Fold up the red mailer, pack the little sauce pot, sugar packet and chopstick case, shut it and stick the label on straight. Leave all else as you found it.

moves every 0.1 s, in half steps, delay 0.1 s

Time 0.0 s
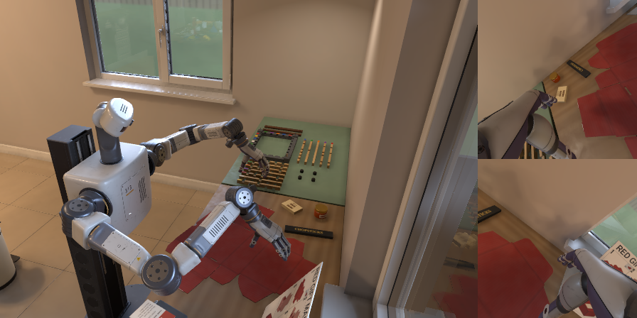C529 R531709478500600500596500471096t515488623i521606624m504606625r487607622l472604602e452694432 L521708600500600500404500529096t515512623i521394624m504394625r487393622l472396602e444692661

hold
R500498500 L500498500
R500492500e500492500 L500492500e500492500
R500482500e500482500 L500482500e500482500
R500472500e500472500 L500472500e500472500
R500466500e500464500 L500464500e500466500
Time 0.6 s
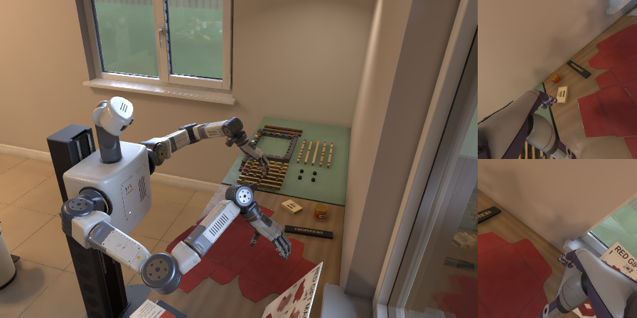C529 R531707478500600500596500471096t515488623i521606624m504606625r487607622l472604602e452692432 L521706600500600500404500529096t515512623i521394624m504394625r487393622l472396602e444690661

R500460500e500460500 L500458500e500458500
R500452500e501454501 L500452500e500450500
R500446500e501450501 L500448500e501446501
R500448500e501450501 L500448500e501448501
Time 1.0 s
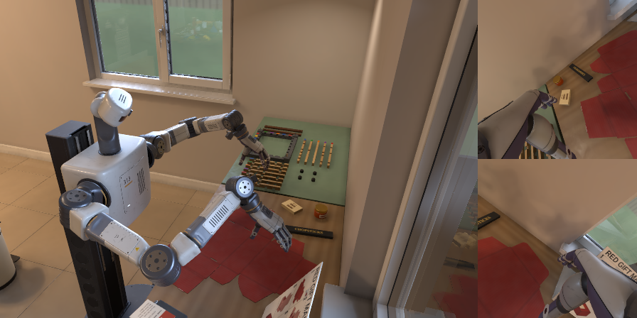C529 R531698478500600500596500471096t515488623i521606624m504606625r487607622l472604602e452683433 L521698600500600500404500529096t515512623i521394624m504394625r487393622l472396602e444681661

R499456501e500456500 L500456500e500456500
R500456500e500456500 L500458500e500456500
R500458500e500458500 L500460500e500458500
R500462500e500460500 L500462500e500462500
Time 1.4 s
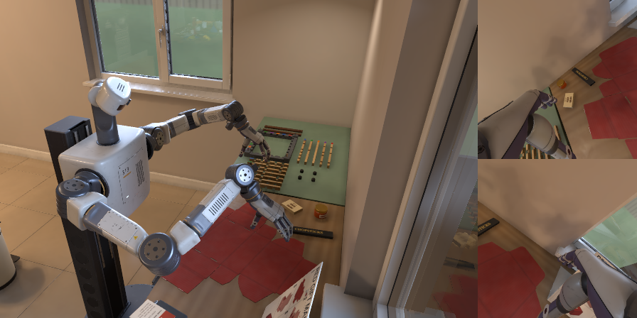C529 R531688478500600500596500471096t515488623i521606624m504606625r487607622l472604602e452673433 L521687600500600500404500529096t515512623i521394624m504394625r487393622l472396602e444670662

R500460500e500460500 L500460500e500460500
R500460500e500460500 L500460500e500460500
R500460500e500460500 L500460500e500462500
R500464500e500462500 L500462500e500464500
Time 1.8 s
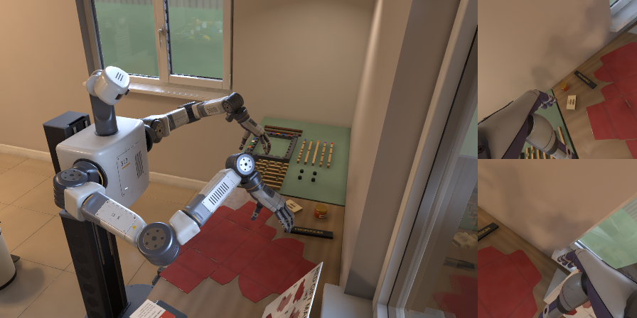C529 R531679478500600500596500471096t515488623i521606624m504606625r487607622l472604602e452664433 L521678600500600500404500529096t515512623i521394624m504394625r487393622l472396602e444662662

R500462500e500462500 L500462500e500462500
R500462500e500462500 L500464500e500462500
R500462500e500462500 L500462500e500462500
R500462500e500462500 L500462500e500462500
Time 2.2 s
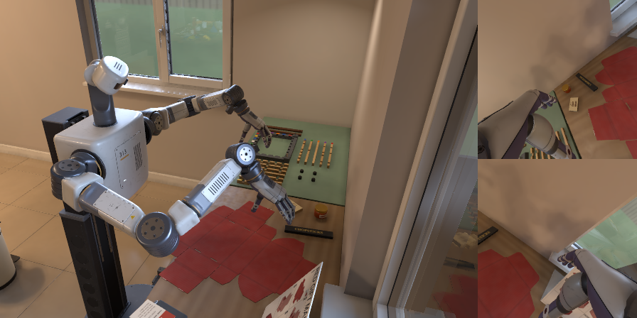C529 R531671478500600500596500471096t515488623i521606624m504606625r487607622l472604602e452656433 L521670600500600500404500529096t515512623i521394624m504394625r487393622l472396602e444653662

R500462500e500462500 L500462500e500462500
R500464500e500464500 L500464500e500464500
R500464500e500464500 L500464500e500464500
R500464500e500464500 L500464500e500464500
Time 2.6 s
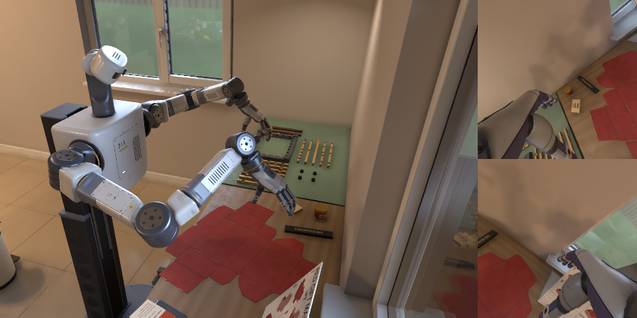C529 R531663478500600500596500471096t515488623i521606624m504606625r487607622l472604602e452648433 L521662600500600500404500529096t515512623i521394624m504394625r487393622l472396602e444645662

R500464500e500464500 L500464500e500462500
R500464500e500464500 L500464500e500464500
R500464500e500464500 L500464500e500464500
R500466500e500464500 L500466500e501466499
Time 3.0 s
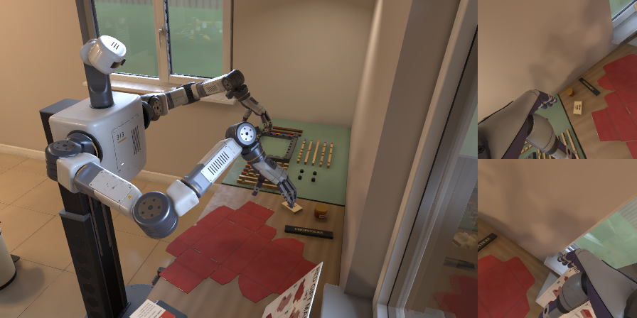C529 R531655478500600500596500471096t515488623i521606624m504606625r487607622l472604602e452640433 L521654600500600500404500529096t515512623i521394624m504394625r487393622l472396602e444637662

R500464500e500464500 L500464500e500464500
R500464500e500464500 L500464500e500464500
R500464500e500466500 L500464500e500466500
R500466500e500466500 L500466500e500466500
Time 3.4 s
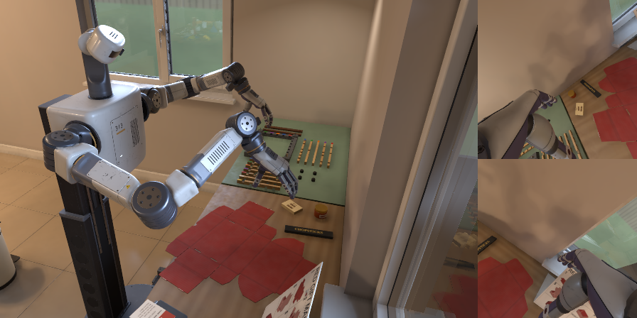C529 R531647478500600500596500471096t515488623i521606624m504606625r487607622l472604602e452632433 L521646600500600500404500529096t515512623i521394624m504394625r487393622l472396602e444630662

R500470500e500468500 L500470500e500470500
R500474500e499472499 L500474500e500474497
R500482500e497478500 L501482499e500484497
Le499496499
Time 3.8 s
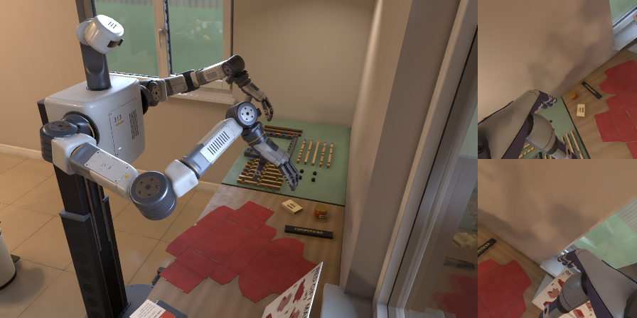C529 R531640478500600500596500471096t515488623i521606624m504606625r487607622l472604602e452625433 L521640600500600500404500529096t515512623i521394624m504394625r487393622l472396602e444623662

L500498500
hold
hold
hold
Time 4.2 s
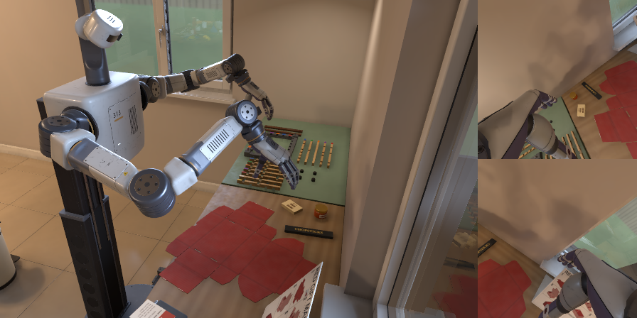C529 R531640478500600500596500471096t515488623i521606624m504606625r487607622l472604602e451624433 L521639600500600500404500529096t515512623i521394624m504394625r487393622l472396602e444623661

hold
B500507500
B500521500
B500537500
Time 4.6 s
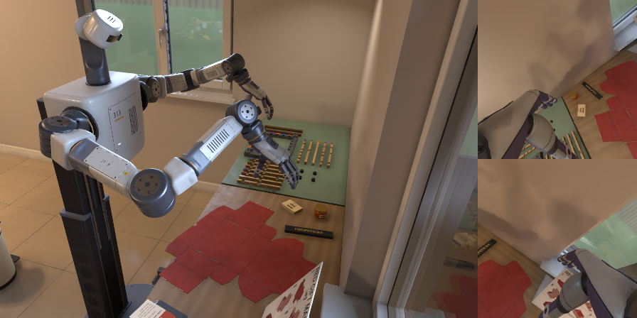C529 R531640479500600501596500471096t515488623i521606624m504606625r487607622l472604602e452624433 L522638601500600501404500529096t515512623i521394624m504394625r487393622l472396602e444623662

B500548500
B499551500
B499545500
B500532499
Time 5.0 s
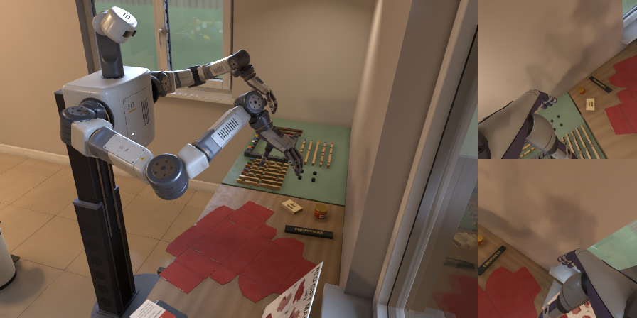C529 R537640497500600500596500471096t515488623i521606624m504606625r487607622l472604602e457624451 L527639619500600500404500529096t515512623i521394624m504394625r487393622l472396602e449622680

B500515499
hold
hold
hold
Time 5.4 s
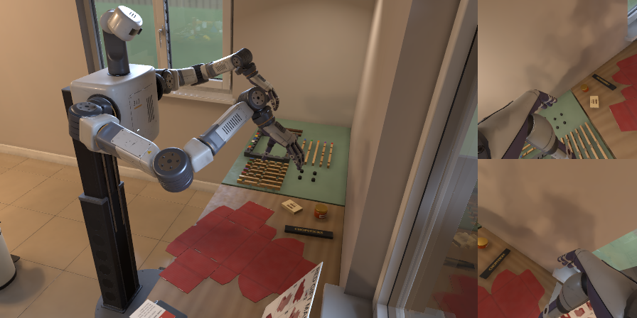C529 R539640506500600500596500470096t515488623i521606624m504606625r487607622l472604602e459624460 L530639628500600500404500530096t515512623i521394624m504394625r487393622l472396602e452623688

hold
hold
hold
hold
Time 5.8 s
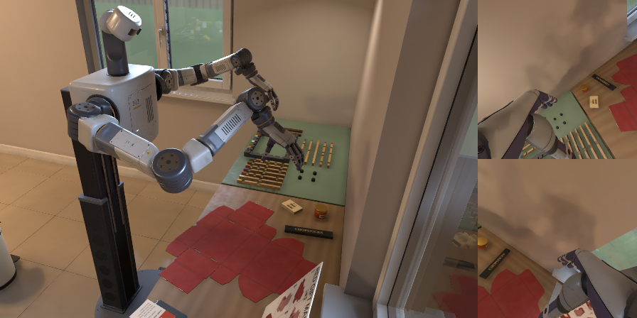C529 R539640505500600500596500470096t515488623i521606624m504606625r487607622l472604602e459624459 L529639627500600500404500530096t515512623i521394624m504394625r487393622l472396602e452623688

hold
hold
R499502504503500500500
R500506511506498500500
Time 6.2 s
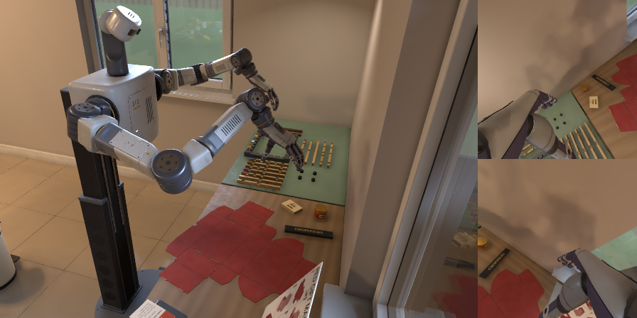C529 R539640504500600500596500470096t515488623i521606624m504606625r487607622l472604602e459624459 L529639626500600500404500530096t515512623i521394624m504394625r487393622l472396602e452623688

R498510513510496502500e497500494
R495514515514496503500e494502491
R494518520521496505500e492504489
R491522528527496505500e490512490
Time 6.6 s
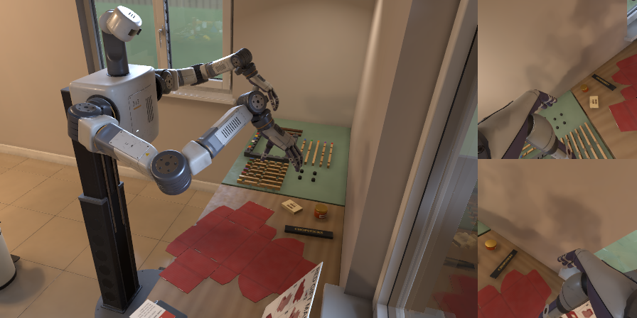C529 R538642508498600509596504473096t515488623i521606624m504606625r487607622l472604602e458625458 L529639626500600500404500530096t515512623i521394624m504394625r487393622l472396602e452623688

R488520537532496505500e489514488
R484520544538496508500e485516484
R481520544542498509500e483512480
R478516546548500512500e481510477
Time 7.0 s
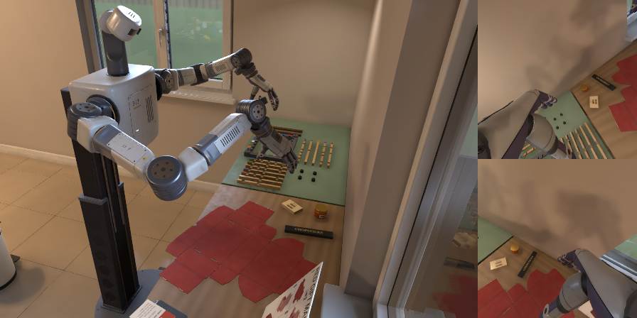C529 R535647517493594534596515478096t515488623i521606624m504606625r487607622l472604602e456628455 L529639627500600500404500530096t515512623i521394624m504394625r487393622l472396602e452623688

R474510548555500514500e478516477
R471502550561504517500e475520477
R469492546565508521500e474520475
R471482542567510524500e472518474
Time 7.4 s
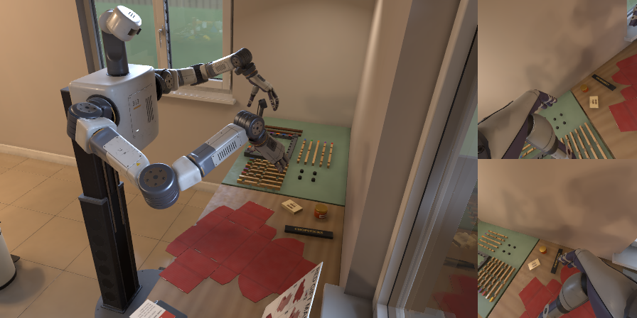C529 R529647529485571568593533486096t515488623i521606624m504606625r487607622l472604602e451631450 L529639626500600500404500530096t515512623i521394624m504394625r487393622l472396602e452623688

R474474536572514528500e469518474
R481464524574520534500e467518474
R487458510576524538500e462520472
R496454493578528541500e462520472
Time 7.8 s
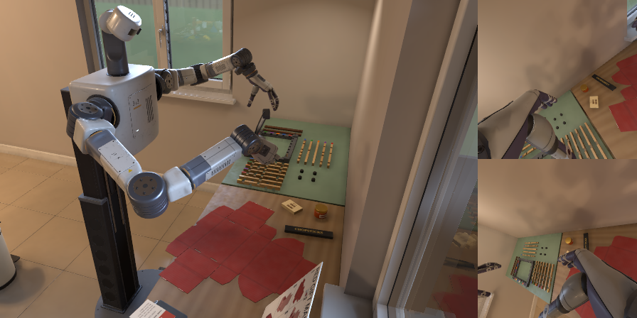C529 R524639537485522596582557500096t515488623i521606624m504606625r487607622l472604602e445634445 L529639626500600500404500530096t515512623i521394624m504394625r487393622l472396602e452623688

R508452476580532545500e459518472
R519458456581536550500e458516474
R529468438582538554500e455516474
R537486420581542558500e457514475
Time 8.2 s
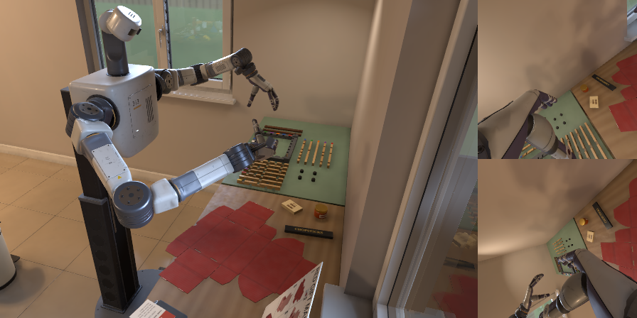C529 R527627530513463592561576522096t515488623i521606624m504606625r487607622l472604602e437638439 L529639626500600500404500530096t515512623i521394624m504394625r487393622l472396602e452623688

R540504403578544561500e455514477
R542526388578548564500e452512477
R536552379575550566500e454508478
R528576376572552566500
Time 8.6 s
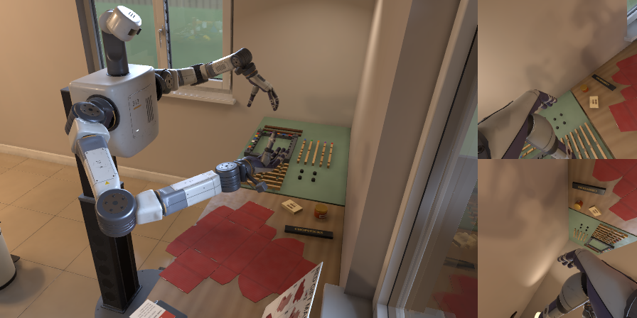C529 R538629507562438547538577552096t515488623i521606624m504606625r487607622l472604602e427641434 L529639626500600500404500530096t515512623i521394624m504394625r487393622l472396602e452623688

R515594374570554566500
R499610378568554568500e458502482
R484620382568556568500e461504485
R469624391568560568500e466504488
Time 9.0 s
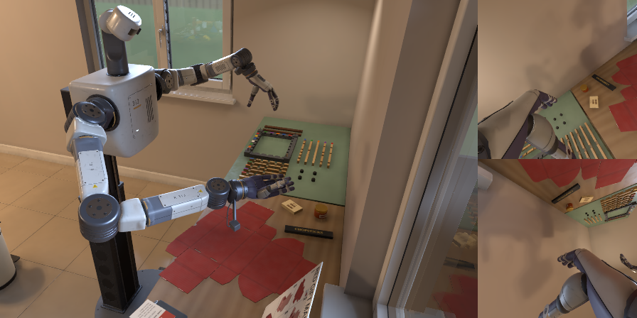C529 R541651478594469489528560575096t515488623i521606624m504606625r487607622l472604602e417642430 L529639626500600500404500530096t515512623i521394624m504394625r487393622l472396602e452623688

R456620406568562568500e473504492
R445610425565562565500e479506495
R435604441563562562500
R424596459560560559500
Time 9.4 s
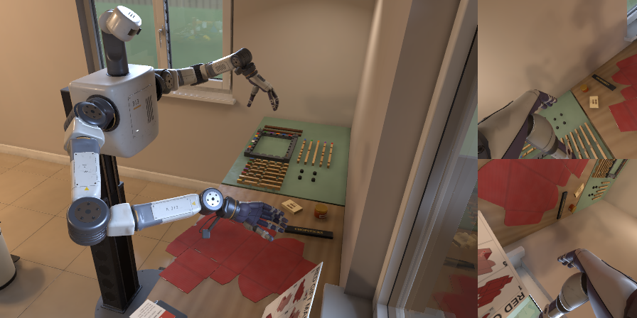C529 R530678457579530447542536583096t515488623i521606624m504606625r487607622l472604602e411643428 L529639626500600500404500530096t515512623i521394624m504394625r487393622l472396602e452623688

R417582477556558558500
R414568491547552555500e489510503
R411558503543548553500
R415546513539542549500
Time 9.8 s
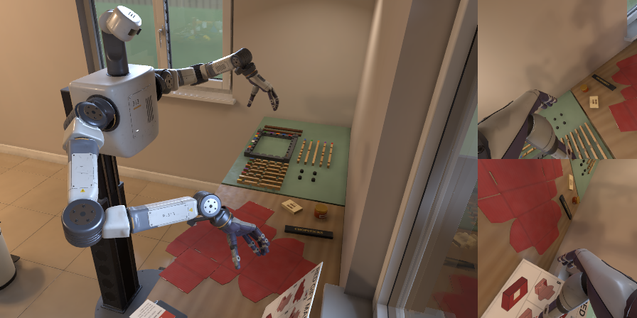C529 R510697453532577445562527573096t515488623i521606624m504606625r487607622l472604602e408644428 L529639626500600500404500530096t515512623i521394624m504394625r487393622l472396602e452623688

R421534516532536544500
R428524517526532541500
R435516519522526537500e494508503
R443510519519522531500e494510503
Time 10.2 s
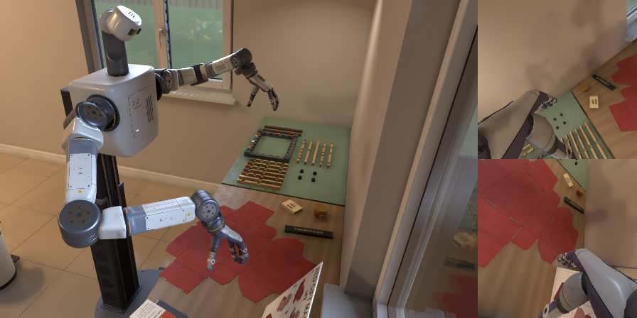C529 R492705457492592461571533562096t515488623i521606624m504606625r487607622l472604602e406645427 L529639626500600500404500530096t515512623i521394624m504394625r487393622l472396602e452623688

R454506516514518526500e496506501
R464502512511514523500e499504501
R474500511510508516500
R486500505506506509500
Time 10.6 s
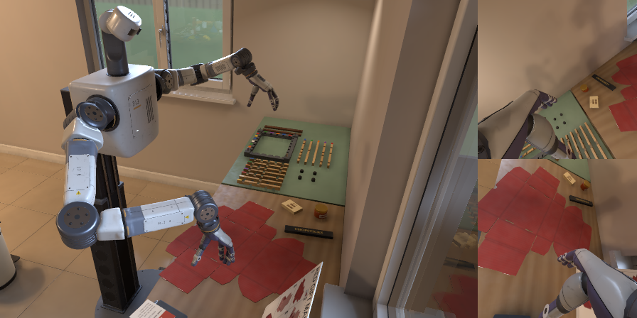C529 R482706461471592473572540557096t515488623i521606624m504606625r487607622l472604602e405646428 L529639626500600500404500530096t515512623i521394624m504394625r487393622l472396602e452623688

R493500501
hold
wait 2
Lt509495502i500496498m500499500
Lt540471500i501488494m500489498r500496499l500499499
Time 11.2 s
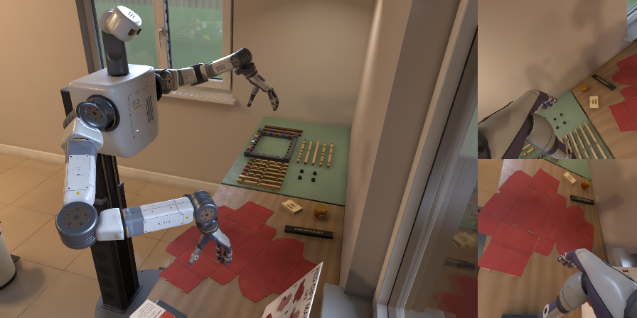C529 R480706461468591475572541557096t515488623i521606624m504606625r487607622l472604602e404646428 L529639626500600500404500530096t515512623i521394624m504394625r487393622l472396602e452623688

Lt559440485i504472483m500473493r498485494l497496497
Lt548416465i505464474m500465486r497476489l493488491
Lt506412453i505471476m500470483r496474484l489482485
Lt482439464i503487487r497482487l491484485
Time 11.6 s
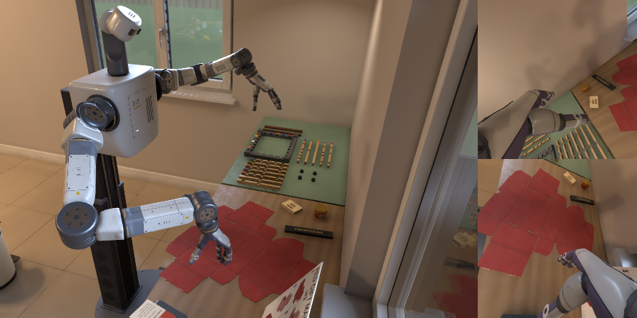C529 R480706461468591475572540557096t515488623i521606624m504606625r487607622l472604602e404646428 L529639626500600500404500530074t575458611i524371611m504368619r486379616l470393601e452623688

Li501496495m501490491r498490491
Lm501494494r499491491
Lt495497498i500497496m500495495l499498497
Rt509505502i500504498m500501500
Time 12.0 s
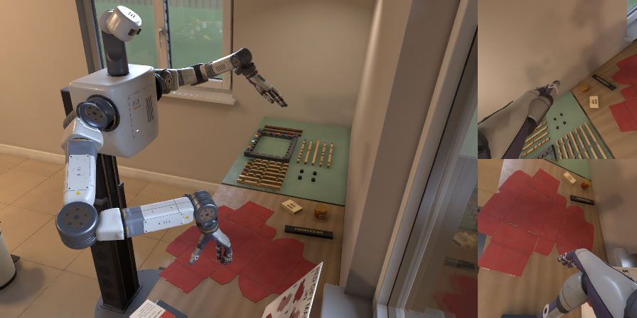C529 R480706461468591475572540557096t515488623i521606624m504606625r487607622l472604602e404646428 L529639626500600500404500530029t558398576i526360601m505349604r483359602l461378587e452623688

Rt540530500i501512494m500511498r500505499l500501500 Lm500499499l499500499
Rt559560485i504528483m500526493r498515494l497504497
Rt548584465i505536474m500535486r497524488l493511491 Lt500499500l500500499
Rt506588453i505529476m500530483r496526484l490517485 Ll500500499
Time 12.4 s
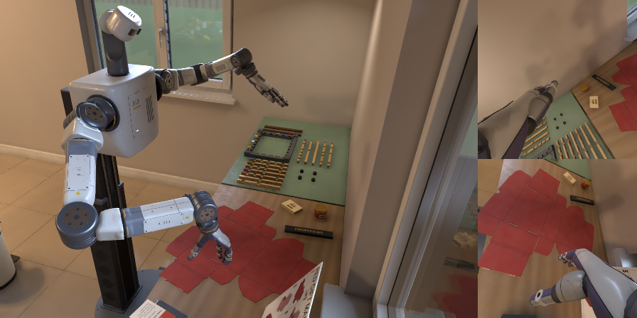C529 R480706461468591475572540557093t540503625i521610622m504613625r487610621l472604602e404646428 L529639626500600500404500530029t556397574i526360601m504347602r482355597l461380588e452623688

Rt482561464i503513487m501518488l491514487 Ll500497496
Ri501504495m501512489r498510492 Ll499496495
Ri500502497r499508492l497504495
Rt495503498m500503496r499506493l498504496 L500502500
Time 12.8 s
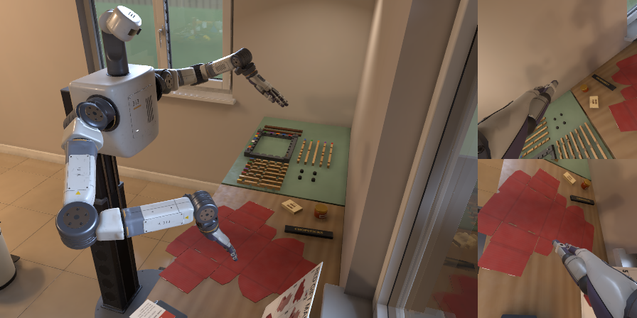C529 R480706461468591475572540557032t564598578i527641600m504649607r483638605l463618592e404646428 L529639626500600500404500530028t556396574i526360601m504347602r482355597l461381590e452623688

R501508501t498502499 L503526483501510501500e506500497
R501518504t499501500l499504495 L508562459507524504500e523524486
R501526504 L511584442508530506500e537550472
R503526503 L514588434508532506500e545570460
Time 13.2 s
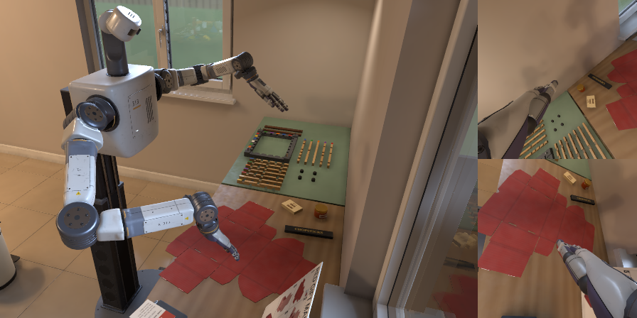C529 R480707462469592475572540557028t556604574i526640601m505653602r482644598l460621587e405647428 L530645623498600502407498537028t556396574i526359601m504347602r482355597l461380588e454624687

R503526503t501500500 L514588437510534507500
R500526506 L512586438510534507500
R500526506t499500500 L511584439508532506500
R501526504t497501500 L512586438508532506500
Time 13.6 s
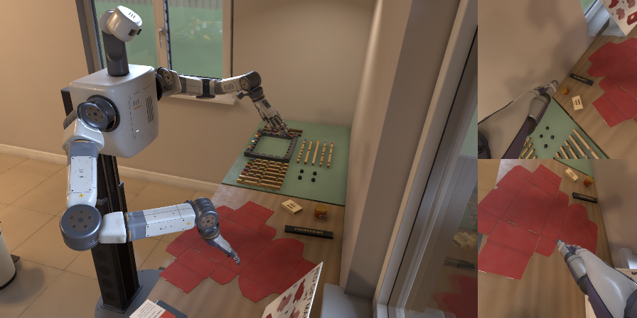C529 R481713462468591475572541557028t557603575i526641601m505653602r482644597l460623585e405649429 L533664609494599510419489558028t556396574i526359601m504347602r482355597l461380588e464639677

R501526504 L514588437510532507500
R501526504t496502500 L512588438510532507500
R501524504t501500500 L514586439508532506500
R501524504 L511586439508532506500
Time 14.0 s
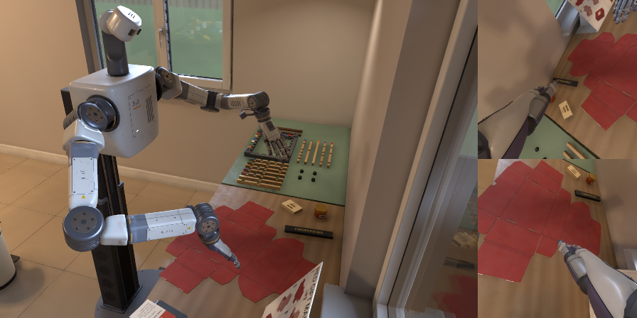C529 R481719463468591475572541557027t554604575i526641601m505653602r482644597l460623585e406652431 L535682596492598519436481575028t556396574i526359601m504347602r482355597l461380588e471650665

R501524504 L511586439510532504500
R501526504t502499500 L511586439510532504500
R501526504t501500500 L512586438510532507500
R501526504 L514586439510532507500
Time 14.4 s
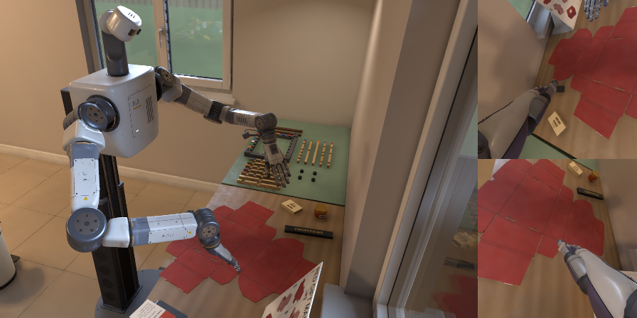C529 R481723464468591475572541557028t555604575i526641601m505653602r482644597l460623585e406654433 L537699585493596527454473585028t556396574i526359601m504347602r482355597l461380588e477658650

R501526504t499500500 L512586441508532506500
R501524504t501500500 L510588441508534506500
R501524504t499501500 L508590442508534506500
R501526504t500501500 L509588446508532506500
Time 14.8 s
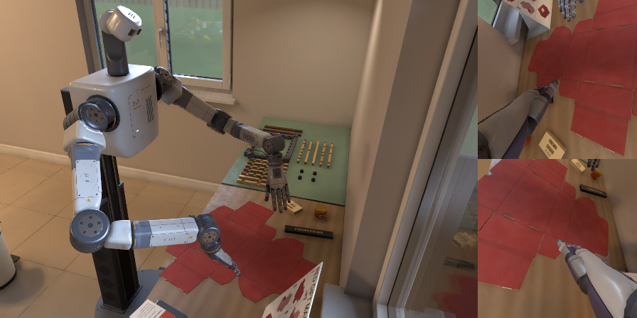C529 R482730465468591475572541557028t557603575i526641601m505653602r482644597l460623585e407656434 L540720571496593536481464591028t556396574i526359601m504347602r482355597l461380588e483662633

R500520503 L506564463507522504500
Rt501500500 L502528484
Rt498501500
L499498504499500499500
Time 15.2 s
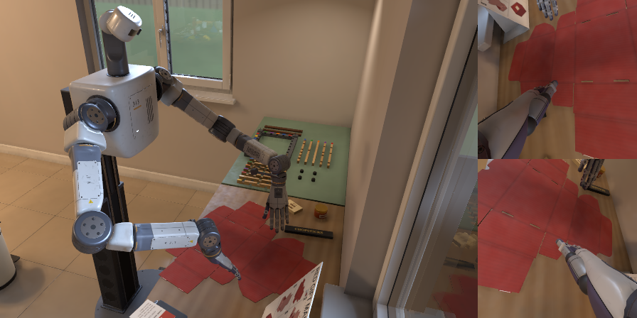C529 R482734466468591475572541557029t558603574i526641601m505653602r482644597l460623585e407658436 L542733563499591541498459591028t556396574i526359601m504347602r482355597l461380588e485664618

Rt499500500
Rt501500500
Rt499500500
R501500499t499500500
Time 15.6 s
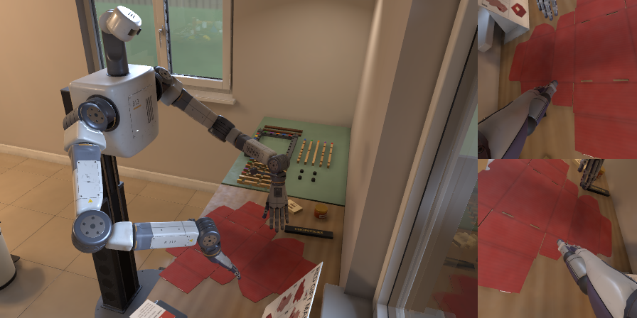C529 R482733466468591475572540557028t556604574i526641601m505653602r482644597l460623585e407658436 L542733564499591541497459591028t556396574i526359601m505347602r482355597l461380588e485664619

L500500500
hold
hold
R500524503 L499524499500502500500
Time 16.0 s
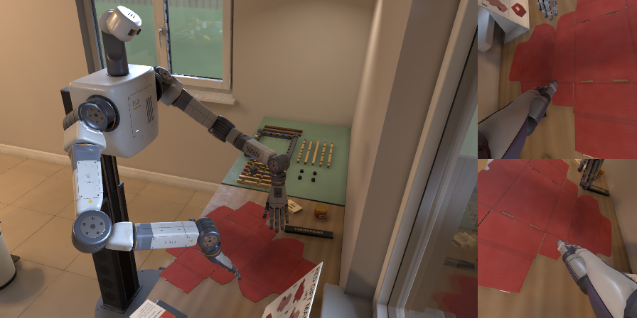C529 R482733466468591475572540557028t555604574i526641601m505653602r482644597l460623585e407658436 L542733563499591541497459591028t556396574i526359601m505347602r482355597l461380588e485664619

R500546506 L497546497
R499548504 L497548497
R499534501500502500500 L499532499
R492518500 L490518501
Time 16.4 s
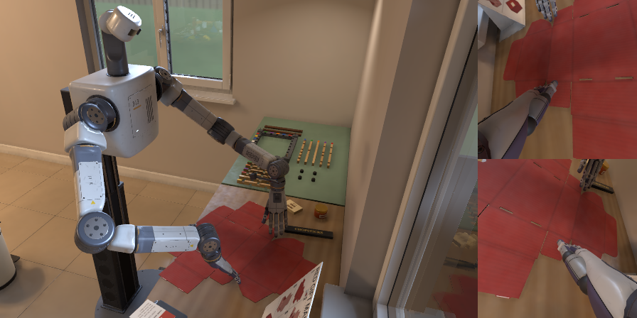C529 R482739467468591475572540557028t555604574i526641600m505653602r482644597l460623585e408661438 L541739563499591541498459591028t556396574i526359601m505347602r482355597l461380588e484665616

R483512500 L476510507
R476508498 L462508509
R468506498 L452506513m503503503
R462504501 L443504516m504503504
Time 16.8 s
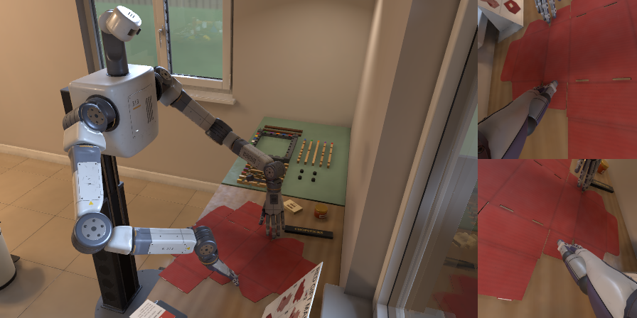C529 R480742467470592476573539556030t555604574i526641600m502657597r482644597l460623585e405661438 L537742564500592539497461592029t556396574i526359601m501344599r482355597l461380588e482667619

R462504504i501503496m503496506 L442504517
R465504504m503495506 L444504520m504503504
R469504508i501503495m503494508 L446504524m505504505
R474504511i501503495m503492509 L447504529
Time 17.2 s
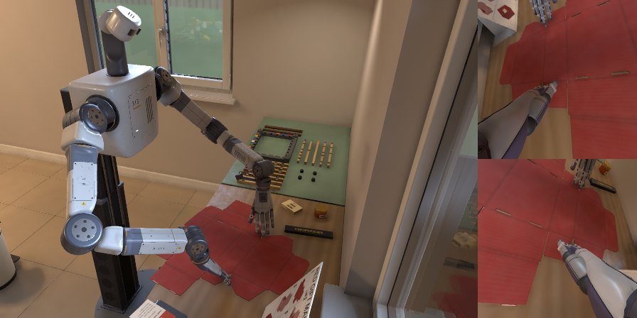C529 R473742467470592476573539556030t555604574i526641600m503657597r482644597l460623585e400660435 L526742567500592539497461592029t556396574i526359601m502345600r482355597l461380588e476671629

R476504515 L448504533
R483504519i500502497m503492509 L454504539m504504505
R490506524i500500499m503492508 L461504543
R499506531 L468504548m503505506
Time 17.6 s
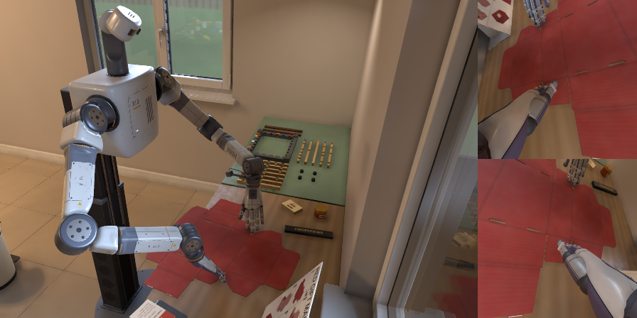C529 R469742470470592476574538556029t555604574i527642600m503655600r482644597l460623585e397660435 L516742573500592539497461592029t556396574i526359601m505345600r482355597l461380588e470672639

R505508537i500501499m504493507 L475504552m502506506
R508508534i500501499 L482504548
R508506526i500501498m505494506 L489502538
R505496511i500502497 L500492525m500504505
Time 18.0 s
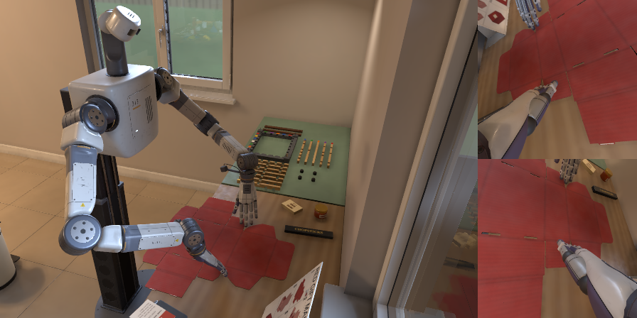C529 R470741477471593477574537556027t555604574i526641601m503652603r482644597l460623585e399662437 L511742582500592539498461592028t556396574i526359601m506346601r482355597l461380588e466670649

R496484501 L505480517
R464478518500502503500i500503497e480484486 L505480511496500496500m499503503
R434478544504506493500m499503498 L501490507490498490500m498499498
R417488561507508490500m497506495 L500502508486498488500m498497496
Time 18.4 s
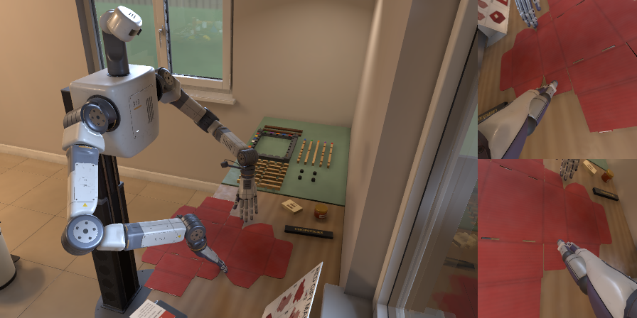C529 R469739480469592477574539556026t555604574i526643598m508647608r482644597l460623585e399661436 L511739586501592538497462592026t556396574i526359601m506350606r482355597l461379588e465667653

R415498565506508492500m497506494 L504506510483498486500
R420506566506506492500i500500499 L507512513482498487500m499498498
R420510566506506492500 L510518513482498490500
R421510565506508492500i500500499 L512518513482500493500
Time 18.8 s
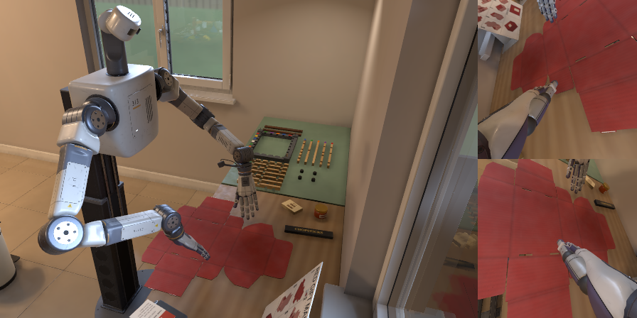C529 R453737492475595482579531553029t555604574i526644597m505653603r482644597l460623585e385661435 L512740588508595529493472596028t556396574i526359601m505348603r482355597l461379588e460666659

R420510564506508492500 L514518514482500493500
R417510566507506490500 L515520516480500494500
R418510565507506490500 L518520516479500495500
R421510565504506490500 L521520516479502498500
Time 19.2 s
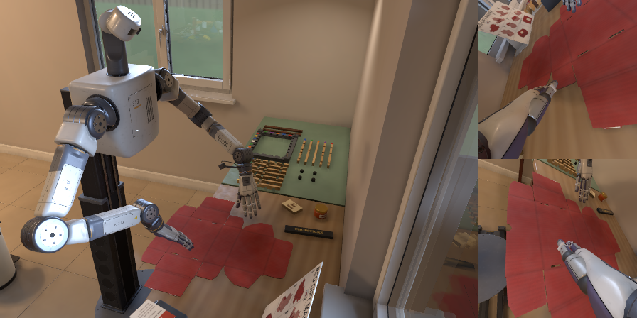C529 R434740508481598488584522550029t555604574i527643596m505653602r482644597l460623585e372664440 L515744590514598514491488599028t556396574i526359601m504347602r482355597l461379588e456665662

R420512566504508490500 L525520517480502500500
R418512565506508492500e434508538 L529522516479502501500
R418514565506506492500 L531526515480502502500
R423520561504506490500 L537528515482502504500
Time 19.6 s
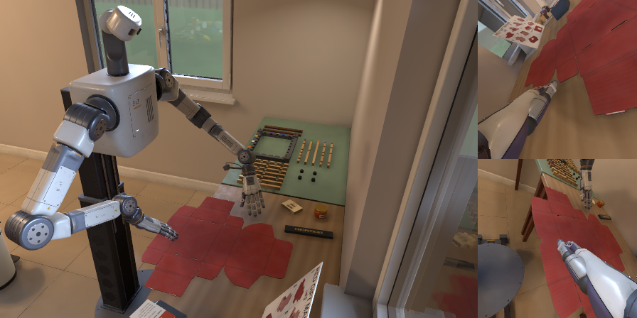C529 R419742520487599492588515546029t555604574i527643596m505653602r482644597l460623585e357666448 L520748593515599500492501600028t556396574i526359601m504347602r482355597l461379588e455667661

R427524559504506490500 L539528515483500505500
R456516535503504494500 L522518509489500503500
R484506512
R500502500
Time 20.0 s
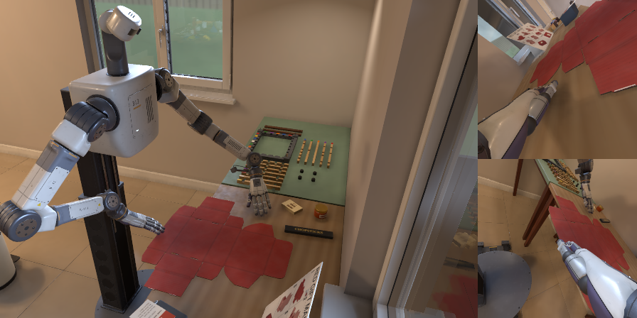C529 R402746534493600497590507542029t555604574i527643596m505653602r482644597l460623585e345667457 L527754596511598486493515599028t556396574i526359601m504347602r482355597l461379588e458672654

hold
R500504497 L501500499
R496516490 L500500494
R492530483500502500500 L499500490499502501500
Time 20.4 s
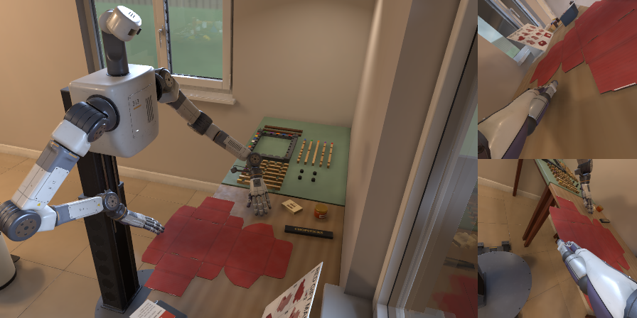C529 R402746534493600497590507542029t555604574i527643596m505653602r482644597l460623585e344667457 L527754596512598486493515599028t556396574i526359601m504347602r482355597l461379588e458672653

R493534487 L499502487
R499534496 L499502487
R501534499 L499502487
R500532500m499498502 L500502483500502500500
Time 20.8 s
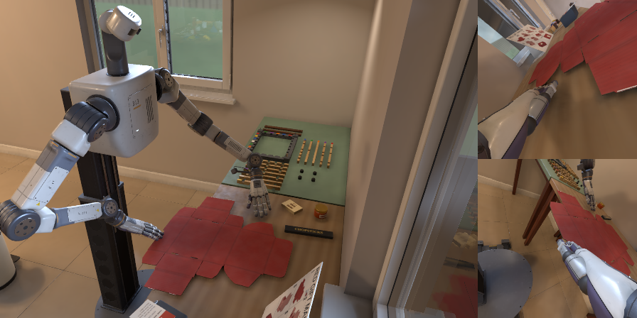C529 R401752532493600497591507541030t555604574i527643596m505655600r482644597l460623585e344667458 L527754593511598485493516599028t556396574i526359601m504347602r482355597l461379588e458672652

R500520500e506508503 L501508458496504496500e510508479
Rm499497503e504504499 L500512428492506494500
L499514412489506494500
L502512412487506496500
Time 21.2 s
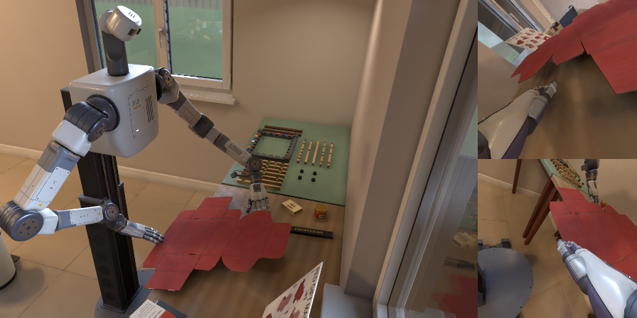C529 R401757532494600497591507541029t555604574i527643596m504653602r482644597l460623585e345669459 L527756584513598482497519598028t556396574i526359601m504347602r482355597l461379588e460674647

Rm499498502 L502510412489508497500
L502508412492508500500
Rm499498503 L500508414491508503500
R500496500 L502506415491508503500
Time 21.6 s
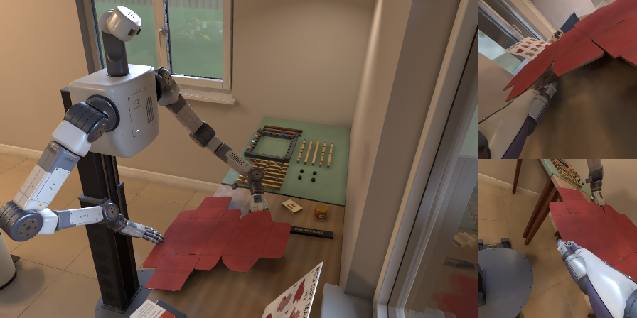C529 R401757532494600497591507541029t555604574i527643596m504653602r482644597l460623585e345669459 L527758567513596474502526597028t556396574i526359601m504347602r482355597l461379588e462679634

R500460500m500499502 L500504445
R504428499501502499500m500500501
R526442498510508496500m500501498 L500500503
R554476495520512489500m500501498e514496483
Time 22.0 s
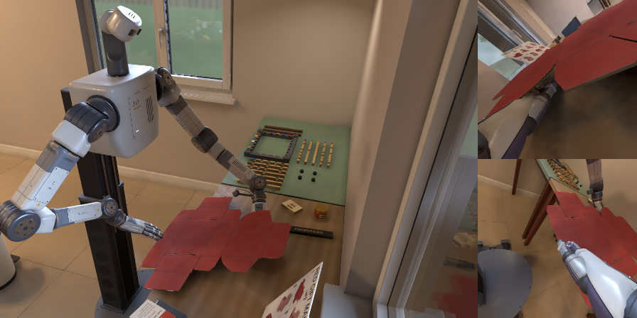C529 R402749531494600498591506541028t555604574i527643596m504652604r482644597l460623585e344666457 L527759553511595469505530595028t556396574i526359600m504347602r482355597l461379588e465680624

R579494490526516486500
R591502485524516488500
R594504482521514488500
R594508479517510489500
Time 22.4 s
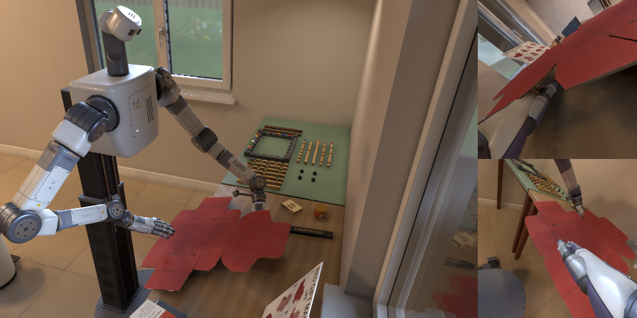C529 R417746530503599514595493531029t555604574i527643596m504653602r482644597l460623585e348667454 L527759553511595469505530595028t556396574i526359600m504347602r482355597l461379588e465680624

R587524478509506494500 Li501497496
R580540476
R547542485
R517536495
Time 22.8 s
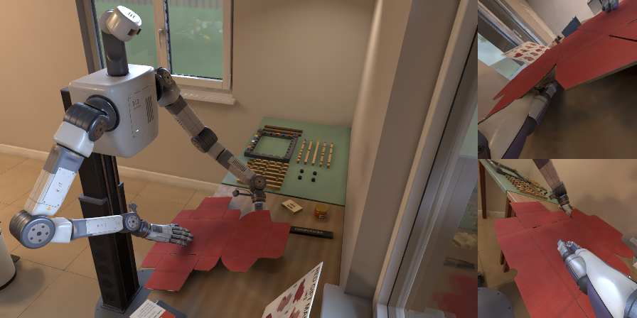C529 R436751526508597521596486526029t555604574i527643596m504653602r482645597l460623585e357672454 L527759553511595469505530595028t556396574i527359600m504347602r482355597l461379588e465680624

R499534499499500501500m500500501r499500501 Li500498497
R494534500 L501496499499502499500i500498496
R496526499r498498503 L517480495499510496500
Rm499497504r498494507l500499501 L531460492499518490500
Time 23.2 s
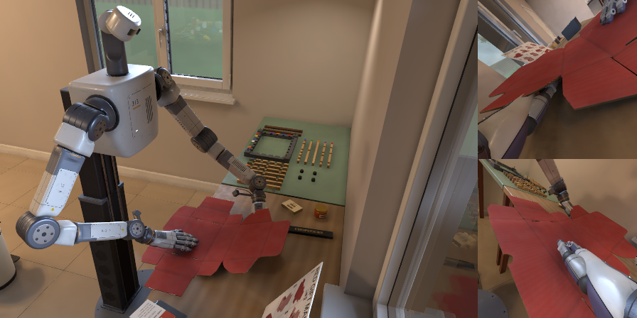C529 R438757525511597521595483526031t555604574i527643596m505658597r483649592l460624584e358675458 L527759553511594469506531595028t556396574i527359600m504347602r482355597l461379588e465680624

Ri500499502m499496505r498493508 L526444492496520487500
R494514500500500511500m499495506r498493509l500498502 L509436494494520491500
Rm499494507r497494508l500497503 L497430494497524494500e516480531
Ri500499501m499494508r497493508l500497504 L490432493503526497500e525474529
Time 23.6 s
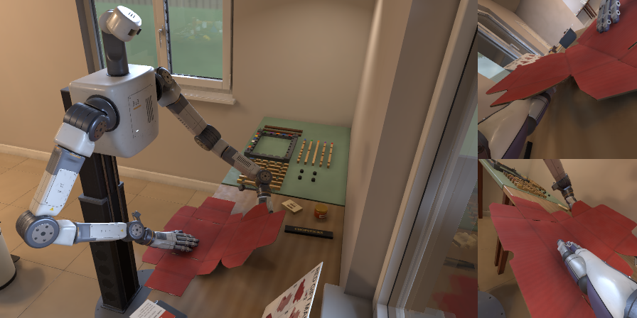C529 R439757525513597521595482526032t555604574i527644596m505658596r483649592l460625583e356675459 L531748552514593465521532592028t556396574i527359600m504347602r482355597l461379588e469677625

Rm499493509r498491511e527500482 L483436494510526502500
Rm499490511r498490511 L480438494517526503500
Rr498489512 L472438494523524503500
Rm499490510l499497503 L465442495523520503500
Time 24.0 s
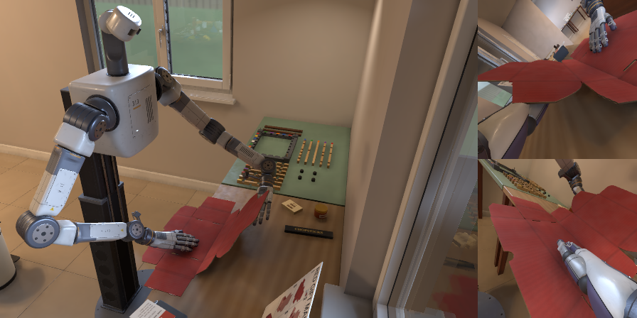C529 R439757525513597521595482526031t555604574i526643597m504657598r483648593l460624585e357675458 L528734551508595468539526588028t555396575i527359600m504347602r482355597l461379588e475671631

Rr497490511 L459448498524516505500
Ri500500499r497489511l499498501 L458454499523512503500t501500498
Rr497489511l500498502 L472472499514508503500t502500498
Rr497488512 L490490498
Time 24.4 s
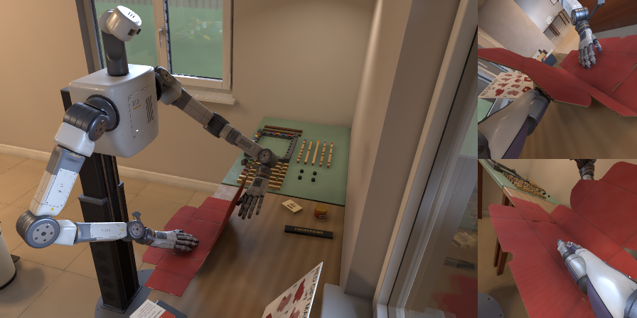C529 R439757525514597521595481526030t555604574i527643597m504655599r483647595l460622586e357675458 L519723551503599485549511586028t554396575i527359600m504347602r482355597l461379588e479666635

Ri500501500m499491510 Lt501500499
Ri500500501l500499501
Ri500500501m500490510r498488512
Rm500490511r498487513 L500500500t502500499
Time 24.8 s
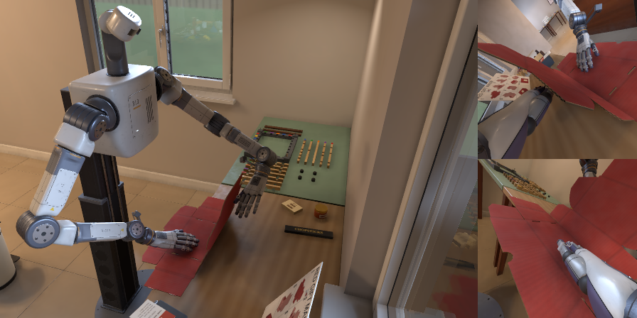C529 R439757525514597521595481526030t555604574i527644597m504655600r482647595l460622586e357675458 L518721551502599487551510586028t553396574i527359600m504347602r482355597l460379588e479665635

Rm500489511 L487492501504502501500
Rr498487513 L466478502514504503500
Rm500489512r498486514 L448474506520504503500
R489520500 L439482509520502506500
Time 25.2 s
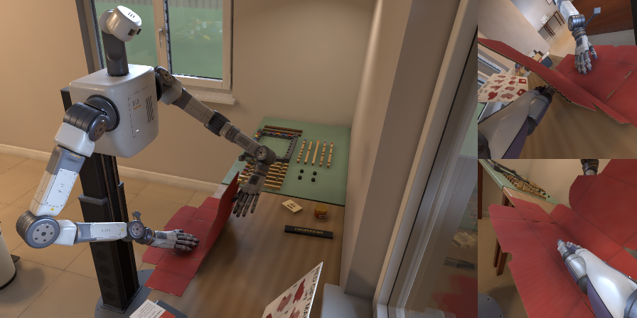C529 R439757525514597521595481526030t555604574i527643597m504654600r482646596l460622586e357675458 L515719551501600491552507585027t553395574i527359600m504347602r482355597l460379588e479664636

Rm500489512l501499501 L436492512520498509500t502500500
Rl501500501 L435500513518494510500
Rm500489511r498486514 L437504516517490509500t503501500
Rm500488511l500501500 L437504516515490510500t504502500
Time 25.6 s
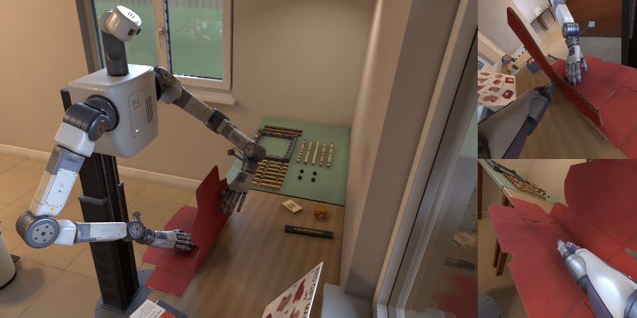C529 R439756525514597521595480526030t555604574i527643597m504654601r482646596l460622586e357675459 L501717554496600506550497586027t554395574i527359600m504347602r482355597l460379588e478664641

Rr498485514l500499501 L439506517515488510500
Rl500500499 L440514519514486509500t504502500
L445524517513486507500t503501500
Rm500489511l499502497 L447534517511486506500t504502500
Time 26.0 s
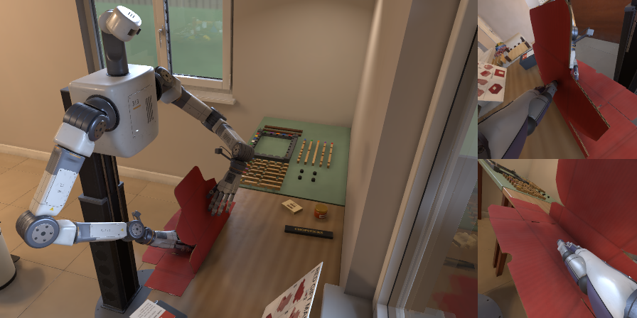C529 R440756525514597521595480526029t555604574i527643597m504653602r482645597l461621588e357675459 L487718559488598516542490590029t556396574i527359600m504347602r482355597l460379588e474665645

L453542518513486502500t504502500
Rl499502496 L463552516513484496500t502501500
Rl499502496 L473560515512484489500i500498497
Rl499502496 L479566515512486486500t497498501
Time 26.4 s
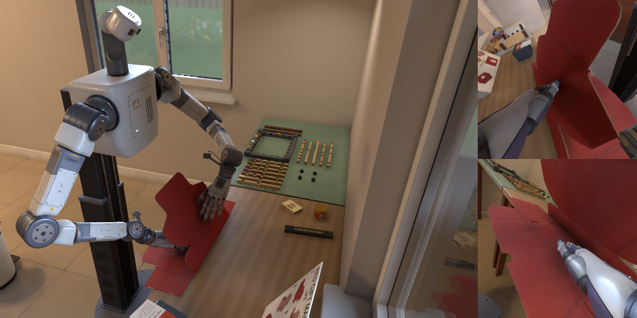C529 R440756525514597521595480526029t555604574i527643597m504653602r482645597l461621587e357675459 L477727563485596523532483593031t560398574i526358599m504347602r482355597l460379587e469667649

Rl499502496 L484552512510490487500t495498501i500498497
Rl499502495 Li500500499
Rl499502495 L499518504t497499500i498503503l500500499
Rl500500499 Li498504503
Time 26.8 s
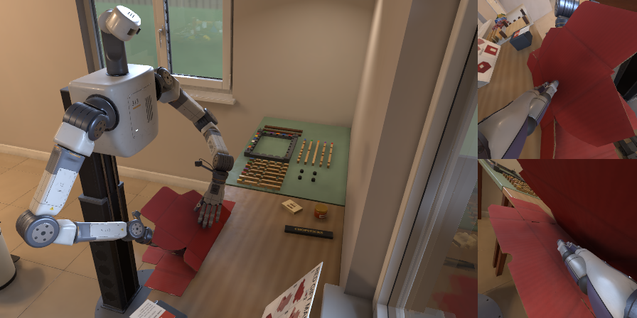C529 R439756525514597521595480526029t555604574i527643597m504653602r482645597l460622587e357675459 L474735565489596524523479595032t557397575i528354594m504346601r482355597l460379587e464669652

Rr498485513 Li498504504m501501502
Li497505504l499497496
Rl500502498 Lm501502502
Li497504502m501503503
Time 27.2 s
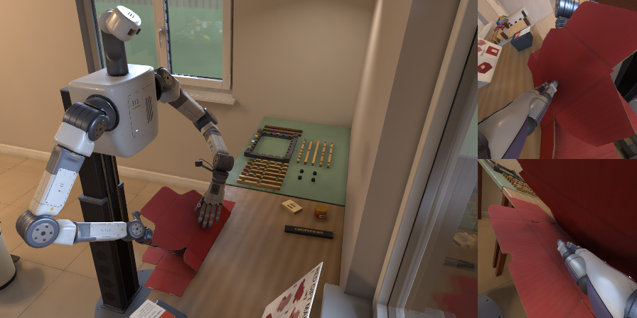C529 R440756525515597521595480526029t555604574i527643597m504653602r482645597l460621588e357675459 L474735565489597523523480595032t555396574i528353593m504345601r482355597l461380589e464669652

Rl500502497 Li497503501
Rl500502496 Li497504504m501502502
Rr498485514 Li497504505m501503503l500498497
Rl499502497 Li497505507
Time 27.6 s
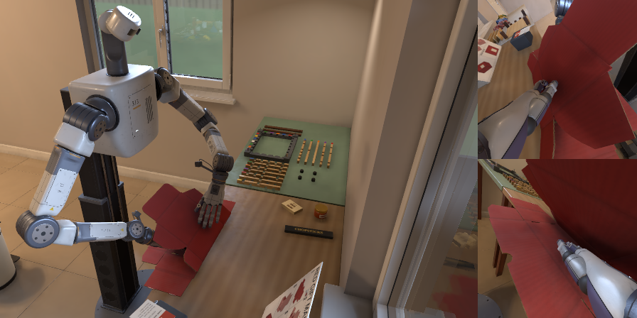C529 R440756525514597521595480526029t555604574i527643597m504653602r482645597l460622587e357675459 L474735565489597524523479595032t555396574i527353590m504345600r482355597l460379588e464669652

Rm501489511r499485514 Li497506508m501504504
Li497506508
Li498506509m501504504
Li498507509m501503504
Li498507509m501502503
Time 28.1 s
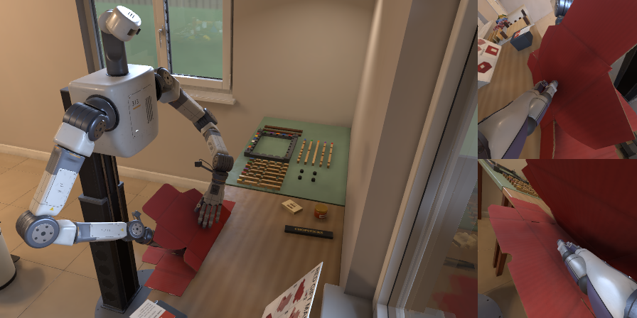C529 R439756525514597521595480526029t555604574i527643597m504653602r482645597l460622587e357675459 L474735565489597524523479595031t555396574i527353591m504346600r482355597l461380588e464669652

Li498507509m501502504
Li498508510m501504505
Rm501489512
Lm501505505
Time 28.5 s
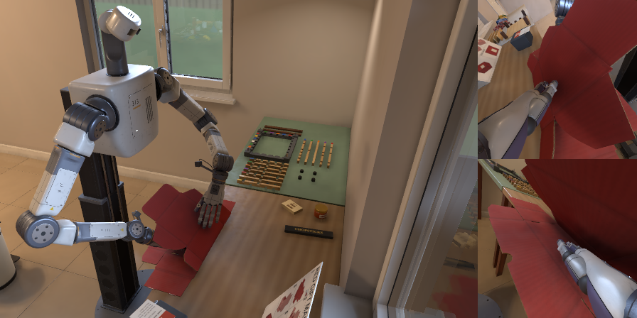C529 R439756525514597521595480526029t555604574i527643597m504654602r482645597l460622587e357675459 L474735565489597523523480595031t555396574i527354593m504346602r482355597l461380588e464669652

Li498508510m501503503
Rm501486513 L501514504i498508510m501503503
Rm500485514 Li498509511
Rm500486513 Li498510511
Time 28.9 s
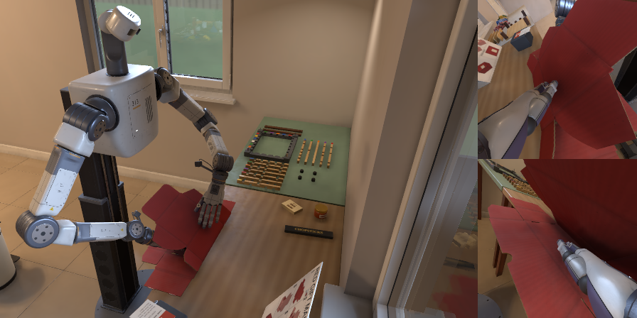C529 R439756525515597521595480526029t555604574i527643597m505653603r482645597l460622587e357675459 L474735565489597523523480595031t555396574i527354594m504347602r482355597l461380588e464669652

Rm500489511r498485514 Li498511512m501503503
Li498512512
Rm500489510
Rl500502497
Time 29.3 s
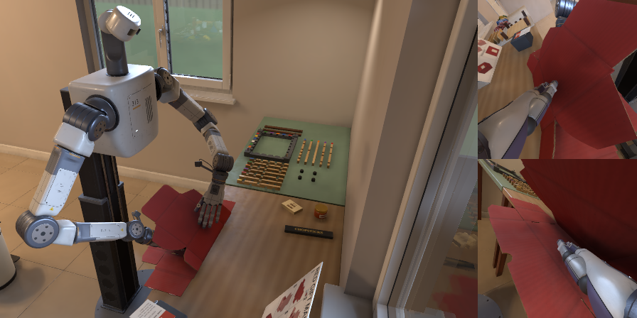C529 R439756525515597521595480526029t555604574i527643597m504654602r482645597l460622587e357675459 L474735564489597523523480595030t555396574i527355595m504348603r482355597l461379588e464669652

Rm501489510 Li497511511
L512494513510502499500
L534458523508504503500i497511512
Rm500490510 L560438531506506503500i499511511m501500500
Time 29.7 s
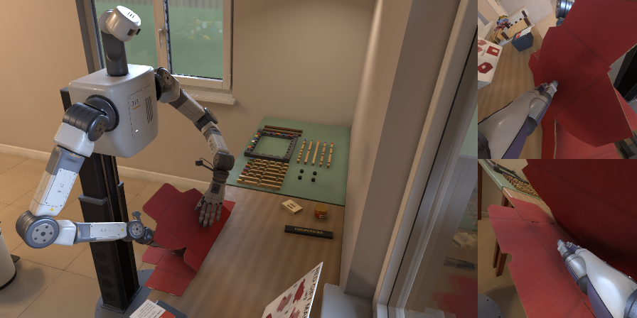C529 R439756525514597521595480526029t555604574i527643597m505653602r482645597l460622587e357675459 L474734565489597523523480595029t555396574i525357597m505349604r482355597l461379588e464668652

L584444530500508497500i501505505m500498498
L594464534499508490500i502501500m499497497
L593480547499506484500i502494494
L581492564499504484500i502491491
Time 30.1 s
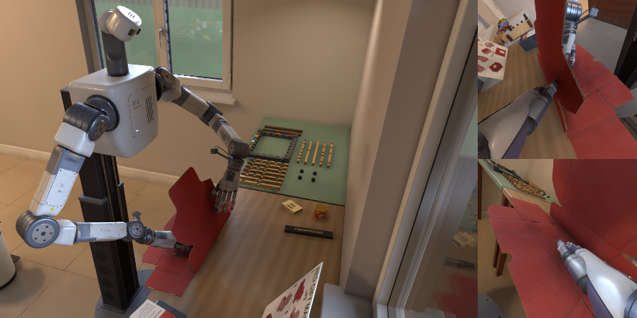C529 R439756525514597521595480526029t555604574i527643597m505653602r483645597l460622587e357675459 L492723573493597524527479594024t555396574i525366607m505347602r482355597l461379588e470661655

Rr498484514 L568498579499504484500i501492492
R487502501 L556502593500504486500i501495495e488456551
R487470498 L546504597500502489500
R476460501 L517502575503494494500
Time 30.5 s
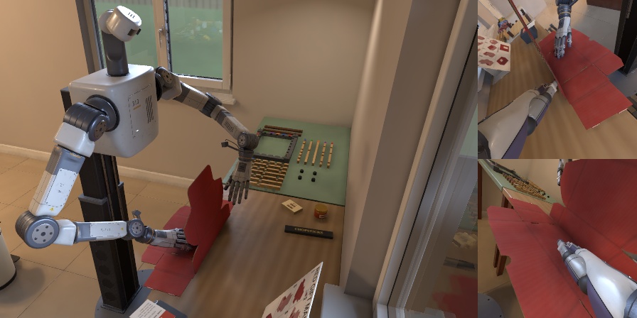C529 R439754525513597521595482526027t555604574i527643597m504649606r482640602l460622587e357675458 L507722591504597523527477593029t555396574i527357597m504347602r483355597l461379588e469653664

R459472506m500500501r499493505 L471498533510478502500
R445486509499498504500m500507493r500501499 L439496503513468507500
R439494509m500508492r501512490 L424494490514464509500
R440498507500498500500r502512490 L425496483513464507500
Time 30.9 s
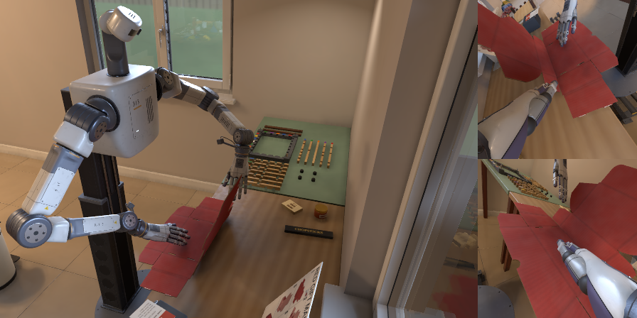C529 R431749526508598520595486526026t555604574i527643597m505647609r481630610l460622587e354670454 L502722598500596528515472595030t555396574i527356597m504347602r482355597l461379588e464648672

R443500507501496499500m500503496r501511490e457476508 L431498478511464509500
R443500507m500502498r501505495e457476511 L435498471513464510500
R442502509e453478518 L438498462513464510500
R442502512501498499500 L441500457511464509500
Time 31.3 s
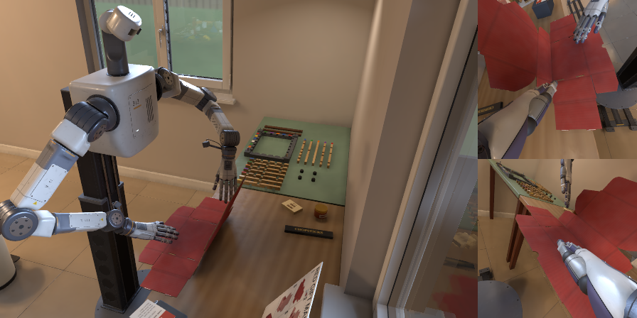C529 R417749528509597521595485528029t555604574i527643597m505653602r482644598l460622587e344665456 L484721593483592536489462592030t555396574i527356597m504347602r482355597l461379588e462649672

R445502512 L447502454513464507500
R445504515501498499500 L453502448514464509500
R446506516 L457502444513464510500
R446508516500496500500 L461502440513464510500
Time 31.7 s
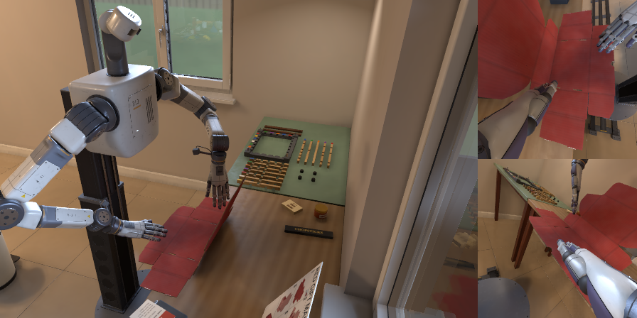C529 R405749531510597522594484529029t555604574i527643597m505654602r482645598l460622586e333660462 L473721583468587538468452582030t555396574i527356597m504347602r482355597l461379588e462658665

R447510517 L462502437513464510500
R450518517501498501500 L466500436514466509500
R454526519503498503500 L467500434514466509500
R464538515504498504500l500501498 L466502433513464510500
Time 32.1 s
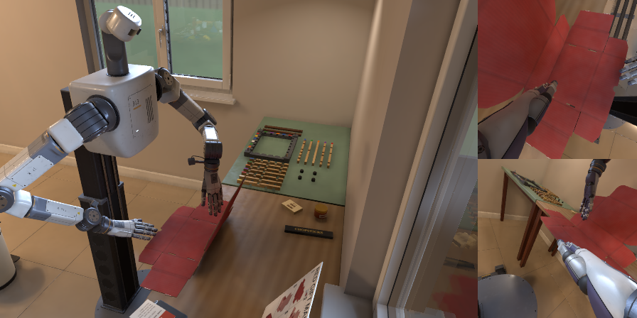C529 R394752534509597523594484531029t555604574i527643597m505654602r483645598l460622586e322655474 L464720569452580536452442566030t555396574i527356597m504347602r482355597l461379588e463670652

R483548508504500507500 L466502433513464510500
R504552501506502509500 L464504434514466509500
R523550492504504507500 L464506437514466509500
R536542488503504506500 L464512440513464510500
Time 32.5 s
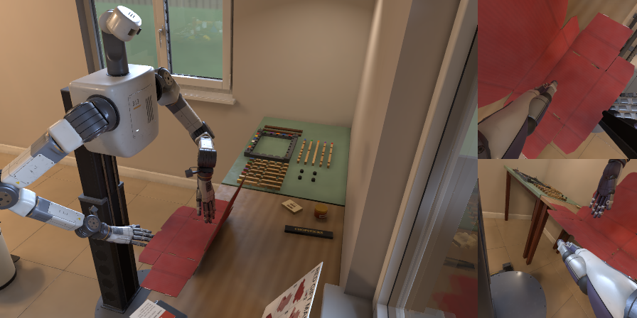C529 R391760537505596526594487531029t555604574i527643597m505654602r483645598l461621588e321658483 L457721556440574530443434548030t555396574i527356597m504347602r482355597l461379588e461679636

R545532490503504506500e572546428 L464516446511464509500
R538520491500502506500e568536429 L472514460510474507500
R519508490e536516462 L486508480506488503500
R504502499e507502493
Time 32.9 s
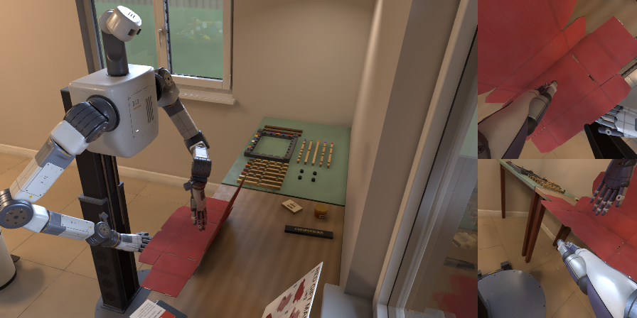C529 R400768534501596527596491528029t555604574i527643597m505654602r483645598l461621588e334667472 L449723544429567520438426527030t555396574i527356597m504347602r483355597l461379588e457685624

L499500501
hold
hold
hold
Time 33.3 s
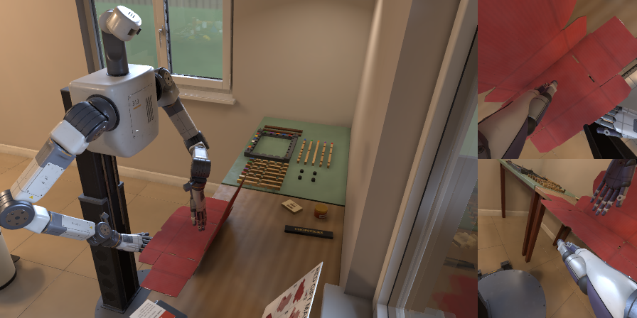C529 R400768534501596527596491528029t555604574i527643597m505654602r483645598l461621588e335668471 L449723544429568520437426526030t555396574i527356597m504347602r482355597l461379588e456685623

L501500499
hold
hold
R496500501 L489526497
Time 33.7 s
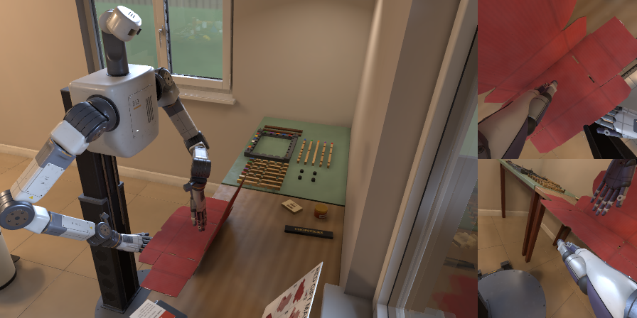C529 R400768534501596527596491528029t555604574i527643597m505654602r483645598l461621588e335668471 L449723544429567520438426526030t555396574i527356597m504347602r482355597l461379588e456685623

R492500500 L477548497
R490500498500502500500 L474548502
R489498500 L479534510
R489500500 L481532515
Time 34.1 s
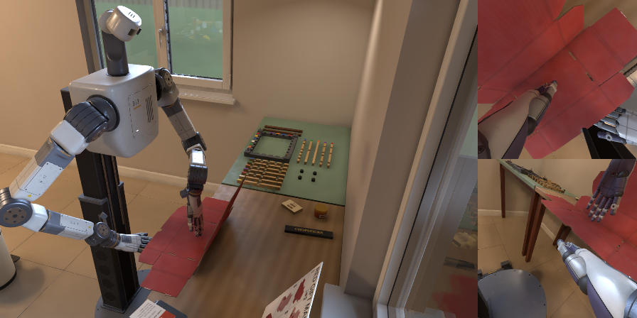C529 R398768534501596527596491528029t555604574i527643597m505654602r483645598l461621587e333667473 L446730544430568519437427527030t555396574i527356597m503346601r483355597l461379588e453686623

R492498500 L483538517
R497484500 L488534514m501503504
R500468500500500500500e506488461 Lm501504505
R501460499 L500526508
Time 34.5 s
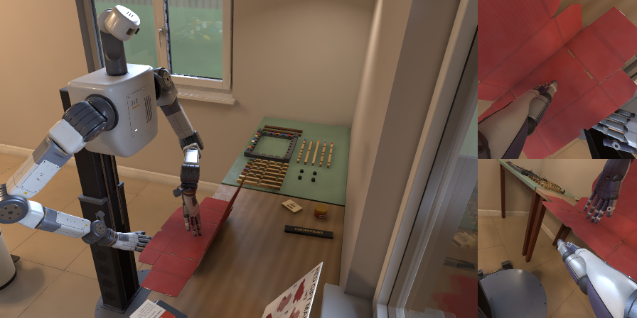C529 R396765534501596527596491527029t555604574i527643597m505654602r483645598l461621587e330665474 L443733545435574517431433529032t555396574i527356597m505342596r482355597l461379588e451686627

R501458499497500500500 Lm500506508
R501458501497498500500
R504458501496498499500l499502497 Lm500508509
R510458499494496497500r500501498
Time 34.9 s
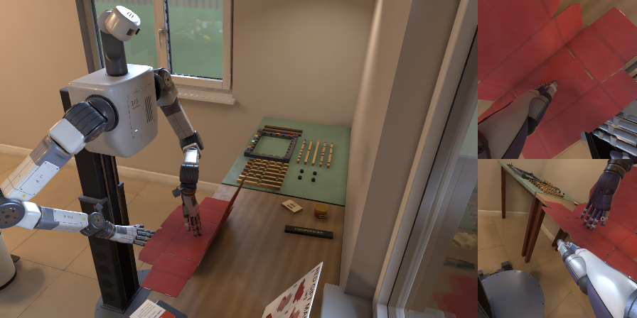C529 R395757534502597525596491528029t555604574i527643597m505654602r482643599l461622587e332661465 L443733545436575517431434529032t555396574i527356597m505343597r482355597l461379588e450687627

R514458495493494496500r500502497 Lm500509510
R521460490492492497500r500504496 Lm499509510
R526464489492492497500r500504495 Lm499509510
R530466488489492497500r500505494 Lm499510511
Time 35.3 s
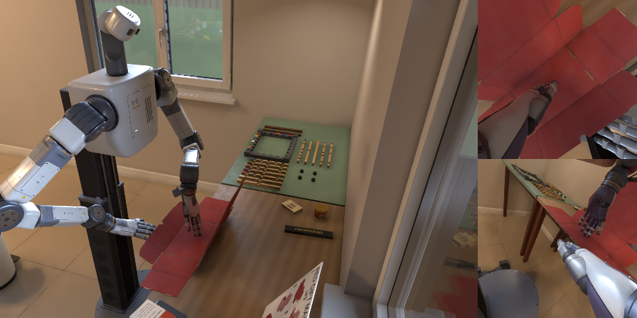C529 R397750533502598520594491532029t555604574i527643597m505654602r483642601l460621587e335659458 L443733545436575517431434529031t555396574i527356597m505343598r482355597l461379588e450687627

R531466486489490497500r500504495 Lm499511511
R533468485490490498500r500506493 Lm499511512
R534472486492490500500l500502498 Lm499511512
R536474485490490501500r499504495l500502496
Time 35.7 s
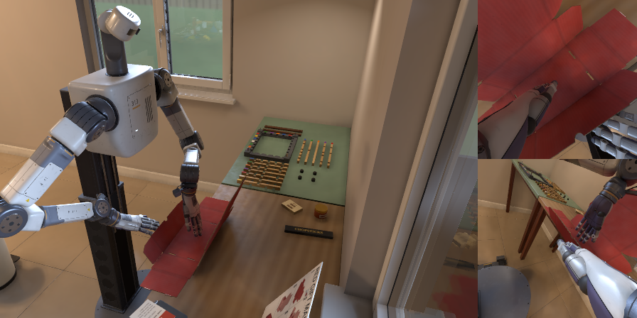C529 R403742530502599512592494539029t555604574i527643597m505654602r483644598l460620588e341658451 L443733545436575517430434529031t555396574i527356597m505344599r482355597l461379588e450687627

R539474482490490501500r499504495 Lm499512512
R540478481491490503500l499503495 Lm499513513
R541482480491488503500
R541486480491488503500l498504494 Lm499513513
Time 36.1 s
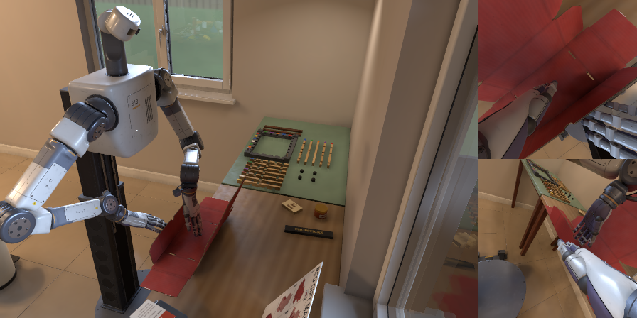C529 R408738527499600506589498545029t555604574i527643597m505654602r483645597l461620589e349659446 L443733545436575517430434529031t555396574i527356597m505345599r482355597l461379588e451687627

R543488478491488503500r498503496l498504494 Lm499514514
R543492478490488504500l498503494
R544494477491488506500r497502497l498503494
R546496478493490507500l499503495 Lm499515515
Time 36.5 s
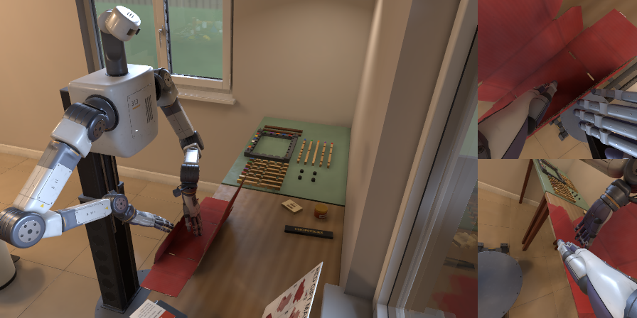C529 R416735522495600498584505555029t555604574i527643597m505654602r484645596l460622586e357660441 L444733545436575517430435529030t555396574i527356597m505345600r482355597l461379587e451687627

R544500480493490507500r496503497l500500499 Ll500500499
R546508481493492507500e550510491 Lm499515515
R546516481493494507500r496502498 Lm499516515
R544520482494494508500r496502498l500500499 Ll499497496
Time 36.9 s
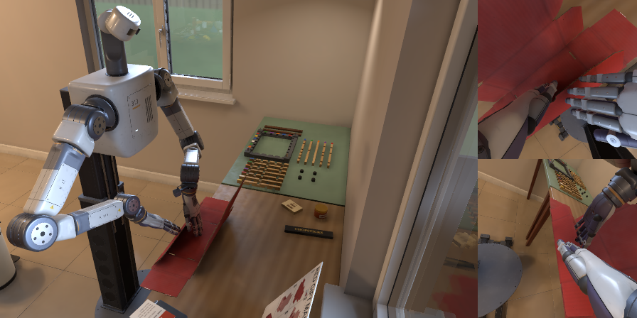C529 R424736517490599492579512560029t555604574i527643597m505654602r483647596l460621588e367661438 L444733545436575517430435529030t555396574i527356597m505345601r482355597l461380589e451687627

R538522485494494508500r496502498l500500499 Lm499516515
R527516488r495500499 Lm499516515
Rl500501499
Rm499501499r493498502l500504495 Lm499517516
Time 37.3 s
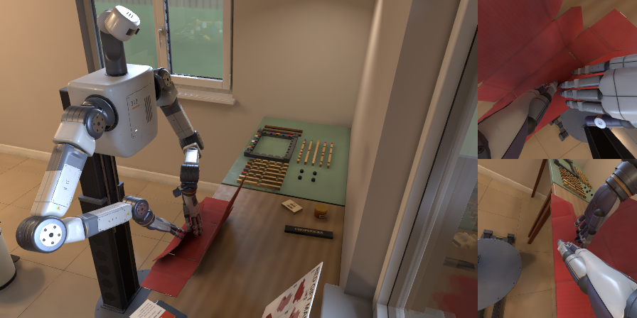C529 R428738515489599490575515564030t555604574i527643597m506654602r486649592l461619590e373662438 L444733545436575517430435529030t555396574i527356597m504345601r482355597l461379588e451686627

R513510496m498500500r492497503
Rr492497504
Rm498499500r491497504 Lm499518516
Rr491496505
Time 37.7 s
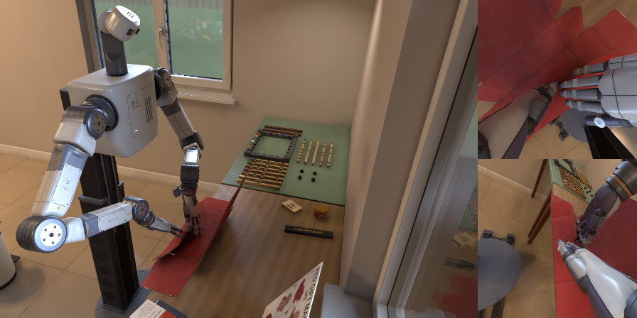C529 R428738515490599490575514564029t555604574i527643597m505654602r485649592l461620589e373662438 L444733545436575517430435529030t555396574i527356597m505346601r482355597l460379588e451687627

Rm498500499r490495505
Rm498500500r490495505
Rm499499501r490495505 Lm498518516
Rm500500501r490493507
Rm501499501 Lm498519517
Rm501500500r490492508
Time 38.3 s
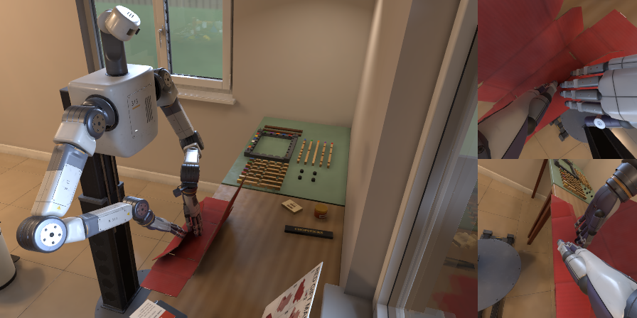C529 R429738516490599490575514565029t555604574i527643597m504653602r483647594l461620588e373663438 L444733545436575517430435529030t555396574i527356597m505346601r482355597l460379588e451687627

Rr490491509
hold
Rr490491509
Rr490490509
Rr490490509
Rr490490509
Rr490490509l499502497 Lm498520517
Rr491490510
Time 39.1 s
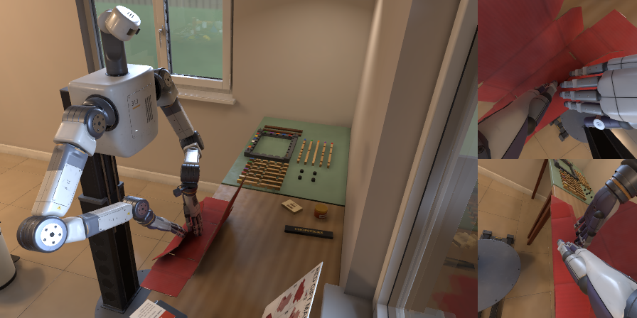C529 R429738516491599490575513565029t555604574i527643597m504653602r482646596l461621588e374663438 L444733545436575517430435530030t555396574i527356597m505346601r482355597l460379588e451687627

hold
Rr491489510
Rr491490509 Lm497520517
hold
Rr491489509
Rr491489510
hold
R500510489
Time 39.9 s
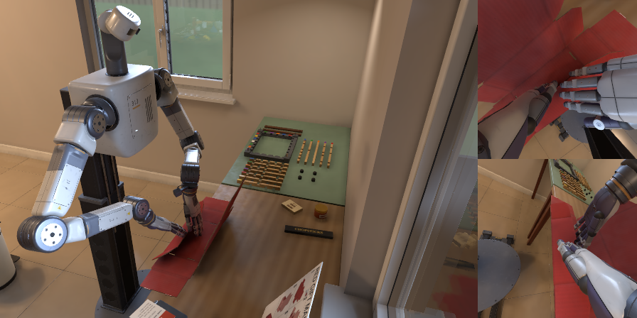C529 R429738516491599490575513565029t555604574i527643597m504653602r482645597l461620588e374663438 L444733545437576516430435530030t555396574i527356597m504347602r482355597l460379588e451687627

R470496495500510506500r492489510
R436482503503516503500
R414490511508520506500r495490508 Lm498519517
R406506518515522507500r498495504 L488520511
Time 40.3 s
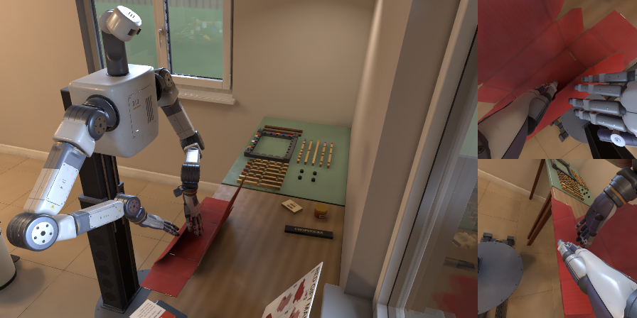C529 R420735517490599493579512561029t555604574i527643597m504653602r475636605l461620588e368660437 L444733544437576516430435530029t555396574i527356597m504347603r482355597l460379588e451687627

R414528511520520506500r500498502 L503488503
R422540500518516505500r504506496 L517454492508502523500
R434530483513508504500r506510492 L521454488497512514500m499506505
R445512469r507509492 L514476495487524501500m501486488e525486506
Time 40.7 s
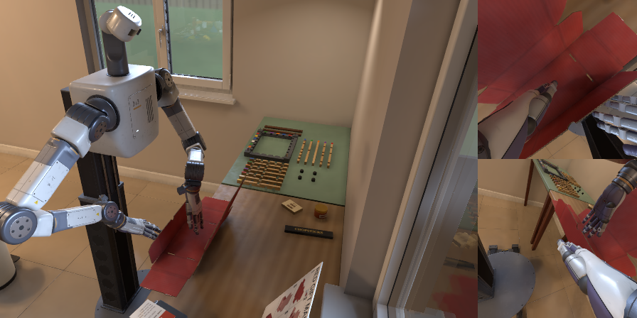C529 R402741519486599508585508551029t555604574i527643597m504653602r475637605l461621588e354653438 L446727543432571519435430529020t555396574i527356597m502365618r483355597l460379588e453686624

R468502473r506506494 L508498503482528495500m502483485e519484526
R486502480499500501500 L511506509479530493500m502486487
R496502484499498504500 L515514513478530491500m501494493
R499502484 L515518513479528490500
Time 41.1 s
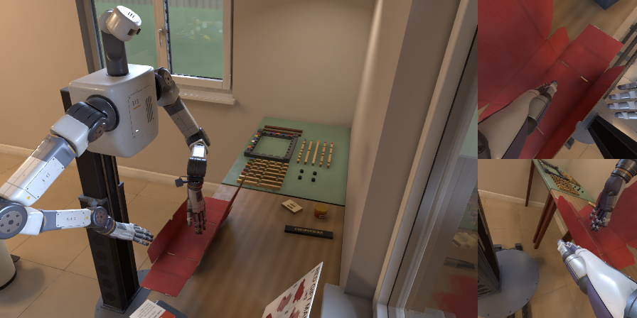C529 R396741514485599509585508551029t555604574i527643597m504653602r482645598l460621588e351646435 L449726544440577523441438552029t555396574i527356597m504348603r483355597l460379588e457683628

R499500484499498504500 L515520513478528488500
R497500483499498504500 L515522516478528488500
R499500484501498504500 L517522517479528490500
R499502484 L517522517479528490500
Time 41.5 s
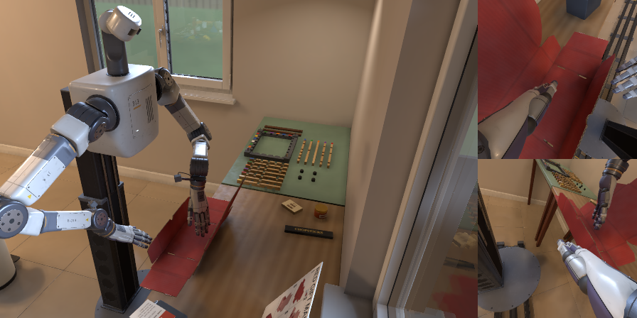C529 R395741510482598508584511553029t555604574i527643597m504653602r483645598l460621588e353644433 L453731547452585521450453573029t555396574i527356597m504347602r482355597l460379588e458680637

R502502484500498503500 L517524517478528488500
R502502484499498504500 L517524517478528488500
R500502483500498503500 L517522517478528488500
R500500483500498503500 L517522517478528488500
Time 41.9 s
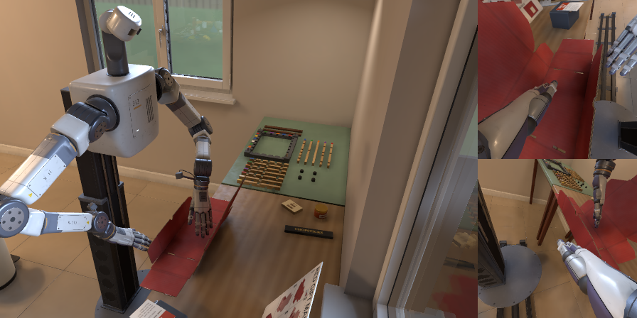C529 R395741507480598508583513554029t555604574i527643597m504653602r483645598l460621588e355642431 L457736551463592516464470588029t555396574i527356597m504347602r483355597l460379588e458676646

R499500484500498503500 L517522517478528488500
R502502484500498503500 L517522517478530488500
R500504483501498504500 L517522517478530488500
R500502483 L517524517479528490500
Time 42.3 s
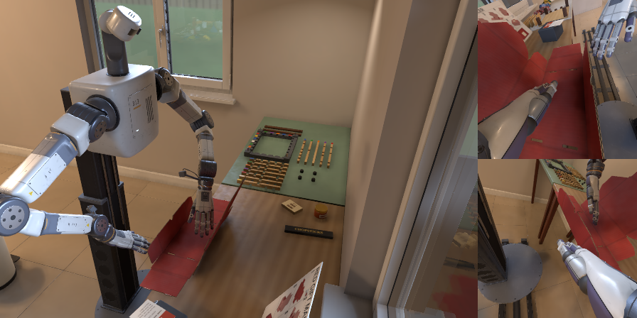C529 R395741503477597508582515555029t555604574i527643597m504653602r483645598l460621588e357639429 L461741554474596507483488598029t555396574i527356597m504347602r483355597l460379588e460671652

R500502483501498501500 L515524516480528488500
R500502483501498501500 L515524516479528487500
R499502484500498503500 L512524516478530488500
R499502484500498503500l500499500 L512526516478530488500
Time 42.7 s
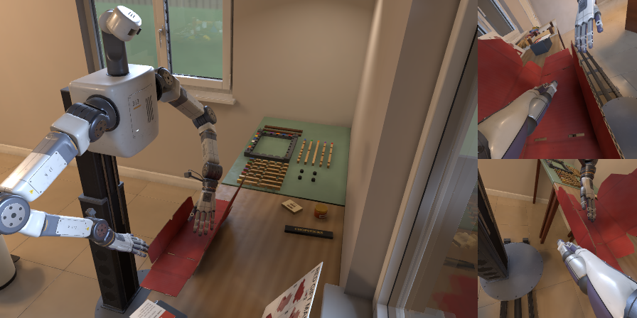C529 R395742500476597508581516556029t555604574i527643597m504653602r483645598l460621588e359637427 L464746557483598497504504600029t555396574i527356597m504347602r483355597l460379588e462667656

R500504483503498503500 L511528512478528485500
R500504483 L508530509479526487500
R500504483501498501500l499504495 L501530504483518494500
R502502484501498501500 L500532500486508500500
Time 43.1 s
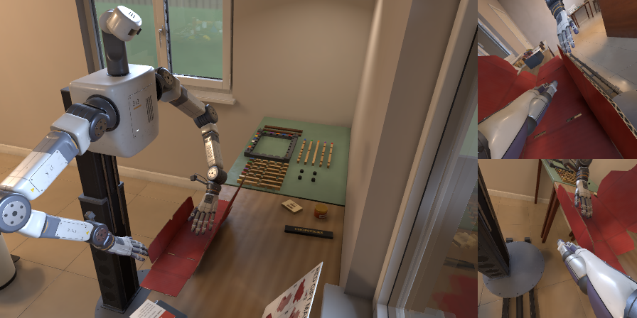C529 R395742496474596509580516558029t555604574i527643597m504653602r483645598l461618591e361634426 L467752559490598484524518595029t555396574i527356597m504347602r483355597l460379588e464665656

R502502484501498501500 L499532496487502501500
R502502484 L500532497489500503500
R503502483503498500500 L499528499
R507500485504500501500 L499524501497500500500
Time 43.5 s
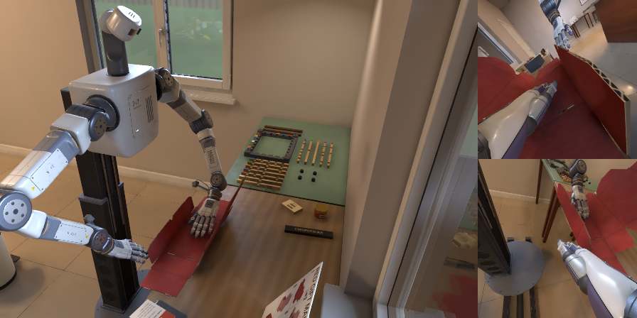C529 R395742493473596510579516559029t555604574i527643597m504653602r483645598l460621588e362633425 L467758558488596476525527593030t555396574i527356597m504346601r483355597l460379588e458671654

R527494485504502507500 L500524503m500501502
R548486484507506513500 L500526503i500501501m500501502r500502502
R563480484508508517500 L500524503i500501501m500503504l500499498
R568476490511512520500 Lm500505506r500504505l500500498
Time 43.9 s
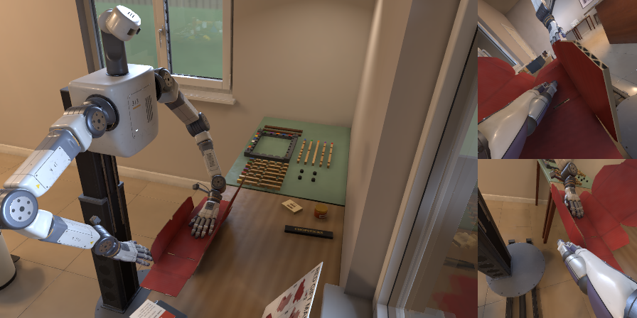C529 R402740490467593515580519558029t555604574i527643597m504653602r483645598l460621588e368631422 L467761558488595471525531592033t555396574i527354594m505343597r483352593l460377585e455674652

R566476503514514523500 Li499503503m499506507r499504505
R560476519518516524500r499501499 Li499504504m499507508l499500499
R552478533518516524500m499501499 Lr499505506l499500498
R544478546515516527500 Lr499506507l499500498
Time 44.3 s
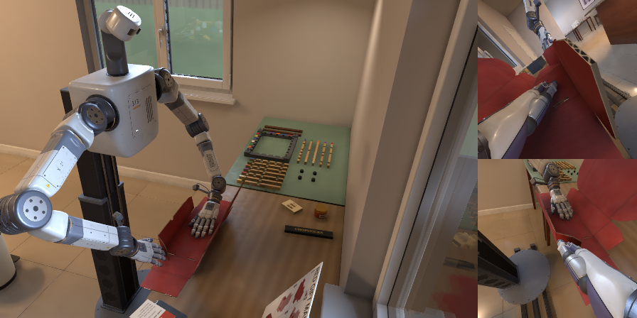C529 R414735492454584528581527552028t555604574i526643598m505651604r483645597l460621588e377631421 L467761558488595470525532591032t555396574i527355594m504343598r482352594l460377585e454675652

R536480557512514527500m500502498 Lm500507508r500506507l499500498
R528484567509514524500i501501498m500501499 Lm500507509r500507508l499500497
R517490558508512520500i502501498 Lm500508509l499499496
R509496533i502502498 Li500504504m500509510r500508509l500500498
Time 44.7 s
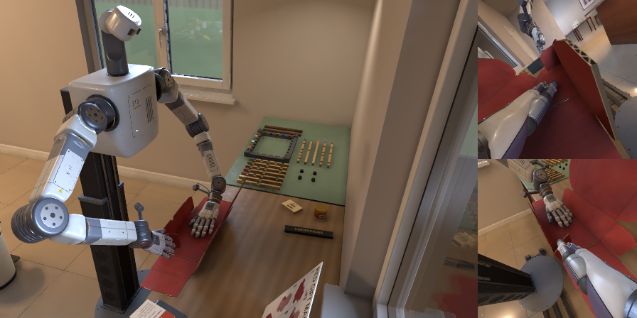C529 R420731505443572540580538546029t555604574i525642598m504653602r482645597l460621588e385638423 L467761558488595470525532591032t555396574i527355594m504343598r482353594l460377584e454675652

Lm500510511
Ri502501498 Li500504505m500510511r500509510l501500502
R499500499i501499500 L498518507i500504506m499511512r500509510l500500501
Ri501497502 Lr500509510l500501502
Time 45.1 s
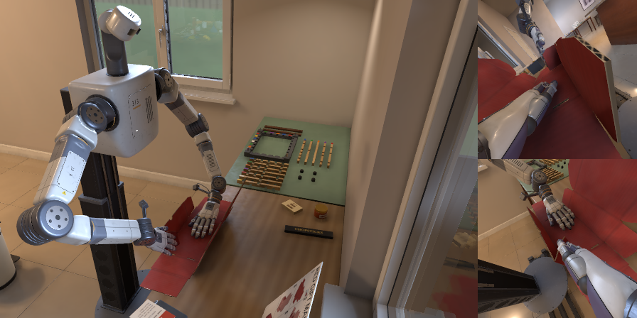C529 R421731507442570542580539545029t555604574i527644597m504653602r482645597l460621588e387641423 L467761558488595470525532591031t555396574i527356595m504344599r482353595l460376583e454675652

Ri501501497 Li499505506m499512512r500510510
Ri501503495 Li500504504m500512512r500510510
R499500504500500503500i500504494l500499500 L498520507514500500500m500512512r500510510
R490502530501502507500i500503494 Li500504504m500512512
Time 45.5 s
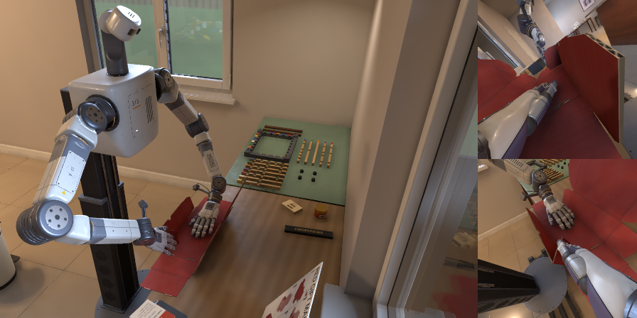C529 R421731507442570542580539545029t555604574i527642599m504653602r482645597l460621588e387641423 L467761557488594469525533591030t555396574i527357597m504346600r482355597l460377585e454675652

R479502553501504510500i500503494
R484500541500502508500i501502494l499504495 Lm499512512
R498498510500500503500i501502494 Lm499512513
R523492475500494492500i501500496 Lr500510510
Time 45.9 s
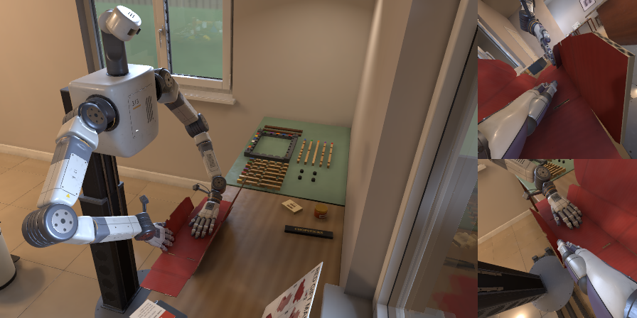C529 R417730515439567543579544544030t555604574i527644595m504653602r482645597l461619590e389645425 L467761557488594469525533591030t555396574i527357597m504346601r482355597l460377585e454675652

R538488447499488482500i501503494
R537492429496484479500i501501499 Lm499511512
R524498421495484480500i500499503 Li499503504m499511511
R509506420495488480500i499498506
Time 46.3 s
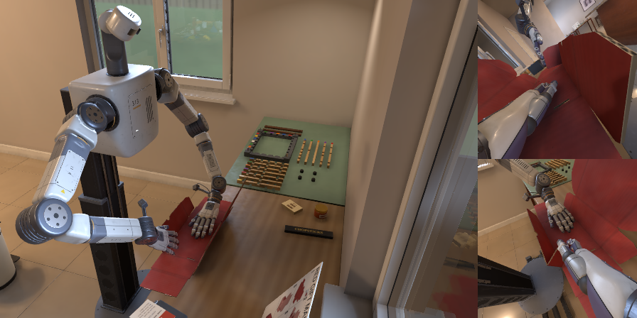C529 R424729503444575537579534550031t555604574i528646590m504653602r482645597l460621588e387639423 L467761557488594469525533591030t555396574i527357597m504345601r482355597l460377585e454675652

R501512418495488483500i499498505l500502497 Lm499513513
R516516415496484484500i499498504 Li499503503m499512511
R537518412496480484500i500499502 Lm500512512r500510510
R550520410497478483500 Lm500513512
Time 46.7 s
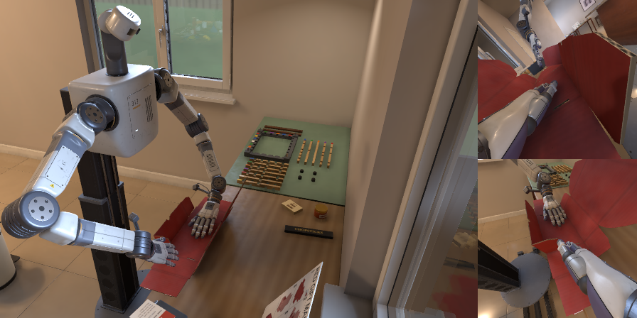C529 R426732485451583529578526558029t555604574i527644597m504653602r482645597l461620588e382633421 L467760557488594469525533591030t555396574i526357597m504346601r482355597l460377585e454675652

R554522412497476483500 Li500503503m500514513
R558522419497476483500i500501498
R564524425497476483500 Lr500510510
R572526436495474483500
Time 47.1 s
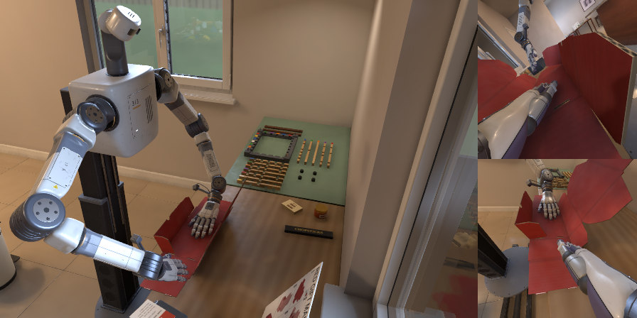C529 R437736469457588521571518568030t555604574i527644597m504653602r482645597l461620588e385636422 L467760557488594469525533591029t555396574i527357597m504346601r482355597l460377585e454675652

R582528449495472483500i500501498 Lr500510510
R585530470496470482500i500501498
R585530493496468482500e569538525
R573530518496466482500e567532527 Lm500514513
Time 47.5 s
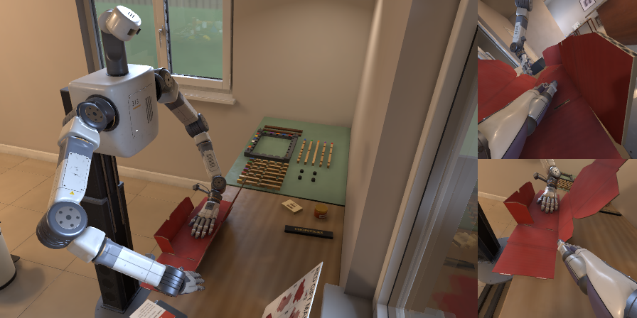C529 R455743457467594510555511583028t555604574i526641600m504653602r482645597l461620588e396644425 L467760557488594469525533591029t555396574i527357597m504346601r482355598l460377585e454675652

R553524535495470486500 Li500502502
R501506535497492497500
R450486529498514510500 Lm500514514r500509510
R422476525500526517500
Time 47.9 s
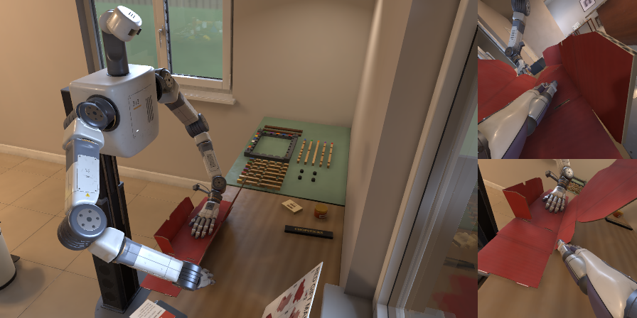C529 R463746463473596503543509590028t555604574i526641600m504653602r482645597l461621588e405649429 L467760557488594469525533591029t555396574i527357597m505346601r482355597l460377585e454675652

R425474528502530520500i501502497
R436476537504532521500i501502496 Lr500512511
R451480544504532518500i502503496 Lr500513512
R461480549504532518500i503503495 Lr500512511
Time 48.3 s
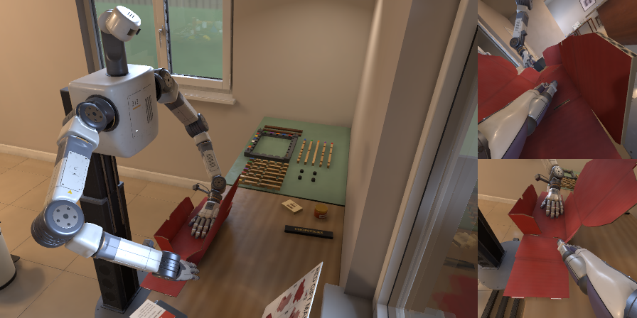C529 R446740471460591512562517577028t555604574i525641601m504653602r482645597l461621588e394642424 L467760557488594469525533591029t555396574i527357597m505346602r483355598l460377585e454675652

R467482552507532519500i503504494 Li499502503m499514513r500508508
R472482557507534519500i503504494e490488496 Lr500509508
R481482560507534519500i503504493e496490496 Li499501502
R488482562508534517500i503503493
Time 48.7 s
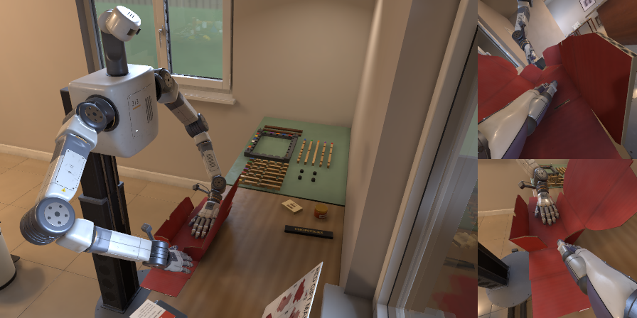C529 R439736483453584526576524560028t555604574i526642600m504653602r482645597l461621588e389639423 L467760557488594469525533591029t555396574i527357598m504346602r482356598l460377585e454675652

R493484565508532517500i503503493 Lr500509509
R500484566507532516500i503502494 Li499504504
R506484569508534514500i502504493
R513490565508536514500i501502498 Lm500515514
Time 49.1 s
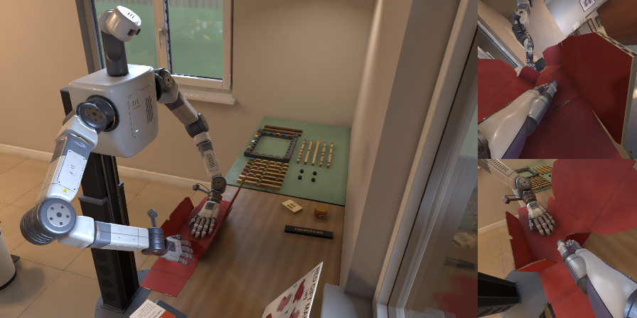C529 R437732498452577542586531541030t555604574i528645593m504653602r482645597l461621588e390639423 L467760557488594469525533591029t555396574i526357598m504346602r482355598l460377585e454675652

R523498564507536513500i501500500 Li500501500
R540504562505536511500i499498505 Lr500508509
R553506555505534511500i498497505
R538506533504522507500i498498505 Li500501502
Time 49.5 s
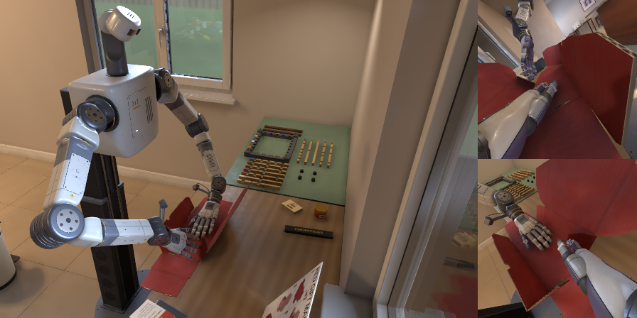C529 R442731510458571556591536522030t555604574i529646592m504653602r482645597l461621588e393645425 L467760557488594469525533591029t555396574i526357597m504346602r482355598l460377585e454675652

R508502509500506503500 Li500500501r500507508
R463492488497490497500m501501499 Li500501502
R428484475493480493500 Li500501501r500509509
R420486458492474489500 Lr500508508
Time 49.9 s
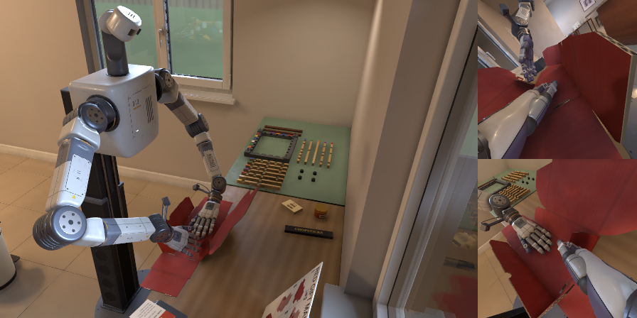C529 R441730513459571558591537518030t555604574i527644597m505654602r482645597l461621588e393647427 L467760557488594469525533591030t555396574i527356597m505346601r483355598l460377585e454675652

R432494446492472489500l500499500 Lm499516514r500509508
R463500461494482491500m500500501e485462487 Lr500507507
R489500486e497482494 Lr500509508
R501500499l499504495 Lm499516515
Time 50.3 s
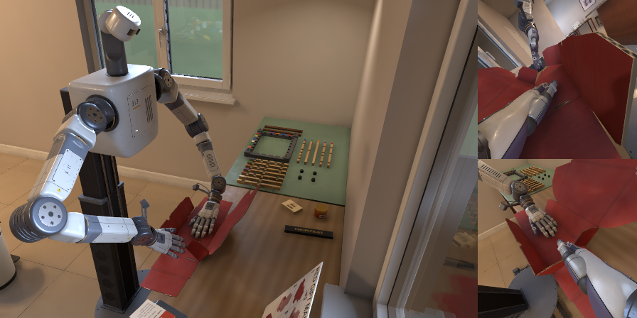C529 R429729504457577548590532530030t555604574i527644597m505654601r482645597l461619591e385637422 L467760557488594469525533591030t555396574i527357597m504346601r482355597l460377585e454675652

hold
R499502493499498501500m499501499 Lm499517516r500509509
R484506463496488496500 Lm499517516r500510509
R467512434493480487500m500501498
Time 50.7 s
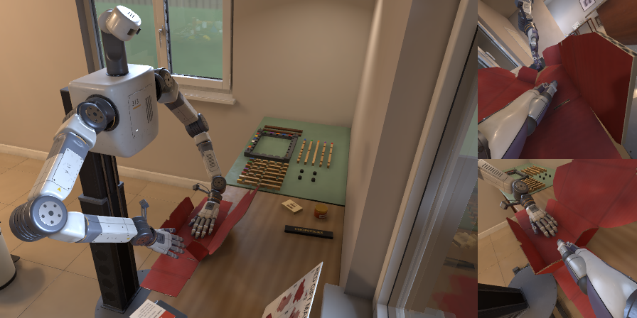C529 R428729503456577546589532531030t555604574i527644597m505654601r482645597l461621588e385637422 L467760557488594469525533591030t555396574i527356597m504346601r482355597l460377585e454675652

R452524438490484479500m500501499 Lr500510510
R439536459488490473500
R430542470489490472500
R427542470491488470500
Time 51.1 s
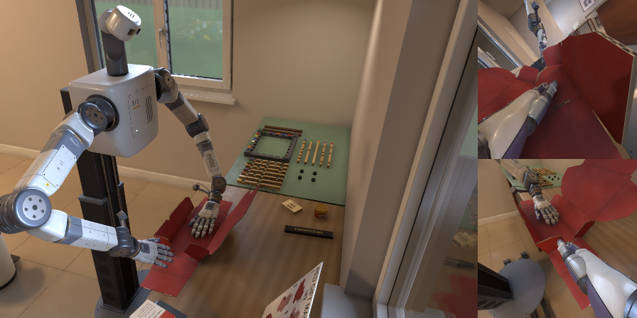C529 R417735491466587535590519539030t555604574i527644597m504655601r482645597l461621588e377630421 L467760557488594469525533591030t555396574i527357597m504346602r482356597l460377585e454675652

R426544466492488469500
R424544465493486470500
R429546461492488472500 Lm500517516
R439548459491490470500
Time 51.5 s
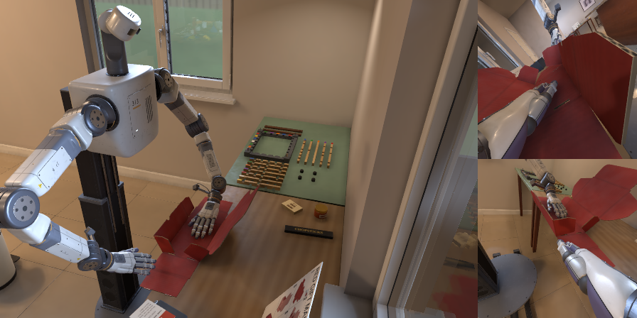C529 R401745483483595528588502547030t555604574i527644597m504655600r482645597l461621588e370629422 L467760557488594469525533591030t555396574i527357597m504346602r482356597l460377585e454675652

R451556458488490470500 Li501501501
R470560457485492470500 Lr501510510
R494562459484496471500
R512562458484498471500
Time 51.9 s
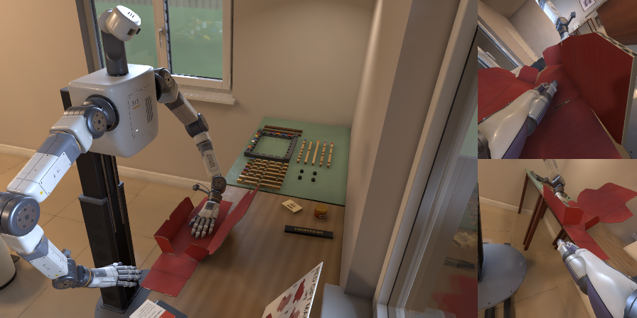C529 R393757474504598518584487553030t555604574i527644597m504655600r482645597l461621588e367635424 L467760557488594469525533591029t555396574i527357597m505346602r483356598l460377585e454675652

R535554458484498471500 Lr500509510
R550538460485498473500
R554520467489498483500 Lm499517515r500509509
R548496478496498496500e519498493 Li500500501r500510510
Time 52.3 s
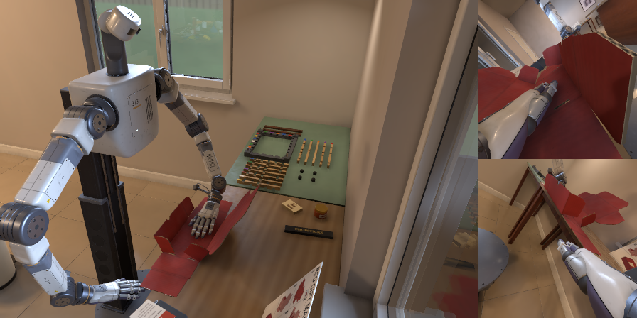C529 R401767465524597508579476557030t555604574i527644597m504655600r482645597l461621588e368646428 L467760557488594469525533591029t555396574i527357597m505346602r483355598l460377585e454675652

R536456485499494501500
R523420489500490506500 Lm499517515r500508508
R519400493497482508500m500499502 Li499503503
R523400503497476511500 Li499504503
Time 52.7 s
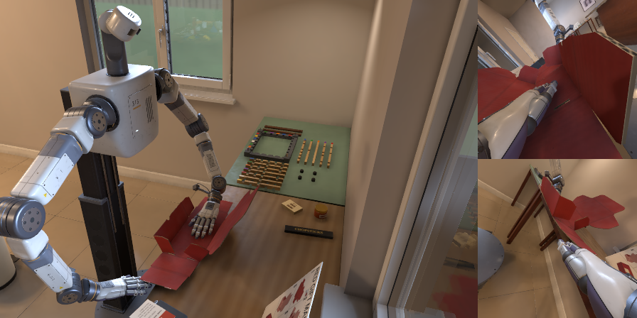C529 R408756462522597507576478561030t555604574i527644597m504655600r482645597l460621588e370638425 L467760557488594469525534591030t555396574i527356597m505347602r483355598l460377585e454675652

R532402513497476511500m500499501l500499500 Li499503502r500508508
R538412522497478511500i500501499 Li500500499
R534432523497482508500i500501499
R524456522497486506500l499504495
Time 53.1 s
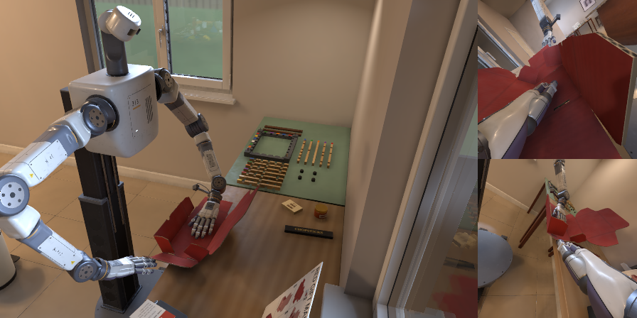C529 R414736465513599507566487574029t555604574i527643598m504653602r482645597l461618591e367620420 L467760557488594469525534591029t555396574i527357597m504347602r482355598l460377585e454675652

R519466523499488504500i500501498 Lr500508507
R521468522499490504500m500501498 Li500499500
R522470520500490506500i500502496
R525474520499490504500i500502497m500502498 Li500500501r500508508
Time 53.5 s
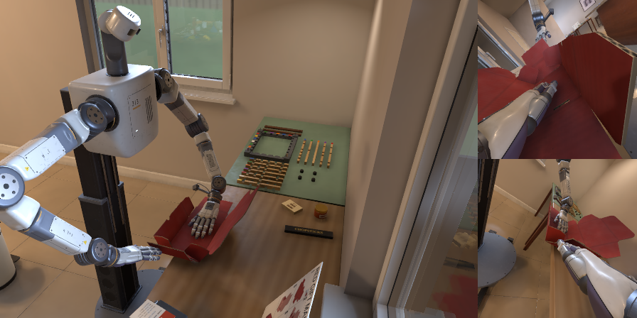C529 R418728470509599506559490580028t555604574i527642599m504652603r482645597l461620588e365615420 L467760557488594469525533591030t555396574i527356596m504346602r482356597l460377585e454675652

R528478520499490504500i500502497m500502498 Li500501501
R529480522497490506500
R531480520497490506500m500502497 Li500499499
R535480525497488506500m500502498 Li500500499r500509509
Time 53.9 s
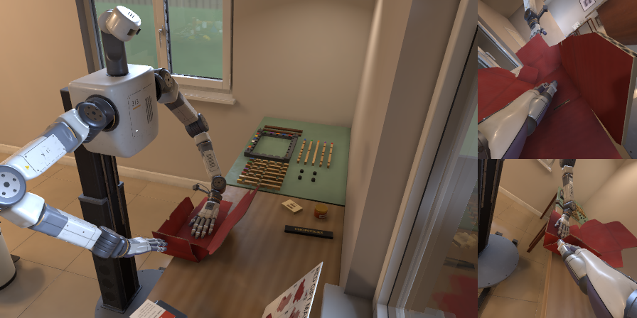C529 R422724473506600505554493584028t555604574i526641600m505653603r482645597l461621588e366615420 L467760557488594469525533591030t555396574i527356597m504346601r482355597l460377585e454675652

R550478538496484507500m500502498 Li500501501
R566478548493480507500 Li500501501r500509510
R565490565494486506500m499500499
R554504576497494503500e578548500 Lr501508509
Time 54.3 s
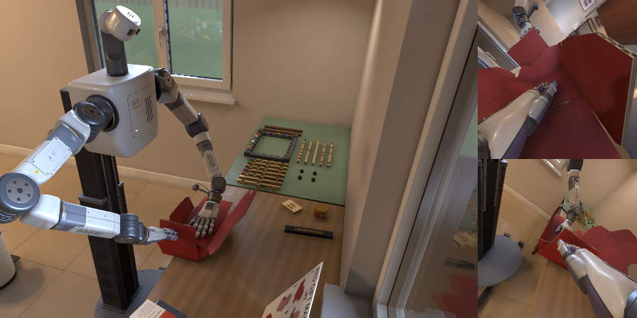C529 R434719483501600501542499591029t555604574i526641600m505654602r482645597l460621588e374620419 L467760557488594469525533591030t555396574i527356596m504346602r482355598l460377585e454675652

R532508556e555532502
Rm499501498 Lr500508508
R501502501500502500500 Lm499518516r500509509
R500500494m499501499
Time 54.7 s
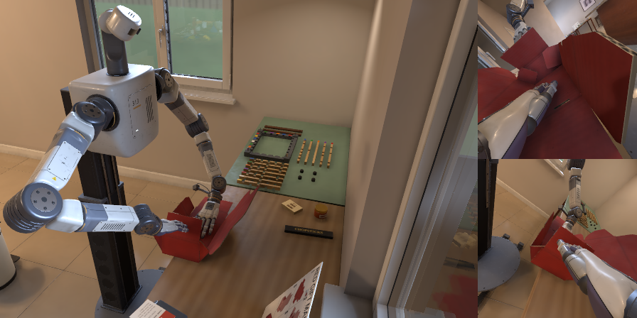C529 R439720492500600500541500591028t555604574i526641600m505653602r482645597l460621588e385627419 L467760557488594469525533591030t555396574i527356596m505346601r483355598l460377585e454675652

R491496467m499500500 Lr500508508
R479492435
R468494415
R463500413
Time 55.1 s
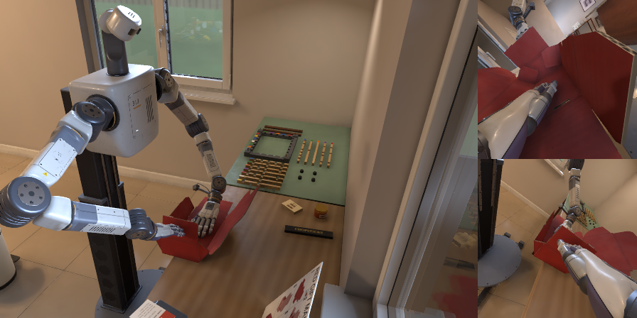C529 R436719483500600500542500591028t555604574i526641600m503653602r482645597l460621588e380622419 L467760557488594469525533591030t555396574i527356596m504346602r482355598l460377585e454675652

R462514417501502501500m501500500
R463528422503506500500m501501499
R466530422501506499500m501501500 Lm500518516
R463528419501506499500
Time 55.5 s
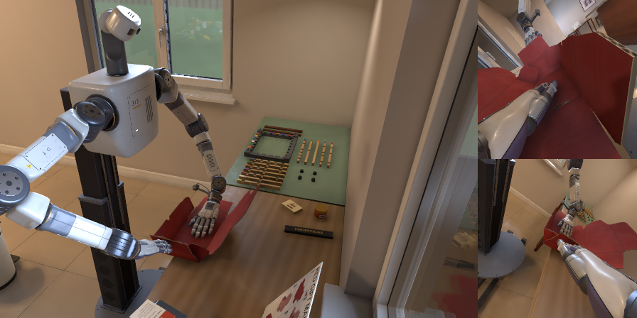C529 R427722465501600502544498590028t555604574i526641600m504653601r482645597l460621588e369616419 L467760557488594469525533591030t555396574i527356597m504346602r482355598l460377585e454675652

R462522420500506500500
R463520422
R478512449500502500500 Lr500508507
Rl500499500 Lm499518517
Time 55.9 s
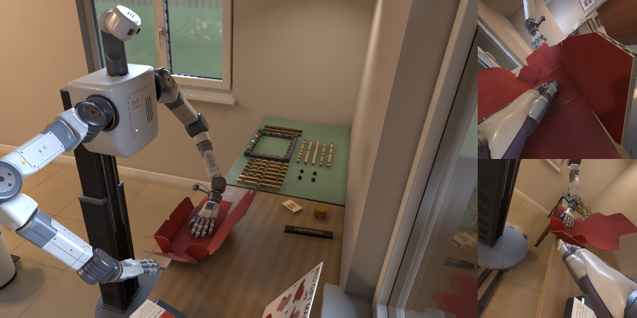C529 R419726448501600502547498588028t555604574i526641600m504654602r482645597l460621588e365613420 L467760557488594469525533591030t555396574i527356597m504346602r482355598l460377585e454675652

hold
Lr501509508
Rl499504495 Lm499518516r501509509
Lm499519517
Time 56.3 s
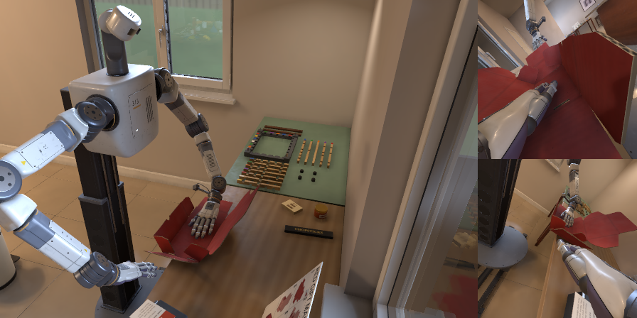C529 R419727448501600502548498588028t555604574i526641600m504654602r482645597l461618591e365612420 L467760557488594469525533591030t555396574i527356596m504346602r482356597l460377585e454675652

hold
Lm499518516
Lr500509509
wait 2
Rt503499500i500499500
Rt518484510i498491509m500494506r500498502
Rt523456528i497480517m500484514r502490509l501501499
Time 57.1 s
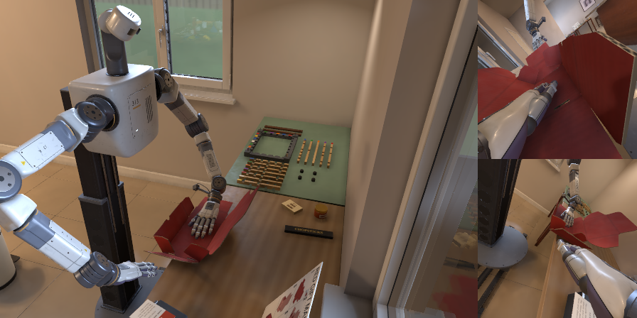C529 R419727448501600502548498588028t555604574i526641600m504654602r482645597l460621588e365612420 L467760557488594469525533591030t555396574i527356597m504347602r482356598l460377585e454675652

Rt503427544i496472519m500471519r503482515l505494506
Rt462410542i497480513m500462517r504468520l508489510
Rt441423524i498484508l509487511
Rt456454506r502481508l506491506 Lr501509510
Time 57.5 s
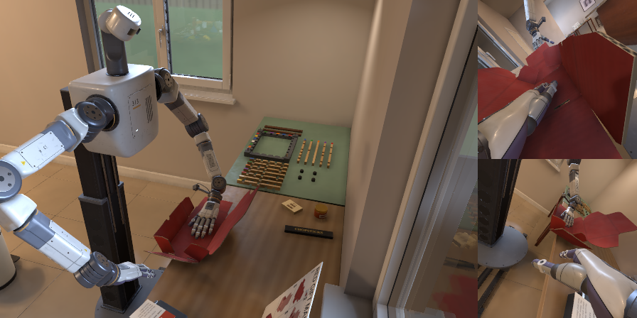C529 R419727448501600502548498588068t565535618i522614621m504624622r485626613l465613596e365612420 L467760557488594469525533591030t555396574i527356597m504346602r482356598l460377585e454675652

Rt475479497m500493501r501492503l503496503 Lm500518515
Rt490492497 Lr500508509
R501492513500506500500t494497499 L498510510r500507508
R501472538500520494500l501500500 L498482510m499518516r500508509
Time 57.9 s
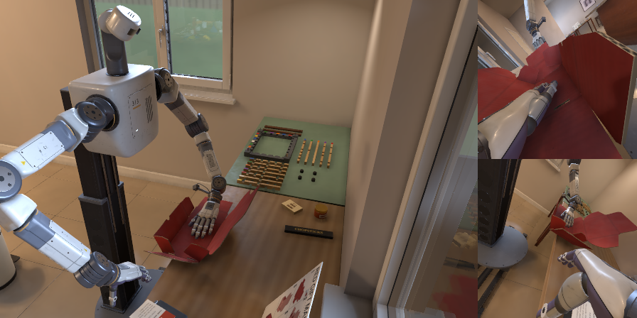C529 R419727448501600502548498588096t518489623i522606624m504607625r487607622l471605602e365612420 L467760557488594469525533591030t555396574i527356597m505347602r483355598l460377585e454675652

R502456559502532490500 L491458520516498502500r500507507e538454536
R503450572503538492500 L472444541514492503500m500513511
R503456575501536496500 L457442556513488504500m500510507r500495494
R506468572500532497500 L454446553510488504500m501492494r500491490
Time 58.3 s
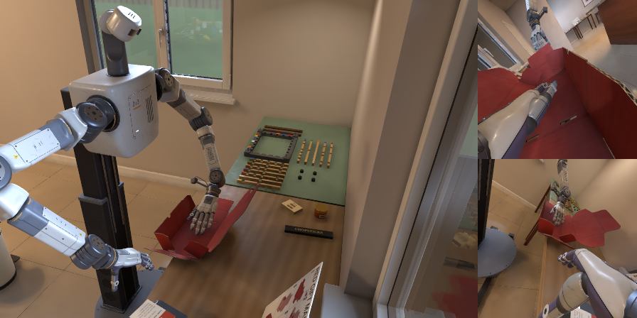C529 R420719459506600502564494576096t515488623i521606624m504606625r487607622l472603603e358606422 L464752562487596475522527594021t555396574i527356597m504363617r483365608l460377585e458667660

R513480571501530499500 L455452549510488504500m501487490r500490489
R521496574503530500500 L455458549510488504500m501487489
R524508580500530503500 L454462550507488504500m500491491
R527516585500530506500 L447464557508488506500m500494493
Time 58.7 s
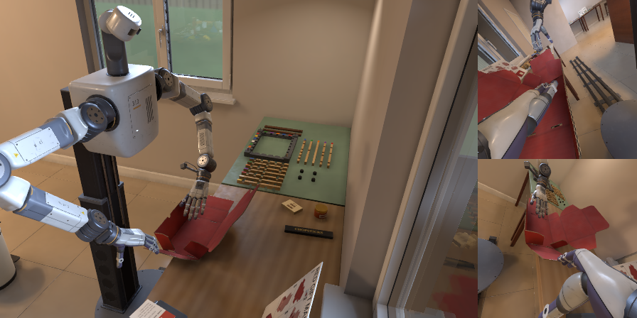C529 R422714474507600501580493559096t515488623i521606624m504606625r487607622l472603603e360607422 L454742573487597480512521597026t555396574i527356597m505353609r483358602l460377585e457654672

R525524592498530507500 L441464563508488506500
R528530595497530508500e561630508 L439468567508488506500m500498498
R529532597496530510500 L439476570511486506500
R528530595496530513500 L441488571515484507500
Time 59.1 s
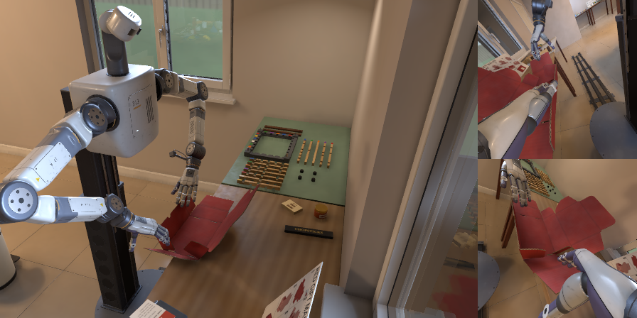C529 R428719494502600499592498540096t515488623i521606624m504606625r487607622l472603603e372628421 L442734587485598485503516599029t555396574i527356597m505347602r483358601l460377585e450642683

R531526598494532514500 L444500574518482510500
R529520600491532514500 L459516567520478512500
R526516599491534514500e575632603 L479532553522476512500
R527516597493534515500e570616616 L499546537525476512500
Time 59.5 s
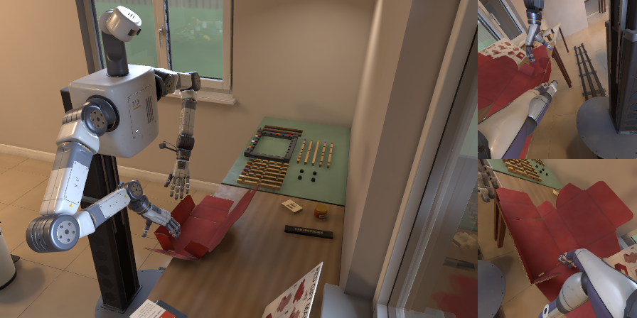C529 R433725515492600496598509517096t515488623i521606624m504606625r487607622l472603603e387660434 L431733602480598494488503599029t555396574i527356597m505347602r483358601l460377585e441632689

R528518592493532515500e560598623 L517556517525478512500
R526530570494524514500e541566597 L520548506520484509500l500501501
R522546532497512506500e518528547 L511524500510492504500
R516560502 Ll499501502
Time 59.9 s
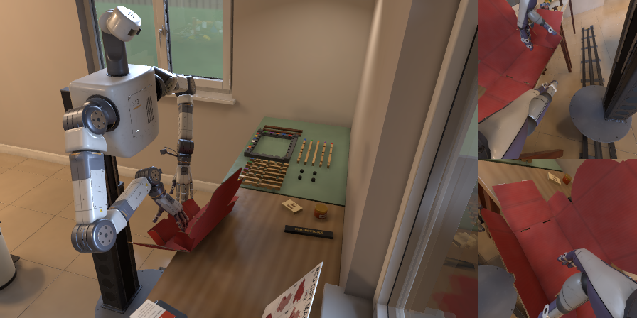C529 R438729534479598495598521494096t515488623i521606624m504606625r487607622l472603603e399680457 L432743607473596507473486595029t555396574i527356597m505347602r483358601l461377584e436639688

R506564494 L500500497501500501500
R501558496 L499498499l499501501
R500544500 Ll500499499
R499530499 L516492496501498504500l500500499
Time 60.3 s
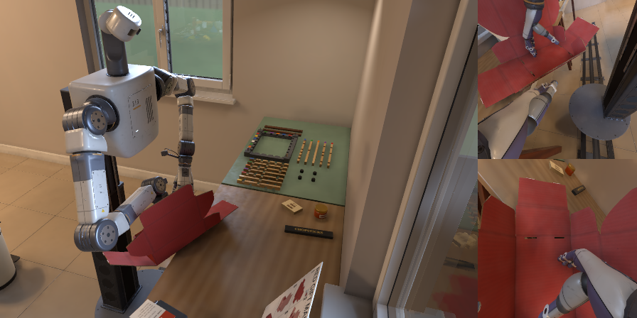C529 R441741534480598494598520492096t515488623i521606624m504606625r487607622l472603603e398682460 L433744607472596508473484595029t555396574i527356597m505347602r483358601l460378586e436640688

R496520499 L544478485501494513500
R494518497m502502501 L561466471502490520500
Rm502503502 L564462463502488526500
L549466456502488528500
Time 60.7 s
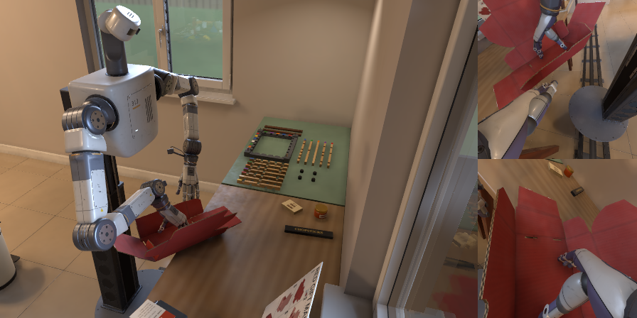C529 R441743534483598494598516492096t515488623i521606624m503604624r487607622l472603603e397682460 L440740604464593508470480593029t555396574i527356597m505347602r483358601l460378585e441639687

L533470451501486530500
Rm503505502 L518472444502484531500
R494518497m503505502 L505474436504484530500r500501500
Rm503505502 L493480429505484528500m501497497r499497496
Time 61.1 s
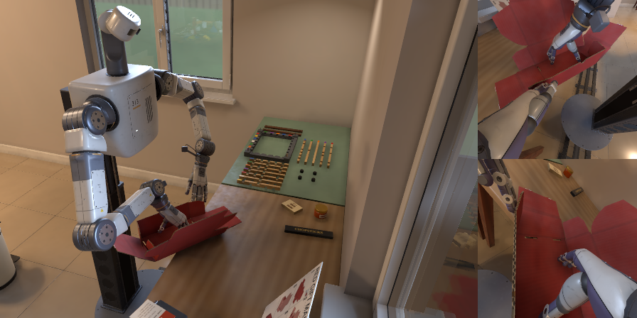C529 R441743534484598494598516492096t515488623i521606624m503604625r487607622l472603603e397682460 L446733596446584505466473590029t555396574i527356597m504348604r483358601l460378585e446646682

Rm504506501 L479486426508486526500
Rm504507501 L462496429508490523500i504497497
L442504442507494519500i507498497m500501500
Rm504508500 L445508464505498511500i505499499m500501501r500497496
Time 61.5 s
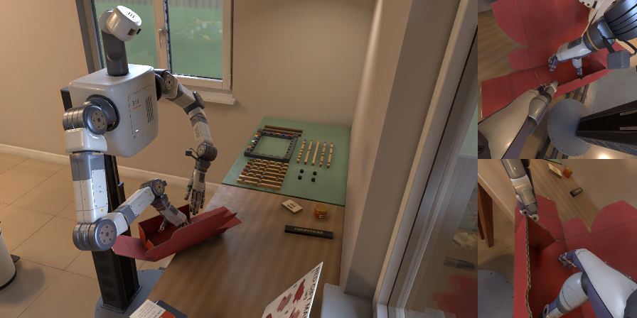C529 R441743534484598494598516492096t515488623i521606624m503604625r487607622l472603603e397682460 L442729580429570501462460584030t555396574i523357597m504346601r482358602l460378585e447657674

Rm504508500 L471504484503500506500i504499499
R496518499501498513500m504508500 L514500503499504499500i503500500
Rm504508500 L558494511493510490500i502500500r500497496
L579492521489514483500i501501501
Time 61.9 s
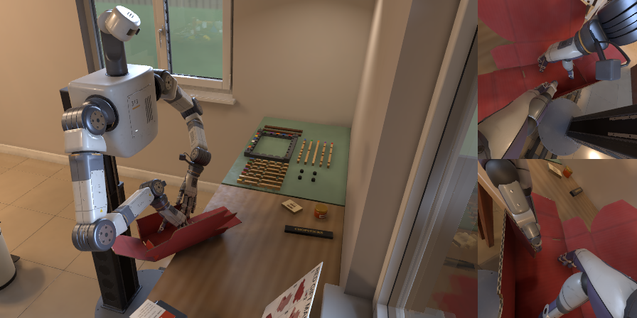C529 R441743534484598494598516492096t515488623i521606624m504606625r487607622l472603603e397682460 L435730576426567502464457583030t555396574i529355595m504347602r483358601l460378585e446662671

L579494538489514480500i499501501
Rm504509500 L570502555492514480500i498502502
L558508569495512483500i498501501
L558514566495512486500
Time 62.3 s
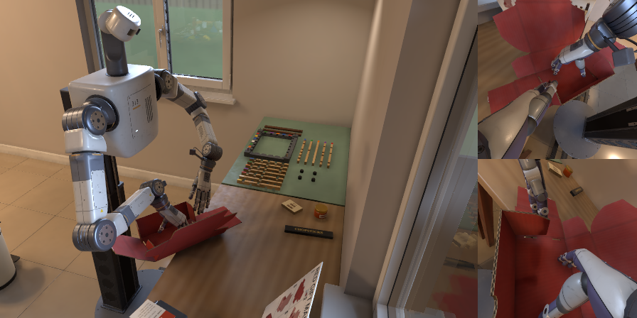C529 R441743534483598494598516492096t515488623i521606624m504605625r487607622l472603603e397682460 L451729583436577504467468589030t555396574i528356596m504347602r483358601l460378585e450655675

L573520552492516486500
Rm504509500 L586522543490518487500
L590524538490518487500
Rm503510500 L591524534490518487500
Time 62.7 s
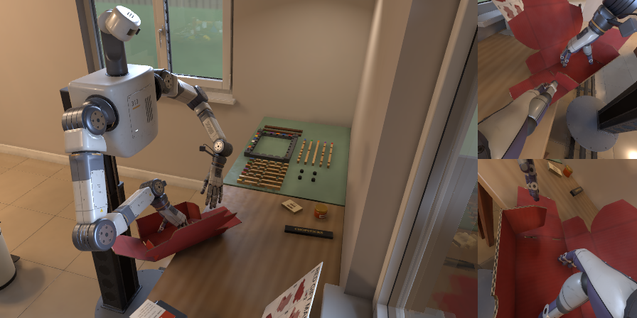C529 R441743534483598494598516491096t515488623i521606624m504605625r487607622l472603603e397682460 L466733595445584506474477594029t555396574i527357597m504347602r483358601l460378585e452650678

L591526526492518489500
L595528514490520487500
L595530503492520486500
R499520499 L572522497495514489500
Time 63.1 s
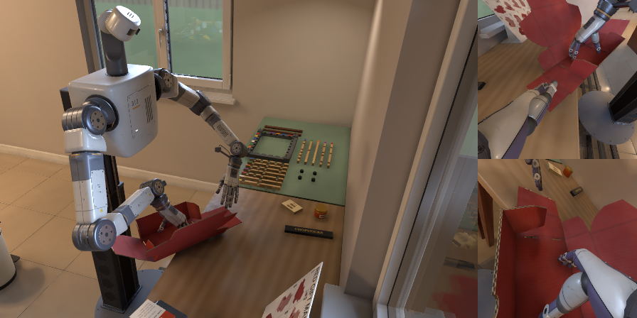C529 R441743534483598494598516491096t515488623i521606624m504606626r487607622l472603603e397682460 L486738601454589506486486598029t555396574i527357597m504347602r483358601l460378585e456655672

Rm504510499 L538512496
Rm504511499
L501502501
Rm504511499
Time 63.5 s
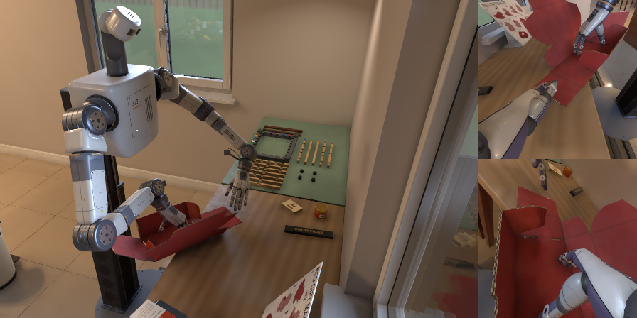C529 R441743534483598494598516491096t515488623i521606624m504605626r487607622l472603603e397682460 L495741601459591507491489599029t555396574i527357597m504347602r483358601l460378585e460659666

Rm504511499
hold
L504504501
hold
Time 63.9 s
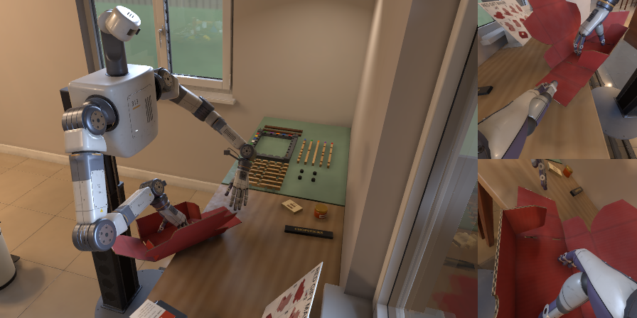C529 R441743534483598494598516491096t515488623i521606624m504606625r487607622l472603603e397682460 L495741601459591507491489599029t555396574i527357597m504347602r483358601l460378585e460659667

hold
hold
Rm504512499 L537516484496512493500
L566528467493524487500
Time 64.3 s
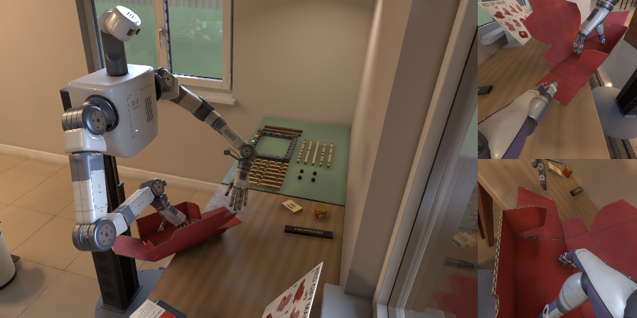C529 R441743534483598494598516491096t515488623i521606624m504606625r487607622l472603603e397682460 L496742601460591507492489599029t555396574i527357597m504347602r483358601l460378585e460659666

L565532452492530486500
L545530448495530486500
L525528457499530484500
Rm504512498 L508522470505526485500
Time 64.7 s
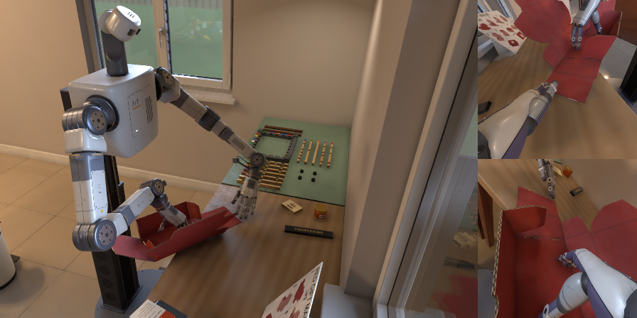C529 R441743534483598494598516491096t515488623i521606624m504606626r487607622l472603603e397682460 L508748591472595509513494599029t555396574i527357597m504347602r483358601l460378585e468666652

Rm504512498 L475502494507506496500
L442482515510486507500r499498497e474480556
L426468527512476513500r499498496
L425462526511472517500
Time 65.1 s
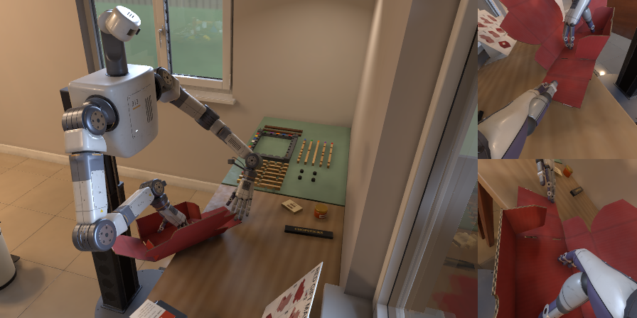C529 R441743534483598494598516491096t515488623i521606624m504606625r487607622l472603603e397682460 L501746591473595514513489599029t555396574i527357597m504346602r482357600l460378585e467665654

L430466511511468520500r500501500
L436470495510466519500
L442474483508466520500r500497496
L445476478508466520500
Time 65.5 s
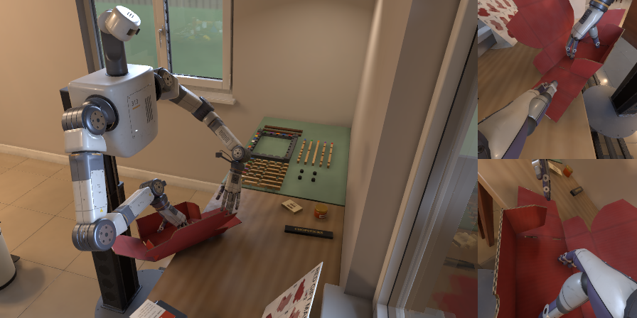C529 R441743534483598494598516491096t515488623i521606624m504607625r487607622l472603603e397682460 L485739592458590513492482598029t555396574i527357597m504347602r483360604l460378585e460659666

L450480471507468519500r500495494
L450480465505468520500
L455480460504466518500
L458482454504464518500
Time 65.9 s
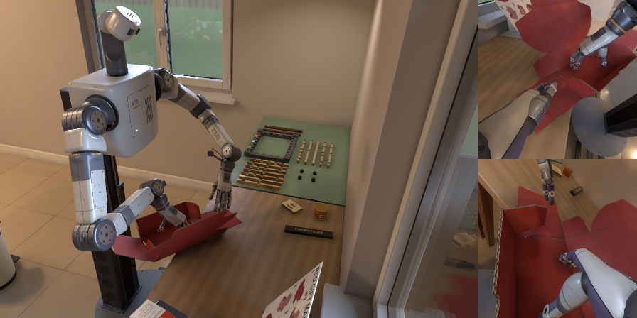C529 R441743534483598494598516491096t515488623i521606624m504607625r487607622l472603603e397682460 L474734587446584507474476593029t555396574i527357597m504347602r483358601l460378585e456657670

L461484448504464518500
Rm504511500 L464486443504466518500
L473492437503464517500
L483500433503464514500
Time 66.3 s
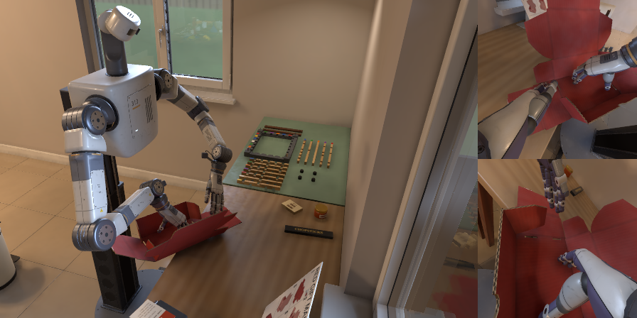C529 R441743534483598494598516491096t515488623i521606624m504606625r487607622l472603603e397682460 L464730574435575492452467582029t555396574i527357597m504347602r483358601l460378585e453660670

L497510428501464513500
Rm505512499 L507514429503466511500
L506512455503478509500
L500504489
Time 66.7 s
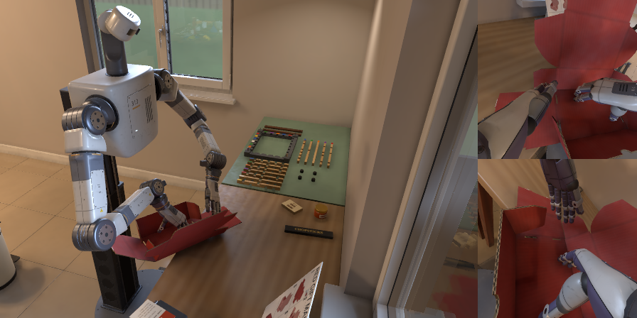C529 R441743534483598494598516491096t515488623i521606624m504606626r487607622l472603603e397682460 L462731558432569476436461567029t555396574i527357597m504347602r483358601l460378585e450669663

Rm504512498 L475494529500508494500
L451486561499520490500
L455488583499526487500
L476494593499528484500
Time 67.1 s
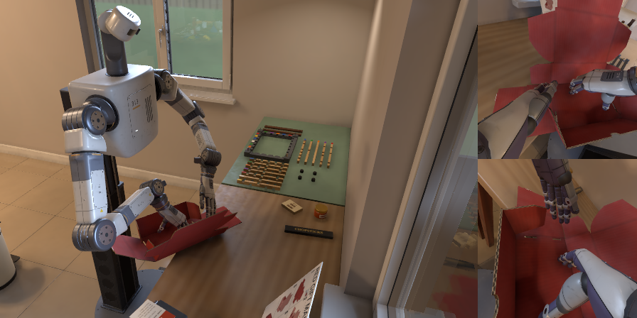C529 R441743534483598494598516491096t515488623i521606624m504606625r487607622l472603603e397682460 L455729566434572481440464572029t555396574i527357597m504347602r483358601l460378585e448666667

L498504599500530483500
L512510594500526483500
L516508565497502486500
L508504531494476491500
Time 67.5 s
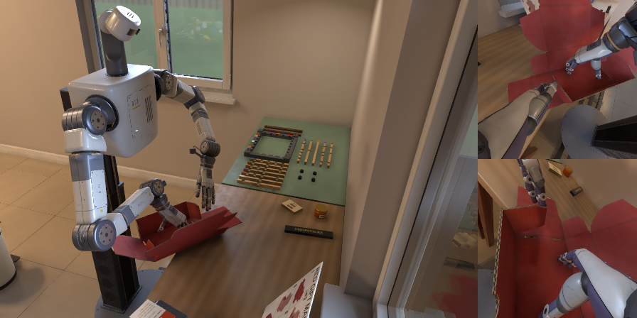C529 R441743534483598494598516491096t515488623i521606624m504606625r487607622l472603603e397682460 L455730587442581492450472582029t555396574i527357597m504347602r483358601l460378585e447650679

L505498517490466496500
L507496516487464496500
L512496516484464498500
L515494513483466500500
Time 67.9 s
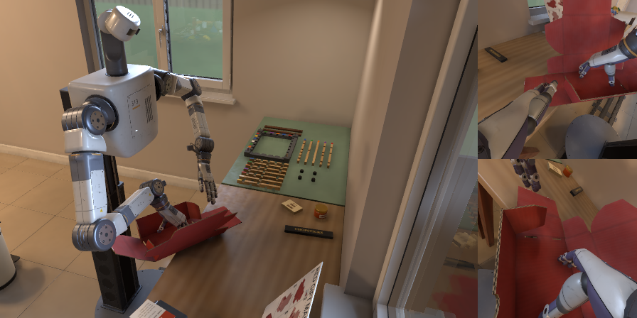C529 R441743534483598494598516491096t515488623i521606624m504607625r487607622l472603603e397682460 L456729590450582472430480569029t555396574i527357597m504347602r483358601l460378585e443641685

L522492512482466501500
L525492509482466504500
L531492506480466508500
L537492501480468511500
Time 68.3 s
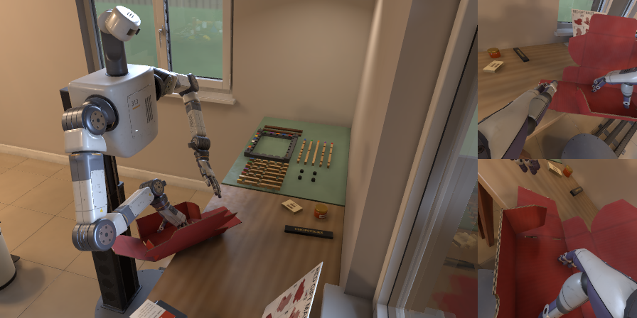C529 R441743534483598494598516491096t515488623i521606624m504607625r487607622l472603603e397682460 L460727591458576449415487551029t555396574i527357597m504347602r483358601l460378585e440636688

L547492499480470514500
L548490498480472517500
L554490498478476518500
L557494498477478522500
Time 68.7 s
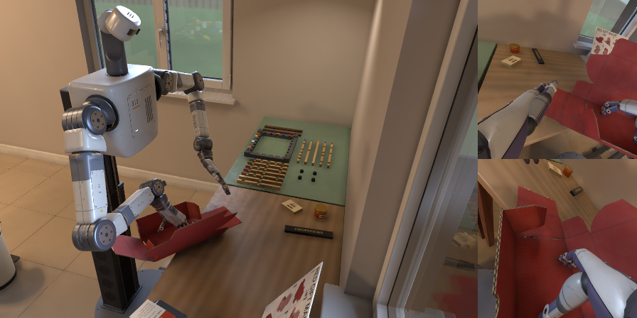C529 R441743534483598494598516491096t515488623i521606624m504606625r487607622l472603603e397682460 L469724591464562430407484533029t555396574i527357597m504347602r483358601l460378585e446633687

L562494501474482525500
Rm504511499 L564496505473486526500
L565496510471490525500
L563496511473494526500
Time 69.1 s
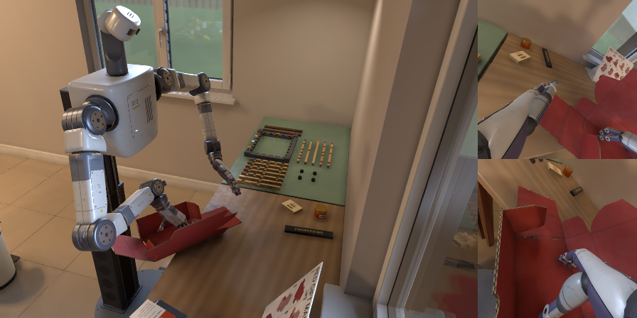C529 R441743534483598494598516491096t515488623i521606624m504607625r487607622l472603603e397682460 L482722591464541416407474527029t555396574i527357597m504347602r483358601l460378585e454634684

L565496512473496529500
L562498512475498526500
L541500508484498518500
hold
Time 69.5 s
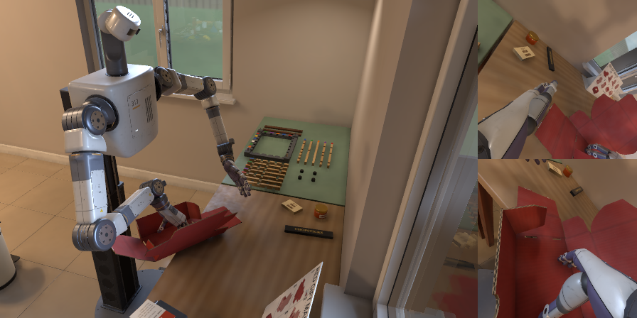C529 R441743534483598494598516491096t515488623i521606624m504606625r487607622l472603603e397682460 L494720593461518410412463531029t555396574i527357597m504347602r483358601l460378585e462637679

hold
L503500500500500500500
hold
Lr499496495
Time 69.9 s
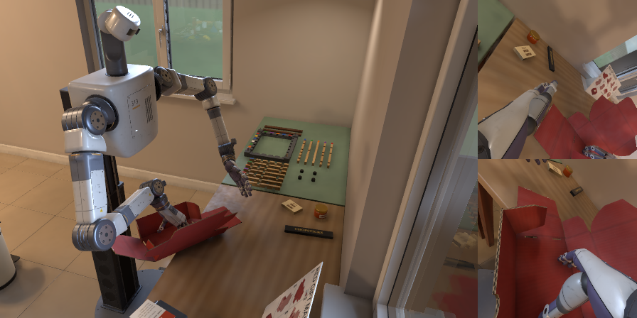C529 R441743534483598494598516491096t515488623i521606624m504607625r487607622l472603603e397682460 L495720593461516409413462531029t555396574i527357597m504347602r483358601l460378585e463637678

Lt514509503i499502502m500501501
Rm503511500 Lt530537517i497506506m500506504r500498498l501499500
Lt523571533i495510509m500512506r503505503l503499500
Lt489597538i495511508m500518504r504510504l507499499
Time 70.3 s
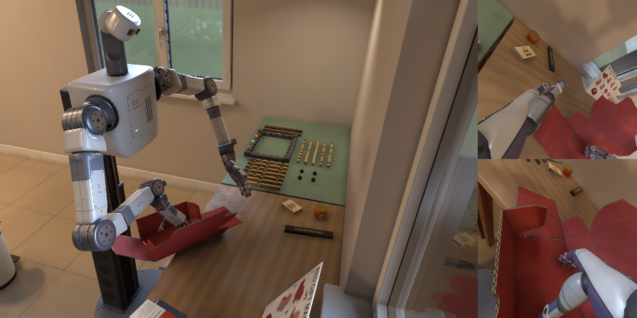C529 R441743534483598494598516491096t515488623i521606624m504607625r487607622l472603603e397682460 L495720593461516409413462531037t569406579i526359599m504349604r482357600l460377585e463637678

Lt443602520m500516501r504511504l508498499
Rm504512499 Lt437574502r502504500
Lt455536493r501503500
Rm504512498 Lt481516491m500501500
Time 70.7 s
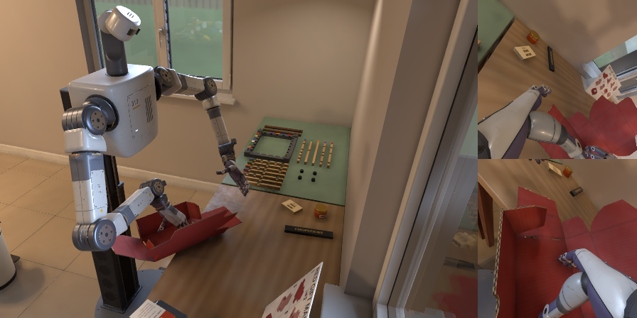C529 R441743534484598494598516491096t515488623i521606624m504606626r487607622l472603603e397682460 L495720593461516409413462531096t527527614i521370607m504369608r487367604l468375584e462637678

Lt493507494
Ri500499500m502506499r500497500l500499500 L503504494500502500500t497500499i500504503m500504504r500504504l501501502
R500520494503500511500t500505502i500497501m501500500 L501504472501514501500i500503502m500501501
R503520489t500511503i499494502m500496500r500495500l500498501 L497506448500526503500t500497502i500505505m500504504r500504504l502505505
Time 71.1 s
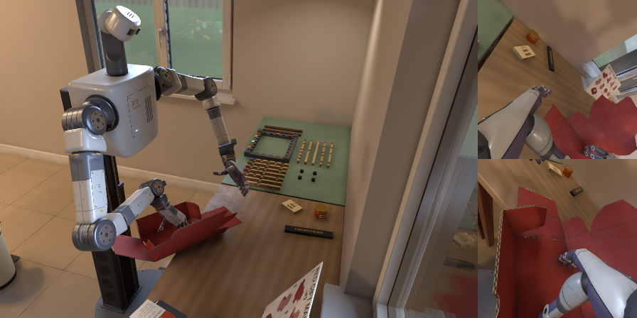C529 R441743534483598494598516491096t515488623i521605624m504606625r487605622l472601604e397682460 L494720592459516410413462532096t515535609i521372609m504371610r487371607l470377586e463638678

R502520484503502511500t500518504i499490503m500493501 L496508429500532503500t500497503i500505504m500505504r500506504
R500520483m500494501r500495500l499499500 L492512422503532503500t500493505i500505504m500511508r500506505
R496520482498504510500t500512502i499492502m499495502r500497500 L489514416501532501500t500491506i500507505m500505504r500506504l501502502
R495520477498504510500t500503500i499495501m499497501r500496500l499499501 L485518412500532500500t500494504m500505504r500505504l500502503
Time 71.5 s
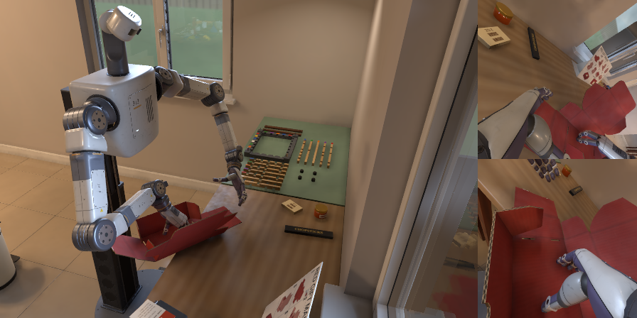C529 R442743533483598496598516491079t515505627i522599626m505600624r487600622l473597606e397682459 L492722578440516422424460551096t515529613i521378613m504379616r487378612l471382591e471642670

R495520474498506510500t500504500i498494501m499497501r500497500 L483520408500530500500t500499501i500505504m500503503r500504503
R496520476t500499500i498497501m499499501e506494492 L483522408501526499500i500503502l500503503
R496520479497506511500t500503500i498496500m499498501r500498500 L482524409500524497500t500499500
R496522479497506511500t500500499i499499500m499500501l500499500 L479526409497524497500t500498501l500501501
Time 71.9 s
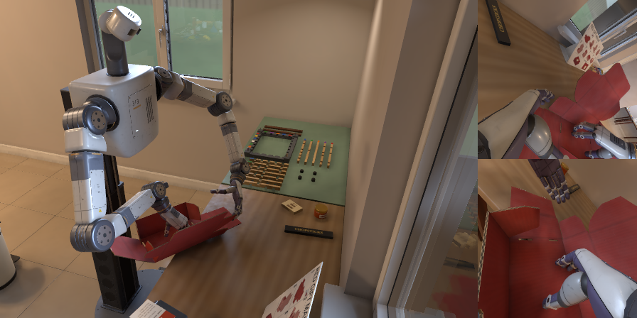C529 R443743531483599497598516489072t515508627i523594627m505596625r488596622l472597606e397681457 L487726560424516436436460566096t515525616i521383618m504383619r487382616l472385595e482648655

R496522476497506511500t500503500i498497500m499500501 L475526410497522497500t500497501i500503501m500502500
R495524472497508511500t500499499i497500499m499501500r500499500 L472526416500518497500t500501500i500501500m499500500
R495524474t500503499i497498499m499500500r500498500l500500501 L462520434500512497500t501500501
R495524477497506511500t500499500i499502499m500501500 L444512451i500498500m500499500r500504502
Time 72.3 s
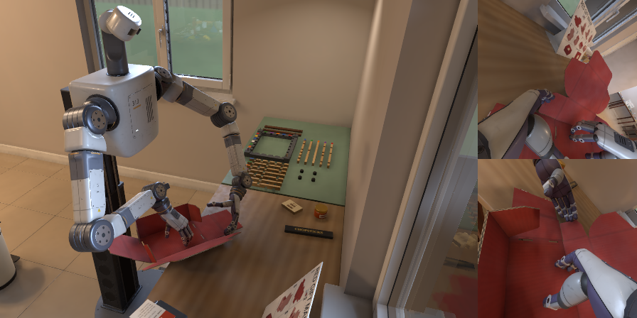C529 R444743529483599498598517485066t515510627i521588628m504594626r488595622l472596606e397680456 L483731543417518448445463575096t515523617i521385618m504384620r488377613l472386595e487655637

R496524479t500503500i500503498m500499500r500498500l501498501 L436510462t500499501i500499500
R496526482496504510500t500500499r500498500 L434508466r499509505
R498526480496506510500t500503499i501509497m500499500 L450506476498506507500r497515508
R496526479498506510500t500510497i501504498m500490500r500492500l500494502 Lr497519511
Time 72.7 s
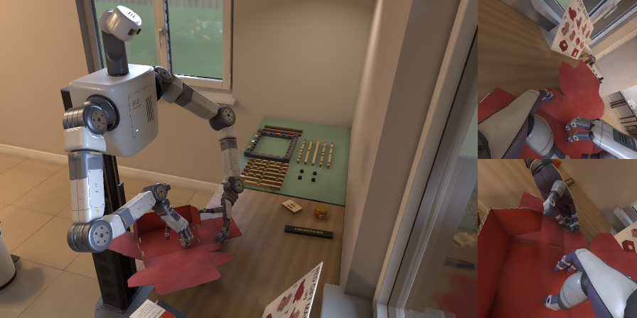C529 R444743527482598498597517483055t516512626i520574627m504591625r488593622l473594608e396679455 L474733536418519447444465575096t515523618i521384618m504383620r490365605l472386595e485658635

R499524479t500513497i500503499m500491500r500488500l500489502 Lr497523513
R498522477497504508500t500511497i500502499m499490500r500486500l500486501 Lr496524514
R499518479498506507500t500512497i500499500m499490501 Lr496525512
R499516479t500505499i500503501r500493500l499494499 Lr497524510l498499499
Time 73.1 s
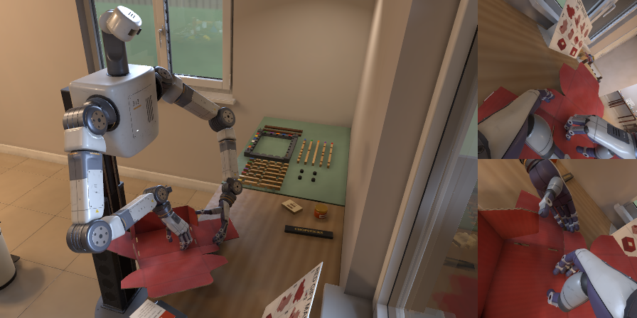C529 R444744524481598498596519480031t516525623i521566623m505577623r488579622l473580609e396679454 L472733535417518448445465575096t515523618i521384618m504383620r488373611l473387596e485659634

R499514482499506504500t500509499i500502502m499496502 L489502500r498524509l498498499
R500514483t500503500m499499502r500497501l500495500 Lr499523508
R503514483499504504500t500506499i500503502m500499502 Lr500513505l497496497
R502514479499504504500t499493502i500508503m500500503r499497501l500495500 Lr501493497l497500499
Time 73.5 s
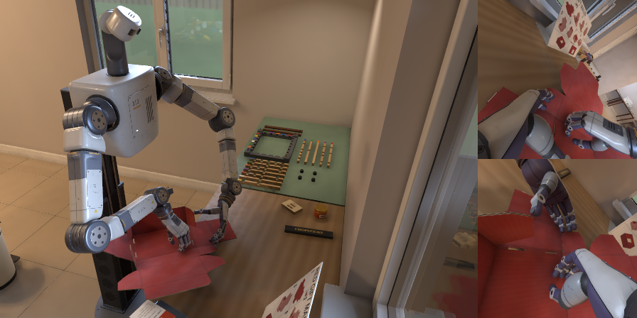C529 R445745522480598499595519477015t516533622i521560622m504568623r488571621l472575609e395678454 L471733535416517449446464576096t515522618i521384618m504383620r486399621l473385594e485659634

R500514477499506504500t500495502i500507503m500504503 Lr501484495l497501500
R500514477t500501500i500504502m499504502r499497501l500495500 Lr501488496l497501501
R499514476499504501500t501511497i500501501m499503501 Lr501492498l497501501
R500514477499504501500t501515496i500499501m500501501 L500502503
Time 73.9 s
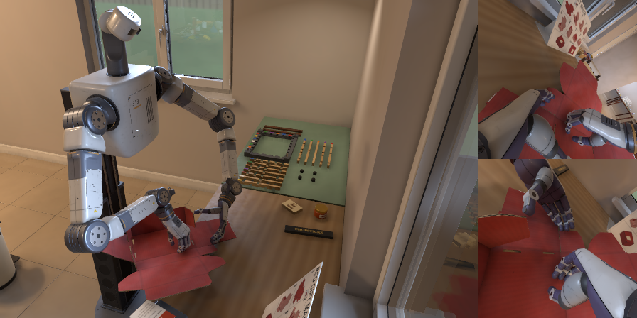C529 R445745521479598499595520475017t515529623i521558622m505564623r488566621l472571609e395678453 L471733535416517449447464577096t515522618i521384618m504383620r487386617l473385594e485659633

R499514482 L494496511r500498499l497501501
Rm500501502 L487490521500500500500l497501502
Rt499487504i500513504r500504501 L483488528497500497500
R496512493499502501500i500516505m499503503r499505501 L481492529493500496500l500500501
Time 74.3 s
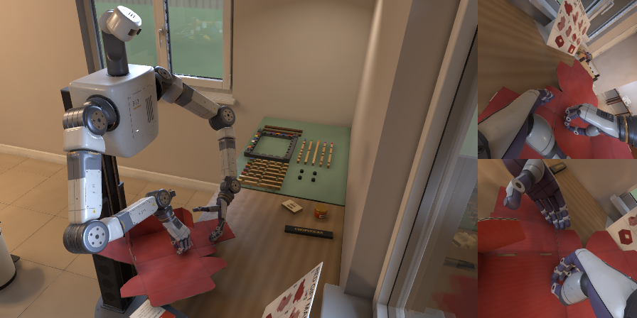C529 R446745518479598499594520474001t516542620i521554622m505562622r488562621l473568609e394677452 L469731538416517449447465577096t515523618i521384618m504383620r488383615l470386595e485658636

Ri501518505m499504504r499506501 L481498527490500493500l502500500
Ri501520505m499505504 L481504524486500491500
Ri501522505m499506504r500505502 L488510517485500490500
R497514491i501523505m499507505 L496512510487500490500
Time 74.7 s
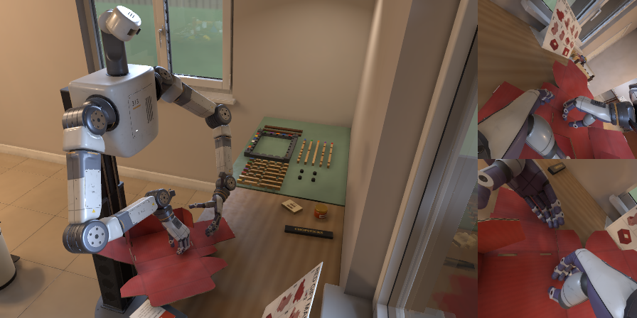C529 R446745518479598499594520473015t515529624i521556623m504562623r487565621l473568609e394677452 L464731543417518448445475580096t515523618i521384618m504383620r487383615l472387596e481660643

Rt500499500i501524504m499508504 L501512504487500490500
Ri501524504m499508504 L500512503489500491500
Ri501525504 L500508500493500496500
Ri501525504m500509504
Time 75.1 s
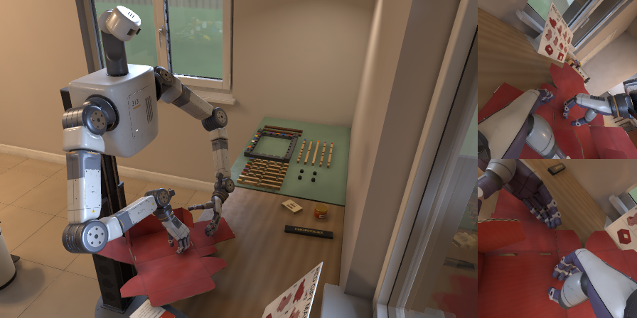C529 R446745519480598500594520473018t515528624i521560624m504563625r488567622l473568609e394677452 L464733545418519446444486581096t515523618i521384618m504383620r487383615l472386595e476664644

Ri501526504r500502500 L503502497
Ri501527504m500509504
Ri501527503r500501500
Ri501528503m499509503r500498500
Ri501529502m499510503r500497499
Ri501530502
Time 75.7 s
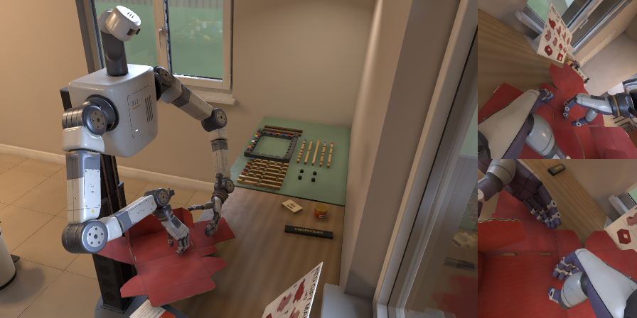C529 R445744519480598500594519473019t515528624i521561624m504564625r488568622l473568609e394677452 L463733545418519446444486581096t515523618i521384618m504383620r487383615l472386595e476664644

L503500497
Ri502530502 L503500494
hold
hold
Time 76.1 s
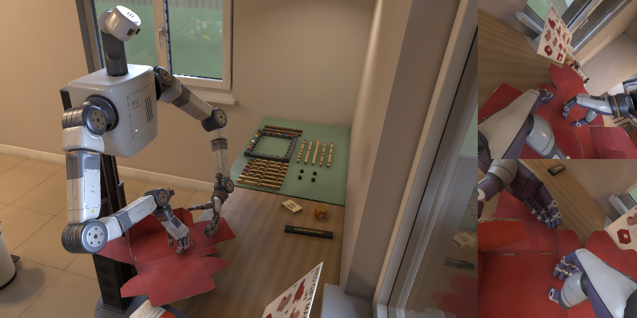C529 R445744519480598500594519473020t515528624i521563624m504565625r488566621l473568609e394677452 L463733544418519446444486581096t515523618i521384618m504383620r487383615l472386595e476664644

Ri502529503m500510503
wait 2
Lt500498501i500503502m500502501r500501501
Ri501529502m499509503 Lt500494504i500505504m500505503r500503502l500501501
Lt500491505i500508505m500508505r500507504l500505504
Rm499508503 Lt500490504i500505503m500508504r500507504l500507505
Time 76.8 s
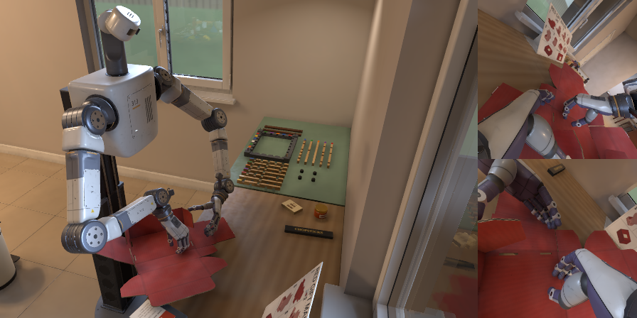C529 R445744519480598500594519473021t515528624i521563625m504566626r488566621l473568609e394677452 L463733544418519446444486581096t515521619i521386620m504385621r488384616l472386596e476664644

Lt500494502i500506503m500506503r500507504l500507505
Ll500505503
hold
hold
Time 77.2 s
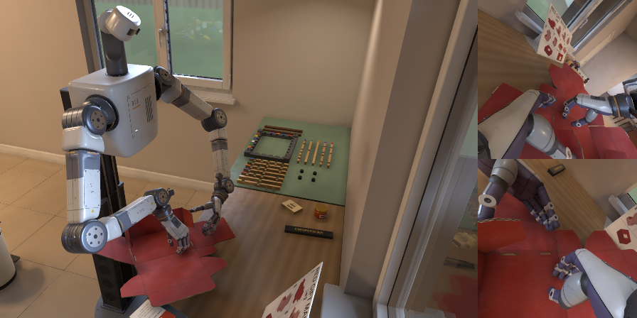C529 R445744519480598500594519473021t515528624i521563625m504566626r488566621l473568609e394677452 L463733544418519446444486581096t515512623i521394624m504393625r488392621l472394601e476664644

Ri501530502
Rm500507502
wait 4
Rm500506502 L500488511503500486500t500498501i500501500m500503500r500503500l500502501
L494476525505498470500t500495502i500504501m500505500r500506500l500503502
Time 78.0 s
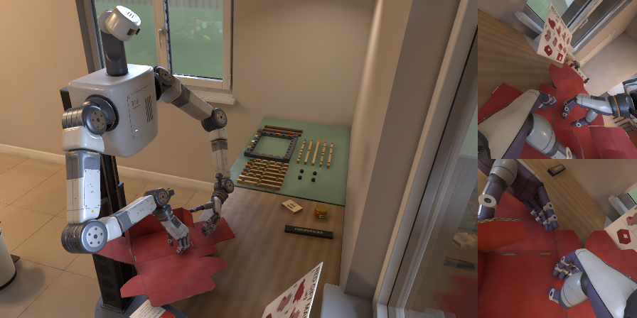C529 R445744519480598500594519473021t515528624i521563625m504566625r488566621l473568609e394677452 L463733544418520446443487581096t515512623i521396625m504394625r488393621l472396602e476664644

Ri501531502 L488470531506498463500m500505500
L481470527508498465500t500493501i500498499m500499500r500505500l500504502
Rm500505502 L478470524506498463500t500486502i501500500m500500501l500503502
L474472519505498465500t500496500i501497499m500505500r500506500l500504502
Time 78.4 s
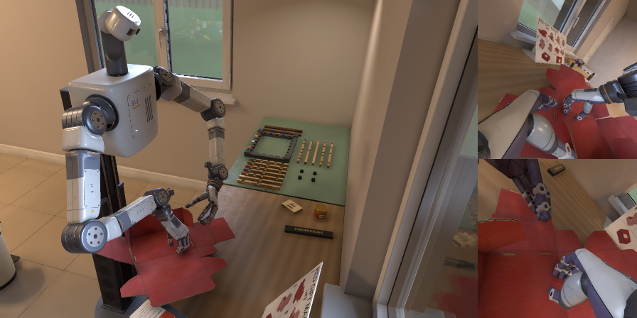C529 R445744519480598500594519473021t515528624i521563625m504566626r488566621l473568609e394677452 L460728550426541447440497580091t515506625i520404627m504398625r488399621l472399604e474657656

L470476518506498466500t500499499m500504499l500504502
L467478515508498465500t500501498i500502498m500508499r500506500l500502501
Rm499504502 L464482515508498465500t500498499i500503498
Ri501532501 L462486515508498465500t500495500i500504498m500506500r500505500l500505502
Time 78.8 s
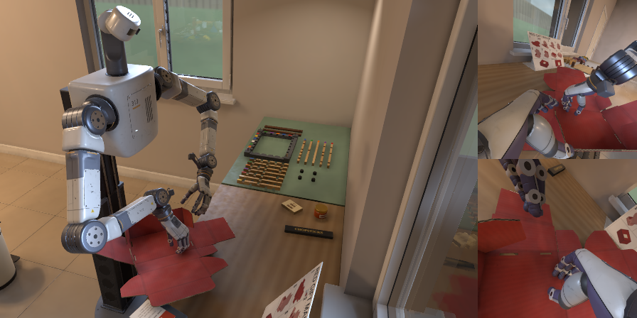C529 R445744519480598500594519473021t515528624i521563625m504566626r488566621l473568609e394677452 L453722555443564448440511579080t515500624i521406627m504404625r488406621l472403606e467652667

L459490512508498465500i500500499m500506500r500504500l500502501
Rm500504502 L456494509506500466500t500494500i500504500m500505500r500506500l500506502
L456496506506500466500i500505500m500505500l500505502
Ri502531502m500504502 L455498505508498465500t500495500m500505500r500505500l500507502
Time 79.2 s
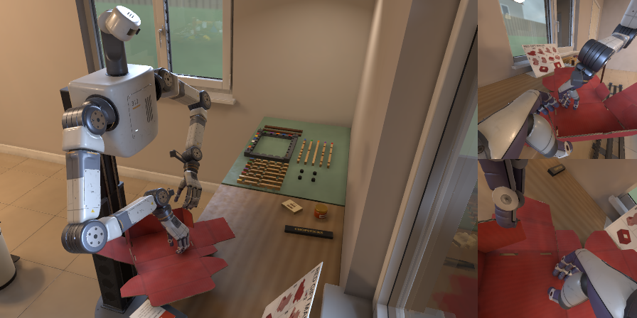C529 R445744519480598500594519473022t515528624i521564624m504566625r488566621l473568609e394677452 L444721558462579452444522580069t515494624i521410625m504411625r488412621l472408608e456653674

Ri502530502 L453500503509498463500t500496500i500505500m500505500r500504500l500505501
Rm500504502 L453502501509500463500i500502500m500501500r500504500l500505500
L455502494508500465500t500488499i500506500m500502500r500504500l500504500
Ri501529502 L456504489509500466500t500496500i500505500m500505500r500505500l500504500e449530491
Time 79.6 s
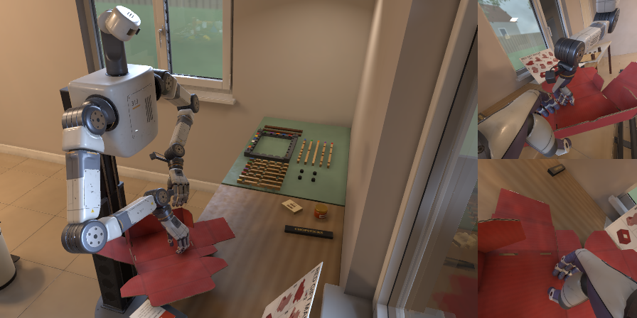C529 R445744519480598500594519473022t515528624i521564624m504566626r488566621l473568609e394677452 L436721559483588456450531581060t515490624i521415625m504415625r488416621l472415610e442657677

L458508485509500466500t500496500i500505500r500505500l500504500e452534482
L461510479511500465500t500498500i500505500m500505500r500505500l500504500e452538477
L467516474512500466500i500505500m500504500l500504500
Ri501528502m499503501 L472522471512500469500t500497500i500505500m500505500r500505500l500504500
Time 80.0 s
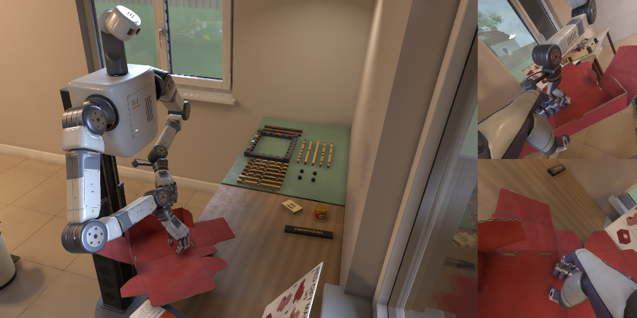C529 R445744519480598500594519473021t515528624i521564624m504566626r488566621l473568609e394677452 L426722556510592463460538583047t515483624i521422625m504421625r488423621l472420609e431664674

L488534473507500482500t500497500i500505500m500504500l500504500
L503546477503500492500t500497500i500504500m500504500l500503500
Ri501527503 L513552479i500502500m499500500
Rm500503502 L513548482t500490499i500505499m500502500
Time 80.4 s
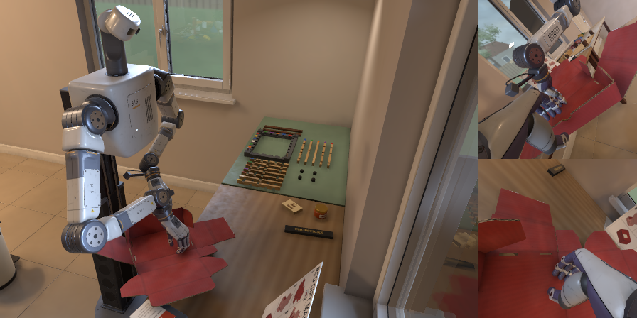C529 R445744519480598500594519473021t515528624i521564624m504566625r488566621l473568609e394677452 L424730552522592467465539585038t515480624i521427625m504426625r488427621l473425609e423672667

L507530487t500497500i500503500m500501500
Lt500489498i500507499m500504500
L504502499t499504501i500498501m500501501
Lt499502501i500499500m500503500r500503500l500503500
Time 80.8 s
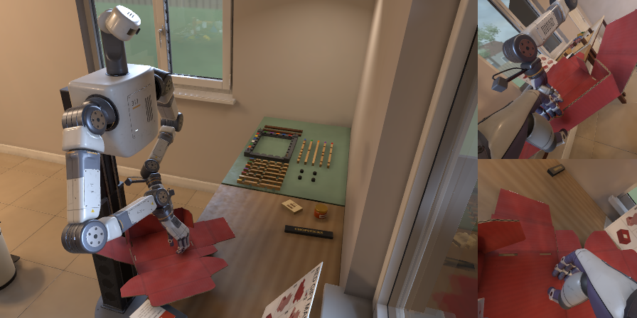C529 R446744519480598500594519473021t515528624i521563625m504566626r488566621l473568609e394677452 L425735549522592467464539585027t515472623i521433625m504428625r488427621l473425609e423675663

Ri501529502 Lt500501501i500500501m500501500
Rm501503501 Lt500498500m500505500r500504500l500504500
Lt501494499i500504499m500502500r500503500l500503500
Ri501530502 Lt500499500i500501499m500503500
hold
Rm500502500 Lt500499501i500502501m500504500r500503500l500503500
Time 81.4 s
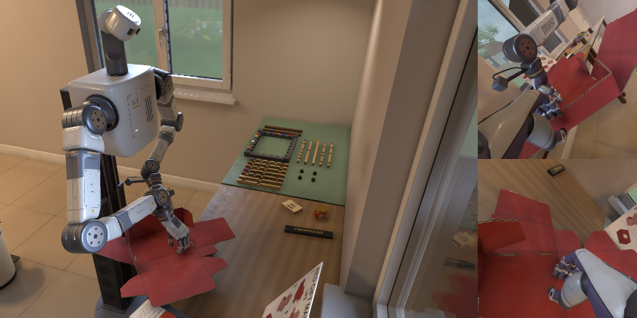C529 R446744519480598500594519473021t515528624i521563625m504566626r488566621l473568609e394677452 L425735550522592467464539585024t515472624i521433625m504433625r488432621l473430609e423675664

Ri501531501 Lt500496499i500502500m500501500
Lt500498500i500502500m500502500
Lt500493498i500503499m500502499
Ri501531502 Lt500499500i500503500m500504500r500503500l500503500
Rm499501501 Lt500496499m500501500
Lt500502501m500502500
Lt500494499i500503499
Ri501530502m500501501 Lt500500501i500502500m500504500r500503500l500503500
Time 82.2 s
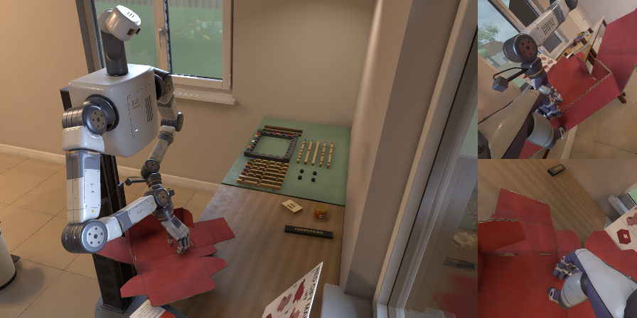C529 R445744519480598500594519473021t515528624i521564624m504566625r488566621l473568609e394677452 L425735550522592467464539585014t515467623i521438625m504437625r488437621l473435610e423675664

Lt500498500m500501500
Lt501491497i500505499m500503499
Rm500500501 Lt500498500i500501500m500501500
Lt501492498i500503499m500503500r500502500l500503500
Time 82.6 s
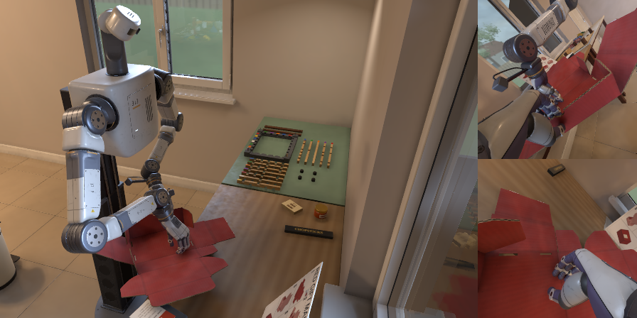C529 R445744519480598500594519473021t515528624i521564624m504566625r488566621l473568609e394677452 L425735550522592467464539585005t516461622i521442624m504440624r488440621l473438609e423675664

Ri501529502 Lt501488496i500505498m500504499r500504500l500504500
Lt502481492i499510496m500506498r500502500l500502500
Ri501529503 Lr500503500l500503500
Li499510496m500505498r500503499l500503500
Ri501529503
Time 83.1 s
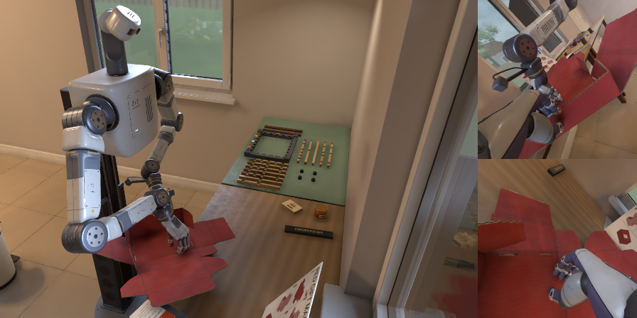C529 R446744519480598500594519473021t515528624i521563625m504565625r488566621l473568609e394677452 L425736550522592467465539585000t516457622i520444624m504443624r488443622l473442610e423675664

Lt502484493i500510497m500505498r500504499l500502499
Lr500503499l500503499
Lt502483492i500510496
Ri501530502 Lt502482492i500511496m501506498r500503499l501501500
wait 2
Ri501531502
hold
Rm500501500
R500520492
R500508492
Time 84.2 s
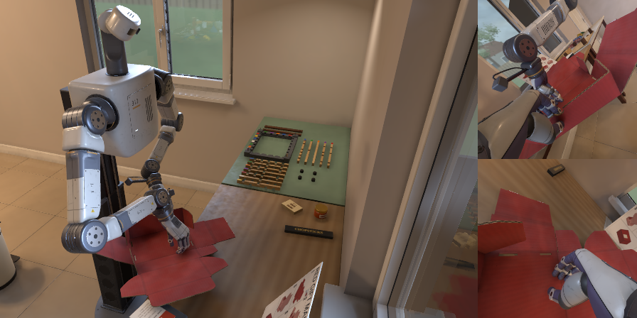C529 R446744519480598500594519473021t515528624i521563625m504565626r488566621l473568609e394677452 L425735550522592467465539585000t516457622i522445624m505444625r487444622l473443610e423674664

R500494492i501532501
R503480492e511494492
R504472496t500498500i500520498m500501499r500502500l500502500 L504500501
R508476514500494500500i500489500 L514500512500498500500
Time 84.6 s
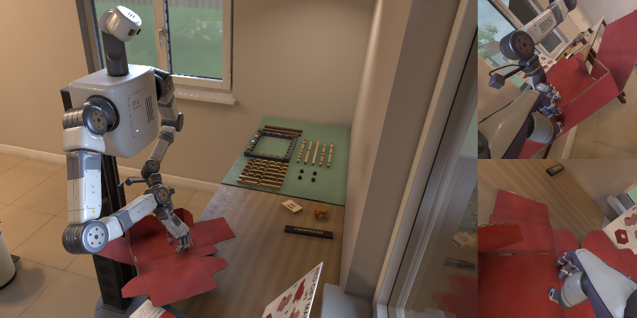C529 R446741518479598499594520473036t515528624i522593626m504566626r488566621l473568609e395676451 L425736549522592467465539585000t516457622i522445624m505444625r487444622l473443610e423675664

R509488533500488497500i499499500m500503500r500510500l500509500 L525500526500496500500m500505498r501504499l499501499
R513498540500484497500t501505499m500501500 L529500533500496500500e521478522
R518500541500484497500t500496501i499497499m500504501r500503500l500502500 L530502534499496501500
R520502541501480496500t500495500i500492499m500503500 L531502532500492500500
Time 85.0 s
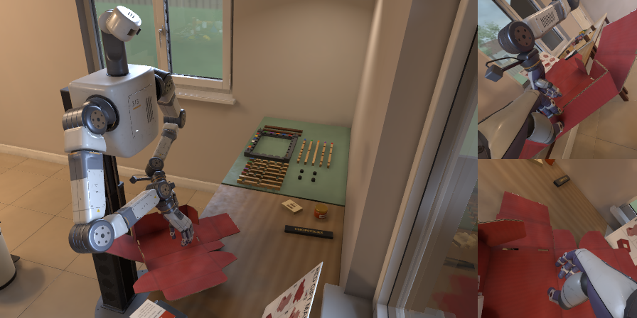C529 R448739524481598497596519481036t515529624i521592626m504568625r487575621l473576609e398678453 L430735555523592468463539584000t516458622i522445625m504445625r488445622l472444609e425672667

R520502541501476496500t500492500i500491499m500505500r500499500l500499500 L528502529500486500500
R519502531501474496500t500495500i500489500l500501500 L521500519500482500500
R517502520501470496500t500499500i500497500m500502500l500502500 L517500509500480500500
R515504516501468496500t500499500i500498500r500501500e524486488 L514502503500480500500
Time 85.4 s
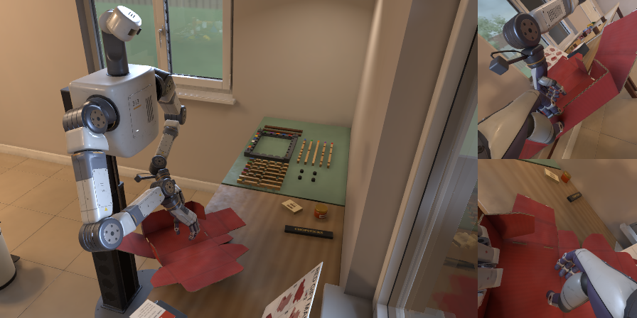C529 R453739531484599495599516499039t515521624i521578625m504573625r487573621l473575609e403679457 L436735560526592470454539580000t516458622i522445624m504445625r488445622l472444609e426668670

R514504514501468496500t500497500m500503500r500503500l500503500e524484488 L514502500500478500500
R515502516503468494500t500495500i500499500m500504500r500504500l500504500e523486486 L514502500500478500500
R514502514503468494500t500494500i500501500m500506500r500505500l500505500 L514502500500476500500
R515502510501466496500m500504500l500504500 L513500499500476500500
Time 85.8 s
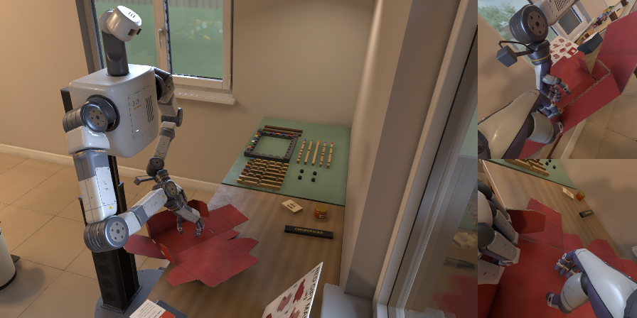C529 R456740535489599493597512523044t515518624i521578625m504576625r487577621l472579609e408676455 L439736560530592474443539572000t516458622i522446624m504445625r488444622l472443609e422670668

R514502506503464497500t500495500i500503500m500504500r500504500l500504500 L511500495500476500500
R511502497503464497500t500497500l500503500 L510500487501474501500
R510502490503464497500t500496500i500503500m500504500r500504500l500503500 L509500480500474500500
R510502487504464496500l500503500 L509500478500474500500
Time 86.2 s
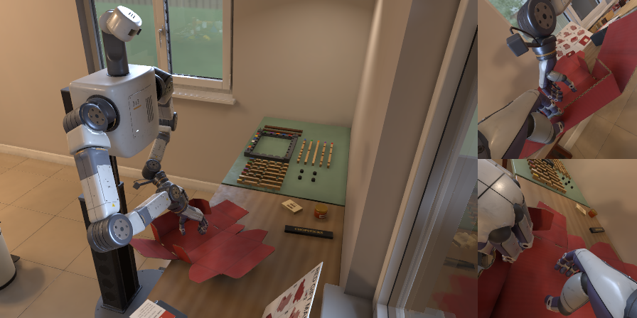C529 R459740535494599492587509548053t515513624i521581625m504581625r487581621l472583609e413672451 L442735559534592480430539560000t516458622i522446624m504445625r488445622l472444609e416674664

R510502487504464496500t500496500i500504500m500504500r500504500l501501500 L509502478500474500500
R509502489503464497500l500501500e529460475 L509502478500474500500e473526454
R510504487503464497500t500496500i500504500m500504500r500504500l500504500 L507502479500476500500
R512504486504464499500 L509500478500476500500
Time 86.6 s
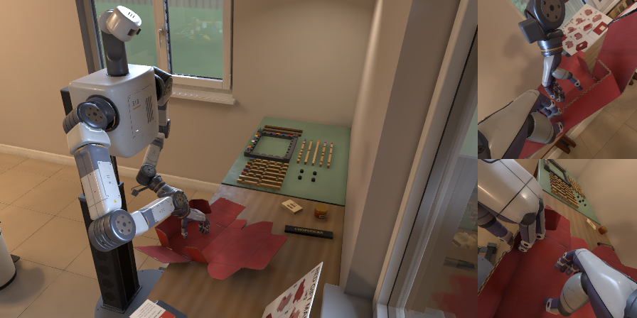C529 R461740533499600493571506570061t515509624i521585625m504585625r487585621l473586609e417665445 L443735554537592487420539546000t516458622i522446624m504445625r488444622l472443609e408680655

R510502485504464499500t500496500i500504500m500504500r500504500 L509500478500474500500
R513502482503466497500l500502499 L509500478500474500500
R512504483503468497500 L509500480500476500500
R507514490503480500500 L507500487500484500500
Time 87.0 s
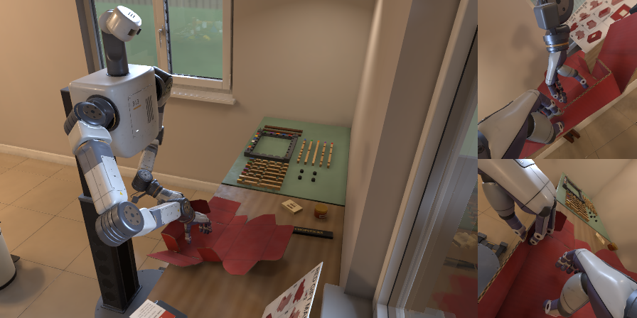C529 R463741530502600495553503585068t515505624i521589625m504589625r487589621l473590609e425655442 L445735551539592493414539533000t516458622i522446624m504445625r488444622l472443609e402684645

R503524497l500500501
R499528501l501498501
R499524501500500500500l500499500
R499516499l500501500 Lm500504498r500505498l501501500
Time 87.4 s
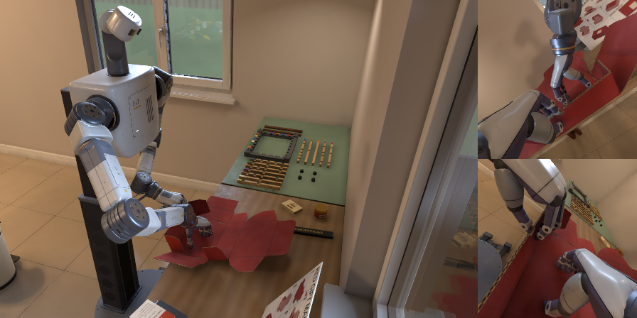C529 R464745529502600497545501589069t515505624i521589625m504589625r487589621l472591609e429653442 L446735549539592496412539527000t516458622i522445624m504445625r488445622l472444609e400685640

R499516496
hold
Rt501500500i501502500
hold
Ri501503500
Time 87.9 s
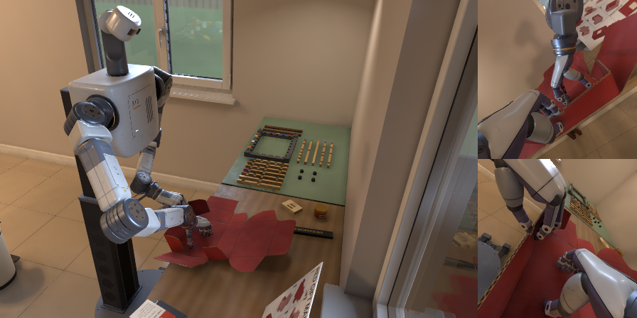C529 R464745529503600499545500589068t515504624i521588625m504589625r487589621l473590609e428654442 L446735549539592496412539527000t516458622i522445624m504445625r487445622l473444609e400685640

Rm501501501 L500500500
L499500501
Ri500504501
Rt500500501
Rm500502501
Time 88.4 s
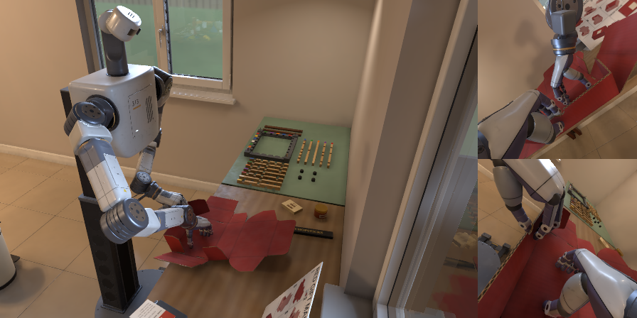C529 R465745529503600499545499589068t515504624i521588625m504589625r487589621l473590609e428654442 L446736549539592496412539527000t516458622i522445624m504445625r487445622l473444609e400685641

Ri500505500
Lt501490497i499506498m500502499r501503499
Rt500502500i500502500m500499500 Lt499500500i500501500m500501500r500500501
Rt500508500i500498500m500498500 Lt500502500i500498500m500498500r500498500l500498500
Rt501514499i500495499m500496499 Lt500502500i500497500m500497500r500497500l500497500
Rt501515499i500494500 Ll500497500
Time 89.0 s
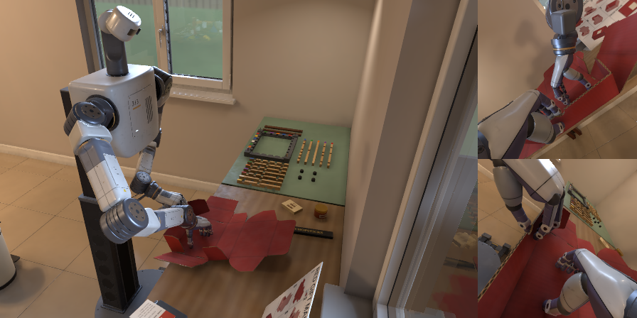C529 R464745529503600499545500589068t515505625i521588626m504589626r487589621l473590609e428653442 L446735549539592496412539527001t516460623i522444625m504444625r487444623l473444609e400685641

Rt501513499
Rt501507500i500496500m499500500 Lt500505500i500497500m500496500r500494500l500493500
Rt500499500i500498500m500502500 Lt499507501i500496500m500496500
Rt500497500i500499500 Lr500496499
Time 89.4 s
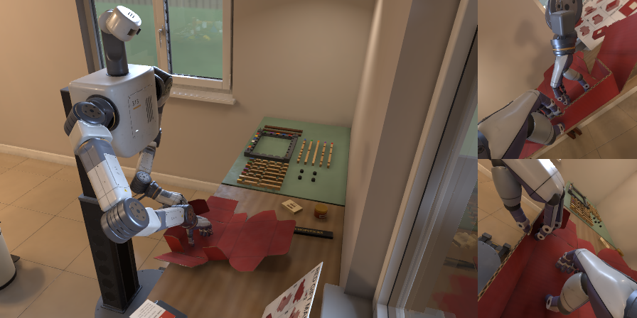C529 R465745529503600499545500589057t515514624i521587625m504585625r487589621l473590609e429654443 L446735549539592496412539527005t516462623i522442625m504441625r487441622l473440609e400685641

Rt500495500i500500501 Lt499504501i499497501
Rt500494500i500501500m500501500 Lt500505501i499496501m500496501r500497500l500497500
Lm500496500
Rt500495500m500501500 Lm500497500
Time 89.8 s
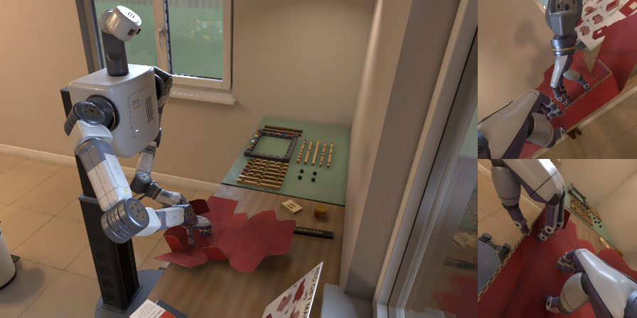C529 R464745530503600499545500589059t515512624i521586625m504587625r487589621l473590609e429654443 L446735549539592496412539527017t515469624i521437625m504437625r487436621l473434609e400685641

Rt500494500i500502500 Lt500502500i500499500r500499500
hold
L501500499
Rm500501501 L497486500t500504500i500495500m500496500r500496500l500495500
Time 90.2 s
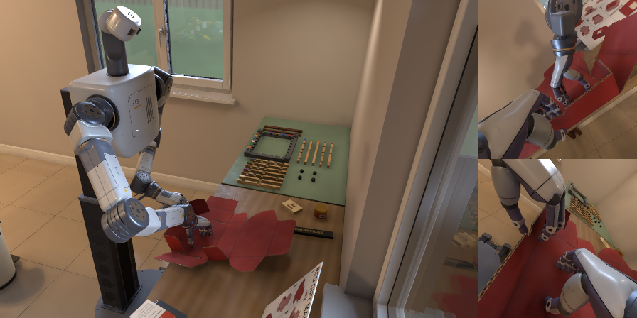C529 R464745530503600499545500589061t515511624i520587625m504588625r487589621l473590609e429654443 L446735549539592496412539527023t515472625i521435626m504434625r487434622l473432609e400685641

L490462501t500504500
Rt500495501 L484446504t500508500i500492500m500492500r500492500l500492500
L480442505
L495452518501508499500t500507500i500494500m500493500r500493500l500494500e506486533
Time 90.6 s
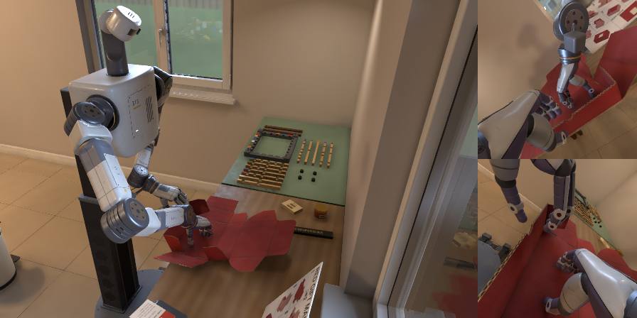C529 R464745529503600498545500589063t515510624i520587625m504588625r487589621l473590609e429654443 L443727550539592495412539527035t515478625i521428626m504428625r487428622l472426609e398684642

L523468541504524499500m500496500l500496500e547478572
L548484559504534499500t500506500i500495500m500495500r500495500l500495500e579464599
L558492563506538500500r500496500l500496500
L560498562506538500500t500506500i500494500m500495500r500494500l501496500
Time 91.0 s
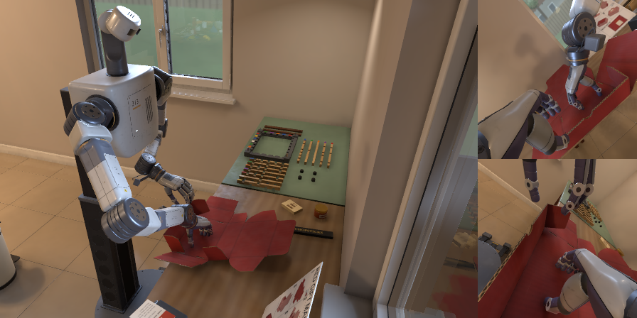C529 R464745530503600498545501589063t515509625i520587625m504588625r487589621l473590609e429654443 L448721559538592491418538543047t515484625i521422626m504422625r487421622l472420609e405679655

L561502561506538500500m500496500l500497500
L563506559506538500500t500506500i500494500m500494500r500495500l500496501
L565508559506538500500
L565510562506538500500t500506500i500494500m500494500r500495500l500496500
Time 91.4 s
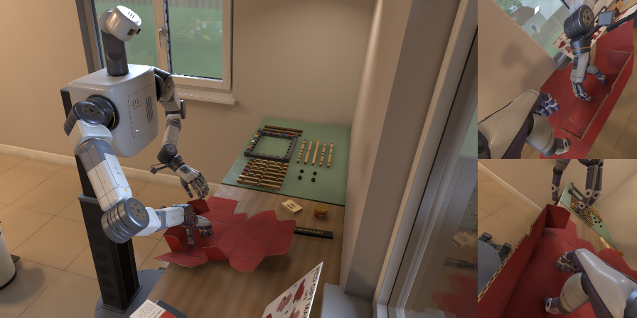C529 R464745530503600498545501589063t515509625i520587625m504588625r487589621l473590609e429654443 L461721572535592484435536566060t515490625i521416626m504416625r487415622l472414610e426664674

L567512561506538500500l500497499
L568512559507538502500t500505500i500495500m500495500r500495500l500494498
L567510558507536502500m500497500
L567508555508536503500l500497499
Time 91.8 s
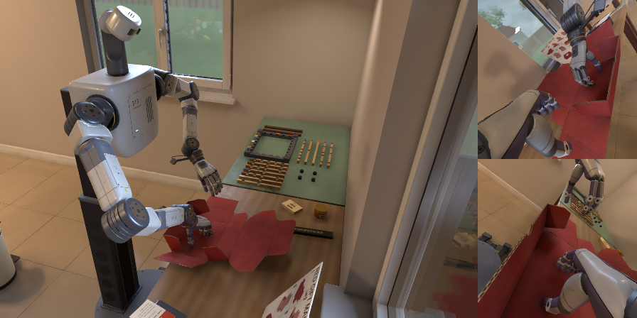C529 R464745530503600498545501589063t515509625i520587625m504588625r487589621l473590609e429654443 L475724585530593480456532584071t515496625i521410626m504410625r487410622l472409608e440645684

L566508554510538504500
L567506549511538503500
L564506546513536504500
L566502545514534503500e540476492
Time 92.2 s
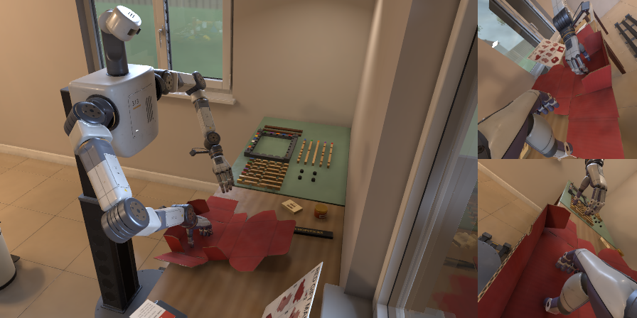C529 R464745530503600498545501589063t515509625i520587625m504588625r487589621l473590609e429654443 L489725596522595480480525595073t515497625i521409626m504409625r487409622l472407608e448634686

L566500542515534505500e531492489
L563502539520534506500e530504485
L562500535520532506500
L562500532521532507500
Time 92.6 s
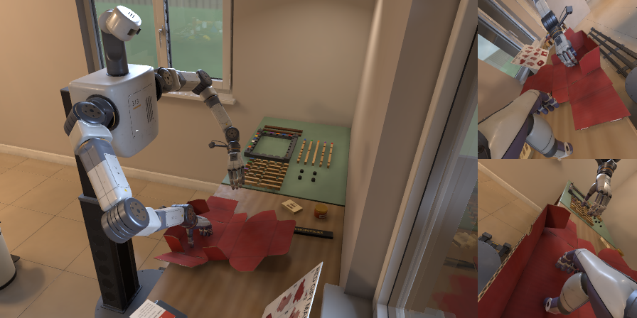C529 R464745530503600498545501589063t515509625i520587625m504588625r487589621l473590609e429654443 L501725605516598486501514599073t515497625i521409626m504409625r487409622l472407608e456631684

L560498528521532507500
L548498521518524505500
L522500509
L504500501
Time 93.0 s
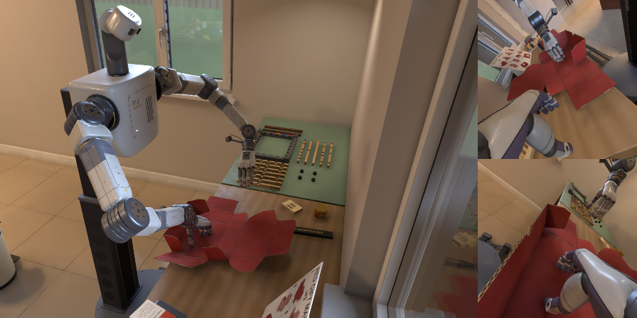C529 R464745530503600498545501589063t515509625i521587625m504588625r487589621l473590609e429653443 L512725611509600497522501597073t515497625i521409626m504409625r487409622l472407608e463635679

hold
L501500499
Lt505497500i500497499
Lt532479499i501483496m500489501r500496500
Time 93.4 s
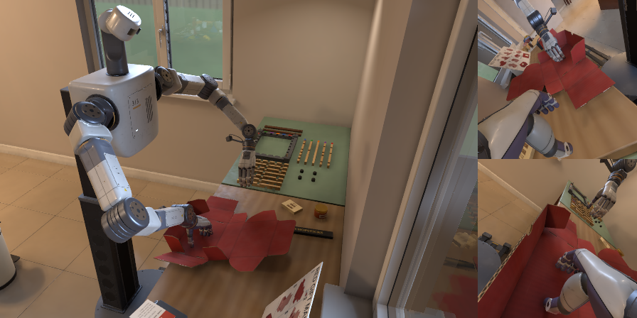C529 R464745530503600498545501589063t515509625i520587625m504588625r487589621l473590609e429654443 L513725612509600498523500597073t515497625i521409626m504409625r487409622l472407608e463635679

Lt553454487i503468488m500469497r499480497l497494497
Lt551431468i505461480m500456489r498469492l493483491
Lt518423454i504469480m501456481r496455478l490477485
Lt489439460m501468480r496466480l492480484
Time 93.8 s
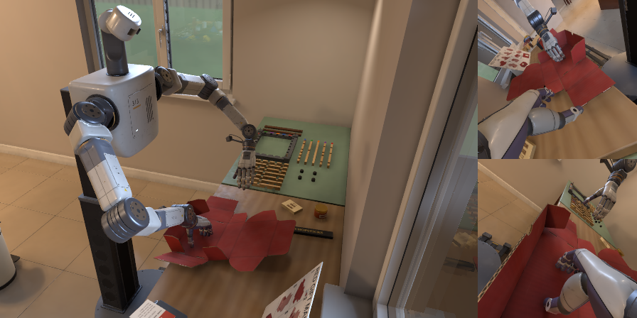C529 R464745530503600498545501589063t515509625i520587625m504588625r487589621l473590609e429653443 L513725612509600498523500597056t574444606i525373611m504372620r486384617l468396603e463635679

Li501491492m500486489r497480485l494486485
Lt488488492i501493494m500494494r499493493
Lt493497499i501495495m500496497
L507518493497504503500t497499500m500497498l499497496
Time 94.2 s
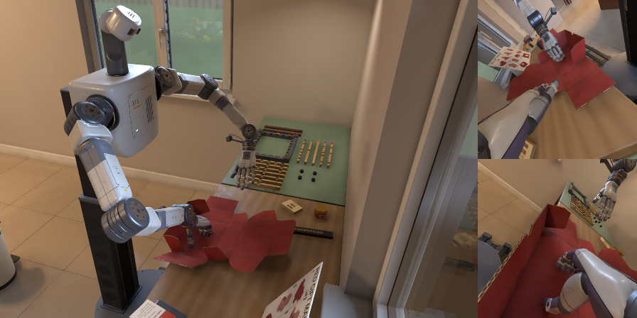C529 R464745530503600498545501589063t515509625i520587625m504588625r487589621l473590609e429653443 L513725612509600498523500597028t558397574i526358598m504349604r482356598l461380589e463635679

L520548483493506507500m500499499
L532568475489506508500
L534574472489508508500
L533574474489508508500
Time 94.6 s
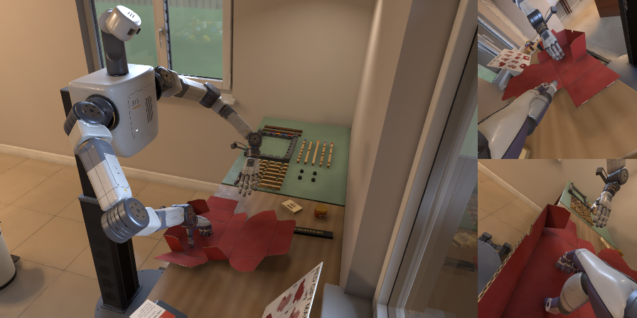C529 R464745530503600498545501589063t515509625i520587625m504588625r487589621l473590609e429654443 L517735608505600492527507596029t556396574i527356597m504347602r482355597l460380589e467644672

L532572472489508508500
L533570471489508508500
L534564472490506504500
L529554472491504503500
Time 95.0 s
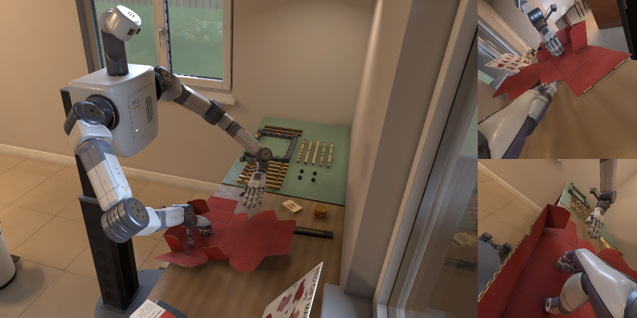C529 R464745530503600498545501589063t515509625i520587625m504588625r487589621l473590609e429654443 L523750601497598482532518593029t556396574i527356597m504347602r482355597l460380589e474658654

L509532466
L492514460
L484506460
L484500463
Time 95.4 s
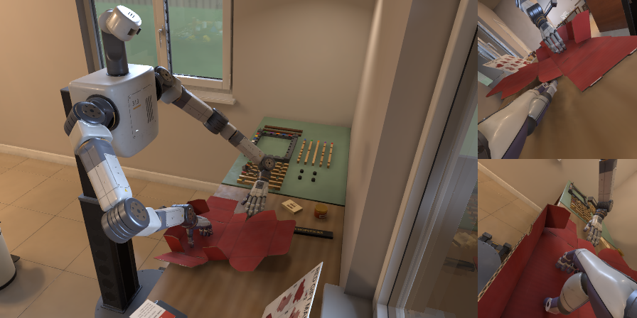C529 R464745530503600498545501589063t515509625i521587625m504588625r487589621l473590609e429653443 L524756593497598479533521592029t556396574i527356597m504347602r482355597l460380589e477664641

L479482478497502491500
L470464492497502486500
L465456504502498487500
L459454501504496493500
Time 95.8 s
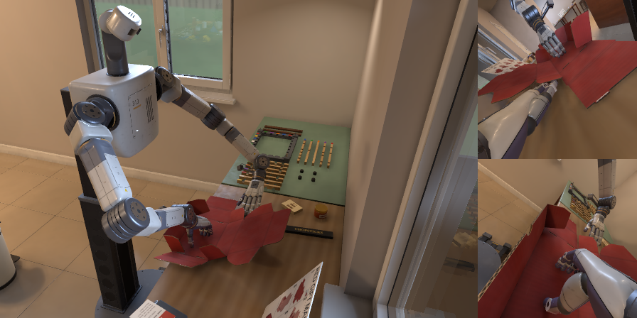C529 R465745530503600498545501589063t515509625i521587625m504588625r487589621l473590609e429653443 L519751589503598479535519592029t556396574i526357597m504347602r482355597l460380589e473662650

L461456494509496492500
L464458482513496490500
L465460470516492493500i500499498
L470464460520490498500
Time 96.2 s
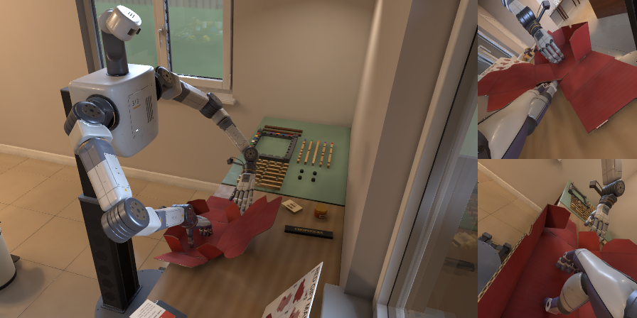C529 R464745530503600498545501589063t515509625i520587625m504588625r487589621l473590609e429653443 L511742588510599488532509594029t556396574i526358598m504347602r482355597l460380589e470653663

L477476447523488500500m500499499
L480490439524488505500i500499500
L481504437521486507500i500500501m501496496
L484516443520484509500m501496495
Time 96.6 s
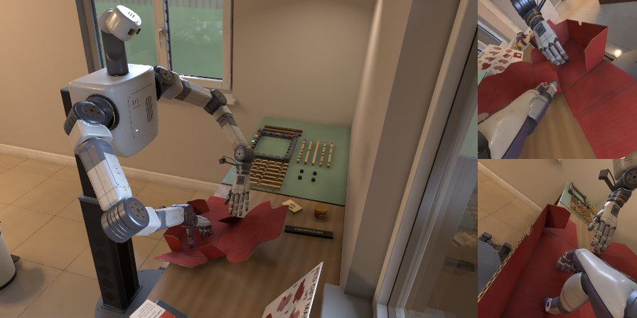C529 R464745530503600498545501589063t515509625i520587625m504588625r487589621l473590609e429653443 L506738578510599505524493597029t556396574i527355596m504348604r482355597l460380589e475648662

L482530453518482510500
L482536464515482507500
L489524480508488506500m500499499
hold
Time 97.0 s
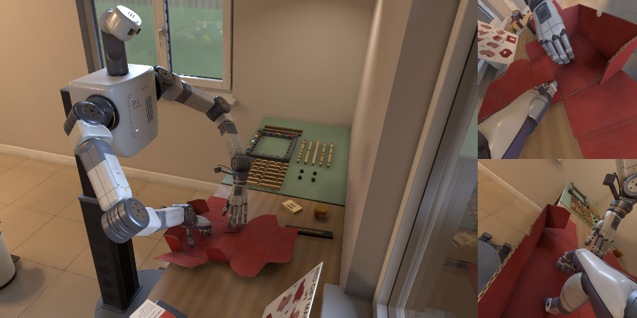C529 R464745530503600498545501589063t515509625i520587625m504588625r487589621l473590609e429654443 L501743570503599517512483598030t556396574i526357597m505345600r482355597l460380589e479654652

L503502500500500500500
L503492503499502499500m500501501
L508458517494508494500
L519426534487514493500m500501502
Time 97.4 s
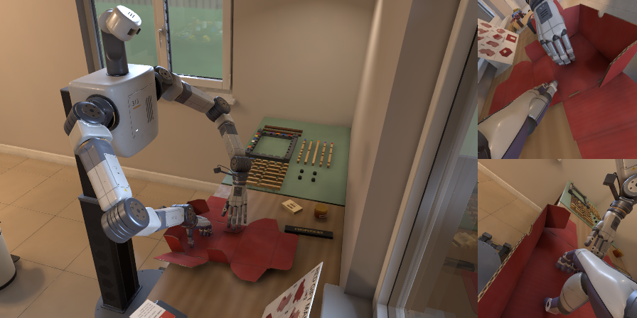C529 R464745530503600498545501589063t515509625i520587625m504588625r487589621l473590609e429654443 L501742570503599516513484598030t556396574i526357597m505345600r482355597l460380589e479654652

L533424554479516493500
L544442569473514495500m500501501
L555466580475508500500
L562488587477502502500
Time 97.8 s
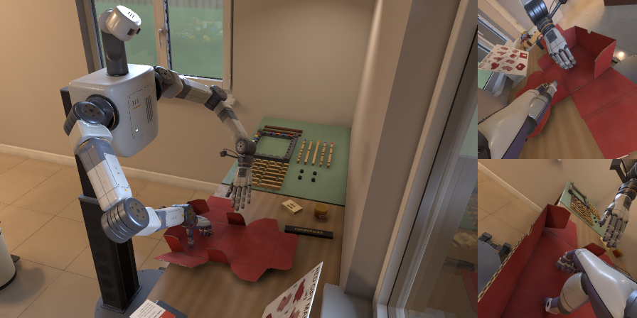C529 R464745530503600498545501589063t515509625i520587625m504588625r487589621l473590609e429654443 L509727582509600500522498597029t556396574i526357597m505347602r482355597l460380589e475644665

L563506589483498503500
L555516577489494503500
L533512543
L512506513
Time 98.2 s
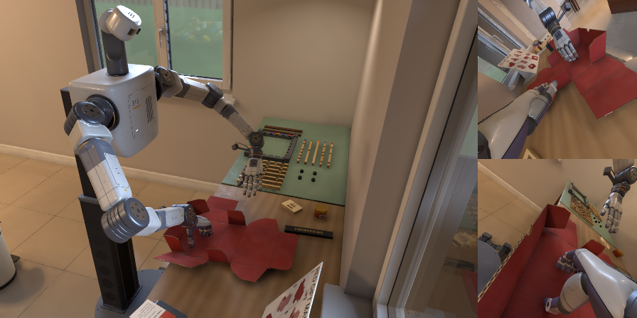C529 R464745530503600498545501589063t515509625i520587625m504588625r487589621l473590609e429653443 L521728599507599488520510597029t556396574i526357597m505347602r482355597l460380589e470643670

L503502500
hold
L507508499500498500500
L527530493496494501500
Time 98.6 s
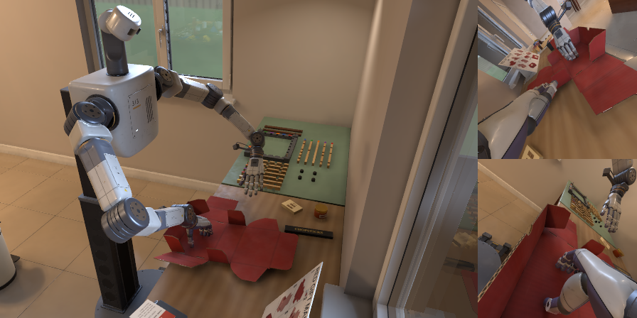C529 R464745530503600498545501589063t515509625i520587625m504588625r487589621l473590609e429654443 L521729599507599488520510597029t556396574i526357597m505347602r482355597l460380589e470643670

L547554488494492503500
L557564487496490504500
L560564487496488504500
L557562487496488504500
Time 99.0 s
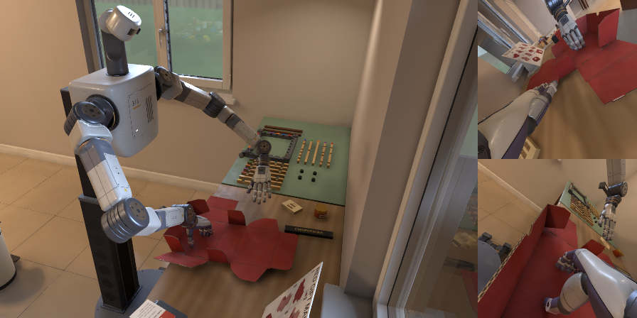C529 R464745530503600498545501589063t515509625i520587625m504588625r487589621l473590609e429654443 L531739597506599485513514598029t556396574i526357597m505347602r482355597l460380589e473652661

L554564484494488503500
L548560481496486501500
L543558475497486503500
L526542467497490500500
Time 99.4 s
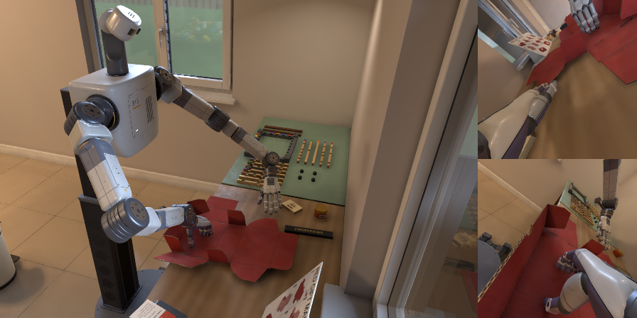C529 R464745530503600498545501589063t515509625i520587625m504588625r487589621l473590609e429654443 L540751594505598481505518598029t556396574i526357597m505347602r482355597l460380589e479662642

L506524458496496499500
L499514459496498499500
L495510455494500500500
L495506455496502499500
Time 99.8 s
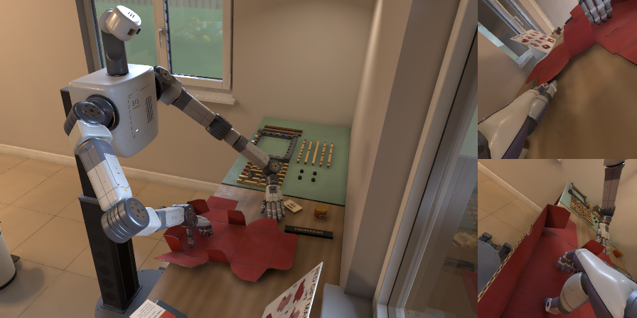C529 R464745530503600498545501589063t515509625i520587625m504588625r487589621l473590609e429653443 L543757585505597478501522598029t556396574i526357597m505347602r482355597l460380589e482665627

L495504452497502497500
L494504453497502497500
L491504453496504496500
L491500448497504494500
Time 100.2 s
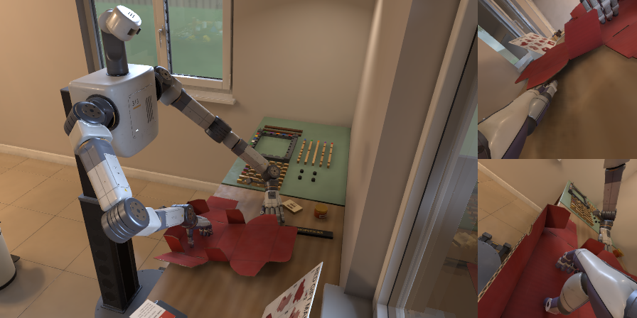C529 R464745530503600498545501589063t515509625i520587625m504588625r487589621l473590609e429653443 L541758574507597475503525597029t556396574i526357597m505347602r482355597l460380589e481667623

L490496440499502496500
L488490439497504494500i500499499
L484484440496506493500
L485472450492510491500i500501500
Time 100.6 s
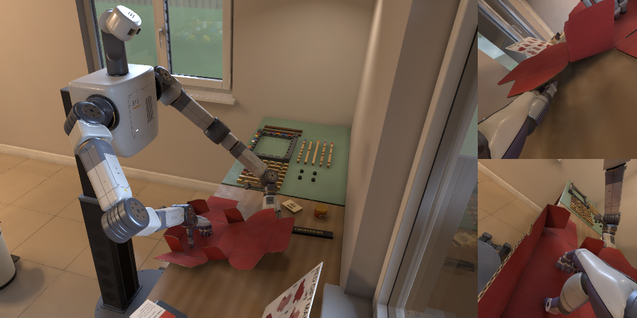C529 R464745530503600498545501589063t515509625i520587625m504588625r487589621l473590609e429653443 L539756561510596473507527596030t556396574i527356596m505347602r482355597l460380589e480668623

L489460463489516488500i500500499
L495448477489520488500i500501500
L496440484492522491500
L494438491500524494500i500500501
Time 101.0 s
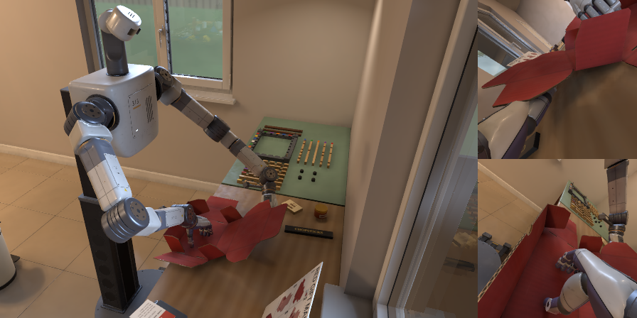C529 R464745530503600498545501589063t515509625i520587625m504588625r487589621l473590609e429653443 L537747554514593465521532592029t556396574i527357596m505347602r482355597l460380589e480668627

L489440494507526499500
L483440494513524502500
L479440493517522503500
L470444492521520505500
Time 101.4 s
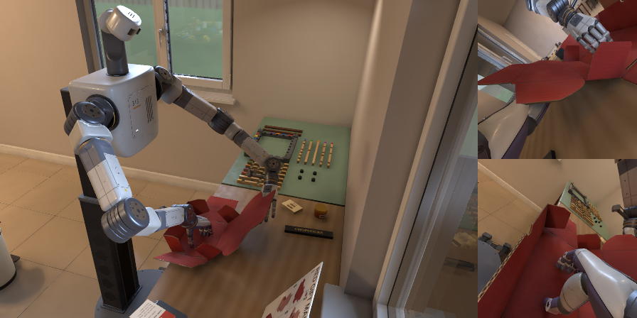C529 R464745530503600498545501589063t515509625i520587625m504588625r487589621l473590609e429653443 L533733553509594468538526589030t555396574i526356597m505347602r482355597l460380588e484661633

L465450495524518505500t499500500
L459454498524516505500
L455458499524514505500
L450462501521510505500t502500500
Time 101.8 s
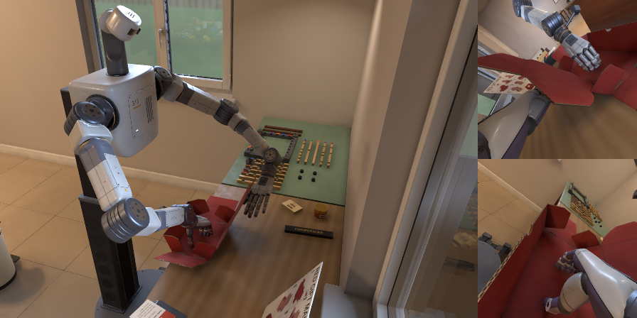C529 R464745530503600498545501589063t515509625i520587625m504588625r487589621l473590609e429653443 L525723553503599484548512587029t554396574i526356597m505347602r482355597l460380588e489651637

L450468503520506506500
L445476506518502507500t501500500
L443486510518498507500
L442492512517494509500t501500500
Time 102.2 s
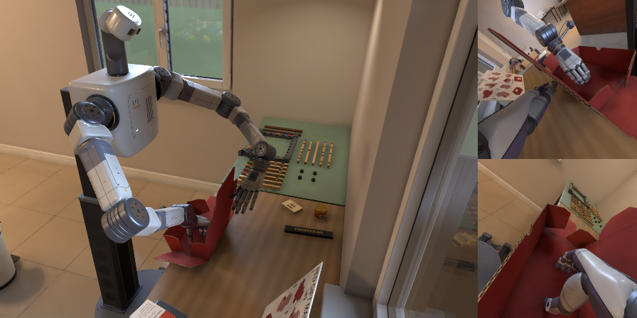C529 R464745530503600498545501589063t515509625i520587625m504588625r487589621l473590609e429653443 L513716555499600499551501586029t555396575i526356597m505347602r482355597l460379588e492644641

L443496513515492510500
L462498509510494507500
L484500504t499499499l500498497
Lt498499499
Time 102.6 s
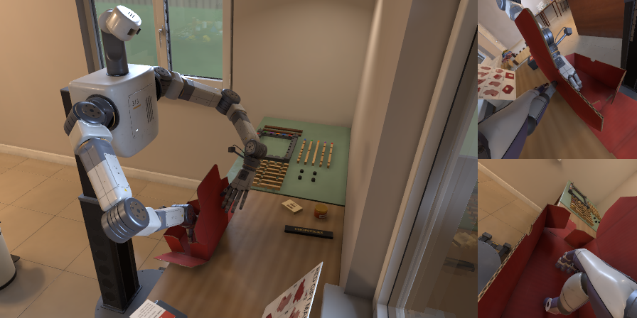C529 R464745530503600498545501589063t515509625i520587625m504588625r487589621l473590609e429653443 L503715557494600508547496588029t554396575i526356597m505347602r482355597l460379588e491642644

hold
Lt501500500
Lt506502500
Lt507502500
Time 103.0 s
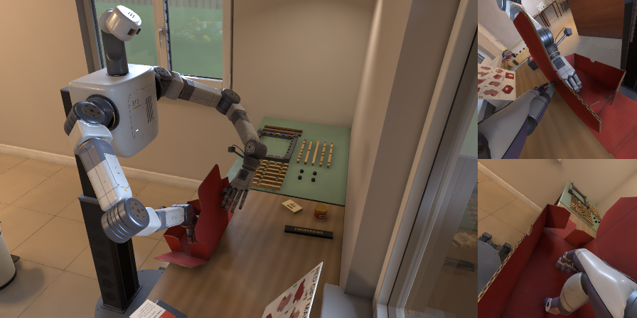C529 R464745530503600498545501589063t515509625i520587625m504588625r487589621l473590609e429653443 L503715557494600508547496588028t551394574i526356597m505347602r482355597l461380588e491642645

Lt505502500
Lt506502500
hold
Lt506502500
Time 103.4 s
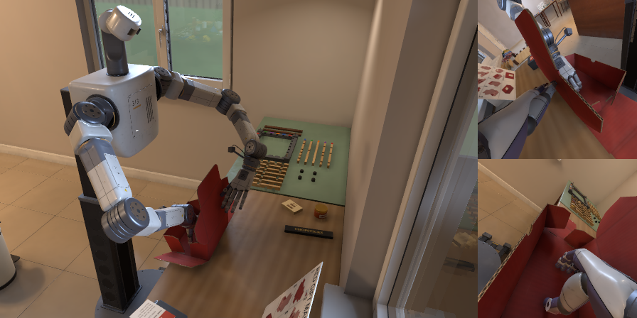C529 R464745530503600498545501589063t515509625i520587625m504588625r487589621l473590609e429653443 L503715557494600508547496588029t554395574i526356597m505347602r482355597l461380588e491642644

Lt504502500
hold
Lt505502500
hold
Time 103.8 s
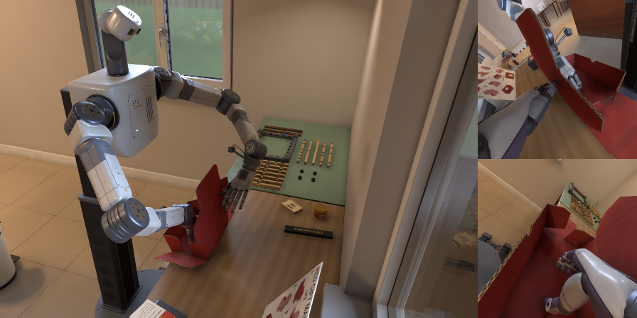C529 R464745530503600498545501589063t515509625i520587625m504588625r487589621l473590609e429653443 L503715557494600508547496588030t555396574i526356597m505347602r482355597l461380588e491642644

hold
hold
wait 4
L531508498493502498500
L561518497487504496500t504502500
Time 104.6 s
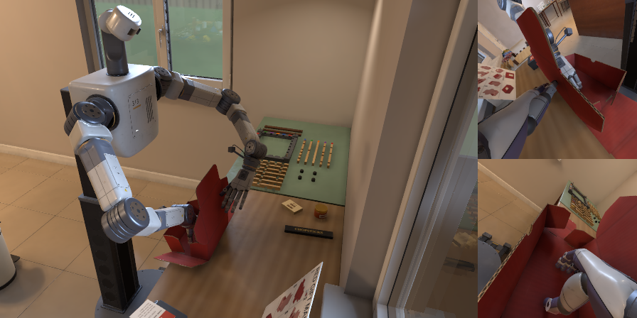C529 R464745530503600498545501589063t515509625i520587625m504588625r487589621l473590609e429653443 L503715557494600508547496588030t556396574i526356597m505347602r482355597l461380588e491642644

L572530503483502494500t502501500
L568540510480500494500
L553552521476494492500
L541562528473488492500
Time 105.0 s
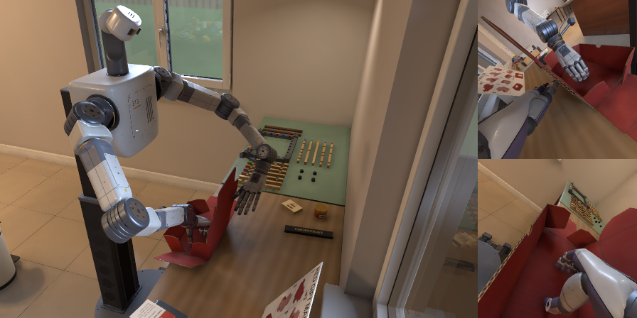C529 R464745530503600498545501589063t515509625i521587625m504588625r487589621l473590609e429653443 L518722558497600494547507588031t559397574i526356597m505347602r482355597l461379588e490646642

L526568533473484492500
L518568539476480495500t499500500
L515566547480478497500
L515560553486478500500
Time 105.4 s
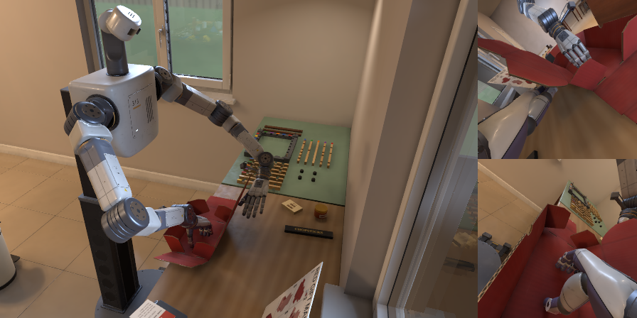C529 R464745530503600498545501589063t515509625i521587625m504588625r487589621l473590609e429653443 L523736565503597476536522591030t557397574i526356597m505347602r482355597l461379588e482656645

L515546558494480500500
L510536565500484503500t499499500
L509522569504486504500i500501501
L509512572508488503500i500500499
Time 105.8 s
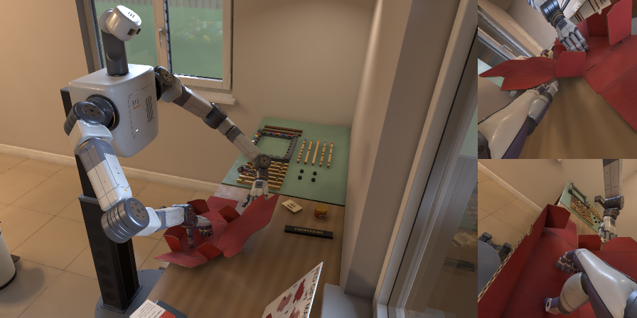C529 R464745530503600498545501589063t515509625i521587625m504588625r487589621l473590609e429653443 L526745578505596472523526594030t557397574i526356597m505347602r482355597l461379588e476661649

L507504577510490504500i500500499
R499512493 L503500575510492504500
R499490493 L500498575508490503500
R500464494 L493494571508490503500
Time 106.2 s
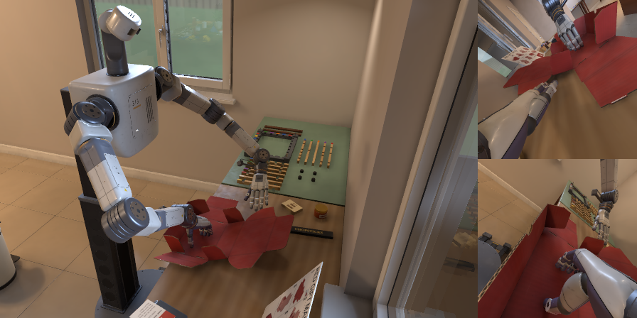C529 R464745529503600498545501589066t515507625i521588625m504589625r487589621l473590609e429653443 L527746595505598479515520597029t556396574i526357597m505347602r483355597l461379588e473658656

R497450503497516503500t500498500i500501501m500501500r500501500 L479480553510486513500
R488454511496532504500t500495500i500505501m500504500r500504500l500504498 L467466535510480521500
R479462515496538504500t500494499i500506500m500506499r500506500l500506498e462532501 L459462526511476526500
R477464517496538504500t500493500i500507500m500507500r500507500l499507497 L457462525512474527500
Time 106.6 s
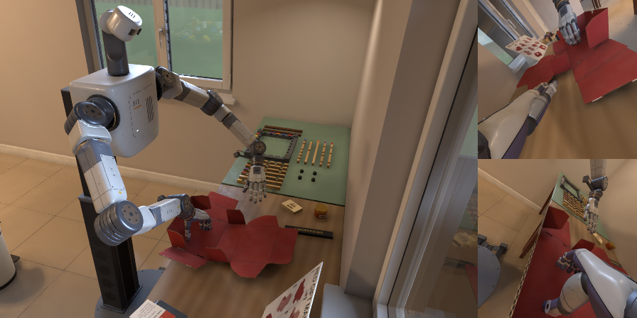C529 R463736530500600495558504581074t515503625i521592626m504591626r487592621l473591608e425654440 L521741605496599486501514599029t556396574i526357596m505347602r483355597l461379588e470651665

R480470517494538506500t500494500m500505500r500505500 L460464525511474526500
R478472518494540506500t500494500i500505500m500505500r500505500l499506497 L461464526511476526500
R476476521496538504500t500496500i500504500m500504500r500504500l499506497 L460464528509476527500
R473480524496538504500t501494499i500506499m500506500r500506500l500506497 L463466525511476526500
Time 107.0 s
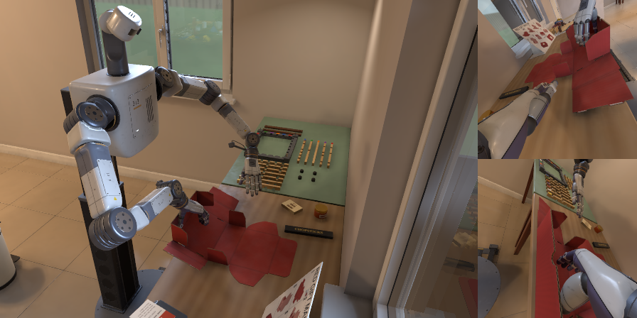C529 R458729534494600493579509561089t514495625i521599626m504598625r487599621l473596607e419661443 L512733611479598493481503598029t556396574i526357596m505347602r483355597l461379588e466640674

R473486521494538506500l499506497 L476480515507486516500
R474488519494538506500t501495499i500504499m500506500r500506500l500506497e496538540 L490492504
R476494518494536506500l499506497 L500500500500500503500
R477498519494538506500
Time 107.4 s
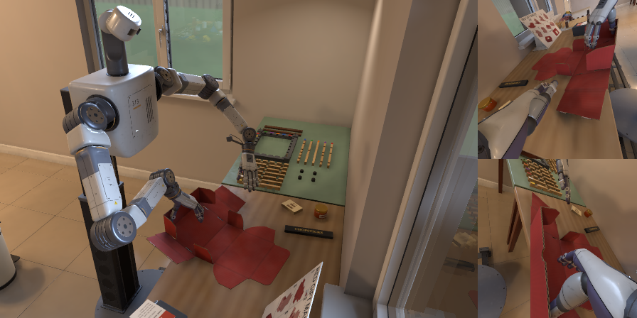C529 R452726538488599492592514536096t515489623i521604625m504605626r487606622l473601604e416669450 L507729614471595494472497596029t556396574i526357596m505347602r483355597l461379588e464635678

R478504518494538506500
R481508515494536506500
R486514511496538504500
R494520506496536504500e491524537
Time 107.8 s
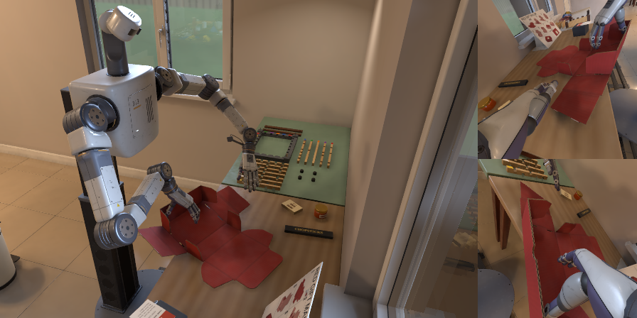C529 R447727541482598493598519509096t515488623i521604625m504607625r487607621l472604602e414678460 L507729614470595494472497596029t556396574i526357596m505347602r483355597l461379588e464635678

R506536500499522504500
R514552497
R510564496500500500500
R503564500
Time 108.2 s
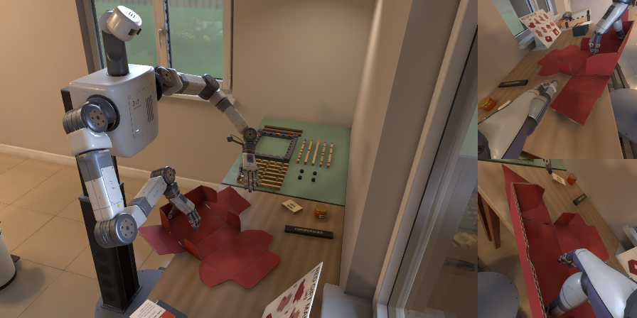C529 R448735541479598494598521495096t515488623i521604625m504607625r487607621l472604602e412681465 L507729614470595494472497596029t556396574i526357596m505347602r483355597l461379588e464635678

R500552500
R500536500e500502503
R496524499
R494522497
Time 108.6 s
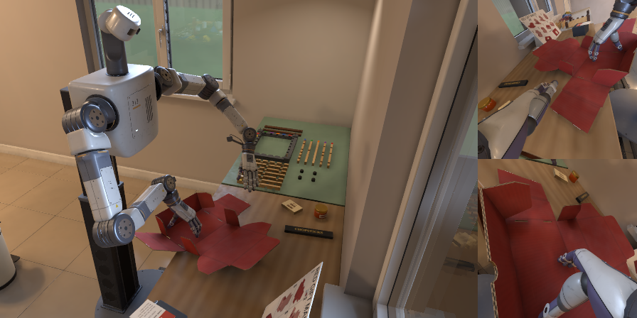C529 R449743542482598494598518495096t515488623i521604625m503603624r487607622l472604602e410682466 L507729614470595494472497596029t556396574i526357596m505347602r483355597l461379588e465635678

Rm502504501
Ri501502499m502505502
Ri501503499
Rm503507502
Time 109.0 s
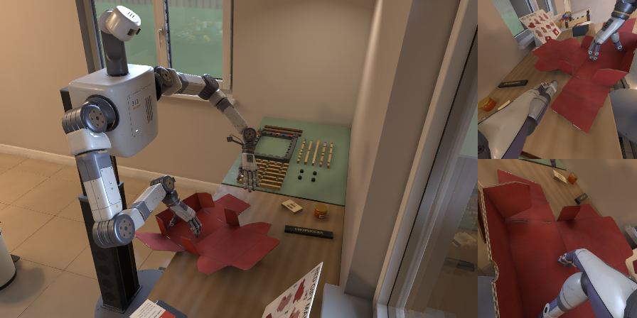C529 R449743542483598494599516495096t515488623i521604625m503603624r487607622l472604602e410682466 L507729614470595494472497596029t556396574i526357596m505347602r483355597l461379588e465635678

Ri501504499
Ri500501499m503508501
Rm503509501
R496508496i499500500
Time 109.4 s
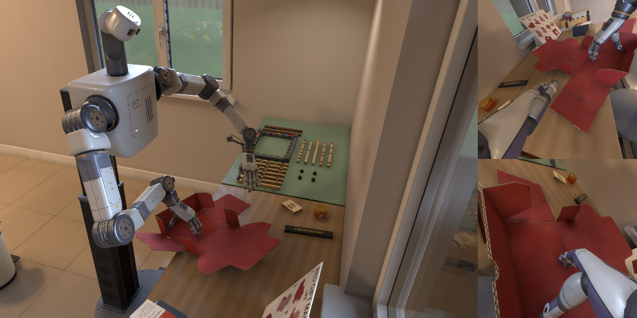C529 R449743542484599494599516495096t515488623i521606624m503603625r487607622l472604602e410682466 L507729614470595494472497596029t556396574i526357596m505347602r483355597l461379588e464635678

R496492496m504510501
R499470499m503509500
R501446499t500502501i500496501m501502500r500497500l500498501
R499448496510500502500m498494500
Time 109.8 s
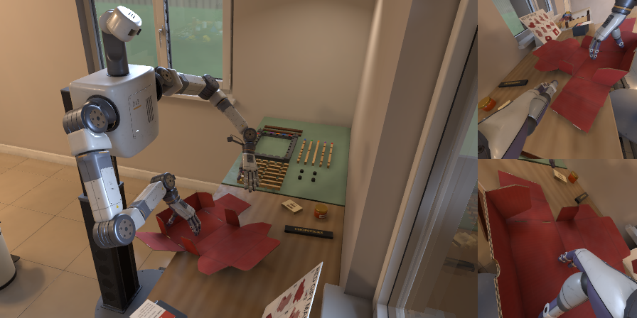C529 R449739541480598494598520495096t515488623i521606624m507613626r487607622l472604602e410682465 L507729614470595494472497596029t556396574i526357596m505347602r483355597l461379588e464635678

R496468490523502495500t500504501i500496501m498492499e482480456
R493484484530504491500t500503501i500497501m498491499r500496500l500498501
R489490483531506486500t500505501i500495501r500495500l500499501 L499500499
R483492486527508482500t500504500m499495500r500495500
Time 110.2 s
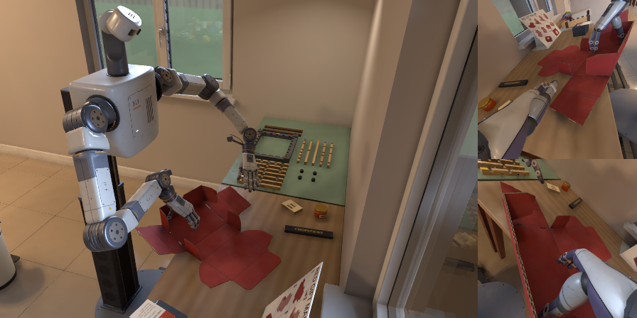C529 R448732540485598510599515496095t515492624i521601625m504603625r487602622l472602604e407679457 L507729614470595494472497596029t556396574i526357596m505347602r483355597l461379588e464635678

R478490491523510478500t500502500i500499500m500499500r500495500l500495503
R470486498516512476500t500508502i500496501m500497501r500495500
R466484505512516475500t500504500i500496500m500495500r500495500l500497502
R464480515505522476500t500503499i500497499r500496500l500497501
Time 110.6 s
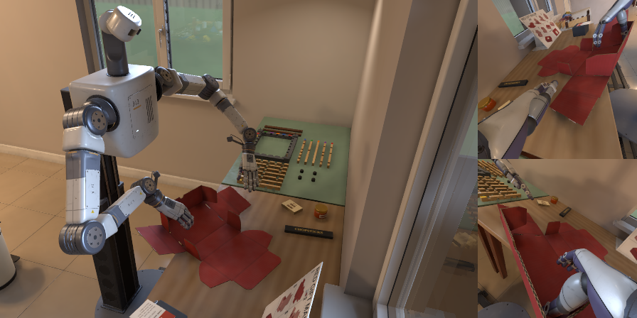C529 R443729539503597525599500489084t515498626i521597626m504600626r487596621l472597606e393676450 L507729614470595494472497596029t556396574i526357596m505347602r483355597l461379588e464635678

R467478521496526479500t500500499i500497499m500494500r500495500l501497501e454528542
R470476529492528483500t500501499i500497499m500495500r500496500l500495502e466538563
R474480533486528488500t500504500i500495500m500495500r500495500l500496501
R479486539485530495500i500494500m500495500r500496500
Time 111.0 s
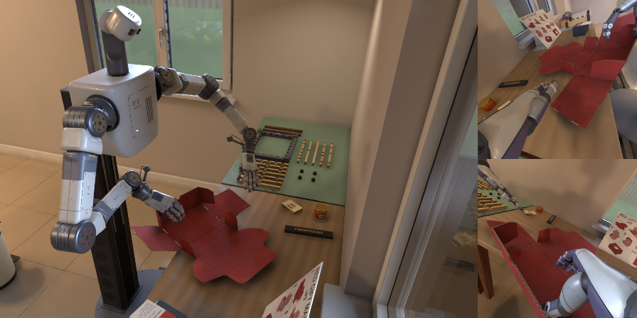C529 R437724543521596521595485471075t515501625i521592625m504592625r487590621l473590609e382681458 L507729614470595494472497596029t556396574i526357596m505347602r483355597l461379588e464635678

R485490539484530501500t500504500i500494500m500495500r500495500l500497500
R489496541484530507500t500504500i500494500m500495500r500495500l499499499
R492502541483528511500t500506500i500494500m500495500r500495500l499501499e471528614
R495506541483526514500t500504500i500495500m500495500r500495500l499502498e461518618
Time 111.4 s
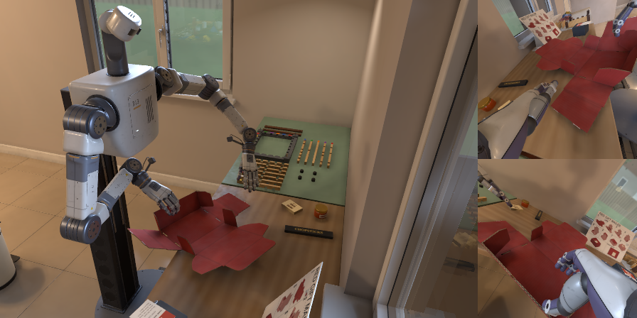C529 R434723551522597505586482453064t515506625i521584625m504586625r487584621l474583611e378690479 L507729614470595494472497596029t556396574i526357596m505347602r483355597l461379588e464635678

R492510541484526515500t500504500i500495500m500495500r500495500l499505498e461508618
R491510542483526514500t500504500i500496500m500495500r500496500l499507498e468498614
R489508541483526514500t500506500i500495500m500495500r500495500e471490611
R497520525489518508500t500510500i501495500m500495500r500495500e473488579
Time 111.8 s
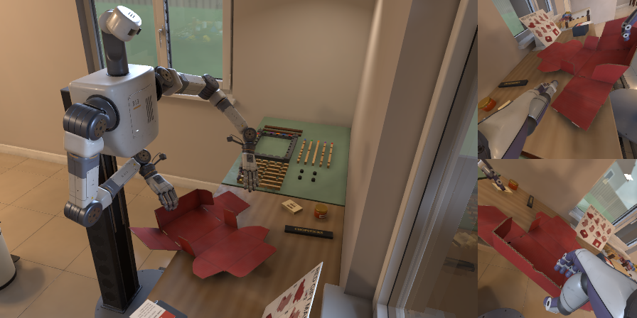C529 R432724560511599489578484439053t515511625i520578625m504580625r487579621l472589609e370692504 L507729614470595494472497596029t556396574i526357596m505347602r483355597l461379588e464635678

R508538503496508504500t500504500i501496500m500495500r500495500e477490534
R513550488t500504500i500501500m500495500e487496504
R514550483t500503499i500498500m500499500r500499500
R512536489t500511498i500494499m500498499l500499500
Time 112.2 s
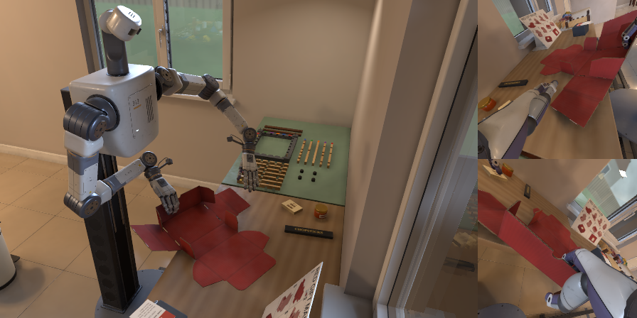C529 R433733560507599484574485435041t515518625i521575625m504574625r487574622l472591609e366690514 L507729614470595494472497596029t556396574i526357596m505347602r483355597l461379588e464635678

R507514496t500501500i500499500m500499500l500493500
Rt500508499i500497500m500496500l500485500
R500500500t499498501i500500501m500499501r500498500l500493500
Rt500501500i500499500m500499500r500497500l500491500
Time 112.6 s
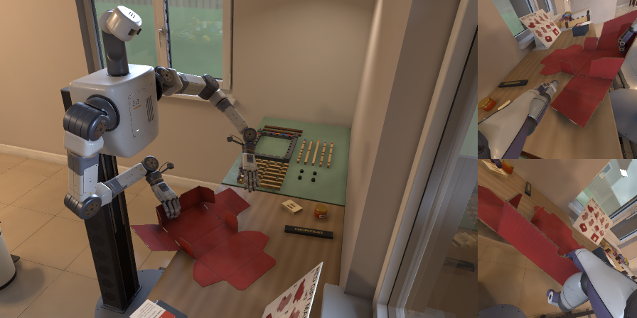C529 R434736559507599485574485435031t515525624i521572625m504572625r487574622l472579609e366690513 L507729614470595494472497596029t556396574i526357596m505347602r483355597l461379588e464635678

Rt500497501i500499500m500499500r500498500l500496500
Rt500503500i500497500r500496500l500492500
Rt501512498i500493499m500496499
Rt500501500i500499500m500499500
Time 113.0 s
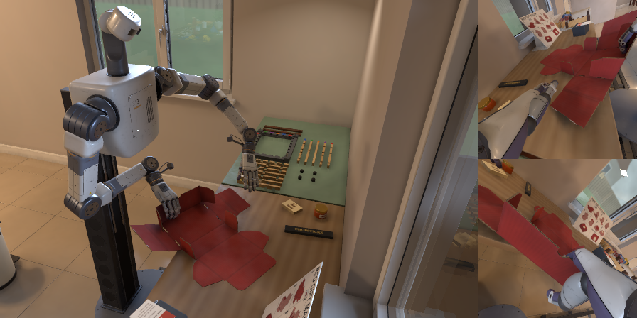C529 R434736559507599485574485435030t515525624i521569625m504571625r487570622l472573609e366690513 L507729614470595494472497596029t556396574i526357596m505347602r483355597l461379588e464635678

Rt500508498i500496499m500496499r500497500l500496500
Rt501512496i499493498m500495499r500497500
Rt502521493i499488497m500493498
Rt502517494m500494498
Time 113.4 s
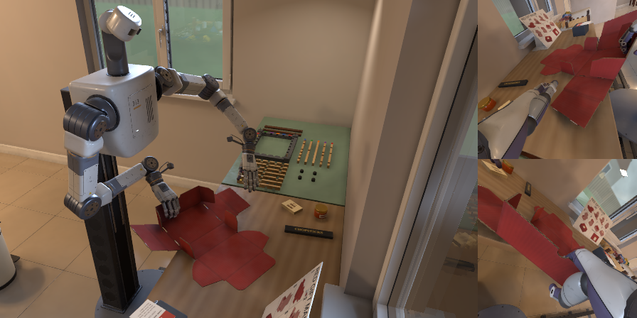C529 R434736559507599485574485435011t516538621i521563624m504566624r487566621l472568609e366690513 L507729614470595494472497596029t556396574i526357596m505347602r483355597l461379588e464635678

Rt501509497m500496499r500497500l500497500
Rt500507498i500494498m500497500r500495500l500495500
Ri500493498
Rt501508497i500491498m500497500r500496500l500495500
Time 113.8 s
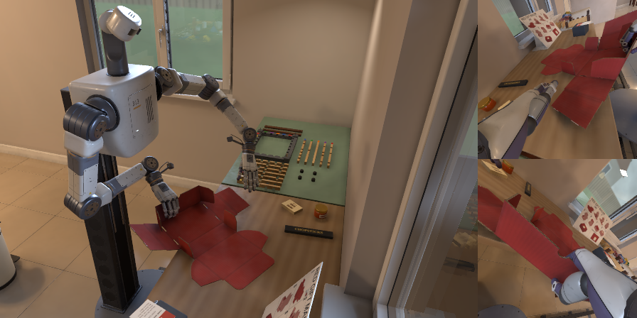C529 R434736559507599485574485435000t517545619i520559623m504560623r487562622l472564609e366690513 L507729614470595494472497596029t556396574i526357596m505347602r483355597l461379588e464635678

Rt501509497i500490498m500496500r500497500
Ri500490497m500496499r500497500l500497500
Rt501511495i500489496m500496499r500497500l500497500
Rt501512495i499489496m500496499r500497500l500497500
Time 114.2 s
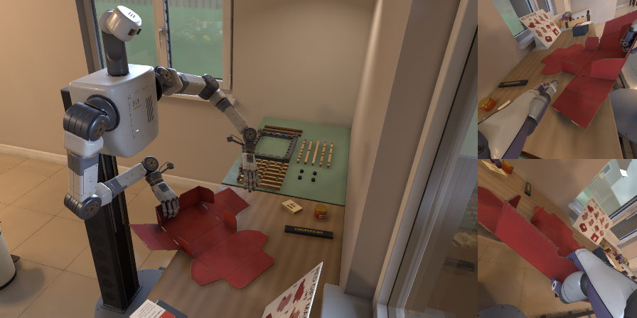C529 R434736559507599485574485435000t517545620i521558624m504559624r487558622l472560609e366690513 L507729614470595494472497596029t556396574i526357596m505347602r483355597l461379588e464635678

Rr500497499
Rt501513495i499489496m500496499r500496499
Rt501514494i500488496m500496498l500499500
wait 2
R503500489500494500500t501515493i499488495m501495498l501498500
R509500472500486500500
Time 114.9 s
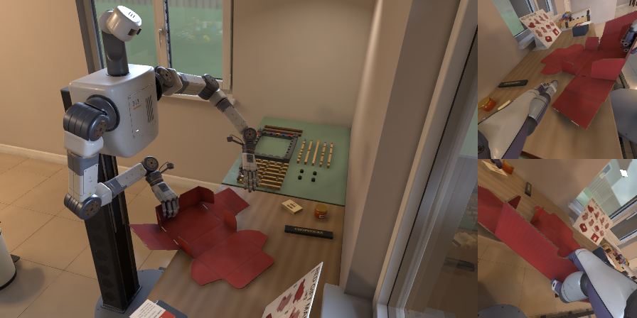C529 R434736559507599485574485435000t517545621i521558625m504558624r487557622l472557609e366690513 L507729614470595494472497596029t556396574i526357596m505347602r483355597l461379588e464635678

R512500461500482500500
R513500459500482500500
R513500459500482500500
R515500461500482500500
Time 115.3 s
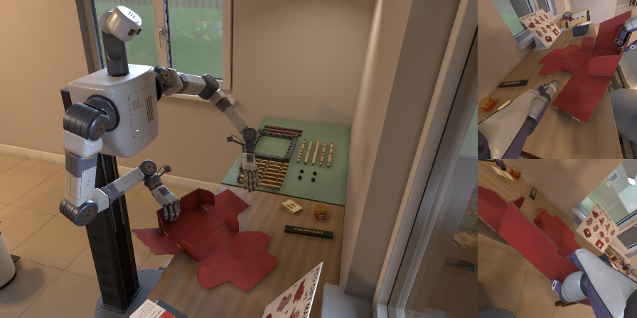C529 R437736552509599486582485444000t517545621i520558624m505557624r487556622l473556609e366691503 L507729614470595494472497596029t556396574i526357596m505347602r483355597l461379588e464635678

R515500461500482500500
R516500459499482499500
R518500461500482500500e514494439
R518500461500480500500
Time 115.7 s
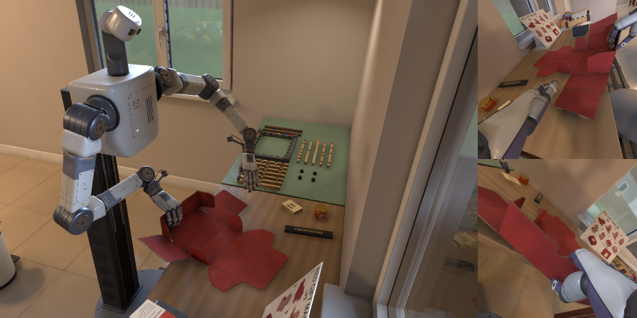C529 R440736543511598487588484456000t517545621i520558624m505557624r487556622l473556609e367690491 L507729614470595494472497596029t556396574i526357596m505347602r483355597l461379588e464635678

R518500461500480500500t501516493i500487495m500496499
R518502461500482500500
R512500472500488500500
R504500487
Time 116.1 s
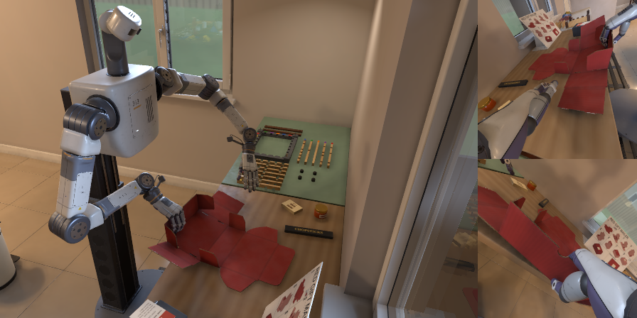C529 R444736535513599489594484469000t517545621i520558625m504557625r487556622l473556609e369688478 L507729614470595494472497596029t556396574i526357596m505347602r483355597l461379588e464635678

hold
hold
hold
hold
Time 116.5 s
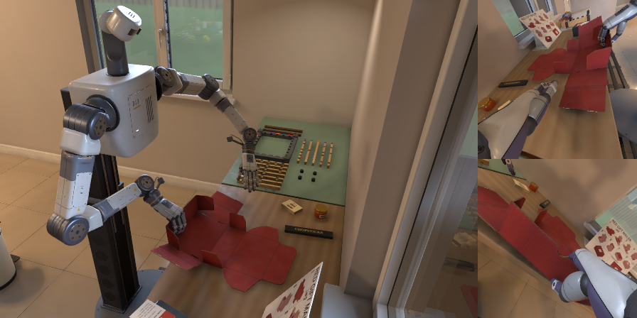C529 R445736534513599489594484471000t517545621i520558625m504557625r487556622l473556609e370687475 L507729614470595494472497596029t556396574i526357596m505347602r483355597l461379588e464635678

hold
R499500499t501516492i500486495r501499500
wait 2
R501510499497496494500
R501520499495494489500
R503524497493492484500
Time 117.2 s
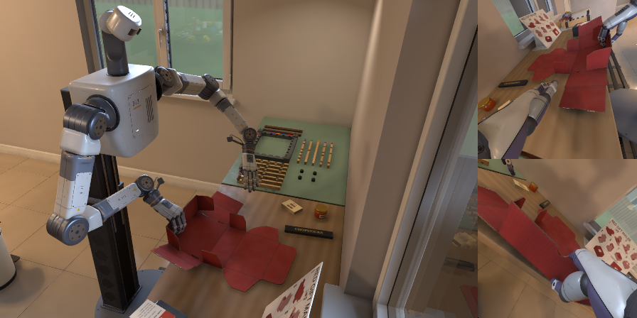C529 R445736533515598488594483472000t517545621i520558625m504557625r488556622l473556609e369687475 L507729614470595494472497596029t556396574i526357596m505347602r483355597l461379588e464635678

R503524497493492484500
R506524497493492484500
R506524497496492484500
R506524494496492484500
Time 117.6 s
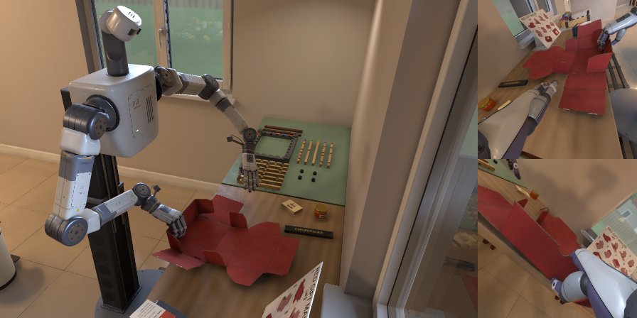C529 R446742533527595484593470479000t517545621i520558625m504557625r488556622l473556609e369687474 L507729614470595494472497596029t556396574i526357596m505347602r483355597l461379588e464635678

R506522494495492486500i500485494
R503514497497494491500
Rt500513494i499487495r499500500
Rt500509496i499490496m500498499r500498499
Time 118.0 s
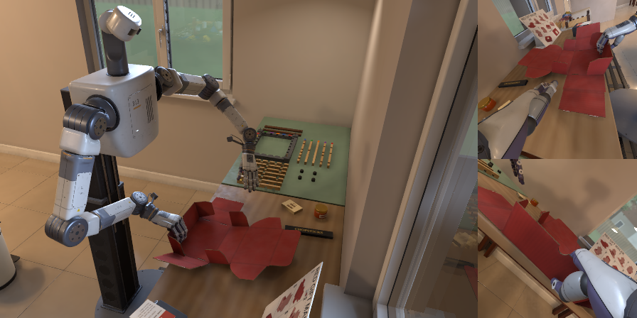C529 R447745532537591483591461485000t517546621i521558625m504557625r488555622l473556609e370686472 L507729614470595494472497596029t556396574i526357596m505347602r483355597l461379588e464635678

R501502501t499505498i499493497m500499499
Rt500502499i501497499m500499500r501500500
R503500500t500499500i501501500m500501500r500502500l500501500
Rt500497500i501503500m500503500r500504500l500504500
Rt500497500i500503500m500504500r500504500
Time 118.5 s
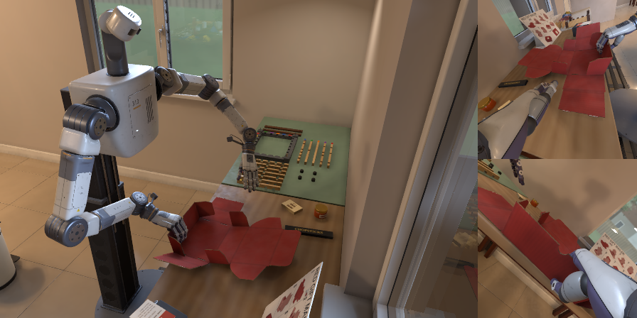C529 R447745532537591484591461485000t517544621i522560625m504558625r488556622l473556609e370686472 L507729614470595494472497596029t556396574i526357596m505347602r483355597l461379588e464635678

R500498500m500503500l500503500
R500498500t500494501i500503500m500504500r500507500l500507500
R500498500t499491502l500507500
Rt498490502i500502500m500503500l500507500
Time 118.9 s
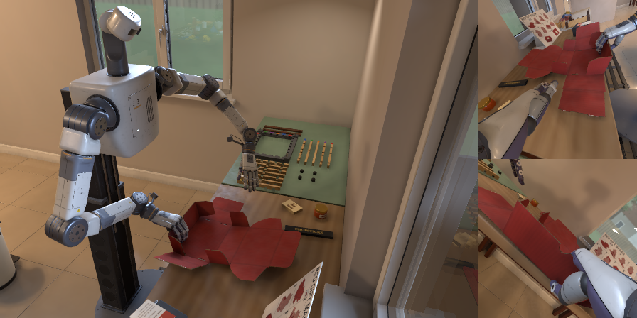C529 R448745532537592484591461485008t517539622i522563625m504562625r488562622l473562609e370686472 L507729614470595494472497596029t556396574i526357596m505347602r483355597l461379588e464635678

Rt498493502m500502501
Rt499495501
hold
hold
R501500501501502504500t500497501i500503500m500502500r500503500l500502500 L501492463500498514500
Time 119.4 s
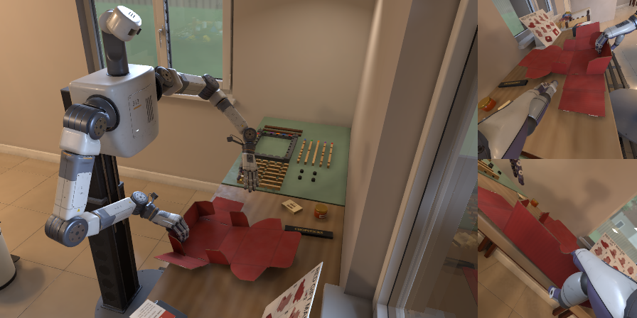C529 R448745532537592484591461485019t515530624i521564625m504565625r488565622l473568609e370686472 L507729614470595494472497596029t556396574i526357596m505347602r483355597l461379588e464635678

R503498503503502506500t500494501i500506500m500505500r500505500l500505500 L501486426502498528500
R504498501504504507500 L503484408502500534500
R504500499503504509500t500495500i500505500m500505500r500505500l500505500 L502484410502498534500
R501500501503504509500t500496500m500504500 L500484411501498535500
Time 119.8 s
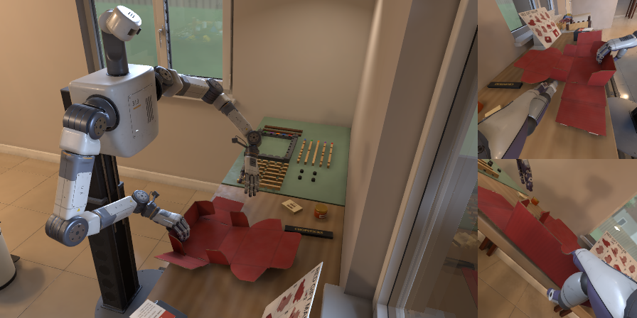C529 R448745532533593485592464483029t515525625i521569625m504569625r488569622l473572609e370687473 L507727602455589495472492596029t556396574i526357596m505347602r482355597l461379588e471639671

R501498504503504509500t500496500i499504500m500504500r500504500l500504500e508502500 L499484412501498535500
R503498503504504507500t500496500i499504500m500504500r500504500l500504500 L497486414502498534500
R504498501504504507500t500495500i500505500m500504500r500505500l500505500 L497488414502498534500
R504500501503504509500t500495500i500504500m500504500r500504500 L497488411502498534500
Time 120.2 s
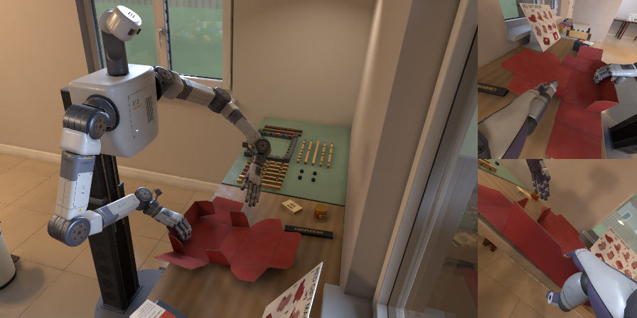C529 R448745533527595486593470479038t515520625i521574625m504574626r488574622l473576609e371687474 L506723583434575495474484595029t556396574i526357596m505347602r483355597l461379588e481646657

R503500503503502509500t500495500i500504500m500504500r500504500l500504500 L494488414502498534500
R501498501503500509500t500496500i500503500m500504500r500504500l500504500 L492492419502500534500
R500500500503496509500t500496500i500504500m500505500r500505500l500505500 L487498426502500534500
R501500499501494507500t500496500i500504500 L481506437502498534500
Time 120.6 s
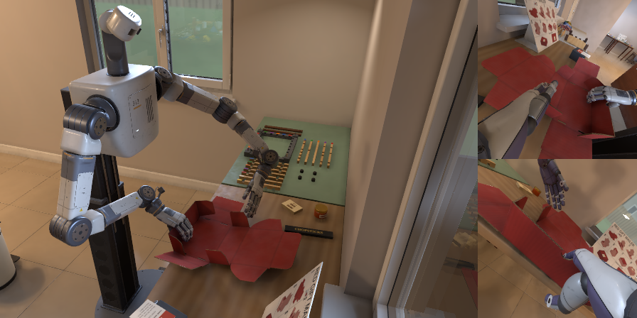C529 R449745533521597488595477477049t515515625i521579625m504579626r488579622l473581610e372688474 L504720565417556495478476595029t556396574i526357596m505347602r483355597l461379588e488651640

R501500499501494507500t500495500i500505500m500504500r500504500l500504500 L478512449504496533500
R500500500503494509500m500503500r500503500 L484510471502498520500
R499502501503494509500t500495500i500505500m500505500r500505500l500504500
R501500501501494507500 L499500501
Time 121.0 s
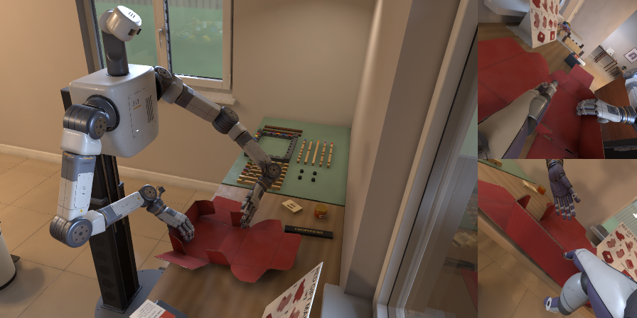C529 R449745533515598490597483481059t515510625i521584625m504584626r488584622l473587609e373687473 L500721554407537495483469594029t556396574i526357596m505347602r483355597l461379588e489657626

R501500501500496508500t500495500i500505500m500505500r500505500l500504499
R501500499501496510500
R500504500503494509500
R500516500
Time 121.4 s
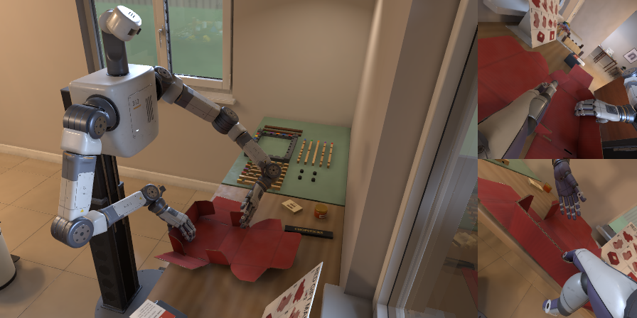C529 R448745533509599491598489484069t515505625i521589625m504589626r488590622l473591608e375687471 L499721554407537495483470594029t556396574i526357596m505347602r483355597l461379588e489657626

R500526500
R499522499
hold
hold
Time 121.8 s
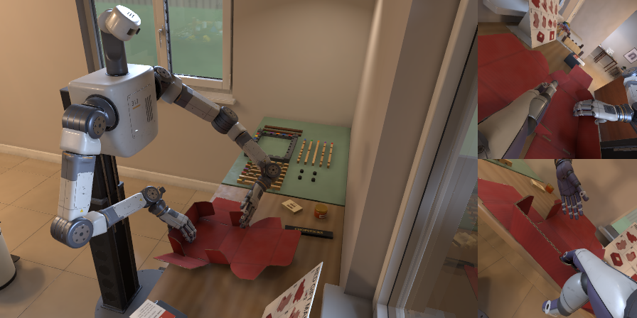C529 R449746534510599492598489486070t515504625i520589625m504589625r488590622l473592608e375687471 L499720554407537495483470594029t556396574i526357596m505347602r483355597l461379588e489657626

Ri501501501
Ri502501501
hold
R501518496500498511500i501498500m500499500r500497500l500498501
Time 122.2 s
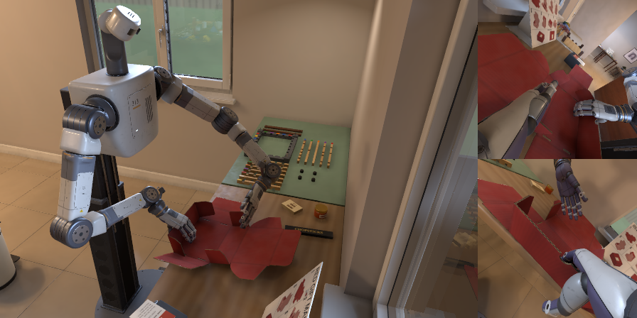C529 R449746534511599492598488486070t515504625i520589625m504589625r488590622l473592608e375687471 L499721554407537495483470594029t556396574i526357596m505347602r483355597l461379588e489657626

R506516494500494517500t501506500i501495500m500497500
R509516494500490520500t501512500i501493500m500496500r500495500l500496501 L503504500503500503500
R509516494498488521500t501517499i501490500m500495500 L499506501504500507500
R506516494498488521500i501491500m500495500r500495500l500495500 L493508501505500511500
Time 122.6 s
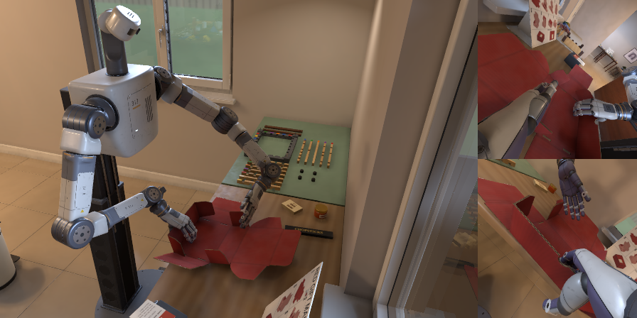C529 R450746533507599493599492490062t515509625i520586625m504586625r488587622l473589609e377686470 L499721554407536495483469594029t556396574i526357596m505347602r483355597l461379588e489657626

R503516494500488520500t500513498i501489500m500492500r500497500 L491510503505500511500
R503518494500488520500t500507499i501490501r500490500l500490500 L486510505503500503500
R503516494500488523500t500502500i501493501 L476506509495500489500
R500516494500488523500t500503499i501490500m500494499r500489500l500490500 L469506516488502479500l499498497
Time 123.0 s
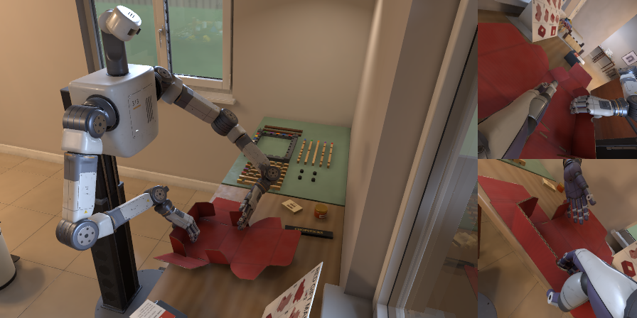C529 R452745532499600493600501498038t516525623i519578624m504578625r488581622l473582609e381686467 L497722555405531496485465593029t556396574i526357596m505347602r482355597l461379588e488658625

R497518494498488521500t500499500i501493500m500496500r500492500l500493500 L469506519483504477500
R496518496498490518500m500496500 L470508518482504478500l498499497
Rt499499501i501496501l500497500 L473510515483504477500l498499497
Rt499499500r500499500 L473512515483504477500l498499497
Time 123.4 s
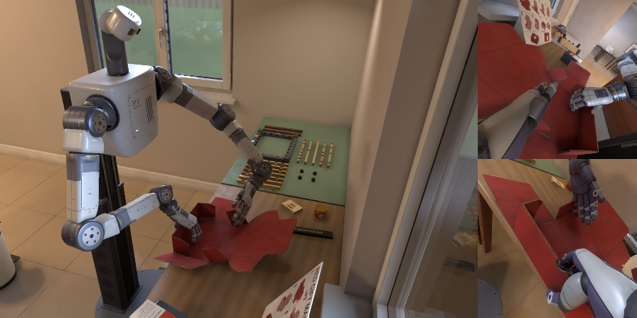C529 R454744532490599493599510506035t517523624i519574624m504573625r488570622l473572609e386685465 L492723558412547493482479596029t556396574i526357596m505347602r483355597l461378587e485657638

Rt499498500i501498501m500501500 L473514518483506477500l498499497
Ri502499501 L474516517485508479500l498499496
Ri502498500m500500501r500498500l500498500 L474518517483508480500
Ri501498501 L477520517482510478500l498501499
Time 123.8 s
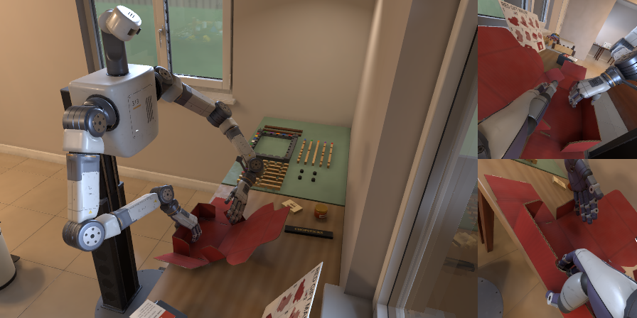C529 R454744532490599493599511506037t516520624i520573625m504573625r488569622l473571609e387685465 L487726561422561490483495598029t556396574i526357596m505347602r483355597l460376585e481657646

R489520497m500499500 L481518515482510478500l499502500
L484518515482510478500l500500499
L484520515483512477500
Rt499499500 L484520515483512477500l501500500
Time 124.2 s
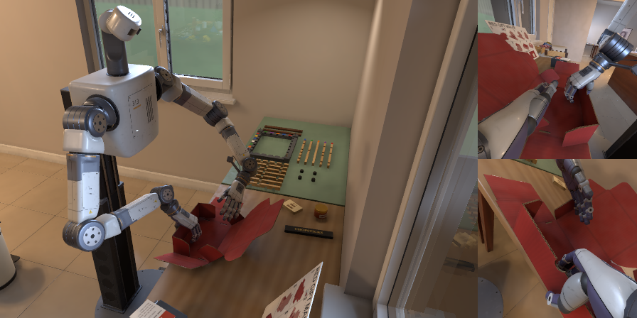C529 R454744532490599493599511506037t516520624i520573625m504572625r488567622l473569609e387685465 L483730564432572486491511599029t556396574i526357596m505347602r483355597l459378583e476659651

L486520514483512477500l501500501
L487522512485512476500
L488524511488512476500l501500502
L491524511488512476500
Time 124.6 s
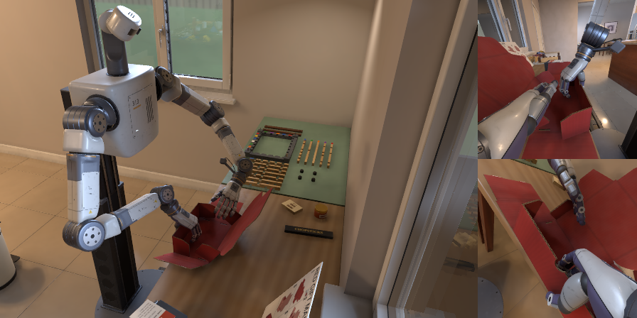C529 R454744532490599493599511506038t515519624i520573625m504572625r488567622l473569609e387685465 L481735567445582482503524597029t556396574i526357596m505347602r483355597l460376581e472660655

Rt500498500i501503500m500504500r500507500l499508500 L491526511488512476500
Rr500511500l500510500 L490528510489510477500
Rt500500501i501498500m500499500r500499500l500499500 L489528505491504476500l499502503
L490530504492500474500
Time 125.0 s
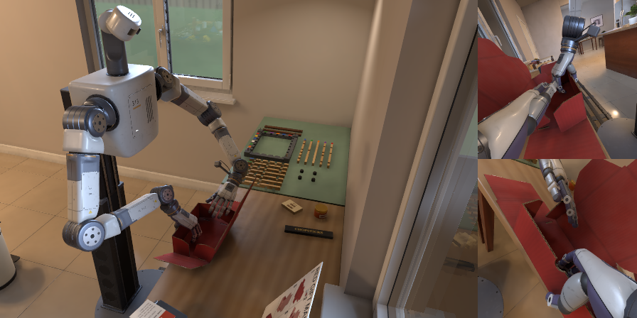C529 R454744532489599493599511506041t515518624i520574624m504575625r488573622l472575610e387685465 L479739569460589477516531594029t556396574i526357596m505347602r483355597l461375582e468661657

L491530506493500476500l499503504
Rt500501500 L494526506496500482500l499503504
hold
Ll498503505
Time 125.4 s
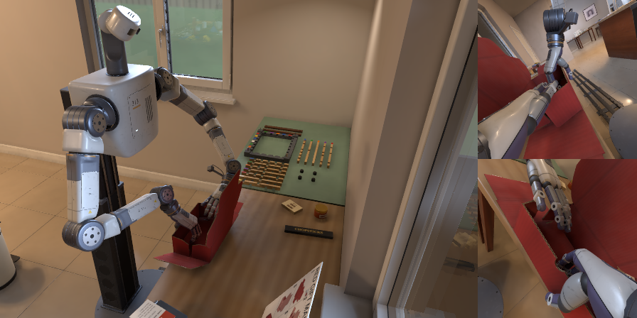C529 R454744532490599493599511506039t515518625i520574624m504572625r488567622l473569610e387685465 L478744569477593471523534591029t556396574i526357596m505347602r483355597l461375582e463662661

Rm500501500
Ll498505506
L503510500l498506507
hold
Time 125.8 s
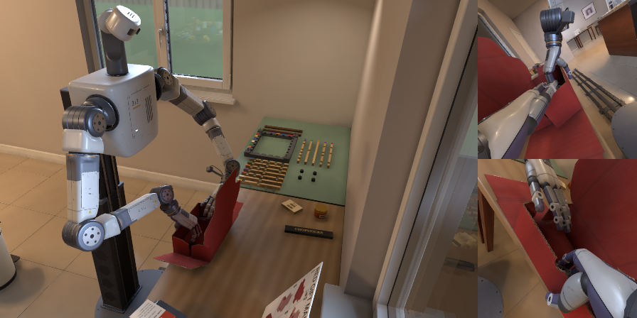C529 R454744532490599493599511506039t515519625i520574624m504573625r488567622l473569610e387685465 L478744569479593470524534591029t556396574i526357596m505347602r483355597l461376583e462662661

L503512500504498504500
L506518500503498500500l498506506
R490518498i501498501r500501500l500501500 L504516499l499506506
R490514498t500498500i501501501m500503500r500506500l500505500 L503514500l499501500
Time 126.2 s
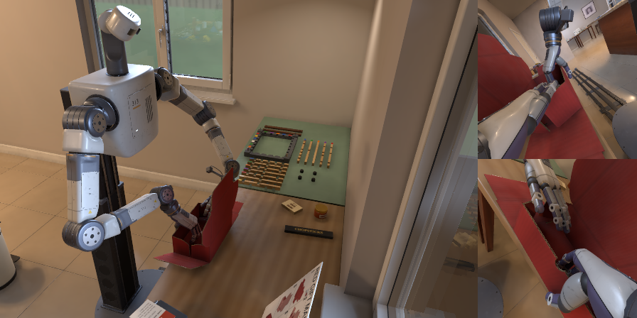C529 R454744532490599493599511506039t515519625i520574624m504573625r488567622l473569610e387685465 L478745569481593470524535591029t556396573i526357596m505347602r483355597l459380588e462663661

R490508498t500495500i501505501m500507500r500511500l500511500e507500496 Ll499498497
R492506497t500494500i501506501m500508501r500511500l500513500 L500512500503500503500t500501502
R496502499t500493500i501507500m500507500r500511500l500509500 Ll501499499
R497498500i501507500l500506499 Lt500502503l501500500
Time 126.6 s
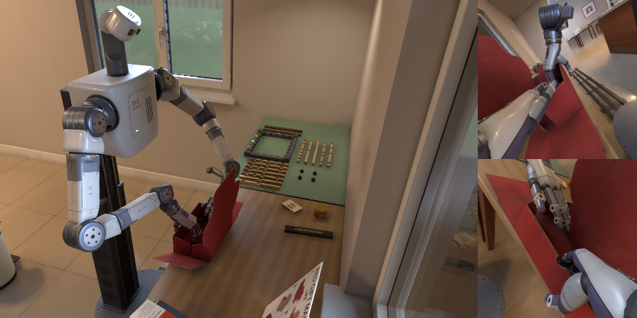C529 R453744531488599493599512506048t515515625i521578625m504579625r488577622l473580610e387685464 L479745569481593470524535591028t555395573i526357596m505347602r483355597l459379587e462663661

R500476500t500493500i501511500m500506500r500508500l500505500 Lt501502503l501500500
R501440501t500495500i500510500
R496424487503494497500t500499500i500501500m500501500r500501500l500501500
R485432464512482489500t500502500i499496500 Lt501502503
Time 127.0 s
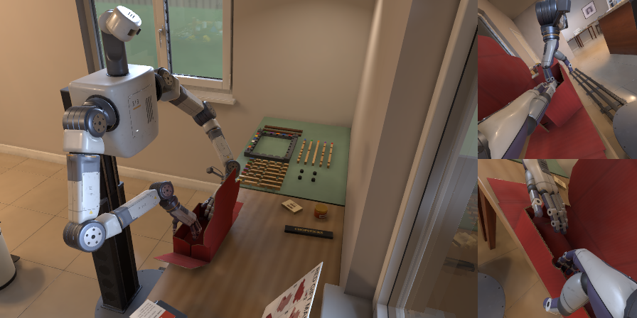C529 R452740531487599492599514506062t515509625i522587625m504585625r488585622l472587610e388685464 L479745569480593470524535591029t555395574i526357596m505347602r483355597l460379586e462663661

R478446446517474483500t500505500i500494500m500495500r500495500l500498499 Lt501503503l500499500
R479456437522472482500i500494500l500497500e457408386
R484462435522472482500t500505500i500498500m500499500r500495500l500495500e460394392 Lt500502503l501500500
R490466432522472482500i500496500m500496500r500496500e461384405 Lt500502502l501502502
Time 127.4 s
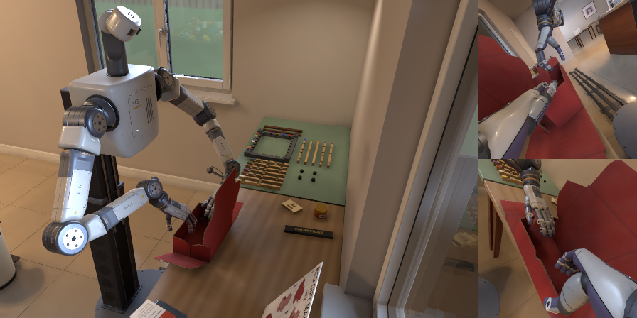C529 R449725522498600502597502523056t515511625i521583625m504582625r488583622l473585609e381672445 L479745569480593470524535591029t555396575i526357596m505347602r483355597l460376585e462663661

R491470431520474481500t500504500i500495500l500497500e462380420 Lt501502502l501504504
R493474429520474481500t500503500i500497500m500498500e467382434 Lt501501502l499500499
R494478428520474481500t500502500i500498500m500498500e473392451 Ll499498497
R496480424520474481500t500505499i500497500m500497499e478404466 Lt502501501l498497495
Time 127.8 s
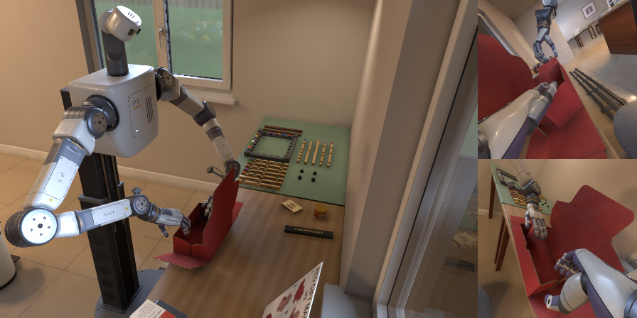C529 R447718508510598517590484541048t515515625i521579625m504579625r488579622l473581609e373647428 L479745569480593469524535591030t554396575i526357596m505347602r483355597l462381590e462663661

R496482426522474479500t499500500i500499500m500499500 Lt502502501l499497495
R497486428522474479500t500499500 Ll499497495
R496494429522474479500 Ll499498495
R496500432522474479500 L499512501t501501502
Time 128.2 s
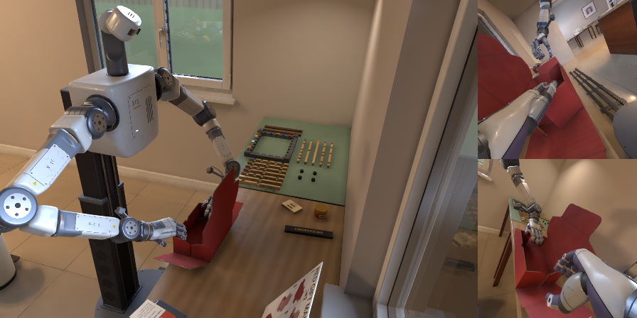C529 R446714492520592534576464553045t515517624i521577625m504577625r488579622l473581609e368630422 L479745569480593470524535591029t555396574i526357596m505347602r483355597l461378587e462663661

R494506433523474478500 Lt502502502l499501499
R496512435522476476500e514524503 Ll499500498
R495522438520476478500e523540506 Ll500500499
R497532442520476478500 Lt501502503
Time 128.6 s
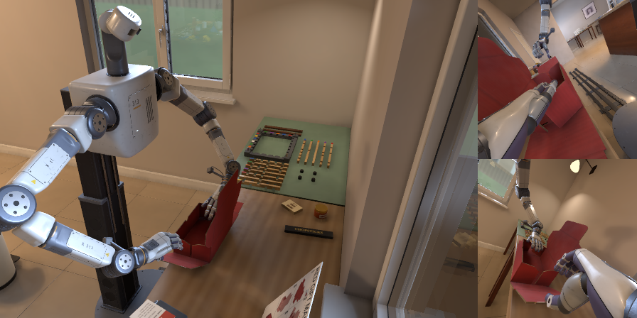C529 R445715478526581552558444559046t515516624i521577625m504578625r488579622l473581609e369630422 L479745569479593470524535591029t555396574i526357596m505347602r483355597l459377583e462663660

R497546448520476478500 Lt502502503
R497558450520476478500 Ll500500501
R495566457516478479500
R495568472512482483500 Ll501500502
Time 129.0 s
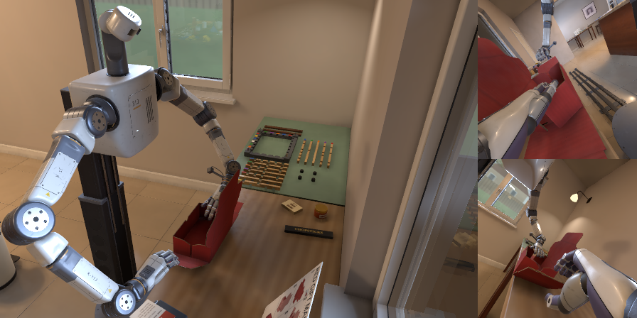C529 R444723467529567568536427557046t515516624i521577625m504578625r488579622l473581609e377646427 L479745569479593470524535591030t557396574i526357596m505347602r483355597l459377582e462663660

R498568480507484485500 Lt500502503
R497554489504488487500 Ll501501502
R503498494504498499500 L502500493501500501500
Ll500501502
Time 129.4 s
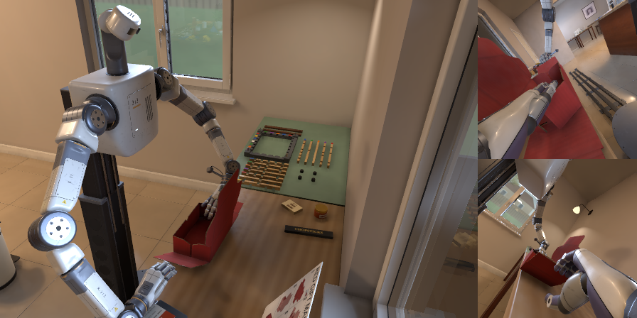C529 R443730464528562573527422556046t515516624i521577625m504578625r488579622l473581609e384657432 L479745570479593470524535591029t555396574i526357596m505347602r483355597l460376583e462663660

R501500496500500500500 Lt500501502l500501502
Lt499500500
R500498497 Ll500501502
Lt499499500
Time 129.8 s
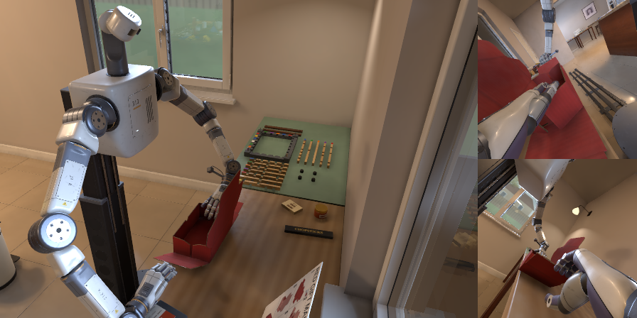C529 R443730463528561574526421555046t515516624i521577625m504578625r488579622l473581609e384657432 L479744569479593470524535591031t557398576i526357596m505347602r483355597l460377585e462663661

R499492499 L500506500
R493470496 L497510503t499499499
R486466494496504501500 L494514506503500506500t499499500l500504504
R486492497487512504500 L493516507504498507500l500501500
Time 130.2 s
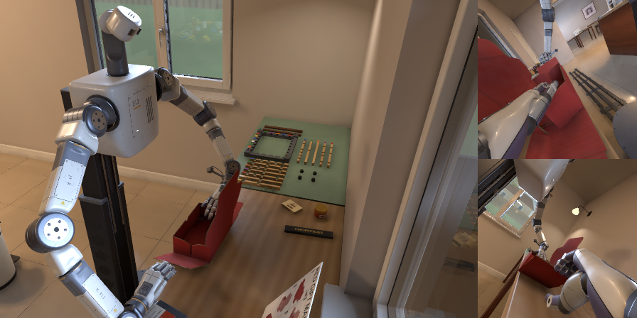C529 R443727462528561574526421555046t515516624i521577625m504578625r488579622l473581609e382654430 L479745569480593470524535591030t555396575i526357596m505347602r483355597l460377586e462663661

R487520501481518507500 L493518504t501501500
R490530504479522510500
R491534503479522510500
R493534504479522510500 Lt501501502l499501501
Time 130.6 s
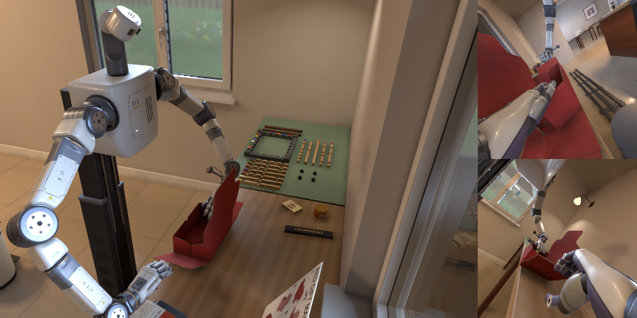C529 R440729462533571562536429561046t515516624i521577625m504578625r488579622l473581609e375647427 L478745570478593470523535591028t553395573i526357596m505347602r483355597l461378585e462663661

R493528504480518508500 Lt502501503
R496514501487510504500
Lt503503502
L497514503t503503502
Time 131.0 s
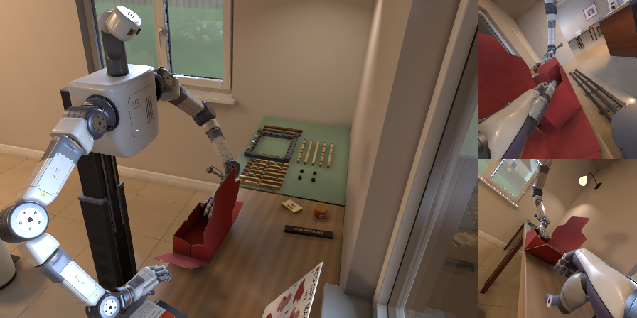C529 R438735462536580548548440564046t515516624i521577625m504578625r488579622l473581609e370643426 L478745570478593470523535591028t554395573i526357596m505347602r483355597l460378585e462663661

Lt504503503
L496514501504500501500l500501502
hold
L496516501t502503503
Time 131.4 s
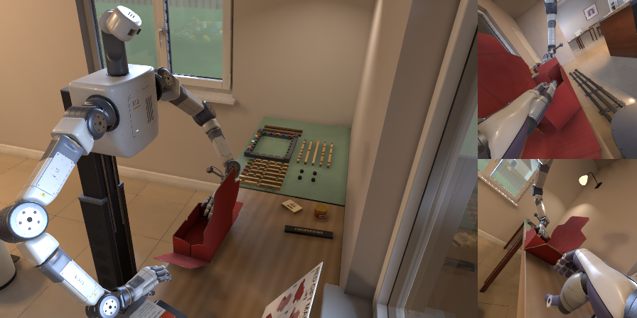C529 R439735462536580548548440564046t515516624i521577625m504578625r488579622l473581609e370643426 L478745570477593470522535591029t555396574i526357596m505347602r483355597l460378585e462663661

Ll499500500
R501500501
R512502521
R525502549503500500500t500498500i500502500m500502500r500501500l500501500 Lt502502502l500500501
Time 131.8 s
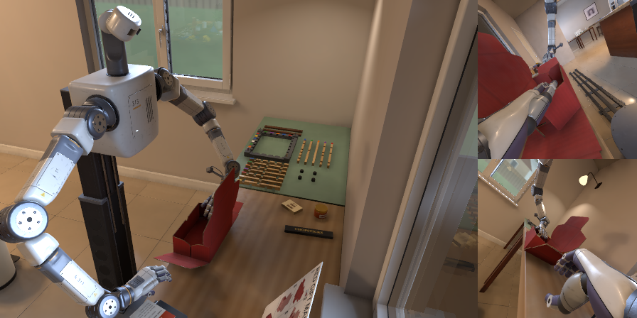C529 R439735462536580548547440564046t515516624i521577625m504578625r488579622l473581609e370643426 L478745570477593470522535591029t555396574i526357596m505347602r483355597l460377585e462663661

R529482559506496497500
R525458549509492494500t500497500i500503500m500503500r500503500l500503500
R523450544511488492500t500497500i500503500m500503500l500503500
R523454550513484490500t500497500i500503500m500503500r500503500l500503500 Ll500502502
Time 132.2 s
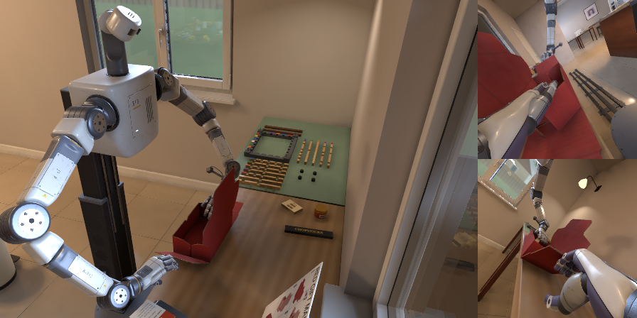C529 R443731473536577552544437563050t515514624i521579625m504580625r488580622l473582609e371644427 L478745570477593470522535591029t555396574i526357596m505347602r483355597l460376584e462663661

R526462556514480492500t500496500i500503500m500503500r500503500l500503500 L496516501506500503500
R530470560513480493500i500503500m500503500r500503500 L494514503506500506500
R536478563510482496500t500496500i500504500m500504500r500504500l500502500 Ll499500500
R536484563510482496500m500504500l500502500 L496514501506500506500t502502502
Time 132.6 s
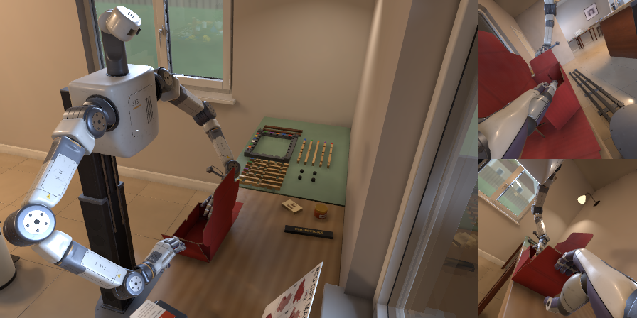C529 R449722485533570564532428562057t515510624i521583625m504583625r488584622l473586609e375647427 L477745570476593471522535591030t555396574i526357596m505347602r483355597l460378586e462663661

R537490564509484497500t500497500i500503500m501505500r500503500l500503499
R538494563507486499500m501505500 Lt501502502l500501500
R528498543504492499500i500502500m500502500 Lt500501502
R511500517t500499500l500500501 Ll500501501
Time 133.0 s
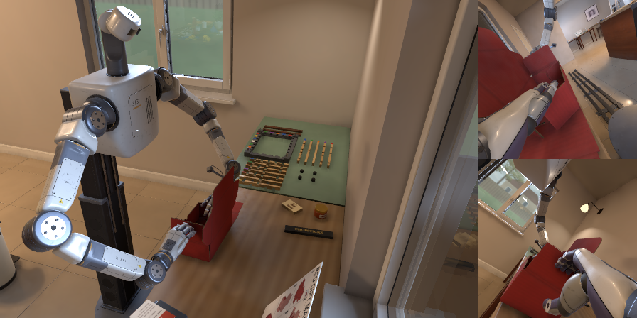C529 R456719499526565571523424561065t515507624i521586625m504588625r488587622l473589609e383654430 L477745570475592471521534591030t556397575i526357596m505347602r483355597l460377585e462663661

Rm499499500l500498501 Lt498500502l499500500
R501500499m500499500l500499501 Ll499500500
Rl500501500 L497512500t498500501l499501502
Ri500501500 Ll500500501
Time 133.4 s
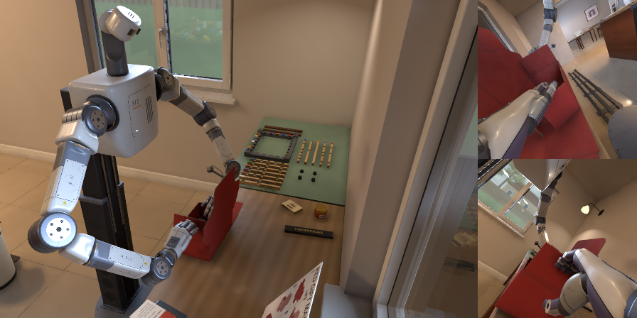C529 R457719501526564572522423561066t515506624i521587625m504588625r488588622l473588609e385655431 L477745570475592471521534592029t553396575i526357596m505347602r483355597l460377584e462663661

Ll500502502
R503500500 Ll499500500
Ri499501500 Ll499500500
Ll500501501
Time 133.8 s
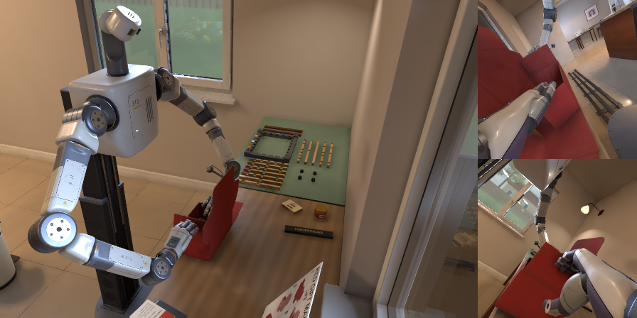C529 R457719501526564572522423560066t515506624i521587625m504588625r488588622l473590609e385655431 L477745570475592471521534592028t552395575i526357596m505347602r483355597l460377585e462663661

Ll500501501
Ri500501500 Lt500501501
Ll500501501
R504502504
R507508516500506497500t500501500i500499500m500499500l500499500 Lt500501501l500502502
R513520537500518494500
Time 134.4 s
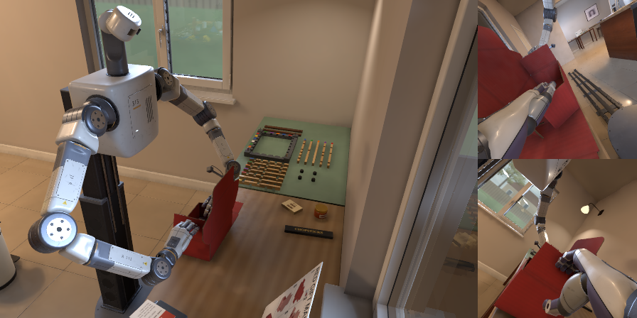C529 R458719501526564572522423560066t515506624i521588625m504588625r488588622l473590609e385656431 L477745570475592471521534592028t550395574i526357596m505347602r483355597l460377585e462663661

R517528550496528493500t500502500r500499500l500499500
R516526546485530495500t501507500i500497500m500498500 Lt502501501
R512518530473526501500t501512500i500494500m500497500r500498500l500499500
R510512519467520506500t500499500i500499500m500498500 Lt503501501
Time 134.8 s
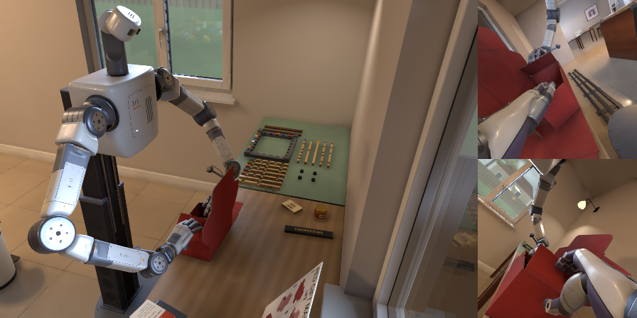C529 R461723509540566564529425560062t515509624i521586625m504587625r488587622l473589609e381661435 L477745570475592471521534592028t550395574i526357596m505347602r483355597l460378586e462663661

R508510514467514512500t500498500l500498500 Lt501501501
R510508516467508515500t500497500l500499500 Ll499500500
R510510513466504516500t501499500r500499500 Lt499500501
R511512512466502516500 Lt501501501
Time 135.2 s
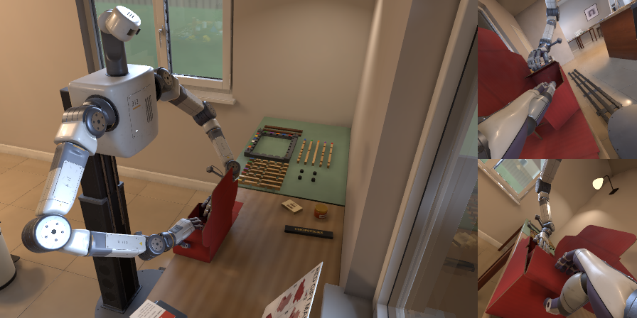C529 R462726512541581542540443572061t514508624i521585625m504585625r488586622l473587609e381657432 L477745570475593472521534592028t551395574i526357596m505347602r483355597l460378586e462663661

R513516507467502515500t501502500i500498500m500499500r500494500l500495500 Lt501501501l500499500
R511524503467504509500t501508500i500495500m500498500 Lt500501502
R510532502470506504500
R506532500476502501500t500508500i500495500m500498500r500497500l500498500
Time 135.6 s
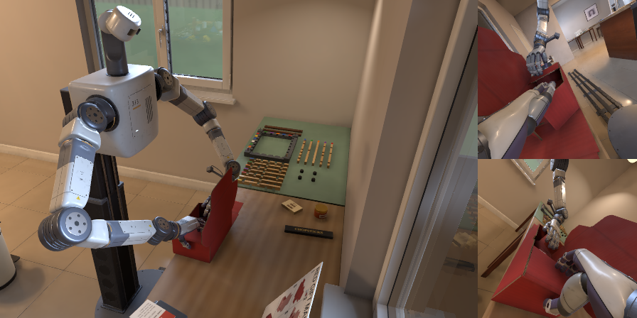C529 R464730513533593519547467582060t515509624i521584625m504584625r488581622l473582609e398649428 L477745570475593472522534592028t550395574i526357596m505347602r483355597l460376584e462663661

R504530499480498502500t501508500i500496500m500497500r500497500l500497500 Ll500502501
R506526497484496504500i500496500r500497500
R506522497486494505500t501507500i500496500m500497500r500497500l500497500 Ll500501500
R504520496489494505500i500496500m500497499r500497500l500497500 Lt501501501
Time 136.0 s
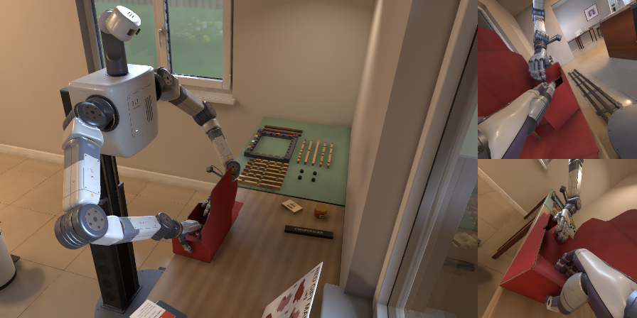C529 R465735512531595505547480586051t515514624i521579625m504581625r488577622l473579609e407647429 L477745570475593472521534592028t550395574i526357596m505347602r483355597l460378585e462663661

R503518494491494506500t501506499i500496500m500496499r500497500l500497500 Ll500499499
R501516496491496506500t500506499i500496500r500497500l500497500
R500514497491496506500t500505499i500496500m500497500r500497500l500497500 Ll499499499
R500514497494496506500t500505500i500495500m500497501r500497500l500497500
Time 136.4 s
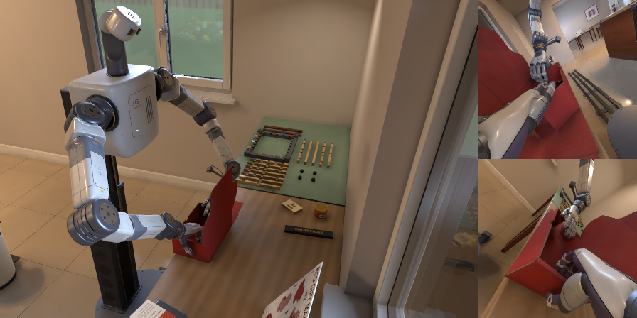C529 R465738511528596498544489589042t515519624i521576625m504577625r488574622l473576609e414645430 L477745570474592472521534592028t550395574i526357596m505347602r483355597l460377584e462663661

R500512494494496506500t501506499i500495499m500497500r500497500 Lt500501502
R500508494499496504500t501507499i500494499m500496500r500497500l500497500
R500504494501494504500t500508499i500493499m500496499r500496500l500497500 Ll500501502
R500502494503494503500t500508499m500496500r500497499
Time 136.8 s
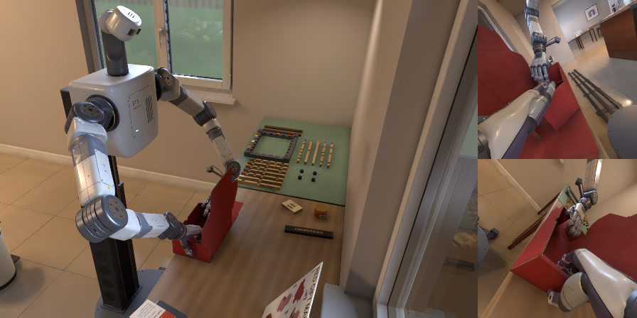C529 R464740509525597496541493591033t515524623i521572625m504573625r488571622l473573609e419643431 L477745570474592472521534592028t550395574i526357596m505347602r483355597l460376583e462663661

R501502496503494503500t500508499i500493499m500496500r500496499l500497500
R501500496504496504500t500509499i500492499m500496500r500496499l500497500 Ll500502503
R501500496504496504500t500509498i500491498m500496499l500497500
R501500496504496504500t500511497i500491498m500495499r500497499l500497500
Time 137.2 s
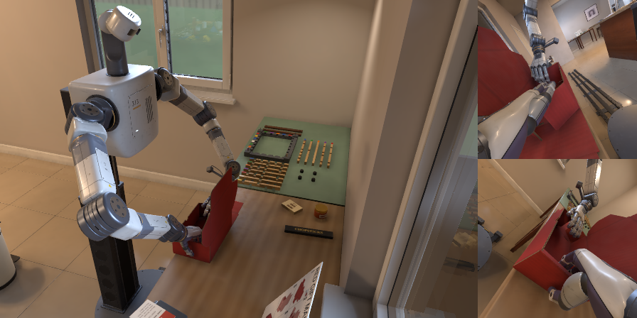C529 R464740508523597498538493592024t515529623i521568625m504569625r488567621l473569609e420640430 L477745570475592472521534592028t550395574i526357596m505347602r483355597l460376584e462663661

R501502496503494503500t500512497i500489498m500495499r500497499l500497500 Ll500503504
R500502494501494504500t500513497m500495499 Ll500504504
R500500494501496504500t500514496i500488497m500495499l500498500 Ll499500500
R501500496t500515495i499486496m500493498r500497500l500498500 Ll499499498
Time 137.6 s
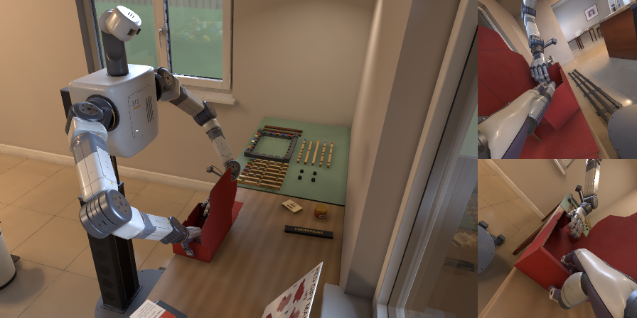C529 R464740508520598501534491593021t516531623i521567625m504567625r487566621l473565609e423638430 L477745570475593472522534592028t550395574i526357596m505347602r483355597l460379588e462663661

R501498496t500516495i499484496m500492498l500498500 Ll499497496
R501498496500500500500t500517494i499484495 Ll499498497
Rt500519494i500484495r501496499 Ll500499499
Rt500520493i500484495m501492497r501495499
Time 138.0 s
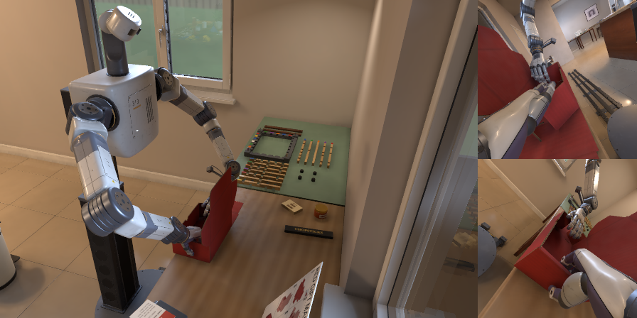C529 R464740508519598502534491594020t516531623i520566626m504566625r487565621l473563609e423637430 L477745570475592472521534592028t550395574i526357596m505347602r483355597l460377585e462663661

Rt500521492i500483494 Ll501501501
Rt500523492i499481494m500491497l500498500 Ll500501501
Rt500524491m500490497 Ll500501501
Rt500525490i499481493
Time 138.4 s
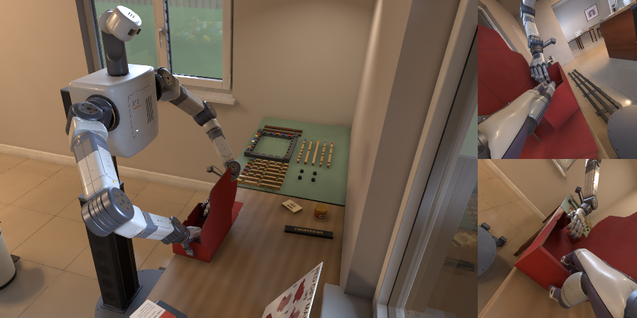C529 R464740508519598502534491594019t516532623i521566625m504566625r488565622l473563609e423637430 L477745570474592472521534592028t550395574i526357596m505347602r482355597l460377585e462663661

hold
Rt500526490i500482494m500491497r500496499l500498500
Rt500524491
Rt498516495i500488497m500495498
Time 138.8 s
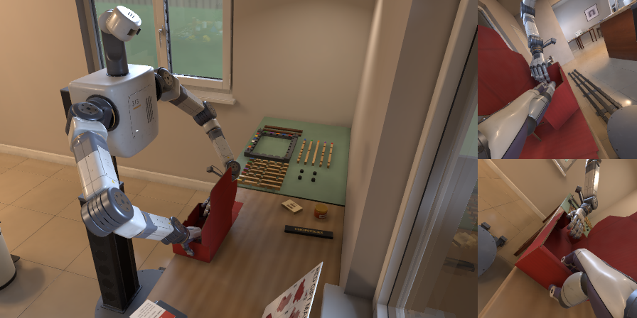C529 R464740507519598502534491594014t516533623i520562625m504563625r488563621l473561609e423637430 L477745570474592472521534592028t550395574i526357596m505347602r483355597l460377585e462663661

Rl500498499
R501496501
R503494500
R501494499
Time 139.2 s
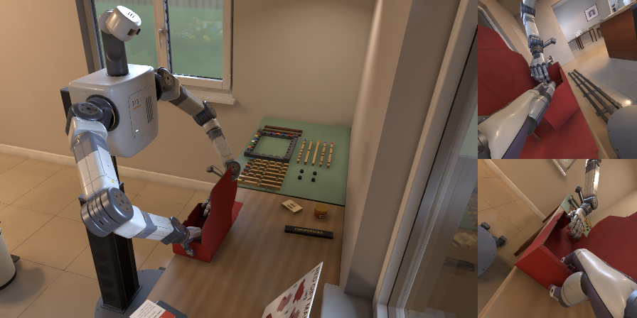C529 R464740507519598502534491594013t515533624i521561625m504562624r488561621l473560609e423637430 L477745570474592472521534592028t550395574i526357596m505347602r483355597l460377585e462663661

R501496499
R500498500t499519493i500488495m501495498l501499500
Rt499522492i499487495
Rt500525490i499485494m501494497r500497499
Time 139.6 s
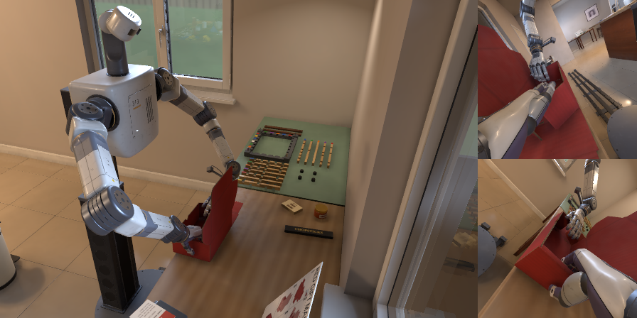C529 R464739507519598502534492594013t515533623i521561625m504562624r488562621l473560609e424636430 L477745570474592472521534592028t550395574i526357596m505347602r483355597l460377585e462663661

Rt498518493i499489496m500496498r500498500 Ll499501501
Rt498515495i500490497
R501500501t498517494i500489496
Rt498514495i500491497m500497499r500498499
hold
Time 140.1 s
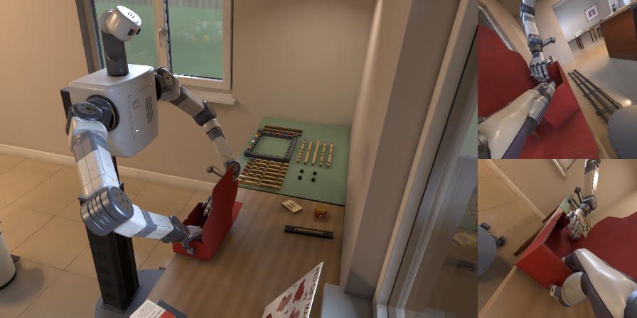C529 R464738507519598502534492594011t515534623i521560625m504561624r488561621l473560609e423636430 L477745570474592472521534592028t550395574i526357596m505347602r483355597l460378585e462663661

R501500501
hold
Ll501500500
Rt499518493i500490496m500496498 Lt500501502
Rt499521492i500488495
Rt499524490i499487494m500495498r500498500
R500498503 Lt500502502
R500494503t500525490i499486495m501493498l501498500 Ll499500500
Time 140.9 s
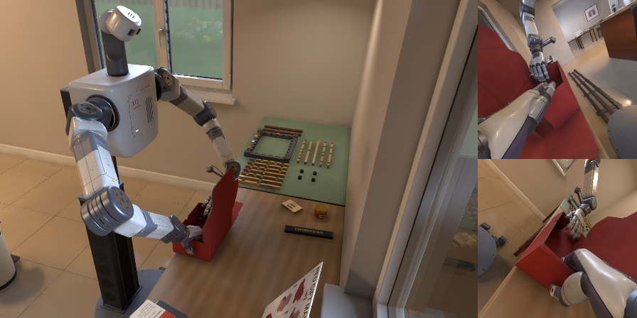C529 R464738507519598502534492594010t515535623i521559624m504560624r487561621l473560609e423636430 L477745570474592472521534592028t550395574i526357596m505347602r483355597l461377585e462663661

R501492501t500524490r501497499
R503492503r501497499l501497499 Lt501501502
Rt501522490i500488495m500495498 Lt502501502
Rr500498500 Lt502501502
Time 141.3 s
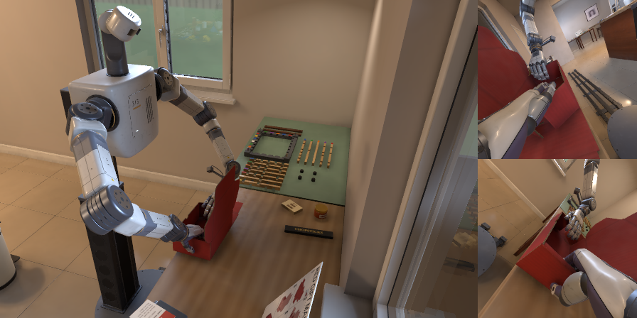C529 R464737507519598502534492594004t514537623i521556624m505557623r488559621l473560609e423635430 L477745570474592472521534592029t551395575i526357596m505347602r483355597l460377585e462663661

Lt500501501
Rt501523491
Rr500497499
Lt500500501
R501500504501500499500t500521492i499489496m500496499
R501508504497500489500t500517493i499491497m500497499r500498499
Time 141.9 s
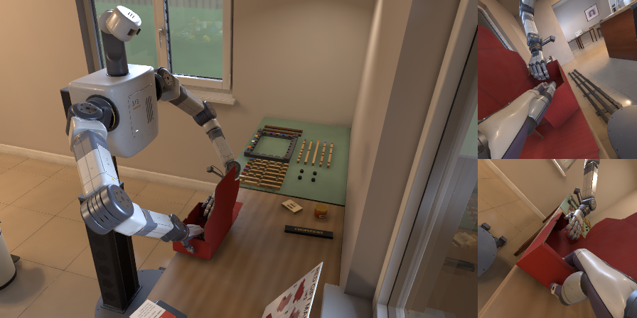C529 R464737507519598502534492594004t514537623i522556624m504557623r488558621l473560609e424634430 L477745570474592472521534592028t551395575i526357596m505347602r483355597l460377585e462663661

R503518506492500477500t500515495i499493498m500498500 Ll500501501
R503524506491502470500t500513495i499495498m500499499l500498500 Lt499500501
R503524506489502469500t499512496m500499500r500499500l500499500
R503526506489502469500t499512496i500497499 Lt500501501l500500501
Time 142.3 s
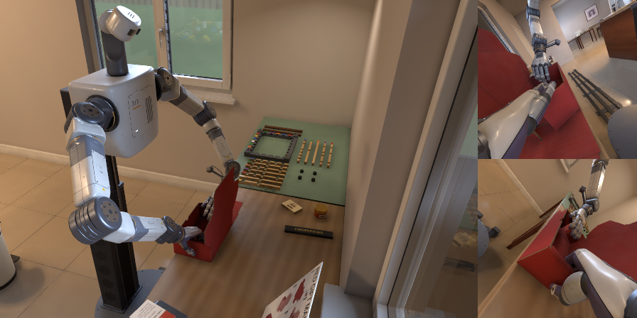C529 R464741507534594496533492594005t514536623i521555624m504557624r488558621l473559609e415643429 L477745570475593472521534592028t551395574i526357596m505347602r483355597l460378585e462663661

R506528503491502470500t500511496m500501500l500499500 Lt501502501
R507530502499502479500t502510497i500498499
R506528500509500489500t505510497
R503530497509500494500t505513496i499498499m500499500 Lt502501502
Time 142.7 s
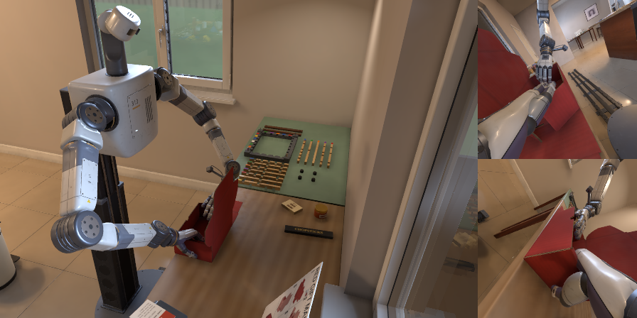C529 R465744508549587492533490594006t511535623i521554624m504558624r488558621l473559609e401655432 L477745570475593472521534592028t551395574i526357596m505347602r483355597l460377586e462663660

R503534497 Lt503502502l500500499
R503534497 Lt500501502l501500500
R504532496 Ll500500499
R504532496
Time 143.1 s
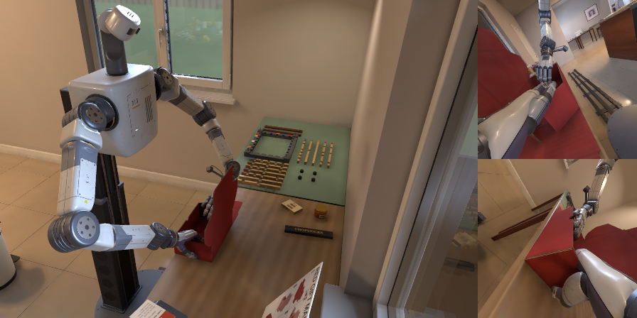C529 R465744508549587495534486593006t509534623i520553623m504557624r488557621l473559609e398656432 L477745571475593472521534592029t552395574i526357596m505347602r483355597l461378587e462663660

Rt507513497
hold
R504534496 Ll499498497
R504536496 Ll499498496
R504540496 Ll499498496
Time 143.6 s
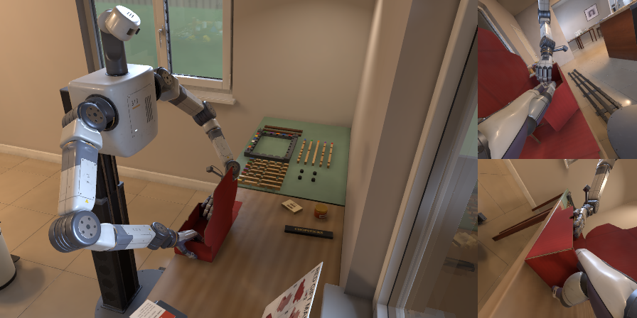C529 R465745508548587494535487593006t509534623i520554623m504557624r488557621l473559609e399656432 L477745570474592472521534592028t551395574i526357596m505347602r483355597l461379588e463663660

R504542496 Ll499497495
Lt500501501l499497495
R503544497l500499500 Ll499497494
R507504496501500501500 L507502496500500500500l499497494
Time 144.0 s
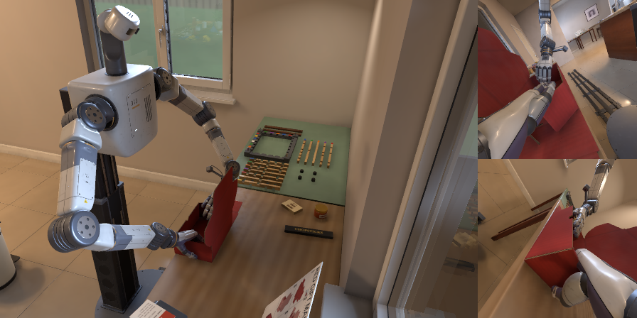C529 R465744508549587494535486593006t510534623i520554623m504557624r488557621l473559609e399656432 L476745571474592472521534592028t550395574i526357596m505347602r483355597l460378587e463663660

Lt502501502l499496493
Rt506512497m500498500 Ll499496492
Ri500497500 Ll500497493
L499504501l500496492
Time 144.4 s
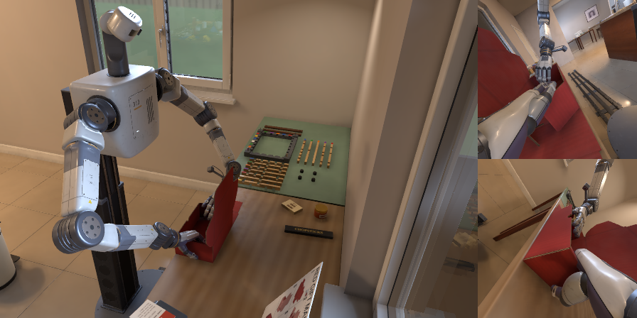C529 R466744507546588494536487593005t511535623i520554623m504557624r488558621l473560609e401655432 L477745570474592472521534592029t552395574i526357596m505347602r482355597l459376583e463663661

Rm500499499 Lt498500500l500501500
Rt504513496 L503506500501500501500l501503505
R499506501l499498500 L501504499t500501500l501505508
R499504501 Lt500500501
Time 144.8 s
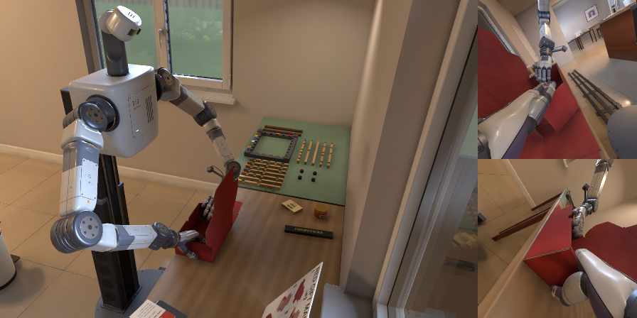C529 R466744507547588495535487593005t511535624i520554624m504557624r488558621l473560610e400655432 L477745570474592472521534592028t550395574i526357596m505347602r483355597l460374580e463663661

R499496501i500498499 Lt501500501l500503504
R499492501l500497499
Ll500501501
R501494501t502508498i500499499r500499500l499498500
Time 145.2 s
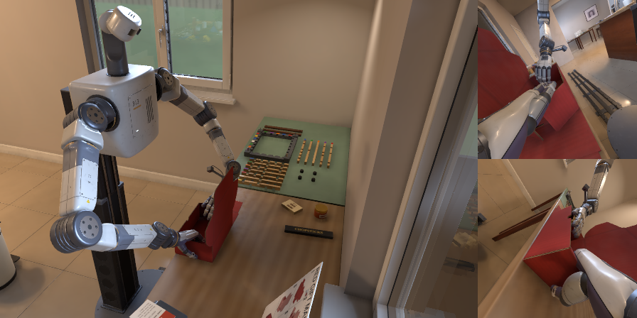C529 R465744507547588494535487593006t511535624i521554624m504557624r488558621l473560610e400655432 L477745570474592472522534592028t552395575i526357596m505347602r483355597l460378586e463663661

Rt500501500i500499500m500500501r500499500l499500500 Lt500501500l500499500
R503496503t500498500i500502500m500502500r500502500l500502500
R503496503m500503500l500502500 Lt501501500
Rm500502499 Lt499499500l500501501
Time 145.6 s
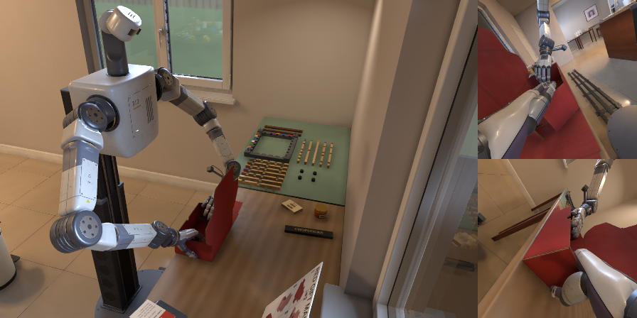C529 R466743508548588494535487593008t511533624i521554624m504557625r488558622l473561610e400654431 L477745570474592472522534592028t551395575i526357596m505347602r483355597l460377585e463663661

R501498501t500499499i500503500m500503500r500503500l500503500 Lt500499500l500502502
Rt501495500i500508501m500506501r500507500l500509499 Lt498499500
R500498500t502495500i500509501m500506501l500506499 Lt500501500l499499499
R500498500t503494500i500509501m500507501r500507500l499507500 Ll499499499
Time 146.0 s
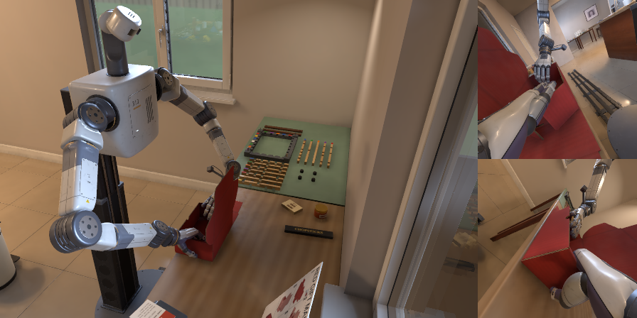C529 R466742508548588495535486593015t512530624i521559624m504561624r488563621l473565610e400654431 L477745570474592472522534592028t552394574i526357596m505347602r483355597l460379587e463663661

R501498501t502497500 Ll499499499
Ri500504500m500503500 Ll500502501
Lt503501501
R500500500m500501500 Lt502500501l500501500
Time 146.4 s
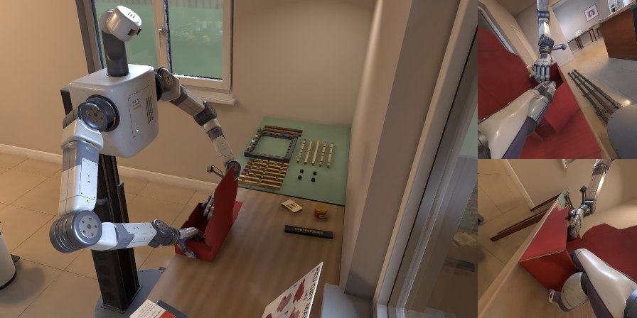C529 R466741508548588495535486593028t514525624i521568625m504568625r488569621l472572610e400654431 L477745570474592472522534592028t551395574i526357596m505347602r483355597l460377586e463663661

Lt502501501l500499498
Rt501500500 Lt498500500l500498498
Lt498500500l500498498
Lt497499500l500498498
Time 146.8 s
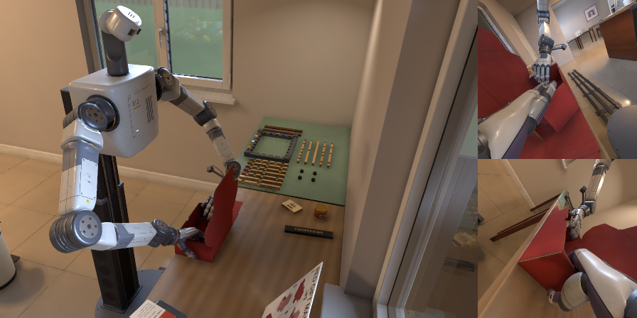C529 R466741508548587495535486593029t514524624i521569625m504569625r488570621l472572610e400654431 L477745570474592472522534592029t552395574i526357596m505347602r483355597l460378585e463663661

hold
R500502500t500501500r500497500l500497499 L500502500l501500500
R501504499497498500500t501510498i500496499m500498499 L503494500t498500501l500500501
R501506499496498499500t500504500i500497500m500495500r500495500l500496500 L503488500t499500501
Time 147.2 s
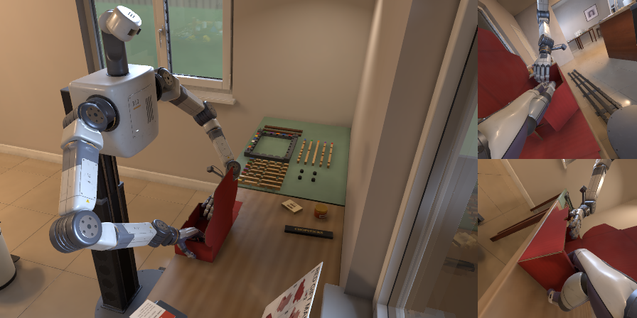C529 R466741508548587495535486593029t515524624i521569625m504569625r488569621l472571610e400654431 L477745570474592472522534592028t550394574i526357596m505347602r483355597l460376583e463663661

R501504499496498499500i500497501r500497500l500497500 L501484499t503501501l500501502
R500504500496498499500t499495501i500498501r500496500l500496500 L500478503t505501500l500501501
R501504499t500496501i500496500m500497500 L498464513l500500499
R501506499499498499500i500494500m500496500r500495500l500495500 L494456534
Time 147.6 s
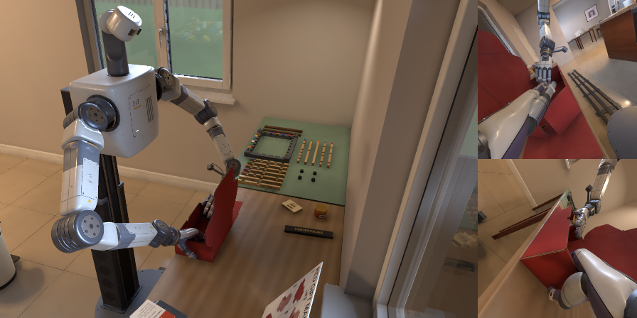C529 R466742508549587493533489594021t515528624i521566626m504564625r488564621l473566609e401654431 L477742570474592472521534592028t553395575i526357596m505347602r483355597l460376585e463661662

R501506499496496499500m500496500 L487462568t501500500l500499499
R500506500496496499500t500508499i500498500m500499500r500496500l500495500 L477470586504494501500t501500500
R500506500496498499500t500505500i500496500m500497500r500497500 L467474581516484502500t499500500
R500506497496498499500t500506500i500495500m500496500r500495500l500495500 L461474571524476502500l499499498
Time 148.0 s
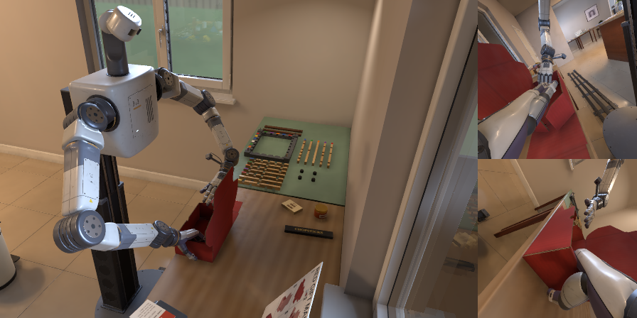C529 R467743507550586492531490595018t515527624i521560625m504560625r488559622l473561609e402654432 L474734583474593473520532593029t555396575i526357596m505347602r482355597l460377586e459651673

R500506497t500504500i500495500m500495500r500495500l500495500 L458476563525472500500t501500500
R500508497499498499500t500505500i500494500m500495500r500495500l500495500 L458474563528472501500
Rt500501500i500494500m500495500r500500499l500496500 L459474561527472502500l500499499
R494506497m500495500r500501500l500501500 L461474563527472502500
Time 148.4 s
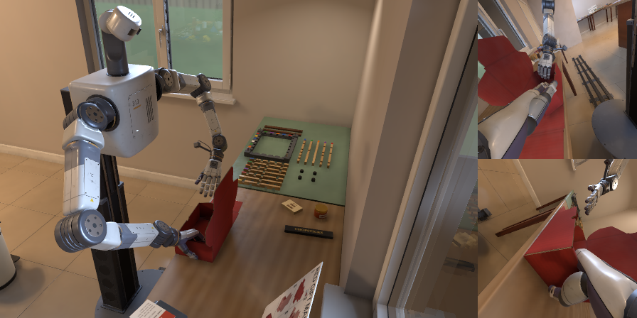C529 R467744507551586492530492595008t515532625i521555626m504555625r487555622l472556609e403654432 L466728598478597486501514599029t555396575i526357596m505347602r483355597l460378587e454633684

R484508501t501511497i500495498m500499499r500498499l500499500 L459476564527472502500l500498498
R474508505t502522492i499491495m500497497r500498499 L468480548521478502500l500498498
R467506506499498499500t504532487i499486493m500495496r501496499 L483488522510488502500
R467506506t504529488l501498499
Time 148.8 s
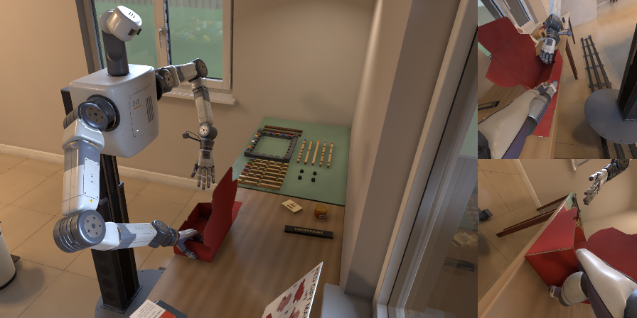C529 R464744508550586491530492595005t514533624i521552626m504554625r487554621l472555610e402654432 L458723611478598500481496598029t556396575i526357596m505347602r483355597l460376585e449617690

R469506508m501493497r501497499l501497499
R474506508i499485493m501493497r500496498 L501502501l500501500
R483506505l500498499
Rt504528488 Ll500501501
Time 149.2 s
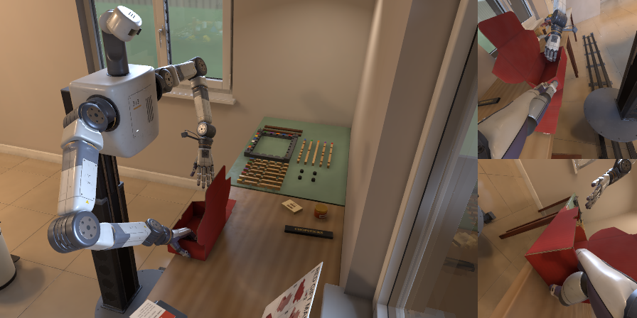C529 R459744509550586491529493595004t514534624i522552625m504553625r488554621l472555609e398655431 L457723612478598500480495598029t556396575i526357596m505347602r483355597l460376584e449616690

hold
hold
R489508503t504527489i496487494m500495497r501497499l501499500 L497504503497498500500
R483508503t503520493i497490496m500496498r500498499 L493506510493496501500
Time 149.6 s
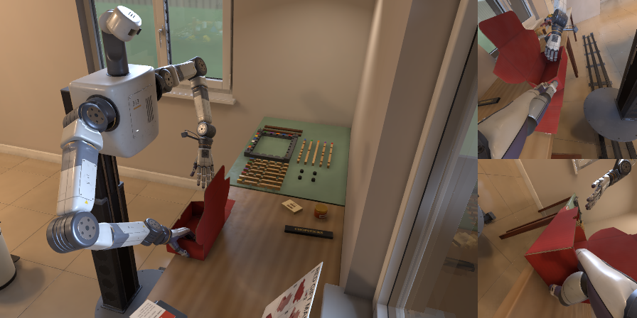C529 R458744510550586491529493595003t515534624i523552625m505553625r487554621l472555609e398655431 L457723612478598500480495598029t556396575i526357596m505347602r483355597l460377585e449616690

R484506504t501507498i500497498m500499499r500499500l500499500 L490508515492494500500
R490504501t501499500i502500500m500501500r500501500l500501500 L490510515493494498500
R494502500t501497500i501503500m500503500r500503500l501501499 L487510515493492498500
R497500500t501500500i501501500m500501500r500501500l500502500 L487510515496492499500
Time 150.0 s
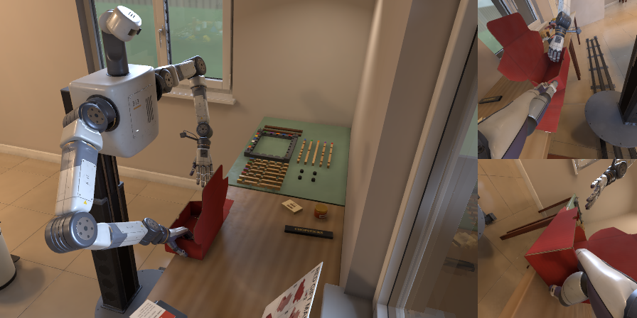C529 R456744510550586491529493595006t514532624i522553625m504554625r487554622l472555609e397655431 L455724614478597494476500597029t556396575i526357596m505347602r483355597l460377585e448615690

R499498499t501498500i501502500m500502500r500503500l500503500 L486510514499492496500
R501494499500498500500t500495500i502509500m500507500r500508500l499510500 L484508512500490497500
R503482500501498510500t500490499i500513500m500512500l500510500 L483506508503490500500
R503466500502500523500t500494500i499511500r500509500l500508500 L484506504506492500500
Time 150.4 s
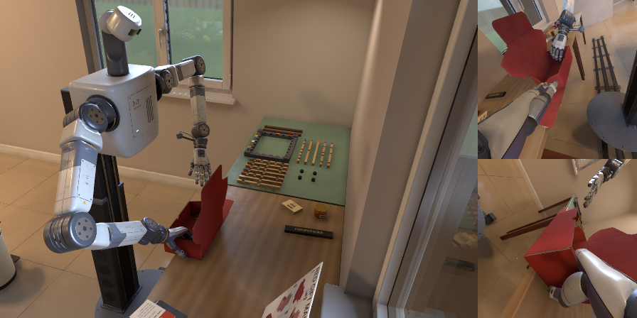C529 R456743510550586491529493596012t515529624i524556625m504557625r487559621l472559609e397654431 L452726617480598491470502595029t556396575i526357596m505347602r482355597l460377585e447613690

R504460499504500530500t500499500i498506500r500506500l500506500 L486506500506494500500
R504460499504500533500i498502500l500504500 L489506494507494502500
R503460497504500533500 L490504490506492503500
R501460499502500531500t500498500i499503500m500503500r500504500l500504500 L492504489506494503500
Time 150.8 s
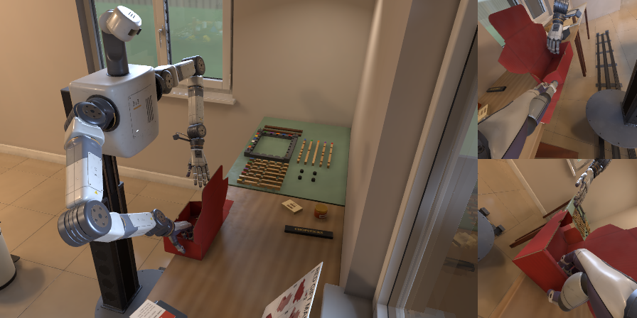C529 R456736510533594494530496595028t515524624i522567625m504567625r487568621l472569609e411642428 L449728617480598495465498594029t556396575i526357596m505347602r483355597l460377585e447614690

R500462503501502521500t500498500r500503500 L493506487507496504500
R498466510501506510500t500495500i500506500m500506500r500505500l500506500 L496506484508496506500
R497470520501508504500i500504500l500504500e514486503 L497506483507498507500
R501474524500506503500t500495500i500505500m500505500r500505500l500505500e518492507 L496506484506498509500e503522497
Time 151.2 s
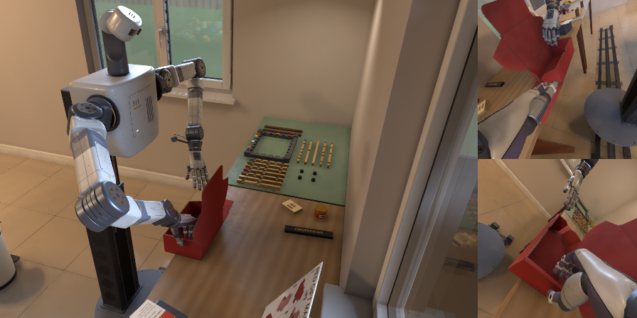C529 R455728511518598495532499595033t515523624i521571625m504571625r487571621l472574609e422631427 L448729615477597499461492592029t556396575i526357596m505347602r482355597l460377585e448617690

R504482530500506503500t500496500i500504500m500504500r500504500e521502510 L500508486506498509500
R506488533501506504500t500495500i500505500m500505500r500505500l500505500e522508515 L500510486504498510500
R508498534503506506500t500496500i500504500r500504500l500504500 L506510486503498509500
R508508534501506507500t500495500i500505500m500505500r500505500l500505500 L503512486503500509500
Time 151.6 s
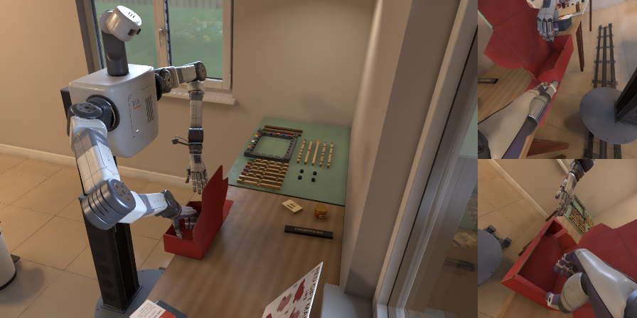C529 R455724516516599494536500593043t515518624i521576625m504576625r487576621l472578609e426630429 L447730612472596502460487591029t556396575i526357596m505347602r482355597l460377585e449621689

R508516531501504507500t500495500i500504500m500504500r500505500l500504500 L503512486504500510500
R508520528503504506500t501495500i500505500m500505500r500505500l500505500 L503512486503500511500
R507526524501506504500t501495500i500504500m500504500r500504500l501501500 L504512490501500510500
R504530521501506504500t500495500i500505500m500505500r500505500l500504500 L506512489500500508500
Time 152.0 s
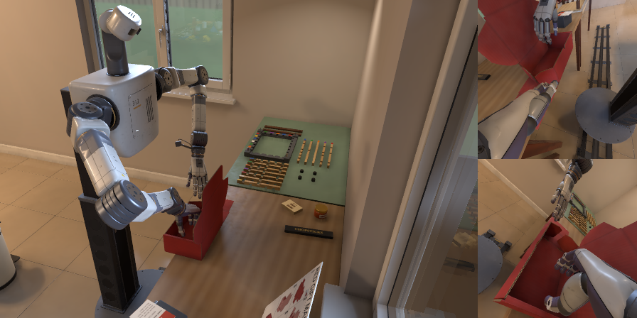C529 R457726524510599495540500592055t515512624i521582625m504582625r487583621l472585609e431635434 L448733609464593504461481590029t556396575i526357596m505347602r483355597l460377585e452626687

R503532517503506506500t500495500i500504500m500504500r500505500l500504500 L506512489500500508500
R504532516t500496500i500504500m500504500r500504500l500505499 L506514489501502510500
R503532514503504503500 L506512489501502510500
R501536513501506504500 L504512487501500510500
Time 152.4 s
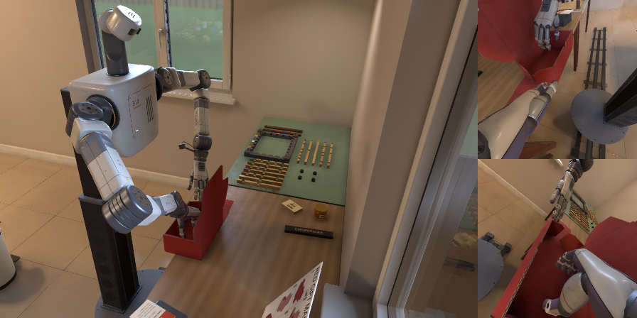C529 R458733528506600496543501590066t515506624i521588625m504588625r487589621l472591609e433641438 L449735607457590505463478590029t556396575i526357596m505347602r483355597l460377585e454630685

R503548509t500499500 L504512487501500510500
R501558504l499503499 L509510483500500511500
R500548500 L515502463501496516500
R501532499 L519494442501490521500
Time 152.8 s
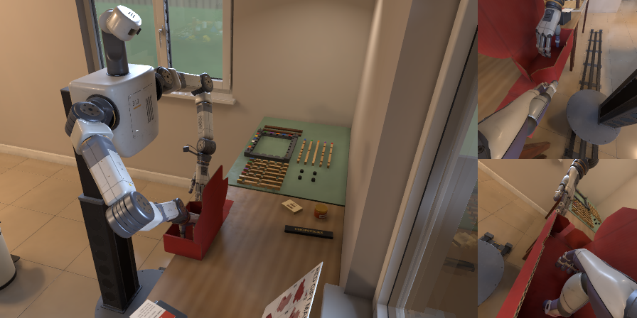C529 R458743530504600497546501589069t515505624i521589625m504589625r487589621l474588609e432649442 L450738604450587505466475590029t556396575i526357596m505347602r483355597l460377585e457634682

R500520494 L514488431502486526500
R499520493i500504500 L503486434505486526500
Ri500504500 L493486435507486524500
Ri500505500 L480486436508488523500
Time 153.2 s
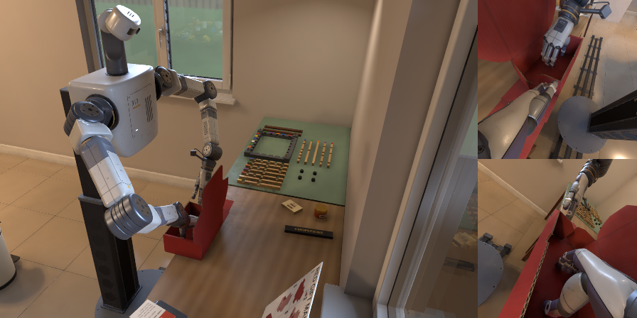C529 R458745530505600498545499589068t515504624i521586625m504589625r487589621l473589609e432650443 L451735590436577502463466587029t556396575i526357597m505347602r482355597l460377585e463642676

Ri500506500 L463486444507492519500
Ri500507500 L451488455505494514500i502500500
L466494477
Ri500507500 L493496493500500500500i502500501
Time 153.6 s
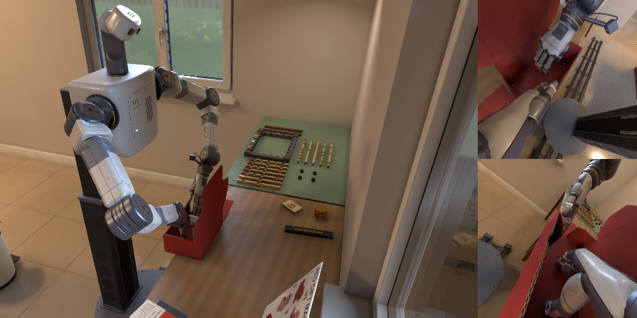C529 R458745530505600498545500589068t515504624i521586625m504589625r487589621l473589609e432650443 L443732579426567501462457582029t556396575i526357596m505347602r482355597l460377585e466649670

Ri501508500 L521488513494506491500i502501502
L541478528490514484500i501501501
Ri501509500 L553482543489516480500i501500500
L553492549492514480500i501500500
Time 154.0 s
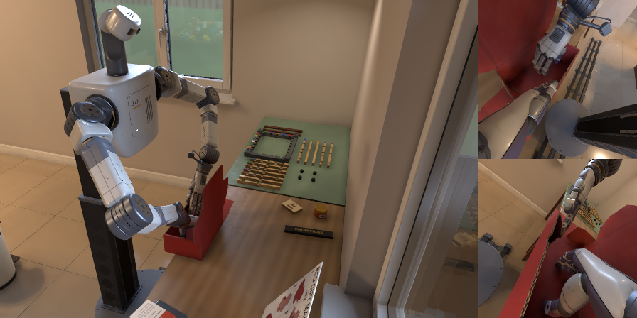C529 R458745530505600498545500589068t515505624i521587625m504589625r487589621l473589609e432650443 L446730580429571502463461585029t556396574i527357597m505347602r483355597l460377585e465646672

Ri501510500 L533500535495508489500i501500500
Li499500500
Rt501499500 Li499500500
Ri501511500
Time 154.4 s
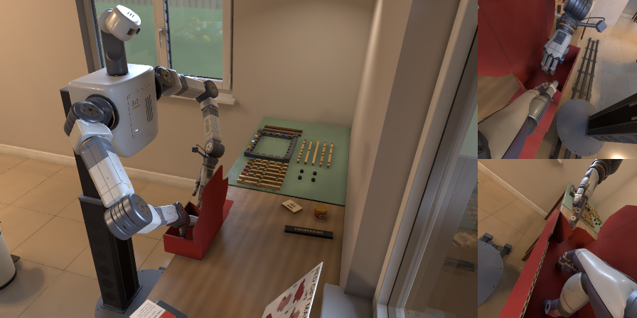C529 R458745530505600498545499589067t515505624i521587625m504589625r487589621l473589609e431650442 L453729587436577503466469589029t556396575i528357597m505347602r483355597l460377585e464641676

Rt501498501 L507502504501502499500
Ri500511499 L521506527500504494500
Ri500512499 L539512554497508489500
Ri500497499 L551518570495516486500
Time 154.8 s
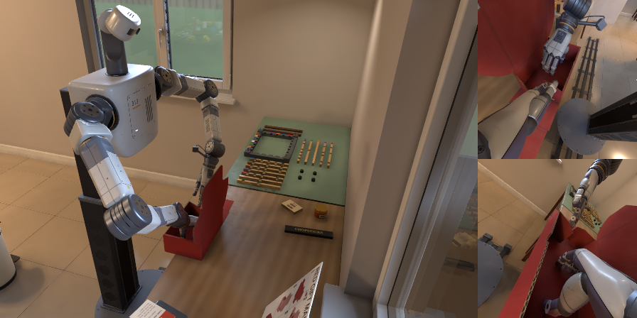C529 R458745530504600498545500589072t515505625i522596626m504589625r487589621l473589609e432650443 L455729590438578504466469589030t556396575i527356597m505347602r483355597l460377585e463640677

Rt501504500i500498501m500500501 L564522569496522484500
Rt501511500i499494501m500498501 L577524542495526486500
Rt501519499i499490502m500496500 L590528513493528484500
L596532485492530483500
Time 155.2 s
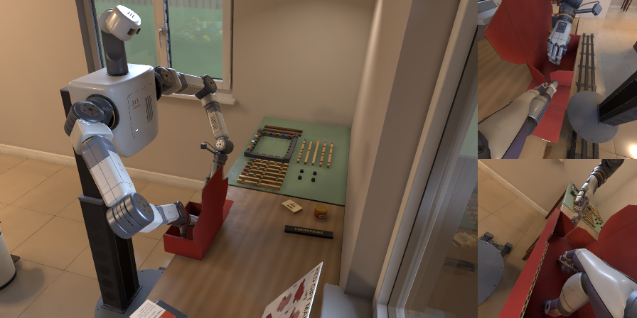C529 R458745531505600497545500589073t515504625i521597625m504588625r487589621l473590609e432650443 L468734603448585509477476594030t556396575i527357597m505347602r483355597l460377585e462637679

L583530470493526487500e540540453
Ri500489500m500499500 L523518466497506497500
Rt501508500i500490500m500501501 L464502468503486506500
Rt501502500i500492500m500502501 L435494471507474513500
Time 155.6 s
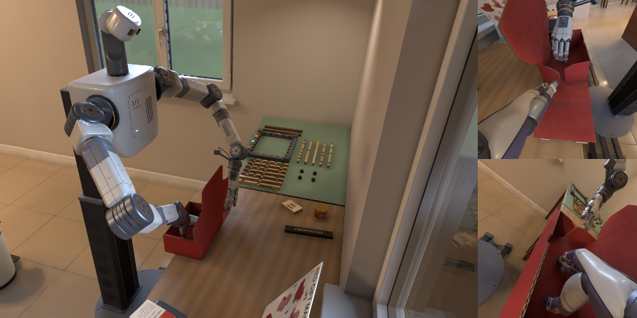C529 R458745530504600497545500589062t514512624i521595626m504584625r487589621l473590609e432650443 L483740598456589512489482598030t556396574i527357597m505347602r482355597l460377585e469644671

Rt500499500m500503500 L443492469507470516500
Rt501497500i500495500m500503500 L452492468505470517500
Rt501496500m500503500 L460490467503470517500
Rt501496500i500497500 L463490461504470516500
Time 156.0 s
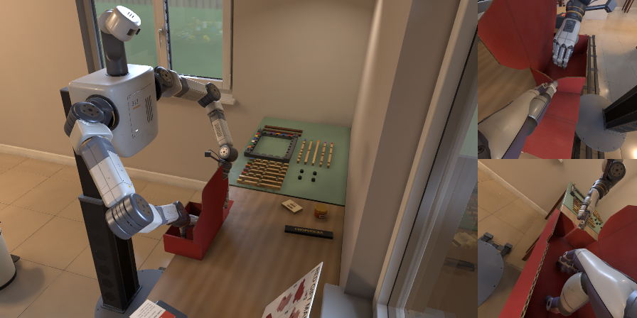C529 R458745531504600498545500589062t514512624i521591625m504587625r487589621l473590609e432650443 L470738592445583506472475593030t556396574i527357597m505347602r482355597l460377585e467644672

Rt501496501 L463490455504468516500
Rt501495501i500498501 L464490448503468514500
L468490444503468514500
Rm500502500 L478490440503468514500
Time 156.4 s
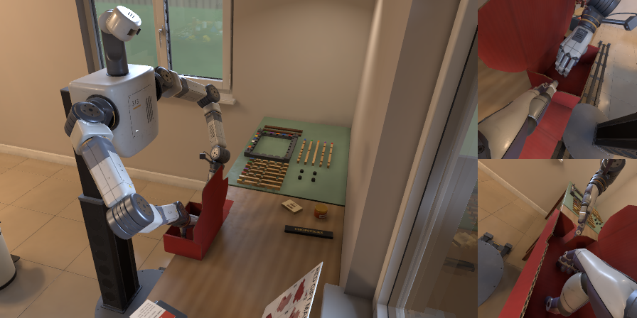C529 R458745531504600497545500589062t514511624i521591625m504587625r487589621l473590609e432650443 L461735582436577494455469584029t556396574i526357597m505347602r482355597l460377585e466645672

Ri500499500 L488492436501468513500e506524480
L504494432503466511500
Rt501494500 L513494432503468511500
L512496455501480507500
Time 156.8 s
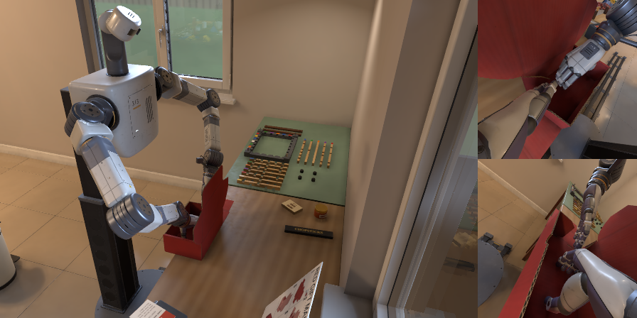C529 R458745531504600497545500589063t514511625i521590625m504589625r487589621l473590609e433650443 L458734571433572481441464572029t556396575i527357597m504347602r483355597l460377585e467651668

L504496487
L485486528500510494500
L471476562500524489500m500499499
L477480580500528486500
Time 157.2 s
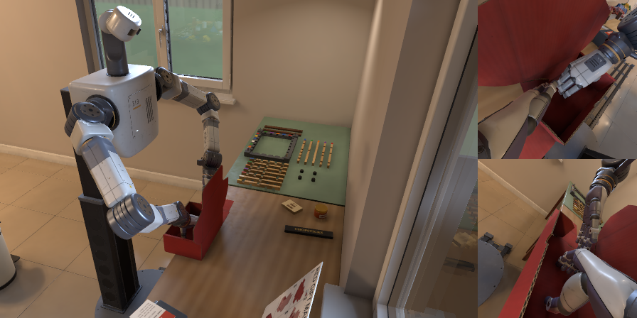C529 R458745531504600497545500589063t515511624i521591625m504589625r487589621l473590609e433650443 L458731565433570476436462566029t556396574i527357597m504347603r483355597l460377585e466652667

L490492588499528484500
L503504586499528484500
L510512585500526483500
L503520578498518477500
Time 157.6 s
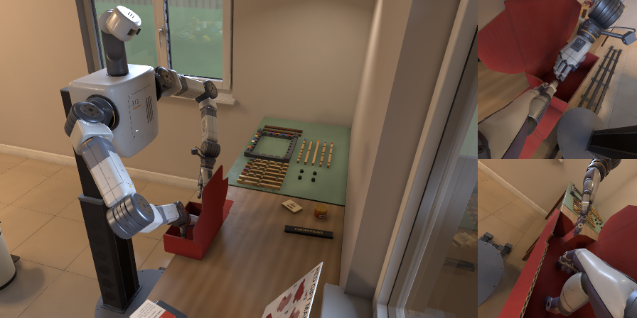C529 R458745531504600497545500589063t514511624i521590625m504589625r487589621l473590609e433650443 L455729584438578489447469579030t556396574i527357597m504346602r483355597l460377585e463640677

L492528569492510472500
L482532565492508469500
L482534565492508469500
L483534563491508470500
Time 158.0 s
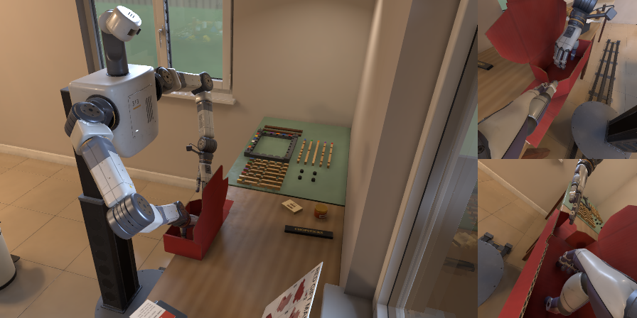C529 R458745531504600497545500589063t515511624i521590625m504589625r487589621l473590609e433650443 L454735600454588491450483585030t556396574i527356596m504346602r483355597l460377585e456632684

L483536566491508470500
L482534562491508470500
L483532563489508469500
L482530562491508470500
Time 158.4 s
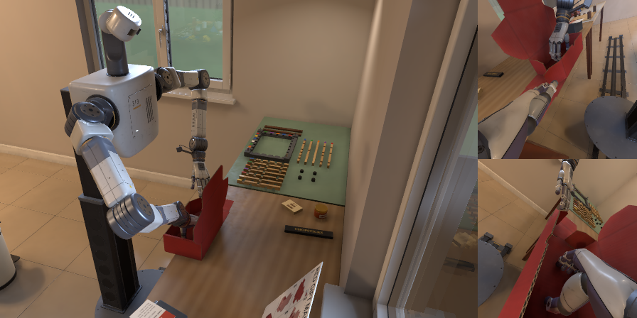C529 R458745531504600497545500589063t515511624i521590625m504589625r487589621l473590609e433650443 L451742614475596486453501588030t556396574i527356597m504346602r482355597l460377585e453628686

L482532562492508469500
L485536562495508469500
L488540559498508469500
L496550557499508467500
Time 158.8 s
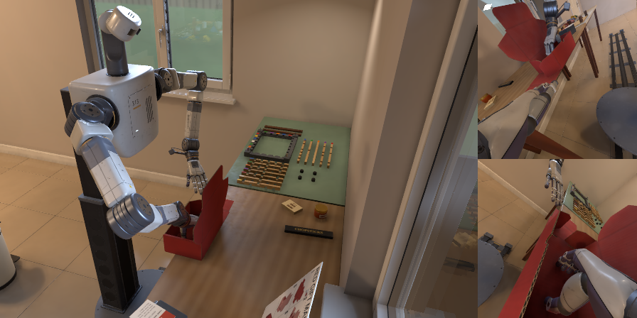C529 R458745531504600497545500589063t515511624i521590625m504589625r487589621l473590609e433650443 L448749627497598481461516590030t556396574i527356597m504346602r483355597l460377585e450631687

L502556548501508469500
L504538527502504482500
hold
hold
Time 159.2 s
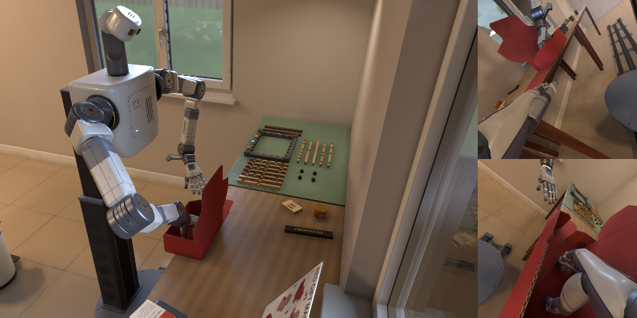C529 R458745531504600497545500589064t515511624i521590625m504589625r487589621l473590609e432650443 L448759637515597480469524592030t556396574i527356597m504346602r483355597l460377585e448640684

hold
L503480475505500514500
L504460452512500527500
L505454442515500533500
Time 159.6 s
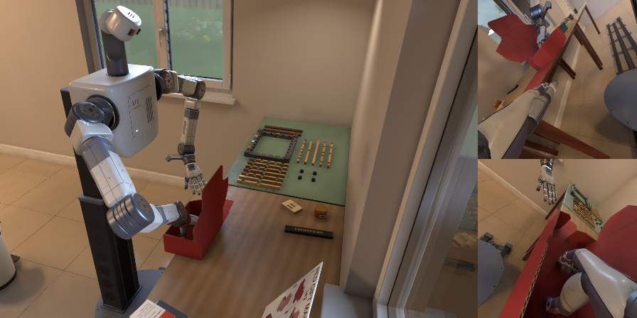C529 R458745531504600497545500589064t514511624i521590625m504589625r487589621l473590609e433650443 L448758636512598482469521593030t556396574i527356597m504346602r483355597l460377585e448638685

L504456441515500536500
L505460442515500536500
L504462441514498534500
L503464436514498534500
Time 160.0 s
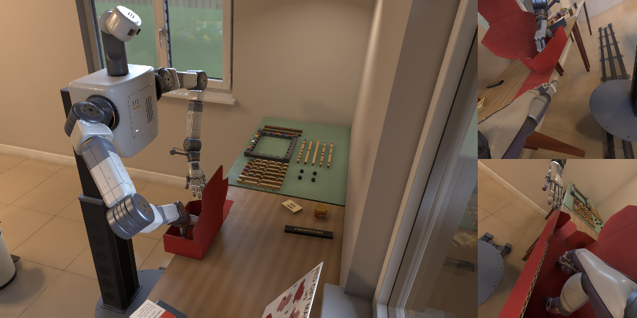C529 R458745531504600497545500589064t515511624i521590625m504589625r487589621l473590609e433650443 L448749624487599493466502594030t556396574i527356597m504346602r483355597l460377585e451629687

L501466435514500534500e503510497
L503466434515498533500
L505470431515496533500
L523480428511494531500
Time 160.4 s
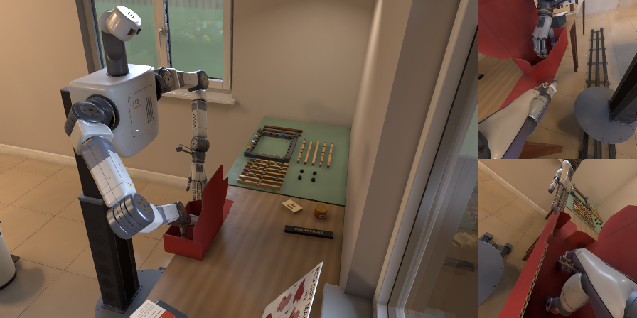C529 R458745531504600497545500589064t515511624i521590625m504589625r487589621l473590609e433650443 L447741611463593503466484593030t556396574i527356597m504346602r483355597l460377585e452631686

L534486426504490530500
L528488428504486530500
L513486432504484530500
L496484429507484530500
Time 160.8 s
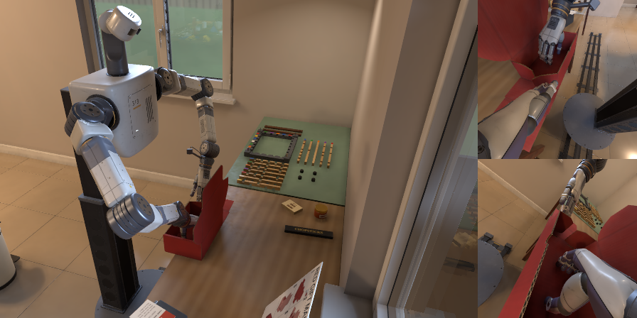C529 R458745531504600497545500589064t515511624i521590625m504589625r487589621l473590609e432650443 L451737596443582504465471589030t556396574i527357597m504347602r483355597l460377585e458641679

L482482426508484528500
L462486434508488523500i501499499
L449490447507492516500
L461494468i501499499
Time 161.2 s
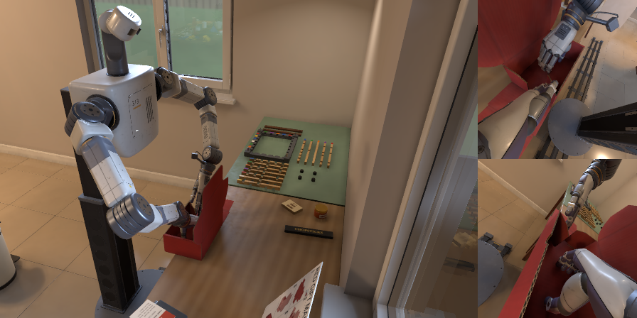C529 R458745531504600497545500589064t515511624i521590625m504589625r487589621l473590609e432650443 L447733581427569501462459583030t556396574i526357597m504346602r482355597l460377585e462649672

Li501500500
L499500499501500501500
Li502501500
hold
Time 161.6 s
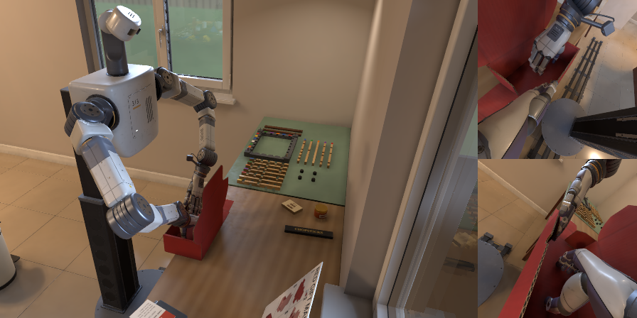C529 R458745531504600497545500589064t515511624i521590625m504589625r487589621l473590609e432650443 L441732577425566501462456582030t556396574i526355596m504346602r483355597l460377585e462652670

L504500501499502499500
L522500517493508490500i501501501
L540496533489514480500
L539492546488516473500i500501501
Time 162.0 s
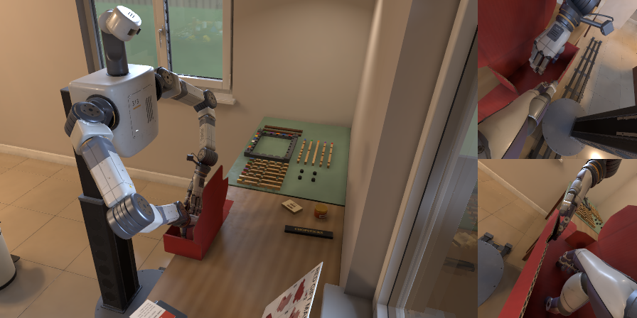C529 R458745531504600497545500589064t515511624i521590625m504589625r487589621l473590609e433650443 L443732579427568501463459583030t556396574i528356595m504346602r483355597l460377585e462651671

L526486553488516473500i500501501
L516476548491514473500i500501502
L512466538492514472500i500501502
L511464528491516470500
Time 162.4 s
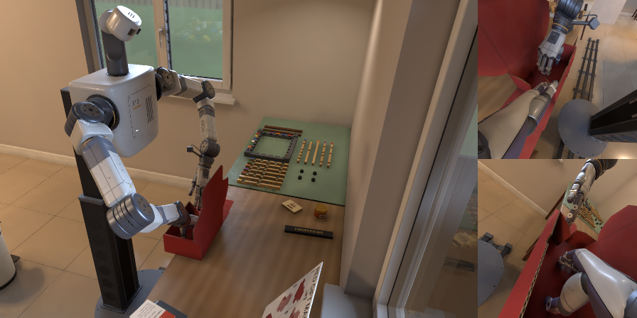C529 R458745531504600497545500589064t515511624i521590625m504589625r487589621l473590609e432650443 L450729589442582502466473590030t556396574i527357596m504346602r483355597l460377585e459640679

L511468526489514472500i499500500
L509482536489512472500
L505498548491510470500
L500508558491508473500
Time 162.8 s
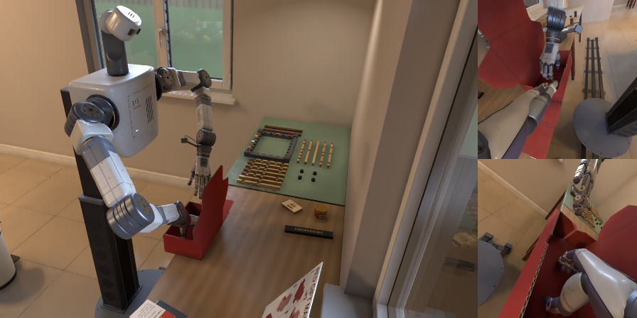C529 R458745531504600497545500589064t515511624i521590625m504589625r487589621l473590609e433650443 L453723597462593500471488595029t556396574i527357597m504346602r483355597l460377585e454629685

L497518564492506474500
L493542565495502477500
L485564562496500482500
L478576558495498483500
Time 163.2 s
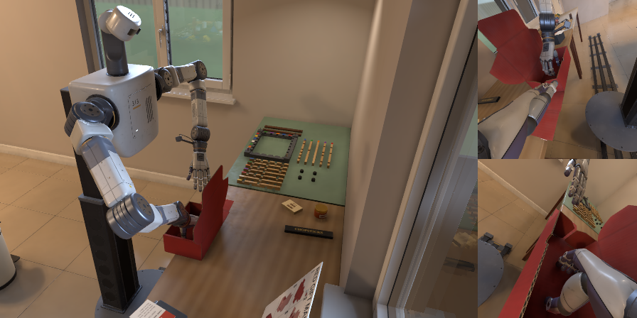C529 R458745531504600497545500589064t515511624i521590625m504589625r487589621l473590609e433650443 L453726608479598496474498596029t556396574i526357597m504346602r483355597l460377585e449620689

L474580553492498483500
L472582549490498481500
L475582546490498479500
L482584542490496479500
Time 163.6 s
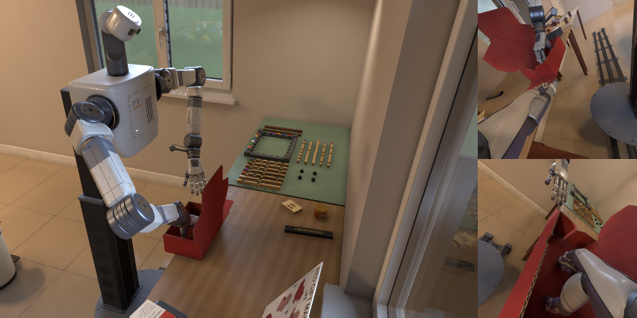C529 R458745531504600497545500589064t515511624i521590625m504589625r487589621l473590609e432650443 L447744621494599490473508596029t556396574i526357597m504346602r482355597l460377585e448627688

L494586537490494479500
L522580526490492479500
L545566515492492483500
L538540505496494490500
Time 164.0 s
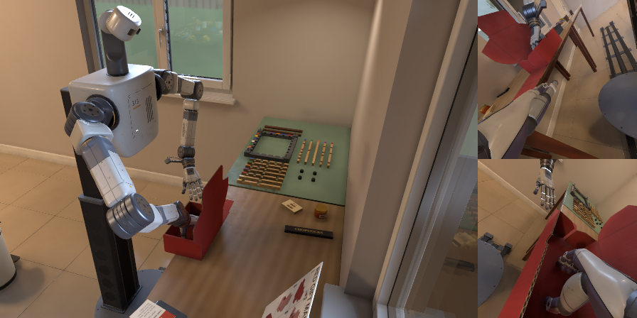C529 R458745531504600497545500589064t515511624i521590625m504589625r487589621l473590609e432650443 L445760628508598483472519594029t556396574i526357597m504346602r483355597l460377585e445642684

hold
hold
hold
L524498493
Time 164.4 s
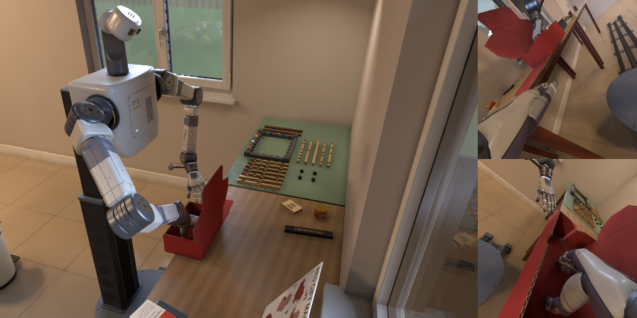C529 R458745531504600497545500589064t515511624i521590625m504589625r487589621l473590609e432650443 L451767629515597480470523592029t556396574i526357597m504346602r483355597l460377585e445648682

L541490488
L538454491501506501500
L526418495504512504500
L521400490507518504500
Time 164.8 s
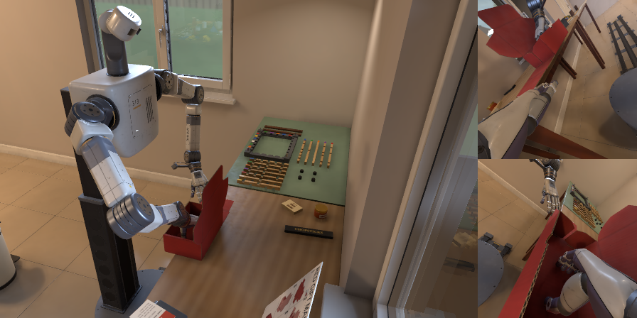C529 R458745531504600497545500589064t515511624i521590625m504589625r487589621l473590609e432650443 L457763628514597481471523593029t556396574i526357597m504347602r483355597l462378586e447644683

L517398483508522506500
L516404471510524507500
L516414459510522507500
L515436461506516506500
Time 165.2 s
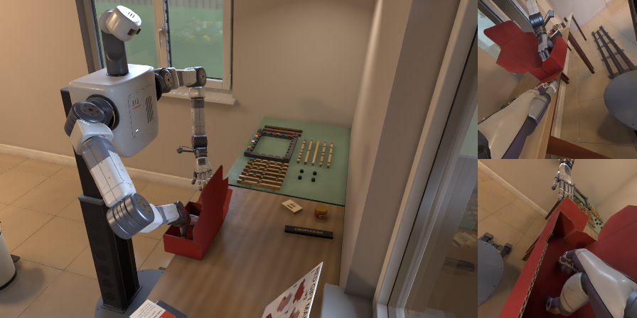C529 R458745531504600497545500589064t515511624i521590625m504589625r487589621l473590609e432650443 L461742625508599486486516598029t556396574i526357597m505347603r483355597l460377585e449624688

L512458469503512503500
L510472473503510503500
L512474472503510503500
L512474472503508503500m499498498
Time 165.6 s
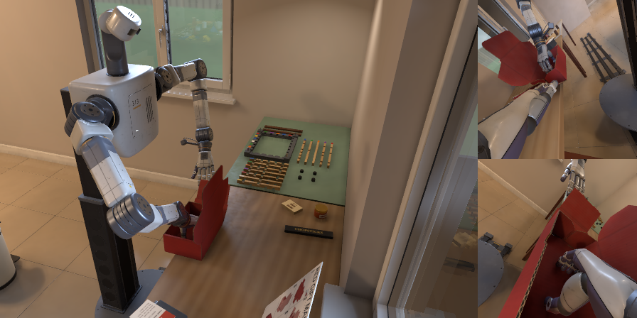C529 R458745531504600497545500589064t515511624i521590625m504589625r487589621l473590609e432650443 L463731618505599489496511599029t556396574i526357597m505348603r483355597l460377585e450617689

L512474469506508503500
L512476466506510503500m499498497
L516478465504510501500m500498497
L516480465504510501500
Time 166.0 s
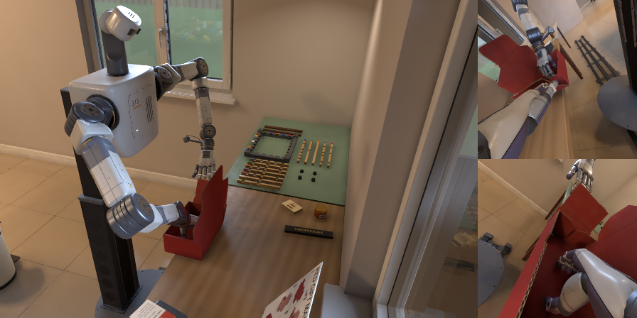C529 R458745531504600497545500589064t515511624i521590625m504589625r487589621l473590609e432650443 L465726612503600492502508600029t556396574i526357597m504347603r483355597l460377585e452616689

L515480463506510503500
L519478448508514503500
L525476425511520503500m500499499e570518460
L521482407510518502500e589522445
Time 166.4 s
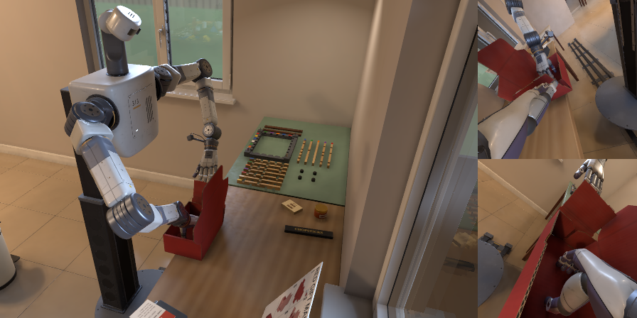C529 R458745531504600497545500589064t514511624i521590625m504589625r487589621l473590609e432650443 L468721604501600496511504599030t556396574i526357597m504346601r483355597l460377585e457618686

L506498400506510500500e583534439
L494506419
L494504459
hold
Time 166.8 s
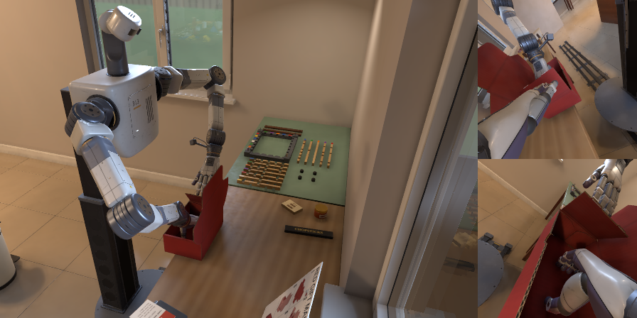C529 R458745531504600498545500589064t515511624i521590625m504589625r487589621l473590609e432650443 L470720586500600501520499598029t556396574i526357597m505347602r483355597l460377585e474624675

hold
L507498519
L516492554
L523492581
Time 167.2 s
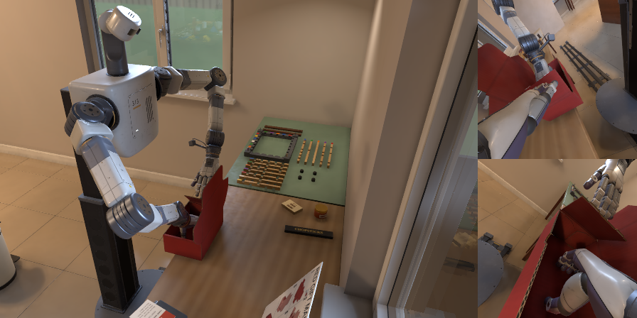C529 R458745531504600498545500589064t515511624i521590625m504589625r487589621l473590609e432650443 L470720586500600500520500598030t556396574i526357597m504345600r483355597l460377585e473624675

L522498590m500501501
L521508588500498500500m500501501
L520522587499496501500m501501501
L517530587499494501500
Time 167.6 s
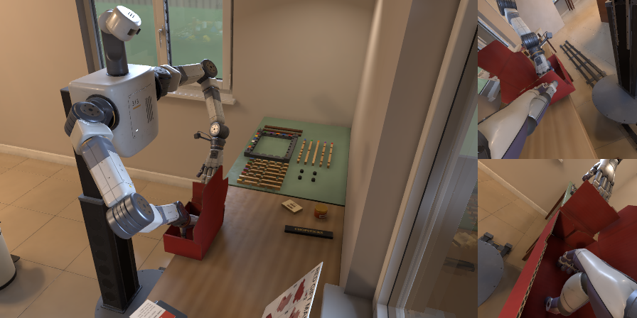C529 R458745531504600497545500589064t514511624i521590625m504589625r487589621l473590609e432650443 L474719604500600500519500598029t556396574i526357597m504346601r483355597l460377585e461617684

L517528587499494501500
L517524587500494500500
L518520588
L513514568500498500500
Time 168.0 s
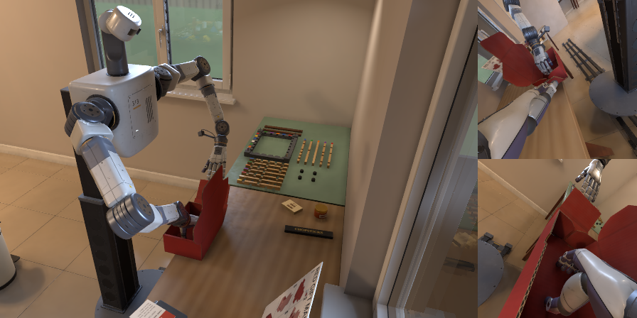C529 R458745531504600497545500589064t515511624i521590625m504589625r487589621l473590609e432650443 L477724620499600498515502599029t556396574i526357597m505347602r483355597l460377585e453615688

L508508531500498500500
hold
hold
hold
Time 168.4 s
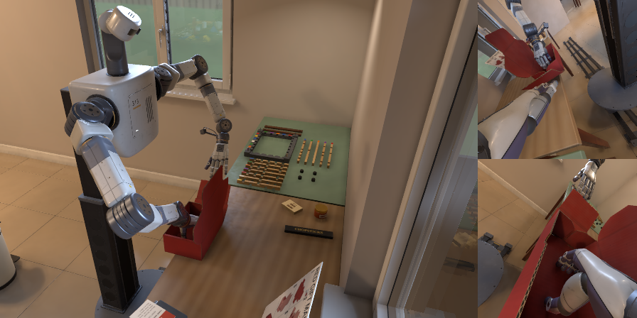C529 R458745531504600497545500589064t515511624i521590625m504589625r487589621l473590609e432650443 L479727632500600498513502599029t556396574i526357597m505347602r483355597l460377585e450614689

L501500499
hold
Lt510508504i499504505m499502503r500500501
Lt522533521i498512513m499513512r501506506l501501502
Lt514562538i496527522m499527519r502515513l504506507
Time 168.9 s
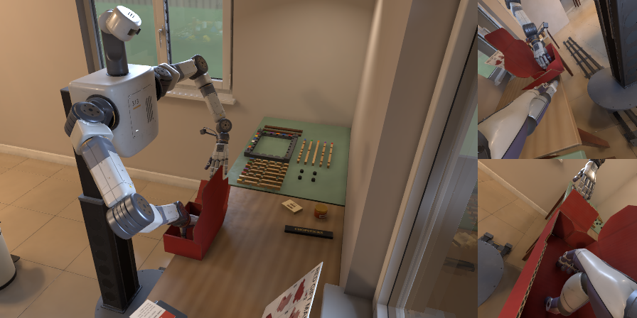C529 R458745531504600497545500589064t515511624i521590625m504589625r487589621l473590609e432650443 L479726632500600498513502599029t556396575i526357597m505347602r482355597l460377585e450614689

Lt480586545i496528520m500535517r504525518l508512512
Lt442587531m500528512r504528517l509514513
Lt449554514i498514507m500518506r503521511l507509508
Lt466529499i499508503m500511502r501514506
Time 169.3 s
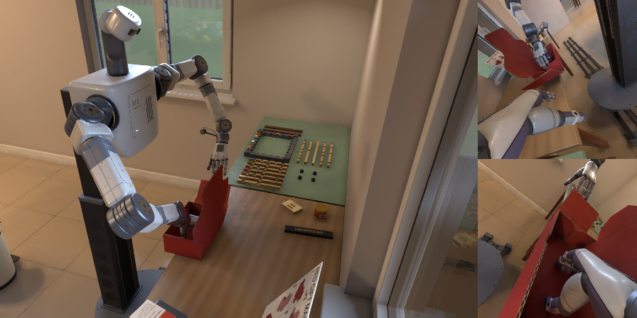C529 R458745531504600497545500589064t515511624i521590625m504589625r487589621l473590609e432650443 L479726632500600498513502599082t551482624i522387621m504382623r486379616l468388596e450614689

Lt488512497l502505503
Lt493507498
Lm500501500r500501500
hold
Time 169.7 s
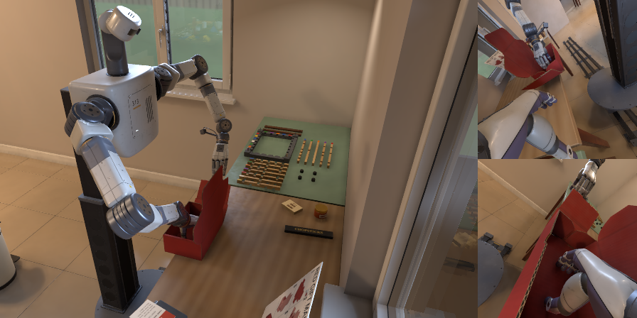C529 R458745531504600497545500589064t515511624i521590625m504589625r487589621l473590609e432650443 L479726632500600498513502599096t517512623i521395624m504393625r487393622l472398603e450614689

hold
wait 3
L503502492491502503500t500497501i500502501m500503500r500503500l499499499
L506504483483504505500t500495501i500505501m500506500r500505500l500501501
L509506480477504505500m500501500r500505500
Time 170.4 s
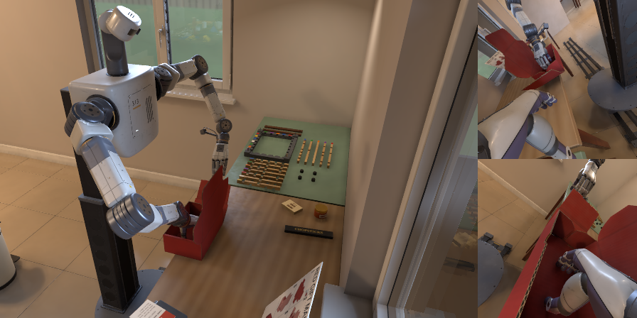C529 R458745531504600497545500589064t515511624i521590625m504589625r487589621l473590609e432650443 L479727631499600496514504599096t515512623i521395624m504394625r487394622l473399604e451614689

L507506479476504507500t500491502i500506501m500500501r500506500l500501501
L507506479476504507500t500496500i500503500m500505500
L506506480477504505500t500492502i500504501m500504500r500505500l500504502
L506506480476504504500t500498500i500504500
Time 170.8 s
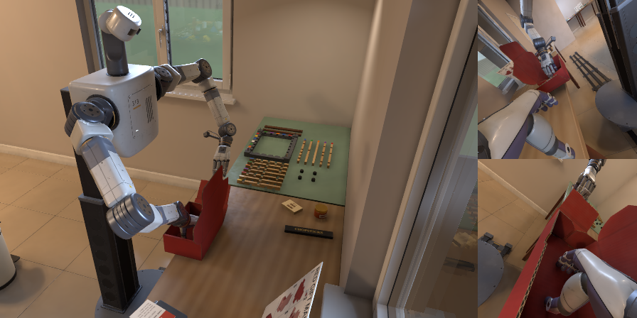C529 R458745531504600497545500589064t515511624i521590625m504589625r487589621l473590609e432650443 L480728626494598479516522596089t515504625i521402626m504398626r487401622l473402605e456618687

L507506479476504504500t500498500i500504500m500505500r500505500l500503502e527524482
L507508479477504505500t500500499r500504500e530526479
L509508478477504505500t500499499i500503500m500505500r500505500l500503501
L507508479477504505500t500498499i500504500m500505500r500504500l500503501
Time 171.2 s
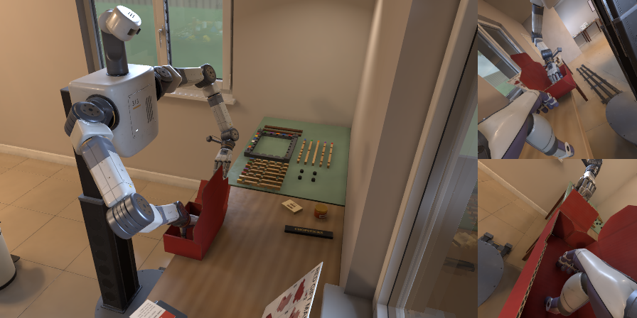C529 R458745531504600497545500589064t515511624i521590625m504589625r487589621l473590609e432650443 L481728622490592462518539590080t515500625i521407626m504404625r487406622l473406607e462624683

L506506480477504505500t500497500m500505500r500505500l500505502
L506508480477506505500t500495500i500504500m500505500r500504500
L505508479477506505500t500495500i500504500m500505500r500505500l500506501
L506508477477504505500t500496500i500504500m500505500r500504500l500504500
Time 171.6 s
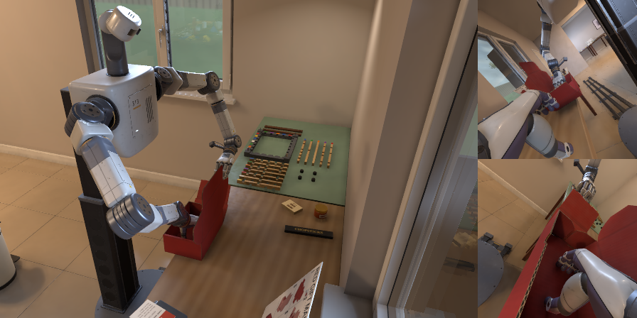C529 R458745531504600497545500589064t515511624i521590625m504589625r487589621l473590609e432650443 L482730617485583447519555581072t515497624i521411626m504410625r487412622l472410609e466631678

L505506479477504505500t500495500i500504500m500505500r500505500l500503500
L505506479476504507500t500495500i500504500m500505500r500505500l500503500
L505506479477504505500i500504500m500505500
L503508477477504505500t500496500i500504500
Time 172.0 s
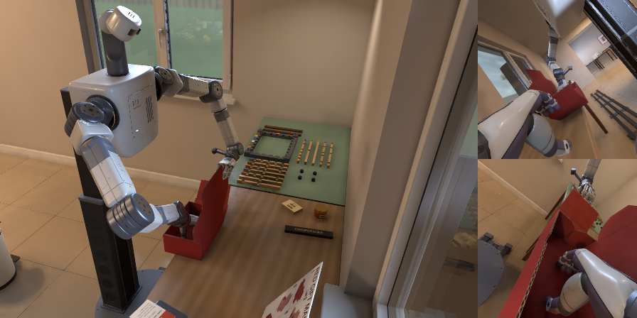C529 R458745531504600497545500589064t515511624i521590625m504589625r487589621l473590609e432650443 L483730612480572434519569570060t515491624i521416626m504416625r488418622l473416609e470640672

L500506480480504505500t500494500
L500504486487502504500t500484498i500507499m500504499
L499502487t500498500i500501500m500501500l500499500
L491500464t500503500i500499500m500499500
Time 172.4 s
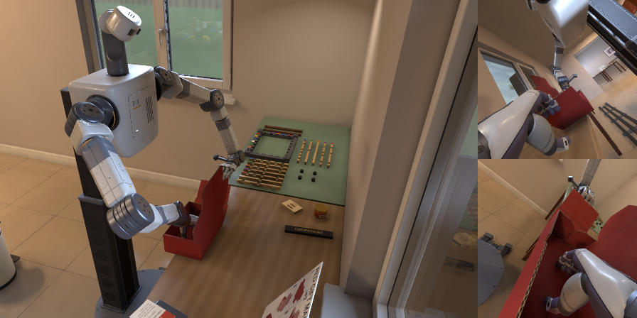C529 R458745531504600498545500589064t515511624i521590625m504589625r487589621l473590609e432650443 L482731608476561425518579558048t515484624i521421625m504420625r488420622l473418610e471648666

L481496437t500510501i500494501m500496501r500497500l500497500
L479480426501500499500i500496500
L480466428504500499500t500506500i500495500m500495500r500495500l500496500e505468514
L481460429507500499500e508464514
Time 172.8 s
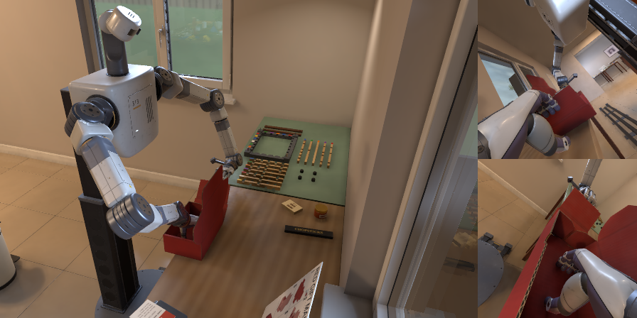C529 R458745531504600497545500589064t515511624i521590625m504589625r487589621l473590609e432650443 L479729597476561425518579559055t515488625i521418626m504418626r488418622l472415610e471647666

L479462426507502499500t500504500i500497500m500496500r500496500l500497499e508472509
L477472425506504500500i500498500m500497500r500498500e513488496
L477484422503504500500t500502500i500498500m499496500r500498500
L477496422499498499500l500499500
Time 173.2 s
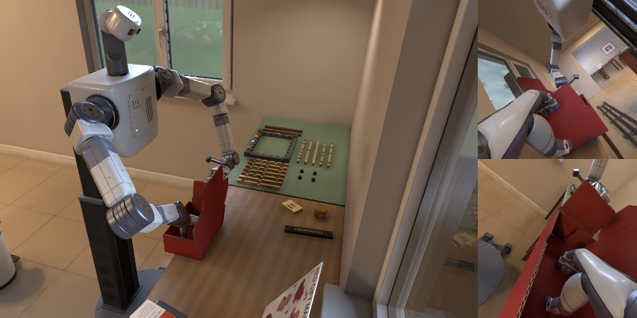C529 R458745531504600497545500589064t515511624i521590625m504589625r487589621l473590609e432650443 L475722584476565428520576562062t515492624i521414626m504415625r487414622l472412609e474642668

L480502430494488497500m499500500r500500499
L483512445494476494500m500502500r500501500
L488520459499470490500t500499500m501500500l500502500
L492520469512472486500t500495500i500502500m501501500
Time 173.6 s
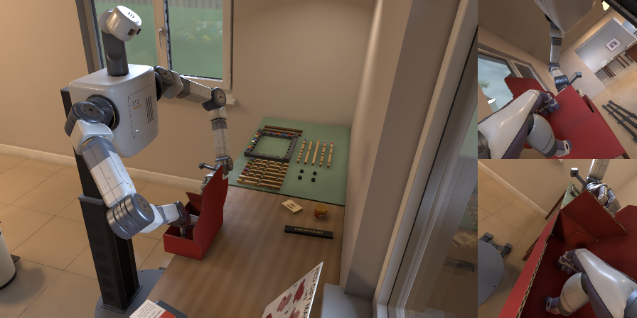C529 R458745531504600498545500589064t515511624i521590625m504589625r487589621l473590609e432650443 L470722567483564425517577562065t515493624i521414626m503412625r487413621l472410609e473647665

L496514476521478488500t500490500i500504500m500502500
L497508486517486492500t500487500i500507500m500503500
Lt500503500i500500499m500501500
Lt500507500i500499500
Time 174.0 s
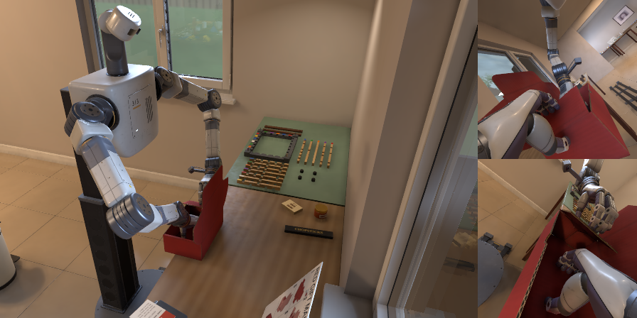C529 R458745531504600497545500589064t514511624i521590625m504589625r487589621l473590609e432650443 L469725563501572430512569571056t515486625i521415626m504414625r487413622l472412609e468649668

Lt500508500
Lt500504500
L503504497503500500500t501500500m500501500r500501500
L502506493513494496500t500498500
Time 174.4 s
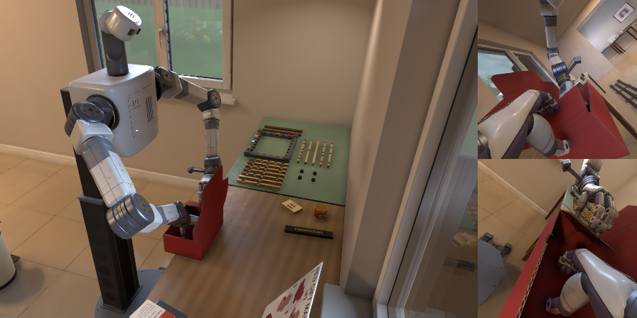C529 R458745531504600497545500589064t514511624i521590625m504589625r487589621l473590609e432650443 L469725563501572431512569572064t515493625i521414625m504414625r487413622l472412609e467649668

L500506486526490492500t500501500m500501500l500501500
L499508484536492491500t500495500i500503500m500501500r500501500
L502510484538496494500t500490500i500506500m500503500
L503512486538498494500t501483499i500509500m500504500
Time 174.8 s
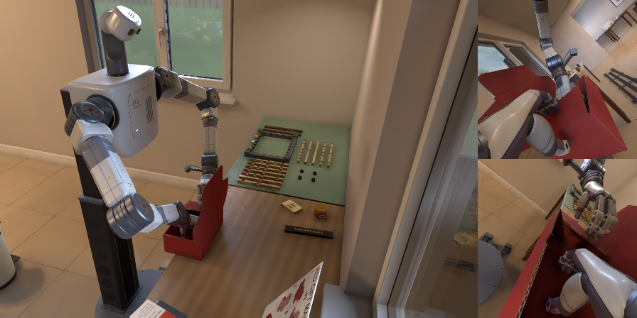C529 R458745531504600497545500589064t514511624i521590625m504589625r487589621l473590609e432650443 L469727561508582443511556582062t515492625i521414626m504415625r488414622l472413609e466648670

L504516487536498491500m500505499r500507500l500507500
L506524489531498486500t500494499r500509500l500509500
L507532490524496485500t500497500i500503500m500502500
L507534493520498486500
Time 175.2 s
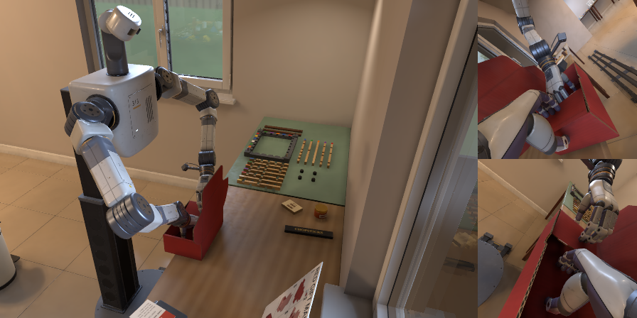C529 R458745531504600497545500589064t514510624i521590625m504589625r487589621l473590609e432650443 L469730561513592464513535593049t516484624i521419626m504420625r488418622l472417609e465651669

L507534496517500489500t501496500
L507528499516504493500t501493499i500504500m500504500r500504500l500503500
L506526500514506497500l500504500
L504522501511506497500i500505499r500504500
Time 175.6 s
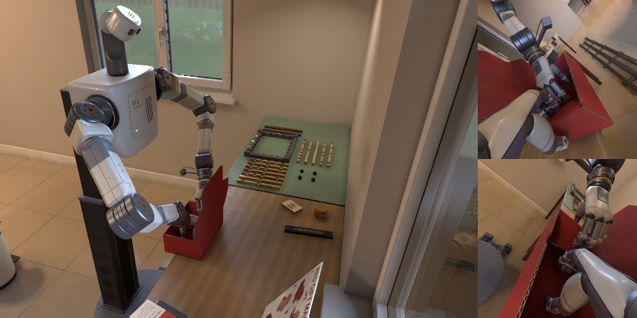C529 R458745531504600497545500589064t514511624i521590625m504589625r487589621l473590609e432650443 L470736560522595478515519597046t515483624i521422626m504422625r488424622l472423609e462657666

L504518501510504499500t500495500i500504500m500503500r500503500l500503500
L503516503510504499500t500494500i500504500m500503500r500503500l500503500
L504516504510504499500t501493500i500504500m500504500r500501500
L504514504508504500500t501492498i500506499m500505499r500502500l501503500
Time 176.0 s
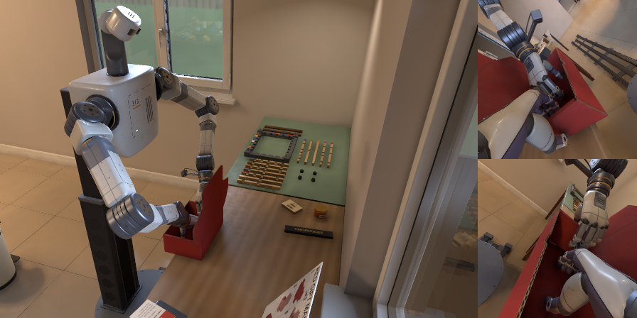C529 R458745531504600497545500589064t514511624i521590625m504589625r487589621l473590609e432650443 L471739561523596485519511597037t515478624i521426625m504426625r488429622l472427609e466657664

L504514504508504500500t501491498i500506499m500505499r500502499l501503500
L504510504506504503500t501491498i500507499m500505499r500502500l500504500
L503508503501504504500t501492499m500504500
L503506503500506506500t501491498i500506499m500504499r500501500l500502500
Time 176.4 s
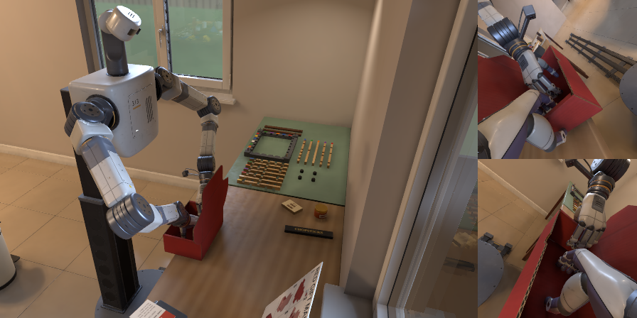C529 R458745531504600497545500589064t514511624i521590625m504589625r487589621l473590609e432650443 L471741562523597489522506597025t516471623i521432625m504431624r488431621l473431609e468656662

L503504503500506506500t501491498i500507499m500505499r500502500l500502500
L504506504500504506500t501489498i500508499m500506499
L504506504500504506500t501489497i500509498l500502500
L504506507501506504500t501487496i499511497m500507498r500502499l500502500
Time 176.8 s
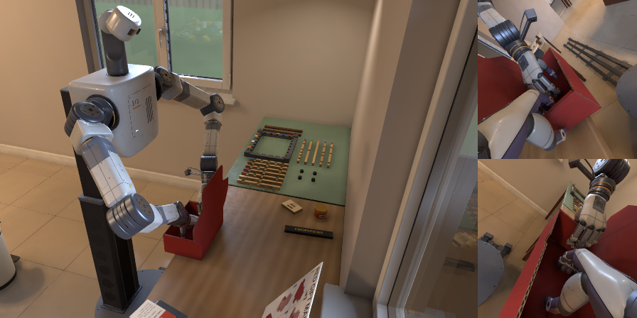C529 R458745531504600497545500589064t514511624i521590625m504589625r487589621l473590609e432650443 L472741563519597488526507596022t516469623i521432625m504432625r488432622l472433609e473653661

L506506506501506504500t501486496i499512497m500508498r500503499l500502500
L504506507500504506500t500486496i500513497
L506504509500504506500t500485495m501509497
L506502509t500484495i500514496
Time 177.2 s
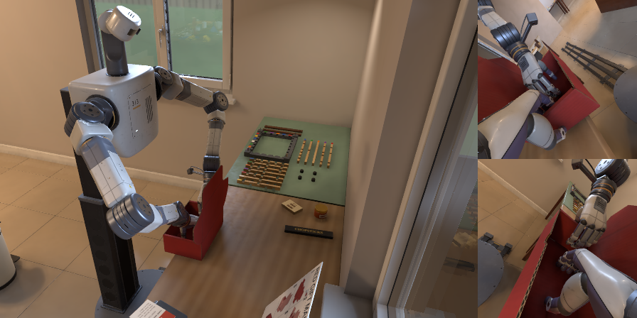C529 R458745531504600497545500589064t514511624i521591625m504589625r487589621l473590609e433650443 L472740563515598487529508595021t516468623i521432625m503432625r487433621l472436609e477649659

L504498507i499516495m501510497
L504494507t500483494
L504490504
L506488503t500481493i500519494m500512496r500503499l500502500
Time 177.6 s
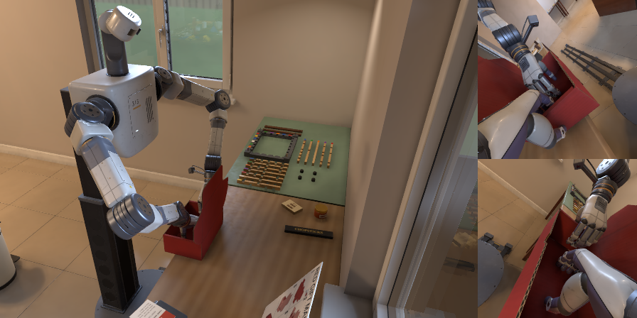C529 R458745531504600498545500589064t515511624i521591625m504589625r487589621l473590609e433650443 L472740564514598487531508595018t517466623i520433625m504433625r487433621l472436609e479647659

L504486501t499481493m500512496r500502500l500503500
L503488500t500481492i500517494r500502500
Lt500481492i499515495m501510496l500503500
Lt500481492m501508497r500502500l500503500
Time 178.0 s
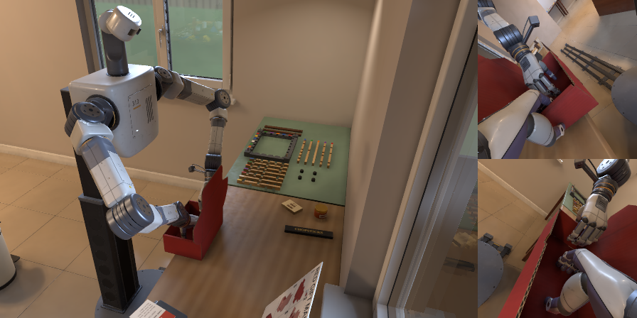C529 R458745531505600498545500589064t515510624i521590625m504589625r487589621l473590609e432650443 L472739565514598488530508595005t516461622i521441624m504440624r487436621l472438609e479646659

Li499512496
L501494496499500499500t500482492l501502500
L499502496496498487500t500485494i500510497m500507498r500501500
L497512497492498477500t499487495i500508497m500506498
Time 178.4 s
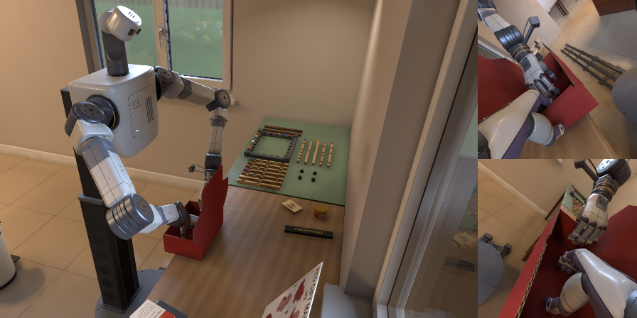C529 R458745531505600498545500589064t515510624i520590625m504589625r487589621l473590609e432650443 L473739564515598487531508595004t516461622i521442624m505442624r488438621l472440609e479646659

L496520499492496472500t499489496i500506498m500505498
L499526499492496469500t499490497i500505499
L500534500492496469500t500490497i500503499m500503498
L501538499492496472500t501491497m500502499
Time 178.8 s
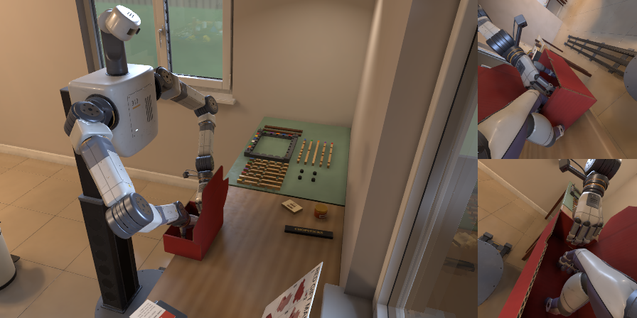C529 R458745531505600497545500589064t514510624i520589625m504589625r487589621l473590609e432650443 L472741563536591481530508595005t514463623i521444624m504443624r488438621l472440609e464656665

L501536501490498484500i500502499l500501500
L501532504489500497500t504491498i500501500
L501536504491500503500t504488496i499502499m500501500
L503542506t504488496l500502500
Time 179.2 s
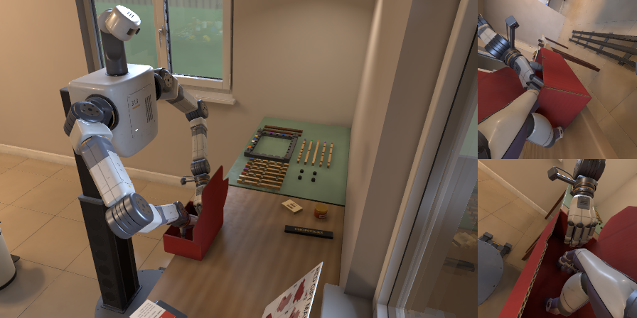C529 R458745531505600497545500589064t514510624i520590625m504589625r487589621l473590609e432650443 L473744563544586475530512595006t512465623i521445623m504444623r488438621l472441609e453663667

L501540507497502497500t504487496
L503538509i500501500
Ll501502499
hold
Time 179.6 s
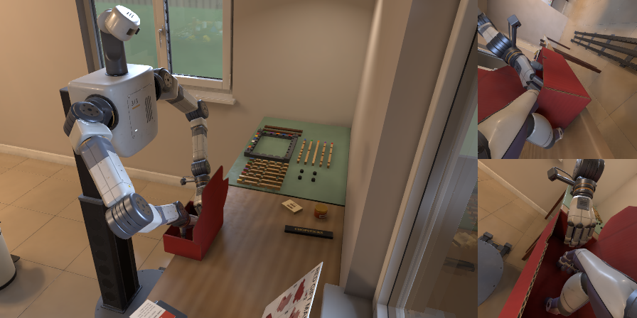C529 R458745531505600497545500589064t514510624i520590625m504589625r487589621l473590609e432650443 L472744563542587474528514595006t511467623i520446623m504444623r488438621l472442610e453663667

hold
L504540507l501501500
hold
L504542507
L506544509
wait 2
R497482489e502480487 L508532506500504492500t507482494i500503499m500501500
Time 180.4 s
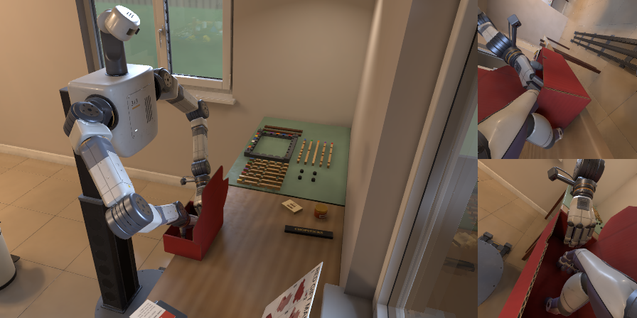C529 R458745531505600497545500589064t514510624i520590625m504589625r487589621l473590609e432650443 L472745563541588475528514595006t510467623i520446623m504444623r488438621l472442610e454663667

R496442487499502501500e503458475 L510522504502504490500t507480494m500502500
R503414494501512499500t500497500e492456469 L508512503504504490500i500504499
R500410497501520501500e482466470 L507504502509502489500l500502499
R499416499501528501500t500499500e476480476 L506502500i500506498
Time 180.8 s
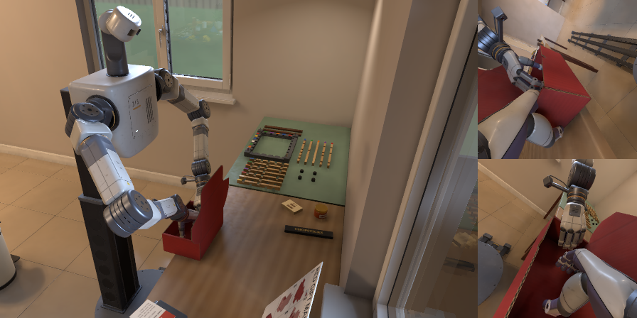C529 R458737529504600497547501588068t515506625i521590625m504589625r487589621l473590609e432644439 L473744563542588476529512595005t511464623i521445623m504444624r488438621l473441610e455662667

R500428500500530500500 L506504500502500493500t505482494i500509497m500505498
R500458500500518500500 L514506497
R500486500500506500500 L530506493l500501500
L550506488
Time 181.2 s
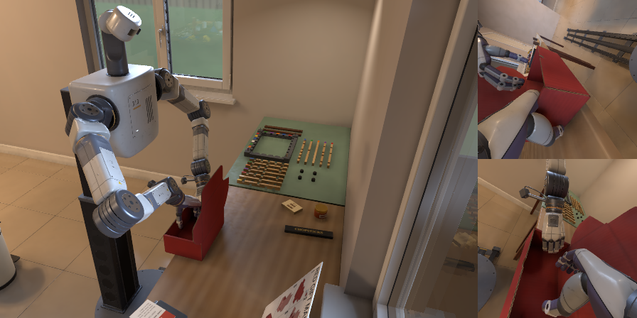C529 R457720529504600497564500577070t515504625i521590625m504589625r487589621l473590609e428641435 L474744563545587480530506595004t512463623i522444624m504443625r488438621l473441609e455662666

L564506483
L570506483
R500500500i500499500r500498500l500499500 L571506481t503482493
R503492503497502500500t500506500i500496500m500498500 L568506481499498499500
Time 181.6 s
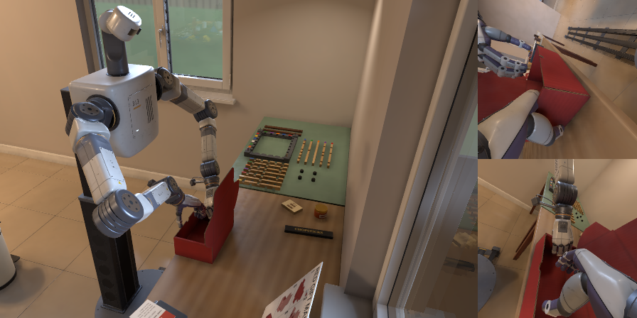C529 R457720529504600497564500577070t515504625i521590625m504589625r487589621l473590609e428642435 L486744559545587480531507595004t513463623i522444625m504443625r488438621l473441609e465660661

R506484503493504501500t500504500i500495500m500495500r500495500l499497500 L571506481
R510478502490506501500t500504500i500495500l499499499 L571504481500498497500
R510476499490504501500t500502500i500498500m500499500l499500499 L570504483
R509476497491504503500t500510499i500495500m500498500r500498500l499502498 L555506485
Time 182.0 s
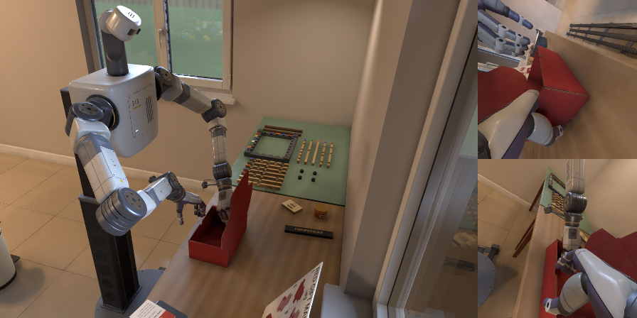C529 R458717529503600493565503576062t515508625i521586625m504586625r487586621l473584611e430640436 L498744555545587480530507595004t513463623i522444625m504443625r488438621l473441609e476657654

R509476497491502503500t500503500i500498500m500499500l499503498 L541504491t502486495i499507497m500504498
R509476497493502504500t500510499i500493500m500495500 L521502496t501495498i499502499m500501499l500501500
R510476496493502504500t500496500i500501500m500499500 L510500499t500501500i500499500m500499500r500499500l500499500
R511476495493502504500 Lt500503500i500497500m500497500r500496500l500497500
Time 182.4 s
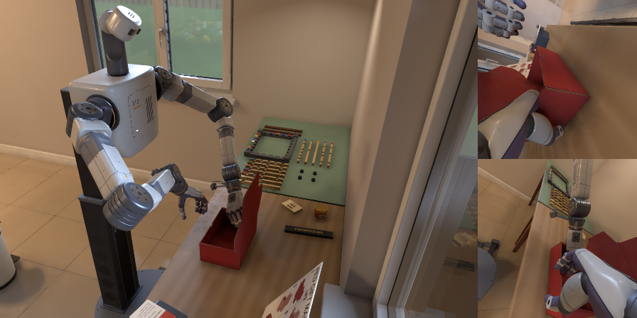C529 R460711528501599486567510573052t515515624i521581625m504583625r487583621l473585609e435637437 L509744552545587480529506595005t512464623i522444624m504443625r488438621l473441609e482653648

R510476493494500506500e521468505 L501498501t500501500i500499500m500499500r500498500l500498500
R510476490494498506500 L497480503t500502500i500498500m500497500r500497500l500497500
R512476489496498507500 L491458503t500506500i501494500m500494500r500494500l500492500
R513478490497498506500 L490446504t501514500i500485500m500487500r500489501l500488500
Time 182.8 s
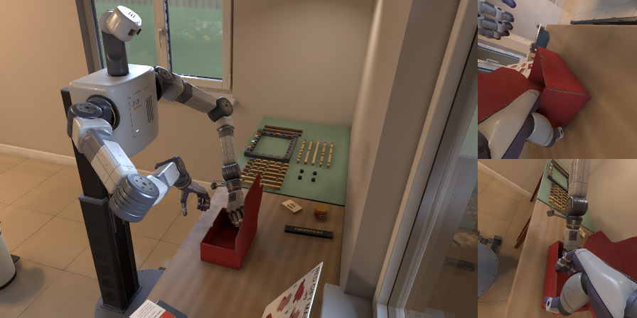C529 R462706526497598481567516573056t515511624i521582625m504583625r487583621l473585609e439630438 L509742553546587480529506595010t513466624i522442625m504441625r487436621l473438610e482653649

R513478488497498506500 L490440504t502506501i500493501m500494501r500496501l499493500
R512480486497498506500 L487428510t502512501i499487501m500488501r500491501l500489500
R513480485499498504500 L488422520499498501500t501505500i499495500m500494500r500498500l499494500
R513480485500496506500 L508438543499486504500t501510500i499490500m500490500r500492500l500490499
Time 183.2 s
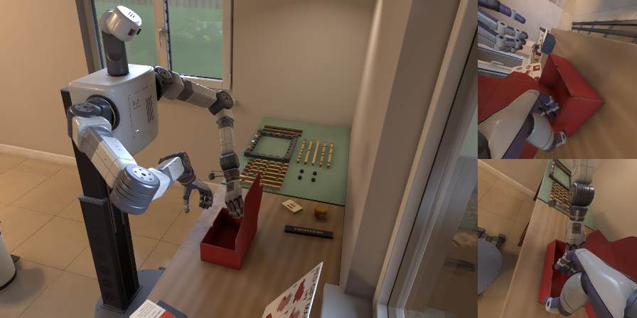C529 R464701524493598479565520573056t515511624i521582625m504583625r487583621l473585609e440624437 L506729554546586480529506595031t514477624i522430626m504430626r487427622l473427610e482646656

R512482483500496506500 L529464564497472508500t500503500i500497500m500498500r500499500l500498499
R512484483501496504500 L540482576496466513500t500508500i500492500m500493500r500493500l500494500
R513482482501494504500 L545486579496466513500t500504500i500496500m500496500r500496500
R514484480501494504500 L547488577497466511500t500508500i500493500m500492500r500492500l500492500
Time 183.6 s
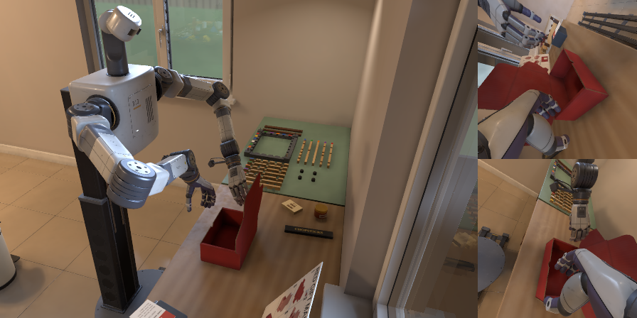C529 R467697520490597479562522575056t515511624i521582625m504583625r487583621l473585609e438618435 L511719566544589486512510599048t515485624i521421625m504422626r487421622l473419609e476639667

R513484479503494503500 L548490579496466510500t500504500i500496500m500496500r500496500l500496500
R510486479503494503500e487476490 L547492580496466510500t500507500i500494500m500494500r500494500l501497500
R510486479504494501500e485472487 L548494581497466511500m500496500r500496500l500497499
R512488478504494501500e482480487 L549494580497466511500t500506500i500494500m500494500r500494500l500495498
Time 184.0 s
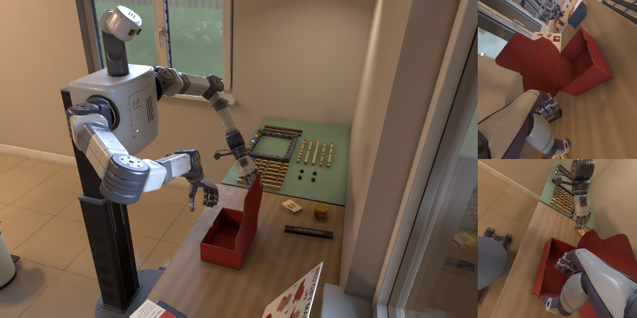C529 R470693516489597481558522578057t515511624i521582625m504583625r487583621l473585609e436613432 L521717583539592493486513598062t515492624i521414625m504414626r487414622l473412609e470634675

R512488475504492501500 L551494582497466511500t500505500i500495500m500495500r500495500l499495498
R510488476504492501500 L551494582497466511500t500506500i500494500m500494500r500494500l499494498
R509490475504492501500 L549494580494468511500t500506500i500495500m500495500r500495500l499494498
R509490475506492500500 L549492583494466511500i500496500m500496500r500496500l499494498
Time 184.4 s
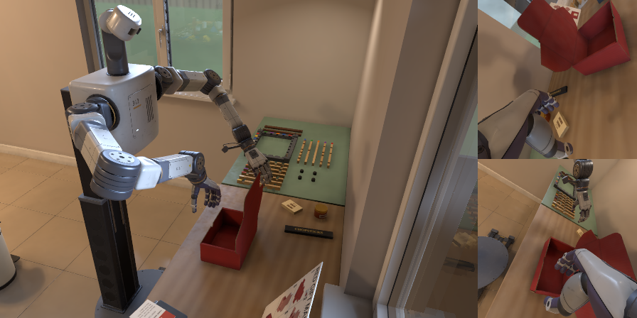C529 R472691511489598483553520582057t515511624i521582625m504583625r487583621l473585609e432609429 L531716601532595500461513591076t515499624i521408626m504408626r487407622l473409608e466628679

R509492475504492499500 L551492584497466511500
R506492475506492497500 L549492583497466511500
R508492473506492497500 L552490583494466511500
R508494473504494496500 L551490584494466511500
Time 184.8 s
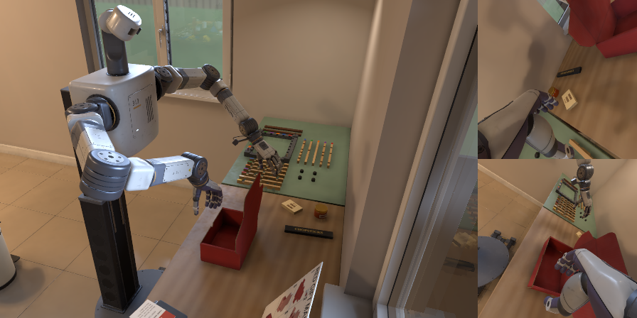C529 R474689506491599486548516586057t515511624i521582625m504583625r487583621l473585609e426608426 L541714619523597503438512578084t514503624i521404626m504404626r487403622l472404607e465623681

R508496476504494496500 L552492586496468513500
R506496475504492496500 L552494589496466513500
R506496475504492496500 L552494586494466511500
R506496475504492496500 L551498584494466511500
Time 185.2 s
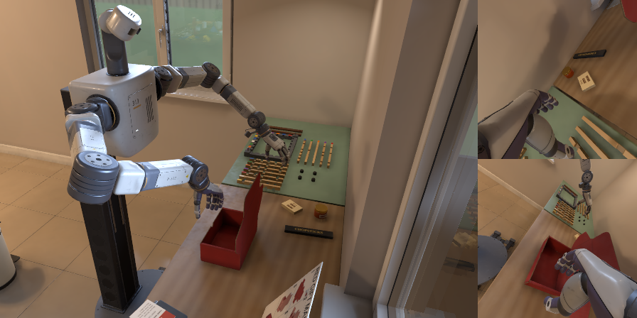C529 R475687500494599489544512589057t515511624i521582625m504583625r487583621l473585609e421608424 L552712638513599504420508559084t514503624i521404626m504404626r487403622l472404607e466621681

R505498476504492496500 L552500586496466513500
R508500476504492496500 L551504584496468513500
R507500479504494496500e486498494 L548510579496470510500
R506500486503496497500 L529508550497480506500
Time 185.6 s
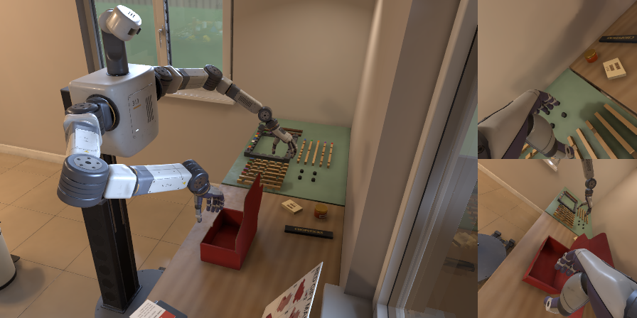C529 R477687495498600493539508592057t515511624i521582625m504583625r487583621l473585609e416609422 L563712656503600502407502538084t514503624i521404626m504404626r487403622l472404607e470624678

L511502517
hold
hold
hold
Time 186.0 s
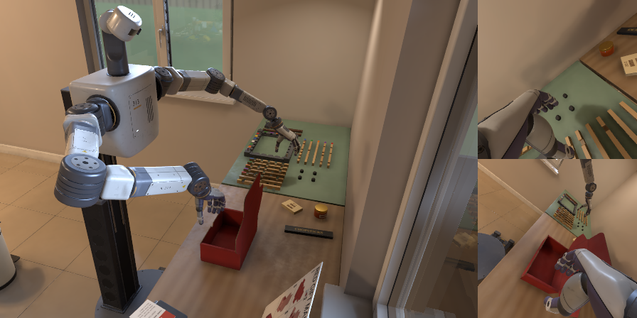C529 R478687493500600494537506593057t515511624i521582625m504583625r487583621l473585609e415609422 L566713662500600500404500530084t514503624i521404626m504404626r487403622l472404607e472626675

R500500500
B500501497
B500503487
B500507472
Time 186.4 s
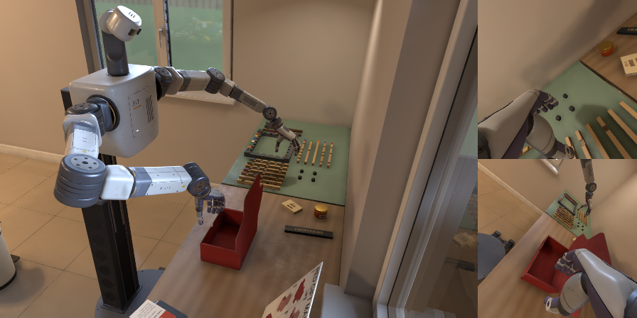C529 R477687493500600494537506593057t515511624i521582625m504583625r487583621l473585609e414609422 L567713662500600500405500530084t514503624i521404626m504404626r487403622l472404607e472626675

B500510457
R500500500 B500513446
B499515437
B497517431
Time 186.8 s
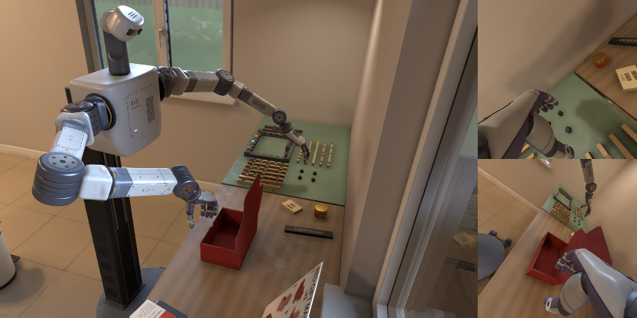C529 R470687487499600494548506588057t515511624i521582625m504583625r487583621l473585609e399609423 L578713644500600500409500541084t514503624i521404626m504404626r487403622l472404607e486626668

B497518428
B496518426
B495516431
B495515437
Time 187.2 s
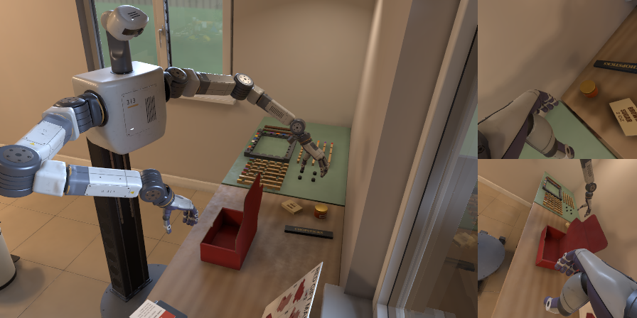C529 R454687479498600494566506575057t515511624i521582625m504583625r487583621l473585609e370609432 L593713609500600500420500559084t514503624i521404626m504404626r487403622l472404607e508626653

B495512445
B495509457
L499500501 B497506471
B499504485
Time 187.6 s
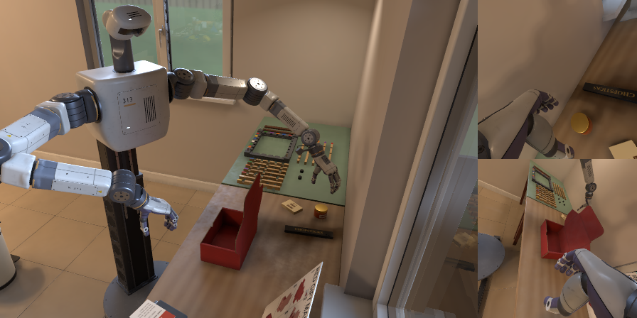C529 R439687475497600495577506563057t515511624i521582625m504583625r487583621l473585609e349609443 L598713580500600500431500572084t514503624i521404626m504404626r487403622l472404607e522626637

hold
hold
hold
hold
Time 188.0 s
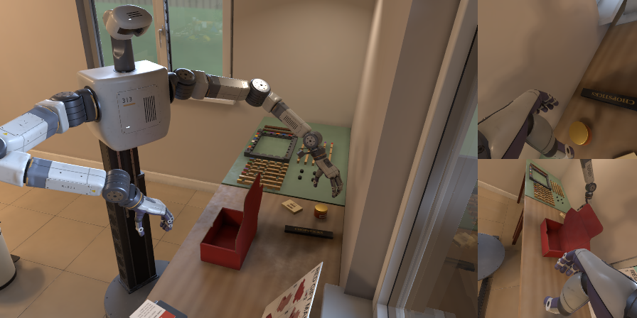C529 R437687475497600495579506561057t515511624i521582625m504583625r487583621l473585609e346609445 L598713576501600500433500574084t514503624i521404626m504404626r487403622l472404607e524626635

hold
hold
hold
R500506500 L500506500
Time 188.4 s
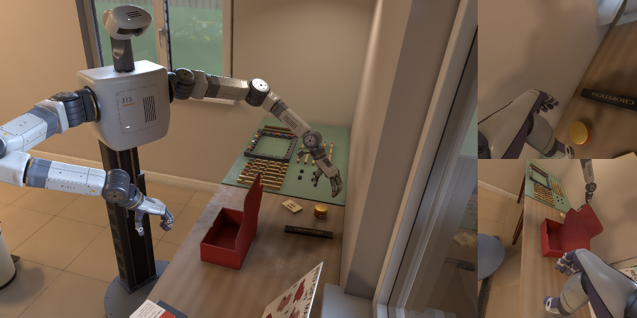C529 R436687475497600495579506561057t515511624i521582625m504583625r487583621l473585609e346609445 L598713576501600500432500574084t514503624i521404626m504404626r487403622l472404607e524626635

R500520500e500518500 L500520500e500518500
R500536500e500538500 L500536500e500538500
R500546500e500546500 L500548500e500548500
R500548500e500546500 L501548499e500546500
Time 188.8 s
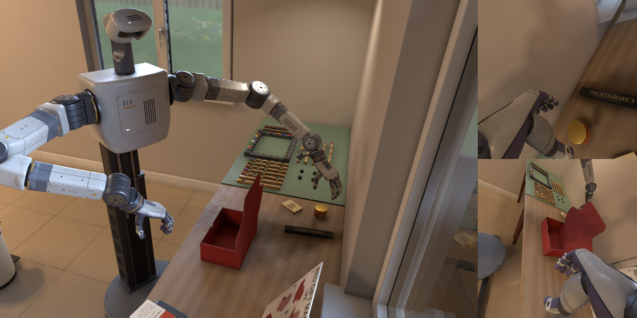C529 R436691475497600495579506561057t515511624i521582625m504583625r487583621l473585609e346613445 L598717576501600500433500574084t514503624i521404626m504404626r487403622l472404607e524630635

R500544500e500544500 L500544500e500544500
R500530500e497536500 L500528500e500532503
L499512501
hold
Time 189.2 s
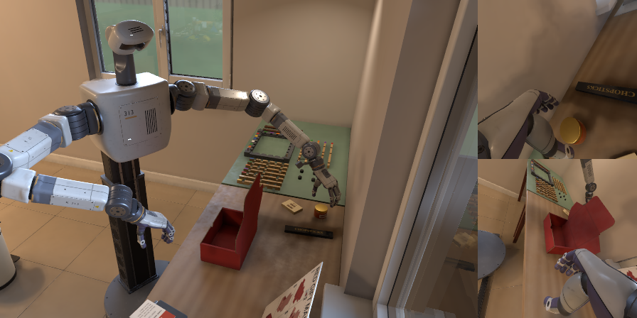C529 R437700475496600495579506561057t515511624i521582625m504583625r487583621l473585609e346622445 L598726576501600500432500574084t514503624i521404626m504404626r487403622l472404607e524639635

hold
L500502500
hold
L500510500
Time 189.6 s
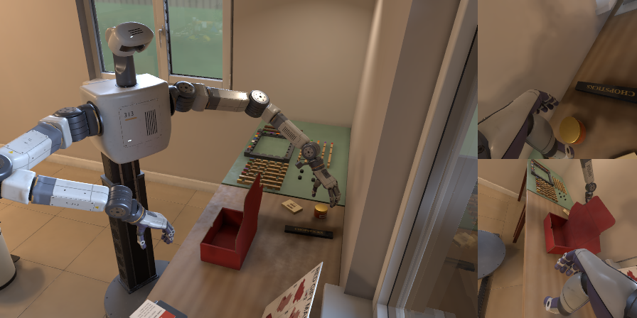C529 R436700475497600495579506561057t515511624i521582625m504583625r487583621l473585609e346622445 L598726576501600500432500574084t514503624i521404626m504404626r487403622l472404607e524639635

L499544504
L498576507499498501500
L499578504
L500558503
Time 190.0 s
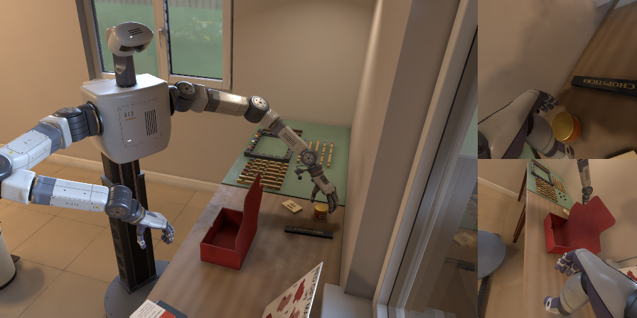C529 R436700475497600495579506561057t515511624i521582625m504583625r487583621l473585609e346622445 L598737577500600500432500573084t514503624i521404626m504404626r487403622l472404607e523645632

L500528500501500499500
R500500500 L499508501
hold
L500500500t501493500i500507500m500507500r500506500l500507502
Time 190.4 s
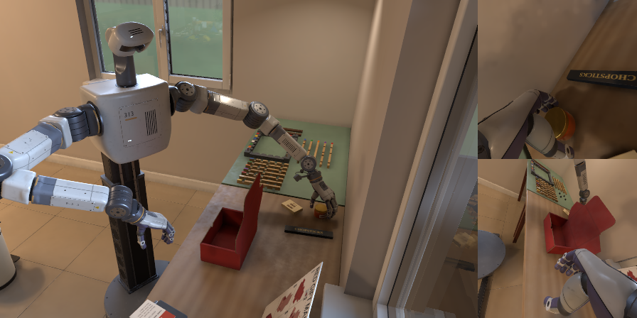C529 R437700475497600495579506561057t515511624i521582625m504583625r487583621l473585609e346622445 L598743577500600500432500573084t514503624i521404626m504404626r487403622l472404607e523650629

Lt501488500i500511500m500511500r500511500l500512502
Lt500489500i500511500m500512500r500511500l500513502
Lt500489500i500511500m500512500r500511500l500509500
Lt499500500i499500500m500500499r500506500l500500499
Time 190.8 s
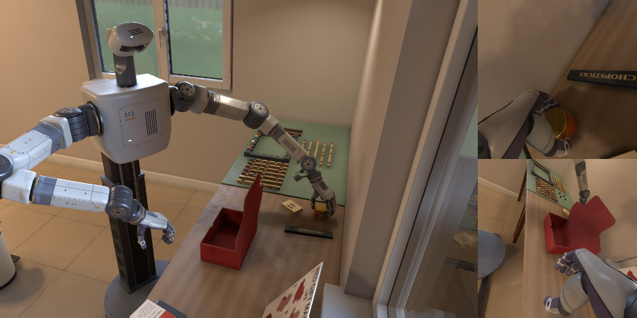C529 R437700475497600495579506561057t515511624i521582625m504583625r487583621l473585609e346622445 L598743577500600500432500573062t515492625i521415626m504415626r487414622l473418609e523650629

Lt500495500i500502500m500501500r500506500l500500499
Lt500490499i500505499m500502499r500504500l500501500
Lt501487499m500505500
Lt501490499i500506500r500502500
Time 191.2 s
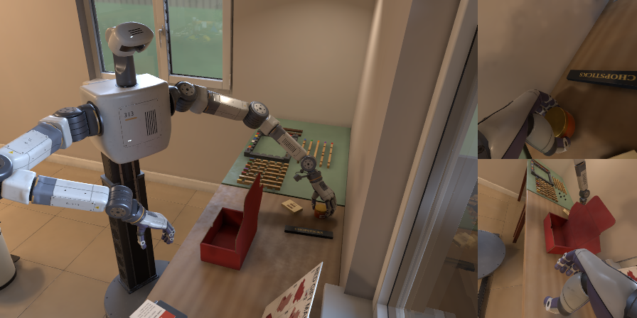C529 R437700475497600495579506561057t515511624i521582625m504583625r487583621l473585609e346622445 L598743577500600500432500573053t515487624i521418625m504418625r487421622l473419609e523650629

Lt501489499i500508500m500505500r500504500l500503500
Ll500503500
Ll500503500
L500496500
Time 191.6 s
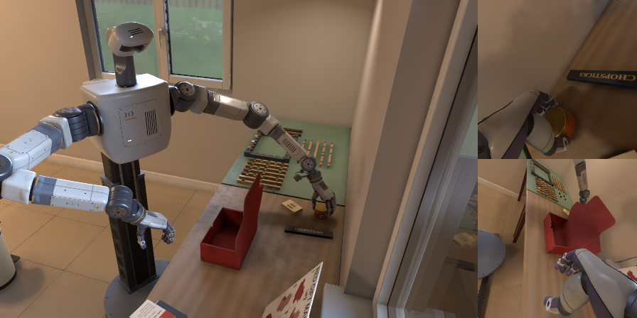C529 R437700475497600495579506561057t515511624i521582625m504583625r487583621l473585609e346622445 L598743577500600500432500573052t515486624i521419626m504420625r487425622l473422609e523650629

L500486500
L500468500
L500438500
L500420500
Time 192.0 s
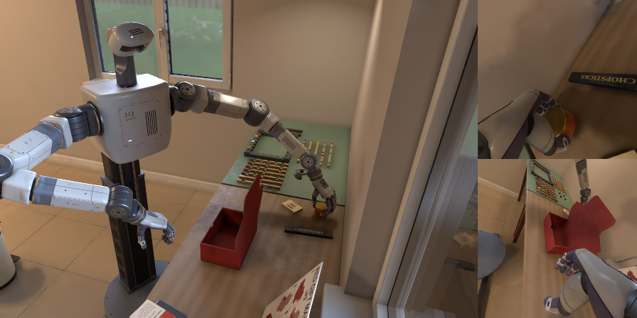C529 R437700475496600495579506561057t515511624i521582625m504583625r487583621l473585609e346622445 L598738577500600500432500573052t515487625i521419626m504420626r487425622l473423609e523648630

L499446501
hold
hold
hold
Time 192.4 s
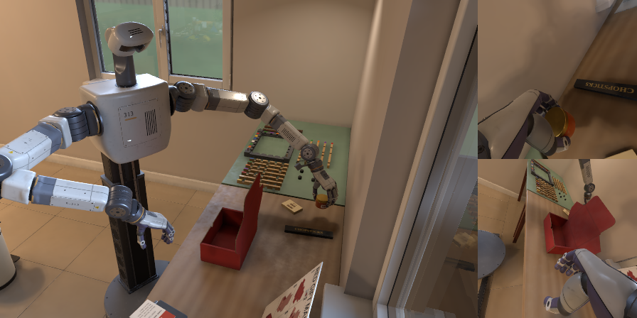C529 R436700475497600495579506561057t515511624i521582625m504583625r487583621l473585609e346622445 L598729577500600500432500573052t515487625i521419626m504420626r487425622l473423609e523641635

hold
hold
L497496503
hold
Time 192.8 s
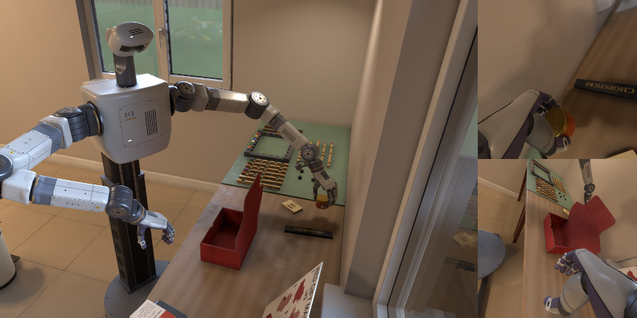C529 R437700475497600495579506561057t515511624i521582625m504583625r487583621l473585609e346622445 L598729577500600500432500573052t515486625i521419626m504420626r487425622l473423609e523641635

hold
hold
L458486502499504499500
L412472504497510497500
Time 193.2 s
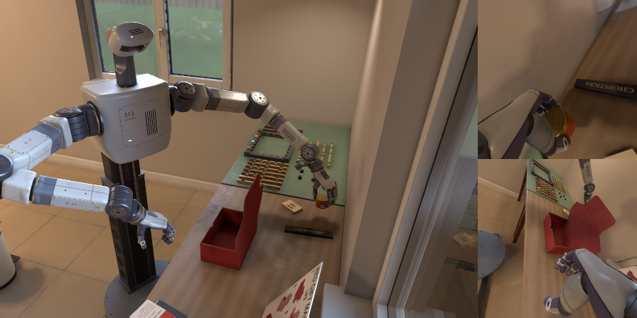C529 R437700475496600495579506561057t515511624i521582625m504583625r487583621l473585609e346622445 L597729577500600500432500573052t515486625i521419626m504419626r487425622l473423609e523641636

L392464507497512497500
L391464502497510497500
L392464501497508497500
L395466501499510499500
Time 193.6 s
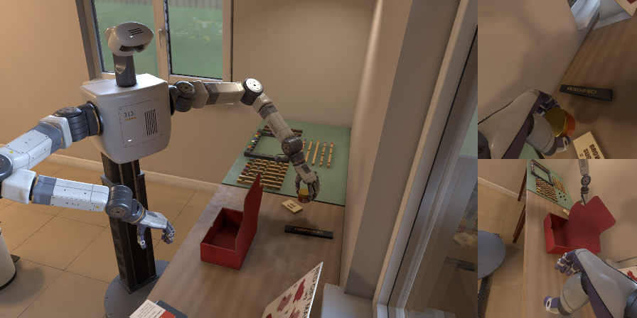C529 R437700475497600495579506561057t515511624i521582625m504583625r487583621l473585609e346622445 L575722578503600498438503578052t515486625i521419626m504420626r487425622l473423609e517631650

L394464505499510499500
L395460507499510499500
L397460508500510500500e461468546
L395462507501512501500t499488499i499507499m501504499e457474542
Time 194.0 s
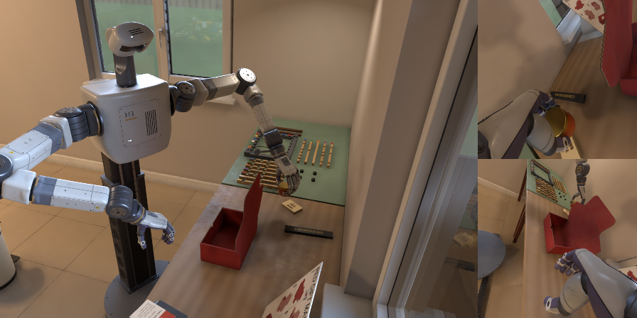C529 R437700475497600495579506561057t515511624i521582625m504583625r487583621l473585609e346622445 L555715579505600497443505582052t515486625i521419626m504420626r487425622l473423609e509622662

L395464501501514501500
L398468495500514503500
L398474484501516504500
L397480471501518504500
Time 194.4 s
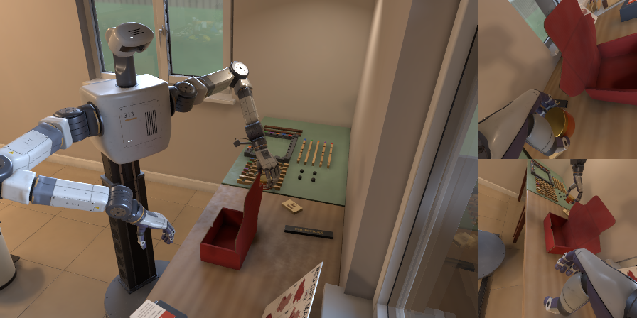C529 R437700475497600495579506561057t515511624i521582625m504583625r487583621l473585609e346622445 L531706579504600497452505587052t514487625i521419625m504419625r487425622l473423609e500617670

L403492452503518506500
L415504435503518506500t501488499
L428516422503518503500
L439524414503516503500
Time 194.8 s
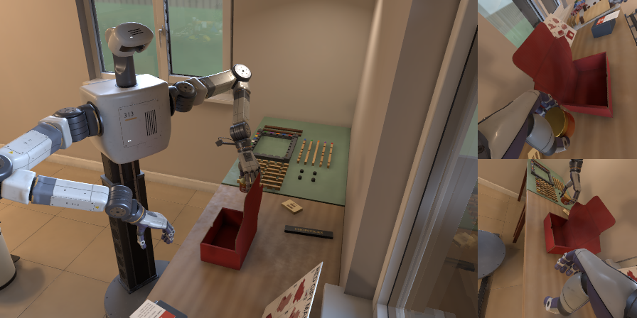C529 R437700475497600495579506561057t515511624i521582625m504583625r487583621l473585609e346622445 L511705568501600499464502593052t514487625i521419625m504419625r487425622l473423609e503619667

L448530409503514503500
L454534409501514501500e567558397
L455540407500512500500
L459544414499510499500
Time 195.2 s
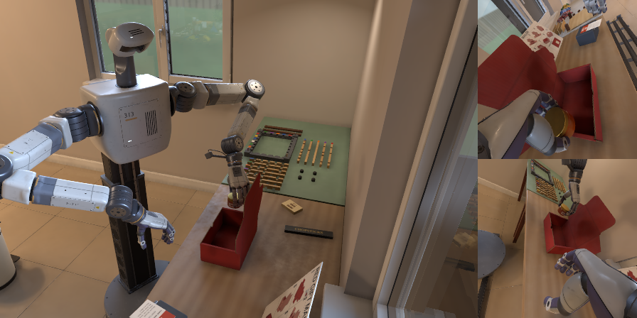C529 R437700475496600495579506561057t515511624i521582625m504583625r487583621l473585609e346622445 L499712549499600500474499597052t514486625i521419625m504419625r487425622l473423609e518631648

L474560447499506499500
L490578481
L499584501t502488499
L501580504
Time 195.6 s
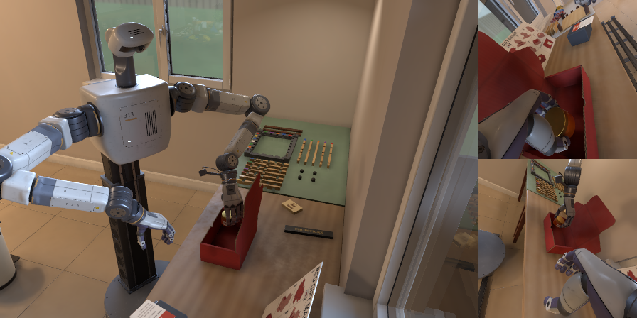C529 R437700475497600495579506561057t515511624i521582625m504583625r487583621l473585609e346622445 L495727539500600500478500597052t514486625i521419625m504419625r487425622l473423609e524643632

L501564501
L500546500
L500530500
L499520501t500491499i500505500m500503499e500506492
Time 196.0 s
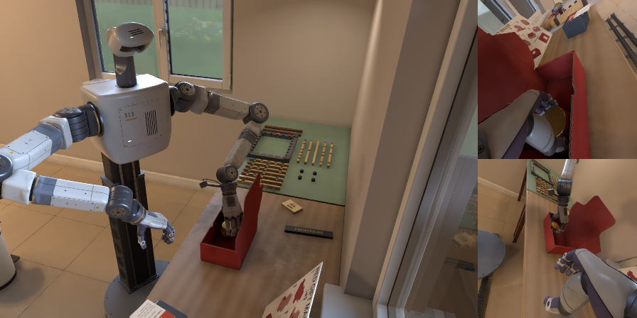C529 R437700475497600495579506561057t515511624i521582625m504583625r487583621l473585609e346622445 L495740540500600500478500597052t516486625i521419625m504419625r487425622l473423609e523651629

L500510500t500497500i500502500m500501500
L500502500t500501500i500499500m500499500r500499500l500499500
Lt500503500i500497500m500497500r500496500l500496500
Lt500505500i500495500m500495500r500494500l500494500
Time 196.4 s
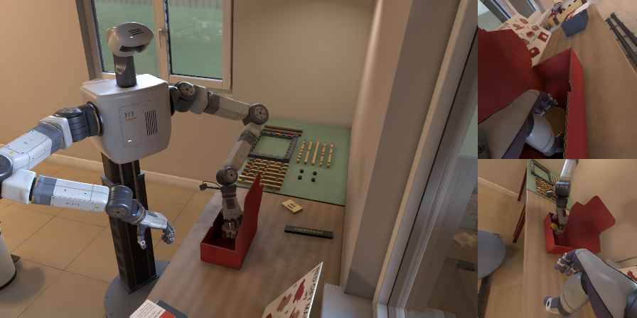C529 R437700475497600495579506561057t515511624i521582625m504583625r487583621l473585609e346622445 L495742540500600500478500597055t516488625i521418625m504418625r487425622l473423609e523652628

Lt500509500i500492500m500492500r500487500l500489500
Lt500506500i500495500m500495500
Li500498500
L500498500l500498500
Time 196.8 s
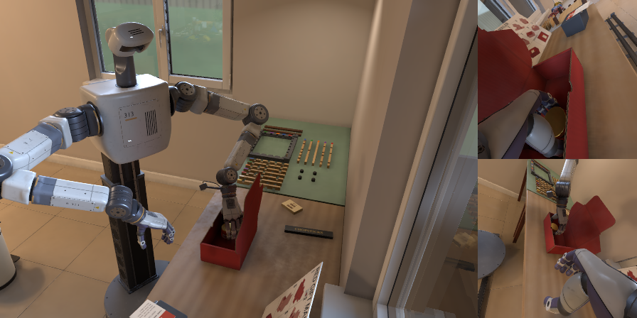C529 R437700475497600495579506561057t515511624i521582625m504583625r487583621l473585609e346622445 L495742540500600500478500597069t516495625i521411626m504411625r487412622l473411609e523652628

L500482500t499500500l500498499
L500460500
L500434500
L500422500
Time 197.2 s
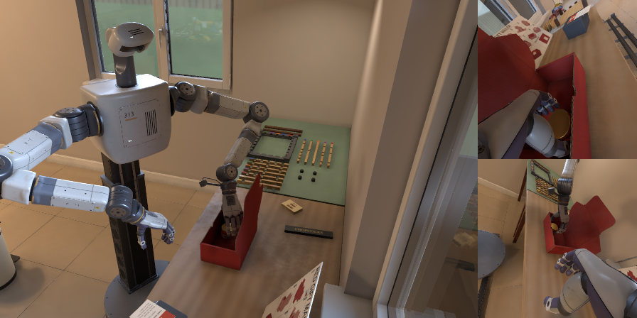C529 R437700475497600495579506561057t515511624i521582625m504583625r487583621l473585609e346622445 L495736540500600500478500597069t515495625i521411626m504411625r487411622l473412610e523650629

L499448501
L500480500
hold
hold
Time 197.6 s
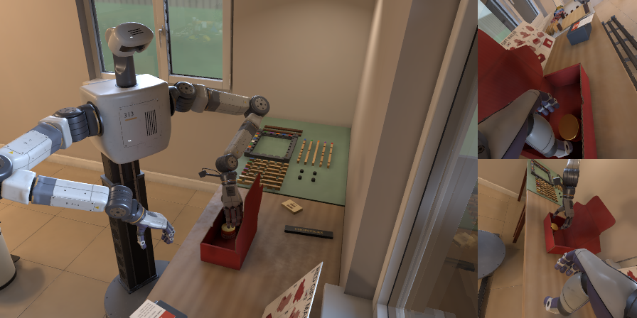C529 R437700475497600495579506561057t515511624i521582625m504583625r487583621l473585609e346622445 L495727540500600500478500597069t515495625i521411626m504411625r487411622l474413610e524644632

L500502500
hold
hold
L500502500
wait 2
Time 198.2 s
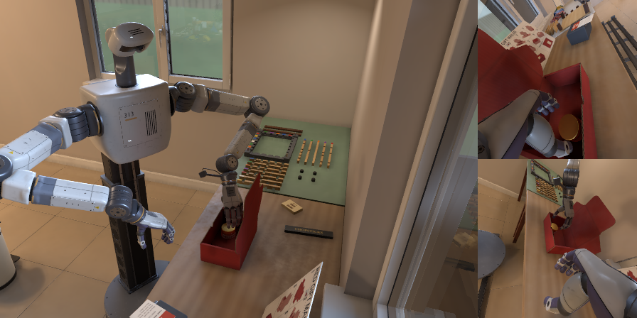C529 R437700475497600495579506561057t515511624i521582625m504583625r487583621l473585609e346622445 L495727540500600500478500597069t515495625i521411626m504411625r487411622l474413610e524644632

hold
L500462500
L497430503499498501500t500502500i500498500m500497500r500497500l499494498
L486444511489490503500
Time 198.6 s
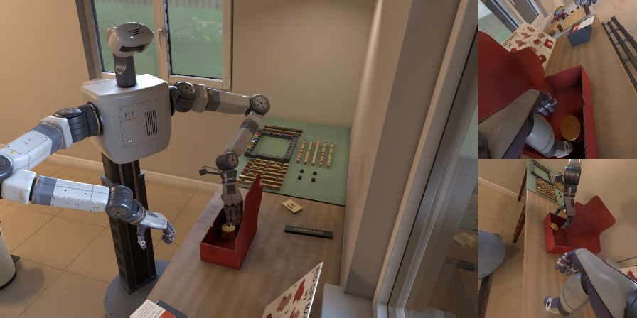C529 R437700475497600495579506561057t515511624i521582625m504583625r487583621l473585609e346622445 L495722540500600500477500597069t515495625i521411626m504411625r487411622l474413610e524643633

L473482521479482504500t500505500i500495500m500495500r500494500l499494498
L471504531476474504500l499495498
L474510533476472501500i500496500m500497500l499495498
L480512534477472500500
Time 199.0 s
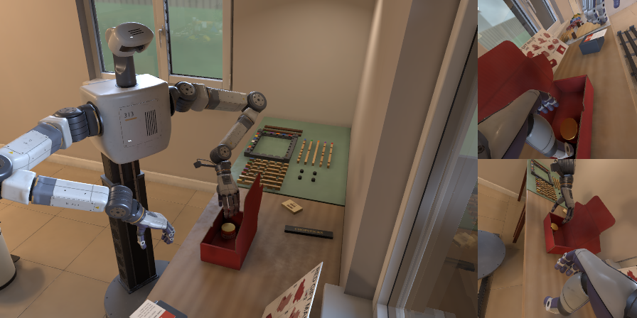C529 R437700475497600495579506561057t515511624i521582625m504583625r487583621l473585609e346622445 L490718544499599485463513592079t515500625i521406626m504406625r487405622l473407608e521642641

L485512534480470500500t500501500i500499500e486514520
L492512535483468497500
L498512535485466495500
L505512537487466498500
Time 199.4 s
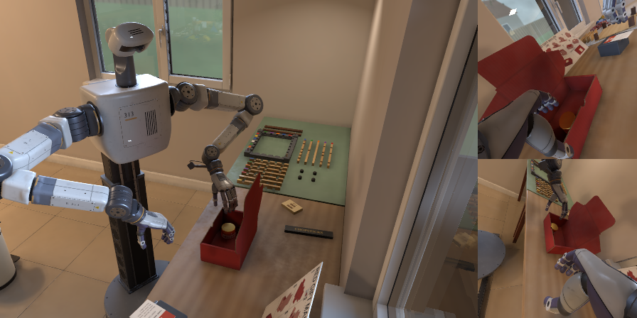C529 R437700475497600495579506561057t515511624i521582625m504583625r487583621l473585609e346622445 L488720551505596472444526578081t515501625i521405626m504405625r487405622l472404607e517646645

L511510537490466498500
L515510536492464497500
L521508533494462497500
L528506532499462499500
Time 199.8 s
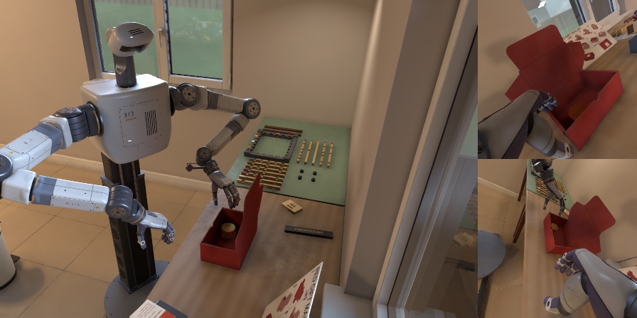C529 R437700475497600495579506561057t515511624i521582625m504583625r487583621l473585609e346622445 L490722558514593467428532562081t515501625i521405626m504405625r487405622l472404607e514650647

L535506530500464500500
L539506529501464501500
L543504528503464503500
L548502526504464504500
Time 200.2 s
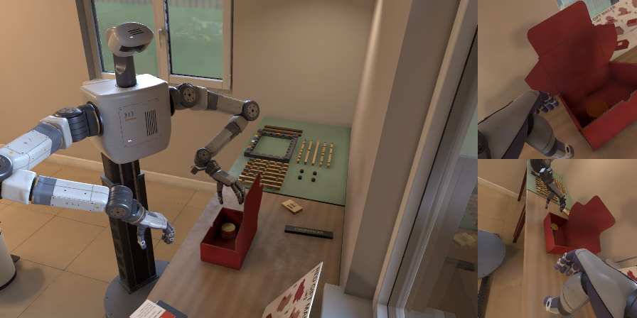C529 R437700475497600495579506561057t515511624i521582625m504583625r487583621l473585609e346622445 L498723565523593472413532537081t515501625i521405626m504405625r487405622l472404607e513653647

L552500525503464506500
L556498524503464506500e510484496
L562498524504464507500
L566500522504464510500
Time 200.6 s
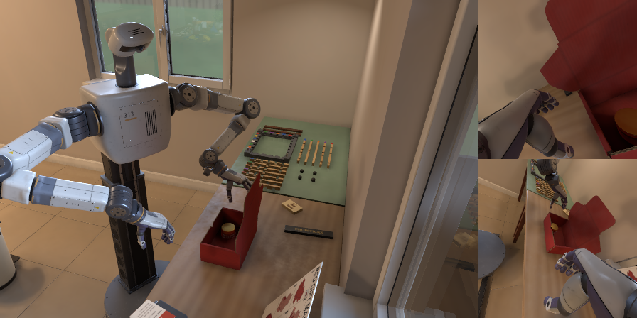C529 R437700475497600495579506561057t515511624i521582625m504583625r487583621l473585609e346622445 L510723571525595480405528513081t515501625i521405626m504405625r487405622l472404607e514651647

L570500524505464511500
L575500523505466511500
L579500524504466513500
L583502523503468517500
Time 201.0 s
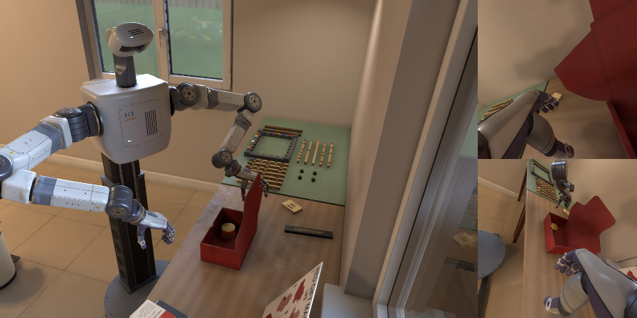C529 R437700475497600495579506561057t515511624i521582625m504583625r487583621l473585609e346622445 L525724576520597490403519488081t515501625i521405626m504405625r487405622l472404607e515645648

L587504524503468517500
L590508524503468517500
L591510526501468518500
L596514527500468520500
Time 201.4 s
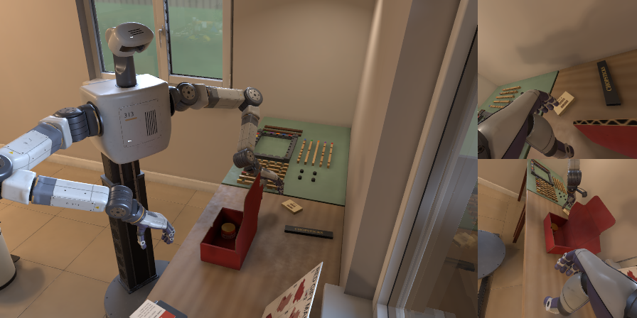C529 R437700475497600495579506561057t515511624i521582625m504583625r487583621l473585609e346622445 L544725582509599495407507465081t515501625i521405626m504405625r487405622l472404607e516641649

L597516526500470520500
L596520524500470520500e513504476
L589520523500472517500
L556512512500482508500
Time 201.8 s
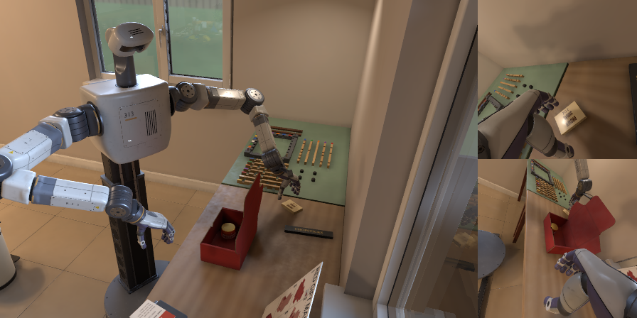C529 R437700475497600495579506561057t515511624i521582625m504583625r487583621l473585609e346622445 L564729587495600495417493444081t515501625i521405626m504405625r487405622l472404607e518640646

L520504506
hold
hold
hold
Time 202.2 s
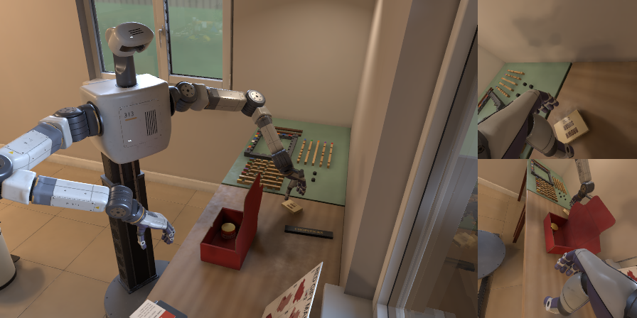C529 R437700475497600495579506561057t515511624i521582625m504583625r487583621l473585609e346622445 L569730588493600494420491440081t515501625i521405626m504405625r487405622l472404607e519642643

hold
L497540500
L496574501
L496578501
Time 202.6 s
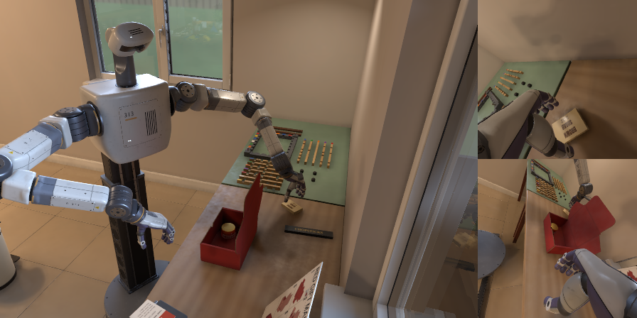C529 R437700475497600495579506561057t515511624i521582625m504583625r487583621l473585609e346622445 L568735589493600495420491440081t515501625i521405626m504405625r487405622l472404607e519643642

L500556500500498500500
L500532500
hold
L497504500
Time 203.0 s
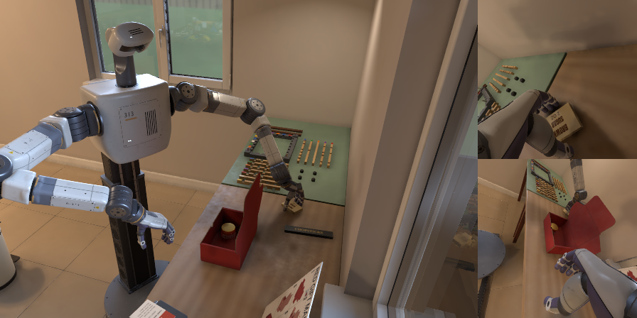C529 R437700475497600495579506561057t515511624i521582625m504583625r487583621l473585609e346622445 L568745589493600495421492440081t515501625i521405626m504406625r487405622l472404607e519650638

Lt500496500i500505500m500506501r500505500l500506502
Lt500490500i500511500m500512501r500511500l500511502
Li500511500l500512502
Lt500491500i500511500m500512500r500511500l500511500
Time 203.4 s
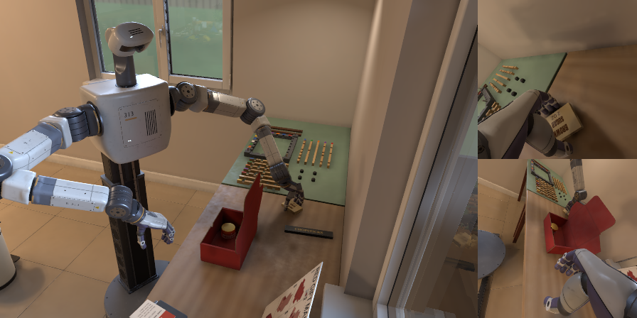C529 R437700475497600495579506561057t515511624i521582625m504583625r487583621l473585609e346622445 L568745589494600495421492440069t515495625i521413626m504411626r487412622l473414610e519650638

Lt500491500i500510500m500511500r500506500l500504500
Lt500491500i500505500m500505500r500505499l500503500
Lt500498500i500505500m500505500r500504499
Li500502499m500500499r500505500l500503500
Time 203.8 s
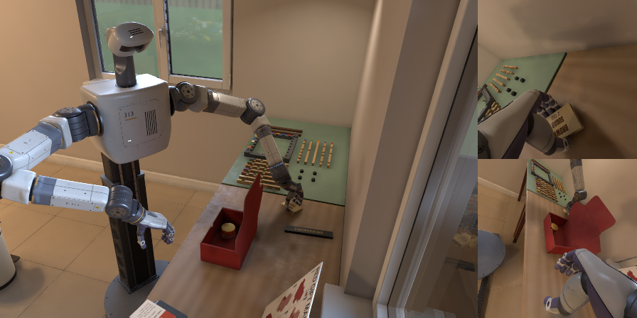C529 R437700475497600495579506561057t515511624i521582625m504583625r487583621l473585609e346622445 L568745589494600495421492440053t515488625i521420626m504420626r487420622l473421609e519650638

Lt500495499i500505499m500502499r500501500
Lt501489498i500505499
Lt500489499m500502500r500501500
Lt500488499i500508500m500505500r500501500l500503500
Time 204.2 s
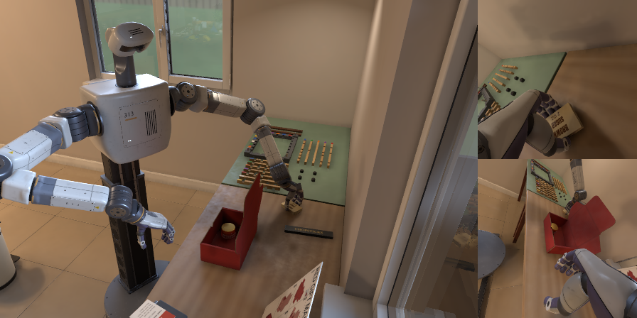C529 R437700475497600495579506561057t515511624i521582625m504583625r487583621l473585609e346622445 L568745589494600495421492440051t515487624i521421625m504421625r487421622l473423609e519650638

L500500500
L500488500l500503500
L500472500
L503442500
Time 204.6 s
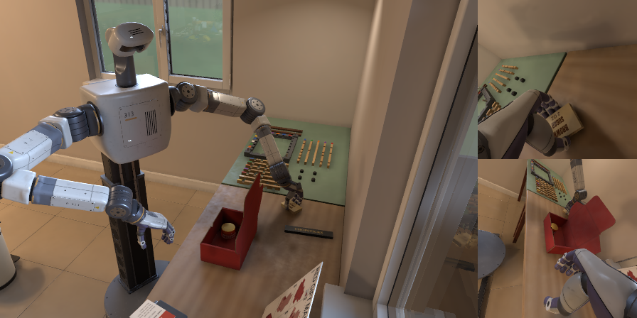C529 R437700475497600495579506561057t515511624i521582625m504583625r487583621l473585609e346622445 L568744589493600495421491440050t515487624i521422626m504422626r487421622l473426609e519649639

L500422500
L500444500
L500478500
hold
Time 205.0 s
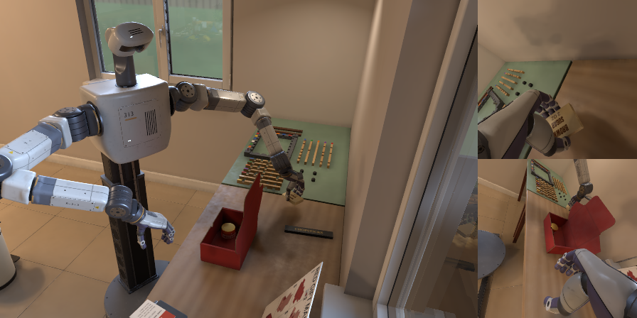C529 R436700475497600495579506561057t515511624i521582625m504583625r487583621l473585609e346622445 L568732589493600494421491440050t515487624i521422626m504422626r487422622l473426609e519643643

hold
hold
hold
L458492491500510500500
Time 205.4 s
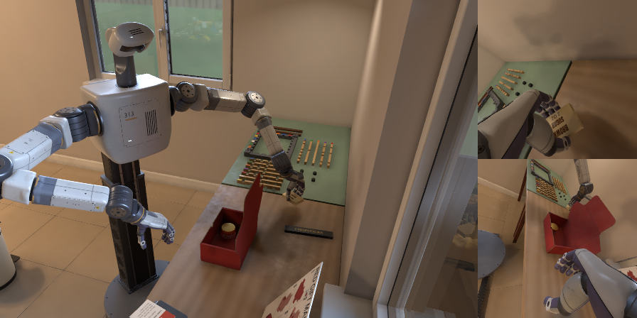C529 R437700475497600495579506561057t515511624i521582625m504583625r487583621l473585609e346622445 L568732589493600494421491440050t515487624i521422626m504422626r487422622l473426609e519643643

L418484482499520499500
L400478480499522499500
L400476483497522500500
L401476481497522500500
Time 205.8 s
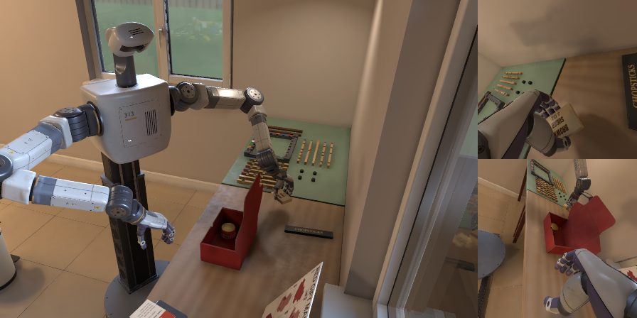C529 R437700475497600495579506561057t515511624i521582625m504583625r487583621l473585609e346622445 L555729586494600495415492449050t515487624i521422626m504422626r487422622l473426609e518640647

L403478480497522500500
L407478473497522500500
L410478467500522500500
L410476456500524500500e509518480
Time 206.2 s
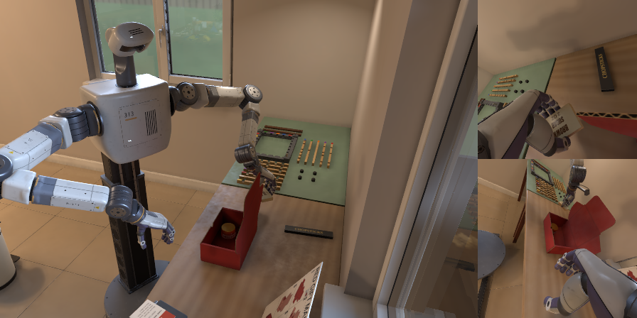C529 R437700475497600495579506561057t515511624i521582625m504583625r487583621l473585609e346622445 L531723580493600494406492466050t515487624i521422626m504422626r487422622l473426609e516638650

L416476448500524500500
L423478435500524500500
L431482428501526501500
L439484420501526501500
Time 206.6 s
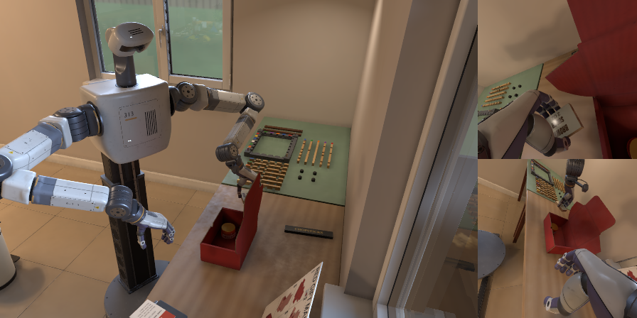C529 R437700475497600495579506561057t515511624i521582625m504583625r487583621l473585609e346622445 L514718568493600495402492483050t515487624i521422626m504422626r487422622l473426609e518645644

L445488414500524500500e514554417
L452492410500524500500
L455494407501524501500
L459498406501522501500
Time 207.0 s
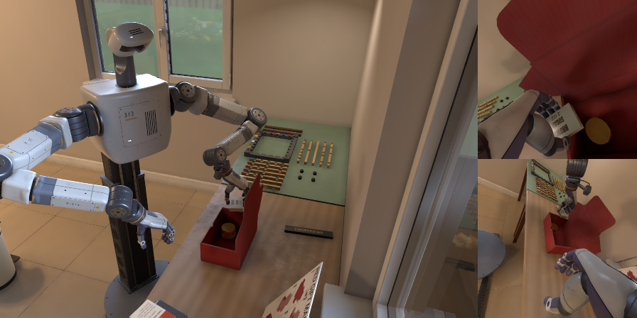C529 R437700475497600495579506561057t515511624i521582625m504583625r487583621l473585609e346622445 L502716550492600497400492501050t515487624i521422626m504422626r487422622l473426609e521657626

L462502406501522501500t499488499i499507499m500505499r501502500
L462508403501524501500e492528402
L464512405501524499500e490520404
L462516406501522499500e483518408
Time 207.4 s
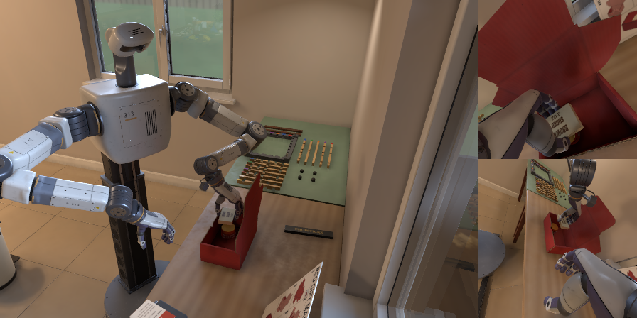C529 R437700475497600495579506561057t515511624i521582625m504583625r487583621l473585609e346622445 L494717530491600501402491518050t514488624i521422626m504422626r488422622l473426609e520665606

L463524413501520499500
L477548444500514500500
L495574483
L501586501
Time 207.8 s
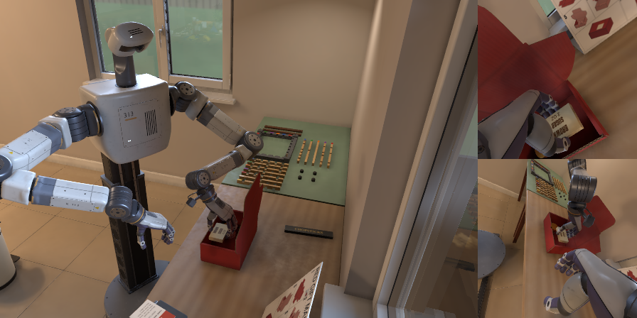C529 R437700475497600495579506561057t515511624i521582625m504583625r487583621l473585609e346622445 L488725515492600503405491530050t514488624i521422626m504422626r488422622l473426609e515669590

L501580504e484522507
L500566503e489516503
L500548500e490512501
L500532500
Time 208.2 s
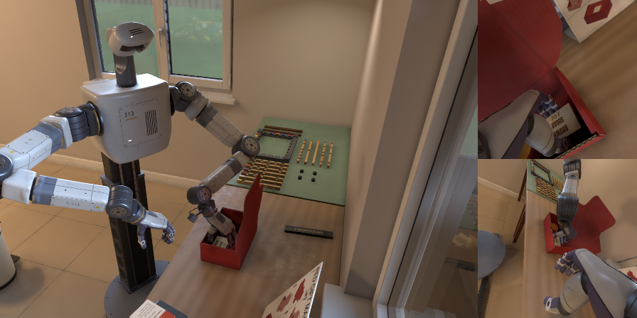C529 R437700475497600495579506561057t515511624i521582625m504583625r487583621l473585609e346622445 L488741515492600503405491530050t514488624i521422626m504422626r488422622l473426609e512675591

L499520501t500491499i500505499m500504499r500501500
L500510503t500497500i500502500m500501500
Lt500501500i500499500m500499500r500499500l500499500
Lt500503500i500496500m500496500r500496500l500496500
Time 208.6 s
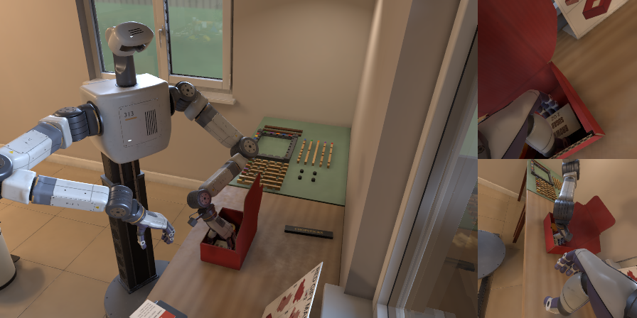C529 R437700475497600495579506561057t515511624i521582625m504583625r487583621l473585609e346622445 L488744515492600502405492530051t514489624i521422626m504422625r488422622l473426609e511676591

Lt500504500i500494500m500494500r500494500l500494500
Lt500507500i500490500m500490500r500492500l500487500
Lt501507500i500489500m500490500l500489500
L500502500i500490500m500492500
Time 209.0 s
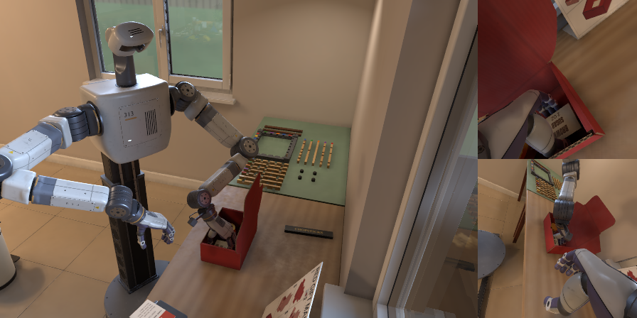C529 R437700475497600495579506561057t515511624i521582625m504583625r487583621l473585609e346622445 L488744515492600502405492530061t514492625i521416626m504415625r488415622l473415610e511676591

L500500500t501505499i500493499m501495500l500498499
L500484500t500502499
L500468500t500495500i500503500m500502500
L500474500t500489500i500507501m500505500l500499500
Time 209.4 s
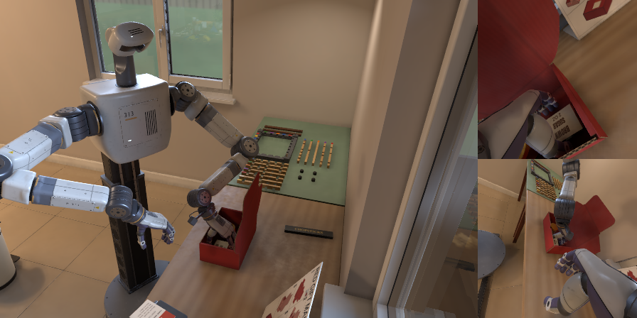C529 R437700475497600495579506561057t515511624i521582625m504583625r487583621l473585609e346622445 L488742515492600502405492530072t515495624i521408625m504409625r488413622l473412609e511676591

L499488499t500487500i500509501m500506500
L500498500t500502500i500501500m500501500
Lt500507500
hold
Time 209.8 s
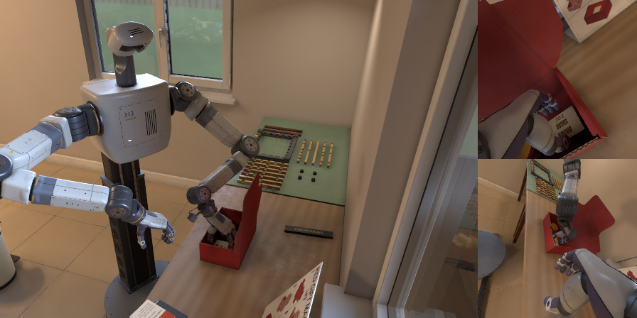C529 R437700475497600495579506561057t515511624i521582625m504583625r487583621l473585609e346622445 L488739515492600502405491530058t515488624i521415626m504414625r488413622l473411609e512675591

L500494500
L500462500
L500426500e519474493
L500410500e523468489
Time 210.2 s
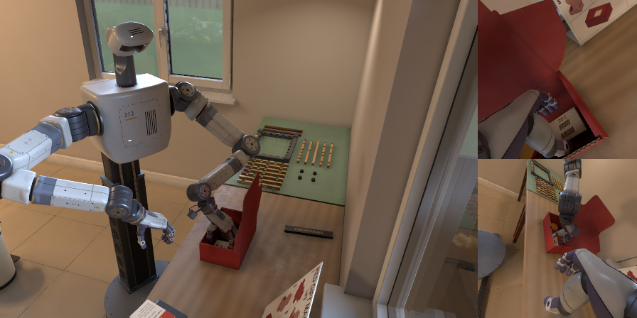C529 R437700475497600495579506561057t515511624i521582625m504583625r487583621l473585609e346622445 L488734515492600502405491530065t515493624i521413625m504413625r488413622l473411609e512674591

L501404501500502500500t500499500r500502500l500502500e523466489
L506404509503512500500t500495500i500502500m500501500e527460502
L512398519501522499500t500498500i500503500m500502500e532448516
L514396526501526499500t500496500e534442523
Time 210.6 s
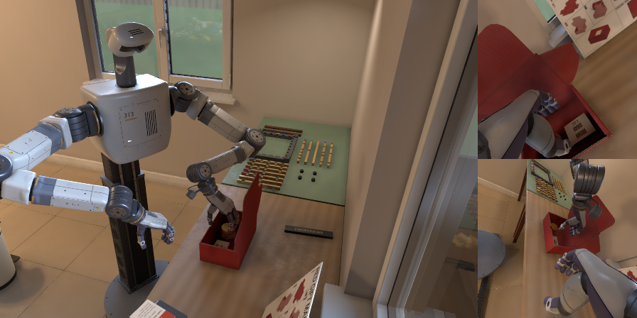C529 R437700475497600495579506561057t515511624i521582625m504583625r487583621l473585609e346622445 L489713516492600503407492535062t515491624i521414625m504414625r488415622l473413609e518666590

L512394527501528499500t500501500
L512398527501528499500
L515398527500528497500
L522400529500530497500
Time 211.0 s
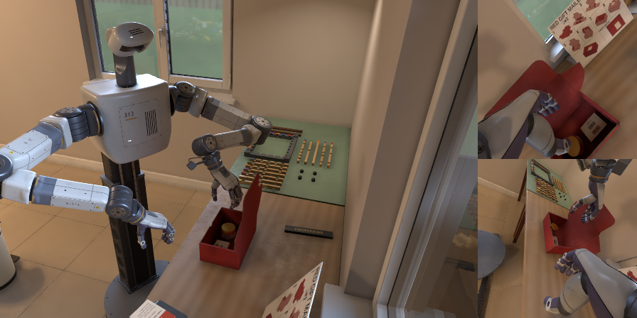C529 R437700475497600495579506561057t515511624i521582625m504583625r487583621l473585609e346622445 L492691522495600505416493554060t515490624i521416625m504415625r488415622l473413609e525654597

L528402532500532497500e524430563
L539408535499534499500
L550416535497536497500
L562434535497538497500
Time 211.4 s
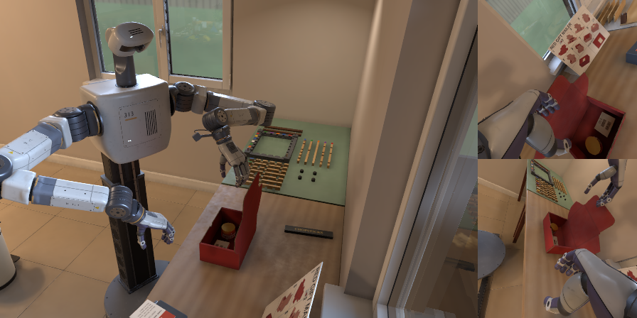C529 R437700475497600495579506561057t515511624i521582625m504583625r487583621l473585609e346622445 L499670529498600505431495572060t515491624i521416625m504415625r488415622l473413609e529640610

L573454532497538497500
L586478531497538497500
L594500529499538496500
L599522524499536496500
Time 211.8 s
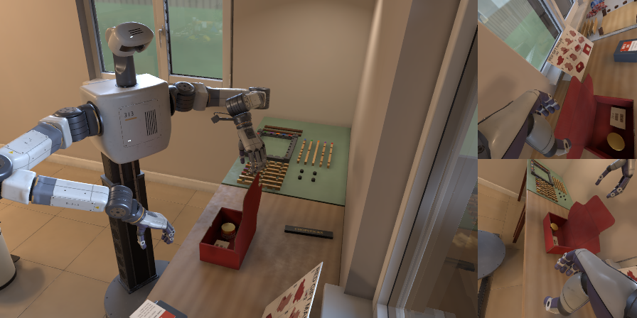C529 R437700475497600495579506561057t515511624i521582625m504583625r487583621l473585609e346622445 L516662536502600503454498589060t515491624i521416625m504415625r488415622l473413609e526631633

L594540520499534496500
L594554517499530496500
L590562516497528494500
L582570513497524494500
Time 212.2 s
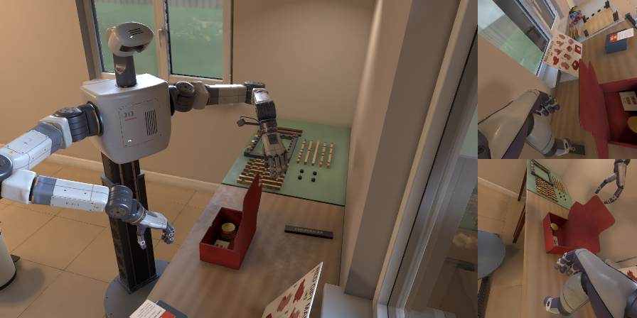C529 R437700475497600495579506561057t515511624i521582625m504583625r487583621l473585609e346622445 L536671540505600501476500597060t515491624i521416625m504415625r488415622l473413609e521630644

L578576511500522494500
L572580508500520494500
L569584508499520493500
L566586508499518493500
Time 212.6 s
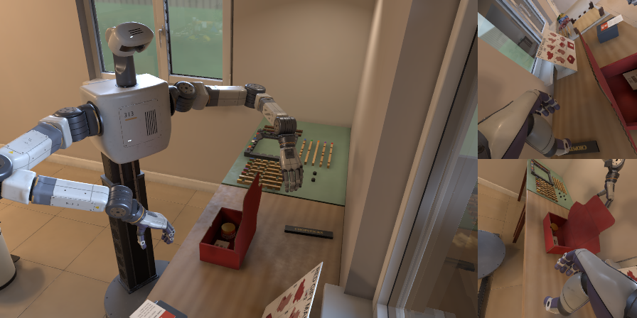C529 R437700475497600495579506561057t515511624i521582625m504583625r487583621l473585609e346622445 L553687542508600500492501600060t515491624i521416625m504415625r488415622l473413609e521633644

L564588508499518493500e509526472
L559588507499518493500e509532466
L558588505500516492500
L555594505502516493500
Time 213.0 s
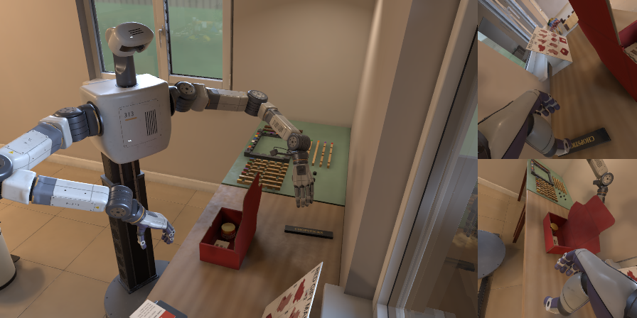C529 R437700475497600495579506561057t515511624i521582625m504583625r487583621l473585609e346622445 L566706544512599497506502600060t515491624i521416625m504415625r488415622l473413609e523640638

L556594507500516492500
L558590505502516490500
L554584507503514492500
L534552503500508494500
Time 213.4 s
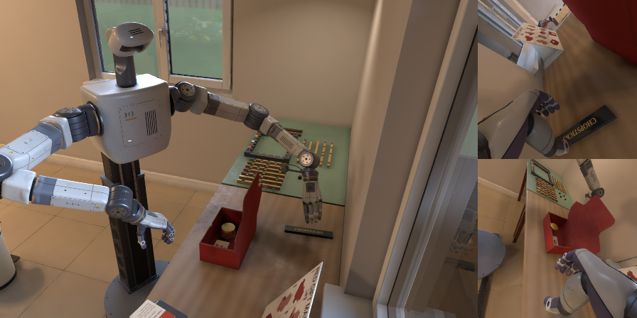C529 R437700475497600495579506561057t515511624i521582625m504583625r487583621l473585609e346622445 L579726545517598496517501599060t515491624i521416625m504415625r488415622l473413609e523651626

L511518503500504497500
L501500501
hold
hold
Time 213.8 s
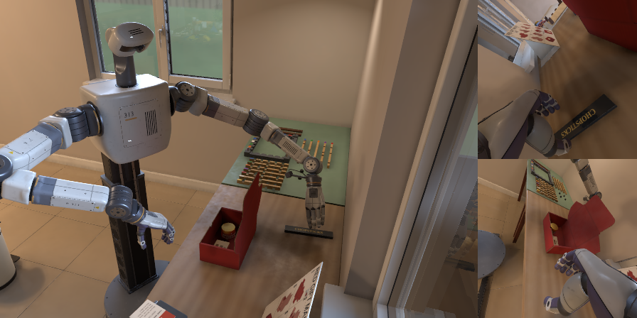C529 R437700475497600495579506561057t515511624i521582625m504583625r487583621l473585609e346622445 L581731545518598496520500598060t515491624i521416625m504415625r488415622l473413609e523656620

hold
hold
hold
L501498501
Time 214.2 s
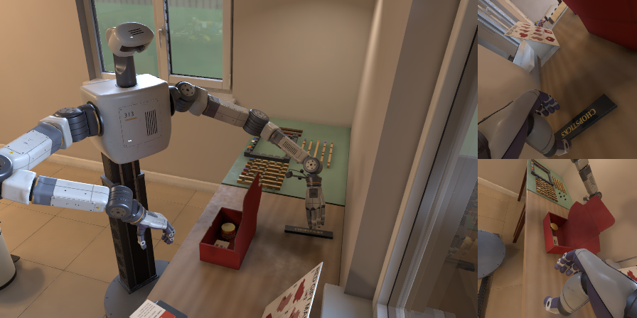C529 R437700475497600495579506561057t515511624i521582625m504583625r487583621l473585609e346622445 L581731545518598496520500598060t515491624i521416625m504415625r488415622l473413609e523656620

hold
hold
hold
L499538501
L500574503500498500500
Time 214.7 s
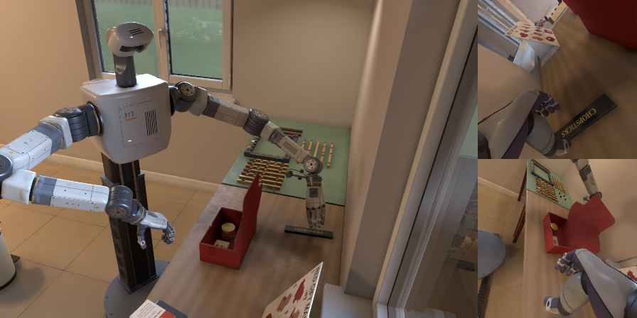C529 R437700475497600495579506561057t515511624i521582625m504583625r487583621l473585609e346622445 L582730545519598496520500598060t515491624i521416625m504415625r488415622l473413609e523656620

L499578501
L500560500
L500530500
hold
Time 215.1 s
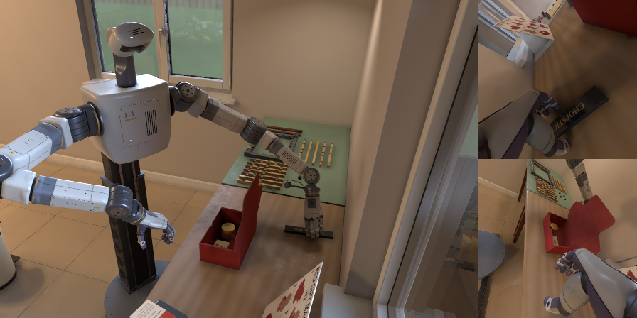C529 R437700475497600495579506561057t515511624i521582625m504583625r487583621l473585609e346622445 L582745546518598496519500598060t515491624i521416625m504415625r488415622l473413609e520663613

hold
Lt500494500i500506500m500506500r500506500l500506500
Lt500488500i500512500m500512500r500512500l500512500
Lt500488500m500512500r500512500l500512500
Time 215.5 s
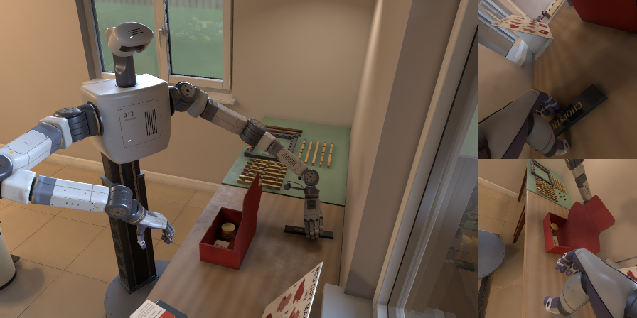C529 R437700475497600495579506561057t515511624i521582625m504583625r487583621l473585609e346622445 L581746546518598496519500598059t515490624i521416625m504416625r488416622l473414609e520664612

Lt500489500i500512500m500512500r500512500l500511500
Lt500490500i501511500m500505500r500506500l500505500
L501504501t500498500i501506500m500505500r500506500l500505500
Lt500503500i500506500m499500500l500504500
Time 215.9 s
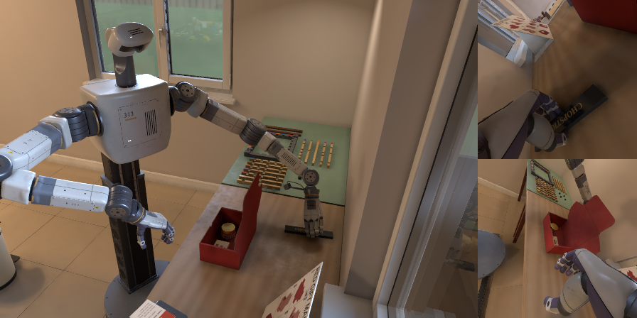C529 R437700475497600495579506561057t515511624i521582625m504583625r487583621l473585609e346622445 L581745546518598496519501598032t515477625i521429626m504430625r488431622l473429609e520664612

Lt500497499i500502499m500502499r500504500l500505500
Lt500490498i500504499m500502499
Lt501487497i500506498m500503499
Lr500503499
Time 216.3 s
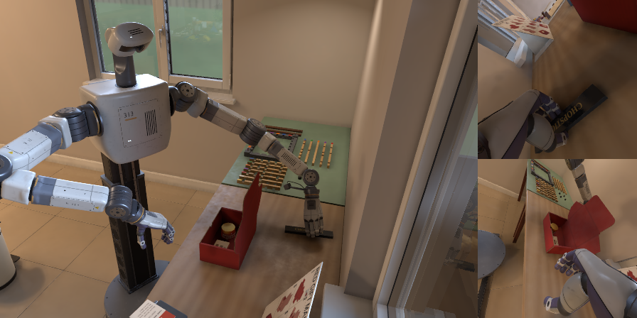C529 R437700475497600495579506561057t515511624i521582625m504583625r487583621l473585609e346622445 L581745545519598496519501598031t515477624i521431625m504431625r488434622l473433609e520664612

Li500508498m500504499r500504499
L500502503t500490498
L501490501i500507499r500503499e506486509
L501472501
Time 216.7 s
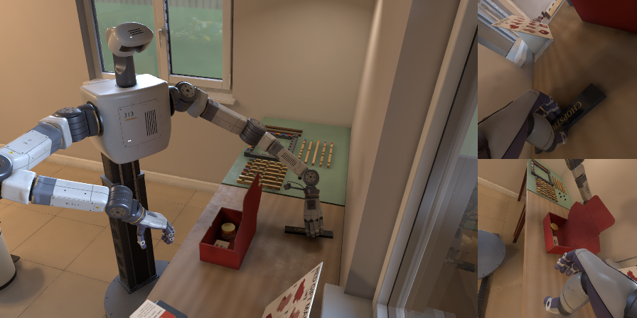C529 R437700475497600495579506561057t515511624i521582625m504583625r487583621l473585609e346622445 L581745546519598496519500598029t516476624i521431625m504432625r488435622l473434609e520664612

L503440500
L500424500
L500444500
hold
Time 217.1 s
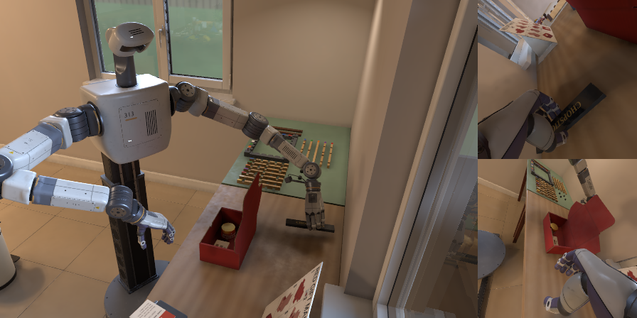C529 R437700475497600495579506561057t515511624i521582625m504583625r487583621l473585609e346622445 L582735546519598496519500598029t516476624i521432626m504432625r488436621l473434609e522657619

hold
hold
R503502503500502497500t500501500r500497500l500497500 L487468527497488503500
R504502504502504493500t500506500i500497500m500499500r500494500l500494500 L472434555494478506500
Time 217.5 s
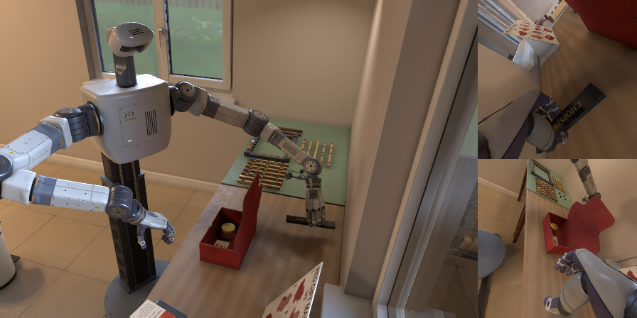C529 R437700475497600495579506561057t515511624i521582625m504583625r487583621l473585609e346622445 L582733546519598496519500598029t516476624i521432626m504432625r488436621l473434609e523656620

R504500507503504492500t500505500i500495500m500496500r500496500 L466414569494474506500
R504500507503504492500t500505500m500495500r500495500l500495500 L465416562494476506500
R506504503503504492500t500504500i500495500r500496500 L468416556496478507500
R507504502503504492500t500504500i500495500m500496500r500495500l500495500 L467418552500478508500
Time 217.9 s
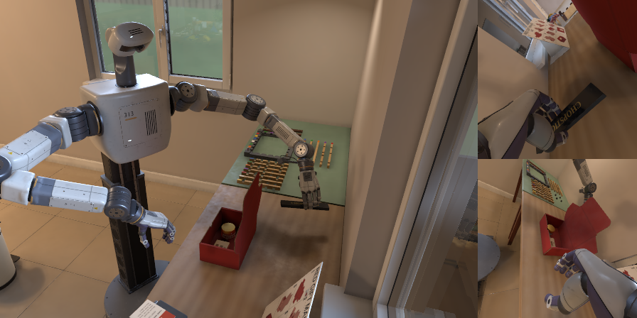C529 R438700476502600497581501559048t515516624i521578625m504580625r487578622l473579609e345624445 L575717558516599496502504600029t516476624i521432626m504432625r488436621l473434609e520643641

R506504503503504492500t500504500i500495500m500496500r500495500l500496500 L460420547503478509500
R506502503503504492500t500504500i500495500m500496500r500495500l500495500 L448422547507478507500
R504502504503504492500i500495500m500496500r500496500l500496500 L436428540511476509500
R506502503503504492500t499504500i500495500m500491500r500495500l500495500 L424436531514476509500
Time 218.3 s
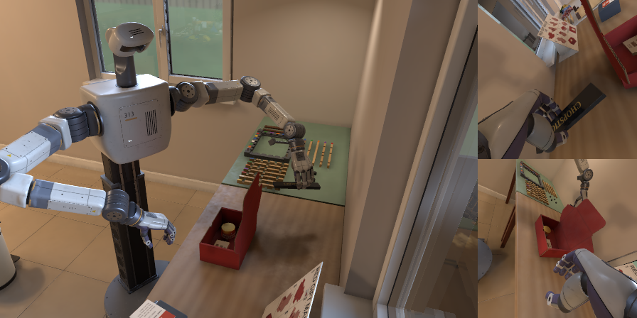C529 R440701477508600499582494556038t516520624i521572625m504575625r487572622l473574609e343625445 L566699569511599500485502599029t516476624i521432626m504432625r488436621l473434609e514627656

R507504502503502492500t499504500i500495500m500496500r500496500l500496500 L415450521520474509500
R507504502503502492500t500504500i500495500m500496500r500496500l500496500 L406464510522474509500
R506502503503504492500t500504500m500496500 L401478498524474508500
R506502503503504492500t500504500 L398490490523474506500
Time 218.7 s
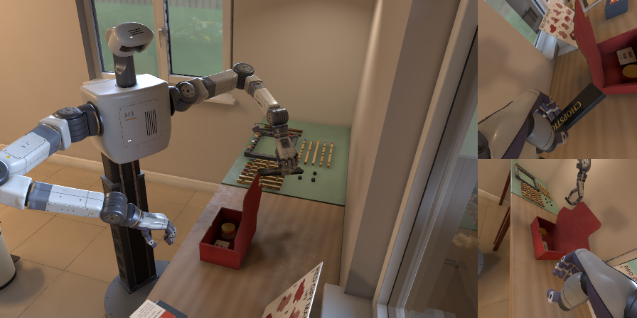C529 R441702477514599501583488554028t515524624i521566625m504569625r487567622l473569609e342627446 L548688575505599515468488594029t516476624i521432626m504432625r488436621l473434609e507615663

R506502503503504492500i500498500m500499500 L399506478520474503500t499489498m500504499
R507504502504504490500t501507498i500496499m500499499 L402520470517474500500
R507504504504504490500t500502500i500499500m500499500 L407532459514476497500
R506504503503504492500t500500501i500502500m500499500 L417540452510476493500e548594426
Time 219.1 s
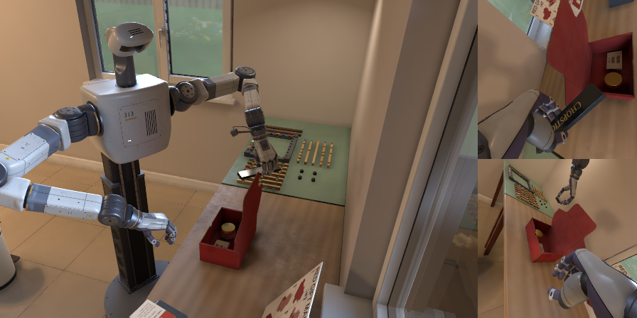C529 R443702478521598503584481551020t515529624i521563625m504566625r487565622l473567609e340629446 L526689571499596529451474583029t515476624i521432626m504432625r488436621l473434609e511621659

R506502503503504492500t499498501m500500501 L426550446503476489500e543598414
R506502503503504492500 L435554441496476484500
R506502503504502493500 L447556437489476483500
R507502504503502492500 L457556436485476479500
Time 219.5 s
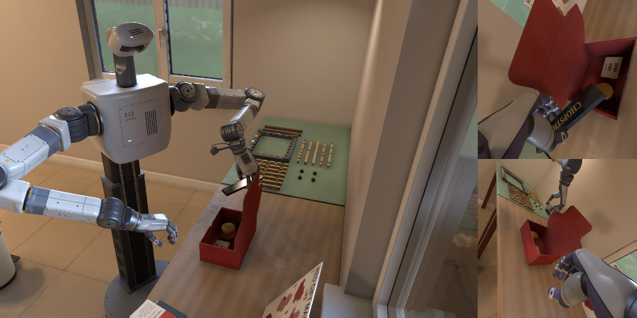C529 R444703479526596504584475549020t515529625i521564625m504565625r487565622l473567609e339630447 L511697562500595532437475574029t515476624i521432626m504432625r488436621l473434609e520642642

R507502504503504492500 L471552441481478477500
R506500503503504492500 L481544446479480476500
R506500503503504492500 L485538450478480474500
R506502503503504492500 L487534452478480474500
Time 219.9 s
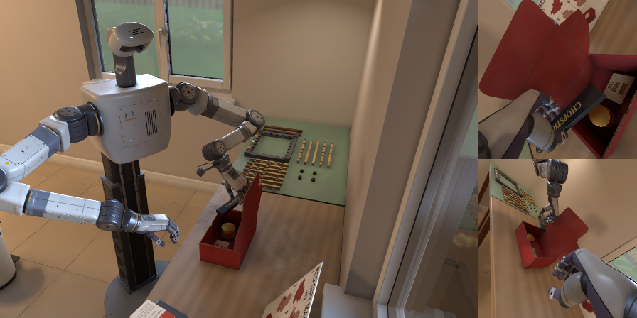C529 R446703480533594506583468546020t515529624i521565625m504565625r487565622l473567609e338632447 L503710547512597520422497562029t515476624i521432626m504432625r488436621l473434609e518662626

R507502504503504492500 L488528456479480476500e474554444
R507500504504504493500 L488522459482478476500
R507500504504504493500 L484516460482478473500
R506500503504504490500 L479512461483478474500e456556443
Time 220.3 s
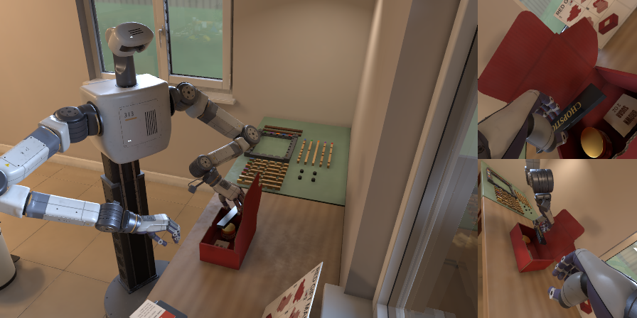C529 R448703481538592507582462543020t515529624i521565625m504565625r487565622l473567609e337635448 L501716537528596508415521548029t515476624i521432626m504432625r488436621l473434609e512675614

R506498503503502492500 L478508463485478476500e416584467
R504498504503502492500 L479506470489478477500r501500500e383600488
R504496504503502492500 L500530480495484483500e391578508
R504498501503502492500 L530562485e420546524
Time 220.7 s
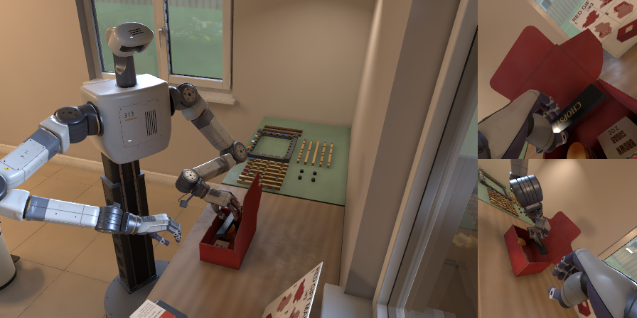C529 R449703481544589509581456540020t515529624i521565625m504565625r487565622l473567609e336639449 L497718529544590504414540530029t515476624i521432626m504432625r488436621l473434609e496692606

R506496500503502492500 L540582489500498497500e441528529
R506496500506502492500 L530588493e461518518
R503494497506500492500 L517572495
R502494493506498492500 L510554496
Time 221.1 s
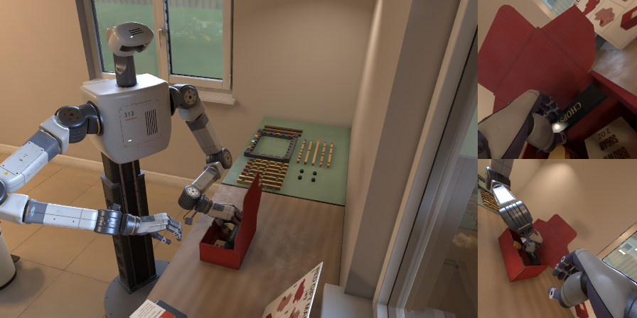C529 R450702482550586511578450537020t515529624i521565625m504565625r487565622l473567609e332646452 L503733526547588506414544526029t515476624i521432626m504432625r488436621l473434609e482699610

R500492492504496493500 L506536497
R500492492504494493500 L504526499t500490498i499505499r499500500
R500490489503492494500 L503514500t500495499i500502499m500502499r499500500
R499492487504492496500 Lt500501500i500499500m500499500r500499500
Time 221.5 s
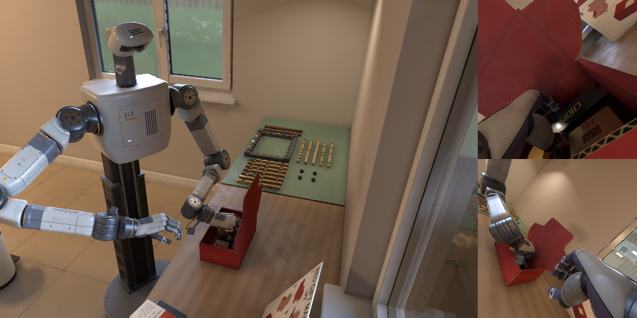C529 R451700480554583515575445537020t515529624i521565625m504565625r487565622l473567609e329652456 L504742526547588506414544527029t515476624i521432626m504432625r488436621l473434609e481700610

R497492489506492497500 L499488501t500503500i500498500m500497500r501497500l500497500
R497492489506492497500 L494468503t500505500i500496500m500496500r501495500l500495500
R499492487504492496500 L491442503t500507500i500492500m500493500r500489500l500488500
R497494486503492497500 L487422504t501505500i500494500m500495500e516494499
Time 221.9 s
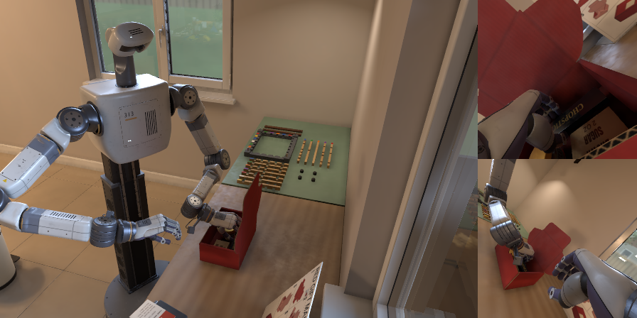C529 R450698478555581521571441540020t515529624i521565625m504565625r487565622l473567609e329655458 L504739526547588505414544527035t514479624i521429626m504429625r489433621l473431609e481700611

R496494487504492499500 L474410508t501502500e494504500
R497492486504492499500 L459410512500502500500t500497500i500503500m500502500r499501500l499500500e455518505
R497494486504492499500 L449432513499510504500t500493500m500502500e437522521
R496494487504492499500 L449466510498524507500t500498500i500502500r500501500l500501500e453512540
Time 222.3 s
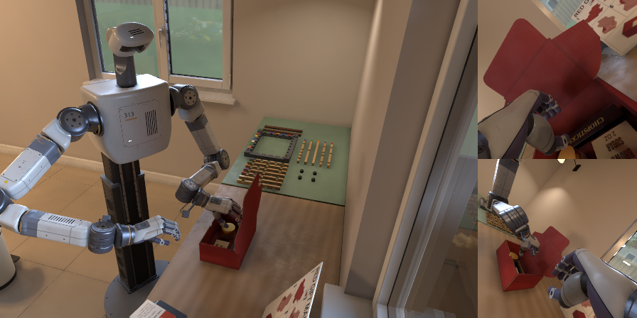C529 R450697475555579527567439542020t515529624i521565625m504565625r487565622l473567609e329657458 L499721527547588505414544527044t515483624i521424626m504424625r488424621l473422609e478701611

R499494487503490500500 L450494506498534510500t500499500i500501500m500501500r500501500l500501500
R500494486503490500500 L450506503497538511500l500501500
R500494486503492500500 L446514502496538513500
R497494486503492500500 L443516502496538513500
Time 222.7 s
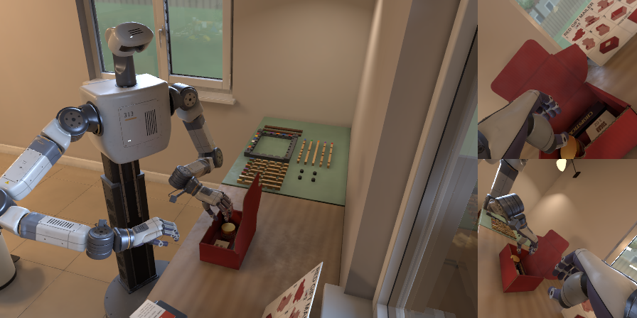C529 R449695472553578533564437545020t515529624i521565625m504565625r487565622l473567609e332657457 L487717529540591494419539545038t515480624i521427626m504426625r488426621l472424609e473701620

R497494486503490500500 L445516500496536513500
R500496486503490500500 L448516500496536513500
R502496484503492500500 L455522499496536513500
R502496484504492501500 L465526498497536511500e539472529
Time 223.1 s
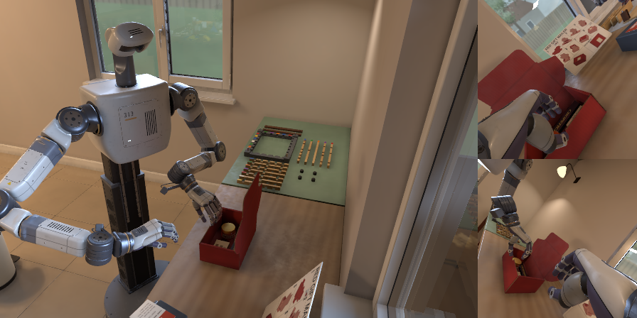C529 R448694469551577538560436548020t515529624i521565625m504565625r487565622l473567609e334658456 L475721528528594481432533565038t515480624i521427626m504426625r487426621l472424609e476698630

R502496490 L476522498497526508500
R500498497500496500500 L492510500499512504500
R497500500500498500500
hold
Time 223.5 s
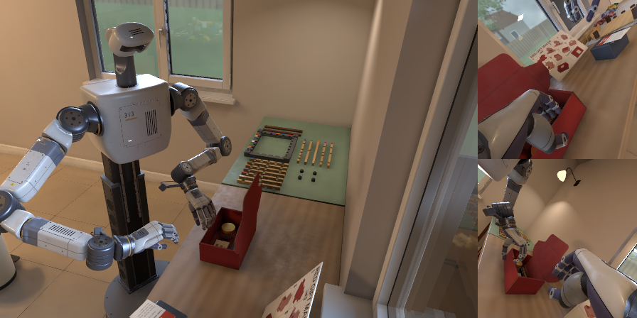C529 R449693468549577541558436550020t515529624i521565625m504565625r487565622l473567609e337658456 L469725528519595475443531576038t515480624i521427626m504426625r487426621l472424609e482693634

hold
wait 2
R500502500
hold
hold
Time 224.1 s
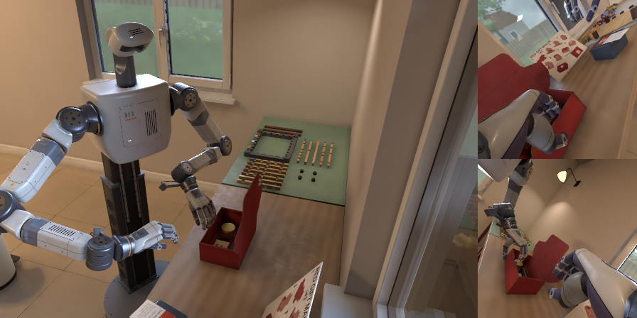C529 R448693467549577542558436550020t515529624i521565625m504565625r487565622l473567609e337658456 L469725528519595475443531576038t515480624i521427626m504426625r487426621l472424609e482693634

hold
R500494500e499490499 L500492500e499494499
R500478500e499474499 L500478500e499480499
R500462500e499462499 L500464500e500466500
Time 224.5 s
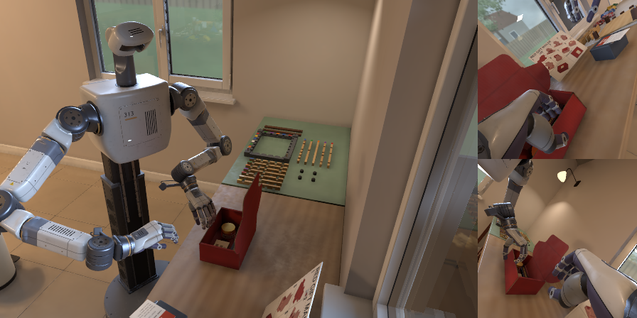C529 R449692467549577542558436549020t515529624i521565625m504565625r487565622l473567609e337658456 L469724528519595475443531576038t515480624i521427626m504426625r487426621l472424609e482693634

R500454500e499456499 L500454500e501458499
R500454500e500458500 L500454500e501458499
R500460500e499460501 L500460500e500458500
R500478500e501472501 L500478500e499468501
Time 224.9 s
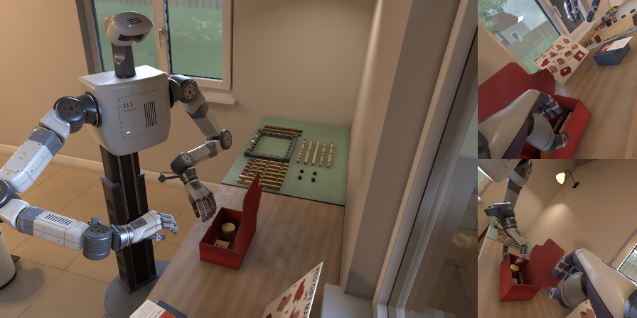C529 R448682467549577542558436550020t515529624i521565625m504565625r487565622l473567609e337649455 L469714528519595475443531576038t515480624i521427626m504426625r487426621l472424609e482685634

hold
hold
hold
hold
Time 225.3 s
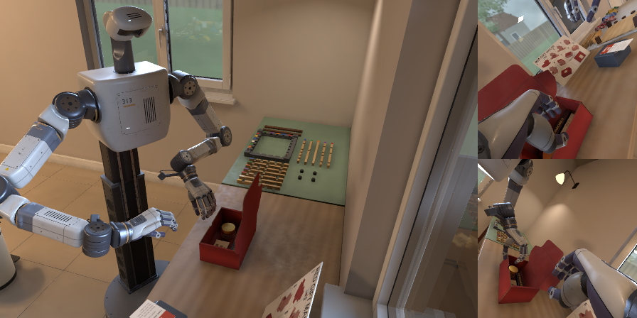C529 R449681467549577542558436550020t515529624i521565625m504565625r487565622l473567609e337645455 L469713528519595475443531576038t515480624i521427626m504426625r487426621l472424609e482681634

hold
B500499504
B502495513
B505491527
B508486542
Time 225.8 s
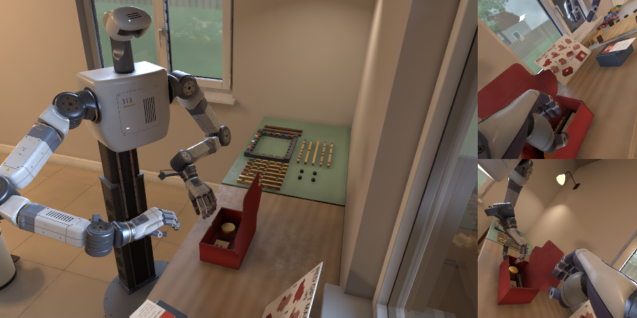C529 R451681468548577543557436551020t515529624i521565625m504565625r487565622l473567609e338645454 L470712529519595476441531574038t515480624i521427626m504426625r487426621l472424609e481681635

R500502497 B510482553
L500500497 B511478563
B511475570
B511473573
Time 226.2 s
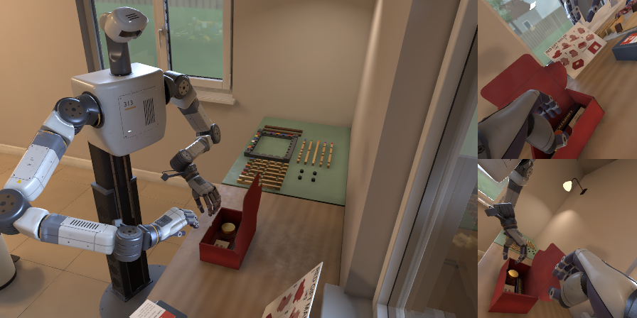C529 R466681470540577550548436560020t515529624i521565625m504565625r487565622l473567609e355645439 L475712533523595479429531564038t515480624i521427626m504426625r487426621l472424609e469681640

B509472574
B507474570
B505476565
B503479557
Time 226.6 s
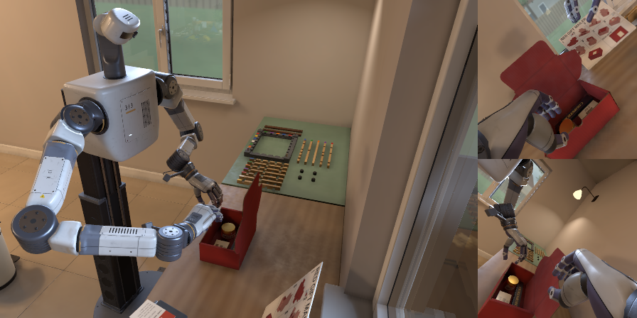C529 R482681477528577558534436569020t515529624i521565625m504565625r487565622l473567609e381645423 L477712540527595485417531547038t515480624i521427626m504426625r487426621l472424609e448681643

B502482546
B501487533
B500493518
hold
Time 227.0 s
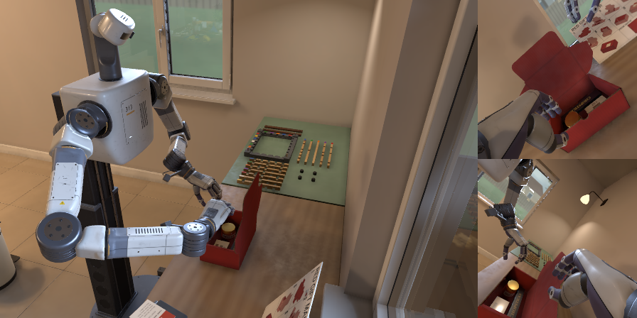C529 R489681483521577561525436572020t515529624i521565625m504565625r487565622l473567609e398645416 L476712545529595488412531536038t515480624i521427626m504426625r487426621l472424609e433681643

hold
hold
hold
hold
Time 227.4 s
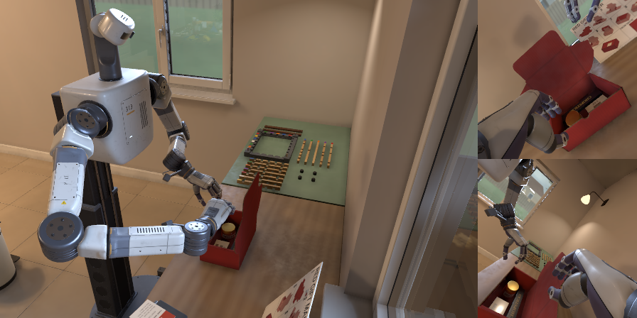C529 R489681483521577561525436573020t515529624i521565625m504565625r487565622l473567609e399645416 L476712546529595488412531536038t515480624i521427626m504426625r487426621l472424609e432681643

R533520482 L501508496
R567542469497500500500 L504516496
R583556465 L507522496
R578562469e574526542 L510520496
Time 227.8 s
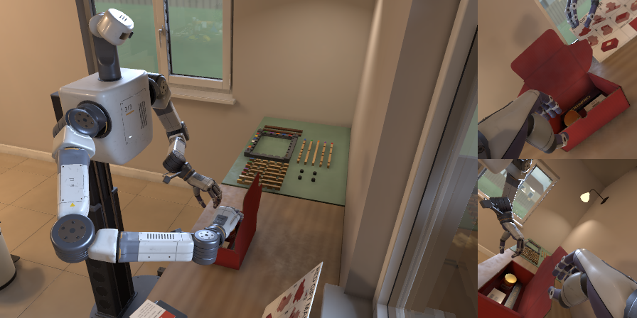C529 R498687479521577560525436573020t515529624i521565625m504565625r487565622l473567609e405649418 L476715545529595489412531536038t515480624i521427626m504426625r487426621l472424609e432681643

R564572477500502500500 L507520496
R551582484e560540559 L504518496
R533592494500502500500 L503520494
R516592502 L506522494500502500500i500501500m500501500r500503500l500504500
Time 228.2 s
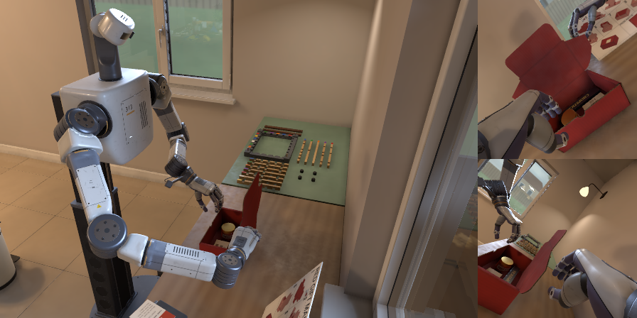C529 R511703474521577561525436572020t515529624i521565625m504565625r487565622l473567609e420656429 L478719544529595489412531536038t515480624i521427626m504426625r487426621l472424609e432682642

R506562503500502500500 L509532497t501492499i500505499m500502499
L511540497t500495500i500505500m500505500r500504500l500504500
R500500497 L510546496t500496500i500505500m500505500r500505500l500505500
L510546496t499497500i500504500m500504500e503504492
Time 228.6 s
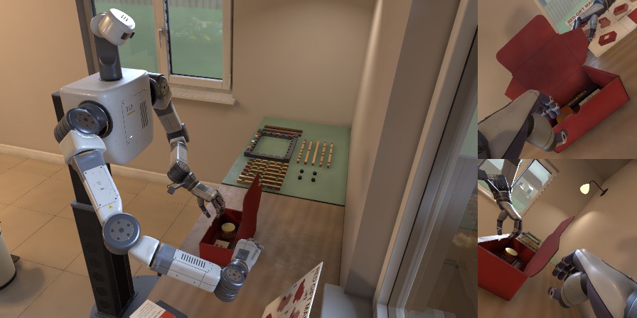C529 R512713475521576561526435572020t515529624i521565625m504565625r487565622l473567609e426661438 L480726543529595488412531537029t515474624i521431625m504430625r488430621l472428609e432683641

L507530499t500497500i500502500m500501500e504502496
L503510500t501486497i500507498m500503499e503500500
Lt500497500i500502500m500501500
Lt501491497i500506498m500504499r500506500l500505500
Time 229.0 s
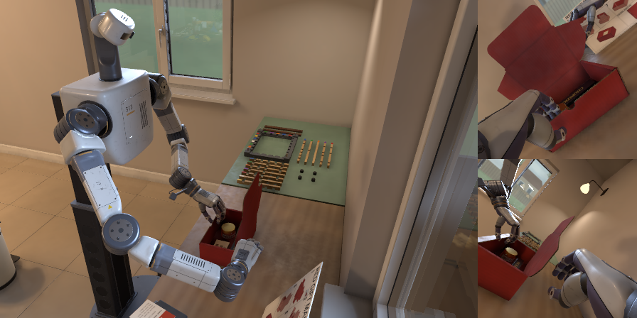C529 R512713474521577561526436572020t515529624i521565625m504565625r487565622l473567609e426661437 L481732543529595488412531537017t516467623i521437624m504433625r488434621l472432609e432683640

Lt499501501i500501501m500504500r500505500
Li500502501r500505500l500506500
Lm500503501r500505500l500506500
Lt500499501i500504500m500504500l500506500
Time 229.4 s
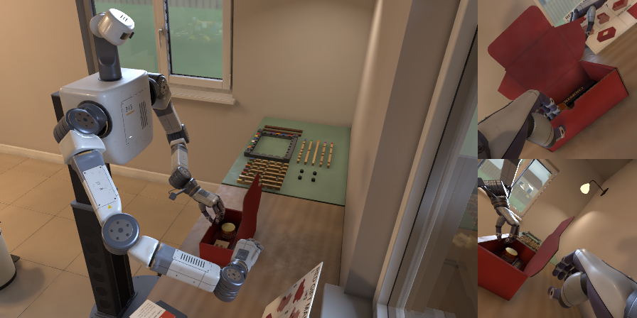C529 R512713474521577561526436572020t515529624i521565625m504565625r487565622l473567609e426661437 L481731543529595488412531537013t515466624i521439625m504437625r488439621l472438609e432683640

Lt500498501i500505500m500504501r500505500l500506500
Lt500497500i500505500m500505500r500505500l500506500
Lt500496500i500505500m500505500r500505500l500505500
Lt500495500i500500499m500506500r500505500l501500499
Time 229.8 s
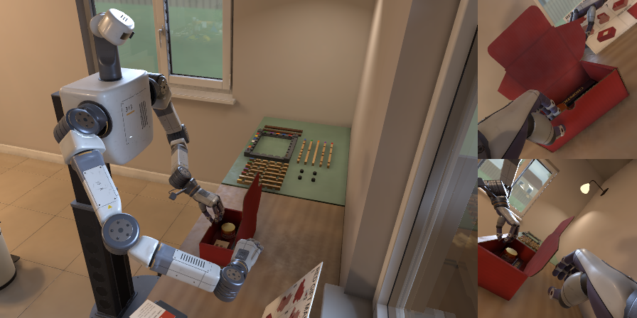C529 R512713474521577561526436572020t515529624i521565625m504565625r487565622l473567609e426661437 L481731543529595488412531537006t515464624i521443626m504442625r487445622l472444610e432683640

Li500499500m500505500
R494500503 Lt500498500i500501500m500503500r500501500l500499500
R464500512501506499500 L500508500t501488495i500508498m501502498r501503499
R433500523501514499500 L500516500t503478490i499514495m501505497r501505498
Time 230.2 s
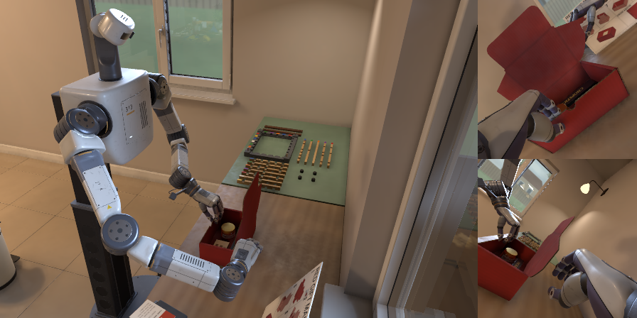C529 R511713475522576561526436572020t515529624i521565625m504565625r487565622l473567609e425661437 L481731543529595488412531537001t515461625i521444626m504446626r487447622l472444609e432683640

R417500532504522499500 L497514500t504472486i499517493m501507496r501506497l501502499
R424500542509528497500 Lm500507496
R444502554509532494500i501500500 L500510500m500508496l501502499
R462502562507536496500e405536517 Lt503474487l500501500
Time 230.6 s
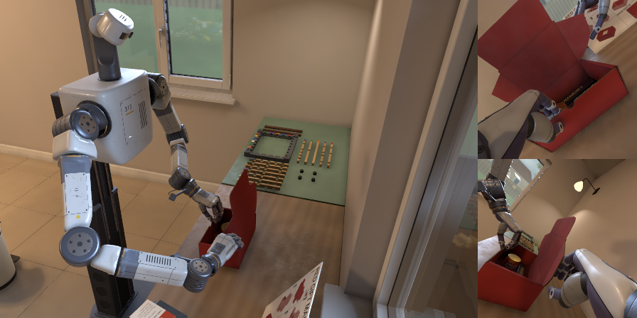C529 R496713482534574558537433564019t515529624i520563625m504565625r487565622l473567609e402665429 L481732543529595488412531537000t516459623i524446625m504447625r488448622l473445609e432683640

R478500563507538496500i501503501e417544535
R489500558506538494500i501504502
R500502558506536494500i501505502
R510502560507536493500 Li495517492
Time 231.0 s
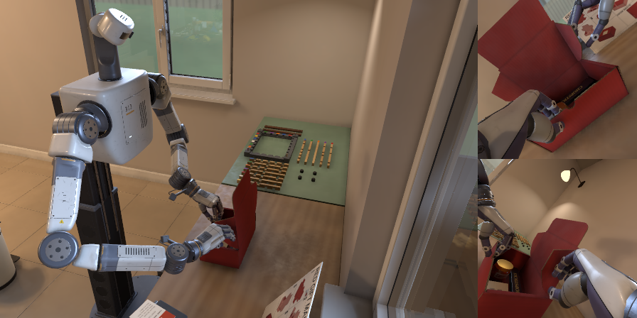C529 R492713494551570549551429549019t515529624i521563625m504565625r487565622l473567609e384673434 L481732543529595488412531537000t516459623i524446626m504447625r488448622l473445609e432683640

R517504564506538492500i501504501
R521504565504538490500i500504500
R529506561504538490500i500503500
R536506552504538490500
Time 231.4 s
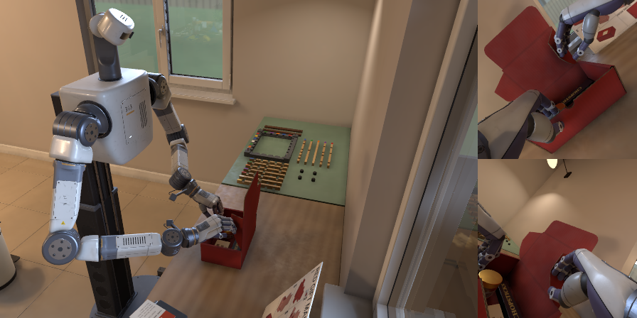C529 R496713506567565536557424530021t515529624i522567626m504564625r487565622l473567609e376684452 L481732542529595488412531537000t515458623i521446626m504447625r487448622l472445609e432683639

R549508542503536489500i500499500
R556508532502534490500i499497500
R538506519501522496500
Rm500501500
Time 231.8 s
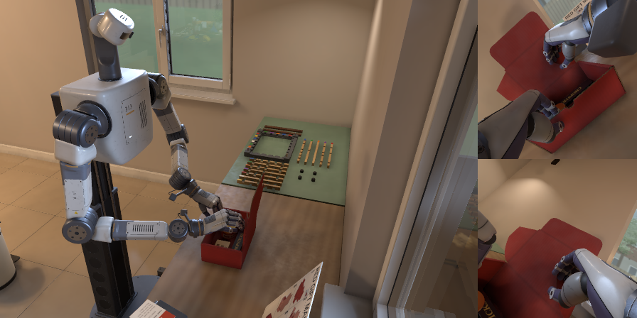C529 R506714513578559519557419514021t515529624i521566626m504565625r487564621l473567609e374694486 L481732542529595488412531537000t515458623i521446626m504447625r487448622l472445609e432683639

R503502500 Lt503475488l500501500
R501502499500500500500r500502501
R503500500
hold
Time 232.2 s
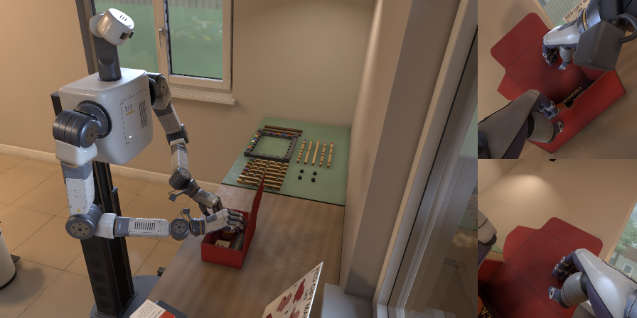C529 R506714514579559518558419513020t515529624i521565626m504565625r487565621l473567609e375694492 L481732542529595488412531537000t515458623i521446626m504447625r487448621l472446609e432683639

Lt503476488l501502499
hold
Rr500503501
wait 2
R481498471499490504500e490494412 L499504501t501487495i499509496m501504498r500503499l501500500
R459496443497480511500e480478336 L499500501t500500501i500501500m500501500r500501500l500499500
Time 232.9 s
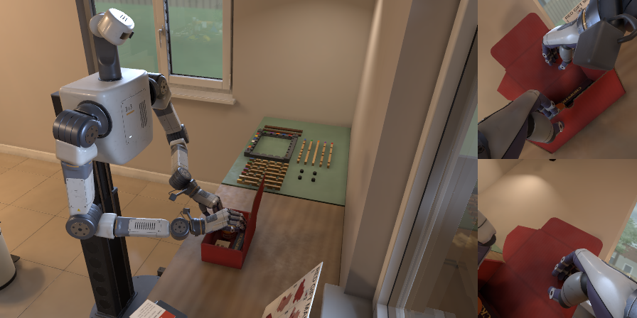C529 R506714513579559518558419513020t515529624i521565626m504565625r488565622l473567609e375694492 L481732542529595488412531537000t515458623i521446626m504447625r487448621l472446609e432683639

R438494430495478515500r500502500e472456313 L500498500t500502500i500498500m500498500r500498500l500498500
R426490435494480517500r500499499e468438334 L499494499t500500499i500499500m500499500r500499500l500499500
R419484450494482520500 L491470503t500501499i500498500m500497500r500497500l500497500
R420480466493486521500t500497500i500503499m500503500r500501500l500503500 L490442507497502500500t500499500i500500499m500500499r500499500l500499500
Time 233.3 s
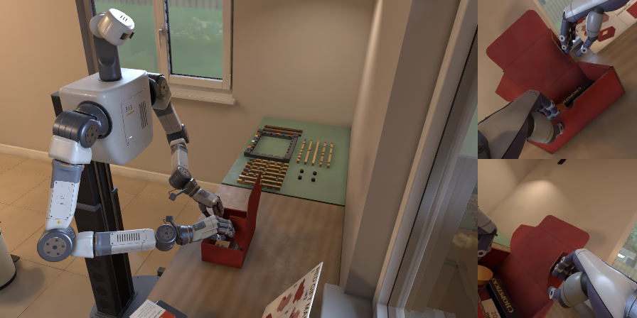C529 R492713500568568527564427525020t515529624i521564626m504565625r488566622l473567609e369686457 L481731542528595489412531537001t515460623i520443626m504445625r487446622l473445609e432683640

R442488486494496517500r500502500 L510440516494514500500t500513500i500485500m500486499r501488500l500490500
R472496502497508514500t500495500i500505500m500505500r500505500l500505500e498472466 L532450525493526498500t500508501i500493499m500493500r500492500l500493500
R488502517498514510500t500496500i500504500l500504500e503496494 L548458529492534500500t500509501i500493500m500492501r500492499l500492500
R490506521498514510500t500494500i500506500m500505500r500505500l500505500e506502500 L550462529492536500500t500503501i500501500m500500501r500497500l500495500
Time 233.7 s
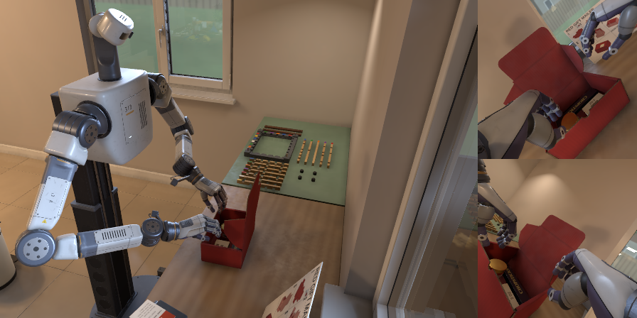C529 R481711498559577525572436527028t515525624i521568625m504569625r488569622l473571609e366673438 L484719546527594481418533547019t515469624i521434625m504436625r487437622l473437609e437677648

R490506521498514510500e507506504 L550462526492534500500
R488504522498514510500e508512511 L550460526492534500500i500501500
R490506524498514510500e508516517 L553456529493536498500
R492506527498514510500e510518521 L557454534492536497500
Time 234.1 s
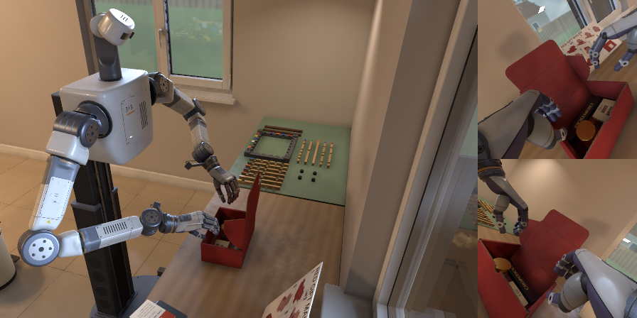C529 R478712502556581518579442520037t514521624i521573625m504573625r487573622l473575609e367674438 L494711551521593470433536564021t515471624i520435626m504436625r488435622l473433609e449660660

R494508528498516513500e509522527 L564450538490534496500
R495506527498514510500 L564450538489532494500
R495506524498512510500 L560452534489528491500
R494506520498510507500 L555458531490522490500
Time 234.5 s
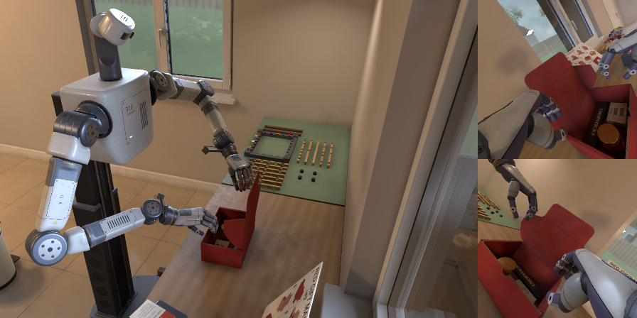C529 R477714508551585511585448511038t514520624i521573625m504573625r487573622l473575609e369679444 L508700559516590459452543576021t515471624i520435625m504436625r488435622l473433609e459639667

R494506520498510507500 L555464528490520490500
R494506523500512508500 L562472529489524491500e534452489
R494506525498514510500 L572480531487530490500e534476481
R494508528498514510500 L570496524489534491500
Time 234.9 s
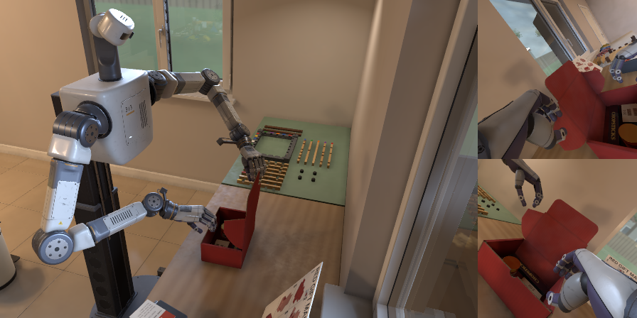C529 R475715512546588506588454504038t514520624i521573625m504573625r487573622l473575609e370683450 L520693565514585449469553579021t515471624i520435625m504436625r488435622l473433609e466625667

R495508527498514510500 L565510515490534496500
R495510527500516511500 L558524505492536497500
R495510524500516511500 L551536498493536498500
R495512524498514510500 L541548491493534498500
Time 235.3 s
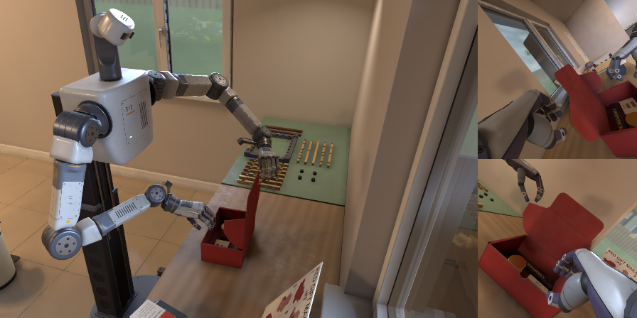C529 R474717518539592501592461494038t514520624i521573625m504573625r488573622l473575609e371688460 L533696567503580441492559580021t515471624i520435625m504436625r488435622l473433609e477627658

R497512523498514510500 L534558486493534498500
R498512518498512510500 L522564482493532498500
R500514514498512510500 L512566478494528497500
R503522509498510507500t501504500i500499500m500499500r500497500l500497500 L505552482497520497500
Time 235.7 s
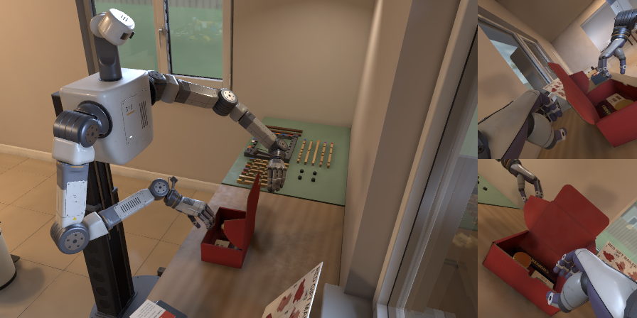C529 R473720522532595496593467486038t514520624i521573625m504573625r488573622l473575609e372691470 L539708564489577437512564576021t515471624i520435625m504436625r488435622l473433609e488639637

R506534503t501513498i500495500m500497500 L500526492499510499500
R509544497t500506500i500496500m500495500r500495500l500495500
R511548497t500503500i500496500m500495500r500495500l500495500
R510538499i500496500m500495500
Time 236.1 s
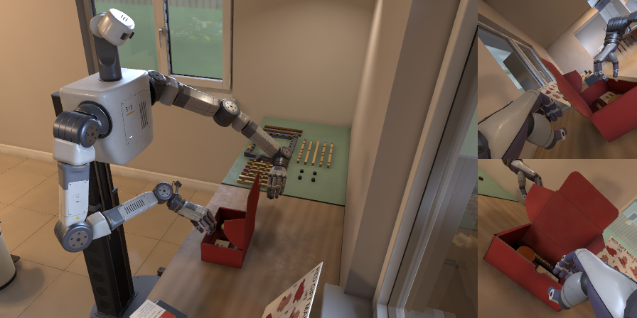C529 R475728522530595494594469483026t515529624i521569625m504570625r488569622l473571609e373692474 L538713562485576437518565574021t515471624i520435625m504436625r488435622l473433609e490647624

R506518500t501507498m500498499
R501504499t500500501m500498500
Rt501506499i500497500m500498500
Rt499500501i500496500m500497500r500495500l500496500
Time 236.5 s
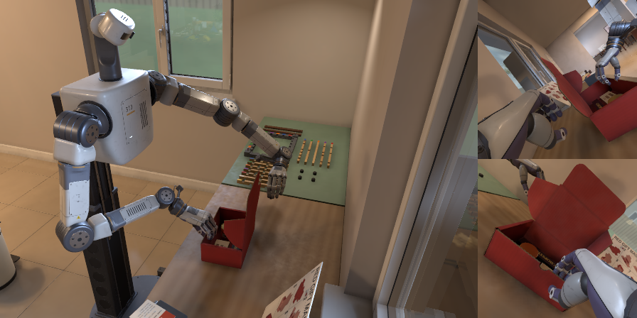C529 R476731522530595495594469483020t515530624i521566625m504566625r488566622l473568609e374692474 L539713562485576437517565574021t515471624i520435625m504436625r488435622l473433609e490646624

Rt500503500m500495500l500495500
Ri500496500r500495500l500495500
Rt500503500i500496500m500496500r500495500l500495500
Rt500503500i500496500m500495500r500495500l500495500
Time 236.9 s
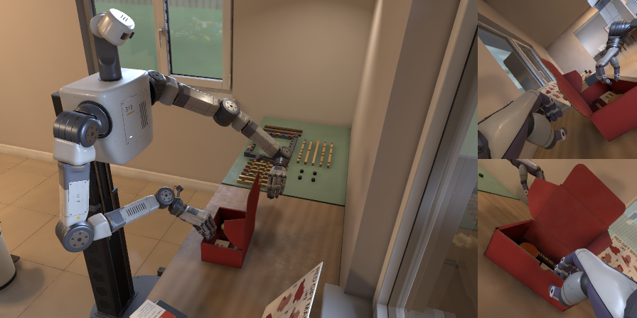C529 R476731522530595495594469483014t515533624i521562625m504562625r488562622l473564609e374692474 L539713562485576437517565574021t515471624i520435625m504436625r488435622l473433609e490646624

Rt500503500i500496500r500495500l500495500
Rt500503500i500496500m500495500r500495500l500495500
Rt500503500i500496500m500495500r500495500l500495500
Rt500504500i500495500m500495500r500495500l500495500
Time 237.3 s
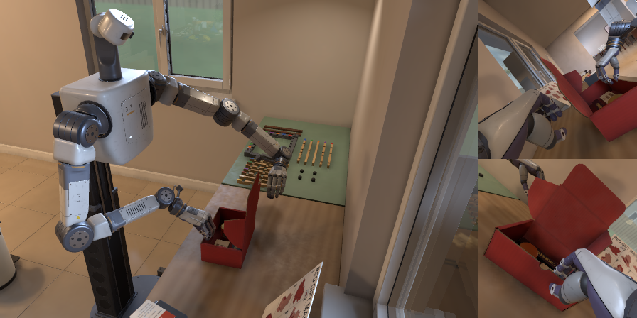C529 R475731522530595495594469483004t515537624i521556625m504556625r487555622l472557609e374692474 L539713562485576437517565574021t515471624i520435625m504436625r488435622l473433609e490646624

Rt500498500i500495500m500496500
Rt500504499i500498499m500499499r500498499l500499500
Rt501516494i500493497m500497498r500497499l501499500
Rt503528488i499489494m500495497r501497498l501499500
Rt503530486i499486494m501493497r501496498l501498499
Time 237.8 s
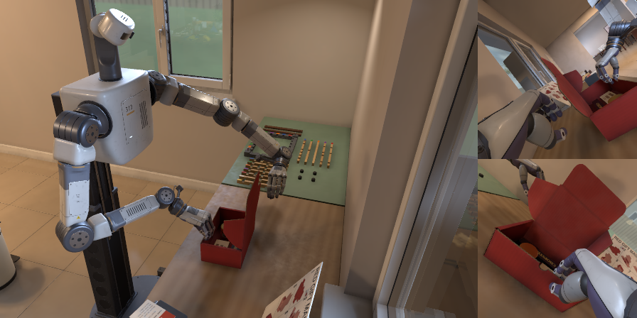C529 R475731522530595495594469483000t515539624i521553625m504552625r487552622l472554610e374692474 L539713562485576437517565574021t515471624i520435625m504436625r488435622l473433609e490646624

R500502500i499485493m501492496r501495498 L487500504500498500500
R500508500r501496498 L460500511500492500500
R500514500 L437500516499486499500
R500516500 L423500513494480500500
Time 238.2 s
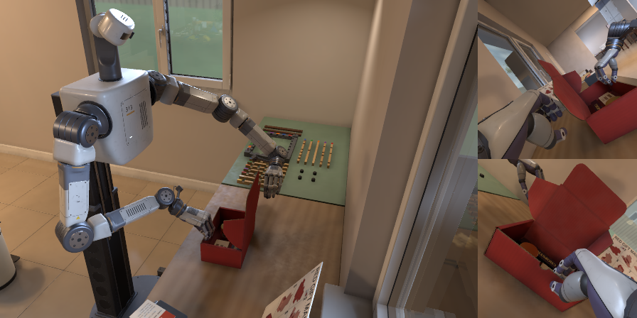C529 R475732522530595495594469483000t516540624i522553625m504552625r488552622l473554609e374692474 L533713563488577437515564575021t515471624i520435625m504436625r488435622l473433609e488644631

Rt503527487 L419500506491476503500e445484592
L427500487490470501500e443492577
L435502471492464500500i501500500
L447502459492462500500
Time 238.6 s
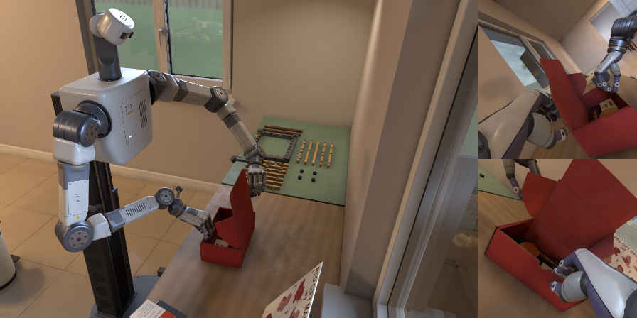C529 R475732522531595495594469483000t516540623i522553625m504552625r488552621l473554609e374692474 L518713563501573432499568573019t515471624i520438625m504436625r488435622l473433609e477641651

L457502455492462500500i501496501
L468502450493464498500i501494502
L473502443492464497500
L477504436489464497500i501494502m500499500
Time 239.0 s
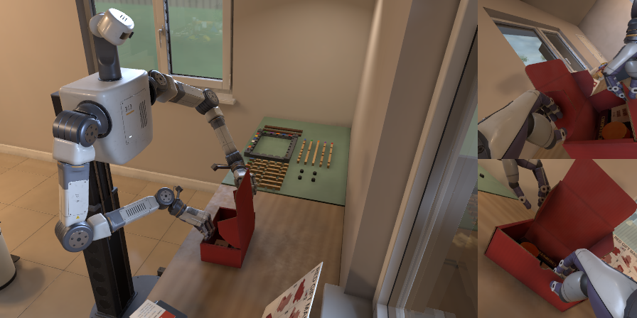C529 R476732522531595494593469483000t516541623i522553625m504552625r488552621l473554609e374692474 L510713554521570431480572567019t515471624i521437625m504436625r488435622l473433609e465647659

R499514501 L483506433489462497500
L490506435490462496500i501496500
L501506441490462493500i500498500m501498500
L519506442490462493500i500500499e401606415
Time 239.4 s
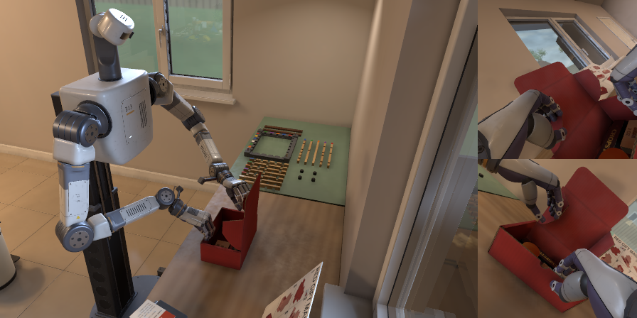C529 R476732522531595494593469483000t516541623i522554625m504552625r488552621l473553609e374692474 L507713541541564435466577554022t515471624i522433626m504436625r488435622l473433609e449667654

L532508447493462493500i499503500e413594398
L528506465496474496500e445558425
L512506486r500498500e475522466
Li500501499m499500500e494504491
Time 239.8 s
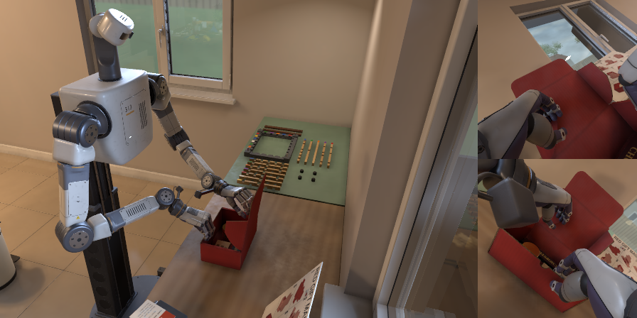C529 R476732522531595495593469483000t516541623i522554625m504552625r488552621l473553609e374693474 L512714532557559443459581542021t515471624i521435626m505435625r488436621l473433609e432685637

hold
Lr499498501
hold
hold
Ri498483492r500497499 Lr500498500
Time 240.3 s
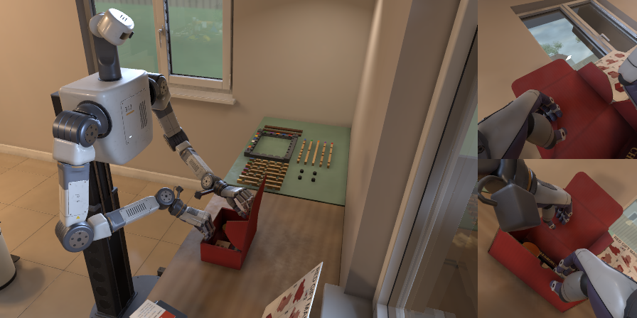C529 R476732522531595494593469483000t516541623i522554625m504552625r488552621l473553609e374692474 L512714532557559443459581542021t515471624i521435625m504435625r487435622l473433609e431685636

hold
hold
hold
Lr500497501
L506502500
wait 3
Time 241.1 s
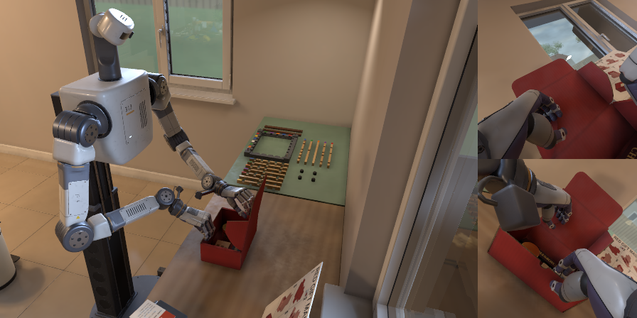C529 R476732522531595494593469483000t516541623i523553625m504552625r488552621l473553609e374692474 L513714532557559443459581542021t515471624i521435625m504435625r488435621l473433609e431685636

L498498535504510504500
L493496571508518509500r499498501
Rt502525488i496482491r501496498l501499500 L484492590513520510500
L471490591514518512500r500501500
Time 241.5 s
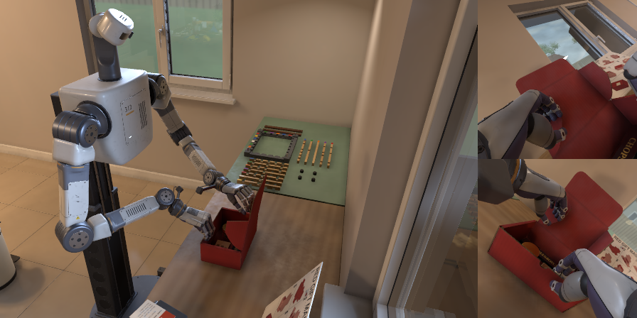C529 R476732522531595495593469483000t517541623i523554625m504552625r488552621l473553609e374692474 L512714539552562441459578547021t515471624i521435625m504435625r487433622l473433609e436679645

L459486584515518513500r500502499
L458480574520518514500t500503500i500497500m500497500r501499499l500497500
L491466554524516516500
L529454530528514517500t500505500i500495500m500495500r500495500l500495500
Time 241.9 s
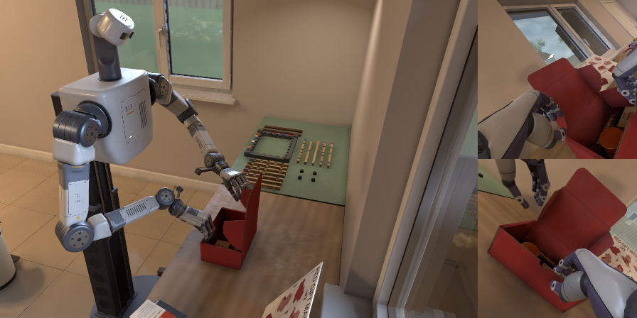C529 R476732522531595495593469483000t517541623i523553625m504552625r488551621l474553609e374692474 L504711558538573443460568561022t515472624i521435625m504434625r487434621l473432609e440659665

L558450511531512515500t500504500
L568452501532512513500t500506500i500494500m500495500r500495500l500495500e561466491
L574456493531514515500t500504500l500496500e563486476
L574460484528518515500t500504500i500495500m500496500r500496500l500496500e567504460
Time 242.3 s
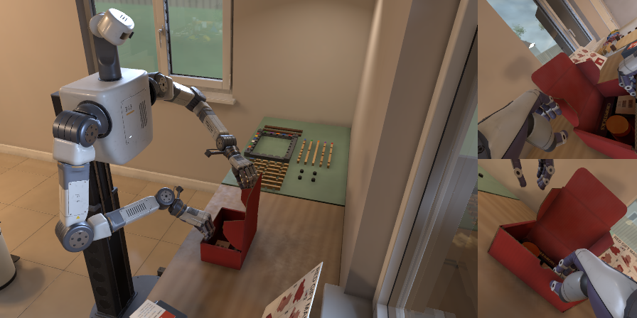C529 R476732522531595494593469483000t517541623i523553625m504552625r488551621l474553609e374692474 L513702562525588459460548578033t515477624i521430625m504429625r487429621l473427609e451647668

L570468480522522515500t500503500l500497500
L563474476520526514500
L553480468517530514500
L542484463514532514500
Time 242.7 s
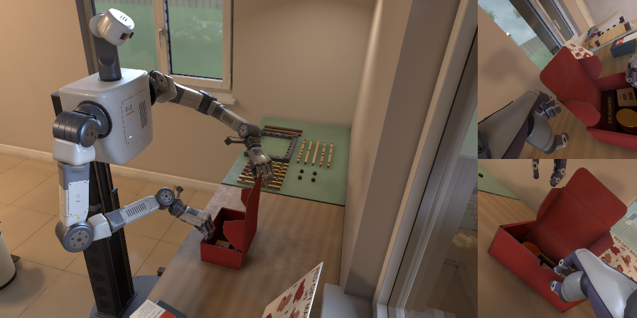C529 R476732522531595494593469483000t517541623i523553625m504552625r488551621l474553609e374692474 L527695559509596472469529591041t515481624i521425625m504425625r487425621l473423609e466649657

L529490455512532513500
Rr500497499l500498499 L519494451512532513500
L511496442512532513500
L503498436511532512500
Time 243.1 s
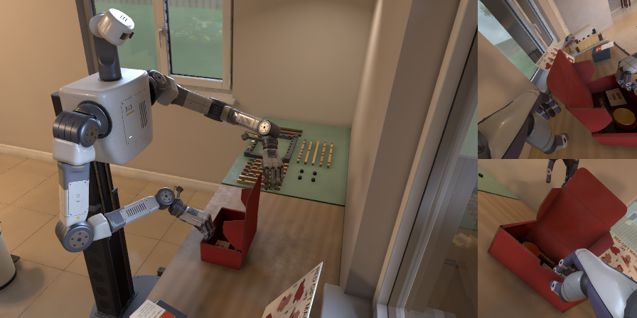C529 R476732522531595494593469483000t517541623i523553625m504552625r488551621l474553609e374692474 L533692550493598482490518598042t515482624i521425625m504425625r487425621l473422609e480650640

L494500431511532512500
L489500428512532513500
L483500430512532513500
L481500437511528512500
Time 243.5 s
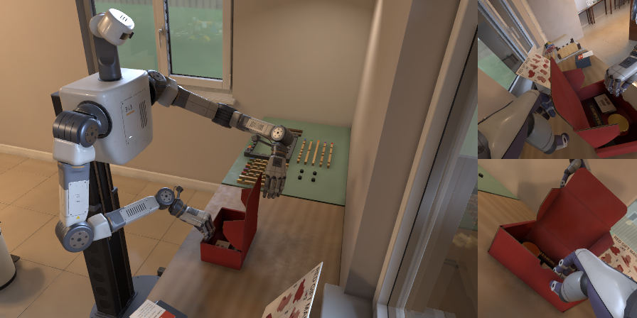C529 R476732522531595494593469483000t516541623i523553625m504552625r488551621l473553609e374692474 L531691536481598493513509599042t515482624i521425625m504425625r487425621l473422609e490649620

L488500462507518507500
hold
hold
Ri497481490r501496498
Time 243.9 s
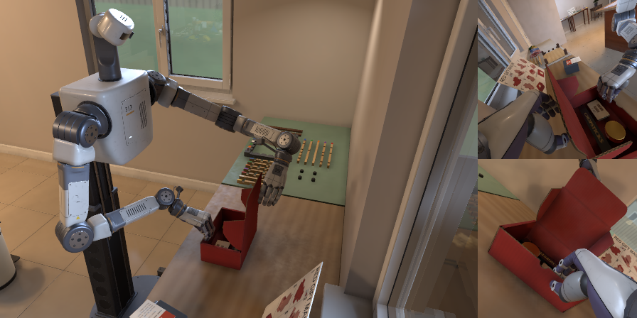C529 R476732522531595495593469483000t517541623i523553625m504552625r488551621l473553609e374692474 L528691527475597502526505596042t515482624i521425625m504425625r487425621l473422609e493647606

hold
hold
Ri499483492r500497499 L487500504
L472500511
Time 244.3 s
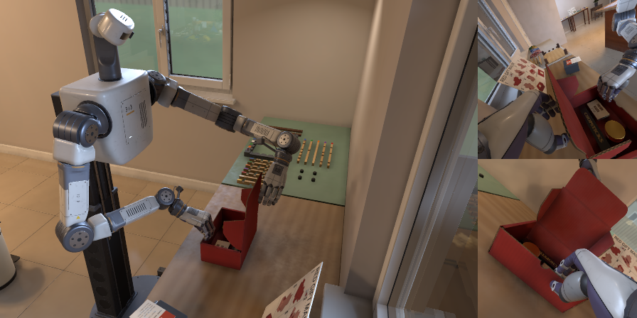C529 R476732522531595495593469483000t516541623i520553625m504552625r488551621l473553609e374692474 L528691527475597501526505596042t515482624i521425625m504425625r487425621l473422609e493647607

Ri498482491 L459502515499498496500e488508551
Ri493479489 L450504517497498491500
L436510523496498487500
Ri498481491r501496498 L426518524495500483500
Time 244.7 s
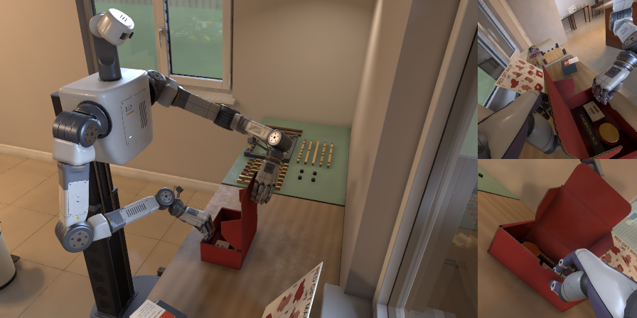C529 R476732522531595495593469483000t517541623i522554625m504552625r488551621l473553609e374692474 L520691530479598501525505597042t515482624i521425625m504425625r487425621l473422609e491649617

L429524521496500484500i500501501
Rt502519492i500486494m500494497l501499500 L440528516497500489500
R500506500t501506498i500495498m500498499r500499500l501500500 L460528511499500493500
R500502500t500499500i500501500m500501500r500501500l500501500 L477522508499500496500
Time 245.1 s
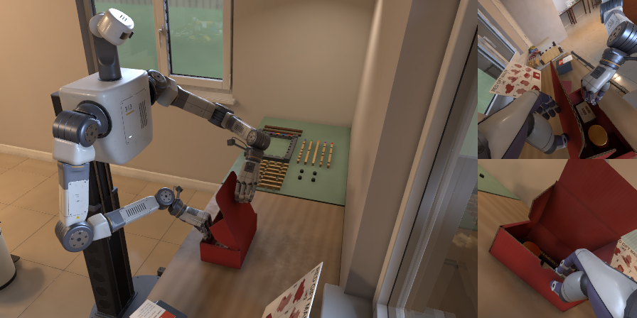C529 R476732522531595495593469483000t516541623i520554625m504552625r488551621l473553609e374692474 L506695534490599497525505597041t515482624i521425626m504425625r487425621l473422609e484653630

Rt500497500i499503500m500503500r500503500l500502500 L489516505
R499496501t500499500i500500499m500500499r500501500l500501500 L491512503
R491470503t500498500i500501500m500502500r500502500l500502500 L493510501
R482446504501500499500t500494500i500506500m500507500r500508500l500508500e482498501 L493510501
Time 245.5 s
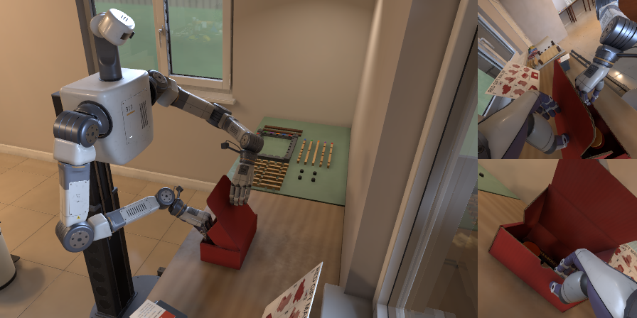C529 R475732522530595495594469483002t516538623i520556625m504555625r488554622l473555609e374692474 L502699535492600497525505597042t515482624i521425626m504425625r487425621l473422609e481655633

R453456498511500497500t499481501i500516500m500514500r500520500l500521500 L493514501500500497500i501500499
R425478486523502495500i500519500m500518500r500517500l500520500 L491518503
R417492460528504495500i500513500l499513500 L489522503500500497500
R422492439528504495500t500498500i501502500m500504500l500502500 L490528501
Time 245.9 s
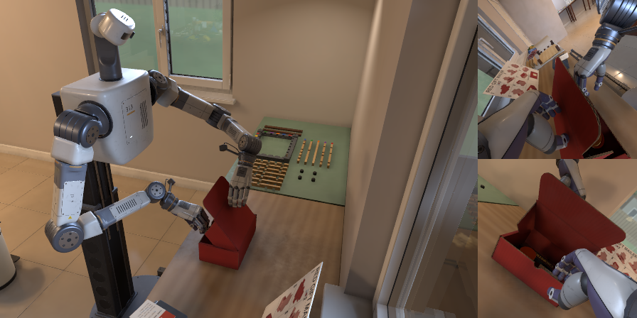C529 R466723522532595502593469480029t515524624i520570625m504567625r488570622l472572609e365690470 L501702536493600496525505597041t514482624i521425625m504425625r487425621l473422609e480656634

R428494434527506496500t500495500i501503500m500506500r500507500l500505500 L491536503499500496500t501500500
R430498448527508499500r500506500e423432441 L494542503
R439496486527508496500t500492500i500507500m500508500r500508500l501507500e431450478 L494546503499500496500
R453492526527506493500t500495500m500504500r500504500e442470512 L497546503499500496500
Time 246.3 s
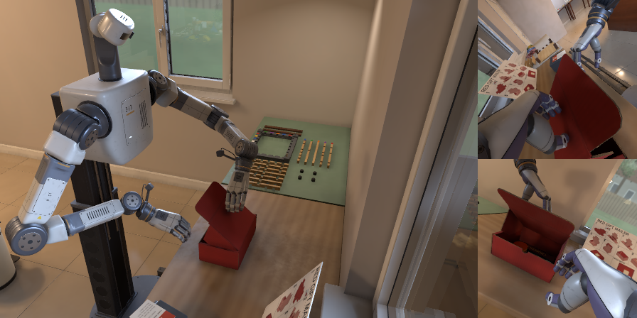C529 R450722510535591520591472470043t515518624i521576625m504577625r488577622l472579609e347676454 L499708536495600496525505597041t514481624i522425625m504425625r487425621l473422609e477658635

R473488559524504493500t500494500i500506500m500505500r500506500l501504500e462498542 L501544501497500494500i499500500
R494486578521502493500t500495500i500505500m500504500l500505500 L507542499497500494500t501500500
R510488585519500493500t500494500i500506500m500506500r500506500 L509538497499500496500
R518488585517498495500t500495500l500504500 L509532497499500496500
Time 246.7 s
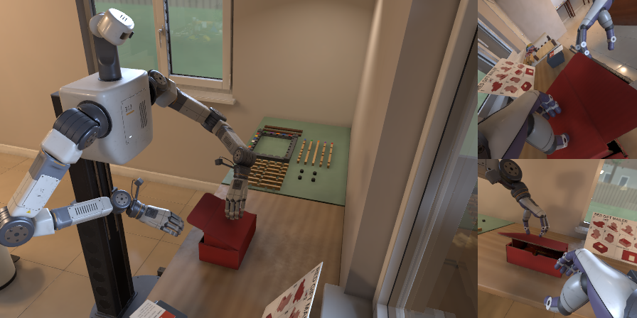C529 R444719521540584535589474462057t515511624i521583625m504583625r488584622l473585609e339674461 L499718536499600495526505597041t515481624i521425625m504425625r487425621l473422609e475661634

R527486585518498496500t500495500i500505500m500507500r500505500l500505499 L509526497t500501500
R533488577521498496500t500495500i500504500m500506500r500505500l500505499e523532558 L509520497497500497500
R539492557526500495500m500504500 L509514497t499501500
R539496535527500493500 L507510499t498501500
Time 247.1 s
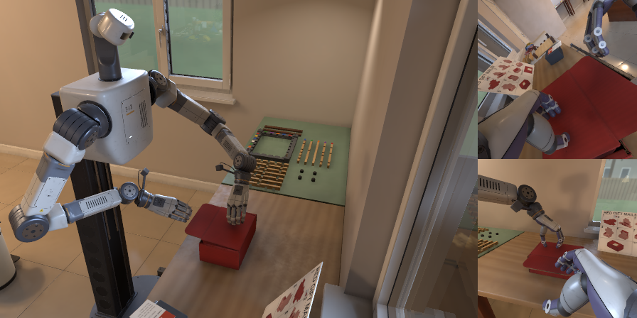C529 R449716539543577547588476459069t515505624i521589625m504590625r488589622l473591608e342681474 L501723536501600494526505596041t517481624i521425625m504425625r487425621l473422609e474663633

R525498515518500496500
Lt497501500
R501500499 Lt496501500
hold
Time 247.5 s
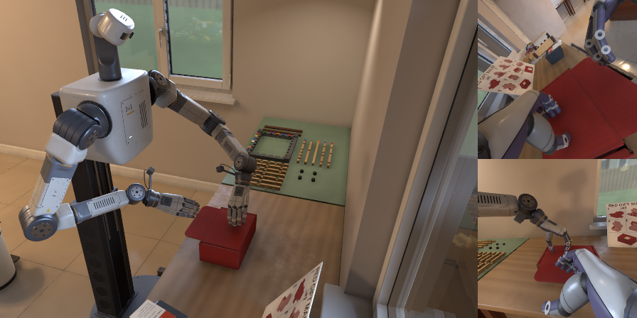C529 R455715544545569557587479456072t515503624i521590625m504591625r488591622l473591608e346684477 L502724535502600494526505596041t517482624i521425625m504425625r487425621l473422609e474663632

R501504499 L503504500500500500500t496500500
R507518502500502500500 L501506499500502500500
R511536503500504500500 L501508499500504500500t496500500
R508544503
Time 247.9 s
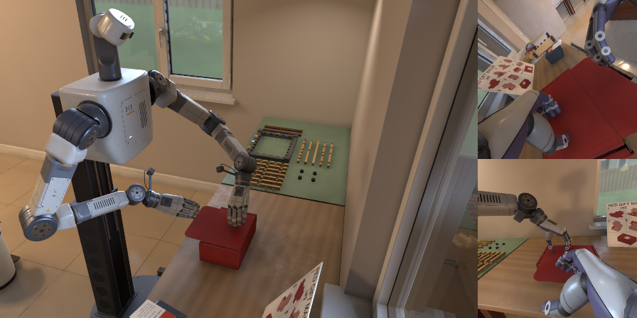C529 R455716544545569557587479456072t515503624i521590625m504591625r488591622l473591608e346684478 L502724535502600494526505596041t516482624i521425625m504425625r487425621l473422609e474663632

R504546501 Lt496500501
R504546499 Lt497500501
R507548496e501502521
R516548493
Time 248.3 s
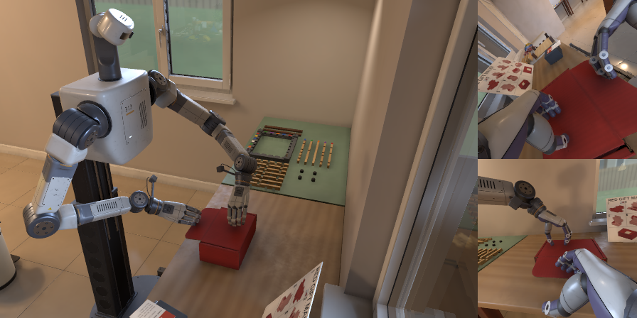C529 R456726545547569556586479454072t515503624i521590625m504591625r489592622l473591608e346685482 L502724535502600495527504596042t514482625i521425625m504425625r487425621l473422609e475663632

R521544493r498499500
R517530495r497497500
hold
Rr497499501
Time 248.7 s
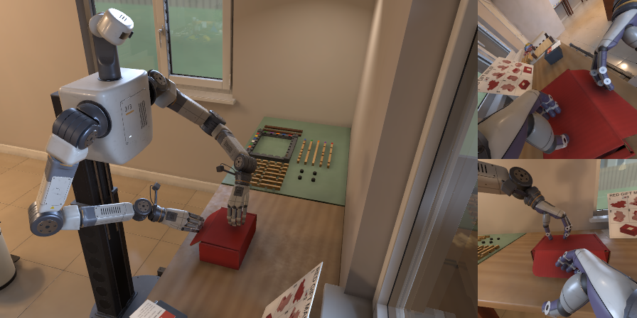C529 R459733544547569556586478454073t515503624i521590625m504591625r489591621l473591608e348686485 L502723535502600495527504596042t514482625i521425625m504425625r487425621l473422609e475663632

Rr497501501 Lt498499499
Rl499502499
R500502500
R479492507r497502500 Lt499499500
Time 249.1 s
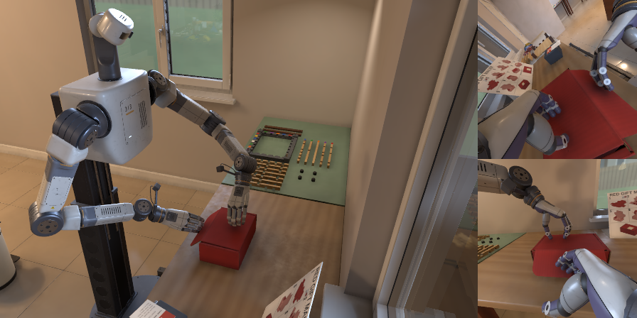C529 R459733544547569556586478454073t515503624i521590625m504591625r488589622l473591609e348686485 L502724535502600495527504596042t514482624i521425625m504425625r487425621l473422609e475663632

R456480512l499502499
R447466515503500506500r498502500
R453456515505500511500 L500506500499498501500t498502500i500497500m500497500r500497500l500497500
R472444508510502519500r501501500 L496498501504488510500
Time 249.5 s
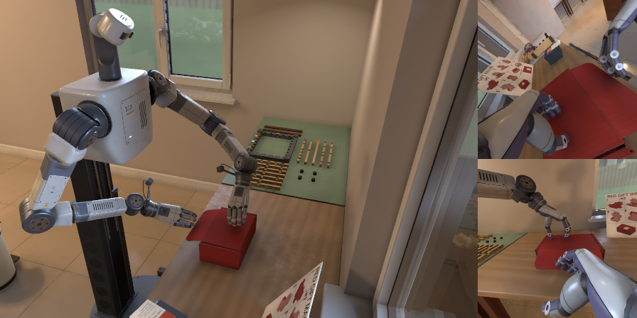C529 R450728546545569556587481454073t515503624i521590625m504591625r485591622l473589609e342683485 L502724535502600495527504596041t515482624i521425625m504425625r487425621l473422609e475663632

R491436503512500521500r502500500 L494486503511478517500t499506500i500495500m500495500r500495500l500495500
R504434499514498523500 L504472499514474520500t501506501l500497500
R509436497512498521500e533514477 L516466496514472520500t501509501i500495501m500495501r500495500l500496500
R506460497507500513500e520508492 L526466492514472520500t502507500m500497500l500497500
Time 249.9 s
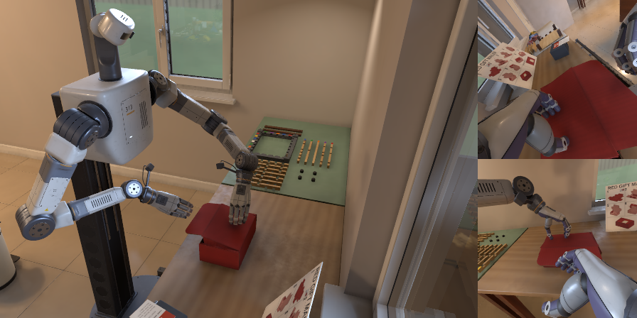C529 R448714547534570562588499453073t515503624i521590625m504591625r487592622l473589609e344683477 L502720536490600503512498599052t513487624i521420625m504420625r487420621l473417609e476662631

R503486500503500506500e509504497 L533464491515470521500t502508500i500495500m500495500r500495500l500495500
R500500500 L536468488517472520500t502506500l500497500
L537476487517472520500t501504500i500495500m501495500r500495500l500495500
L530486488515472519500t500501500r500496500
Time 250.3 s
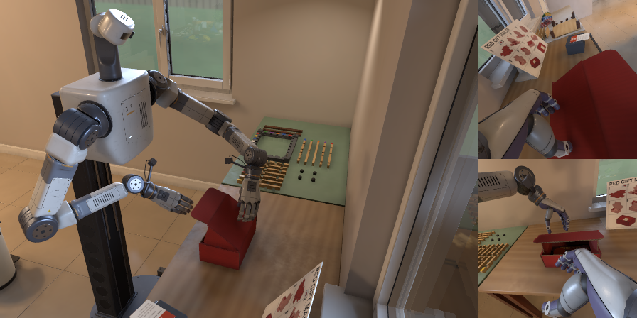C529 R448711547531570564588504453073t515503624i521590625m504591625r487592622l473589609e346684476 L508713534474596510491487599066t515495625i521415625m503415625r487415621l472412609e481659625

L521494490514474517500t500502500i500495500m500494500r500494500l500495499
L516502496514474517500m500496500l500498499e515490478
L513508496512474519500t500504500i500494500m500494500r500494500l500496498
L514512497514474520500
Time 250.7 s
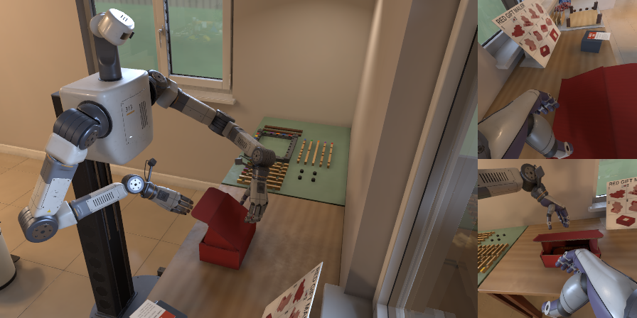C529 R448711547531570564588504453073t515503624i521590625m504591625r487592622l473589609e346684476 L512712532458590514474474593073t515498625i521410625m504409625r487408621l473409608e485657619

L514512495515474519500t500505500i500494500m500494500r500495500l500494497
L514514495514474517500t500504500m500496500l499494498
L513516496514474517500t500506500i500495500m500495500r500495500l499494497
L511516497514476517500l499494497
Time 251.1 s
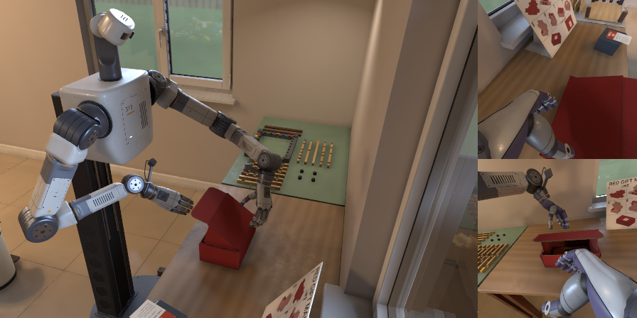C529 R448711547531570564588504453073t515503624i521590625m504591625r487592622l473589609e346684476 L514714531443582513462460583085t515503625i521403626m504403625r487403622l473405607e487657613

L513518496514476517500t500503500i500497500m500496500r500496500l500495498
L513518496515474519500m500498500l500499500
L511518497515474519500t500501500l500499500
L510518499514474517500
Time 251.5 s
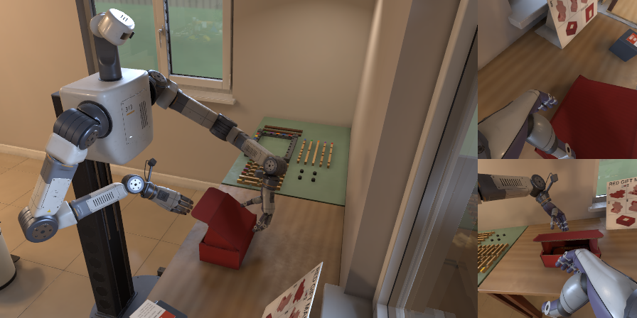C529 R448711547531570564588504453073t515503624i521590625m504591625r487592622l473589609e346684476 L516718530431572509454446570093t515507624i521399626m504399625r487399622l472400605e488657607

L509518497514474517500l500499499
L507516499514474517500
L506516500515474519500
L501514501514474517500
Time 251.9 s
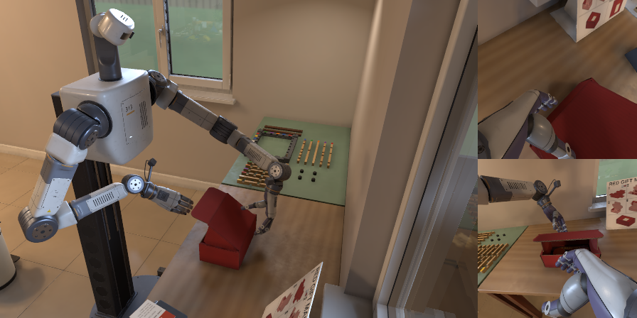C529 R448711547531570564588504453073t515503624i521590625m504591625r487592622l473589609e346684476 L518721530421561502449433554094t515508624i521399626m504399625r487398622l473402606e488657601

L496512501514476517500
L494508503508484511500
hold
hold
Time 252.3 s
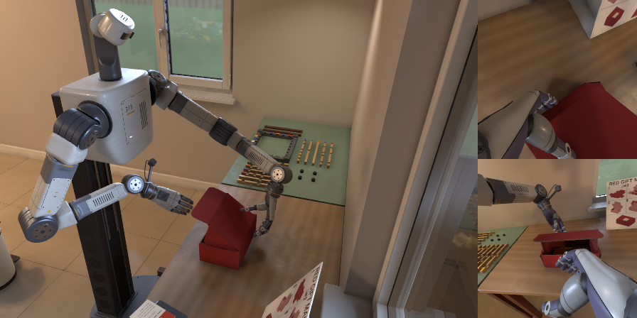C529 R448711547531570564588504453073t515503624i521590625m504591625r487592622l473589609e346684476 L517723530415553494450424541094t515508624i521399626m504399625r487398622l473402606e488657598

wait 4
L497500500
hold
L500500500
hold
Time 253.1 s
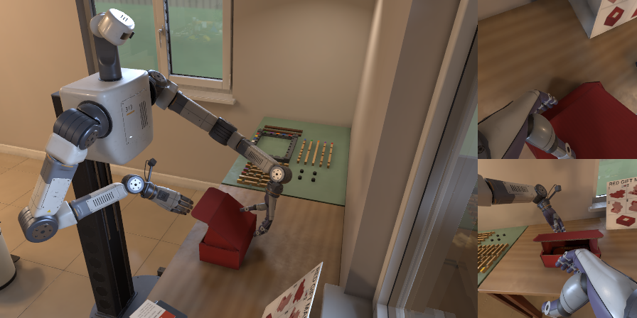C529 R448711547531570564588504453073t515503624i521590625m504591625r487592622l473589609e346684476 L517723530415553494450424542094t515508624i521399626m504399625r487398622l473402606e488657598

R503498500 L500500500
R514484500501500504500 L493504501497500497500
R527468502506500509500 L489506503496500496500
R532460505505500511500 L487508504494500494500
R532460505505498511500 L489508505494500494500
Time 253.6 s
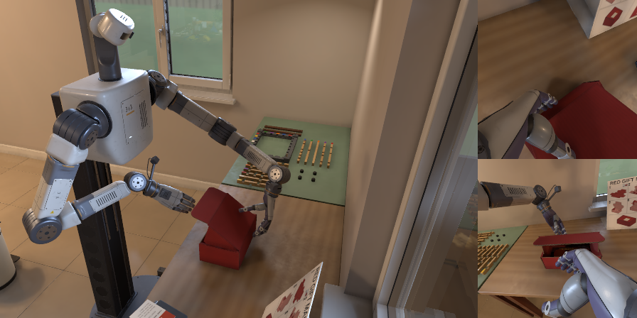C529 R451708547529570565588507453073t515503624i521590625m504591625r487592622l473589609e351686476 L515723530416554493449426543094t515508624i521399626m504399625r487398622l473402606e487659601

R530462505507498510500 L491506503
R528466503506500509500e591518465 L496502501
R520492500e586510442
R510526496499500501500e538498455
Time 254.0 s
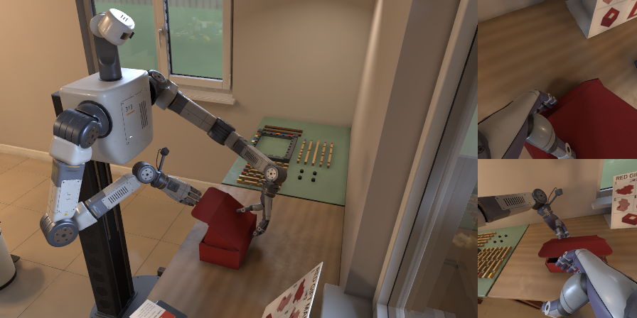C529 R457699549523569568587516454073t515503624i521590625m504591625r487592622l473589609e364691475 L514724531418556492447428545094t515508624i521399626m504399625r487398622l473402606e486660604

R504546499497500497500
R503548500497498494500
R507550499496498493500m501504500
R511550497496500490500m501505500 L497504500500500500500
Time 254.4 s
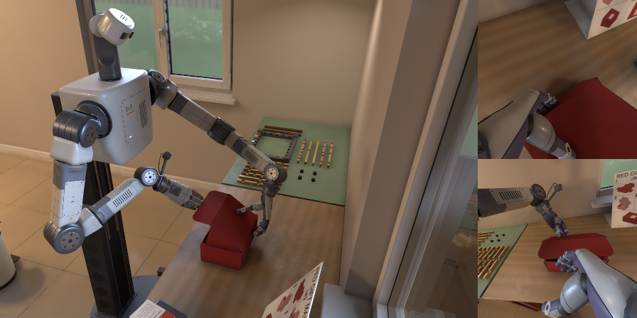C529 R458706548525570567588514454071t515503624i521590625m503588625r487592622l473589609e368690469 L514724531418556492447428545095t515507625i521398625m504397625r487398622l473402606e486660604

R516548496493500487500m501506500
R520546495492498483500m501507500 Lm500503500
R524544493490498479500m501507500 Li500502500
R528540492488498476500m501508500 L494504500
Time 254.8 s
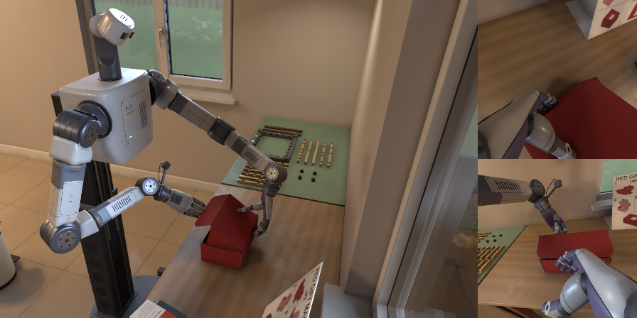C529 R461716547531571563588504453071t515503624i521590625m504588626r487592622l473589609e365689469 L514724531418556492446428544095t516508624i521398625m504397625r487398622l473402606e486660604

R533528491486498477500 Lt498499500m500503501
R540518489488498479500e507506513 Lt498498500
R546508487492498483500m502508499e517508509 Li500499500
R546504487493498487500e524506502 Lt497496500m500499500
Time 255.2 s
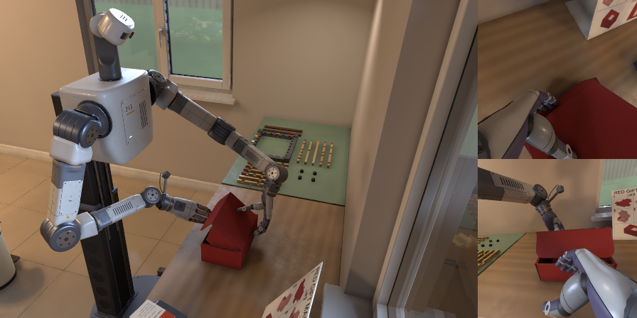C529 R467723545542570557587486453072t515503624i521590625m503589626r487592622l473589609e365690472 L514723530417556492447428544096t516511624i521400625m504400626r487398622l473402606e486659604

R533500488m502508498e520504498 Lt497495501
hold
Lt498495501
Rm500504500
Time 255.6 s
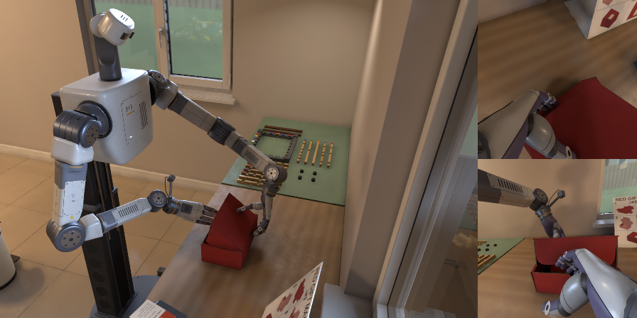C529 R474723543546569556586480454073t515503624i521590625m505592625r487592622l473589609e368691473 L514724531418556492447428545096t515510623i521399625m504399625r487398622l473402606e486660604

Rm499504500 Lt498494501
R504500499500498500500m499503500 L500506500497498497500t498494502m500501500
R504498496500496500500 L503506500494498491500e497500520
R501498496m499502500 L500506500490498487500
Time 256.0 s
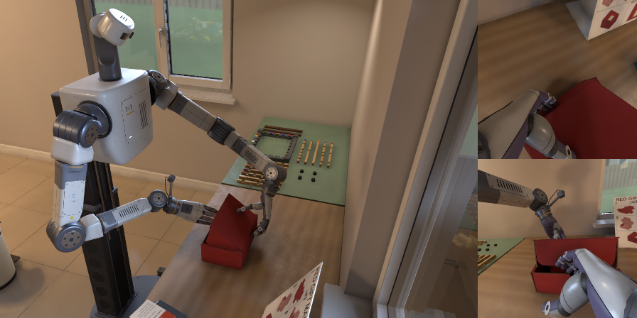C529 R474723543546569556587480454073t515503624i521590625m504592625r487592622l473589609e368691473 L514724531419557490445430545095t515509624i521399625m504399625r487398622l473402606e486660605

R494500500 L494504503486498483500t498494501
R491502503m500502501 L489504503483500480500
R487500504 L487504504483500480500
R470496504 L493506501488500484500
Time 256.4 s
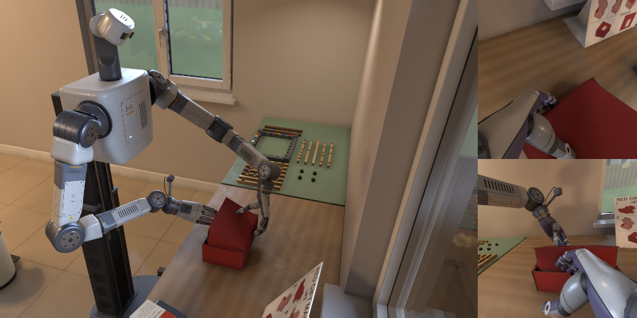C529 R473723543545569556587480455072t515503624i521590625m503591625r487592622l473589609e368691472 L513725530427566484437442551092t515506625i521399625m504399625r487398622l473402606e483662613

R449492502 L497508500492500489500
R434486478m500499500 L497506500489500486500t499499500
R433478445m500497499 L494504500485500481500
R446476421 L493506501482500478500
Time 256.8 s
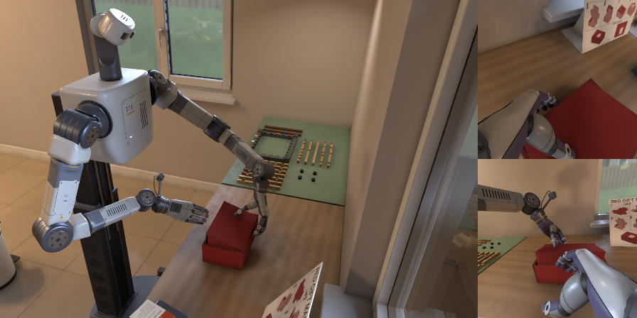C529 R464721542545569556587480455074t515503624i521590625m504594626r487592622l473589609e360688469 L513726530432571480432451555092t515506625i521399625m504399625r487398622l473402606e480664619

R461476410e455446419 L493508501482500478500t499499500
R471478403e462440417 L494508503483498480500t499500500
R475480408e470436420 L494508503485500481500
R483486436e481454446 L493508501486500483500t499501500
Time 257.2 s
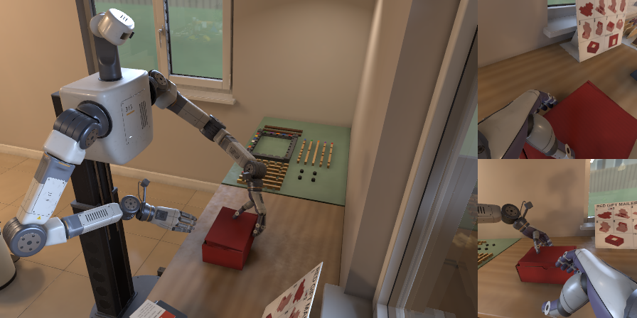C529 R453715521545569556587480455072t515503624i521590625m504591625r487592622l473589609e350677452 L512727530445578469425471560092t514506624i521399625m504399625r487398622l473402606e475666626

R493494473 L496508501489500488500t500501500
L499508501493500493500t500501500
L499508501
hold
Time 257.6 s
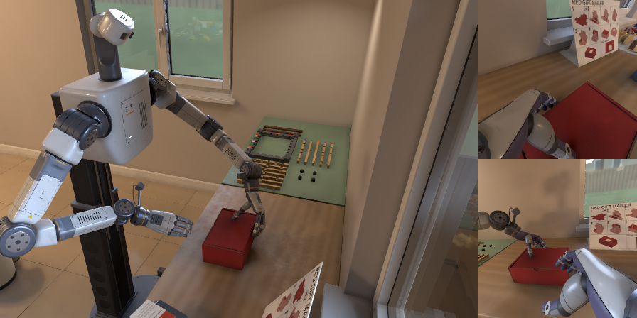C529 R452714515545569557587480455072t515503624i521590625m504591625r487592622l473589609e348670445 L511728530451580464424481562093t515507625i521399625m504399625r487398622l473402606e471668629

hold
R502498490491500503500t500503500i500498500m500497500r500497500l499501500 L504462499t498501500
R502494479483502505500t500506500i500496500m500498500r500494500l500498500 L509428497t499499500i500502500r500503500l499499500
R500494475479502507500t500504500i500495500m500495500r500496500 L510436496500508494500t500493501i500505501m500502500
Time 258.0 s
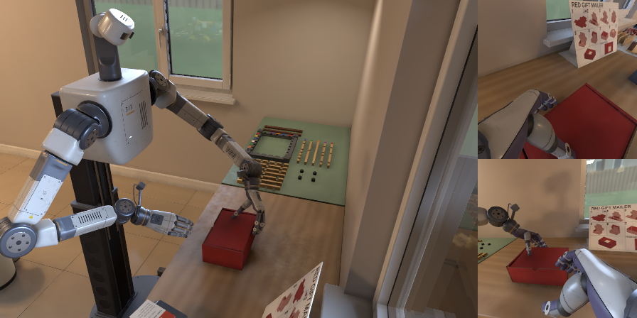C529 R452713514544572553587479456070t515504624i521589625m504589625r487590622l473589609e349670444 L512723530451580464424481562094t514508624i521399625m504399625r487398622l473402606e472668630

R496496476479502507500t500504500i500494500m500495500r500495500l500496500 L504472499503516489500t501484503i500509502m500505500r500505500l499502501
R496496476477504505500t500504500m500495500r500495500 L500488500503520486500t501498500i500504500r500504500l500502501
R495496474479506504500t500504500i500494500m500495500l499495500 L500490503503520486500m500505500r500505500l500503501
R492498474479506501500t500504500m500495500r500495500 L499490504503520486500t500507498i500499499m500504500r500504500l500503501
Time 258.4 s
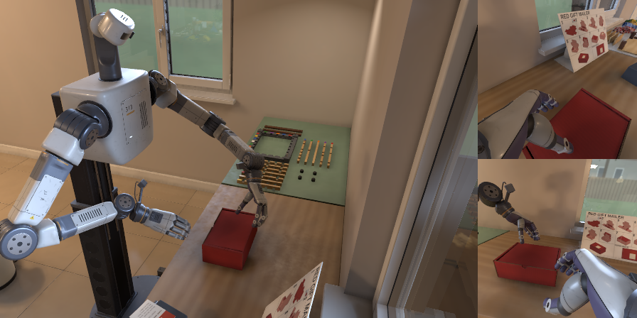C529 R451713508542581540587476457059t515509624i521583625m504584625r487584622l473585609e351669440 L513717530454584471430486570078t515498626i521406626m504404625r487404621l472403606e474664631

R489500474477506500500t500504500i500495500m500495500r500495500l500496500 L498492507503520486500t500496499i500502500m500505500r500505500l500502501
R488500473477506500500t500504500i500496500m500495500r500495500l500497500 L498492507503520486500t500498499i500504500m500505500r500504500l500503502e508486506
R486502471479506498500t500504500i500495500m500495500r500495500l500495500 L498492507503520486500t500492500m500505500r500505500l501506502e510484507
R484506469479506495500t500504500i500496500m500496500r500495500l500495500 L497494508503520486500t499497500i500503500m500505500r500504500l500503501
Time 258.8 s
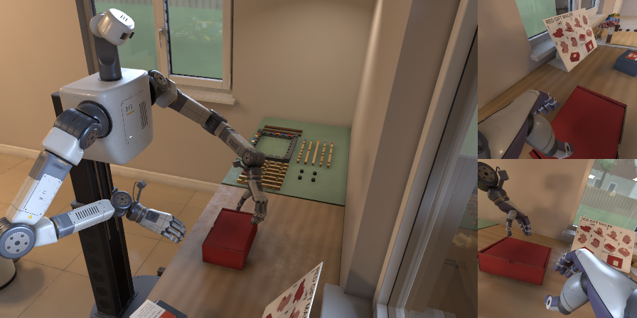C529 R449713501544587524585469458048t515514624i521577625m504578625r487578622l472580609e350668440 L513715532460589479440491579075t516499625i521408626m504410625r487409621l472407608e476662632

R482508467479506493500t500504500i500495500m500496500r500495500l500495500 L498494510503520486500t500496500i500503500m500505500r500505500l500506501
R479508467480506491500t500504500i500496500m500496500r500495500l500496500 L497494508503520486500t500497500i500503500m500505500r500504500
R478508463480506491500t500505500i500496500m500496500r500495500l500495500 L497494508502520487500t500492500i500509500m500505500r500505500l500506500
R477510459480506491500t500505500i500496500m500496500r500496500l500496500 L497496508502520487500t500497500i500503500m500504500r500505500
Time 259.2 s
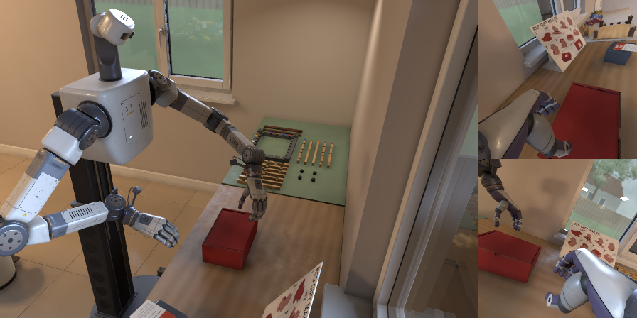C529 R445714494549587509582458460038t515518624i521571625m504573625r487572622l472574609e346665440 L512714534467593487451495587065t515494625i521412626m504416625r487415621l472414609e477660633

R475514457480506488500t500505500i500496500m500496500r500497500l500496500 L498496510503522486500t500492500i500508500m500505500r500505500l500505500
R474514456482506487500t500505500m500496500l500498500 L498494510503522486500t500497500i500504500m500504500r500504500
R474514456483506486500t500502499i500499500m500500501 L497494508503520486500t500492500m500505500r500505500l500505500
R471516453483504486500t500510498i500495499m500498500 L496494510503518486500t500497500i500505500m500504500r500505500
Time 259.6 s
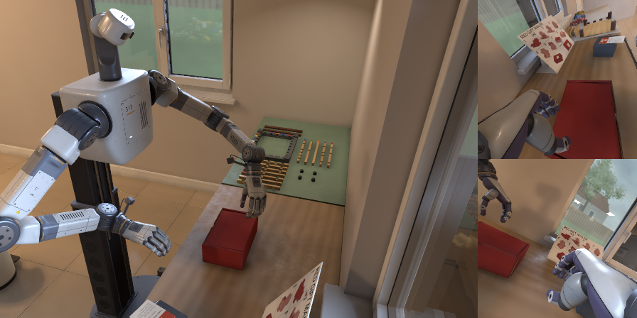C529 R441716485555583497577448463029t515524625i521567625m504568625r487568622l473570609e342660438 L512713536474596493464497593052t515487625i521420626m504421625r487420621l472419609e478658634

R471516450485504484500t500501500i500501500m500501500 L496494510503520486500t500496500i500505500m500505500r500505500l500505500
R471516447486504486500t500507499i500497499m500498499 L497496508503520486500t500496500i500506500m500505500r500504500l500504500
R471516447486504486500t500497501i500502501m499500500 L497496508503520486500t500495500i500506500m500505500r500505500l500506500
R471516447488504484500t500504499i500498500m500498500 L498496510503520486500t500495500i500506500m500505500r500505500
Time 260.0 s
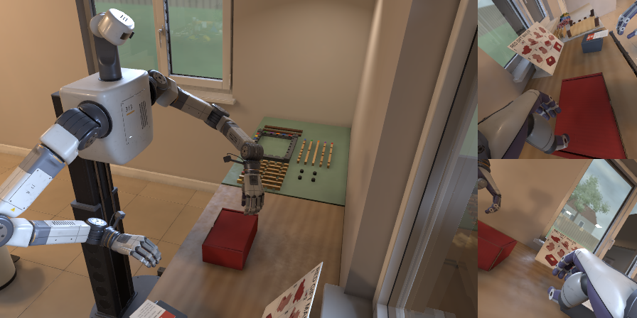C529 R434720472565574485568434468021t515530624i521565625m504567625r487568622l473570609e340656436 L512712539485599498479499598040t515482625i521426626m504427625r487426622l472425609e479656635

R471516447488504484500t500497501i500502501m500500501 L497494511503520486500t500495500i500507500m500505500r500505500l500505500
R473514446488502487500i500501500 L496494510503520486500t500495500m500504500r500504500l500504500
R476514446488502487500 L497494508503520486500t500494500i500506500m500505500r500505500l500505500
R474514444489504486500 L498496510503520486500t500494500m500504500r500505500l500504500
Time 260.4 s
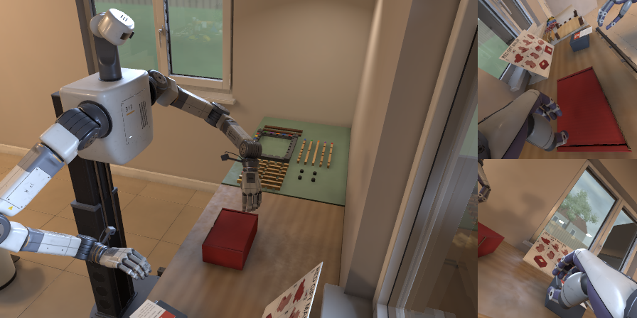C529 R428722460573565477560424473024t515528624i521566625m504567626r487568622l473570609e339653434 L512711541496600502494498600028t515476625i521433626m504433625r487432622l472431609e479655637

R477514444490504487500 L497496511503520486500t500494500i500506500m500505500r500505500l500505500
R477514444490504487500 L496496513503520486500t500494500m500504500r500504500l500504500
R478514443489504486500 L497496511503520486500t500494498i500505498m500502499r500504500l500504500
R480516442489504486500 L496496510503520486500t501485495i500509497m500504498
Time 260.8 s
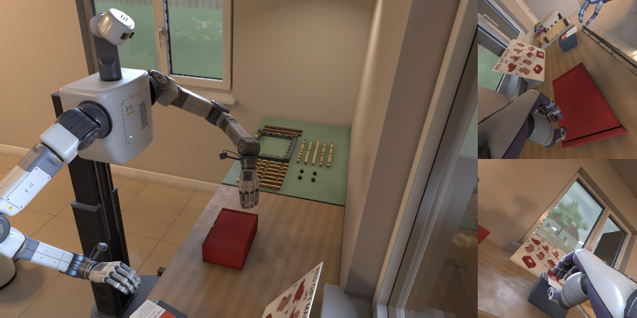C529 R423725448578555471550417478024t515527624i521567625m504567626r487568622l473570609e339653434 L511710543507600504509495600015t516469625i521440626m504438625r487438622l472436609e479653639

R484514446490504487500 L497496508502518487500t500495498i500503499m500501499
R489510466494502491500 L498498507502512493500t500492498i500504499m500503500
Lt501489496i500505498m500503499
L500500500t501487495i500507498m500504499
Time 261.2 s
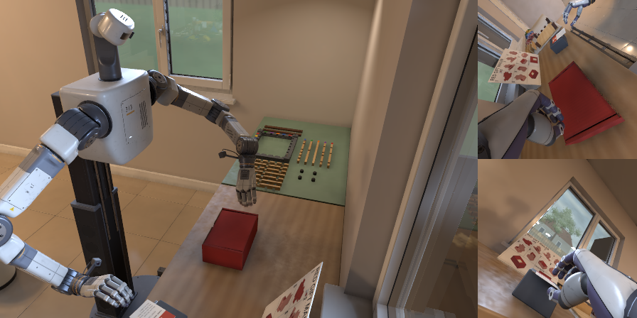C529 R420727439582547467543412482024t515527624i521567625m504567626r487568622l473570609e340655435 L511709545515599504519493598001t516459622i521446624m504441624r487440622l472438609e479652640

Lt499509503i500495502m500499501
Li500495502
R500500500
R513504496499502499500
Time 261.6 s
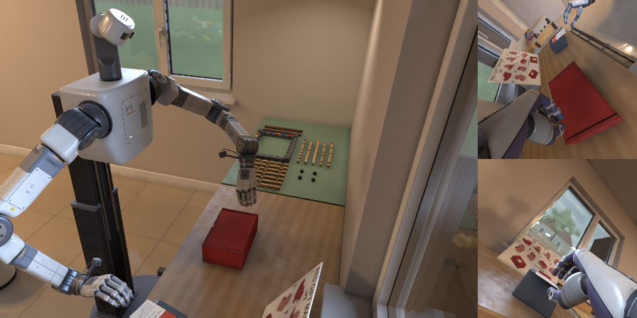C529 R421727439582547466543412482024t515527624i521567625m504567626r487568622l473570609e340655435 L511709545515599504519493598007t515464624i521442625m504441625r487440622l472438609e479652640

R531512489496504493500
R541516485495504489500
R537512484496504490500
R527508485499502493500
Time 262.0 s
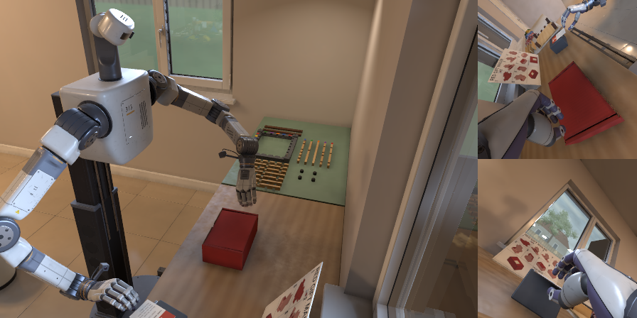C529 R426729437583542464539409483024t515527624i521567625m504567626r487568622l473570609e342661438 L511709545515599504519493598010t515466624i521441626m504441625r487440622l472438609e479652640

R519504488e517510497
R510502493
hold
hold
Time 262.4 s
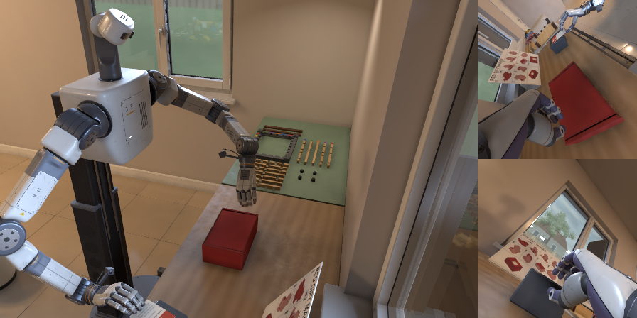C529 R430730434584539463536408483024t515527624i521567625m504567626r487568622l473570609e346663439 L511709545515599504519493598010t515466624i521441626m504441625r487440622l472438609e479652640

R500500500t500505500i500495500m500494499r500495500l500495500
hold
Rt500505500i500495500m500494500r500494500l500495500
Rt500505500i500495500m500495500r500494500l500495500
Rt500504500i500495500m500495500r500494500l500495500
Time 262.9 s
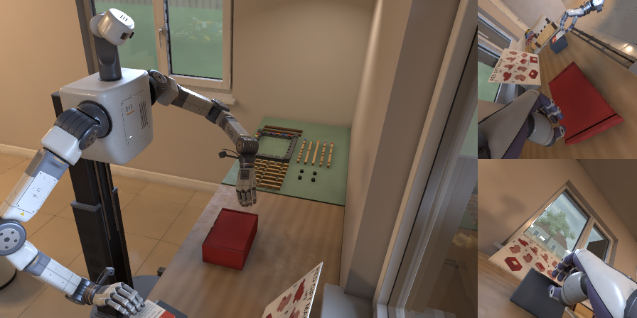C529 R430730434584539463536408483014t515532624i521562625m504561625r487562622l473564609e346664439 L511709545515599504519493598010t515466624i521441626m504441625r487440622l472438609e479652640

Rt500504500i500495500m500495500r500494500l500495500
Rt500505500i500495500m500495500r500494500l500495500
Rt500505500i500495500m500495500r500494500l500495500
Rt499505500i500495500m500499500l500495500
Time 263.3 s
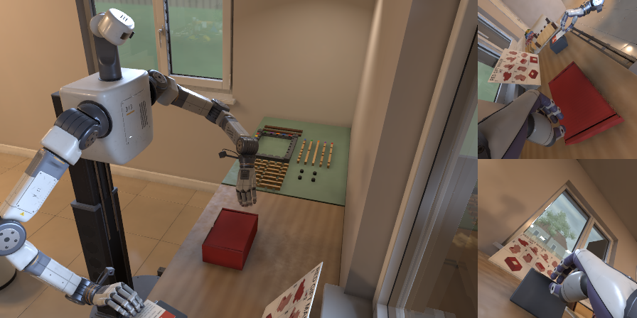C529 R430730434584539463536408483003t516538625i521556626m504555626r487555622l473558609e346664439 L511709545515599504519493598010t515466624i521441626m504441625r487440622l472438609e479652640

Ri500499500m500499500r500496500l500495500
Rt500506497i499496498m500497498r501497499l500495500
Rt501513495i499493497m500495498r501496498
Rt502517493i499491496m501494497r501495498
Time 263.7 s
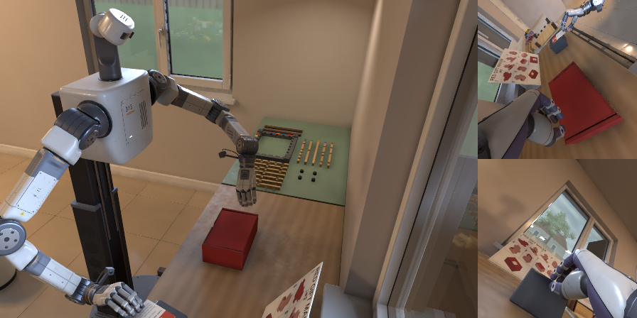C529 R430730434584539463536408483000t515539625i521554626m504555626r487553623l472553610e345663439 L511709545515599504519493598010t515466624i521441626m504441625r487440622l472438609e479652640

Rr501496498
R499500501500500500500i499491497l500499500
R493498504
R486494508
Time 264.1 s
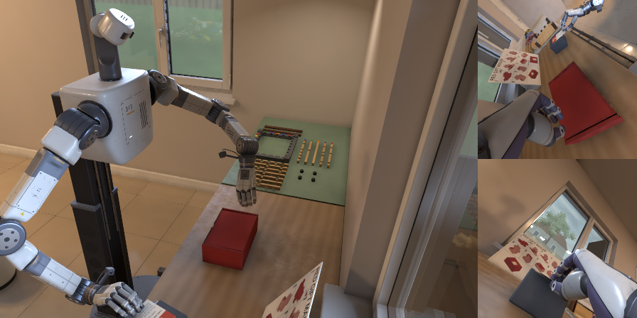C529 R430730434584539462535408484000t515541624i520553625m504554625r488552622l473550609e346663438 L511709545515599504519493598010t515466624i521441626m504441625r487440622l472438609e479652640

R477488514500500497500i500491496
R467482521497500494500i500490496m500494498
R464466523495500489500
R469454519493500484500
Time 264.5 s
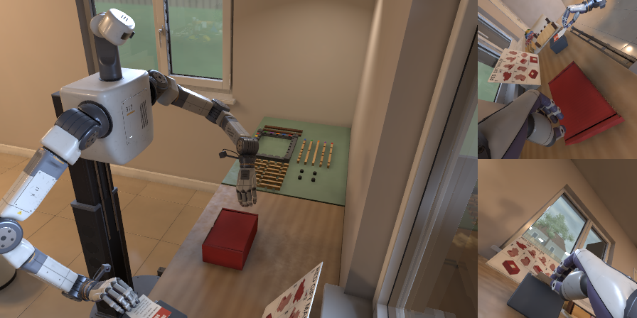C529 R426726437585536462533407485000t516543623i521553626m504553625r488549621l473550609e343662439 L511709545515599504519493598010t515466624i521441626m504441625r487440622l472438609e479652640

R474440517493500484500
R477430514495500486500
R481424512496500487500
R486428508496498490500e496458470
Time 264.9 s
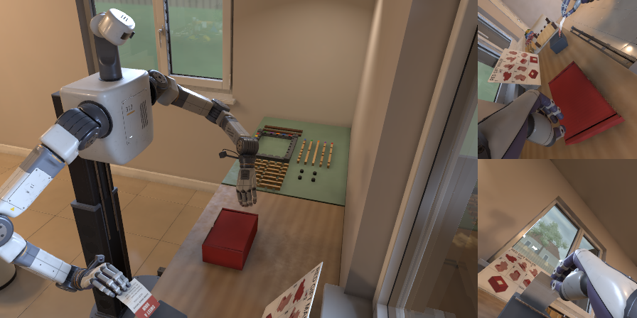C529 R420713441588525460523403489000t516543623i521553626m504553626r488549620l473550609e339656437 L511709545515599504519493598010t515466624i521441626m504441625r487440622l472438609e479652640

R493454504
R499484501497500497500
hold
hold
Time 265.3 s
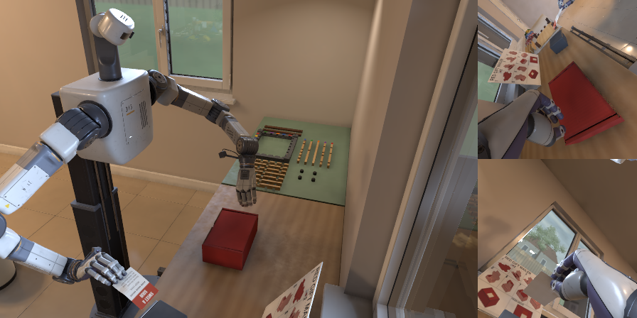C529 R419704442589521460520402491000t516543623i521553626m504553626r488549620l473550609e339650433 L511709545515599504519493598010t515466624i521441626m504441625r487440622l472438609e479652640

R526500530500498500500 L489516466
R551500562501496501500 L481532435
R564502575501496501500 L485526447
R567500575500494503500
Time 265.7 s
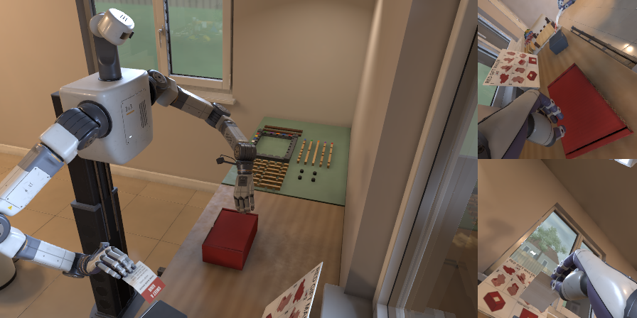C529 R426704450590521462520402492000t516543623i521553626m504553626r488549620l473550609e339654435 L509713537515599504519493598010t515466624i521441626m504441625r487440622l472438609e480655634

R564498578500494503500
R561500577499494501500e521548530
R561500577500494500500 L499500501
R564502575501492501500
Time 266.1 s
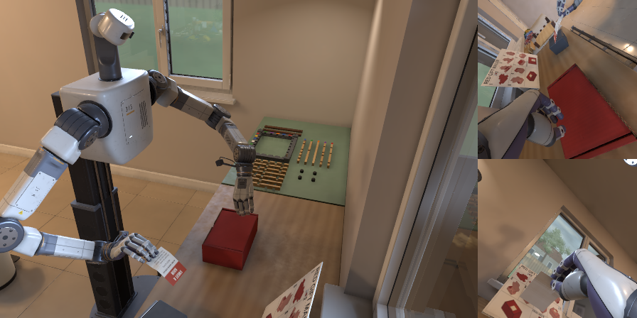C529 R440704466591522465521402493000t516543623i521553626m504553626r488548620l473550609e342664442 L509714536515599504519493598010t515466624i521441626m504441625r487440622l472438609e480656633

R562502573500492503500
R561502575499492501500
R561502577499494501500t502512495i499489496
R559502576499494501500e540544545
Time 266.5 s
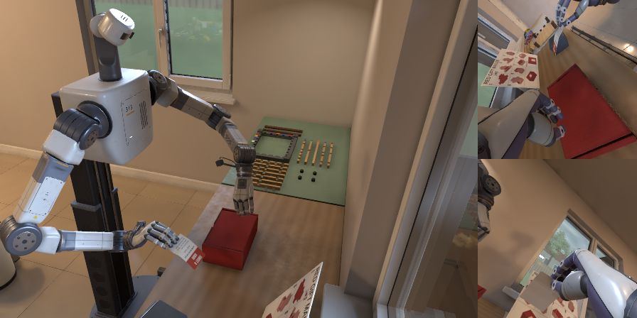C529 R453705483592523469522403494000t516543623i521553626m504553626r488548620l473550609e347675452 L509714536515599504519493598010t515466624i521441626m504441625r487440622l472438609e480656633

R559500576500492500500e546540542
R561502575500492500500e546538545
R561502575501492501500e546536550
R561502577501492501500e549534550
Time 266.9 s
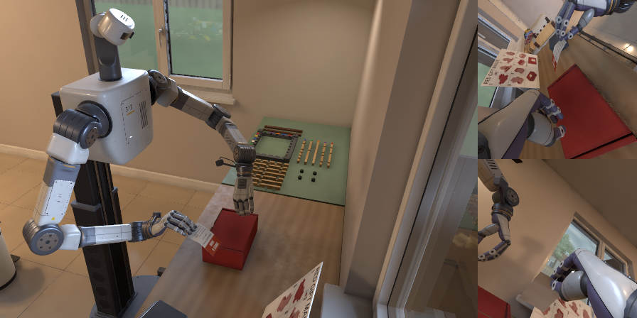C529 R466705499594523473523403495000t516542623i521553626m504552625r488548620l473550609e357684462 L509714536515599504519493598010t515466624i521441626m504441625r487440622l472438609e480656633

R561504577499492501500
R558508575497492500500
R558514575499492499500
R554516570500492500500
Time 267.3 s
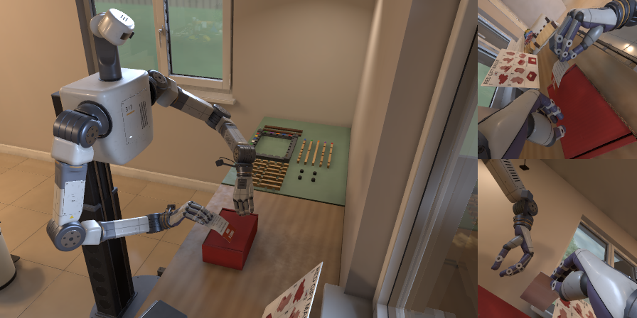C529 R479706516595523478523403498000t516542623i521553626m504552625r488548620l473550609e368691474 L509714536515599504519493598010t515466624i521441626m504441625r487440622l472438609e480656633

R533512546
hold
hold
hold
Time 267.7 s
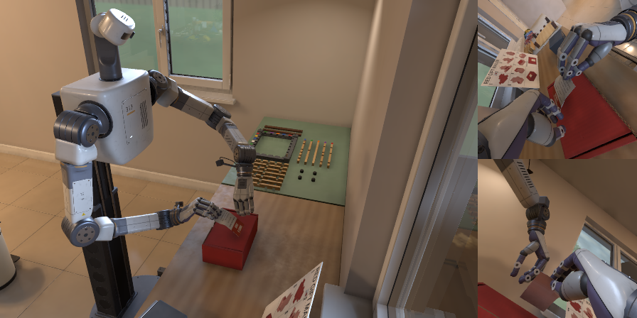C529 R485708524595523481523403498000t516542623i521553626m504552625r488548620l473550609e375694482 L509714536515599504519493598010t515466624i521441626m504441625r487440622l472438609e480656633

hold
hold
R503524497504500501500
R504548496507500504500e517502503 L499500496
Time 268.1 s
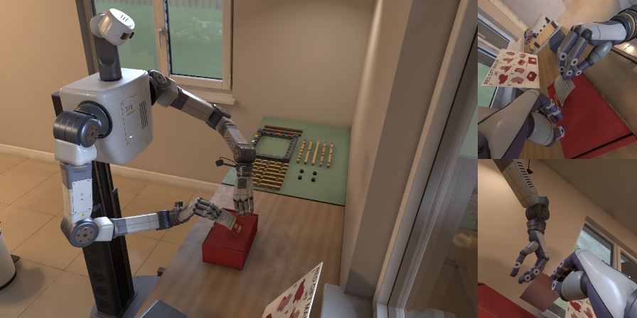C529 R485709524595523481523403498000t516542623i521553626m504552625r488548620l473550609e375694481 L509714536515599504519493598010t515466624i521441626m504441625r487440622l472438609e480656633

R500550497507498507500 L489502474
R497540500506500509500 L481506452501500504500
R496534501504500510500 L476512440501500507500
R497526500501500510500 L477518442501498507500
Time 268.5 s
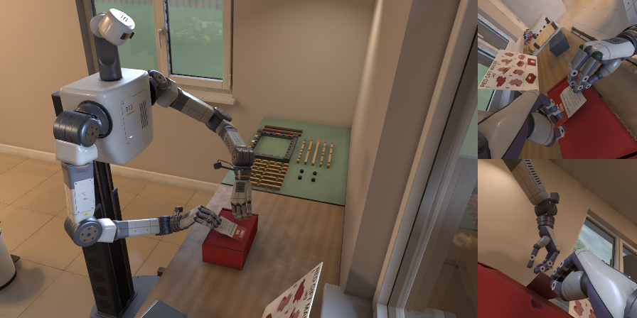C529 R485719523594529482528404493000t516542623i521553626m504552625r488548620l473550609e378694482 L506715529513599505519493598010t515466624i521441626m504441625r487440622l472438609e481658628

R497520500501500507500 L478532449501498507500
R499512501501500504500 L484542460503500509500e501516458
R499506501501500504500 L490540479e499510473
L499532493499500501500
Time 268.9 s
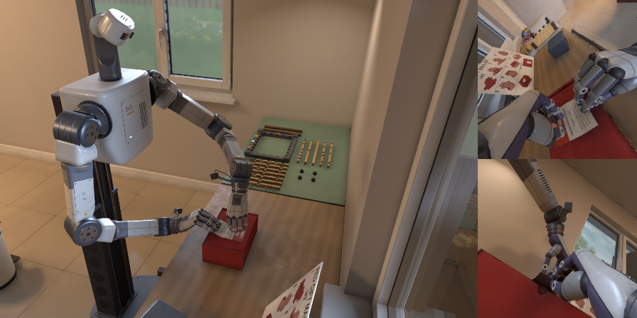C529 R485723523593533483532406492000t516542623i521552626m504552625r488549621l473550609e377694483 L501722519507600507519492598010t515466624i521441626m504441625r487440622l472438609e482662618

L500524500
L500522503
L500522506i500497501
Li500495501
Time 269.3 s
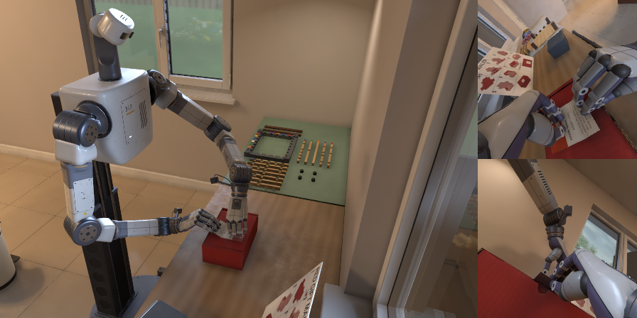C529 R485723523592534483533406492000t516541624i521552625m504552625r488550621l473550609e377694484 L501724518507600504519494598008t515466624i521445624m504441625r487440622l472438609e481663616

Li500493502
Li500493502
Rt501510497i500493497m500497498 Li500492502
Rt500503499i500498499m500499499r500499500 Li500492503
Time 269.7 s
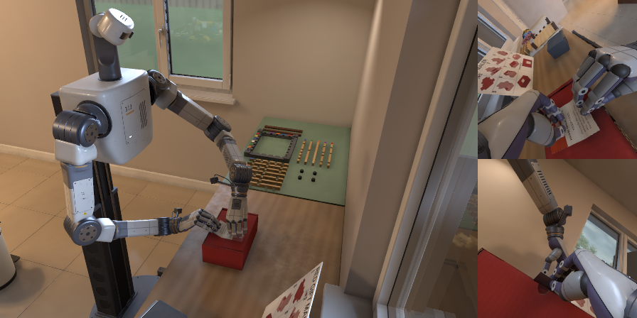C529 R485723523592534483533406492000t516541624i521552625m504552625r488550621l473550609e377694484 L501725518507600505519494598008t515466624i521444624m504441625r487440622l472438609e481663616

Rt500499500i500501500m500501500r500501500l500501500 Li501491503
Rt500497500i500503500m500503500r500504500l500504500 Li501491503
Rt500495500i500506500m500506500r500506500l500505500 Lt501500501i501490503
Rt500494500i500507500m500507500r500508500l499512500 Li501489504
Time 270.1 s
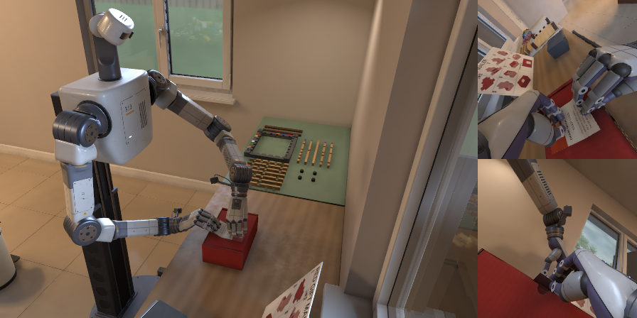C529 R485723524592534483533406492001t515538624i521554625m504554625r488552621l473552609e377694484 L501725518507600504519494598008t515466624i521444624m504441625r487440622l472438609e481663616

Rt500494500r500506500l500509500 Li500488504
Rt500494500i500502500r500504500
Rt500491500i500502500m500503500r500504501l500504500 Lt500502500i500487503
R500502500t500491500i500502500m500502500
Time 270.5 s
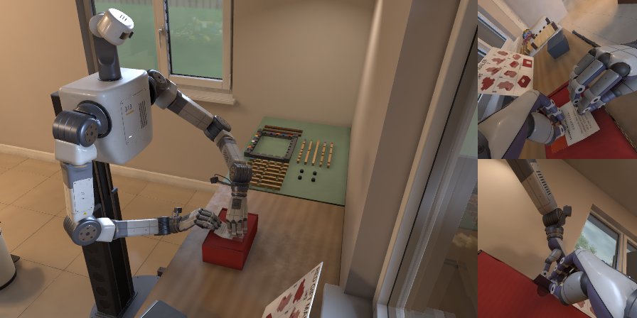C529 R485722524593534483533406492009t515536624i521560625m504560625r488559621l473562609e377694484 L501724518507600504519494598007t515465625i521444625m504441625r487440622l472438609e481663616

R497500500t500489501m500502500r500503500 Li501486503
R493502501t500489501 Li501485503
R486504503t499490501i500501500m500501500l500501500
R482504504t499491501 Li501484504
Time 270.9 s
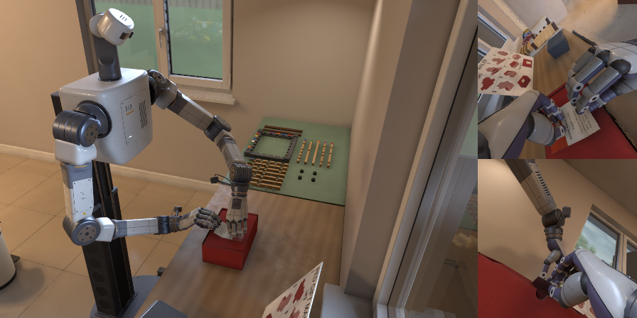C529 R484721524592534483533406492016t515531624i521562625m504562625r488562621l472564609e376694483 L501724518507600504519494598009t515466624i521443624m504441625r487440622l472438609e481663616

R473504507t499489501i500503500m500503500r500503500l500503500
R452498508 Li500484504
R433490503t500486500i500505500m500505500r500505500l500505500 Li500483504
R428476480t500490500
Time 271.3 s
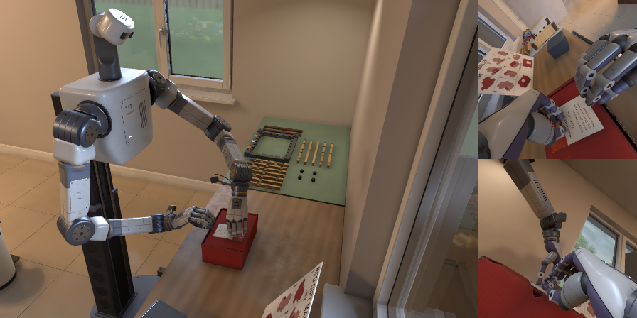C529 R477720525592534483533406492025t515524624i521564625m504565625r488565621l472567609e372693483 L501724519507600504519495598010t515466625i521442625m504441625r487440622l472438609e481663616

R424466456i500507500m500507500r500507500l500507500e432474441
R432460432t500495500i500514500m500513500r500511500l500512500e438466424 Li501483503
R449462424r500512500
R474476447t500498500m500508500l500508500
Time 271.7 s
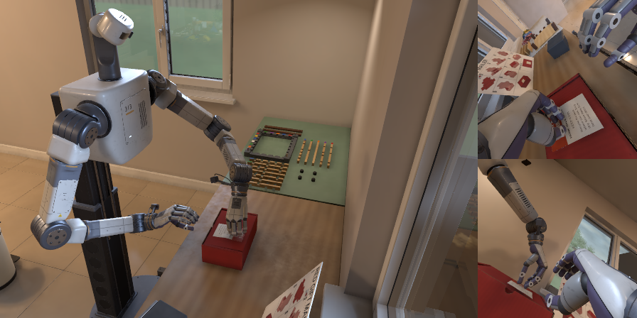C529 R463714517592534483534406492041t515516624i521572625m504573625r488573621l472575610e358688472 L501724519507600504519495598010t515466625i521442625m504441625r487440622l472438609e481663616

Lt500499500i501482503
hold
Li501481503
hold
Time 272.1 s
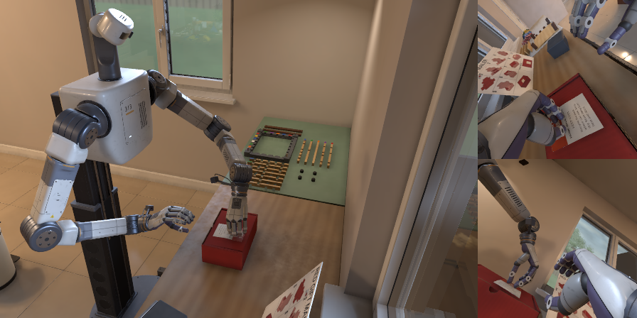C529 R459711511592534483533406492052t515513624i521580625m504580625r488581621l472583610e354685466 L501724519507600504519495598010t515466625i521441625m504441625r487440622l472438609e481663616

R503502497
R504502496 Li500482504
R504504496
hold
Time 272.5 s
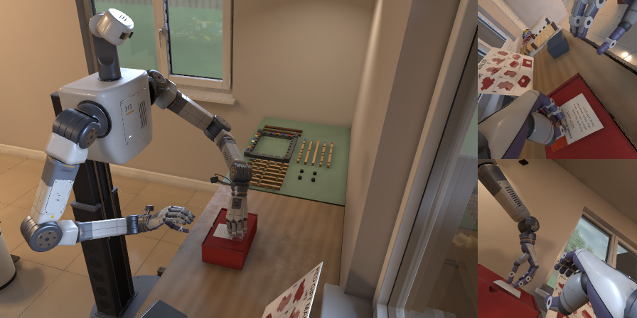C529 R459711510592534483533406492052t515514624i521581625m504580625r488581621l472583610e354685466 L501724519507600504519494598009t515466625i521441625m504441625r487440622l472438609e481663616

R506502497 Li500481504
hold
hold
L500504503502498490500i501480503
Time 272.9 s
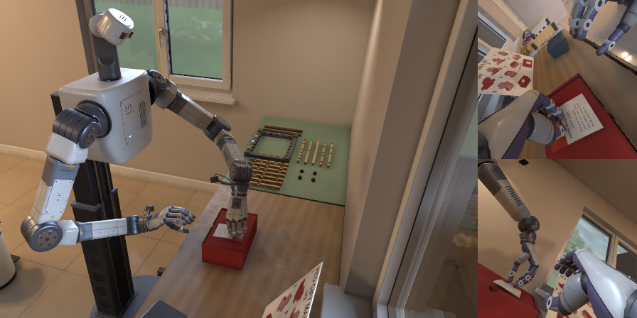C529 R460711510592534483533406492052t515514624i521581625m504580625r488581621l472583610e354685466 L501724519507600504519495598009t515466625i521442626m504441625r487440622l472438609e481663616

L500488503500498483500
L511490495499500487500
R499500499 L526498492i500499500
L520512495500500497500i500514498
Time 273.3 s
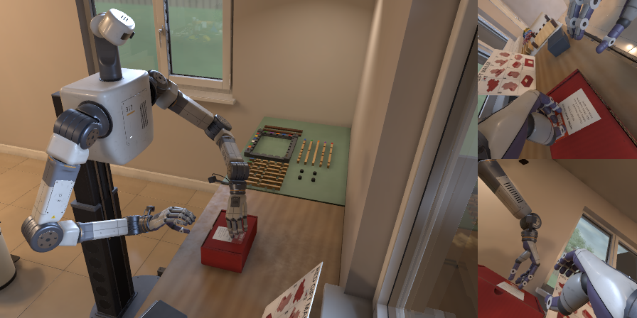C529 R460711510592534483533406492052t515514624i521581625m504580625r488581621l472583610e354685466 L502723519514599504518493598018t515466625i522423629m504441625r487440622l472438609e481663618

L507522499i499516497
L500520503i499514497
L500516508i499512497
L501502510i500512497
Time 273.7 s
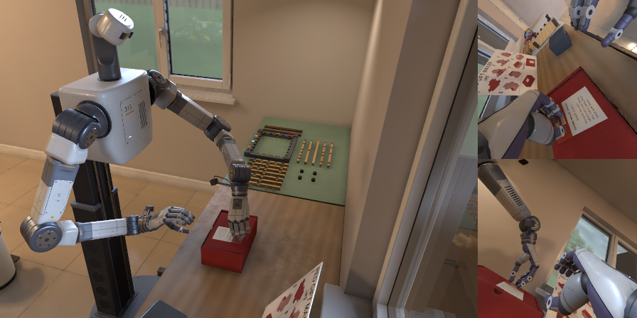C529 R459711510592534483533406492052t515514624i521581625m504580625r488581621l472583610e354685466 L505724517515599503518495598013t515466625i521433627m504441625r487440622l472438609e481663616

L494488511i500511497
L463480513i500504499
L429484519i500498501
L415500524i500496501
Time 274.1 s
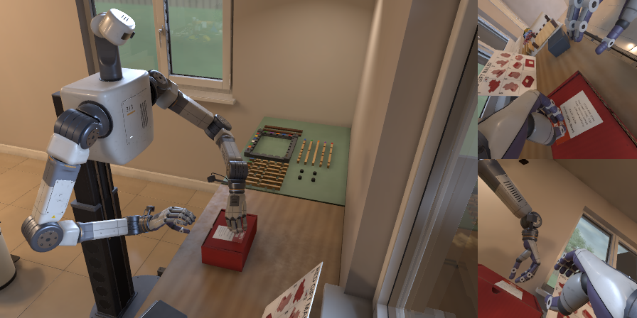C529 R460711510592534483533406492052t515514624i521581625m504580625r488581621l472583610e354685466 L500721520515599504518493598008t515466625i521445624m504441625r487440622l472438609e481663619

L423512521
L453524512
L484528504
L499520499
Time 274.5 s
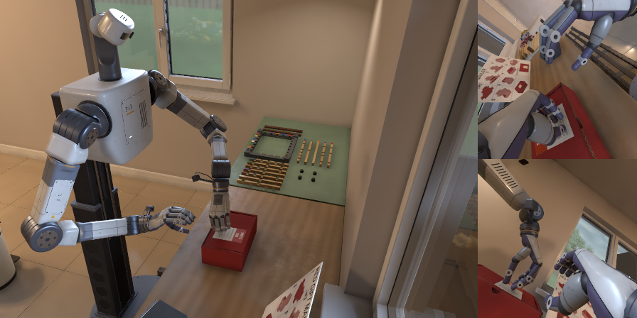C529 R460711510592534483533406492052t515514624i521581625m504580625r488581621l472583610e354685466 L487724523515599504518493598009t515465625i521441625m504441625r487440622l472438609e475666625

L501508501
L503492503i501497502
L506472506i501496502
L518446522i501498501
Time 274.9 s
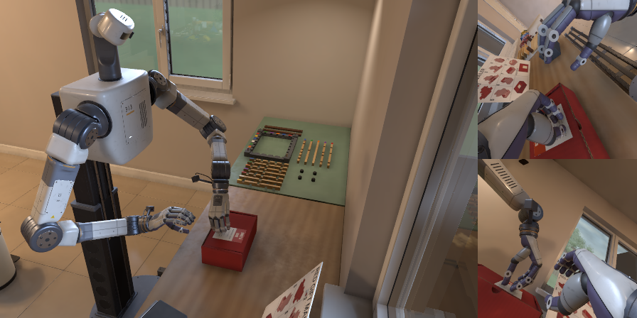C529 R460711510592534483533406492052t515514624i521581625m504580625r488581621l472583610e354685466 L487724523515599504518493598010t515465625i521441625m504441625r487440622l472438609e475667625

L528432543t500506500i500495500m500494500r500494500l500495500
L531434561
L528444573l500495500
L530454583t500510500i500491500m500491501r500491500l500490500
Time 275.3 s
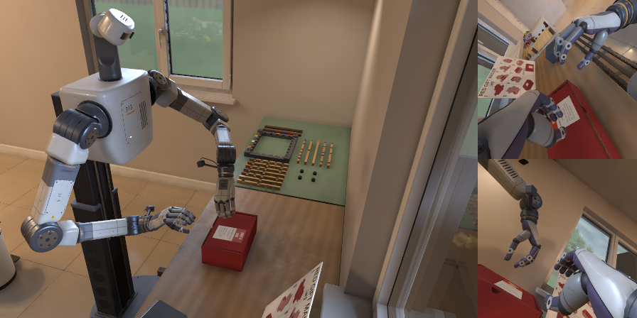C529 R460711510592534483533406492052t515514624i521581625m504580625r488581621l472583610e354685466 L492710533515599504518493598019t515470625i521436626m504436625r487435621l472434609e478659633

L530462585t500505500i500496500m500496500r500496500l500495500
L528470587t500514500i500486500m500486500r500486500l500487500
L527480583l500490500
L516490551
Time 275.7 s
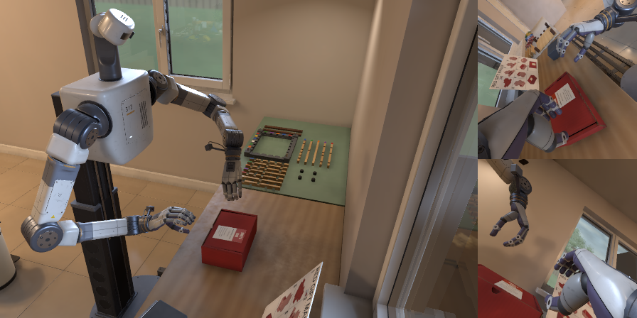C529 R460711510592534483533406492052t515514624i521581625m504580625r488581621l472583610e354685466 L498703551515599504518493598040t515481625i521425626m504425625r487425622l472423609e475649648

L507496519
L501502501
hold
hold
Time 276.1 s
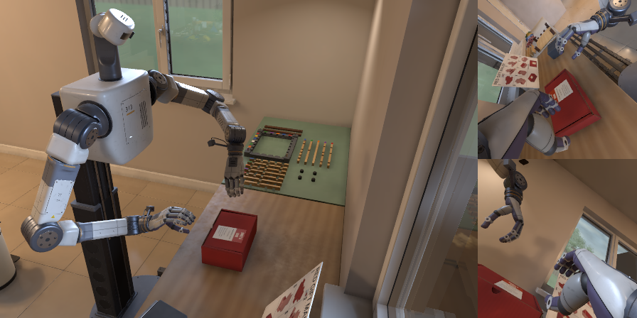C529 R460711510592534483533406492052t515514624i521581625m504580625r488581621l472583610e354685466 L500702556515599504518493598052t515486625i521420626m504420625r487419622l472418609e472645653

hold
hold
hold
hold
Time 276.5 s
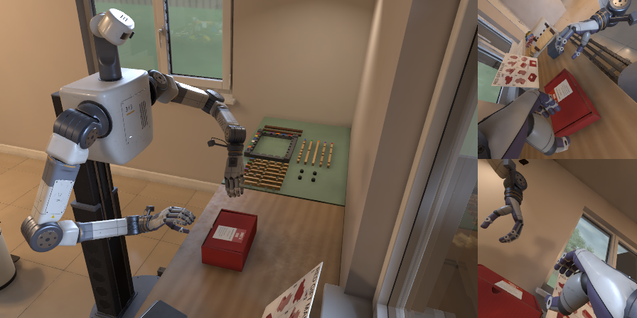C529 R460711510592534483533406492052t515514624i521581625m504580625r488581621l472583610e354685466 L500702556515599504518493598052t515486625i521420626m504420625r487419622l472418609e472646653

hold
hold
hold
hold
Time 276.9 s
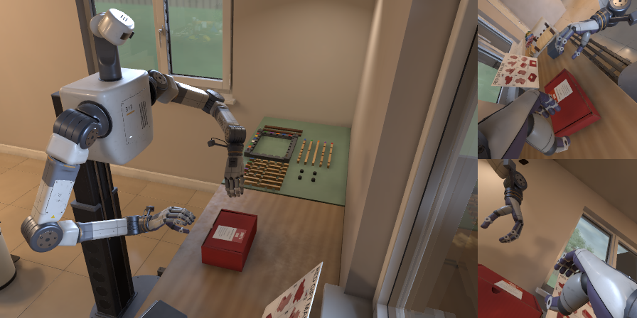C529 R460711510592534483533406492052t515514624i521581625m504580625r488581621l472583610e354685466 L500702556515599504518493598052t515486625i521420626m504420625r487419622l472418609e472646653

hold
hold
hold
hold
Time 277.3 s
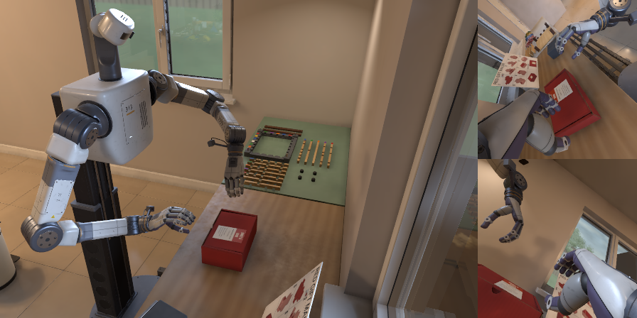C529 R460711510592534483533406492052t515514624i521581625m504580625r488581621l472583610e354685466 L500702556515599504518493598052t515486625i521420626m504420625r487419622l472418609e472646653

done
